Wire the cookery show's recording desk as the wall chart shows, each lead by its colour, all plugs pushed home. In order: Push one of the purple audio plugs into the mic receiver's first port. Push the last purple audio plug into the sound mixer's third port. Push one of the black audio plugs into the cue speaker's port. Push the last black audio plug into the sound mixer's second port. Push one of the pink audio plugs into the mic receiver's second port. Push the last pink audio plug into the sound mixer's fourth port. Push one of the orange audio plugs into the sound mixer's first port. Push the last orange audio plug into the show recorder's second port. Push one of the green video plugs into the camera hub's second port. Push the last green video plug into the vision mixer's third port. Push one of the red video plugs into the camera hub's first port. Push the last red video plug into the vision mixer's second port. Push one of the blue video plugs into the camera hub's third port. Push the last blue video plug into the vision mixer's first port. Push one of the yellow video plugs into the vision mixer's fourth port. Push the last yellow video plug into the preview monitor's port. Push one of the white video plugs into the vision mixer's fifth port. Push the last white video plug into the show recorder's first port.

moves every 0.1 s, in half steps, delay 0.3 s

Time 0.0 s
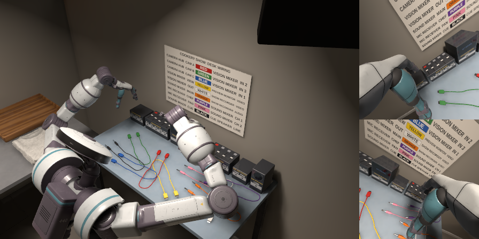C535 R512766579500600500571500571119t521486652i530630654m506630655e541750462 L414772687500600500430500428119t522514652i530370654m506370654e309789645

hold
R500496500 L500496500
R500486500e502512513 L498486500e506498501
R498474500e502516519 L498474500e510490500
R498466500e502506521 L500464500e513480498
R500456498e498492518 L500456498e513470498
R500450498e496488520 L500448498e514466501
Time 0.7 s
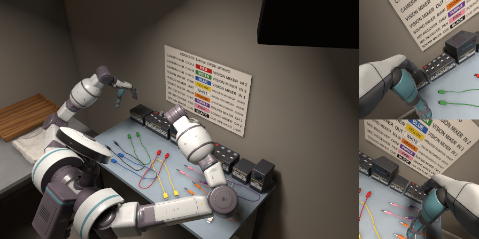C535 R512763579500600500571500571119t521486652i530630654m506630655e542751465 L413769686500600500430500428119t522514652i530370654m506370654e310788645

R498450500500500498500e496484518 L500450500e516468501
R500452502e495480515 L500452500e512468500
R500458502e496478511 L500460500502500500500e507468497
R500460500e496476509 L500458500e505466497
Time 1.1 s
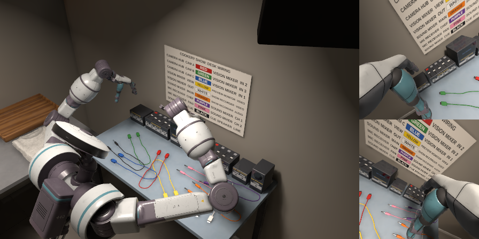C535 R512753578500600500571500571119t521486652i530630654m506630655e541750467 L413760686500600500430500428119t522514652i530370654m506370654e312783645

R500456498e495470505 L500456500e505462497
R500452498e494468507 L500452500e507458497
R500452500e494468509 L500452500e507458497
R500454502e494468507 L500452500e505458497
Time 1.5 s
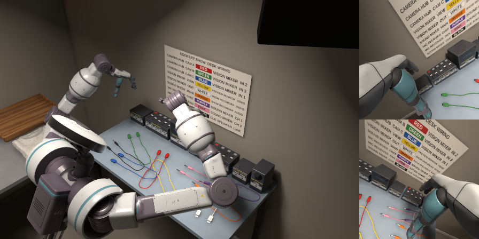C535 R512744578501600501571499571119t521486652i530630654m506630655e541745470 L413751686500600501430501428119t522514652i530370654m506370654e315775645

R498454502e494468507 L500452500500500498500e505456497
R498452500e494466507 L500452500e503458496
R500456500e493470505 L500456500e505460497
R500456500e493470505 L500456498e505458497
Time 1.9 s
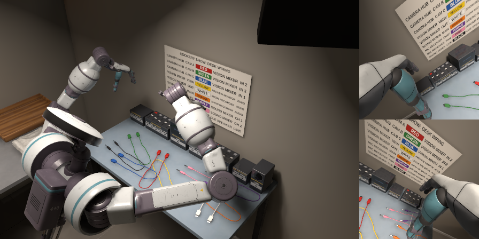C535 R512734578501600500571499571119t521486652i530630654m506630655e539738471 L413740686500600501430501428119t522514652i530370654m506370654e316766645

R500458500e493470503 L500458500e503460495
R500460500e491470502 L500460500e501458494
R500458500e491472504 L500458500e504458493
R500462500e489476504 L500462500e502458492
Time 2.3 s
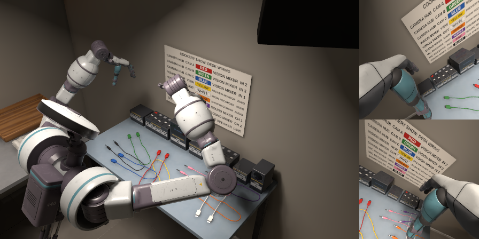C535 R512724578501600501571499571119t521486652i530630654m506630655e538731473 L413731686501600501430501428119t522514652i530370654m506370654e317758644

R502474502e488480500 L500472502500500502500e498462489
R502488502e489494502 L502488500e500476492
R502500502500500502500e494510509 L504500501e503494495
Re498516510 L504508503
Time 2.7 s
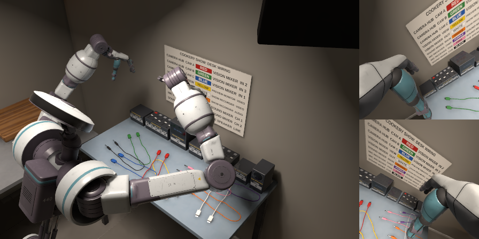C535 R512716578501600500571499571119t521486652i530630654m506630655e536725474 L413722686501600501430501428119t522514652i530370654m506370654e317749642

R502500502 L501500504500500500500
hold
hold
hold
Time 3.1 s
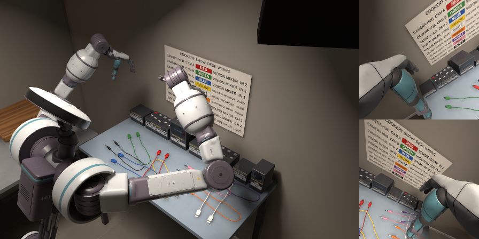C535 R512716579499600500571500571119t521486652i530630654m506630655e534726475 L414723687500600500430500429119t522514652i530370654m506370654e318747641

B500502500
L500498500 B501505501
B501510501
B501515501
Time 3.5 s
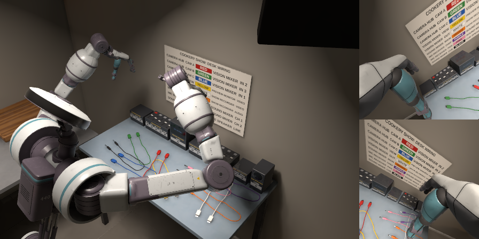C535 R512715579500600500571500571119t521486652i530630654m506630655e534726475 L413722686500600500430500429119t522514652i530370654m506370654e318746641

B502519502
B502523503
B503527503
B503530503
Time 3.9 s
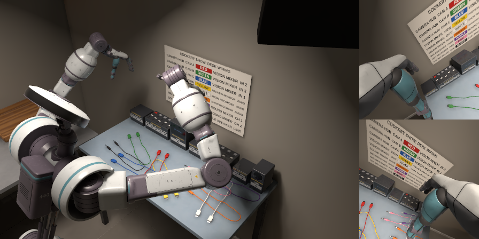C535 R509716582499600500571500571119t521486652i530630654m506630655e532726478 L410722690500600500430500428119t522514652i530370654m506370654e315746644

B503532503
B503535503
B504537504
B504538504
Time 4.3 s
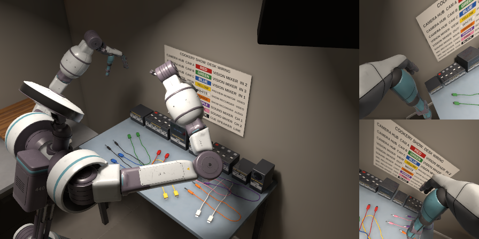C535 R500715593500600500570500572119t521486652i530630654m506630655e525726488 L401722700500600500431500428119t522514652i530370654m506370654e306746652

B504538504
B504538504
B504538504
B504537504
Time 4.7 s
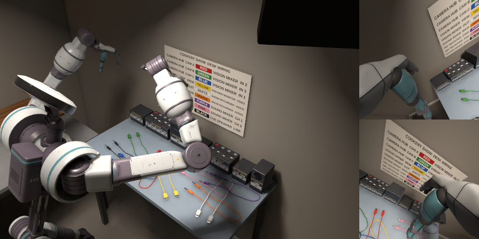C535 R487715609500600500569500572119t521486652i530630654m506630655e512726505 L386722714500600500432500427119t522514652i530370654m506370654e292746666

B503536503
B503534503
B503531503
B503528503
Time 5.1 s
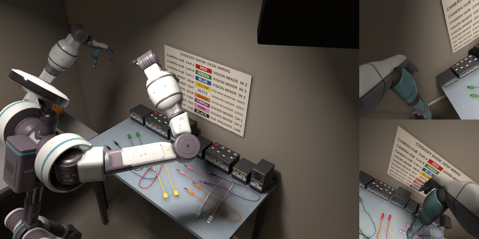C535 R476715622500600500568500573119t521486652i530630654m506630655e502726519 L373722727500600500433500426119t522514652i530370654m506370654e279746678

B502524503
B502521502
B502517502
B501512501
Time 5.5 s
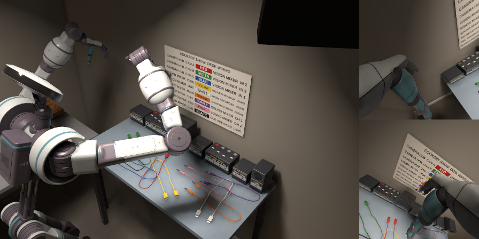C535 R466715633500600500568500574119t521486652i530630654m506630655e494726530 L363722736500600500433500425119t522514652i530370654m506370654e270746686

B501507501
hold
hold
hold
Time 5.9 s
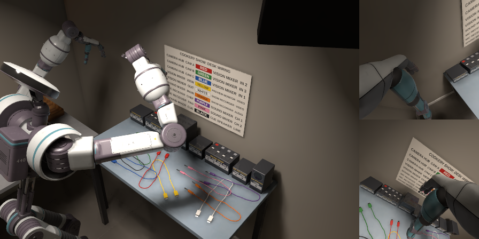C535 R462715638500600500567500574119t521486652i530630654m506630655e490726535 L358723741500600500434500425119t522514652i530370654m506370654e265746690

hold
hold
hold
hold
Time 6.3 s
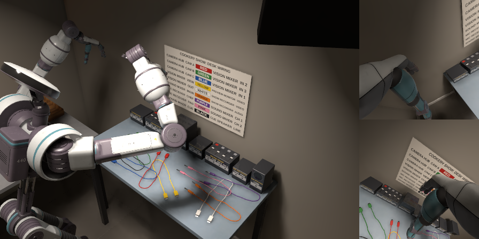C535 R463715637500600500567500574119t521486652i530630654m506630655e490726535 L359722740500600500434500425119t522514652i530370654m506370654e265746690

hold
L501502496504498501500e486492497
L501506496506496501500e475486495
L499508494508494502500e465482493
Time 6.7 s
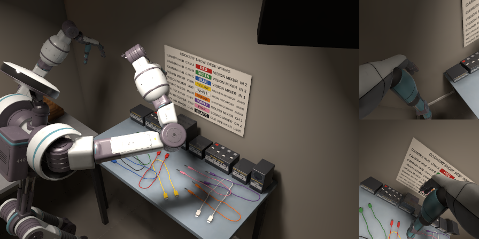C535 R462715637500600500567500574119t521486652i530630654m506630655e490726535 L359722740500600500434500425119t522514652i530370654m506370654e265746690

L498514491508494502500e457476491
L496520491508494500500e447472487
L494528489508494500500e438470483
L491538486506492499500e433468478
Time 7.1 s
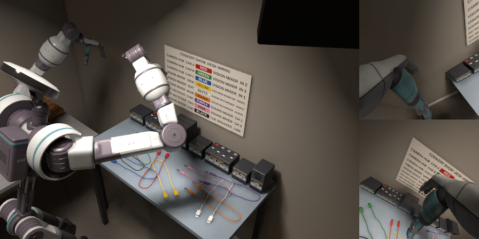C535 R462715637500600500567500574119t521486652i530630654m506630655e490726535 L359724739499600505436503423119t522514652i530370654m506370654e261744690

L485548483504492499500e428466473
L478554479505494497500e421464466
L472566476502494498500e422468464
L467572473499492496500e424470460
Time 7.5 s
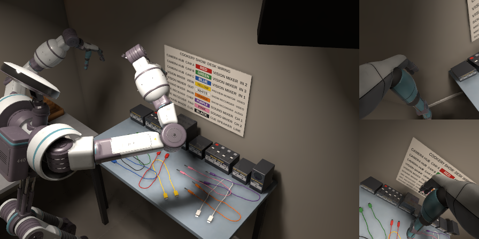C535 R463715637500600500567500574119t521486652i530630654m506630655e490726535 L357730737498599510440507420119t522514652i530370654m506370654e249737686

L462578468495492495500e422470453
L459578463493494494500e422470450
L455578460491494494500e432470452
L455580458487492493500e436480452
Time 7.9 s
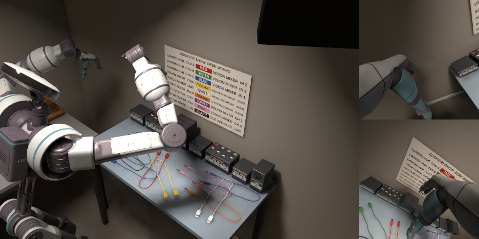C535 R462715637500600500567500574119t521486652i530630654m506630655e490726535 L350747731499599511445509417119t522514652i530370654m506370654e229729677

L457570459487492491500
L461562459487494493500
L465556460489494494500
L472544466491494494500
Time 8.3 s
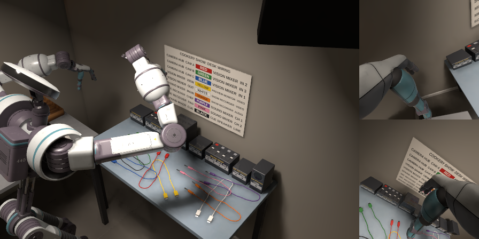C535 R462715637500600500567500574119t521486652i530630654m506630655e490726535 L341763722503600504450505413119t522514652i530370654m506370654e216724666

L479534473491496496500
L487522483493496496500
L494512491
hold
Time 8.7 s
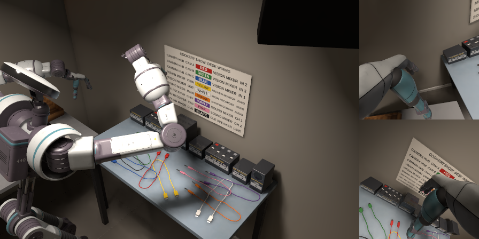C535 R462715637500600500567500574119t521486652i530630654m506630655e490726535 L335773714507600498454501411119t522514652i530370654m506370654e208722659

hold
hold
hold
Ri498500500m500484500
Ri495500500m500452488
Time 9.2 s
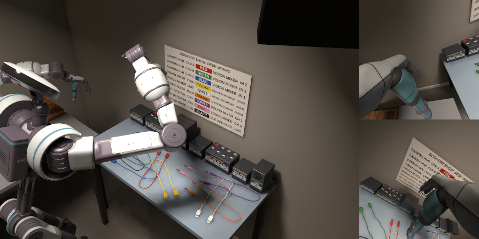C535 R462715637500600500567500574119t521486652i530630654m506630655e490726535 L335774713508600496455500411119t522514652i530370654m506370654e207721658

Ri493500499m502432459
Ri494500499m503446442
Rm503474454
hold
Rm500499494
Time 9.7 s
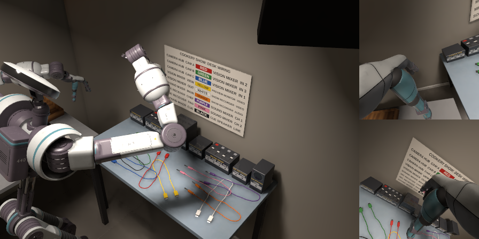C535 R462715637500600500567500574092t521486652i524629653m506568627e490726535 L335774713508600496455500411119t522514652i530370654m506370654e207721658

hold
hold
R510500492t500501500i500493502e504484478
R522500482500498500500t500504501i500488502e509472455
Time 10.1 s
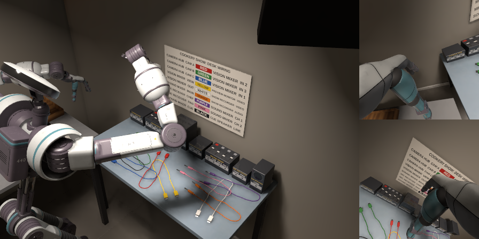C535 R462715637500600500567500574085t521486652i522629653m509554594e490726535 L335774713508600496455500411119t522514652i530370654m506370654e207721658

R534502472t500507501i500486501e514470433
R542510464502496500500t500509501i500488500e514482423 L498500498
R549526459502496502500t500511500i500490500e512506419
R552546457502496502500t500511500i500490500e508526418
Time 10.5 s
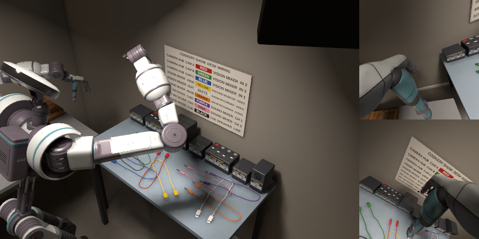C535 R466716634500600500567500575075t522490653i522617655m508555593e492721527 L334774713508600496455500411119t522514652i530370654m506370654e207721658

R555568458502494502500t500511500i500490494
R558580457502494500500t500510500i501490488e501558414
R561594451500494500500t500509498i502491484e496564409
R563600450500492502500t500510492i502491487e491554402
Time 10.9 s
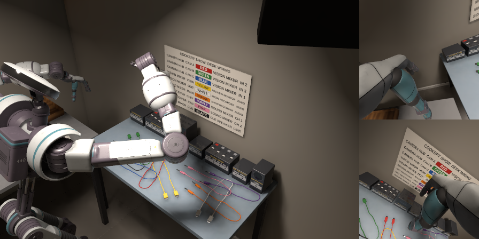C535 R475723626499600501564500577057t522502653i522605654m508555593e493723514 L334774713508600496455500411119t522514652i530370654m506370654e207721658

R561602449502492502500t502511484i502491493e486542399
R561606449502494502500t502510482i502490497e481536400
R561604451502494500500t501509488i501494499e478526406
R561606451502492500500t500509495i500495500e475520411
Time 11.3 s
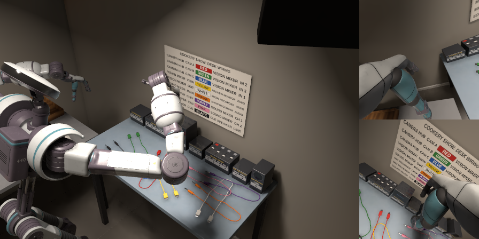C535 R488742616498600501560500580037t522516648i524591636m508555593e493735495 L334774713508600496455500411119t522514652i530370654m506370654e207721658

R559610453502492500500t500510499i500495500e474516415
R559608453502494500500e475510423
R559610453500494502500t500502500
R559606451502494502500t500501500
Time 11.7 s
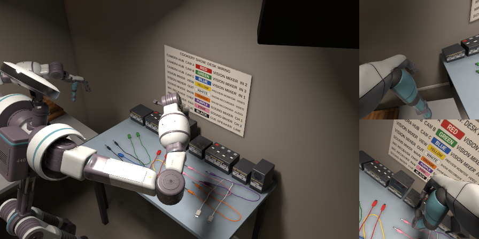C535 R501765606498600501555500583020t524528634i526583635m508555593e488741475 L334774713508600496455500411119t522514652i530370654m506370654e207721658

R559606451502492500500t500502500
R561606451502492500500
R561606451502494500500t500502499i500497499m500500499
R563604450502494500500t500501500i500500501
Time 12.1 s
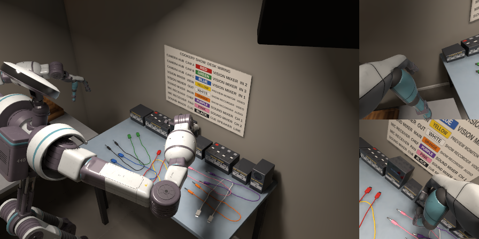C535 R513788595497600501551500586013t524533634i526580635m508555593e483743461 L334774713508600496455500411119t522514652i530370654m506370654e207721658

R561598451500494500500t500501500i500499500e491504484
R559592453500494500500t500501500i500501500 Le500506502
R556578454502494500500i500501500m500500501
R552568457
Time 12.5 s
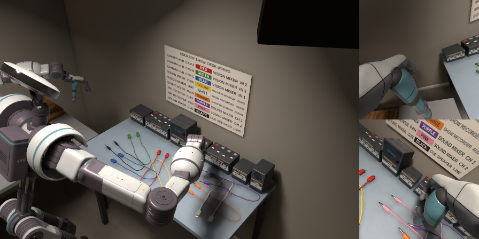C535 R526810585496600502546500589011t524536633i526579635m508555592e480745454 L334774713508600496455500411119t522514652i530370654m506370654e207721658

R551538461500496498500
R542528464500496500500
R537514471
R527508479500498500500
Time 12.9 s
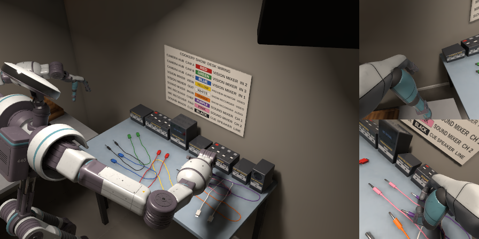C535 R538826576495600502543500590010t524536633i526580635m508554593e479748453 L334774713508600496455500411119t522514652i530370654m506370654e207722658

R515504489
R505502495
hold
hold
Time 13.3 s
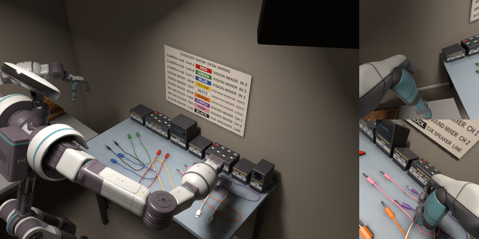C535 R545829570495600502540500591010t524536633i526580635m508554593e479749452 L334774713508600496455500411119t522514652i530370654m506370654e207722658

R493508503
R486516507500498500500
R478524510498496500500
R476528509498496500500
R478534508500496500500
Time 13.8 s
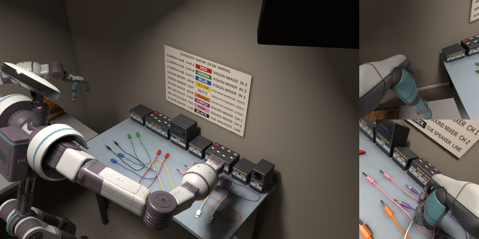C535 R545829570495600502541500591010t524536633i526580635m508554593e478749452 L334774713508600496455500411119t522514652i530370654m506370654e207722658

R485538505e499506506
R491538504
R497530504
R496528499
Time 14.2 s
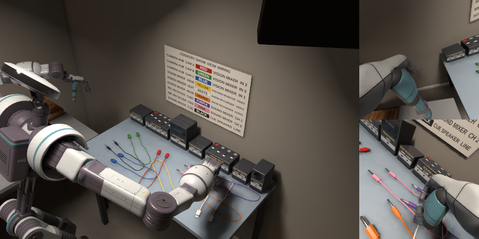C535 R540836572495600501538501593010t524536633i526580635m508554593e478751453 L334774713508600496455500411119t522514652i530370654m506370654e207721658

R500512500
R500506500
hold
hold
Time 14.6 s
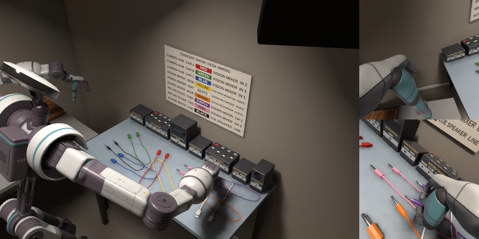C535 R539842572495600501538501593010t524536633i526580635m508554593e478753455 L334774713508600496455500411119t522514652i530370654m506370654e207721658

R500502500
Rt500501501i500498500
Rt500504501i500495500
hold
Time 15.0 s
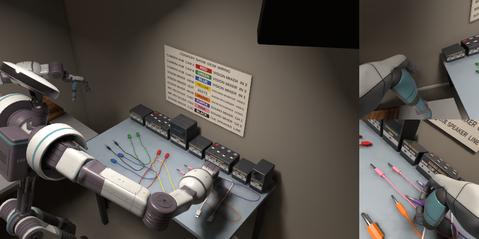C535 R539842572495600501538500593010t524537633i526580635m508554593e478753455 L334774713508600496455500411119t522514652i530370654m506370654e207721658

Rt500504500i500495500
Ri501495500 L502500500
Rt501503500i501495500
Rt500503500i500498500
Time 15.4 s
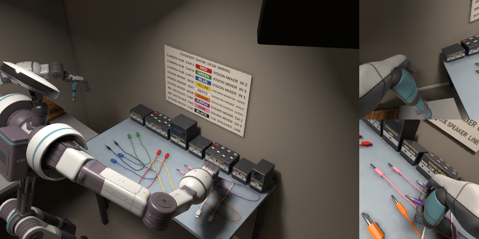C535 R539842572495600501538501593005t524540633i526575635m508554593e478753455 L334774713508600496455500411119t522514652i530370654m506370654e207721658

Rt501503499i501496498m500500499
Rt501508496i501491495m500499496
Rt502512494i503488493
Ri502489494m500500496
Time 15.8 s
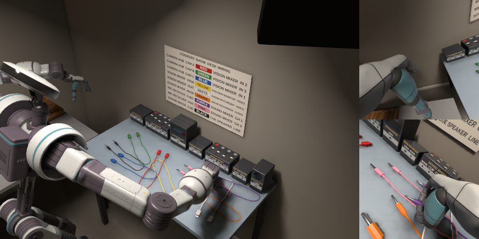C535 R539842572495600501538501593001t524541633i527572636m508555593e478753455 L334774713508600496455500411119t522514652i530370654m506370654e207721658

Ri502489495m500500496
Rt502511496m500500496
Rm500500496
R500502500i502489494m500500496
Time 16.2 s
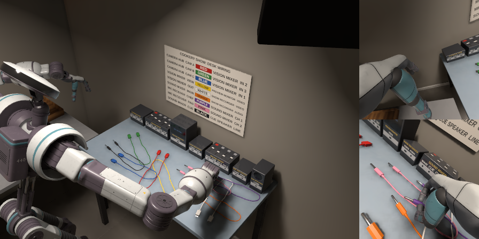C535 R539843572495600501538501593000t524543632i528570635m509554588e478753455 L334774713508600496455500411119t522514652i530370654m506370654e207721658

hold
Rt502512495m500500496
hold
hold
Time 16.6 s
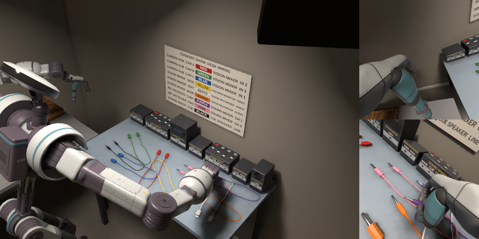C535 R539842572495600501538500593000t524543633i528569635m509554583e478753455 L334774713508600496455500411119t522514652i530370654m506370654e207721658

R500496500t502513494i501487493m500502498
R500490500t503516492i502484491
R502482500t503517492
R500476500
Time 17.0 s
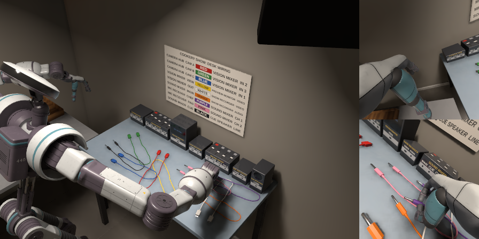C535 R539842572495600501538501593000t523543633i528570635m509554580e478753455 L334774713508600496455500411119t522514652i530370654m506370654e207721658

R500470500
R500464500
R500458500
R500452500
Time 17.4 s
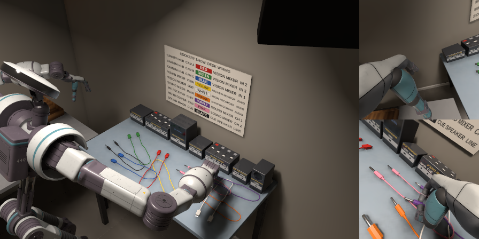C535 R539838572495600501538501593000t523543633i527569635m509556579e478752454 L334774713508600496455500411119t522514652i530370654m506370654e207721658

R500446500
R500444500
R500444500
R500444502
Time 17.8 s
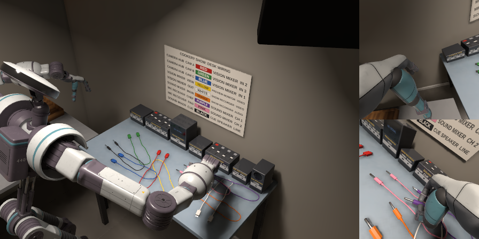C535 R539829572495600502538500593000t523543633i527569635m509556579e478749452 L334774713508600496455500411119t522514652i530370654m506370654e207721658

R500438500
R498430500
R497416504501510504500
R493406505503522507500
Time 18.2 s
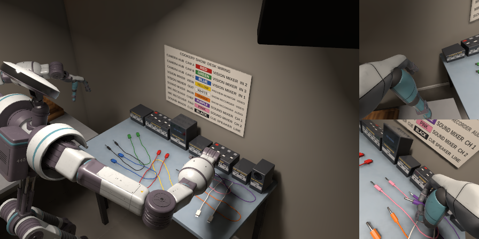C535 R539817572495600502538500593000t523543633i527569635m509556579e478745450 L334774713508600496455500411119t522514652i530370654m506370654e207721658

R488398508506532511500
R486392509509542514500
R483388511511546515500
R483386513513544515500e497468487
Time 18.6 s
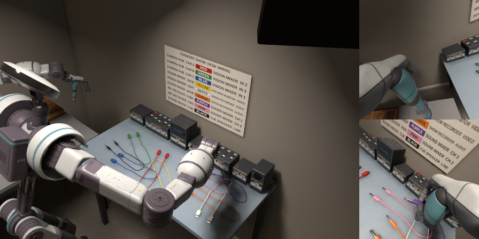C535 R538799573493600504547500588000t523543633i527569635m509556579e478740448 L335774713508600496455500411119t522514652i530370654m506370654e207721658

R483384515515540515500
R481384514517536516500
R480382516520530514500
R478382516520526514500
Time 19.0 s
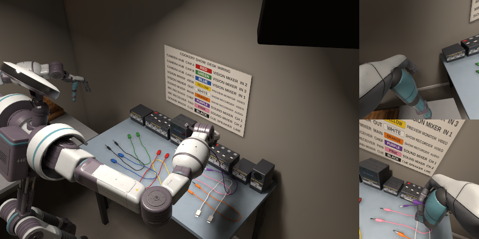C535 R534775576485597517573500568000t523543633i527569635m509556579e477734445 L334774713508600496455500411119t522514652i530370654m506370654e207721658

R476382518522522515500
R478382518523518515500
R478382520524514513500
R478382520524512511500
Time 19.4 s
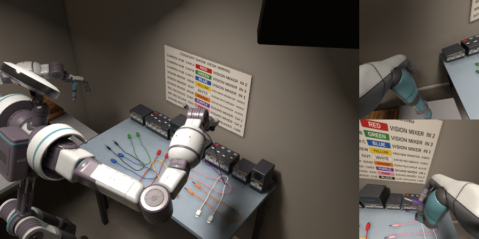C535 R529749580480592534586500550000t523543633i527569635m509556579e477730444 L334774713508600496455500411119t522514652i530370654m506370654e207721658

R476384520526510511500e509488516
R476384520526510511500e509488516
R478388520524510511500e511488518
R478396518523510509500e513494525
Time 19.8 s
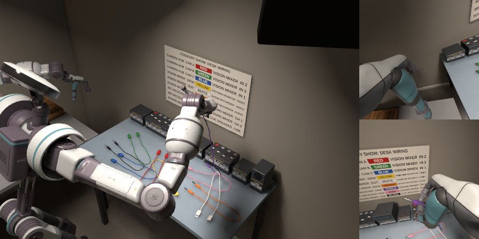C535 R524724585477582552591499540000t522543633i527569635m509556579e478729446 L334774713508600496455500411119t522514652i530370654m506370654e207721658

R480410516521508508500e513498525
R485420513519506506500e512498523
R492430509e513494527
R495438503
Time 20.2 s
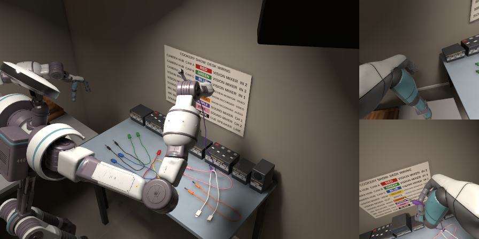C535 R519700590476570567594500534000t522543633i527569635m509556579e480727450 L334774713508600496455500411119t522514652i530370654m506370654e207721658

R500444500502500500500
R500454502
R500456500
R500460500
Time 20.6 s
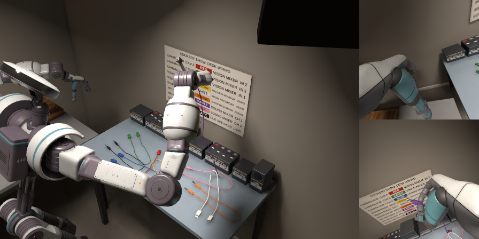C535 R518685591476565572595499532000t522543633i527569635m509556579e483725457 L334774713508600496455500411119t522514652i530370654m506370654e207721658

R500462500
R500462500
R500462500
R498462502
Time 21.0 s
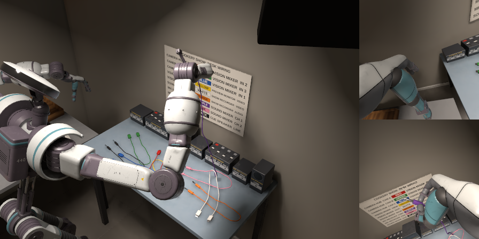C535 R518676591476564573595500532000t522543633i527569635m509556579e486724463 L334774713508600496455500411119t522514652i530370654m506370654e207721658

R498462500
R498464500
R500478500
hold
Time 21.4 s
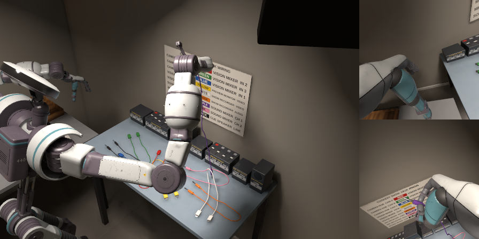C535 R518668592476564573595500532000t522543633i527569635m509556579e488721469 L334774713508600496455500411119t522514652i530370654m506370654e207721658

hold
R500500500
hold
hold
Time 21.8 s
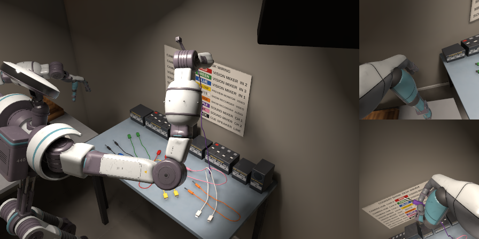C535 R518664592476564573595500532000t522543633i527569635m509556579e489720472 L334774713508600496455500411119t522514652i530370654m506370654e207721658

hold
hold
hold
R488502500
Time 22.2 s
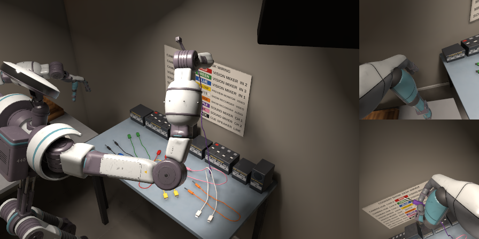C535 R518664592476564573595500532000t522543633i527569635m509556579e489720472 L334774713508600496455500411119t522514652i530370654m506370654e207721658

R471506500t504515493i503485491
R454508503t504514494i503486492e495500483
R444510503t504513494e494494480
R430512502i501487493e495500485
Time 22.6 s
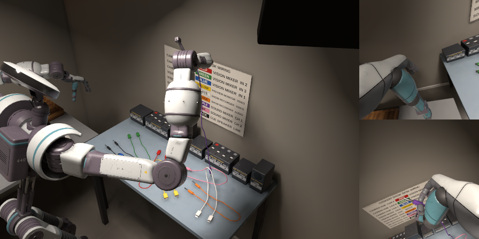C535 R516665592476564573595500532000t522543633i527569635m509556579e489720472 L335774713508600496455500411119t522514652i530370654m506370654e207721658

R418514504t504512494i497489493e495502485
R405524505e495500487
R397530504498500500500e495498487
R399548494496502499500i500488493e489502471
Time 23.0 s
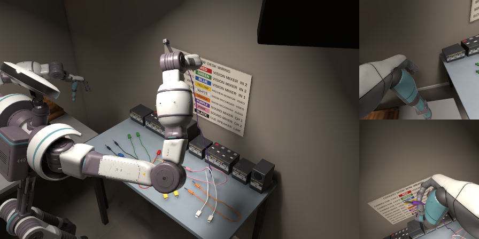C535 R503667592477564573595499531000t522543633i531568635m509556579e488720468 L334774713508600496455500411119t522514652i530370654m506370654e207721658

R418570479494506499500e481508451
R465590462492510500500e467510422
R514602450490510500500e451510398
R552602445488512500500e443500390
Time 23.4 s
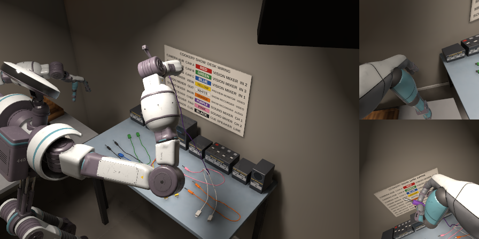C535 R481678592480566573596499528000t523543633i527569636m509556579e485721460 L334774713508600496455500411119t522514652i530370654m506370654e207721658

R568596446488512498500t503512495i502489494
R572592449488514498500
R569594453486516499500
R566598456484520499500
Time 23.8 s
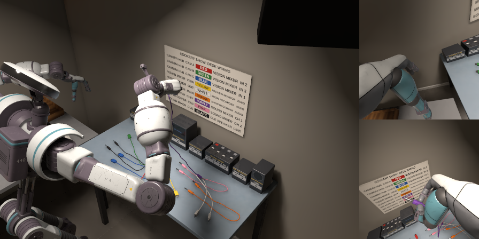C535 R489700580487571569598499520000t523543633i527569636m509556579e473721439 L335774713508600496455500411119t522514652i530370654m506370654e207721658

R564600458484522497500
R562602457482524498500
R559604459480524498500
R557606463480526500500
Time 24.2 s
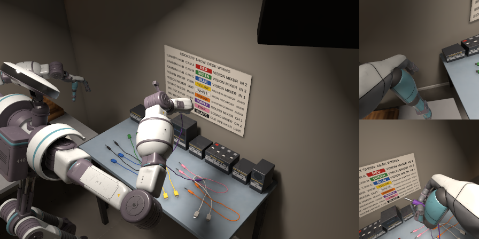C535 R501718572495577563600500509000t523543633i527569636m509556579e466719429 L334774713508600496455500411119t522514652i530370654m506370654e207721658

R556606466480528500500
R553608468477528502500
R551610468477528503500
R549612469476530505500
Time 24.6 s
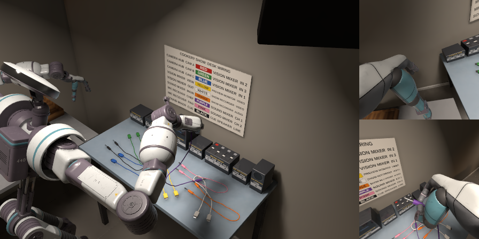C535 R516743562506586551599500489000t523543633i527569636m509556579e463717425 L334774713508600496455500411119t522514652i530370654m506370654e207721658

R549612469476532505500
R549612471476532505500
R546612473476530507500
R544614474478530510500
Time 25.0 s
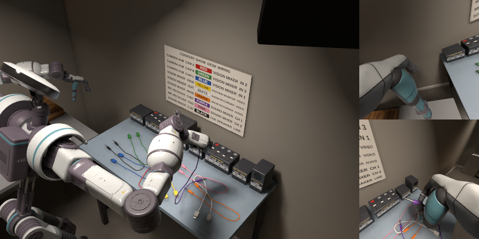C535 R526767554511593534595500468000t523543633i527569636m509556579e468723431 L334774713508600496455500411119t522514652i530370654m506370654e207721658

R544614474478530510500e534548556
R542616476480528510500
R539614479482526511500
R530616484484524509500
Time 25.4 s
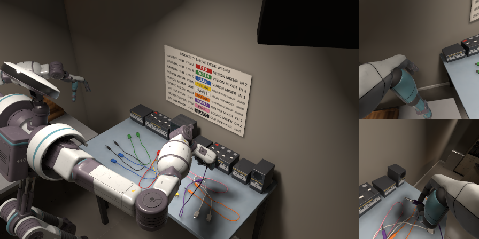C535 R535788547511598519587500451000t523543633i527569636m509556579e473730438 L334774713508600496455500411119t522514652i530370654m506370654e207721658

R524610491486520507500
R520598500491516506500
R520582512493512505500
R522560523
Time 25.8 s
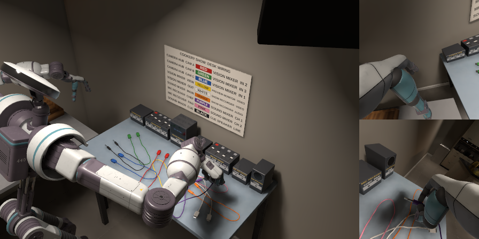C535 R542812542505600506577500436000t523543633i527569636m509556579e478740449 L335774713508600496455500411119t522514652i530370654m506370654e207721658

R526538532498502500500e513526546
R527520530
R522510525
R509506514
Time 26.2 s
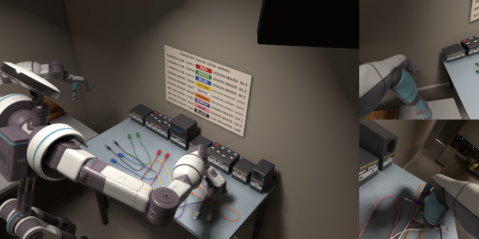C535 R548829545502600501572500431000t523543633i527569636m509556579e481751461 L335774713508600496455500411119t522514652i530370654m506370654e207721658

hold
R500498500
hold
hold
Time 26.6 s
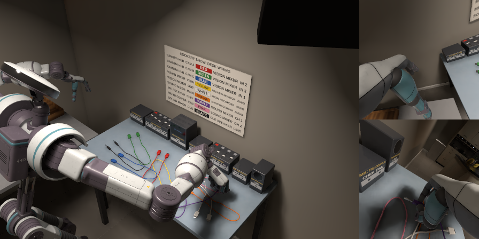C535 R551830549502600501572499431000t523543633i527569636m509556579e483753465 L335774713508600496455500411119t522514652i530370654m506370654e207721658

hold
R508504510500502500500
R518506520500506500500
R528510532500508500500
R535510538500508498500
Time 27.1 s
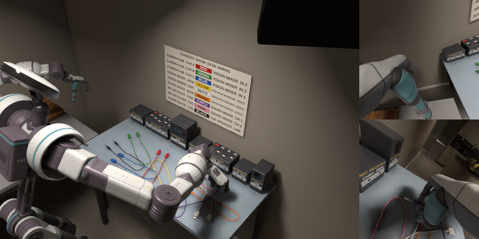C535 R551830549502600501572499431000t523543633i527569636m509556579e483753465 L334774713508600496455500411119t522514652i530370654m506370654e207721658

R540512545500506498500
R541510547500506498500
R538506544e510512561
R533502537500502498500e508504551
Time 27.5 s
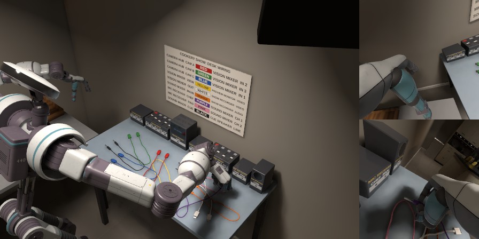C535 R556832554502600501569500427000t523543633i527569636m509556579e484757473 L334774713508600496455500411119t522514652i530370654m506370654e207721658

R525500529
R518500520
R510500510
hold
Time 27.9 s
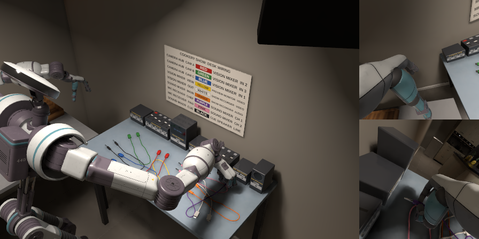C535 R565833564502600502566500425000t523543633i527569636m509556579e486761488 L335774713508600496455500411119t522514652i530370654m506370654e207721658

R500500500500500498500
hold
hold
hold
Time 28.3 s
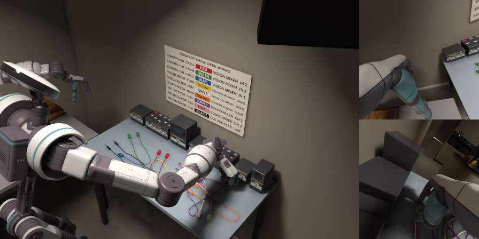C535 R567834566503600502566499425000t523543633i527569636m509556579e487761490 L335774713508600496455500411119t522514652i530370654m506370654e207721658

hold
R502500502
R505500507
R508500510
R509500508
R507500507502500498500
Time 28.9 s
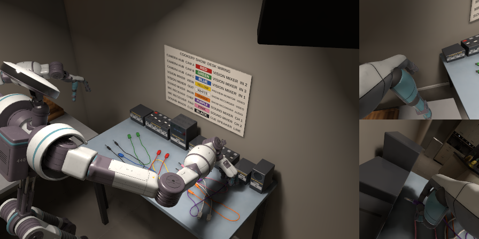C535 R567834566504600502566499425000t523543633i527569636m509556579e487761490 L334774713508600496455500411119t522514652i530370654m506370654e207721658

R507500507
R507500507
R507500507
R507500507
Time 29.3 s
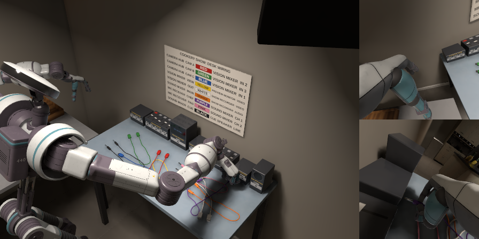C535 R569834569504600503566499425000t523543633i527569636m509556579e487762492 L334774713508600496455500411119t522514652i530370654m506370654e207721658

R506500509
R508500510
R509500508
R507500507
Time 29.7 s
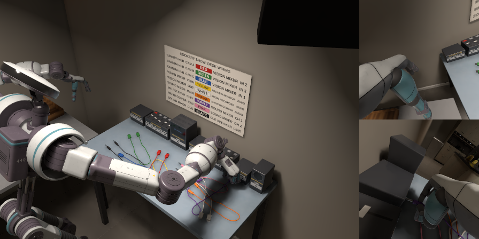C535 R570834570504600503566500425000t523543633i527569636m509556579e487762494 L334774713508600496455500411119t522514652i530370654m506370654e207721658

R507500507
R505500505
hold
R500500500
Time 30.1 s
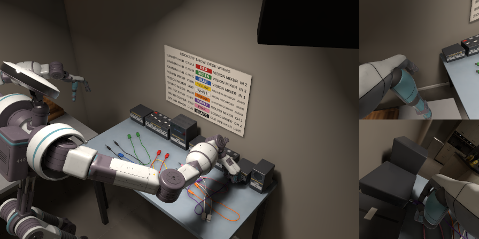C535 R572834572504600503566500425000t523543633i527569636m509556579e487762497 L334774713508600496455500411119t522514652i530370654m506370654e207721658

hold
hold
hold
hold
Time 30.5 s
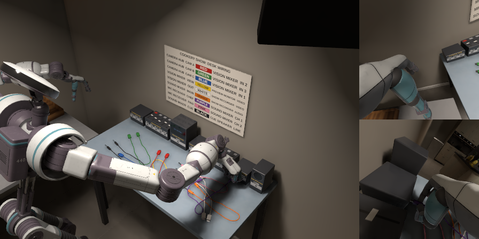C535 R572834572504600503566499425000t523543633i527569636m509556579e487762497 L334774713508600496455500411119t522514652i530370654m506370654e207721658

hold
R502500502500502500500t503515493i503486491
R503500505498506500500t503517492i503484490
R506500509498510500500
R507500514500512500500
R509498516500512500500
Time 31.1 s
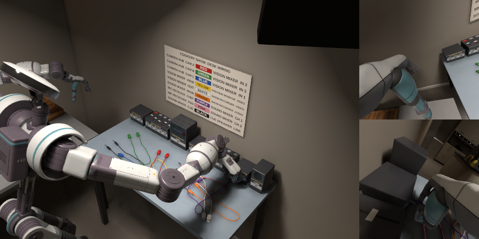C535 R572834572504600503565499424000t522543633i528569636m509556579e487763498 L334774713508600496455500411119t522514652i530370654m506370654e207721658

R509500518500512500500
R509500516500512500500
R509498514
R509498516
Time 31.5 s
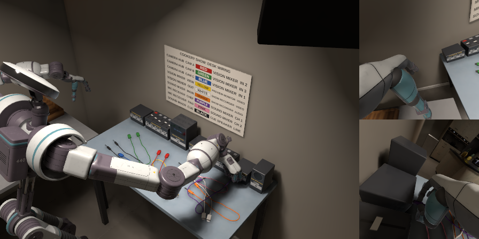C535 R573834573505600502559499419000t521544633i530569636m509556579e487763502 L334774713508600496455500411119t522514652i530370654m506370654e207721658

R511500517t508516492
R512500519
R512500521
R512500519
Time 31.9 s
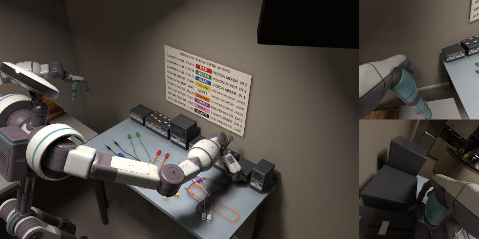C535 R574834575505600502555499416000t518545633i530569636m509556579e487764507 L334774713508600496455500411119t522514652i530370654m506370654e207721658

R511500517
R509498514
R509498514
hold
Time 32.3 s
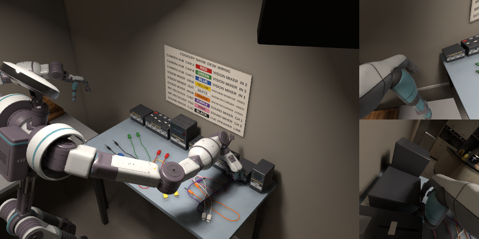C535 R576834577505600502555499416000t519545633i530569636m509556579e487764510 L334774713508600496455500411119t522514652i530370654m506370654e207721658

hold
hold
R502500502
R497500495t506512494i500486492
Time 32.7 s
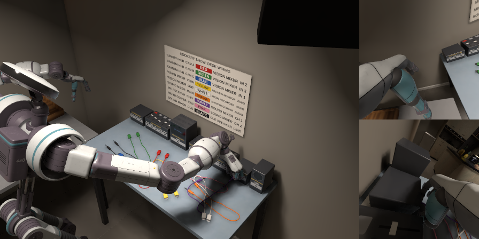C535 R576834577505600502555499416000t518545633i530569636m509556579e487764511 L334774713508600496455500411119t522514652i530370654m506370654e207721658

R495500495498502502500t502504498i500496498
Rt499500500i499500500
Rt499499500i500501500
Rt499499500i500501500
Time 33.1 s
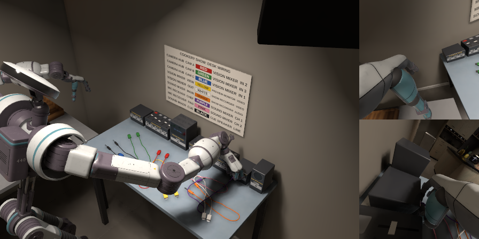C535 R576834577505600502555499417000t520544633i531569636m509556579e487764509 L334774713508600496455500411119t522514652i530370654m506370654e207721658

R498502500t500499500
Rt499497500i499503500
Rt501494500i499507499m500499504
Rt504494500i498508499m500498508
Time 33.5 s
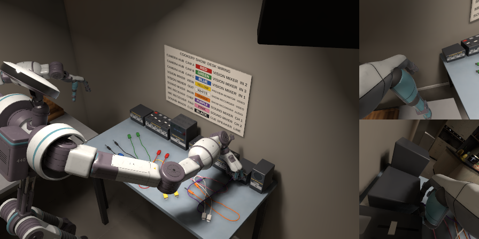C535 R575834576504600501554499416000t518543633i531571636m509556579e487764510 L334774713508600496455500411119t522514652i530370654m506370654e207721658

Rt505498500i498504499m500498509
R500496500t504501500i498500500m500500509
R500488500t502502500i498499500
R500476498m500500504
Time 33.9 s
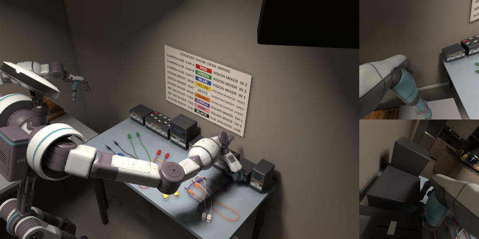C535 R575834576504600501554499416008t522537633i529578635m509554586e487764510 L334774713508600496455500411119t522514652i530370654m506370654e207721658

R495462495m500500502
R488454487e506478469
R471460470e506480442
R455472450e500486418
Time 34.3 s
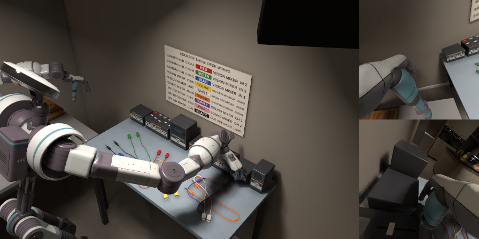C535 R575829576505600501554499416006t524539633i527577635m509554592e487762508 L335774713508600496455500411119t522514652i530370654m506370654e207721658

R446472436502498502500
R443460431
R442460433
R446466442
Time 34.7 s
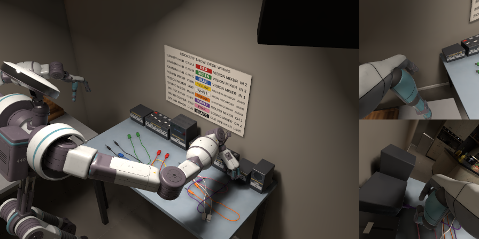C535 R568823569505600501555498416006t524539633i527577635m509554593e488760498 L334774713508600496455500411119t522514652i530370654m506370654e207721658

R455480450e490476437
R462492458
R470498465
R478500475
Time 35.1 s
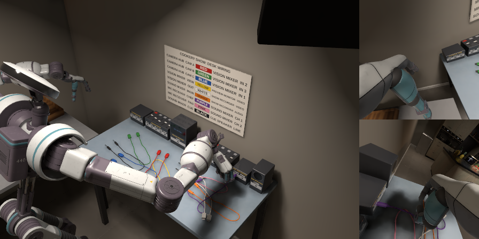C535 R555814555505600503555499417006t524539633i527577635m509554593e485754474 L334774713508600496455500411119t522514652i530370654m506370654e207721658

R489500485
hold
hold
hold
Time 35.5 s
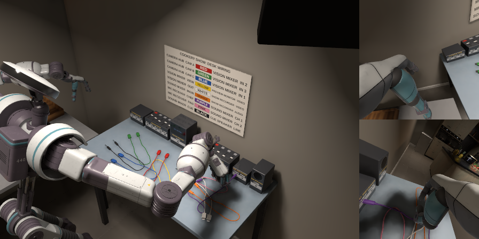C535 R551814549505600502555499417006t524539633i527577635m509554593e484752468 L334774713508600496455500411119t522514652i530370654m506370654e207721658

B500502500
B499509500
B498518500
B498524500
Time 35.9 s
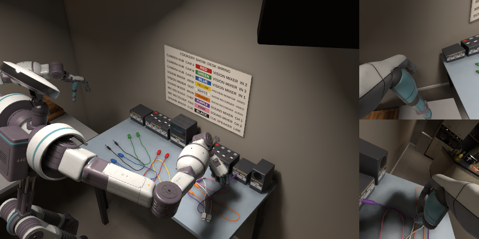C535 R550814549504600502555499417006t524539633i527577635m509554593e484752468 L334774713508600496455500411119t522514652i530370654m506370654e207721658

B498525500
B498522500
B498514500
hold
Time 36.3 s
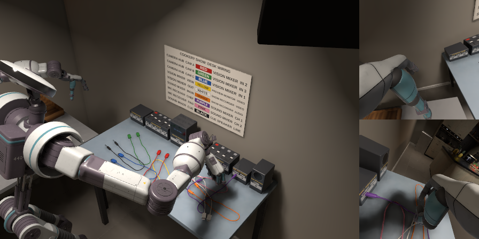C535 R544814553504600502555500417006t524539633i527577635m509554593e479752472 L328774718508600496455500411119t522514652i530370654m506370654e202721662

hold
hold
hold
hold
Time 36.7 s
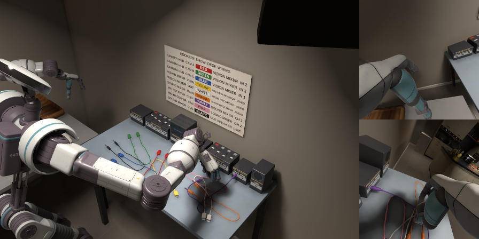C535 R540814556504600502555499417006t524539633i527577635m509554593e474752475 L324774721508600496455500411119t522514652i530370654m506370654e197721665

hold
hold
hold
hold
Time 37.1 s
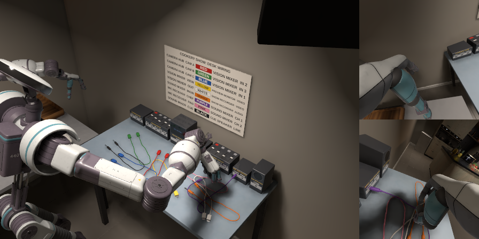C535 R540814556504600502555499417006t524539633i527577635m509554593e474752475 L324774721508600496455500411119t522514652i530370654m506370654e197721665

hold
R491500506t500499500i499501500
R481500512t500497500i499502500
R471504521
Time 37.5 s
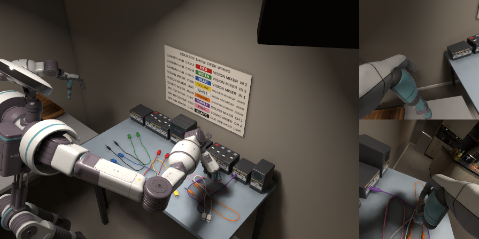C535 R540814556504600502555500417006t524539633i527577635m509554593e474752475 L325774720508600496455500411119t522514652i530370654m506370654e197721665

R464508525
R458522528i500501500
R455536530500500500500
R455544530
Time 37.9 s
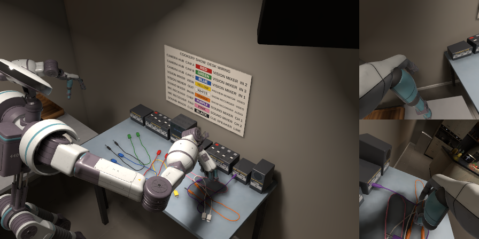C535 R536815559504600502555500417010t524537633i526579635m509554593e474753476 L324774720508600496455500411119t522514652i530370654m506370654e197721665

R457542530
R460534527500500500500e500516518
R462526525
R469514520
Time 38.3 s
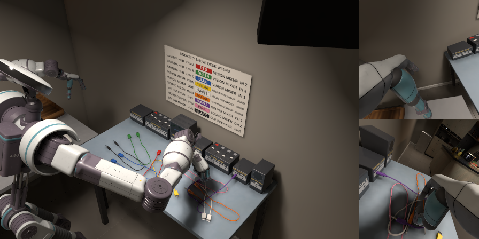C535 R526822566505600502555499417010t524536633i526580635m509554593e473758479 L324774720508600496455500411119t522514652i530370654m506370654e197721665

R479512514
R490506508
R495502503
hold
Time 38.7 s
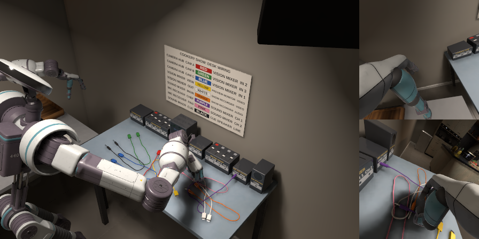C535 R519827571505600502555499417010t524536633i526580635m509554593e473762483 L324774721508600496455500411119t522514652i530370654m506370654e197721665

hold
R507506504
R513514509
R518520514502498500500
R522524515
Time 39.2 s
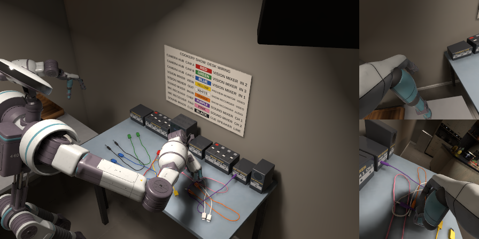C535 R518827571505600502555499417010t524536633i526580635m509554593e473762483 L324774720508600496455500411119t522514652i530370654m506370654e197721665

R522526513500498498500
R518528512
R511528508
R505524503
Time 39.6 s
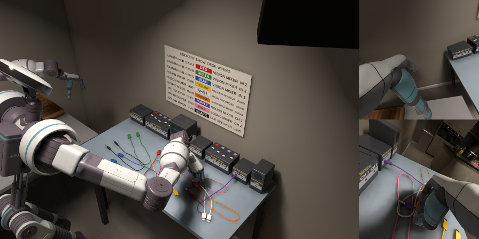C535 R522831574504600503556500417010t524536633i526580635m509554593e473764486 L324774721508600496455500411119t522514652i530370654m506370654e197721665

R502518500
R500512500
R500508500
hold
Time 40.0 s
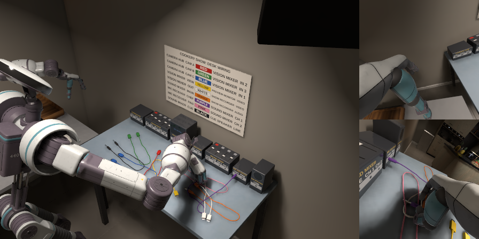C535 R525837575505600503557500418010t524536633i526580635m509554593e473767489 L324774721508600496455500411119t522514652i530370654m506370654e197721665

hold
hold
R500502500
R500506500
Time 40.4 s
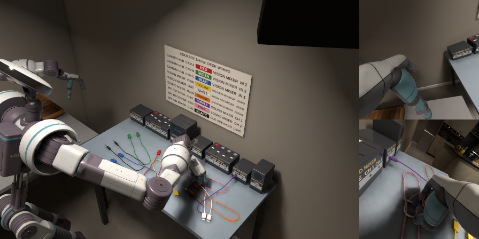C535 R525839575505600503557500418010t524536633i526580635m509554593e473767489 L324774720508600496455500411119t522514652i530370654m506370654e197721665

R500510500
R500510500
R500510500
R502510500e502496502
R502510502
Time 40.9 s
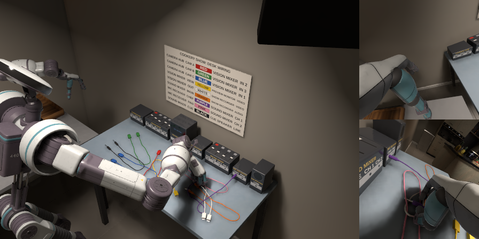C535 R525840575505600503557500418010t524536633i526580635m509554593e472768489 L324774720508600496455500411119t522514652i530370654m506370654e197721665

R502508502
R498510500
R500500500
R500500500
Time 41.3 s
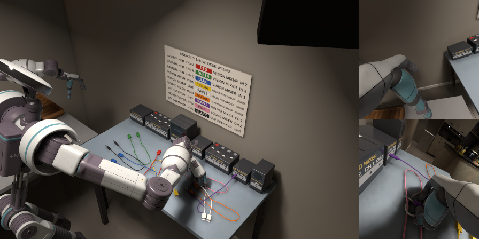C535 R525842576505600503557500418010t524536633i526580635m509554593e473768490 L324774720508600496455500411119t522514652i530370654m506370654e197721665

Rt501501501
hold
hold
hold
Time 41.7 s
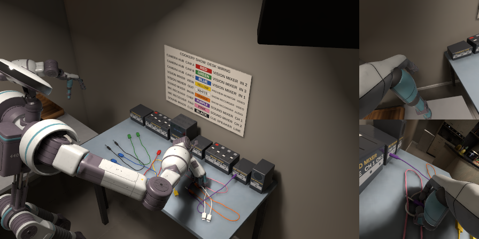C535 R525842576505600503557500418010t524536633i526580635m509554593e473768490 L324774720508600496455500411119t522514652i530370654m506370654e197721665

hold
Rt500503499i500496500
Rt500504499
Ri501495500
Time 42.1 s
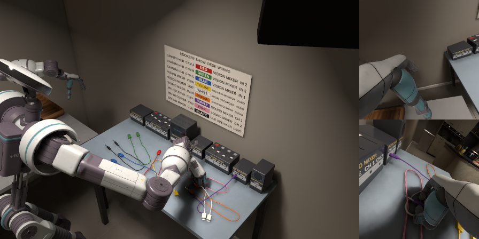C535 R525842576505600503557500418010t524537634i526580635m509554593e473768490 L324774720508600496455500411119t522514652i530370654m506370654e197721665

R498502500t500503500i501495500
Ri501495500
Rt499503500i500495500
Rt499498500i500495500
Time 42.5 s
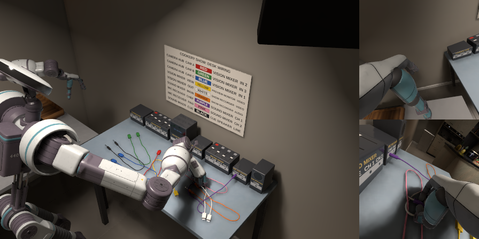C535 R525842576505600503557500418004t524540633i527576635m509554593e473768490 L324774720508600496455500411119t522514652i530370654m506370654e197721665

Rt500502499i500497499
Rt501508497i501493497m500500497
Rt502513494i502490494m500499496
Rt502513494i502489494
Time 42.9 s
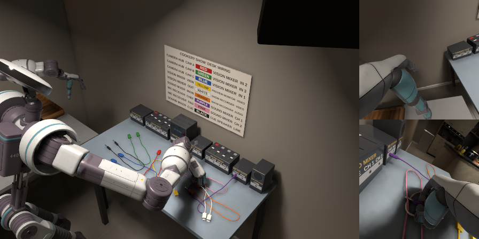C535 R525842575505600503557500418002t524540633i527571636m509554593e473768490 L324774720508600496455500411119t522514652i530370654m506370654e197721665

Rt502512495m500500496
R502502500m500500496
Rm500500496
R500502500m500500496
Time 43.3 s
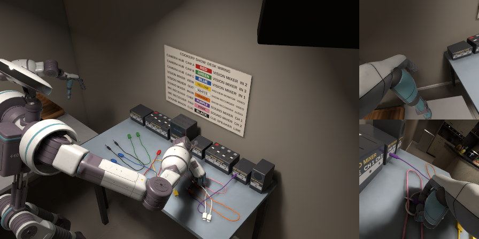C535 R525842575505600503557500418000t524543632i527571635m509554588e473768490 L324774720508600496455500411119t522514652i530370654m506370654e197721665

hold
Rm500500496
hold
Rm500501497
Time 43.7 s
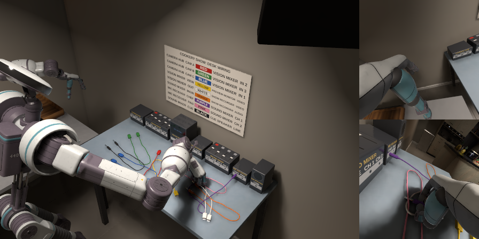C535 R525842576505600503557500418000t524543633i527571635m509554583e473768490 L324774720508600496455500411119t522514652i530370654m506370654e197721665

R495500497
R489496492
R486492489
R482488486
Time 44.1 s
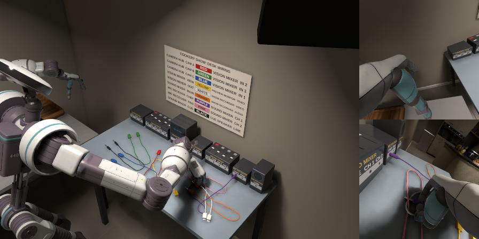C535 R525842575505600503557500418000t524543633i527571635m509555580e473768490 L324774720508600496455500411119t522514652i530370654m506370654e197721665

R477484483
R473480480
R468476477
R466470477
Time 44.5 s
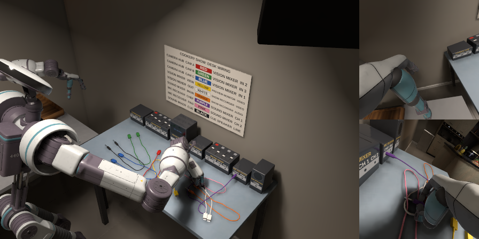C535 R521840573505600503557500418000t524543633i527571635m509555579e472767487 L324774720508600496455500411119t522514652i530370654m506370654e197721665

R470460478
R475450483
R486442489e506470483
R493440494
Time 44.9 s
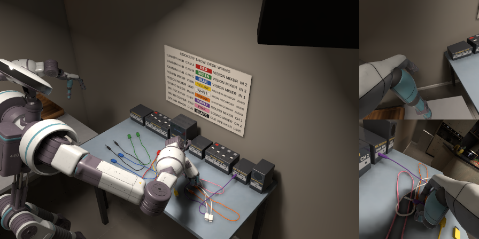C535 R514835568506600503557500418000t524543633i527571635m509555579e472764481 L324774720508600496455500411119t522514652i530370654m506370654e197721665

R498442500
R507452504500498502500
R530474512500494502500
R551498523500490500500
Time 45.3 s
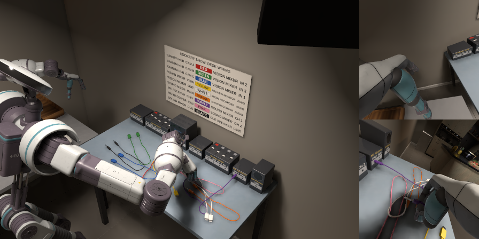C535 R511823566506600503557500418000t524543633i527571635m509555579e472759476 L324774720508600496455500411119t522514652i530370654m506370654e197721665

R567518530500488500500
R573534533500486498500e506508532
R575550534500482498500e504510531
R571560535501482496500e503518533
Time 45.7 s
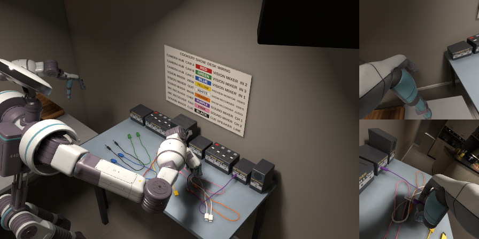C535 R521819570504600504562500421000t524543633i527571635m509555579e474758480 L324774720508600496455500411119t522514652i530370654m506370654e197721665

R562558535503486496500e503522537
R554546537503490496500
R547524540
R535514538
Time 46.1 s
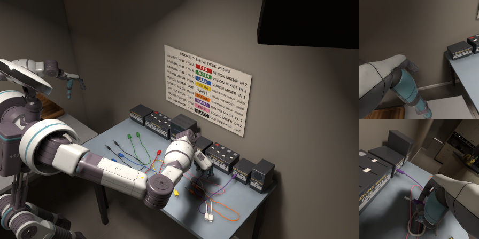C535 R534829576504600504570500428000t524543633i527571635m509555579e474760486 L324774720508600496455500411119t522514652i530370654m506370654e197721665

R528504532
R520502522
R510502512
hold
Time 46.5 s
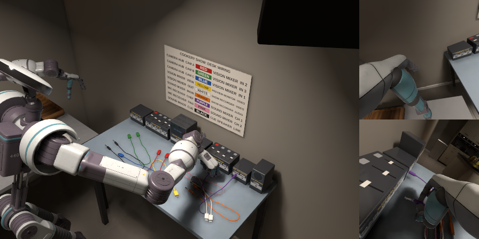C535 R544834585504600505572500430000t524543633i527571635m509555579e475765498 L324774721508600496455500411119t522514652i530370654m506370654e197721665

hold
hold
R502500502500504500500
R503500505498508502500
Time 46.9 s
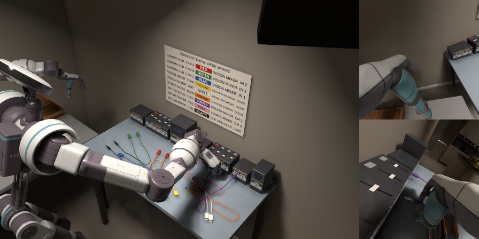C535 R545834587505600505572500430000t524543633i527571635m509555579e475765500 L324774720508600496455500411119t522514652i530370654m506370654e197721665

R504500509495512503500
R507500507495512503500
R506500509497508504500
R507500507498504502500
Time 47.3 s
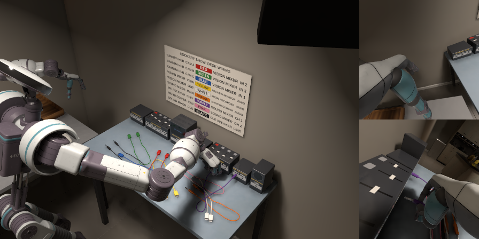C535 R545834587505600504569500428000t524543633i527571635m509555579e475765501 L324774720508600496455500411119t522514652i530370654m506370654e197721665

R507498507
R507500507
R509500508
R509500508
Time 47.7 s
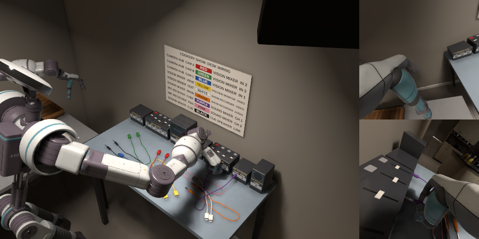C535 R547834589503600502565499424000t524543633i527571635m509555579e475766507 L324774720508600496455500411119t522514652i530370654m506370654e197721665

R507498507
R498500500
hold
hold
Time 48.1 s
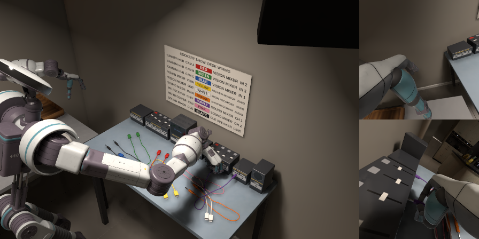C535 R548834590503600501565499424000t523543633i527571635m509555579e475766509 L324774720508600496455500411119t522514652i530370654m506370654e197721665

hold
hold
hold
R495500495
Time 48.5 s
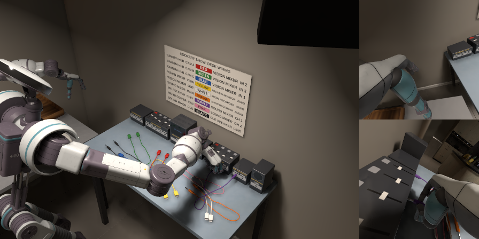C535 R548834590503600501565499424000t523543633i527571635m509555579e475766509 L324774721508600496455500411119t522514652i530370654m506370654e197721665

R490500490
R488500487
R490500490
R495500493
R498500498
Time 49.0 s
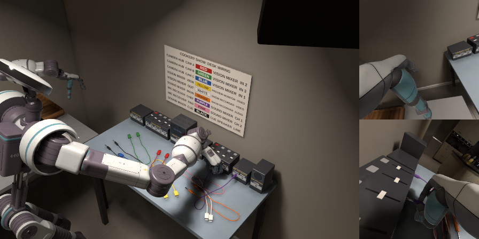C535 R546834589503600501565499424000t523543633i527571635m509555579e475766507 L324774721508600496455500411119t522514652i530370654m506370654e197721665

hold
hold
R500498500500502500500
R502496502
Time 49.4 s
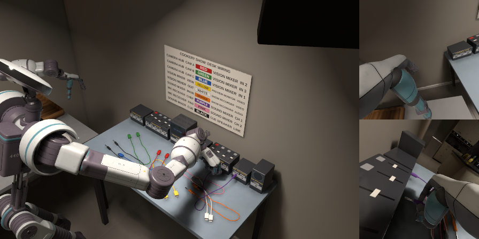C535 R545834587503600502565499424000t523543633i527571635m509555579e475767505 L324774720508600496455500411119t522514652i530370654m506370654e197721665

R505496507502504500500
R506496509
R506498509
R507498507
R507500507500502498500
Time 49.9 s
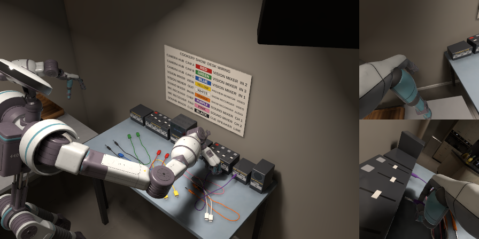C535 R546834588503600502564500423000t523543633i527571635m509555579e475767506 L324774720508600496455500411119t522514652i530370654m506370654e197721665

R509500508
R509500508
R509500508
R506500509
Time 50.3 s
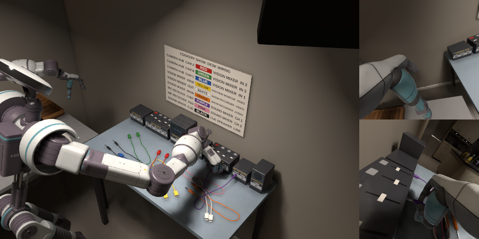C535 R547833590503600502563500422000t523543633i527571635m509555579e475767509 L324774720508600496455500411119t522514652i530370654m506370654e197721665

R506500509
R509498508
R500498500
hold
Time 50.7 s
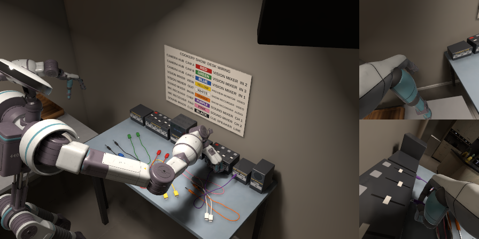C535 R549833592504600502563500422000t523543633i527571635m509555579e475767512 L324774720508600496455500411119t522514652i530370654m506370654e197721665

hold
R500500500
hold
hold
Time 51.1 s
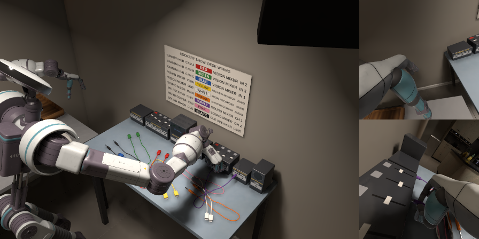C535 R549833592504600503563500422000t523543633i527571635m509555579e475767512 L324774720508600496455500411119t522514652i530370654m506370654e197721665

hold
Rt504514493i503487493m500501499
R503500505500502500500t504516492i503485492
R507500507500506500500i503484491
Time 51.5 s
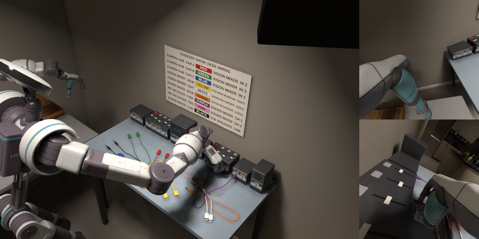C535 R549833592504600503563500422000t523543633i527571635m509555579e475767512 L324774720508600496455500411119t522514652i530370654m506370654e197721665

R510500512500508500500t504516492
R512502513500508500500
R513502517500508500500
R512500519500508500500
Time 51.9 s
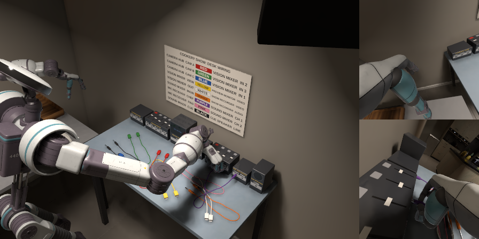C535 R550833592504600502560500420000t522544632i527571635m509556578e475767513 L324774720508600496455500411119t522514652i530370654m506370654e197721665

R512500521
R512500521
R512500519
R511498518
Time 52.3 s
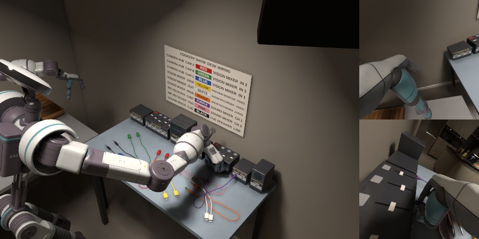C535 R551834594504600502556500417000t520545632i527571635m509556578e475768518 L324774720508600496455500411119t522514652i530370654m506370654e197721665

R512498519
R512498519
R512498519
R511496517
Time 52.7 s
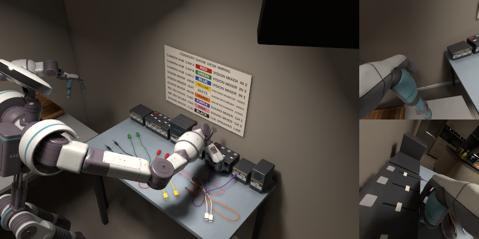C535 R552834595504600502556500417000t520545632i527571635m509556578e475768520 L324774720508600496455500411119t522514652i530370654m506370654e197721665

R509496516
hold
hold
hold
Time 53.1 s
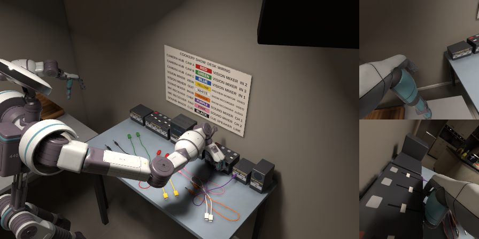C535 R554834597504600502556499417000t519545632i527571636m509556578e474768523 L324774720508600496455500411119t522514652i530370654m506370654e197721665

R502498502t507514493i503484491
R495498495t505510496i502488494
Rt501504498i500496498
R498500500t498500499i498501500
Ri499501500
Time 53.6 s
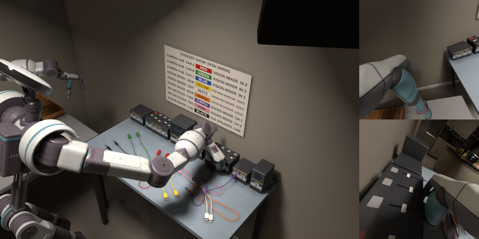C535 R553834597504600502556499417000t521545632i530570636m509556578e475768522 L324774720508600496455500411119t522514652i530370654m506370654e197721665

Rt499499500i499501500
Rt499499500
Rt499497500i499503499
Rt500495500i499504499
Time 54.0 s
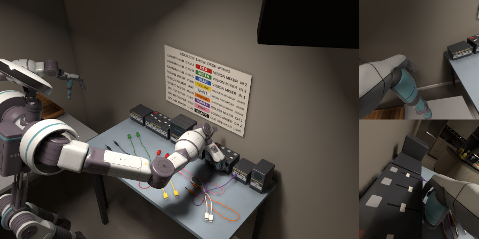C535 R553834597504600502556500417000t520544632i528572636m509556578e475768522 L324774721508600496455500411119t522514652i530370654m506370654e197721665

Ri499504499
Rt502499500m500499505
R500496500t503500501m500499507
R500486500t504501501m500500507
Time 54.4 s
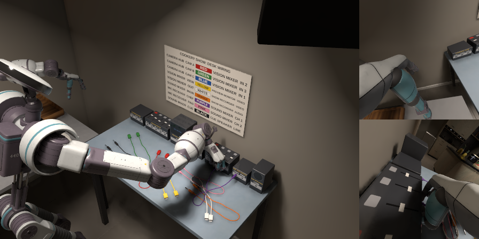C535 R553834596504600502556500417004t519541632i527575635m509556578e474768522 L324774720508600496455500411119t522514652i530370654m506370654e197721665

R500474500t503498501i500502501m500500508
R494462501500498500500t502497500i500502500m500500507
R483456503500494500500m500499506e508480481
R460464508500488500500e508486471
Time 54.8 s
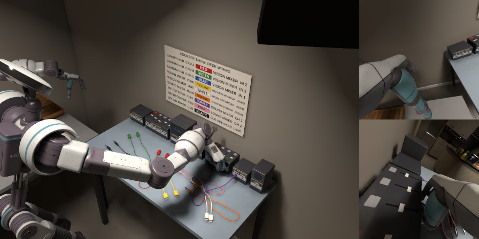C535 R553833596504600502556499417006t522540633i526577635m509555585e475768521 L324774720508600496455500411119t522514652i530370654m506370654e197721665

R435480517500482502500e503496464
R412496523500474502500e500508461
R400496529500470502500e495508462
R390500531500466502500e495508466
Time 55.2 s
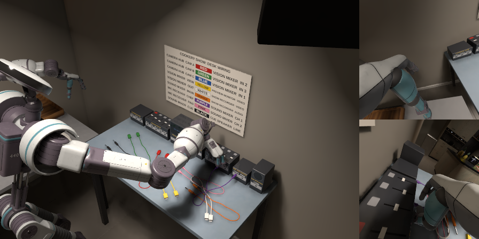C535 R549824597505600503560499420009t524537633i526579635m509554593e476764517 L324774721508600496455500411119t522514652i530370654m506370654e197721665

R383502533500464502500e495508473
R381504533500464502500e496510479
R379502535500464502500e497510485
R379502535500464502500e495510493
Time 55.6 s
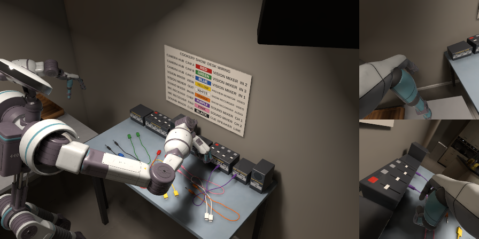C535 R529823603504600503575499434009t524537633i526579635m509554593e475766509 L324774720508600496455500411119t522514652i530370654m506370654e197721665

R379500535502464502500e496510499
R381500535502464502500e495512505
R379504535499464504500e495516513
R378500537499464504500e494514521
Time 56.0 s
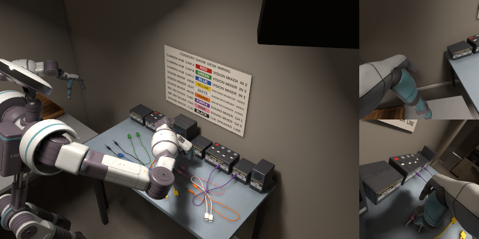C535 R503824610504600504590498456009t524537633i526579635m509554593e475768506 L324774720508600496455500411119t522514652i530370654m506370654e197721665

R378502537500462502500e495516525
R381500535500462502500e494516529
R379504535500464502500e492520537
R381500535500464502500e490518541
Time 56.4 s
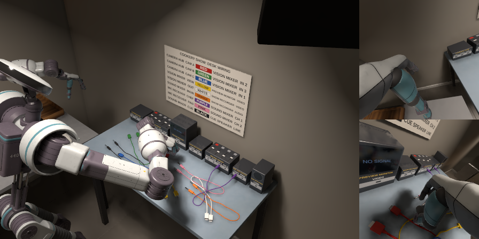C535 R478824618502600505598499481009t524537633i526579635m509554593e474771508 L324774720508600496455500411119t522514652i530370654m506370654e197721665

R381502535500464502500e488520547
R383500535502464502500e488518551
R381502535500464502500e485520554
R381500535500464500500e482520560
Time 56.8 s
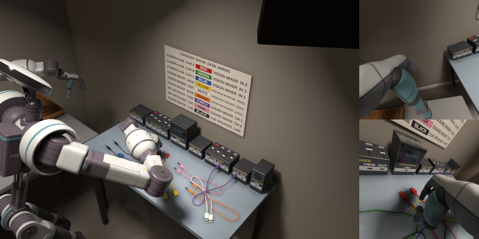C535 R452824625500600505600499508009t524537633i526579635m509554593e472775516 L324774720508600496455500411119t522514652i530370654m506370654e197721665

R383502535502464500500e481520563
R387504534502466502500e479520561
R396502532500468502500e477516561
R409502528500472502500e479512555
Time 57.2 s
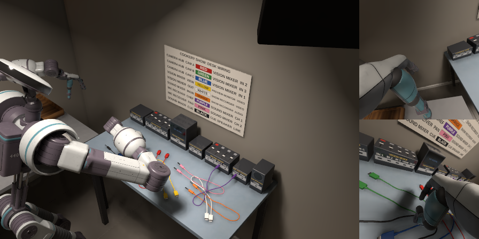C535 R427824633499600505594499534009t524537633i526579635m509554593e469779528 L324774720508600496455500411119t522514652i530370654m506370654e197721665

R420508523500474502500e481514545
R433510519502478502500e482512537
R446510516502484502500e484510529
R459510512500488502500
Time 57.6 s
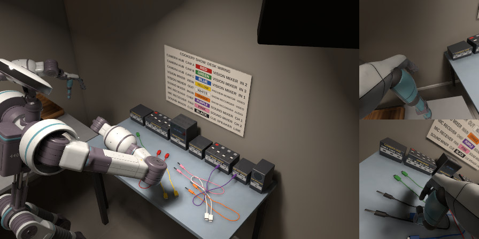C535 R402825640498600504582500557009t524537633i526579635m509554593e463783544 L324774720508600496455500411119t522514652i530370654m506370654e197721665

R470508508500490500500
R485504505
R496500501
hold
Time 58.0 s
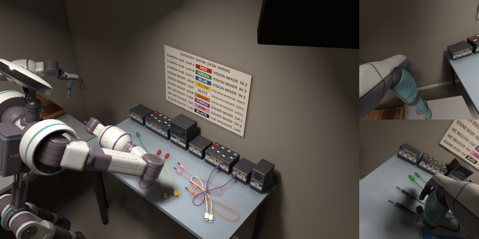C535 R392826643497600504576500565009t524537633i526579635m509554593e461784548 L324774720508600496455500411119t522514652i530370654m506370654e197721665

hold
R494510507
R487520512
R482528519500498500500
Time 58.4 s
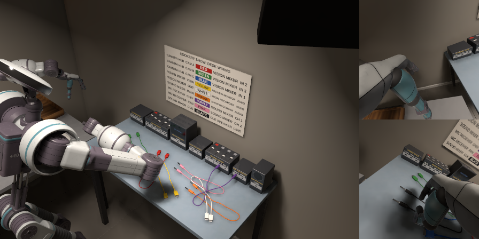C535 R390827643497600504574500567009t524537633i526579635m509554593e460785549 L324774720508600496455500411119t522514652i530370654m506370654e197721665

R481532523
R482538521e485512513
R483542515502498500500e486512509
R490540510
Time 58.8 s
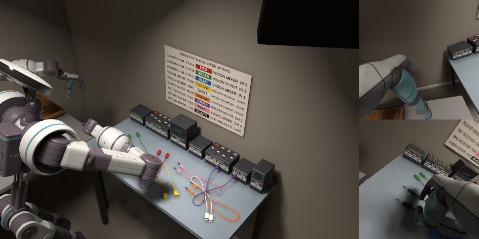C535 R388831646497600504574500568009t524537633i526579635m509554593e458787551 L324774720508600496455500411119t522514652i530370654m506370654e197721665

R497538504
R500524502
R500516500
R500508500
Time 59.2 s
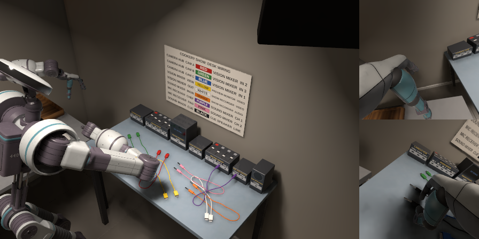C535 R385839649497600504573500568009t524537633i526579635m509554593e454790554 L324774720508600496455500411119t522514652i530370654m506370654e197721665

hold
hold
hold
R500502500
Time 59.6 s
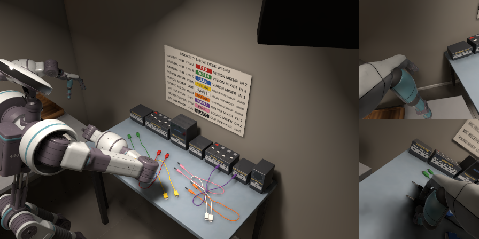C535 R385843650497600505573499568009t524537633i526579635m509554593e453792552 L324774720508600496455500411119t522514652i530370654m506370654e197721665

hold
R500504500
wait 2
Rt501502501i500499501
Rt500505501i500496501
hold
R500502498i500495500
Rt500502500i500495500
Rt500502500i501495500
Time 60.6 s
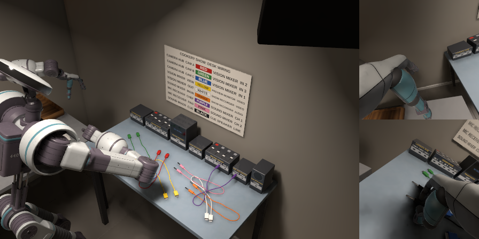C535 R385843650497600505573499568007t524539633i526578635m509554593e453792552 L324774720508600496455500411119t522514652i530370654m506370654e197721665

Rt500500499i500499499
Rt501504497i501496497m500500497
Rt501509495i501492495m500499496
Ri502491496
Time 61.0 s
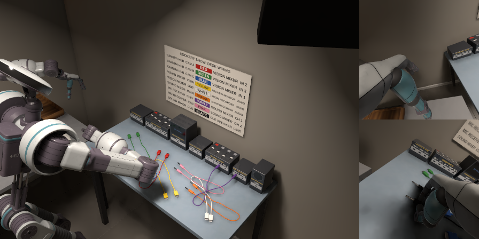C535 R385843649497600505573499568001t524542634i527572635m509554593e454792552 L324774720508600496455500411119t522514652i530370654m506370654e197721665

R500502502t501510496i502490496m500500496
Rm500500496
R500504500t502510496m500500496
Rm500500496
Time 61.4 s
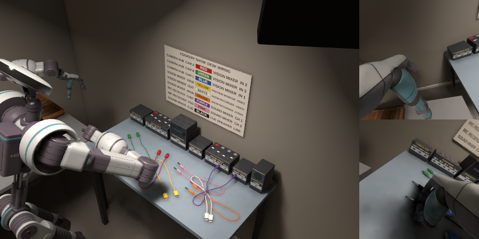C535 R385844649497600505573499568000t524543632i527571634m509553589e453792552 L324774720508600496455500411119t522514652i530370654m506370654e197721665

Rm500500496
R500502500
Rm500501497
hold
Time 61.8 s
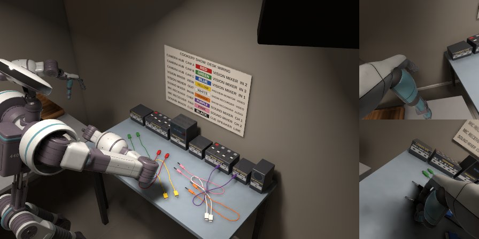C535 R385844650497600505573499568000t524543632i528571634m509554584e453792552 L324774720508600496455500411119t522514652i530370654m506370654e197721665

hold
Rm500501498
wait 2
R500494500t503514494i502487494
R500484500t503515493i502486493
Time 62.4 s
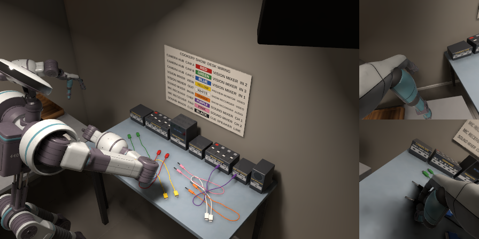C535 R385843650497600505573499568000t524543632i528571634m509555579e453792552 L324774720508600496455500411119t522514652i530370654m506370654e197721665

R500470500t503516492i503485492
R500456500t503517492
R498442500e509476518
R500430500e512470523
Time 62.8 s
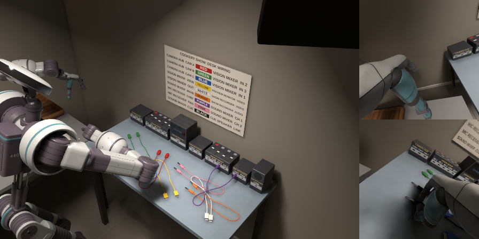C535 R385840650497600505573499568000t524544632i528570635m509555578e454792553 L324774720508600496455500411119t522514652i530370654m506370654e197721665

R508416502500504502500e512470519
R515406499501508504500e513470515
R523392498505512505500t506515493i495485491e518466510
R529388498507514507500e519464506
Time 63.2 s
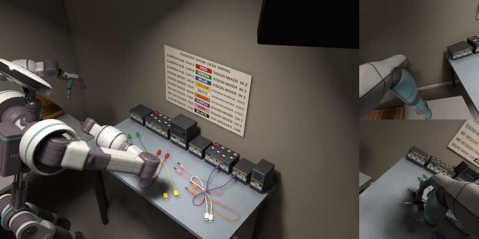C535 R385828649496600505573499568000t522545632i535569635m509555578e455788555 L324774720508600496455500411119t522514652i530370654m506370654e197721665

R535382497509516508500e527448508
R539382498511518508500e547402512
R541382498511518508500e562358508
R544380497511518508500e554362497
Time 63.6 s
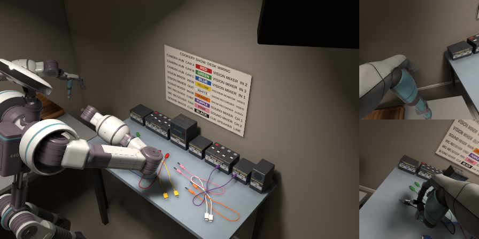C535 R390805649492599510579500561000t523545632i531570635m509555578e459781557 L324774720508600496455500411119t522514652i530370654m506370654e197721665

R546382495513516509500e545378481
R548384495514514509500e539400467
R552384496516514509500t506516492e538398455
R556388495516512509500e533408446
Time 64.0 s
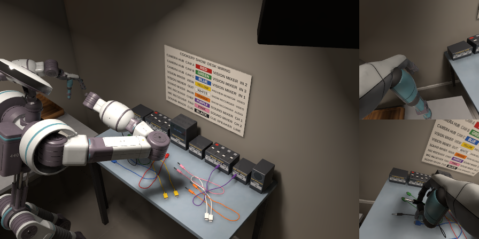C535 R398780649488597520586500550000t524545633i530570635m509555578e469757558 L324774721508600496455500411119t522514652i530370654m506370654e197721665

R560388496518510510500e530406433
R560392494518508510500e525428429
R562388494521508508500e518452430
R562394494523506509500e514474433
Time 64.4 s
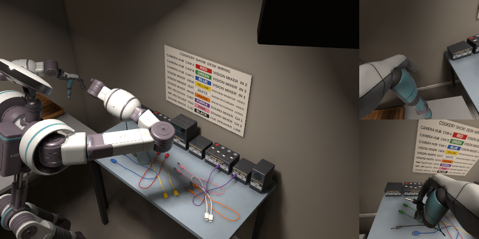C535 R409756649484593533591500542000t525545633i530570635m509555578e477736549 L324774720508600496455500411119t522514652i530370654m506370654e197721665

R566394495523506509500e512478433
R568398495522506511500e512484433
R568394495525506509500e509484436
R566400495525506509500e505488446
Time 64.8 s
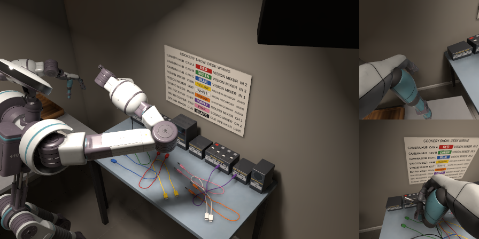C535 R423732648481585548593500537000t525545633i530570635m509555578e481724534 L324774720508600496455500411119t522514652i530370654m506370654e197721665

R562402494523504509500e504490452
R560408496521504506500e502490462
R554420497519504506500e500490471
R543428499517504506500t506516492
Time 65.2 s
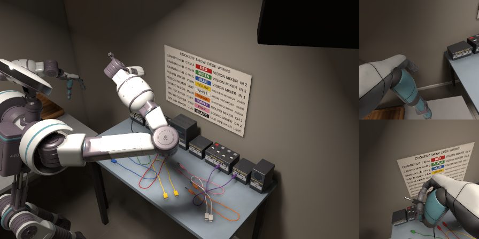C535 R437710648477575563594501533000t525545633i530570635m509555578e483720522 L324774720508600496455500411119t522514652i530370654m506370654e197721665

R527436499
R508442500
R498446502
R498450502
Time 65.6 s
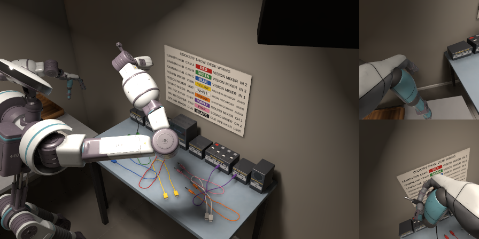C535 R447693647476565572595501531000t526545633i530570635m509555578e483718515 L324774720508600496455500411119t522514652i530370654m506370654e197721665

R500458500e498476512
R500460500502500498500e496474507
R500462500
R500460500
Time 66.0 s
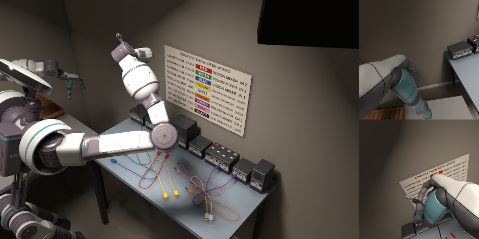C535 R447681648476565572595501531000t527545633i530571635m509555578e483713519 L324774721508600496455500411119t522514652i530370654m506370654e197721665

R502462500
R500462500
R500462500
R500466500
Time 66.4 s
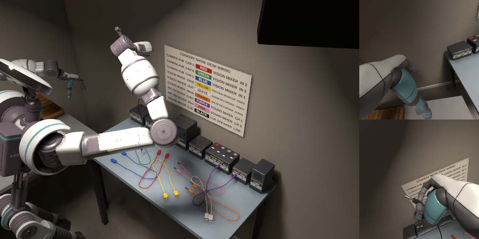C535 R448672648476564573595500531000t527545633i530571635m509555578e482707521 L324774720508600496455500411119t522514652i530370654m506370654e197721665

R500478500
hold
hold
hold
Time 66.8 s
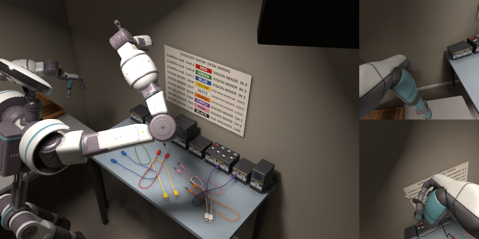C535 R448666648476564573595500531000t527545633i530571635m509555578e481704524 L324774720508600496455500411119t522514652i530370654m506370654e197721665

hold
hold
hold
hold
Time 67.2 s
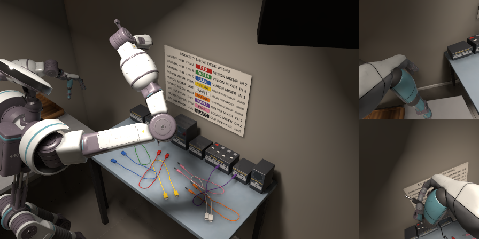C535 R448665648476564573595500531000t527545633i530571635m509555578e481704524 L324774720508600496455500411119t522514652i530370654m506370654e197721665

hold
Rt505516493i501483489
Rt504515494i500484490
R506502491t504513494i501486491
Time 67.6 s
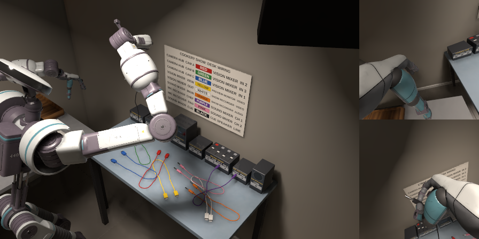C535 R448665648476564573595500531000t527545633i530571635m509555578e481704524 L324774720508600496455500411119t522514652i530370654m506370654e197721665

R513504478t503513494i503488493
R522506462i502489493e505510456
R531506449t501512495i502489494e504510440
R537508436
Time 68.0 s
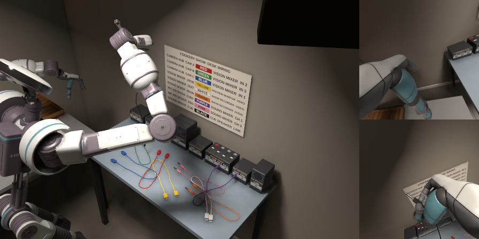C535 R449666646476564573595500531000t529544633i527570635m509555578e482705522 L324774721508600496455500411119t522514652i530370654m506370654e197721665

R544512425i502490494
R552518415498500502500
R558518404t501511495
R566522397e483530374
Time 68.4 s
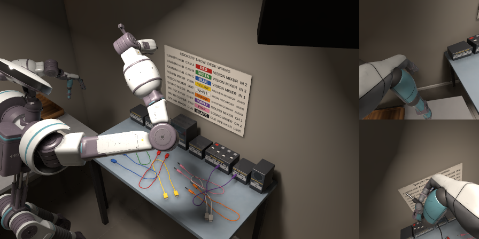C535 R455667635476564573595500531000t529544634i527570635m509555578e482707511 L324774720508600496455500411119t522514652i530370654m506370654e197721665

R571526394e473528364
R574532397498502500500e465528369
R577542403496504499500e458522375
R579550410494506499500
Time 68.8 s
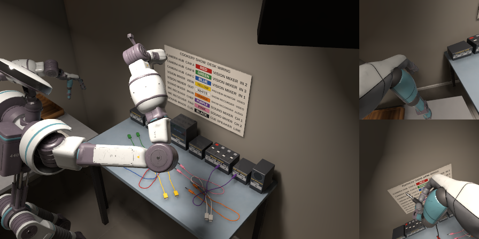C535 R468672615476565572595500531000t529544634i527570635m509555578e480714488 L324774721508600496455500411119t522514652i530370654m506370654e197721665

R582554417494506499500
R585562423494508499500t500511495
R588568428494510499500
R587574434492510498500
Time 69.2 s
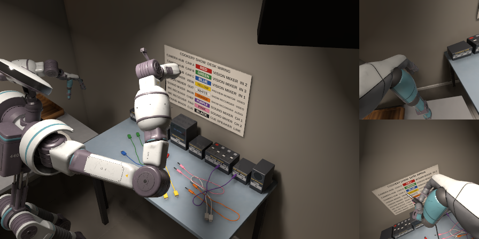C535 R484681594479567571596500528000t529544634i527570635m509555578e472719461 L324774720508600496455500411119t522514652i530370654m506370654e197721665

R586578440492512498500
R586582446490514498500
R584584448488516498500
R581588451486518497500
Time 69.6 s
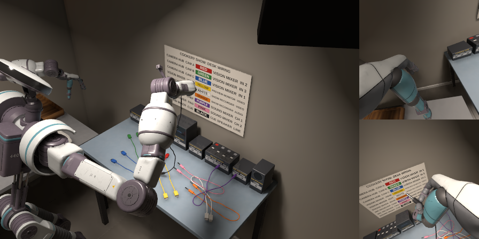C535 R505698578485571569598501521000t528544634i527570635m509555578e458719439 L324774720508600496455500411119t522514652i530370654m506370654e197721665

R579592453486518497500
R575594454484520497500
R573596454484522499500t499511495
R570600457482524498500
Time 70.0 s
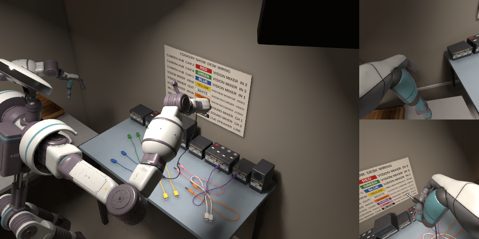C535 R521715568492576564599501511000t528544634i527570635m509555578e453717433 L324774720508600496455500411119t522514652i530370654m506370654e197721665

R570602459482526500500
R567604461480528500500
R565604462479528502500
R562606464479528502500
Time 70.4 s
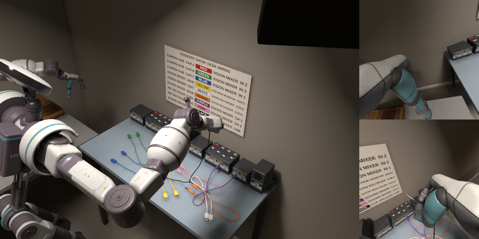C535 R537736557502583555600500495000t527544633i527571635m509555578e451716431 L324774720508600496455500411119t522514652i530370654m506370654e197721665

R560608465477530503500
R560610467476530505500
R559610469478530506500
R557610469478530506500e537538550
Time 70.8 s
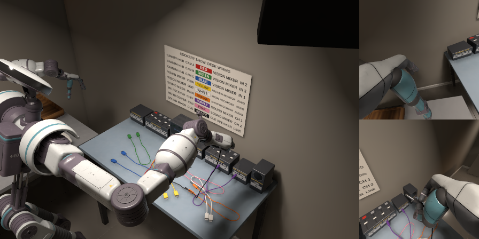C535 R551758548510590542597501476000t527544633i527571635m509555578e455719435 L324774720508600496455500411119t522514652i530370654m506370654e197721665

R555612468478530508500
R555610470480528508500
R553618472480528508500
R548618475482526509500
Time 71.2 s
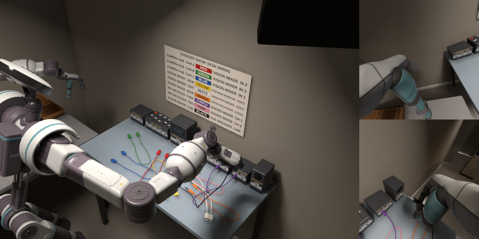C535 R563782540512596525590501456000t527544633i527571635m509555578e462727444 L324774720508600496455500411119t522514652i530370654m506370654e197721665

R543620480484524509500e532550574
R535620489486522507500e528548573
R526614501489518506500
R529596520491512504500
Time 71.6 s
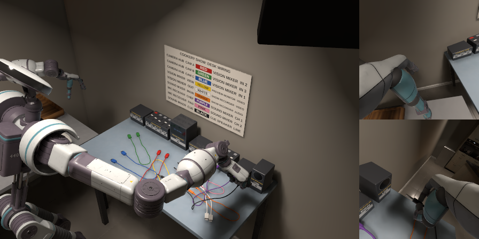C535 R574807532507599511580501440000t527544633i527571635m509555578e469737457 L324774720508600496455500411119t522514652i530370654m506370654e197721665

R538570536494508501500
R539546547
R539524549t499510495i502489494
R534508544
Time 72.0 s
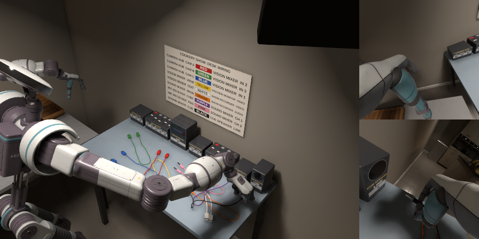C535 R582830534503600503572500431000t527544633i527571635m509555578e475750477 L324774720508600496455500411119t522514652i530370654m506370654e197721665

R523502535
R514502523
hold
hold
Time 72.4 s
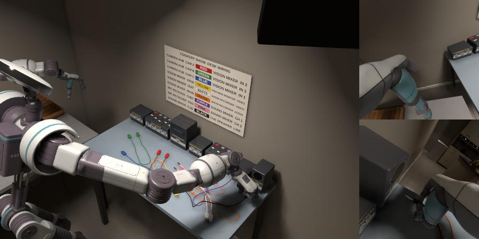C535 R588834541503600502572500430000t526544633i527571635m509555578e477754489 L324774721508600496455500411119t522514652i530370654m506370654e197721665

hold
hold
hold
hold
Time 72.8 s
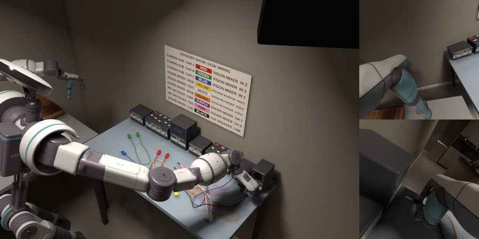C535 R589834543503600502572499430000t525544633i527571635m509555578e477755492 L324774720508600496455500411119t522514652i530370654m506370654e197721665

R502498502
R503498505
R505498507502498500500
R506498509502498498500
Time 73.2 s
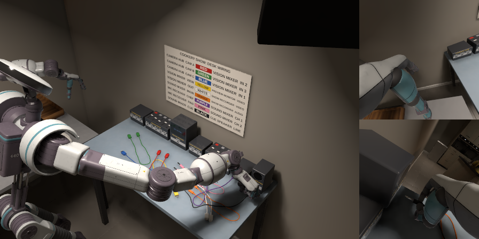C535 R590834543504600502572499430000t525544633i527571635m509555578e477755493 L324774720508600496455500411119t522514652i530370654m506370654e197721665

R509496508
R506496509500498498500
R507498507
R506498509502498500500
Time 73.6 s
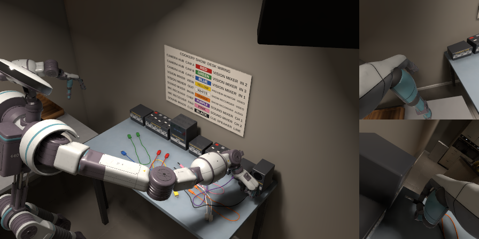C535 R591834545504600503572499431000t525544633i527571635m509555578e478755494 L324774720508600496455500411119t522514652i530370654m506370654e197721665

R506498509
R507500507
R507502507e502494513
R507500507500500498500
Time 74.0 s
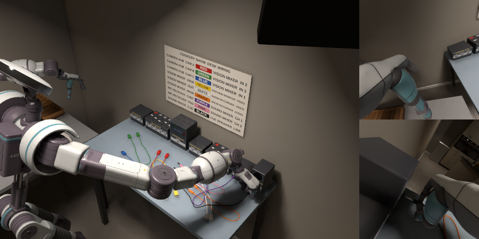C535 R592833546504600504573500432000t525544633i527571635m509555578e478755495 L324774720508600496455500411119t522514652i530370654m506370654e197721665

R507498507
R507500507
R509498508
R500500500
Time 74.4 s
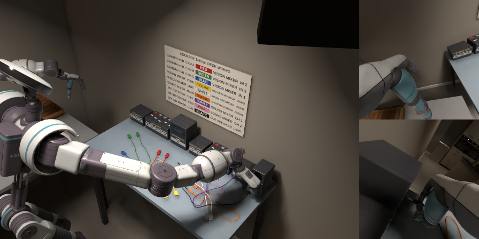C535 R593833548505600505573500432000t525544633i527571635m509555578e478755498 L324774721508600496455500411119t522514652i530370654m506370654e197721665

hold
hold
Ri502488493
hold
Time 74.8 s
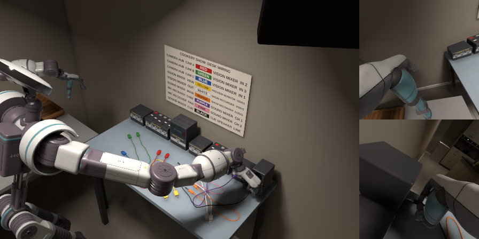C535 R594833548505600505573500432000t524544633i527571635m509555578e478755499 L324774720508600496455500411119t522514652i530370654m506370654e197721665

hold
hold
R493500494
R488500487
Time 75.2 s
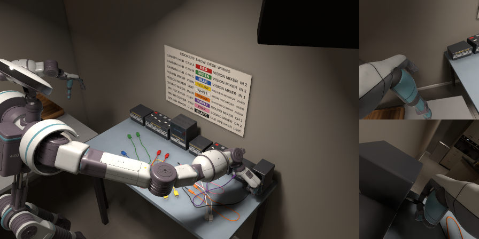C535 R594833548505600505573500432000t524544633i527571635m509555578e478755499 L324774720508600496455500411119t522514652i530370654m506370654e197721665

R487498483
R487498483
R488502487
R490502490
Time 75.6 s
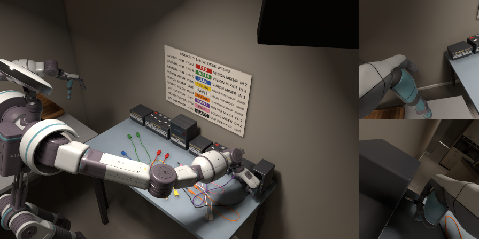C535 R592833547505600504573499432000t524544633i527571635m509555578e478755497 L324774721508600496455500411119t522514652i530370654m506370654e197721665

R495500495500500502500
hold
hold
hold
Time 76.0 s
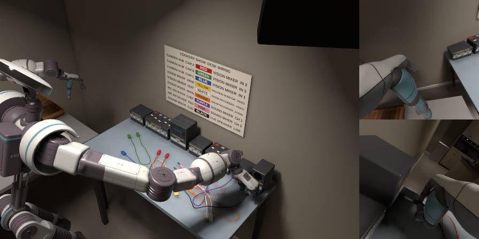C535 R590833544505600504573500432000t524544633i527571635m509555578e477754491 L324774720508600496455500411119t522514652i530370654m506370654e197721665

R504498503500502500500
R505498507500504500500
R506498509500506500500
R507498507
R507498507498504500500
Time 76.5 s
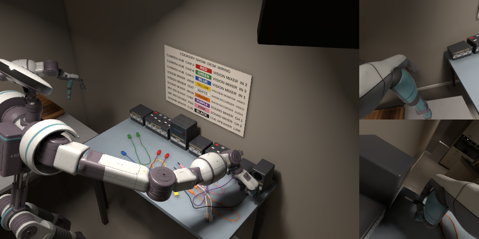C535 R590833544504600504573500431000t524544633i527571635m509555578e478755493 L324774720508600496455500411119t522514652i530370654m506370654e197721665

R507498507498504500500
R506500509500504500500
R507500507
R507500507
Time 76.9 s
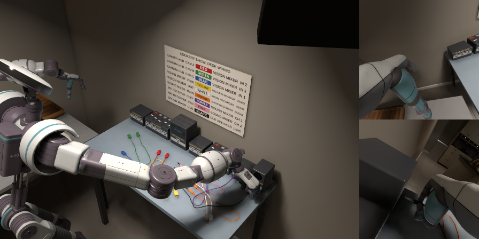C535 R592833546504600504570500429000t524544633i527571635m509555578e478755496 L324774721508600496455500411119t522514652i530370654m506370654e197721665

R508498510500500498500
R509498508
R507500507
R500500500
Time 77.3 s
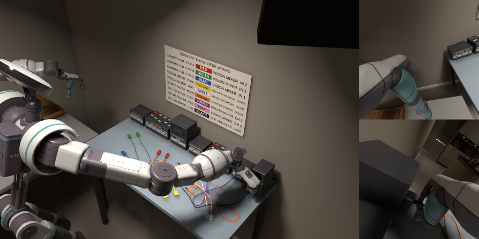C535 R593833548504600504569500428000t524544633i527571635m509555578e478755500 L324774720508600496455500411119t522514652i530370654m506370654e197721665

hold
hold
hold
hold
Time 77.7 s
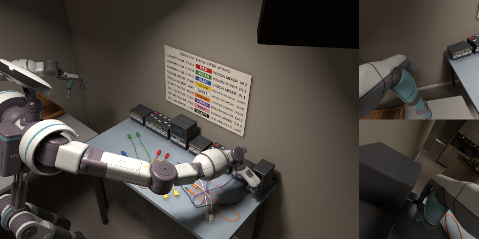C535 R594832548505600504569499428000t524544633i527571635m509555578e479756502 L324774720508600496455500411119t522514652i530370654m506370654e197721665

hold
R493500494
R488500487
R487500483
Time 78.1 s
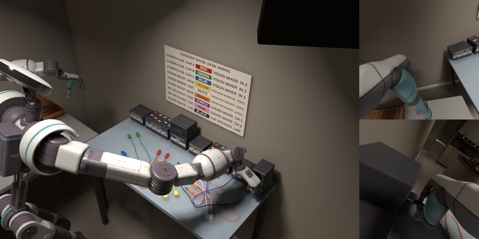C535 R594833548505600504569499428000t524544633i527571635m509555578e479756501 L324774720508600496455500411119t522514652i530370654m506370654e197721665

R489500485
R488500487
R490502490
R495500495500500502500
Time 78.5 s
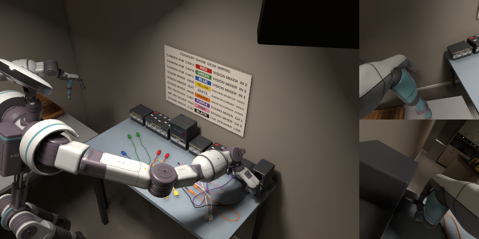C535 R592832547505600504569499428000t524544633i527571635m509555578e478755497 L324774720508600496455500411119t522514652i530370654m506370654e197721665

hold
hold
hold
hold
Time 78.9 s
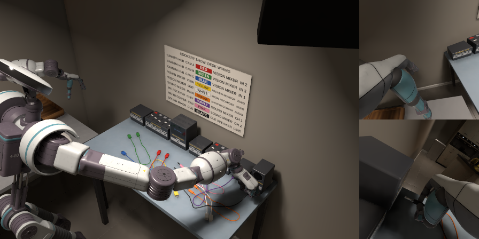C535 R590833544505600504569499428000t524544633i527571635m509555578e478755494 L324774720508600496455500411119t522514652i530370654m506370654e197721665

R504502503
R505504503500500498500
R507506506
R507506506
R509504506502502498500
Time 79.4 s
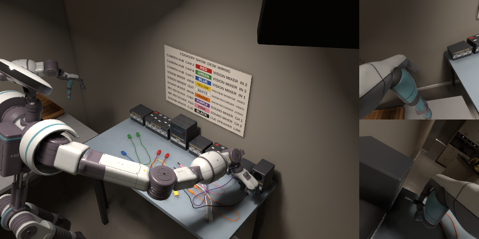C535 R591833545505600504569500428000t524544633i527571635m509555578e478755495 L324774720508600496455500411119t522514652i530370654m506370654e197721665

R509504506
R507502507
R507502507
R507500507
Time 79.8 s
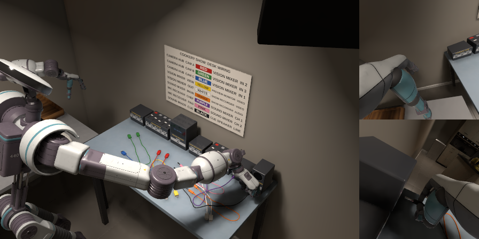C535 R592834546506600505569500427000t524544633i527571635m509555578e478756497 L324774720508600496455500411119t522514652i530370654m506370654e197721665

R507500507
R507500507
R507500507
R507500507
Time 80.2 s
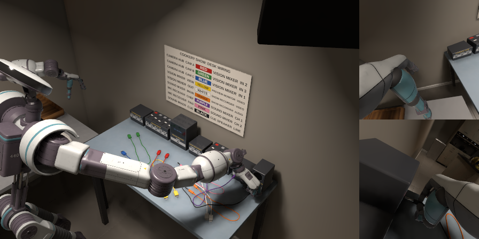C535 R594834547506600505568500427000t524544633i527571635m509555578e478757501 L324774720508600496455500411119t522514652i530370654m506370654e197721665

R509500508
R508500510
R506500509
hold
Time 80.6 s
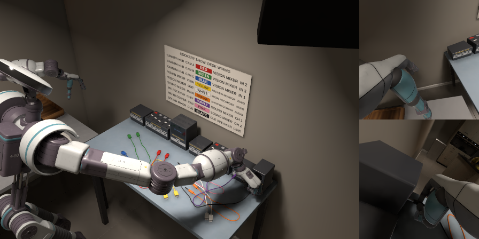C535 R595834549506600505568500427000t524544633i527571635m509555578e478757503 L324774720508600496455500411119t522514652i530370654m506370654e197721665

R500500500
hold
hold
hold
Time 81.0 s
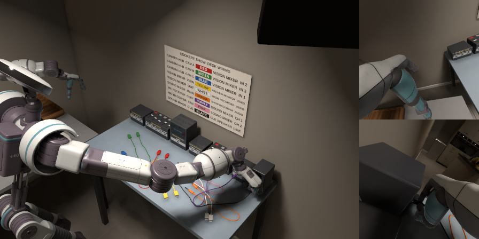C535 R596834550506600505568500427000t524544633i527571635m509555578e478757506 L324774720508600496455500411119t522514652i530370654m506370654e197721665

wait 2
Rt502510496i503487492
R502500502500504498500t503514494i504484489
R503498507503510495500t503515494i504483489
R504496509506514493500
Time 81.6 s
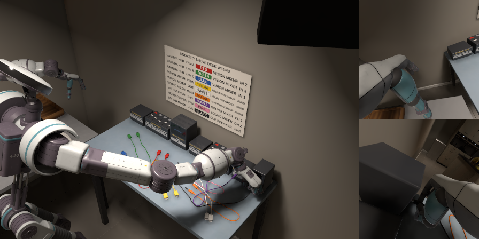C535 R596834550506600505568499427000t524544633i527571635m509555578e478757505 L324774720508600496455500411119t522514652i530370654m506370654e197721665

R506496511507514493500
R508498512506514493500
R509498514506514491500
R509498516506512491500
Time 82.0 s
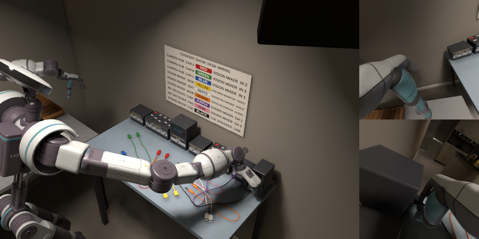C535 R596834550510599507564499423000t523544633i527571635m509555578e478757506 L324774720508600496455500411119t522514652i530370654m506370654e197721665

R507498514506506491500
R509498514506502493500t506516493
R511498515
R511498518
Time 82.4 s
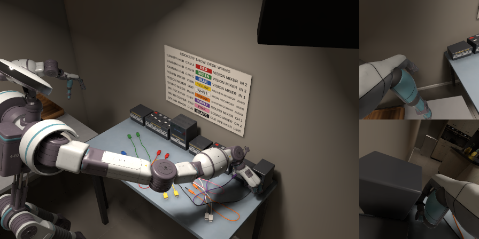C535 R598834552516598510556499417000t521544633i527571635m509555578e478758508 L324774720508600496455500411119t522514652i530370654m506370654e197721665

R512498519
R512498519t507516491i503484490
R512498519
R511498517
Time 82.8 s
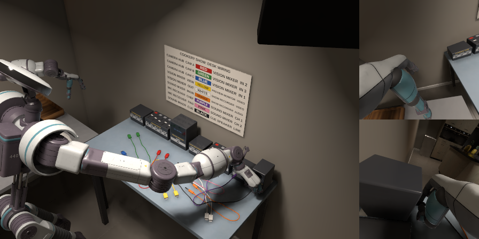C535 R599834553519597512555499417000t519545633i527571635m509555578e478759508 L324774720508600496455500411119t522514652i530370654m506370654e197721665

hold
hold
R504496511
Rt509515492i496485491
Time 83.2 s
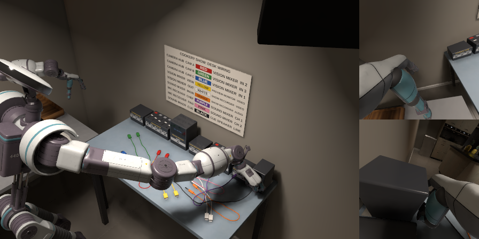C535 R600834555519597512555499417000t518546632i534569635m509555578e478759513 L324774720508600496455500411119t522514652i530370654m506370654e197721665

R503498507t509514493i496486492
R498500498t510513493i497487492
R495502493500500500500t505507497i500493496
Rt499500500i503499499
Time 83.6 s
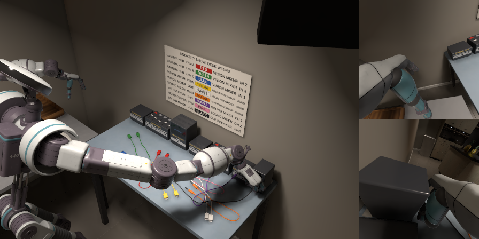C535 R601834556519597512555499416000t518546632i532570636m509555578e478759513 L324774720508600496455500411119t522514652i530370654m506370654e197721665

Ri503500500
Rt499499500
Ri500501499
Rt500499499i500502499m500500501
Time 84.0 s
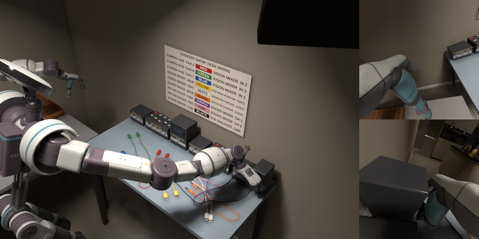C535 R600834555519597512555499417000t518545633i533571636m509555578e478759511 L324774721508600496455500411119t522514652i530370654m506370654e197721665

Rt502495500i499506500m500499504
Rt505494500i497506500m500500507
Rt506495500i495504500m500500507
Rt504499500i497501500m500500508
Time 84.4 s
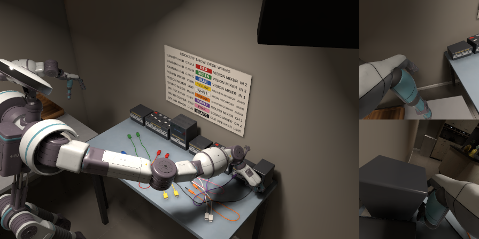C535 R600834555519597512555499417000t518543633i533572635m509555579e478759511 L324774720508600496455500411119t522514652i530370654m506370654e197721665

R498492500i497500500m500500507
R496482497m500500505
R493470496t500498501i498503500m500500503
R484460497500496502500
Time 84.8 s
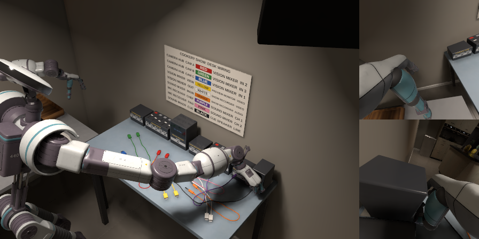C535 R600834555519597512555499417007t524539633i528577635m509555590e478759510 L324774720508600496455500411119t522514652i530370654m506370654e197721665

R469460500500488502500i499502500
R450472506500478502500t500499500e497480416
R430486512497468504500
R415496515497460505500
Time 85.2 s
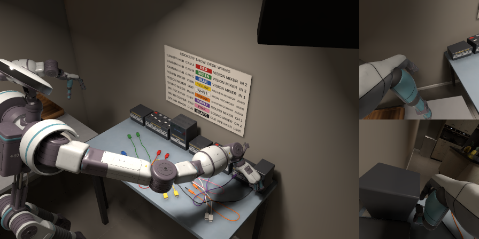C535 R597827554519597512557499418010t524537633i526580635m509555593e478757505 L324774721508600496455500411119t522514652i530370654m506370654e197721665

R402500521499454506500
R395502524499450506500
R391502525497448505500e479468414
R389502524497446505500e479464422
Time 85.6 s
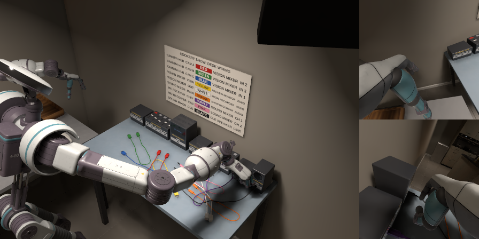C535 R582824557514598514575498434010t524537633i526580635m509555593e477753487 L324774720508600496455500411119t522514652i530370654m506370654e197721665

R389502524497446504500e478466428
R389504524497446504500e479472441
R390504527497448505500e480472447
R390502527497448504500
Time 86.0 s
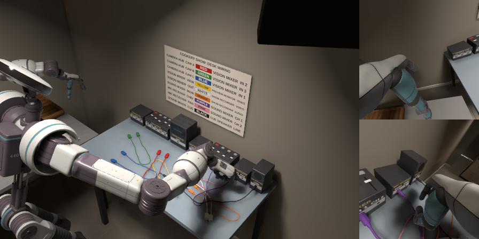C535 R559824563507599515594498466010t524537633i526580635m509555593e472748468 L324774720508600496455500411119t522514652i530370654m506370654e197721665

R389504526495446503500
R389502526495446503500
R390502529498446502500
R390504527498446502500
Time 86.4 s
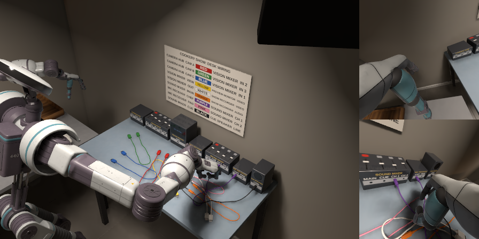C535 R535825568501599512600498504010t524537633i526580635m509555593e468742457 L324774720508600496455500411119t522514652i530370654m506370654e197721665

R395506526496448501500
R401504527496452501500
R409506524498456500500
R420506521498462500500
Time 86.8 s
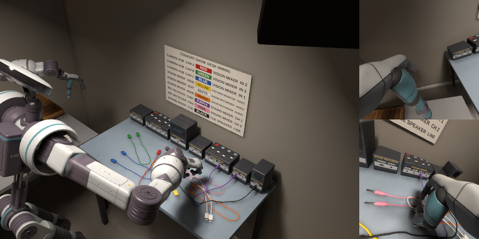C535 R509825574497600507589499546010t524537633i526580635m509555593e464738449 L324774720508600496455500411119t522514652i530370654m506370654e197721665

R431508517498468500500
R444510515500472502500
R455510511500478502500
R467508510500484500500
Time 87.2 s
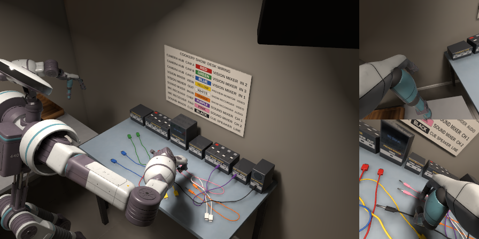C535 R493826578497600504575499567010t524537633i526580635m509555593e464737448 L324774720508600496455500411119t522514652i530370654m506370654e197721665

R478506506500488500500
hold
R498500500
hold
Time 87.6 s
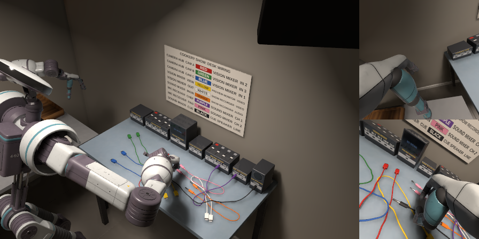C535 R485828580497600503564499577010t524537633i526580635m509555593e464738448 L324774720508600496455500411119t522514652i530370654m506370654e197721665

hold
R495508505
R489518512500502500500e507508514
R484528517500504500500
R484530519
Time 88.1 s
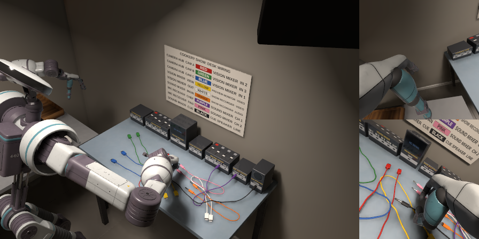C535 R484828580497600504563499578010t524537633i526580635m509555593e464738448 L324774720508600496455500411119t522514652i530370654m506370654e197721665

R483540515500502502500
R487540512500502500500
R491538506
R495534503
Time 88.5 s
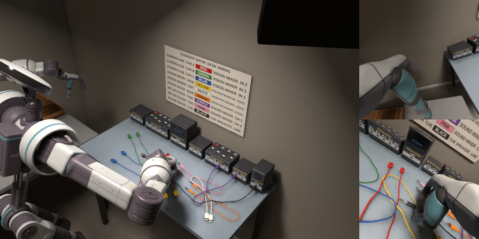C535 R481834584496600504564500577010t524537633i526580635m509555593e465741452 L324774721508600496455500411119t522514652i530370654m506370654e197721665

R500524500
R500516500
R500506502
hold
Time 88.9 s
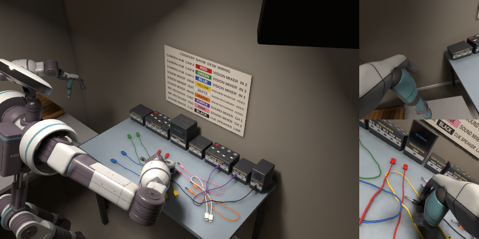C535 R479842585496600503565500576010t524537633i526580635m509555593e466746455 L324774720508600496455500411119t522514652i530370654m506370654e197721665

hold
Rt500502500i500499501
Rt500505500i500496501
hold
R498502500i500495500
Rt500502500i500501500
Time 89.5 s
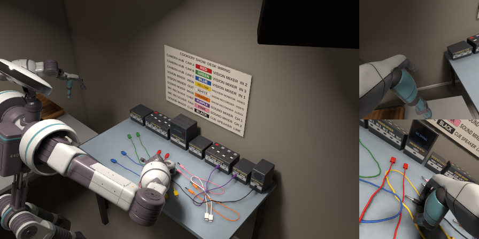C535 R479843585497600504565499576010t524537633i526579635m509555593e466747455 L324774720508600496455500411119t522514652i530370654m506370654e197721665

Rt500502500
R498502500t500503500
Rt500503500
Rt500504500
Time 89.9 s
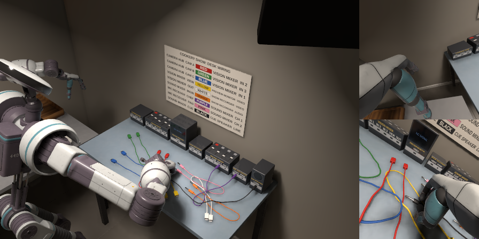C535 R479842585497600504565499576003t524542633i526576635m509555593e466747455 L324774720508600496455500411119t522514652i530370654m506370654e197721665

hold
Rt500503500
Rt500499499i500500501
Rt501503498i501496499m500500498
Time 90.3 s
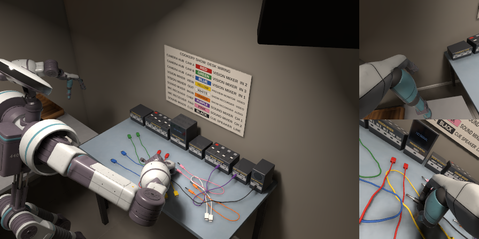C535 R479842585497600504565499576000t524546633i526577635m509555593e466747455 L324774720508600496455500411119t522514652i530370654m506370654e197721665

Rt501507496i501492497m500499496
Rt502510495i502489495
Rt501510495m500500496
Rm500500496
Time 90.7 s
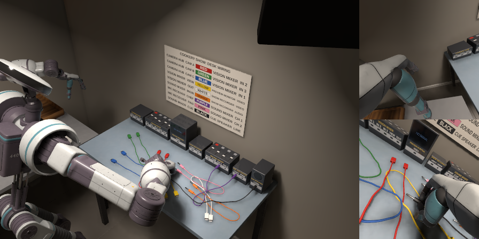C535 R479842585497600504565499576000t524547632i527576635m509555592e466747455 L324774720508600496455500411119t522514652i530370654m506370654e197721665

Rm500500496
Rm500500496
R500502500m500500496
hold
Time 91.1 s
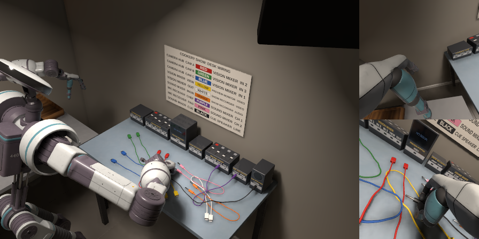C535 R479842585497600504565499576000t524548632i527575634m509554587e466747455 L324774720508600496455500411119t522514652i530370654m506370654e197721665

Rm500500496
R500496500
R500490500
R500482500m500502499
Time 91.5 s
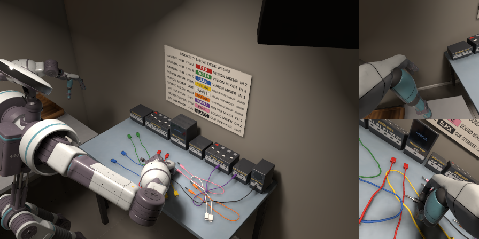C535 R479842585497600504565499576000t524548632i527575634m509554582e466747455 L324774720508600496455500411119t522514652i530370654m506370654e197721665

R500476500
R500470500
R500464500
R500458500
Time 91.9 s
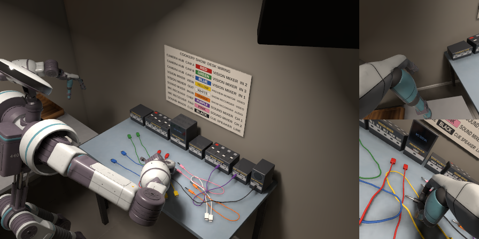C535 R479841585496600504565499576000t524548632i527575634m509555579e466746455 L324774720508600496455500411119t522514652i530370654m506370654e197721665

R500452500
R500448500
R500446500
R500444500
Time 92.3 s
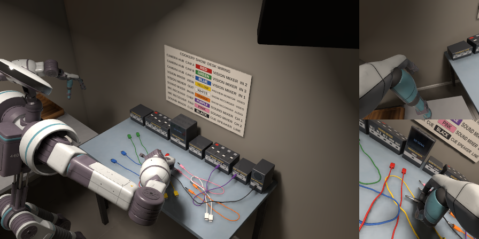C535 R479833585497600504565499576000t524548632i527575634m509556579e466743453 L324774720508600496455500411119t522514652i530370654m506370654e197721665

R504450499500502500500
R513468495500512500500
R528488491502524498500
R539498488502534498500
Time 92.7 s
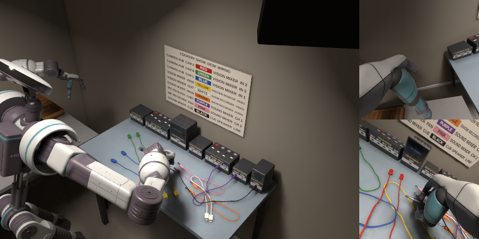C535 R479820585497600504565499576000t524548632i527575634m509556579e465738451 L324774720508600496455500411119t522514652i530370654m506370654e197721665

R546498485503540496500
R553496482503546495500
R559498481502550492500
R563500482502554492500e513518527
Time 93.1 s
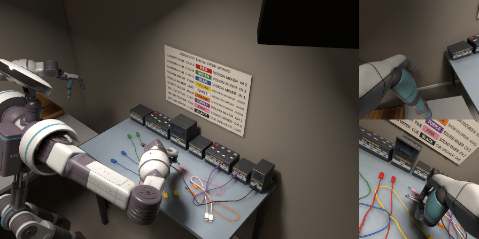C535 R484817584498600506576498565000t524548632i527575634m509556579e465738450 L324774720508600496455500411119t522514652i530370654m506370654e197721665

R564504484502558492500e517524536
R566510489500560492500e519534545
R562516496498560491500
R558526504498560491500
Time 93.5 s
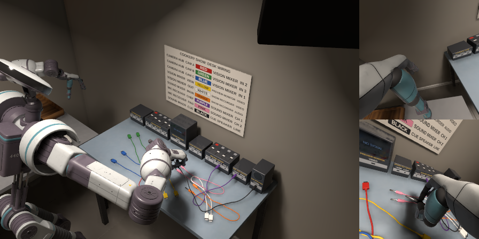C535 R497817580504600508594494534000t524548632i527575634m509556579e466740453 L324774720508600496455500411119t522514652i530370654m506370654e197721665

R557534512498560491500
R556536517496558491500
R555538521494558491500e518560604
R552540523494556491500e515556607
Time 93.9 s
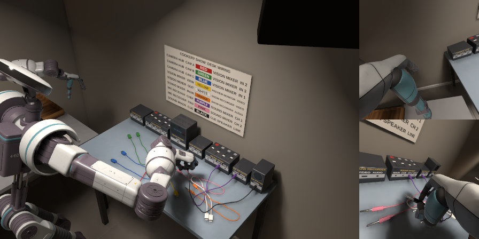C535 R510820578512599505599489491000t524548632i527575634m509556579e470749464 L324774720508600496455500411119t522514652i530370654m506370654e197721665

R552538527494550491500e510552604
R549534530493542493500e504546601
R550524537495536495500e501534596
R543518537496522497500
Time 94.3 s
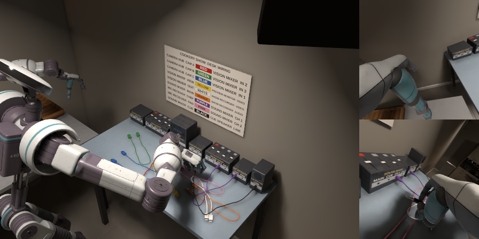C535 R524829582518598496584483448000t524548632i527575634m509556579e474764489 L324774720508600496455500411119t522514652i530370654m506370654e197721665

R537512538498510498500
R528504532
R520504524
R512502513
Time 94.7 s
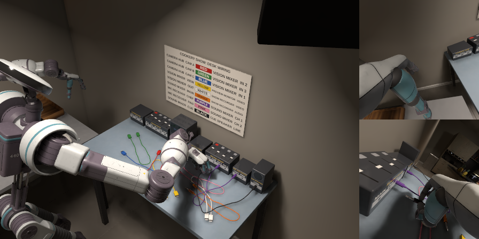C535 R533833588518598489571480432000t524548632i527575634m509556579e474769503 L324774721508600496455500411119t522514652i530370654m506370654e197721665

hold
hold
hold
R499500504
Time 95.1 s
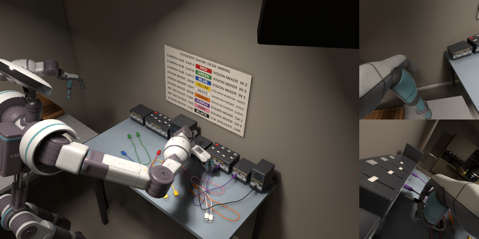C535 R537834593518598489570479431000t524548632i527575634m509556579e474770510 L324774720508600496455500411119t522514652i530370654m506370654e197721665

R500498508498504500500
R502498511498506500500
R503498513498508502500
R504498511
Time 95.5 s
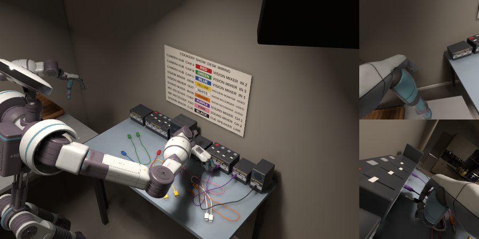C535 R537834593519598489570479432000t524548632i527575634m509556579e474770510 L324774720508600496455500411119t522514652i530370654m506370654e197721665

R504498511500504500500
R507500507
R507500507500502500500
R509500508
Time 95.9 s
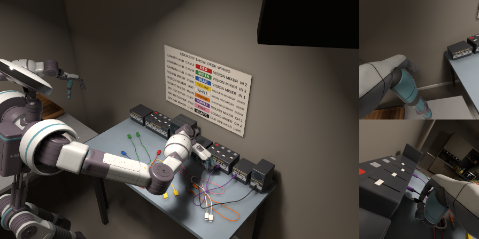C535 R538834596518598487567478429000t524548632i527575634m509556579e474771516 L324774721508600496455500411119t522514652i530370654m506370654e197721665

R508500510
R506500509
R500500500
R498500498
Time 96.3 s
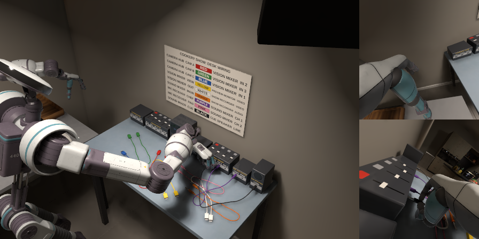C535 R540834597517598487566478428000t524548632i527575634m509556579e474771518 L324774720508600496455500411119t522514652i530370654m506370654e197721665

hold
hold
hold
hold
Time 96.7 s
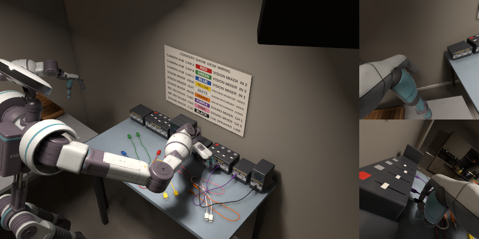C535 R540834597518598487566478428000t523548632i527575635m509556579e474771518 L324774720508600496455500411119t522514652i530370654m506370654e197721665

R495500495
R490500490
R488500487
R490500490
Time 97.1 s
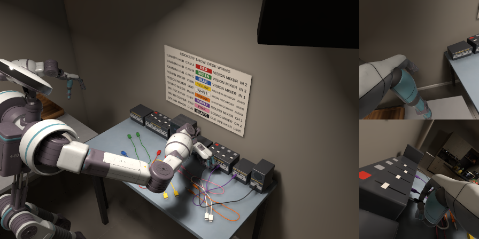C535 R539834597518598487566478428000t523548632i527575634m509556579e474771518 L324774721508600496455500411119t522514652i530370654m506370654e197721665

R495500493
hold
hold
hold
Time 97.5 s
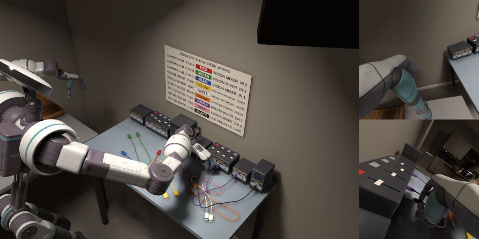C535 R537834595518598487566478428000t523548632i527575634m509556579e474771515 L324774720508600496455500411119t522514652i530370654m506370654e197721665

R502498502
R503496505502498498500
R504496509
R504498509
R506500509
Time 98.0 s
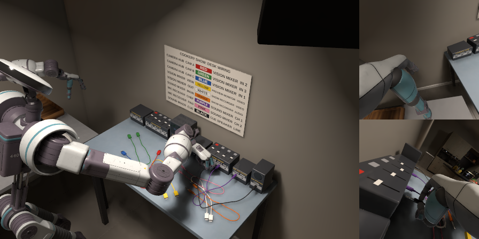C535 R537834595518598487566478428000t523548632i527575634m509556579e474771515 L324774720508600496455500411119t522514652i530370654m506370654e197721665

R507500507
R507500507
R507500507
R507500507
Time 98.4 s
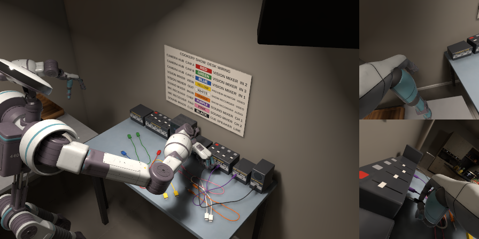C535 R539833597518598488566479428000t523548632i527575635m509556579e474771516 L324774720508600496455500411119t522514652i530370654m506370654e197721665

R506500509
R506500509
R509500508
R507498506
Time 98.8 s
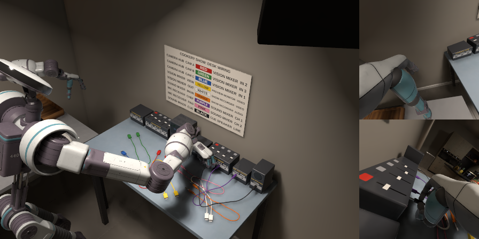C535 R540833599518598488566479428000t523548632i527575635m509556579e473771518 L324774720508600496455500411119t522514652i530370654m506370654e197721665

R498498500t504509496
hold
hold
hold
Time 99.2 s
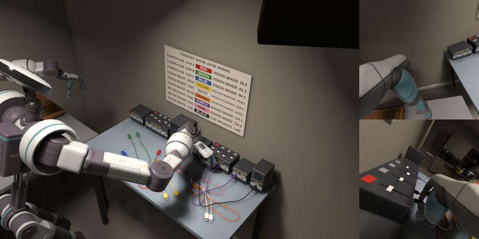C535 R541833600518598488566479428000t522548632i527575635m509556579e473771520 L324774720508600496455500411119t522514652i530370654m506370654e197721665

hold
hold
R502500502500504500500t503513493i502486493
R505500505500508500500t504514492i503485492
R509500508500512500500t504515492
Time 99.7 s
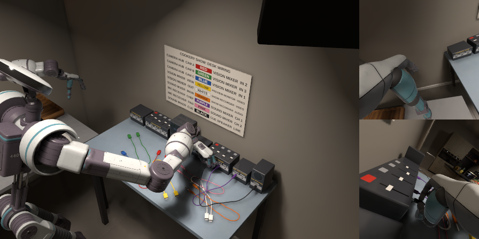C535 R541833599518598488566479428000t524548632i527575635m509556579e473771519 L324774720508600496455500411119t522514652i530370654m506370654e197721665

R513500509500514498500
R514500511500516498500
R513500515500514500500
R513498517500512500500
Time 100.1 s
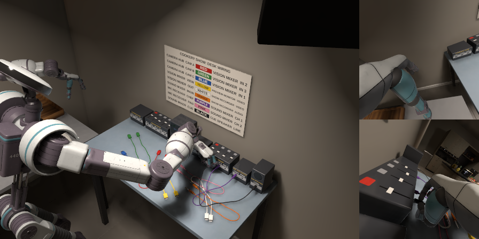C535 R542833600518598487560479423000t522548632i528575635m509556579e473772523 L324774720508600496455500411119t522514652i530370654m506370654e197721665

R513498517500506500500
R513498517
R512496519t509515492i501485491
R512496519
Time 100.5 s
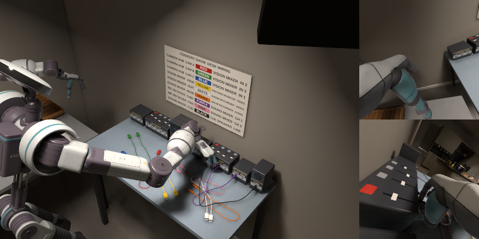C535 R543834601517598486554479419000t519549632i529574635m509556579e472773528 L324774720508600496455500411119t522514652i530370654m506370654e197721665

R512496519t507514492i502485492
R513496517
R511494517
R511494517
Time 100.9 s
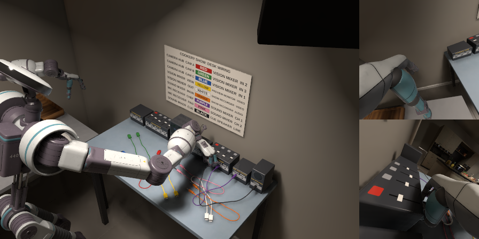C535 R544834603517598486554479419000t520549632i527575635m509556579e472772531 L324774720508600496455500411119t522514652i530370654m506370654e197721665

R509494514
hold
hold
R502496502500500500500
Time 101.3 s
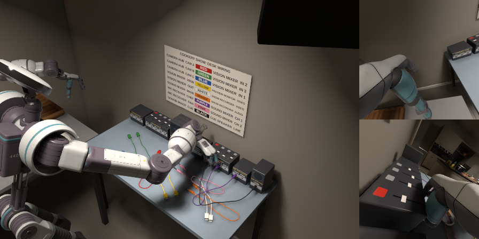C535 R546834604517598486554479419000t518549632i527575636m509556579e471772533 L324774720508600496455500411119t522514652i530370654m506370654e197721665

R497498495t506511495i502488494
R495498495t502504498i501496498
Rt499500500i500501500
Rt499499500
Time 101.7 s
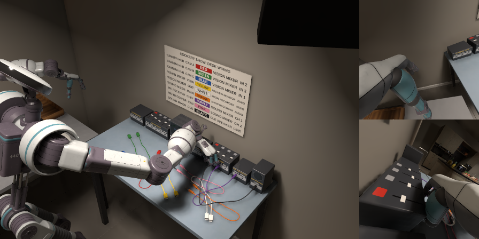C535 R545834604518598487555479419000t519549632i527575636m509556579e471772532 L324774720508600496455500411119t522514652i530370654m506370654e197721665

Ri499501500
Rt499499500i499501500
Rt499497500i499503500
Rt500496500i500504500
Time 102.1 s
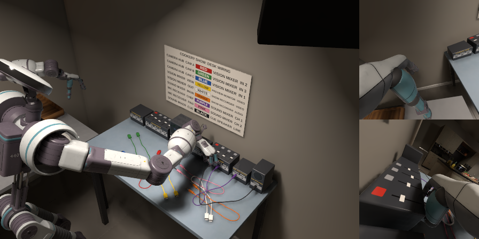C535 R545834604517598486555479419000t519548632i527576636m509556579e472772531 L324774721508600496455500411119t522514652i530370654m506370654e197721665

Rt501496500i500502500m500500501
Rt503495500i500500499m500499506
Rt504496501i500498500m500498509
R495500493500492500500t504497501i500497500m500498509
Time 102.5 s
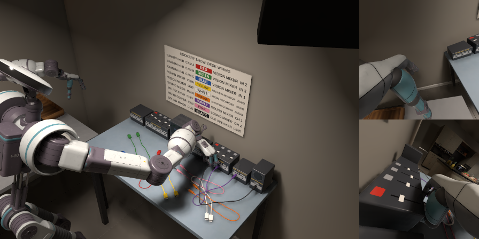C535 R545834603517598486555479419003t518545632i526579636m509556579e471773531 L324774720508600496455500411119t522514652i530370654m506370654e197721665

R493498486500482500500m500500507e510494453
R490498480500478498500t502499500m500500505e512492441
R490498480500478498500
R488500481500478500500t501500500
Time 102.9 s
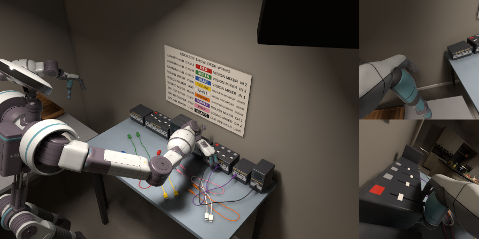C535 R544834603518598487558479421005t522540633i526577636m509554588e472773530 L324774721508600496455500411119t522514652i530370654m506370654e197721665

R489498483500478502500
R494498491
R499500496500496500500
Rm500500501
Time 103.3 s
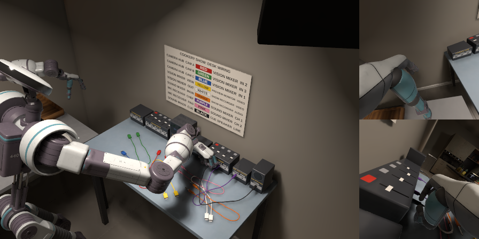C535 R542833598521597490571478433005t524540633i526577636m509554592e474771515 L324774720508600496455500411119t522514652i530370654m506370654e197721665

hold
Rt500502500i500498500
Rt500505500i501495500
Ri501494500
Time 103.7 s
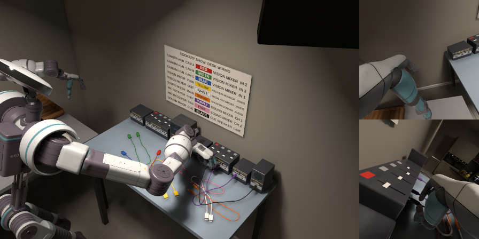C535 R542833598521597490572478435005t524540633i526577636m509554593e474771514 L324774720508600496455500411119t522514652i530370654m506370654e197721665

Rt500504500i501494500
Rt500498500i500494500
Rt500501498i500497498m500500499
R500500500t501506496i501495496m500500497
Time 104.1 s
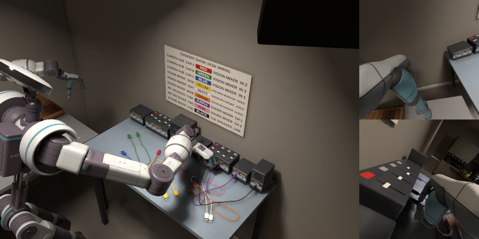C535 R542833598521597490572478435000t524544633i527572636m509554593e474771514 L324774720508600496455500411119t522514652i530370654m506370654e197721665

Rt501509496i501494496m500499496
Rt501510496i501493496m500500496
Rt502510496i502492496m500500496
Rt502511495i502491495m500500496
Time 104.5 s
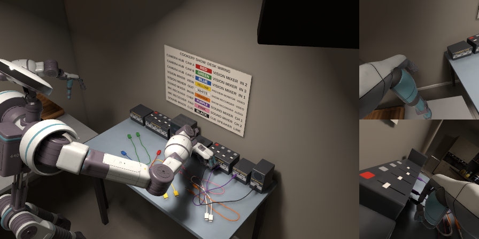C535 R542833598521597490572478435000t524543633i527570635m509554591e474771514 L324774720508600496455500411119t522514652i530370654m506370654e197721665

Ri502490495m500500496
Rt502512495m500500496
hold
Rt502513494i502489494m500500496
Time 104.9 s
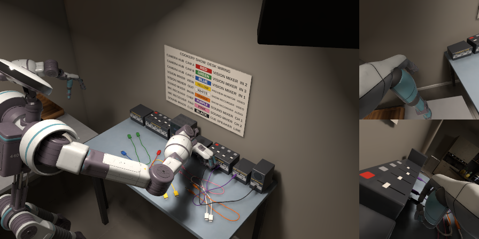C535 R542833598521597490572478435000t524543633i528570635m509554586e474771514 L324774720508600496455500411119t522514652i530370654m506370654e197721665

R502500500500502500500t502513493i502488493m500501497
R504500503500510500500t502514493i502487493
R507500507500518500500
R508500510500520500500t503515492i503486492m500501500
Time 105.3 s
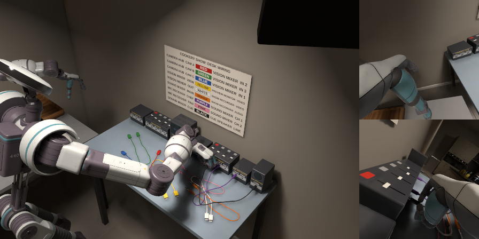C535 R542833598521597490572478435000t524544634i527570636m509554581e474771514 L324774720508600496455500411119t522514652i530370654m506370654e197721665

R510500512500522500500
R512502513500522500500
R513502515500522500500t506516492i503485491
R515500515500514500500
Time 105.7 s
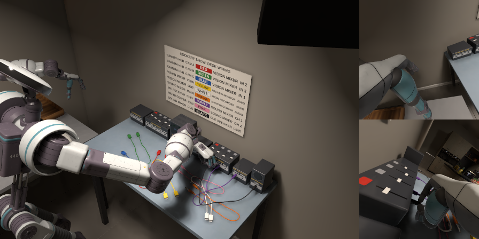C535 R542833598519597488564478426000t521544633i527570636m509555580e473772519 L324774720508600496455500411119t522514652i530370654m506370654e197721665

R515500517t507516491i503483489m500500499
R513498515
R512498513
R510498512e501490516
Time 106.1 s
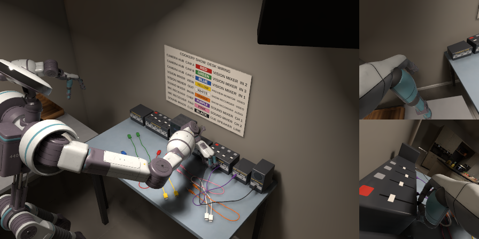C535 R543833600518597486554479419000t519545633i528570636m509556580e472773527 L324774720508600496455500411119t522514652i530370654m506370654e197721665

R512498513
R513498515
R515498517
hold
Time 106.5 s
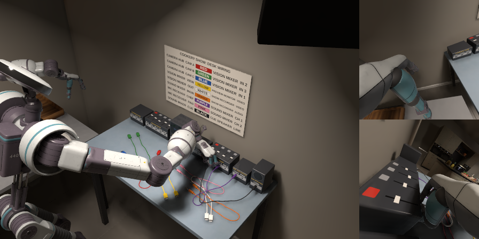C535 R545833601518597486554478419000t519545633i527570636m509556579e472772529 L324774720508600496455500411119t522514652i530370654m506370654e197721665

hold
hold
hold
R504498503t508514493i503484490m500500499
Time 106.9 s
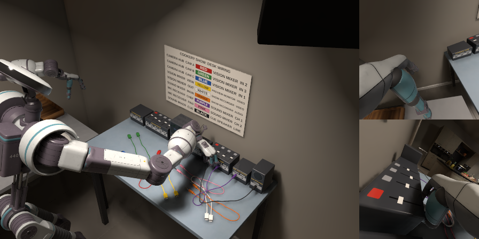C535 R546834602518597486554478419000t518545632i527570636m509556579e472772531 L324774720508600496455500411119t522514652i530370654m506370654e197721665

R496498497t506510495i502488493
R498498498t502504498i500496498m500501500
R500500500t498500500i497501501m500500501
Rt499500500i499501500
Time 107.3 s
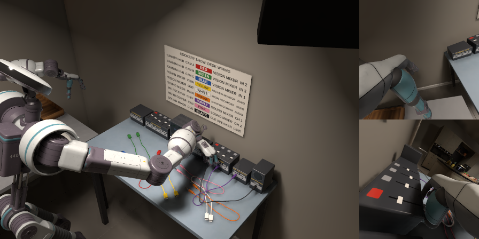C535 R545834602518597486554478419000t519545633i530569636m509556579e472772530 L324774720508600496455500411119t522514652i530370654m506370654e197721665

Rt500499500i500501500
Ri500501499
Rt500497499i500503499
Rt502494500i499507499m500499504
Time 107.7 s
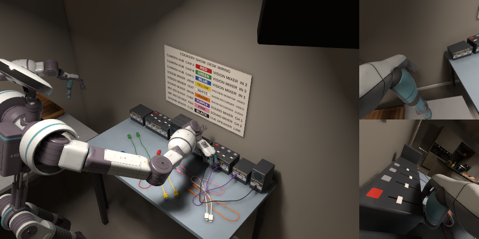C535 R545833602518597486554478419000t517544633i527571637m509556579e472772530 L324774721508600496455500411119t522514652i530370654m506370654e197721665

Rt505494500m500500507
Rt505498501i500503500m500500507
R500496500t504501501m500500507
R498486502i500499500m500499506
R495474503t501499500i499502500m500499505
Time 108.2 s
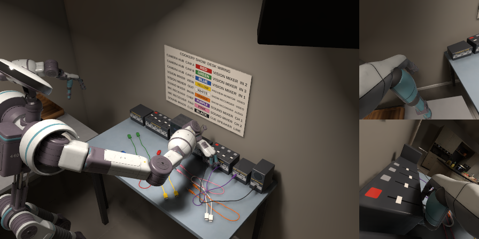C535 R545834602518597486554478419007t520538633i526577636m509555583e472772530 L324774720508600496455500411119t522514652i530370654m506370654e197721665

R489464504500494500500
R483458505502488500500
R473466501502476502500e512482449
R468480496503464505500
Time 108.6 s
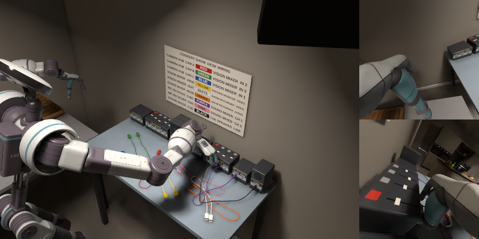C535 R545831602518597486554478419007t524539633i526578636m509554591e472771529 L324774720508600496455500411119t522514652i530370654m506370654e197721665

R465492493505454505500
R461498490505448507500
R455502489505442507500
R453502490504438509500e502472398
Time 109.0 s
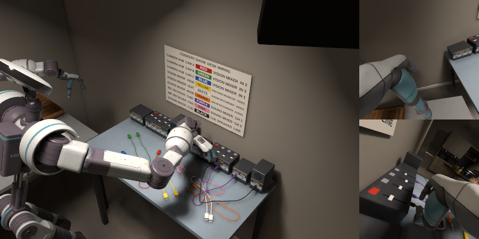C535 R539824603519598492571481432009t524537633i526580636m509554592e475768515 L324774721508600496455500411119t522514652i530370654m506370654e197721665

R453504492502436509500e499466402
R453502492502436509500e496464407
R453504492502436511500
R455506491502438511500
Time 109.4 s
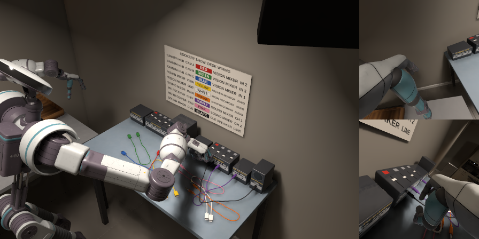C535 R530824601516599500591485462009t524537633i526580636m509554592e475765499 L324774720508600496455500411119t522514652i530370654m506370654e197721665

R456508493502440511500
R458508494500442510500
R464508495500448508500
R471508494501456506500
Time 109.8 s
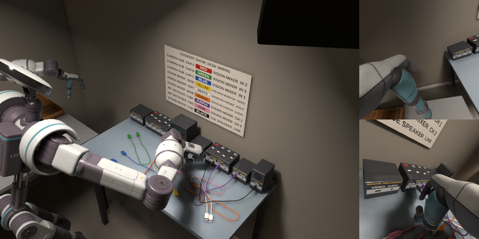C535 R520825600509599505599491507009t524537633i526580636m509554592e474758482 L324774720508600496455500411119t522514652i530370654m506370654e197721665

R474508497499464506500
R480506498499470506500e498480481
R486504499499476504500
R490502498500482502500
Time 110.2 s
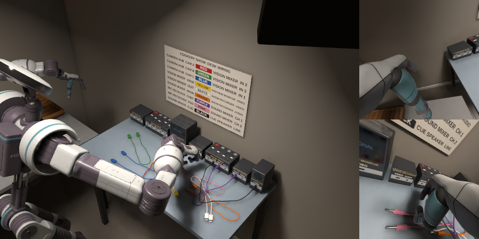C535 R512826599502600506590496543009t524537633i526580636m509554592e472753471 L324774720508600496455500411119t522514652i530370654m506370654e197721665

hold
hold
hold
R500500502500494502500t501497500i500503500
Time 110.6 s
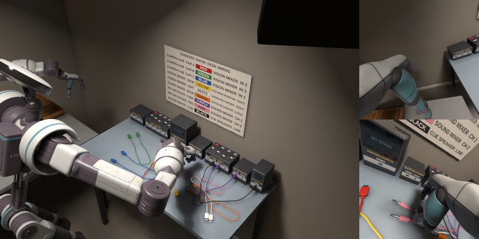C535 R508828599499600504581499559009t524537633i526580636m509554592e472750469 L324774720508600496455500411119t522514652i530370654m506370654e197721665

R500500502500486502500t500493501i499506499
R499498504500480500500t500491501i499508499
R497498505502474500500t500493501
R496498507502464500500t500497499
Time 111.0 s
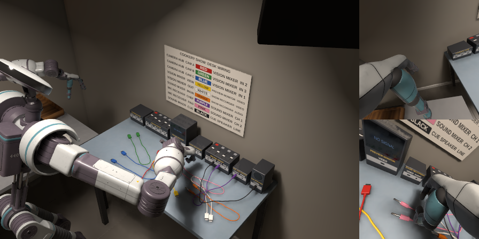C535 R508828599498600504579499561010t524537633i526581636m509554592e472750468 L324774720508600496455500411119t522514652i530370654m506370654e197721665

R496496507500458500500t500499499
R496496509500452502500
R496496511500446502500
R496498511500442502500
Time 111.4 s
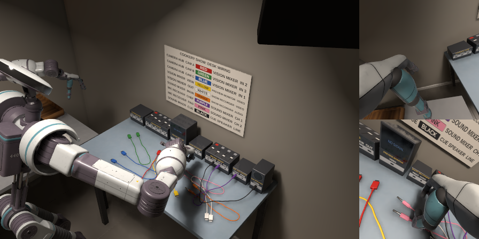C535 R507827600497600504566499575023t524528634i525588635m509554592e472749467 L324774720508600496455500411119t522514652i530370654m506370654e197721665

R495496513500440502500
R493496513500438502500
R493498515500436502500e512512541
R493500515500434502500e514516550
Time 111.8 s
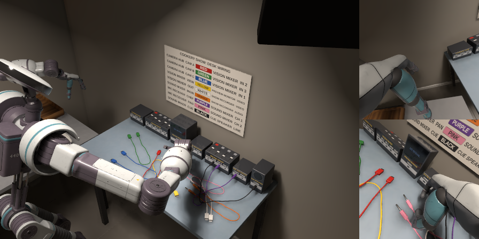C535 R506827602496600501527500596023t524528633i525589635m509554592e473748471 L324774720508600496455500411119t522514652i530370654m506370654e197721665

R493500515500436502500
R491504513498440502500
R491504513498444502500
R492518511498454502500
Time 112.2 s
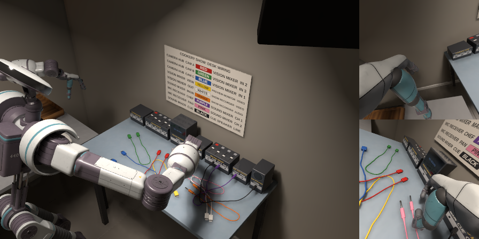C535 R505826605496600499487500599023t524528633i525589635m509554592e475750477 L324774720508600496455500411119t522514652i530370654m506370654e197721665

R494532507498466500500
R497542504498480500500
R500546502e500514520
R498540502
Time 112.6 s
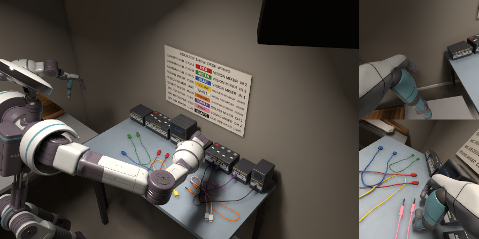C535 R503828607496600497449501586023t524528633i525589635m509554592e477755488 L324774720508600496455500411119t522514652i530370654m506370654e197721665

R500528500
R500514500
hold
hold
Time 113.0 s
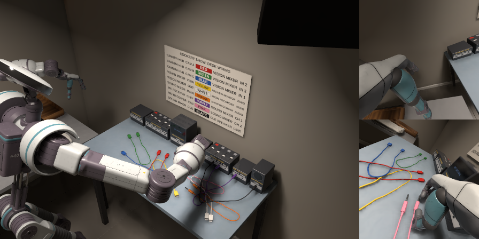C535 R503837607496600496442501581023t524528633i525589635m509554592e477759493 L324774720508600496455500411119t522514652i530370654m506370654e197721665

hold
R500502500
R500506500
R500510500
R500510500
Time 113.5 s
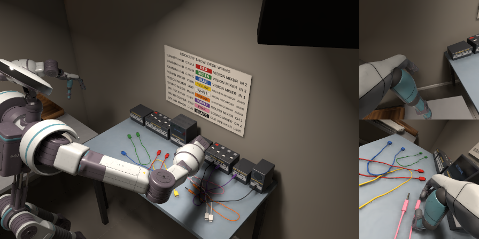C535 R503839607497600496442501581023t524528633i525589635m509554592e476760493 L324774720508600496455500411119t522514652i530370654m506370654e197721665

R500510500
R500508500
R500500500
Ri500501501
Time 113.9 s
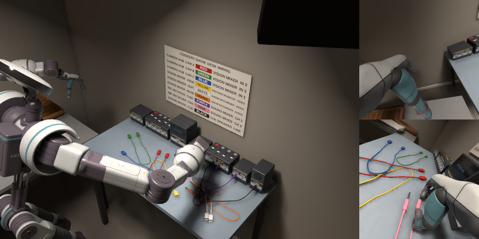C535 R503841607497600496442501581023t524528633i525588635m509554592e476761494 L324774720508600496455500411119t522514652i530370654m506370654e197721665

Ri500501501
hold
hold
hold
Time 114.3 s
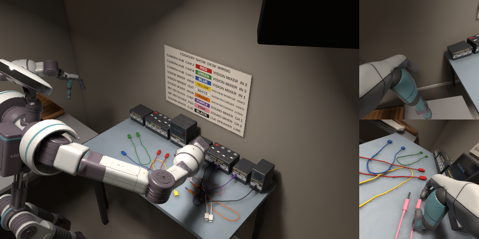C535 R503841607497600496442501581023t524528633i525588635m509554592e476761494 L324774720508600496455500411119t522514652i530370654m506370654e197721665

hold
Rt500502500i500499501
Rt500505500i500495500
hold
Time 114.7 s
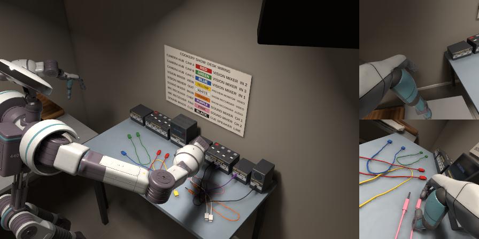C535 R503841607497600496442501581023t524528633i525589635m509554592e476761494 L324774720508600496455500411119t522514652i530370654m506370654e197721665

Ri500495500
Ri500495500
Rt500501500i500496500
Rt500502500i500495500
Rt500503500i500501500
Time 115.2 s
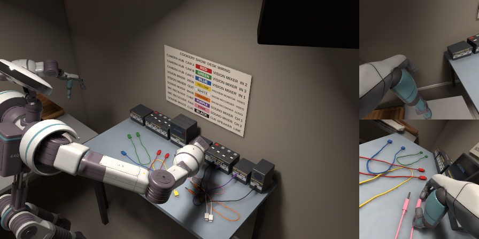C535 R503841607497600496442501581016t524533633i526584635m509554592e476761494 L324774720508600496455500411119t522514652i530370654m506370654e197721665

Rt500500499i500499500
Rt501502499i501497499m500500498
Rt501504498i501493498m500499496
Rt501506498
Rt500507497i501492497m500500496
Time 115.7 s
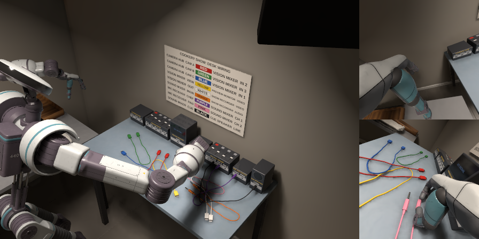C535 R503841607497600496442501581013t524534633i526581635m509554592e476761494 L324774720508600496455500411119t522514652i530370654m506370654e197721665

Rm500500496
Rt500507498m500500496
Rm500500496
hold
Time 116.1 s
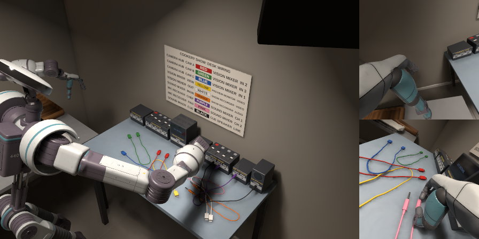C535 R503841607497600496442501581013t524534633i526580635m509553587e476761494 L324774720508600496455500411119t522514652i530370654m506370654e197721665

Rm500500496
hold
R500500500
R500494500m500502498
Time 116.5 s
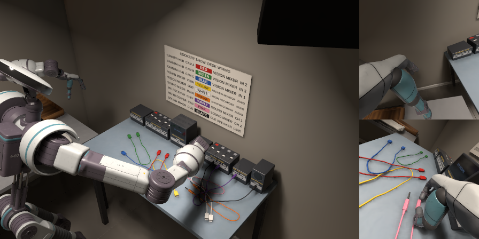C535 R503841607497600496442501581013t524534634i526580635m509554583e476761494 L324774720508600496455500411119t522514652i530370654m506370654e197721665

R500486500
R500476500
R495472503
R485472511
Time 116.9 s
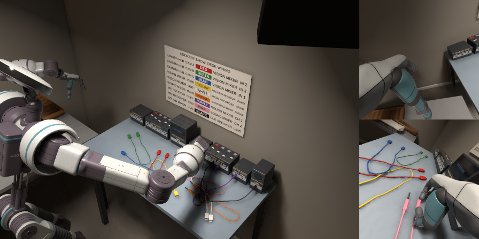C535 R503840607497600496442502581013t524534634i526580635m509555579e476760494 L324774720508600496455500411119t522514652i530370654m506370654e197721665

R474478517
R463488523
R458498528
R462512527
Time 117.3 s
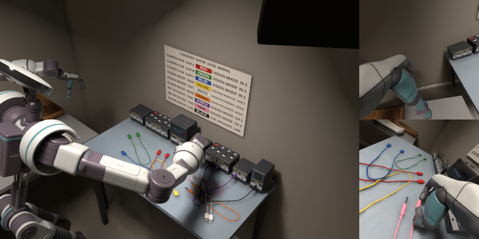C535 R501834609497600496442501581013t524534634i526580635m509555579e477759493 L324774720508600496455500411119t522514652i530370654m506370654e197721665

R471520521e500506512
R483526511
R495526503
R498526498
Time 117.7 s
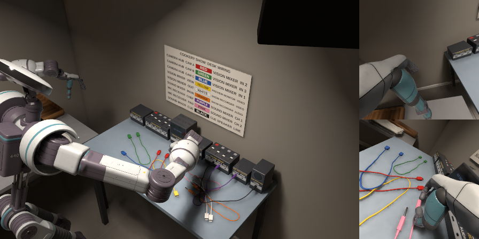C535 R493835614497600496442502581013t524534634i526580635m509555579e477760495 L324774720508600496455500411119t522514652i530370654m506370654e197721665

R500516498
R500506500
hold
hold
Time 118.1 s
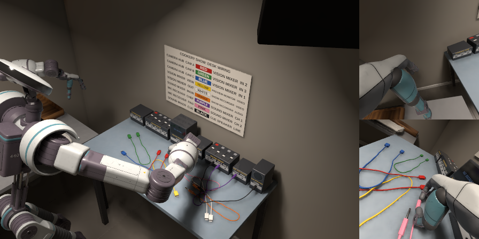C535 R491840615496600496442501581013t524534634i526580635m509555579e476762496 L324774720508600496455500411119t522514652i530370654m506370654e197721665

hold
Rt500504499i500496499
Rt501500500i500499500
Rt500499500i500501500
hold
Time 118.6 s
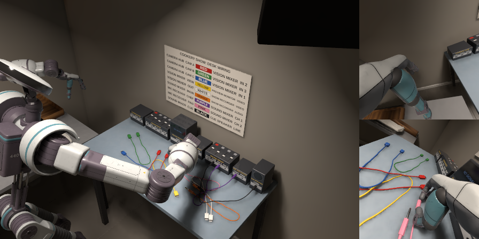C535 R491840615497600496442501581013t524534634i526580635m509555579e476762496 L324774720508600496455500411119t522514652i530370654m506370654e197721665

Rt500498500i500502500
Rt500496500i499505500m500499505
Rt500495500i499507500m500500507
Rt500497499m500500507
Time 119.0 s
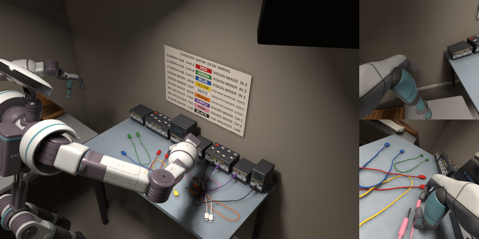C535 R491840615497600496442501581015t524533634i526581635m509555579e476762496 L324774720508600496455500411119t522514652i530370654m506370654e197721665

Rm500500507
Rm500500506
Rm500500505
hold
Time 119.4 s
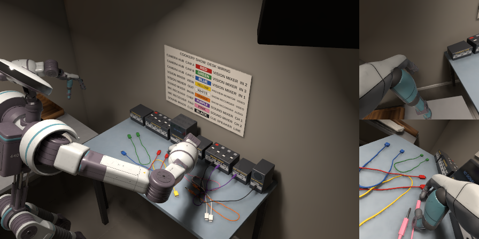C535 R491840615497600496442501581022t524528634i525587635m509555585e476762496 L324774720508600496455500411119t522514652i530370654m506370654e197721665

hold
R502488500
R502472500
R502454502
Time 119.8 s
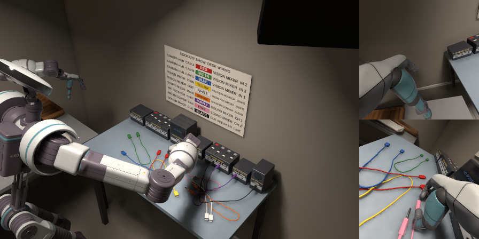C535 R491840615497600496442501581023t524528633i525588635m509555592e476762496 L324774720508600496455500411119t522514652i530370654m506370654e197721665

R504446503
R511442508502500502500e507476504
R518450512
R523470517
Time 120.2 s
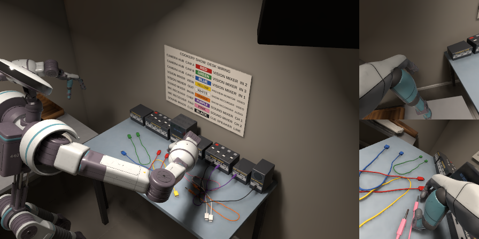C535 R491834615497600496442501581023t524528633i525588636m509555592e477759495 L324774720508600496455500411119t522514652i530370654m506370654e197721665

R521494518
R516502511
R505502503
hold
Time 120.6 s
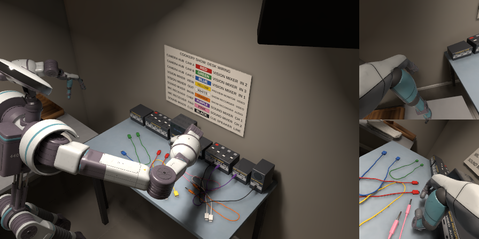C535 R495825617496600497442500581023t524528633i525588636m509555592e478756497 L324774720508600496455500411119t522514652i530370654m506370654e197721665

hold
R500500500
Rt500502500i500498499
R501500496500506500500t500505501i501495500
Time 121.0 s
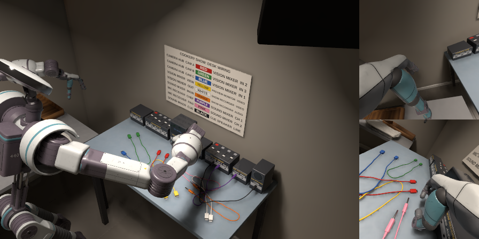C535 R497825619496600497442500581023t524528633i525588636m509555592e478757499 L324774720508600496455500411119t522514652i530370654m506370654e197721665

R502500492500512500500t500505500
R503500484502520500500i501495500
R504498480502528500500t500502500i500496500
R507498475500534500500
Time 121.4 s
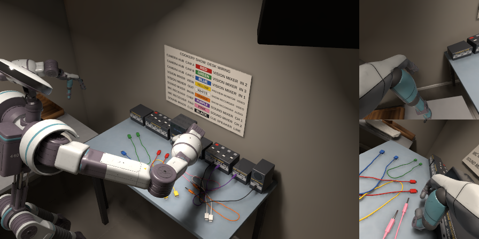C535 R497825619496600497443500582020t524530633i525586635m509555592e478757499 L324774721508600496455500411119t522514652i530370654m506370654e197721665

R506498473500540500500t500502500
R507500467500548500500t500499500e492472431
R508500463502556500500t500502499i501496499m500500499
R508498459502560498500t499500500i500499500m500500501
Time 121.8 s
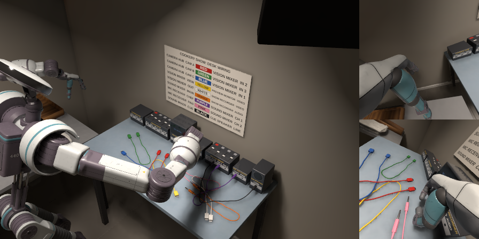C535 R498825614495600498463500593013t524534633i526580635m509555592e477754487 L324774720508600496455500411119t522514652i530370654m506370654e197721665

R505498456502562498500t500501500
R506498458502562500500t500501500i500502500
R506502460500560500500
R506506462500560500500i500501500
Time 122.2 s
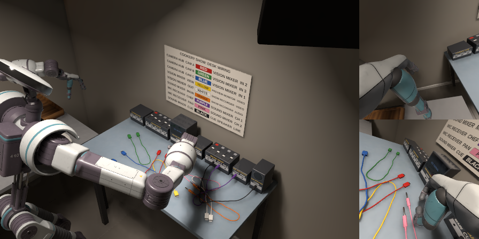C535 R499825607495600499498500600010t524536633i526578635m509555592e475749476 L324774720508600496455500411119t522514652i530370654m506370654e197721665

R505506464500558498500
R507508467500552498500
R506508471500546498500
R505508475498538500500
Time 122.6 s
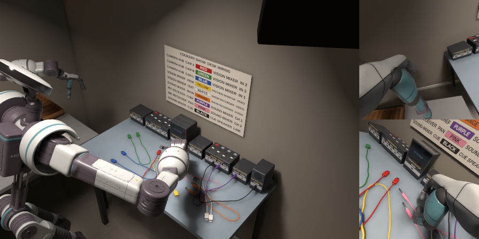C535 R500825599495600502542500591010t524536633i526579635m509555593e471745465 L324774720508600496455500411119t522514652i530370654m506370654e197721665

R504506480498532500500
R501506486498524500500
R500504490498518498500
R501502494500510500500e502496502
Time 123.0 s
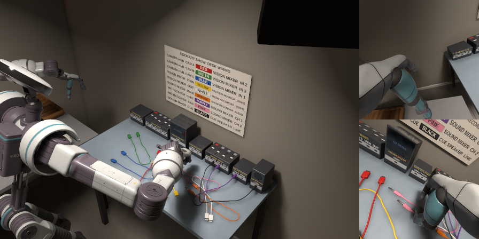C535 R502827593496600504570499571010t524536633i526580635m509555593e469745460 L324774720508600496455500411119t522514652i530370654m506370654e197721665

R500502498500504500500
hold
hold
R497508505
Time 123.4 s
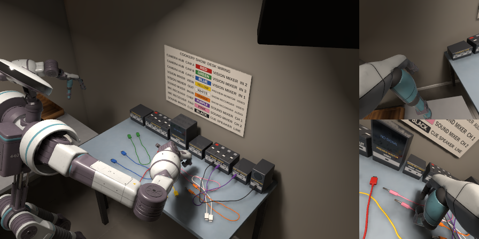C535 R502828590497600505579499561010t524536633i526580635m509555593e469745460 L324774720508600496455500411119t522514652i530370654m506370654e197721665

R491516513
R486526518498500500500
R486532520
R486540520
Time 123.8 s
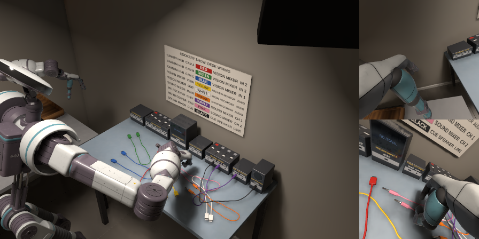C535 R502828591497600505580499560010t524536633i526580635m509555593e469746460 L324774720508600496455500411119t522514652i530370654m506370654e197721665

R487542516
R492538509
R497532504
R500524500
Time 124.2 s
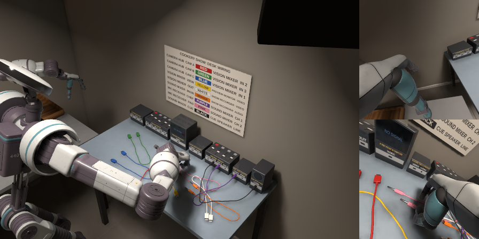C535 R499835595497600504580500560010t524536633i526580635m509555593e470750465 L324774721508600496455500411119t522514652i530370654m506370654e197721665

R500516500
R500508500
hold
hold
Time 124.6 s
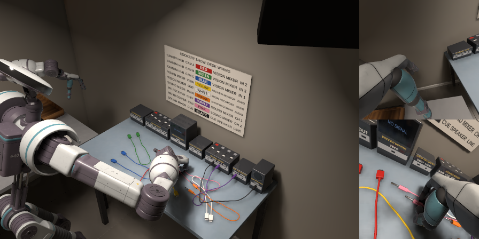C535 R498842596497600504580500560010t524536633i526580635m509555593e470754467 L324774720508600496455500411119t522514652i530370654m506370654e197721665

Rt500503500i500497500
Rt500505500i500496500
Ri500495500
Ri501496500
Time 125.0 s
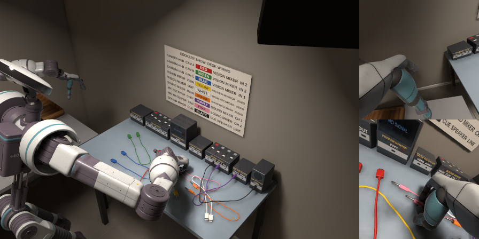C535 R498843596498600504580499560010t524537633i526580635m509555593e470754467 L324774720508600496455500411119t522514652i530370654m506370654e197721665

Rt500502500i501496500
Rt500502500i501496500
Rt500503500i500496500
Rt500504500i500499500
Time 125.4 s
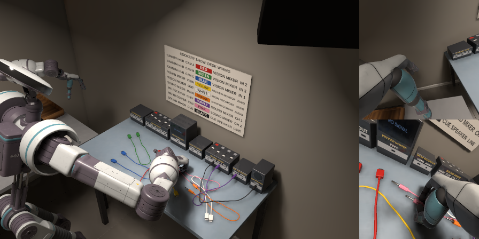C535 R498843596498600504580499560003t524541633i527575635m509555593e470754467 L324774720508600496455500411119t522514652i530370654m506370654e197721665

Rt500503498i500497498m500500499
Rt501508496i501492496m500499496
Rt502511494i502488494
Ri502489495m500500496
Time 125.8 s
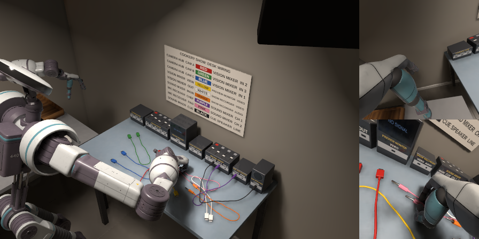C535 R498843596498600504580499560000t524543634i527573635m509555593e470754467 L324774720508600496455500411119t522514652i530370654m506370654e197721665

Rm500500496
Rm500500496
Rm500500496
Rm500500496
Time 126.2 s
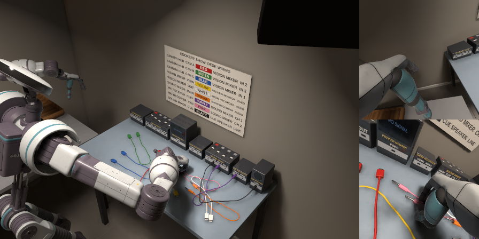C535 R498843596498600504580500560000t524545632i527572635m509554588e470754467 L324774720508600496455500411119t522514652i530370654m506370654e197721665

hold
Ri502489495m500500496
hold
hold
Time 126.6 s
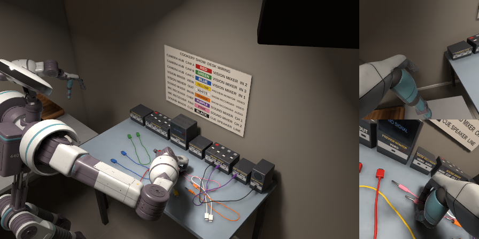C535 R498843596498600504580500560000t524545632i527572635m509554583e470754467 L324774720508600496455500411119t522514652i530370654m506370654e197721665

R500494500t502514493i503485492m500501498
R500484500t502515493i503484492
R500470500i503484491m500501499
R500456500t502516492
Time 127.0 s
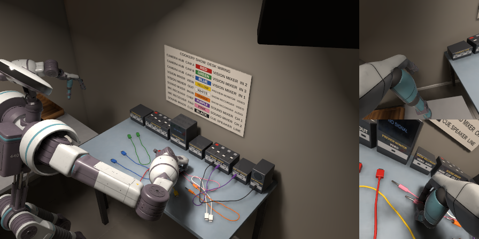C535 R498842596497600504580500560000t524545632i527571635m509555580e470754467 L324774720508600496455500411119t522514652i530370654m506370654e197721665

R500440500
R500430500
R498416502502502502500
R497404504504504503500
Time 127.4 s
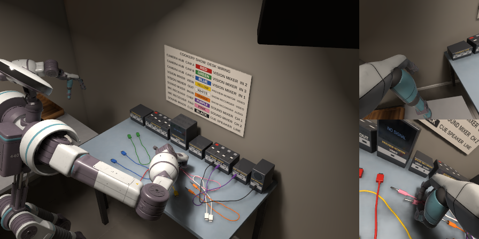C535 R498835596498600504580499560000t523545633i534570635m509556579e470752466 L324774720508600496455500411119t522514652i530370654m506370654e197721665

R495392503505508505500e502462488
R493384505509512508500e502460488
R491378506511514508500
R489378506513514509500
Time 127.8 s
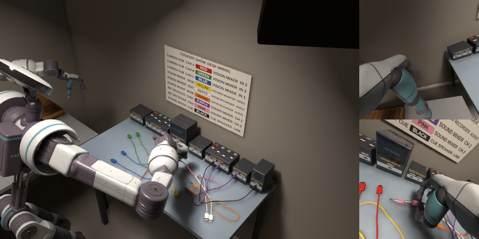C535 R497817596497600506581499558000t522545633i534569635m509556579e470747463 L324774720508600496455500411119t522514652i530370654m506370654e197721665

R488376508513514509500
R488376508514514509500
R488376508516512509500
R486376509516510509500e501472494
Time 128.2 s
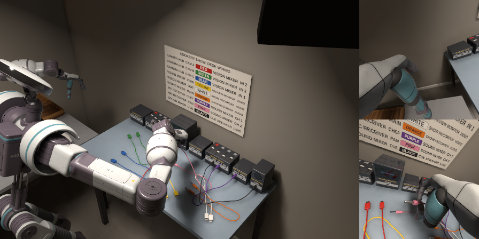C535 R495788598492598517587499549000t522545633i534569635m509556579e470738460 L324774720508600496455500411119t522514652i530370654m506370654e197721665

R484378509518510510500t505516492i496486492e502472500
R483378511520508510500e502476500
R483380511522506511500
R483378511524506511500
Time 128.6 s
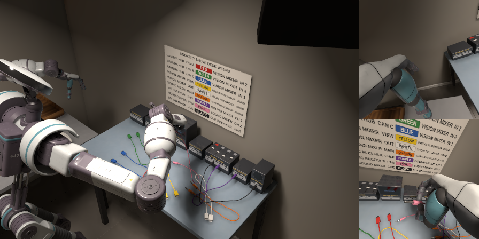C535 R491761600487594530591499541000t522545633i534569635m509556579e470732459 L324774720508600496455500411119t522514652i530370654m506370654e197721665

R482380511524506511500
R481380512526506511500
R481380514526504511500
R479382514526502511500e507482516
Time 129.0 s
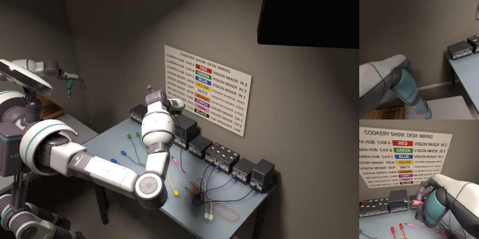C535 R488738603483588544593500537000t523545633i534569635m509556579e471730459 L324774720508600496455500411119t522514652i530370654m506370654e197721665

R481386512527504509500e506480511
R483392511525504507500
R483408511523502507500
R486420509519502506500
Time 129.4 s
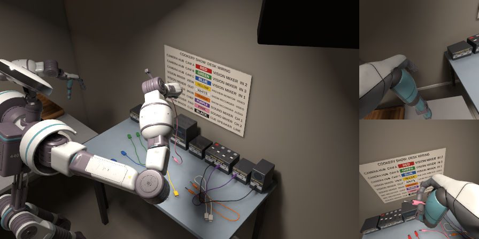C535 R483712607478576561594500534000t523545633i534569635m509556579e472727462 L324774720508600496455500411119t522514652i530370654m506370654e197721665

R493430505511502504500
R498438502
R500446502
R500452502
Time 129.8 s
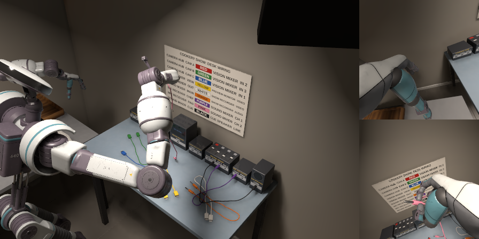C535 R480693609476565572595500531000t523545633i534569635m509556579e474724466 L324774720508600496455500411119t522514652i530370654m506370654e197721665

R500456502t506516491i496486491
R500458500
R500462500e506484520
R500462500e505480517
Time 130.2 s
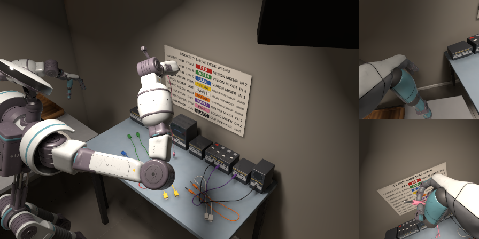C535 R480680609476565573595500531000t523545633i534569635m509556579e477721475 L324774720508600496455500411119t522514652i530370654m506370654e197721665

R498462500
R498462500
R500464500
R500466502
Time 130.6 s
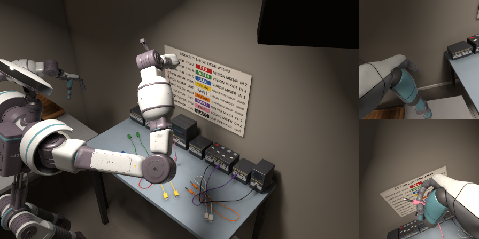C535 R480673609476565573595500531000t524545633i533570635m509556579e478719478 L324774720508600496455500411119t522514652i530370654m506370654e197721665

R502476500
hold
hold
hold
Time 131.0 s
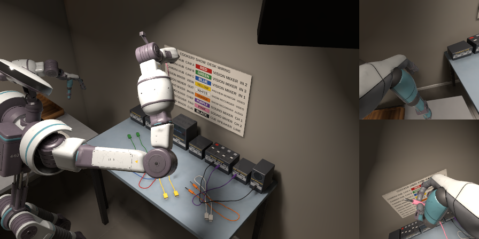C535 R480665610476565573595500531000t524545633i533570635m509556579e479715483 L324774721508600496455500411119t522514652i530370654m506370654e197721665

hold
hold
hold
hold
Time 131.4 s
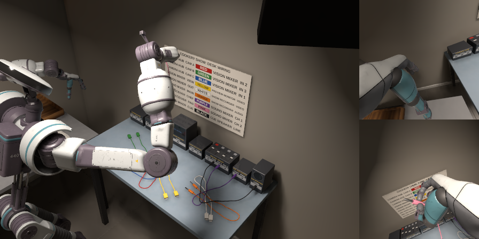C535 R480665609476565573595500531000t524545633i533570635m509556579e480715484 L324774720508600496455500411119t522514652i530370654m506370654e197721665

hold
R507510493t504515492
R515520487498502500500t504514493i497487492
R527532479496504499500t504513494i497488493
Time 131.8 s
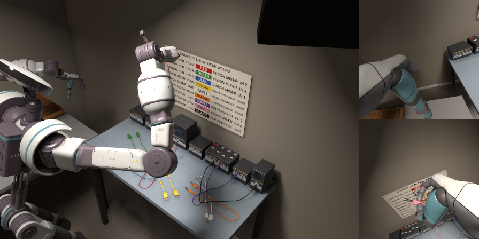C535 R480665609476565573595500531000t524545633i533570635m509556579e480715484 L324774720508600496455500411119t522514652i530370654m506370654e197721665

R534540474496504499500t504512494i499488493
R541550468496506501500i502489493
R549560461496508501500t503512494
R558570455494508501500i502489494
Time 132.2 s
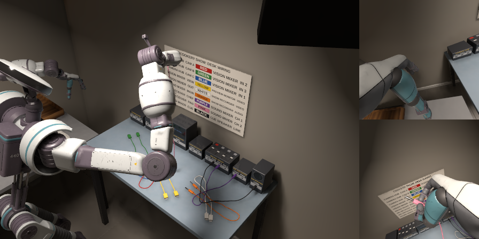C535 R485671606478566572596500529000t524545633i527571636m509556579e478718477 L324774721508600496455500411119t522514652i530370654m506370654e197721665

R563578450492508498500t502511495
R568584446492510500500
R570590445492512500500
R572592445490512500500
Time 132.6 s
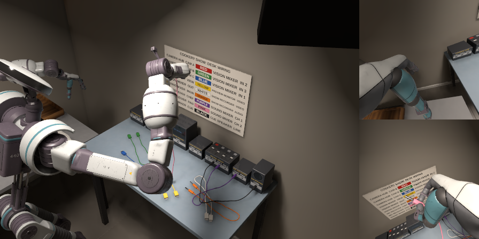C535 R495684598481569570597502524000t525545633i527571635m509556579e474721467 L324774720508600496455500411119t522514652i530370654m506370654e197721665

R570594447488514500500
R566598448487516502500
R563600452485518501500t501511495
R562602454483520503500
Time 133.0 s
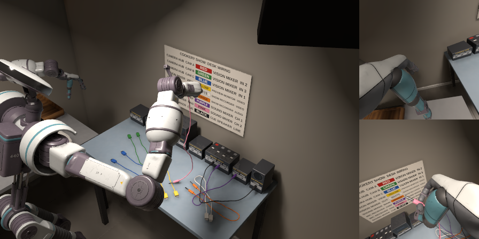C535 R512706585488574566599503515000t524545633i527571636m509556579e465723448 L324774720508600496455500411119t522514652i530370654m506370654e197721665

R560604455483522503500
R558606457483522503500
R555606458481524504500
R553608460478526506500t501510495i503488493
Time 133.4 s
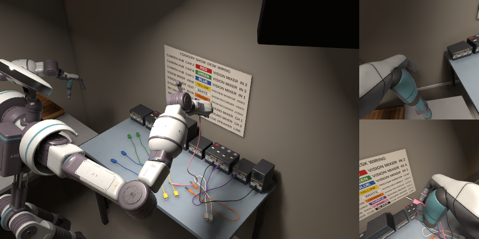C535 R526728574494581559600506501000t524545633i527571636m509556579e460722441 L324774720508600496455500411119t522514652i530370654m506370654e197721665

R550610463478526508500
R550612465478526510500
R550612465478528510500e521520527
R548612467480528510500
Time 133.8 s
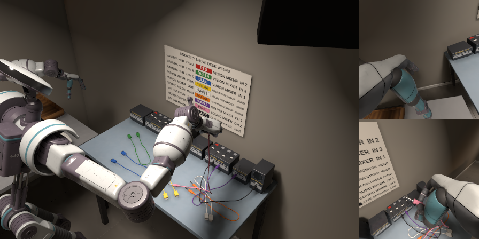C535 R537751565500588548598510482000t523545633i529571636m509556579e460724442 L324774720508600496455500411119t522514652i530370654m506370654e197721665

R545610470479528512500
R543616470479528514500
R542616472481526512500t500510495
R542618472483524513500
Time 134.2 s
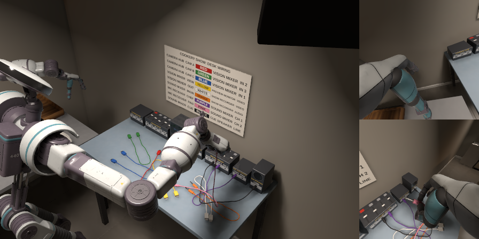C535 R546772557500593536592514464000t523545633i529571636m509556579e463727446 L324774720508600496455500411119t522514652i530370654m506370654e197721665

R540620473485524515500
R535620479485522513500
R528622483487520512500e520540553
R525618497490516510500
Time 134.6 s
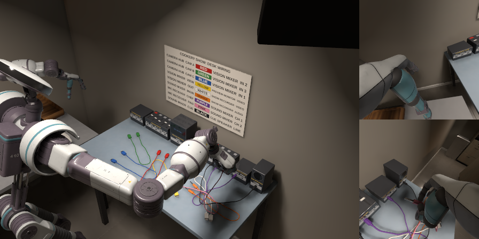C535 R555797550495597524582518446000t522545633i529571636m509556579e468735455 L324774720508600496455500411119t522514652i530370654m506370654e197721665

R526608511493512507500
R532584531495508503500
R542556545498504502500
R545528552498502500500
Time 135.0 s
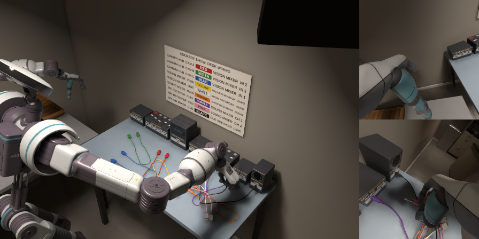C535 R561822547489598518573520434000t522545633i529571636m509556579e472744467 L324774720508600496455500411119t522514652i530370654m506370654e197721665

R539514549
R529506540
R523502529
R513500517
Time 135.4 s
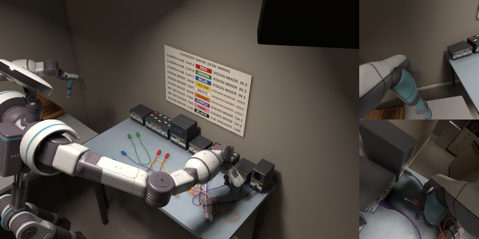C535 R570833555487598516570521432000t522545633i529571636m509556579e476753483 L324774721508600496455500411119t522514652i530370654m506370654e197721665

Rt500509496
hold
hold
hold
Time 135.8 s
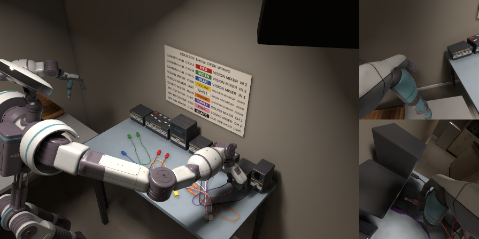C535 R574834560488598516570520432000t522545633i529571636m509556579e477755492 L324774721508600496455500411119t522514652i530370654m506370654e197721665

hold
hold
R502498502500504500500
R503496505498510502500
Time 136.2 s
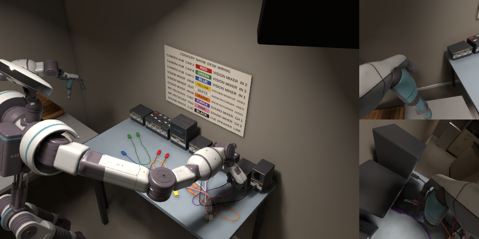C535 R574834560488598516570520432000t521545633i529571636m509556579e477756492 L324774720508600496455500411119t522514652i530370654m506370654e197721665

R505496505497514504500
R505498505497516504500e506494532
R507498506497514504500
R507496507495514503500
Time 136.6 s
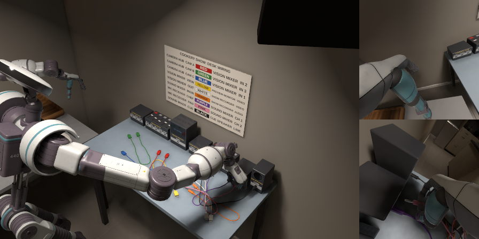C535 R574833561488598516567520428000t521545633i529570635m509556579e478756494 L324774720508600496455500411119t522514652i530370654m506370654e197721665

R505498507496512501500
R506498509498508502500
R507500507
R506498509
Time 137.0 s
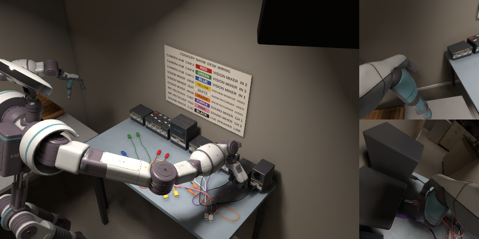C535 R576833562487598515558520421000t521545633i529570635m509556579e479755501 L324774720508600496455500411119t522514652i530370654m506370654e197721665

R507498507
R509498506
R509500508
R500500500
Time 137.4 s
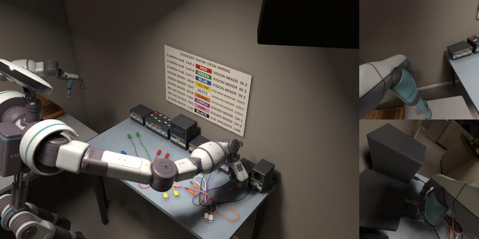C535 R577833564487598515556520420000t521545633i529570635m509556579e479755506 L324774720508600496455500411119t522514652i530370654m506370654e197721665

R496500499
hold
hold
hold
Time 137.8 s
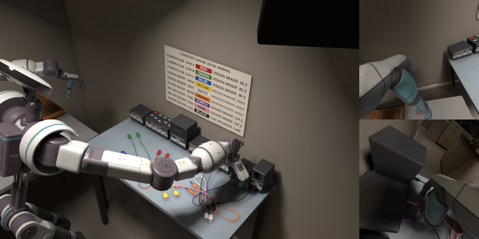C535 R578833563487598515556520420000t519545633i529570635m509556579e479755508 L324774720508600496455500411119t522514652i530370654m506370654e197721665

hold
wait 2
R495500495
R488500489
R487500485
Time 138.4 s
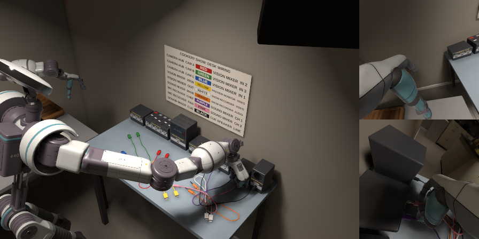C535 R577833564487598515556520420000t519545633i529570635m509556579e479755507 L324774720508600496455500411119t522514652i530370654m506370654e197721665

R491500486
R493502493
hold
R500500500
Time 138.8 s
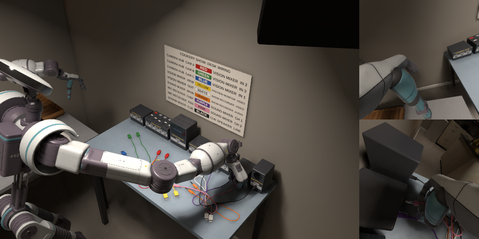C535 R575833561487598515556519420000t519545633i529570635m509556579e479755502 L324774720508600496455500411119t522514652i530370654m506370654e197721665

hold
hold
hold
R502500500500504500500
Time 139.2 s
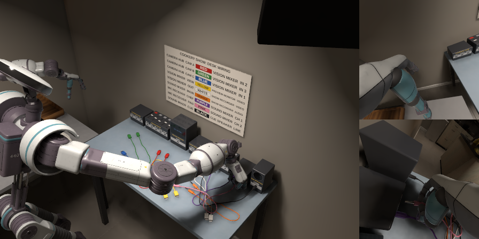C535 R575833561487598515556520420000t519545633i529569635m509556579e479756502 L324774721508600496455500411119t522514652i530370654m506370654e197721665

R504498503500510502500
R505498507498512502500
R505498507498514502500
R507500507498512502500
R509498506
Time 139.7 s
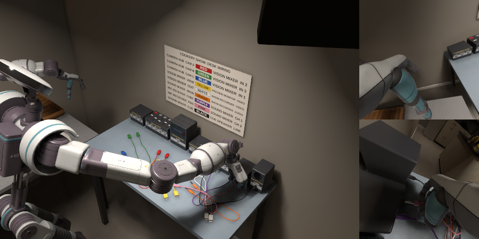C535 R575832561487598516552520417000t519545633i529569635m509556579e479756503 L324774720508600496455500411119t522514652i530370654m506370654e197721665

R506500509
R507500507
R507500507
R507500507
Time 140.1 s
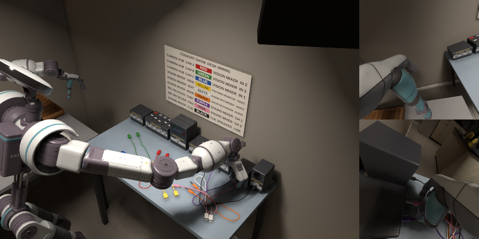C535 R577832563487598515547519414000t519545633i529569635m509556579e479756510 L324774721508600496455500411119t522514652i530370654m506370654e197721665

R507500507
R498500500
hold
hold
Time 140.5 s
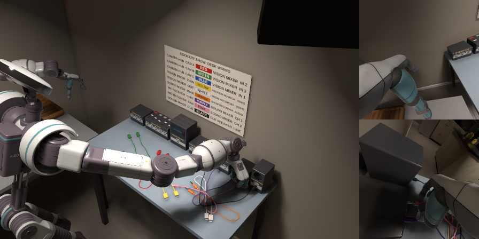C535 R578832564487598515546519414000t518545633i529569635m509556579e479756513 L324774720508600496455500411119t522514652i530370654m506370654e197721665

hold
hold
Rt504510495i500490494
R498500498
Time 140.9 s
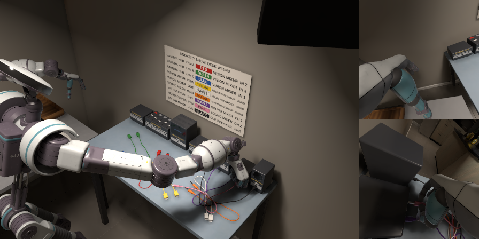C535 R578832564487598515547519414000t519545633i529569635m509556579e479756512 L324774720508600496455500411119t522514652i530370654m506370654e197721665

R493500493
R488500487
R488500487
R492500490
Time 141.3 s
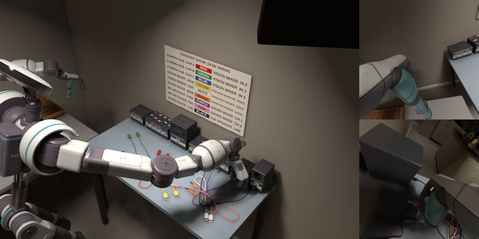C535 R577832564487598515547519414000t519544633i527570635m509556579e479756512 L324774721508600496455500411119t522514652i530370654m506370654e197721665

R497500495
hold
hold
hold
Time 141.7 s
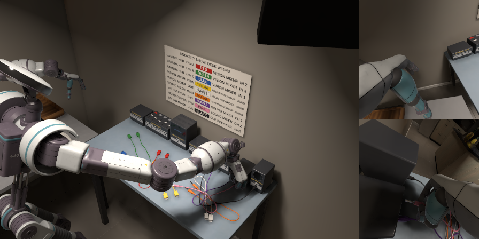C535 R575832561488598515547519414000t519544633i527570635m509556579e479756507 L324774720508600496455500411119t522514652i530370654m506370654e197721665

hold
R502502500503494496500
R504504503505490495500
R504506501505488495500
R505504503505488495500
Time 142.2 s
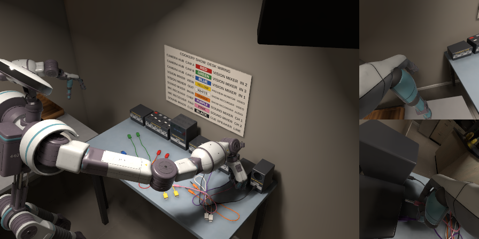C535 R575833561488598515547519414000t519544633i527569635m509556579e479756506 L324774720508600496455500411119t522514652i530370654m506370654e197721665

R507504506505490495500
R507502507503494496500
R507502507
R507500507
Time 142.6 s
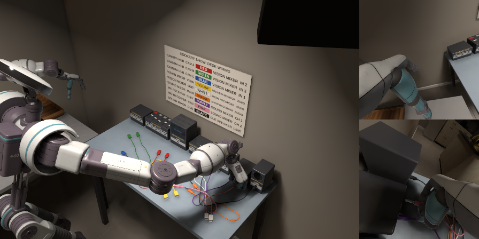C535 R576834562490598517554520419000t519544633i527569635m509556579e478757503 L324774720508600496455500411119t522514652i530370654m506370654e197721665

R508500510
R509500508
R509500508
R507498507500500498500
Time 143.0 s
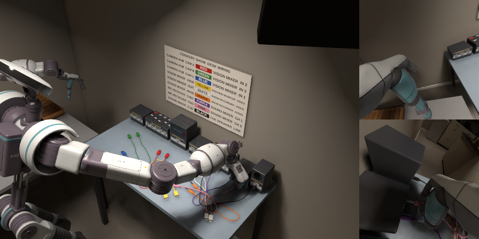C535 R578834564490598518557520420000t519544633i527569635m509556579e479757505 L324774720508600496455500411119t522514652i530370654m506370654e197721665

R506500509
R507500507
hold
R500500500
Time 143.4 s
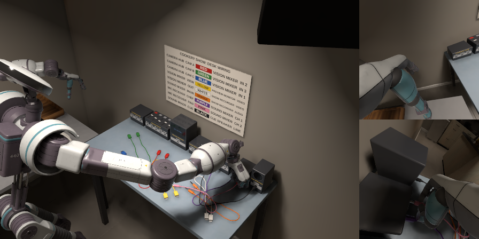C535 R580834565491598518557520420000t519544633i527569635m509556579e479757507 L324774720508600496455500411119t522514652i530370654m506370654e197721665

hold
hold
R500500500
hold
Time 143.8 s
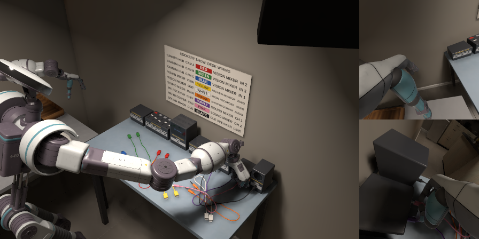C535 R580834566491598518557520420000t519544633i527570635m509556579e479757508 L324774720508600496455500411119t522514652i530370654m506370654e197721665

hold
Rt503512494i502488493
R501498504t504515493i503485491
R502496509500502500500
R505494513500504500500t504515492
R505496515
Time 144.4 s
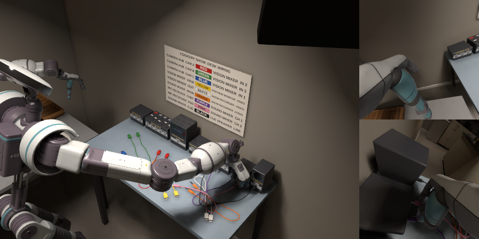C535 R580834566491598518557520420000t519544632i527570635m509556579e479757508 L324774720508600496455500411119t522514652i530370654m506370654e197721665

R507496516500502500500
R507496516500502500500
R507496516
R509496518
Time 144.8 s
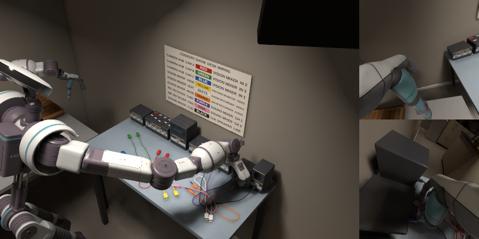C535 R581834567491598518555520419000t519545632i530570635m509556579e479757510 L324774720508600496455500411119t522514652i530370654m506370654e197721665

R509496518
R510496520
R512496523t510514493
R512496523
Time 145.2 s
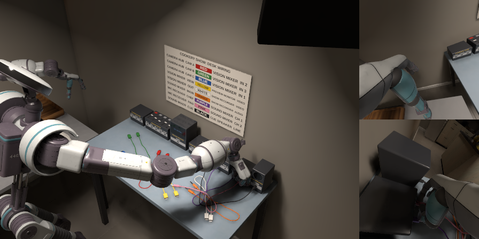C535 R582834568492598518554520418000t516546632i530570635m509556579e479757514 L324774720508600496455500411119t522514652i530370654m506370654e197721665

R510496520
R510496520
hold
hold
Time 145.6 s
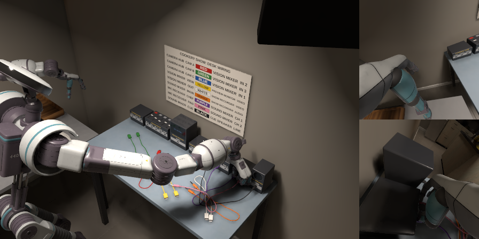C535 R583834570491598518554520418000t517546632i530570636m509556579e479757517 L324774720508600496455500411119t522514652i530370654m506370654e197721665

hold
hold
R499498504500500500500
R498500498t506511495i500488493
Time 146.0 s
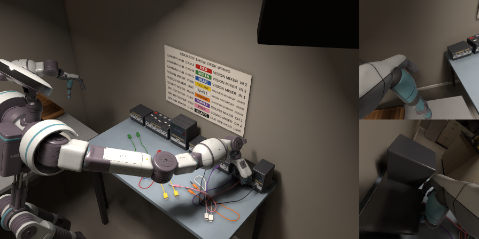C535 R584834571492598518554520418000t517546632i530570636m509556579e479757520 L324774720508600496455500411119t522514652i530370654m506370654e197721665

Rt502504498i500496498
Rt499500500i501500500
Rt500499500i501501500
Rt500499500
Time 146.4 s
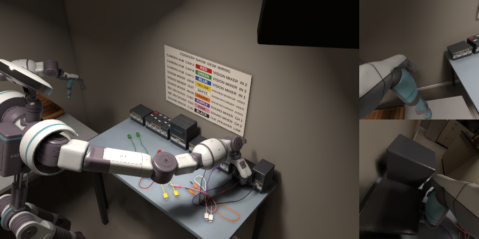C535 R584834571492598519554520418000t518546632i529570636m509556579e479757519 L324774720508600496455500411119t522514652i530370654m506370654e197721665

Rt500499500i499501500
Rt500497500i500503500
Rt502494500i499506499m500499504
Rt505494501i498505499m500500507
Rt505498501m500500507
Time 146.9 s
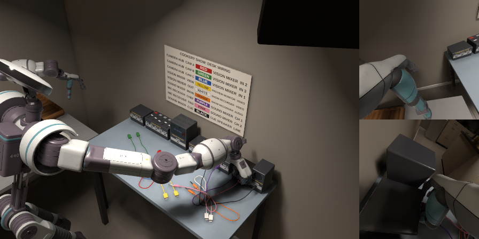C535 R584834571492598518554520418000t517544632i530572636m509556579e479757519 L324774720508600496455500411119t522514652i530370654m506370654e197721665

R498498498500498500500t504500501i498500500m499500508
R493498493502492500500t504501500m499500507
R487498485502484500500i499499500m500499506
R484500478502478498500
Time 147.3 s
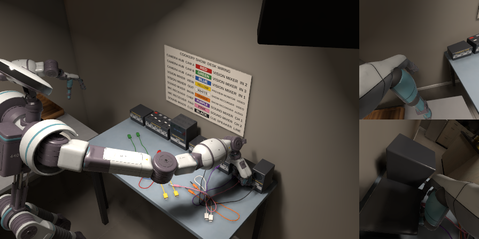C535 R584834571492598518554520418007t521539633i528578635m509555586e479757519 L324774720508600496455500411119t522514652i530370654m506370654e197721665

R482498478504478499500
R482498478504478499500
R485496483504480499500
R490498490502486500500
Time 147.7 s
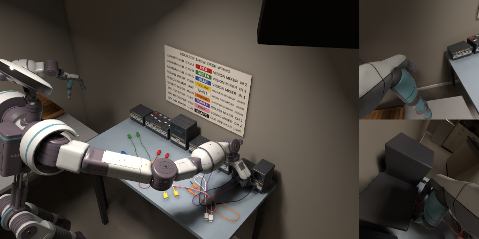C535 R581834568490598518564520426005t525540633i527577635m509554593e479757509 L324774720508600496455500411119t522514652i530370654m506370654e197721665

hold
hold
hold
Rt500501500i500498500
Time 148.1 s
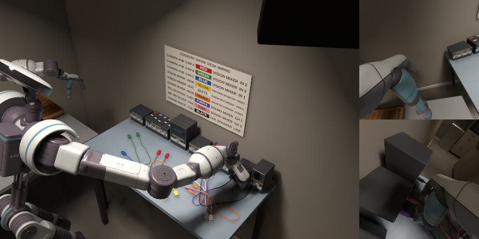C535 R578833565489598518573521435005t525540633i527577635m509554593e478757497 L324774720508600496455500411119t522514652i530370654m506370654e197721665

Rt499504500i500495500
hold
Rt500504500i501495500
Rt500503500i500495500
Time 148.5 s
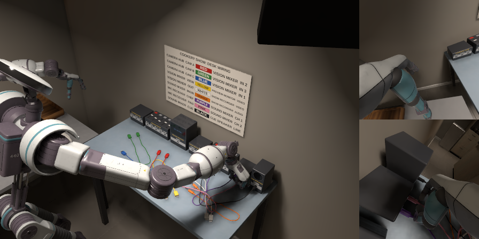C535 R578833565488598519573521435004t525540633i527576635m509554593e478757497 L324774720508600496455500411119t522514652i530370654m506370654e197721665

Rt500503500i500495500
Rt500503500i501495500
Rt500504500i500501500
Rt500504500i500501499
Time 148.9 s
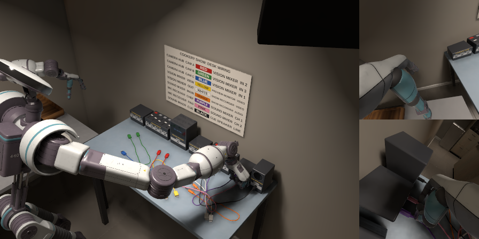C535 R578833565488598519573521435000t524545633i527569636m509554593e478757497 L324774720508600496455500411119t522514652i530370654m506370654e197721665

Rt500504500
Rt500500499i500498499
Rt501503497i501493497m500500498
Rt502507495i502489495m500499496
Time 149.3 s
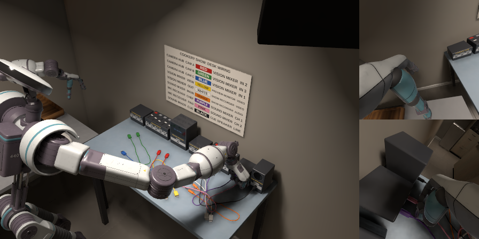C535 R578833565488598519573521435000t524549633i527569635m509554593e478757497 L324774720508600496455500411119t522514652i530370654m506370654e197721665

R500500500t502510494i502488494
Rm500500496
R500500502500502500500t502513493i503487493m500500496
R503502505500510500500t502516491i503485491m500500496
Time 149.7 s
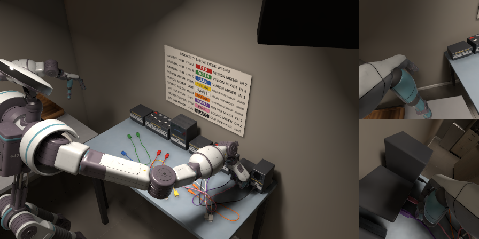C535 R578833564488598519573521434000t524548633i527568635m509553590e478757497 L324774720508600496455500411119t522514652i530370654m506370654e197721665

R504502509500518500500t502516491i502484490m500500496
R507500514500520500500i499483489m500500496
R509500514500522498500t504516491m500500496
R509500514500522498500e505496538
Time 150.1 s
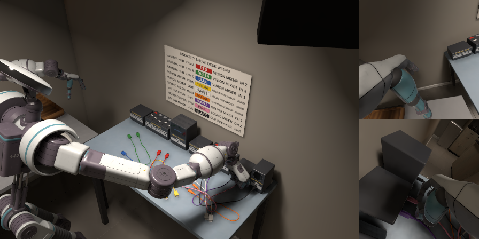C535 R578833565489597520568521430000t522549633i530568636m509553585e478758500 L324774720508600496455500411119t522514652i530370654m506370654e197721665

R509500516500520500500t506517491i503483490m500501498e504494540
R511500515500514500500
R512500519
R514500521t507517490m500502498
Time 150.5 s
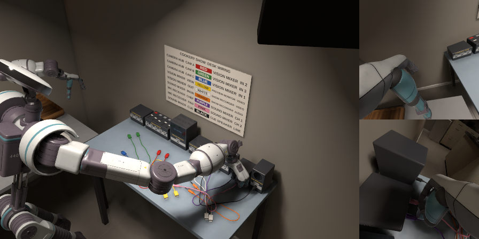C535 R579833566493597521557521421000t520549633i528567636m509554581e478758504 L324774720508600496455500411119t522514652i530370654m506370654e197721665

R516500524
R504506503500500500500 B500500500
hold
hold
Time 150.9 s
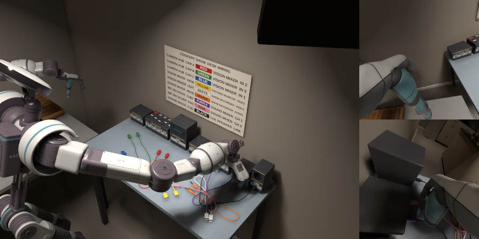C535 R580833566494598521553521418000t520550634i528567636m509556579e478758508 L324774720508600496455500411119t522514652i530370654m506370654e197721665

hold
hold
hold
R503502505
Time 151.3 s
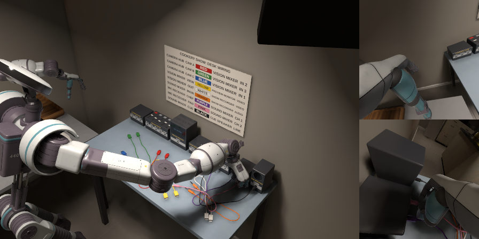C535 R579834566494598521553521418000t520549634i528567636m509556578e478758506 L324774720508600496455500411119t522514652i530370654m506370654e197721665

Rt506517490
Rt506511493i502490493m500499503
Rt505499498i500501497m500499507
Rt503491501i498509500m500498511
Rt503490501i497511500m500500508
Rt502491501i497510501m500500507
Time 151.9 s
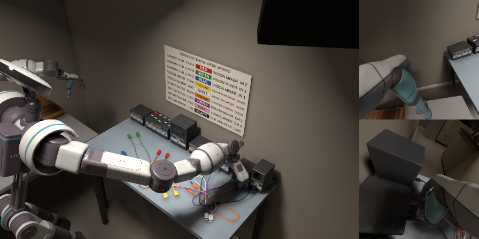C535 R579834566494598521553521418000t521549634i530566636m509556580e478758506 L324774720508600496455500411119t522514652i530370654m506370654e197721665

Rt502493500i498503500m500500504
Rt500499499i499500500
R498496498i500499500
R501488496t499502500
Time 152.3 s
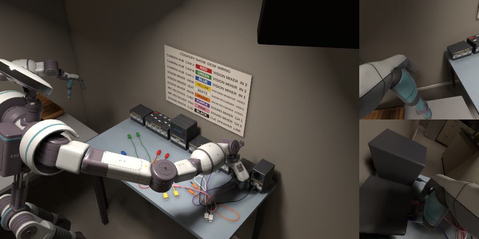C535 R580834566493598521553521418007t525539634i526578635m509555591e478758507 L325774720508600496455500411119t522514652i530370654m506370654e197721665

R501478494t500499500i500502500
R497464493500496500500t500498500
R490458490498490500500i500502500
R477464491498478500500
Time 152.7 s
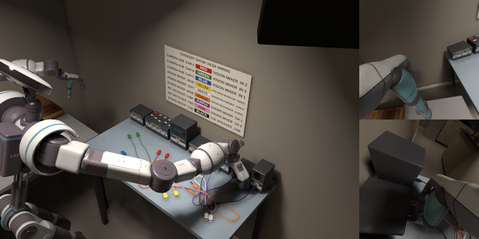C535 R580832566494598521553521418007t524539633i526577635m509554592e478758506 L325774720508600496455500411119t522514652i530370654m506370654e197721665

R464478495498466500500
R454492497498456500500
R445498499498450498500e488482416
R439502500498444498500
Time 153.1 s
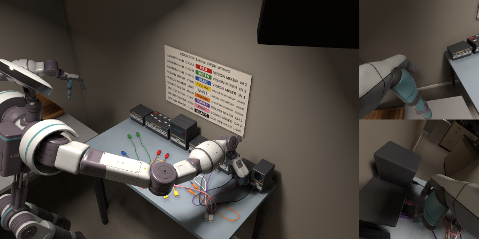C535 R576825564492598519563520425010t524537633i526579635m509554592e478755499 L325774720508600496455500411119t522514652i530370654m506370654e197721665

R434500501498440498500
R433502501498440498500
R433500501501440496500
R432502503501438496500
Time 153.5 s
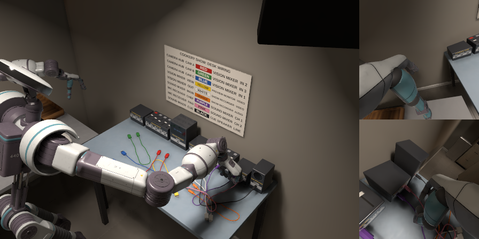C535 R565824564488599512587516453010t524537633i526579635m509554592e476752482 L325774720508600496455500411119t522514652i530370654m506370654e197721665

R432502503500438498500
R433502501502440498500
R434500501503440496500
R433502501503440496500
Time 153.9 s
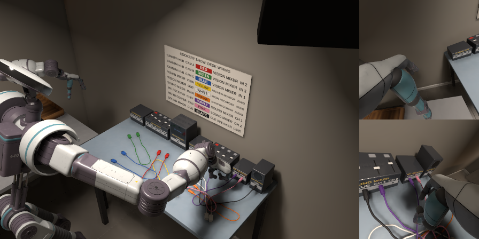C535 R550824564488599505599512495010t524537633i526579635m509554592e472747466 L325774720508600496455500411119t522514652i530370654m506370654e197721665

R432502503505440497500
R434504503505438497500
R434502503504438499500
R434504503504440499500
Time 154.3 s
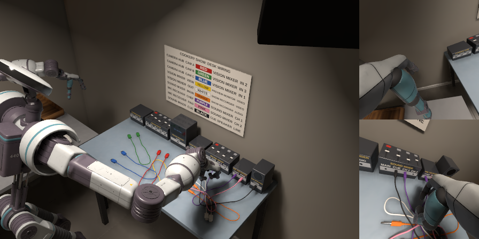C535 R536825564490600500592509538010t524537633i526579635m509554592e467741455 L324774720508600496455500411119t522514652i530370654m506370654e197721665

R436504503506440499500
R436506503506442499500
R442506503506448499500
R448508504506454501500
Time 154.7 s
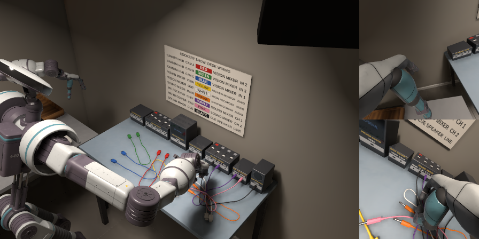C535 R522825565493600498567506574010t524537633i526579635m509554592e463736447 L325774720508600496455500411119t522514652i530370654m506370654e197721665

R456508503504458501500
R463508501504466501500
R469508502504472501500
R477506502502478502500
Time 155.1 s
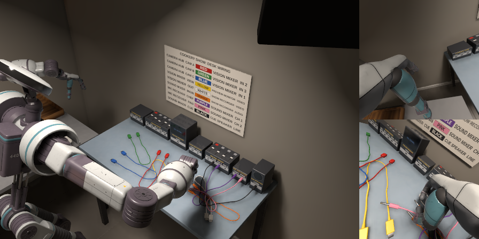C535 R509826566495600500532502595010t524537633i526579635m509554592e461733444 L324774720508600496455500411119t522514652i530370654m506370654e197721665

R483504503502484502500
hold
R498502500500498500500
hold
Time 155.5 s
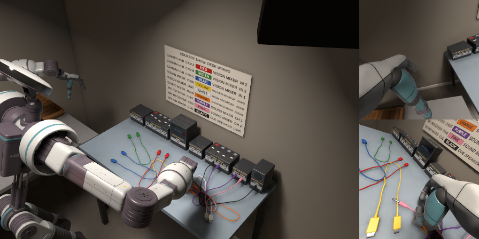C535 R503827566495600501515500599010t524537633i526579635m509554592e461734444 L324774720508600496455500411119t522514652i530370654m506370654e197721665

hold
R494506501500502502500
R485514501500504502500
R479520502500506500500
R475522503500508500500
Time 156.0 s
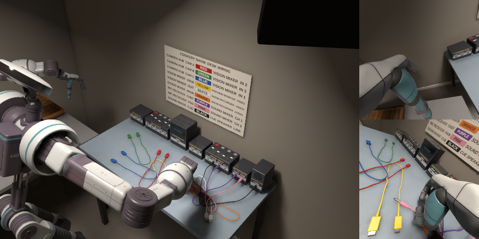C535 R503828566495600501514500599010t524537633i526579635m509554592e461734444 L325774720508600496455500411119t522514652i530370654m506370654e197721665

R475526503500508500500
R477528503500508500500
R485528503
R492526500
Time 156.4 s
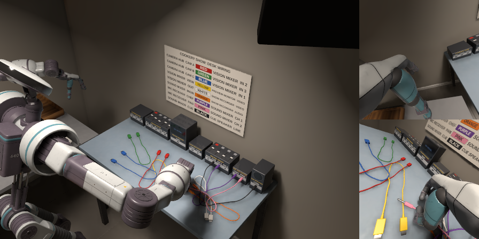C535 R498832567494600501519501598010t524537633i526579635m509554592e461734444 L325774720508600496455500411119t522514652i530370654m506370654e197721665

R498520500
R500514500
Re503498505
hold
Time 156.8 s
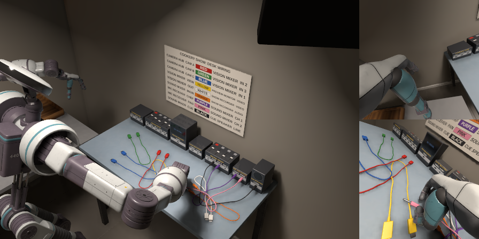C535 R496837567494600501522501598010t524537633i526579635m509554592e461736444 L325774720508600496455500411119t522514652i530370654m506370654e197721665

hold
R498502500
hold
R500504500
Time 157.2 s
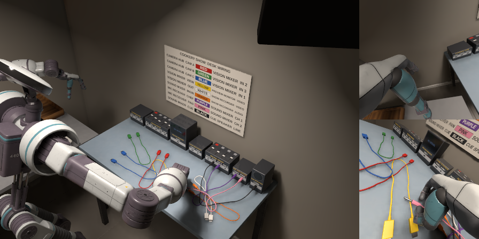C535 R496839567495600501522500598010t524537633i526579635m509554592e462736445 L325774720508600496455500411119t522514652i530370654m506370654e197721665

R500508500
R498510500
R498510500
R500510500
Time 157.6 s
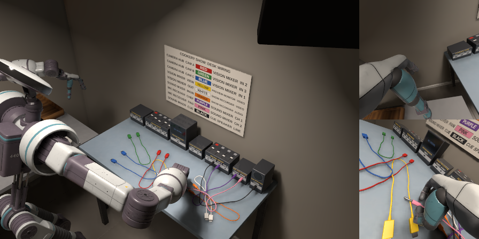C535 R496840567495600501522500598010t524537633i526579635m509554592e462736445 L325774720508600496455500411119t522514652i530370654m506370654e197721665

R500510500
R500500500
hold
hold
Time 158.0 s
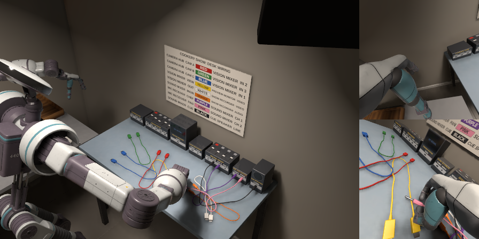C535 R496841567495600501522500598010t524537633i526579635m509554592e462737445 L324774720508600496455500411119t522514652i530370654m506370654e197721665

hold
hold
hold
Rt500501500i500499500
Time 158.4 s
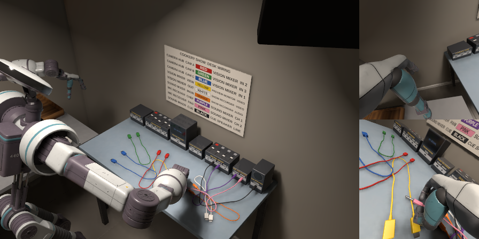C535 R496841567494600501522501598010t524537633i526579635m509554592e462737445 L325774720508600496455500411119t522514652i530370654m506370654e197721665

Rt500505500i500496500
Ri500495500
Ri501495500
Rt500502500i501495500
Rt500502500i501495500
Rt500503500i500495500
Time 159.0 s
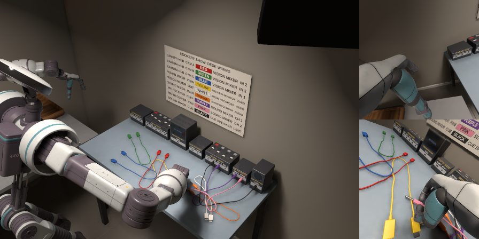C535 R496841567495600501522501598003t524541633i526575635m509554592e462737445 L325774720508600496455500411119t522514652i530370654m506370654e197721665

Rt500499500i500498500
Rt500502498i500497498
R500502500t501507496i501493496m500500496
R500502500t501512495i502490494
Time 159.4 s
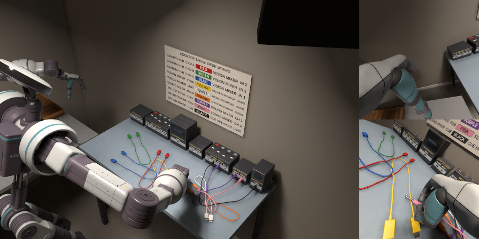C535 R495841567495600501522500598000t524542634i527571636m509554592e462737445 L325774720508600496455500411119t522514652i530370654m506370654e197721665

R500504500m500500496
Rt502513494i502489494m500500496
R500502500m500500496
Rm500500496
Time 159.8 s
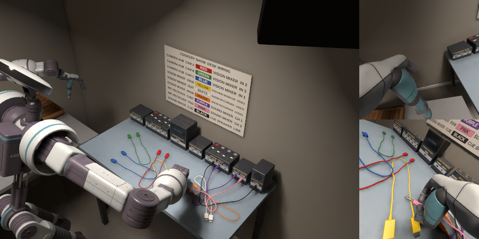C535 R495841567495600501522500598000t524542633i527570635m509554589e462737445 L325774720508600496455500411119t522514652i530370654m506370654e197721665

Rm500500496
hold
Rm500500496
hold
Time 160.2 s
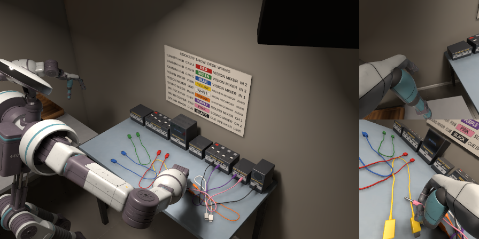C535 R495841567495600501522500598000t523542633i527570635m509554584e462737445 L325774720508600496455500411119t522514652i530370654m506370654e197721665

hold
R500494500m500501499
R502488502
R504484509
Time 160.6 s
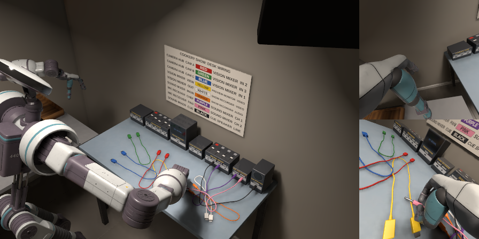C535 R495841567495600501522500598000t523542633i527570635m509555580e462737445 L324774720508600496455500411119t522514652i530370654m506370654e197721665

R507486518500500498500
R511494527
R512502529
R511510525500502500500
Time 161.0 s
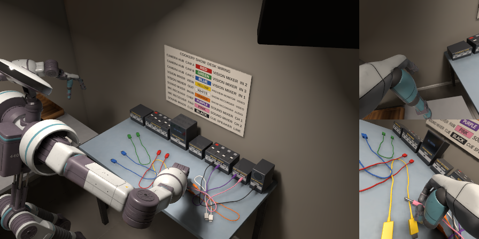C535 R496839568495600501522500598001t523542633i527570635m509555579e462737445 L325774720508600496455500411119t522514652i530370654m506370654e197721665

R507514518
R503516507
R502514502t502510495i501492496
R500508500t501503499i501497499
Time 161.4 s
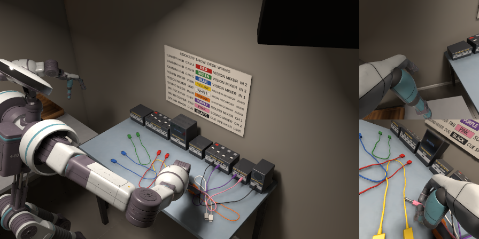C535 R498840574495600501523500597001t523542633i527570635m509555579e464740449 L325774720508600496455500411119t522514652i530370654m506370654e197721665

Rt500499500i500501500
hold
Rt500499500i500502500
Rt500498500
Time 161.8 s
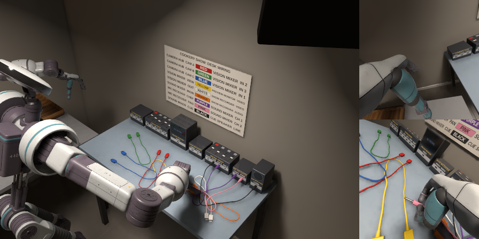C535 R499841574496600501523500597001t523542633i527570635m509555579e464742450 L324774720508600496455500411119t522514652i530370654m506370654e197721665

Rt500496500i499503500
Ri499503500
Rt500498500i499504500m500499504
Rt501501500m500499508
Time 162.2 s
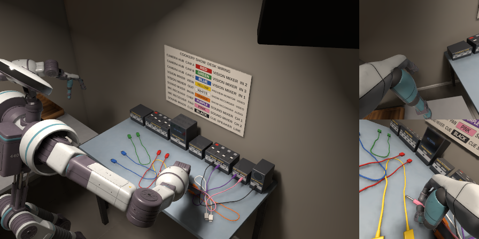C535 R499842575495600501523500597003t523540633i527572635m509555579e464742450 L325774720508600496455500411119t522514652i530370654m506370654e197721665

Rt501502500m500498509
R500502500m500500508
R500504500m500500506
R500506500
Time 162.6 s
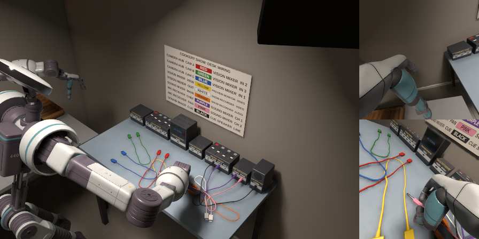C535 R499842575495600501523500597007t524538633i526576635m509554585e464742450 L325774720508600496455500411119t522514652i530370654m506370654e197721665

hold
R500502500
hold
hold
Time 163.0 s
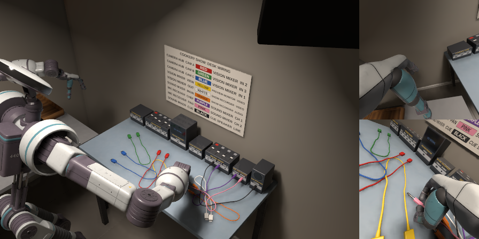C535 R499843574495600501523500597006t524539633i526577635m509554592e464742451 L325774720508600496455500411119t522514652i530370654m506370654e197721665

R500502500
hold
R500504500i500501501
hold
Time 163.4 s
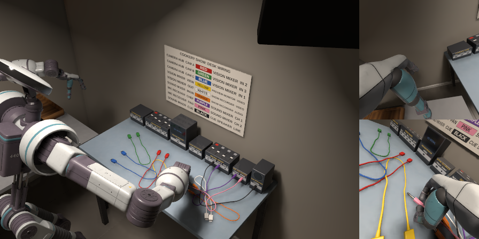C535 R499843575495600501523500597006t524539633i526576635m509554592e464742451 L325774720508600496455500411119t522514652i530370654m506370654e197721665

Rt500501500
R500502500
Rt500503500i500497500
Rt500505500i500496500
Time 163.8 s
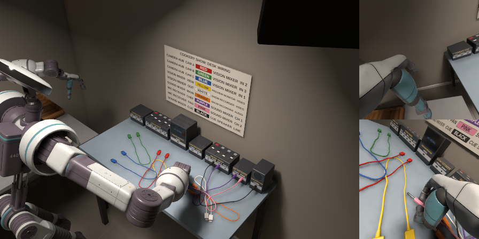C535 R499843575495600501523500597005t524539633i527576635m509554592e464742451 L324774720508600496455500411119t522514652i530370654m506370654e197721665

Ri500495500m499501501
Rt500500499i500499500
Rt501504497i501496497m500500498
Rt502509495i502492495m500499496
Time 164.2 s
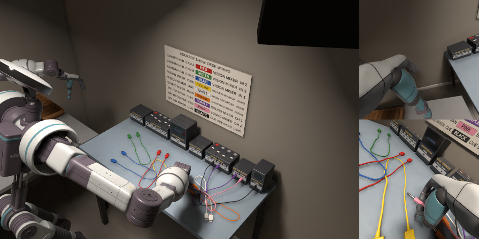C535 R499843575495600501523500597001t524542633i527574635m509554592e464742451 L324774720508600496455500411119t522514652i530370654m506370654e197721665

Rt502510495i502491495
R500500500t501510496i501491497m500500496
Rm500500496
Rm500500496
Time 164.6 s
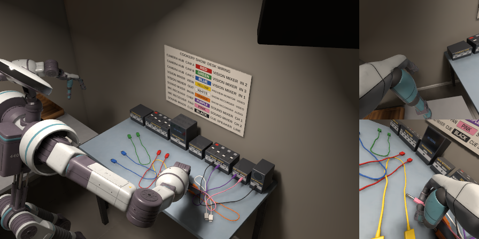C535 R499843575495600501523500597000t524543632i527572634m508554590e464742451 L325774720508600496455500411119t522514652i530370654m506370654e197721665

R500502500t502511496i501491496m500500496
Ri502490496m500500496
hold
R502500498m500500497
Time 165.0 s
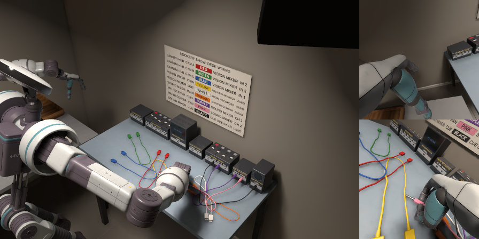C535 R499843575495600501523500597000t523544632i527572634m508554585e464742451 L324774720508600496455500411119t522514652i530370654m506370654e197721665

R509496498
R515492497t503511495m500501498
R521486496
R524480495m500502498
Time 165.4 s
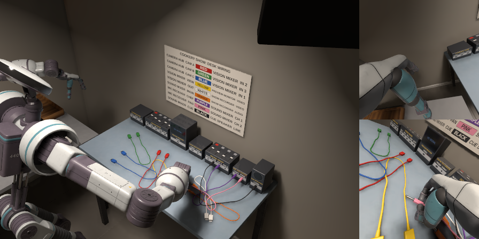C535 R499843574495600501523500597000t523544633i528571635m508554581e464742451 L324774720508600496455500411119t522514652i530370654m506370654e197721665

R530472494
R530464492
R530456494
R524446495
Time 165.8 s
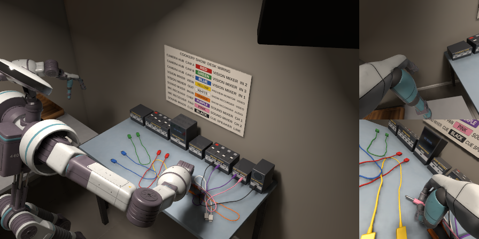C535 R503840573495600501523500597000t523544633i528571635m508556579e464742450 L325774720508600496455500411119t522514652i530370654m506370654e197721665

R515438497
R507436497
R502438500
R504454499500506500500
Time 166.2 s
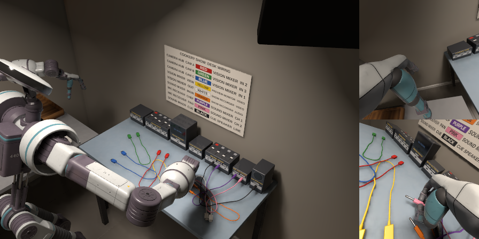C535 R509830572495600501523500597000t523544633i528571635m508556578e464739449 L325774720508600496455500411119t522514652i530370654m506370654e197721665

R515478499498520500500
R523496498498532502500
R529502500497542504500
R533500499495548503500
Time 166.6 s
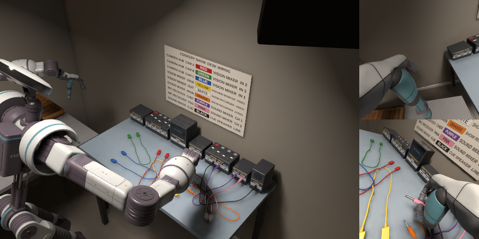C535 R511818572496600501529500596000t523544633i528571635m508556578e463734446 L324774720508600496455500411119t522514652i530370654m506370654e197721665

R537500497494554501500
R542500496494560501500
R544502497495564503500
R543502499495564503500
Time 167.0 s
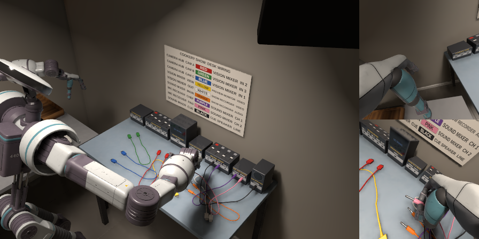C535 R518818571493600500559504580000t523544633i528571635m508556578e464736448 L325774720508600496455500411119t522514652i530370654m506370654e197721665

R543504499495564503500e518518534
R541506498495566503500
R541510498495566503500t504511495
R537516499497564505500
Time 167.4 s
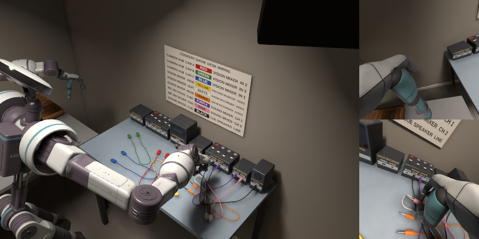C535 R525819571490600501586508550000t523544633i528571635m508556578e465739451 L325774720508600496455500411119t522514652i530370654m506370654e197721665

R535520499497564505500
R531526498497564505500
R529530500499564506500
R528532502499562504500e515532556
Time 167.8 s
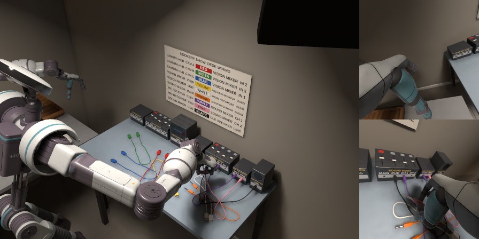C535 R534821570487599505599513505000t524544633i528571635m508556578e469744460 L324774720508600496455500411119t522514652i530370654m506370654e197721665

R528534504499560504500e515530558
R529532508499556504500
R530530514501550504500
R534522523502538502500
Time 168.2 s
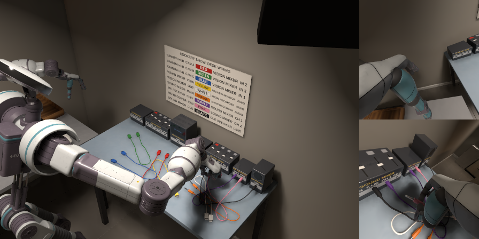C535 R541828570487598513588518455000t524544633i528571635m508556578e473752473 L325774720508600496455500411119t522514652i530370654m506370654e197721665

R536516534500522502500
R535510538498510500500
R528506532
R516504522
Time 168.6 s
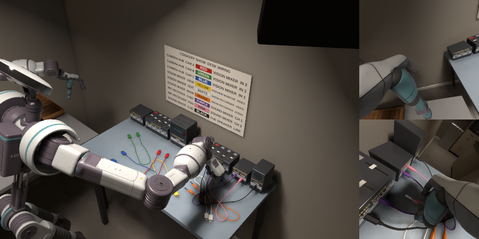C535 R547833574488598518572521434000t524544633i528571635m508556578e475758483 L325774720508600496455500411119t522514652i530370654m506370654e197721665

R506500509
hold
hold
hold
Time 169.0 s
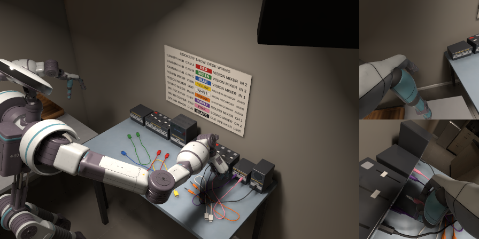C535 R552834580489598517570520432000t524544633i528571635m508556578e476761493 L325774721508600496455500411119t522514652i530370654m506370654e197721665

R502500502
R505502505500498500500
R507502507500496500500
R507502507
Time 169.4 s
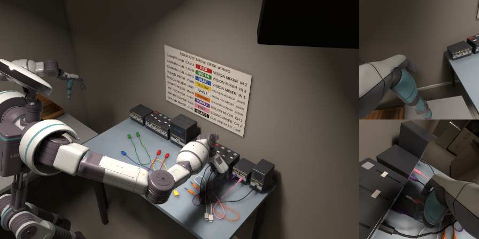C535 R552834580489598517570520432000t524544633i528571635m508556578e476761493 L325774720508600496455500411119t522514652i530370654m506370654e197721665

R507500507502498500500
R507500507
R507500507
R506500509
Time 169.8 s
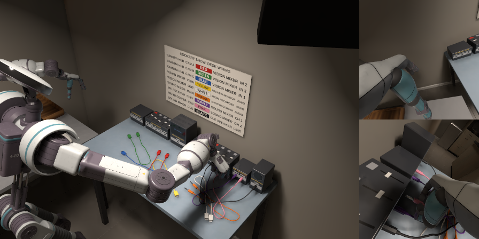C535 R553834581488598517572520433000t524544633i528571635m508556578e476761495 L325774720508600496455500411119t522514652i530370654m506370654e197721665

R506500509
R507500507
R507500507e503494513
R509498508t504511495i501491495
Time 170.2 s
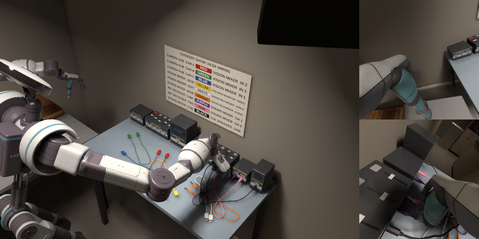C535 R555834583488598518572521434000t524544633i528571635m508556578e476762497 L325774720508600496455500411119t522514652i530370654m506370654e197721665

R509498508
R507502507
R505500507
R500500500
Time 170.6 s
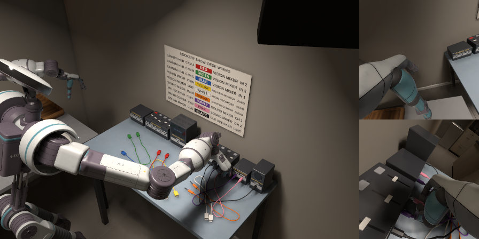C535 R556834585488598518572521434000t524544633i527571635m508556578e477761500 L325774720508600496455500411119t522514652i530370654m506370654e197721665

hold
hold
hold
hold
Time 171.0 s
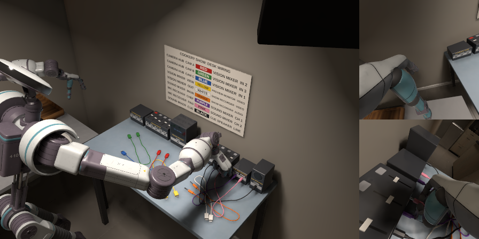C535 R557834585488598518572521434000t525544633i527571635m508556578e477761501 L325774720508600496455500411119t522514652i530370654m506370654e197721665

hold
Rt504512495
R501498504498506500500t504516493i503487493
R503498507498514500500i503486492
R506500511500520500500t504517492i503485492
R508498512500522500500
R509498514500522500500
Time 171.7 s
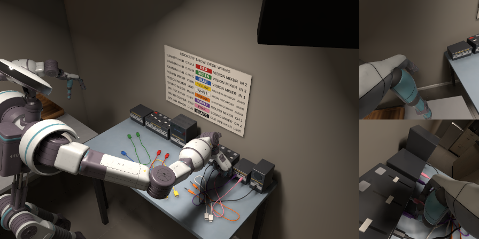C535 R557834585489598517571520433000t525544633i527572635m508556578e477761501 L325774720508600496455500411119t522514652i530370654m506370654e197721665

R507498514500522500500t505515493i500483490
R507498514500514500500
R509498516500506500500
R509498516t508515492i503484491
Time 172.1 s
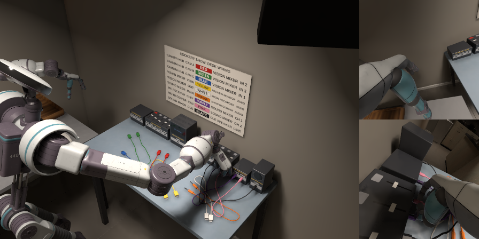C535 R558834587491598519560520422000t524546632i531572635m508556578e477762507 L325774720508600496455500411119t522514652i530370654m506370654e197721665

R511498517
R512498519t505515492
R514498521
R512498521
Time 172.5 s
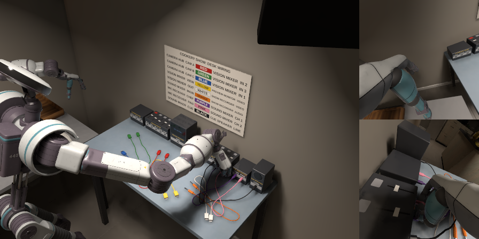C535 R559834588493598520554520418000t521546632i527572635m508556578e477763510 L324774720508600496455500411119t522514652i530370654m506370654e197721665

R511498518
R507498516
R507498514
hold
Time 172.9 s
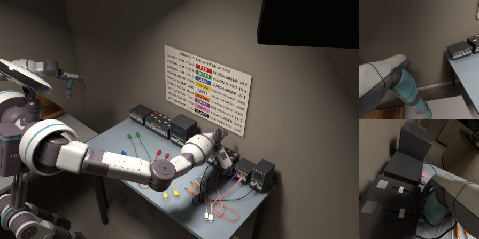C535 R561834590493598520554520418000t520547632i527572636m508556578e477763514 L325774720508600496455500411119t522514652i530370654m506370654e197721665

hold
R499498504
R495498497500500502500t505510495i502488494
R495500497t501504498i501496498
Rt499500500i500501500
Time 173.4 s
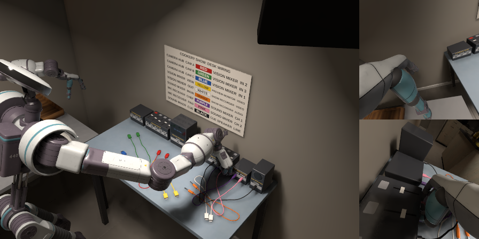C535 R561834590493598520554520418000t519547632i527572636m508556578e477763514 L324774720508600496455500411119t522514652i530370654m506370654e197721665

Rt499500500
Rt500499500
R498500500t500498500i500500499
Rt500496499i500502499
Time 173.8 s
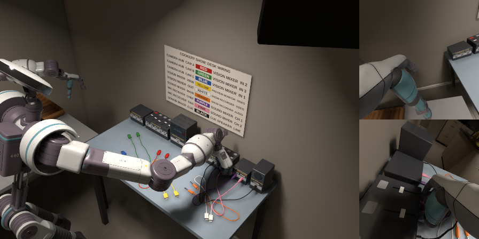C535 R560834590492598520554521418000t520546632i527573636m508556578e477763513 L325774721508600496455500411119t522514652i530370654m506370654e197721665

Rt499495500i499503500 L500500500
Rt499497500i499503500
Rt500499500
R500498498t502500500i500500499m500499504
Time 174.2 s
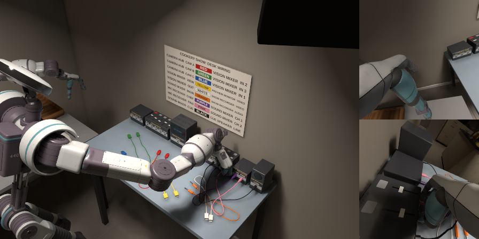C535 R560834590492598520554521418003t520543632i527576635m508556578e477763513 L325774720508600496455500411119t522514652i530370654m506370654e197721665

R501488496t503499501i500499500m500498509
R501476494t504497501i500501500m500498509
R500464490498494500500t503496501i500502500m500499509e506478481
R495458485498488500500m500500506
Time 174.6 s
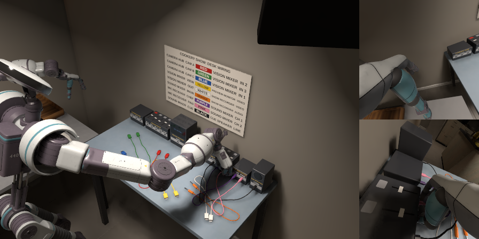C535 R560833589492598520554521418005t520541632i526578635m508555580e477763513 L325774720508600496455500411119t522514652i530370654m506370654e197721665

R484464476498478498500
R474480468498466498500m500501502
R465492462496456497500
R459496461496450497500
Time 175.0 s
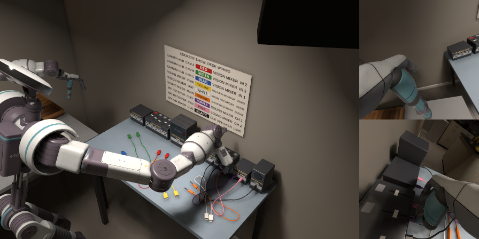C535 R559826587492598518559519422009t524537633i526579635m508554591e478759509 L325774721508600496455500411119t522514652i530370654m506370654e197721665

R455500458496444497500
R454500456499440496500e483466392
R452500456499438496500e479458392
R450500453499438496500
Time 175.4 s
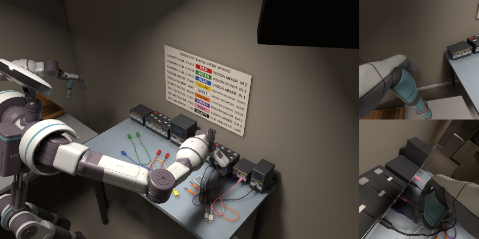C535 R550824578490599511585514449010t524537633i526579635m508555593e476756486 L325774720508600496455500411119t522514652i530370654m506370654e197721665

R450502455501440494500
R450502455503440495500
R452502456503438496500
R454502456503440496500
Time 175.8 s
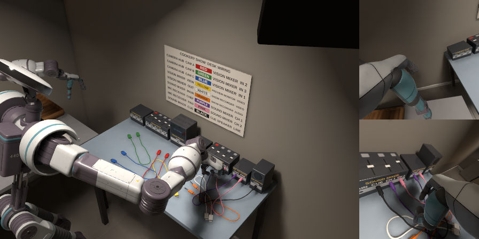C535 R541824569491599505598510486010t524537633i526579635m508555593e472749469 L325774720508600496455500411119t522514652i530370654m506370654e197721665

R455506458505442495500
R457508461505446495500
R462506464505452497500
R468506469504458499500
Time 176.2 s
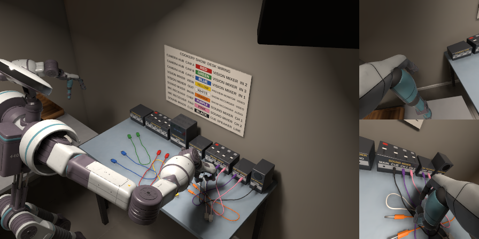C535 R530825559494600501594505535010t524537633i526579635m508555593e463736448 L325774720508600496455500411119t522514652i530370654m506370654e197721665

R474506476504466499500
R480506480504472499500
R485504485504478501500
R488504489504484501500
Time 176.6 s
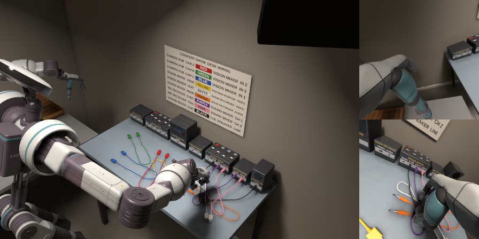C535 R523826553496600501580502560010t524537633i526579635m508555593e459730440 L324774720508600496455500411119t522514652i530370654m506370654e197721665

R495502493502492500500
hold
hold
hold
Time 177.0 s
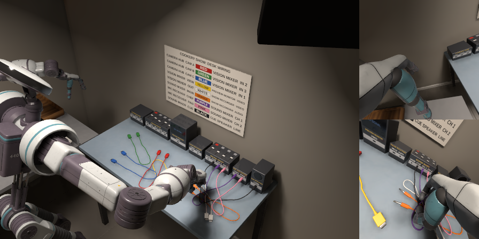C535 R520827550497600503571500571010t524537633i526579635m508555593e456726437 L325774720508600496455500411119t522514652i530370654m506370654e197721665

R497506505500498500500
R492514511500494500500
R487522516500494500500
R487526516500494500500
R487530516500494500500
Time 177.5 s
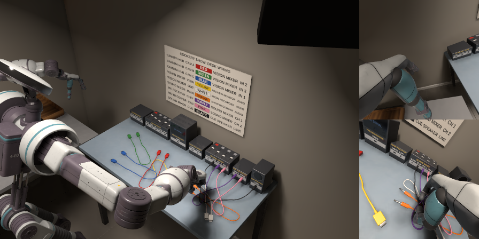C535 R519828551496600503570500572010t524537633i526579635m508555593e457726437 L325774720508600496455500411119t522514652i530370654m506370654e197721665

R487532514500494500500
R490528510
R495524505502498500500
R498518502
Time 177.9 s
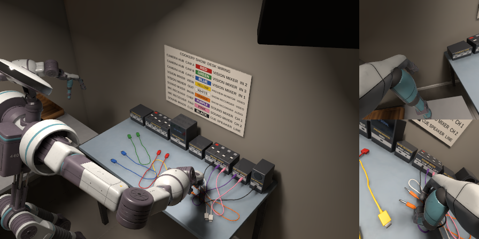C535 R517833554496600503566500575010t524537633i526579635m508555593e458729439 L325774720508600496455500411119t522514652i530370654m506370654e197721665

R500514500
R500506500
hold
hold
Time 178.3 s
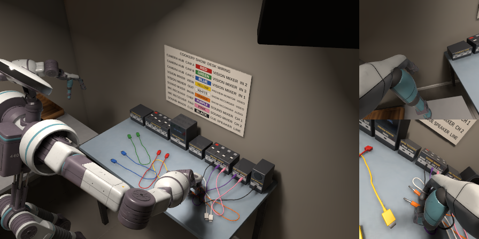C535 R516838555496600504565500576010t524537633i526579635m508555593e459731441 L325774720508600496455500411119t522514652i530370654m506370654e197721665

hold
R500504500
R500508500
R500512500
R500510500
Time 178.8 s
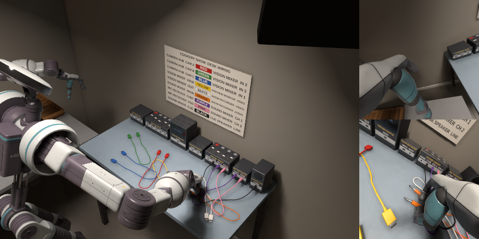C535 R516839555496600504565500576010t524537633i526579635m508555593e459732441 L325774720508600496455500411119t522514652i530370654m506370654e197721665

R500510500
R500510500
R500500500
hold
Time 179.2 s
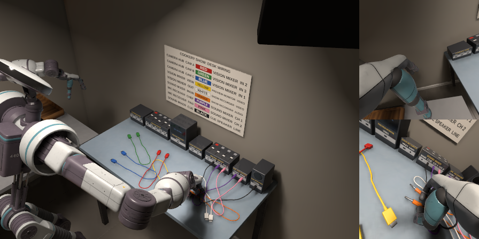C535 R516841555496600504565500576010t524537633i526579635m508555593e459733441 L325774720508600496455500411119t522514652i530370654m506370654e197721665

Ri499501501
hold
hold
hold
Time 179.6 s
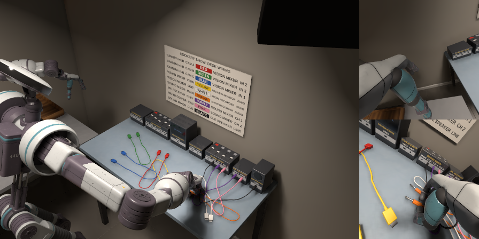C535 R515841555496600504565499576010t524537633i526579635m508555593e459733441 L324774720508600496455500411119t522514652i530370654m506370654e197721665

hold
hold
R500488500
R500472498
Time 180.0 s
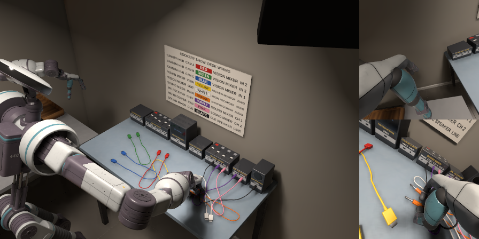C535 R515841555496600504565500576010t524537633i526580636m508555593e459733441 L324774720508600496455500411119t522514652i530370654m506370654e197721665

R502454498
R503444496
R510442492
R517448485
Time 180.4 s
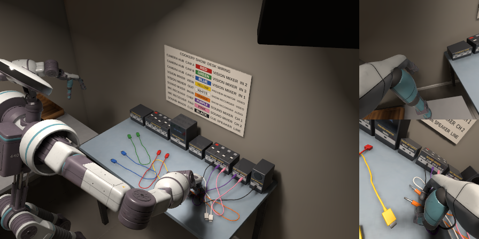C535 R516838555496600504565500576010t524537633i526580636m508555593e459731441 L325774720508600496455500411119t522514652i530370654m506370654e197721665

R520472484
R522494482
R515504489
R507502495
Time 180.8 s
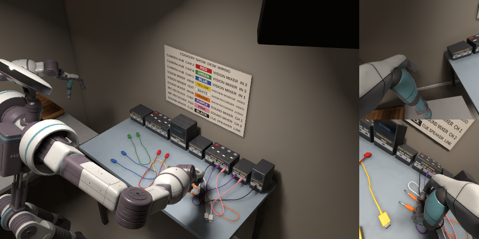C535 R518827553496600504565500576010t524537633i526580636m508555593e457726438 L324774720508600496455500411119t522514652i530370654m506370654e197721665

R500500500498500500500
hold
hold
R500508498
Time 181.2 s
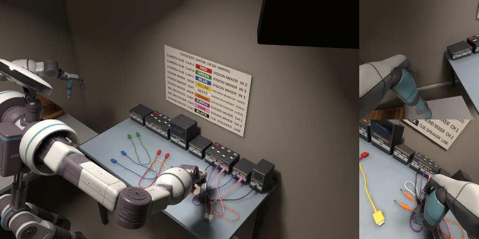C535 R521826551496600504565500576010t524537633i526580636m508555593e456725437 L325774720508600496455500411119t522514652i530370654m506370654e197721665

R498514498
R498512498500500498500
hold
hold
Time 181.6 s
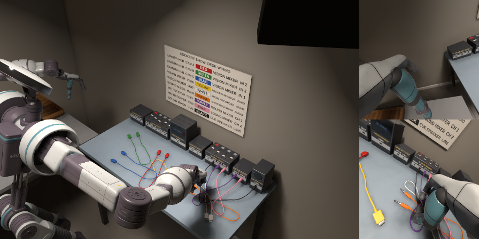C535 R520827551496600503565500576010t524537633i526580636m508555593e457726437 L324774720508600496455500411119t522514652i530370654m506370654e197721665

hold
R494508507
R487518514
R480528518
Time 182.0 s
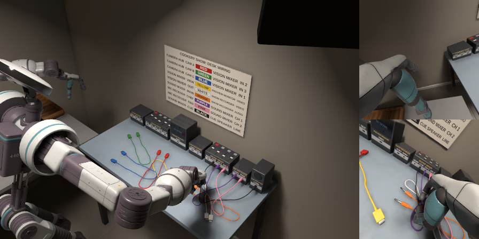C535 R520828550497600503565500576010t524537633i526580636m508555593e457726437 L325774720508600496455500411119t522514652i530370654m506370654e197721665

R480532518500502502500
R485536515
R490532508
R495524503
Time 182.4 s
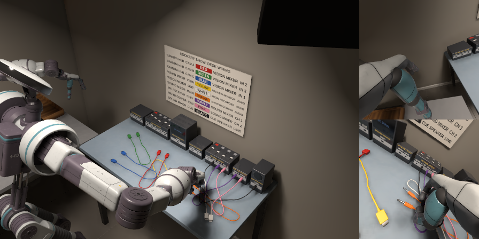C535 R517832553497600503565500576010t524537633i526580636m508555593e458729439 L325774720508600496455500411119t522514652i530370654m506370654e197721665

R498518502
hold
hold
hold
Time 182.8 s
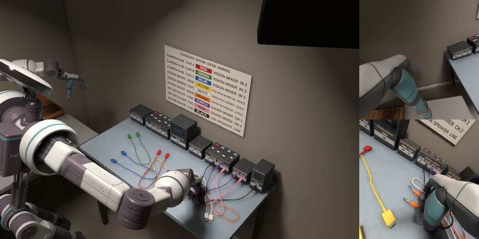C535 R516837555496600503566500575010t524537633i526580636m508555593e459731440 L325774720508600496455500411119t522514652i530370654m506370654e197721665

hold
R500502500
R500506500
R500508500
R500510500
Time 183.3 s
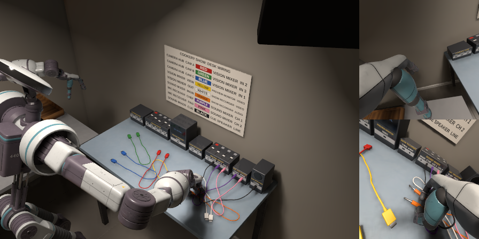C535 R516839555496600503566500575010t524537633i526580636m508555593e459732441 L325774720508600496455500411119t522514652i530370654m506370654e197721665

R500510500
R500510500
R500510500
R500500500
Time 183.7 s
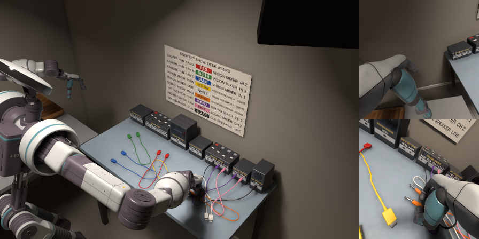C535 R515841555496600503566500575010t524537633i526580636m508555593e459733441 L325774720508600496455500411119t522514652i530370654m506370654e197721665

hold
hold
hold
hold
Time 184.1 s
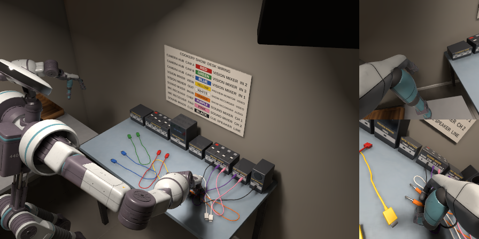C535 R515841555496600503566500575010t524537633i526580636m508555593e459733441 L324774720508600496455500411119t522514652i530370654m506370654e197721665

hold
hold
R500498500
R500488500
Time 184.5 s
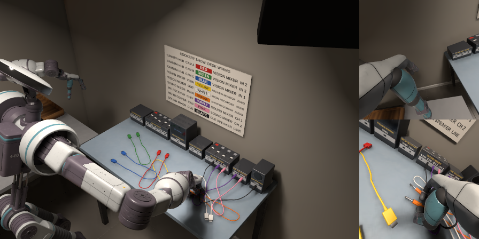C535 R515841555496600503566500575010t524537633i526580636m508555593e459733441 L324774720508600496455500411119t522514652i530370654m506370654e197721665

R500474498
R503456496
R503444496
R510440492
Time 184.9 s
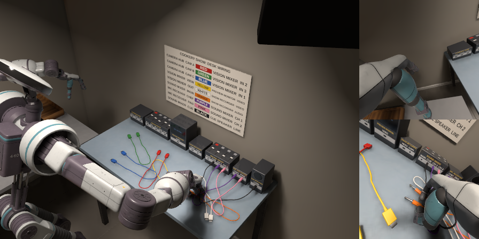C535 R516839555496600503566500575010t524537633i526580636m508555593e459733441 L325774720508600496455500411119t522514652i530370654m506370654e197721665

R517448485500500500500
R522470484
R522494482
R515506489
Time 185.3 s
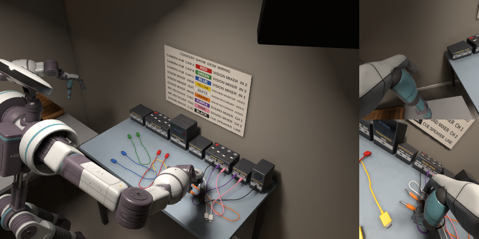C535 R518826553496600503566500575010t524537633i526580636m508555593e457726437 L324774720508600496455500411119t522514652i530370654m506370654e197721665

R505504495
hold
hold
R500506500
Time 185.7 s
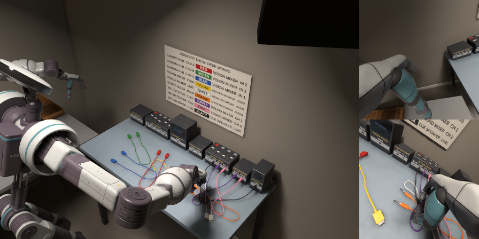C535 R521826551496600503566500576010t524537633i526580636m508555593e456725437 L325774720508600496455500411119t522514652i530370654m506370654e197721665

R500514500500500498500
hold
R500504500
hold
hold
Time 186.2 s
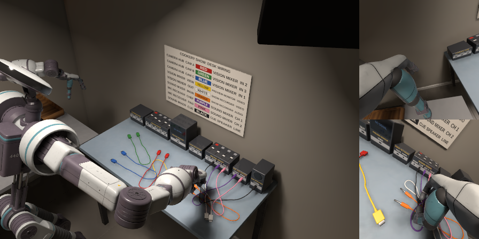C535 R520827551497600503566500575010t524537633i526580636m508555593e457726437 L324774720508600496455500411119t522514652i530370654m506370654e197721665

R498500500500494500500t501497500i500503500
R500498502500488500500t500493501i499507500
R499498504500482500500t500492500i499508499
R497500504500476500500
R495500503500470502500
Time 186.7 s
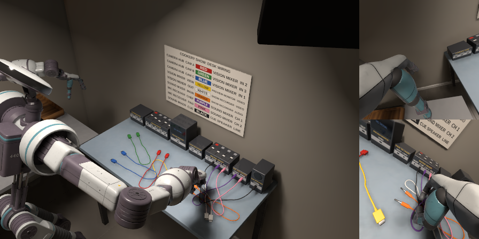C535 R520828551497600503564499577011t524536633i526581636m508555593e457726437 L324774720508600496455500411119t522514652i530370654m506370654e197721665

R495498503500464502500i500501500
R497498505500458500500
R496498509500452500500
R494496511500446502500
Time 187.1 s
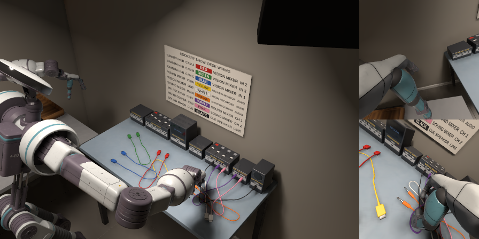C535 R520827551496600502550500586023t524528633i525588635m508555593e457727438 L325774720508600496455500411119t522514652i530370654m506370654e197721665

R492496511500442502500
R492496511500440502500
R492498509498440500500
R492500509498440500500
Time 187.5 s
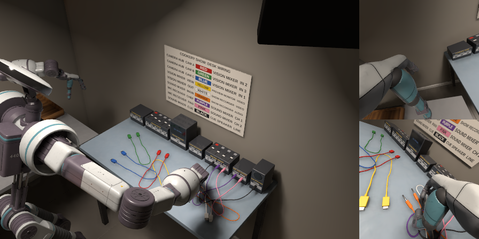C535 R518827553496600501513500599023t524528633i525589635m508555593e460732442 L325774720508600496455500411119t522514652i530370654m506370654e197721665

R492500509498442502500e525538548
R492500509498442502500e526536552
R492502509498442502500
R490508508496448501500
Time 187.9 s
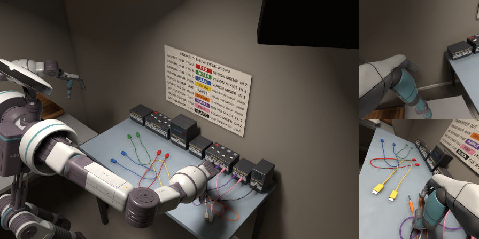C535 R516826555496600499469500595023t524528633i525589635m508555593e464740450 L325774720508600496455500411119t522514652i530370654m506370654e197721665

R493512507496454499500
R495524505496464499500
R497536504496476499500
R498544500496488499500
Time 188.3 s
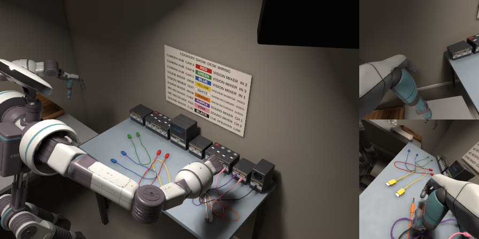C535 R515827557496600498438500579023t524528633i525589635m508555593e468746458 L325774720508600496455500411119t522514652i530370654m506370654e197721665

R500544498
R500534500
R500522500500500500500
R500510498
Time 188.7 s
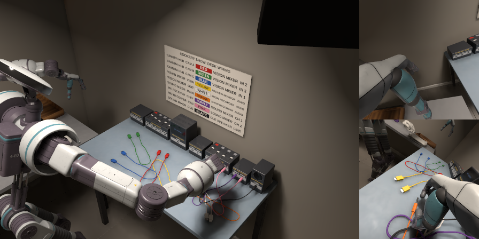C535 R514834557498600495424501565023t524528633i525589635m508555593e470752465 L325774720508600496455500411119t522514652i530370654m506370654e197721665

hold
R500500500
hold
R500502500
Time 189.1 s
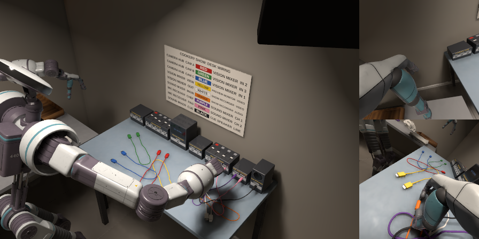C535 R514838557497600495424501565023t524528633i525589635m508555593e470754466 L325774720508600496455500411119t522514652i530370654m506370654e197721665

R500504500
R500508500
R500510500
R500510500
R500508502
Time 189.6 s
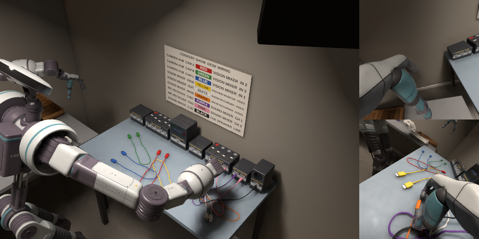C535 R514839557497600495424501565023t524528633i525589635m508555593e470754466 L325774720508600496455500411119t522514652i530370654m506370654e197721665

R500508502
R500500500
hold
Ri500501501
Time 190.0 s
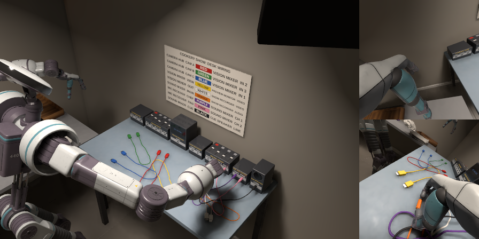C535 R514841557497600495424501565023t524528633i525588634m508555593e470755466 L324774720508600496455500411119t522514652i530370654m506370654e197721665

R500500500
hold
hold
hold
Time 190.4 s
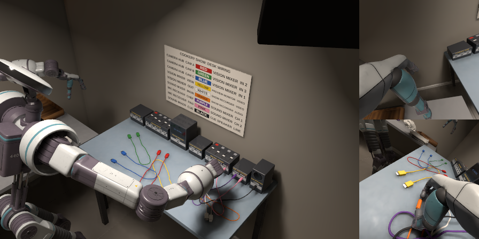C535 R514840557497600495424501565023t524528633i525589635m508555593e470755466 L325774720508600496455500411119t522514652i530370654m506370654e197721665

Rt501503500i500498500
Rt500505500i500495500
hold
Rt500503500i501495500
Ri500495500
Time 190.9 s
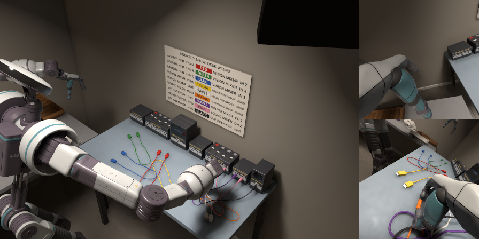C535 R514840557497600495424501565021t524530633i525588635m508555593e470755466 L325774720508600496455500411119t522514652i530370654m506370654e197721665

Rt500501500i500495500
Rt500502500i500500501
Rt500498500i500499500
Rt500501499i500497499m500500499
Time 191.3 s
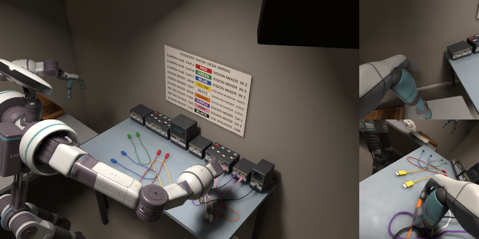C535 R514840557497600495424501565014t524534633i526581635m508555593e470755466 L325774720508600496455500411119t522514652i530370654m506370654e197721665

Rm500500496
Rt500503499i500496499
Rt501504499i501495499m500500496
Rt501505498i501495498m500500496
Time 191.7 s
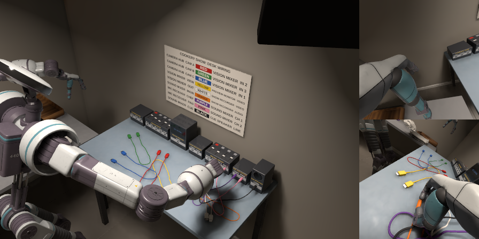C535 R514840557498600495424501565014t524533633i526580635m508555592e470755466 L325774720508600496455500411119t522514652i530370654m506370654e197721665

Ri501494498m500500496
Rt500506498m500500496
Ri501493497m500500496
Rt500507497i501492497m500500496
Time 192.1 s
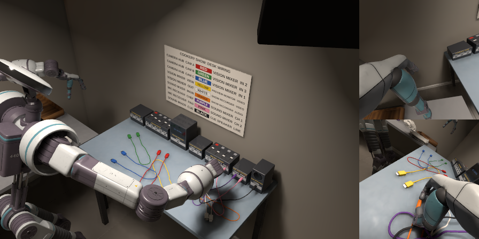C535 R514840557498600495424501565013t524534633i526580636m508555587e470755466 L324774720508600496455500411119t522514652i530370654m506370654e197721665

R500500500
R500494500m500501497
R500486500
R500478500
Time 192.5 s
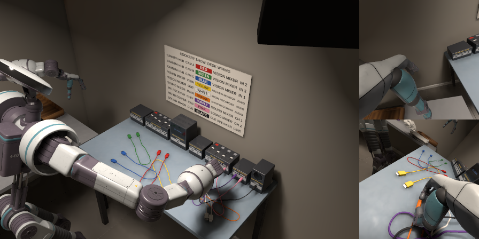C535 R514840557498600495424501565013t524534634i526580636m509555582e470755466 L325774720508600496455500411119t522514652i530370654m506370654e197721665

R496474497
R490472490
R481476484
R472488476
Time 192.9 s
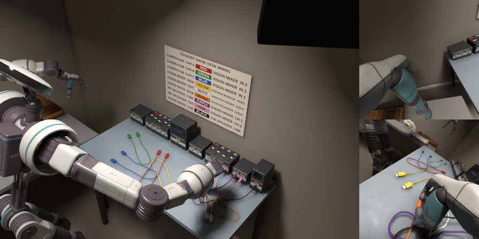C535 R514837557498600495424501565014t524534634i526580636m509556579e469753465 L325774720508600496455500411119t522514652i530370654m506370654e197721665

R469502473
R474514478
R484524487
R493526494
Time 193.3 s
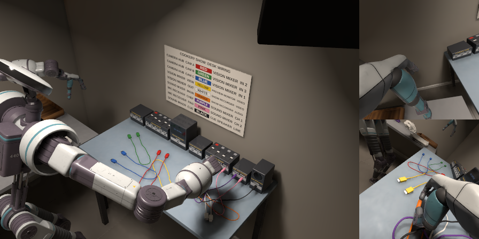C535 R509833553498600495424502565014t524534634i526580636m509556579e467749458 L325774720508600496455500411119t522514652i530370654m506370654e197721665

R498526498
R500518500
R500512500
R500506500
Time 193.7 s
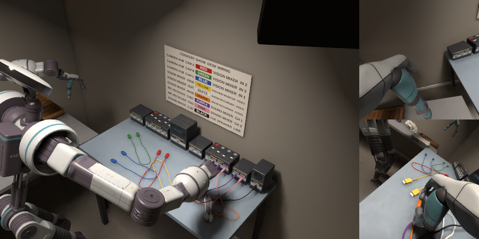C535 R506837551498600495424501565014t524534634i526580636m509556579e467749457 L324774720508600496455500411119t522514652i530370654m506370654e197721665

hold
hold
Rt501505498i501495498
Rt500501500i500499500
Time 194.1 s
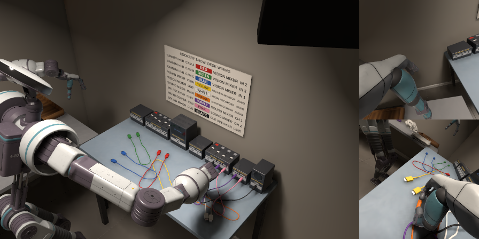C535 R506840551497600495424501565014t524534634i526580636m509556579e467750458 L325774720508600496455500411119t522514652i530370654m506370654e197721665

Rt500499500i500501500
hold
Rt500498500i500502500
Rt500498500
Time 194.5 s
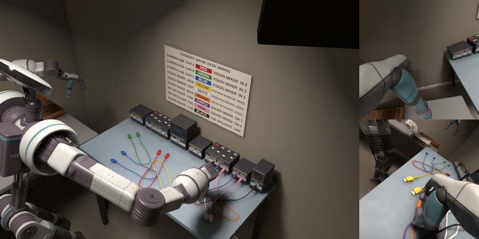C535 R506840551498600495424501565014t524534634i526580636m509556579e467750458 L325774720508600496455500411119t522514652i530370654m506370654e197721665

Rt500496500i499504500
Rt500496500i499508500m500499505
Rt500498500m500500507
Ri499506499m500500507
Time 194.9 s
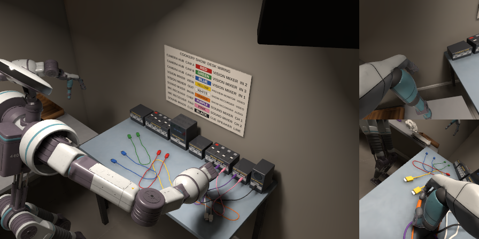C535 R506840551498600495424501565016t524532634i526582636m509556579e467750458 L325774720508600496455500411119t522514652i530370654m506370654e197721665

Rm500500507
Ri500501500m500499506
Ri500498500m500499505
Ri500497500
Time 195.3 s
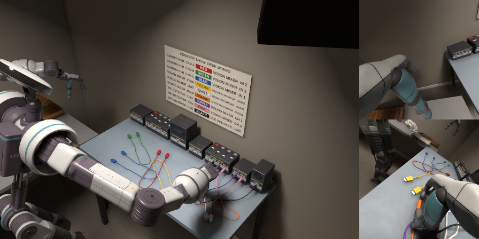C535 R506840551498600495424501565023t524529634i525589635m509555585e467750458 L325774720508600496455500411119t522514652i530370654m506370654e197721665

Ri500497500
R500496500m500500501
R500484500
R500470500
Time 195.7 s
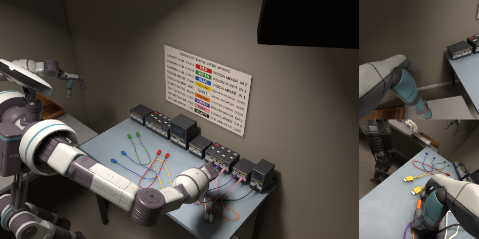C535 R506840551498600495424501565022t524529634i525589635m509554592e467750458 L325774720508600496455500411119t522514652i530370654m506370654e197721665

R502454502
R505446507
R512444513
R515454517500500502500e509492514
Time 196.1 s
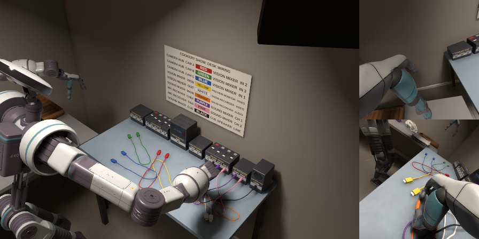C535 R506837551498600495424501565021t524529634i525587635m508554593e467749457 L325774720508600496455500411119t522514652i530370654m506370654e197721665

R518476522502500502500
R518494520
R510502512
hold
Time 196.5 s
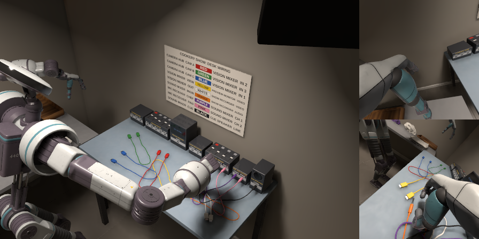C535 R508826553497600496424501565021t524529634i525587635m508554593e467746457 L324774720508600496455500411119t522514652i530370654m506370654e197721665

hold
hold
R500500498500506500500t500502499i500498500
R503502496500512500500t500504499i500495500
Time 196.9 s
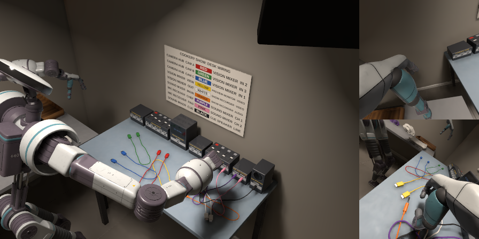C535 R511825556497600496424500565021t524529634i525587635m508554593e469748460 L325774720508600496455500411119t522514652i530370654m506370654e197721665

R503500495500518500500t500504500
R501500494500522500500t500503500i500495500
R502500492500530500500t500502500i500497500
R502500490502536500500t500502500
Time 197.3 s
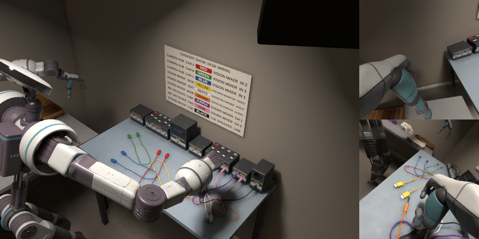C535 R511825556497600496427500568019t524531633i525585635m508554593e468747459 L325774720508600496455500411119t522514652i530370654m506370654e197721665

R503498486502542500500t500502500i500499500
R503500484502546500500t500499500i500498500
R503500484500552500500t501503498i501495498m500500498
R503500484500556498500t500502500i500499500m500501500
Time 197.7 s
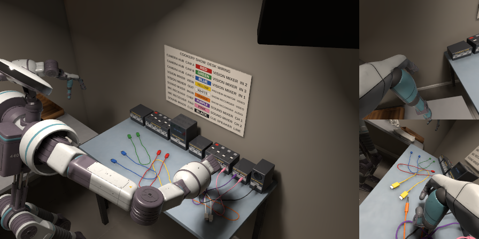C535 R511825554495600497446500584012t524535633i526580635m509554593e465741451 L325774720508600496455500411119t522514652i530370654m506370654e197721665

R504500482502560498500t500503499i500498499m500500499
R502500482502560498500t500500501i500503501m500500501
R501502484502558498500i500502501
R501504484502558498500
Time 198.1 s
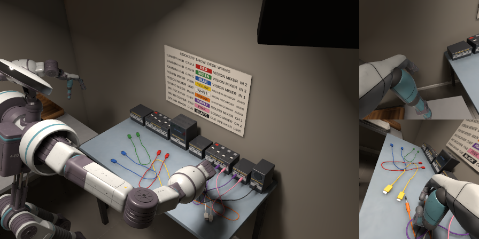C535 R512825551495600498476501597009t524537632i526577634m509554592e461735444 L325774720508600496455500411119t522514652i530370654m506370654e197721665

R501506486500556500500
R500508488500550500500
R502506490500544498500
R500506492500538498500
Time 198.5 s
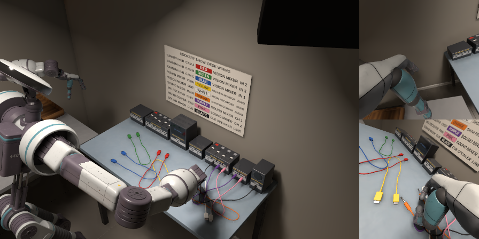C535 R512826548495600500520501598010t524537633i526580635m509554593e456724437 L324774720508600496455500411119t522514652i530370654m506370654e197721665

R499504494502532498500
R501504496502528498500
R501504496500522498500
R501502496498514500500
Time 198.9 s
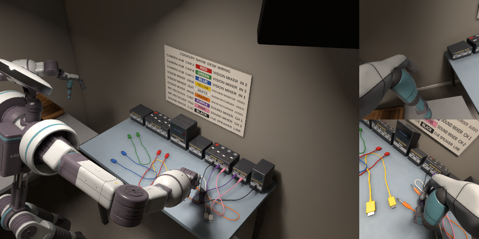C535 R513827545495600502553501585010t524537633i526580635m509554593e454718434 L325774720508600496455500411119t522514652i530370654m506370654e197721665

R500502498498508500500
hold
hold
hold
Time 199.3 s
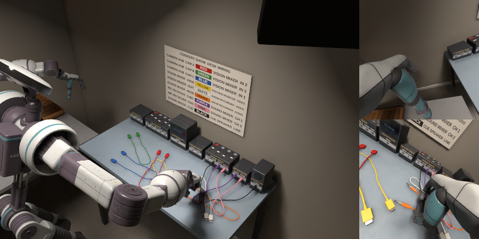C535 R513828545496600503564500577010t524537633i526580635m509554593e453718434 L325774720508600496455500411119t522514652i530370654m506370654e197721665

R495508505500496500500
R488518510502492500500
R485526513502490500500
R485532515500488500500
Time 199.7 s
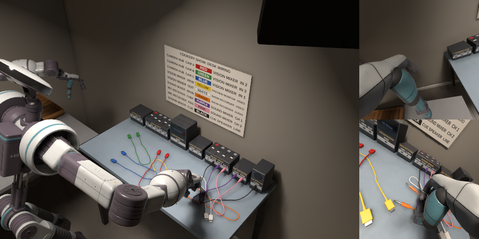C535 R513828545497600503565500576010t524537633i526580635m509554593e453718434 L325774720508600496455500411119t522514652i530370654m506370654e197721665

R485538513500490500500
R485542511500492500500
R491538506
R497532504
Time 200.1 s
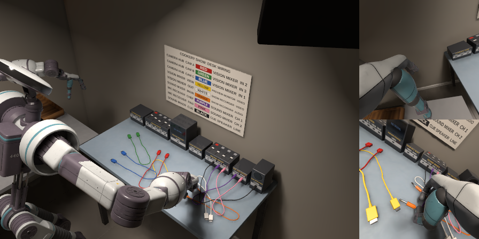C535 R510834548496600503559500581010t524537633i526580635m509554593e455721435 L325774720508600496455500411119t522514652i530370654m506370654e197721665

R500522502
R500516500
hold
R498502500
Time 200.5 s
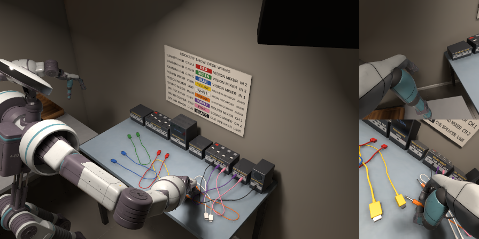C535 R508841549496600503557500582010t524537633i526580635m509554593e456726437 L325774720508600496455500411119t522514652i530370654m506370654e197721665

hold
hold
hold
R500502500
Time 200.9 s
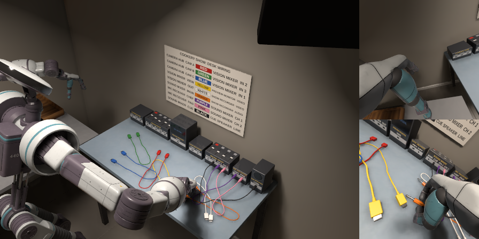C535 R508843549496600503557500582010t524537633i526580635m509554593e457728437 L325774720508600496455500411119t522514652i530370654m506370654e197721665

hold
R500504500
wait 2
R500502500t500502500i500499500
Rt500505500i500495500
hold
Ri500496500
Rt500502500i501496500
Rt500502500i501496501
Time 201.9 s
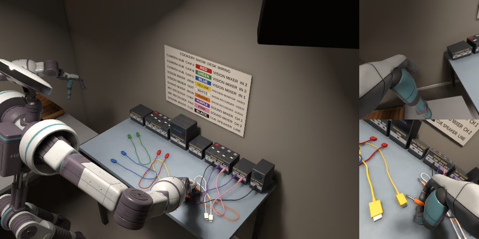C535 R508843549496600503557500582007t524539633i526578635m509554593e457728437 L325774720508600496455500411119t522514652i530370654m506370654e197721665

Rt500498500i500501500
Rt500502498i500498498m500500499
Rt501507496i501494496m500499496
R500502500t501510495i501490495
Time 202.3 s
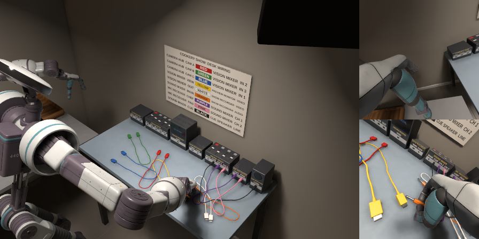C535 R508843549496600503557500582001t524542633i527573635m509554593e457728437 L324774720508600496455500411119t522514652i530370654m506370654e197721665

Rt501509496i501492496m500500496
Rt501510497i501491497m500500496
R500502500m500500496
Ri502491496m500500496
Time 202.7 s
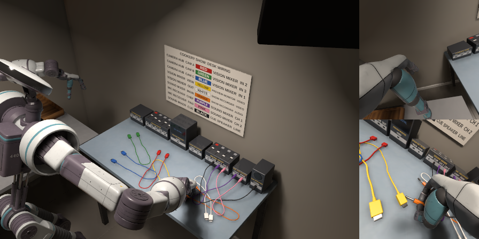C535 R508843549496600503557500582000t524543632i527571634m509554589e457728438 L325774720508600496455500411119t522514652i530370654m506370654e197721665

Rt502510496m500500496
hold
Rm500500496
hold
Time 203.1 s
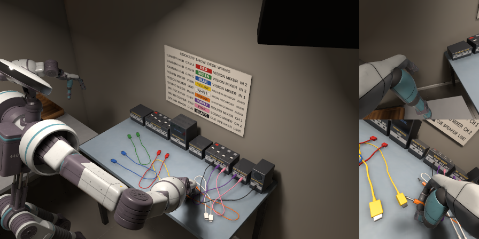C535 R508843549496600503557500582000t524544632i527571634m509554585e457728438 L324774720508600496455500411119t522514652i530370654m506370654e197721665

hold
Rm500502499
hold
hold
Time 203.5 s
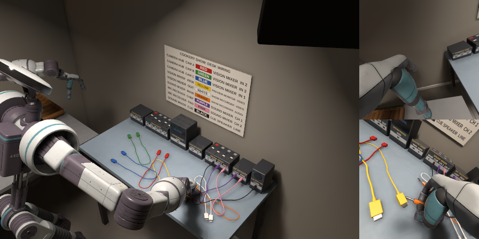C535 R508843549496600503557500582000t524544632i528571634m509554580e457728438 L324774720508600496455500411119t522514652i530370654m506370654e197721665

R500494500t502514493i502487493
R500482500t502515493i502486493
R500466500t502516493i502485493
R500452500t503516493
R500436500
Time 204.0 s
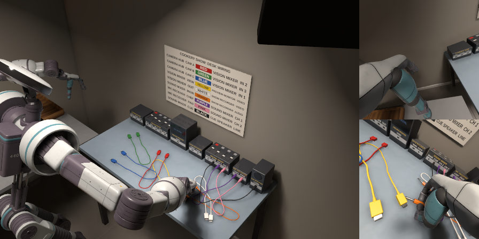C535 R508842549496600503557500582000t524544632i528571634m509556579e457728437 L325774720508600496455500411119t522514652i530370654m506370654e197721665

R500424502
R499408506502506502500
R493396513505514507500
R490386520506520509500
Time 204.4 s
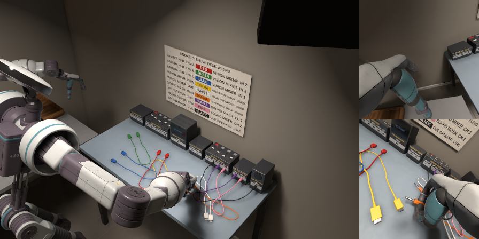C535 R508831549496600503557500582000t524545632i527571635m509556579e455722435 L325774720508600496455500411119t522514652i530370654m506370654e197721665

R487378524508524510500
R484374527510526512500i503485491
R484374529510528512500e481476484
R483376531512528513500e484486487
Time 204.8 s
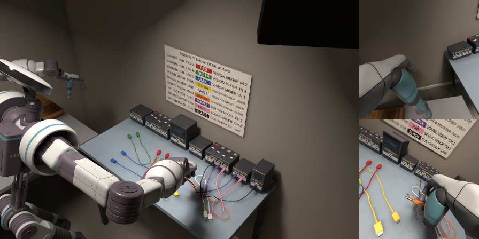C535 R506805553492599508568499574000t524545632i527571635m509556579e450710431 L325774720508600496455500411119t522514652i530370654m506370654e197721665

R483376533514526511500e487488491
R481378535516522511500e491494494
R480380539516520511500
R479378543518518512500
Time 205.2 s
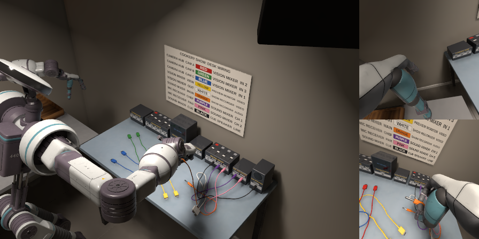C535 R503782559487597518580500560000t524545632i527571635m509556579e447706429 L325774720508600496455500411119t522514652i530370654m506370654e197721665

R477382544520516512500
R476382548522514513500
R476384550522512513500
R475384552524510511500
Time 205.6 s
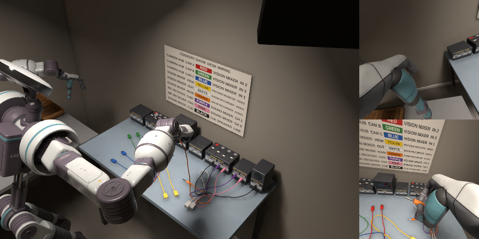C535 R498756568483593532588500547000t524545632i527571635m509556579e446706428 L324774720508600496455500411119t522514652i530370654m506370654e197721665

R473386552524508511500
R473386554524508511500
R473388554526506511500
R475392552525506509500e556558575
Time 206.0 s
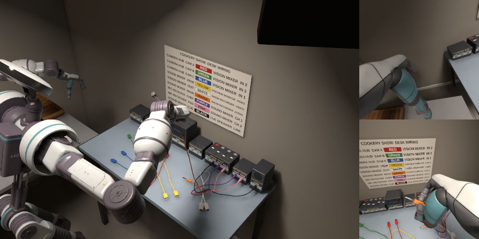C535 R492730579479584549592500539000t524545632i527571635m509556579e451712432 L325774720508600496455500411119t522514652i530370654m506370654e197721665

R476398548523506509500e555552583
R475408544521506506500
R480422537517504506500
R487430522512502502500
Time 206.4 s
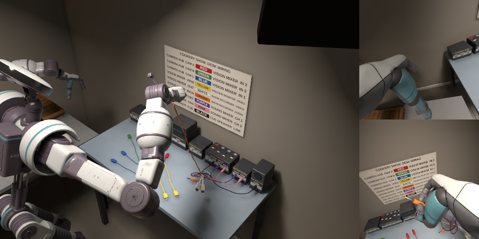C535 R487706591476572565594500534000t524545632i527571635m509556579e462725445 L325774720508600496455500411119t522514652i530370654m506370654e197721665

R494438509
R498446502500500500500
R500452500
R500456500
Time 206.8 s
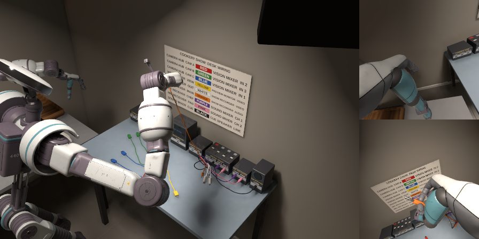C535 R484689597476564573595500532000t524545632i527571635m509556579e471732461 L325774721508600496455500411119t522514652i530370654m506370654e197721665

R500460502
R500462502
R500462500t504515493i503484490
R500462498
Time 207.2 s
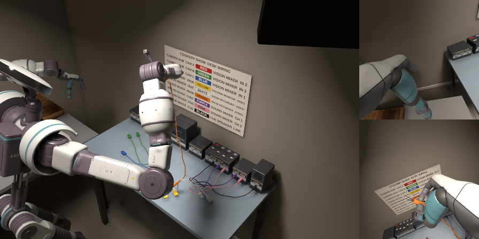C535 R484679597476564573595500532000t524545632i527571635m509556579e475730470 L325774720508600496455500411119t522514652i530370654m506370654e197721665

R498462500
R500462500
R500464502
R500478502
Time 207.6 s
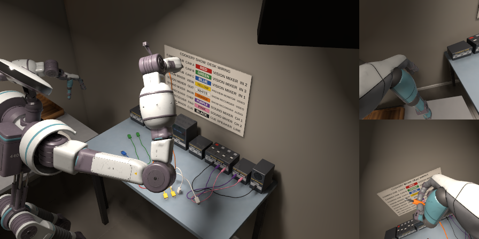C535 R484670597475564573595500532000t524545632i532570635m509556579e478727479 L325774720508600496455500411119t522514652i530370654m506370654e197721665

hold
hold
Rt505515493i498484489
hold
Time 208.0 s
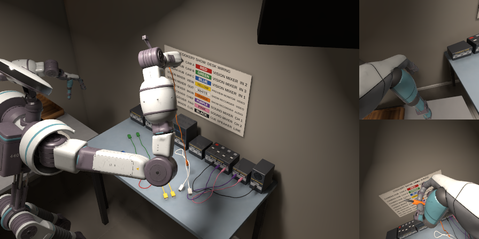C535 R483666598475565572595500532000t524545632i532570635m509556579e480725483 L325774720508600496455500411119t522514652i530370654m506370654e197721665

hold
hold
hold
hold
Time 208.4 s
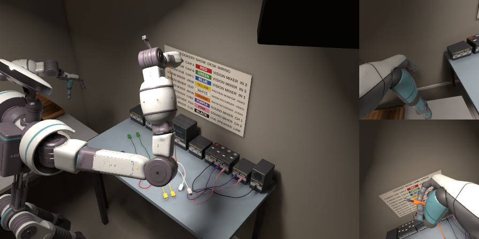C535 R484666597476564573595500532000t524545633i532570635m509556579e480725483 L325774720508600496455500411119t522514652i530370654m506370654e197721665

R490502508t506515493
R480502520t506513494i499485490
R469504532t506512495i499486491
R461506541i500487492e507492528
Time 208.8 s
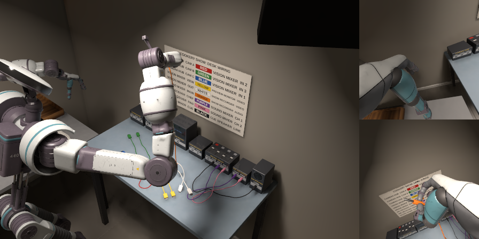C535 R483666598476564573595500532000t525545633i532570635m509556579e480725483 L325774720508600496455500411119t522514652i530370654m506370654e197721665

R450510553t503512495i500488493e508490540
R441510559t503511495i497488492e511494557
R431512570i499488493
R425514579i501489494
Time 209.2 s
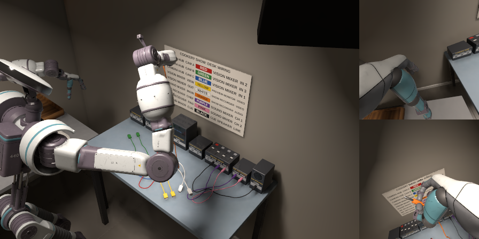C535 R476667605476564572595500532000t527544633i532570635m509556579e481724488 L325774720508600496455500411119t522514652i530370654m506370654e197721665

R417514587i502490494
R412518590i502490495
R412524592e498486600
R419536588498502498500e493488595
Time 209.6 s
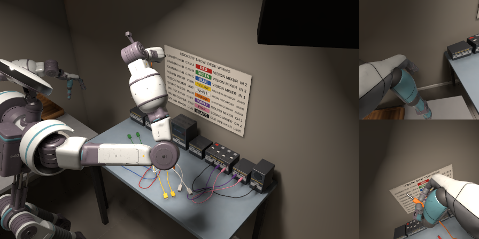C535 R459670623476564573595500532000t528544633i527570635m509556579e483722508 L325774720508600496455500411119t522514652i530370654m506370654e197721665

R441560572496506497500e494506570
R468586549495510497500e496524538
R513600509493512496500e501538486
R551596472491512494500t501511495i502490494e507546436
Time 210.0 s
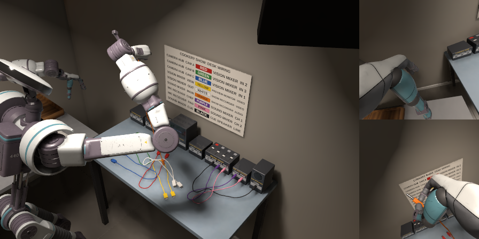C535 R444676639477565572595499531000t528544633i527571635m509556579e483720524 L325774720508600496455500411119t522514652i530370654m506370654e197721665

R572590445491514496500e507546407
R575586440491514496500e502540398
R575584442491514496500
R572588445489516496500
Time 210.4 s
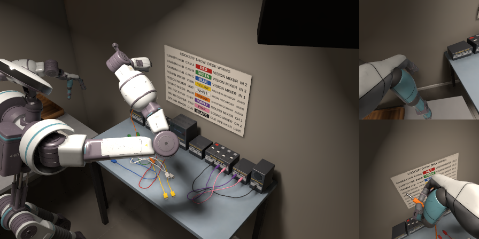C535 R449697640486570570598498522000t528544633i527571635m509556579e483727523 L325774721508600496455500411119t522514652i530370654m506370654e197721665

R570592449485518495500
R565592450485520495500
R565596450485524495500e488514438
R563598452483526494500e490510447
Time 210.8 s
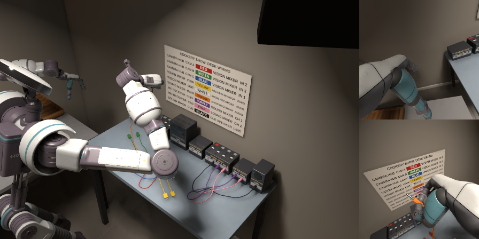C535 R465715627496575566599496511000t528544633i527571635m509556579e482735501 L325774720508600496455500411119t522514652i530370654m506370654e197721665

R561598453480526496500
R558598457480526496500t500511495
R557602459478528498500
R555606458478530498500e493520493
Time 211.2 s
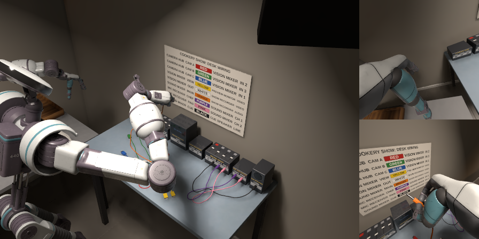C535 R481739615510583555599493493000t528544633i527571635m509556579e479740485 L325774720508600496455500411119t522514652i530370654m506370654e197721665

R553606460478530500500e496522501
R553606462478530500500e496528509
R550610463475532501500e500530518
R550606465477532502500
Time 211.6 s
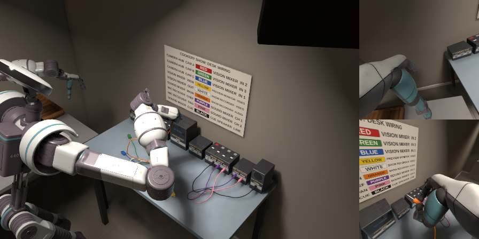C535 R493761605521590538596489474000t527544633i527571635m509556579e478744482 L325774720508600496455500411119t522514652i530370654m506370654e197721665

R550610465477532503500
R550610467479532504500
R545612468479530504500e498536530
R543614470481528504500e500526533
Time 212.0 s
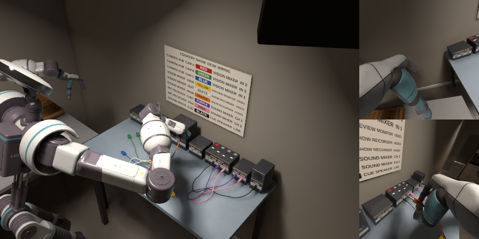C535 R503781597525595521589486457000t527544633i527571635m509556579e477749484 L325774720508600496455500411119t522514652i530370654m506370654e197721665

R538616475483526505500e499522535
R532616482485526505500e498530540
R527614495487520505500e495540546
R528606512491514504500e494544552
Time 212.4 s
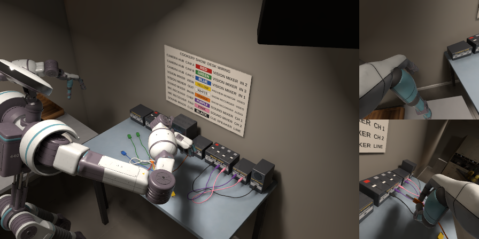C535 R512806589524597502579482441000t527544633i527571635m509556579e477756489 L325774720508600496455500411119t522514652i530370654m506370654e197721665

R536576532495510503500e494534560
R543546548e497524565
R543522552e498512561
R538512546500500498500e499508553
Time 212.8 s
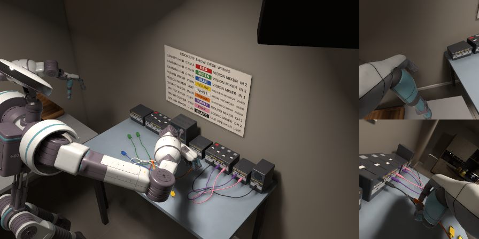C535 R519829588519598490571479433000t527544633i527571635m509556579e476764499 L325774720508600496455500411119t522514652i530370654m506370654e197721665

R531504537
R521504527
R511498517
Rt500510496i502489494
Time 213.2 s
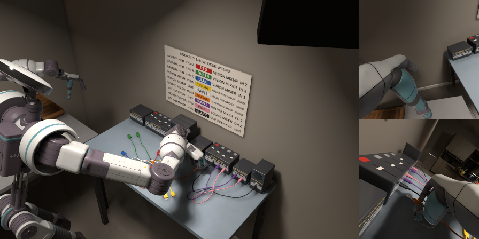C535 R527834597519598489570479432000t527544633i527571635m509556579e475767511 L325774720508600496455500411119t522514652i530370654m506370654e197721665

R500500502
hold
hold
R500500500500498500500
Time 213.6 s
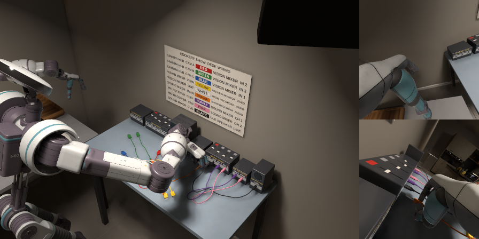C535 R530834600519598489570479432000t526544633i527571635m509556579e475768515 L325774720508600496455500411119t522514652i530370654m506370654e197721665

R504498503500494500500
R505496505500490500500
R507496507500490498500
R509498508500490498500
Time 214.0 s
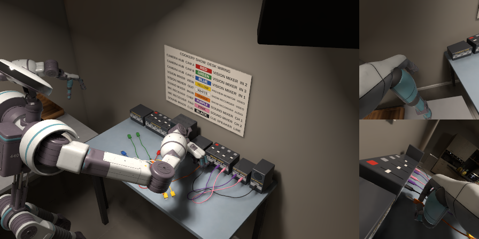C535 R530834600519598489571479433000t526544633i527571635m509556579e475768515 L325774720508600496455500411119t522514652i530370654m506370654e197721665

R509500506500492500500
R509498506502496500500
R507500507
R506500509
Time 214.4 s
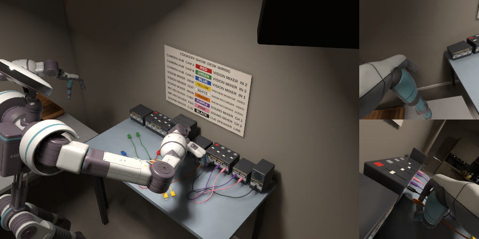C535 R531834602521597491575478438000t526544633i527571635m509556579e475767514 L325774720508600496455500411119t522514652i530370654m506370654e197721665

R506500509
R507498507
R500500500
hold
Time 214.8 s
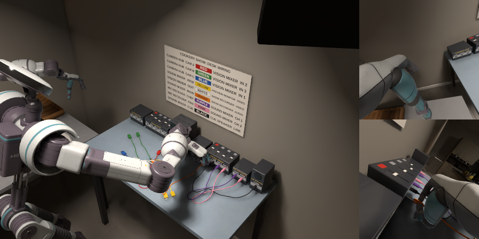C535 R533834604520598492576479439000t526544633i527571635m509556579e475767515 L325774720508600496455500411119t522514652i530370654m506370654e197721665

hold
hold
hold
hold
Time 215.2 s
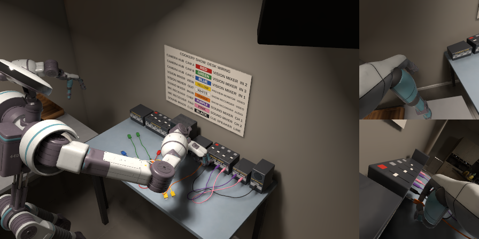C535 R533834604520598492576479439000t525544633i527571635m509556579e475767515 L325774720508600496455500411119t522514652i530370654m506370654e197721665

R495500495
R490500490
R489500485
R490498488
R493500493
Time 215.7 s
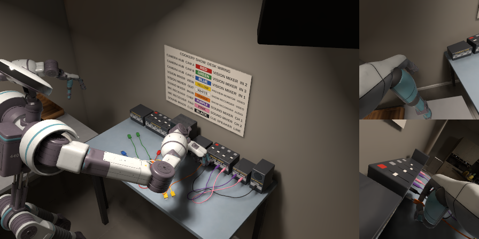C535 R532834603520598492576479439000t525544633i527571635m509556579e475767515 L325774720508600496455500411119t522514652i530370654m506370654e197721665

hold
R500500500
hold
hold
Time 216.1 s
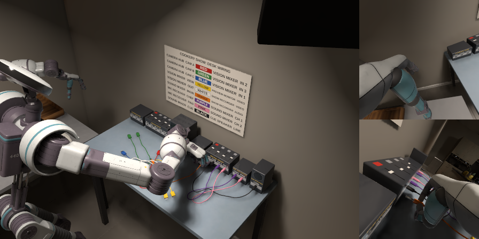C535 R530834601521598492576479439000t525544633i527571635m509556579e475767512 L325774720508600496455500411119t522514652i530370654m506370654e197721665

R501498504498502500500
R502496509498506500500
R504496511
R508498510500504500500
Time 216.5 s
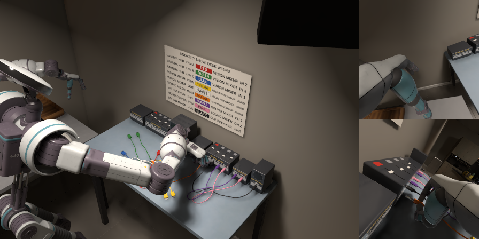C535 R531833601521597491576479438000t525544633i527571635m509556579e475767513 L325774720508600496455500411119t522514652i530370654m506370654e197721665

R509498508
R507498507
R507500507
R508500510
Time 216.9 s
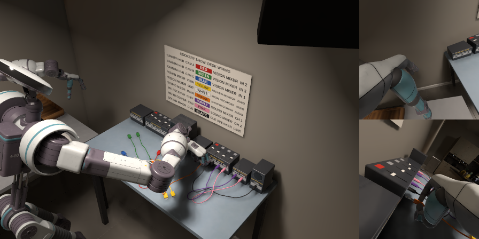C535 R532833603520597490574478436000t525544633i527571635m509556579e475767515 L325774720508600496455500411119t522514652i530370654m506370654e197721665

R500500500
hold
hold
hold
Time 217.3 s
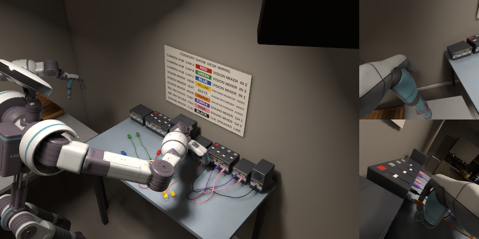C535 R533833604520597490574478436000t524544633i527571635m509556579e475768517 L325774720508600496455500411119t522514652i530370654m506370654e197721665

hold
hold
hold
hold
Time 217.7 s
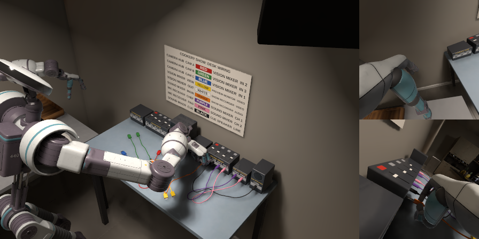C535 R533833604520597490574478436000t525544633i527571635m509556579e475768517 L325774720508600496455500411119t522514652i530370654m506370654e197721665

R495500495
R490500490
R490500488
R492500488
hold
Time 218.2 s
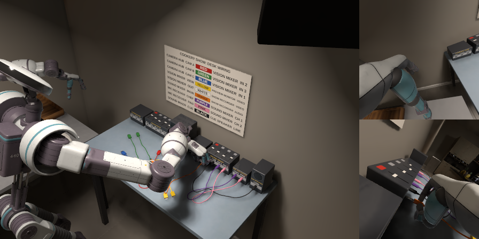C535 R531833603520597490574478436000t525544633i527571635m509556579e475768516 L325774720508600496455500411119t522514652i530370654m506370654e197721665

hold
R500500500
hold
R500500500
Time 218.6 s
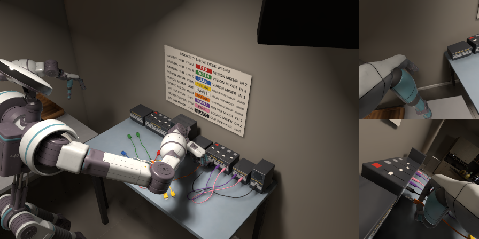C535 R530833601520597490574478436000t525544633i527571635m509556579e475768514 L325774720508600496455500411119t522514652i530370654m506370654e197721665

R502504500502504500500
R506506501502506500500
R507508504502506498500
R509506506
R509504508
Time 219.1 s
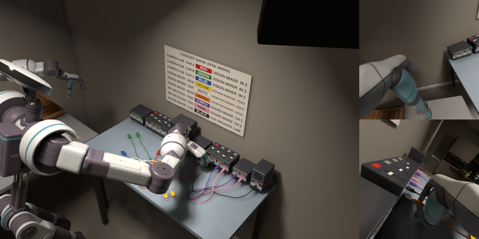C535 R531833601520598491573479434000t525544633i527571635m509556579e475768514 L325774720508600496455500411119t522514652i530370654m506370654e197721665

R509500508
R507500507
R507500507
R508500510
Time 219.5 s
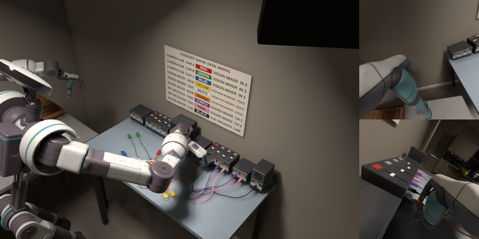C535 R533834603520598491571479433000t525544633i527571635m509556579e475769516 L325774720508600496455500411119t522514652i530370654m506370654e197721665

R508498510
R508500510
R509500508
R500500500
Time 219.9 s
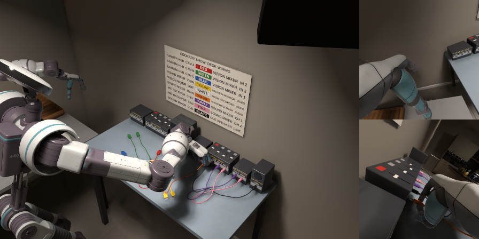C535 R534834605520597491571479433000t525544633i527571635m509556579e474769518 L325774720508600496455500411119t522514652i530370654m506370654e197721665

hold
hold
hold
hold
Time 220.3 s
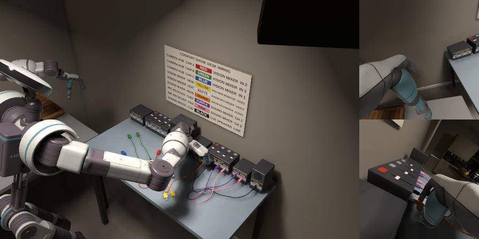C535 R535834605521597491571479433000t525544633i527571635m509556579e474769519 L324774720508600496455500411119t522514652i530370654m506370654e197721665

hold
Rt502511495i502489493
R504500503500508500500t503515493i503485491
R505498507500516500500i503485490
R506496511500520500500t504516492i504483490
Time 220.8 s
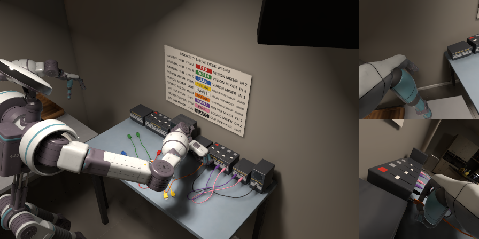C535 R535834605521597491571479433000t524544633i527571635m509556579e474769519 L324774720508600496455500411119t522514652i530370654m506370654e197721665

R507494516500520500500t504516493
R509496516500520500500
R511500515498520500500
R512500513498516500500
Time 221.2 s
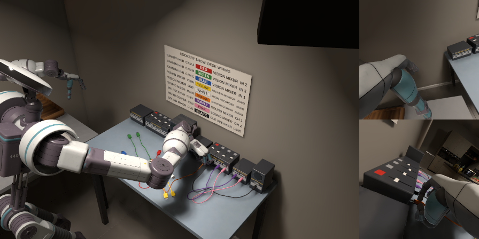C535 R535834606520598489563479425000t522545633i528570635m509556579e473770524 L324774720508600496455500411119t522514652i530370654m506370654e197721665

R510500512
R512498513
R511498515
R513498517t510516493
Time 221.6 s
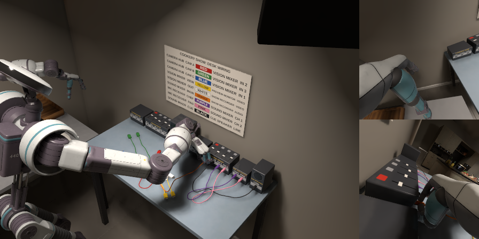C535 R536834608518597486554479418000t520545633i527571636m509556579e472771533 L324774720508600496455500411119t522514652i530370654m506370654e197721665

R515498517t507516492i504484490
R515498517
R514498513
R510498512
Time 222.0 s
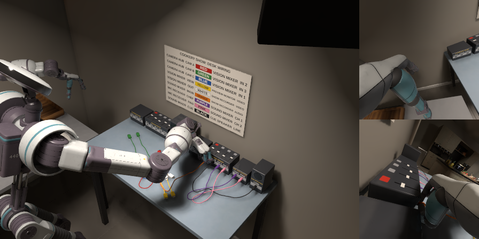C535 R537834610518597487554479418000t520545633i527571636m509556579e471771534 L324774720508600496455500411119t522514652i530370654m506370654e197721665

hold
hold
hold
R502498500
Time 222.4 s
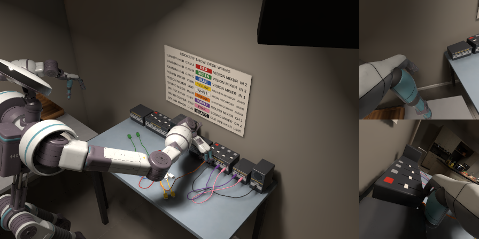C535 R539834611518597486554478418000t518546633i527571636m509556579e471771537 L324774720508600496455500411119t522514652i530370654m506370654e197721665

R497500493t506511495i502488494
R497500495500502502500t502504498i501496498
Rt499500500i500501500
Rt499499500
R498500498i500501500
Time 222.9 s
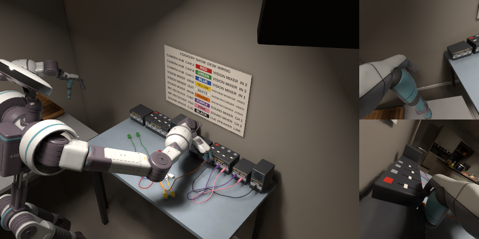C535 R538834610519597487554479419000t519545633i527571636m509556579e471771535 L324774720508600496455500411119t522514652i530370654m506370654e197721665

Rt500499500i500501500
Rt500497500i500503500
Rt502495500i499506499m500499504
Rt504494500i499504499m500500507
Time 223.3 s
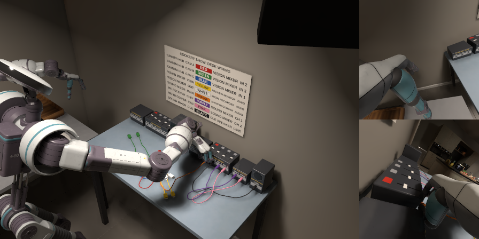C535 R538834610518597486553479418000t518544633i527572636m509556579e471771535 L324774720508600496455500411119t522514652i530370654m506370654e197721665

Rt505498500m500500507
R500498500m500500507
R498488502t502502500m500499506e504488499
R495476503t502499500i500502500m500499505
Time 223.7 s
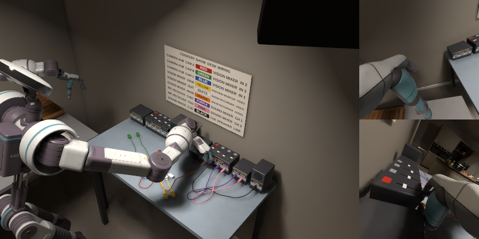C535 R538834610518597486553479418007t520539633i526577635m509555583e471771535 L325774720508600496455500411119t522514652i530370654m506370654e197721665

R491462506500498500500t501498500m500500503
R478460506500492500500i500502500m500500502e514480482
R459464502502482502500e517480458
R440478496503470505500e513490437
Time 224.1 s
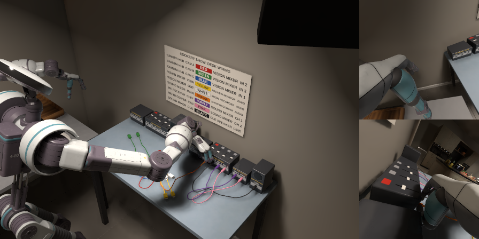C535 R538831610518597486553479418006t524539633i526578635m509554591e472769535 L325774720508600496455500411119t522514652i530370654m506370654e197721665

R424490495505460505500e510496422
R414500493505454507500e508496418
R404504493502450509500e507496418
R397502493504446509500e504492419
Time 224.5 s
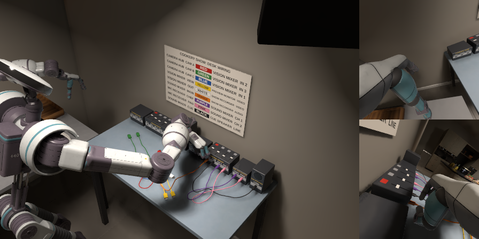C535 R530824611519598490564480425009t524537633i526580635m509554593e475766527 L325774721508600496455500411119t522514652i530370654m506370654e197721665

R395504493504444511500e502488421
R396504491502444511500e501486427
R395504493502444511500e499484434
R395506493502444511500
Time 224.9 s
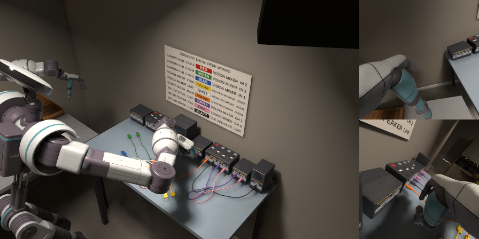C535 R507824610516599500589486457010t524537633i526580635m509554593e476765506 L325774720508600496455500411119t522514652i530370654m506370654e197721665

R401506494500446510500
R409506496500450510500
R419506496498456510500
R429508496498462508500
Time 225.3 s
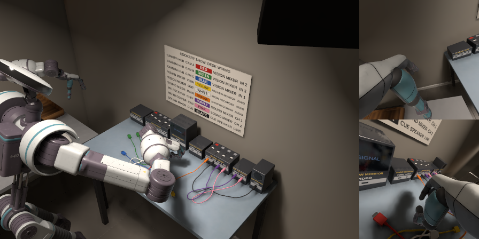C535 R485825609509599505600491496010t524537633i526580635m509554593e476762493 L325774720508600496455500411119t522514652i530370654m506370654e197721665

R441510498498468508500e498488477
R451510498499472506500
R464506499501478504500
R472508498501484504500
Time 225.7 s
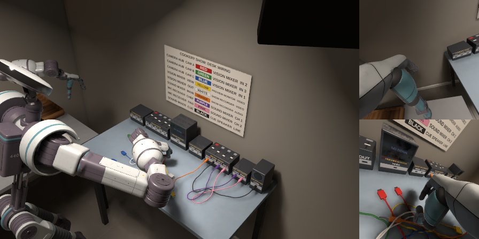C535 R470826608503600505597496523010t524537633i526580635m509554593e475761488 L325774720508600496455500411119t522514652i530370654m506370654e197721665

R486502499
R496500501500498502500
R500500500
hold
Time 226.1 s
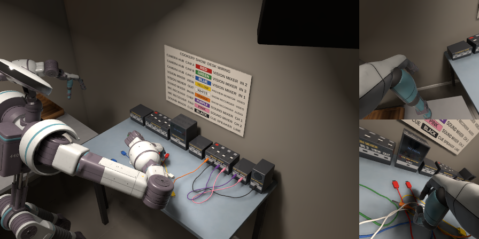C535 R461828607499600505592498539010t524537633i526580635m509554593e474760485 L325774720508600496455500411119t522514652i530370654m506370654e197721665

Rt500502500i500498500
R504502493
R507506485500502500500t501506498i501495498m500500498
R509508477t500502500i500498500m500500501
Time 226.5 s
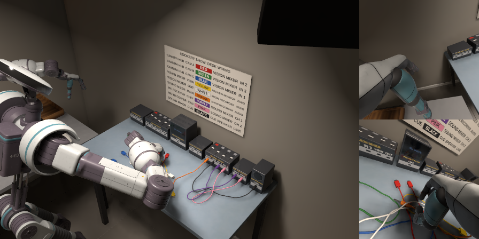C535 R461828607499600505592499540009t524537633i526579635m509554593e474760485 L325774720508600496455500411119t522514652i530370654m506370654e197721665

R510512471500502500500t500502499i500497499m500500499
R512520470500504500500t500498501i500500501m500500501
R512528472t500499500i500498500
R508534483t500499501i500501501
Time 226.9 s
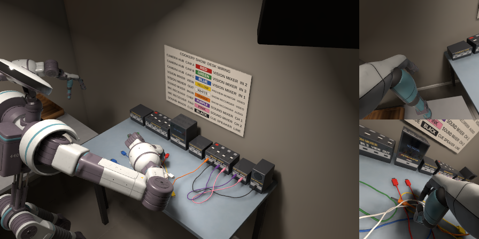C535 R462829604499600505592499539003t525541632i527576635m509554592e474759482 L325774720508600496455500411119t522514652i530370654m506370654e197721665

R501536494
R500532500e501508506
R500524500
R500518500
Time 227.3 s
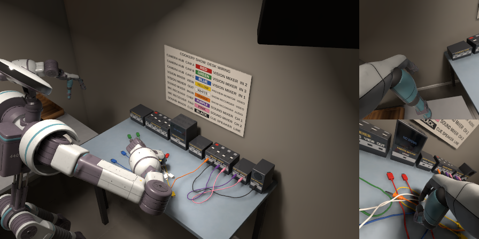C535 R464835599499600505593499538004t525540633i527575635m509554593e472759477 L325774720508600496455500411119t522514652i530370654m506370654e197721665

R500510500
R500506500
R500502500
hold
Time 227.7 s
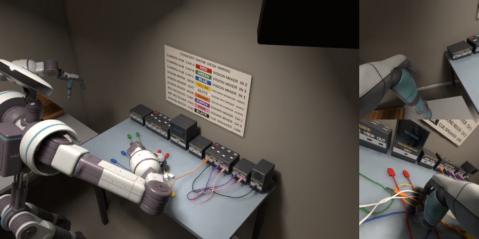C535 R464840599499600505593499538005t525540633i527576636m509554593e472761478 L325774720508600496455500411119t522514652i530370654m506370654e197721665

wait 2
Rt499504500i500496500
Rt499505500i500495500
Rt500505500i501495500
Ri501495500
Rt500503500i500495500
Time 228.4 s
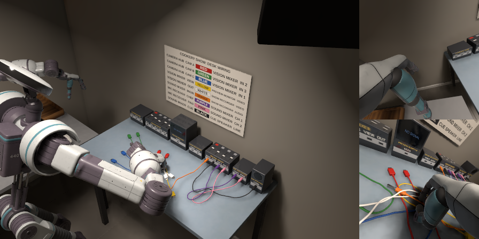C535 R464841599499600505593499538004t524541633i527575636m509554593e472761478 L325774720508600496455500411119t522514652i530370654m506370654e197721665

Rt500503500i500495500
Rt500504500i501495499
Rt500505500i501494499
Rt500500499i500498499
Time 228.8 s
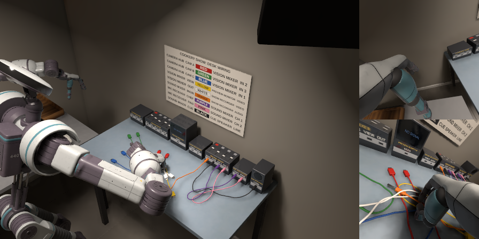C535 R464841599499600505593499538000t524546633i527569636m509554593e472761478 L325774720508600496455500411119t522514652i530370654m506370654e197721665

Rt501504497i501495497m500500499
Rt501508496i502492495m500499496
Rt501510495i502490494
Rm500500496
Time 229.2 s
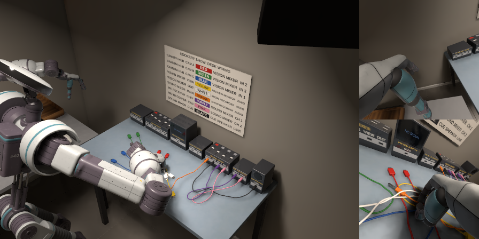C535 R464841599499600505593499537000t524546634i527567637m509554593e472761478 L325774720508600496455500411119t522514652i530370654m506370654e197721665

Rm500500496
Rm500500496
Rm500500496
Rm500500496
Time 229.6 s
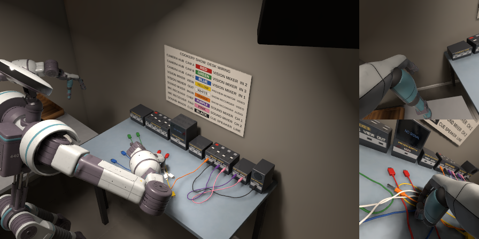C535 R464841599499600505593499537000t525548633i528565635m509554589e472761478 L325774720508600496455500411119t522514652i530370654m506370654e197721665

Rm500500496
Rm500500496
R500500498m500501497
R504498493
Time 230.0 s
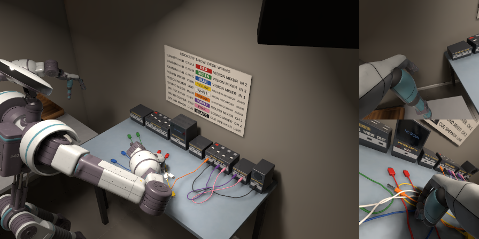C535 R464841599499600505593499537000t525548633i528565635m509554583e472761478 L325774720508600496455500411119t522514652i530370654m506370654e197721665

R507496487m500502499
R508496483
R509494477
R510492471
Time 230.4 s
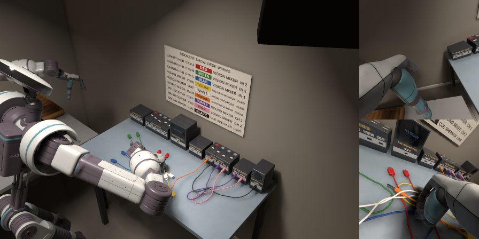C535 R464841599499600505593499538000t525548633i528565635m509555579e472761477 L325774720508600496455500411119t522514652i530370654m506370654e197721665

R513488468
R513486464
R515486464
R513488466
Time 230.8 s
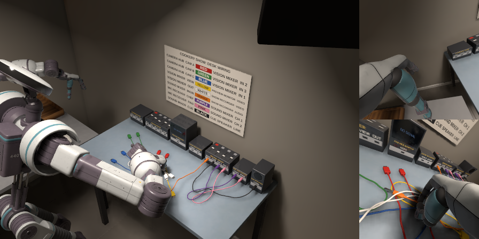C535 R466839593499600505593499538000t525548633i528565635m509556579e471756471 L325774720508600496455500411119t522514652i530370654m506370654e197721665

R512490472
R509490475
R508492481
R507494485
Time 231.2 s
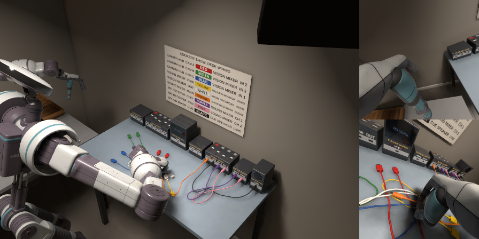C535 R469836587499600505593499538000t525548633i528565635m509556579e470752465 L325774720508600496455500411119t522514652i530370654m506370654e197721665

R506496491
R503498496
hold
hold
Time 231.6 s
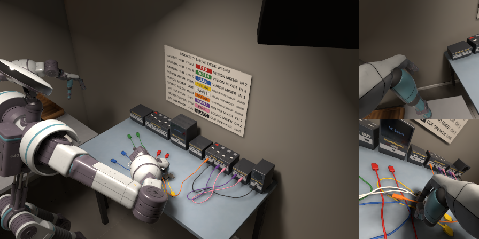C535 R471835582499600505593499538000t525548633i528565635m509556579e468748460 L325774720508600496455500411119t522514652i530370654m506370654e197721665

R500492500
R500482500
R502470500
R506466501500502500500
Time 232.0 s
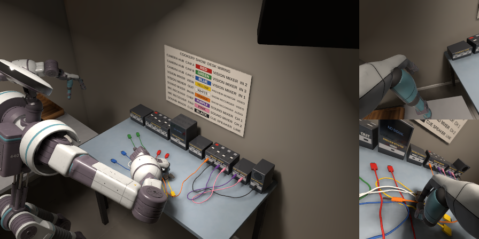C535 R471834582499600505593499538000t525548633i528565635m509556579e468748460 L325774720508600496455500411119t522514652i530370654m506370654e197721665

R521470506500508500500e507484507
R538478514500514500500e509496516
R555488521500518500500e511506527
R563498523500520502500i502492496
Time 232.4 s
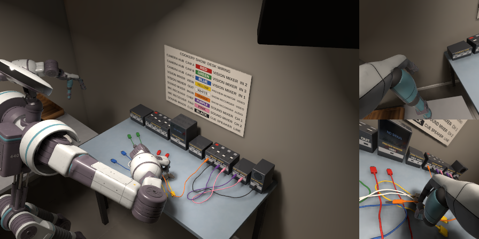C535 R471829582499600505593499537000t525548633i528565635m509556579e468747459 L325774720508600496455500411119t522514652i530370654m506370654e197721665

R572502527500522500500
R572506525500524500500
R574510527500524498500
R572514527498524498500
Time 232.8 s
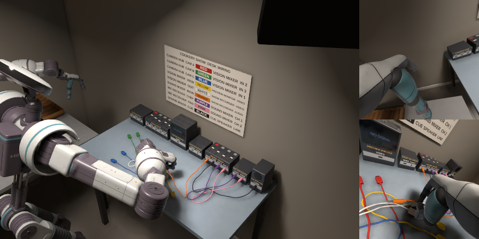C535 R482826586499600506597500525000t525548633i528565635m509556579e470747463 L325774720508600496455500411119t522514652i530370654m506370654e197721665

R565520523500522498500
R553528519500518498500e509516538
R533540511500510498500
R513544505
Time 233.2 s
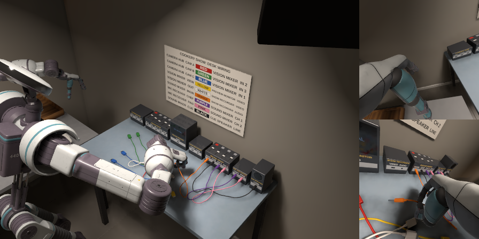C535 R499829592500600505600500506000t525548633i529565635m509556579e473753475 L325774720508600496455500411119t522514652i530370654m506370654e197721665

R500544498
R498534500
R498526500
R500518500
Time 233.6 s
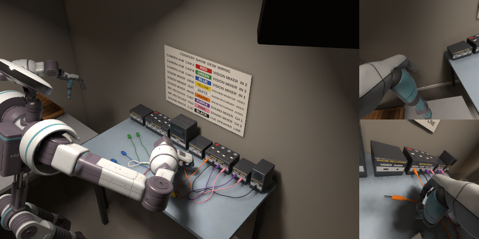C535 R505836594500600505600500500000t525548633i529565635m509556579e474755478 L325774720508600496455500411119t522514652i530370654m506370654e197721665

R500508500t500504497i500498497m500499503
Rt499495499i498507499m500498509
Rt499490500i497514500m500500510
Rt499489501i497514501m500500508
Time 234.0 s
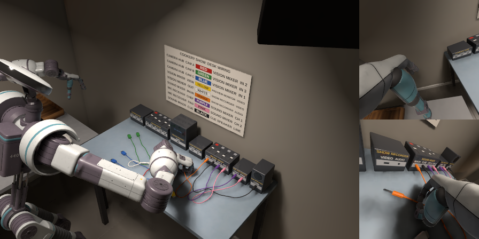C535 R505842594501600506600499500000t525548633i529565635m509556579e473758479 L325774720508600496455500411119t522514652i530370654m506370654e197721665

Rt500492501m500500506
Rt500497500i499503500
hold
Ri500499500
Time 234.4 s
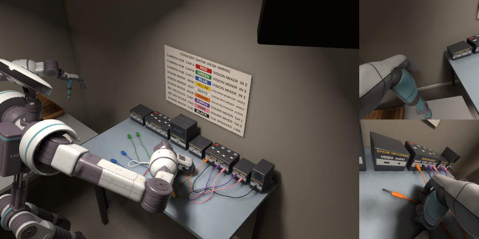C535 R505842594501600506600499500006t524540633i526577635m509555589e473758479 L325774720508600496455500411119t522514652i530370654m506370654e197721665

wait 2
R500490500
R500476500
R500462502
R499452506500498500500
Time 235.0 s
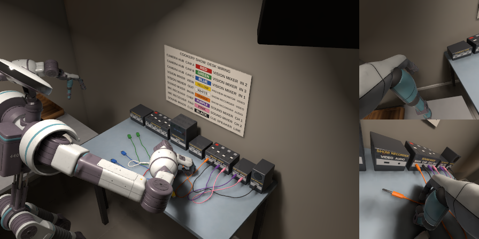C535 R505842594501600506600499500010t524537633i526580636m509554593e473758479 L325774720508600496455500411119t522514652i530370654m506370654e197721665

R499442514500492500500e508474502
R498442522500490500500
R496458532500488500500
R496482540500488502500
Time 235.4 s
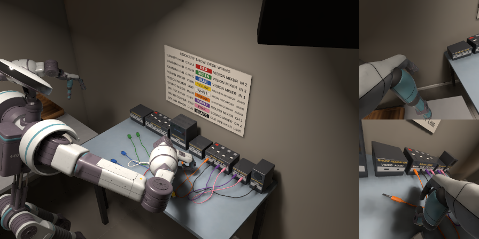C535 R505833595501600506600499501010t524537633i526580636m509554593e474756478 L325774720508600496455500411119t522514652i530370654m506370654e197721665

R497502536500492502500
R497512526500494500500
R500510512
hold
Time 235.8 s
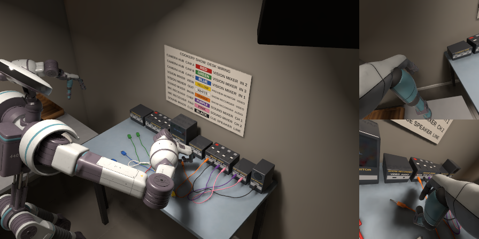C535 R504826602500600506600500509010t524537633i526580636m509554593e475753481 L324774720508600496455500411119t522514652i530370654m506370654e197721665

hold
hold
R498510508500498500500
R497518514
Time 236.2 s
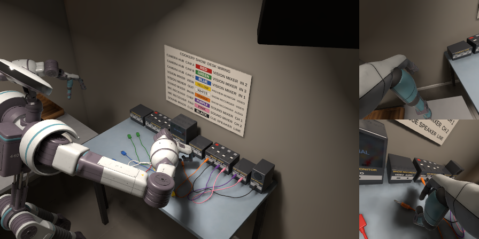C535 R504828604500600506599499511010t524537633i526580636m509554593e476755484 L325774720508600496455500411119t522514652i530370654m506370654e197721665

R498528520500498500500
R500532522500496500500
R498540522
R496540518
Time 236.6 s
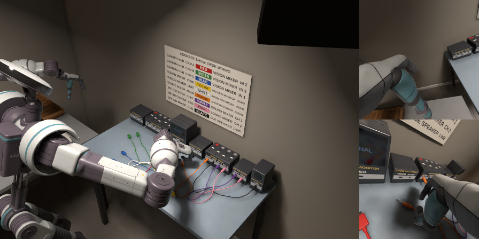C535 R504831607500600505599499513010t524537633i526580636m509554593e476757486 L325774720508600496455500411119t522514652i530370654m506370654e197721665

R498538510e500512512
R499532504
R500524500500498500500
R500514500
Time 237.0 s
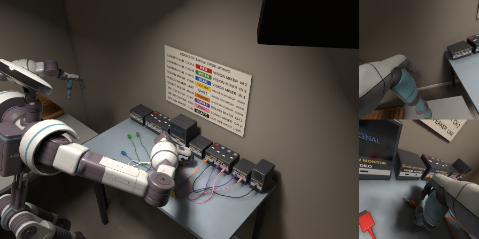C535 R503839610500600505599500514010t524537633i526580636m509554593e475761490 L325774720508600496455500411119t522514652i530370654m506370654e197721665

R500508500
hold
hold
hold
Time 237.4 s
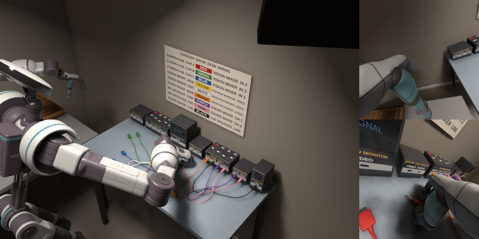C535 R503843610499600505599500515010t524537633i526580636m509554593e475762491 L325774720508600496455500411119t522514652i530370654m506370654e197721665

hold
hold
R500502500
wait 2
Rt500501501i500498500
Rt500504500i501495500
Rt500504500
R500502500t500504500i500495500
Ri500495500
Rt500503500
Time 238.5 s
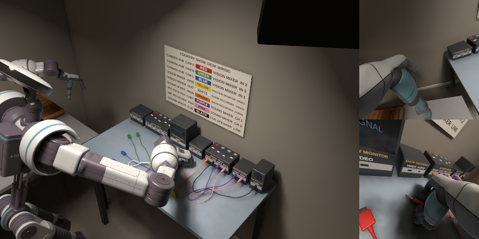C535 R503843610500600505599500515006t524539633i527576635m509554593e475762491 L325774720508600496455500411119t522514652i530370654m506370654e197721665

Rt500498500i500501500
Rt501503498i501497498m500500499
Rt501507496i501493496m500499496
R500502500t502510495i502490495
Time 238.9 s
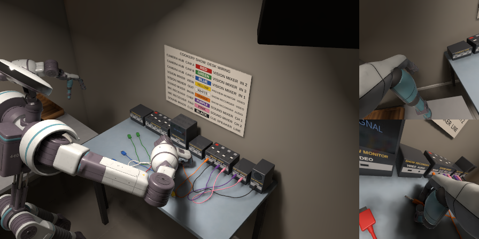C535 R503843610500600505599500515001t524541633i527572635m509554593e475762491 L324774720508600496455500411119t522514652i530370654m506370654e197721665

Rt501509496m500500496
Rt501510496i502491496m500500496
R500502500m500500496
Ri501491496m500500496
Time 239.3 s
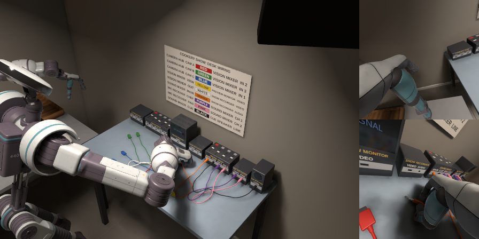C535 R503843610500600505599500515000t524543632i527570634m509554589e475762491 L325774720508600496455500411119t522514652i530370654m506370654e197721665

R500504500t502510496m500500496
hold
Rm500500497
R500502500
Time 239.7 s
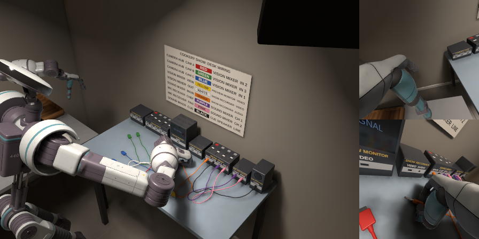C535 R503843610500600505599500515000t524543632i527570634m509554583e475762491 L324774720508600496455500411119t522514652i530370654m506370654e197721665

Rm500501498
hold
Rm500502498
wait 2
R500494500
R500484500
R502468500500504498500
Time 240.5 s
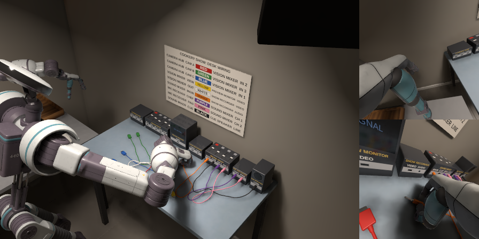C535 R503843610500600505599500515000t524543632i527570634m509556578e475762491 L324774720508600496455500411119t522514652i530370654m506370654e197721665

R500456498500508500500
R501452496500518500500
R501454496500530500500
R501458496500540500500e505498534
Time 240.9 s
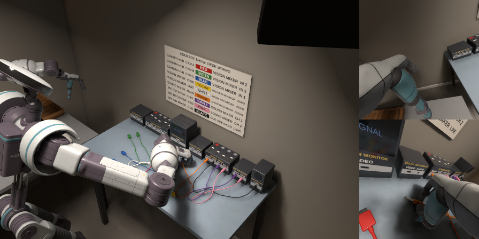C535 R503840610500600506599499514000t524543632i527570634m509556578e475761490 L325774720508600496455500411119t522514652i530370654m506370654e197721665

R503462495498548502500e506500542
R506472489498554502500e505506546
R508486483498558500500e501516547
R509506484498558500500e498524549
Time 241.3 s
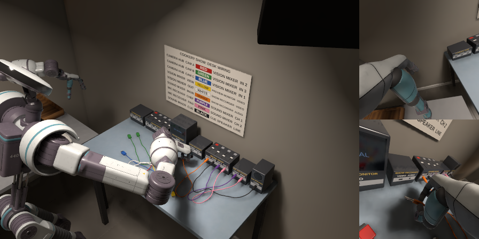C535 R504829609501600506599499489000t524543632i527570634m509556578e476760495 L325774720508600496455500411119t522514652i530370654m506370654e197721665

R508526489498556500500e494530552
R512538502496550501500
R521532517496540501500
R529524528498526500500
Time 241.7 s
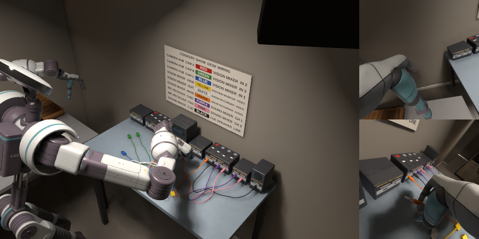C535 R505827606503600506589500455000t524543632i527570634m509556578e476763501 L325774720508600496455500411119t522514652i530370654m506370654e197721665

R534512535
R530504533
R522504525
R512504513
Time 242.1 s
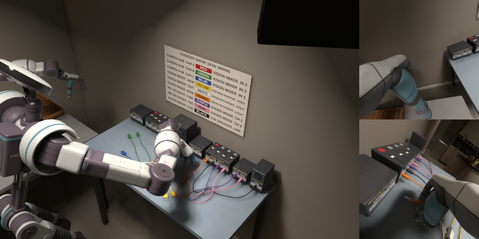C535 R509833609503600504572500431000t524543632i527570634m509556578e475769513 L325774720508600496455500411119t522514652i530370654m506370654e197721665

hold
hold
hold
R502500500500502500500
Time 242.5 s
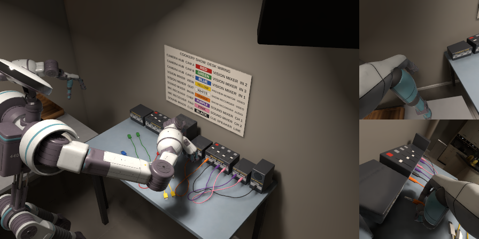C535 R514834614504600503572500430000t524543632i527570634m509556578e474770520 L325774720508600496455500411119t522514652i530370654m506370654e197721665

R505500505500504498500
R507500507502506498500
R507500507
R507500507500504498500e502494509
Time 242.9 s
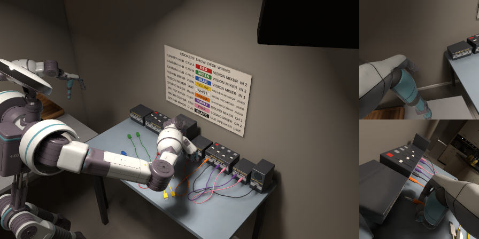C535 R514834614504600503572499430000t524543632i527570634m509556578e474770520 L325774720508600496455500411119t522514652i530370654m506370654e197721665

R507500507500502498500
R507500507
R507498507
R506500509
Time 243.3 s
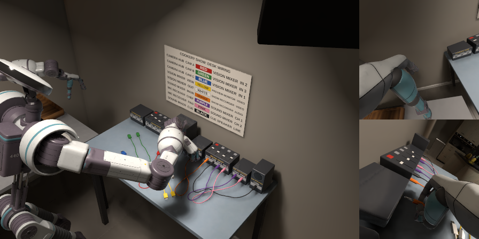C535 R516834616505600504569499428000t524543632i527570634m509556578e474769522 L325774720508600496455500411119t522514652i530370654m506370654e197721665

R506500509
R507500507
R507498507
R507500507
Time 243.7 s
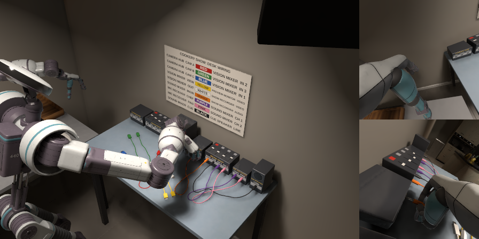C535 R517834617506600504569499428000t524543632i527570634m509556578e474769524 L325774720508600496455500411119t522514652i530370654m506370654e197721665

R507500507
R507500507
R503498505
R498500500
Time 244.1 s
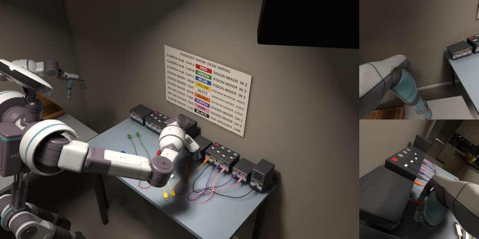C535 R519834619506600504569499428000t524543632i527570634m509556578e474769526 L325774720508600496455500411119t522514652i530370654m506370654e197721665

hold
R500500500
hold
hold
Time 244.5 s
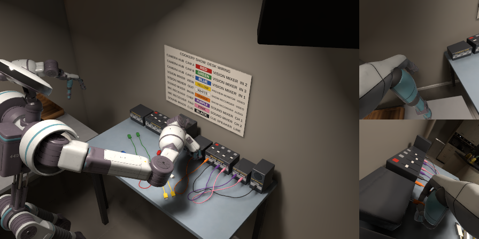C535 R519834619506600504569499428000t524543632i527571634m509556578e474769526 L325774720508600496455500411119t522514652i530370654m506370654e197721665

hold
R502500502500502500500t503512495i502488494
R503500505500508500500t503515494i503486492
R504498509500512500500i503485492
R506498511500514500500t504516493i503484492
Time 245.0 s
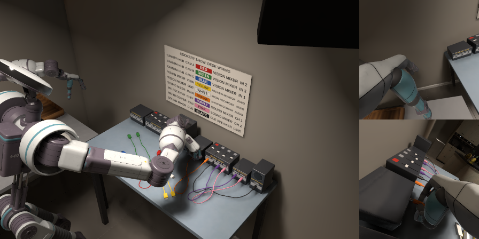C535 R519834619506600504569499427000t524543632i527571634m509556578e474769526 L325774720508600496455500411119t522514652i530370654m506370654e197721665

R508500512500516500500i502484491
R507500514500516500500
R507500514500514500500
R509498514
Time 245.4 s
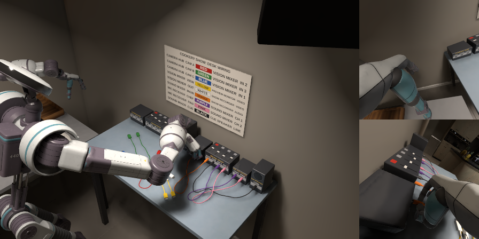C535 R520834621506600504561499421000t523544633i529570635m509556578e473770531 L324774720508600496455500411119t522514652i530370654m506370654e197721665

R511500517
R513500517
R511500517
R509498514
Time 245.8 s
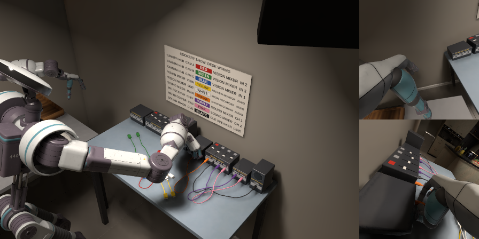C535 R521834622506600504556500417000t522545632i529570635m509556578e472771534 L324774720508600496455500411119t522514652i530370654m506370654e197721665

R509498514
R511498515500500500500
R513500517t505515492i501484491
hold
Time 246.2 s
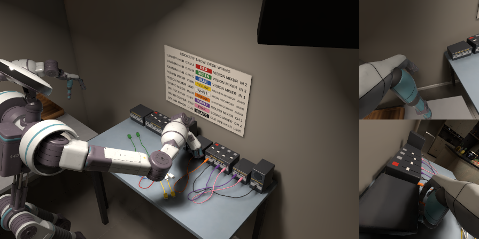C535 R522834623506600504556499417000t522545632i529570635m509556578e471771536 L324774720508600496455500411119t522514652i530370654m506370654e197721665

hold
hold
R506500509
R501500504
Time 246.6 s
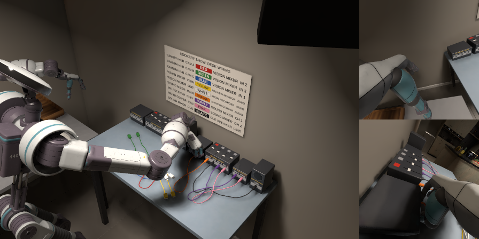C535 R523834624506600504555500417000t519545632i528571636m509556578e471770538 L324774720508600496455500411119t522514652i530370654m506370654e197721665

R496500497t505511495i501487493
R496500497t501504498i500495498
Rt499500500i501500500
R496500499i501501500
Rt500499500
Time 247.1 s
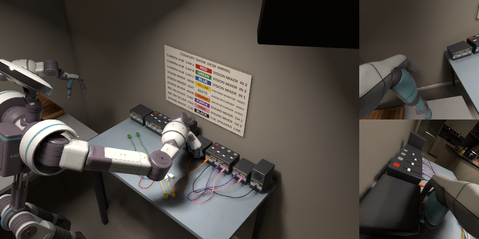C535 R523834624507600504556500417000t520545632i527571636m509556578e471771537 L325774720508600496455500411119t522514652i530370654m506370654e197721665

Ri500501500
Rt500496499i500503499
Rt500495500i500504499
Rt500496500i500504499
Rt501499501i499503500m500499504
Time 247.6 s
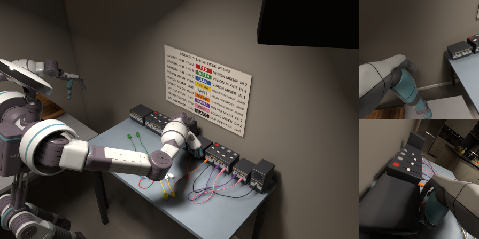C535 R523834624506600504556500417000t519544632i528573636m509556578e471771537 L324774720508600496455500411119t522514652i530370654m506370654e197721665

R500496500t503500501i499501500m500499507
R500488500t504501501m500500507
R500474498m500500508e507484495
R497462493500496500500t502500500i499499500m500500507e511478486
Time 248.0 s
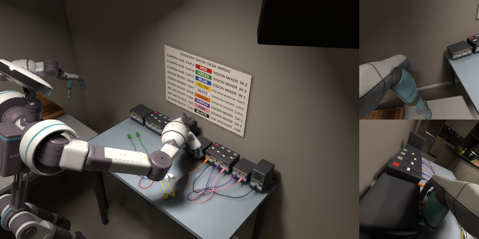C535 R522834624506600504556500417007t519539632i528577635m509556579e471771537 L325774720508600496455500411119t522514652i530370654m506370654e197721665

R495454485500490500500m500499506e514478470
R490464469500478500500t501500500e518482442
R489476455500466502500
R490476449502456502500
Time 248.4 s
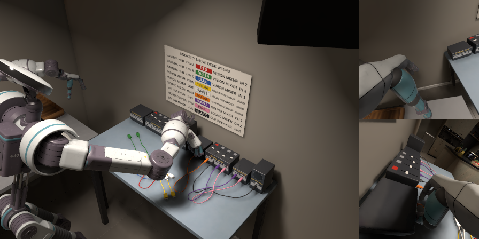C535 R522829624507600504556499417006t523540633i527577635m509555589e473768535 L325774721508600496455500411119t522514652i530370654m506370654e197721665

R492464451502450500500
R493452456502444500500
R492442460500440502500e510448392
R493432462502438502500e505442393
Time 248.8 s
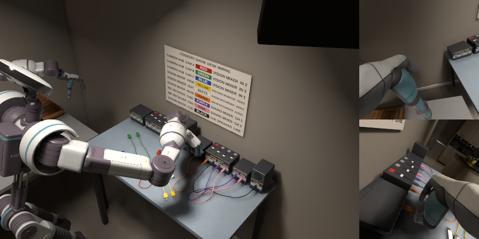C535 R520821614505600505577499436005t524540633i526577635m509554592e477762514 L325774720508600496455500411119t522514652i530370654m506370654e197721665

R493428464502438500500e499444394
R495430464502438500500e493450394
R495430464502440502500e488448400
R495436462504442503500
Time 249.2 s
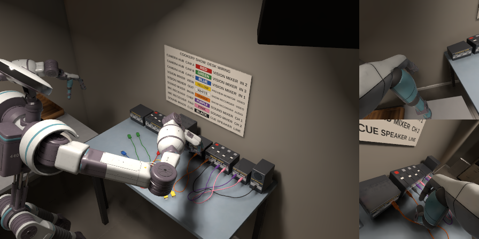C535 R518811607503600507595499469005t524540633i526577635m509554592e478754497 L325774720508600496455500411119t522514652i530370654m506370654e197721665

R495444464504446503500
R493460462502450502500
R495472462502456502500
R495486464504464503500
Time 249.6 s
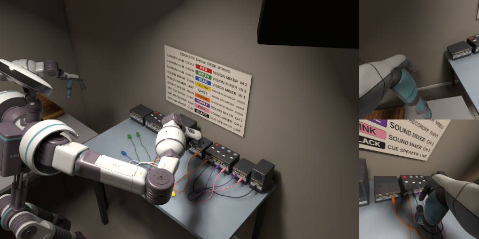C535 R517796599500600507599499513005t524540633i526577635m509554592e476744477 L325774720508600496455500411119t522514652i530370654m506370654e197721665

R495494466504472503500
R495498473502478500500
R498500479502484500500
hold
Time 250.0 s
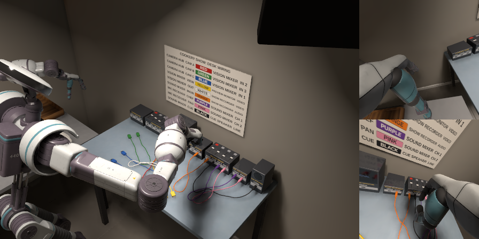C535 R515790592496600507590500544005t524540633i526577635m509554592e471737462 L325774720508600496455500411119t522514652i530370654m506370654e197721665

R500500498
hold
R500500500
hold
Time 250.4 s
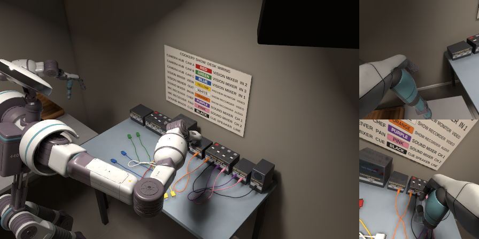C535 R514790587495600507584500554005t524540633i526577635m509554592e468734456 L324774720508600496455500411119t522514652i530370654m506370654e197721665

R500500500500498500500 B500499500
B500497500
B500494500
B500491500
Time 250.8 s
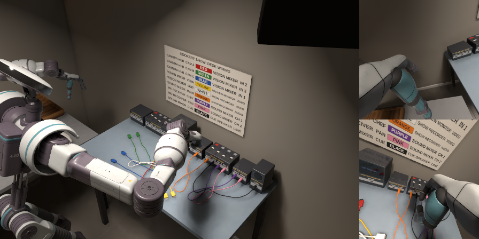C535 R514790587495600507584500554005t524540633i526577635m509554592e468734456 L325774720508600496455500411119t522514652i530370654m506370654e197721665

B500489500
B500487500
B500485500
B500483500
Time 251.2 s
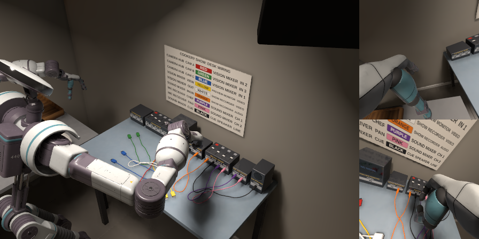C535 R516790585495600507584500555005t524540633i526577635m509554592e470734454 L327774719508600496455500411119t522514652i530370654m506370654e199721664

B500480500
B500478500
B501476500
B501474500
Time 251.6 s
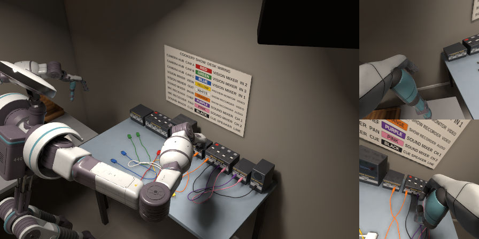C535 R521790581495600507584500555005t524540633i526577635m509554592e475734450 L331774714508600496455500411119t522514652i530370654m506370654e203721660

B500472500
B500471501
B500469501
B500467500
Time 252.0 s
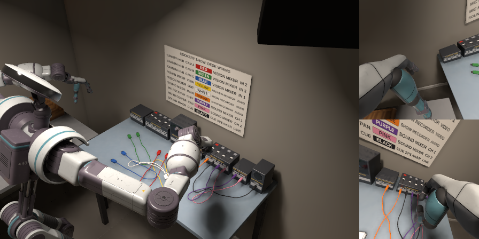C535 R529790574495600507584500555005t524540633i526577635m509554592e482734443 L340774707508600496455500411119t522514652i530370654m506370654e211721653

B500466500
B501465500
B501463500
B500462500
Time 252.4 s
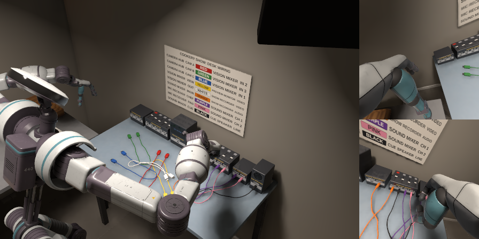C535 R539790565495600507583500555005t524540633i526577635m509554592e492734435 L349774698508600496455500411119t522514652i530370654m506370654e221721644

B500461500
B500461500
B500460500
B501459501
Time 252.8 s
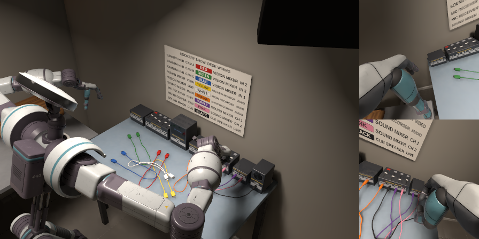C535 R551790555495600507583500555005t524540633i526577635m509554592e504734425 L361774688508600496455500411119t522514652i530370654m506370654e232721634

B501459501
B500459500
B500459500
B500458500
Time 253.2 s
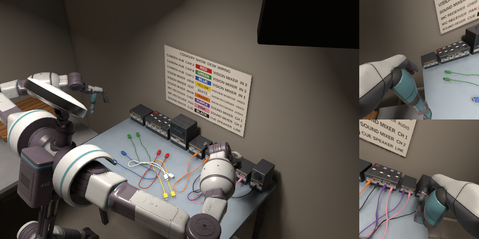C535 R563790544495600507583500555005t524540633i526577635m509554592e517734413 L374774676508600496455500411119t522514652i530370654m506370654e245721622

B501459500
B501459500
B500460501
B500460501
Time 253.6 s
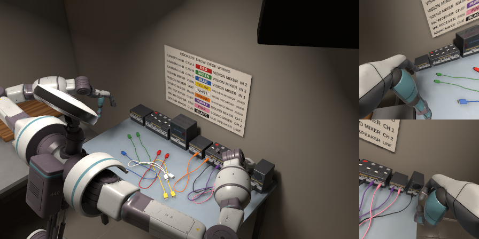C535 R577790532495600507583500555005t524540633i526577635m509554592e530734402 L387774665508600496455500411119t522514652i530370654m506370654e258721611

B500461500
B500462500
B500463500
B501464500
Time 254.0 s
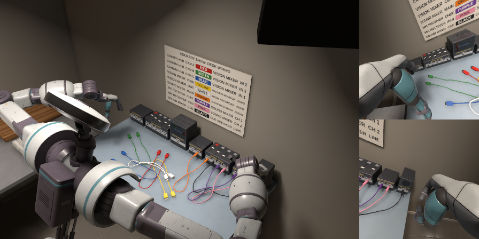C535 R589790521495600507583500555005t524540633i526577635m509554592e543734391 L399774653508600496455500411119t522514652i530370654m506370654e271721599

B501466500
B500467500
B500468500
B500470500
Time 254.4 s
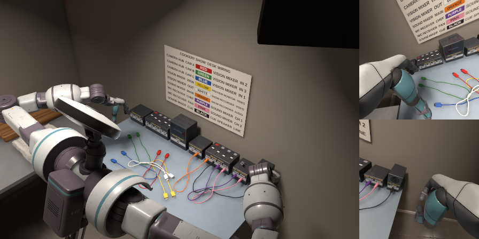C535 R601790511495600507583500555005t524540633i526577635m509554592e555734380 L411774643508600496455500411119t522514652i530370654m506370654e283721589

B500472501
B500474501
B501476500
B501478500
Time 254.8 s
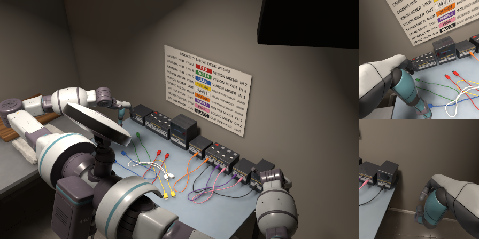C535 R611790502495600508583500555005t524540633i526577635m509554592e565734371 L421774634508600496455500411119t522514652i530370654m506370654e293721580

B500479500
B500481500
B500484500
B500487500
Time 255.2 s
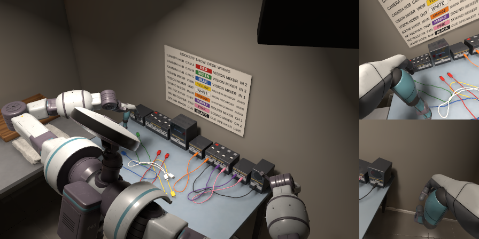C535 R619790496495600507583500555005t524540633i526577635m509554592e573734365 L428774628508600496455500411119t522514652i530370654m506370654e300721573

B500489500
B500491500
B500494500
B500496500
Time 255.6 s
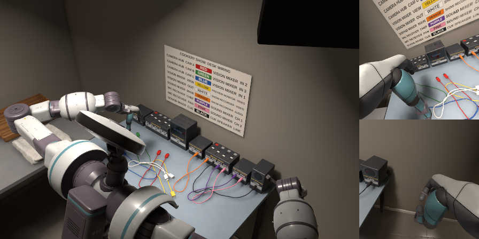C535 R624790491495600507583500555005t524540633i526577635m509554592e579734359 L434774623508600496455500411119t522514652i530370654m506370654e307721567

hold
hold
hold
Lm500501500
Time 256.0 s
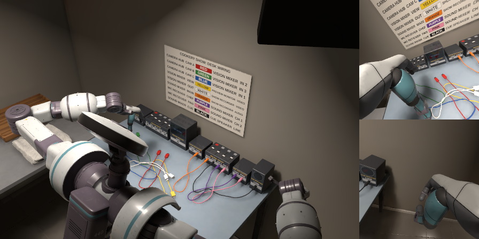C535 R625790490495600507583500555005t524540633i526577635m509554592e580734358 L435774622508600496455500411119t522514652i530370654m506370654e308721566

Li498500500m500518500
Li495500500m501556481
Li493500499m502566457
Li494500499m502550443
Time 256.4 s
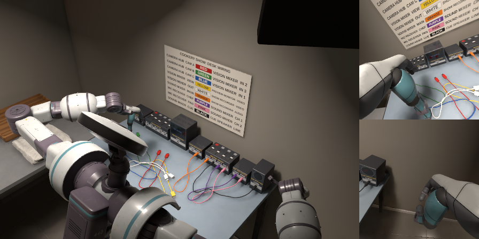C535 R625790490495600507583500555005t524540633i526577635m509554592e581734358 L435774622508600496455500411119t522514652i530370654m506371654e308721566

Lm502521459
hold
Lm500501494
hold
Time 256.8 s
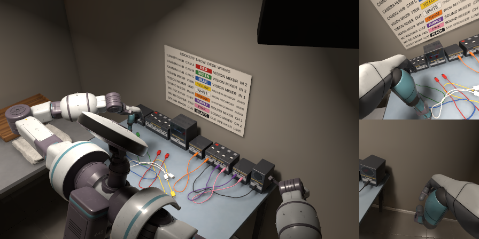C535 R625790490495600507583500555005t524540633i526577635m509554592e581734358 L435774622508600496455500411086t522514652i522371653m508444599e308721566

Lm500500499
L500500502t500498500i500509502
L498500508500494500500t500495501i500512502
L499500514500488500500t500492501i500514501
L498500522500480500500t500491501i500511500
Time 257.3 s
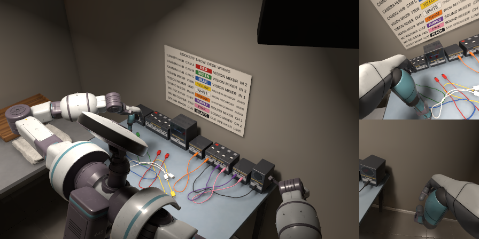C535 R625790490495600507583500555005t524540633i526577635m509554592e581734358 L435774622508600496455500411084t522513652i522373653m508445593e308721566

L496500530500474500500t500490500i500510500
L494504538500468500500t500490500i500510500
L495508544500462500500t500489500i500511500
L495520546500454500500t500489500i500511500
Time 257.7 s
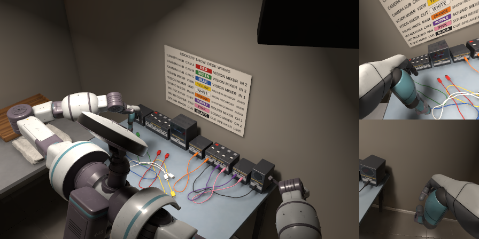C535 R625790490495600507583500555005t524540633i526577635m509554592e581734358 L435774625509600497465500406067t522504653i522388654m508445593e309722567

L495532546502446500500t500489500i500511500
L495544544502442500500t499489500i500511500
L498550542502440500500t500489500i501511500
L496558540500438500500t500490500i501510500
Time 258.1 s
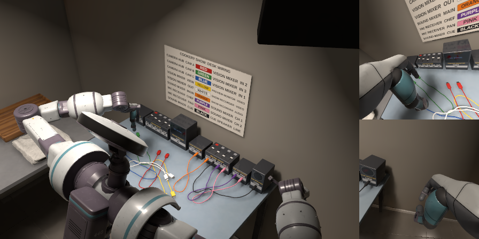C535 R625790490495600507583500555005t524540633i526577635m509554592e581734358 L433778636511599500500500400044t522489653i522403654m508445593e317726574

L496560540502438502500t500490500i500504500
L496562540502438502500t500490500i500504500e565536542
L498564538502438502500t500499500i499500500e569534541
L498564538502436502500t501497499i501507499m500500499e574536539
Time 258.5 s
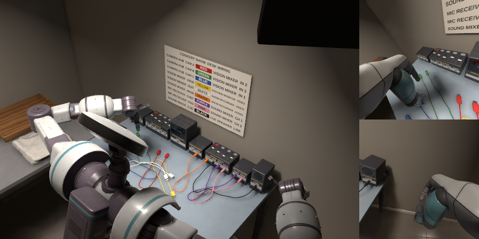C535 R625790490495600507583500555005t524540633i526577635m509554592e581734358 L432789645511599504543499410025t521476653i523415654m508446593e328733583

L499566536502436502500t500499500i500501500m500500501
L498566538502438500500t500496500m500500501
L498562540502438500500t500496501m500500501
L498560542502438502500t500498500i500502500
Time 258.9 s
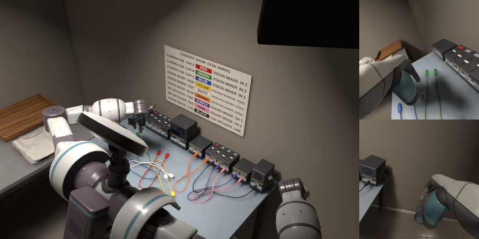C535 R625790490495600507583500555005t524540633i526577635m509554592e581734358 L431801652509599509575499434019t522472653i523418654m508446592e338738589

L498558542502438502500t500490498i501511498m500500497e577538522
L499550545502440502500t500497500i500501500m500500499
L499540547502446502500t500501500i500497500
L497528546502452502500t500504501i499494501m500500501
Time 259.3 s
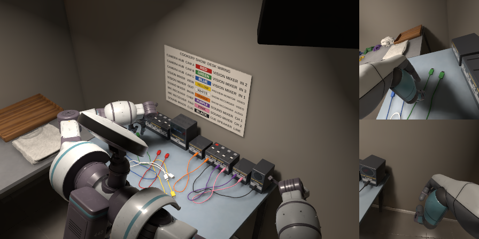C535 R625790490495600507583500555005t524540633i526577635m509554592e581734358 L431814661504599512597499474015t522468653i523418654m508446593e353747594

L495518544502458500500m500500501e563508513
L496510540502464500500e555496511
L499504535504470501500i500499500e549492510
L499506526502478500500e537496508
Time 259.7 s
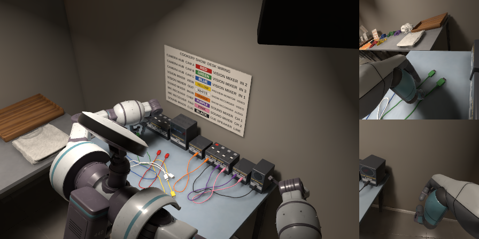C535 R625790490495600507583500555005t524540633i526577635m509554592e581734358 L430822672498599513599500517015t522467653i523418655m508446592e372754598

L498502520502486500500e527496506
L498502510502492500500
hold
hold
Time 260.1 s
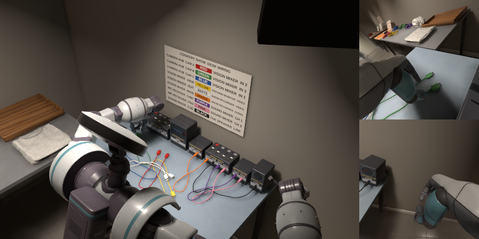C535 R625790490495600507583500555005t524540633i526577635m509554592e581734358 L429823678495599513594500534015t522467653i523417655m508446593e381753600

hold
L498506508
L496516518
L495524525
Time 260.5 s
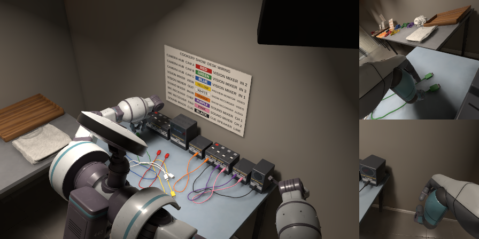C535 R625790490495600507583500555005t524540633i526577635m509554592e581734358 L429823678495599514594500535015t522467653i523417655m508446593e381753600

L494528527
L495534525500498500500
L496538522
L499536514
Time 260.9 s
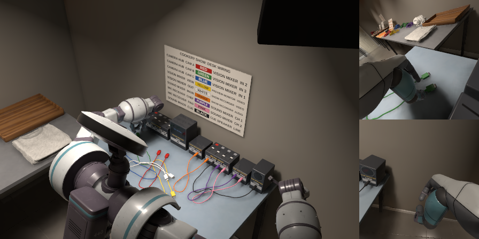C535 R625790490495600507583500555005t524540633i526577635m509554592e581734358 L428827682495599514594500535015t522467653i523417655m508446593e384754600

L498530508
L500522502
L498514502
L500508502
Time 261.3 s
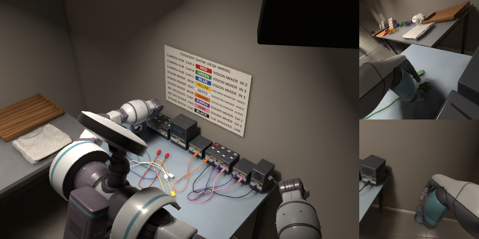C535 R625790490495600507583500555005t524540633i526577635m509554592e581734358 L427834686495599513593500536015t522467653i523417655m508446593e391757600

hold
L500500500
hold
hold
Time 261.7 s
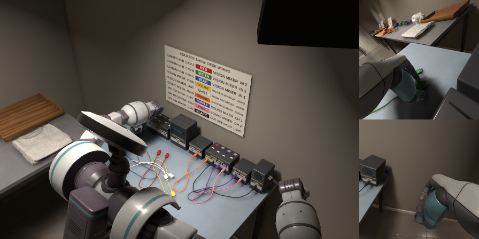C535 R625790490495600507583500555005t524540633i526577635m509554592e581734358 L427837686495599513593500536015t522467653i523417655m508446593e392758600

hold
L500502500
L500504500
hold
L500504500
hold
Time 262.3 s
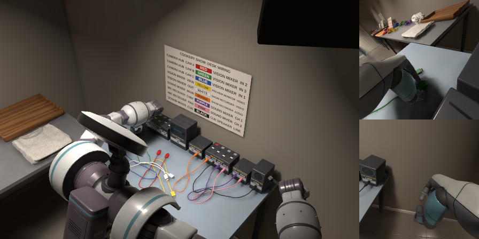C535 R625790490495600507583500555005t524540633i526577635m509554592e581734358 L427837686495599514593500536015t522467653i523417655m508446593e392758599

L500506500
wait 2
L500504500t499500500
Lt500498500
Lt499495500i500504500
hold
Lt499495500
Lt500495500i501504500
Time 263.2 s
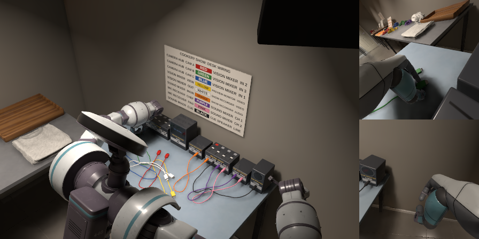C535 R625790490495600507583500555005t524540633i526577635m509554592e581734358 L427837686495599514593499536015t522467653i523417655m508446593e392758599

Lt500494500
Lt500494499i500504500
Lt500497499i499500500
Lt501491497i501508498m500500498
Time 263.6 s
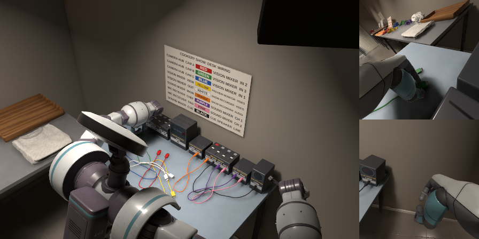C535 R625790490495600507583500555005t524540633i526577635m509554592e581734358 L427837686496599514593499536009t521463654i523421655m508446593e392758599

Lt502483495i503515495m500501496
Lt502478493i503520493
Lm500500496
Lm500500496
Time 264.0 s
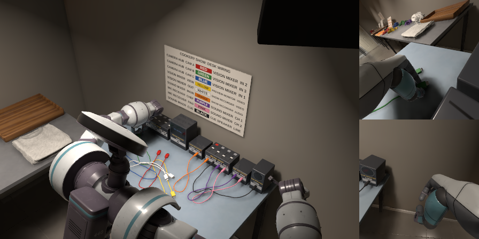C535 R625790490495600507583500555005t524540633i526577635m509554592e581734358 L427837686495599514593499536006t521461653i523423655m508446593e392758599

Lm500500496
Lm500500496
hold
Lm500500496
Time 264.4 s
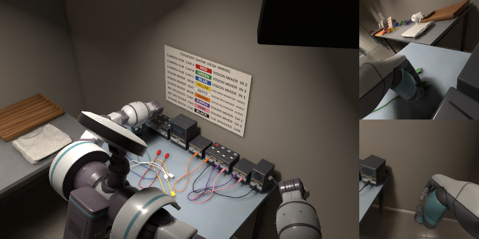C535 R625790490495600507583500555005t524540633i526577635m509554592e581734358 L427837686495599514593499536004t521459653i524424654m509446587e392759599

L500502500
L500494500i503520493m500500497
L500484500m500499498
L500468500t502483495i503517495m500499498
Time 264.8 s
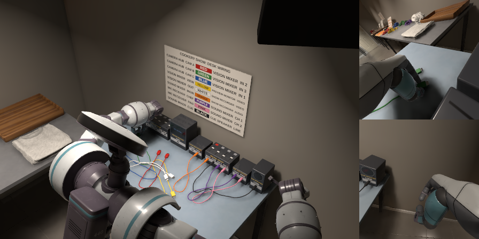C535 R625790490495600507583500555005t524540633i526577635m509554592e581734358 L427837686495599514593499536004t521459653i524424654m509446583e392759599

L500456500t502489497i502511497m500499498
L498440500t501491498i501508498
L500430498500504502500
L504420493500516502500t501491498
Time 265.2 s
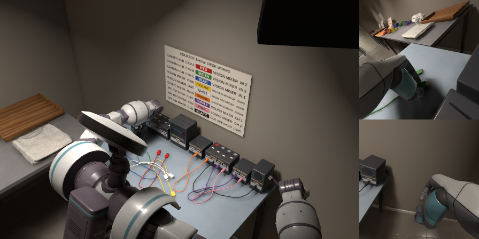C535 R625790490495600507583500555005t524540633i526577635m509554592e581734358 L427833686495599514593500536005t521459653i524424655m509445579e390756600

L505414487502530500500t502489497i502511497e438460504
L506412479506544501500t502486496i502513496e418454500
L506416473506552501500t502484495i502515495
L508418471506558499500t502482494i503517494
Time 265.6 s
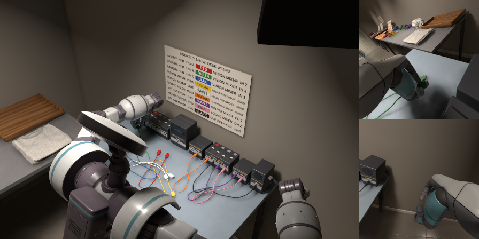C535 R625790490495600507583500555005t524540633i526577635m509554592e580734358 L427820686495599514595500531006t521460653i524423655m509445578e385752601

L508420473506560499500t502481494i503519493
L508424473507560497500t502480494i503520493
L508426473507558495500e417458477
L508424471507558495500
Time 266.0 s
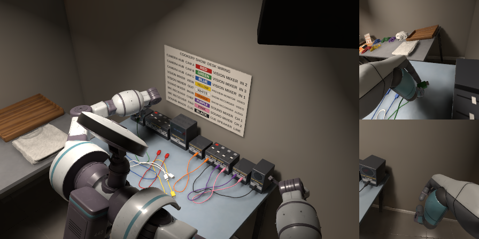C535 R625790490495600508583500555005t524540633i526577635m509554592e581734358 L429801681501598520600500495005t521459653i524424655m509445578e367743600

L510422471507560495500
L511420467506560493500
L511416466506558489500
L514410460507556487500
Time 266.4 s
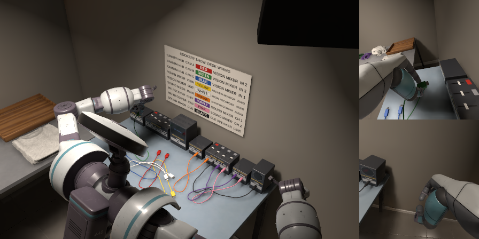C535 R625790490495600508583500555005t524540633i526577635m509554592e581734358 L432783674513596523585501448005t521459653i524424654m509445578e346733593

L515406456507554485500
L518402453508552483500
L520398451506548481500
L523396448506544481500
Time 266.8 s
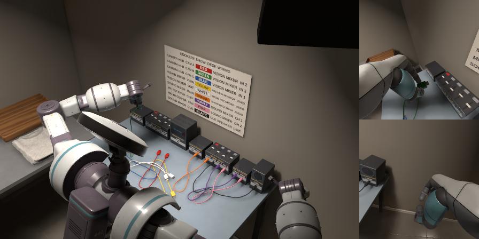C535 R625790490495600508583500555005t524540633i526577635m509554592e581734358 L436764666527594519557501418005t521459653i524424654m509445578e330727585

L523396446504540478500
L524398442502536478500
L526398440501532476500
L527398438499528475500t504480493
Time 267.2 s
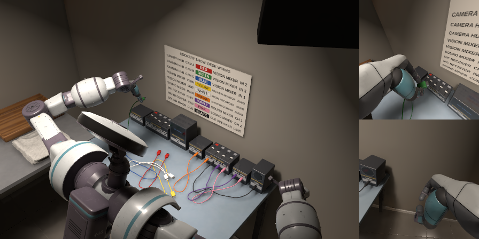C535 R625790490495600508583500555005t524540633i526577635m509554592e581734358 L440746656542590513529501404005t521459653i524424654m509445578e322724579

L527400438498524477500
L529400439498522477500
L529400439497522477500
L528406440497522477500
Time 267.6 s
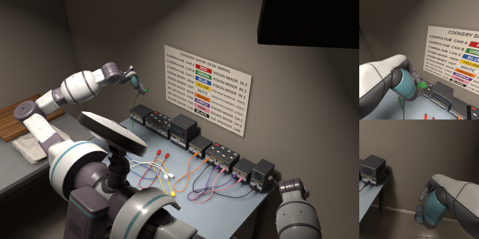C535 R625790490495600507583500555005t524540633i526577635m509554592e581734358 L447721641558581503504500400004t521459653i524424654m509445578e316721574

L527412446496522479500
L524420452496518481500e508492510
L520430461495516485500e510490510
L513434478496510489500t503483495i503517494e515490515
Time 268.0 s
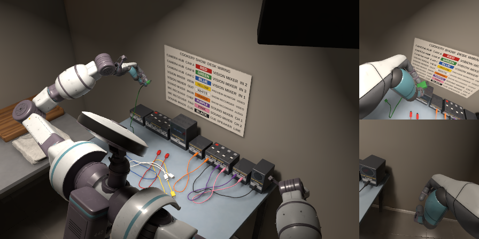C535 R625790490495600507583500555005t524540633i526577635m509554592e581734358 L452703629568573494490500400005t521459653i524424654m509445578e316720574

L506442493t503481494i503519493e524492521
L502446500t502487497i502513496e526490522
L502450502t502492498i501508498m500499500e524490521
L500454500t502491498e523490519
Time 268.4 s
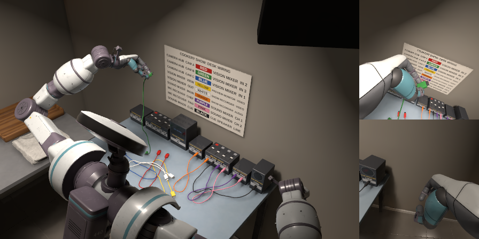C535 R625790490495600507583500555005t524540633i526577635m509554592e580734358 L457686620575565484479500402005t521459653i524424654m509445578e320717577

L500460500e523492519
L500460500e523490517
L500460500e521490517
L500462500e521488517
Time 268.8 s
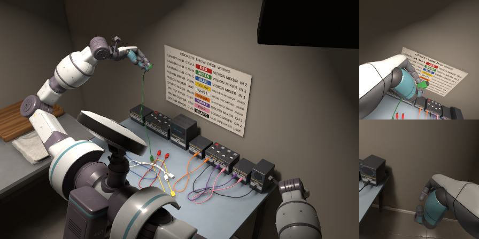C535 R625790490495600507583500555005t524540633i526577635m509554592e581734358 L457677620575564484479499402006t522460653i524424655m509444578e324716580

L502462500e521488517
L502462500e526488513
L500466500e522488513
L500478500e515492507
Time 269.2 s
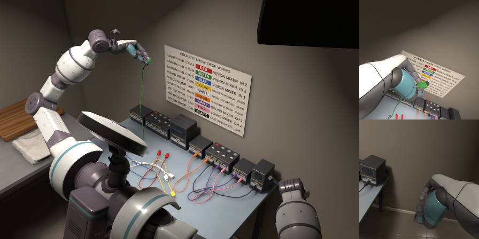C535 R625790490495600507583500555005t524540633i526577635m509554592e581734358 L457668620575564484479499402006t522460653i524424655m509444578e329714583

Le504496503
hold
hold
hold
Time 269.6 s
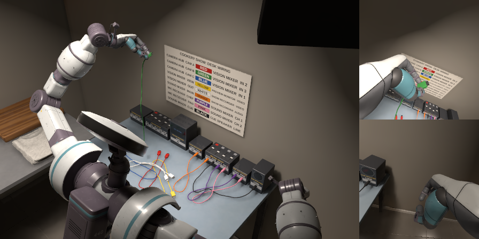C535 R625790490495600507583500555005t524540633i526577635m509554592e581734358 L457662620575564484479499402006t522460653i524424655m509444578e333711586

hold
hold
hold
hold
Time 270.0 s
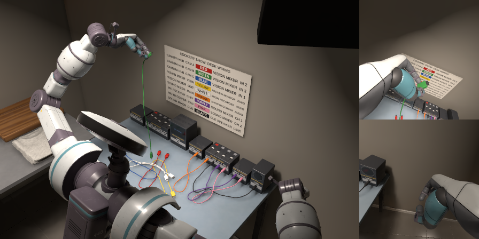C535 R625790490495600507583500555005t524540633i526577635m509554592e581734358 L457662620575564484479499402006t522460653i524424655m509444578e333711586

L493510507502498502500
L485520513
L477532522500496502500
L470540529500496502500
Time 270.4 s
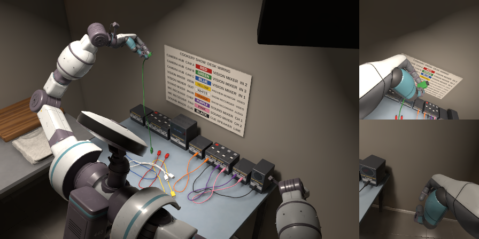C535 R625790490495600507583500555005t524540633i526577635m509554592e581734358 L457662620575564484479499402006t522460653i524424655m509444578e333711586

L464552536501494504500
L457560540501494504500
L450570547501492506500
L442578554501490506500t501490497i502510497
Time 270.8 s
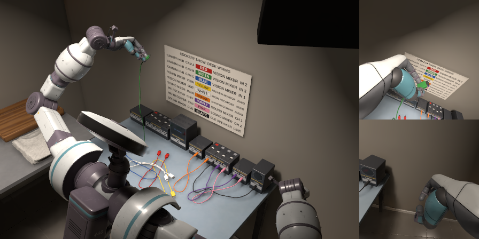C535 R625790490495600507583500555005t524540633i526577635m509554592e581734358 L452669626574566486482500402006t522460653i524424655m509444578e326715581

L439586559501490506500
L437590561501490506500t501488497i502512496
L439594559500488508500t501486496i502514495
L441596557500484510500t502484495i502516494e459510461
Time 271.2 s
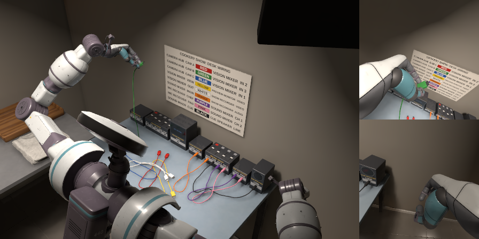C535 R625790490495600507583500555005t524540633i526577635m509554592e580734358 L442683635572569491487500401006t522460653i524424655m509444578e317717575

L444598554502482513500t502481494i502518494e468510465
L445598552502482513500t503479493i503519493
L449602551499480514500
L451604549499478514500
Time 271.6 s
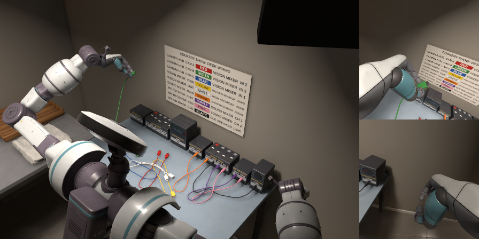C535 R625790490495600508583500555005t524540633i526577635m509554592e580734358 L429703647568573497496499400006t521460653i524424654m509444578e307719565

L452606547499476516500t503480494
L456608544498476518500
L459608543498474518500
L461610543496472520500
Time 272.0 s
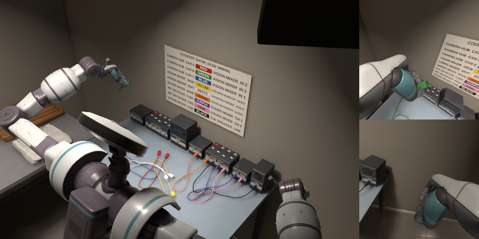C535 R625790490495600507583500555005t524540633i526577635m509554592e581734358 L417725659561579506510499401005t521459653i524424654m509444578e302719559

L461612541496470520500
L463614540494470519500
L467612540492470521500
L467614540492470521500
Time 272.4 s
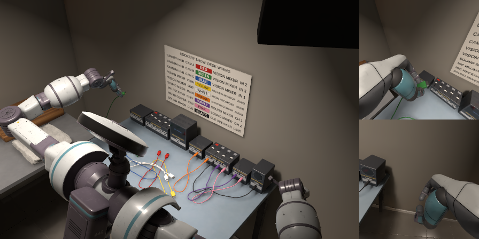C535 R625790490495600507583500555005t524540633i526577635m509554592e581734358 L406751670547587514531499405005t521459653i524424654m509444578e303719560

L470616539492470519500
L470616539490470518500
L470618537490470518500
L473618533491472516500e553532550
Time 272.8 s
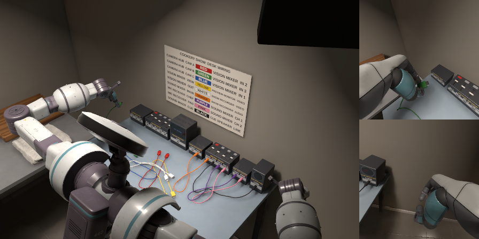C535 R625790490495600507583500555005t524540633i526577635m509554592e581734358 L398775678531593517550499413005t521459653i524424654m509444578e310723568

L478616528491476514500e550526543
L487606526491480513500e553530541
L496600520492484509500
L506586520494488507500
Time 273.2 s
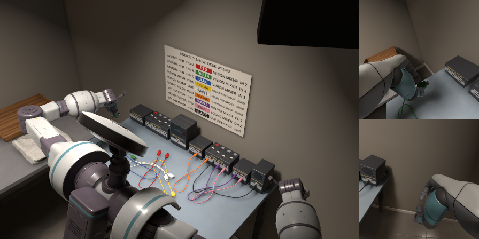C535 R625790490495600507583500555005t524540633i526577635m509554592e581734358 L390801685517597515566500425005t521459653i524424654m509444578e320729577

L519562526499492506500
L529540530
L529522530500498500500
L522512523
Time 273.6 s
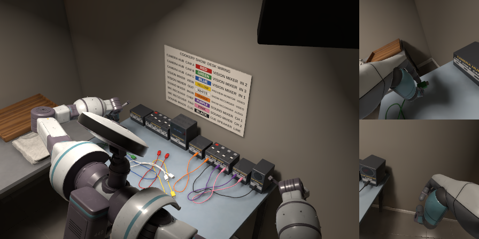C535 R625790490495600507583500555005t524540633i526577635m509554592e581734358 L389820690510599510574500433005t521459653i524424654m509444578e330736584

L512504513t503483495i503517495
Lt502489497i501511497
L500498500502500500500t502492498i501508498
hold
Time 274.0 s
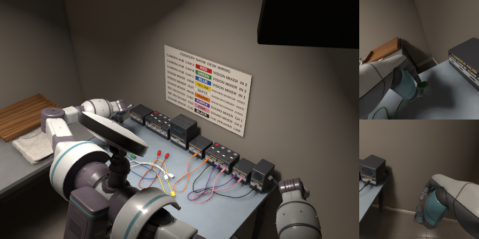C535 R625790490495600507583500555005t524540633i526577635m509554592e581734358 L394825695510599510575500434005t521459653i524424654m509444578e336739588

L502502500
L508504510500498500500
L518506520500496502500
L531508531500496502500
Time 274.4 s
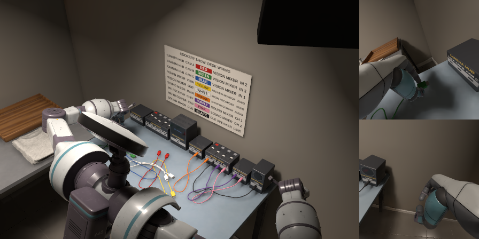C535 R625790490495600507583500555005t524540633i526577635m509554592e581734358 L395825696509599511575500434006t522460653i524424655m509444578e337739588

L537510540500494502500
L543512548500494500500e570516528
L547510548500494500500t501489497i502511497e578514530
L542504545t501487497i502513496
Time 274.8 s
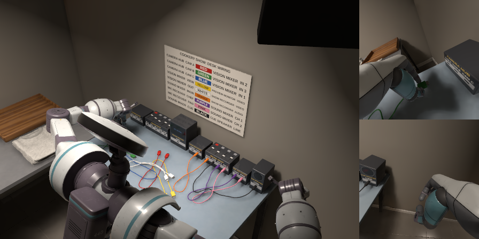C535 R625790490495600507583500555005t524540633i526577635m509554592e581734358 L398826699509599511576501435006t522460653i524424655m509444578e342741591

L535502538t501485496i502515495
L525500529t502483495i503517494
L518500522t502481494i503519493
L510498512t502482494i503517494
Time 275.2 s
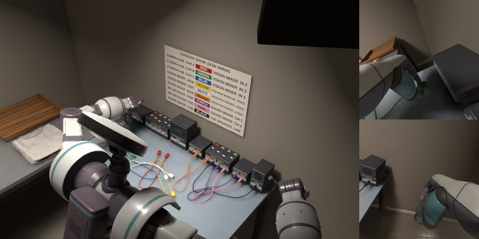C535 R625790490495600507583500555005t524540633i526577635m509554592e581734358 L407828709508599510579500438006t522460653i524424655m509444578e358745596

Lt501489497i501511497
Lt501492498i501509498
hold
hold
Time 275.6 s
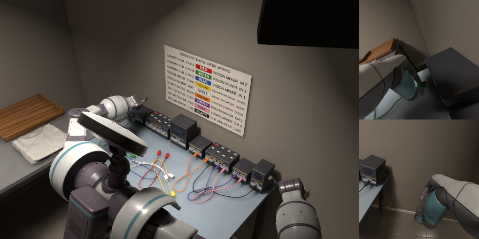C535 R625790490495600507583500555005t524540633i526577635m509554592e581734358 L411828714508599510579500438005t521460653i524424654m509444578e365747598

L504502503500502500500
L507500507
L511500508500504500500
L511498508
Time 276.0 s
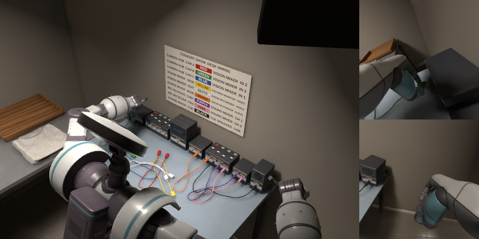C535 R625790490495600507583500555005t524540633i526577635m509554592e581734358 L411828714508599511579500438006t521460653i524424655m509444578e365747598

L509500508500502500500
L506498509
L507500507
L507500507
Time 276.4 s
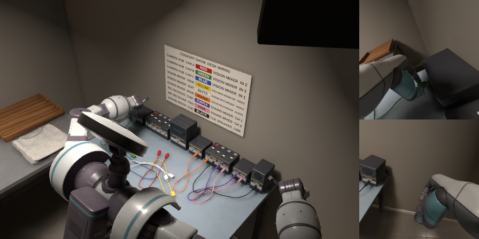C535 R625790490495600507583500555005t524540633i526577635m509554592e581734358 L413828716508599510577500436006t521460653i524424655m509444578e367747599

L503500507
L499500506
L499500506t503489497i502512496
L497500505t503491498i501509497
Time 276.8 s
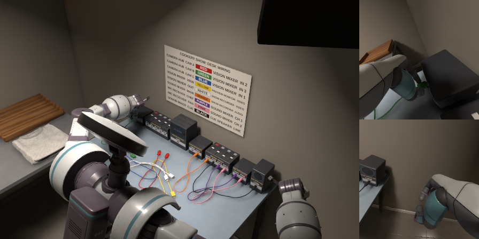C535 R625790490495600507583500555005t524540633i526577635m509554592e581734358 L414828717508599510577500436006t521460653i524424655m509444578e370748599

L497500505t504490498i502510497
L497500505t504488497i502512496
L504500503500494500500t504485496i502514496
L509500498502488500500t505483495i502516495
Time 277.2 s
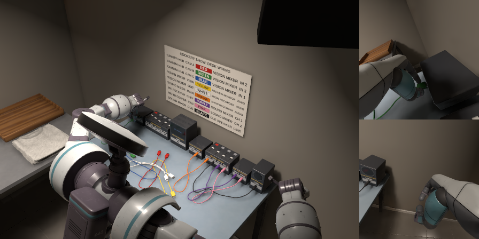C535 R625790490495600507583500555005t524540633i526577635m509554592e581734358 L414828718508599510577500436006t520460653i524424654m509444578e371748600

L511502496502488502500t506481494i503517494
L509502498500490502500t506479494i504520493
Li503520493
Lt505480494
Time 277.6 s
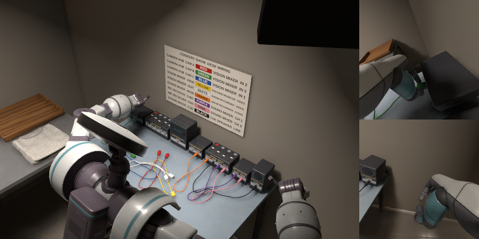C535 R625790490495600507583500555005t524540633i526577635m509554592e581734358 L414828718508599511580501440005t520460653i524424655m509444578e373748600

hold
hold
L505502503503496496500t506477492i504523491
L509502506505492495500t506476492i504524491
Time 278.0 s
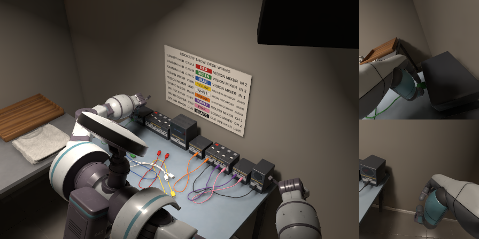C535 R625790490495600507583500555005t524540633i526577635m509554592e581734358 L415828718507599511582501443005t520459653i524424655m509444578e374748600

L511504506507490495500
L513504509507488495500
L513504509507488495500
L514504509507490495500
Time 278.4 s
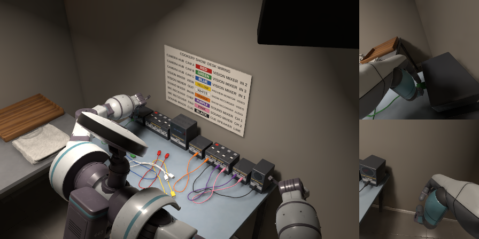C535 R625790490495600507583500556005t524540633i526577635m509554592e581734358 L415828718508599513584501445005t519459653i524424655m509444578e375749600

L518506512507494497500t511477492e518498502
L518506512507498495500
L516504511507500495500
L516504511507502495500t508476492i504524491
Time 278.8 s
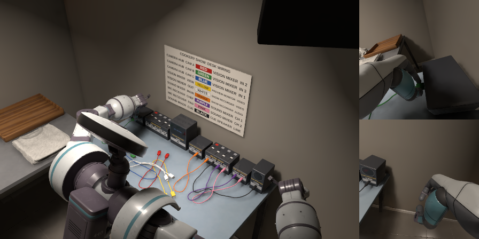C535 R625790489495600508583500556005t524540633i526577635m509554592e581734358 L416828719509598519588501453004t516458653i524424655m509444578e377749600

hold
hold
hold
hold
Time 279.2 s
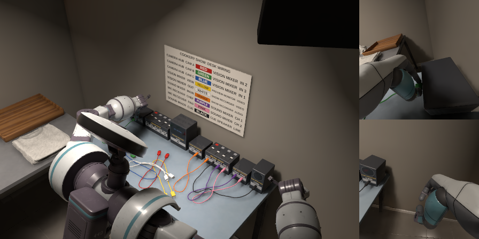C535 R625790489495600508583500556005t524540633i526577635m509554592e581734358 L417828720511597523589501454003t513457652i524424655m509444578e376749600

L506504501500500500500
L499504496t509482495i503518494
L496504497t502494498i501506498
L498504498t499500500i500499500
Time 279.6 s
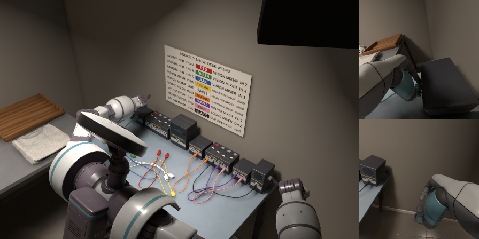C535 R625790489495600508583500555005t524540633i526577635m509554592e581734358 L417828721511597523589501454003t512457652i524424655m509444578e376749600

Lt499500500
Lt500501500
Lt500501500i499500500
Lt500503500i500498500
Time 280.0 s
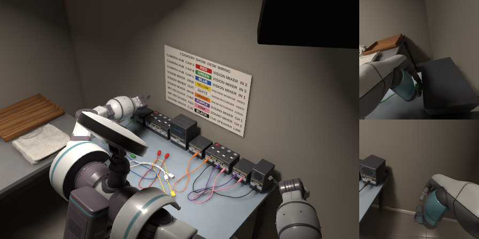C535 R625790489495600507583500555005t524540633i526577635m509554592e581734358 L417829720511597524589501454005t512458652i524422655m509444578e374749600

Li500498500
hold
Lt503502500m500501505
L500498500t506502501i500501500m500502509
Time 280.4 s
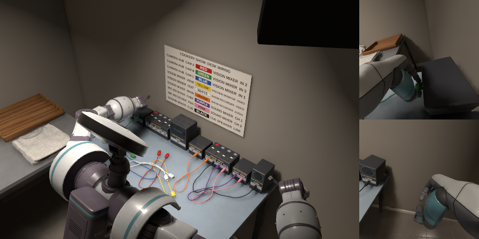C535 R625790490495600507583500555005t524540633i526577635m509554592e581734358 L416829720511597523589501454007t512460652i523421655m509444578e374749600

L498488498t507502501i500501500m500502509
L497476493m500500503
L492462488t504500500m500500503
L488456481t502500500m500500503
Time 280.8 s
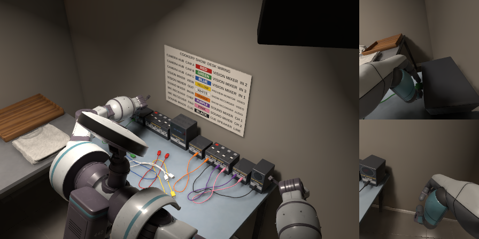C535 R625790490495600507583500555005t524540633i526577635m509554592e581734358 L416829720511597523589501454010t516463653i523420655m509446585e374749600

L470464465m500500503
L455476448m500500503e417474479
L441474437m500500503e402468472
L436466434e399466465
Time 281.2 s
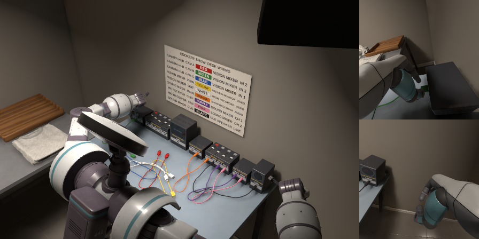C535 R625790490495600507583500555005t524540633i526577635m509554592e581734358 L414820717511596524589501454010t521464653i523420655m509446589e368746599

L440466435
L447470440
L455484448
L462492458498500498500
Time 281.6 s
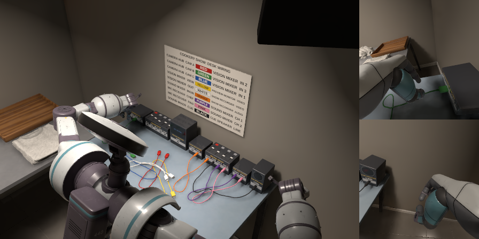C535 R625790490495600507583500556005t524540633i526577635m509554592e581734358 L402814704511596525589502454010t521464653i523420655m509446592e349740594

L469498469
L476502477
L488502487
L497500495
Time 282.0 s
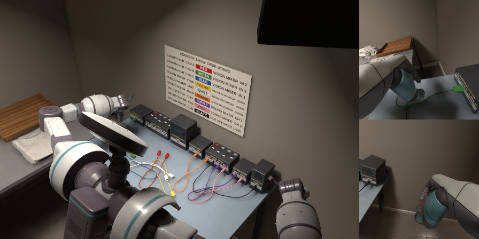C535 R625790490495600508583500555005t524540633i526577635m509554592e581734358 L393810693512596525589501454010t521464653i523420655m509446592e334736587

hold
hold
L503500496498506500500t500502500i499498500
L504500489498514500500t500503500i499497500
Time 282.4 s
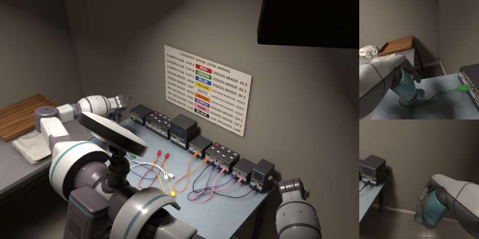C535 R625790490495600507583500555005t524540633i526577635m509554592e581734358 L391811691512596524589501454010t521464653i523420655m509446592e330735584

L506500481498520502500
L511500476500524502500
L514500470500532500500t501501500i500499500
L517500465498538500500
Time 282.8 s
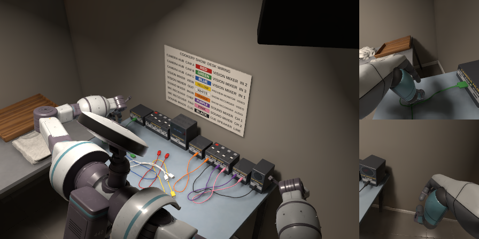C535 R625790490495600507583500555005t524540633i526577635m509554592e581734358 L392811689513597522585500448013t521466653i523418655m509446593e329734584

L519504457496544501500
L522506453496550501500
L524512450498556502500
L525516446498560502500
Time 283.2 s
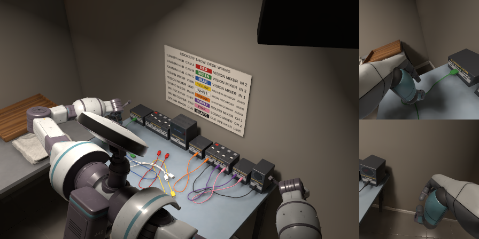C535 R625790490495600507583500555005t524540633i526577635m509554592e581734358 L395811683517597518570501429015t521467653i523417655m509446593e323732579

L528518444498560502500
L527518446498560502500
L527522446498562502500
L529522447498562502500
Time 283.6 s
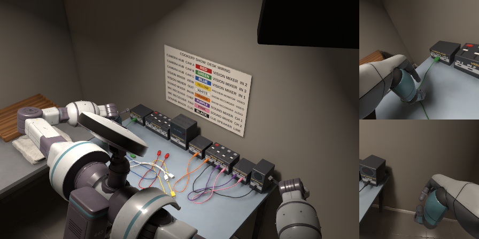C535 R625790490495600507583500555005t524540633i526577635m509554592e581734358 L402814670519598507531501405015t522467653i523417655m509446593e313727571

L528522444500562502500
L530520445500560502500
L527516448500558502500
L526512452500554500500
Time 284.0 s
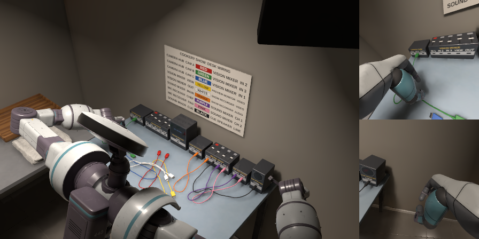C535 R625790490495600507583500555005t524540633i526577635m509554592e581734358 L407818660517598499492500400015t522467653i523417655m509446593e310725568

L523510456500548500500
L522510460500542500500
L519506467500534500500
L515506475500528500500
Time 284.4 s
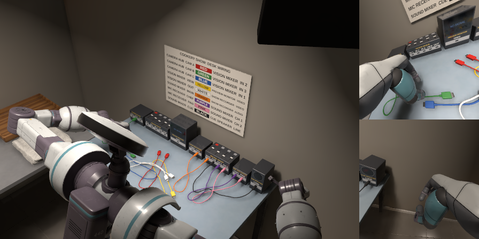C535 R625790490495600507583500555005t524540633i526577635m509554592e581734358 L413821647513599493449500414015t522467653i523417655m509446593e308723566

L512504480500522500500
L509502486498516500500
L506500491498510500500
hold
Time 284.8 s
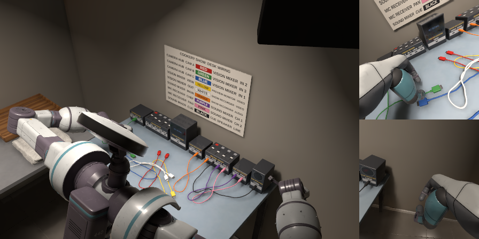C535 R625790490495600507583500555005t524540633i526577635m509554592e581734358 L416823642510599492433501426015t522467653i523417655m509446593e308723566

L500502500500500500500
hold
hold
L505508495500498500500
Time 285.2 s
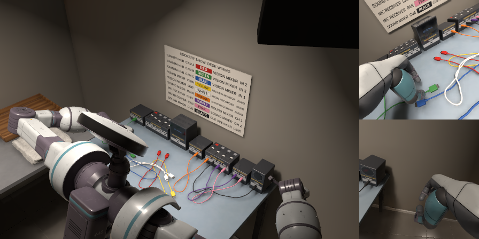C535 R625790490495600507583500555005t524540633i526577635m509554592e581734358 L417823640510599490429500430015t522467653i523417655m509446593e308723566

L511516488
L514526482500496500500
L516532481500496500500
L516540481500496500500
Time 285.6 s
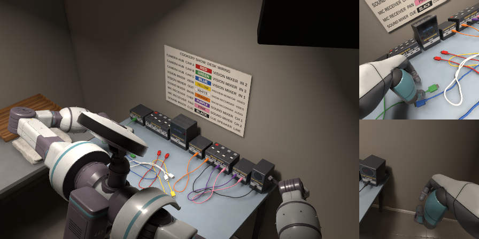C535 R625790490495600507583500555005t524540633i526577635m509554592e581734358 L418824639510599491429500429015t522467653i523417655m509446593e308724567

L513542484500496500500
L510538490
L505532495
L503524496
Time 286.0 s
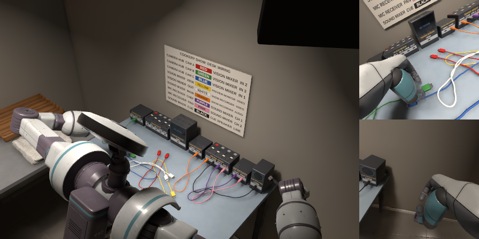C535 R625790490495600507583500555005t524540633i526577635m509554592e581734358 L421831636510599491431500427015t522467653i523417655m509446593e310726568

L500516498
L500510498
hold
hold
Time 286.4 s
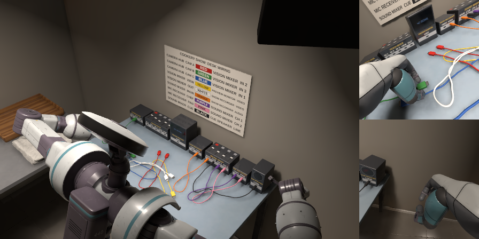C535 R625790490495600507583500555005t524540633i526577635m509554592e581734358 L422837635510599491432500427015t521467653i523417655m509446593e312728570

Lt501501501
L500508500
L500502500
L500498500t501501501
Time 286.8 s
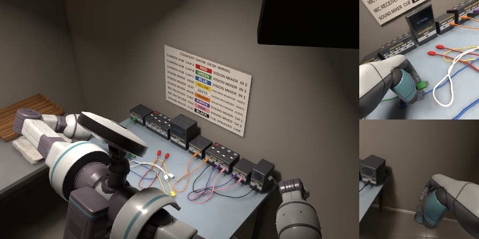C535 R625790489495600507583500555005t524540633i526577635m509554592e581734358 L422837635510599491432500427014t521466653i523417655m509446593e312728570

L503498505
L509500508t501502501
L512500511
L514500513500500498500
L513502515t501499500
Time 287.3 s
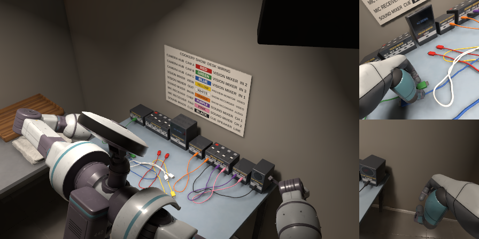C535 R625790490495600507583500555005t524540633i526577635m509554592e581734358 L422837635510599491432500427016t521467654i523417655m509446593e312729571

L511502515t501498499
L512502511
L511502508502500498500t500497499
L504508503
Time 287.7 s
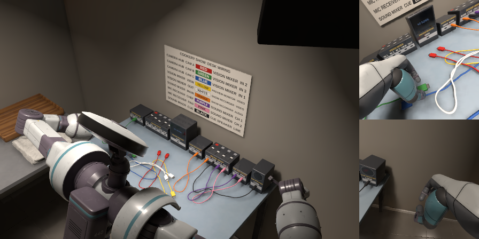C535 R625790490495600507583500555005t524540633i526577635m509554592e581734358 L425836637510599491432500427017t522469654i523417655m509446593e314730572

L495512497
L493516494t499498500
L496518497t499500500
L498518500
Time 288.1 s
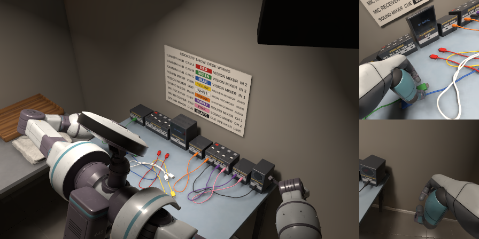C535 R625790490495600507583500555005t524540633i526577635m509554592e581734358 L427837639511599491432501427015t522467653i523417655m509446593e315731573

Lt499502501
Lt498503501
Lt498504501
hold
L498512502t498505501
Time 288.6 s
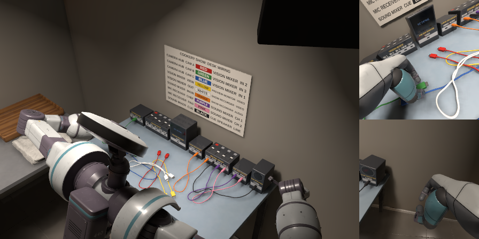C535 R625790489495600508583500555005t524540633i526577635m509554592e581734358 L426837638511599491432501427012t522464653i523417655m509446593e315731573

L498508502t498505501
L498506502t498506501
Lt498502501i500502500
L498506500t499498501i500506500
L498504500t499497501
Lt499496500i501506500
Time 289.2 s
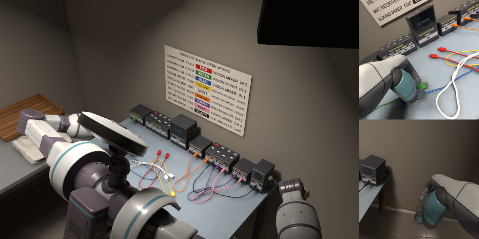C535 R625790490495600507583500555005t524540633i526577635m509554592e581734358 L426837638511599491432501427013t522465653i523417655m509446593e315731573

Lt499495500i501506500
Lt499494500i501506500
L498504502t500494499i501505499
Lt500484496i502514496m500500497
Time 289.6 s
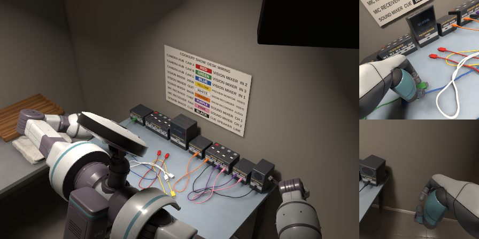C535 R625790489495600507583500555005t524540633i526577635m509554592e581734358 L426837638511599491432501427008t522463654i523423655m509446593e315731572

Lt501476492i504523492m500501496
L500504500t501475491i504524491
Lm500500496
Lt501480494i502519493m500500496
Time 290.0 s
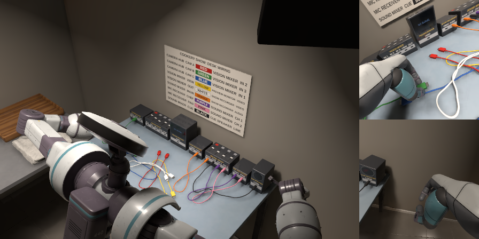C535 R625790490495600507583500555005t524540633i526577635m509554592e581734358 L426836638511599491432501427005t522461654i524426656m509446592e315731572

Lt501485496i502515495m500500496
Lt500490497i501510497m500500497
Lt500491498i501508498m500499499
Lm500499501
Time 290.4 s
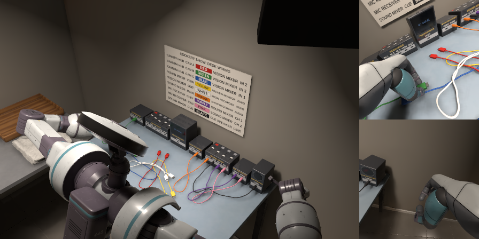C535 R625790490495600507583500555005t524540633i526577635m509554592e581734358 L426836638511599492432502427004t522460654i524427655m509446586e314731572

hold
Lt501489497i502510497m500500502
Lt501488497i502511497
Lt501487497i502512497
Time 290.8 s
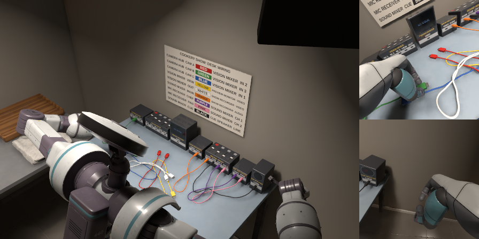C535 R625790490495600507583500555005t524540633i526577635m509554592e581734358 L426836638511599492432502427005t522461654i524426656m509446585e314731572

Li502513496m500500499
Lt501485496i502514495
hold
Lt500490498i501509498
hold
Lm500500501
Lt500489497i501511497
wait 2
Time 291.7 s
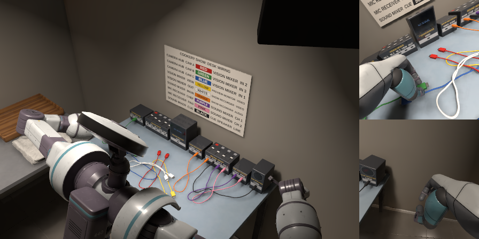C535 R625790490495600507583500555005t524540633i526577635m509554592e581734358 L426836638511599492432502427005t522461654i524426656m509446586e314731572

L500500500
hold
L500502502i502510497m500500501
hold
L500500500
hold
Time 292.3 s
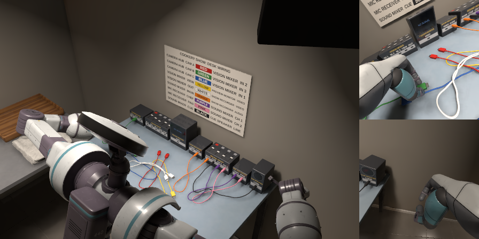C535 R625790490495600507583500555005t524540633i526577635m509554592e581734358 L426836638511599492432501427005t521461654i524426656m509446586e314731572

hold
hold
Li501509497m500500501
Lt501494498i500504498m500500502
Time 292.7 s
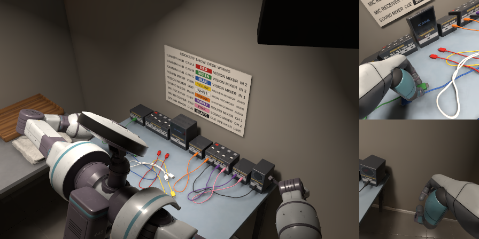C535 R625790490495600507583500555005t524540633i526577635m509554592e581734358 L426836638511599492432501427004t521461654i524426656m509446587e314730572

Lt501501499i499496499m500500504
Lt501506499i499492499m500500505
Lt500507500i499492500m500500503
Li499494500m500500502
Lt500502500
hold
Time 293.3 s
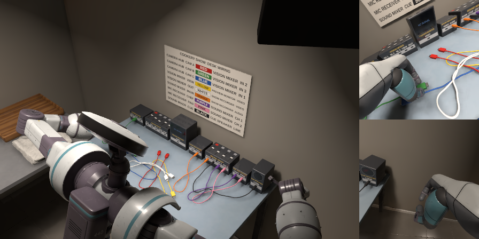C535 R625790490495600507583500555005t524540633i526577635m509554592e581734358 L426836638511599492432501427008t521462653i523423655m509446591e314730572

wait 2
L500494500
L500484500
L500470500
L498460502
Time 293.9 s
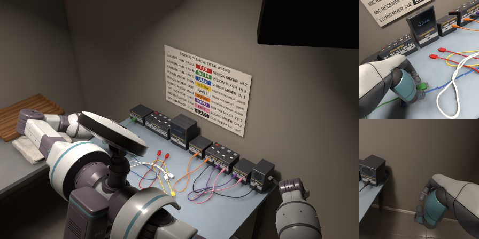C535 R625790490495600507583500555005t524540633i526577635m509554592e581734358 L426836638511599492432501427015t521467653i523417655m509446593e314731572

L493450505500500502500
L490448508498500502500
L487456514
L480474520498500502500
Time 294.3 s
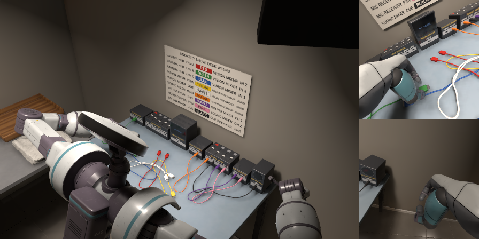C535 R625790490495600507583500555005t524540633i526577635m509554592e581734358 L426830638511599492432502427015t521467653i523417655m509446593e313729571

L480490520
L484502517
L490506510
hold
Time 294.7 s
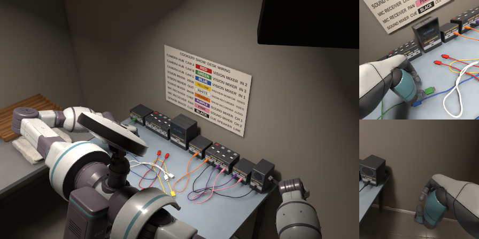C535 R625790490495600507583500555005t524540633i526577635m509554592e581734358 L423822641510599491432500427015t521467653i523417655m509446593e311725569

hold
hold
L511506498
L521514496500502500500
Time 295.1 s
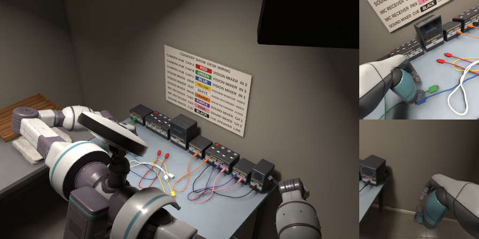C535 R625790490495600507583500555005t524540633i526577635m509554592e581734358 L420822643510599490432500427015t521467653i523417655m509446593e311725569

L532520494500504500500
L536522495502504500500
L538528495502504500500
L534532495500504500500
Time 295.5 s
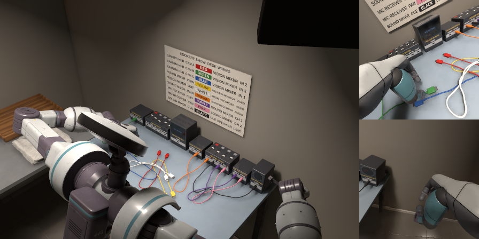C535 R625790490495600507583500555005t524540633i526577635m509554592e581734358 L423824643510599490431500428015t521467653i523417655m509446593e312727570

L524534495
L511532498
L502524498
L500516500502500498500
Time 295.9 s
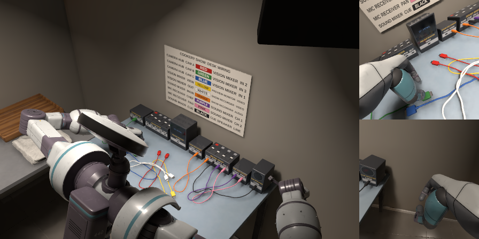C535 R625790490495600507583500555005t524540633i526577635m509554592e581734358 L431831642509599490429500430015t521467653i523417655m509446593e317732575

hold
hold
hold
hold
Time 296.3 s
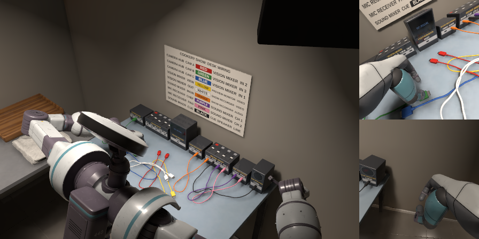C535 R625790490495600507583500555005t524540633i526577635m509554592e581734358 L432834642510599491429501430016t521467653i523417655m509446593e318734575

L500504500
hold
L500502500
hold
L504502503
L505502507
L508502510
L512502511t500499501
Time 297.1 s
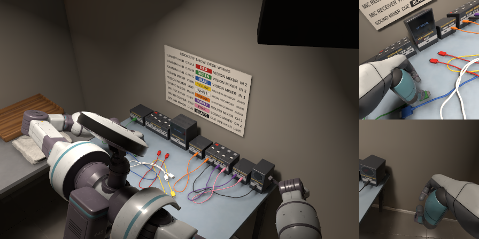C535 R625790490495600507583500555005t524540633i526577635m509554592e581734358 L432834642510599491429501430016t521467653i523417655m509446593e318734575

L514502513
L514504513
L514504513t500498500
L512502513
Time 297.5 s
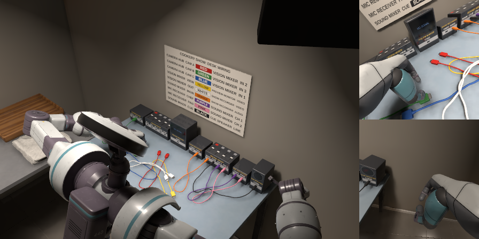C535 R625790490495600507583500555005t524540633i526577635m509554592e581734358 L433834644510599491429500430017t521468654i523417655m509446593e319735576

L510500510t500500499
L509500508
hold
hold
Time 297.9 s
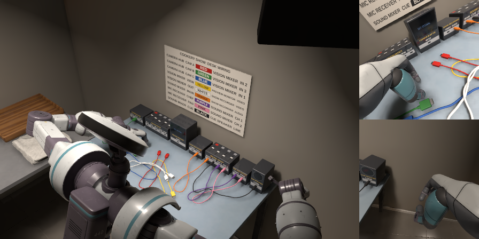C535 R625790490495600507583500555005t524540633i526577635m509554592e581734358 L436835646510599491429501430015t521466654i523417655m509446593e322737578

hold
L500494500
L498486500
L495480495
L488480489
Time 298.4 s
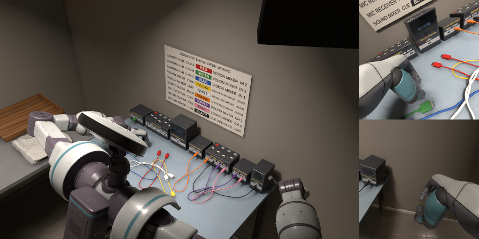C535 R625790490495600507583500555005t524540633i526577635m509554592e581734358 L437835647510599491429501430015t521466653i523417655m509446593e323738579

L479486482
L472492476
L467498471
L466502469
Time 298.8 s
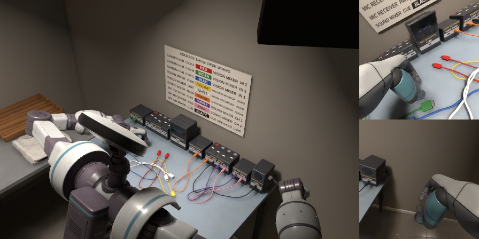C535 R625790490495600507583500555005t524540633i526577635m509554592e581734358 L436831646510599491429501430015t521466653i523417655m509446593e321736577

L471508472
L478512479
L486520487
L493522496
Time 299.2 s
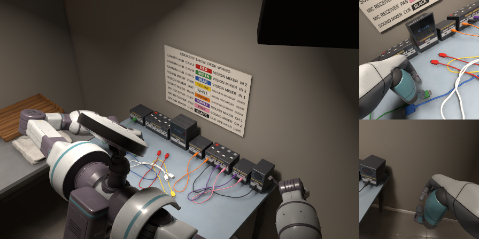C535 R625790490495600507583500555005t524540633i526577635m509554592e581734358 L429830640510599491429501430015t521466653i523417655m509446593e315731573

L498518500
L502512502
L504506503
L507502506
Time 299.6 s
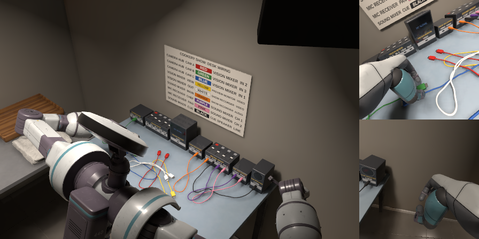C535 R625790490495600507583500555005t524540633i526577635m509554592e581734358 L426834637510599491429501430015t521466653i523417655m509446593e314730572

L511500508
L512500511
L512500513
L511500515
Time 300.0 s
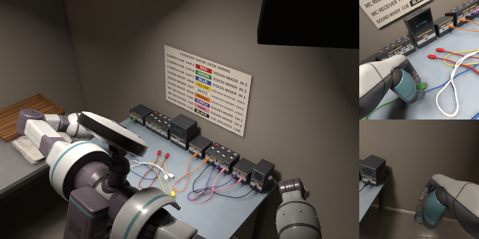C535 R625790490495600507583500555005t524540633i526577635m509554592e581734358 L426835638510599491429501430015t521466653i523417655m509446593e315731572

L514500513
L514500511
L512500511
L510500512
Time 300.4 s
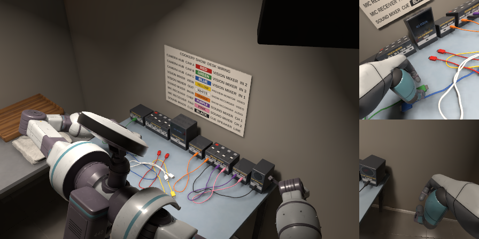C535 R625790490495600507583500555005t524540633i526577635m509554592e581734358 L429835641510599491429501430015t521466653i523417655m509446593e317733574

L508500510
L505500505
hold
hold
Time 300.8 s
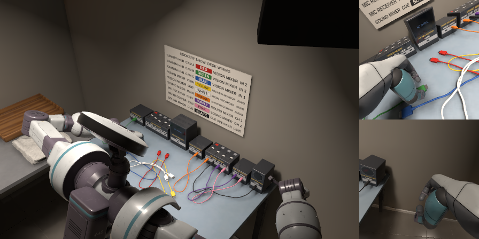C535 R625790490495600507583500555005t524540633i526577635m509554592e581734358 L432835643510599491429501430015t521466653i523417655m509446593e319735575

L498500500500498500500
L494502499500494500500
L492502500500492500500
L490502500500492500500
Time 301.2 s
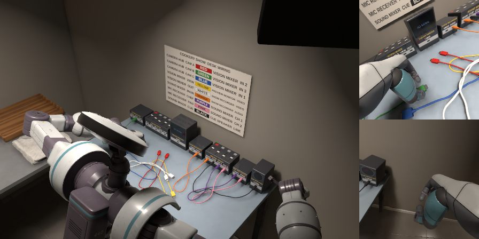C535 R625790490495600507583500555005t524540633i526577635m509554592e581734358 L432835643510599491429501430015t521466653i523417655m509446593e319735576

L490504500500492500500
L492506498500492500500
L494508499
L498508502
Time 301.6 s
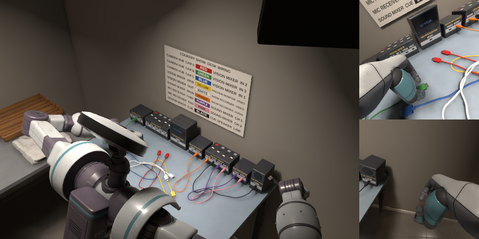C535 R625790490495600507583500555005t524540633i526577635m509554592e581734358 L430836643511599492434501425015t521466653i523417655m509446593e318734575

L500508502
L500506500
hold
hold
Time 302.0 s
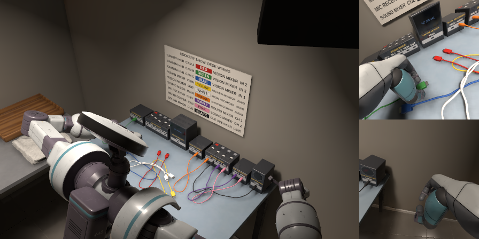C535 R625790490495600507583500555005t524540633i526577635m509554592e581734358 L430837643511599492435501424015t521467653i523417655m509446593e318734575

hold
Lt500498500i500504500
Lt500496500i501505500
Li501506500
Lt500496500i501506500
Lt500496500i500505500
Lt500496500i500505500
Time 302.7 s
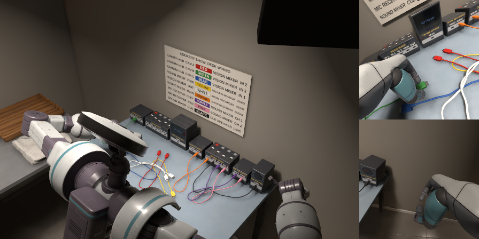C535 R625790490495600507583500555005t524540633i526577635m509554592e581734358 L429837643511599492435501424013t521466653i523419655m509446593e318735575

L500504500500500500500t500499500i500501500
Lt501491498i502508497m500500498
Lt502484495i503516494m500501496
Lt502478493i503520492
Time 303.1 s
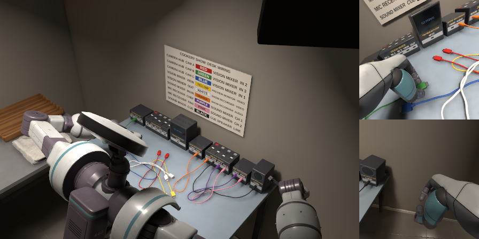C535 R625790490495600507583500555005t524540633i526577635m509554592e581734358 L429837643510599492435500424008t521464654i524425656m509446593e318735575

Li503519493m500500496
Lm500500496
Lm500500496
Lm500500496
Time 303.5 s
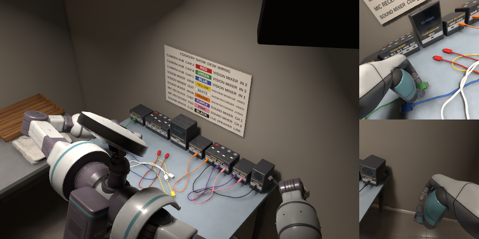C535 R625790490495600507583500555005t524540633i526577635m509554592e581734358 L429837643510599492435500424005t521462653i524427654m509446590e318735575

hold
Lt503480494m500500496
hold
L500498502m500499497
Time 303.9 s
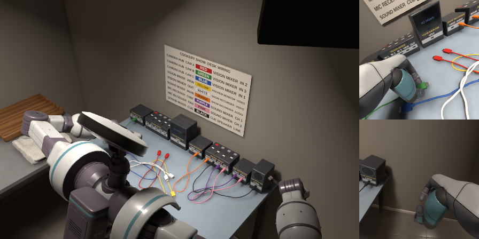C535 R625790490495600507583500555005t524540633i526577635m509554592e581734358 L429837643510599492435500424005t521462653i525427654m509446585e318735575

L500490502
L500476502500498500500t503482495i502517494m500499498
L500462502500494500500t503489497i501510497m500499498
L502456502500486500500t503491498i501508498
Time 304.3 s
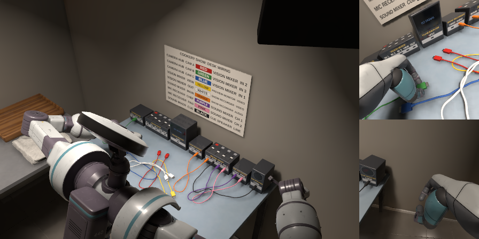C535 R625790490495600507583500555005t524540633i526577635m509554592e581734358 L429837643510599492435500424005t521462653i525427654m509445580e318734575

L503460507500476500500
L502464511500464500500t502490498i501510497
L501468515498456500500t502488497i502513496
L503470517500448500500t502485496i502514495
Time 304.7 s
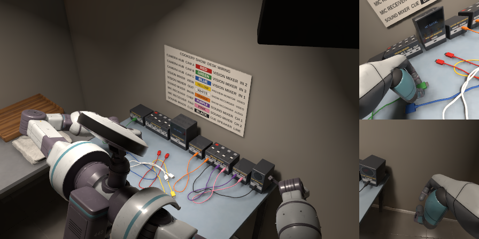C535 R625790490495600507583500555005t524540633i526577635m509554592e581734358 L429829644511599492441500419007t522462653i524426655m509444578e316732574

L504472519500442502500t502483495i502516494
L505476524500440502500t502481494i502518493
L507482528502438502500t503479493i503520493
L506492530502438502500
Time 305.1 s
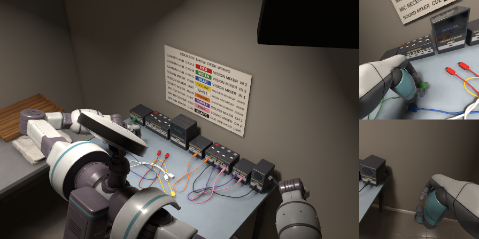C535 R625790490495600507583500555005t524540633i526577635m509554592e581734358 L430822647514599496472500404007t522462653i524427655m509444578e317732575

L507500534500438502500
L505508534500438502500t503480494e560540537
L508514530502442502500
L507516524501448504500
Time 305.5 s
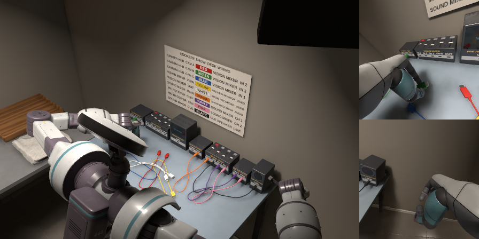C535 R625790490495600507583500555005t524540633i526577635m509554592e581734358 L431819653515599502511500401006t521461653i524426655m509444578e323737579

L506520520499454504500
L505518517500460502500
L503518513500466502500
L502514509500474502500
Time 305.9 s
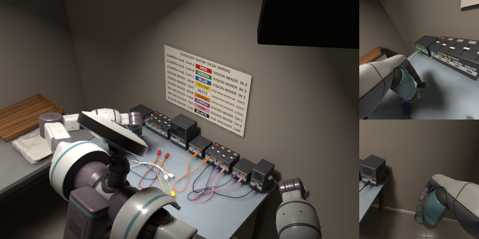C535 R625790490495600507583500555005t524540633i526577635m509554592e581734358 L432821659513599508551500414006t521461653i524426655m509444578e335746585

L503510507500480502500t503483495i503518494
L503508505500488502500t503485496i503516495
L502504500500494502500t502492498i501510497
L500502500i501509497
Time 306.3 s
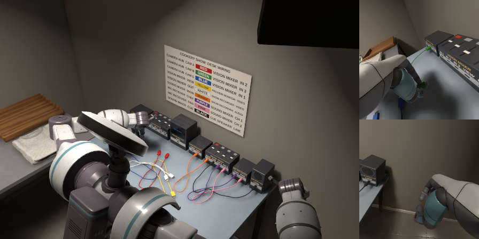C535 R625790490495600507583500555005t524540633i526577635m509554592e581734358 L432824662511599510571500429006t521461653i524426655m509444578e343752589

hold
hold
hold
L508502510
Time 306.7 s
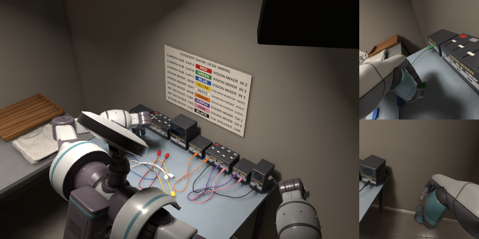C535 R625790490495600507583500555005t524540633i526577635m509554592e581734358 L433825663510599511575500434007t521462653i524426655m509444578e346753590

L518506522500498500500e526506511
L528510534500496500500e540510516
L535510540502494500500
L539510547502494500500t502490498i501510497
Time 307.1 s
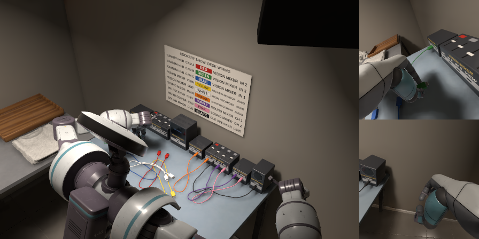C535 R625790490495600507583500555005t524540633i526577635m509554592e581734358 L434826665509599511575500434007t521462653i524426655m509444578e348754591

L543508550t503488497i502512496
L540506545500498502500t502490498i501510497
L533504537t502488497i502512496
L527500530t502486496i502514496
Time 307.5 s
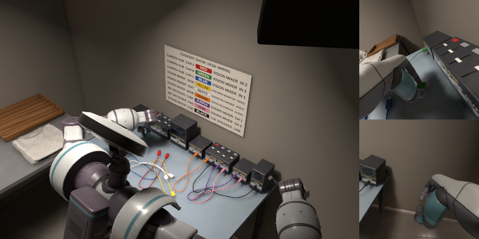C535 R625790490495600507583500555005t524540633i526577635m509554592e581735358 L442828675509599511578500437007t522462653i524426655m509444578e360758594

L518500520t503483495i503516495
L510498510502500498500t502485496i502514496
Lt502491498i501509497
L500500500
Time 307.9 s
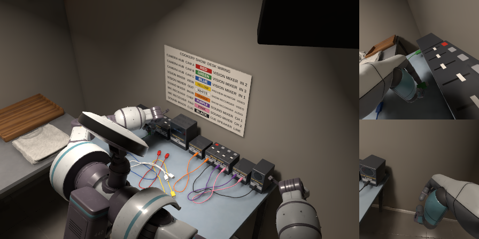C535 R625790490495600507583500555005t524540633i526577635m509554592e581735358 L448829681508599510578500437006t522462653i524426655m509444578e368760596

hold
hold
hold
L503500505500502500500
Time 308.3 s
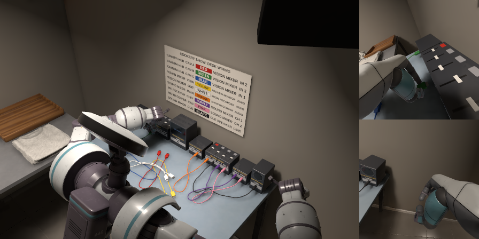C535 R625790490495600507583500555005t524540633i526577635m509554592e581735358 L448828682508599511578500437007t522462653i524426655m509444578e369760596

L507498507500506500500e504492503
L509498508500508500500
L509498508500508500500
L509500508500506500500
L508498510500504500500
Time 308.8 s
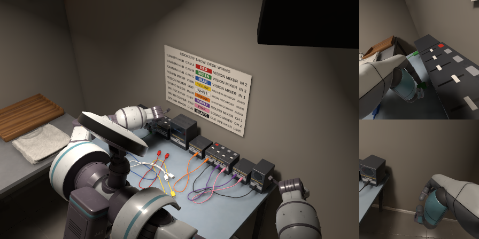C535 R625790490495600507583500555005t524540633i526577635m509554592e581734358 L449828683509599511576500435007t522462653i524426655m509444578e370760596

L506500509
L505500507
L503500505
L499500504
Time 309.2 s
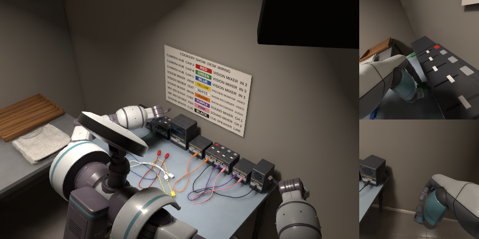C535 R625790490495600507583500555005t524540633i526577635m509554592e581734358 L451828685509599510573500432007t522462653i524426655m509444578e371759597

L497500505
L496500507
L497500505
L499500504t503489497i502510497
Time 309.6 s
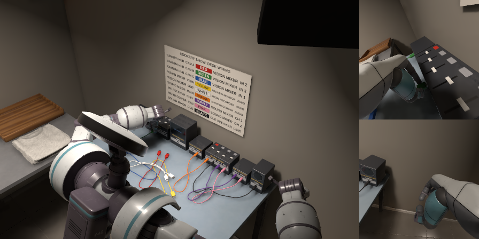C535 R625790490495600507583500555005t524540633i526577635m509554592e581734358 L451828686509599510573500432007t521462653i524426655m509444578e372760597

L504500501500494500500t503487497i502512497
L509500498500488500500t504485496i502514496
L509502496502486500500t504483495i502516494
L509502498502490500500t505481494i503518493
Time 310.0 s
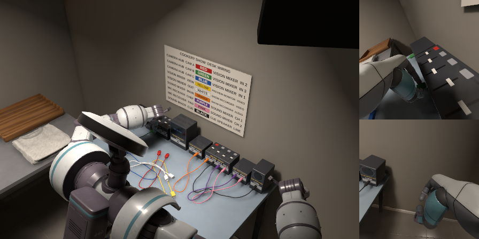C535 R625790490495600507583500555005t524540633i526577635m509554592e581734358 L451828686509599510574500433007t520462653i524426655m509444578e373760597

Lt505480494i504520493
hold
Li503520492
Li502521492
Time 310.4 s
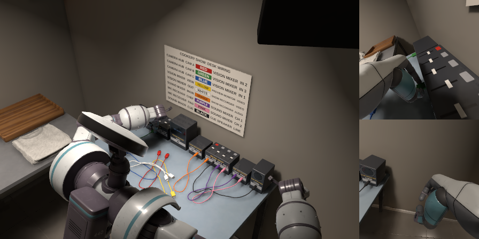C535 R625790490495600507583500555005t524540633i526577635m509554592e581734358 L452828686508599512579501439006t520461653i524426655m509444578e375761597

Lt505478493i503523491
L505500503502496498500t505476492i504524491
L507502506505490497500t506476492
L511504506505488495500i504524490
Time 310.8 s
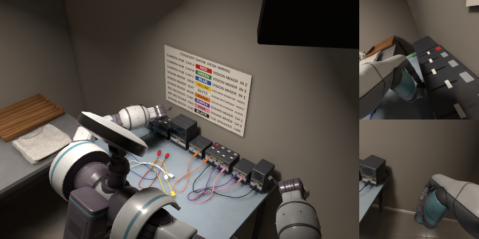C535 R625790490495600507583500555005t524540633i526577635m509554592e581734358 L452828686508599512579501439006t520461653i524426655m509444578e376761597

L513504507505490495500
L513502509507490495500
L512502511507490495500
L514504511507494495500
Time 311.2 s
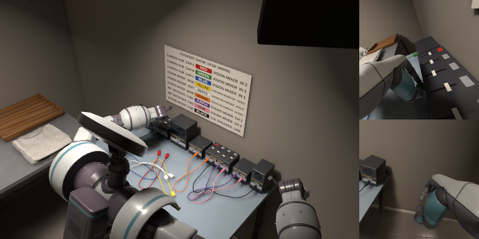C535 R625790489495600507583500556005t524540633i526577635m509554592e581734358 L453828686510598516583501445005t518460652i524426655m509444578e377762597

L516506511507498495500t511477492
L514504511507500495500
L514504513507500495500t508477493i505525490
L513504515e506496501
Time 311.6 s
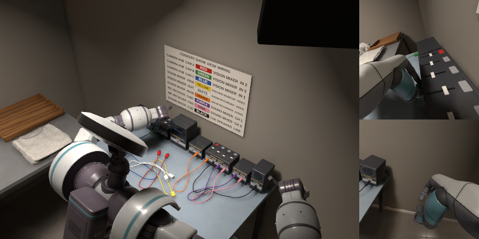C535 R625790489495600508583500556005t524540633i526577635m509554592e581734358 L454828688511597521586501449004t516460652i524426655m509444578e378763597

hold
hold
hold
L512504511502502498500
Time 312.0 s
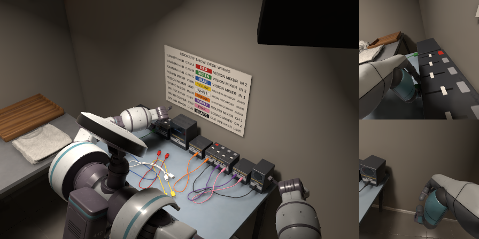C535 R625790489495600508583500555005t524540633i526577635m509554592e581734358 L454828688513596523586501449003t512459651i527426655m509444578e378763597

L514506511
L514506511
L516506513
hold
hold
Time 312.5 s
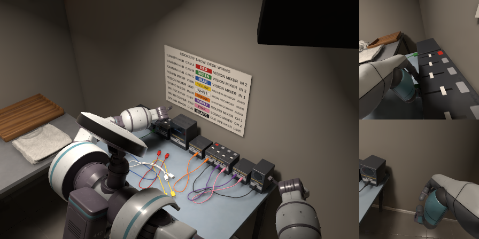C535 R625790489495600508583500556005t524540633i526577635m509554592e581734358 L455828688513596524586501449003t511459651i527426655m509444578e378763597

hold
L504506503t512480494i501524490
L497504495500500500500t509485497i501518494
L497504495t502495499i500506498
Lt499500500i501500500
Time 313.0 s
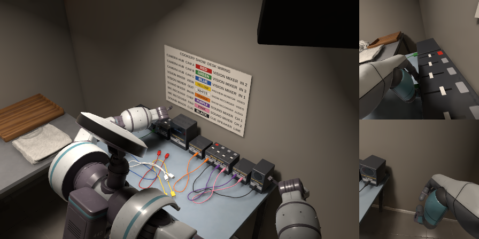C535 R625790489495600508583500555005t524540633i526577635m509554592e581734358 L455828688513596524586501449003t511458651i527426655m509444578e378763597

Li501500500
Lt500500499i501500500
Lt500501500i500500499
Lt500502499i500498499
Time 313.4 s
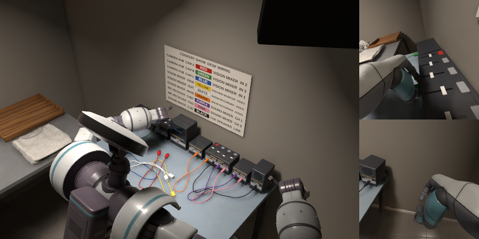C535 R625790490495600507583500555005t524540633i526577635m509554592e581734358 L455829688513596524586501450005t511460651i526425655m509444578e377763597

Lt500502500
L498496500
L496486497t503501501i499498501m500501504
L497474493t506504501i497496500m500501507
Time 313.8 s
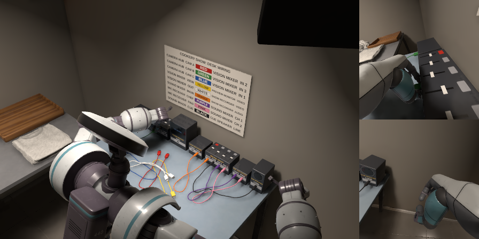C535 R625790490495600507583500555005t524540633i526577635m509554592e581734358 L454829688513596524586501449007t511461651i527423655m509444578e377763597

L497462483t507504502m500499508
L498458471498498500500t506503502i497497500m500500508
L502466449496494501500t504501501m499500507e485486501
L509482426495490503500t503500500m499501505e492494500
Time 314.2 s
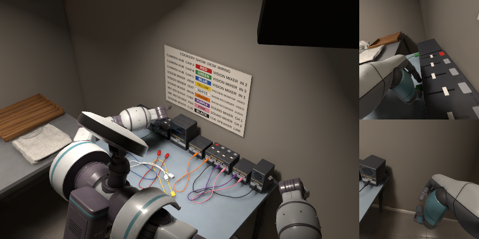C535 R625790490495600507583500555005t524540633i526577635m509554592e581734358 L454826687513596524586501450010t514463652i526420655m509445582e376762597

L517494406493488503500e498506498
L520504392491486504500m500500502e503516496
L521506388491486504500e509518496
L521510388489486504500e515516497
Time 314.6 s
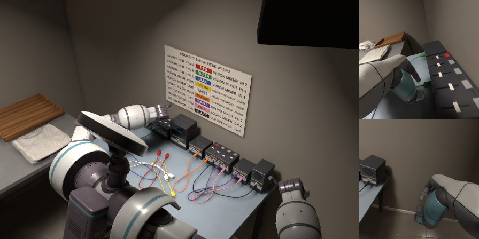C535 R625790490495600507583500555005t524540633i526577635m509554592e581734358 L454819677512597523588501453015t520466653i523417655m508445591e372760597

L521508398489486504500e516484509
L516510409491488504500e518454520
L511510425493490503500e516450520
L510508439493490503500e516460513
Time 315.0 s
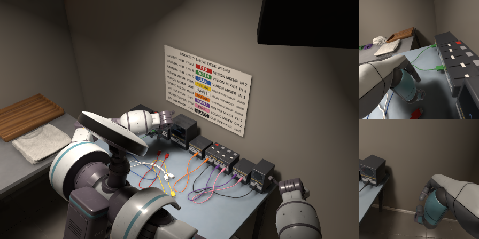C535 R625790490495600507583500555005t524540633i526577635m509554592e581734358 L458820654508598520592500462015t521466653i523417655m508446593e373763596

L508510453491492502500e516474509
L507506467e513484507
L504504482e505492503
hold
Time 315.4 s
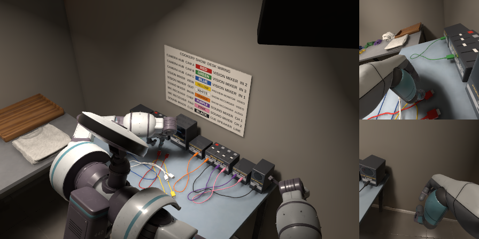C535 R625790490495600507583500555005t524540633i526577635m509554592e581734358 L461822636505599516595500470015t521466653i523417655m508445593e376753599

L500500500498498500500
hold
hold
L503508505500496500500
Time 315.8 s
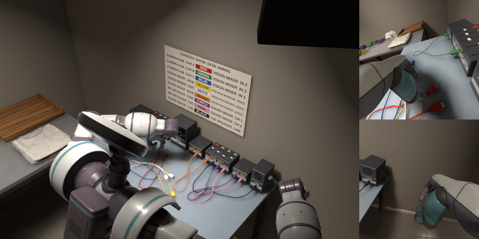C535 R625790490495600507583500555005t524540633i526577635m509554592e581734358 L462823633504599515596500471015t521466653i523417655m508445593e377752600

L506516509500492500500
L509524514500486500500
L511528517500484500500
L511536517500484500500
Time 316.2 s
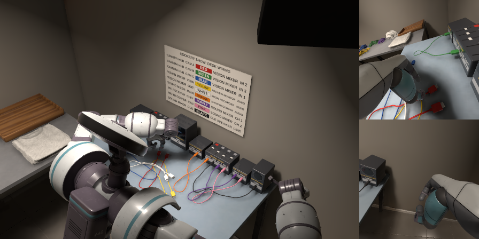C535 R625790490495600507583500555005t524540633i526577635m509554592e581734358 L462823633504599514596500473015t521466653i523417655m508445593e377753600

L509540516500486500500
L506540511e521514498
L502534509502496500500e511508498
L499524504
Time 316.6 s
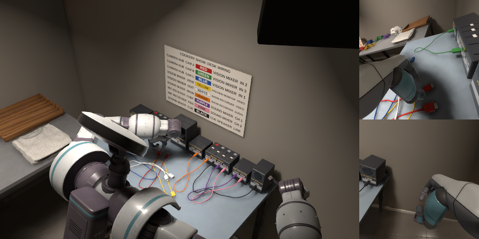C535 R625790490495600507583500555005t524540633i526577635m509554592e581734358 L464829636503599514599500483015t521466653i523417655m508445593e383756600

L500516500
L500508500
hold
hold
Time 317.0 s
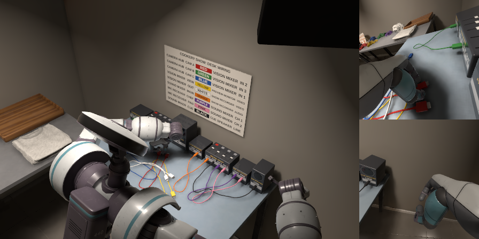C535 R625790490495600507583500555005t524540633i526577635m509554592e581734358 L465837638502599515599500488015t521466653i523417655m508445593e386759599

Lt500497500i500504500
Lt500496500i500506500
hold
Lt500496500i501507499
Lt500497500i501507499
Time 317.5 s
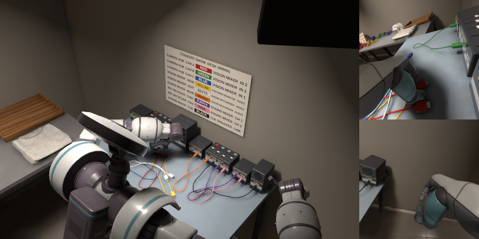C535 R625790490495600507583500555005t524540633i526577635m509554592e581734358 L465837638502599515599500488014t521466653i523417655m508445593e386759599

Lt500497500i501506500
L500504500t501495498i501507498m500500499
Lt501487496i502514495m500501496
Lt502480493i503520492
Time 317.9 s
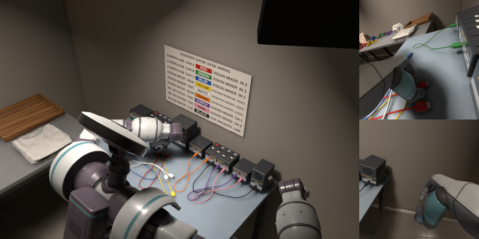C535 R625790490495600507583500555005t524540633i526577635m509554592e581734358 L465837638502599515599500488007t521461653i524423655m508445593e386759599

Lm500500496
Lt502480494m500500496
Lm500500496
Lm500500496
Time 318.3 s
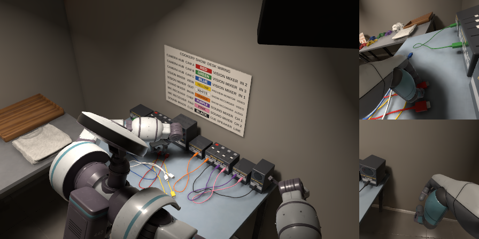C535 R625790490495600507583500555005t524540633i526577635m509554592e581734358 L465837638502599515599500488005t521461653i524425655m508446590e386759599

hold
Lm500500496
hold
Lt503480494m500500496
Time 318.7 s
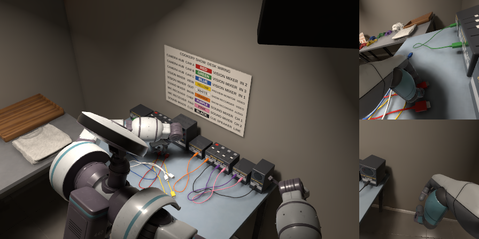C535 R625790490495600507583500555005t524540633i526577635m509554592e581734358 L465838638502599515599500488005t521461653i524426654m508446585e386759599

L500498500
L500490500m500499498
L500478502
L500464502t502486496i502513496m500499499
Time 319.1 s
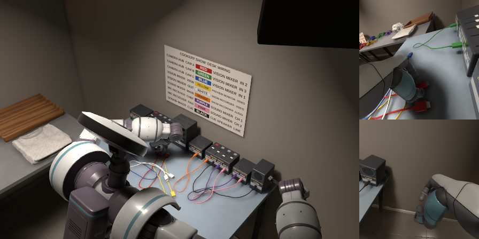C535 R625790490495600507583500555005t524540633i526577635m509554592e581734358 L465838638502599515599500488005t521461653i524426654m509446581e386759599

L500450500t502492498i501508498e493472507
L500436498e494454511
L500424500500506500500t502490498e489436514
L500416498502518500500t502488497i502512496e481430512
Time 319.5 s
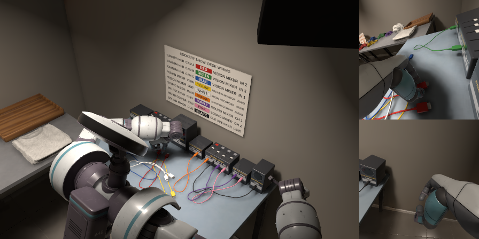C535 R625790490495600507583500555005t524540633i526577635m509554592e581734358 L465833638502599515599500488005t521461653i524425655m509445579e385758599

L501406496504530499500t502486496i502514495e468436508
L501400494507542497500t502484495i503516494e454440503
L501402494507550497500t502482494i503517494e443446499
L501404494507556495500t502480493i503519493e436450493
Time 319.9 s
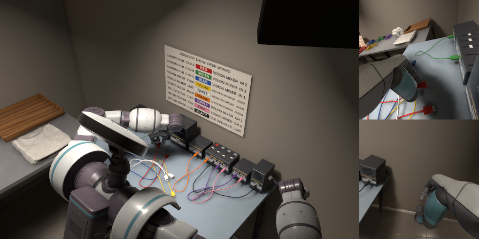C535 R625790490495600507583500555005t524540633i526577635m509554592e581734358 L465818638503599516598500482006t522461653i524425655m509444578e383746602

L501406494507556493500e431454488
L501406496507556493500t503480494e426458485
L503404496508556491500e422462480
L503402495508556489500e415466475
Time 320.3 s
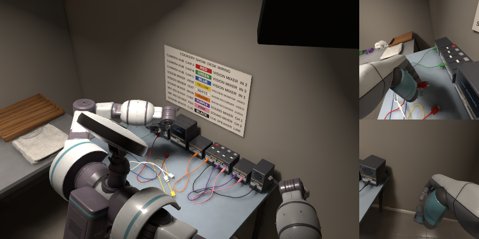C535 R625790490495600507583500555005t524540633i526577635m509554592e581734358 L466797637512598518586500449005t521460653i524425654m509444578e372734602

L503394495509554487500e420468470
L504394493507550485500e421474468
L506386493506548481500e426474464
L506388493504544480500
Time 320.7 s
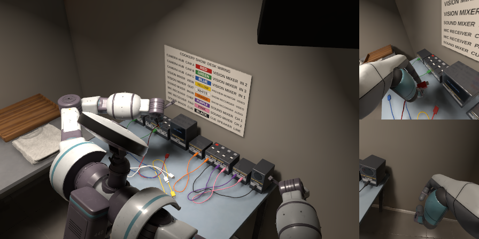C535 R625790490495600508583500555005t524540633i526577635m509554592e581734358 L467773636526595517554500416005t521460653i524425654m509444578e352724596

L509380494505540476500
L509386494503536476500
L510382492501532474500
L512378492499528473500
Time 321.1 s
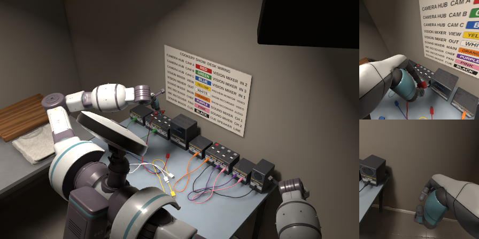C535 R625790490495600508583500555005t524540633i526577635m509554592e580734358 L469752634539591511526500403005t521460653i524425654m509444578e341720591

L512378492499524473500
L512380490498522471500e487484491
L512386490495520473500e491482494
L512390492495518474500e498486498
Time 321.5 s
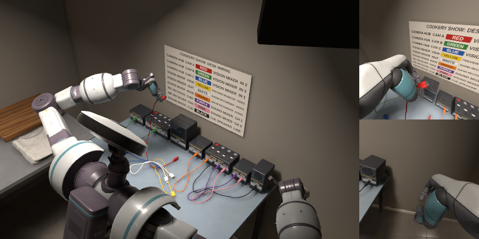C535 R625790490495600507583500555005t524540633i526577635m509554592e580734358 L471727632555584501502500400005t521460653i524425654m509444578e333718587

L511398494497516477500e500488500
L509414496496516479500
L507428495497512485500
L504436499
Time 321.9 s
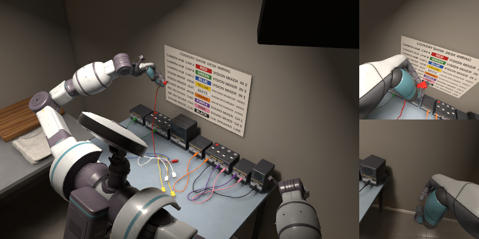C535 R625790490495600507583500555005t524540633i526577635m509554592e581734358 L475702629569572491487500401005t521460653i524425654m509444578e332715586

L502442500t503486496i502513496
L502448500t503484495i502515495
L500454498t502490498i501509498
L500458500t502488497i502511497
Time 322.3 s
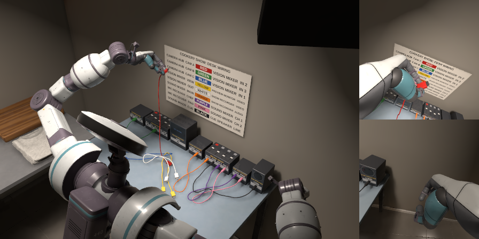C535 R625790490495600507583500555005t524540633i526577635m509554592e581734358 L476686628575565484479500402005t521460653i524425654m509444578e334712587

Re500502500 L500458500t502492498i501508498e513482505
L500460500
L500462500t502490497i502511497
L500464500t501487496i502513496
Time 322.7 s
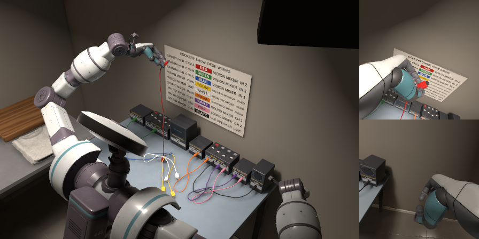C535 R625790490495600507583500555005t524540633i526577635m509554592e581734358 L476675628575564484479500402006t522460653i524424655m509444578e339709589

L500462500t501485496i502515495
L500462500t502483495i503517494
L500470500t502482494i503519493
L500486500t502480494i503520493
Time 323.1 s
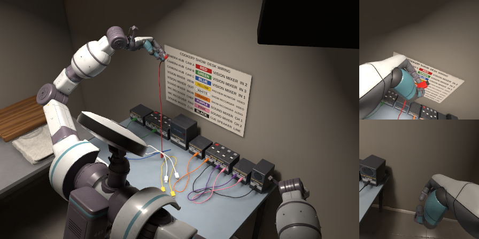C535 R625790490495600507583500555005t524540633i526577635m509554592e581734358 L476666628575564484479499402006t522460653i524424655m509444578e343705591

hold
hold
hold
hold
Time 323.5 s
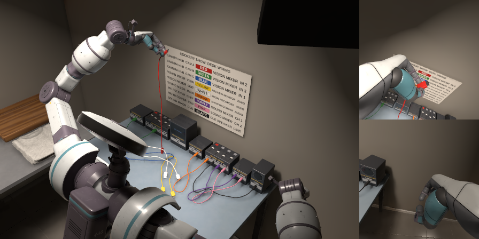C535 R625790490495600507583500555005t524540633i526577635m509554592e581734358 L476661628575564484479499402005t522460653i524425655m509444578e345704591

hold
hold
hold
L490504508
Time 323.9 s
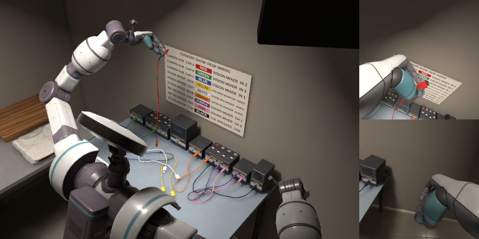C535 R625790490495600507583500555005t524540633i526577635m509554592e581734358 L476661628575564484479500402005t522460653i524425655m509444578e345704591

L480508520
L465514532
L458520538
L446526546e459516479
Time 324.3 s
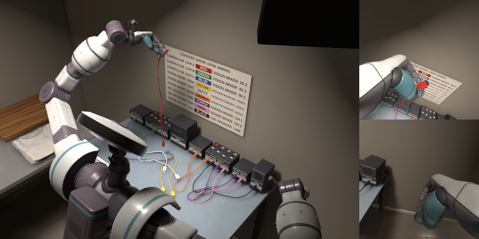C535 R625790490495600507583500555005t524540633i526577635m509554592e581734358 L476662628575564484479500402005t522460653i524425655m509444578e345704591

L438532555t503486496i502514496
L428542563500496500500t502492498i501508498
L425556566502494502500
L421568566501492504500
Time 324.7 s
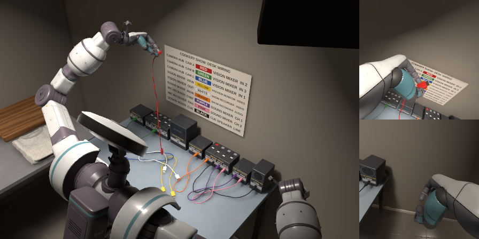C535 R625790490495600507583500555005t524540633i526577635m509554592e581734358 L467666636575565484479499402005t522460653i524425655m509444578e338707589

L422578564501492506500t502490497i502511497
L424586562500490508500t502487496i502513496
L427590559500488508500t502485496i503515495
L430592555502486509500t502484495i503517494
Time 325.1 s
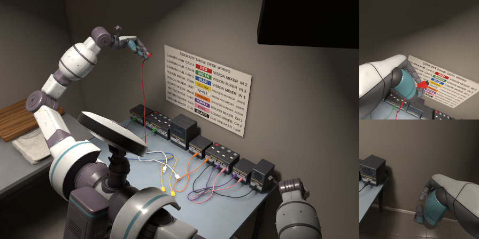C535 R625790490495600507583500555005t524540633i526577635m509554592e581734358 L451677650574566487483500402006t522460653i524424655m509444578e328713583

L432594554502484511500t502482494i503519493
L437598550502482513500t502480494i503520493
L439602549501480515500
L444604546499478514500
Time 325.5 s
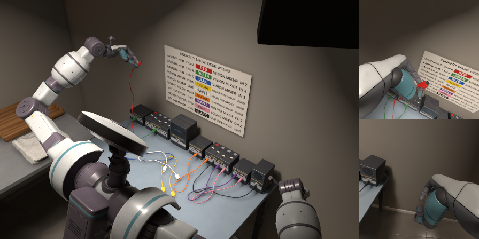C535 R625790490495600507583500555005t524540633i526577635m509554592e581734358 L435696663571570493491500400005t522460653i524425655m509444578e318718576

L446606544499476516500
L448608543498476518500
L451610541498474518500
L454612538498472520500
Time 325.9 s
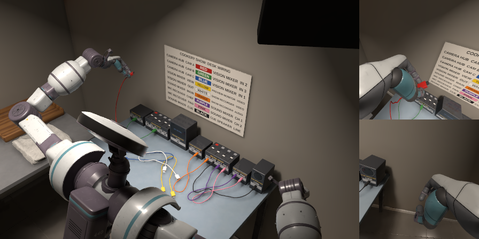C535 R625790490495600507583500555005t524540633i526577635m509554592e581734358 L421718674564576503505500400005t522460653i525425655m509444578e312721570

L456614536496470520500
L458614536494470521500
L462616537494470521500
L464616538494470521500
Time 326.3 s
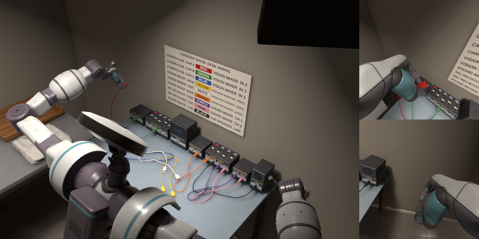C535 R625790490495600507583500555005t524540633i526577635m509554592e581734358 L409745684551585513525500403005t522460653i525425655m509444578e310722568

L462618537492470521500
L464618536490470518500e538512536
L465620534490470518500e545514540
L467618532490470518500e551516541
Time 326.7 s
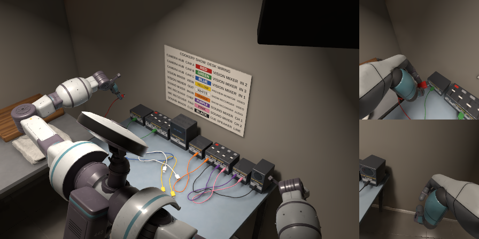C535 R625790490495600507583500555005t524540633i526577635m509554592e581734358 L400766691537591517543500410005t522460653i525425655m509444578e313724572

L470624529491472516500
L478622528491476514500
L485626525491480513500
L508616532492484509500
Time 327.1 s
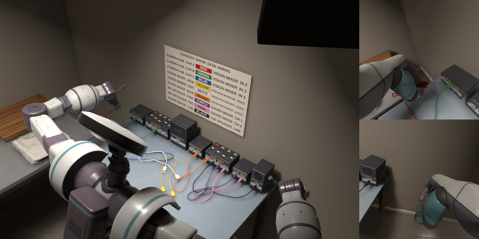C535 R625791490495600507583500555005t524540633i526577635m509554592e581734358 L392792698522596516561499421005t522460653i525425655m509444578e322727579

L528600544494486507500e594536550
L548568555t504480493
L557534563
L556514556
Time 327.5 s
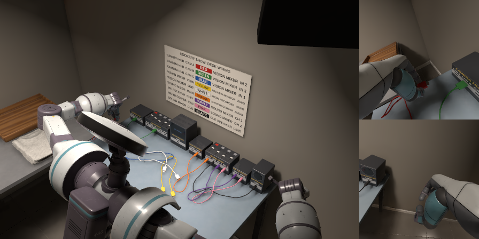C535 R625790490495600507583500555005t524540633i526577635m509554592e581734358 L388818704512599512572499431005t522460653i525425655m509444578e335734588

L548506546
L536502536
L527502528
L515502515
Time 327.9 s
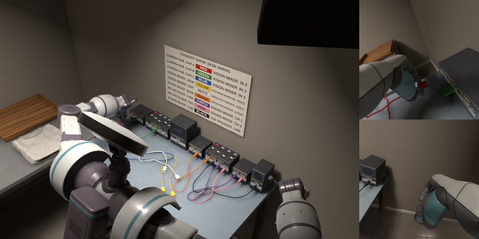C535 R625790490495600507583500555005t524540633i526577635m509554592e581734358 L398828715510599510574499433005t523460653i525425655m509444578e355740596

L507500506t502487496i501514496
Lt502492498i500508498
hold
hold
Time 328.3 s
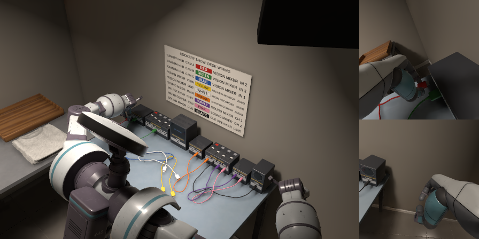C535 R625790490495600507583500555005t524540633i526577635m509554592e581734358 L403829721510599511575500433005t523460653i525425655m509444578e365743599

Lt501492498
L502500500
L504498503500500502500
L509494506497502504500
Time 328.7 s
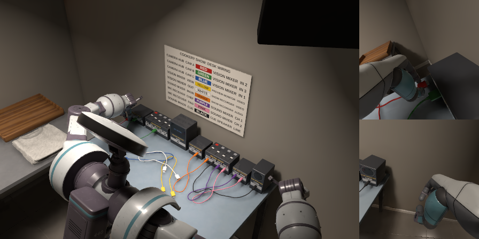C535 R625790490495600507583500555005t524540633i526577635m509554592e581734358 L403829721510599511575500433006t523460653i524424655m509444578e365743599

L513492509495502503500
L514494511497502504500
L512498511
L510500510500500502500e525496507
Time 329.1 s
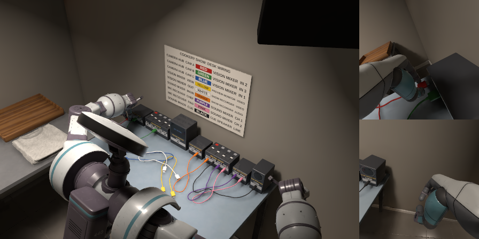C535 R625790490495600507583500555005t524540633i526577635m509554592e581734358 L404828722509599510574501433006t523460653i524424655m509444578e367743599

L507500507
L501498506
L499500506t501490497i502512496
L497500505t501492498i501509497
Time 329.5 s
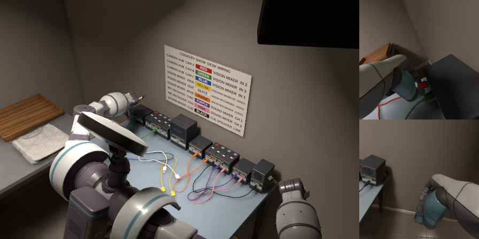C535 R625790490495600507583500555005t524540633i526577635m509554592e581735358 L406828724507599509574501432006t523460653i524424655m509444578e372743601

L497500505
L497500505
L499502504500498500500
L506500499500490500500
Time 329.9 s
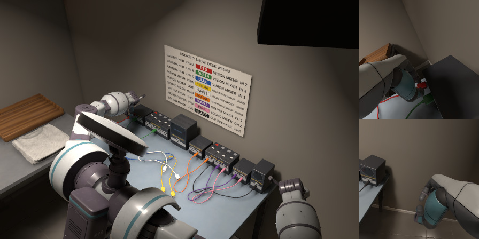C535 R625790490495600507583500555005t524540633i526577635m509554592e581735358 L406828725507599509574501432006t521461653i524425655m509444578e374743601

L509500496500486500500t503489497i501510497
L509500498500488500500t504487496i502512496
L506500499t503485496i502515496
Lt504483495i503517495
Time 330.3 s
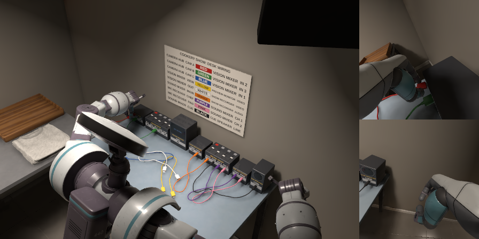C535 R625790490495600507583500555005t524540633i526577635m509554592e581735358 L406828726507599509575501434006t521461653i524425655m509444578e376744601

Lt504481494i503519493
Li504520493
hold
L504502501502496500500t504477492i504523491
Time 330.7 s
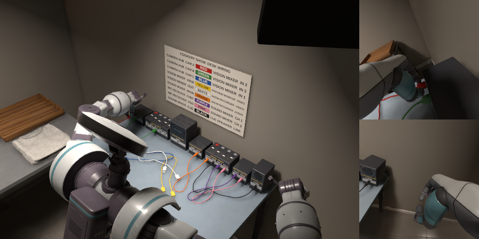C535 R625790490495600507583500555005t524540633i526577635m509554592e581735358 L407827725506599509579501439005t521460653i524424655m509444578e378744602

L507502504504492499500i503524491
L511502506505490497500t504477492
L511502508505490495500
L513502509507490495500
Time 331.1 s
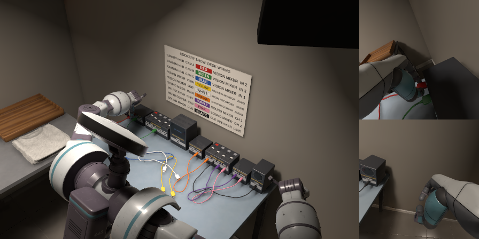C535 R625790490495600507583500555005t524540633i526577635m509554592e581735358 L407828725506599509580501440005t522460652i525425655m509444578e378744602

L514504509507490495500
L514504509507492495500t509477493
L516506511507496495500
L518506512507500495500
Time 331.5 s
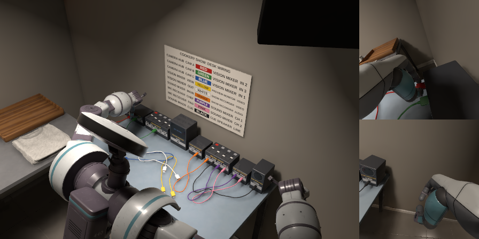C535 R625790490495600507583500556005t524540633i526577635m509554592e581735358 L407827726507599515585501447004t518459652i524424655m509444578e380745602

L518506512507502495500
L516504511507500495500t508478493i505525490
hold
hold
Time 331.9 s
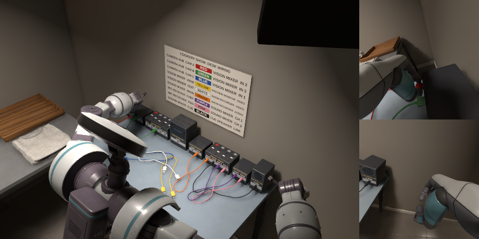C535 R625790489495600508583500555005t524540633i526577635m509554592e581735358 L408828727509598519586501449004t516458652i524424655m509444578e380745602

L514504509500502498500
hold
hold
hold
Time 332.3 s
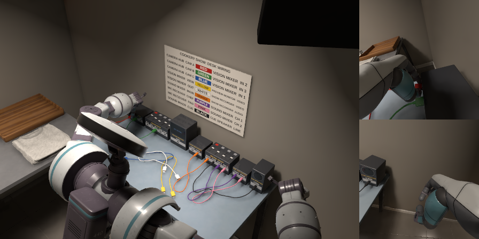C535 R625790489495600508583500555005t524540633i526577635m509554592e581735358 L409828728510597521587502450003t513458651i526425655m509444578e379746602

hold
L505504503t511480494
L498506498500500500500t508485496i501518494
L498506498t503495499i500506498
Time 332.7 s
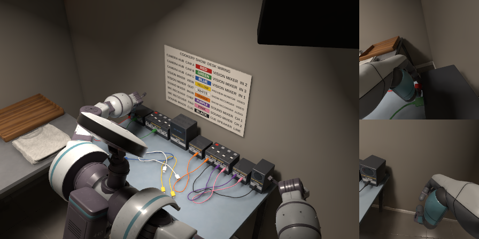C535 R625790489495600508583500555005t524540633i526577635m509554592e581735358 L409828728511597521586501450003t512458651i526425655m509444578e380746602

Lt499500500i500499500
L502502500t499500500
Lt500501500
Li500500499
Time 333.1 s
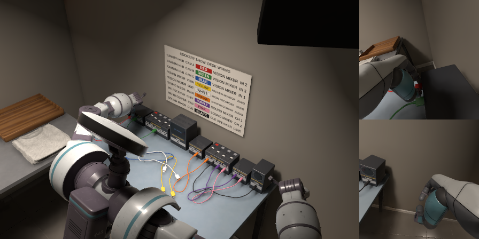C535 R625790489495600507583500555005t524540633i526577635m509554592e580735358 L409828727511597521587501450003t513458651i526425655m509444578e378745602

Lt501502500i500499500
Lt500502500
L500500500t500502500i500499500
L498490498t500502500
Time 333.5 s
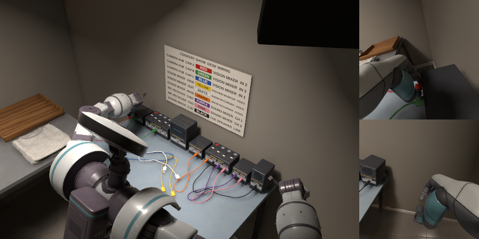C535 R625790490495600507583500555005t524540633i526577635m509554592e581735358 L409828727511597521586501450006t512460652i527423655m509444578e378746601

L497476493t500503500i500499500
L497462487500504500500t503506500i499496500m500501504
L497456477498510500500t506504501i498496500m500500507e446468493
L499464463498522502500t506503501i497497500m500499508e427466487
L504478448498532502500t505501501m500500508
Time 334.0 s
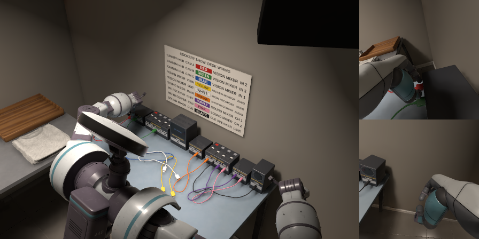C535 R625790490495600507583500555005t524540633i526577635m509554592e581735358 L408825726511597521586501450009t512463651i526421655m509444578e374743601

L509494435496542501500m500501506
L513500425496550501500t502500501m500500503
L515504417496556501500m500500502
L516504413496560501500m500500502
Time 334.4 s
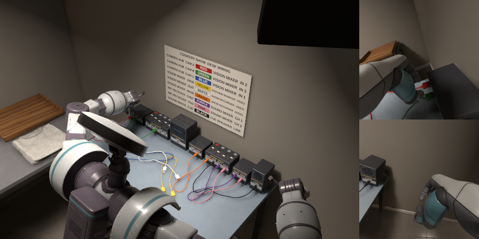C535 R625790490495600507583500555005t524540633i526577635m509554592e581734358 L409819719512597519578502438015t519466652i524417655m509445587e361738599

L516506411496560501500t501500500
L518508412496560501500m500500502
L517508418496558501500m500500501
L516506424496554501500
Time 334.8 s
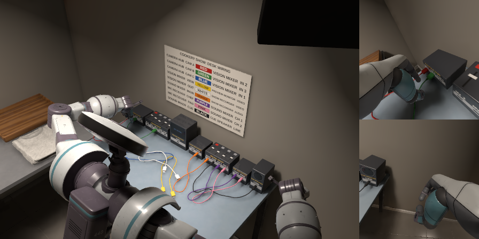C535 R625790490495600508583500555005t524540633i526577635m509554592e581734358 L412819702515598511549502413015t521467653i523417655m509445591e341735591

L514508431498548502500
L512510439498542500500
L512508449498536500500
L510506459498530500500
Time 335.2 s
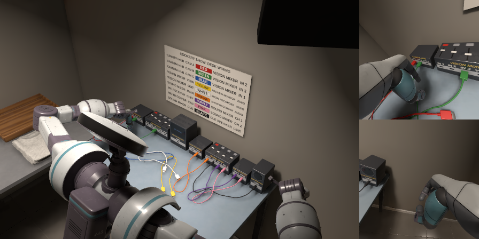C535 R625790490495600508583500555005t524540633i526577635m509554592e581734358 L416821684515599503509502400015t521467653i523417655m509445593e327732583

L508506471498522500500
L504506478498516500500
L502504488
hold
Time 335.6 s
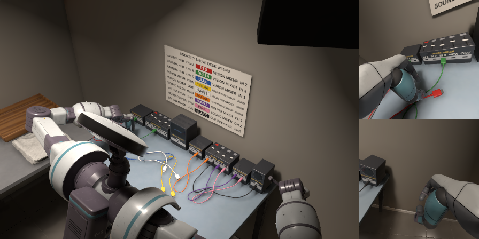C535 R625790490495600507583500555005t524540633i526577635m509554592e581734358 L418822673514599499482501402015t521467653i523417655m509445593e322731578

L500500500
hold
hold
L507506497
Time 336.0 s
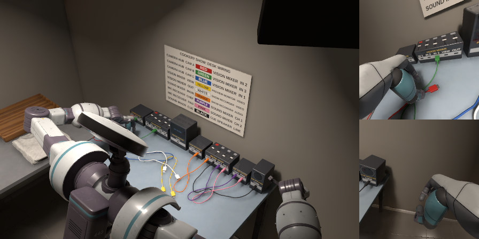C535 R625790490495600507583500555005t524540633i526577635m509554592e581734358 L419823670514599497476501403015t521467653i523417655m509445593e320730577

L515512495
L524520495
L527524495e521504517
L524530495
L520532494
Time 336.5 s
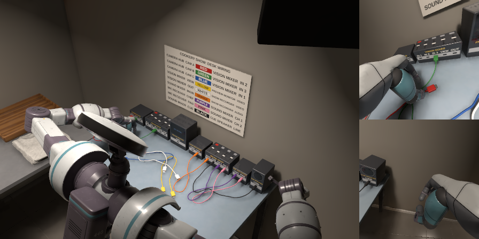C535 R625790490495600507583500555005t524540633i526577635m509554592e581734358 L422825669514599497475501403015t521467653i523417655m509445593e322731579

L509534494
L502528498
L500520500
L500514498
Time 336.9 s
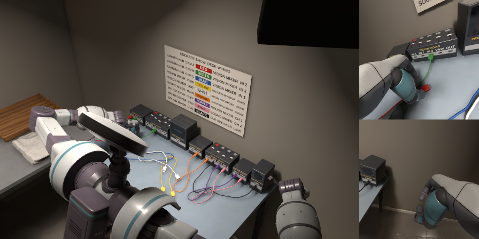C535 R625790490495600507583500555005t524540633i526577635m509554592e581734358 L426831668514599497476500403015t521467653i523417655m509445593e325732581

L501506496
L500502492
L496500489
L495500487
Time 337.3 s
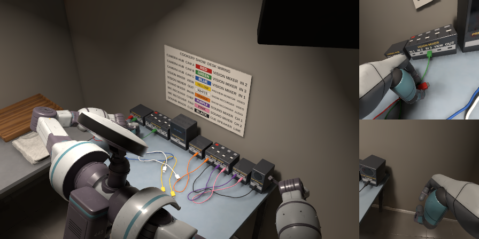C535 R625790490495600507583500555005t524540633i526577635m509554592e581734358 L426835668514599497476501403015t521467653i523417655m509445593e327734582

L495500485i499500500
L495500483
L495500483
L495500483
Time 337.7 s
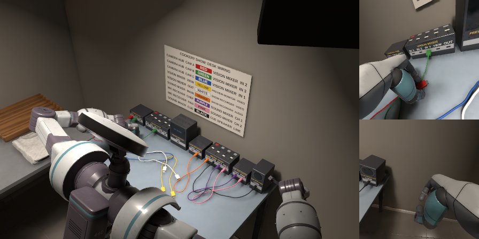C535 R625790490495600507583500555005t524540633i526577635m509554592e581734358 L425835665514599497476501403015t521467653i523417655m509445593e325733581

L495500485
L497500487
L498502489
L499502494
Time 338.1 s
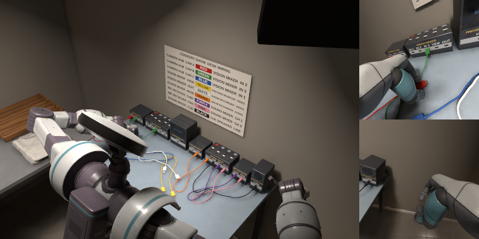C535 R625790490495600507583500555005t524540633i526577635m509554592e581734358 L424835662514599497476501403015t521467653i523417655m509445593e323733580

L499500496
hold
hold
hold
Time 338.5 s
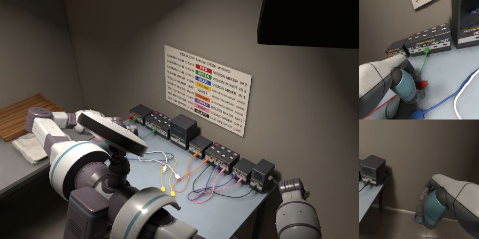C535 R625790490495600507583500555005t524540633i526577635m509554592e581734358 L424835660514599497476501403015t521467653i523417655m509445593e322733579

L501500504500502500500
L501502506
L500502508
L500502508502502500500
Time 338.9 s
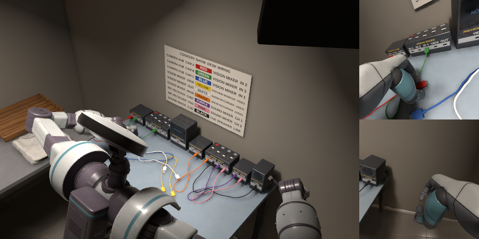C535 R625790490495600507583500555005t524540633i526577635m509554592e581734358 L424835660514599497475501403015t521467653i523417655m509445593e322732579

L501504506
L501508504
L502508502
L500506500
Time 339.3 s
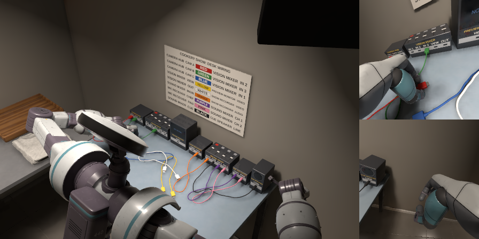C535 R625790490495600507583500555005t524540633i526577635m509554592e581734358 L424835662514599498474501404015t521467653i523417655m509445593e323733579

L500506500
L500504500
hold
hold
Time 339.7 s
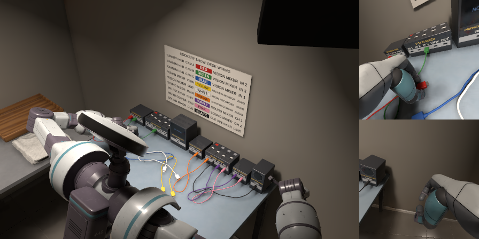C535 R625790490495600507583500555005t524540633i526577635m509554592e581734358 L424837662514599498474501404015t521467653i523417655m509445593e323733580

Lt500499500i500502500
Lt500495500i501506500
hold
Li501506500
Lt500496500i500506500
Lt500495500i500503500
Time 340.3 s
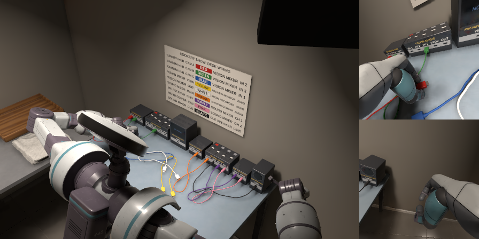C535 R625790490495600507583500555005t524540633i526577635m509554592e581734358 L424837662514599498474501404011t521465653i523420655m509445593e323733580

L500504500t501495499i501505499
Lt501488496i502512496m500500497
Lt502481493i503519492m500501496
Lt502479493i503520492
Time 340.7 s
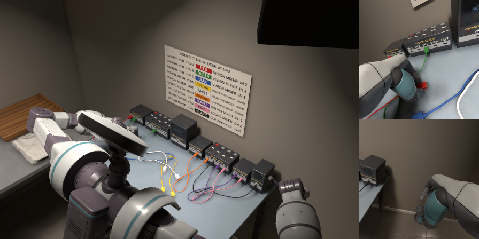C535 R625790490495600507583500555005t524540633i526577635m509554592e581734358 L424837662514599498474501404007t521463654i523424656m509445593e323733580

L500502502500500500500t502478493i503520493m500500496
Lm500500496
Lt503479494m500500496
Lm500500496
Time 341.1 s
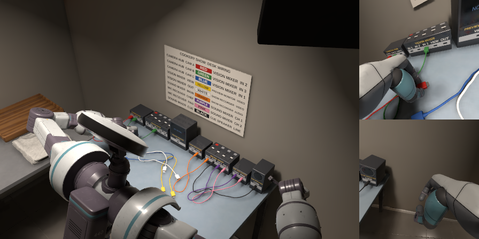C535 R625790490495600507583500555005t524540633i526577635m509554592e581734358 L424837662514599498474501404005t521461653i524426654m509446589e323733580

L500504500
Lm500500496
hold
L500502502m500499497
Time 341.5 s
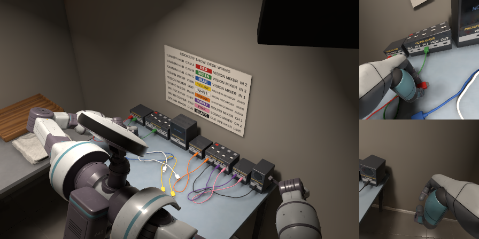C535 R625790490495600507583500555005t524540633i526577635m509554592e581734358 L424837662513599497474501403005t521461653i524426655m509446584e323733580

L500494502
L500484500
L502468500500498500500
L502458502500494500500
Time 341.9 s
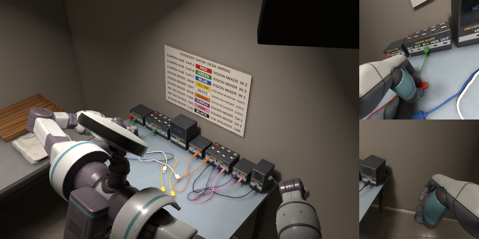C535 R625790490495600507583500555005t524540633i526577635m509554592e581734358 L424837662513599497474501404005t521461653i524426655m509445580e323733580

L505454507500482500500
L506458511500470500500
L509462516500460500500
L510468520500454502500
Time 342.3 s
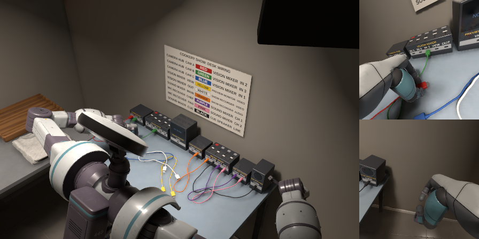C535 R625790490495600507583500555005t524540633i526577635m509554592e581734358 L424831662514599498476501403005t521461653i524426655m509445580e322732579

L515474527500448502500
L520480535500442500500
L521494537500440500500e572516545
L523508537500440502500e582516547
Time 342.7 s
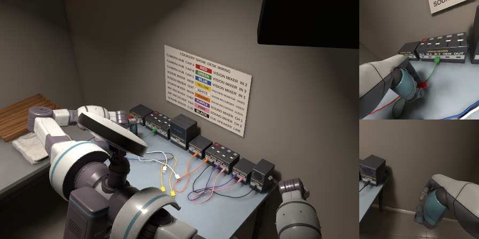C535 R625790490495600507583500555005t524540633i526577635m509554592e581734358 L426823666514599502507501400005t521461653i524426655m509445580e327733582

L521520535500442502500
L520528531500446502500
L522530533499452504500
L529526539502462502500
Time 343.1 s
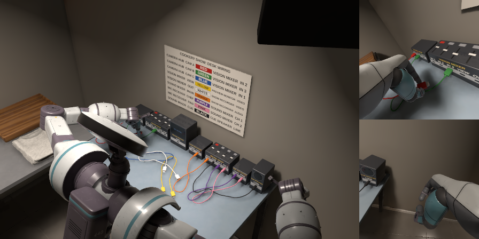C535 R625790490495600507583500555005t524540633i526577635m509554592e581734358 L429821673514599507544500410005t521461653i524426655m509445580e338735589

L536520542502476502500
L537512540e565512521
L530504533e550504516
L522502523
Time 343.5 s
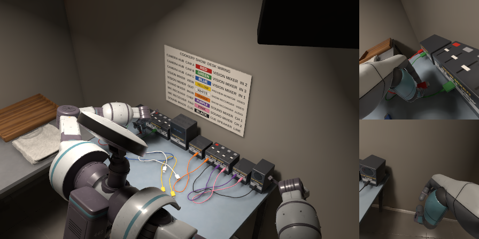C535 R625790490495600507583500555005t524540633i526577635m509554592e581734358 L434827680511599511572500430005t521461653i524426655m509445580e354741596

L512498513
hold
hold
hold
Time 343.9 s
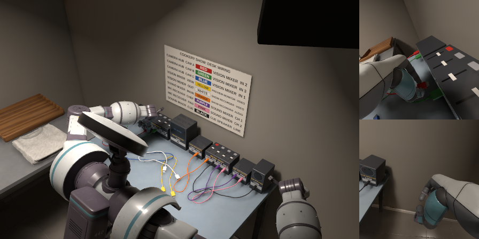C535 R625790490495600507583500555005t524540633i526577635m509554592e581734358 L440828688509599511575500433005t521461653i524426655m509445580e365743599

L504500503500498498500
L507500507500496498500
L508498510
L509498508502498500500
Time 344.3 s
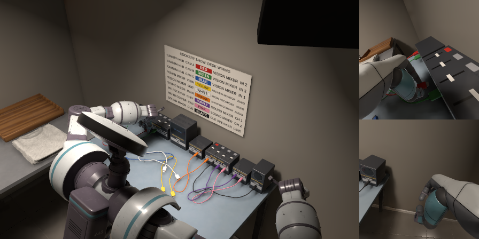C535 R625790490495600507583500555005t524540633i526577635m509554592e581734358 L441828688509599511575501433005t521461653i524426655m509445580e366743599

L508498510
L506500509500498498500
L507500507
L507500506
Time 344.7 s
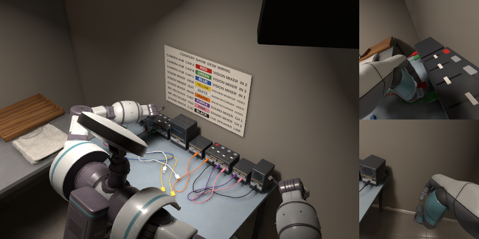C535 R625790490495600507583500555005t524540633i526577635m509554592e581734358 L442828690510599512576500435005t521461653i524426655m509445580e368744600

L503500507
L499500506
L497500505
L497500505
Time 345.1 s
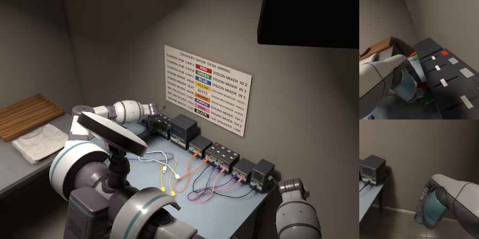C535 R625790490495600507583500555005t524540633i526577635m509554592e581734358 L444828692511599512576500436005t521461653i524426655m509445580e370744600

L497500505
L499500506502498500500t506479494m500499499
L504500501502492500500
L509500496500488500500
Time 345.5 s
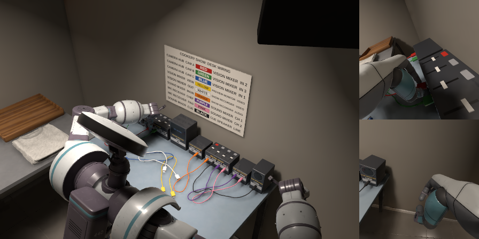C535 R625790490495600507583500555005t524540633i526577635m509554592e581734358 L443828693511599512576500435005t519461653i524426655m509445580e370744600

L509500496500488500500
L508500500500490500500
hold
hold
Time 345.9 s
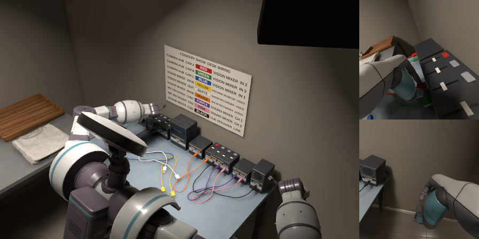C535 R625790490495600507583500555005t524540633i526577635m509554592e581734358 L444828692510599513580500440005t520460653i524425655m509444579e373745601

hold
L505500503502496498500t506476492i504524491
L509502506505492497500t506475491
L511502508507490495500
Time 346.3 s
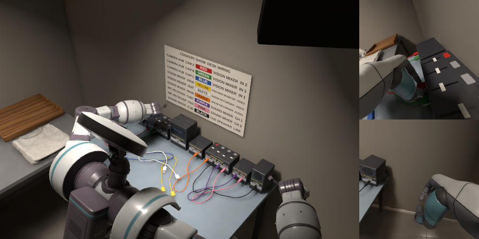C535 R625790490495600507583500555005t524540633i526577635m509554592e581734358 L444828692509599514582500443005t520460653i524425655m509444579e374745601

L513502509507488495500t508475491i505525490
L512502511507488495500
L514504511507490495500
L514504511507494495500t512478493e514498503
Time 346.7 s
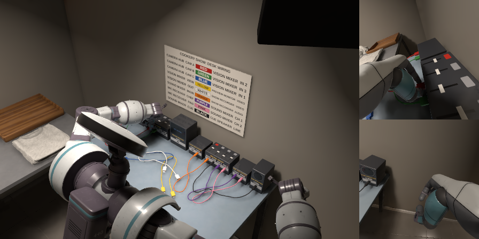C535 R625790490495600507583500556005t524540633i526577635m509554592e581734358 L444828693510598518585500448005t518459652i524425655m509444579e375746601

L516504511507498495500
L518504514507500495500t508478493
L518504514507502495500
L516504513507502497500
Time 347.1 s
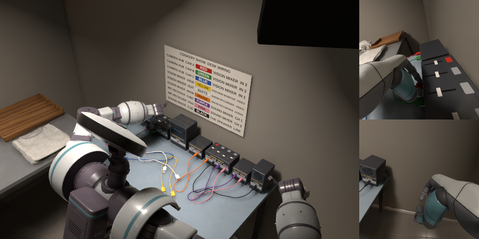C535 R625790490495600507583500556005t524540633i526577635m509554592e581734358 L445828694511597522588500453003t516458651i527425655m509444579e376747601

hold
L513502509
hold
hold
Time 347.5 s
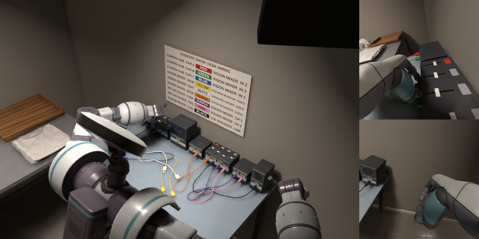C535 R625790489495600508583500555005t524540633i526577635m509554592e581734358 L446828695513596526588501453001t510456650i527426655m509444579e376747601

L504502503
L496504497500500500500t510485496i501519493
L498504498t503495499i500507498
L500502498t499500500i499500500
Lt499500500i500499500
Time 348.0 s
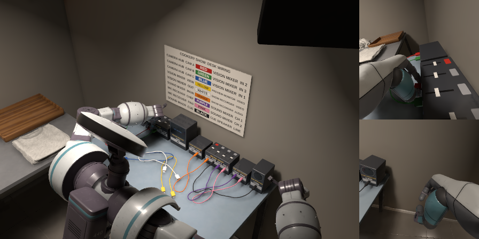C535 R625790489495600508583500555005t524540633i526577635m509554592e581734358 L446828695513595527588501453001t511456651i528426655m509444579e376747601

Lt499500500
Lt500500499i500500499
Lt500503499i500498499
hold
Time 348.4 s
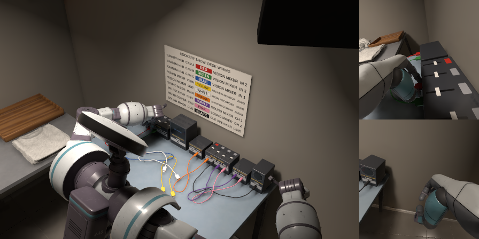C535 R625790490495600507583500555005t524540633i526577635m509554592e581734358 L446829694513595527589501454004t510458651i527423656m509444579e375747601

L498498500t500503500i500498500
L498488498t499503500
L497476493
L493464486t501501501i499500501m500500501
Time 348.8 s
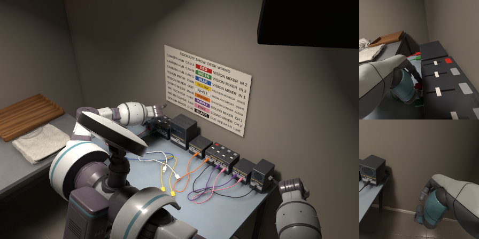C535 R625790490495600507583500555005t524540633i526577635m509554592e581734358 L446829694513596527589501454006t510459650i528422655m509444579e375747601

L484458478t506501502i498499500m500501506
L471464463t509501503i497500500m500502509e449476492
L455472450t508501502i497500500m500502509e433476486
L443472439498500502500t505501501i498500500m500500507e420476480
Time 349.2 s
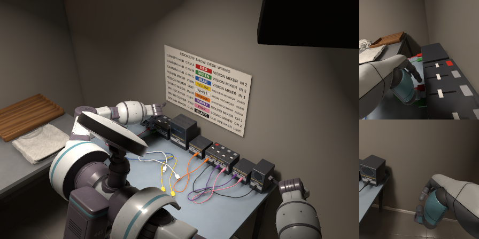C535 R625790490495600507583500555005t524540633i526577635m509554592e581734358 L445824693513595527589501454010t510462650i527420655m509444579e372745600

L438466434496500501500t503500500m500500505e415476475
L442464435e422476474
L446468442496500499500t501500500e430478474
L453482450m500500501e444480476
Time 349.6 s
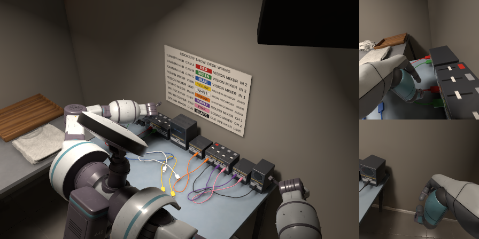C535 R625790490495600507583500555005t524540633i526577635m509554592e581734358 L436817683513595527588501453010t519464653i524420655m509446589e359740598

L462492458e453488478
L470498467
L478502477496500501500
L488498489
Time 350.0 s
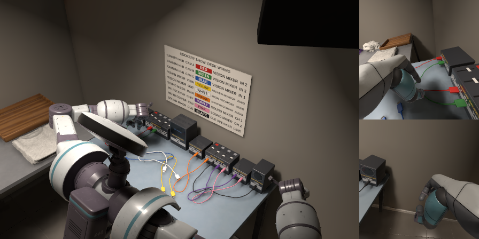C535 R625790490495600508583500555005t524540633i526577635m509554592e581734358 L424811669513596526588500453010t521463653i524420655m509446593e341735591

L497500495
hold
hold
L500500500500506500500t500502500i499499500
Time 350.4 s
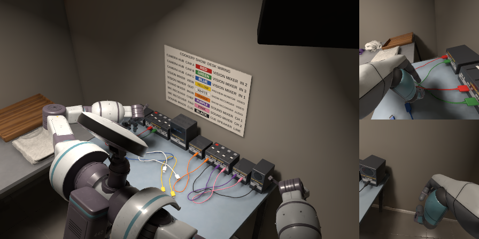C535 R625790490495600507583500555005t524540633i526577635m509554592e581735358 L420810665513596525588500453010t521463653i524420655m509446593e338735589

L499500496500514500500t500503500i499497500
L497500493500520500500
L498500491500526500500
L498500489500534500500
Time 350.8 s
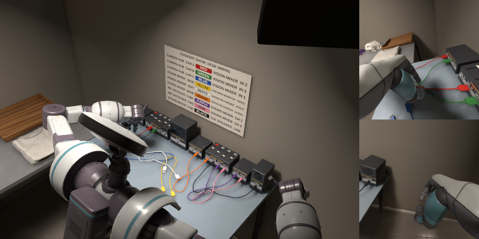C535 R625790490495600507583500555005t524540633i526577635m509554592e581735358 L420811665513596524588500452010t521464653i524420655m509446593e338735589

L496500489498540500500
L497500485498548500500
L497500483500554500500
L497500483500558500500
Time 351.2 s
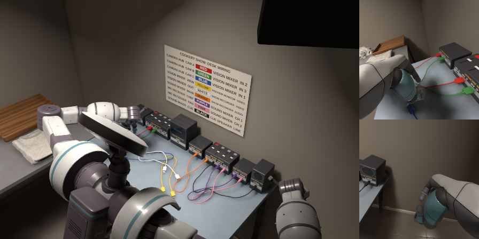C535 R625790490495600507583500555005t524540633i526577635m509554592e581735358 L420811663517596521577501436014t521466653i523418655m509446593e332733585

L497500483498562500500
L497500483498564500500
L497500483498564498500
L499502484500564498500
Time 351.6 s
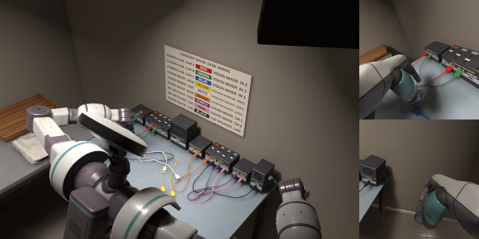C535 R625790490495600507583500555005t524540633i526577635m509554592e581735358 L420811660521597512548501412014t521466653i523418655m509446593e321730578

L499504484500564498500
L499506485500564498500
L501506486500562500500
L501506486498558500500
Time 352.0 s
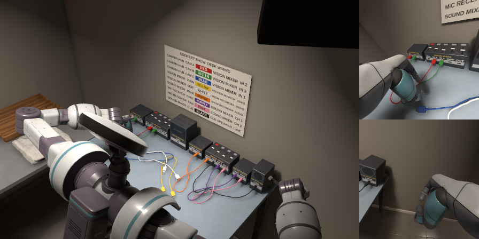C535 R625790490495600508583500555005t524540633i526577635m509554592e581735358 L420812655523597499497500400014t521466653i523418655m509446593e311726569

L502506488498554500500
L502506490500554498500
L502506488500554498500
L502506488500554498500
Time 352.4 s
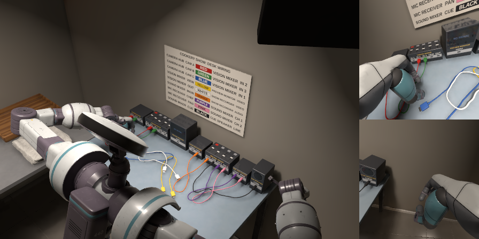C535 R625790490495600507583500555005t524540633i526577635m509554592e581735358 L420813651519598490459499409014t521466653i523418655m509446593e310725568

L503508486500556500500
L503510484500558500500
L505510485500562500500
L506512483500564500500
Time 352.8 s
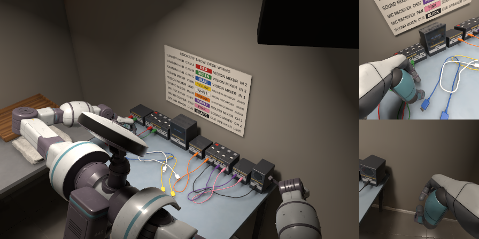C535 R625790490495600507583500555005t524540633i526577635m509554592e581735358 L420814648514598485427500431014t521466653i523418655m509446593e311726569

L506510483500564500500e538512534
L506510483500564500500
L506506483500566500500
L504512478500566502500
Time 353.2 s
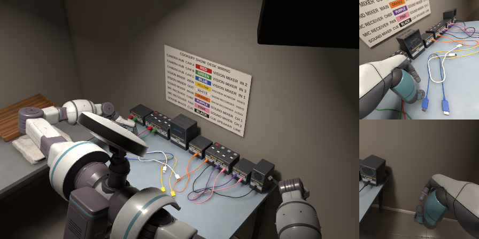C535 R625790490495600507583500555005t524540633i526577635m509554592e581735358 L420817644505598481403500475014t521466653i523418655m509446593e318730576

L504510478500564502500
L504508480500564500500
L502508480500564500500
L502508478502564500500e545508528
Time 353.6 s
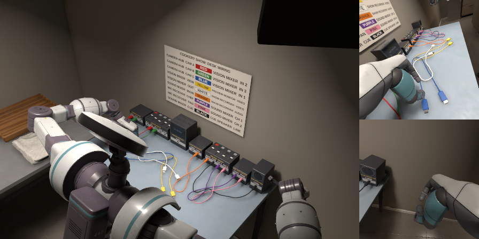C535 R625790490495600507583500555005t524540633i526577635m509554592e581734358 L420819641497598482401500515014t521466653i523418655m509446593e325732581

L503506476502564502500e547506528
L504504478500564502500e544508523
L502506478500564500500e546510526
L502506478500562500500
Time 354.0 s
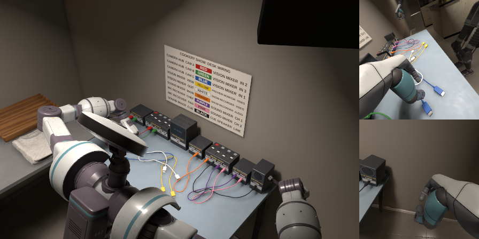C535 R625790490495600507583500555005t524540633i526577635m509554592e581734358 L420821636490599488422500563014t521466653i523418655m509446593e336735588

L502504478500560500500
L500504478500556502500
L500504480500552502500
L500502482500544500500
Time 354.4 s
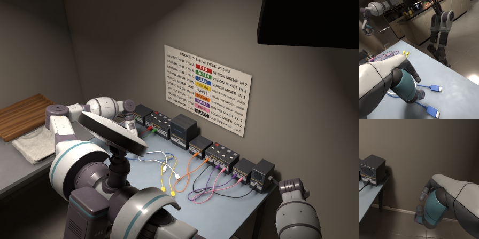C535 R625790490495600507583500555005t524540633i526577635m509554592e581735358 L421822632487599494453499588014t521466653i523418655m509446593e341736591

L501502486500536500500
L500502488500530502500e515496507
L500502492500524502500
L501500494500516500500
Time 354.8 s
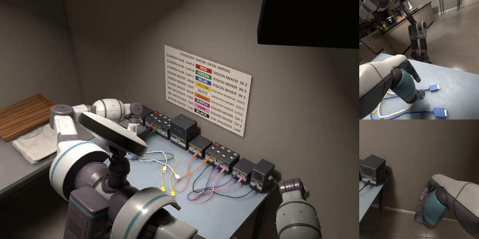C535 R625790490495600507583500555005t524540633i526577635m509554592e581735358 L421823628487599499488499599014t521466653i523418655m509446593e346738593

hold
hold
L498502502
L492508500
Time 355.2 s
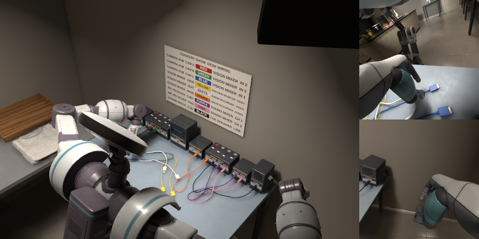C535 R625790490495600507583500555005t524540633i526577635m509554592e581734358 L421823626487599502507499600014t521466653i523418655m509446593e348737594

L485518501500498502500
L479526502500496502500
L475532503500496500500
L475536503500496500500
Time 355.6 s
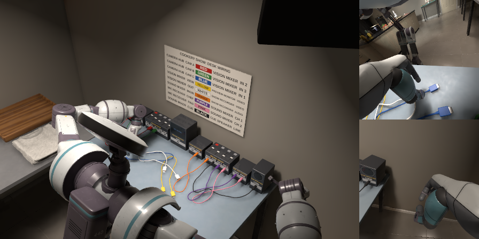C535 R625790490495600507583500555005t524540633i526577635m509554592e581734358 L420824626486599502507499600014t521466653i523418655m509446593e347738593

L481540502
L487538502
L494532501
L498522500
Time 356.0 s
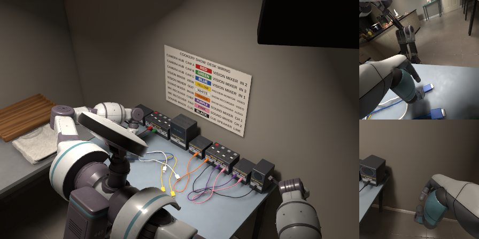C535 R625790490495600507583500555005t524540633i526577635m509554592e581734358 L415831627486599501504499600014t521466653i523418655m509446593e346740593

L498514500
L498508500
Lt501500500
Lt501500500
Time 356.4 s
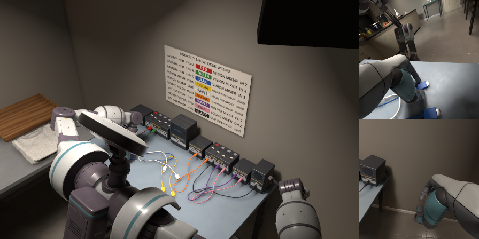C535 R625790490495600507583500555005t524540633i526577635m509554592e581734358 L413837627486599501504499600014t521466653i523418655m509446593e347741593

Li500499500
Lt501498500i500502500
L498504502t501495500i501505500
hold
Lt500496500i501506500
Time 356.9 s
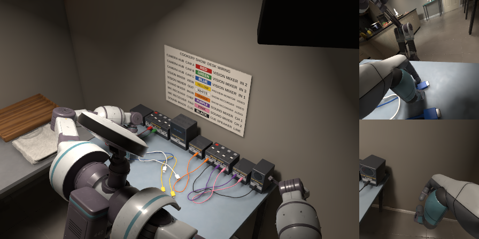C535 R625790490495600507583500555005t524540633i526577635m509554592e581734358 L413837627486599501504499600015t521467653i523418655m509446593e347742593

Lt500496500i501506500
L500502502i501506500
Lt500501500i500503499
L500504502t500493498i501510497m500500498
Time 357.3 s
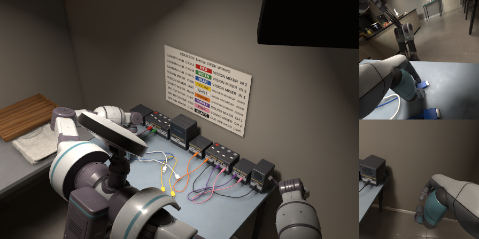C535 R625790490495600507583500555005t524540633i526577635m509554592e581734358 L413837627486599501504500600008t522462653i524422655m509446593e347742593

Lt501484495i502517494m500501496
Lt502478493i503521492
Lm500500496
Lm500500496
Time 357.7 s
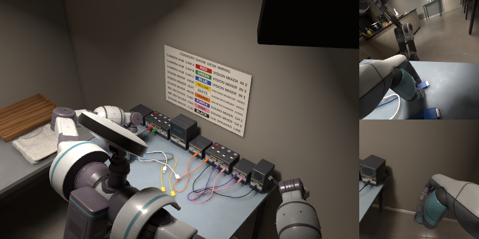C535 R625790490495600507583500555005t524540633i526577635m509554592e581734358 L413837627486599501504499600006t521462653i524425655m509446592e347742593

Lm500500496
Lm500500496
hold
Lm500500496
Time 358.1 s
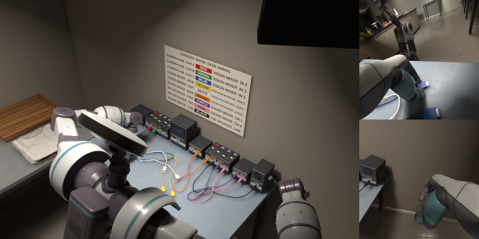C535 R625790490495600507583500555005t524540633i526577635m509554592e581734358 L413838627486599501504499600004t521461653i524426655m509446586e346742593

hold
Lm500499497
L498494500
L498484500
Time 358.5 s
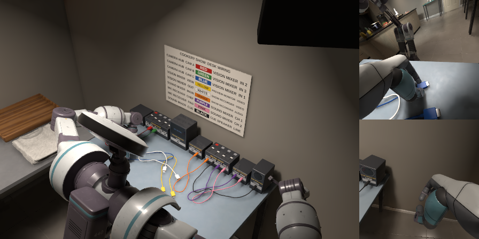C535 R625790490495600507583500555005t524540633i526577635m509554592e581734358 L413838627486599501504499600005t521461653i524426655m509446582e346742593

L500468500t503479493i503520493m500499498
L500454500t503482494i503517494
L500440500t503488497i502511497
L502430500500496500500t502491498i501508498
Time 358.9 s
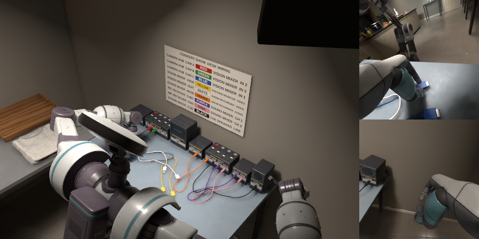C535 R625790490495600507583500555005t524540633i526577635m509554592e581734358 L413834627486599501504499600005t521461653i524426655m509445580e345741592

L506424501500482502500t502489497i501510497
L508424500499466504500t502487496i502512496
L514426501497452505500t502485496i502515496e481474492
L516430501497442505500t503483495i503516495
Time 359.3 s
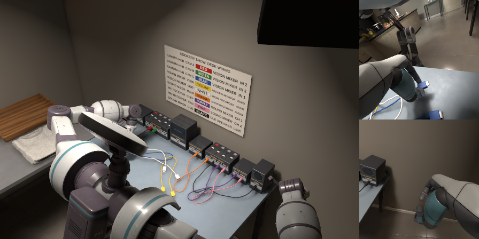C535 R625790490495600507583500555005t524540633i526577635m509554592e581734358 L413822627486599502501499600006t521461653i524425655m509444578e343738591

L516434501497440505500t503481494i503519493
L514440501497438505500t503479493i504521492
L514440501495438503500
L514442501495438503500i503520493
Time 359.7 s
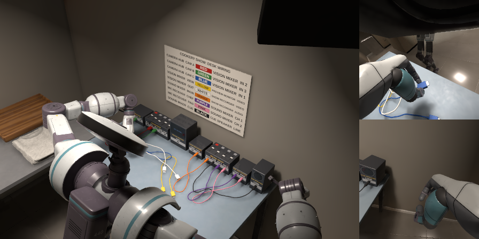C535 R625790490495600507583500555005t524540633i526577635m509554592e580734358 L416806627482598495465499594006t521460653i524425655m509444578e338733589

L514444501495438503500
L514446501495438503500
L514446501494438501500
L514444501494438501500
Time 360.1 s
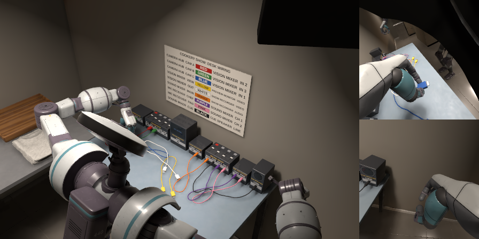C535 R625790490495600507583500555005t524540633i526577635m509554592e581734358 L419793626483597484428499569005t521460653i524425655m509444578e331730585

L515442499494438501500
L516440499494438499500
L518436500492438498500
L521432498490438498500
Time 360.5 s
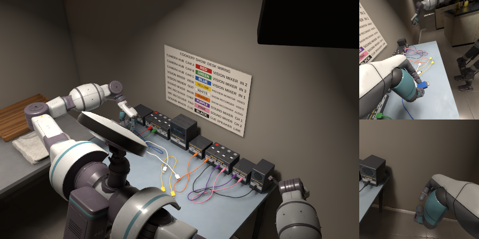C535 R625790490495600507583500555005t524540633i526577635m509554592e581734358 L423782626490596474405499531005t521460653i524425655m509444578e323727580

L523430497490438498500
L526426495491440496500
L530420494489440494500
L530422494489444494500
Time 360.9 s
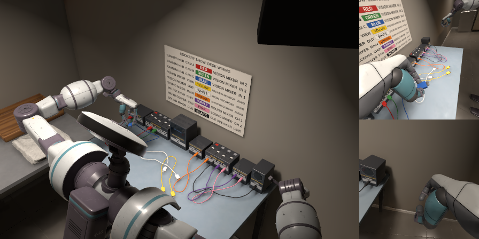C535 R625790490495600507583500555005t524540633i526577635m509554592e581734358 L428766625506594466402499481005t521460653i524425655m509444578e313723571

L519450496493466494500
hold
hold
L500502502t503485496i502514495
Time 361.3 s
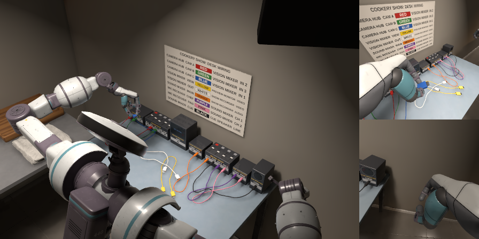C535 R625790489495600508583500555005t524540633i526577635m509554592e581734358 L434750624522591464415500447005t521460653i524425655m509444578e309721567

Lt503491498i501509498
hold
hold
L517460495495476497500
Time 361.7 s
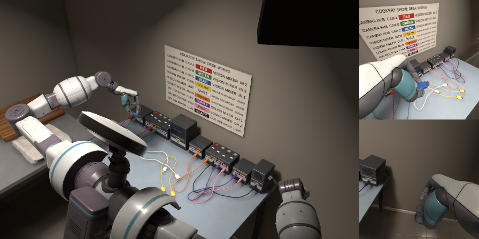C535 R625790490495600507583500555005t524540633i526577635m509554592e581734358 L434751624522591464415500447006t521460653i524425655m509444578e308721566

L536420493487456491500e496502497
L545398489486450487500t501489497i502511496
L549398488487454485500t501487497i502513496
L553392488487460483500t501485496i502515495
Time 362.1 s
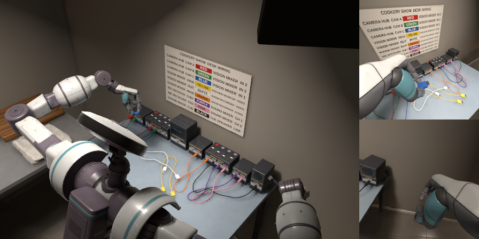C535 R625790490495600507583500555005t524540633i526577635m509554592e581734358 L437745624528589464422500438006t523461653i524425656m509444578e308721566

L555396489488464481500t502483495i503516495
L557398489489464482500t502481494i503519494e531492529
L556396487490466480500t503479493i504521492e532488533
Re500496498 L554400484492468480500e536482532
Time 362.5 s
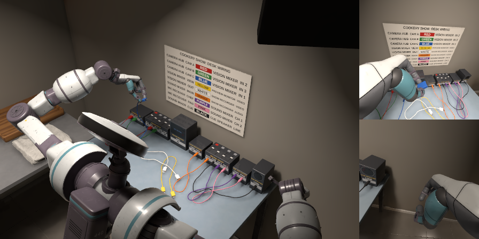C535 R625790490495600507583500555005t524540633i526577635m509554592e581735358 L450720621551580469448500415006t522461653i524425655m509444578e312721570

L552410486494470480500
L549408488496470481500
L541418488497476485500
L524438495498488491500
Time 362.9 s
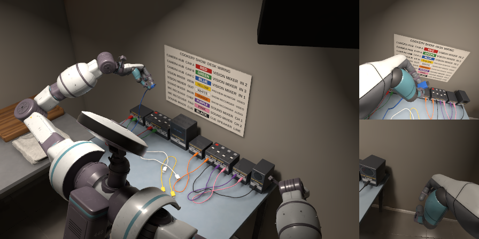C535 R625790490495600507583500555005t524540633i526577635m509554592e581734358 L460703620565572476466499406005t522460653i525425655m509444578e317719575

L509440498
L500446500t503482494i502517494
L498452502t502488497i500511497
L500456500t502491498i500509498
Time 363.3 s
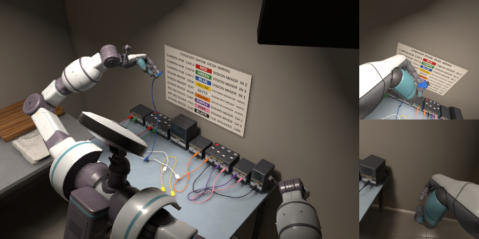C535 R625790490495600507583500555005t524540633i526577635m509554592e581734358 L468683618575564484479500402005t522460653i525425655m509444578e327714583

L502460500
L502462500e519484508
L500462500e515478505
L498460500e515482507
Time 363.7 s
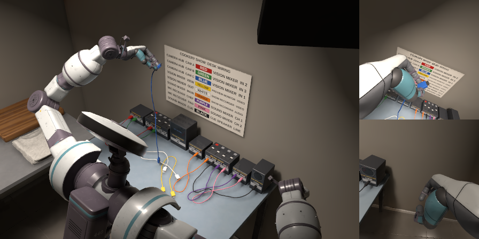C535 R625790490495600507583500555005t524540633i526577635m509554592e581734358 L468675618575564484479500402006t522461653i524424656m509444578e331712585

L500462498
L500462500500498500500
L502466500
L500478500
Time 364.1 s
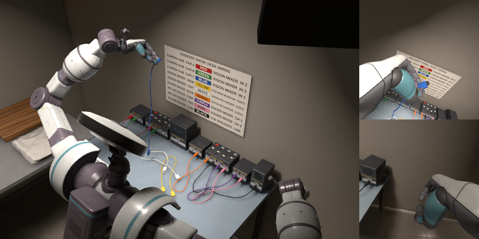C535 R625790490495600507583500555005t524540633i526577635m509554592e581734358 L468666618575564484479500402006t522461653i524424656m509444578e336708587

L500492500
hold
hold
hold
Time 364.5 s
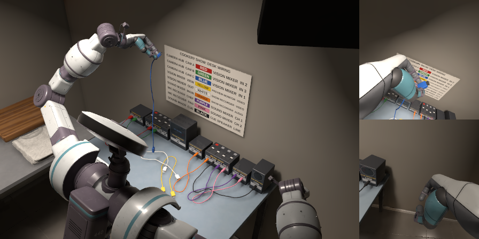C535 R625790490495600507583500555005t524540633i526577635m509554592e581734358 L468661618575564485480500402006t522461653i524424656m509444578e338706588

hold
hold
hold
hold
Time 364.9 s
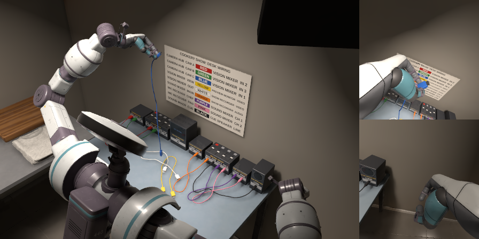C535 R625790490495600507583500555005t524540633i526577635m509554592e581734358 L468661618575564485480500402006t522461653i524424656m509444578e338706588

L493510507
L487522514500498502500
L479534522502496502500
L474542527502496502500t500491498
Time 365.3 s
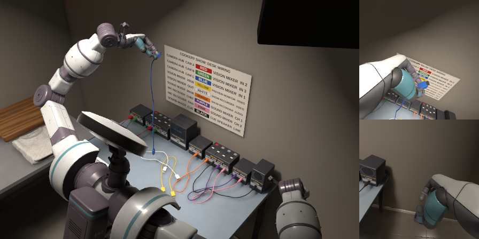C535 R625790490495600507583500555005t524540633i526577635m509554592e581734358 L468661618575564485480500402006t522461653i524424656m509444578e338706588

L465554534501494504500
L459564541501492506500
L454574548501492506500
L448584553501492506500
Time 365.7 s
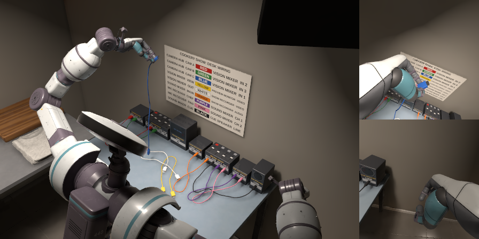C535 R625790490495600507583500555005t524540633i526577635m509554592e581734358 L463669623574566487483500402006t522461653i524425656m509444578e333709586

L445592558501490506500
L443596560500488508500t502488496i502512496
L443598558500486510500t502486496i502514495
L446600556500484510500t502484495i503516494
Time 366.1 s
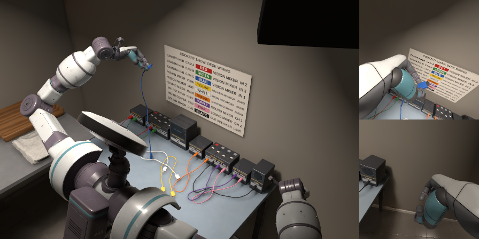C535 R625790490495600507583500555005t524540633i526577635m509554592e581734358 L453686634572569492489500401006t521461653i524425656m509444578e323715580

L448602553500482512500t502482495i503518494
L451602551501480515500t502480493i503519493
L451604551501478515500t503479493i503520493
L453606550499478514500
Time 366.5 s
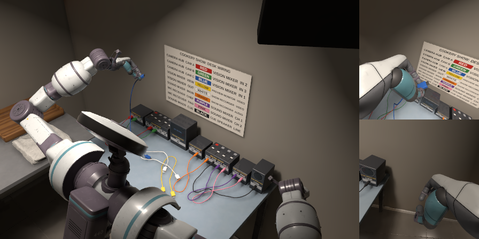C535 R625790490495600507583500555005t524540633i526577635m509554592e581734358 L439710648566575500501499400006t521461653i524425655m509444578e312720570

L456606548499476516500
L456608548496474518500
L458610547496472520500
L460610545496472520500
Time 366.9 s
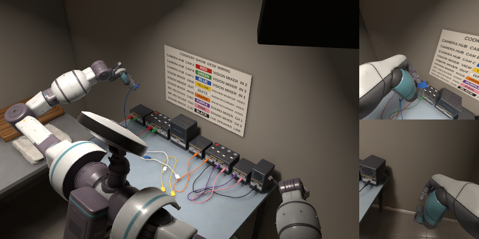C535 R625790490495600507583500555005t524540633i526577635m509554592e581734358 L430730658559580508514500401005t521460653i524425655m509444578e309720567

L462610545496472520500
L462612545494470519500
L465612544492470519500
L465612544492470519500
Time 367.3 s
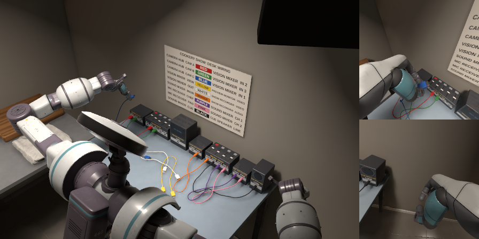C535 R625790490495600507583500555005t524540633i526577635m509554592e581734358 L419756669543589516535500407005t521460653i524425655m509444578e311722569

L467614544490470518500e543518539
L469616543490472518500e549516542
L469616541491472516500
L472620537491474516500
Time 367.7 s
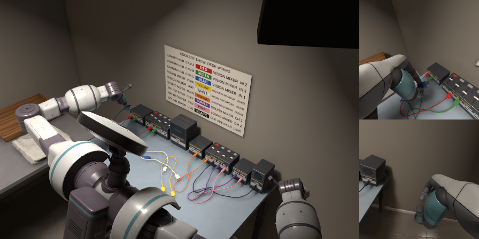C535 R625790490495600507583500555005t524540633i526577635m509554592e581734358 L410781678528594518554499416005t521460653i524425655m509444578e318726576

L479620532491476513500
L488624528492480511500
L509614535492484509500e575534544
L531594547494490507500e587534546
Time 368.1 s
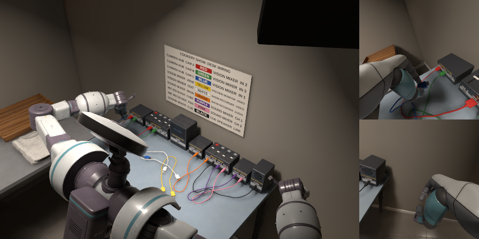C535 R625790490495600507583500555005t524540633i526577635m509554592e581734358 L404803685516598515567500426005t521460653i524425655m509444578e326729582

L549558559499494504500e589530543
L555532560e585528536
L554510556e578520530
L546506546e567516524
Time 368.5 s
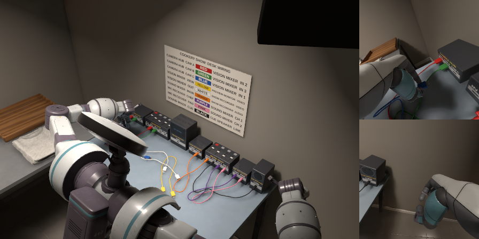C535 R625790490495600507583500555005t524540633i526577635m509554592e581734358 L406825694510599510574500433005t521460653i524425655m509444578e341736590

L536502536e552510517
L527502526
L515500515
Lt503485496i502514496
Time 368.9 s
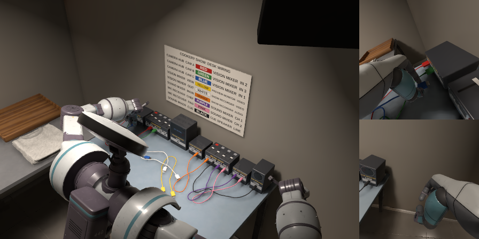C535 R625790490495600507583500555005t524540633i526577635m509554592e581734358 L416829705510599511575500434005t521460653i524425655m509444578e357741597

Lt502491498i501509498
hold
hold
hold
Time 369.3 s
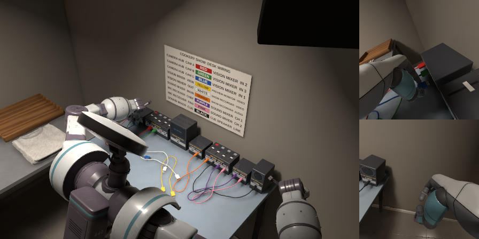C535 R625790490495600507583500555005t524540633i526577635m509554592e581734358 L419829707510599511575500434005t522460653i524425655m509444578e362742598

L505498503
L509496508
L511494508500500502500
L509496508
L509498508
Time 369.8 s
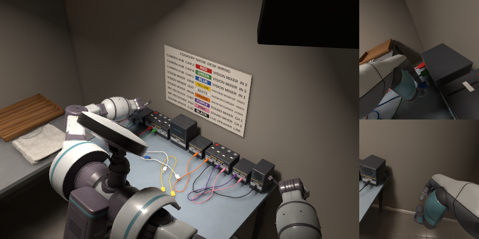C535 R625790490495600507583500555005t524540633i526577635m509554592e581734358 L419829707510599511575500434006t522461653i524425656m509444578e362742598

L506498509
L509498508
L507500506
L503502505
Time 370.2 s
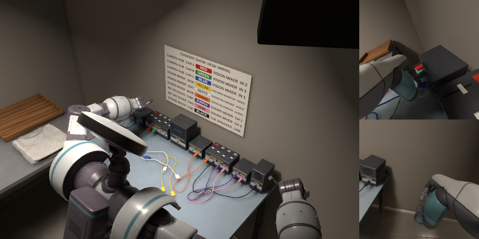C535 R625790490495600507583500555005t524540633i526577635m509554592e581734358 L421828709509599511575501434006t522461653i524425656m509444578e365743599

L499500506
L496500507t503488496i502511496
L496500507t503486496i502513496
L499502506t504484495i503515495
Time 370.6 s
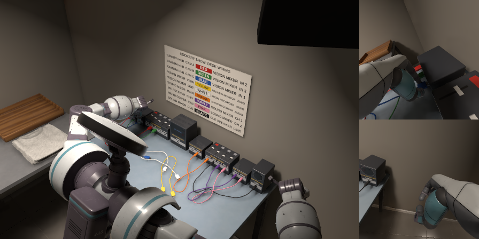C535 R625790490495600507583500555005t524540633i526577635m509554592e581734358 L422828711509599511575501434006t521461653i524425656m509444578e368743600

L499500504t503490497i502509497
L504498501500494500500i501510497
L507498497500488500500t503487497i501512496
L509500498500486500500t504485496i502514496
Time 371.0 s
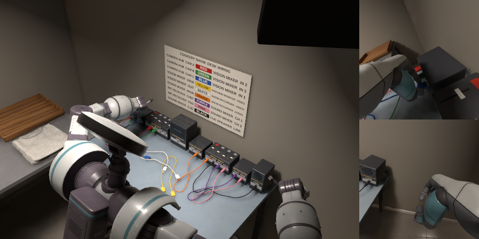C535 R625790490495600507583500555005t524540633i526577635m509554592e581734358 L421828712509599511575501434006t521461653i524425655m509444578e368743600

L508502500500490500500t504483495i503516495
L506500499t504481494i503518494
Lt504479494i503521493
hold
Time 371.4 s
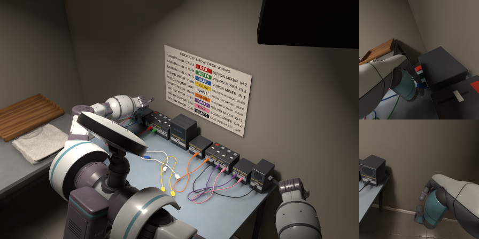C535 R625790490495600507583500555005t524540633i526577635m509554592e581734358 L422827711508599512579501439006t521461653i524425655m509444578e370744600

hold
L505500503502496498500t505478492i504523491
L507502506505490497500t505477491i504525490
L509502508507488495500t506476491
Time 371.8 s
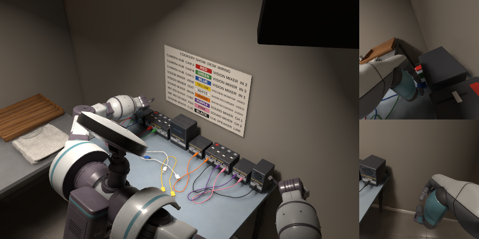C535 R625790490495600507583500555005t524540633i526577635m509554592e581734358 L422828711508599512580501440005t521459653i524424655m509444578e371744600

L511502508507490495500
L513502509507490495500
L514504511507490495500
L516504511507494495500
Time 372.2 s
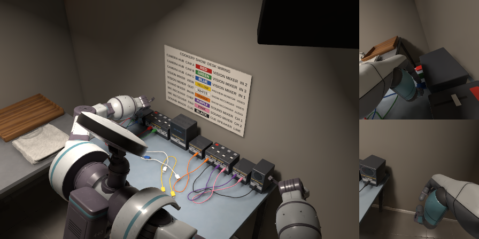C535 R625790490495600507583500555005t524540633i526577635m509554592e581734358 L423828712509599515584501445004t519459652i524425655m509444578e373745600

L518506514507498495500
L518506514509500494500t508478493i505527490
L518506514e504498501
L516506511505502497500e507496504
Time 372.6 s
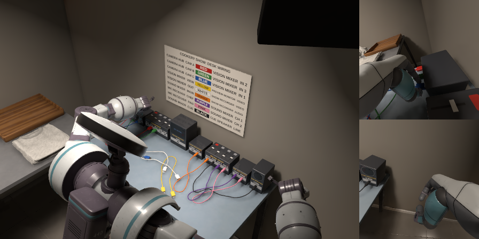C535 R625790489495600508583500556005t524540633i526577635m509554592e581734358 L423827713510597520587501451003t515458651i524424655m509444578e374746600

L516506511
hold
hold
hold
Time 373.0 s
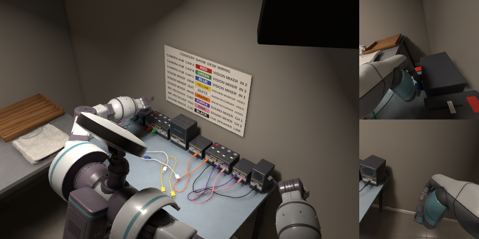C535 R625790489495600508583500556005t524540633i526577635m509554592e581734358 L424828714512596524587501451001t511456650i525424655m509444578e373745601

L504504501
L495504495500500500500t510485496i502520493
L495504497t503495499i500507498
Lt499500499i500499500
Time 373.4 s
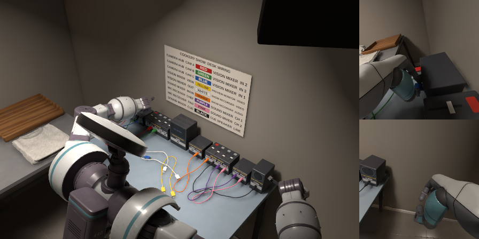C535 R625790489495600508583500555005t524540633i526577635m509554592e581734358 L424828714512596524587501451001t510456650i525425655m509444578e373745601

Li500499500
Lt499500500i500499500
Li500499500
Lt500502500i500497500
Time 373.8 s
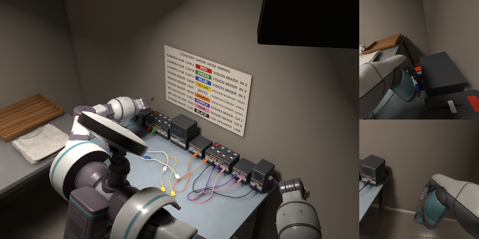C535 R625790489495600507583500555005t524540633i526577635m509554592e581734358 L424828713512596524587501451004t510458650i525423656m509444578e371745600

Li499496500
hold
Li499495500
Lt500499500
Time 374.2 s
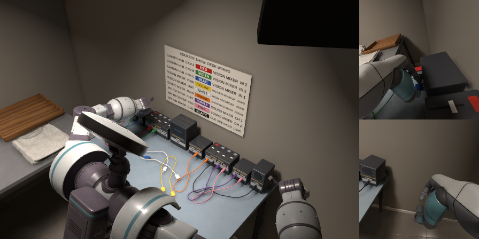C535 R625790490495600507583500555005t524540633i526577635m509554592e581734358 L424828713512596524587501451006t509460651i525423655m509444578e371745600

L498500500496508501500
L498500498491516504500i500495501
L496502497491518506500i500495501
L498504498491518506500
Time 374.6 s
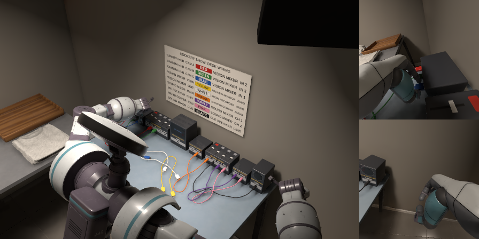C535 R625790490495600507583500555005t524540633i526577635m509554592e581734358 L424828713512597523586501449007t510460650i525421654m509444578e371745600

L499504496491520506500
L499504496491518506500i499496501
L498504498495512503500
Li499497501
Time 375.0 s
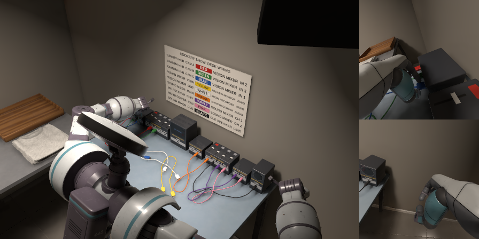C535 R625790490495600507583500555005t524540633i526577635m509554592e581734358 L423828712511598515579501439007t510459650i525420655m509444578e370744600

Li500498501
L500502502i500498501
Lt512503503i499500500m499501515
Lt512499503i499501500
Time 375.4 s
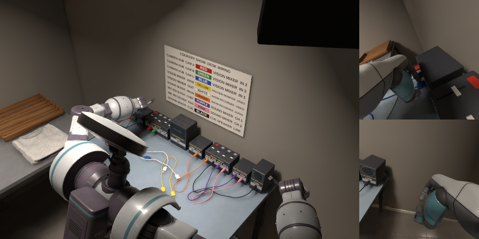C535 R625790490495600507583500555005t524540633i526577635m509554592e581734358 L423828711509599512575501434008t510459650i525419656m509444578e369744600

hold
Lt503496500i499500499
Lt501499500i500503499
Lt501492498i501510498m500500498
Lt502485495i503518495m501501496
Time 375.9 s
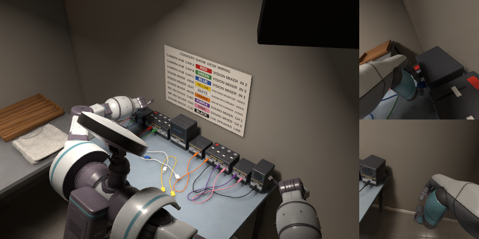C535 R625790490495600507583500555005t524540633i526577635m509554592e581734358 L423829712509599512575501434007t521460653i524420656m508446592e369744600

Lt502479493i503522493
Lm500500496
Lm500500496
Lm500500496
Lm500500496
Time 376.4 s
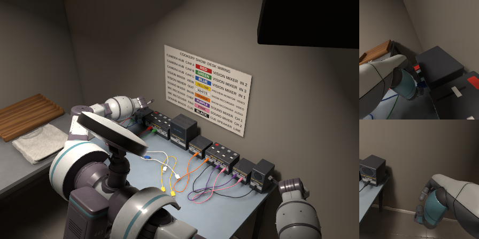C535 R625790490495600507583500555005t524540633i526577635m509554592e581734358 L423829712509599512575501434003t521458653i523423655m509446589e369744600

hold
Lm500500496
hold
L502500500500498500500t503478492i504523492m500500496
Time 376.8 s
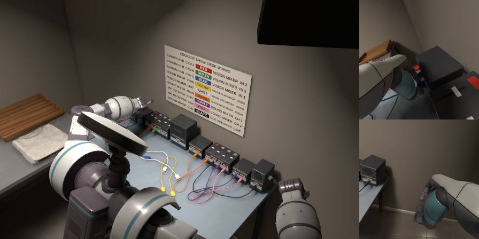C535 R625790490495600507583500555005t524540633i526577635m509554592e581734358 L423829712509599512575501434003t521458653i523423655m509446584e369744600

L504500501502494498500t503476491i504525491m500499497
L505498503505490497500
L507498506505488495500m500499499
L509498506505486495500
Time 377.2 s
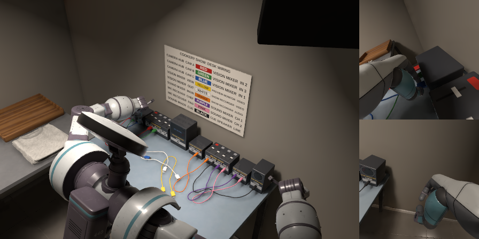C535 R625790490495600507583500555005t524540633i526577635m509554592e581734358 L423829712509599512576501435003t520458653i523423655m509446580e369744600

L511500506505486495500
L513500509507486495500
L513500509507492495500t509477492i505526490
L513502509507498495500e505496503
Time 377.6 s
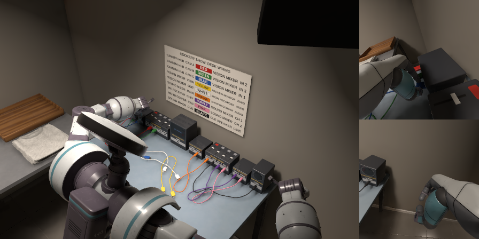C535 R625790490495600507583500556005t524540633i526577635m509554592e581734358 L423828713511598517582500443003t516456652i523422655m509444578e371745600

L514504511507500495500
L516504511507500495500t513478492
L514504511505502497500t511478493
hold
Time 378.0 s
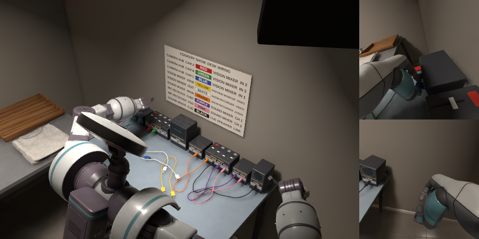C535 R625790489495600508583500556005t524540633i526577635m509554592e581734358 L424828713513597522585501447002t513456651i525423655m509444578e371745600

hold
hold
L504504503
L495504495500500500500t510484496i502519494
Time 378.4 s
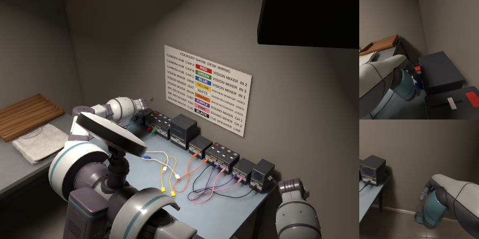C535 R625790489495600508583500555005t524540633i526577635m509554592e581734358 L424828714514596524585501447001t510455651i525423655m509444578e371745600

L495504497t503494499i500507498
L498502498t498500500i499500500
Li500499500
Lt499500499i500499500
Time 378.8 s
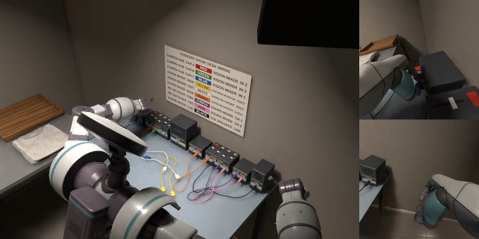C535 R625790490495600507583500555005t524540633i526577635m509554592e580734358 L424829713514596524585501447002t511456651i525423655m509444578e369745600

L498500500t500500499
Lt500501499i500498499
Lt500501500
Lt500501500
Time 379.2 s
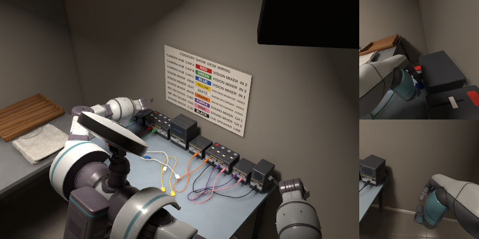C535 R625790490495600507583500555005t524540633i526577635m509554592e581734358 L424829713514596524585501447004t510457651i525421655m509444578e369745600

L498500500493508505500
L496500497488518508500i499497501
L499500496486522509500t511505502i497496501m500501514
L499502496488520510500t512500502i498498501
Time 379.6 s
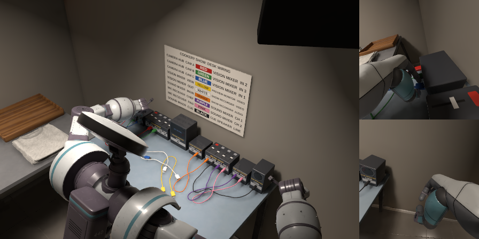C535 R625790490495600507583500555005t524540633i526577635m509554592e581734358 L424829713514596523584501446006t510459651i525421654m509444578e369745600

L498502498493514507500t509504502i498500501m500500508
Lm500500503
Lm500500502
hold
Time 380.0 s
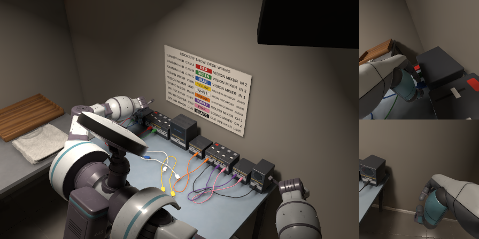C535 R625790490495600507583500555005t524540633i526577635m509554592e581734358 L423829711509599512575501434008t521461653i523419655m509446591e369744600

Lt500497500i500502500
Lt500494500
Lt500494500
Lt500495500
Lt500496498i501507498
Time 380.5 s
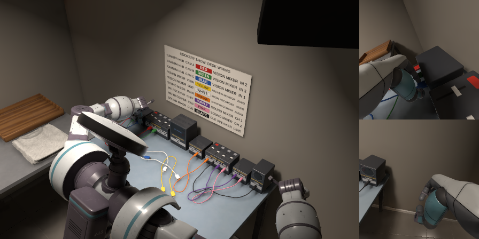C535 R625790490495600507583500555005t524540633i526577635m509554592e581734358 L423829711509599512575501434009t521462653i523420655m509446593e369744600

Lt501489496i502516496m500500496
Lt502481493i504523492
Lt503479493i504522492m500501496
Lm500500496
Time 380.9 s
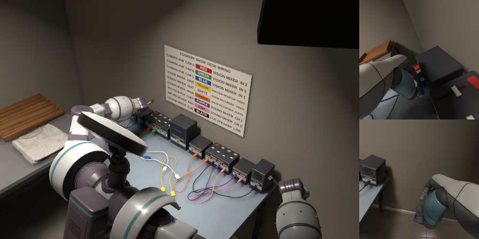C535 R625790490495600507583500555005t524540633i526577635m509554592e581734358 L423829711509599512575501434005t521459654i523421655m509446593e369744600

Lm500500496
Li503521493m500500496
Lm500500496
hold
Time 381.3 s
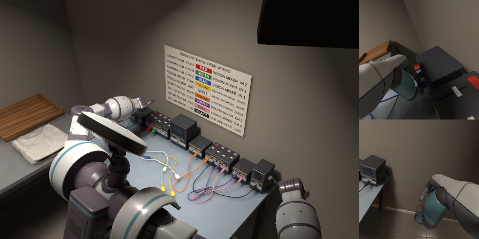C535 R625790490495600507583500555005t524540633i526577635m509554592e581734358 L423829712509599512575501434004t521459653i524423655m509446588e369744600

Lm500500496
hold
Lt502478492i504524491m500499497
L504498503500494498500t503476492i505525491
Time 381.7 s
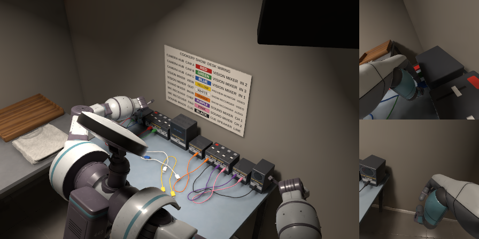C535 R625790490495600507583500555005t524540633i526577635m509554592e581734358 L423829711509599512575501434004t521458653i523423655m509446583e369744600

L505498505503488496500t503476491i505526490
L507498506505486495500
L511500506507486495500
L513500507507486495500
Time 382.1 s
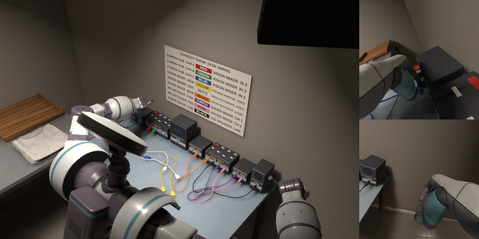C535 R625790490495600507583500555005t524540633i526577635m509554592e581734358 L423829712509599512576501435004t521458653i524423655m509445579e369744600

L514498509507488495500t508477492
L514500509507492495500
L514502511507498495500
L516504511507502495500t513478493
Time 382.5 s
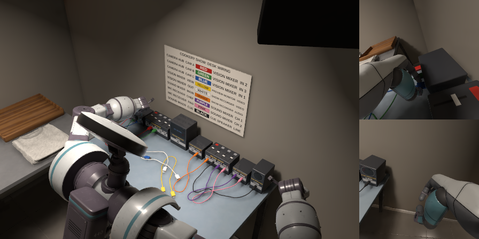C535 R625790490495600507583500556005t524540633i526577635m509554592e581734358 L423828712511598518583501445002t516456652i526423655m509445579e372745600

L516504513507502495500t510478493
hold
L511506508502500498500
hold
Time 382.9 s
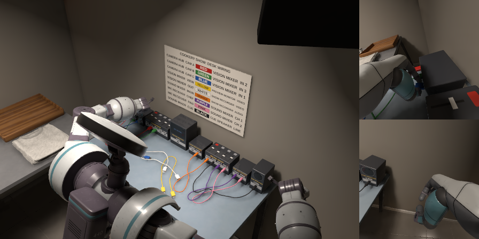C535 R625790489495600508583500556005t524540633i526577635m509554592e581734358 L424828713513597523585501447002t514456652i526423655m509445579e371746600

hold
L502504500e498492502
L496504497500500500500t507484495i501518494
L496504497t502494498i500506498
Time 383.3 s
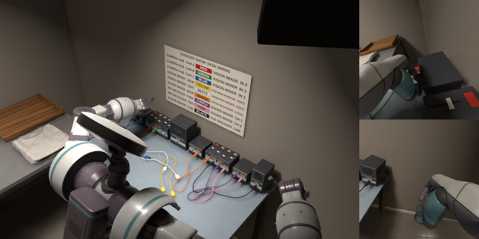C535 R625790489495600508583500555005t524540633i526577635m509554592e581734358 L425828714514596524585501447002t514456652i526424655m509445579e371746600

Lt499500500i500499500
Lt499500500
L498500500t499500500
Lt500500499i500499500
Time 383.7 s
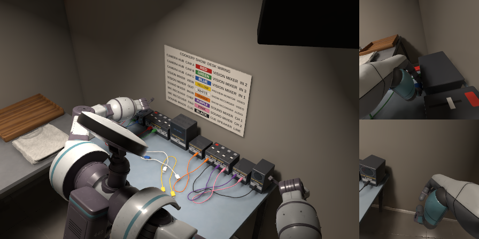C535 R625790489495600507583500555005t524540633i526577635m509554592e580734358 L425828714514596524585501447003t514457652i525423655m509445579e370745600

Lt500502500i500498500
L500500500
L500498500t500501500i500497500
L496488497
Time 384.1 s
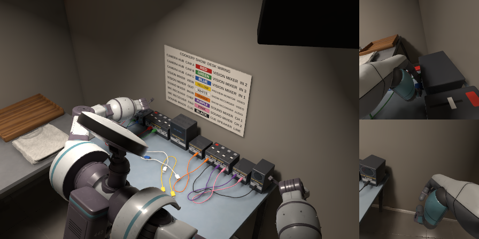C535 R625790490495600507583500555005t524540633i526577635m509554592e581734358 L424829714514596524585501447006t514459652i526422655m509445579e370745600

L495476493i499496500
L495464485500502500500t502505500i498495500m500501505
L497458475498508500500t505506501i498498500m500500507
L501466457498520502500t506505501i498500500m500500507
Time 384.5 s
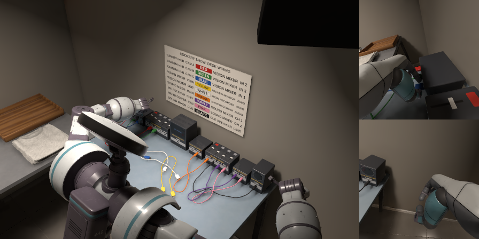C535 R625790490495600507583500555005t524540633i526577635m509554592e581734358 L424827713514596524585501447008t514460652i526419655m509445579e369744600

L504480438498530502500t505502501m499500507
L510492422496540501500m499501506
L514498411495548503500t502501500m500500503
L518502404495554503500m500500503e417476465
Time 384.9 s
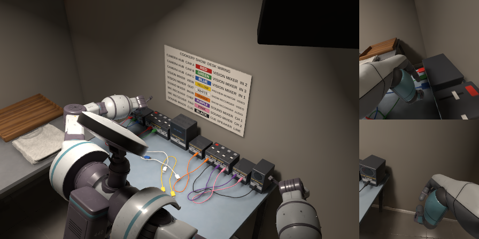C535 R625790490495600507583500555005t524540633i526577635m509554592e581734358 L424820706515596522579502439015t519466653i523417655m509445586e361741598

L519504398495556503500e422474464
L520502394495558503500
L520504394495558503500
L520504394495558503500
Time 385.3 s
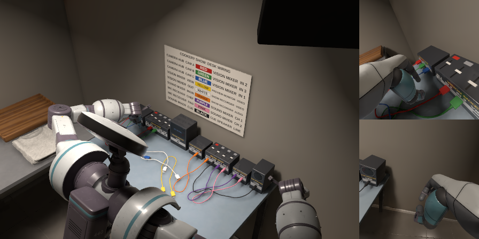C535 R625790490495600508583500555005t524540633i526577635m509554592e581734358 L428819684519597513549502413015t521467653i523417655m508446592e339735590

L519506396495558503500
L520506400497556504500
L519506406497552504500
L517508416497546504500
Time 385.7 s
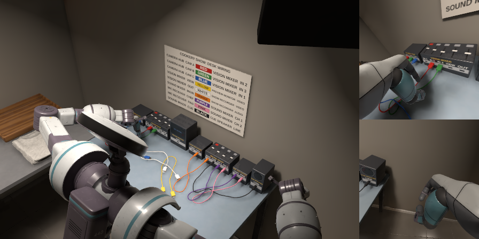C535 R625790490495600508583500555005t524540633i526577635m509554592e581734358 L432820664518598505514502401015t521467653i523417655m508446592e329733584

L515508427498540502500
L512508439498534502500
L510510451500528502500
L508508463500520500500
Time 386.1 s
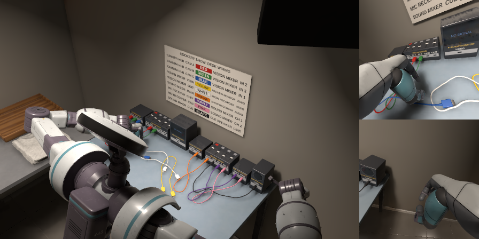C535 R625790490495600508583500555005t524540633i526577635m509554592e581734358 L435821645515599498479501402015t521467653i523417655m508446592e321731578

L508506473498516500500
L505502487
L501502496
hold
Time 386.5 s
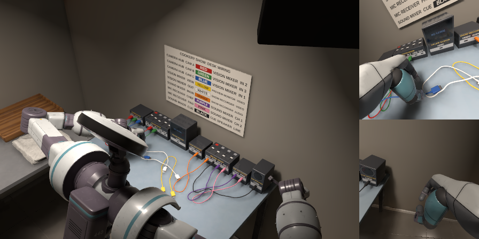C535 R625790490495600507583500555005t524540633i526577635m509554592e581734358 L437822635513599496461501408015t521467653i523417655m508446592e318730575

L500500500
L502500500
L507506497
L514514493500498500500
L523520488
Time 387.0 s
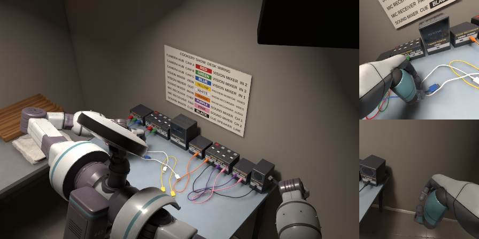C535 R625790490495600507583500555005t524540633i526577635m509554592e581734358 L438823634513599495459501409015t521467653i523417655m508446592e317730575

L525524487500496500500
L523530488
L520534490500498500500
L511532494e520506514
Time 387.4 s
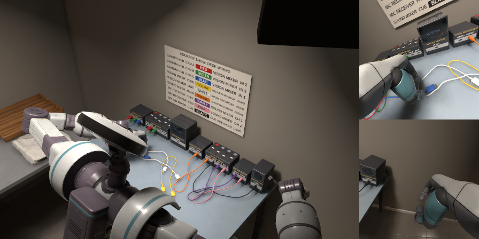C535 R625790490495600507583500555005t524540633i526577635m509554592e581734358 L441826632513599495460501408015t521467653i523417655m508446592e321732578

L505528497
L500520500
L498516500
L501506504
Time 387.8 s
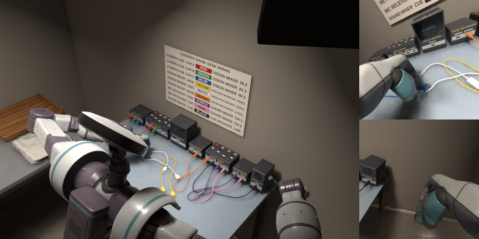C535 R625790490495600507583500555005t524540633i526577635m509554592e581734358 L444832630513599495461500408015t521467653i523417655m508446592e324734580

L504502509
L508500512
L507500516
L507500518
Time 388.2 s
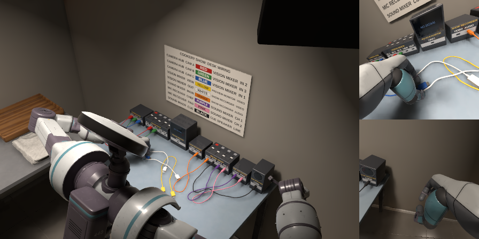C535 R625790490495600507583500555005t524540633i526577635m509554592e581734358 L445835631513599495461501408015t521467653i523417655m508446592e325734581

L509500518
L507500518
L505500515
L506500511
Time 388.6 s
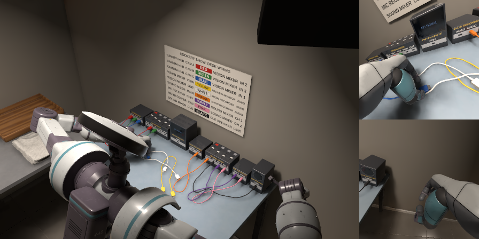C535 R625790490495600507583500555005t524540633i526577635m509554592e581734358 L446835634513599495461500408015t521467653i523417655m508446592e327735582

L504500509
hold
L502500502t500499501
hold
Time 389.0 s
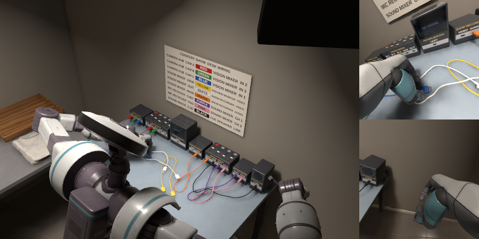C535 R625790490495600507583500555005t524540633i526577635m509554592e581734358 L447835637513599495461500408016t521467653i523417655m508446592e329736583

hold
L498500498502508500500
L499500496502516500500
L499500494500522500500
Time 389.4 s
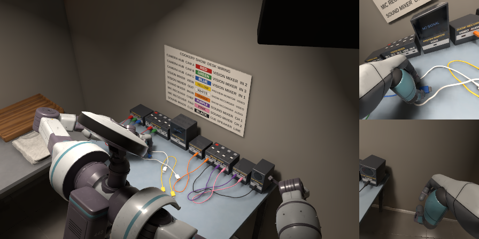C535 R625790490495600507583500555005t524540633i526577635m509554592e581734358 L448835637513599495461500408015t521467654i523417655m508446592e329736583

L500500492500526500500
L498504491500526500500
L497506493500520500500
L498508498500512500500t500501499
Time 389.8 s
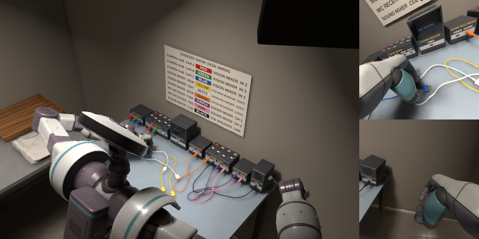C535 R625790490495600507583500555005t524540633i526577635m509554592e581734358 L448835637512599494452501412015t521466654i523417655m508446592e328735583

L500508500
L500508500
hold
L500502500
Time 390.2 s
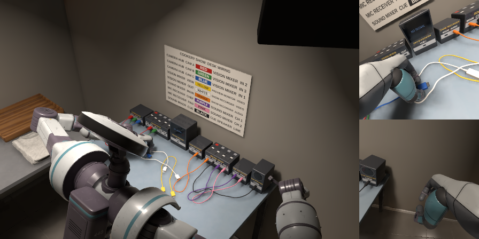C535 R625790490495600507583500555005t524540633i526577635m509554592e581734358 L447836635511599493440501420015t521466654i523417655m508446592e327735582

hold
hold
hold
L500502500
L500504500
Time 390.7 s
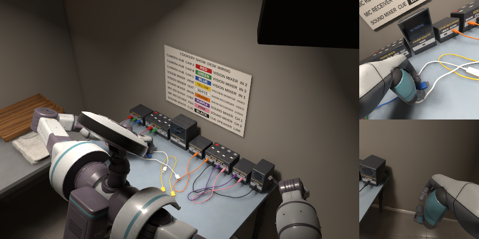C535 R625790490495600507583500555005t524540633i526577635m509554592e581734358 L447837635511599493439501420016t521467653i523417655m508446592e327735582

L500506500t500499501
Li500502500
Lt500496500i500505500
L500506500t500495500
Lt500494500i500505500
L500504502i501505500
Lt501493499i501505500
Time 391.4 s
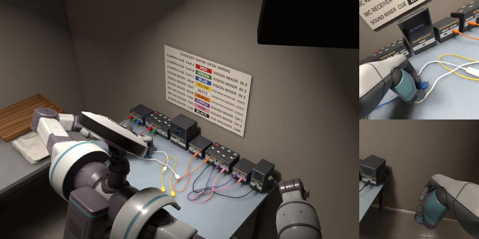C535 R625790489495600507583500555005t524540633i526577635m509554592e581734358 L447837635510599493440501420012t521466653i523421655m508446592e327735582

Lt500496499
L500504500t501491498i501507498m500500499
Lt502483495i502515495m500500496
Lt502477493i503520492
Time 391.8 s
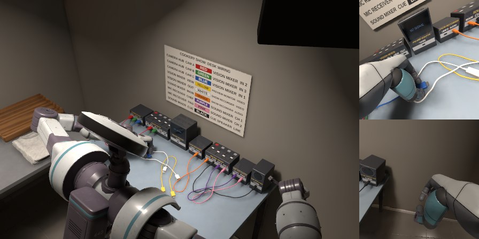C535 R625790490495600507583500555005t524540633i526577635m509554592e581734358 L447837635510599493440501420007t521463654i524424655m508446593e327735582

Lm500500496
L500504502t503477493i504520493m500500496
Lm500500496
Lm500500496
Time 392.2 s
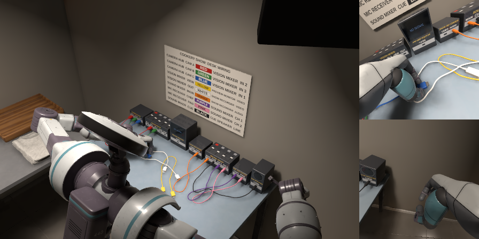C535 R625790490495600507583500555005t524540633i526577635m509554592e581734358 L447837635511599493439501420005t521461653i524426654m508446589e327735582

hold
Lt503478493m500500496
hold
Lm500500497
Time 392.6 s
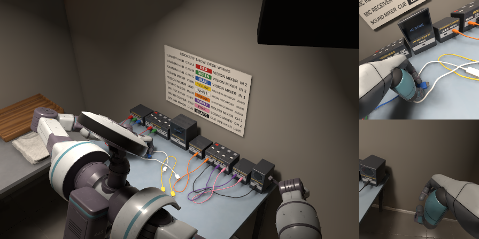C535 R625790490495600507583500555005t524540633i526577635m509554592e581734358 L447837635511599493440501420005t521460653i526426655m508445584e327735582

L500496500t504478493m500499498
L500484500
L498468502500498500500
L495456505500494500500t504481494i501518493m500499499
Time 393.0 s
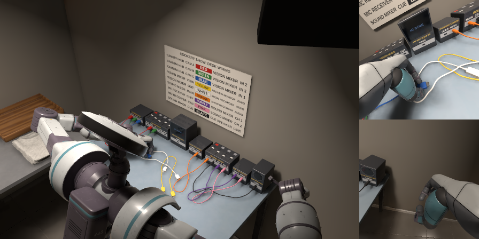C535 R625790490495600507583500555005t524540633i526577635m509554592e581734358 L447837635511599493440501420005t521460653i526425655m508445580e327735582

L487446512500486500500t504488497i500512496
L480440518500474500500t503490497i500509497
L470436527498464500500t503489497i501510497
L465434534498456500500
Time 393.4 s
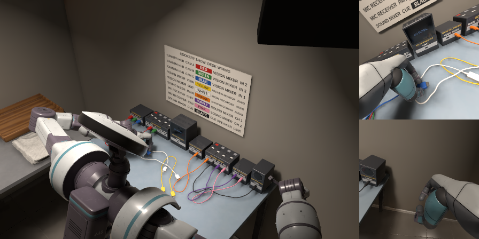C535 R625790490495600507583500555005t524540633i526577635m509554592e581734358 L446830636511599493442501418006t521460653i524425655m508444579e325733581

L454436544500448500500t502486496i502513496
L449444551500444500500t502484495i502515495
L441462559500442502500t502482495i503517494
L437482567500440502500t502480494i503519493
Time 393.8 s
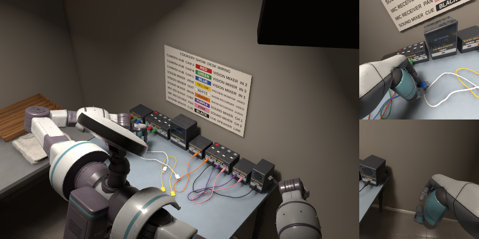C535 R625790490495600507583500555005t524540633i526577635m509554592e581734358 L440816642513599496467501405006t522461653i524425655m508444579e321730578

L446506575500440502500t503479493i504521492
L459526580500440502500e542510533
L479544583502440502500
L497550585502440502500
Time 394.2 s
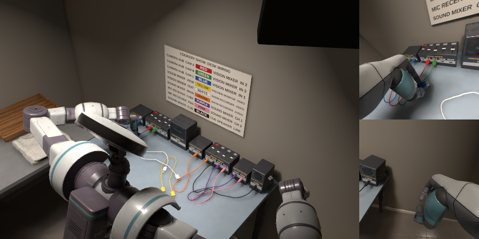C535 R625790490495600507583500555005t524540633i526577635m509554592e581734358 L427809655515599501510500400006t522460653i524425655m508444579e320729577

L508558581501444504500
L515556578502450502500
L522550574502458502500
L525540566502466502500
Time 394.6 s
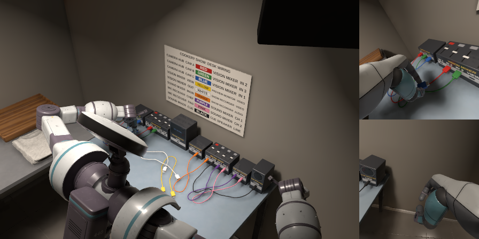C535 R625790490495600507583500555005t524540633i526577635m509554592e581734358 L423818673513599507551499414005t522460653i525425655m508444579e332733586

L531526557502478502500e585520532
L536516546502490502500e569512522
L532506535e552508517
L523504525
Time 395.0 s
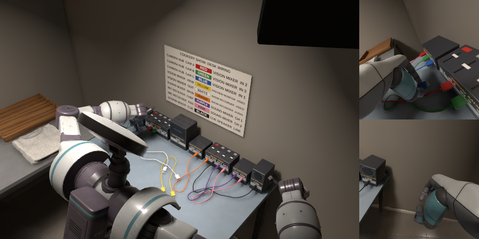C535 R625790490495600507583500555005t524540633i526577635m509554592e581734358 L427827688510599510573499431005t522460653i525425655m508444579e352740595

L511502515502500500500t503482495i502518494
L505500505t503488497i501512496
Lt502490498i500509497
hold
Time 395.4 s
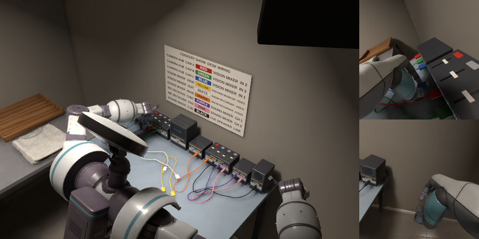C535 R625790490495600507583500555005t524540633i526577635m509554592e581734358 L433829695509599510575500433006t522460653i525425655m508444579e364743599

hold
hold
L504500503502502500500
L505498507
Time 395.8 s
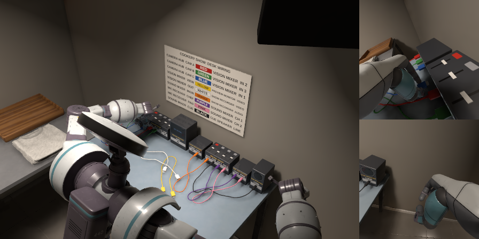C535 R625790490495600507583500555005t524540633i526577635m509554592e581734358 L433829695509599511574500433006t522461654i524425655m508444579e364743599

L506498509500504498500
L508498510500504498500
L506498509
L509498508502502500500
L507498507
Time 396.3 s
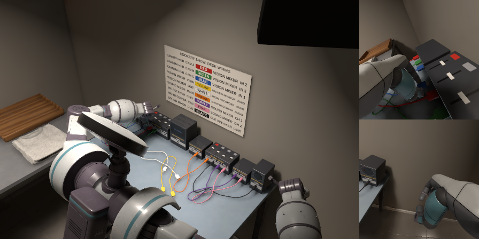C535 R625790490495600507583500555005t524540633i526577635m509554592e581734358 L434828696510599511573500432006t522461654i524425655m508444579e365743599

L507500507
L505500507t504488497i502513497
L503502507t505486496i502515496
L499502506t506484496i502517495
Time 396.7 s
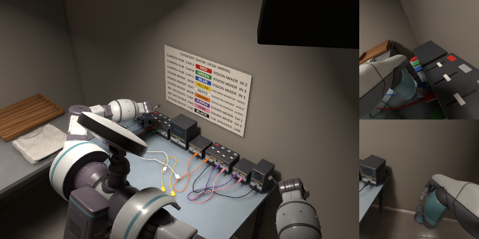C535 R625790490495600507583500555005t524540633i526577635m509554592e581734358 L435828698510599512572501431006t520461653i524425655m508444579e366743599

L498502508t507481494i503518493
L496502507t505483495i503516495
Lt504489497i502509497
L504500501500492500500t504487497i501511497
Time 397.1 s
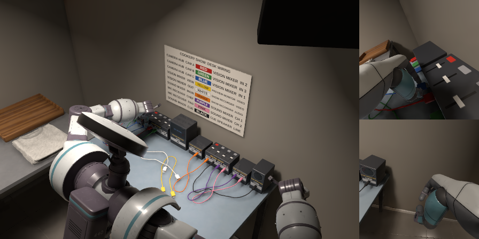C535 R625790490495600507583500555005t524540633i526577635m509554592e581734358 L435828699510599512572501430006t520461653i524425655m509444578e367743599

L509500498500486500500t505485496i502513496
L509500496500488500500t505483495i502515495
L507500497500492500500t505481494i503518493
L506502499500496500500t505479494i503520493
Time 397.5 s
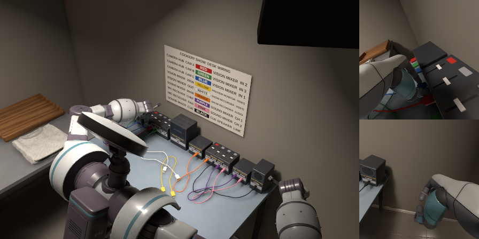C535 R625790490495600507583500555005t524540633i526577635m509554592e581734358 L435828700510599512574501433006t520461653i524425655m509444578e369744600

Lt505479493i504521492
hold
hold
hold
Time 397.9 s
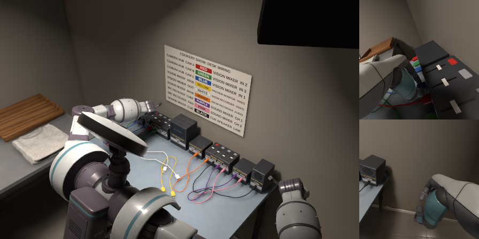C535 R625790490495600507583500555005t524540633i526577635m509554592e581734358 L436828699509599512578501437005t521460653i524425655m509444578e370744600

L505500503502496498500t505477493i503524491
L509500506505490497500t505476492i503526490
L511502508507488495500t506475492
L513502509507490495500
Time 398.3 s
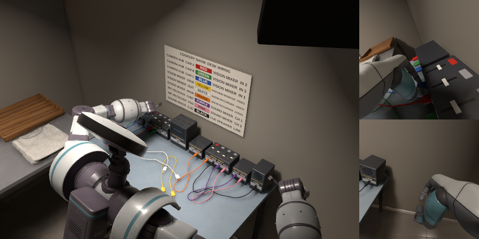C535 R625790490495600507583500555005t524540633i526577635m509554592e581734358 L436828699509599513578501438005t521460653i525425655m508444578e370744600

L513502509507490495500
L514502511507490495500
L516504511507494493500t511476492
L516504511507498493500e508498502
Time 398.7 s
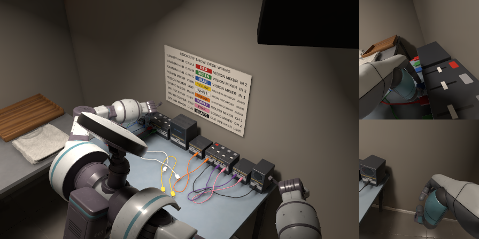C535 R625790489495600507583500555005t524540633i526577635m509554592e581734358 L437828700510598517582501443005t518459653i524425655m509444578e372745600

L514504511507500495500t507475492
L516504513507502495500
L514506513
hold
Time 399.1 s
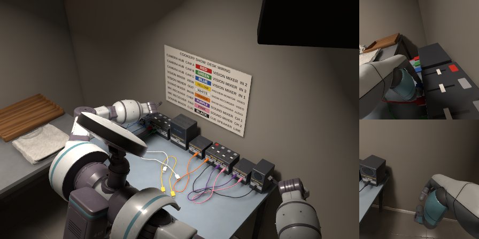C535 R625790489495600507583500556005t524540633i526577635m509554592e581734358 L438828701513597522585501448004t517459653i524425655m509444578e372746600

hold
hold
L504504503
L498504498t509482495i504520493
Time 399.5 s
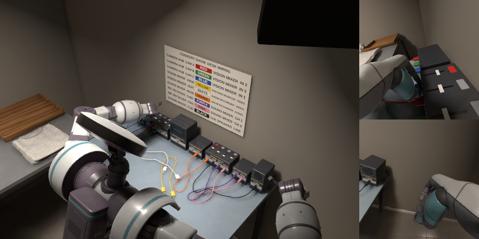C535 R625790489495600508583500555005t524540633i526577635m509554592e581734358 L438828702514596525585501448003t512458652i524425655m509444578e372746600

L498506498t502494498i501507498
L500504498t499500500i500499500
Lt498500500
Lt499500500
Lt500501500i500500499
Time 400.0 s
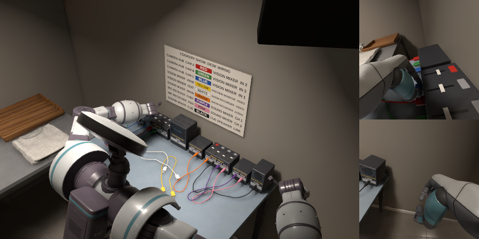C535 R625790490495600507583500555005t524540633i526577635m509554592e581734358 L438828701515596525585501447005t513459652i524424655m509444578e371745600

Lt500503499i500498499
Lt500504500i499497500
Li499497500
L500500500t499504500i499499500
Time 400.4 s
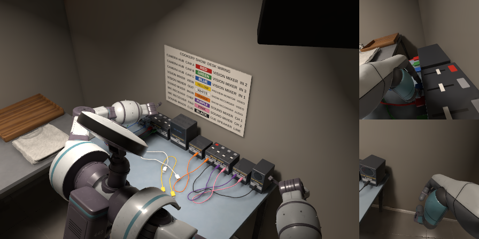C535 R625790490495600507583500555005t524540633i526577635m509554592e581734358 L438829701515596525585501447007t512460652i524422655m509444578e370745600

L500498500
L498488498i500501500
L497476493t499503500
L492464488
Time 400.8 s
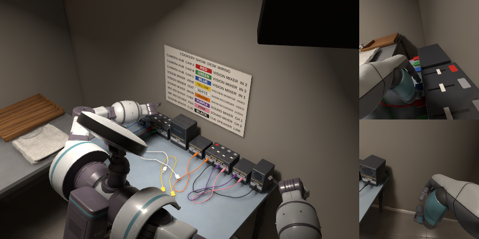C535 R625790490495600507583500555005t524540633i526577635m509554592e581734358 L438829701515596525585501447010t513462652i523419655m509444578e370745600

L486458481t504500501m500499504
L468464465t507499501m500502508
L455476450498500500500t507499501m500502510e434476485
L441478439t505499501m500501505e423474478
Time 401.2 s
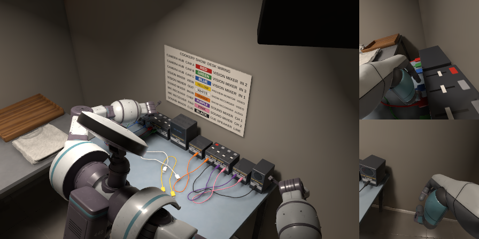C535 R625790490495600507583500555005t524540633i526577635m509554592e581734358 L437824700515596525585501447013t512465651i523420655m508444578e368744599

L438472434496500499500m500500503e420474473
L439472437m500500503
L444480442t501500500m500500503
L453486450m500500503
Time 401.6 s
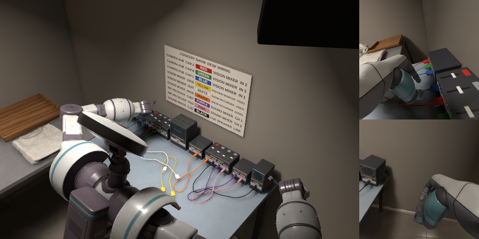C535 R625790490495600507583500555005t524540633i526577635m509554592e581734358 L429818690515596525585501447011t519464653i523420655m509446588e354739596

L462496458t501500500m500500503
L470502467496500501500
L478502477
L488500489
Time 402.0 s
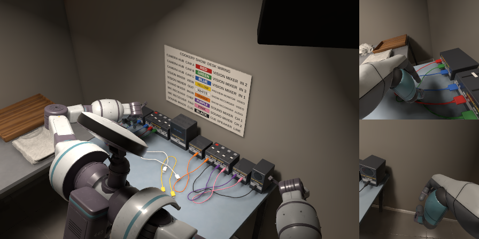C535 R625790490495600508583500555005t524540633i526577635m509554592e581734358 L416813676515596525585500447011t521464653i523420655m509446591e336735588

L497500495
hold
hold
B499500500
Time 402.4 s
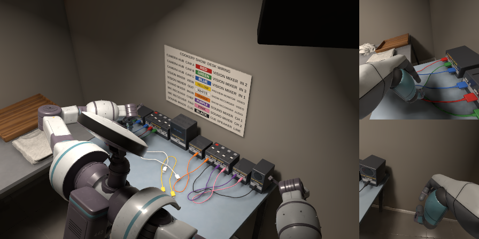C535 R625790490495600507583500555005t524540633i526577635m509554592e581734358 L412813672515596524585500447011t521464653i523420655m509446593e333734586

B490500500
B476499500
B465498500
B465498500
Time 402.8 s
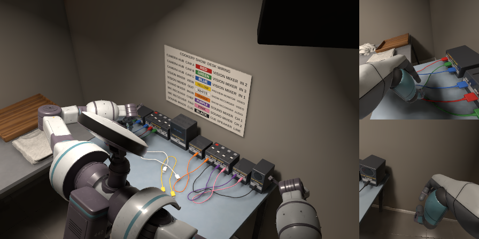C535 R625790490495600507583500555005t524540633i526577635m509554592e580734357 L412813672515596523585500447011t521464653i523420655m509446593e332734585

B475499500
hold
hold
L511514515
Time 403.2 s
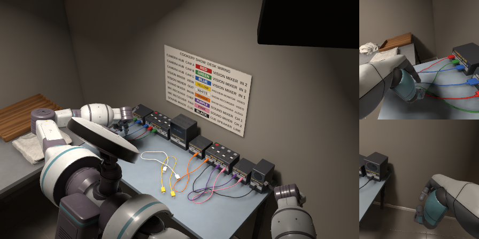C535 R617790480495600507583500555005t524540633i526577635m509554592e573734349 L404813662515596523585500447011t521464653i523420655m509446593e326734577

hold
hold
hold
hold
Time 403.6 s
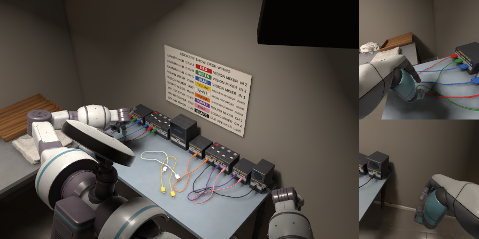C535 R617791479495600507583500555005t524540633i526577635m509554592e571734347 L404814662515596523585500447011t521464653i523420655m509446593e324734575

hold
hold
hold
L504498491500506500500t500502500i500498500
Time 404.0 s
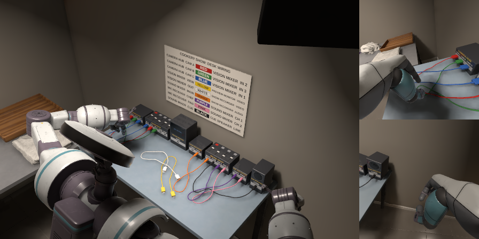C535 R616789478495600508583500555005t524540633i526577635m509554592e571734347 L403812660515596523585500447011t521464653i523420655m509446593e324734575

L510498482500512500500t500503500i500497500
L518500473500520500500
L527502467498526500500
L533502458498534502500
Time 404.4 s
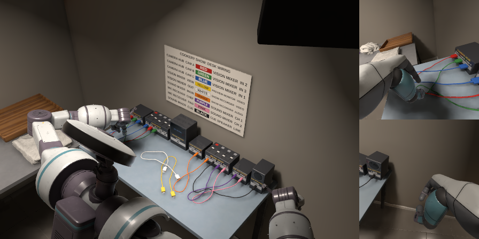C535 R616790479495600507583500555005t524540633i526577635m509554592e571734347 L404813661515596523584500446011t521464653i523420655m509446593e324734575

L537502450498540502500
L543502439498548502500
L550504433498554502500
L556506426498558502500
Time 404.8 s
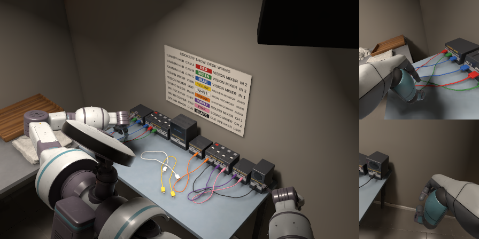C535 R616790479495600507583500555005t524540633i526577635m509554592e571734347 L410813652518597518570500428015t521467653i523417655m509446593e319733572

L560506424500560502500
L561506423500562502500
L561506423498564502500
L561508421498564502500
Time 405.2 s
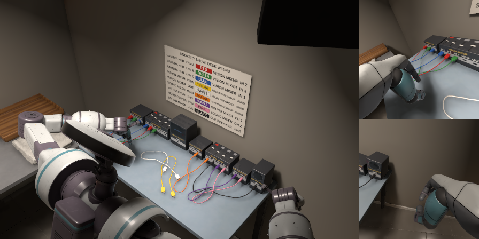C535 R616790478495600507583500555005t524540633i526577635m509554592e571734347 L420814639521597510542500409015t521467653i523417655m509446593e315732569

L563508421498562500500
L563508423500562500500e504496503
L563508423500562502500
L565506421500562502500
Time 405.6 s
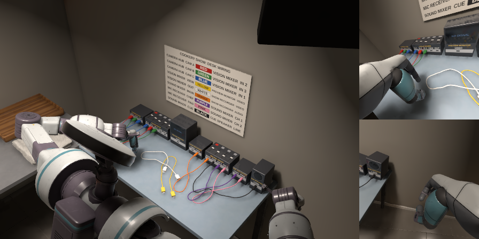C535 R616790478495600507583500555005t524540633i526577635m509554592e571734347 L434816620520598499491500400015t521467653i523417655m509446593e313732567

L563508421500562500500
L563508421500562500500
L563508421500562500500
L563510423500560500500e542508527
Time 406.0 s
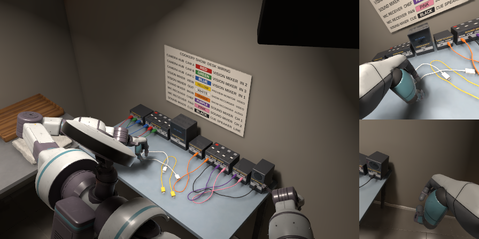C535 R616790478495600507583500555005t524540633i526577635m509554592e571734347 L446818605515599492454500411015t521467653i523417655m509446593e315732569

L559510428502558500500
L554508435502552500500
L546510442500544500500
L538508453500536500500
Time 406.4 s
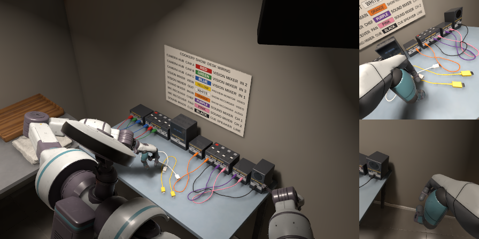C535 R616790478495600507583500555005t524540633i526577635m509554592e571734347 L459820588509599488420500440015t521467653i523417655m509446593e322735574

L530508463500530500500
L522508472500524500500
L517506479500516500500
L511502488500508500500
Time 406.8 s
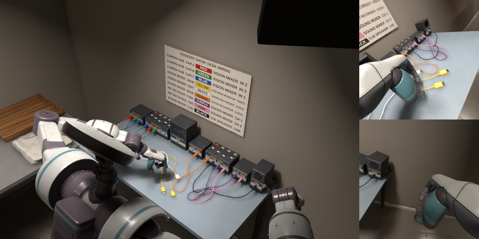C535 R616790478495600507583500555005t524540633i526577635m509554592e571734347 L469821576504599488405500470015t521467653i523417655m509446593e331737579

hold
hold
hold
L501510494498500500500e504496503
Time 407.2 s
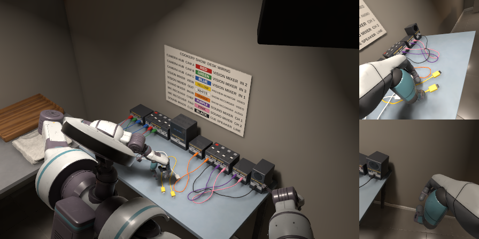C535 R616790478495600507583500555005t524540633i526577635m509554592e571734347 L473823571502599488402500483015t521467653i523417655m509446593e335738581

L503520486
L504528480
L505532476500498500500
L504538478
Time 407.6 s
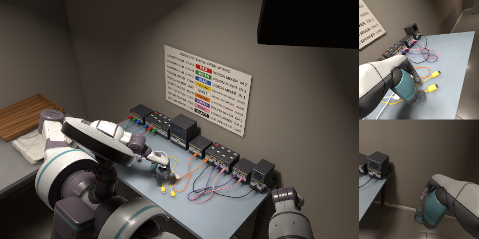C535 R616790478495600507583500555005t524540633i526577635m509554592e571734347 L473824570503599487402500483015t521467653i523417655m509446593e336738581

L504540482
L502538488498498500500
L502532492
L501524496
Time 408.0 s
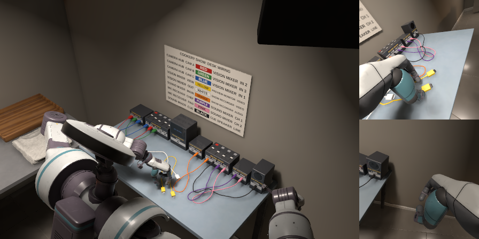C535 R616790478495600507583500555005t524540633i526577635m509554592e571734347 L474832566503599487402500482015t521467653i523417655m509446593e339742582

L500514498
L500506500
hold
hold
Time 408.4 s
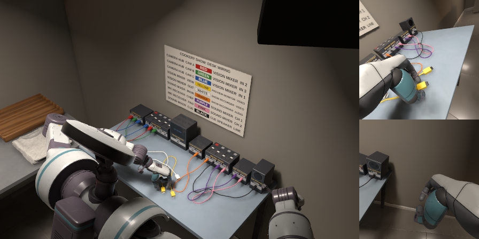C535 R616790478495600507583500555005t524540633i526577635m509554592e571734347 L474837564503599486402500481015t521467653i523417655m509446593e340744582

L500504500
Lt501498500i500501500
Lt500495500i500504500
Li500504500
Lt500495500i500505500
Lt500495500i500505500
L500502502t501495500i501505500
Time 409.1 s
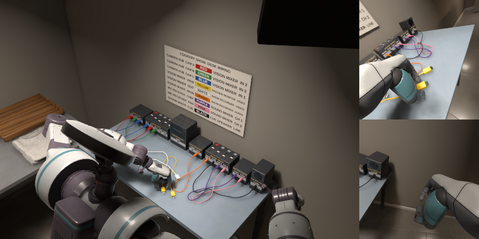C535 R616790478495600507583500555005t524540633i526577635m509554592e571734347 L474838564503599486402500481013t521466653i523419655m509446593e340745582

Lt501494500i501505500
Lt501495499i501504499
L500504500t501487496i502511496m500500497
Lt502480493i503518493m500501496
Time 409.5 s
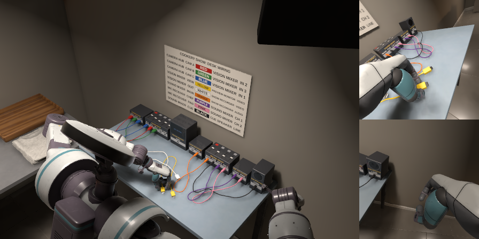C535 R616790478495600507583500555005t524540633i526577635m509554592e571734347 L474837564502599486402500481007t521463654i524424655m509446593e340745582

Lt502478493i503520493
Li503520493m500500496
Lm500500496
Lm500500496
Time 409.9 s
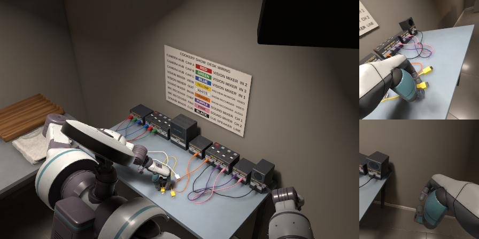C535 R616790478495600507583500555005t524540633i526577635m509554592e571734347 L474838564503599486402500481005t521461653i524426655m509446590e340745582

Lm500500496
hold
Lm500500496
hold
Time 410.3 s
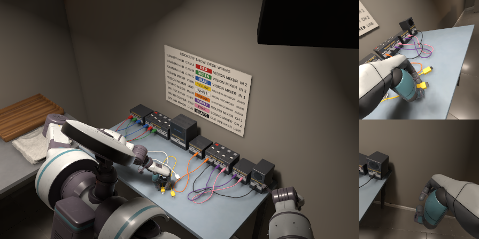C535 R616790478495600507583500555005t524540633i526577635m509554592e571734347 L474838564503599486402500481005t521461653i524426655m509446585e340745582

L500494502m500499497
L500484502
L500468500
L498454500t504479493m500499498
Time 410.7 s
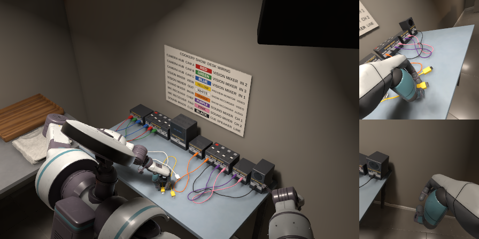C535 R616790478495600507583500555005t524540633i526577635m509554592e571734347 L474838564503599486402500481005t521461653i524426655m509446581e340745582

L498438498
L500426500
L499412504498490500500
L496402509494478499500e475462493
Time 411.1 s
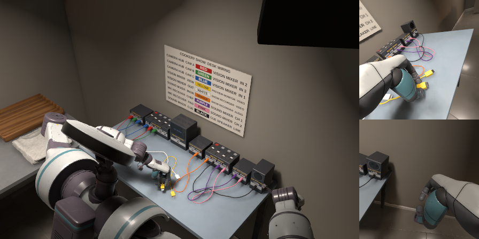C535 R616790478495600507583500555005t524540633i526577635m509554592e571734347 L474830564503599486402500481005t521461653i524426655m509444579e338743582

L493390513492466498500
L492384517490458498500
L492382519489454496500
L490384520489452494500
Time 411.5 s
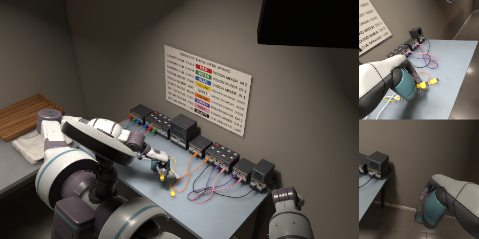C535 R616790478495600507583500555005t524540633i526577635m509554592e571734347 L473807566507598484406501467005t521460653i524425655m509444578e332734580

L489382522489452492500
L489382522489452492500e484468491
L489382526488456489500e482468490
L488380528488460487500e482472490
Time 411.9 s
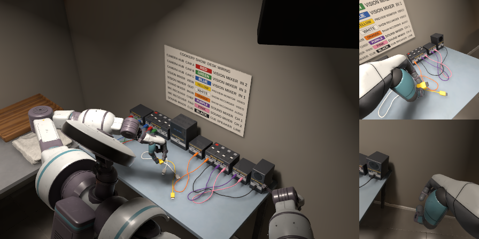C535 R616790478495600507583500555005t524540633i526577635m509554592e571734347 L472785570516597480420501440005t521460653i524425655m509444578e327730577

L488382530488464487500e487474491
L487376532489468483500
L487378534489474482500
L485384534489476482500
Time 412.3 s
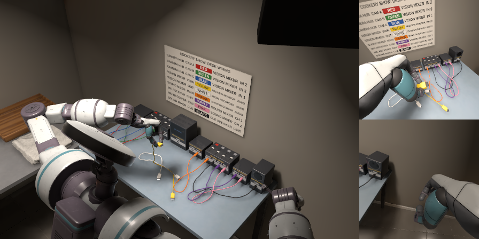C535 R616790478495600507583500555005t524540633i526577635m509554592e571735347 L470760575532593479443501418005t521460653i524425655m509444578e323724575

L486380538492480480500
L486382540492482478500
L484382540491484476500
L484384538491486476500
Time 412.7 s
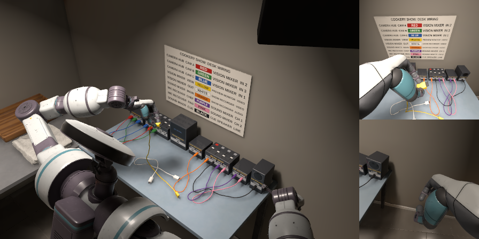C535 R616790478495600507583500555005t524540633i526577635m509554592e571734347 L467730583550584480462500407005t521460653i524425655m509444578e319719572

L485388536495486476500
L487396534494486478500e498486500
L490408531496488481500e500486500
L493418525497492483500e504488503
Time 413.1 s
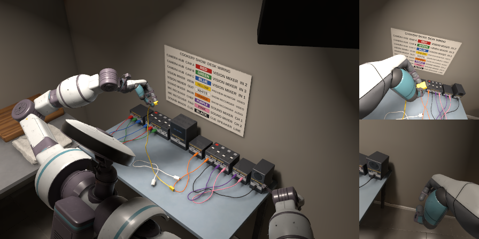C535 R616790478495600507583500555005t524540633i526577635m509554592e571734347 L464705591566573482473500404005t521460653i524425655m509444578e317717571

L495432515498494489500e511488508
L497440505e518484512
Re500498498 L500446500e522482513
L502452498
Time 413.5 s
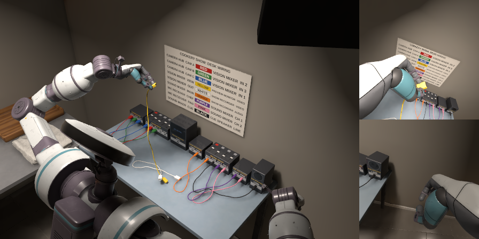C535 R616790478495600507583500555005t524540633i526577635m509554592e571734347 L463688597575565484479500402005t521460653i524425655m509444578e317714571

L502456498
L500456500
L500462500
L500462502t505479494
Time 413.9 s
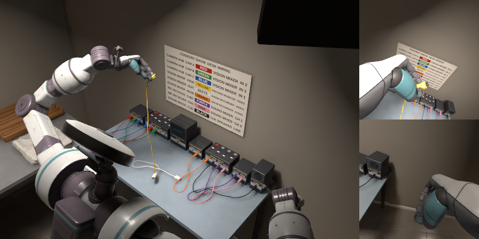C535 R616790478495600507583500555005t524540633i526577635m509554592e571734347 L463677597575564484480500402005t521460653i524425655m509444578e322711573

L500462500
L500462500
L500464500
L500466500
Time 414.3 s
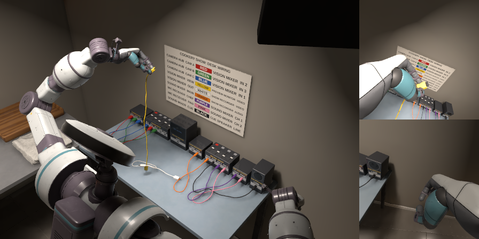C535 R616790478495600507583500555005t524540633i526577635m509554592e571733347 L463669597575564484480500402005t522460653i524425655m509444578e326708576

L500478500e506488501
hold
hold
hold
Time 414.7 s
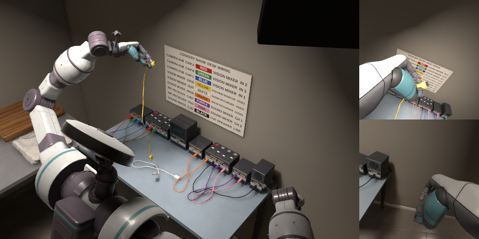C535 R616790478495600507583500555005t524540633i526577635m509554592e571733347 L463661597575564484480500402005t522460653i524425655m509444578e330705577

L500500500
hold
hold
hold
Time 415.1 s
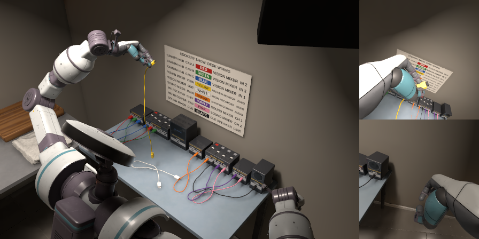C535 R616790478495600507583500555005t524540633i526577635m509554592e571734347 L462661597575564485480500402005t522460653i524425655m509444578e330704577

hold
L514504503
L528508504
L545514507
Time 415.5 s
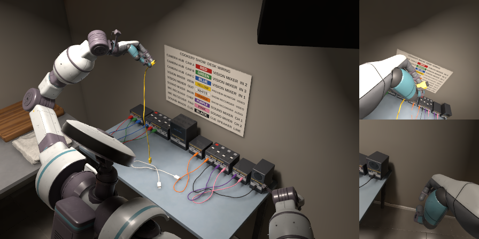C535 R616790478495600507583500555005t524540633i526577635m509554592e571734347 L463661597575564485480500402005t522460653i524425655m509444578e330704577

L557518510
L571526512
L578534518
L570556528502496502500e536502515
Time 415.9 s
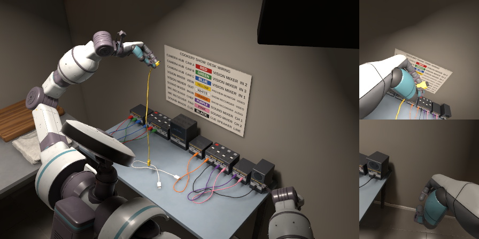C535 R616790478495600507583500555005t524540633i526577635m509554592e571734347 L471663598575564484480500402005t522460653i524425655m509444578e336703580

L549580541501492504500
L507596548501488506500
L470604555502486509500
L444602554502486509500
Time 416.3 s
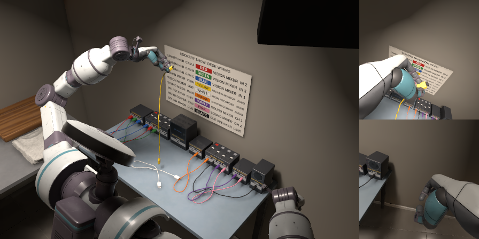C535 R616790478495600507583500555005t524540633i526577635m509554592e571734347 L485675604574566486482500402005t522460653i524425655m509444578e344704584

L435602550502486509500e434532472
L438604545500484510500e439526471
L443604541500480512500
L447606540501478516500
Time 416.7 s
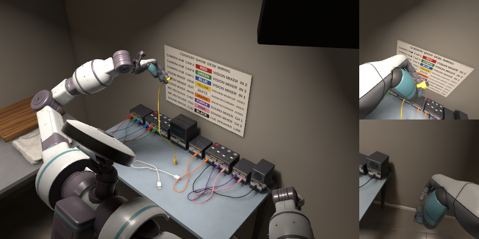C535 R616790479495600507583500555005t524540633i526577635m509554592e571734347 L478694615571570493490500400005t522460653i524425655m509444578e337711582

L449610541501476516500
L452612537498476518500t503479493
L452612535496474520500
L454612534496472520500e495510497
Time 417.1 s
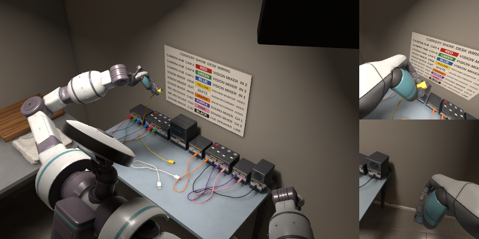C535 R616790478495600507583500555005t524540633i526577635m509554592e571734347 L465717624565576504505501400005t522460653i524425655m509444578e325717576

Re500506502 L459614532496472520500
L463616533496470522500
L463620531494468521500
L465616532492468521500e529514518
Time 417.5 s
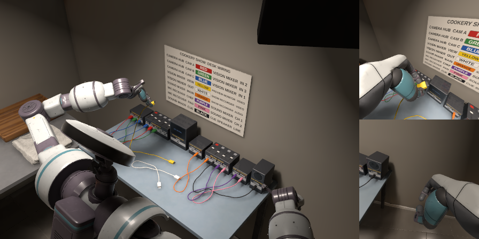C535 R616790478495600507583500555005t524540633i526577635m509554592e571733347 L454741632553584513524500403005t522460653i524425655m509444578e322721574

L465618532492470521500e531514519
L467618532492470521500e538518522
L467618530490470520500
L472622529488470518500
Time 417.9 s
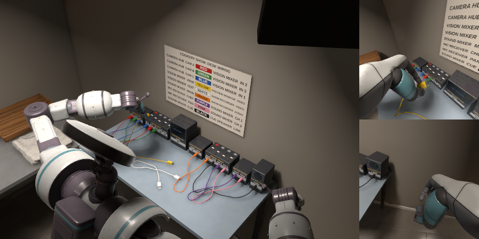C535 R616790478495600507583500555005t524540633i526577635m509554592e571734347 L446767639537591518545500410005t522460653i524425655m509444578e325724576

L474620527489472516500
L477620524489474514500e547528520
L484614519491478513500e545530517
L494600517494484509500e547526518
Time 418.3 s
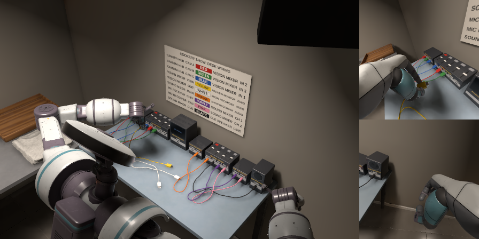C535 R616790478495600507583500555005t524540633i526577635m509554592e571735347 L438793645521596517563500422005t522460653i524425655m509444578e333729581

L503590517494488507500
L517562526497492504500
L527540530
L527522530
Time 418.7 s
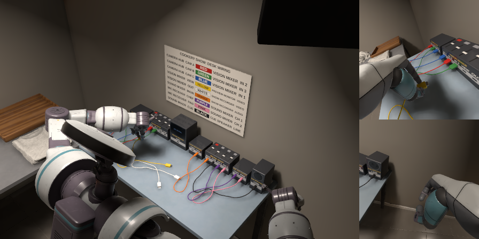C535 R616790478495600507583500555005t524540633i526577635m509554592e571734347 L435816649511599513573500432005t522460653i524425655m509444578e343736584

L520512522500500500500
L514504513
hold
Lt502480493
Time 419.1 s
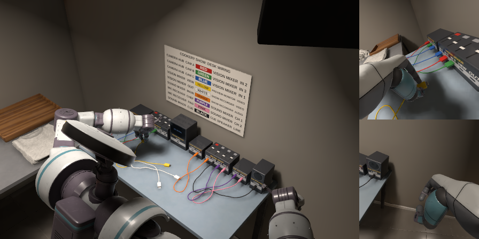C535 R616790478495600507583500555005t524540633i526577635m509554592e571735347 L440825656510599511575500434005t522460653i524425655m509444578e353741587

hold
hold
hold
L508504510
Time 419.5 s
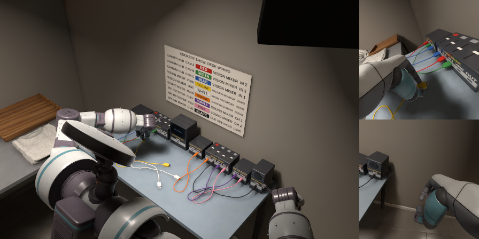C535 R616790478495600507583500555005t524540633i526577635m509554592e571735347 L440825656510599512575500434005t522460653i524425655m509444578e354741588

L518506520
L528510532
L533512539e553506513
L540512545
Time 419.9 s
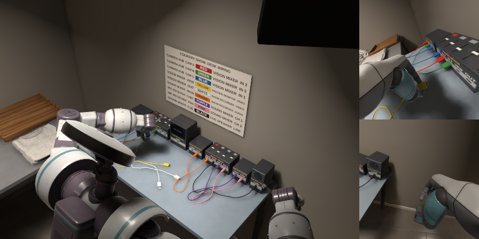C535 R616790478495600507583500555005t524540633i526577635m509554592e571735347 L442825658510599512575500434005t522460653i524425655m509444578e356742588

L543508550502498500500
L540506545
L535502538
L525500528
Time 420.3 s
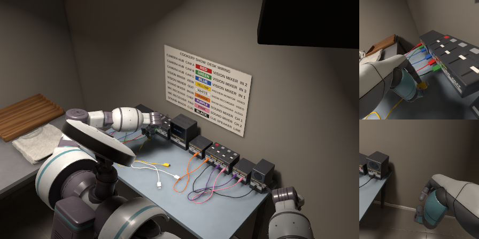C535 R616790478495600507583500555005t524540633i526577635m509554592e571735347 L449827666510599511575500434005t522460653i524425655m509444578e365743590

L518500520
hold
L503500505
Le502492502
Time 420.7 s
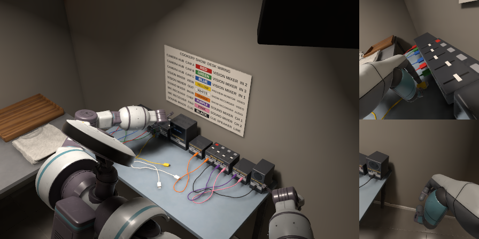C535 R616790478495600507583500555005t524540633i526577635m509554592e571735347 L456828673510599511575500434005t522460653i524425655m509444578e376745591

hold
hold
R500500500
L500498500
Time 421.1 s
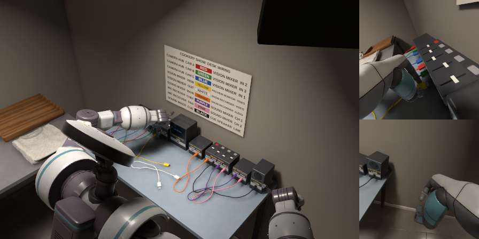C535 R616790478495600507583500555005t524540633i526577635m509554592e571735347 L457828675510599512575501434005t522460653i524425655m509444578e378745591

L504498503
L507498507498500502500
L509500508
L511500508
L511500508500498500500
L508498510
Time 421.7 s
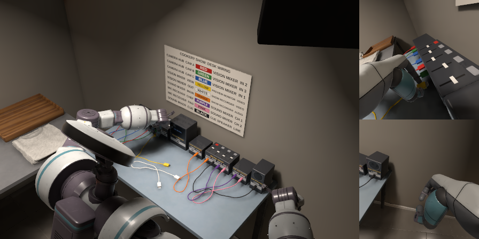C535 R616790478495600507583500555005t524540633i526577635m509554592e571735347 L457828675509599511575500434005t522460653i524425655m509444578e380745592

L506498509
L505500507
L503500507
L499500504
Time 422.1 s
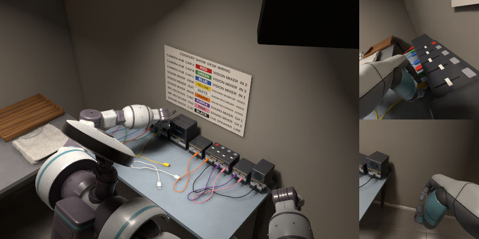C535 R616790478495600507583500555005t524540633i526577635m509554592e571735347 L459828677509599511576500435005t522460653i524425655m509444578e382745592

L497500504
L497500505
L497500505
L497498504
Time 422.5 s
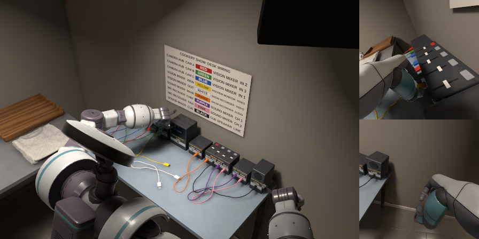C535 R616790478495600507583500555005t524540633i526577635m509554592e571735347 L460828678509599511576500435005t521460653i524425655m509444578e383745592

L502500500500494500500
L509500498500486500500t505482495i502518494
L509500496500486500500t505485496i502516495
L507500497500492500500t505483495i502518494
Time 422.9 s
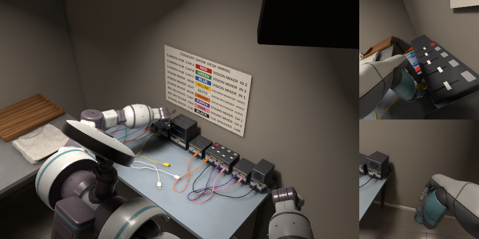C535 R616790478495600507583500555005t524540633i526577635m509554592e571735347 L459828679509599511576500435005t520460653i524426655m509444578e384745592

L504500499500496500500t505481494i504520492
L502500500t505480494i504521492
hold
hold
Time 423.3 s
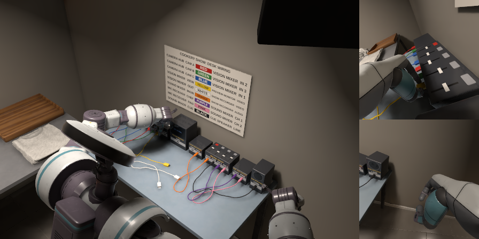C535 R616790478495600507583500555005t524540633i526577635m509554592e571735347 L460828678508599511581500442006t521461653i524425655m509444578e387746592

L505500503502496498500t504477493i503523492
L509500506505492497500t504475492i503524490
L509502508507490495500t505475492i504525490
L511502508507488495500
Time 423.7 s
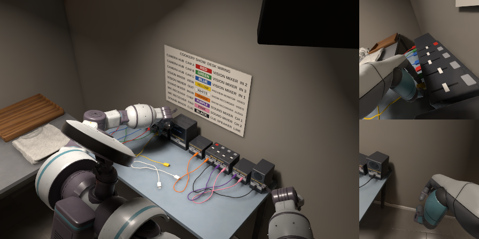C535 R616790478495600507583500555005t524540633i526577635m509554592e571735347 L460828678508599511582500442005t521461653i525426655m509444578e387746591

L511504508507488495500
L512504511507490495500
L514504511507494495500t510476492
L516506511509498496500
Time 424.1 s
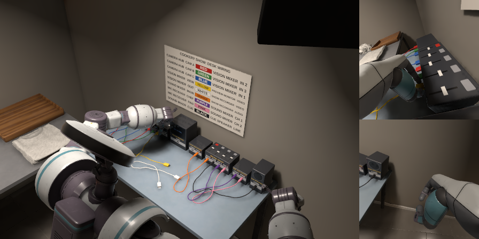C535 R616790478495600507583500556005t524540633i526577635m509554592e571735347 L461828679509598516586500448005t518460653i524425655m509444578e389747591

L516506513509500496500t509476492i504525490
L517508516507502495500
hold
hold
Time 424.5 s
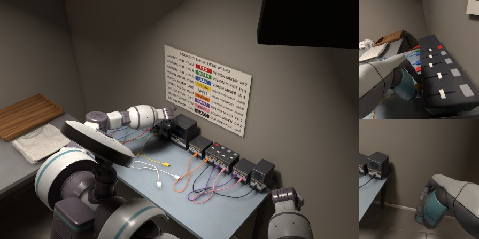C535 R616790478495600508583500556005t524540633i526577635m509554592e571735347 L461828680511597521588500453003t514458652i524425655m509444578e390748591

hold
L504504503e498492502
L496500497t510483495i503519493
L496500497500500500500t503494499i501507498
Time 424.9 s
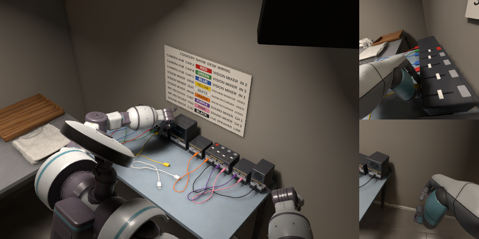C535 R616790478495600508583500555005t524540633i526577635m509554592e571735347 L462828681513596524588500453002t510457651i524425655m509444578e390748591

Lt499500500i499500500
Li499499500
Lt500500499
Lt500500499i500500499
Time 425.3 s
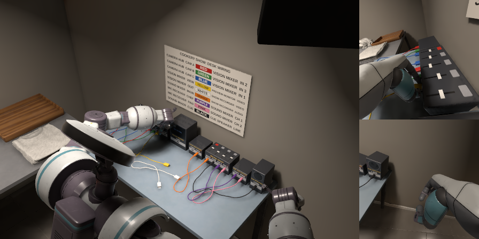C535 R616790478495600507583500555005t524540633i526577635m509554592e571735347 L462828681513596524588500452004t511458651i525425655m509444578e388747591

Lt500502499i500498499
Lt500502500i500497500
L500500500500502500500t500502500
L498502498496508501500t504502501m500501505
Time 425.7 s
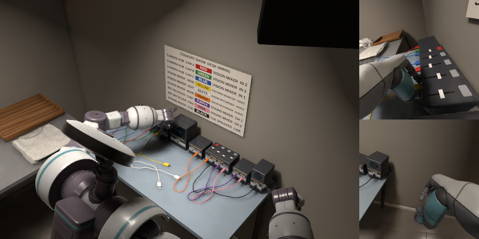C535 R616790478495600507583500555005t524540633i526577635m509554592e571735347 L462827681513596524588500452006t510460651i524423655m509444578e388747591

L497504495491516504500i499500500
L495504495491520506500
L497504495491522506500t502500501m500500502
L497504495490522508500t504500501m500499504
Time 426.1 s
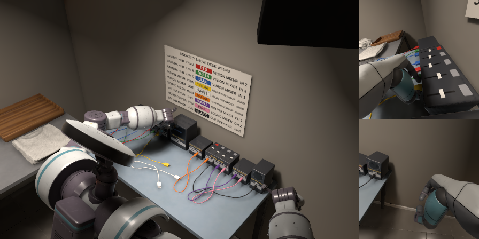C535 R616790478495600507583500555005t524540633i526577635m509554592e571735347 L462828680513597523587500450009t511462651i524421655m509445579e387747591

L495504495490520508500t505500501m500499504
Lm500500503
L498502500498504502500m500500502
Li500499500m500501502
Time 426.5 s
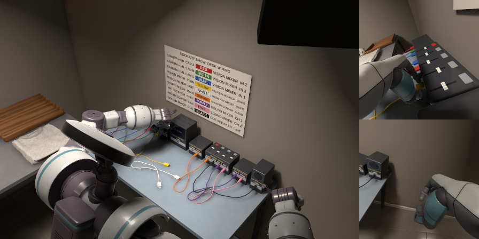C535 R616790478495600507583500555005t524540633i526577635m509554592e571735347 L461829679510599514578500437010t515463652i523421655m509445584e385746591

hold
L500500500t503499500i500501500m500501505
Lt502496500i500504500
hold
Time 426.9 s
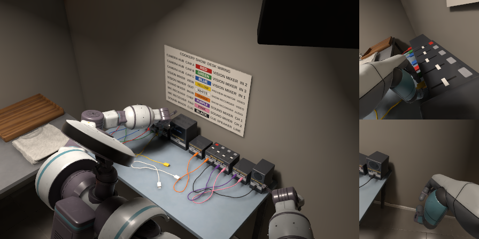C535 R616790478495600507583500555005t524540633i526577635m509554592e571735347 L460829678509599510575500433009t519463653i523421655m509446588e384746591

Lt501500500i500499500
Lt501494498i501506498m500500499
Lt502486496i502514495m500500496
Lt502480494i503520493
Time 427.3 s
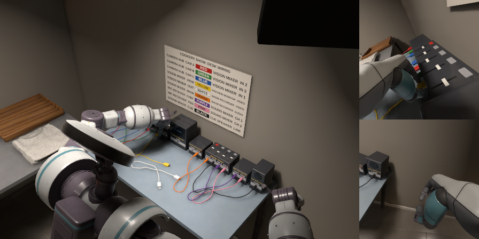C535 R616790478495600507583500555005t524540633i526577635m509554592e571735347 L460829678509599510575500434007t521461653i523422655m509446593e384746591

Lm500500496
Lt502482494m500500496
Lm500500496
Lm500500496
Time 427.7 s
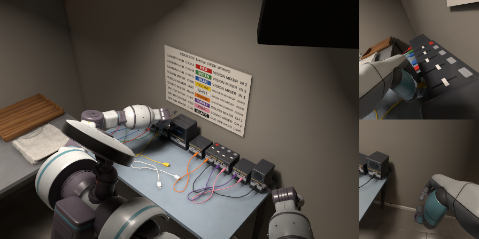C535 R616790478495600507583500555005t524540633i526577635m509554592e571735347 L460829678509599510575500434004t521459652i524424654m509446589e384746591

Lm500500496
hold
L502500500500500498500t503480494i504521493m500500496
L504500501503494496500t503479493i504523492m500499497
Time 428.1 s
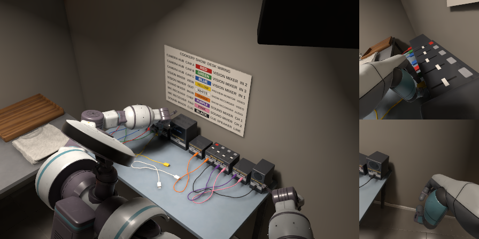C535 R616790478495600507583500555005t524540633i526577635m509554592e571735347 L460829678509599510575500434004t521459652i524424654m509446584e384746591

L505500503505488497500
L507500506507486495500t503478492m500499499
L509498508507486495500
L511498508507486495500e515498499
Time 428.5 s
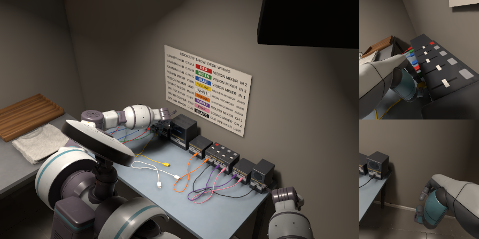C535 R616790478495600507583500555005t524540633i526577635m509554592e571735347 L460829678510599512578500437004t520459652i524424654m509445579e385746591

L513498509507488495500t508479493i504524491e518496502
L514498509507492495500
L514502509507498495500
L514502511507500495500t511480494
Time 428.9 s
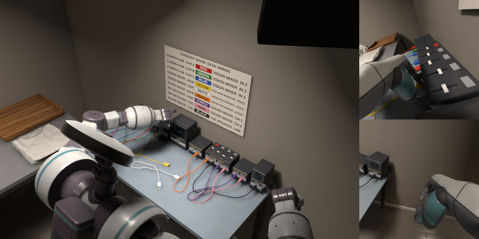C535 R616790478495600507583500556005t524540633i526577635m509554592e571735347 L461828680511598518584500445003t515457651i524423655m509444579e387747591

L512504511507500495500
L512504511t509480493
hold
L510504510500502498500
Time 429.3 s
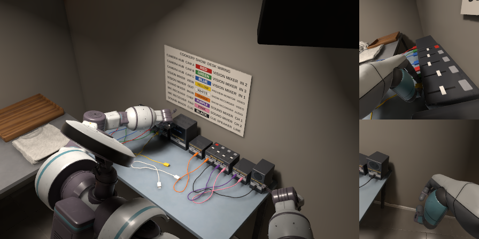C535 R616790478495600508583500555005t524540633i526577635m509554592e571735347 L462828680513597522584501446003t514457651i524423654m509444579e387747591

hold
L509502508
L504502503t510482495i504522492
L498502498502500500500t508487497i503516495
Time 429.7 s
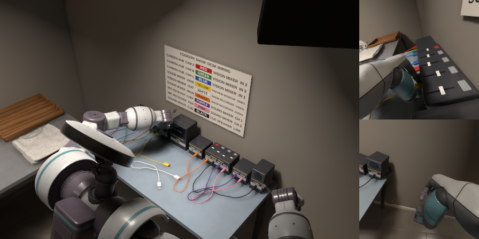C535 R616790478495600508583500555005t524540633i526577635m509554592e571735347 L462828680514596523584500446003t513457651i524424654m509444579e386747591

L496502497t502495499i501506499
L498500500500500500500t499500500i499500500
Li499499500
L500500500t499500499
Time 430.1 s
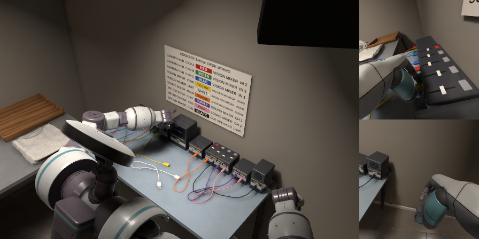C535 R616790478495600507583500555005t524540633i526577635m509554592e571735347 L462829680514596523584501446004t515458651i524423655m509444579e385747591

Li500499499
L498498500
L498488498
L497476495t500502500i500498500
L494464489500502500500t500503500
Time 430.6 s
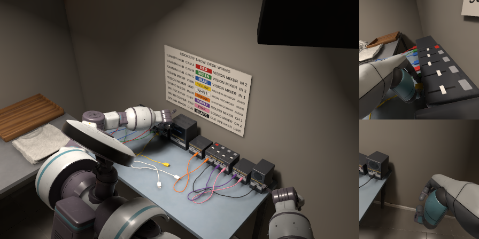C535 R616790478495600507583500555005t524540633i526577635m509554592e571735347 L462829680514596523584500446007t513460651i523421654m509444579e385747591

L494460478500508500500t504505501i500498500m500501506
L497466463498520502500t506505502i500498501m500502509
L502478451498530502500t506504502m500502509e443476499
L504490440498540502500m500500503
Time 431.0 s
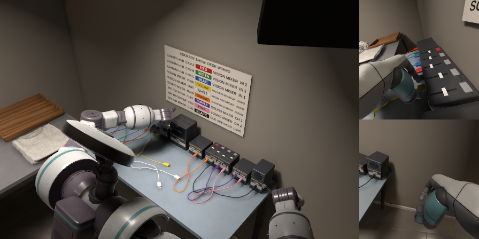C535 R616790478495600507583500555005t524540633i526577635m509554592e571735347 L461823678514596523584501445009t513462651i523419654m509445579e380744592

L508498432495546503500t502501501m500500503
L507504424495552503500m500500503
L510502418495556503500t501500500
L511502416495558503500t501500500m499499502e433484486
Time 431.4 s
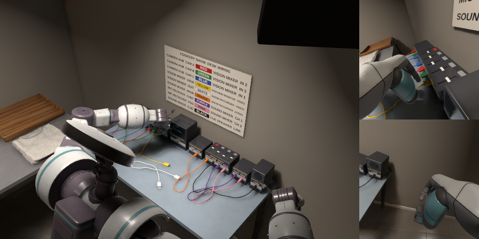C535 R616790478495600508583500555005t524540633i526577635m509554592e571735347 L462819667518597518568502427014t520466653i523417655m509446588e367741591

L513502417497558504500m499499502e442482486
L513504415497558505500
L513504417497558505500
L512508423497556504500i499500500
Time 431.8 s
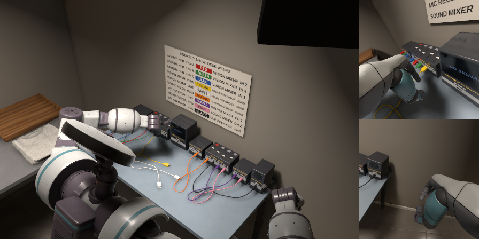C535 R616790478495600507583500555005t524540633i526577635m509554592e571735347 L464819652519598510539502408014t521467653i523417655m509447591e356739589

L510508429498552502500
L509508435498546502500
L507508444500540502500e477490491
L507510455500532502500
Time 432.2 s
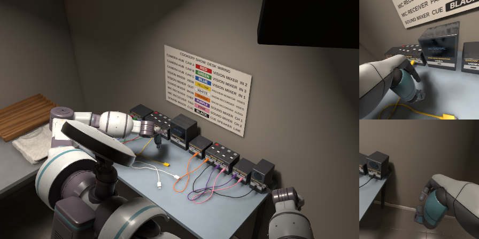C535 R616790478495600507583500555005t524540633i526577635m509554592e571735347 L466820634517599502498502400015t521467653i523417655m508446593e346737586

L508508463500526502500
L506508471498520502500
L504504480498516500500
L500502490
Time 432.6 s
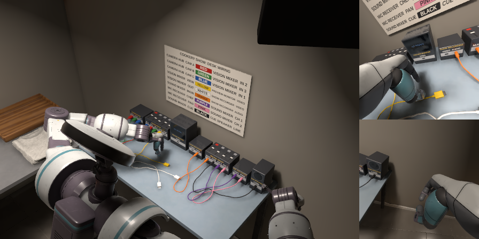C535 R616790478495600507583500555005t524540633i526577635m509554592e571734347 L468822621514599497467502406015t521467653i523417655m508446593e341736584

L499502496500502500500
L500500500
L502500500
hold
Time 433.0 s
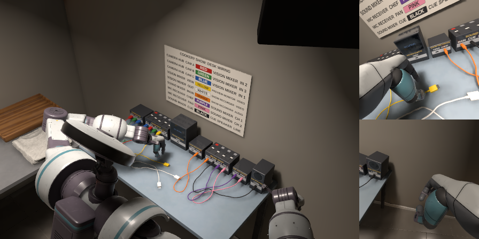C535 R616790478495600507583500555005t524540633i526577635m509554592e571734347 L469823617513599495459501409015t521467653i523417655m508446593e340736583

hold
L507508497
L513518495500502500500
L520528492
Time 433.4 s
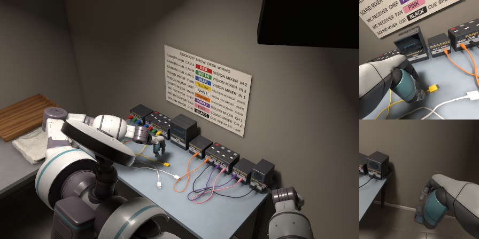C535 R616790478495600507583500555005t524540633i526577635m509554592e571734347 L469823617513599495459501409015t521467653i523417655m508446593e340736583

L522532490
L522538490
L520540492500502500500e527512509
L511538496
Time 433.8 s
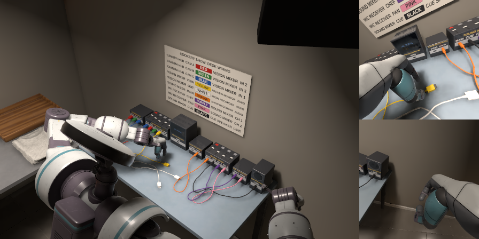C535 R616790478495600507583500555005t524540633i526577635m509554592e571734347 L471826616513599495458501409015t521467653i523417655m508446593e343738584

L507530497500500500500
L502524498
L502516498
hold
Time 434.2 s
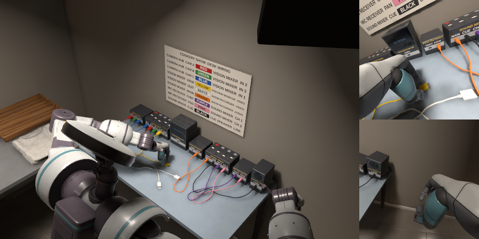C535 R616790478495600507583500555005t524540633i526577635m509554592e571735347 L475835614513599495457501410015t521467653i523417655m508446593e349741586

L500504500
hold
hold
Lt501496500i501505500
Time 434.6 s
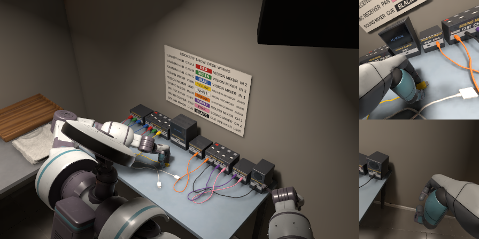C535 R616790478495600507583500555005t524540633i526577635m509554592e571735347 L476837614513599495457501410015t521467653i523417655m508446593e349742586

Lt501494500i501507500
Li501507500
Lt500494500i500507500
Lt500494500i500504500
Lt501494498i501506498
L500504500t501487495i502513495m500500497
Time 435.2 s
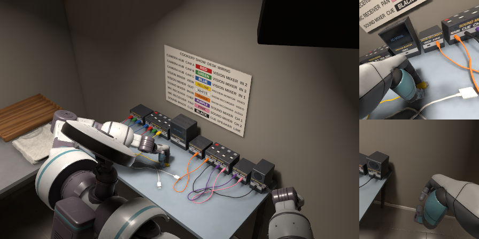C535 R616790478495600507583500555005t524540633i526577635m509554592e571735347 L476837614513599495457500410009t521463654i524423655m508446593e349742586

Lt502480493i503520492m501501496
Lt502478493i503520493
Lm500500496
Lm500500496
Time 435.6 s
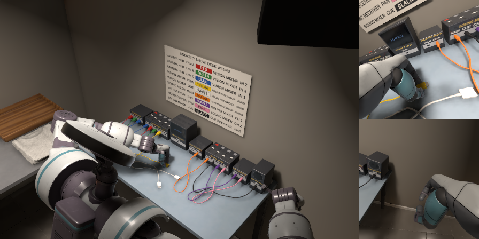C535 R616790478495600507583500555005t524540633i526577635m509554592e571735347 L476837614513599494457500410006t521462653i524426655m508446592e349742586

L500502502m500500496
Lm500500496
hold
Lt503479494m500500496
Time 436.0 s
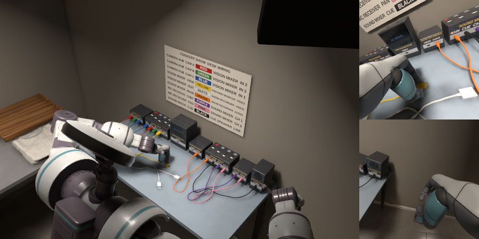C535 R616790478495600507583500555005t524540633i526577635m509554592e571735347 L476837614513599495457501410005t521461653i524426655m509446587e349742586

L500498500
L500490500m500499497
L500476502
L500464502500498500500t503485496i503514495m500499498
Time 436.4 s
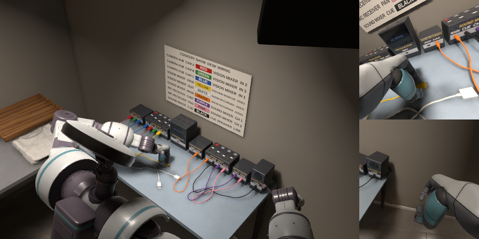C535 R616790478495600507583500555005t524540633i526577635m509554592e571735347 L476837614513599495457501410005t521461653i524426655m509446582e349742586

L499456504500488500500t502491498i501509497m500499498
L500454510500478500500m500499499
L501456516500468500500t502489497i501510497e517486508
L502458519500458502500t502487496i502512496
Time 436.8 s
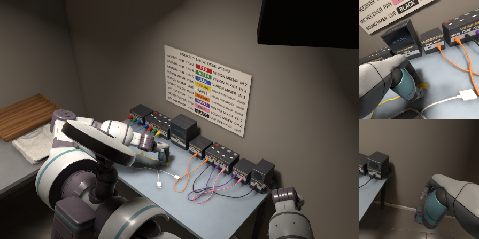C535 R616790479495600507583500555005t524540633i526577635m509554592e571735347 L476833614513599495458501409005t521461653i524426655m509445579e348741586

L501460525500452502500t502485496i502514496
L502466529500446502500t503483495i503517494
L503474537500442502500t503481494i503519493e554500515
L503486544500442502500t503479493i504521492e564502515
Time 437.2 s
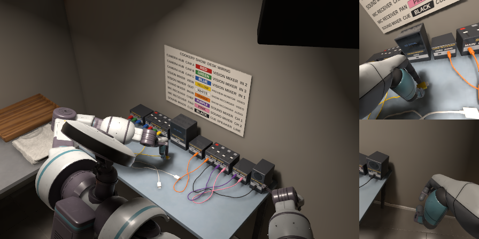C535 R616790478495600507583500555005t524540633i526577635m509554592e571735347 L476823617514599498479501402006t521461653i524425655m509444578e351739587

L503500546502440502500e567508514
L503516544502440502500i503520493e573518511
L506528540502442502500e574524509
L505536534500446502500e573528505
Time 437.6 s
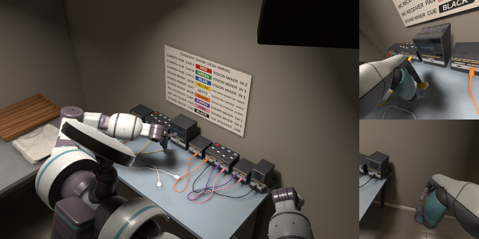C535 R616790478495600507583500555005t524540633i526577635m509554592e571735347 L476818626515599503525500403006t521461653i524426655m509444578e364740590

L510538533500452502500e571530502
L519532538502458502500e574528499
L527528540502470502500e570522498
L532516541502484500500e560510498
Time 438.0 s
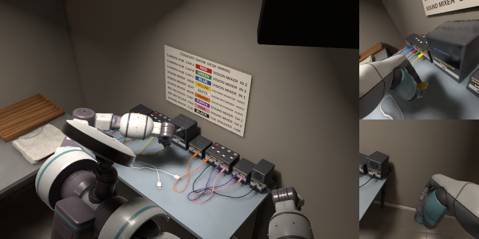C535 R616790478495600507583500555005t524540633i526577635m509554592e571735347 L476823634512599508558499418005t521461653i524426655m509444578e375744591

L531506537
L525502528
L515502515
L507500507t503483495i503518494
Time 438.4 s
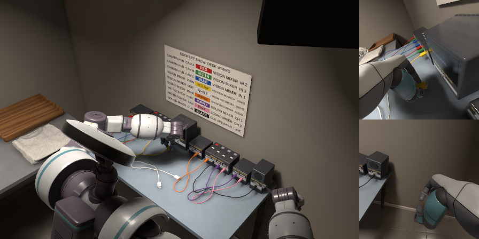C535 R616790478495600507583500555005t524540633i526577635m509554592e571734347 L481828642510599510575500434005t521461653i524426655m509444578e389748591

Lt503489497i502512496
Lt502492498i501509497
hold
hold
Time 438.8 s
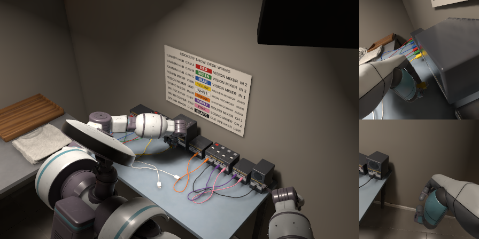C535 R616790478495600507583500555005t524540633i526577635m509554592e571734347 L485829646510599511575500434006t521461653i524426655m509444578e393748591

L503500505
L509500508
L510498510500498500500
L510498510
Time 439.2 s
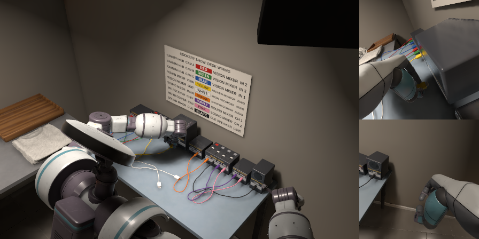C535 R616790478495600507583500555005t524540633i526577635m509554592e571734347 L485829646510599511575500434007t521462653i524425655m509444578e393748591

L510498510502498500500
L510498510
L508498512
L508498510
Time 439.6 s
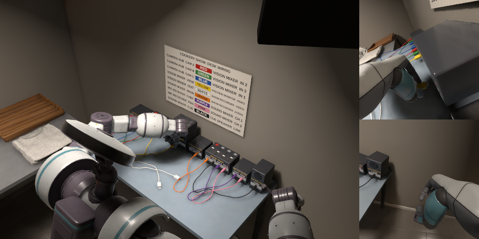C535 R616790478495600507583500555005t524540633i526577635m509554592e571734347 L487828648510599511575500434007t521462653i524425655m509444578e396749590

L509500508
L507500507
L503500507
L499500506
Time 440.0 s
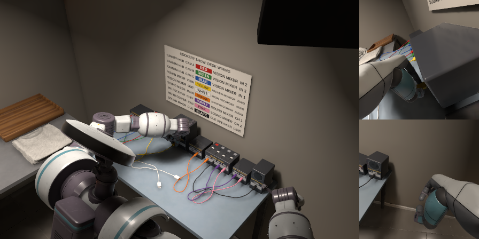C535 R616790478495600507583500555005t524540633i526577635m509554592e571734347 L489828651509599512576500435007t521462653i524425655m509444578e399749590

L497500505
L495500505
L495500505
L497500505500498500500
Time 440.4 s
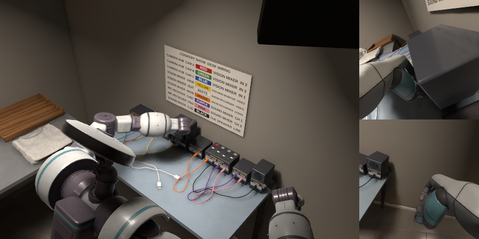C535 R616790478495600507583500555005t524540633i526577635m509554592e571734347 L489828652509599512576501435007t521462653i524425655m509444578e400749590

L502500500500492500500
L509500496500486500500t503489497i501510497e525498499
L509500496500488500500t504487497i502512496
L509500498500492500500t504489498i502510497
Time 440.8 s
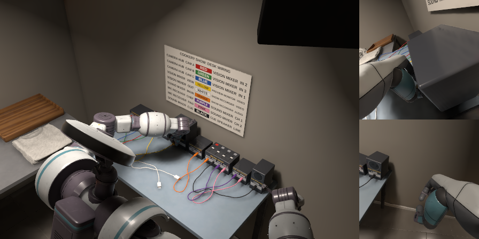C535 R616790478495600507583500555005t524540633i526577635m509554592e571734347 L488828653509599512576500435007t520462653i524426655m509444578e400749590

Lt503487497i502512496
L502500498500498500500t503486496i502515495
L502500500t503484495i502517494
Lt503485496i502515495
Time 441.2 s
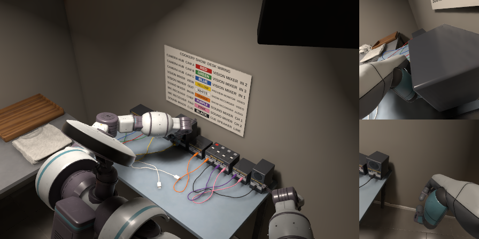C535 R616790478495600507583500555005t524540633i526577635m509554592e571735347 L490828652509599512581500441006t521461653i524425655m509444578e403749590

Lt503486496
L504500503502496498500t504482495i503519494
L507502506505492497500t504479493i504522492
L509502506507490495500t505477492i504524491
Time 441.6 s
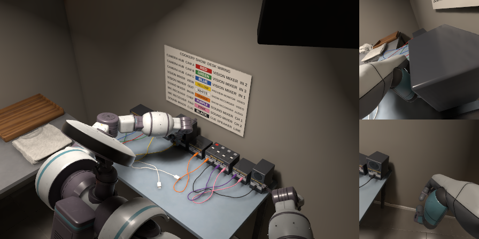C535 R616790478495600507583500555005t524540633i526577635m509554592e571735347 L490828652508599513582500442006t521461653i524425655m509444578e404749590

L511502508507488495500t506476492i505526490
L511504508507488495500
L513504509507490495500
L513504509507494497500t510477493
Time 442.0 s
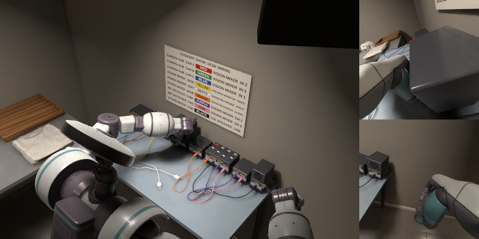C535 R616790478495600507583500555005t524540633i526577635m509554592e571735347 L490828653509598516584501446005t519460653i524425655m509444578e405750589

L516504511507498495500
L516506511507502495500t512479493i501527489
L516504511507502495500t508479493i501526490
hold
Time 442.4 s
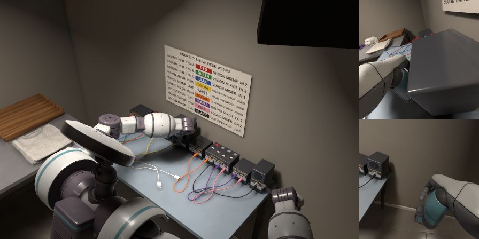C535 R616790478495600507583500556005t524540633i526577635m509554592e571735347 L491828654510597521588501453003t516458652i527425655m509444578e407751589

hold
hold
L502504502i504525490
L497502495500500500500t508485496i503519494
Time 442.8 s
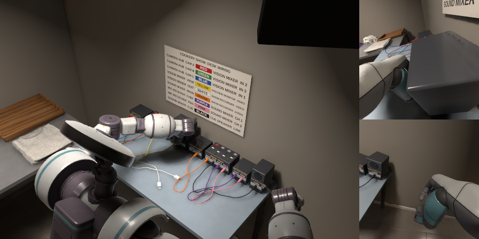C535 R616790478495600508583500555005t524540633i526577635m509554592e571735347 L492828655512596525588501453003t513458651i524424655m509444578e407752589

L497502495t502495499i501506498
Lt499500500i500499500
hold
Lt499500499i500499500
hold
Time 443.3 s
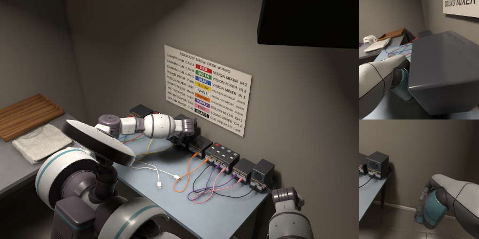C535 R616790478495600507583500555005t524540633i526577635m509554592e571735347 L492828654512596525588501453005t514459652i524424655m509444578e405752589

Lt499502500i499498500
Lt499503500i499497500
Lt500503500
Lt503501500m500502503
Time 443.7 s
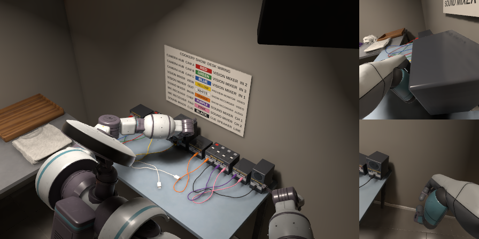C535 R616790478495600507583500555005t524540633i526577635m509554592e571735347 L492828654512596525588501453007t513461651i523422655m509444578e405752589

L500498500t506500501m500501505
L498488498t506500501i500501499m500501510
L497476495t505502501i500499499e491484504
L495464487500504500500t503504501i500498500m500500504e480476508
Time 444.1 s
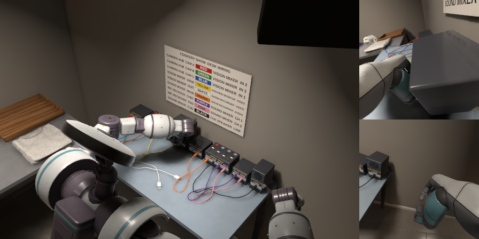C535 R616790478495600507583500555005t524540633i526577635m509554592e571735347 L492828654512596525588501453010t514463652i523419655m509445580e405752589

L492458478500510500500m500500503
L490468467498522502500t501502500i500499500m500500503
L492480458496532501500t501501500
L490490449495542503500m500500503
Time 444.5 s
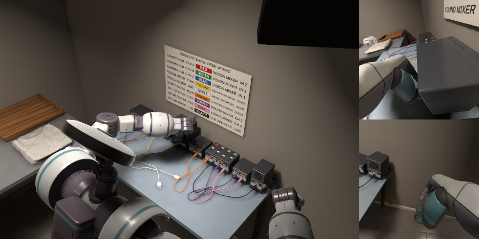C535 R616790478495600507583500555005t524540633i526577635m509554592e571735347 L491823652513596525587501451013t520465653i523418655m509446588e403749590

L491496443497550504500e430482504
L492500437495554503500e428480504
L493500433495558503500e426482501
L492506431495560503500e425488497
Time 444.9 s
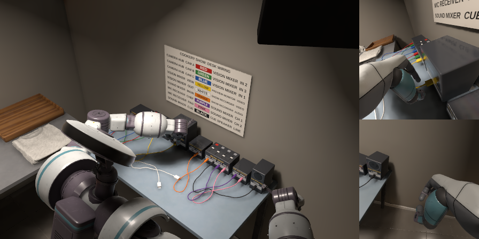C535 R616790478495600507583500555005t524540633i526577635m509554592e571735347 L489819642517597519572501430015t521467653i523417655m509446592e392746591

L493502433497560504500e427486495
L494502431497560504500e432486494
L494506431497560504500e436488493
L495502432497560504500e438484492
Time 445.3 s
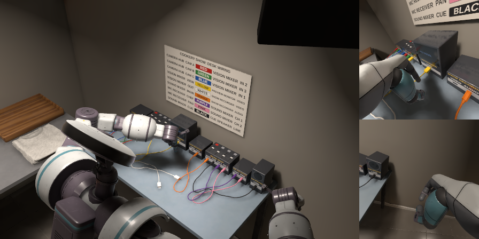C535 R616790478495600508583500555005t524540633i526577635m509554592e571735347 L488819628520598509536502407015t521467653i523417655m509446593e377742592

L495504432497560504500
L495506436498558502500
L496508440498554502500
L496508448500548502500
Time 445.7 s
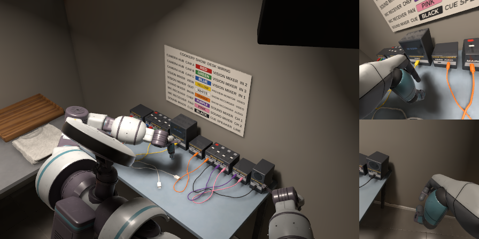C535 R616790478495600507583500555005t524540633i526577635m509554592e571735347 L487820612518598500493502400015t521467653i523417655m509446593e364739590

L499508455500542502500e475488495
L499508463500534502500
L500506469500528500500
L499506475498522500500
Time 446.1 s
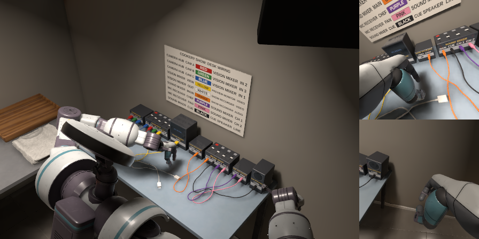C535 R616790478495600507583500555005t524540633i526577635m509554592e571735347 L486821600514599495457501410015t521467653i523417655m509446593e356738588

L497504483498516500500
hold
L500500498
L502500500500500500500
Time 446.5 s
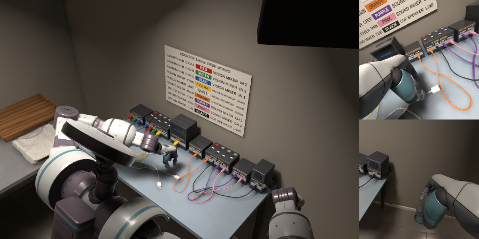C535 R616790478495600507583500555005t524540633i526577635m509554592e571735347 L486823593512599492439501420015t521467653i523417655m509446593e352737588

hold
L500502500
L505508495
L513516488
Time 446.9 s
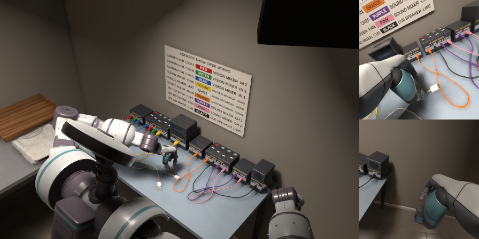C535 R616790478495600507583500555005t524540633i526577635m509554592e571735347 L486823593512599492439501421015t521467653i523417655m509446593e352737588

L520526484500498502500
L522532482
L522536482e531514506
L517540485
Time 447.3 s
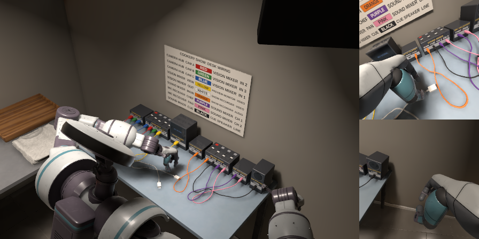C535 R616790478495600507583500555005t524540633i526577635m509554592e571735347 L487825591511599492439501421015t521467653i523417655m509446593e354738588

L512538490
L505534495500498500500
L503522496
L500516498
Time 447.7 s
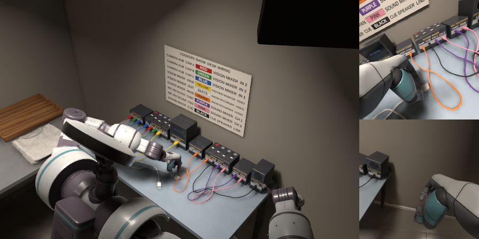C535 R616790478495600507583500555005t524540633i526577635m509554592e571734347 L491833588511599492439500420015t521467653i523417655m509446593e360742589

L500508500
hold
hold
Lt500499500i500501500
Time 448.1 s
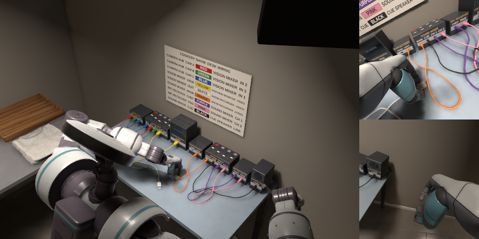C535 R616790478495600507583500555005t524540633i526577635m509554592e571735347 L492837588511599492440500420015t521467653i523417655m509446593e362745589

L500504500t500495500i500504500
hold
Li500505500
Lt500495500i500505500
Lt500495500i500505500
Lt500495500i501505500
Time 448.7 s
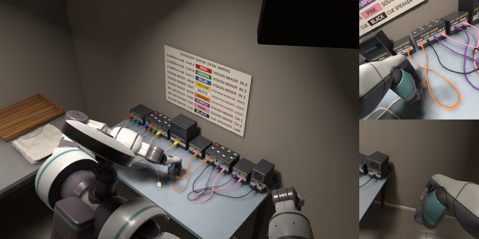C535 R616790478495600507583500555005t524540633i526577635m509554592e571735347 L492837587511599492440500420010t521464653i523421655m509446593e362745589

L500504500t501495499i501504499
Lt501487496i502512496m500500497
L500502500t502480493i503519493m500501496
Lt502479493i503519493
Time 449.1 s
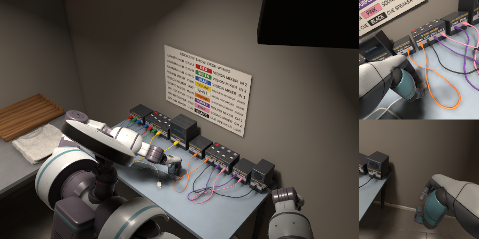C535 R616790478495600507583500555005t524540633i526577635m509554592e571735347 L492837587511599492440500420007t521462654i524424656m509446593e362745589

L502502502t503478493i504521493m500500496
Lm500500496
L500502500m500500496
Li502520492m500500496
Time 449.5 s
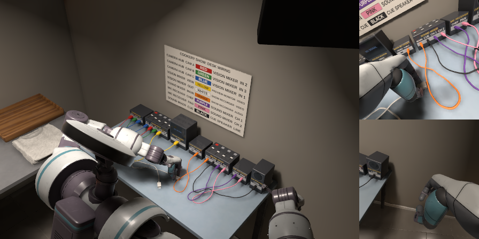C535 R616790478495600507583500555005t524540633i526577635m509554592e571735347 L492837587511599492440500420004t520461653i524425655m509447588e362745589

hold
Lt505479493m500500496
hold
hold
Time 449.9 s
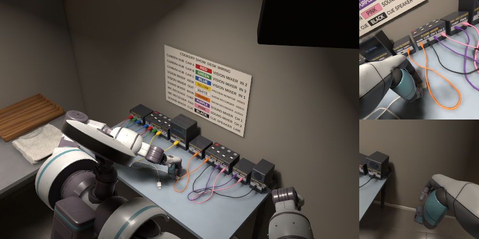C535 R616790478495600507583500555005t524540633i526577635m509554592e571735347 L492837587511599492440500420004t520460653i525426655m509446584e362745589

L500498500m500499498
L500490500
L500482500t504482495i502518494m500498498
L500476500t504488497i501512497
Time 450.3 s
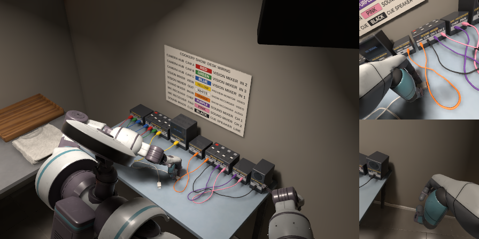C535 R616790478495600507583500555005t524540633i526577635m509554592e571735347 L492837587511599492440500420004t520460653i525425655m509446581e362745589

L500470500t504491498i501509498
L500464500
L500458500t502490498
L500454500i501510497e493474503
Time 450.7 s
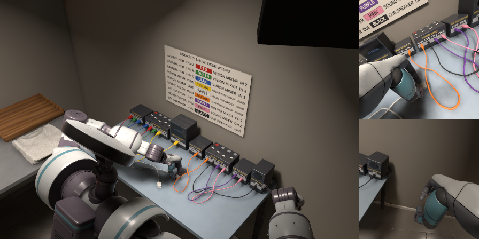C535 R616790478495600507583500555005t524540633i526577635m509554592e571735347 L492833587511599492440500420006t522461653i524424655m509444578e361743589

L500446500e493470503
L500444500e491472502
L500446500e494478501
L500444500e494476501
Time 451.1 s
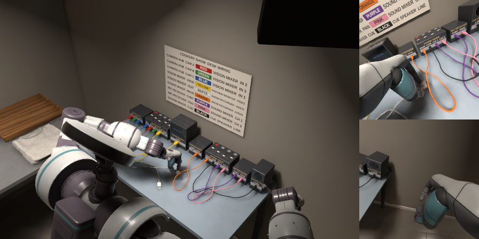C535 R616790478495600507583500555005t524540633i526577635m509554592e571735347 L492823587511599492440500420006t523461654i524424655m509444578e359739589

L502434500e494472501
L500424500e492468500
L497408504496494497500t501489497i502511497e482464498
L494396509495486493500e478462496
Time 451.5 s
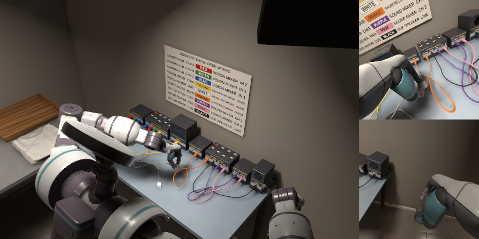C535 R616790478495600507583500555005t524540633i526577635m509554592e571735347 L492812587511599492440500420006t523461654i524425655m509444578e358735589

L491382513492480488500t501487496i502513495e475462493
L489376514491476486500t501485496i502516495e471462492
L488374518489474483500t502483495i503517494e473466491
L490370518489476482500t502480494i503519494e471466490
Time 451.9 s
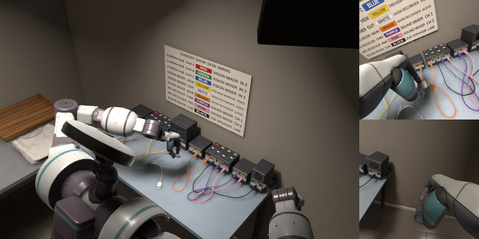C535 R616790478495600507583500555005t524540633i526577635m509554592e571734347 L491792588516598491446501416006t522461653i524425655m509444578e355728589

L488370520490480480500t503479493i504521492e468468487
L486374520492482480500e468472487
L485370522492486478500t503482494i503518493e470472486
L485374522492488478500t502484496i501516495e470474486
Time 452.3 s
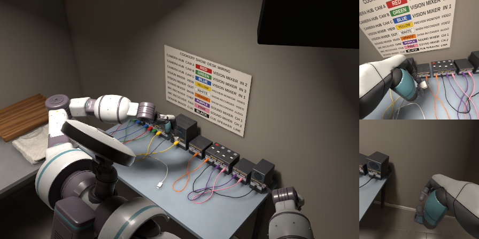C535 R616790478495600507583500555005t524540633i526577635m509554592e571735347 L489761592533594487463500407005t522460653i524425655m509444578e346719586

L485374522491490476500t502490497i501510497
L487372522491492474500
L487376524493494474500i501510497
L485374523493494472500t502490498i501510497e476480487
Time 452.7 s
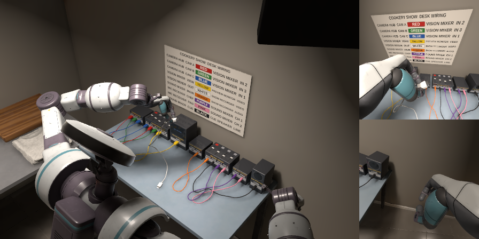C535 R616790478495600508583500555005t524540633i526577635m509554592e571734347 L487733597549586486472500404006t521461653i524425655m509444578e340713583

L485380522493494474500
L488388520495496476500
L490400518496496479500
L491414516496496481500
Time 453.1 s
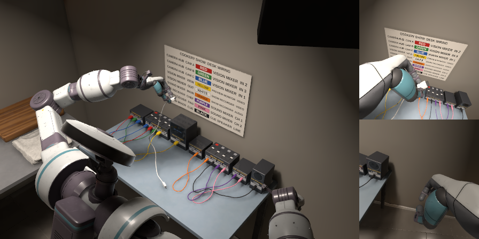C535 R616790478495600507583500556005t524540633i526577635m509554592e571735347 L484706602565574484477500403006t522461653i524425655m509444578e335710581

L496428509498498487500t502489497i502511497
L499438504t502490497i502510497e512480500
L502446498i501510497e514476503
L500452498
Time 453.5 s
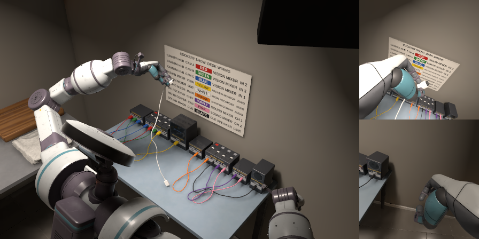C535 R616790478495600507583500555005t524540633i526577635m509554592e571735347 L483686605575565484479500402006t522461653i524425655m509444578e335708581

L500458500500498500500
L500458500
L500462500
L500462502
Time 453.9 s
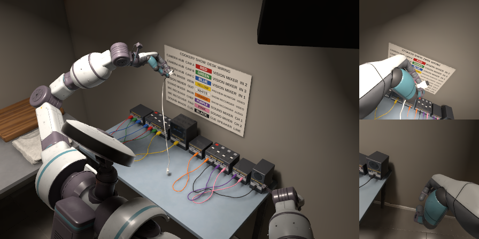C535 R616790478495600507583500555005t524540633i526577635m509554592e571735347 L483677605575564484479500402006t522461653i524425655m509444578e338704581

L500462500
L500462498
L500462498e512480500
L500466500e511476498
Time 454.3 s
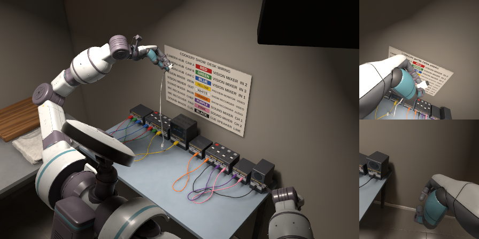C535 R616790478495600507583500555005t524540633i526577635m509554592e571735347 L483669605575564484479500402006t522461653i524425655m509444578e341701582

L500478500e508486500
L500492500
hold
hold
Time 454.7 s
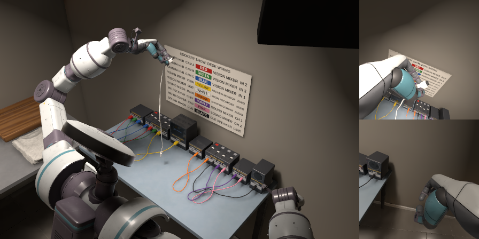C535 R616790478495600507583500555005t524540633i526577635m509554592e571735347 L483661604575564484479500402006t522461653i524425655m509444578e344697582

hold
hold
hold
hold
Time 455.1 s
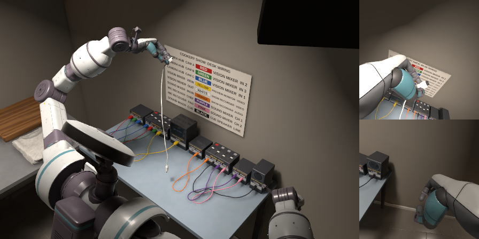C535 R616790478495600507583500555005t524540633i526577635m509554592e571735347 L483661605575564484479500402006t522461653i524425655m509444578e344697582

hold
L510506492
L520512484
L532520474
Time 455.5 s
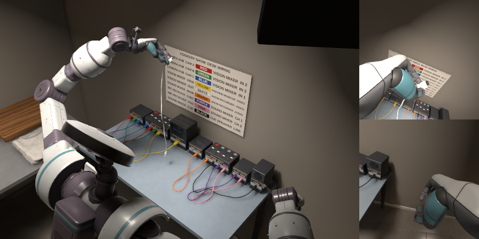C535 R616790478495600507583500555005t524540633i526577635m509554592e571735347 L483661604575564484480500402006t522461653i524425655m509444578e344697582

L537528467
L537546467500498502500
L529562475500496502500e504508503
L506582499501494504500
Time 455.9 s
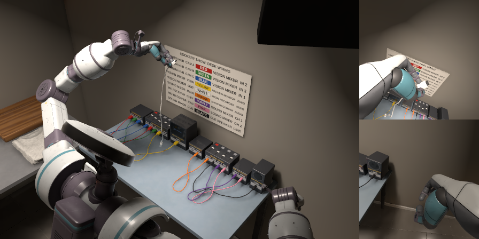C535 R616790478495600507583500555005t524540633i526577635m509554592e571735347 L488664601575564484480500402006t522461653i524425655m509444578e346697583

L481594525500490508500
L460600545500488508500t501490498
L450602555500486508500e446538485
L448602557500486510500e447532481
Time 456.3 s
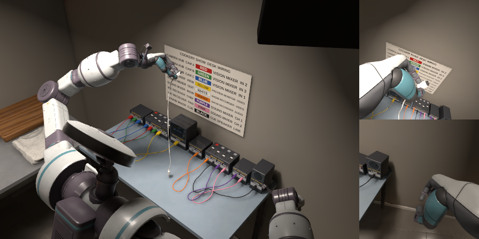C535 R616790478495600507583500555005t524540633i526577635m509554592e571735347 L492679598574566488483500401006t522461653i524425655m509444578e347699584

L448598555502484513500t501489497i502511497
L453604552501482515500
L457602550501480515500
L460606547499478516500t502487497i502513496
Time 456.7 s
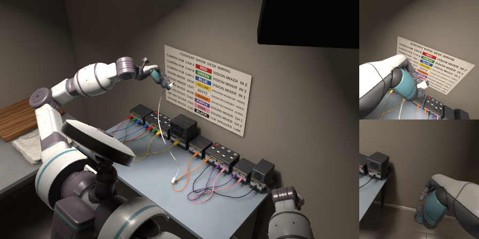C535 R616790478495600507583500555005t524540633i526577635m509554592e571735347 L480703611569572496495500400006t521461653i524425655m509444578e334709580

L460608545499476516500t502485496i502516495e487520495
L463610543498474518500t502483495i503518494e496512499
L463610541498472520500t502481494i503520493
L467610540496472520500t503479493i504521492
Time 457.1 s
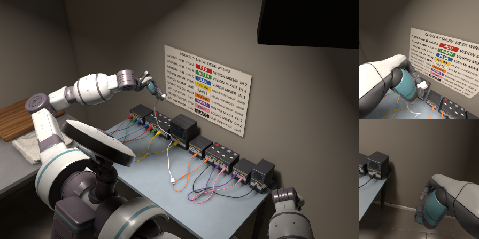C535 R616790478495600507583500555005t524540633i526577635m509554592e571735347 L470726622561579506511500401006t521461653i524425655m509444578e329715578

L470614539496472520500i503521492
L472616537494470519500
L472616537494470521500e537516520
L472614537492470521500e541512521
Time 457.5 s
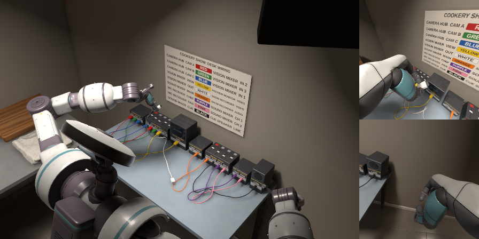C535 R616790478495600507583500555005t524540633i526577635m509554592e571735347 L463747630550586514528500404005t521460653i525425655m509444578e330718579

L474614536492470519500e545518521
L475614534490470518500e547522520
L475620534490472518500e549526520
L477618532491474516500e551528519
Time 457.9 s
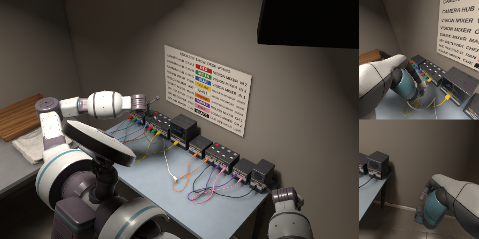C535 R616790478495600507583500555005t524540633i526577635m509554592e571735347 L455775639532593518550500413005t521460653i524425655m509444578e339723583

L480626529489474514500e550538516
L489618526492478511500e552536515
L494624521492482511500e558538516
L514612531494486507500e568540516
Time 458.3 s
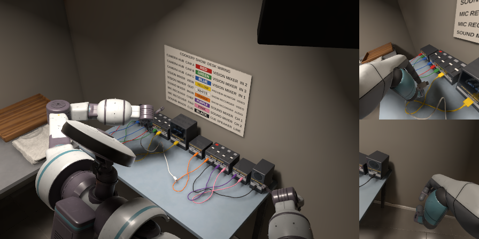C535 R616790478495600507583500555005t524540633i526577635m509554592e571735347 L450798644519597516564500423005t521460653i524425655m509444578e346727586

L535586548497490505500e577536514
L548554557e581528512
L552530557500498502500e577520512
L548512553e566512507
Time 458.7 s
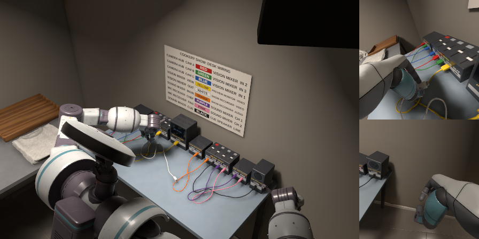C535 R616790478495600507583500555005t524540633i526577635m509554592e571734347 L452824653511599512574500433005t521460653i524425655m509444578e363737590

L542506545e556508505
L534500535502500498500e542504502
L523502525
L513498515
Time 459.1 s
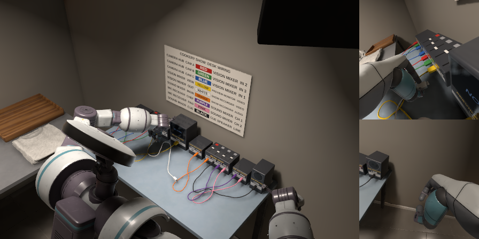C535 R616790479495600507583500555005t524540633i526577635m509554592e571735347 L460828662510599511575500433005t521460653i524425655m509444578e375740592

Lt503485496i502515495
Lt503491497i502509497
hold
hold
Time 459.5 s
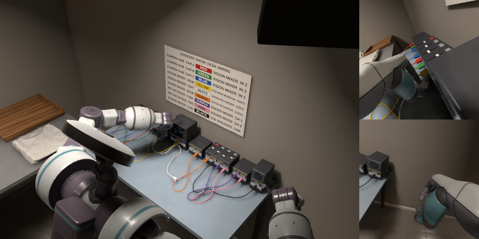C535 R616790478495600507583500555005t524540633i526577635m509554592e571735347 L465829667510599511575500434005t521460653i524425655m509444578e382741592

L505498505502502498500
L510496510502504498500
L512496513
L510496512500502500500
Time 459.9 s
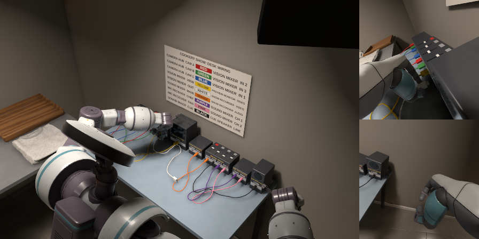C535 R616790478495600507583500555005t524540633i526577635m509554592e571735347 L465828667511599512574500433006t522461653i524425655m509444578e382741592

L510498510
L509500508
L503500507
L499500506t502489498i501511497
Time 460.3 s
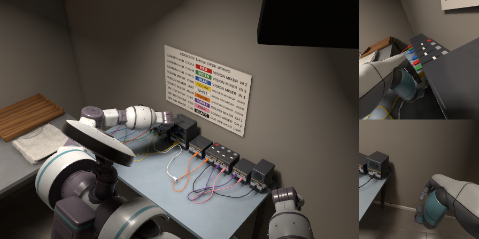C535 R616790478495600507583500555005t524540633i526577635m509554592e571735347 L467828670511599512573501432006t522461653i524425655m509444578e384741592

L498500508t502487497i501513496
L498502508t504484496i502515495
L496500507t505482495i503516495
Lt506480494i503518494
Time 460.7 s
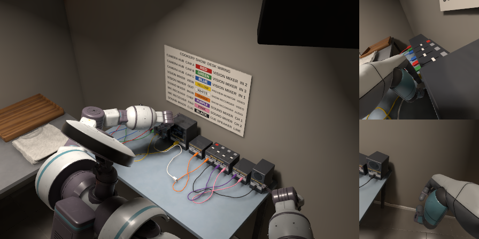C535 R616790478495600507583500555005t524540633i526577635m509554592e571735347 L467828671511599512573500432006t521462653i524425655m509444578e385741592

L504500503502494498500t507477493i503519493
L511502498502488498500
L511502498500488500500
L508500500500490500500t507478493
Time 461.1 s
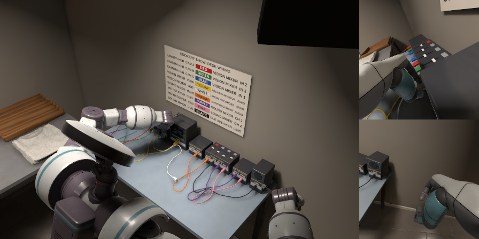C535 R616790478495600507583500555005t524540633i526577635m509554592e571735347 L466828672511599513573500432006t519461653i524426655m509444578e384741592

L508500502
hold
hold
hold
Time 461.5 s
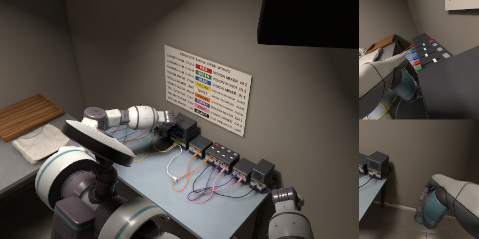C535 R616790478495600507583500555005t524540633i526577635m509554592e571735347 L467828671510598514579500438005t520460653i524426655m509444578e387742592

hold
L497502495e494492501
L490502488
L487502485
L484502487t503485496i502514496
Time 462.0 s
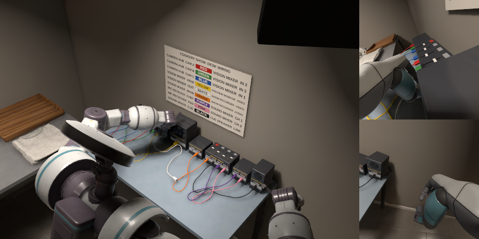C535 R616790478495600507583500555005t524540633i526577635m509554592e571735347 L468828671510598514579501438005t520460653i524425655m509444578e388742592

L489500492t502490498i501509498
hold
Lt502491498
hold
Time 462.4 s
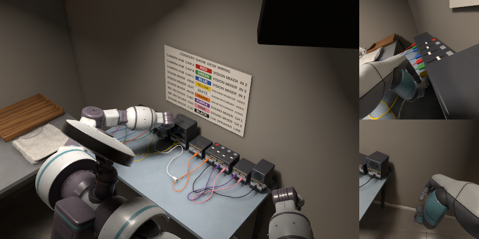C535 R616790478495600507583500555005t524540633i526577635m509554592e571735347 L465828668511598514579501438006t523461653i524425655m509444578e384741592

L502498500498500502500
L504498503495504505500
L507496506491508506500
L509498506488510508500
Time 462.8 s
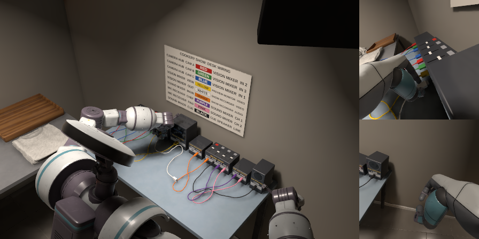C535 R616790478495600507583500555005t524540633i526577635m509554592e571734347 L465828668510598514579501438006t523461653i524424655m509444578e383741592

L509498506490510510500
L509498508492510509500
L511498508495506505500t500491498
L509498508
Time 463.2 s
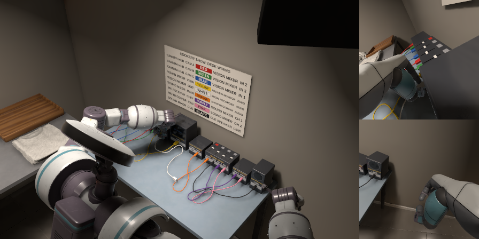C535 R616790478495600507583500555005t524540633i526577635m509554592e571734347 L466828668506600507575500434006t523461653i524424655m509444578e387741592

L505500507
L503500507
L499500506
L497498505
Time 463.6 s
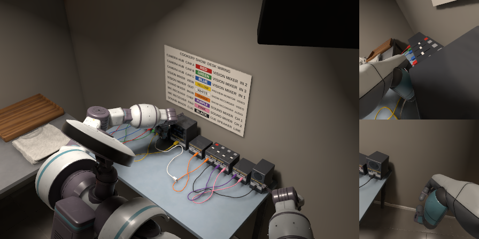C535 R616790478495600507583500555005t524540633i526577635m509554592e571734347 L468828670503600503573500431006t523461654i524425655m509444578e391741592

L497500505
L497500505
hold
L502500500500494502500
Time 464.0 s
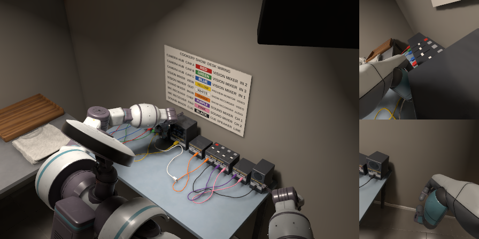C535 R616790478495600507583500555005t524540633i526577635m509554592e571734347 L467827671503600503573500431006t522461654i524425655m509444578e392741592

L507500497500488502500
L509500496500488500500t503489497i502511496
L507500497500492500500t502487496i502513495
L504502499500496500500t502485496i502515495
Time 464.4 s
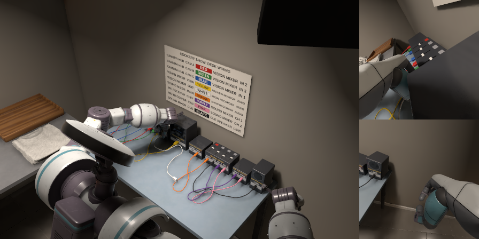C535 R616790478495600507583500555005t524540633i526577635m509554592e571734347 L467827671502600503574501433006t521461654i524425655m509444578e392741592

Lt502483495i503518494
Lt502481494i503520493
Lt503479493i504522492
Lt503477492i504524491
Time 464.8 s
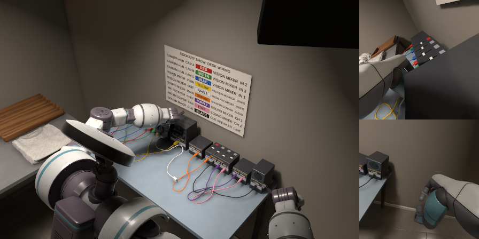C535 R616790478495600507583500555005t524540633i526577635m509554592e571734347 L468827671502600503578500437006t522460653i524425655m509444578e395742592

L505500503502496498500t503476492i504526490e504494499
L507502506505492495500i505526490
L509502508507490495500
L509504508507488495500
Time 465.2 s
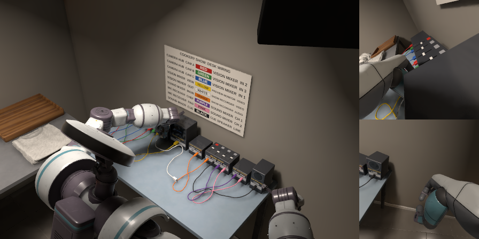C535 R616790478495600507583500555005t524540633i526577635m509554592e571734347 L468827671502600503578501438005t522460653i524425655m509444578e396742592

L513504509507488495500
L516506509505490495500t508477492i502527489
L516506509505496495500
L516506509507500495500t512478493i503526490
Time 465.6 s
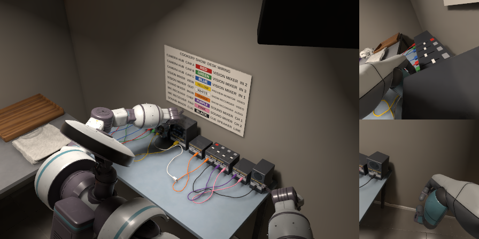C535 R616790478495600507583500556005t524540633i526577635m509554592e571735347 L468827672504600508583501445004t518458652i526424655m509444578e397742592

L518506510507502493500t510478492
L518508512507502493500
L518508510
hold
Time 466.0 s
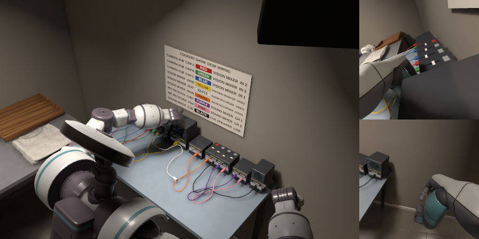C535 R616790478495600508583500556005t524540633i526577635m509554592e571734347 L469827673506599513585501448003t514457652i523424655m509444578e398743591

hold
hold
hold
L504506501
L497504495500500500500t510485496i504521493
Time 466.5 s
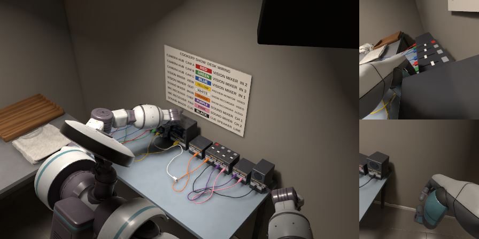C535 R616790478495600508583500555005t524540633i526577635m509554592e571735347 L470827674508599515585501448001t510455650i523423655m509444578e397743591

L497502495t503494499i501507498
Lt499499499i500499500
Lt498500499i499499500
Li499499500
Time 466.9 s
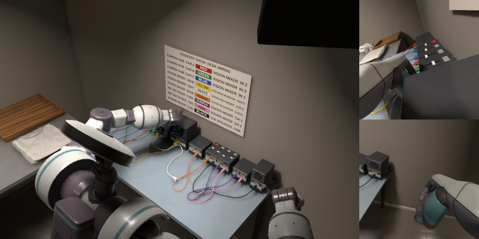C535 R616790478495600507583500555005t524540633i526577635m509554592e571735347 L469828673508599515585501448002t512457651i524423655m509444578e395743592

L500500500t500500499
Lt500502500i500498500
Li500498499
L500500500500502500500
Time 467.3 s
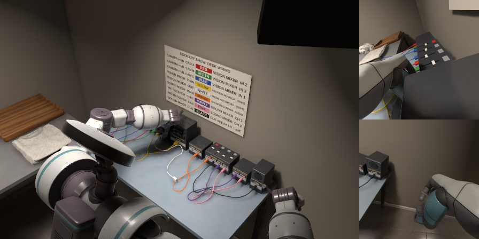C535 R616790478495600507583500555005t524540633i526577635m509554592e571735347 L470828673508599515585501448005t510458650i523421656m509444578e395743592

L496502497500510500500
L495504495498518500500e475490503
L493506493498522502500
L493504494498522502500
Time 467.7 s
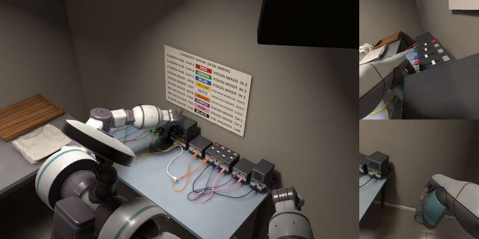C535 R616790478495600507583500555005t524540633i526577635m509554592e571734347 L469828673508599515584501446007t510460650i523419655m509444578e395743592

L497506495498514500500i499499501
hold
Lt511500502i500502500m499501514
L500502500500500500500t511504503i500501500m500501510
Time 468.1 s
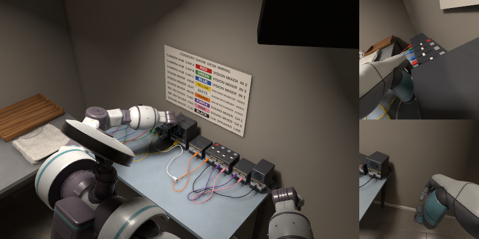C535 R616790478495600507583500555005t524540633i526577635m509554592e571734347 L468829671509599512575501434007t510460650i523420654m509444578e389742592

hold
L500500500t503503501m500500503
Lm500500503
Lt500496500i500501500m500500504
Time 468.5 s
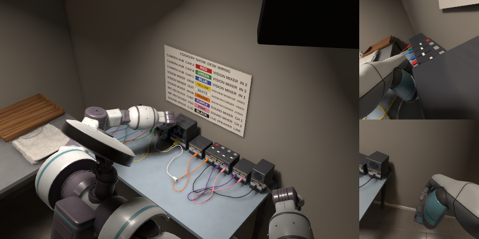C535 R616790478495600507583500555005t524540633i526577635m509554592e571734347 L468829671510599512575501434009t520462653i523420655m509446588e388742592

Lt500494500
hold
Lt500498500
Lt501493498i501509498m500500499
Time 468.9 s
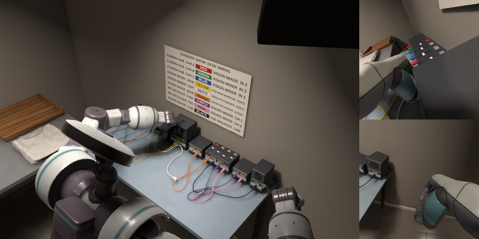C535 R616790478495600507583500555005t524540633i526577635m509554592e571734347 L468829671510599512575501434007t521461653i523421655m509446592e388742592

Lt502486495i503517495m500501496
Lt503480493i504522493
Lt502480493m500500496
Li503521493m500500496
Lm500500496
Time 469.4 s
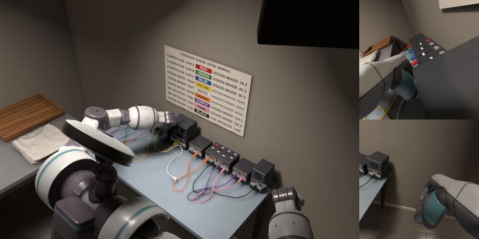C535 R616790478495600507583500555005t524540633i526577635m509554592e571734347 L468829671510599512575501434004t521458653i524423655m509446590e388742592

Lm500500496
hold
Lm500500496
hold
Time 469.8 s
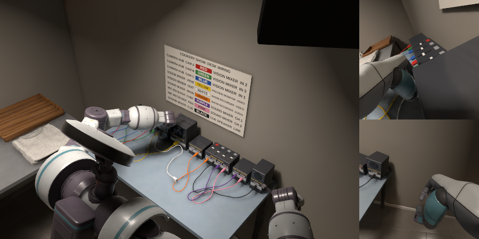C535 R616790478495600507583500555005t524540633i526577635m509554592e571734347 L468829671510599512575501434003t521458653i523423655m509446585e388742592

Lm500500497
L502500500500498500500t503477492i504524491m500499498
L504498503503492496500t503476492i504525491
L505498505505488495500m500498498
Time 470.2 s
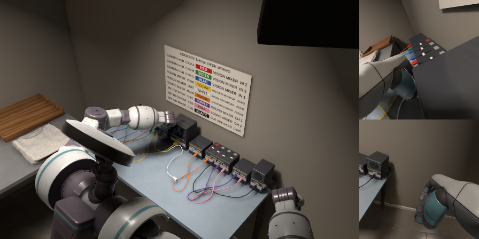C535 R616790478495600507583500555005t524540633i526577635m509554592e571734347 L468829671510599512575501434003t521458653i523423655m509446581e388742592

L507498506507486495500m500499499
L509500508507486495500
L511500508507486495500t507477492
L513500509507490495500
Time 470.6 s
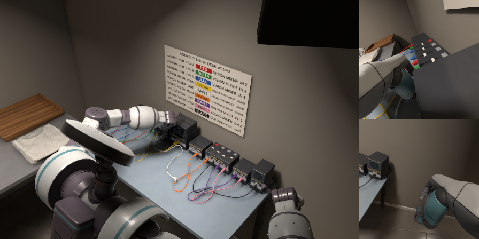C535 R616790478495600507583500555005t524540633i526577635m509554592e571734347 L468829672511598515579500439004t518457653i523423655m509444579e389742592

L514500509507494495500t511477492i505526490
L514502511507498495500
L514502511507500495500
Lt509478492
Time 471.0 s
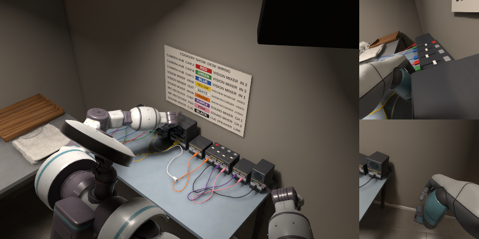C535 R616790478495600507583500556005t524540633i526577635m509554592e571734347 L469829673512597520584501446003t515456652i523422655m509444579e391744592

L512504511503502496500
hold
hold
hold
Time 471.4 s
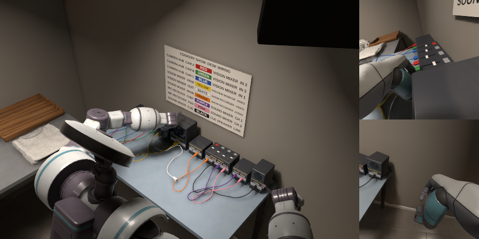C535 R616790478495600508583500555005t524540633i526577635m509554592e571734347 L470828673514596524585501447002t513455651i525423655m509444579e391744592

L504504501
L497502495500500500500t509484495i502519493
Lt502495499i500507498
L500502498t498500500i499500500
Lt499500500i500499500
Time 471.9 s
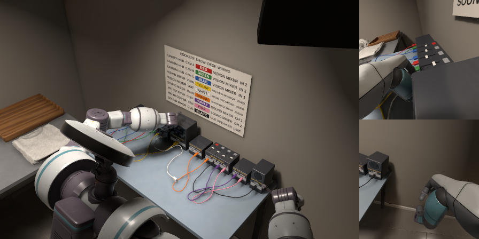C535 R616790478495600508583500555005t524540633i526577635m509554592e571734347 L470828673515596524584500447001t513455651i526423655m509444579e390744592

Lt499500500
Lt500501499i500500499
Lt500502499i500499499
Li500499500
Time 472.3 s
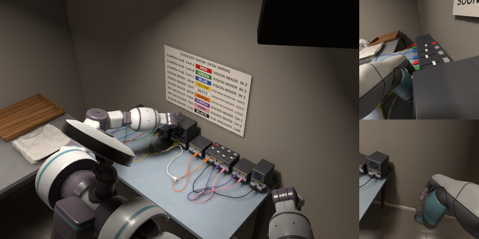C535 R616790478495600507583500555005t524540633i526577635m509554592e571734347 L470829673515596524585500447004t512457651i525420655m509444579e390744592

L498500500500502500500
L496500499495510505500e495488503
L495500497488516508500i499499500
L493500496485520511500i499498500
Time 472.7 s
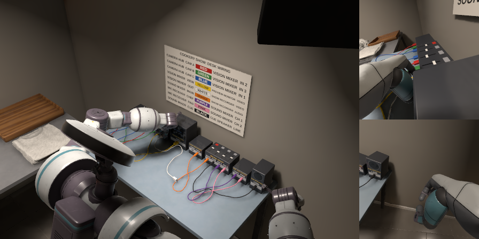C535 R616790478495600507583500555005t524540633i526577635m509554592e571734347 L470829673515596524584500446006t511459650i525420655m509444579e389744592

L495500497486520509500
L496500497491512506500
Lt510502502i499501500m499502514
Lt510498501i499505499m499502512
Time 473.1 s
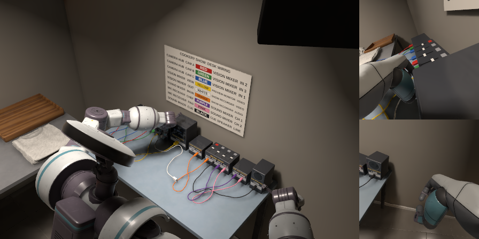C535 R616790478495600507583500555005t524540633i526577635m509554592e571735347 L469829672511598514577501436007t512459651i525420655m509444579e389742592

Lt508494500i500509498m500500504
Lm500500496
Lt502493498
Lt502487496i502513496m500500496
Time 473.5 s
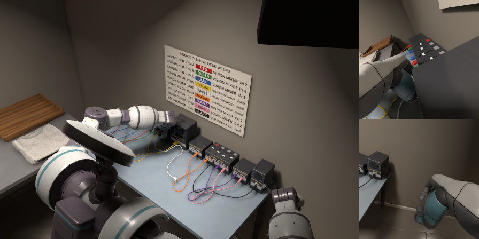C535 R616790478495600507583500555005t524540633i526577635m509554592e571735347 L468829671509599511575500434006t520460652i524422654m508446590e388742592

Lt502483495i502516495m500500496
Lt502482495i503518494m500500496
Li503518494m500499497
hold
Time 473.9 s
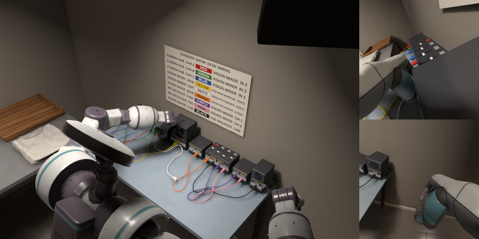C535 R616790478495600507583500555005t524540633i526577635m509554592e571735347 L468829671510599511575500434004t520458652i524423654m509446583e388742592

Lm500499498
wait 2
L502500500502496498500t503480493i504522492
L505500503505490497500t503479493i504523492m500499500
L507500506507486495500t503478493i504524492
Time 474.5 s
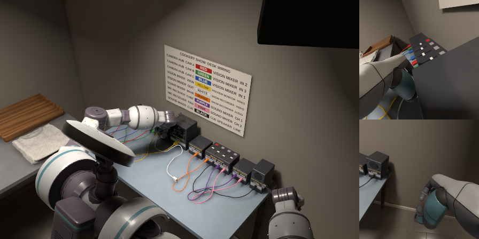C535 R616790478495600507583500555005t524540633i526577635m509554592e571735347 L468829671510599511575500434004t520458652i524423654m509445579e388742592

L509498506507486495500
L511500508507486495500
L511500508507488495500
L513502509507492495500
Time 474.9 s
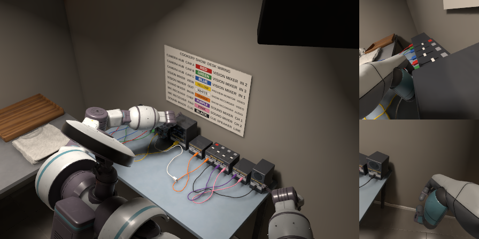C535 R616790478495600507583500556005t524540633i526577635m509554592e571735347 L468829672511598515579500439003t517457652i524422654m509444579e389742592

L514502511507498495500t510481494i504525491
L514504513507500495500
L514504513507502495500t512481494i504524491
hold
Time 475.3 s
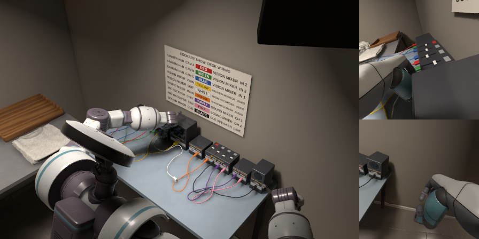C535 R616790478495600507583500556005t524540633i526577635m509554592e571735347 L469828673512597520584500446002t513455651i524422655m509444579e391744592

Li503524491
hold
hold
hold
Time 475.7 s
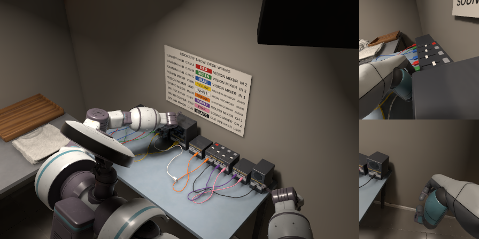C535 R616790478495600508583500556005t524540633i526577635m509554592e571735347 L470828673514596524584500446001t511455651i525423655m509444579e391744592

L504504503
L496502497500500500500t510486496i503517494e492492500
L496504497t503495499i501506499
Lt498499499i500499500
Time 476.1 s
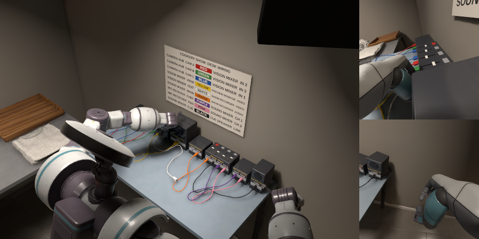C535 R616790478495600508583500555005t524540633i526577635m509554592e571735347 L470828674515596524584500446002t510455651i523423654m509444579e391744592

Lt498500500
L500500500i499499500
Lt500500499
L498498500t500500499i500499499
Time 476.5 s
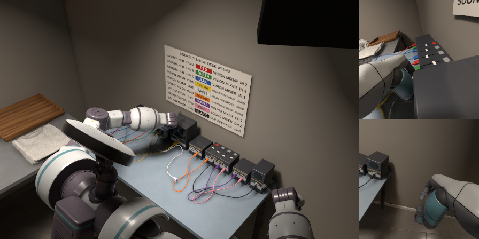C535 R616790478495600507583500555005t524540633i526577635m509554592e571735347 L470829673515596524584500446004t511457651i524422655m509444579e390743592

L496488497
L495476495t500501500
L495462487500504500500t500503500i499497500
L497460477500508500500t505507502i499498501m500501506
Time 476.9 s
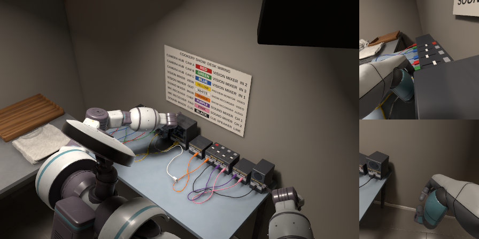C535 R616790478495600507583500555005t524540633i526577635m509554592e571735347 L469828673514596524584501446006t510458651i523420654m509444579e389743592

L500466461498520502500t508507502m500502509
L504480448498532502500t508505502m500503507e445476499
L509492436498542502500t505503501m500501505e441478498
L513498427495548503500t503501501m500501504
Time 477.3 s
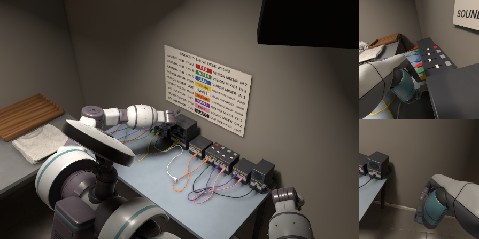C535 R616790478495600507583500555005t524540633i526577635m509554592e571735347 L469820668516596523580501440012t515464652i523417655m509445584e382739592

L514502419495554503500t502501500m500500503
L517498416498556502500m500500503
L516502413497558504500m500499502e443488490
L518502414495560503500m500499502e447484491
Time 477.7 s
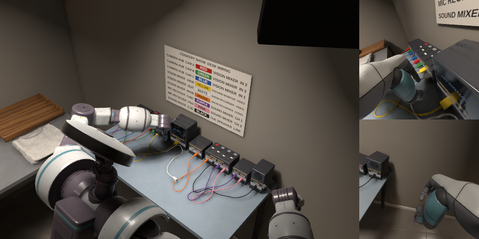C535 R616790478495600507583500555005t524540633i526577635m509554592e571735347 L471819655519597516560501420014t520466653i523417655m509447590e373736592

L518500414495560503500
L518504412497560504500m500499501
L520502412500560502500
L520502412498560502500e465488491
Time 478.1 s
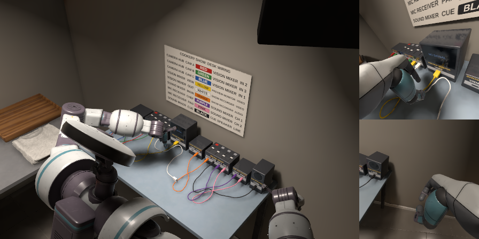C535 R616790478495600507583500555005t524540633i526577635m509554592e571735347 L475819636521598506521501402015t521467653i523417655m509446592e361734590

L520502412497558504500
L519502414499558504500
L519506416500556502500
L517506424500552502500
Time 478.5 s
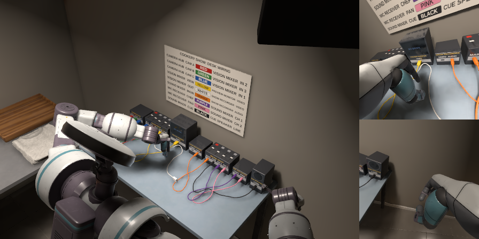C535 R616790478495600507583500555005t524540633i526577635m509554592e571735347 L479820617518598497478501402015t521467653i523418655m509446593e353733588

L516508432500546502500e496492499
L514508442500540500500e500490500
L512508451500534500500
L508510461500528502500
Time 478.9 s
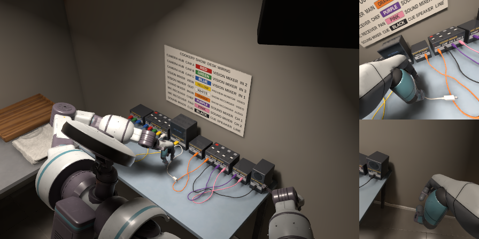C535 R616790478495600507583500555005t524540633i526577635m509554592e571735347 L483821600513599492442501418015t521467653i523418655m509446593e350732587

L508506471500522502500
L506504479498516500500
L503502486
hold
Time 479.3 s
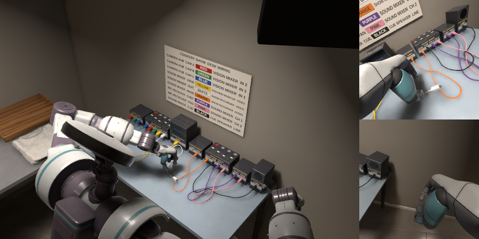C535 R616790478495600507583500555005t524540633i526577635m509554592e571735347 L485822589509599491424501435015t521467653i523418655m509446593e351731588

L500500500500500500500
hold
L502502500t500499500i500501500
L505508495t501498500i501503500
L511514488t501494499i501507498m500500498
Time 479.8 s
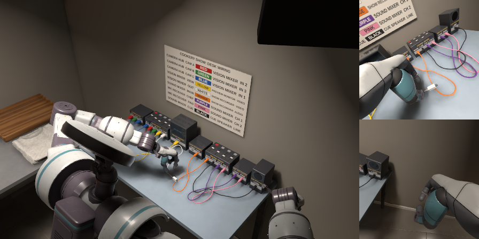C535 R616790478495600507583500555005t524540633i526577635m509554592e571734347 L485823587509599490422501438015t521467653i523418655m509446593e351731588

L516522483500498500500t500501500i500501500m499500500
L518526481t500501500i499498500m500500501
L515534485t500502501m500500501
L512536490e522516504
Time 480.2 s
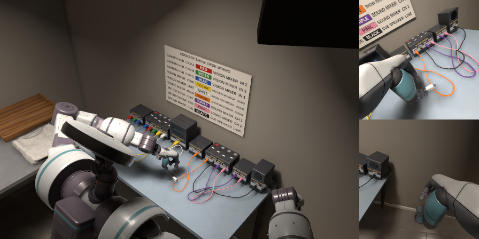C535 R616790478495600507583500555005t524540633i526577635m509554592e571734347 L487825585509599490422500437009t522463652i524422654m509446592e354733588

L505534495e516514503
L500528498e510514500
L498522498e506512499
L500514500e504506499
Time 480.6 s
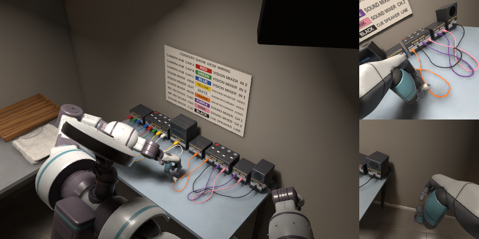C535 R616790478495600507583500555005t524540633i526577635m509554592e571735347 L490832583509599490422500437013t521466653i523419654m509446593e357736589

hold
hold
hold
L500500500
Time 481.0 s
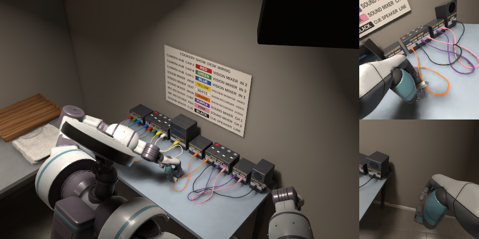C535 R616790478495600507583500555005t524540633i526577635m509554592e571734347 L490836583509599490422500437013t521465653i523419654m509446593e359738589

Lt500497500
Lt500494500i500504501
Lt500494500
Lt500495500i501505500
Lt500495500i501506500
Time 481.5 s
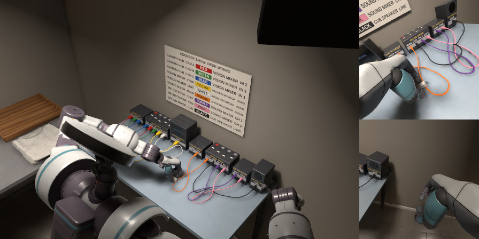C535 R616790478495600507583500555005t524540633i526577635m509554592e571734347 L490836583509599490422501437011t521464653i523419655m509446593e359738589

Lt500495500i501507500
Lt500495500i501506500
Lt500499499i500503499
Lt500495498i501507498m500500499
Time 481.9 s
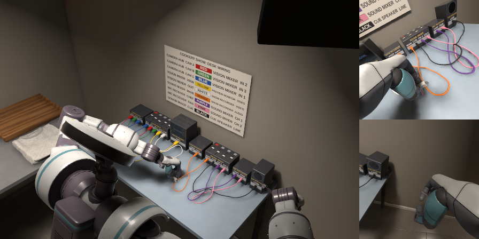C535 R616790478495600507583500555005t524540633i526577635m509554592e571734347 L490836583509599490422501437001t522457653i524425656m509446593e359738589

Lt501490496i502511496m500501496
Lt501488496i502512496
Lm500500496
Lt501488497m500500496
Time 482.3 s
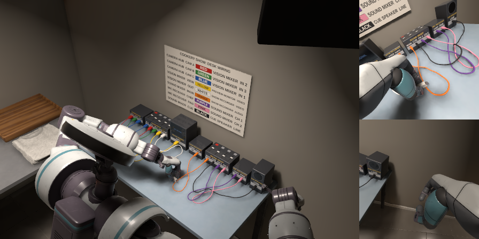C535 R616790478495600507583500555005t524540633i526577635m509554592e571734347 L490836583509599490422501437000t521456653i524428655m509446592e359738589

Li502512496m500500496
Lt502488497m500500496
hold
Lm500500496
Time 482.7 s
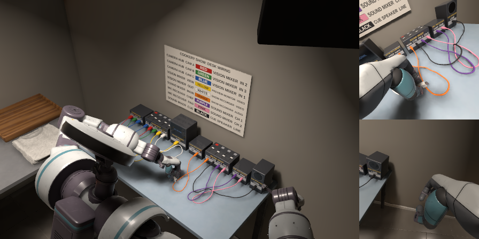C535 R616790478495600507583500555005t524540633i526577635m509554592e571734347 L490836583509599490422501437000t521456653i524429655m509446587e359738589

hold
L500494500m500500497
L500486500m500499498
L500478500
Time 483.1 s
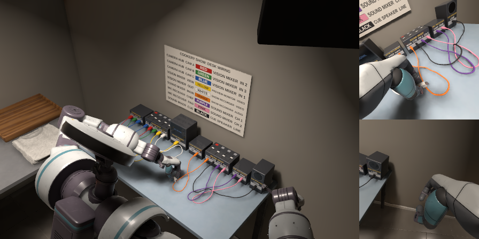C535 R616790478495600507583500555005t524540633i526577635m509554592e571734347 L490836583509599490422501437000t521455653i525429655m509446582e359738589

L498474500m500498498
L488472498500504500500
L476472495500510500500
L460478494500516500500
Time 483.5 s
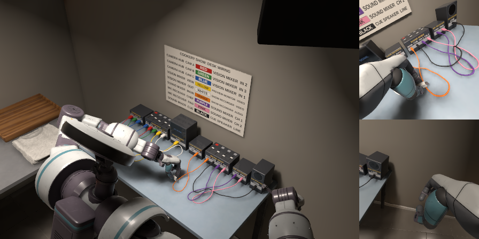C535 R616790478495600507583500555005t524540633i526577635m509554592e571734347 L490833583509599490422501437000t521455653i525429655m509445580e358737589

L451488492500522500500
L442496492500526500500e444476483
L442500494500526500500e449478481
L444506493498524500500e449480481
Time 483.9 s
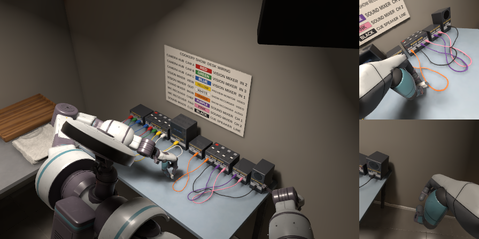C535 R616790478495600507583500555005t524540633i526577635m509554592e571734347 L483828582508599489417501444000t521455653i525429655m509444578e351733588

L453512492498522500500
L466522495500516502500
L478528498500510502500
L490530498
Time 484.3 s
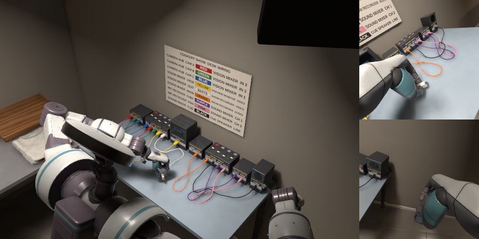C535 R616790478495600507583500555005t524540633i526577635m509554592e571735347 L471828580506599489408501460000t521455653i525429655m509444578e340729584

L498526500
L500518500
L500514500t502491497i501509497
Lt500497499i500503499
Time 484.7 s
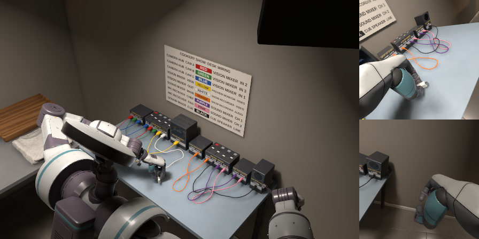C535 R616790478495600507583500555005t524540633i526577635m509554592e571735347 L467835579505599488406501466000t521455653i525429655m509444578e337730583

L500502500t500501500i500499500
hold
Lt500501500
Lt500501500i500499500
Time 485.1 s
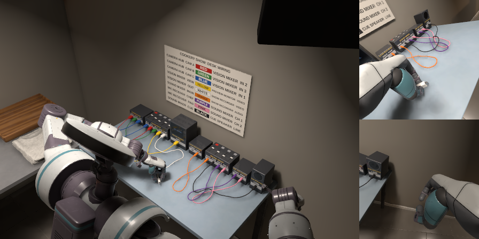C535 R616790478495600507583500555005t524540633i526577635m509554592e571735347 L467836579505599488406500466000t521456653i524428655m509444578e338731583

Lt501503500i500497500
Lt501507500i499493499m500502503
Lt500509500i498491499m500501504
Lm500501509
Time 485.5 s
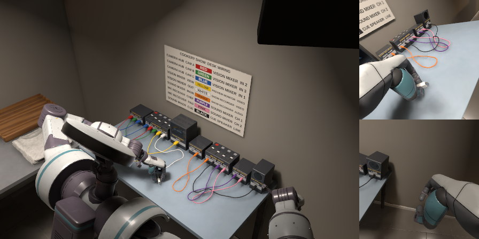C535 R616790478495600507583500555005t524540633i526577635m509554592e571735347 L467836579505599488406500466003t521458653i524426655m509444578e338731583

Lt500503500m500500505
Lm500503506
Lm500502505
hold
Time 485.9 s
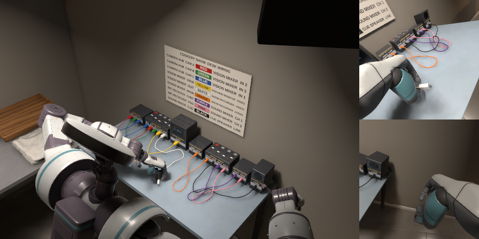C535 R616790478495600507583500555005t524540633i526577635m509554592e571735347 L467836579505599488406500466015t521466653i523417654m509445585e338731583

hold
L500500498500506500500m500499502
L501498496500512500500
L501496494500518500500m500499502
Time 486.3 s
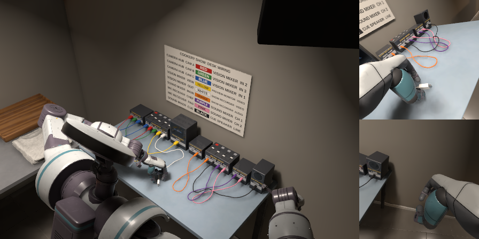C535 R616790478495600507583500555005t524540633i526577635m509554592e571735347 L467836579505599488406500466014t521467653i523416654m509448591e338731583

L501496494498522500500m500499501
L500498492498524500500
L502496492500526500500e511492504
L502496490500528500500e511496504
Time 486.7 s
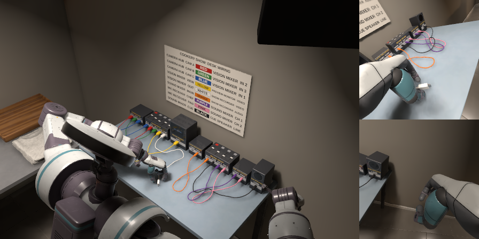C535 R616790478495600507583500555005t524540633i526577635m509554592e571735347 L467836578503599487402501478015t521467653i523417654m509446593e339728584

L502496490498526500500
L501498494500522502500
L499496496500520502500
L496498497
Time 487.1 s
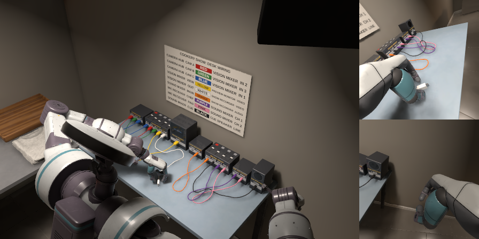C535 R616790478495600507583500555005t524540633i526577635m509554592e571734347 L468835576501599487400501495015t521467653i523417654m509446593e341727584

L492500498
L490500500
L487500502
L485500501
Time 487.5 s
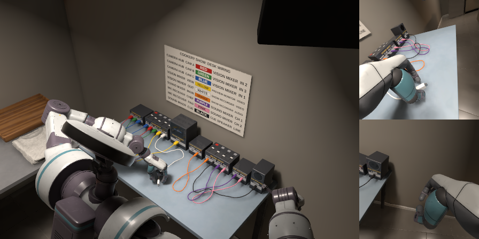C535 R616790478495600507583500555005t524540633i526577635m509554592e571734347 L467835576499599487400500506015t521467653i523417654m509446593e343726585

L485500501
L486500499
L488500500
L488500500
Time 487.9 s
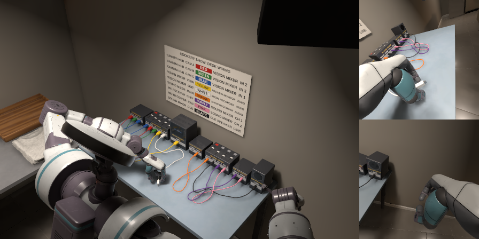C535 R616790478495600507583500555005t524540633i526577635m509554592e571734347 L464835576499599487400500506015t521467653i523417654m509446593e340727584

L489500502
L492500500
L494500501
hold
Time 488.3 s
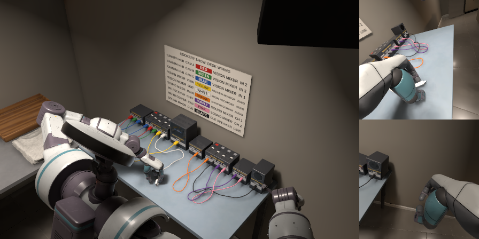C535 R616790478495600507583500555005t524540633i526577635m509554592e571734347 L462835576499599487400500506015t521467653i523417654m509446593e337727583

hold
hold
hold
L500488500
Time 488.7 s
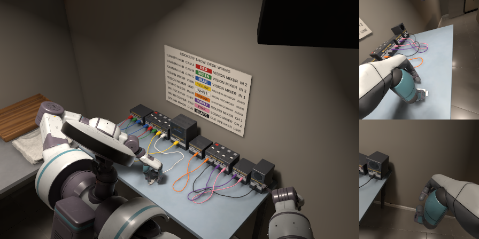C535 R616790478495600507583500555005t524540633i526577635m509554592e571734347 L461835576499599487400500506015t521467653i523417654m509446593e336727582

L500474500500502500500
L502460502500508500500e493488496
L501452506500516500500e496482499
L504452511500528500500
L505460515500538500500
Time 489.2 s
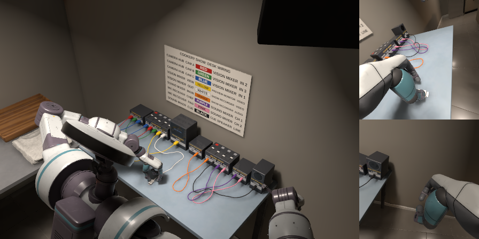C535 R616790479495600507583500555005t524540633i526577635m509554592e571734347 L461832576499599487400500506015t521467653i523417654m509446593e335727582

L510470522500542500500
L509484526498542502500
L507500524498538502500
L508510522500530500500
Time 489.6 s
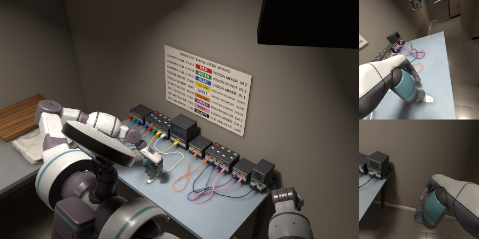C535 R616790478495600507583500555005t524540633i526577635m509554592e571735347 L461822578497599488403500525015t521467653i523417654m509446593e336724582

L505514515500524500500e536504513
L504510511500516502500
L501506506500508502500
hold
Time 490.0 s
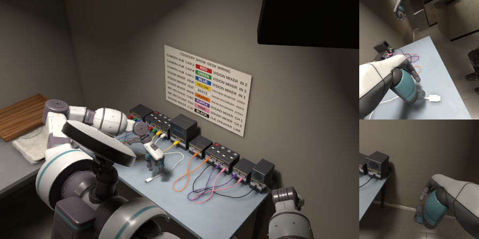C535 R616790478495600507583500555005t524540633i526577635m509554592e571735347 L462822583494599489413500550015t521467653i523417654m509446593e343726585

L500500500
hold
L500500500500502500500
L498504500500504500500
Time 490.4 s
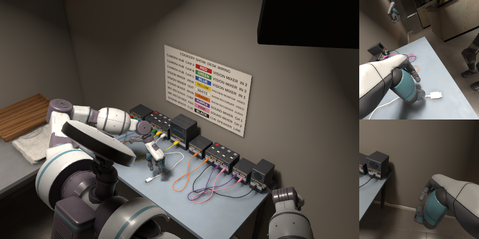C535 R616790478495600507583500555005t524540633i526577635m509554592e571735347 L463823584492599489418500557015t521467653i523417654m509446593e347726587

L494508499500508500500
L490512498500512500500
L488512498500516500500
L484516497502518500500
L482520496502522500500
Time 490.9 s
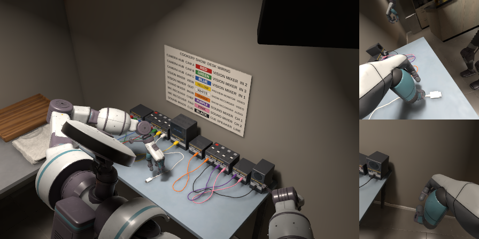C535 R616790478495600507583500555005t524540633i526577635m509554592e571735347 L462824584492599489419500559015t521467653i523417654m509446593e347727587

L482522496500522500500
L482524496500522502500
L484528497500518502500e517502506
L489532496500512500500
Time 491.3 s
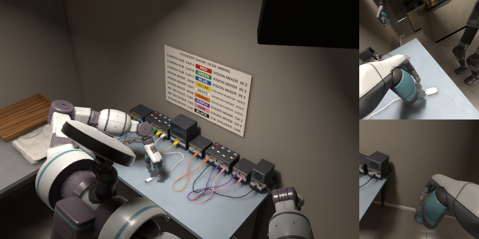C535 R616790478495600507583500555005t524540633i526577635m509554592e571735347 L459827584491599491428499569015t521467653i523417654m509446593e349729587

L493530496500506500500
L495528497
L498520500
L498514500
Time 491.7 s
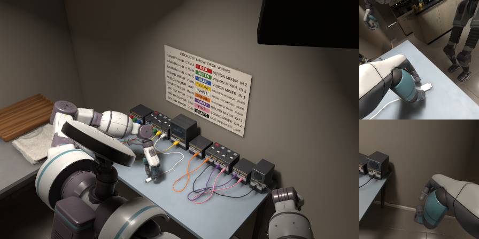C535 R616790478495600507583500555005t524540633i526577635m509554592e571735347 L456833583490599492438500578015t521467653i523417654m509446593e351730588

L498508500
hold
hold
Lt500497500i500502500
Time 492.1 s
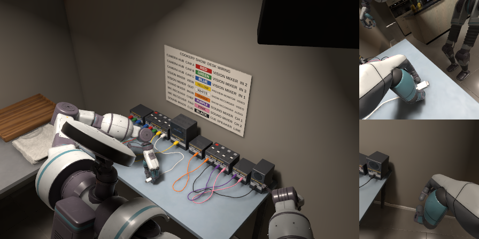C535 R616790478495600507583500555005t524540633i526577635m509554592e571735347 L455838583489599492438499579015t521467653i523417654m509446593e352732588

L500502500t500496500i500504500
Lt500495500
Lt500495500i500504500
Lt500495500i500504500
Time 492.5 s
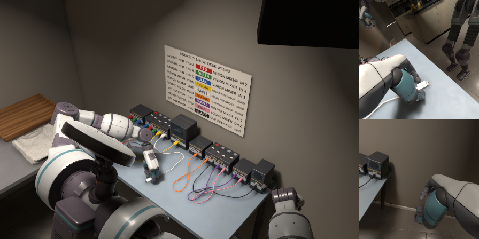C535 R616790478495600507583500555005t524540633i526577635m509554592e571735347 L455838583489599493438499579014t521466653i523417655m509446593e352732588

Lt500495500i500504500
L500504498t500495499i501504500
Li500503499
Lt501487496i502511497m500500497
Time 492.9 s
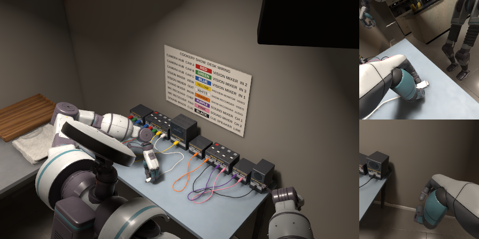C535 R616790478495600507583500555005t524540633i526577635m509554592e571735347 L455837583489599493438499579007t521462654i523422655m509446593e352732588

L500502500t502480494i503518494m500501496
Lt502479493i503519493
L500502500t502479493i503520493m500500496
Lm500500496
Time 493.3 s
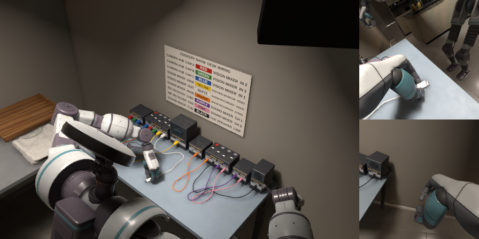C535 R616790478495600507583500555005t524540633i526577635m509554592e571735347 L455838583489599493438499579005t521460653i524424655m509446591e352732588

Lt503479493m500500496
Lm500500496
hold
Lm500500496
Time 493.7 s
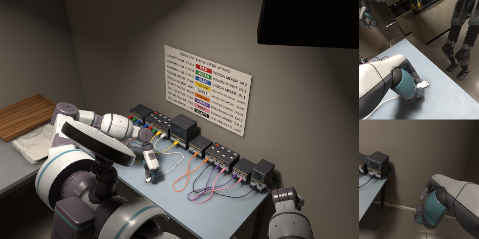C535 R616790478495600507583500555005t524540633i526577635m509554592e571735347 L455838582489599493438499579004t521459653i524424654m509446586e352732588

L500498500
L500488500
L502476500500498500500m500499498
L504464503500494500500
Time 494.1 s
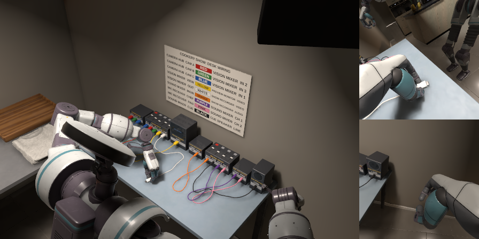C535 R616790478495600507583500555005t524540633i526577635m509554592e571735347 L455838583489599493438499579004t521459653i524424654m509446582e352732588

L507462506500484500500
L510464510500472500500m500499499e479480494
L515468515500462500500
L519472518500454500500
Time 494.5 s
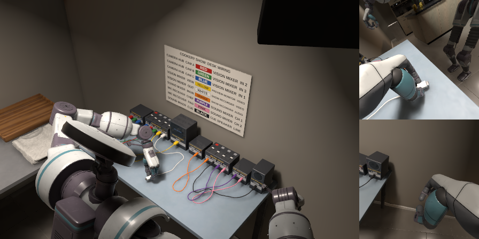C535 R616790478495600507583500555005t524540633i526577635m509554592e571735347 L456831583490599492434499575004t521459653i524424654m509445579e349730587

L521476518498448500500
L523476519498442500500
L526478522500438500500e470480488
L528480522502436498500e477474491
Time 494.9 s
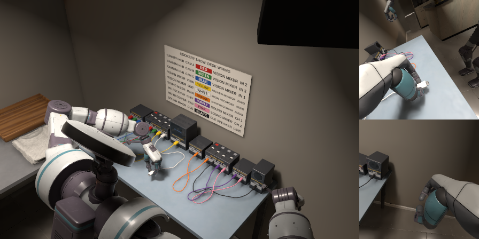C535 R616790478495600507583500555005t524540633i526577635m509554592e571735347 L459826586492599489416499554004t521459653i524424654m509445579e345727586

L526484522500440498500e483476492
L525490519500444498500e493480496
L524488521502448498500e495486497
L521498517500450500500e495510497
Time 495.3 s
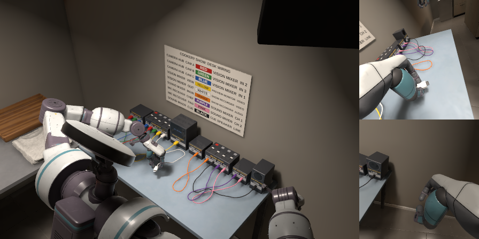C535 R616790478495600507583500555005t524540633i526577635m509554592e571735347 L465821591497599486401499512004t521459653i524424654m509445578e340724584

L523494517502450500500e493526496
L525496519502450500500e500530500
L525500519502448498500e509524504
L528496522502444498500
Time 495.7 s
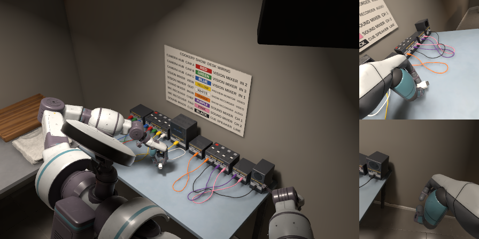C535 R616790478495600508583500555005t524540633i526577635m509554592e571734347 L470819595502599485403499475004t521459653i524424654m509445578e339722583

L530498522502440500500
L534500525502438500500
L534502525504438501500e555518519
L534504523504436501500e567516522
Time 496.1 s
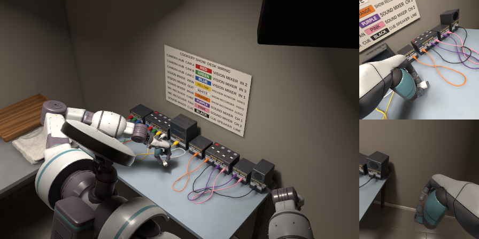C535 R616790478495600507583500555005t524540633i526577635m509554592e571734347 L476818599508599487420499440004t521459653i524424654m509445578e340727584

L534504523504436501500e573514523
L534506523502436500500e583518521
L534508523502436502500e590518520
L534508523504436503500t504480493e596518518
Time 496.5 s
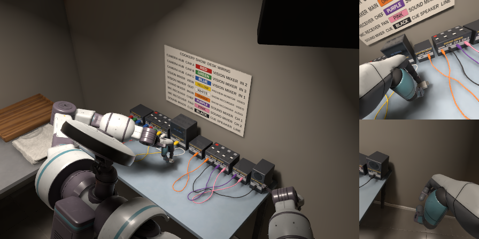C535 R616790478495600507583500555005t524540633i526577635m509554592e571735347 L484819605514599493461499408004t521459653i524424654m509445578e355731589

L531514519504436503500e602522512
L533514519502436502500e602522509
L532518521502436502500e603522505
L532522521501438504500
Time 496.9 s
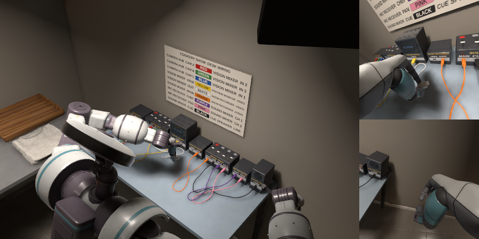C535 R616790478495600507583500555005t524540633i526577635m509554592e571735347 L490820610516599500506499400004t521459653i524424654m509445578e373735592

L534520521501440504500
L534522521501442504500
L536522526502450502500
L539516530502458502500e583520484
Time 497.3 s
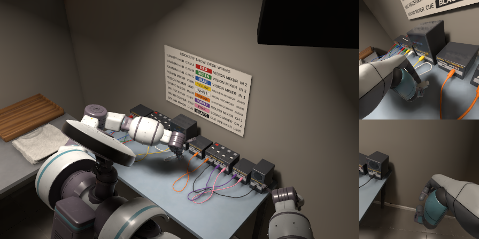C535 R616790478495600507583500555005t524540633i526577635m509554592e571735347 L496823614514599506545499411004t522459653i524424654m509445578e388739593

L538512536502472502500e572510486
L537508538e555504489
L530506533502496500500
L522502525
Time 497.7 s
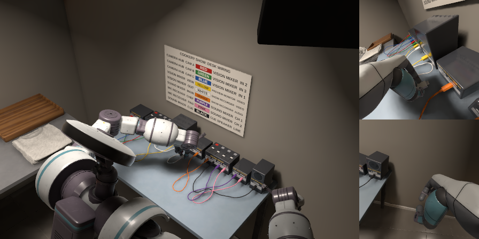C535 R616790478495600507583500555005t524540633i526577635m509554592e571735347 L504827621511599510572499431004t522459653i524424654m509445578e406745590

L512502513
Lt503483495i503517494
Lt503489498i502511497m500499500
Lt502491498i501509498
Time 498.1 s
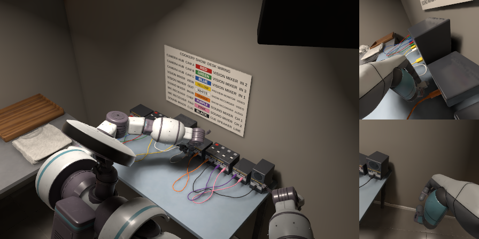C535 R616790478495600507583500555005t524540633i526577635m509554592e571735347 L510829627510599511575500434004t522459653i524424654m509445578e416746588

L500498500
L505496505500504500500
L508496510500508500500
L510496512500508502500
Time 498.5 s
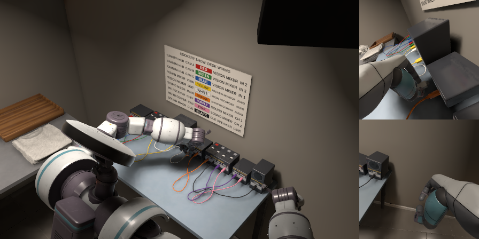C535 R616790478495600507583500555005t524540633i526577635m509554592e571735347 L510829627510599511575500434006t522460653i524423655m509444578e416746588

L510498512500506502500
L510498510
L507500507
L501500504
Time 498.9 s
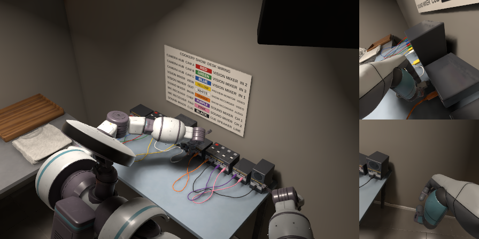C535 R616790478495600507583500555005t524540633i526577635m509554592e571735347 L511828629509599510572501430006t522460653i523423655m509444578e417746588

L497500505
L496502507t502489497i502512496
L497502505t501491498i501510497
L497500505
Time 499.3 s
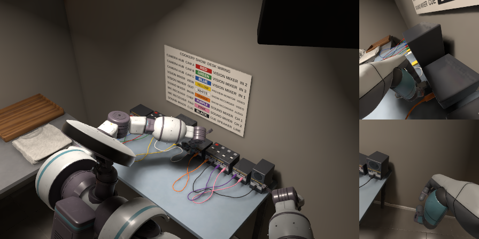C535 R616790478495600507583500555005t524540633i526577635m509554592e571735347 L512828631509599510571501430006t522460653i523423655m509444578e418745588

L499498504500498498500i501509497
L504500501500492498500
L509500496500488500500
L509500496500488500500t503489497i501509497
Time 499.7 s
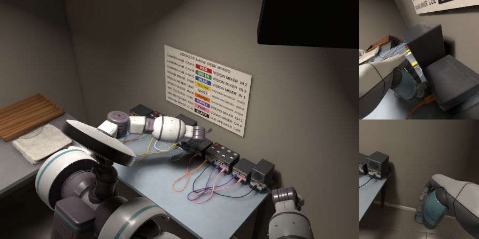C535 R616790478495600507583500555005t524540633i526577635m509554592e571735347 L512828632510599510571500430006t521460653i524424655m509444578e417746588

L507500497500492500500t504487496i502512496e517496495
Lt503485496i502514496
Lt503484495i502517495
Lt503482494i503519494
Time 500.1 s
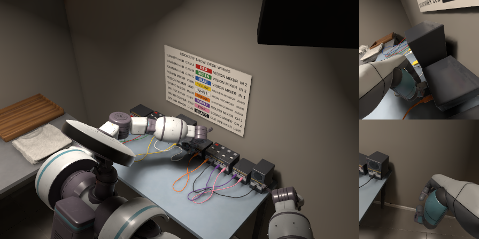C535 R616790478495600507583500555005t524540633i526577635m509554592e571735347 L513828631509599511576500436006t521460653i524424654m509444578e420746587

Lt503480494i503521493
hold
hold
L505500503502496498500t504478493i504523492
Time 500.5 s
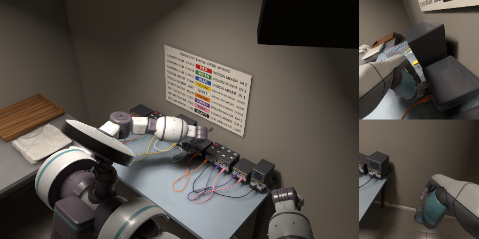C535 R616790478495600507583500555005t524540633i526577635m509554592e571734347 L513828631509599511577500436005t521459653i524424655m509444578e421746586

L507500506505490497500t504476492i504524491
L509502506507488495500i504525490
L511502508507490495500
L512502511507490495500
L512502511507490495500
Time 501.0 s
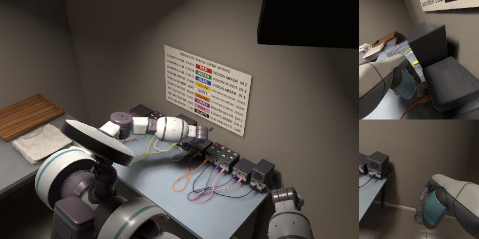C535 R616790478495600507583500555005t524540633i526577635m509554592e571734347 L513828631510599513580500439004t520458653i524424655m509444578e422747586

L512504511507494495500t509477492
L514506513507498495500
L515508515507500493500t507477492i504525491
L514508513507500495500
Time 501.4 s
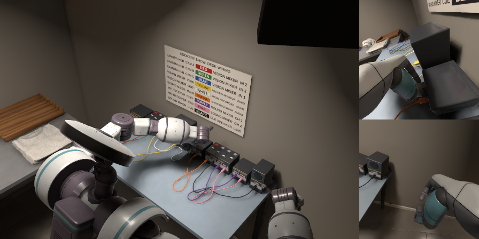C535 R616790478495600507583500555005t524540633i526577635m509554592e571734347 L514828632511598518584500445004t517458653i523423655m509444578e424748585

hold
hold
L509504508502502498500
hold
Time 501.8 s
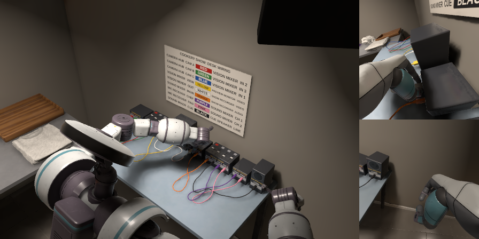C535 R616790478495600507583500555005t524540633i526577635m509554592e571734347 L515828633514596523584500446003t515457652i523423655m509444578e424748585

hold
L504504501
L499504496t507483495i503519494
L499504496t502494498i501507498
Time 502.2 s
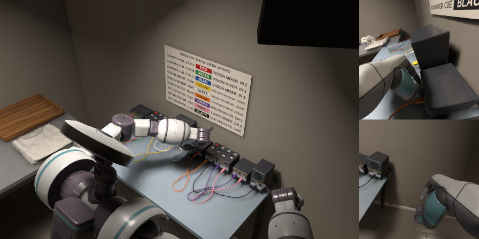C535 R616790478495600508583500555005t524540633i526577635m509554592e571734347 L516828634514596524584501446003t514457652i523423655m509444578e424748585

Lt499500500i500499500
Lt499500500
Lt499501500
L500500500i500500499
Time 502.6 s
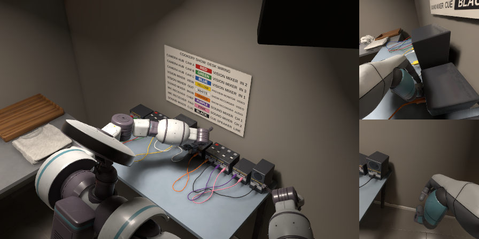C535 R616790479495600507583500555005t524540633i526577635m509554592e571734347 L515828633515596524584500446005t515458652i523422655m509444578e423749585

Lt499502499i499499499
Lt499502500
L498498500t500502500i500499500
L498488498t500501500
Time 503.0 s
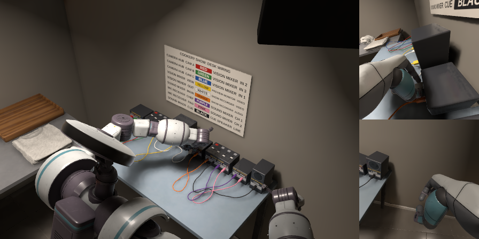C535 R616790478495600507583500555005t524540633i526577635m509554592e571734347 L515828633515596524584501446007t514459652i523420655m509444578e423749585

L495476493t503504500i500498500m500501505e494482507
L491464486t505508501i499495500m500502509
L482458480t506511501i499492500m500502509
L469464463t504512501i499490500m500502505
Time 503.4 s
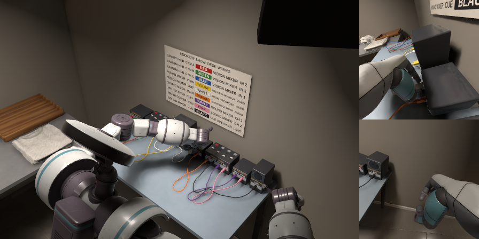C535 R616790478495600507583500555005t524540633i526577635m509554592e571734347 L515827633515596524584501446009t514461652i523419655m509444578e422748585

L452474447t502509500m500501504
L441470437498500502500m499499505e442484517
L437450436e440474516
L440428435t501501500e440468514
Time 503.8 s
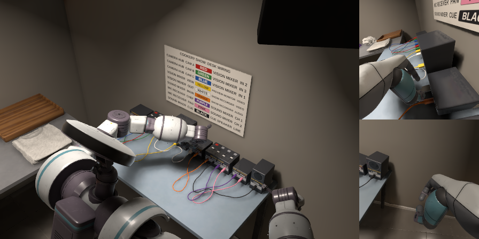C535 R616790478495600507583500555005t524540633i526577635m509554592e571734347 L512819628515596524584500446023t520472653i522411655m509446588e417744588

L440416435e445468511
L443414439e449456510
L444424442e457434510
L448440445e466426507
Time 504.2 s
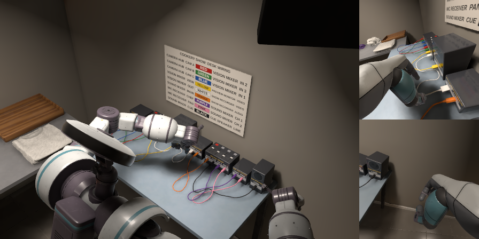C535 R616790479495600507583500556005t524540633i526577635m509554592e571735347 L499809614516596524584500445030t521477653i522407655m508446593e403740591

L450456447e469436504
L455476452e473454501
L460492457e478472500
L469500469e482486500
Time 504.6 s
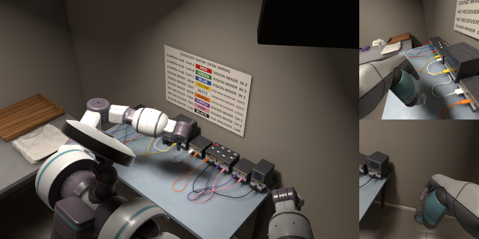C535 R616790478495600507583500555005t524540633i526577635m509554592e571735347 L487793602516596525584500445031t521477653i522407655m508446593e393728593

L480502480e485494501
L490500490498500502500
L496500497
hold
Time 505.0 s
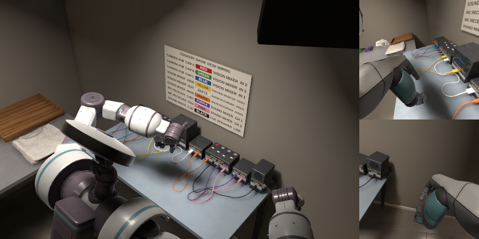C535 R616790478495600507583500555005t524540633i526577635m509554592e571734347 L479790593516596524584500445031t521477653i522407655m508446593e388721593

hold
hold
hold
hold
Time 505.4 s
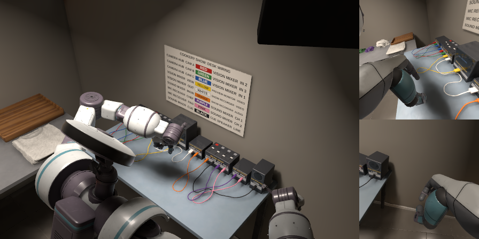C535 R616790478495600507583500555005t524540633i526577635m509554592e571734347 L477790591515596523584500445031t521477653i522407655m508446593e387721593

hold
hold
hold
hold
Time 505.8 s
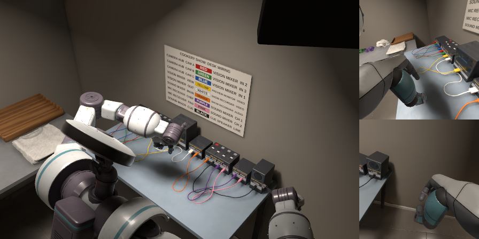C535 R616790478495600507583500555005t524540633i526577635m509554592e571734347 L477790591515596523584500445031t521477653i522407655m508446593e387721593

hold
hold
hold
hold
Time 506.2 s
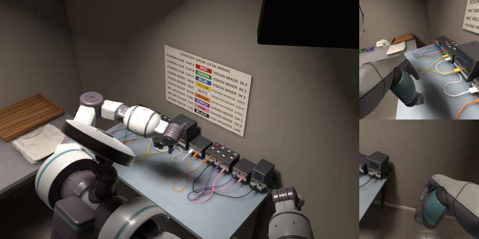C535 R616790478495600507583500555005t524540633i526577635m509554592e571734347 L477790591515596523584500445031t521477653i522407655m508446593e387721593

done
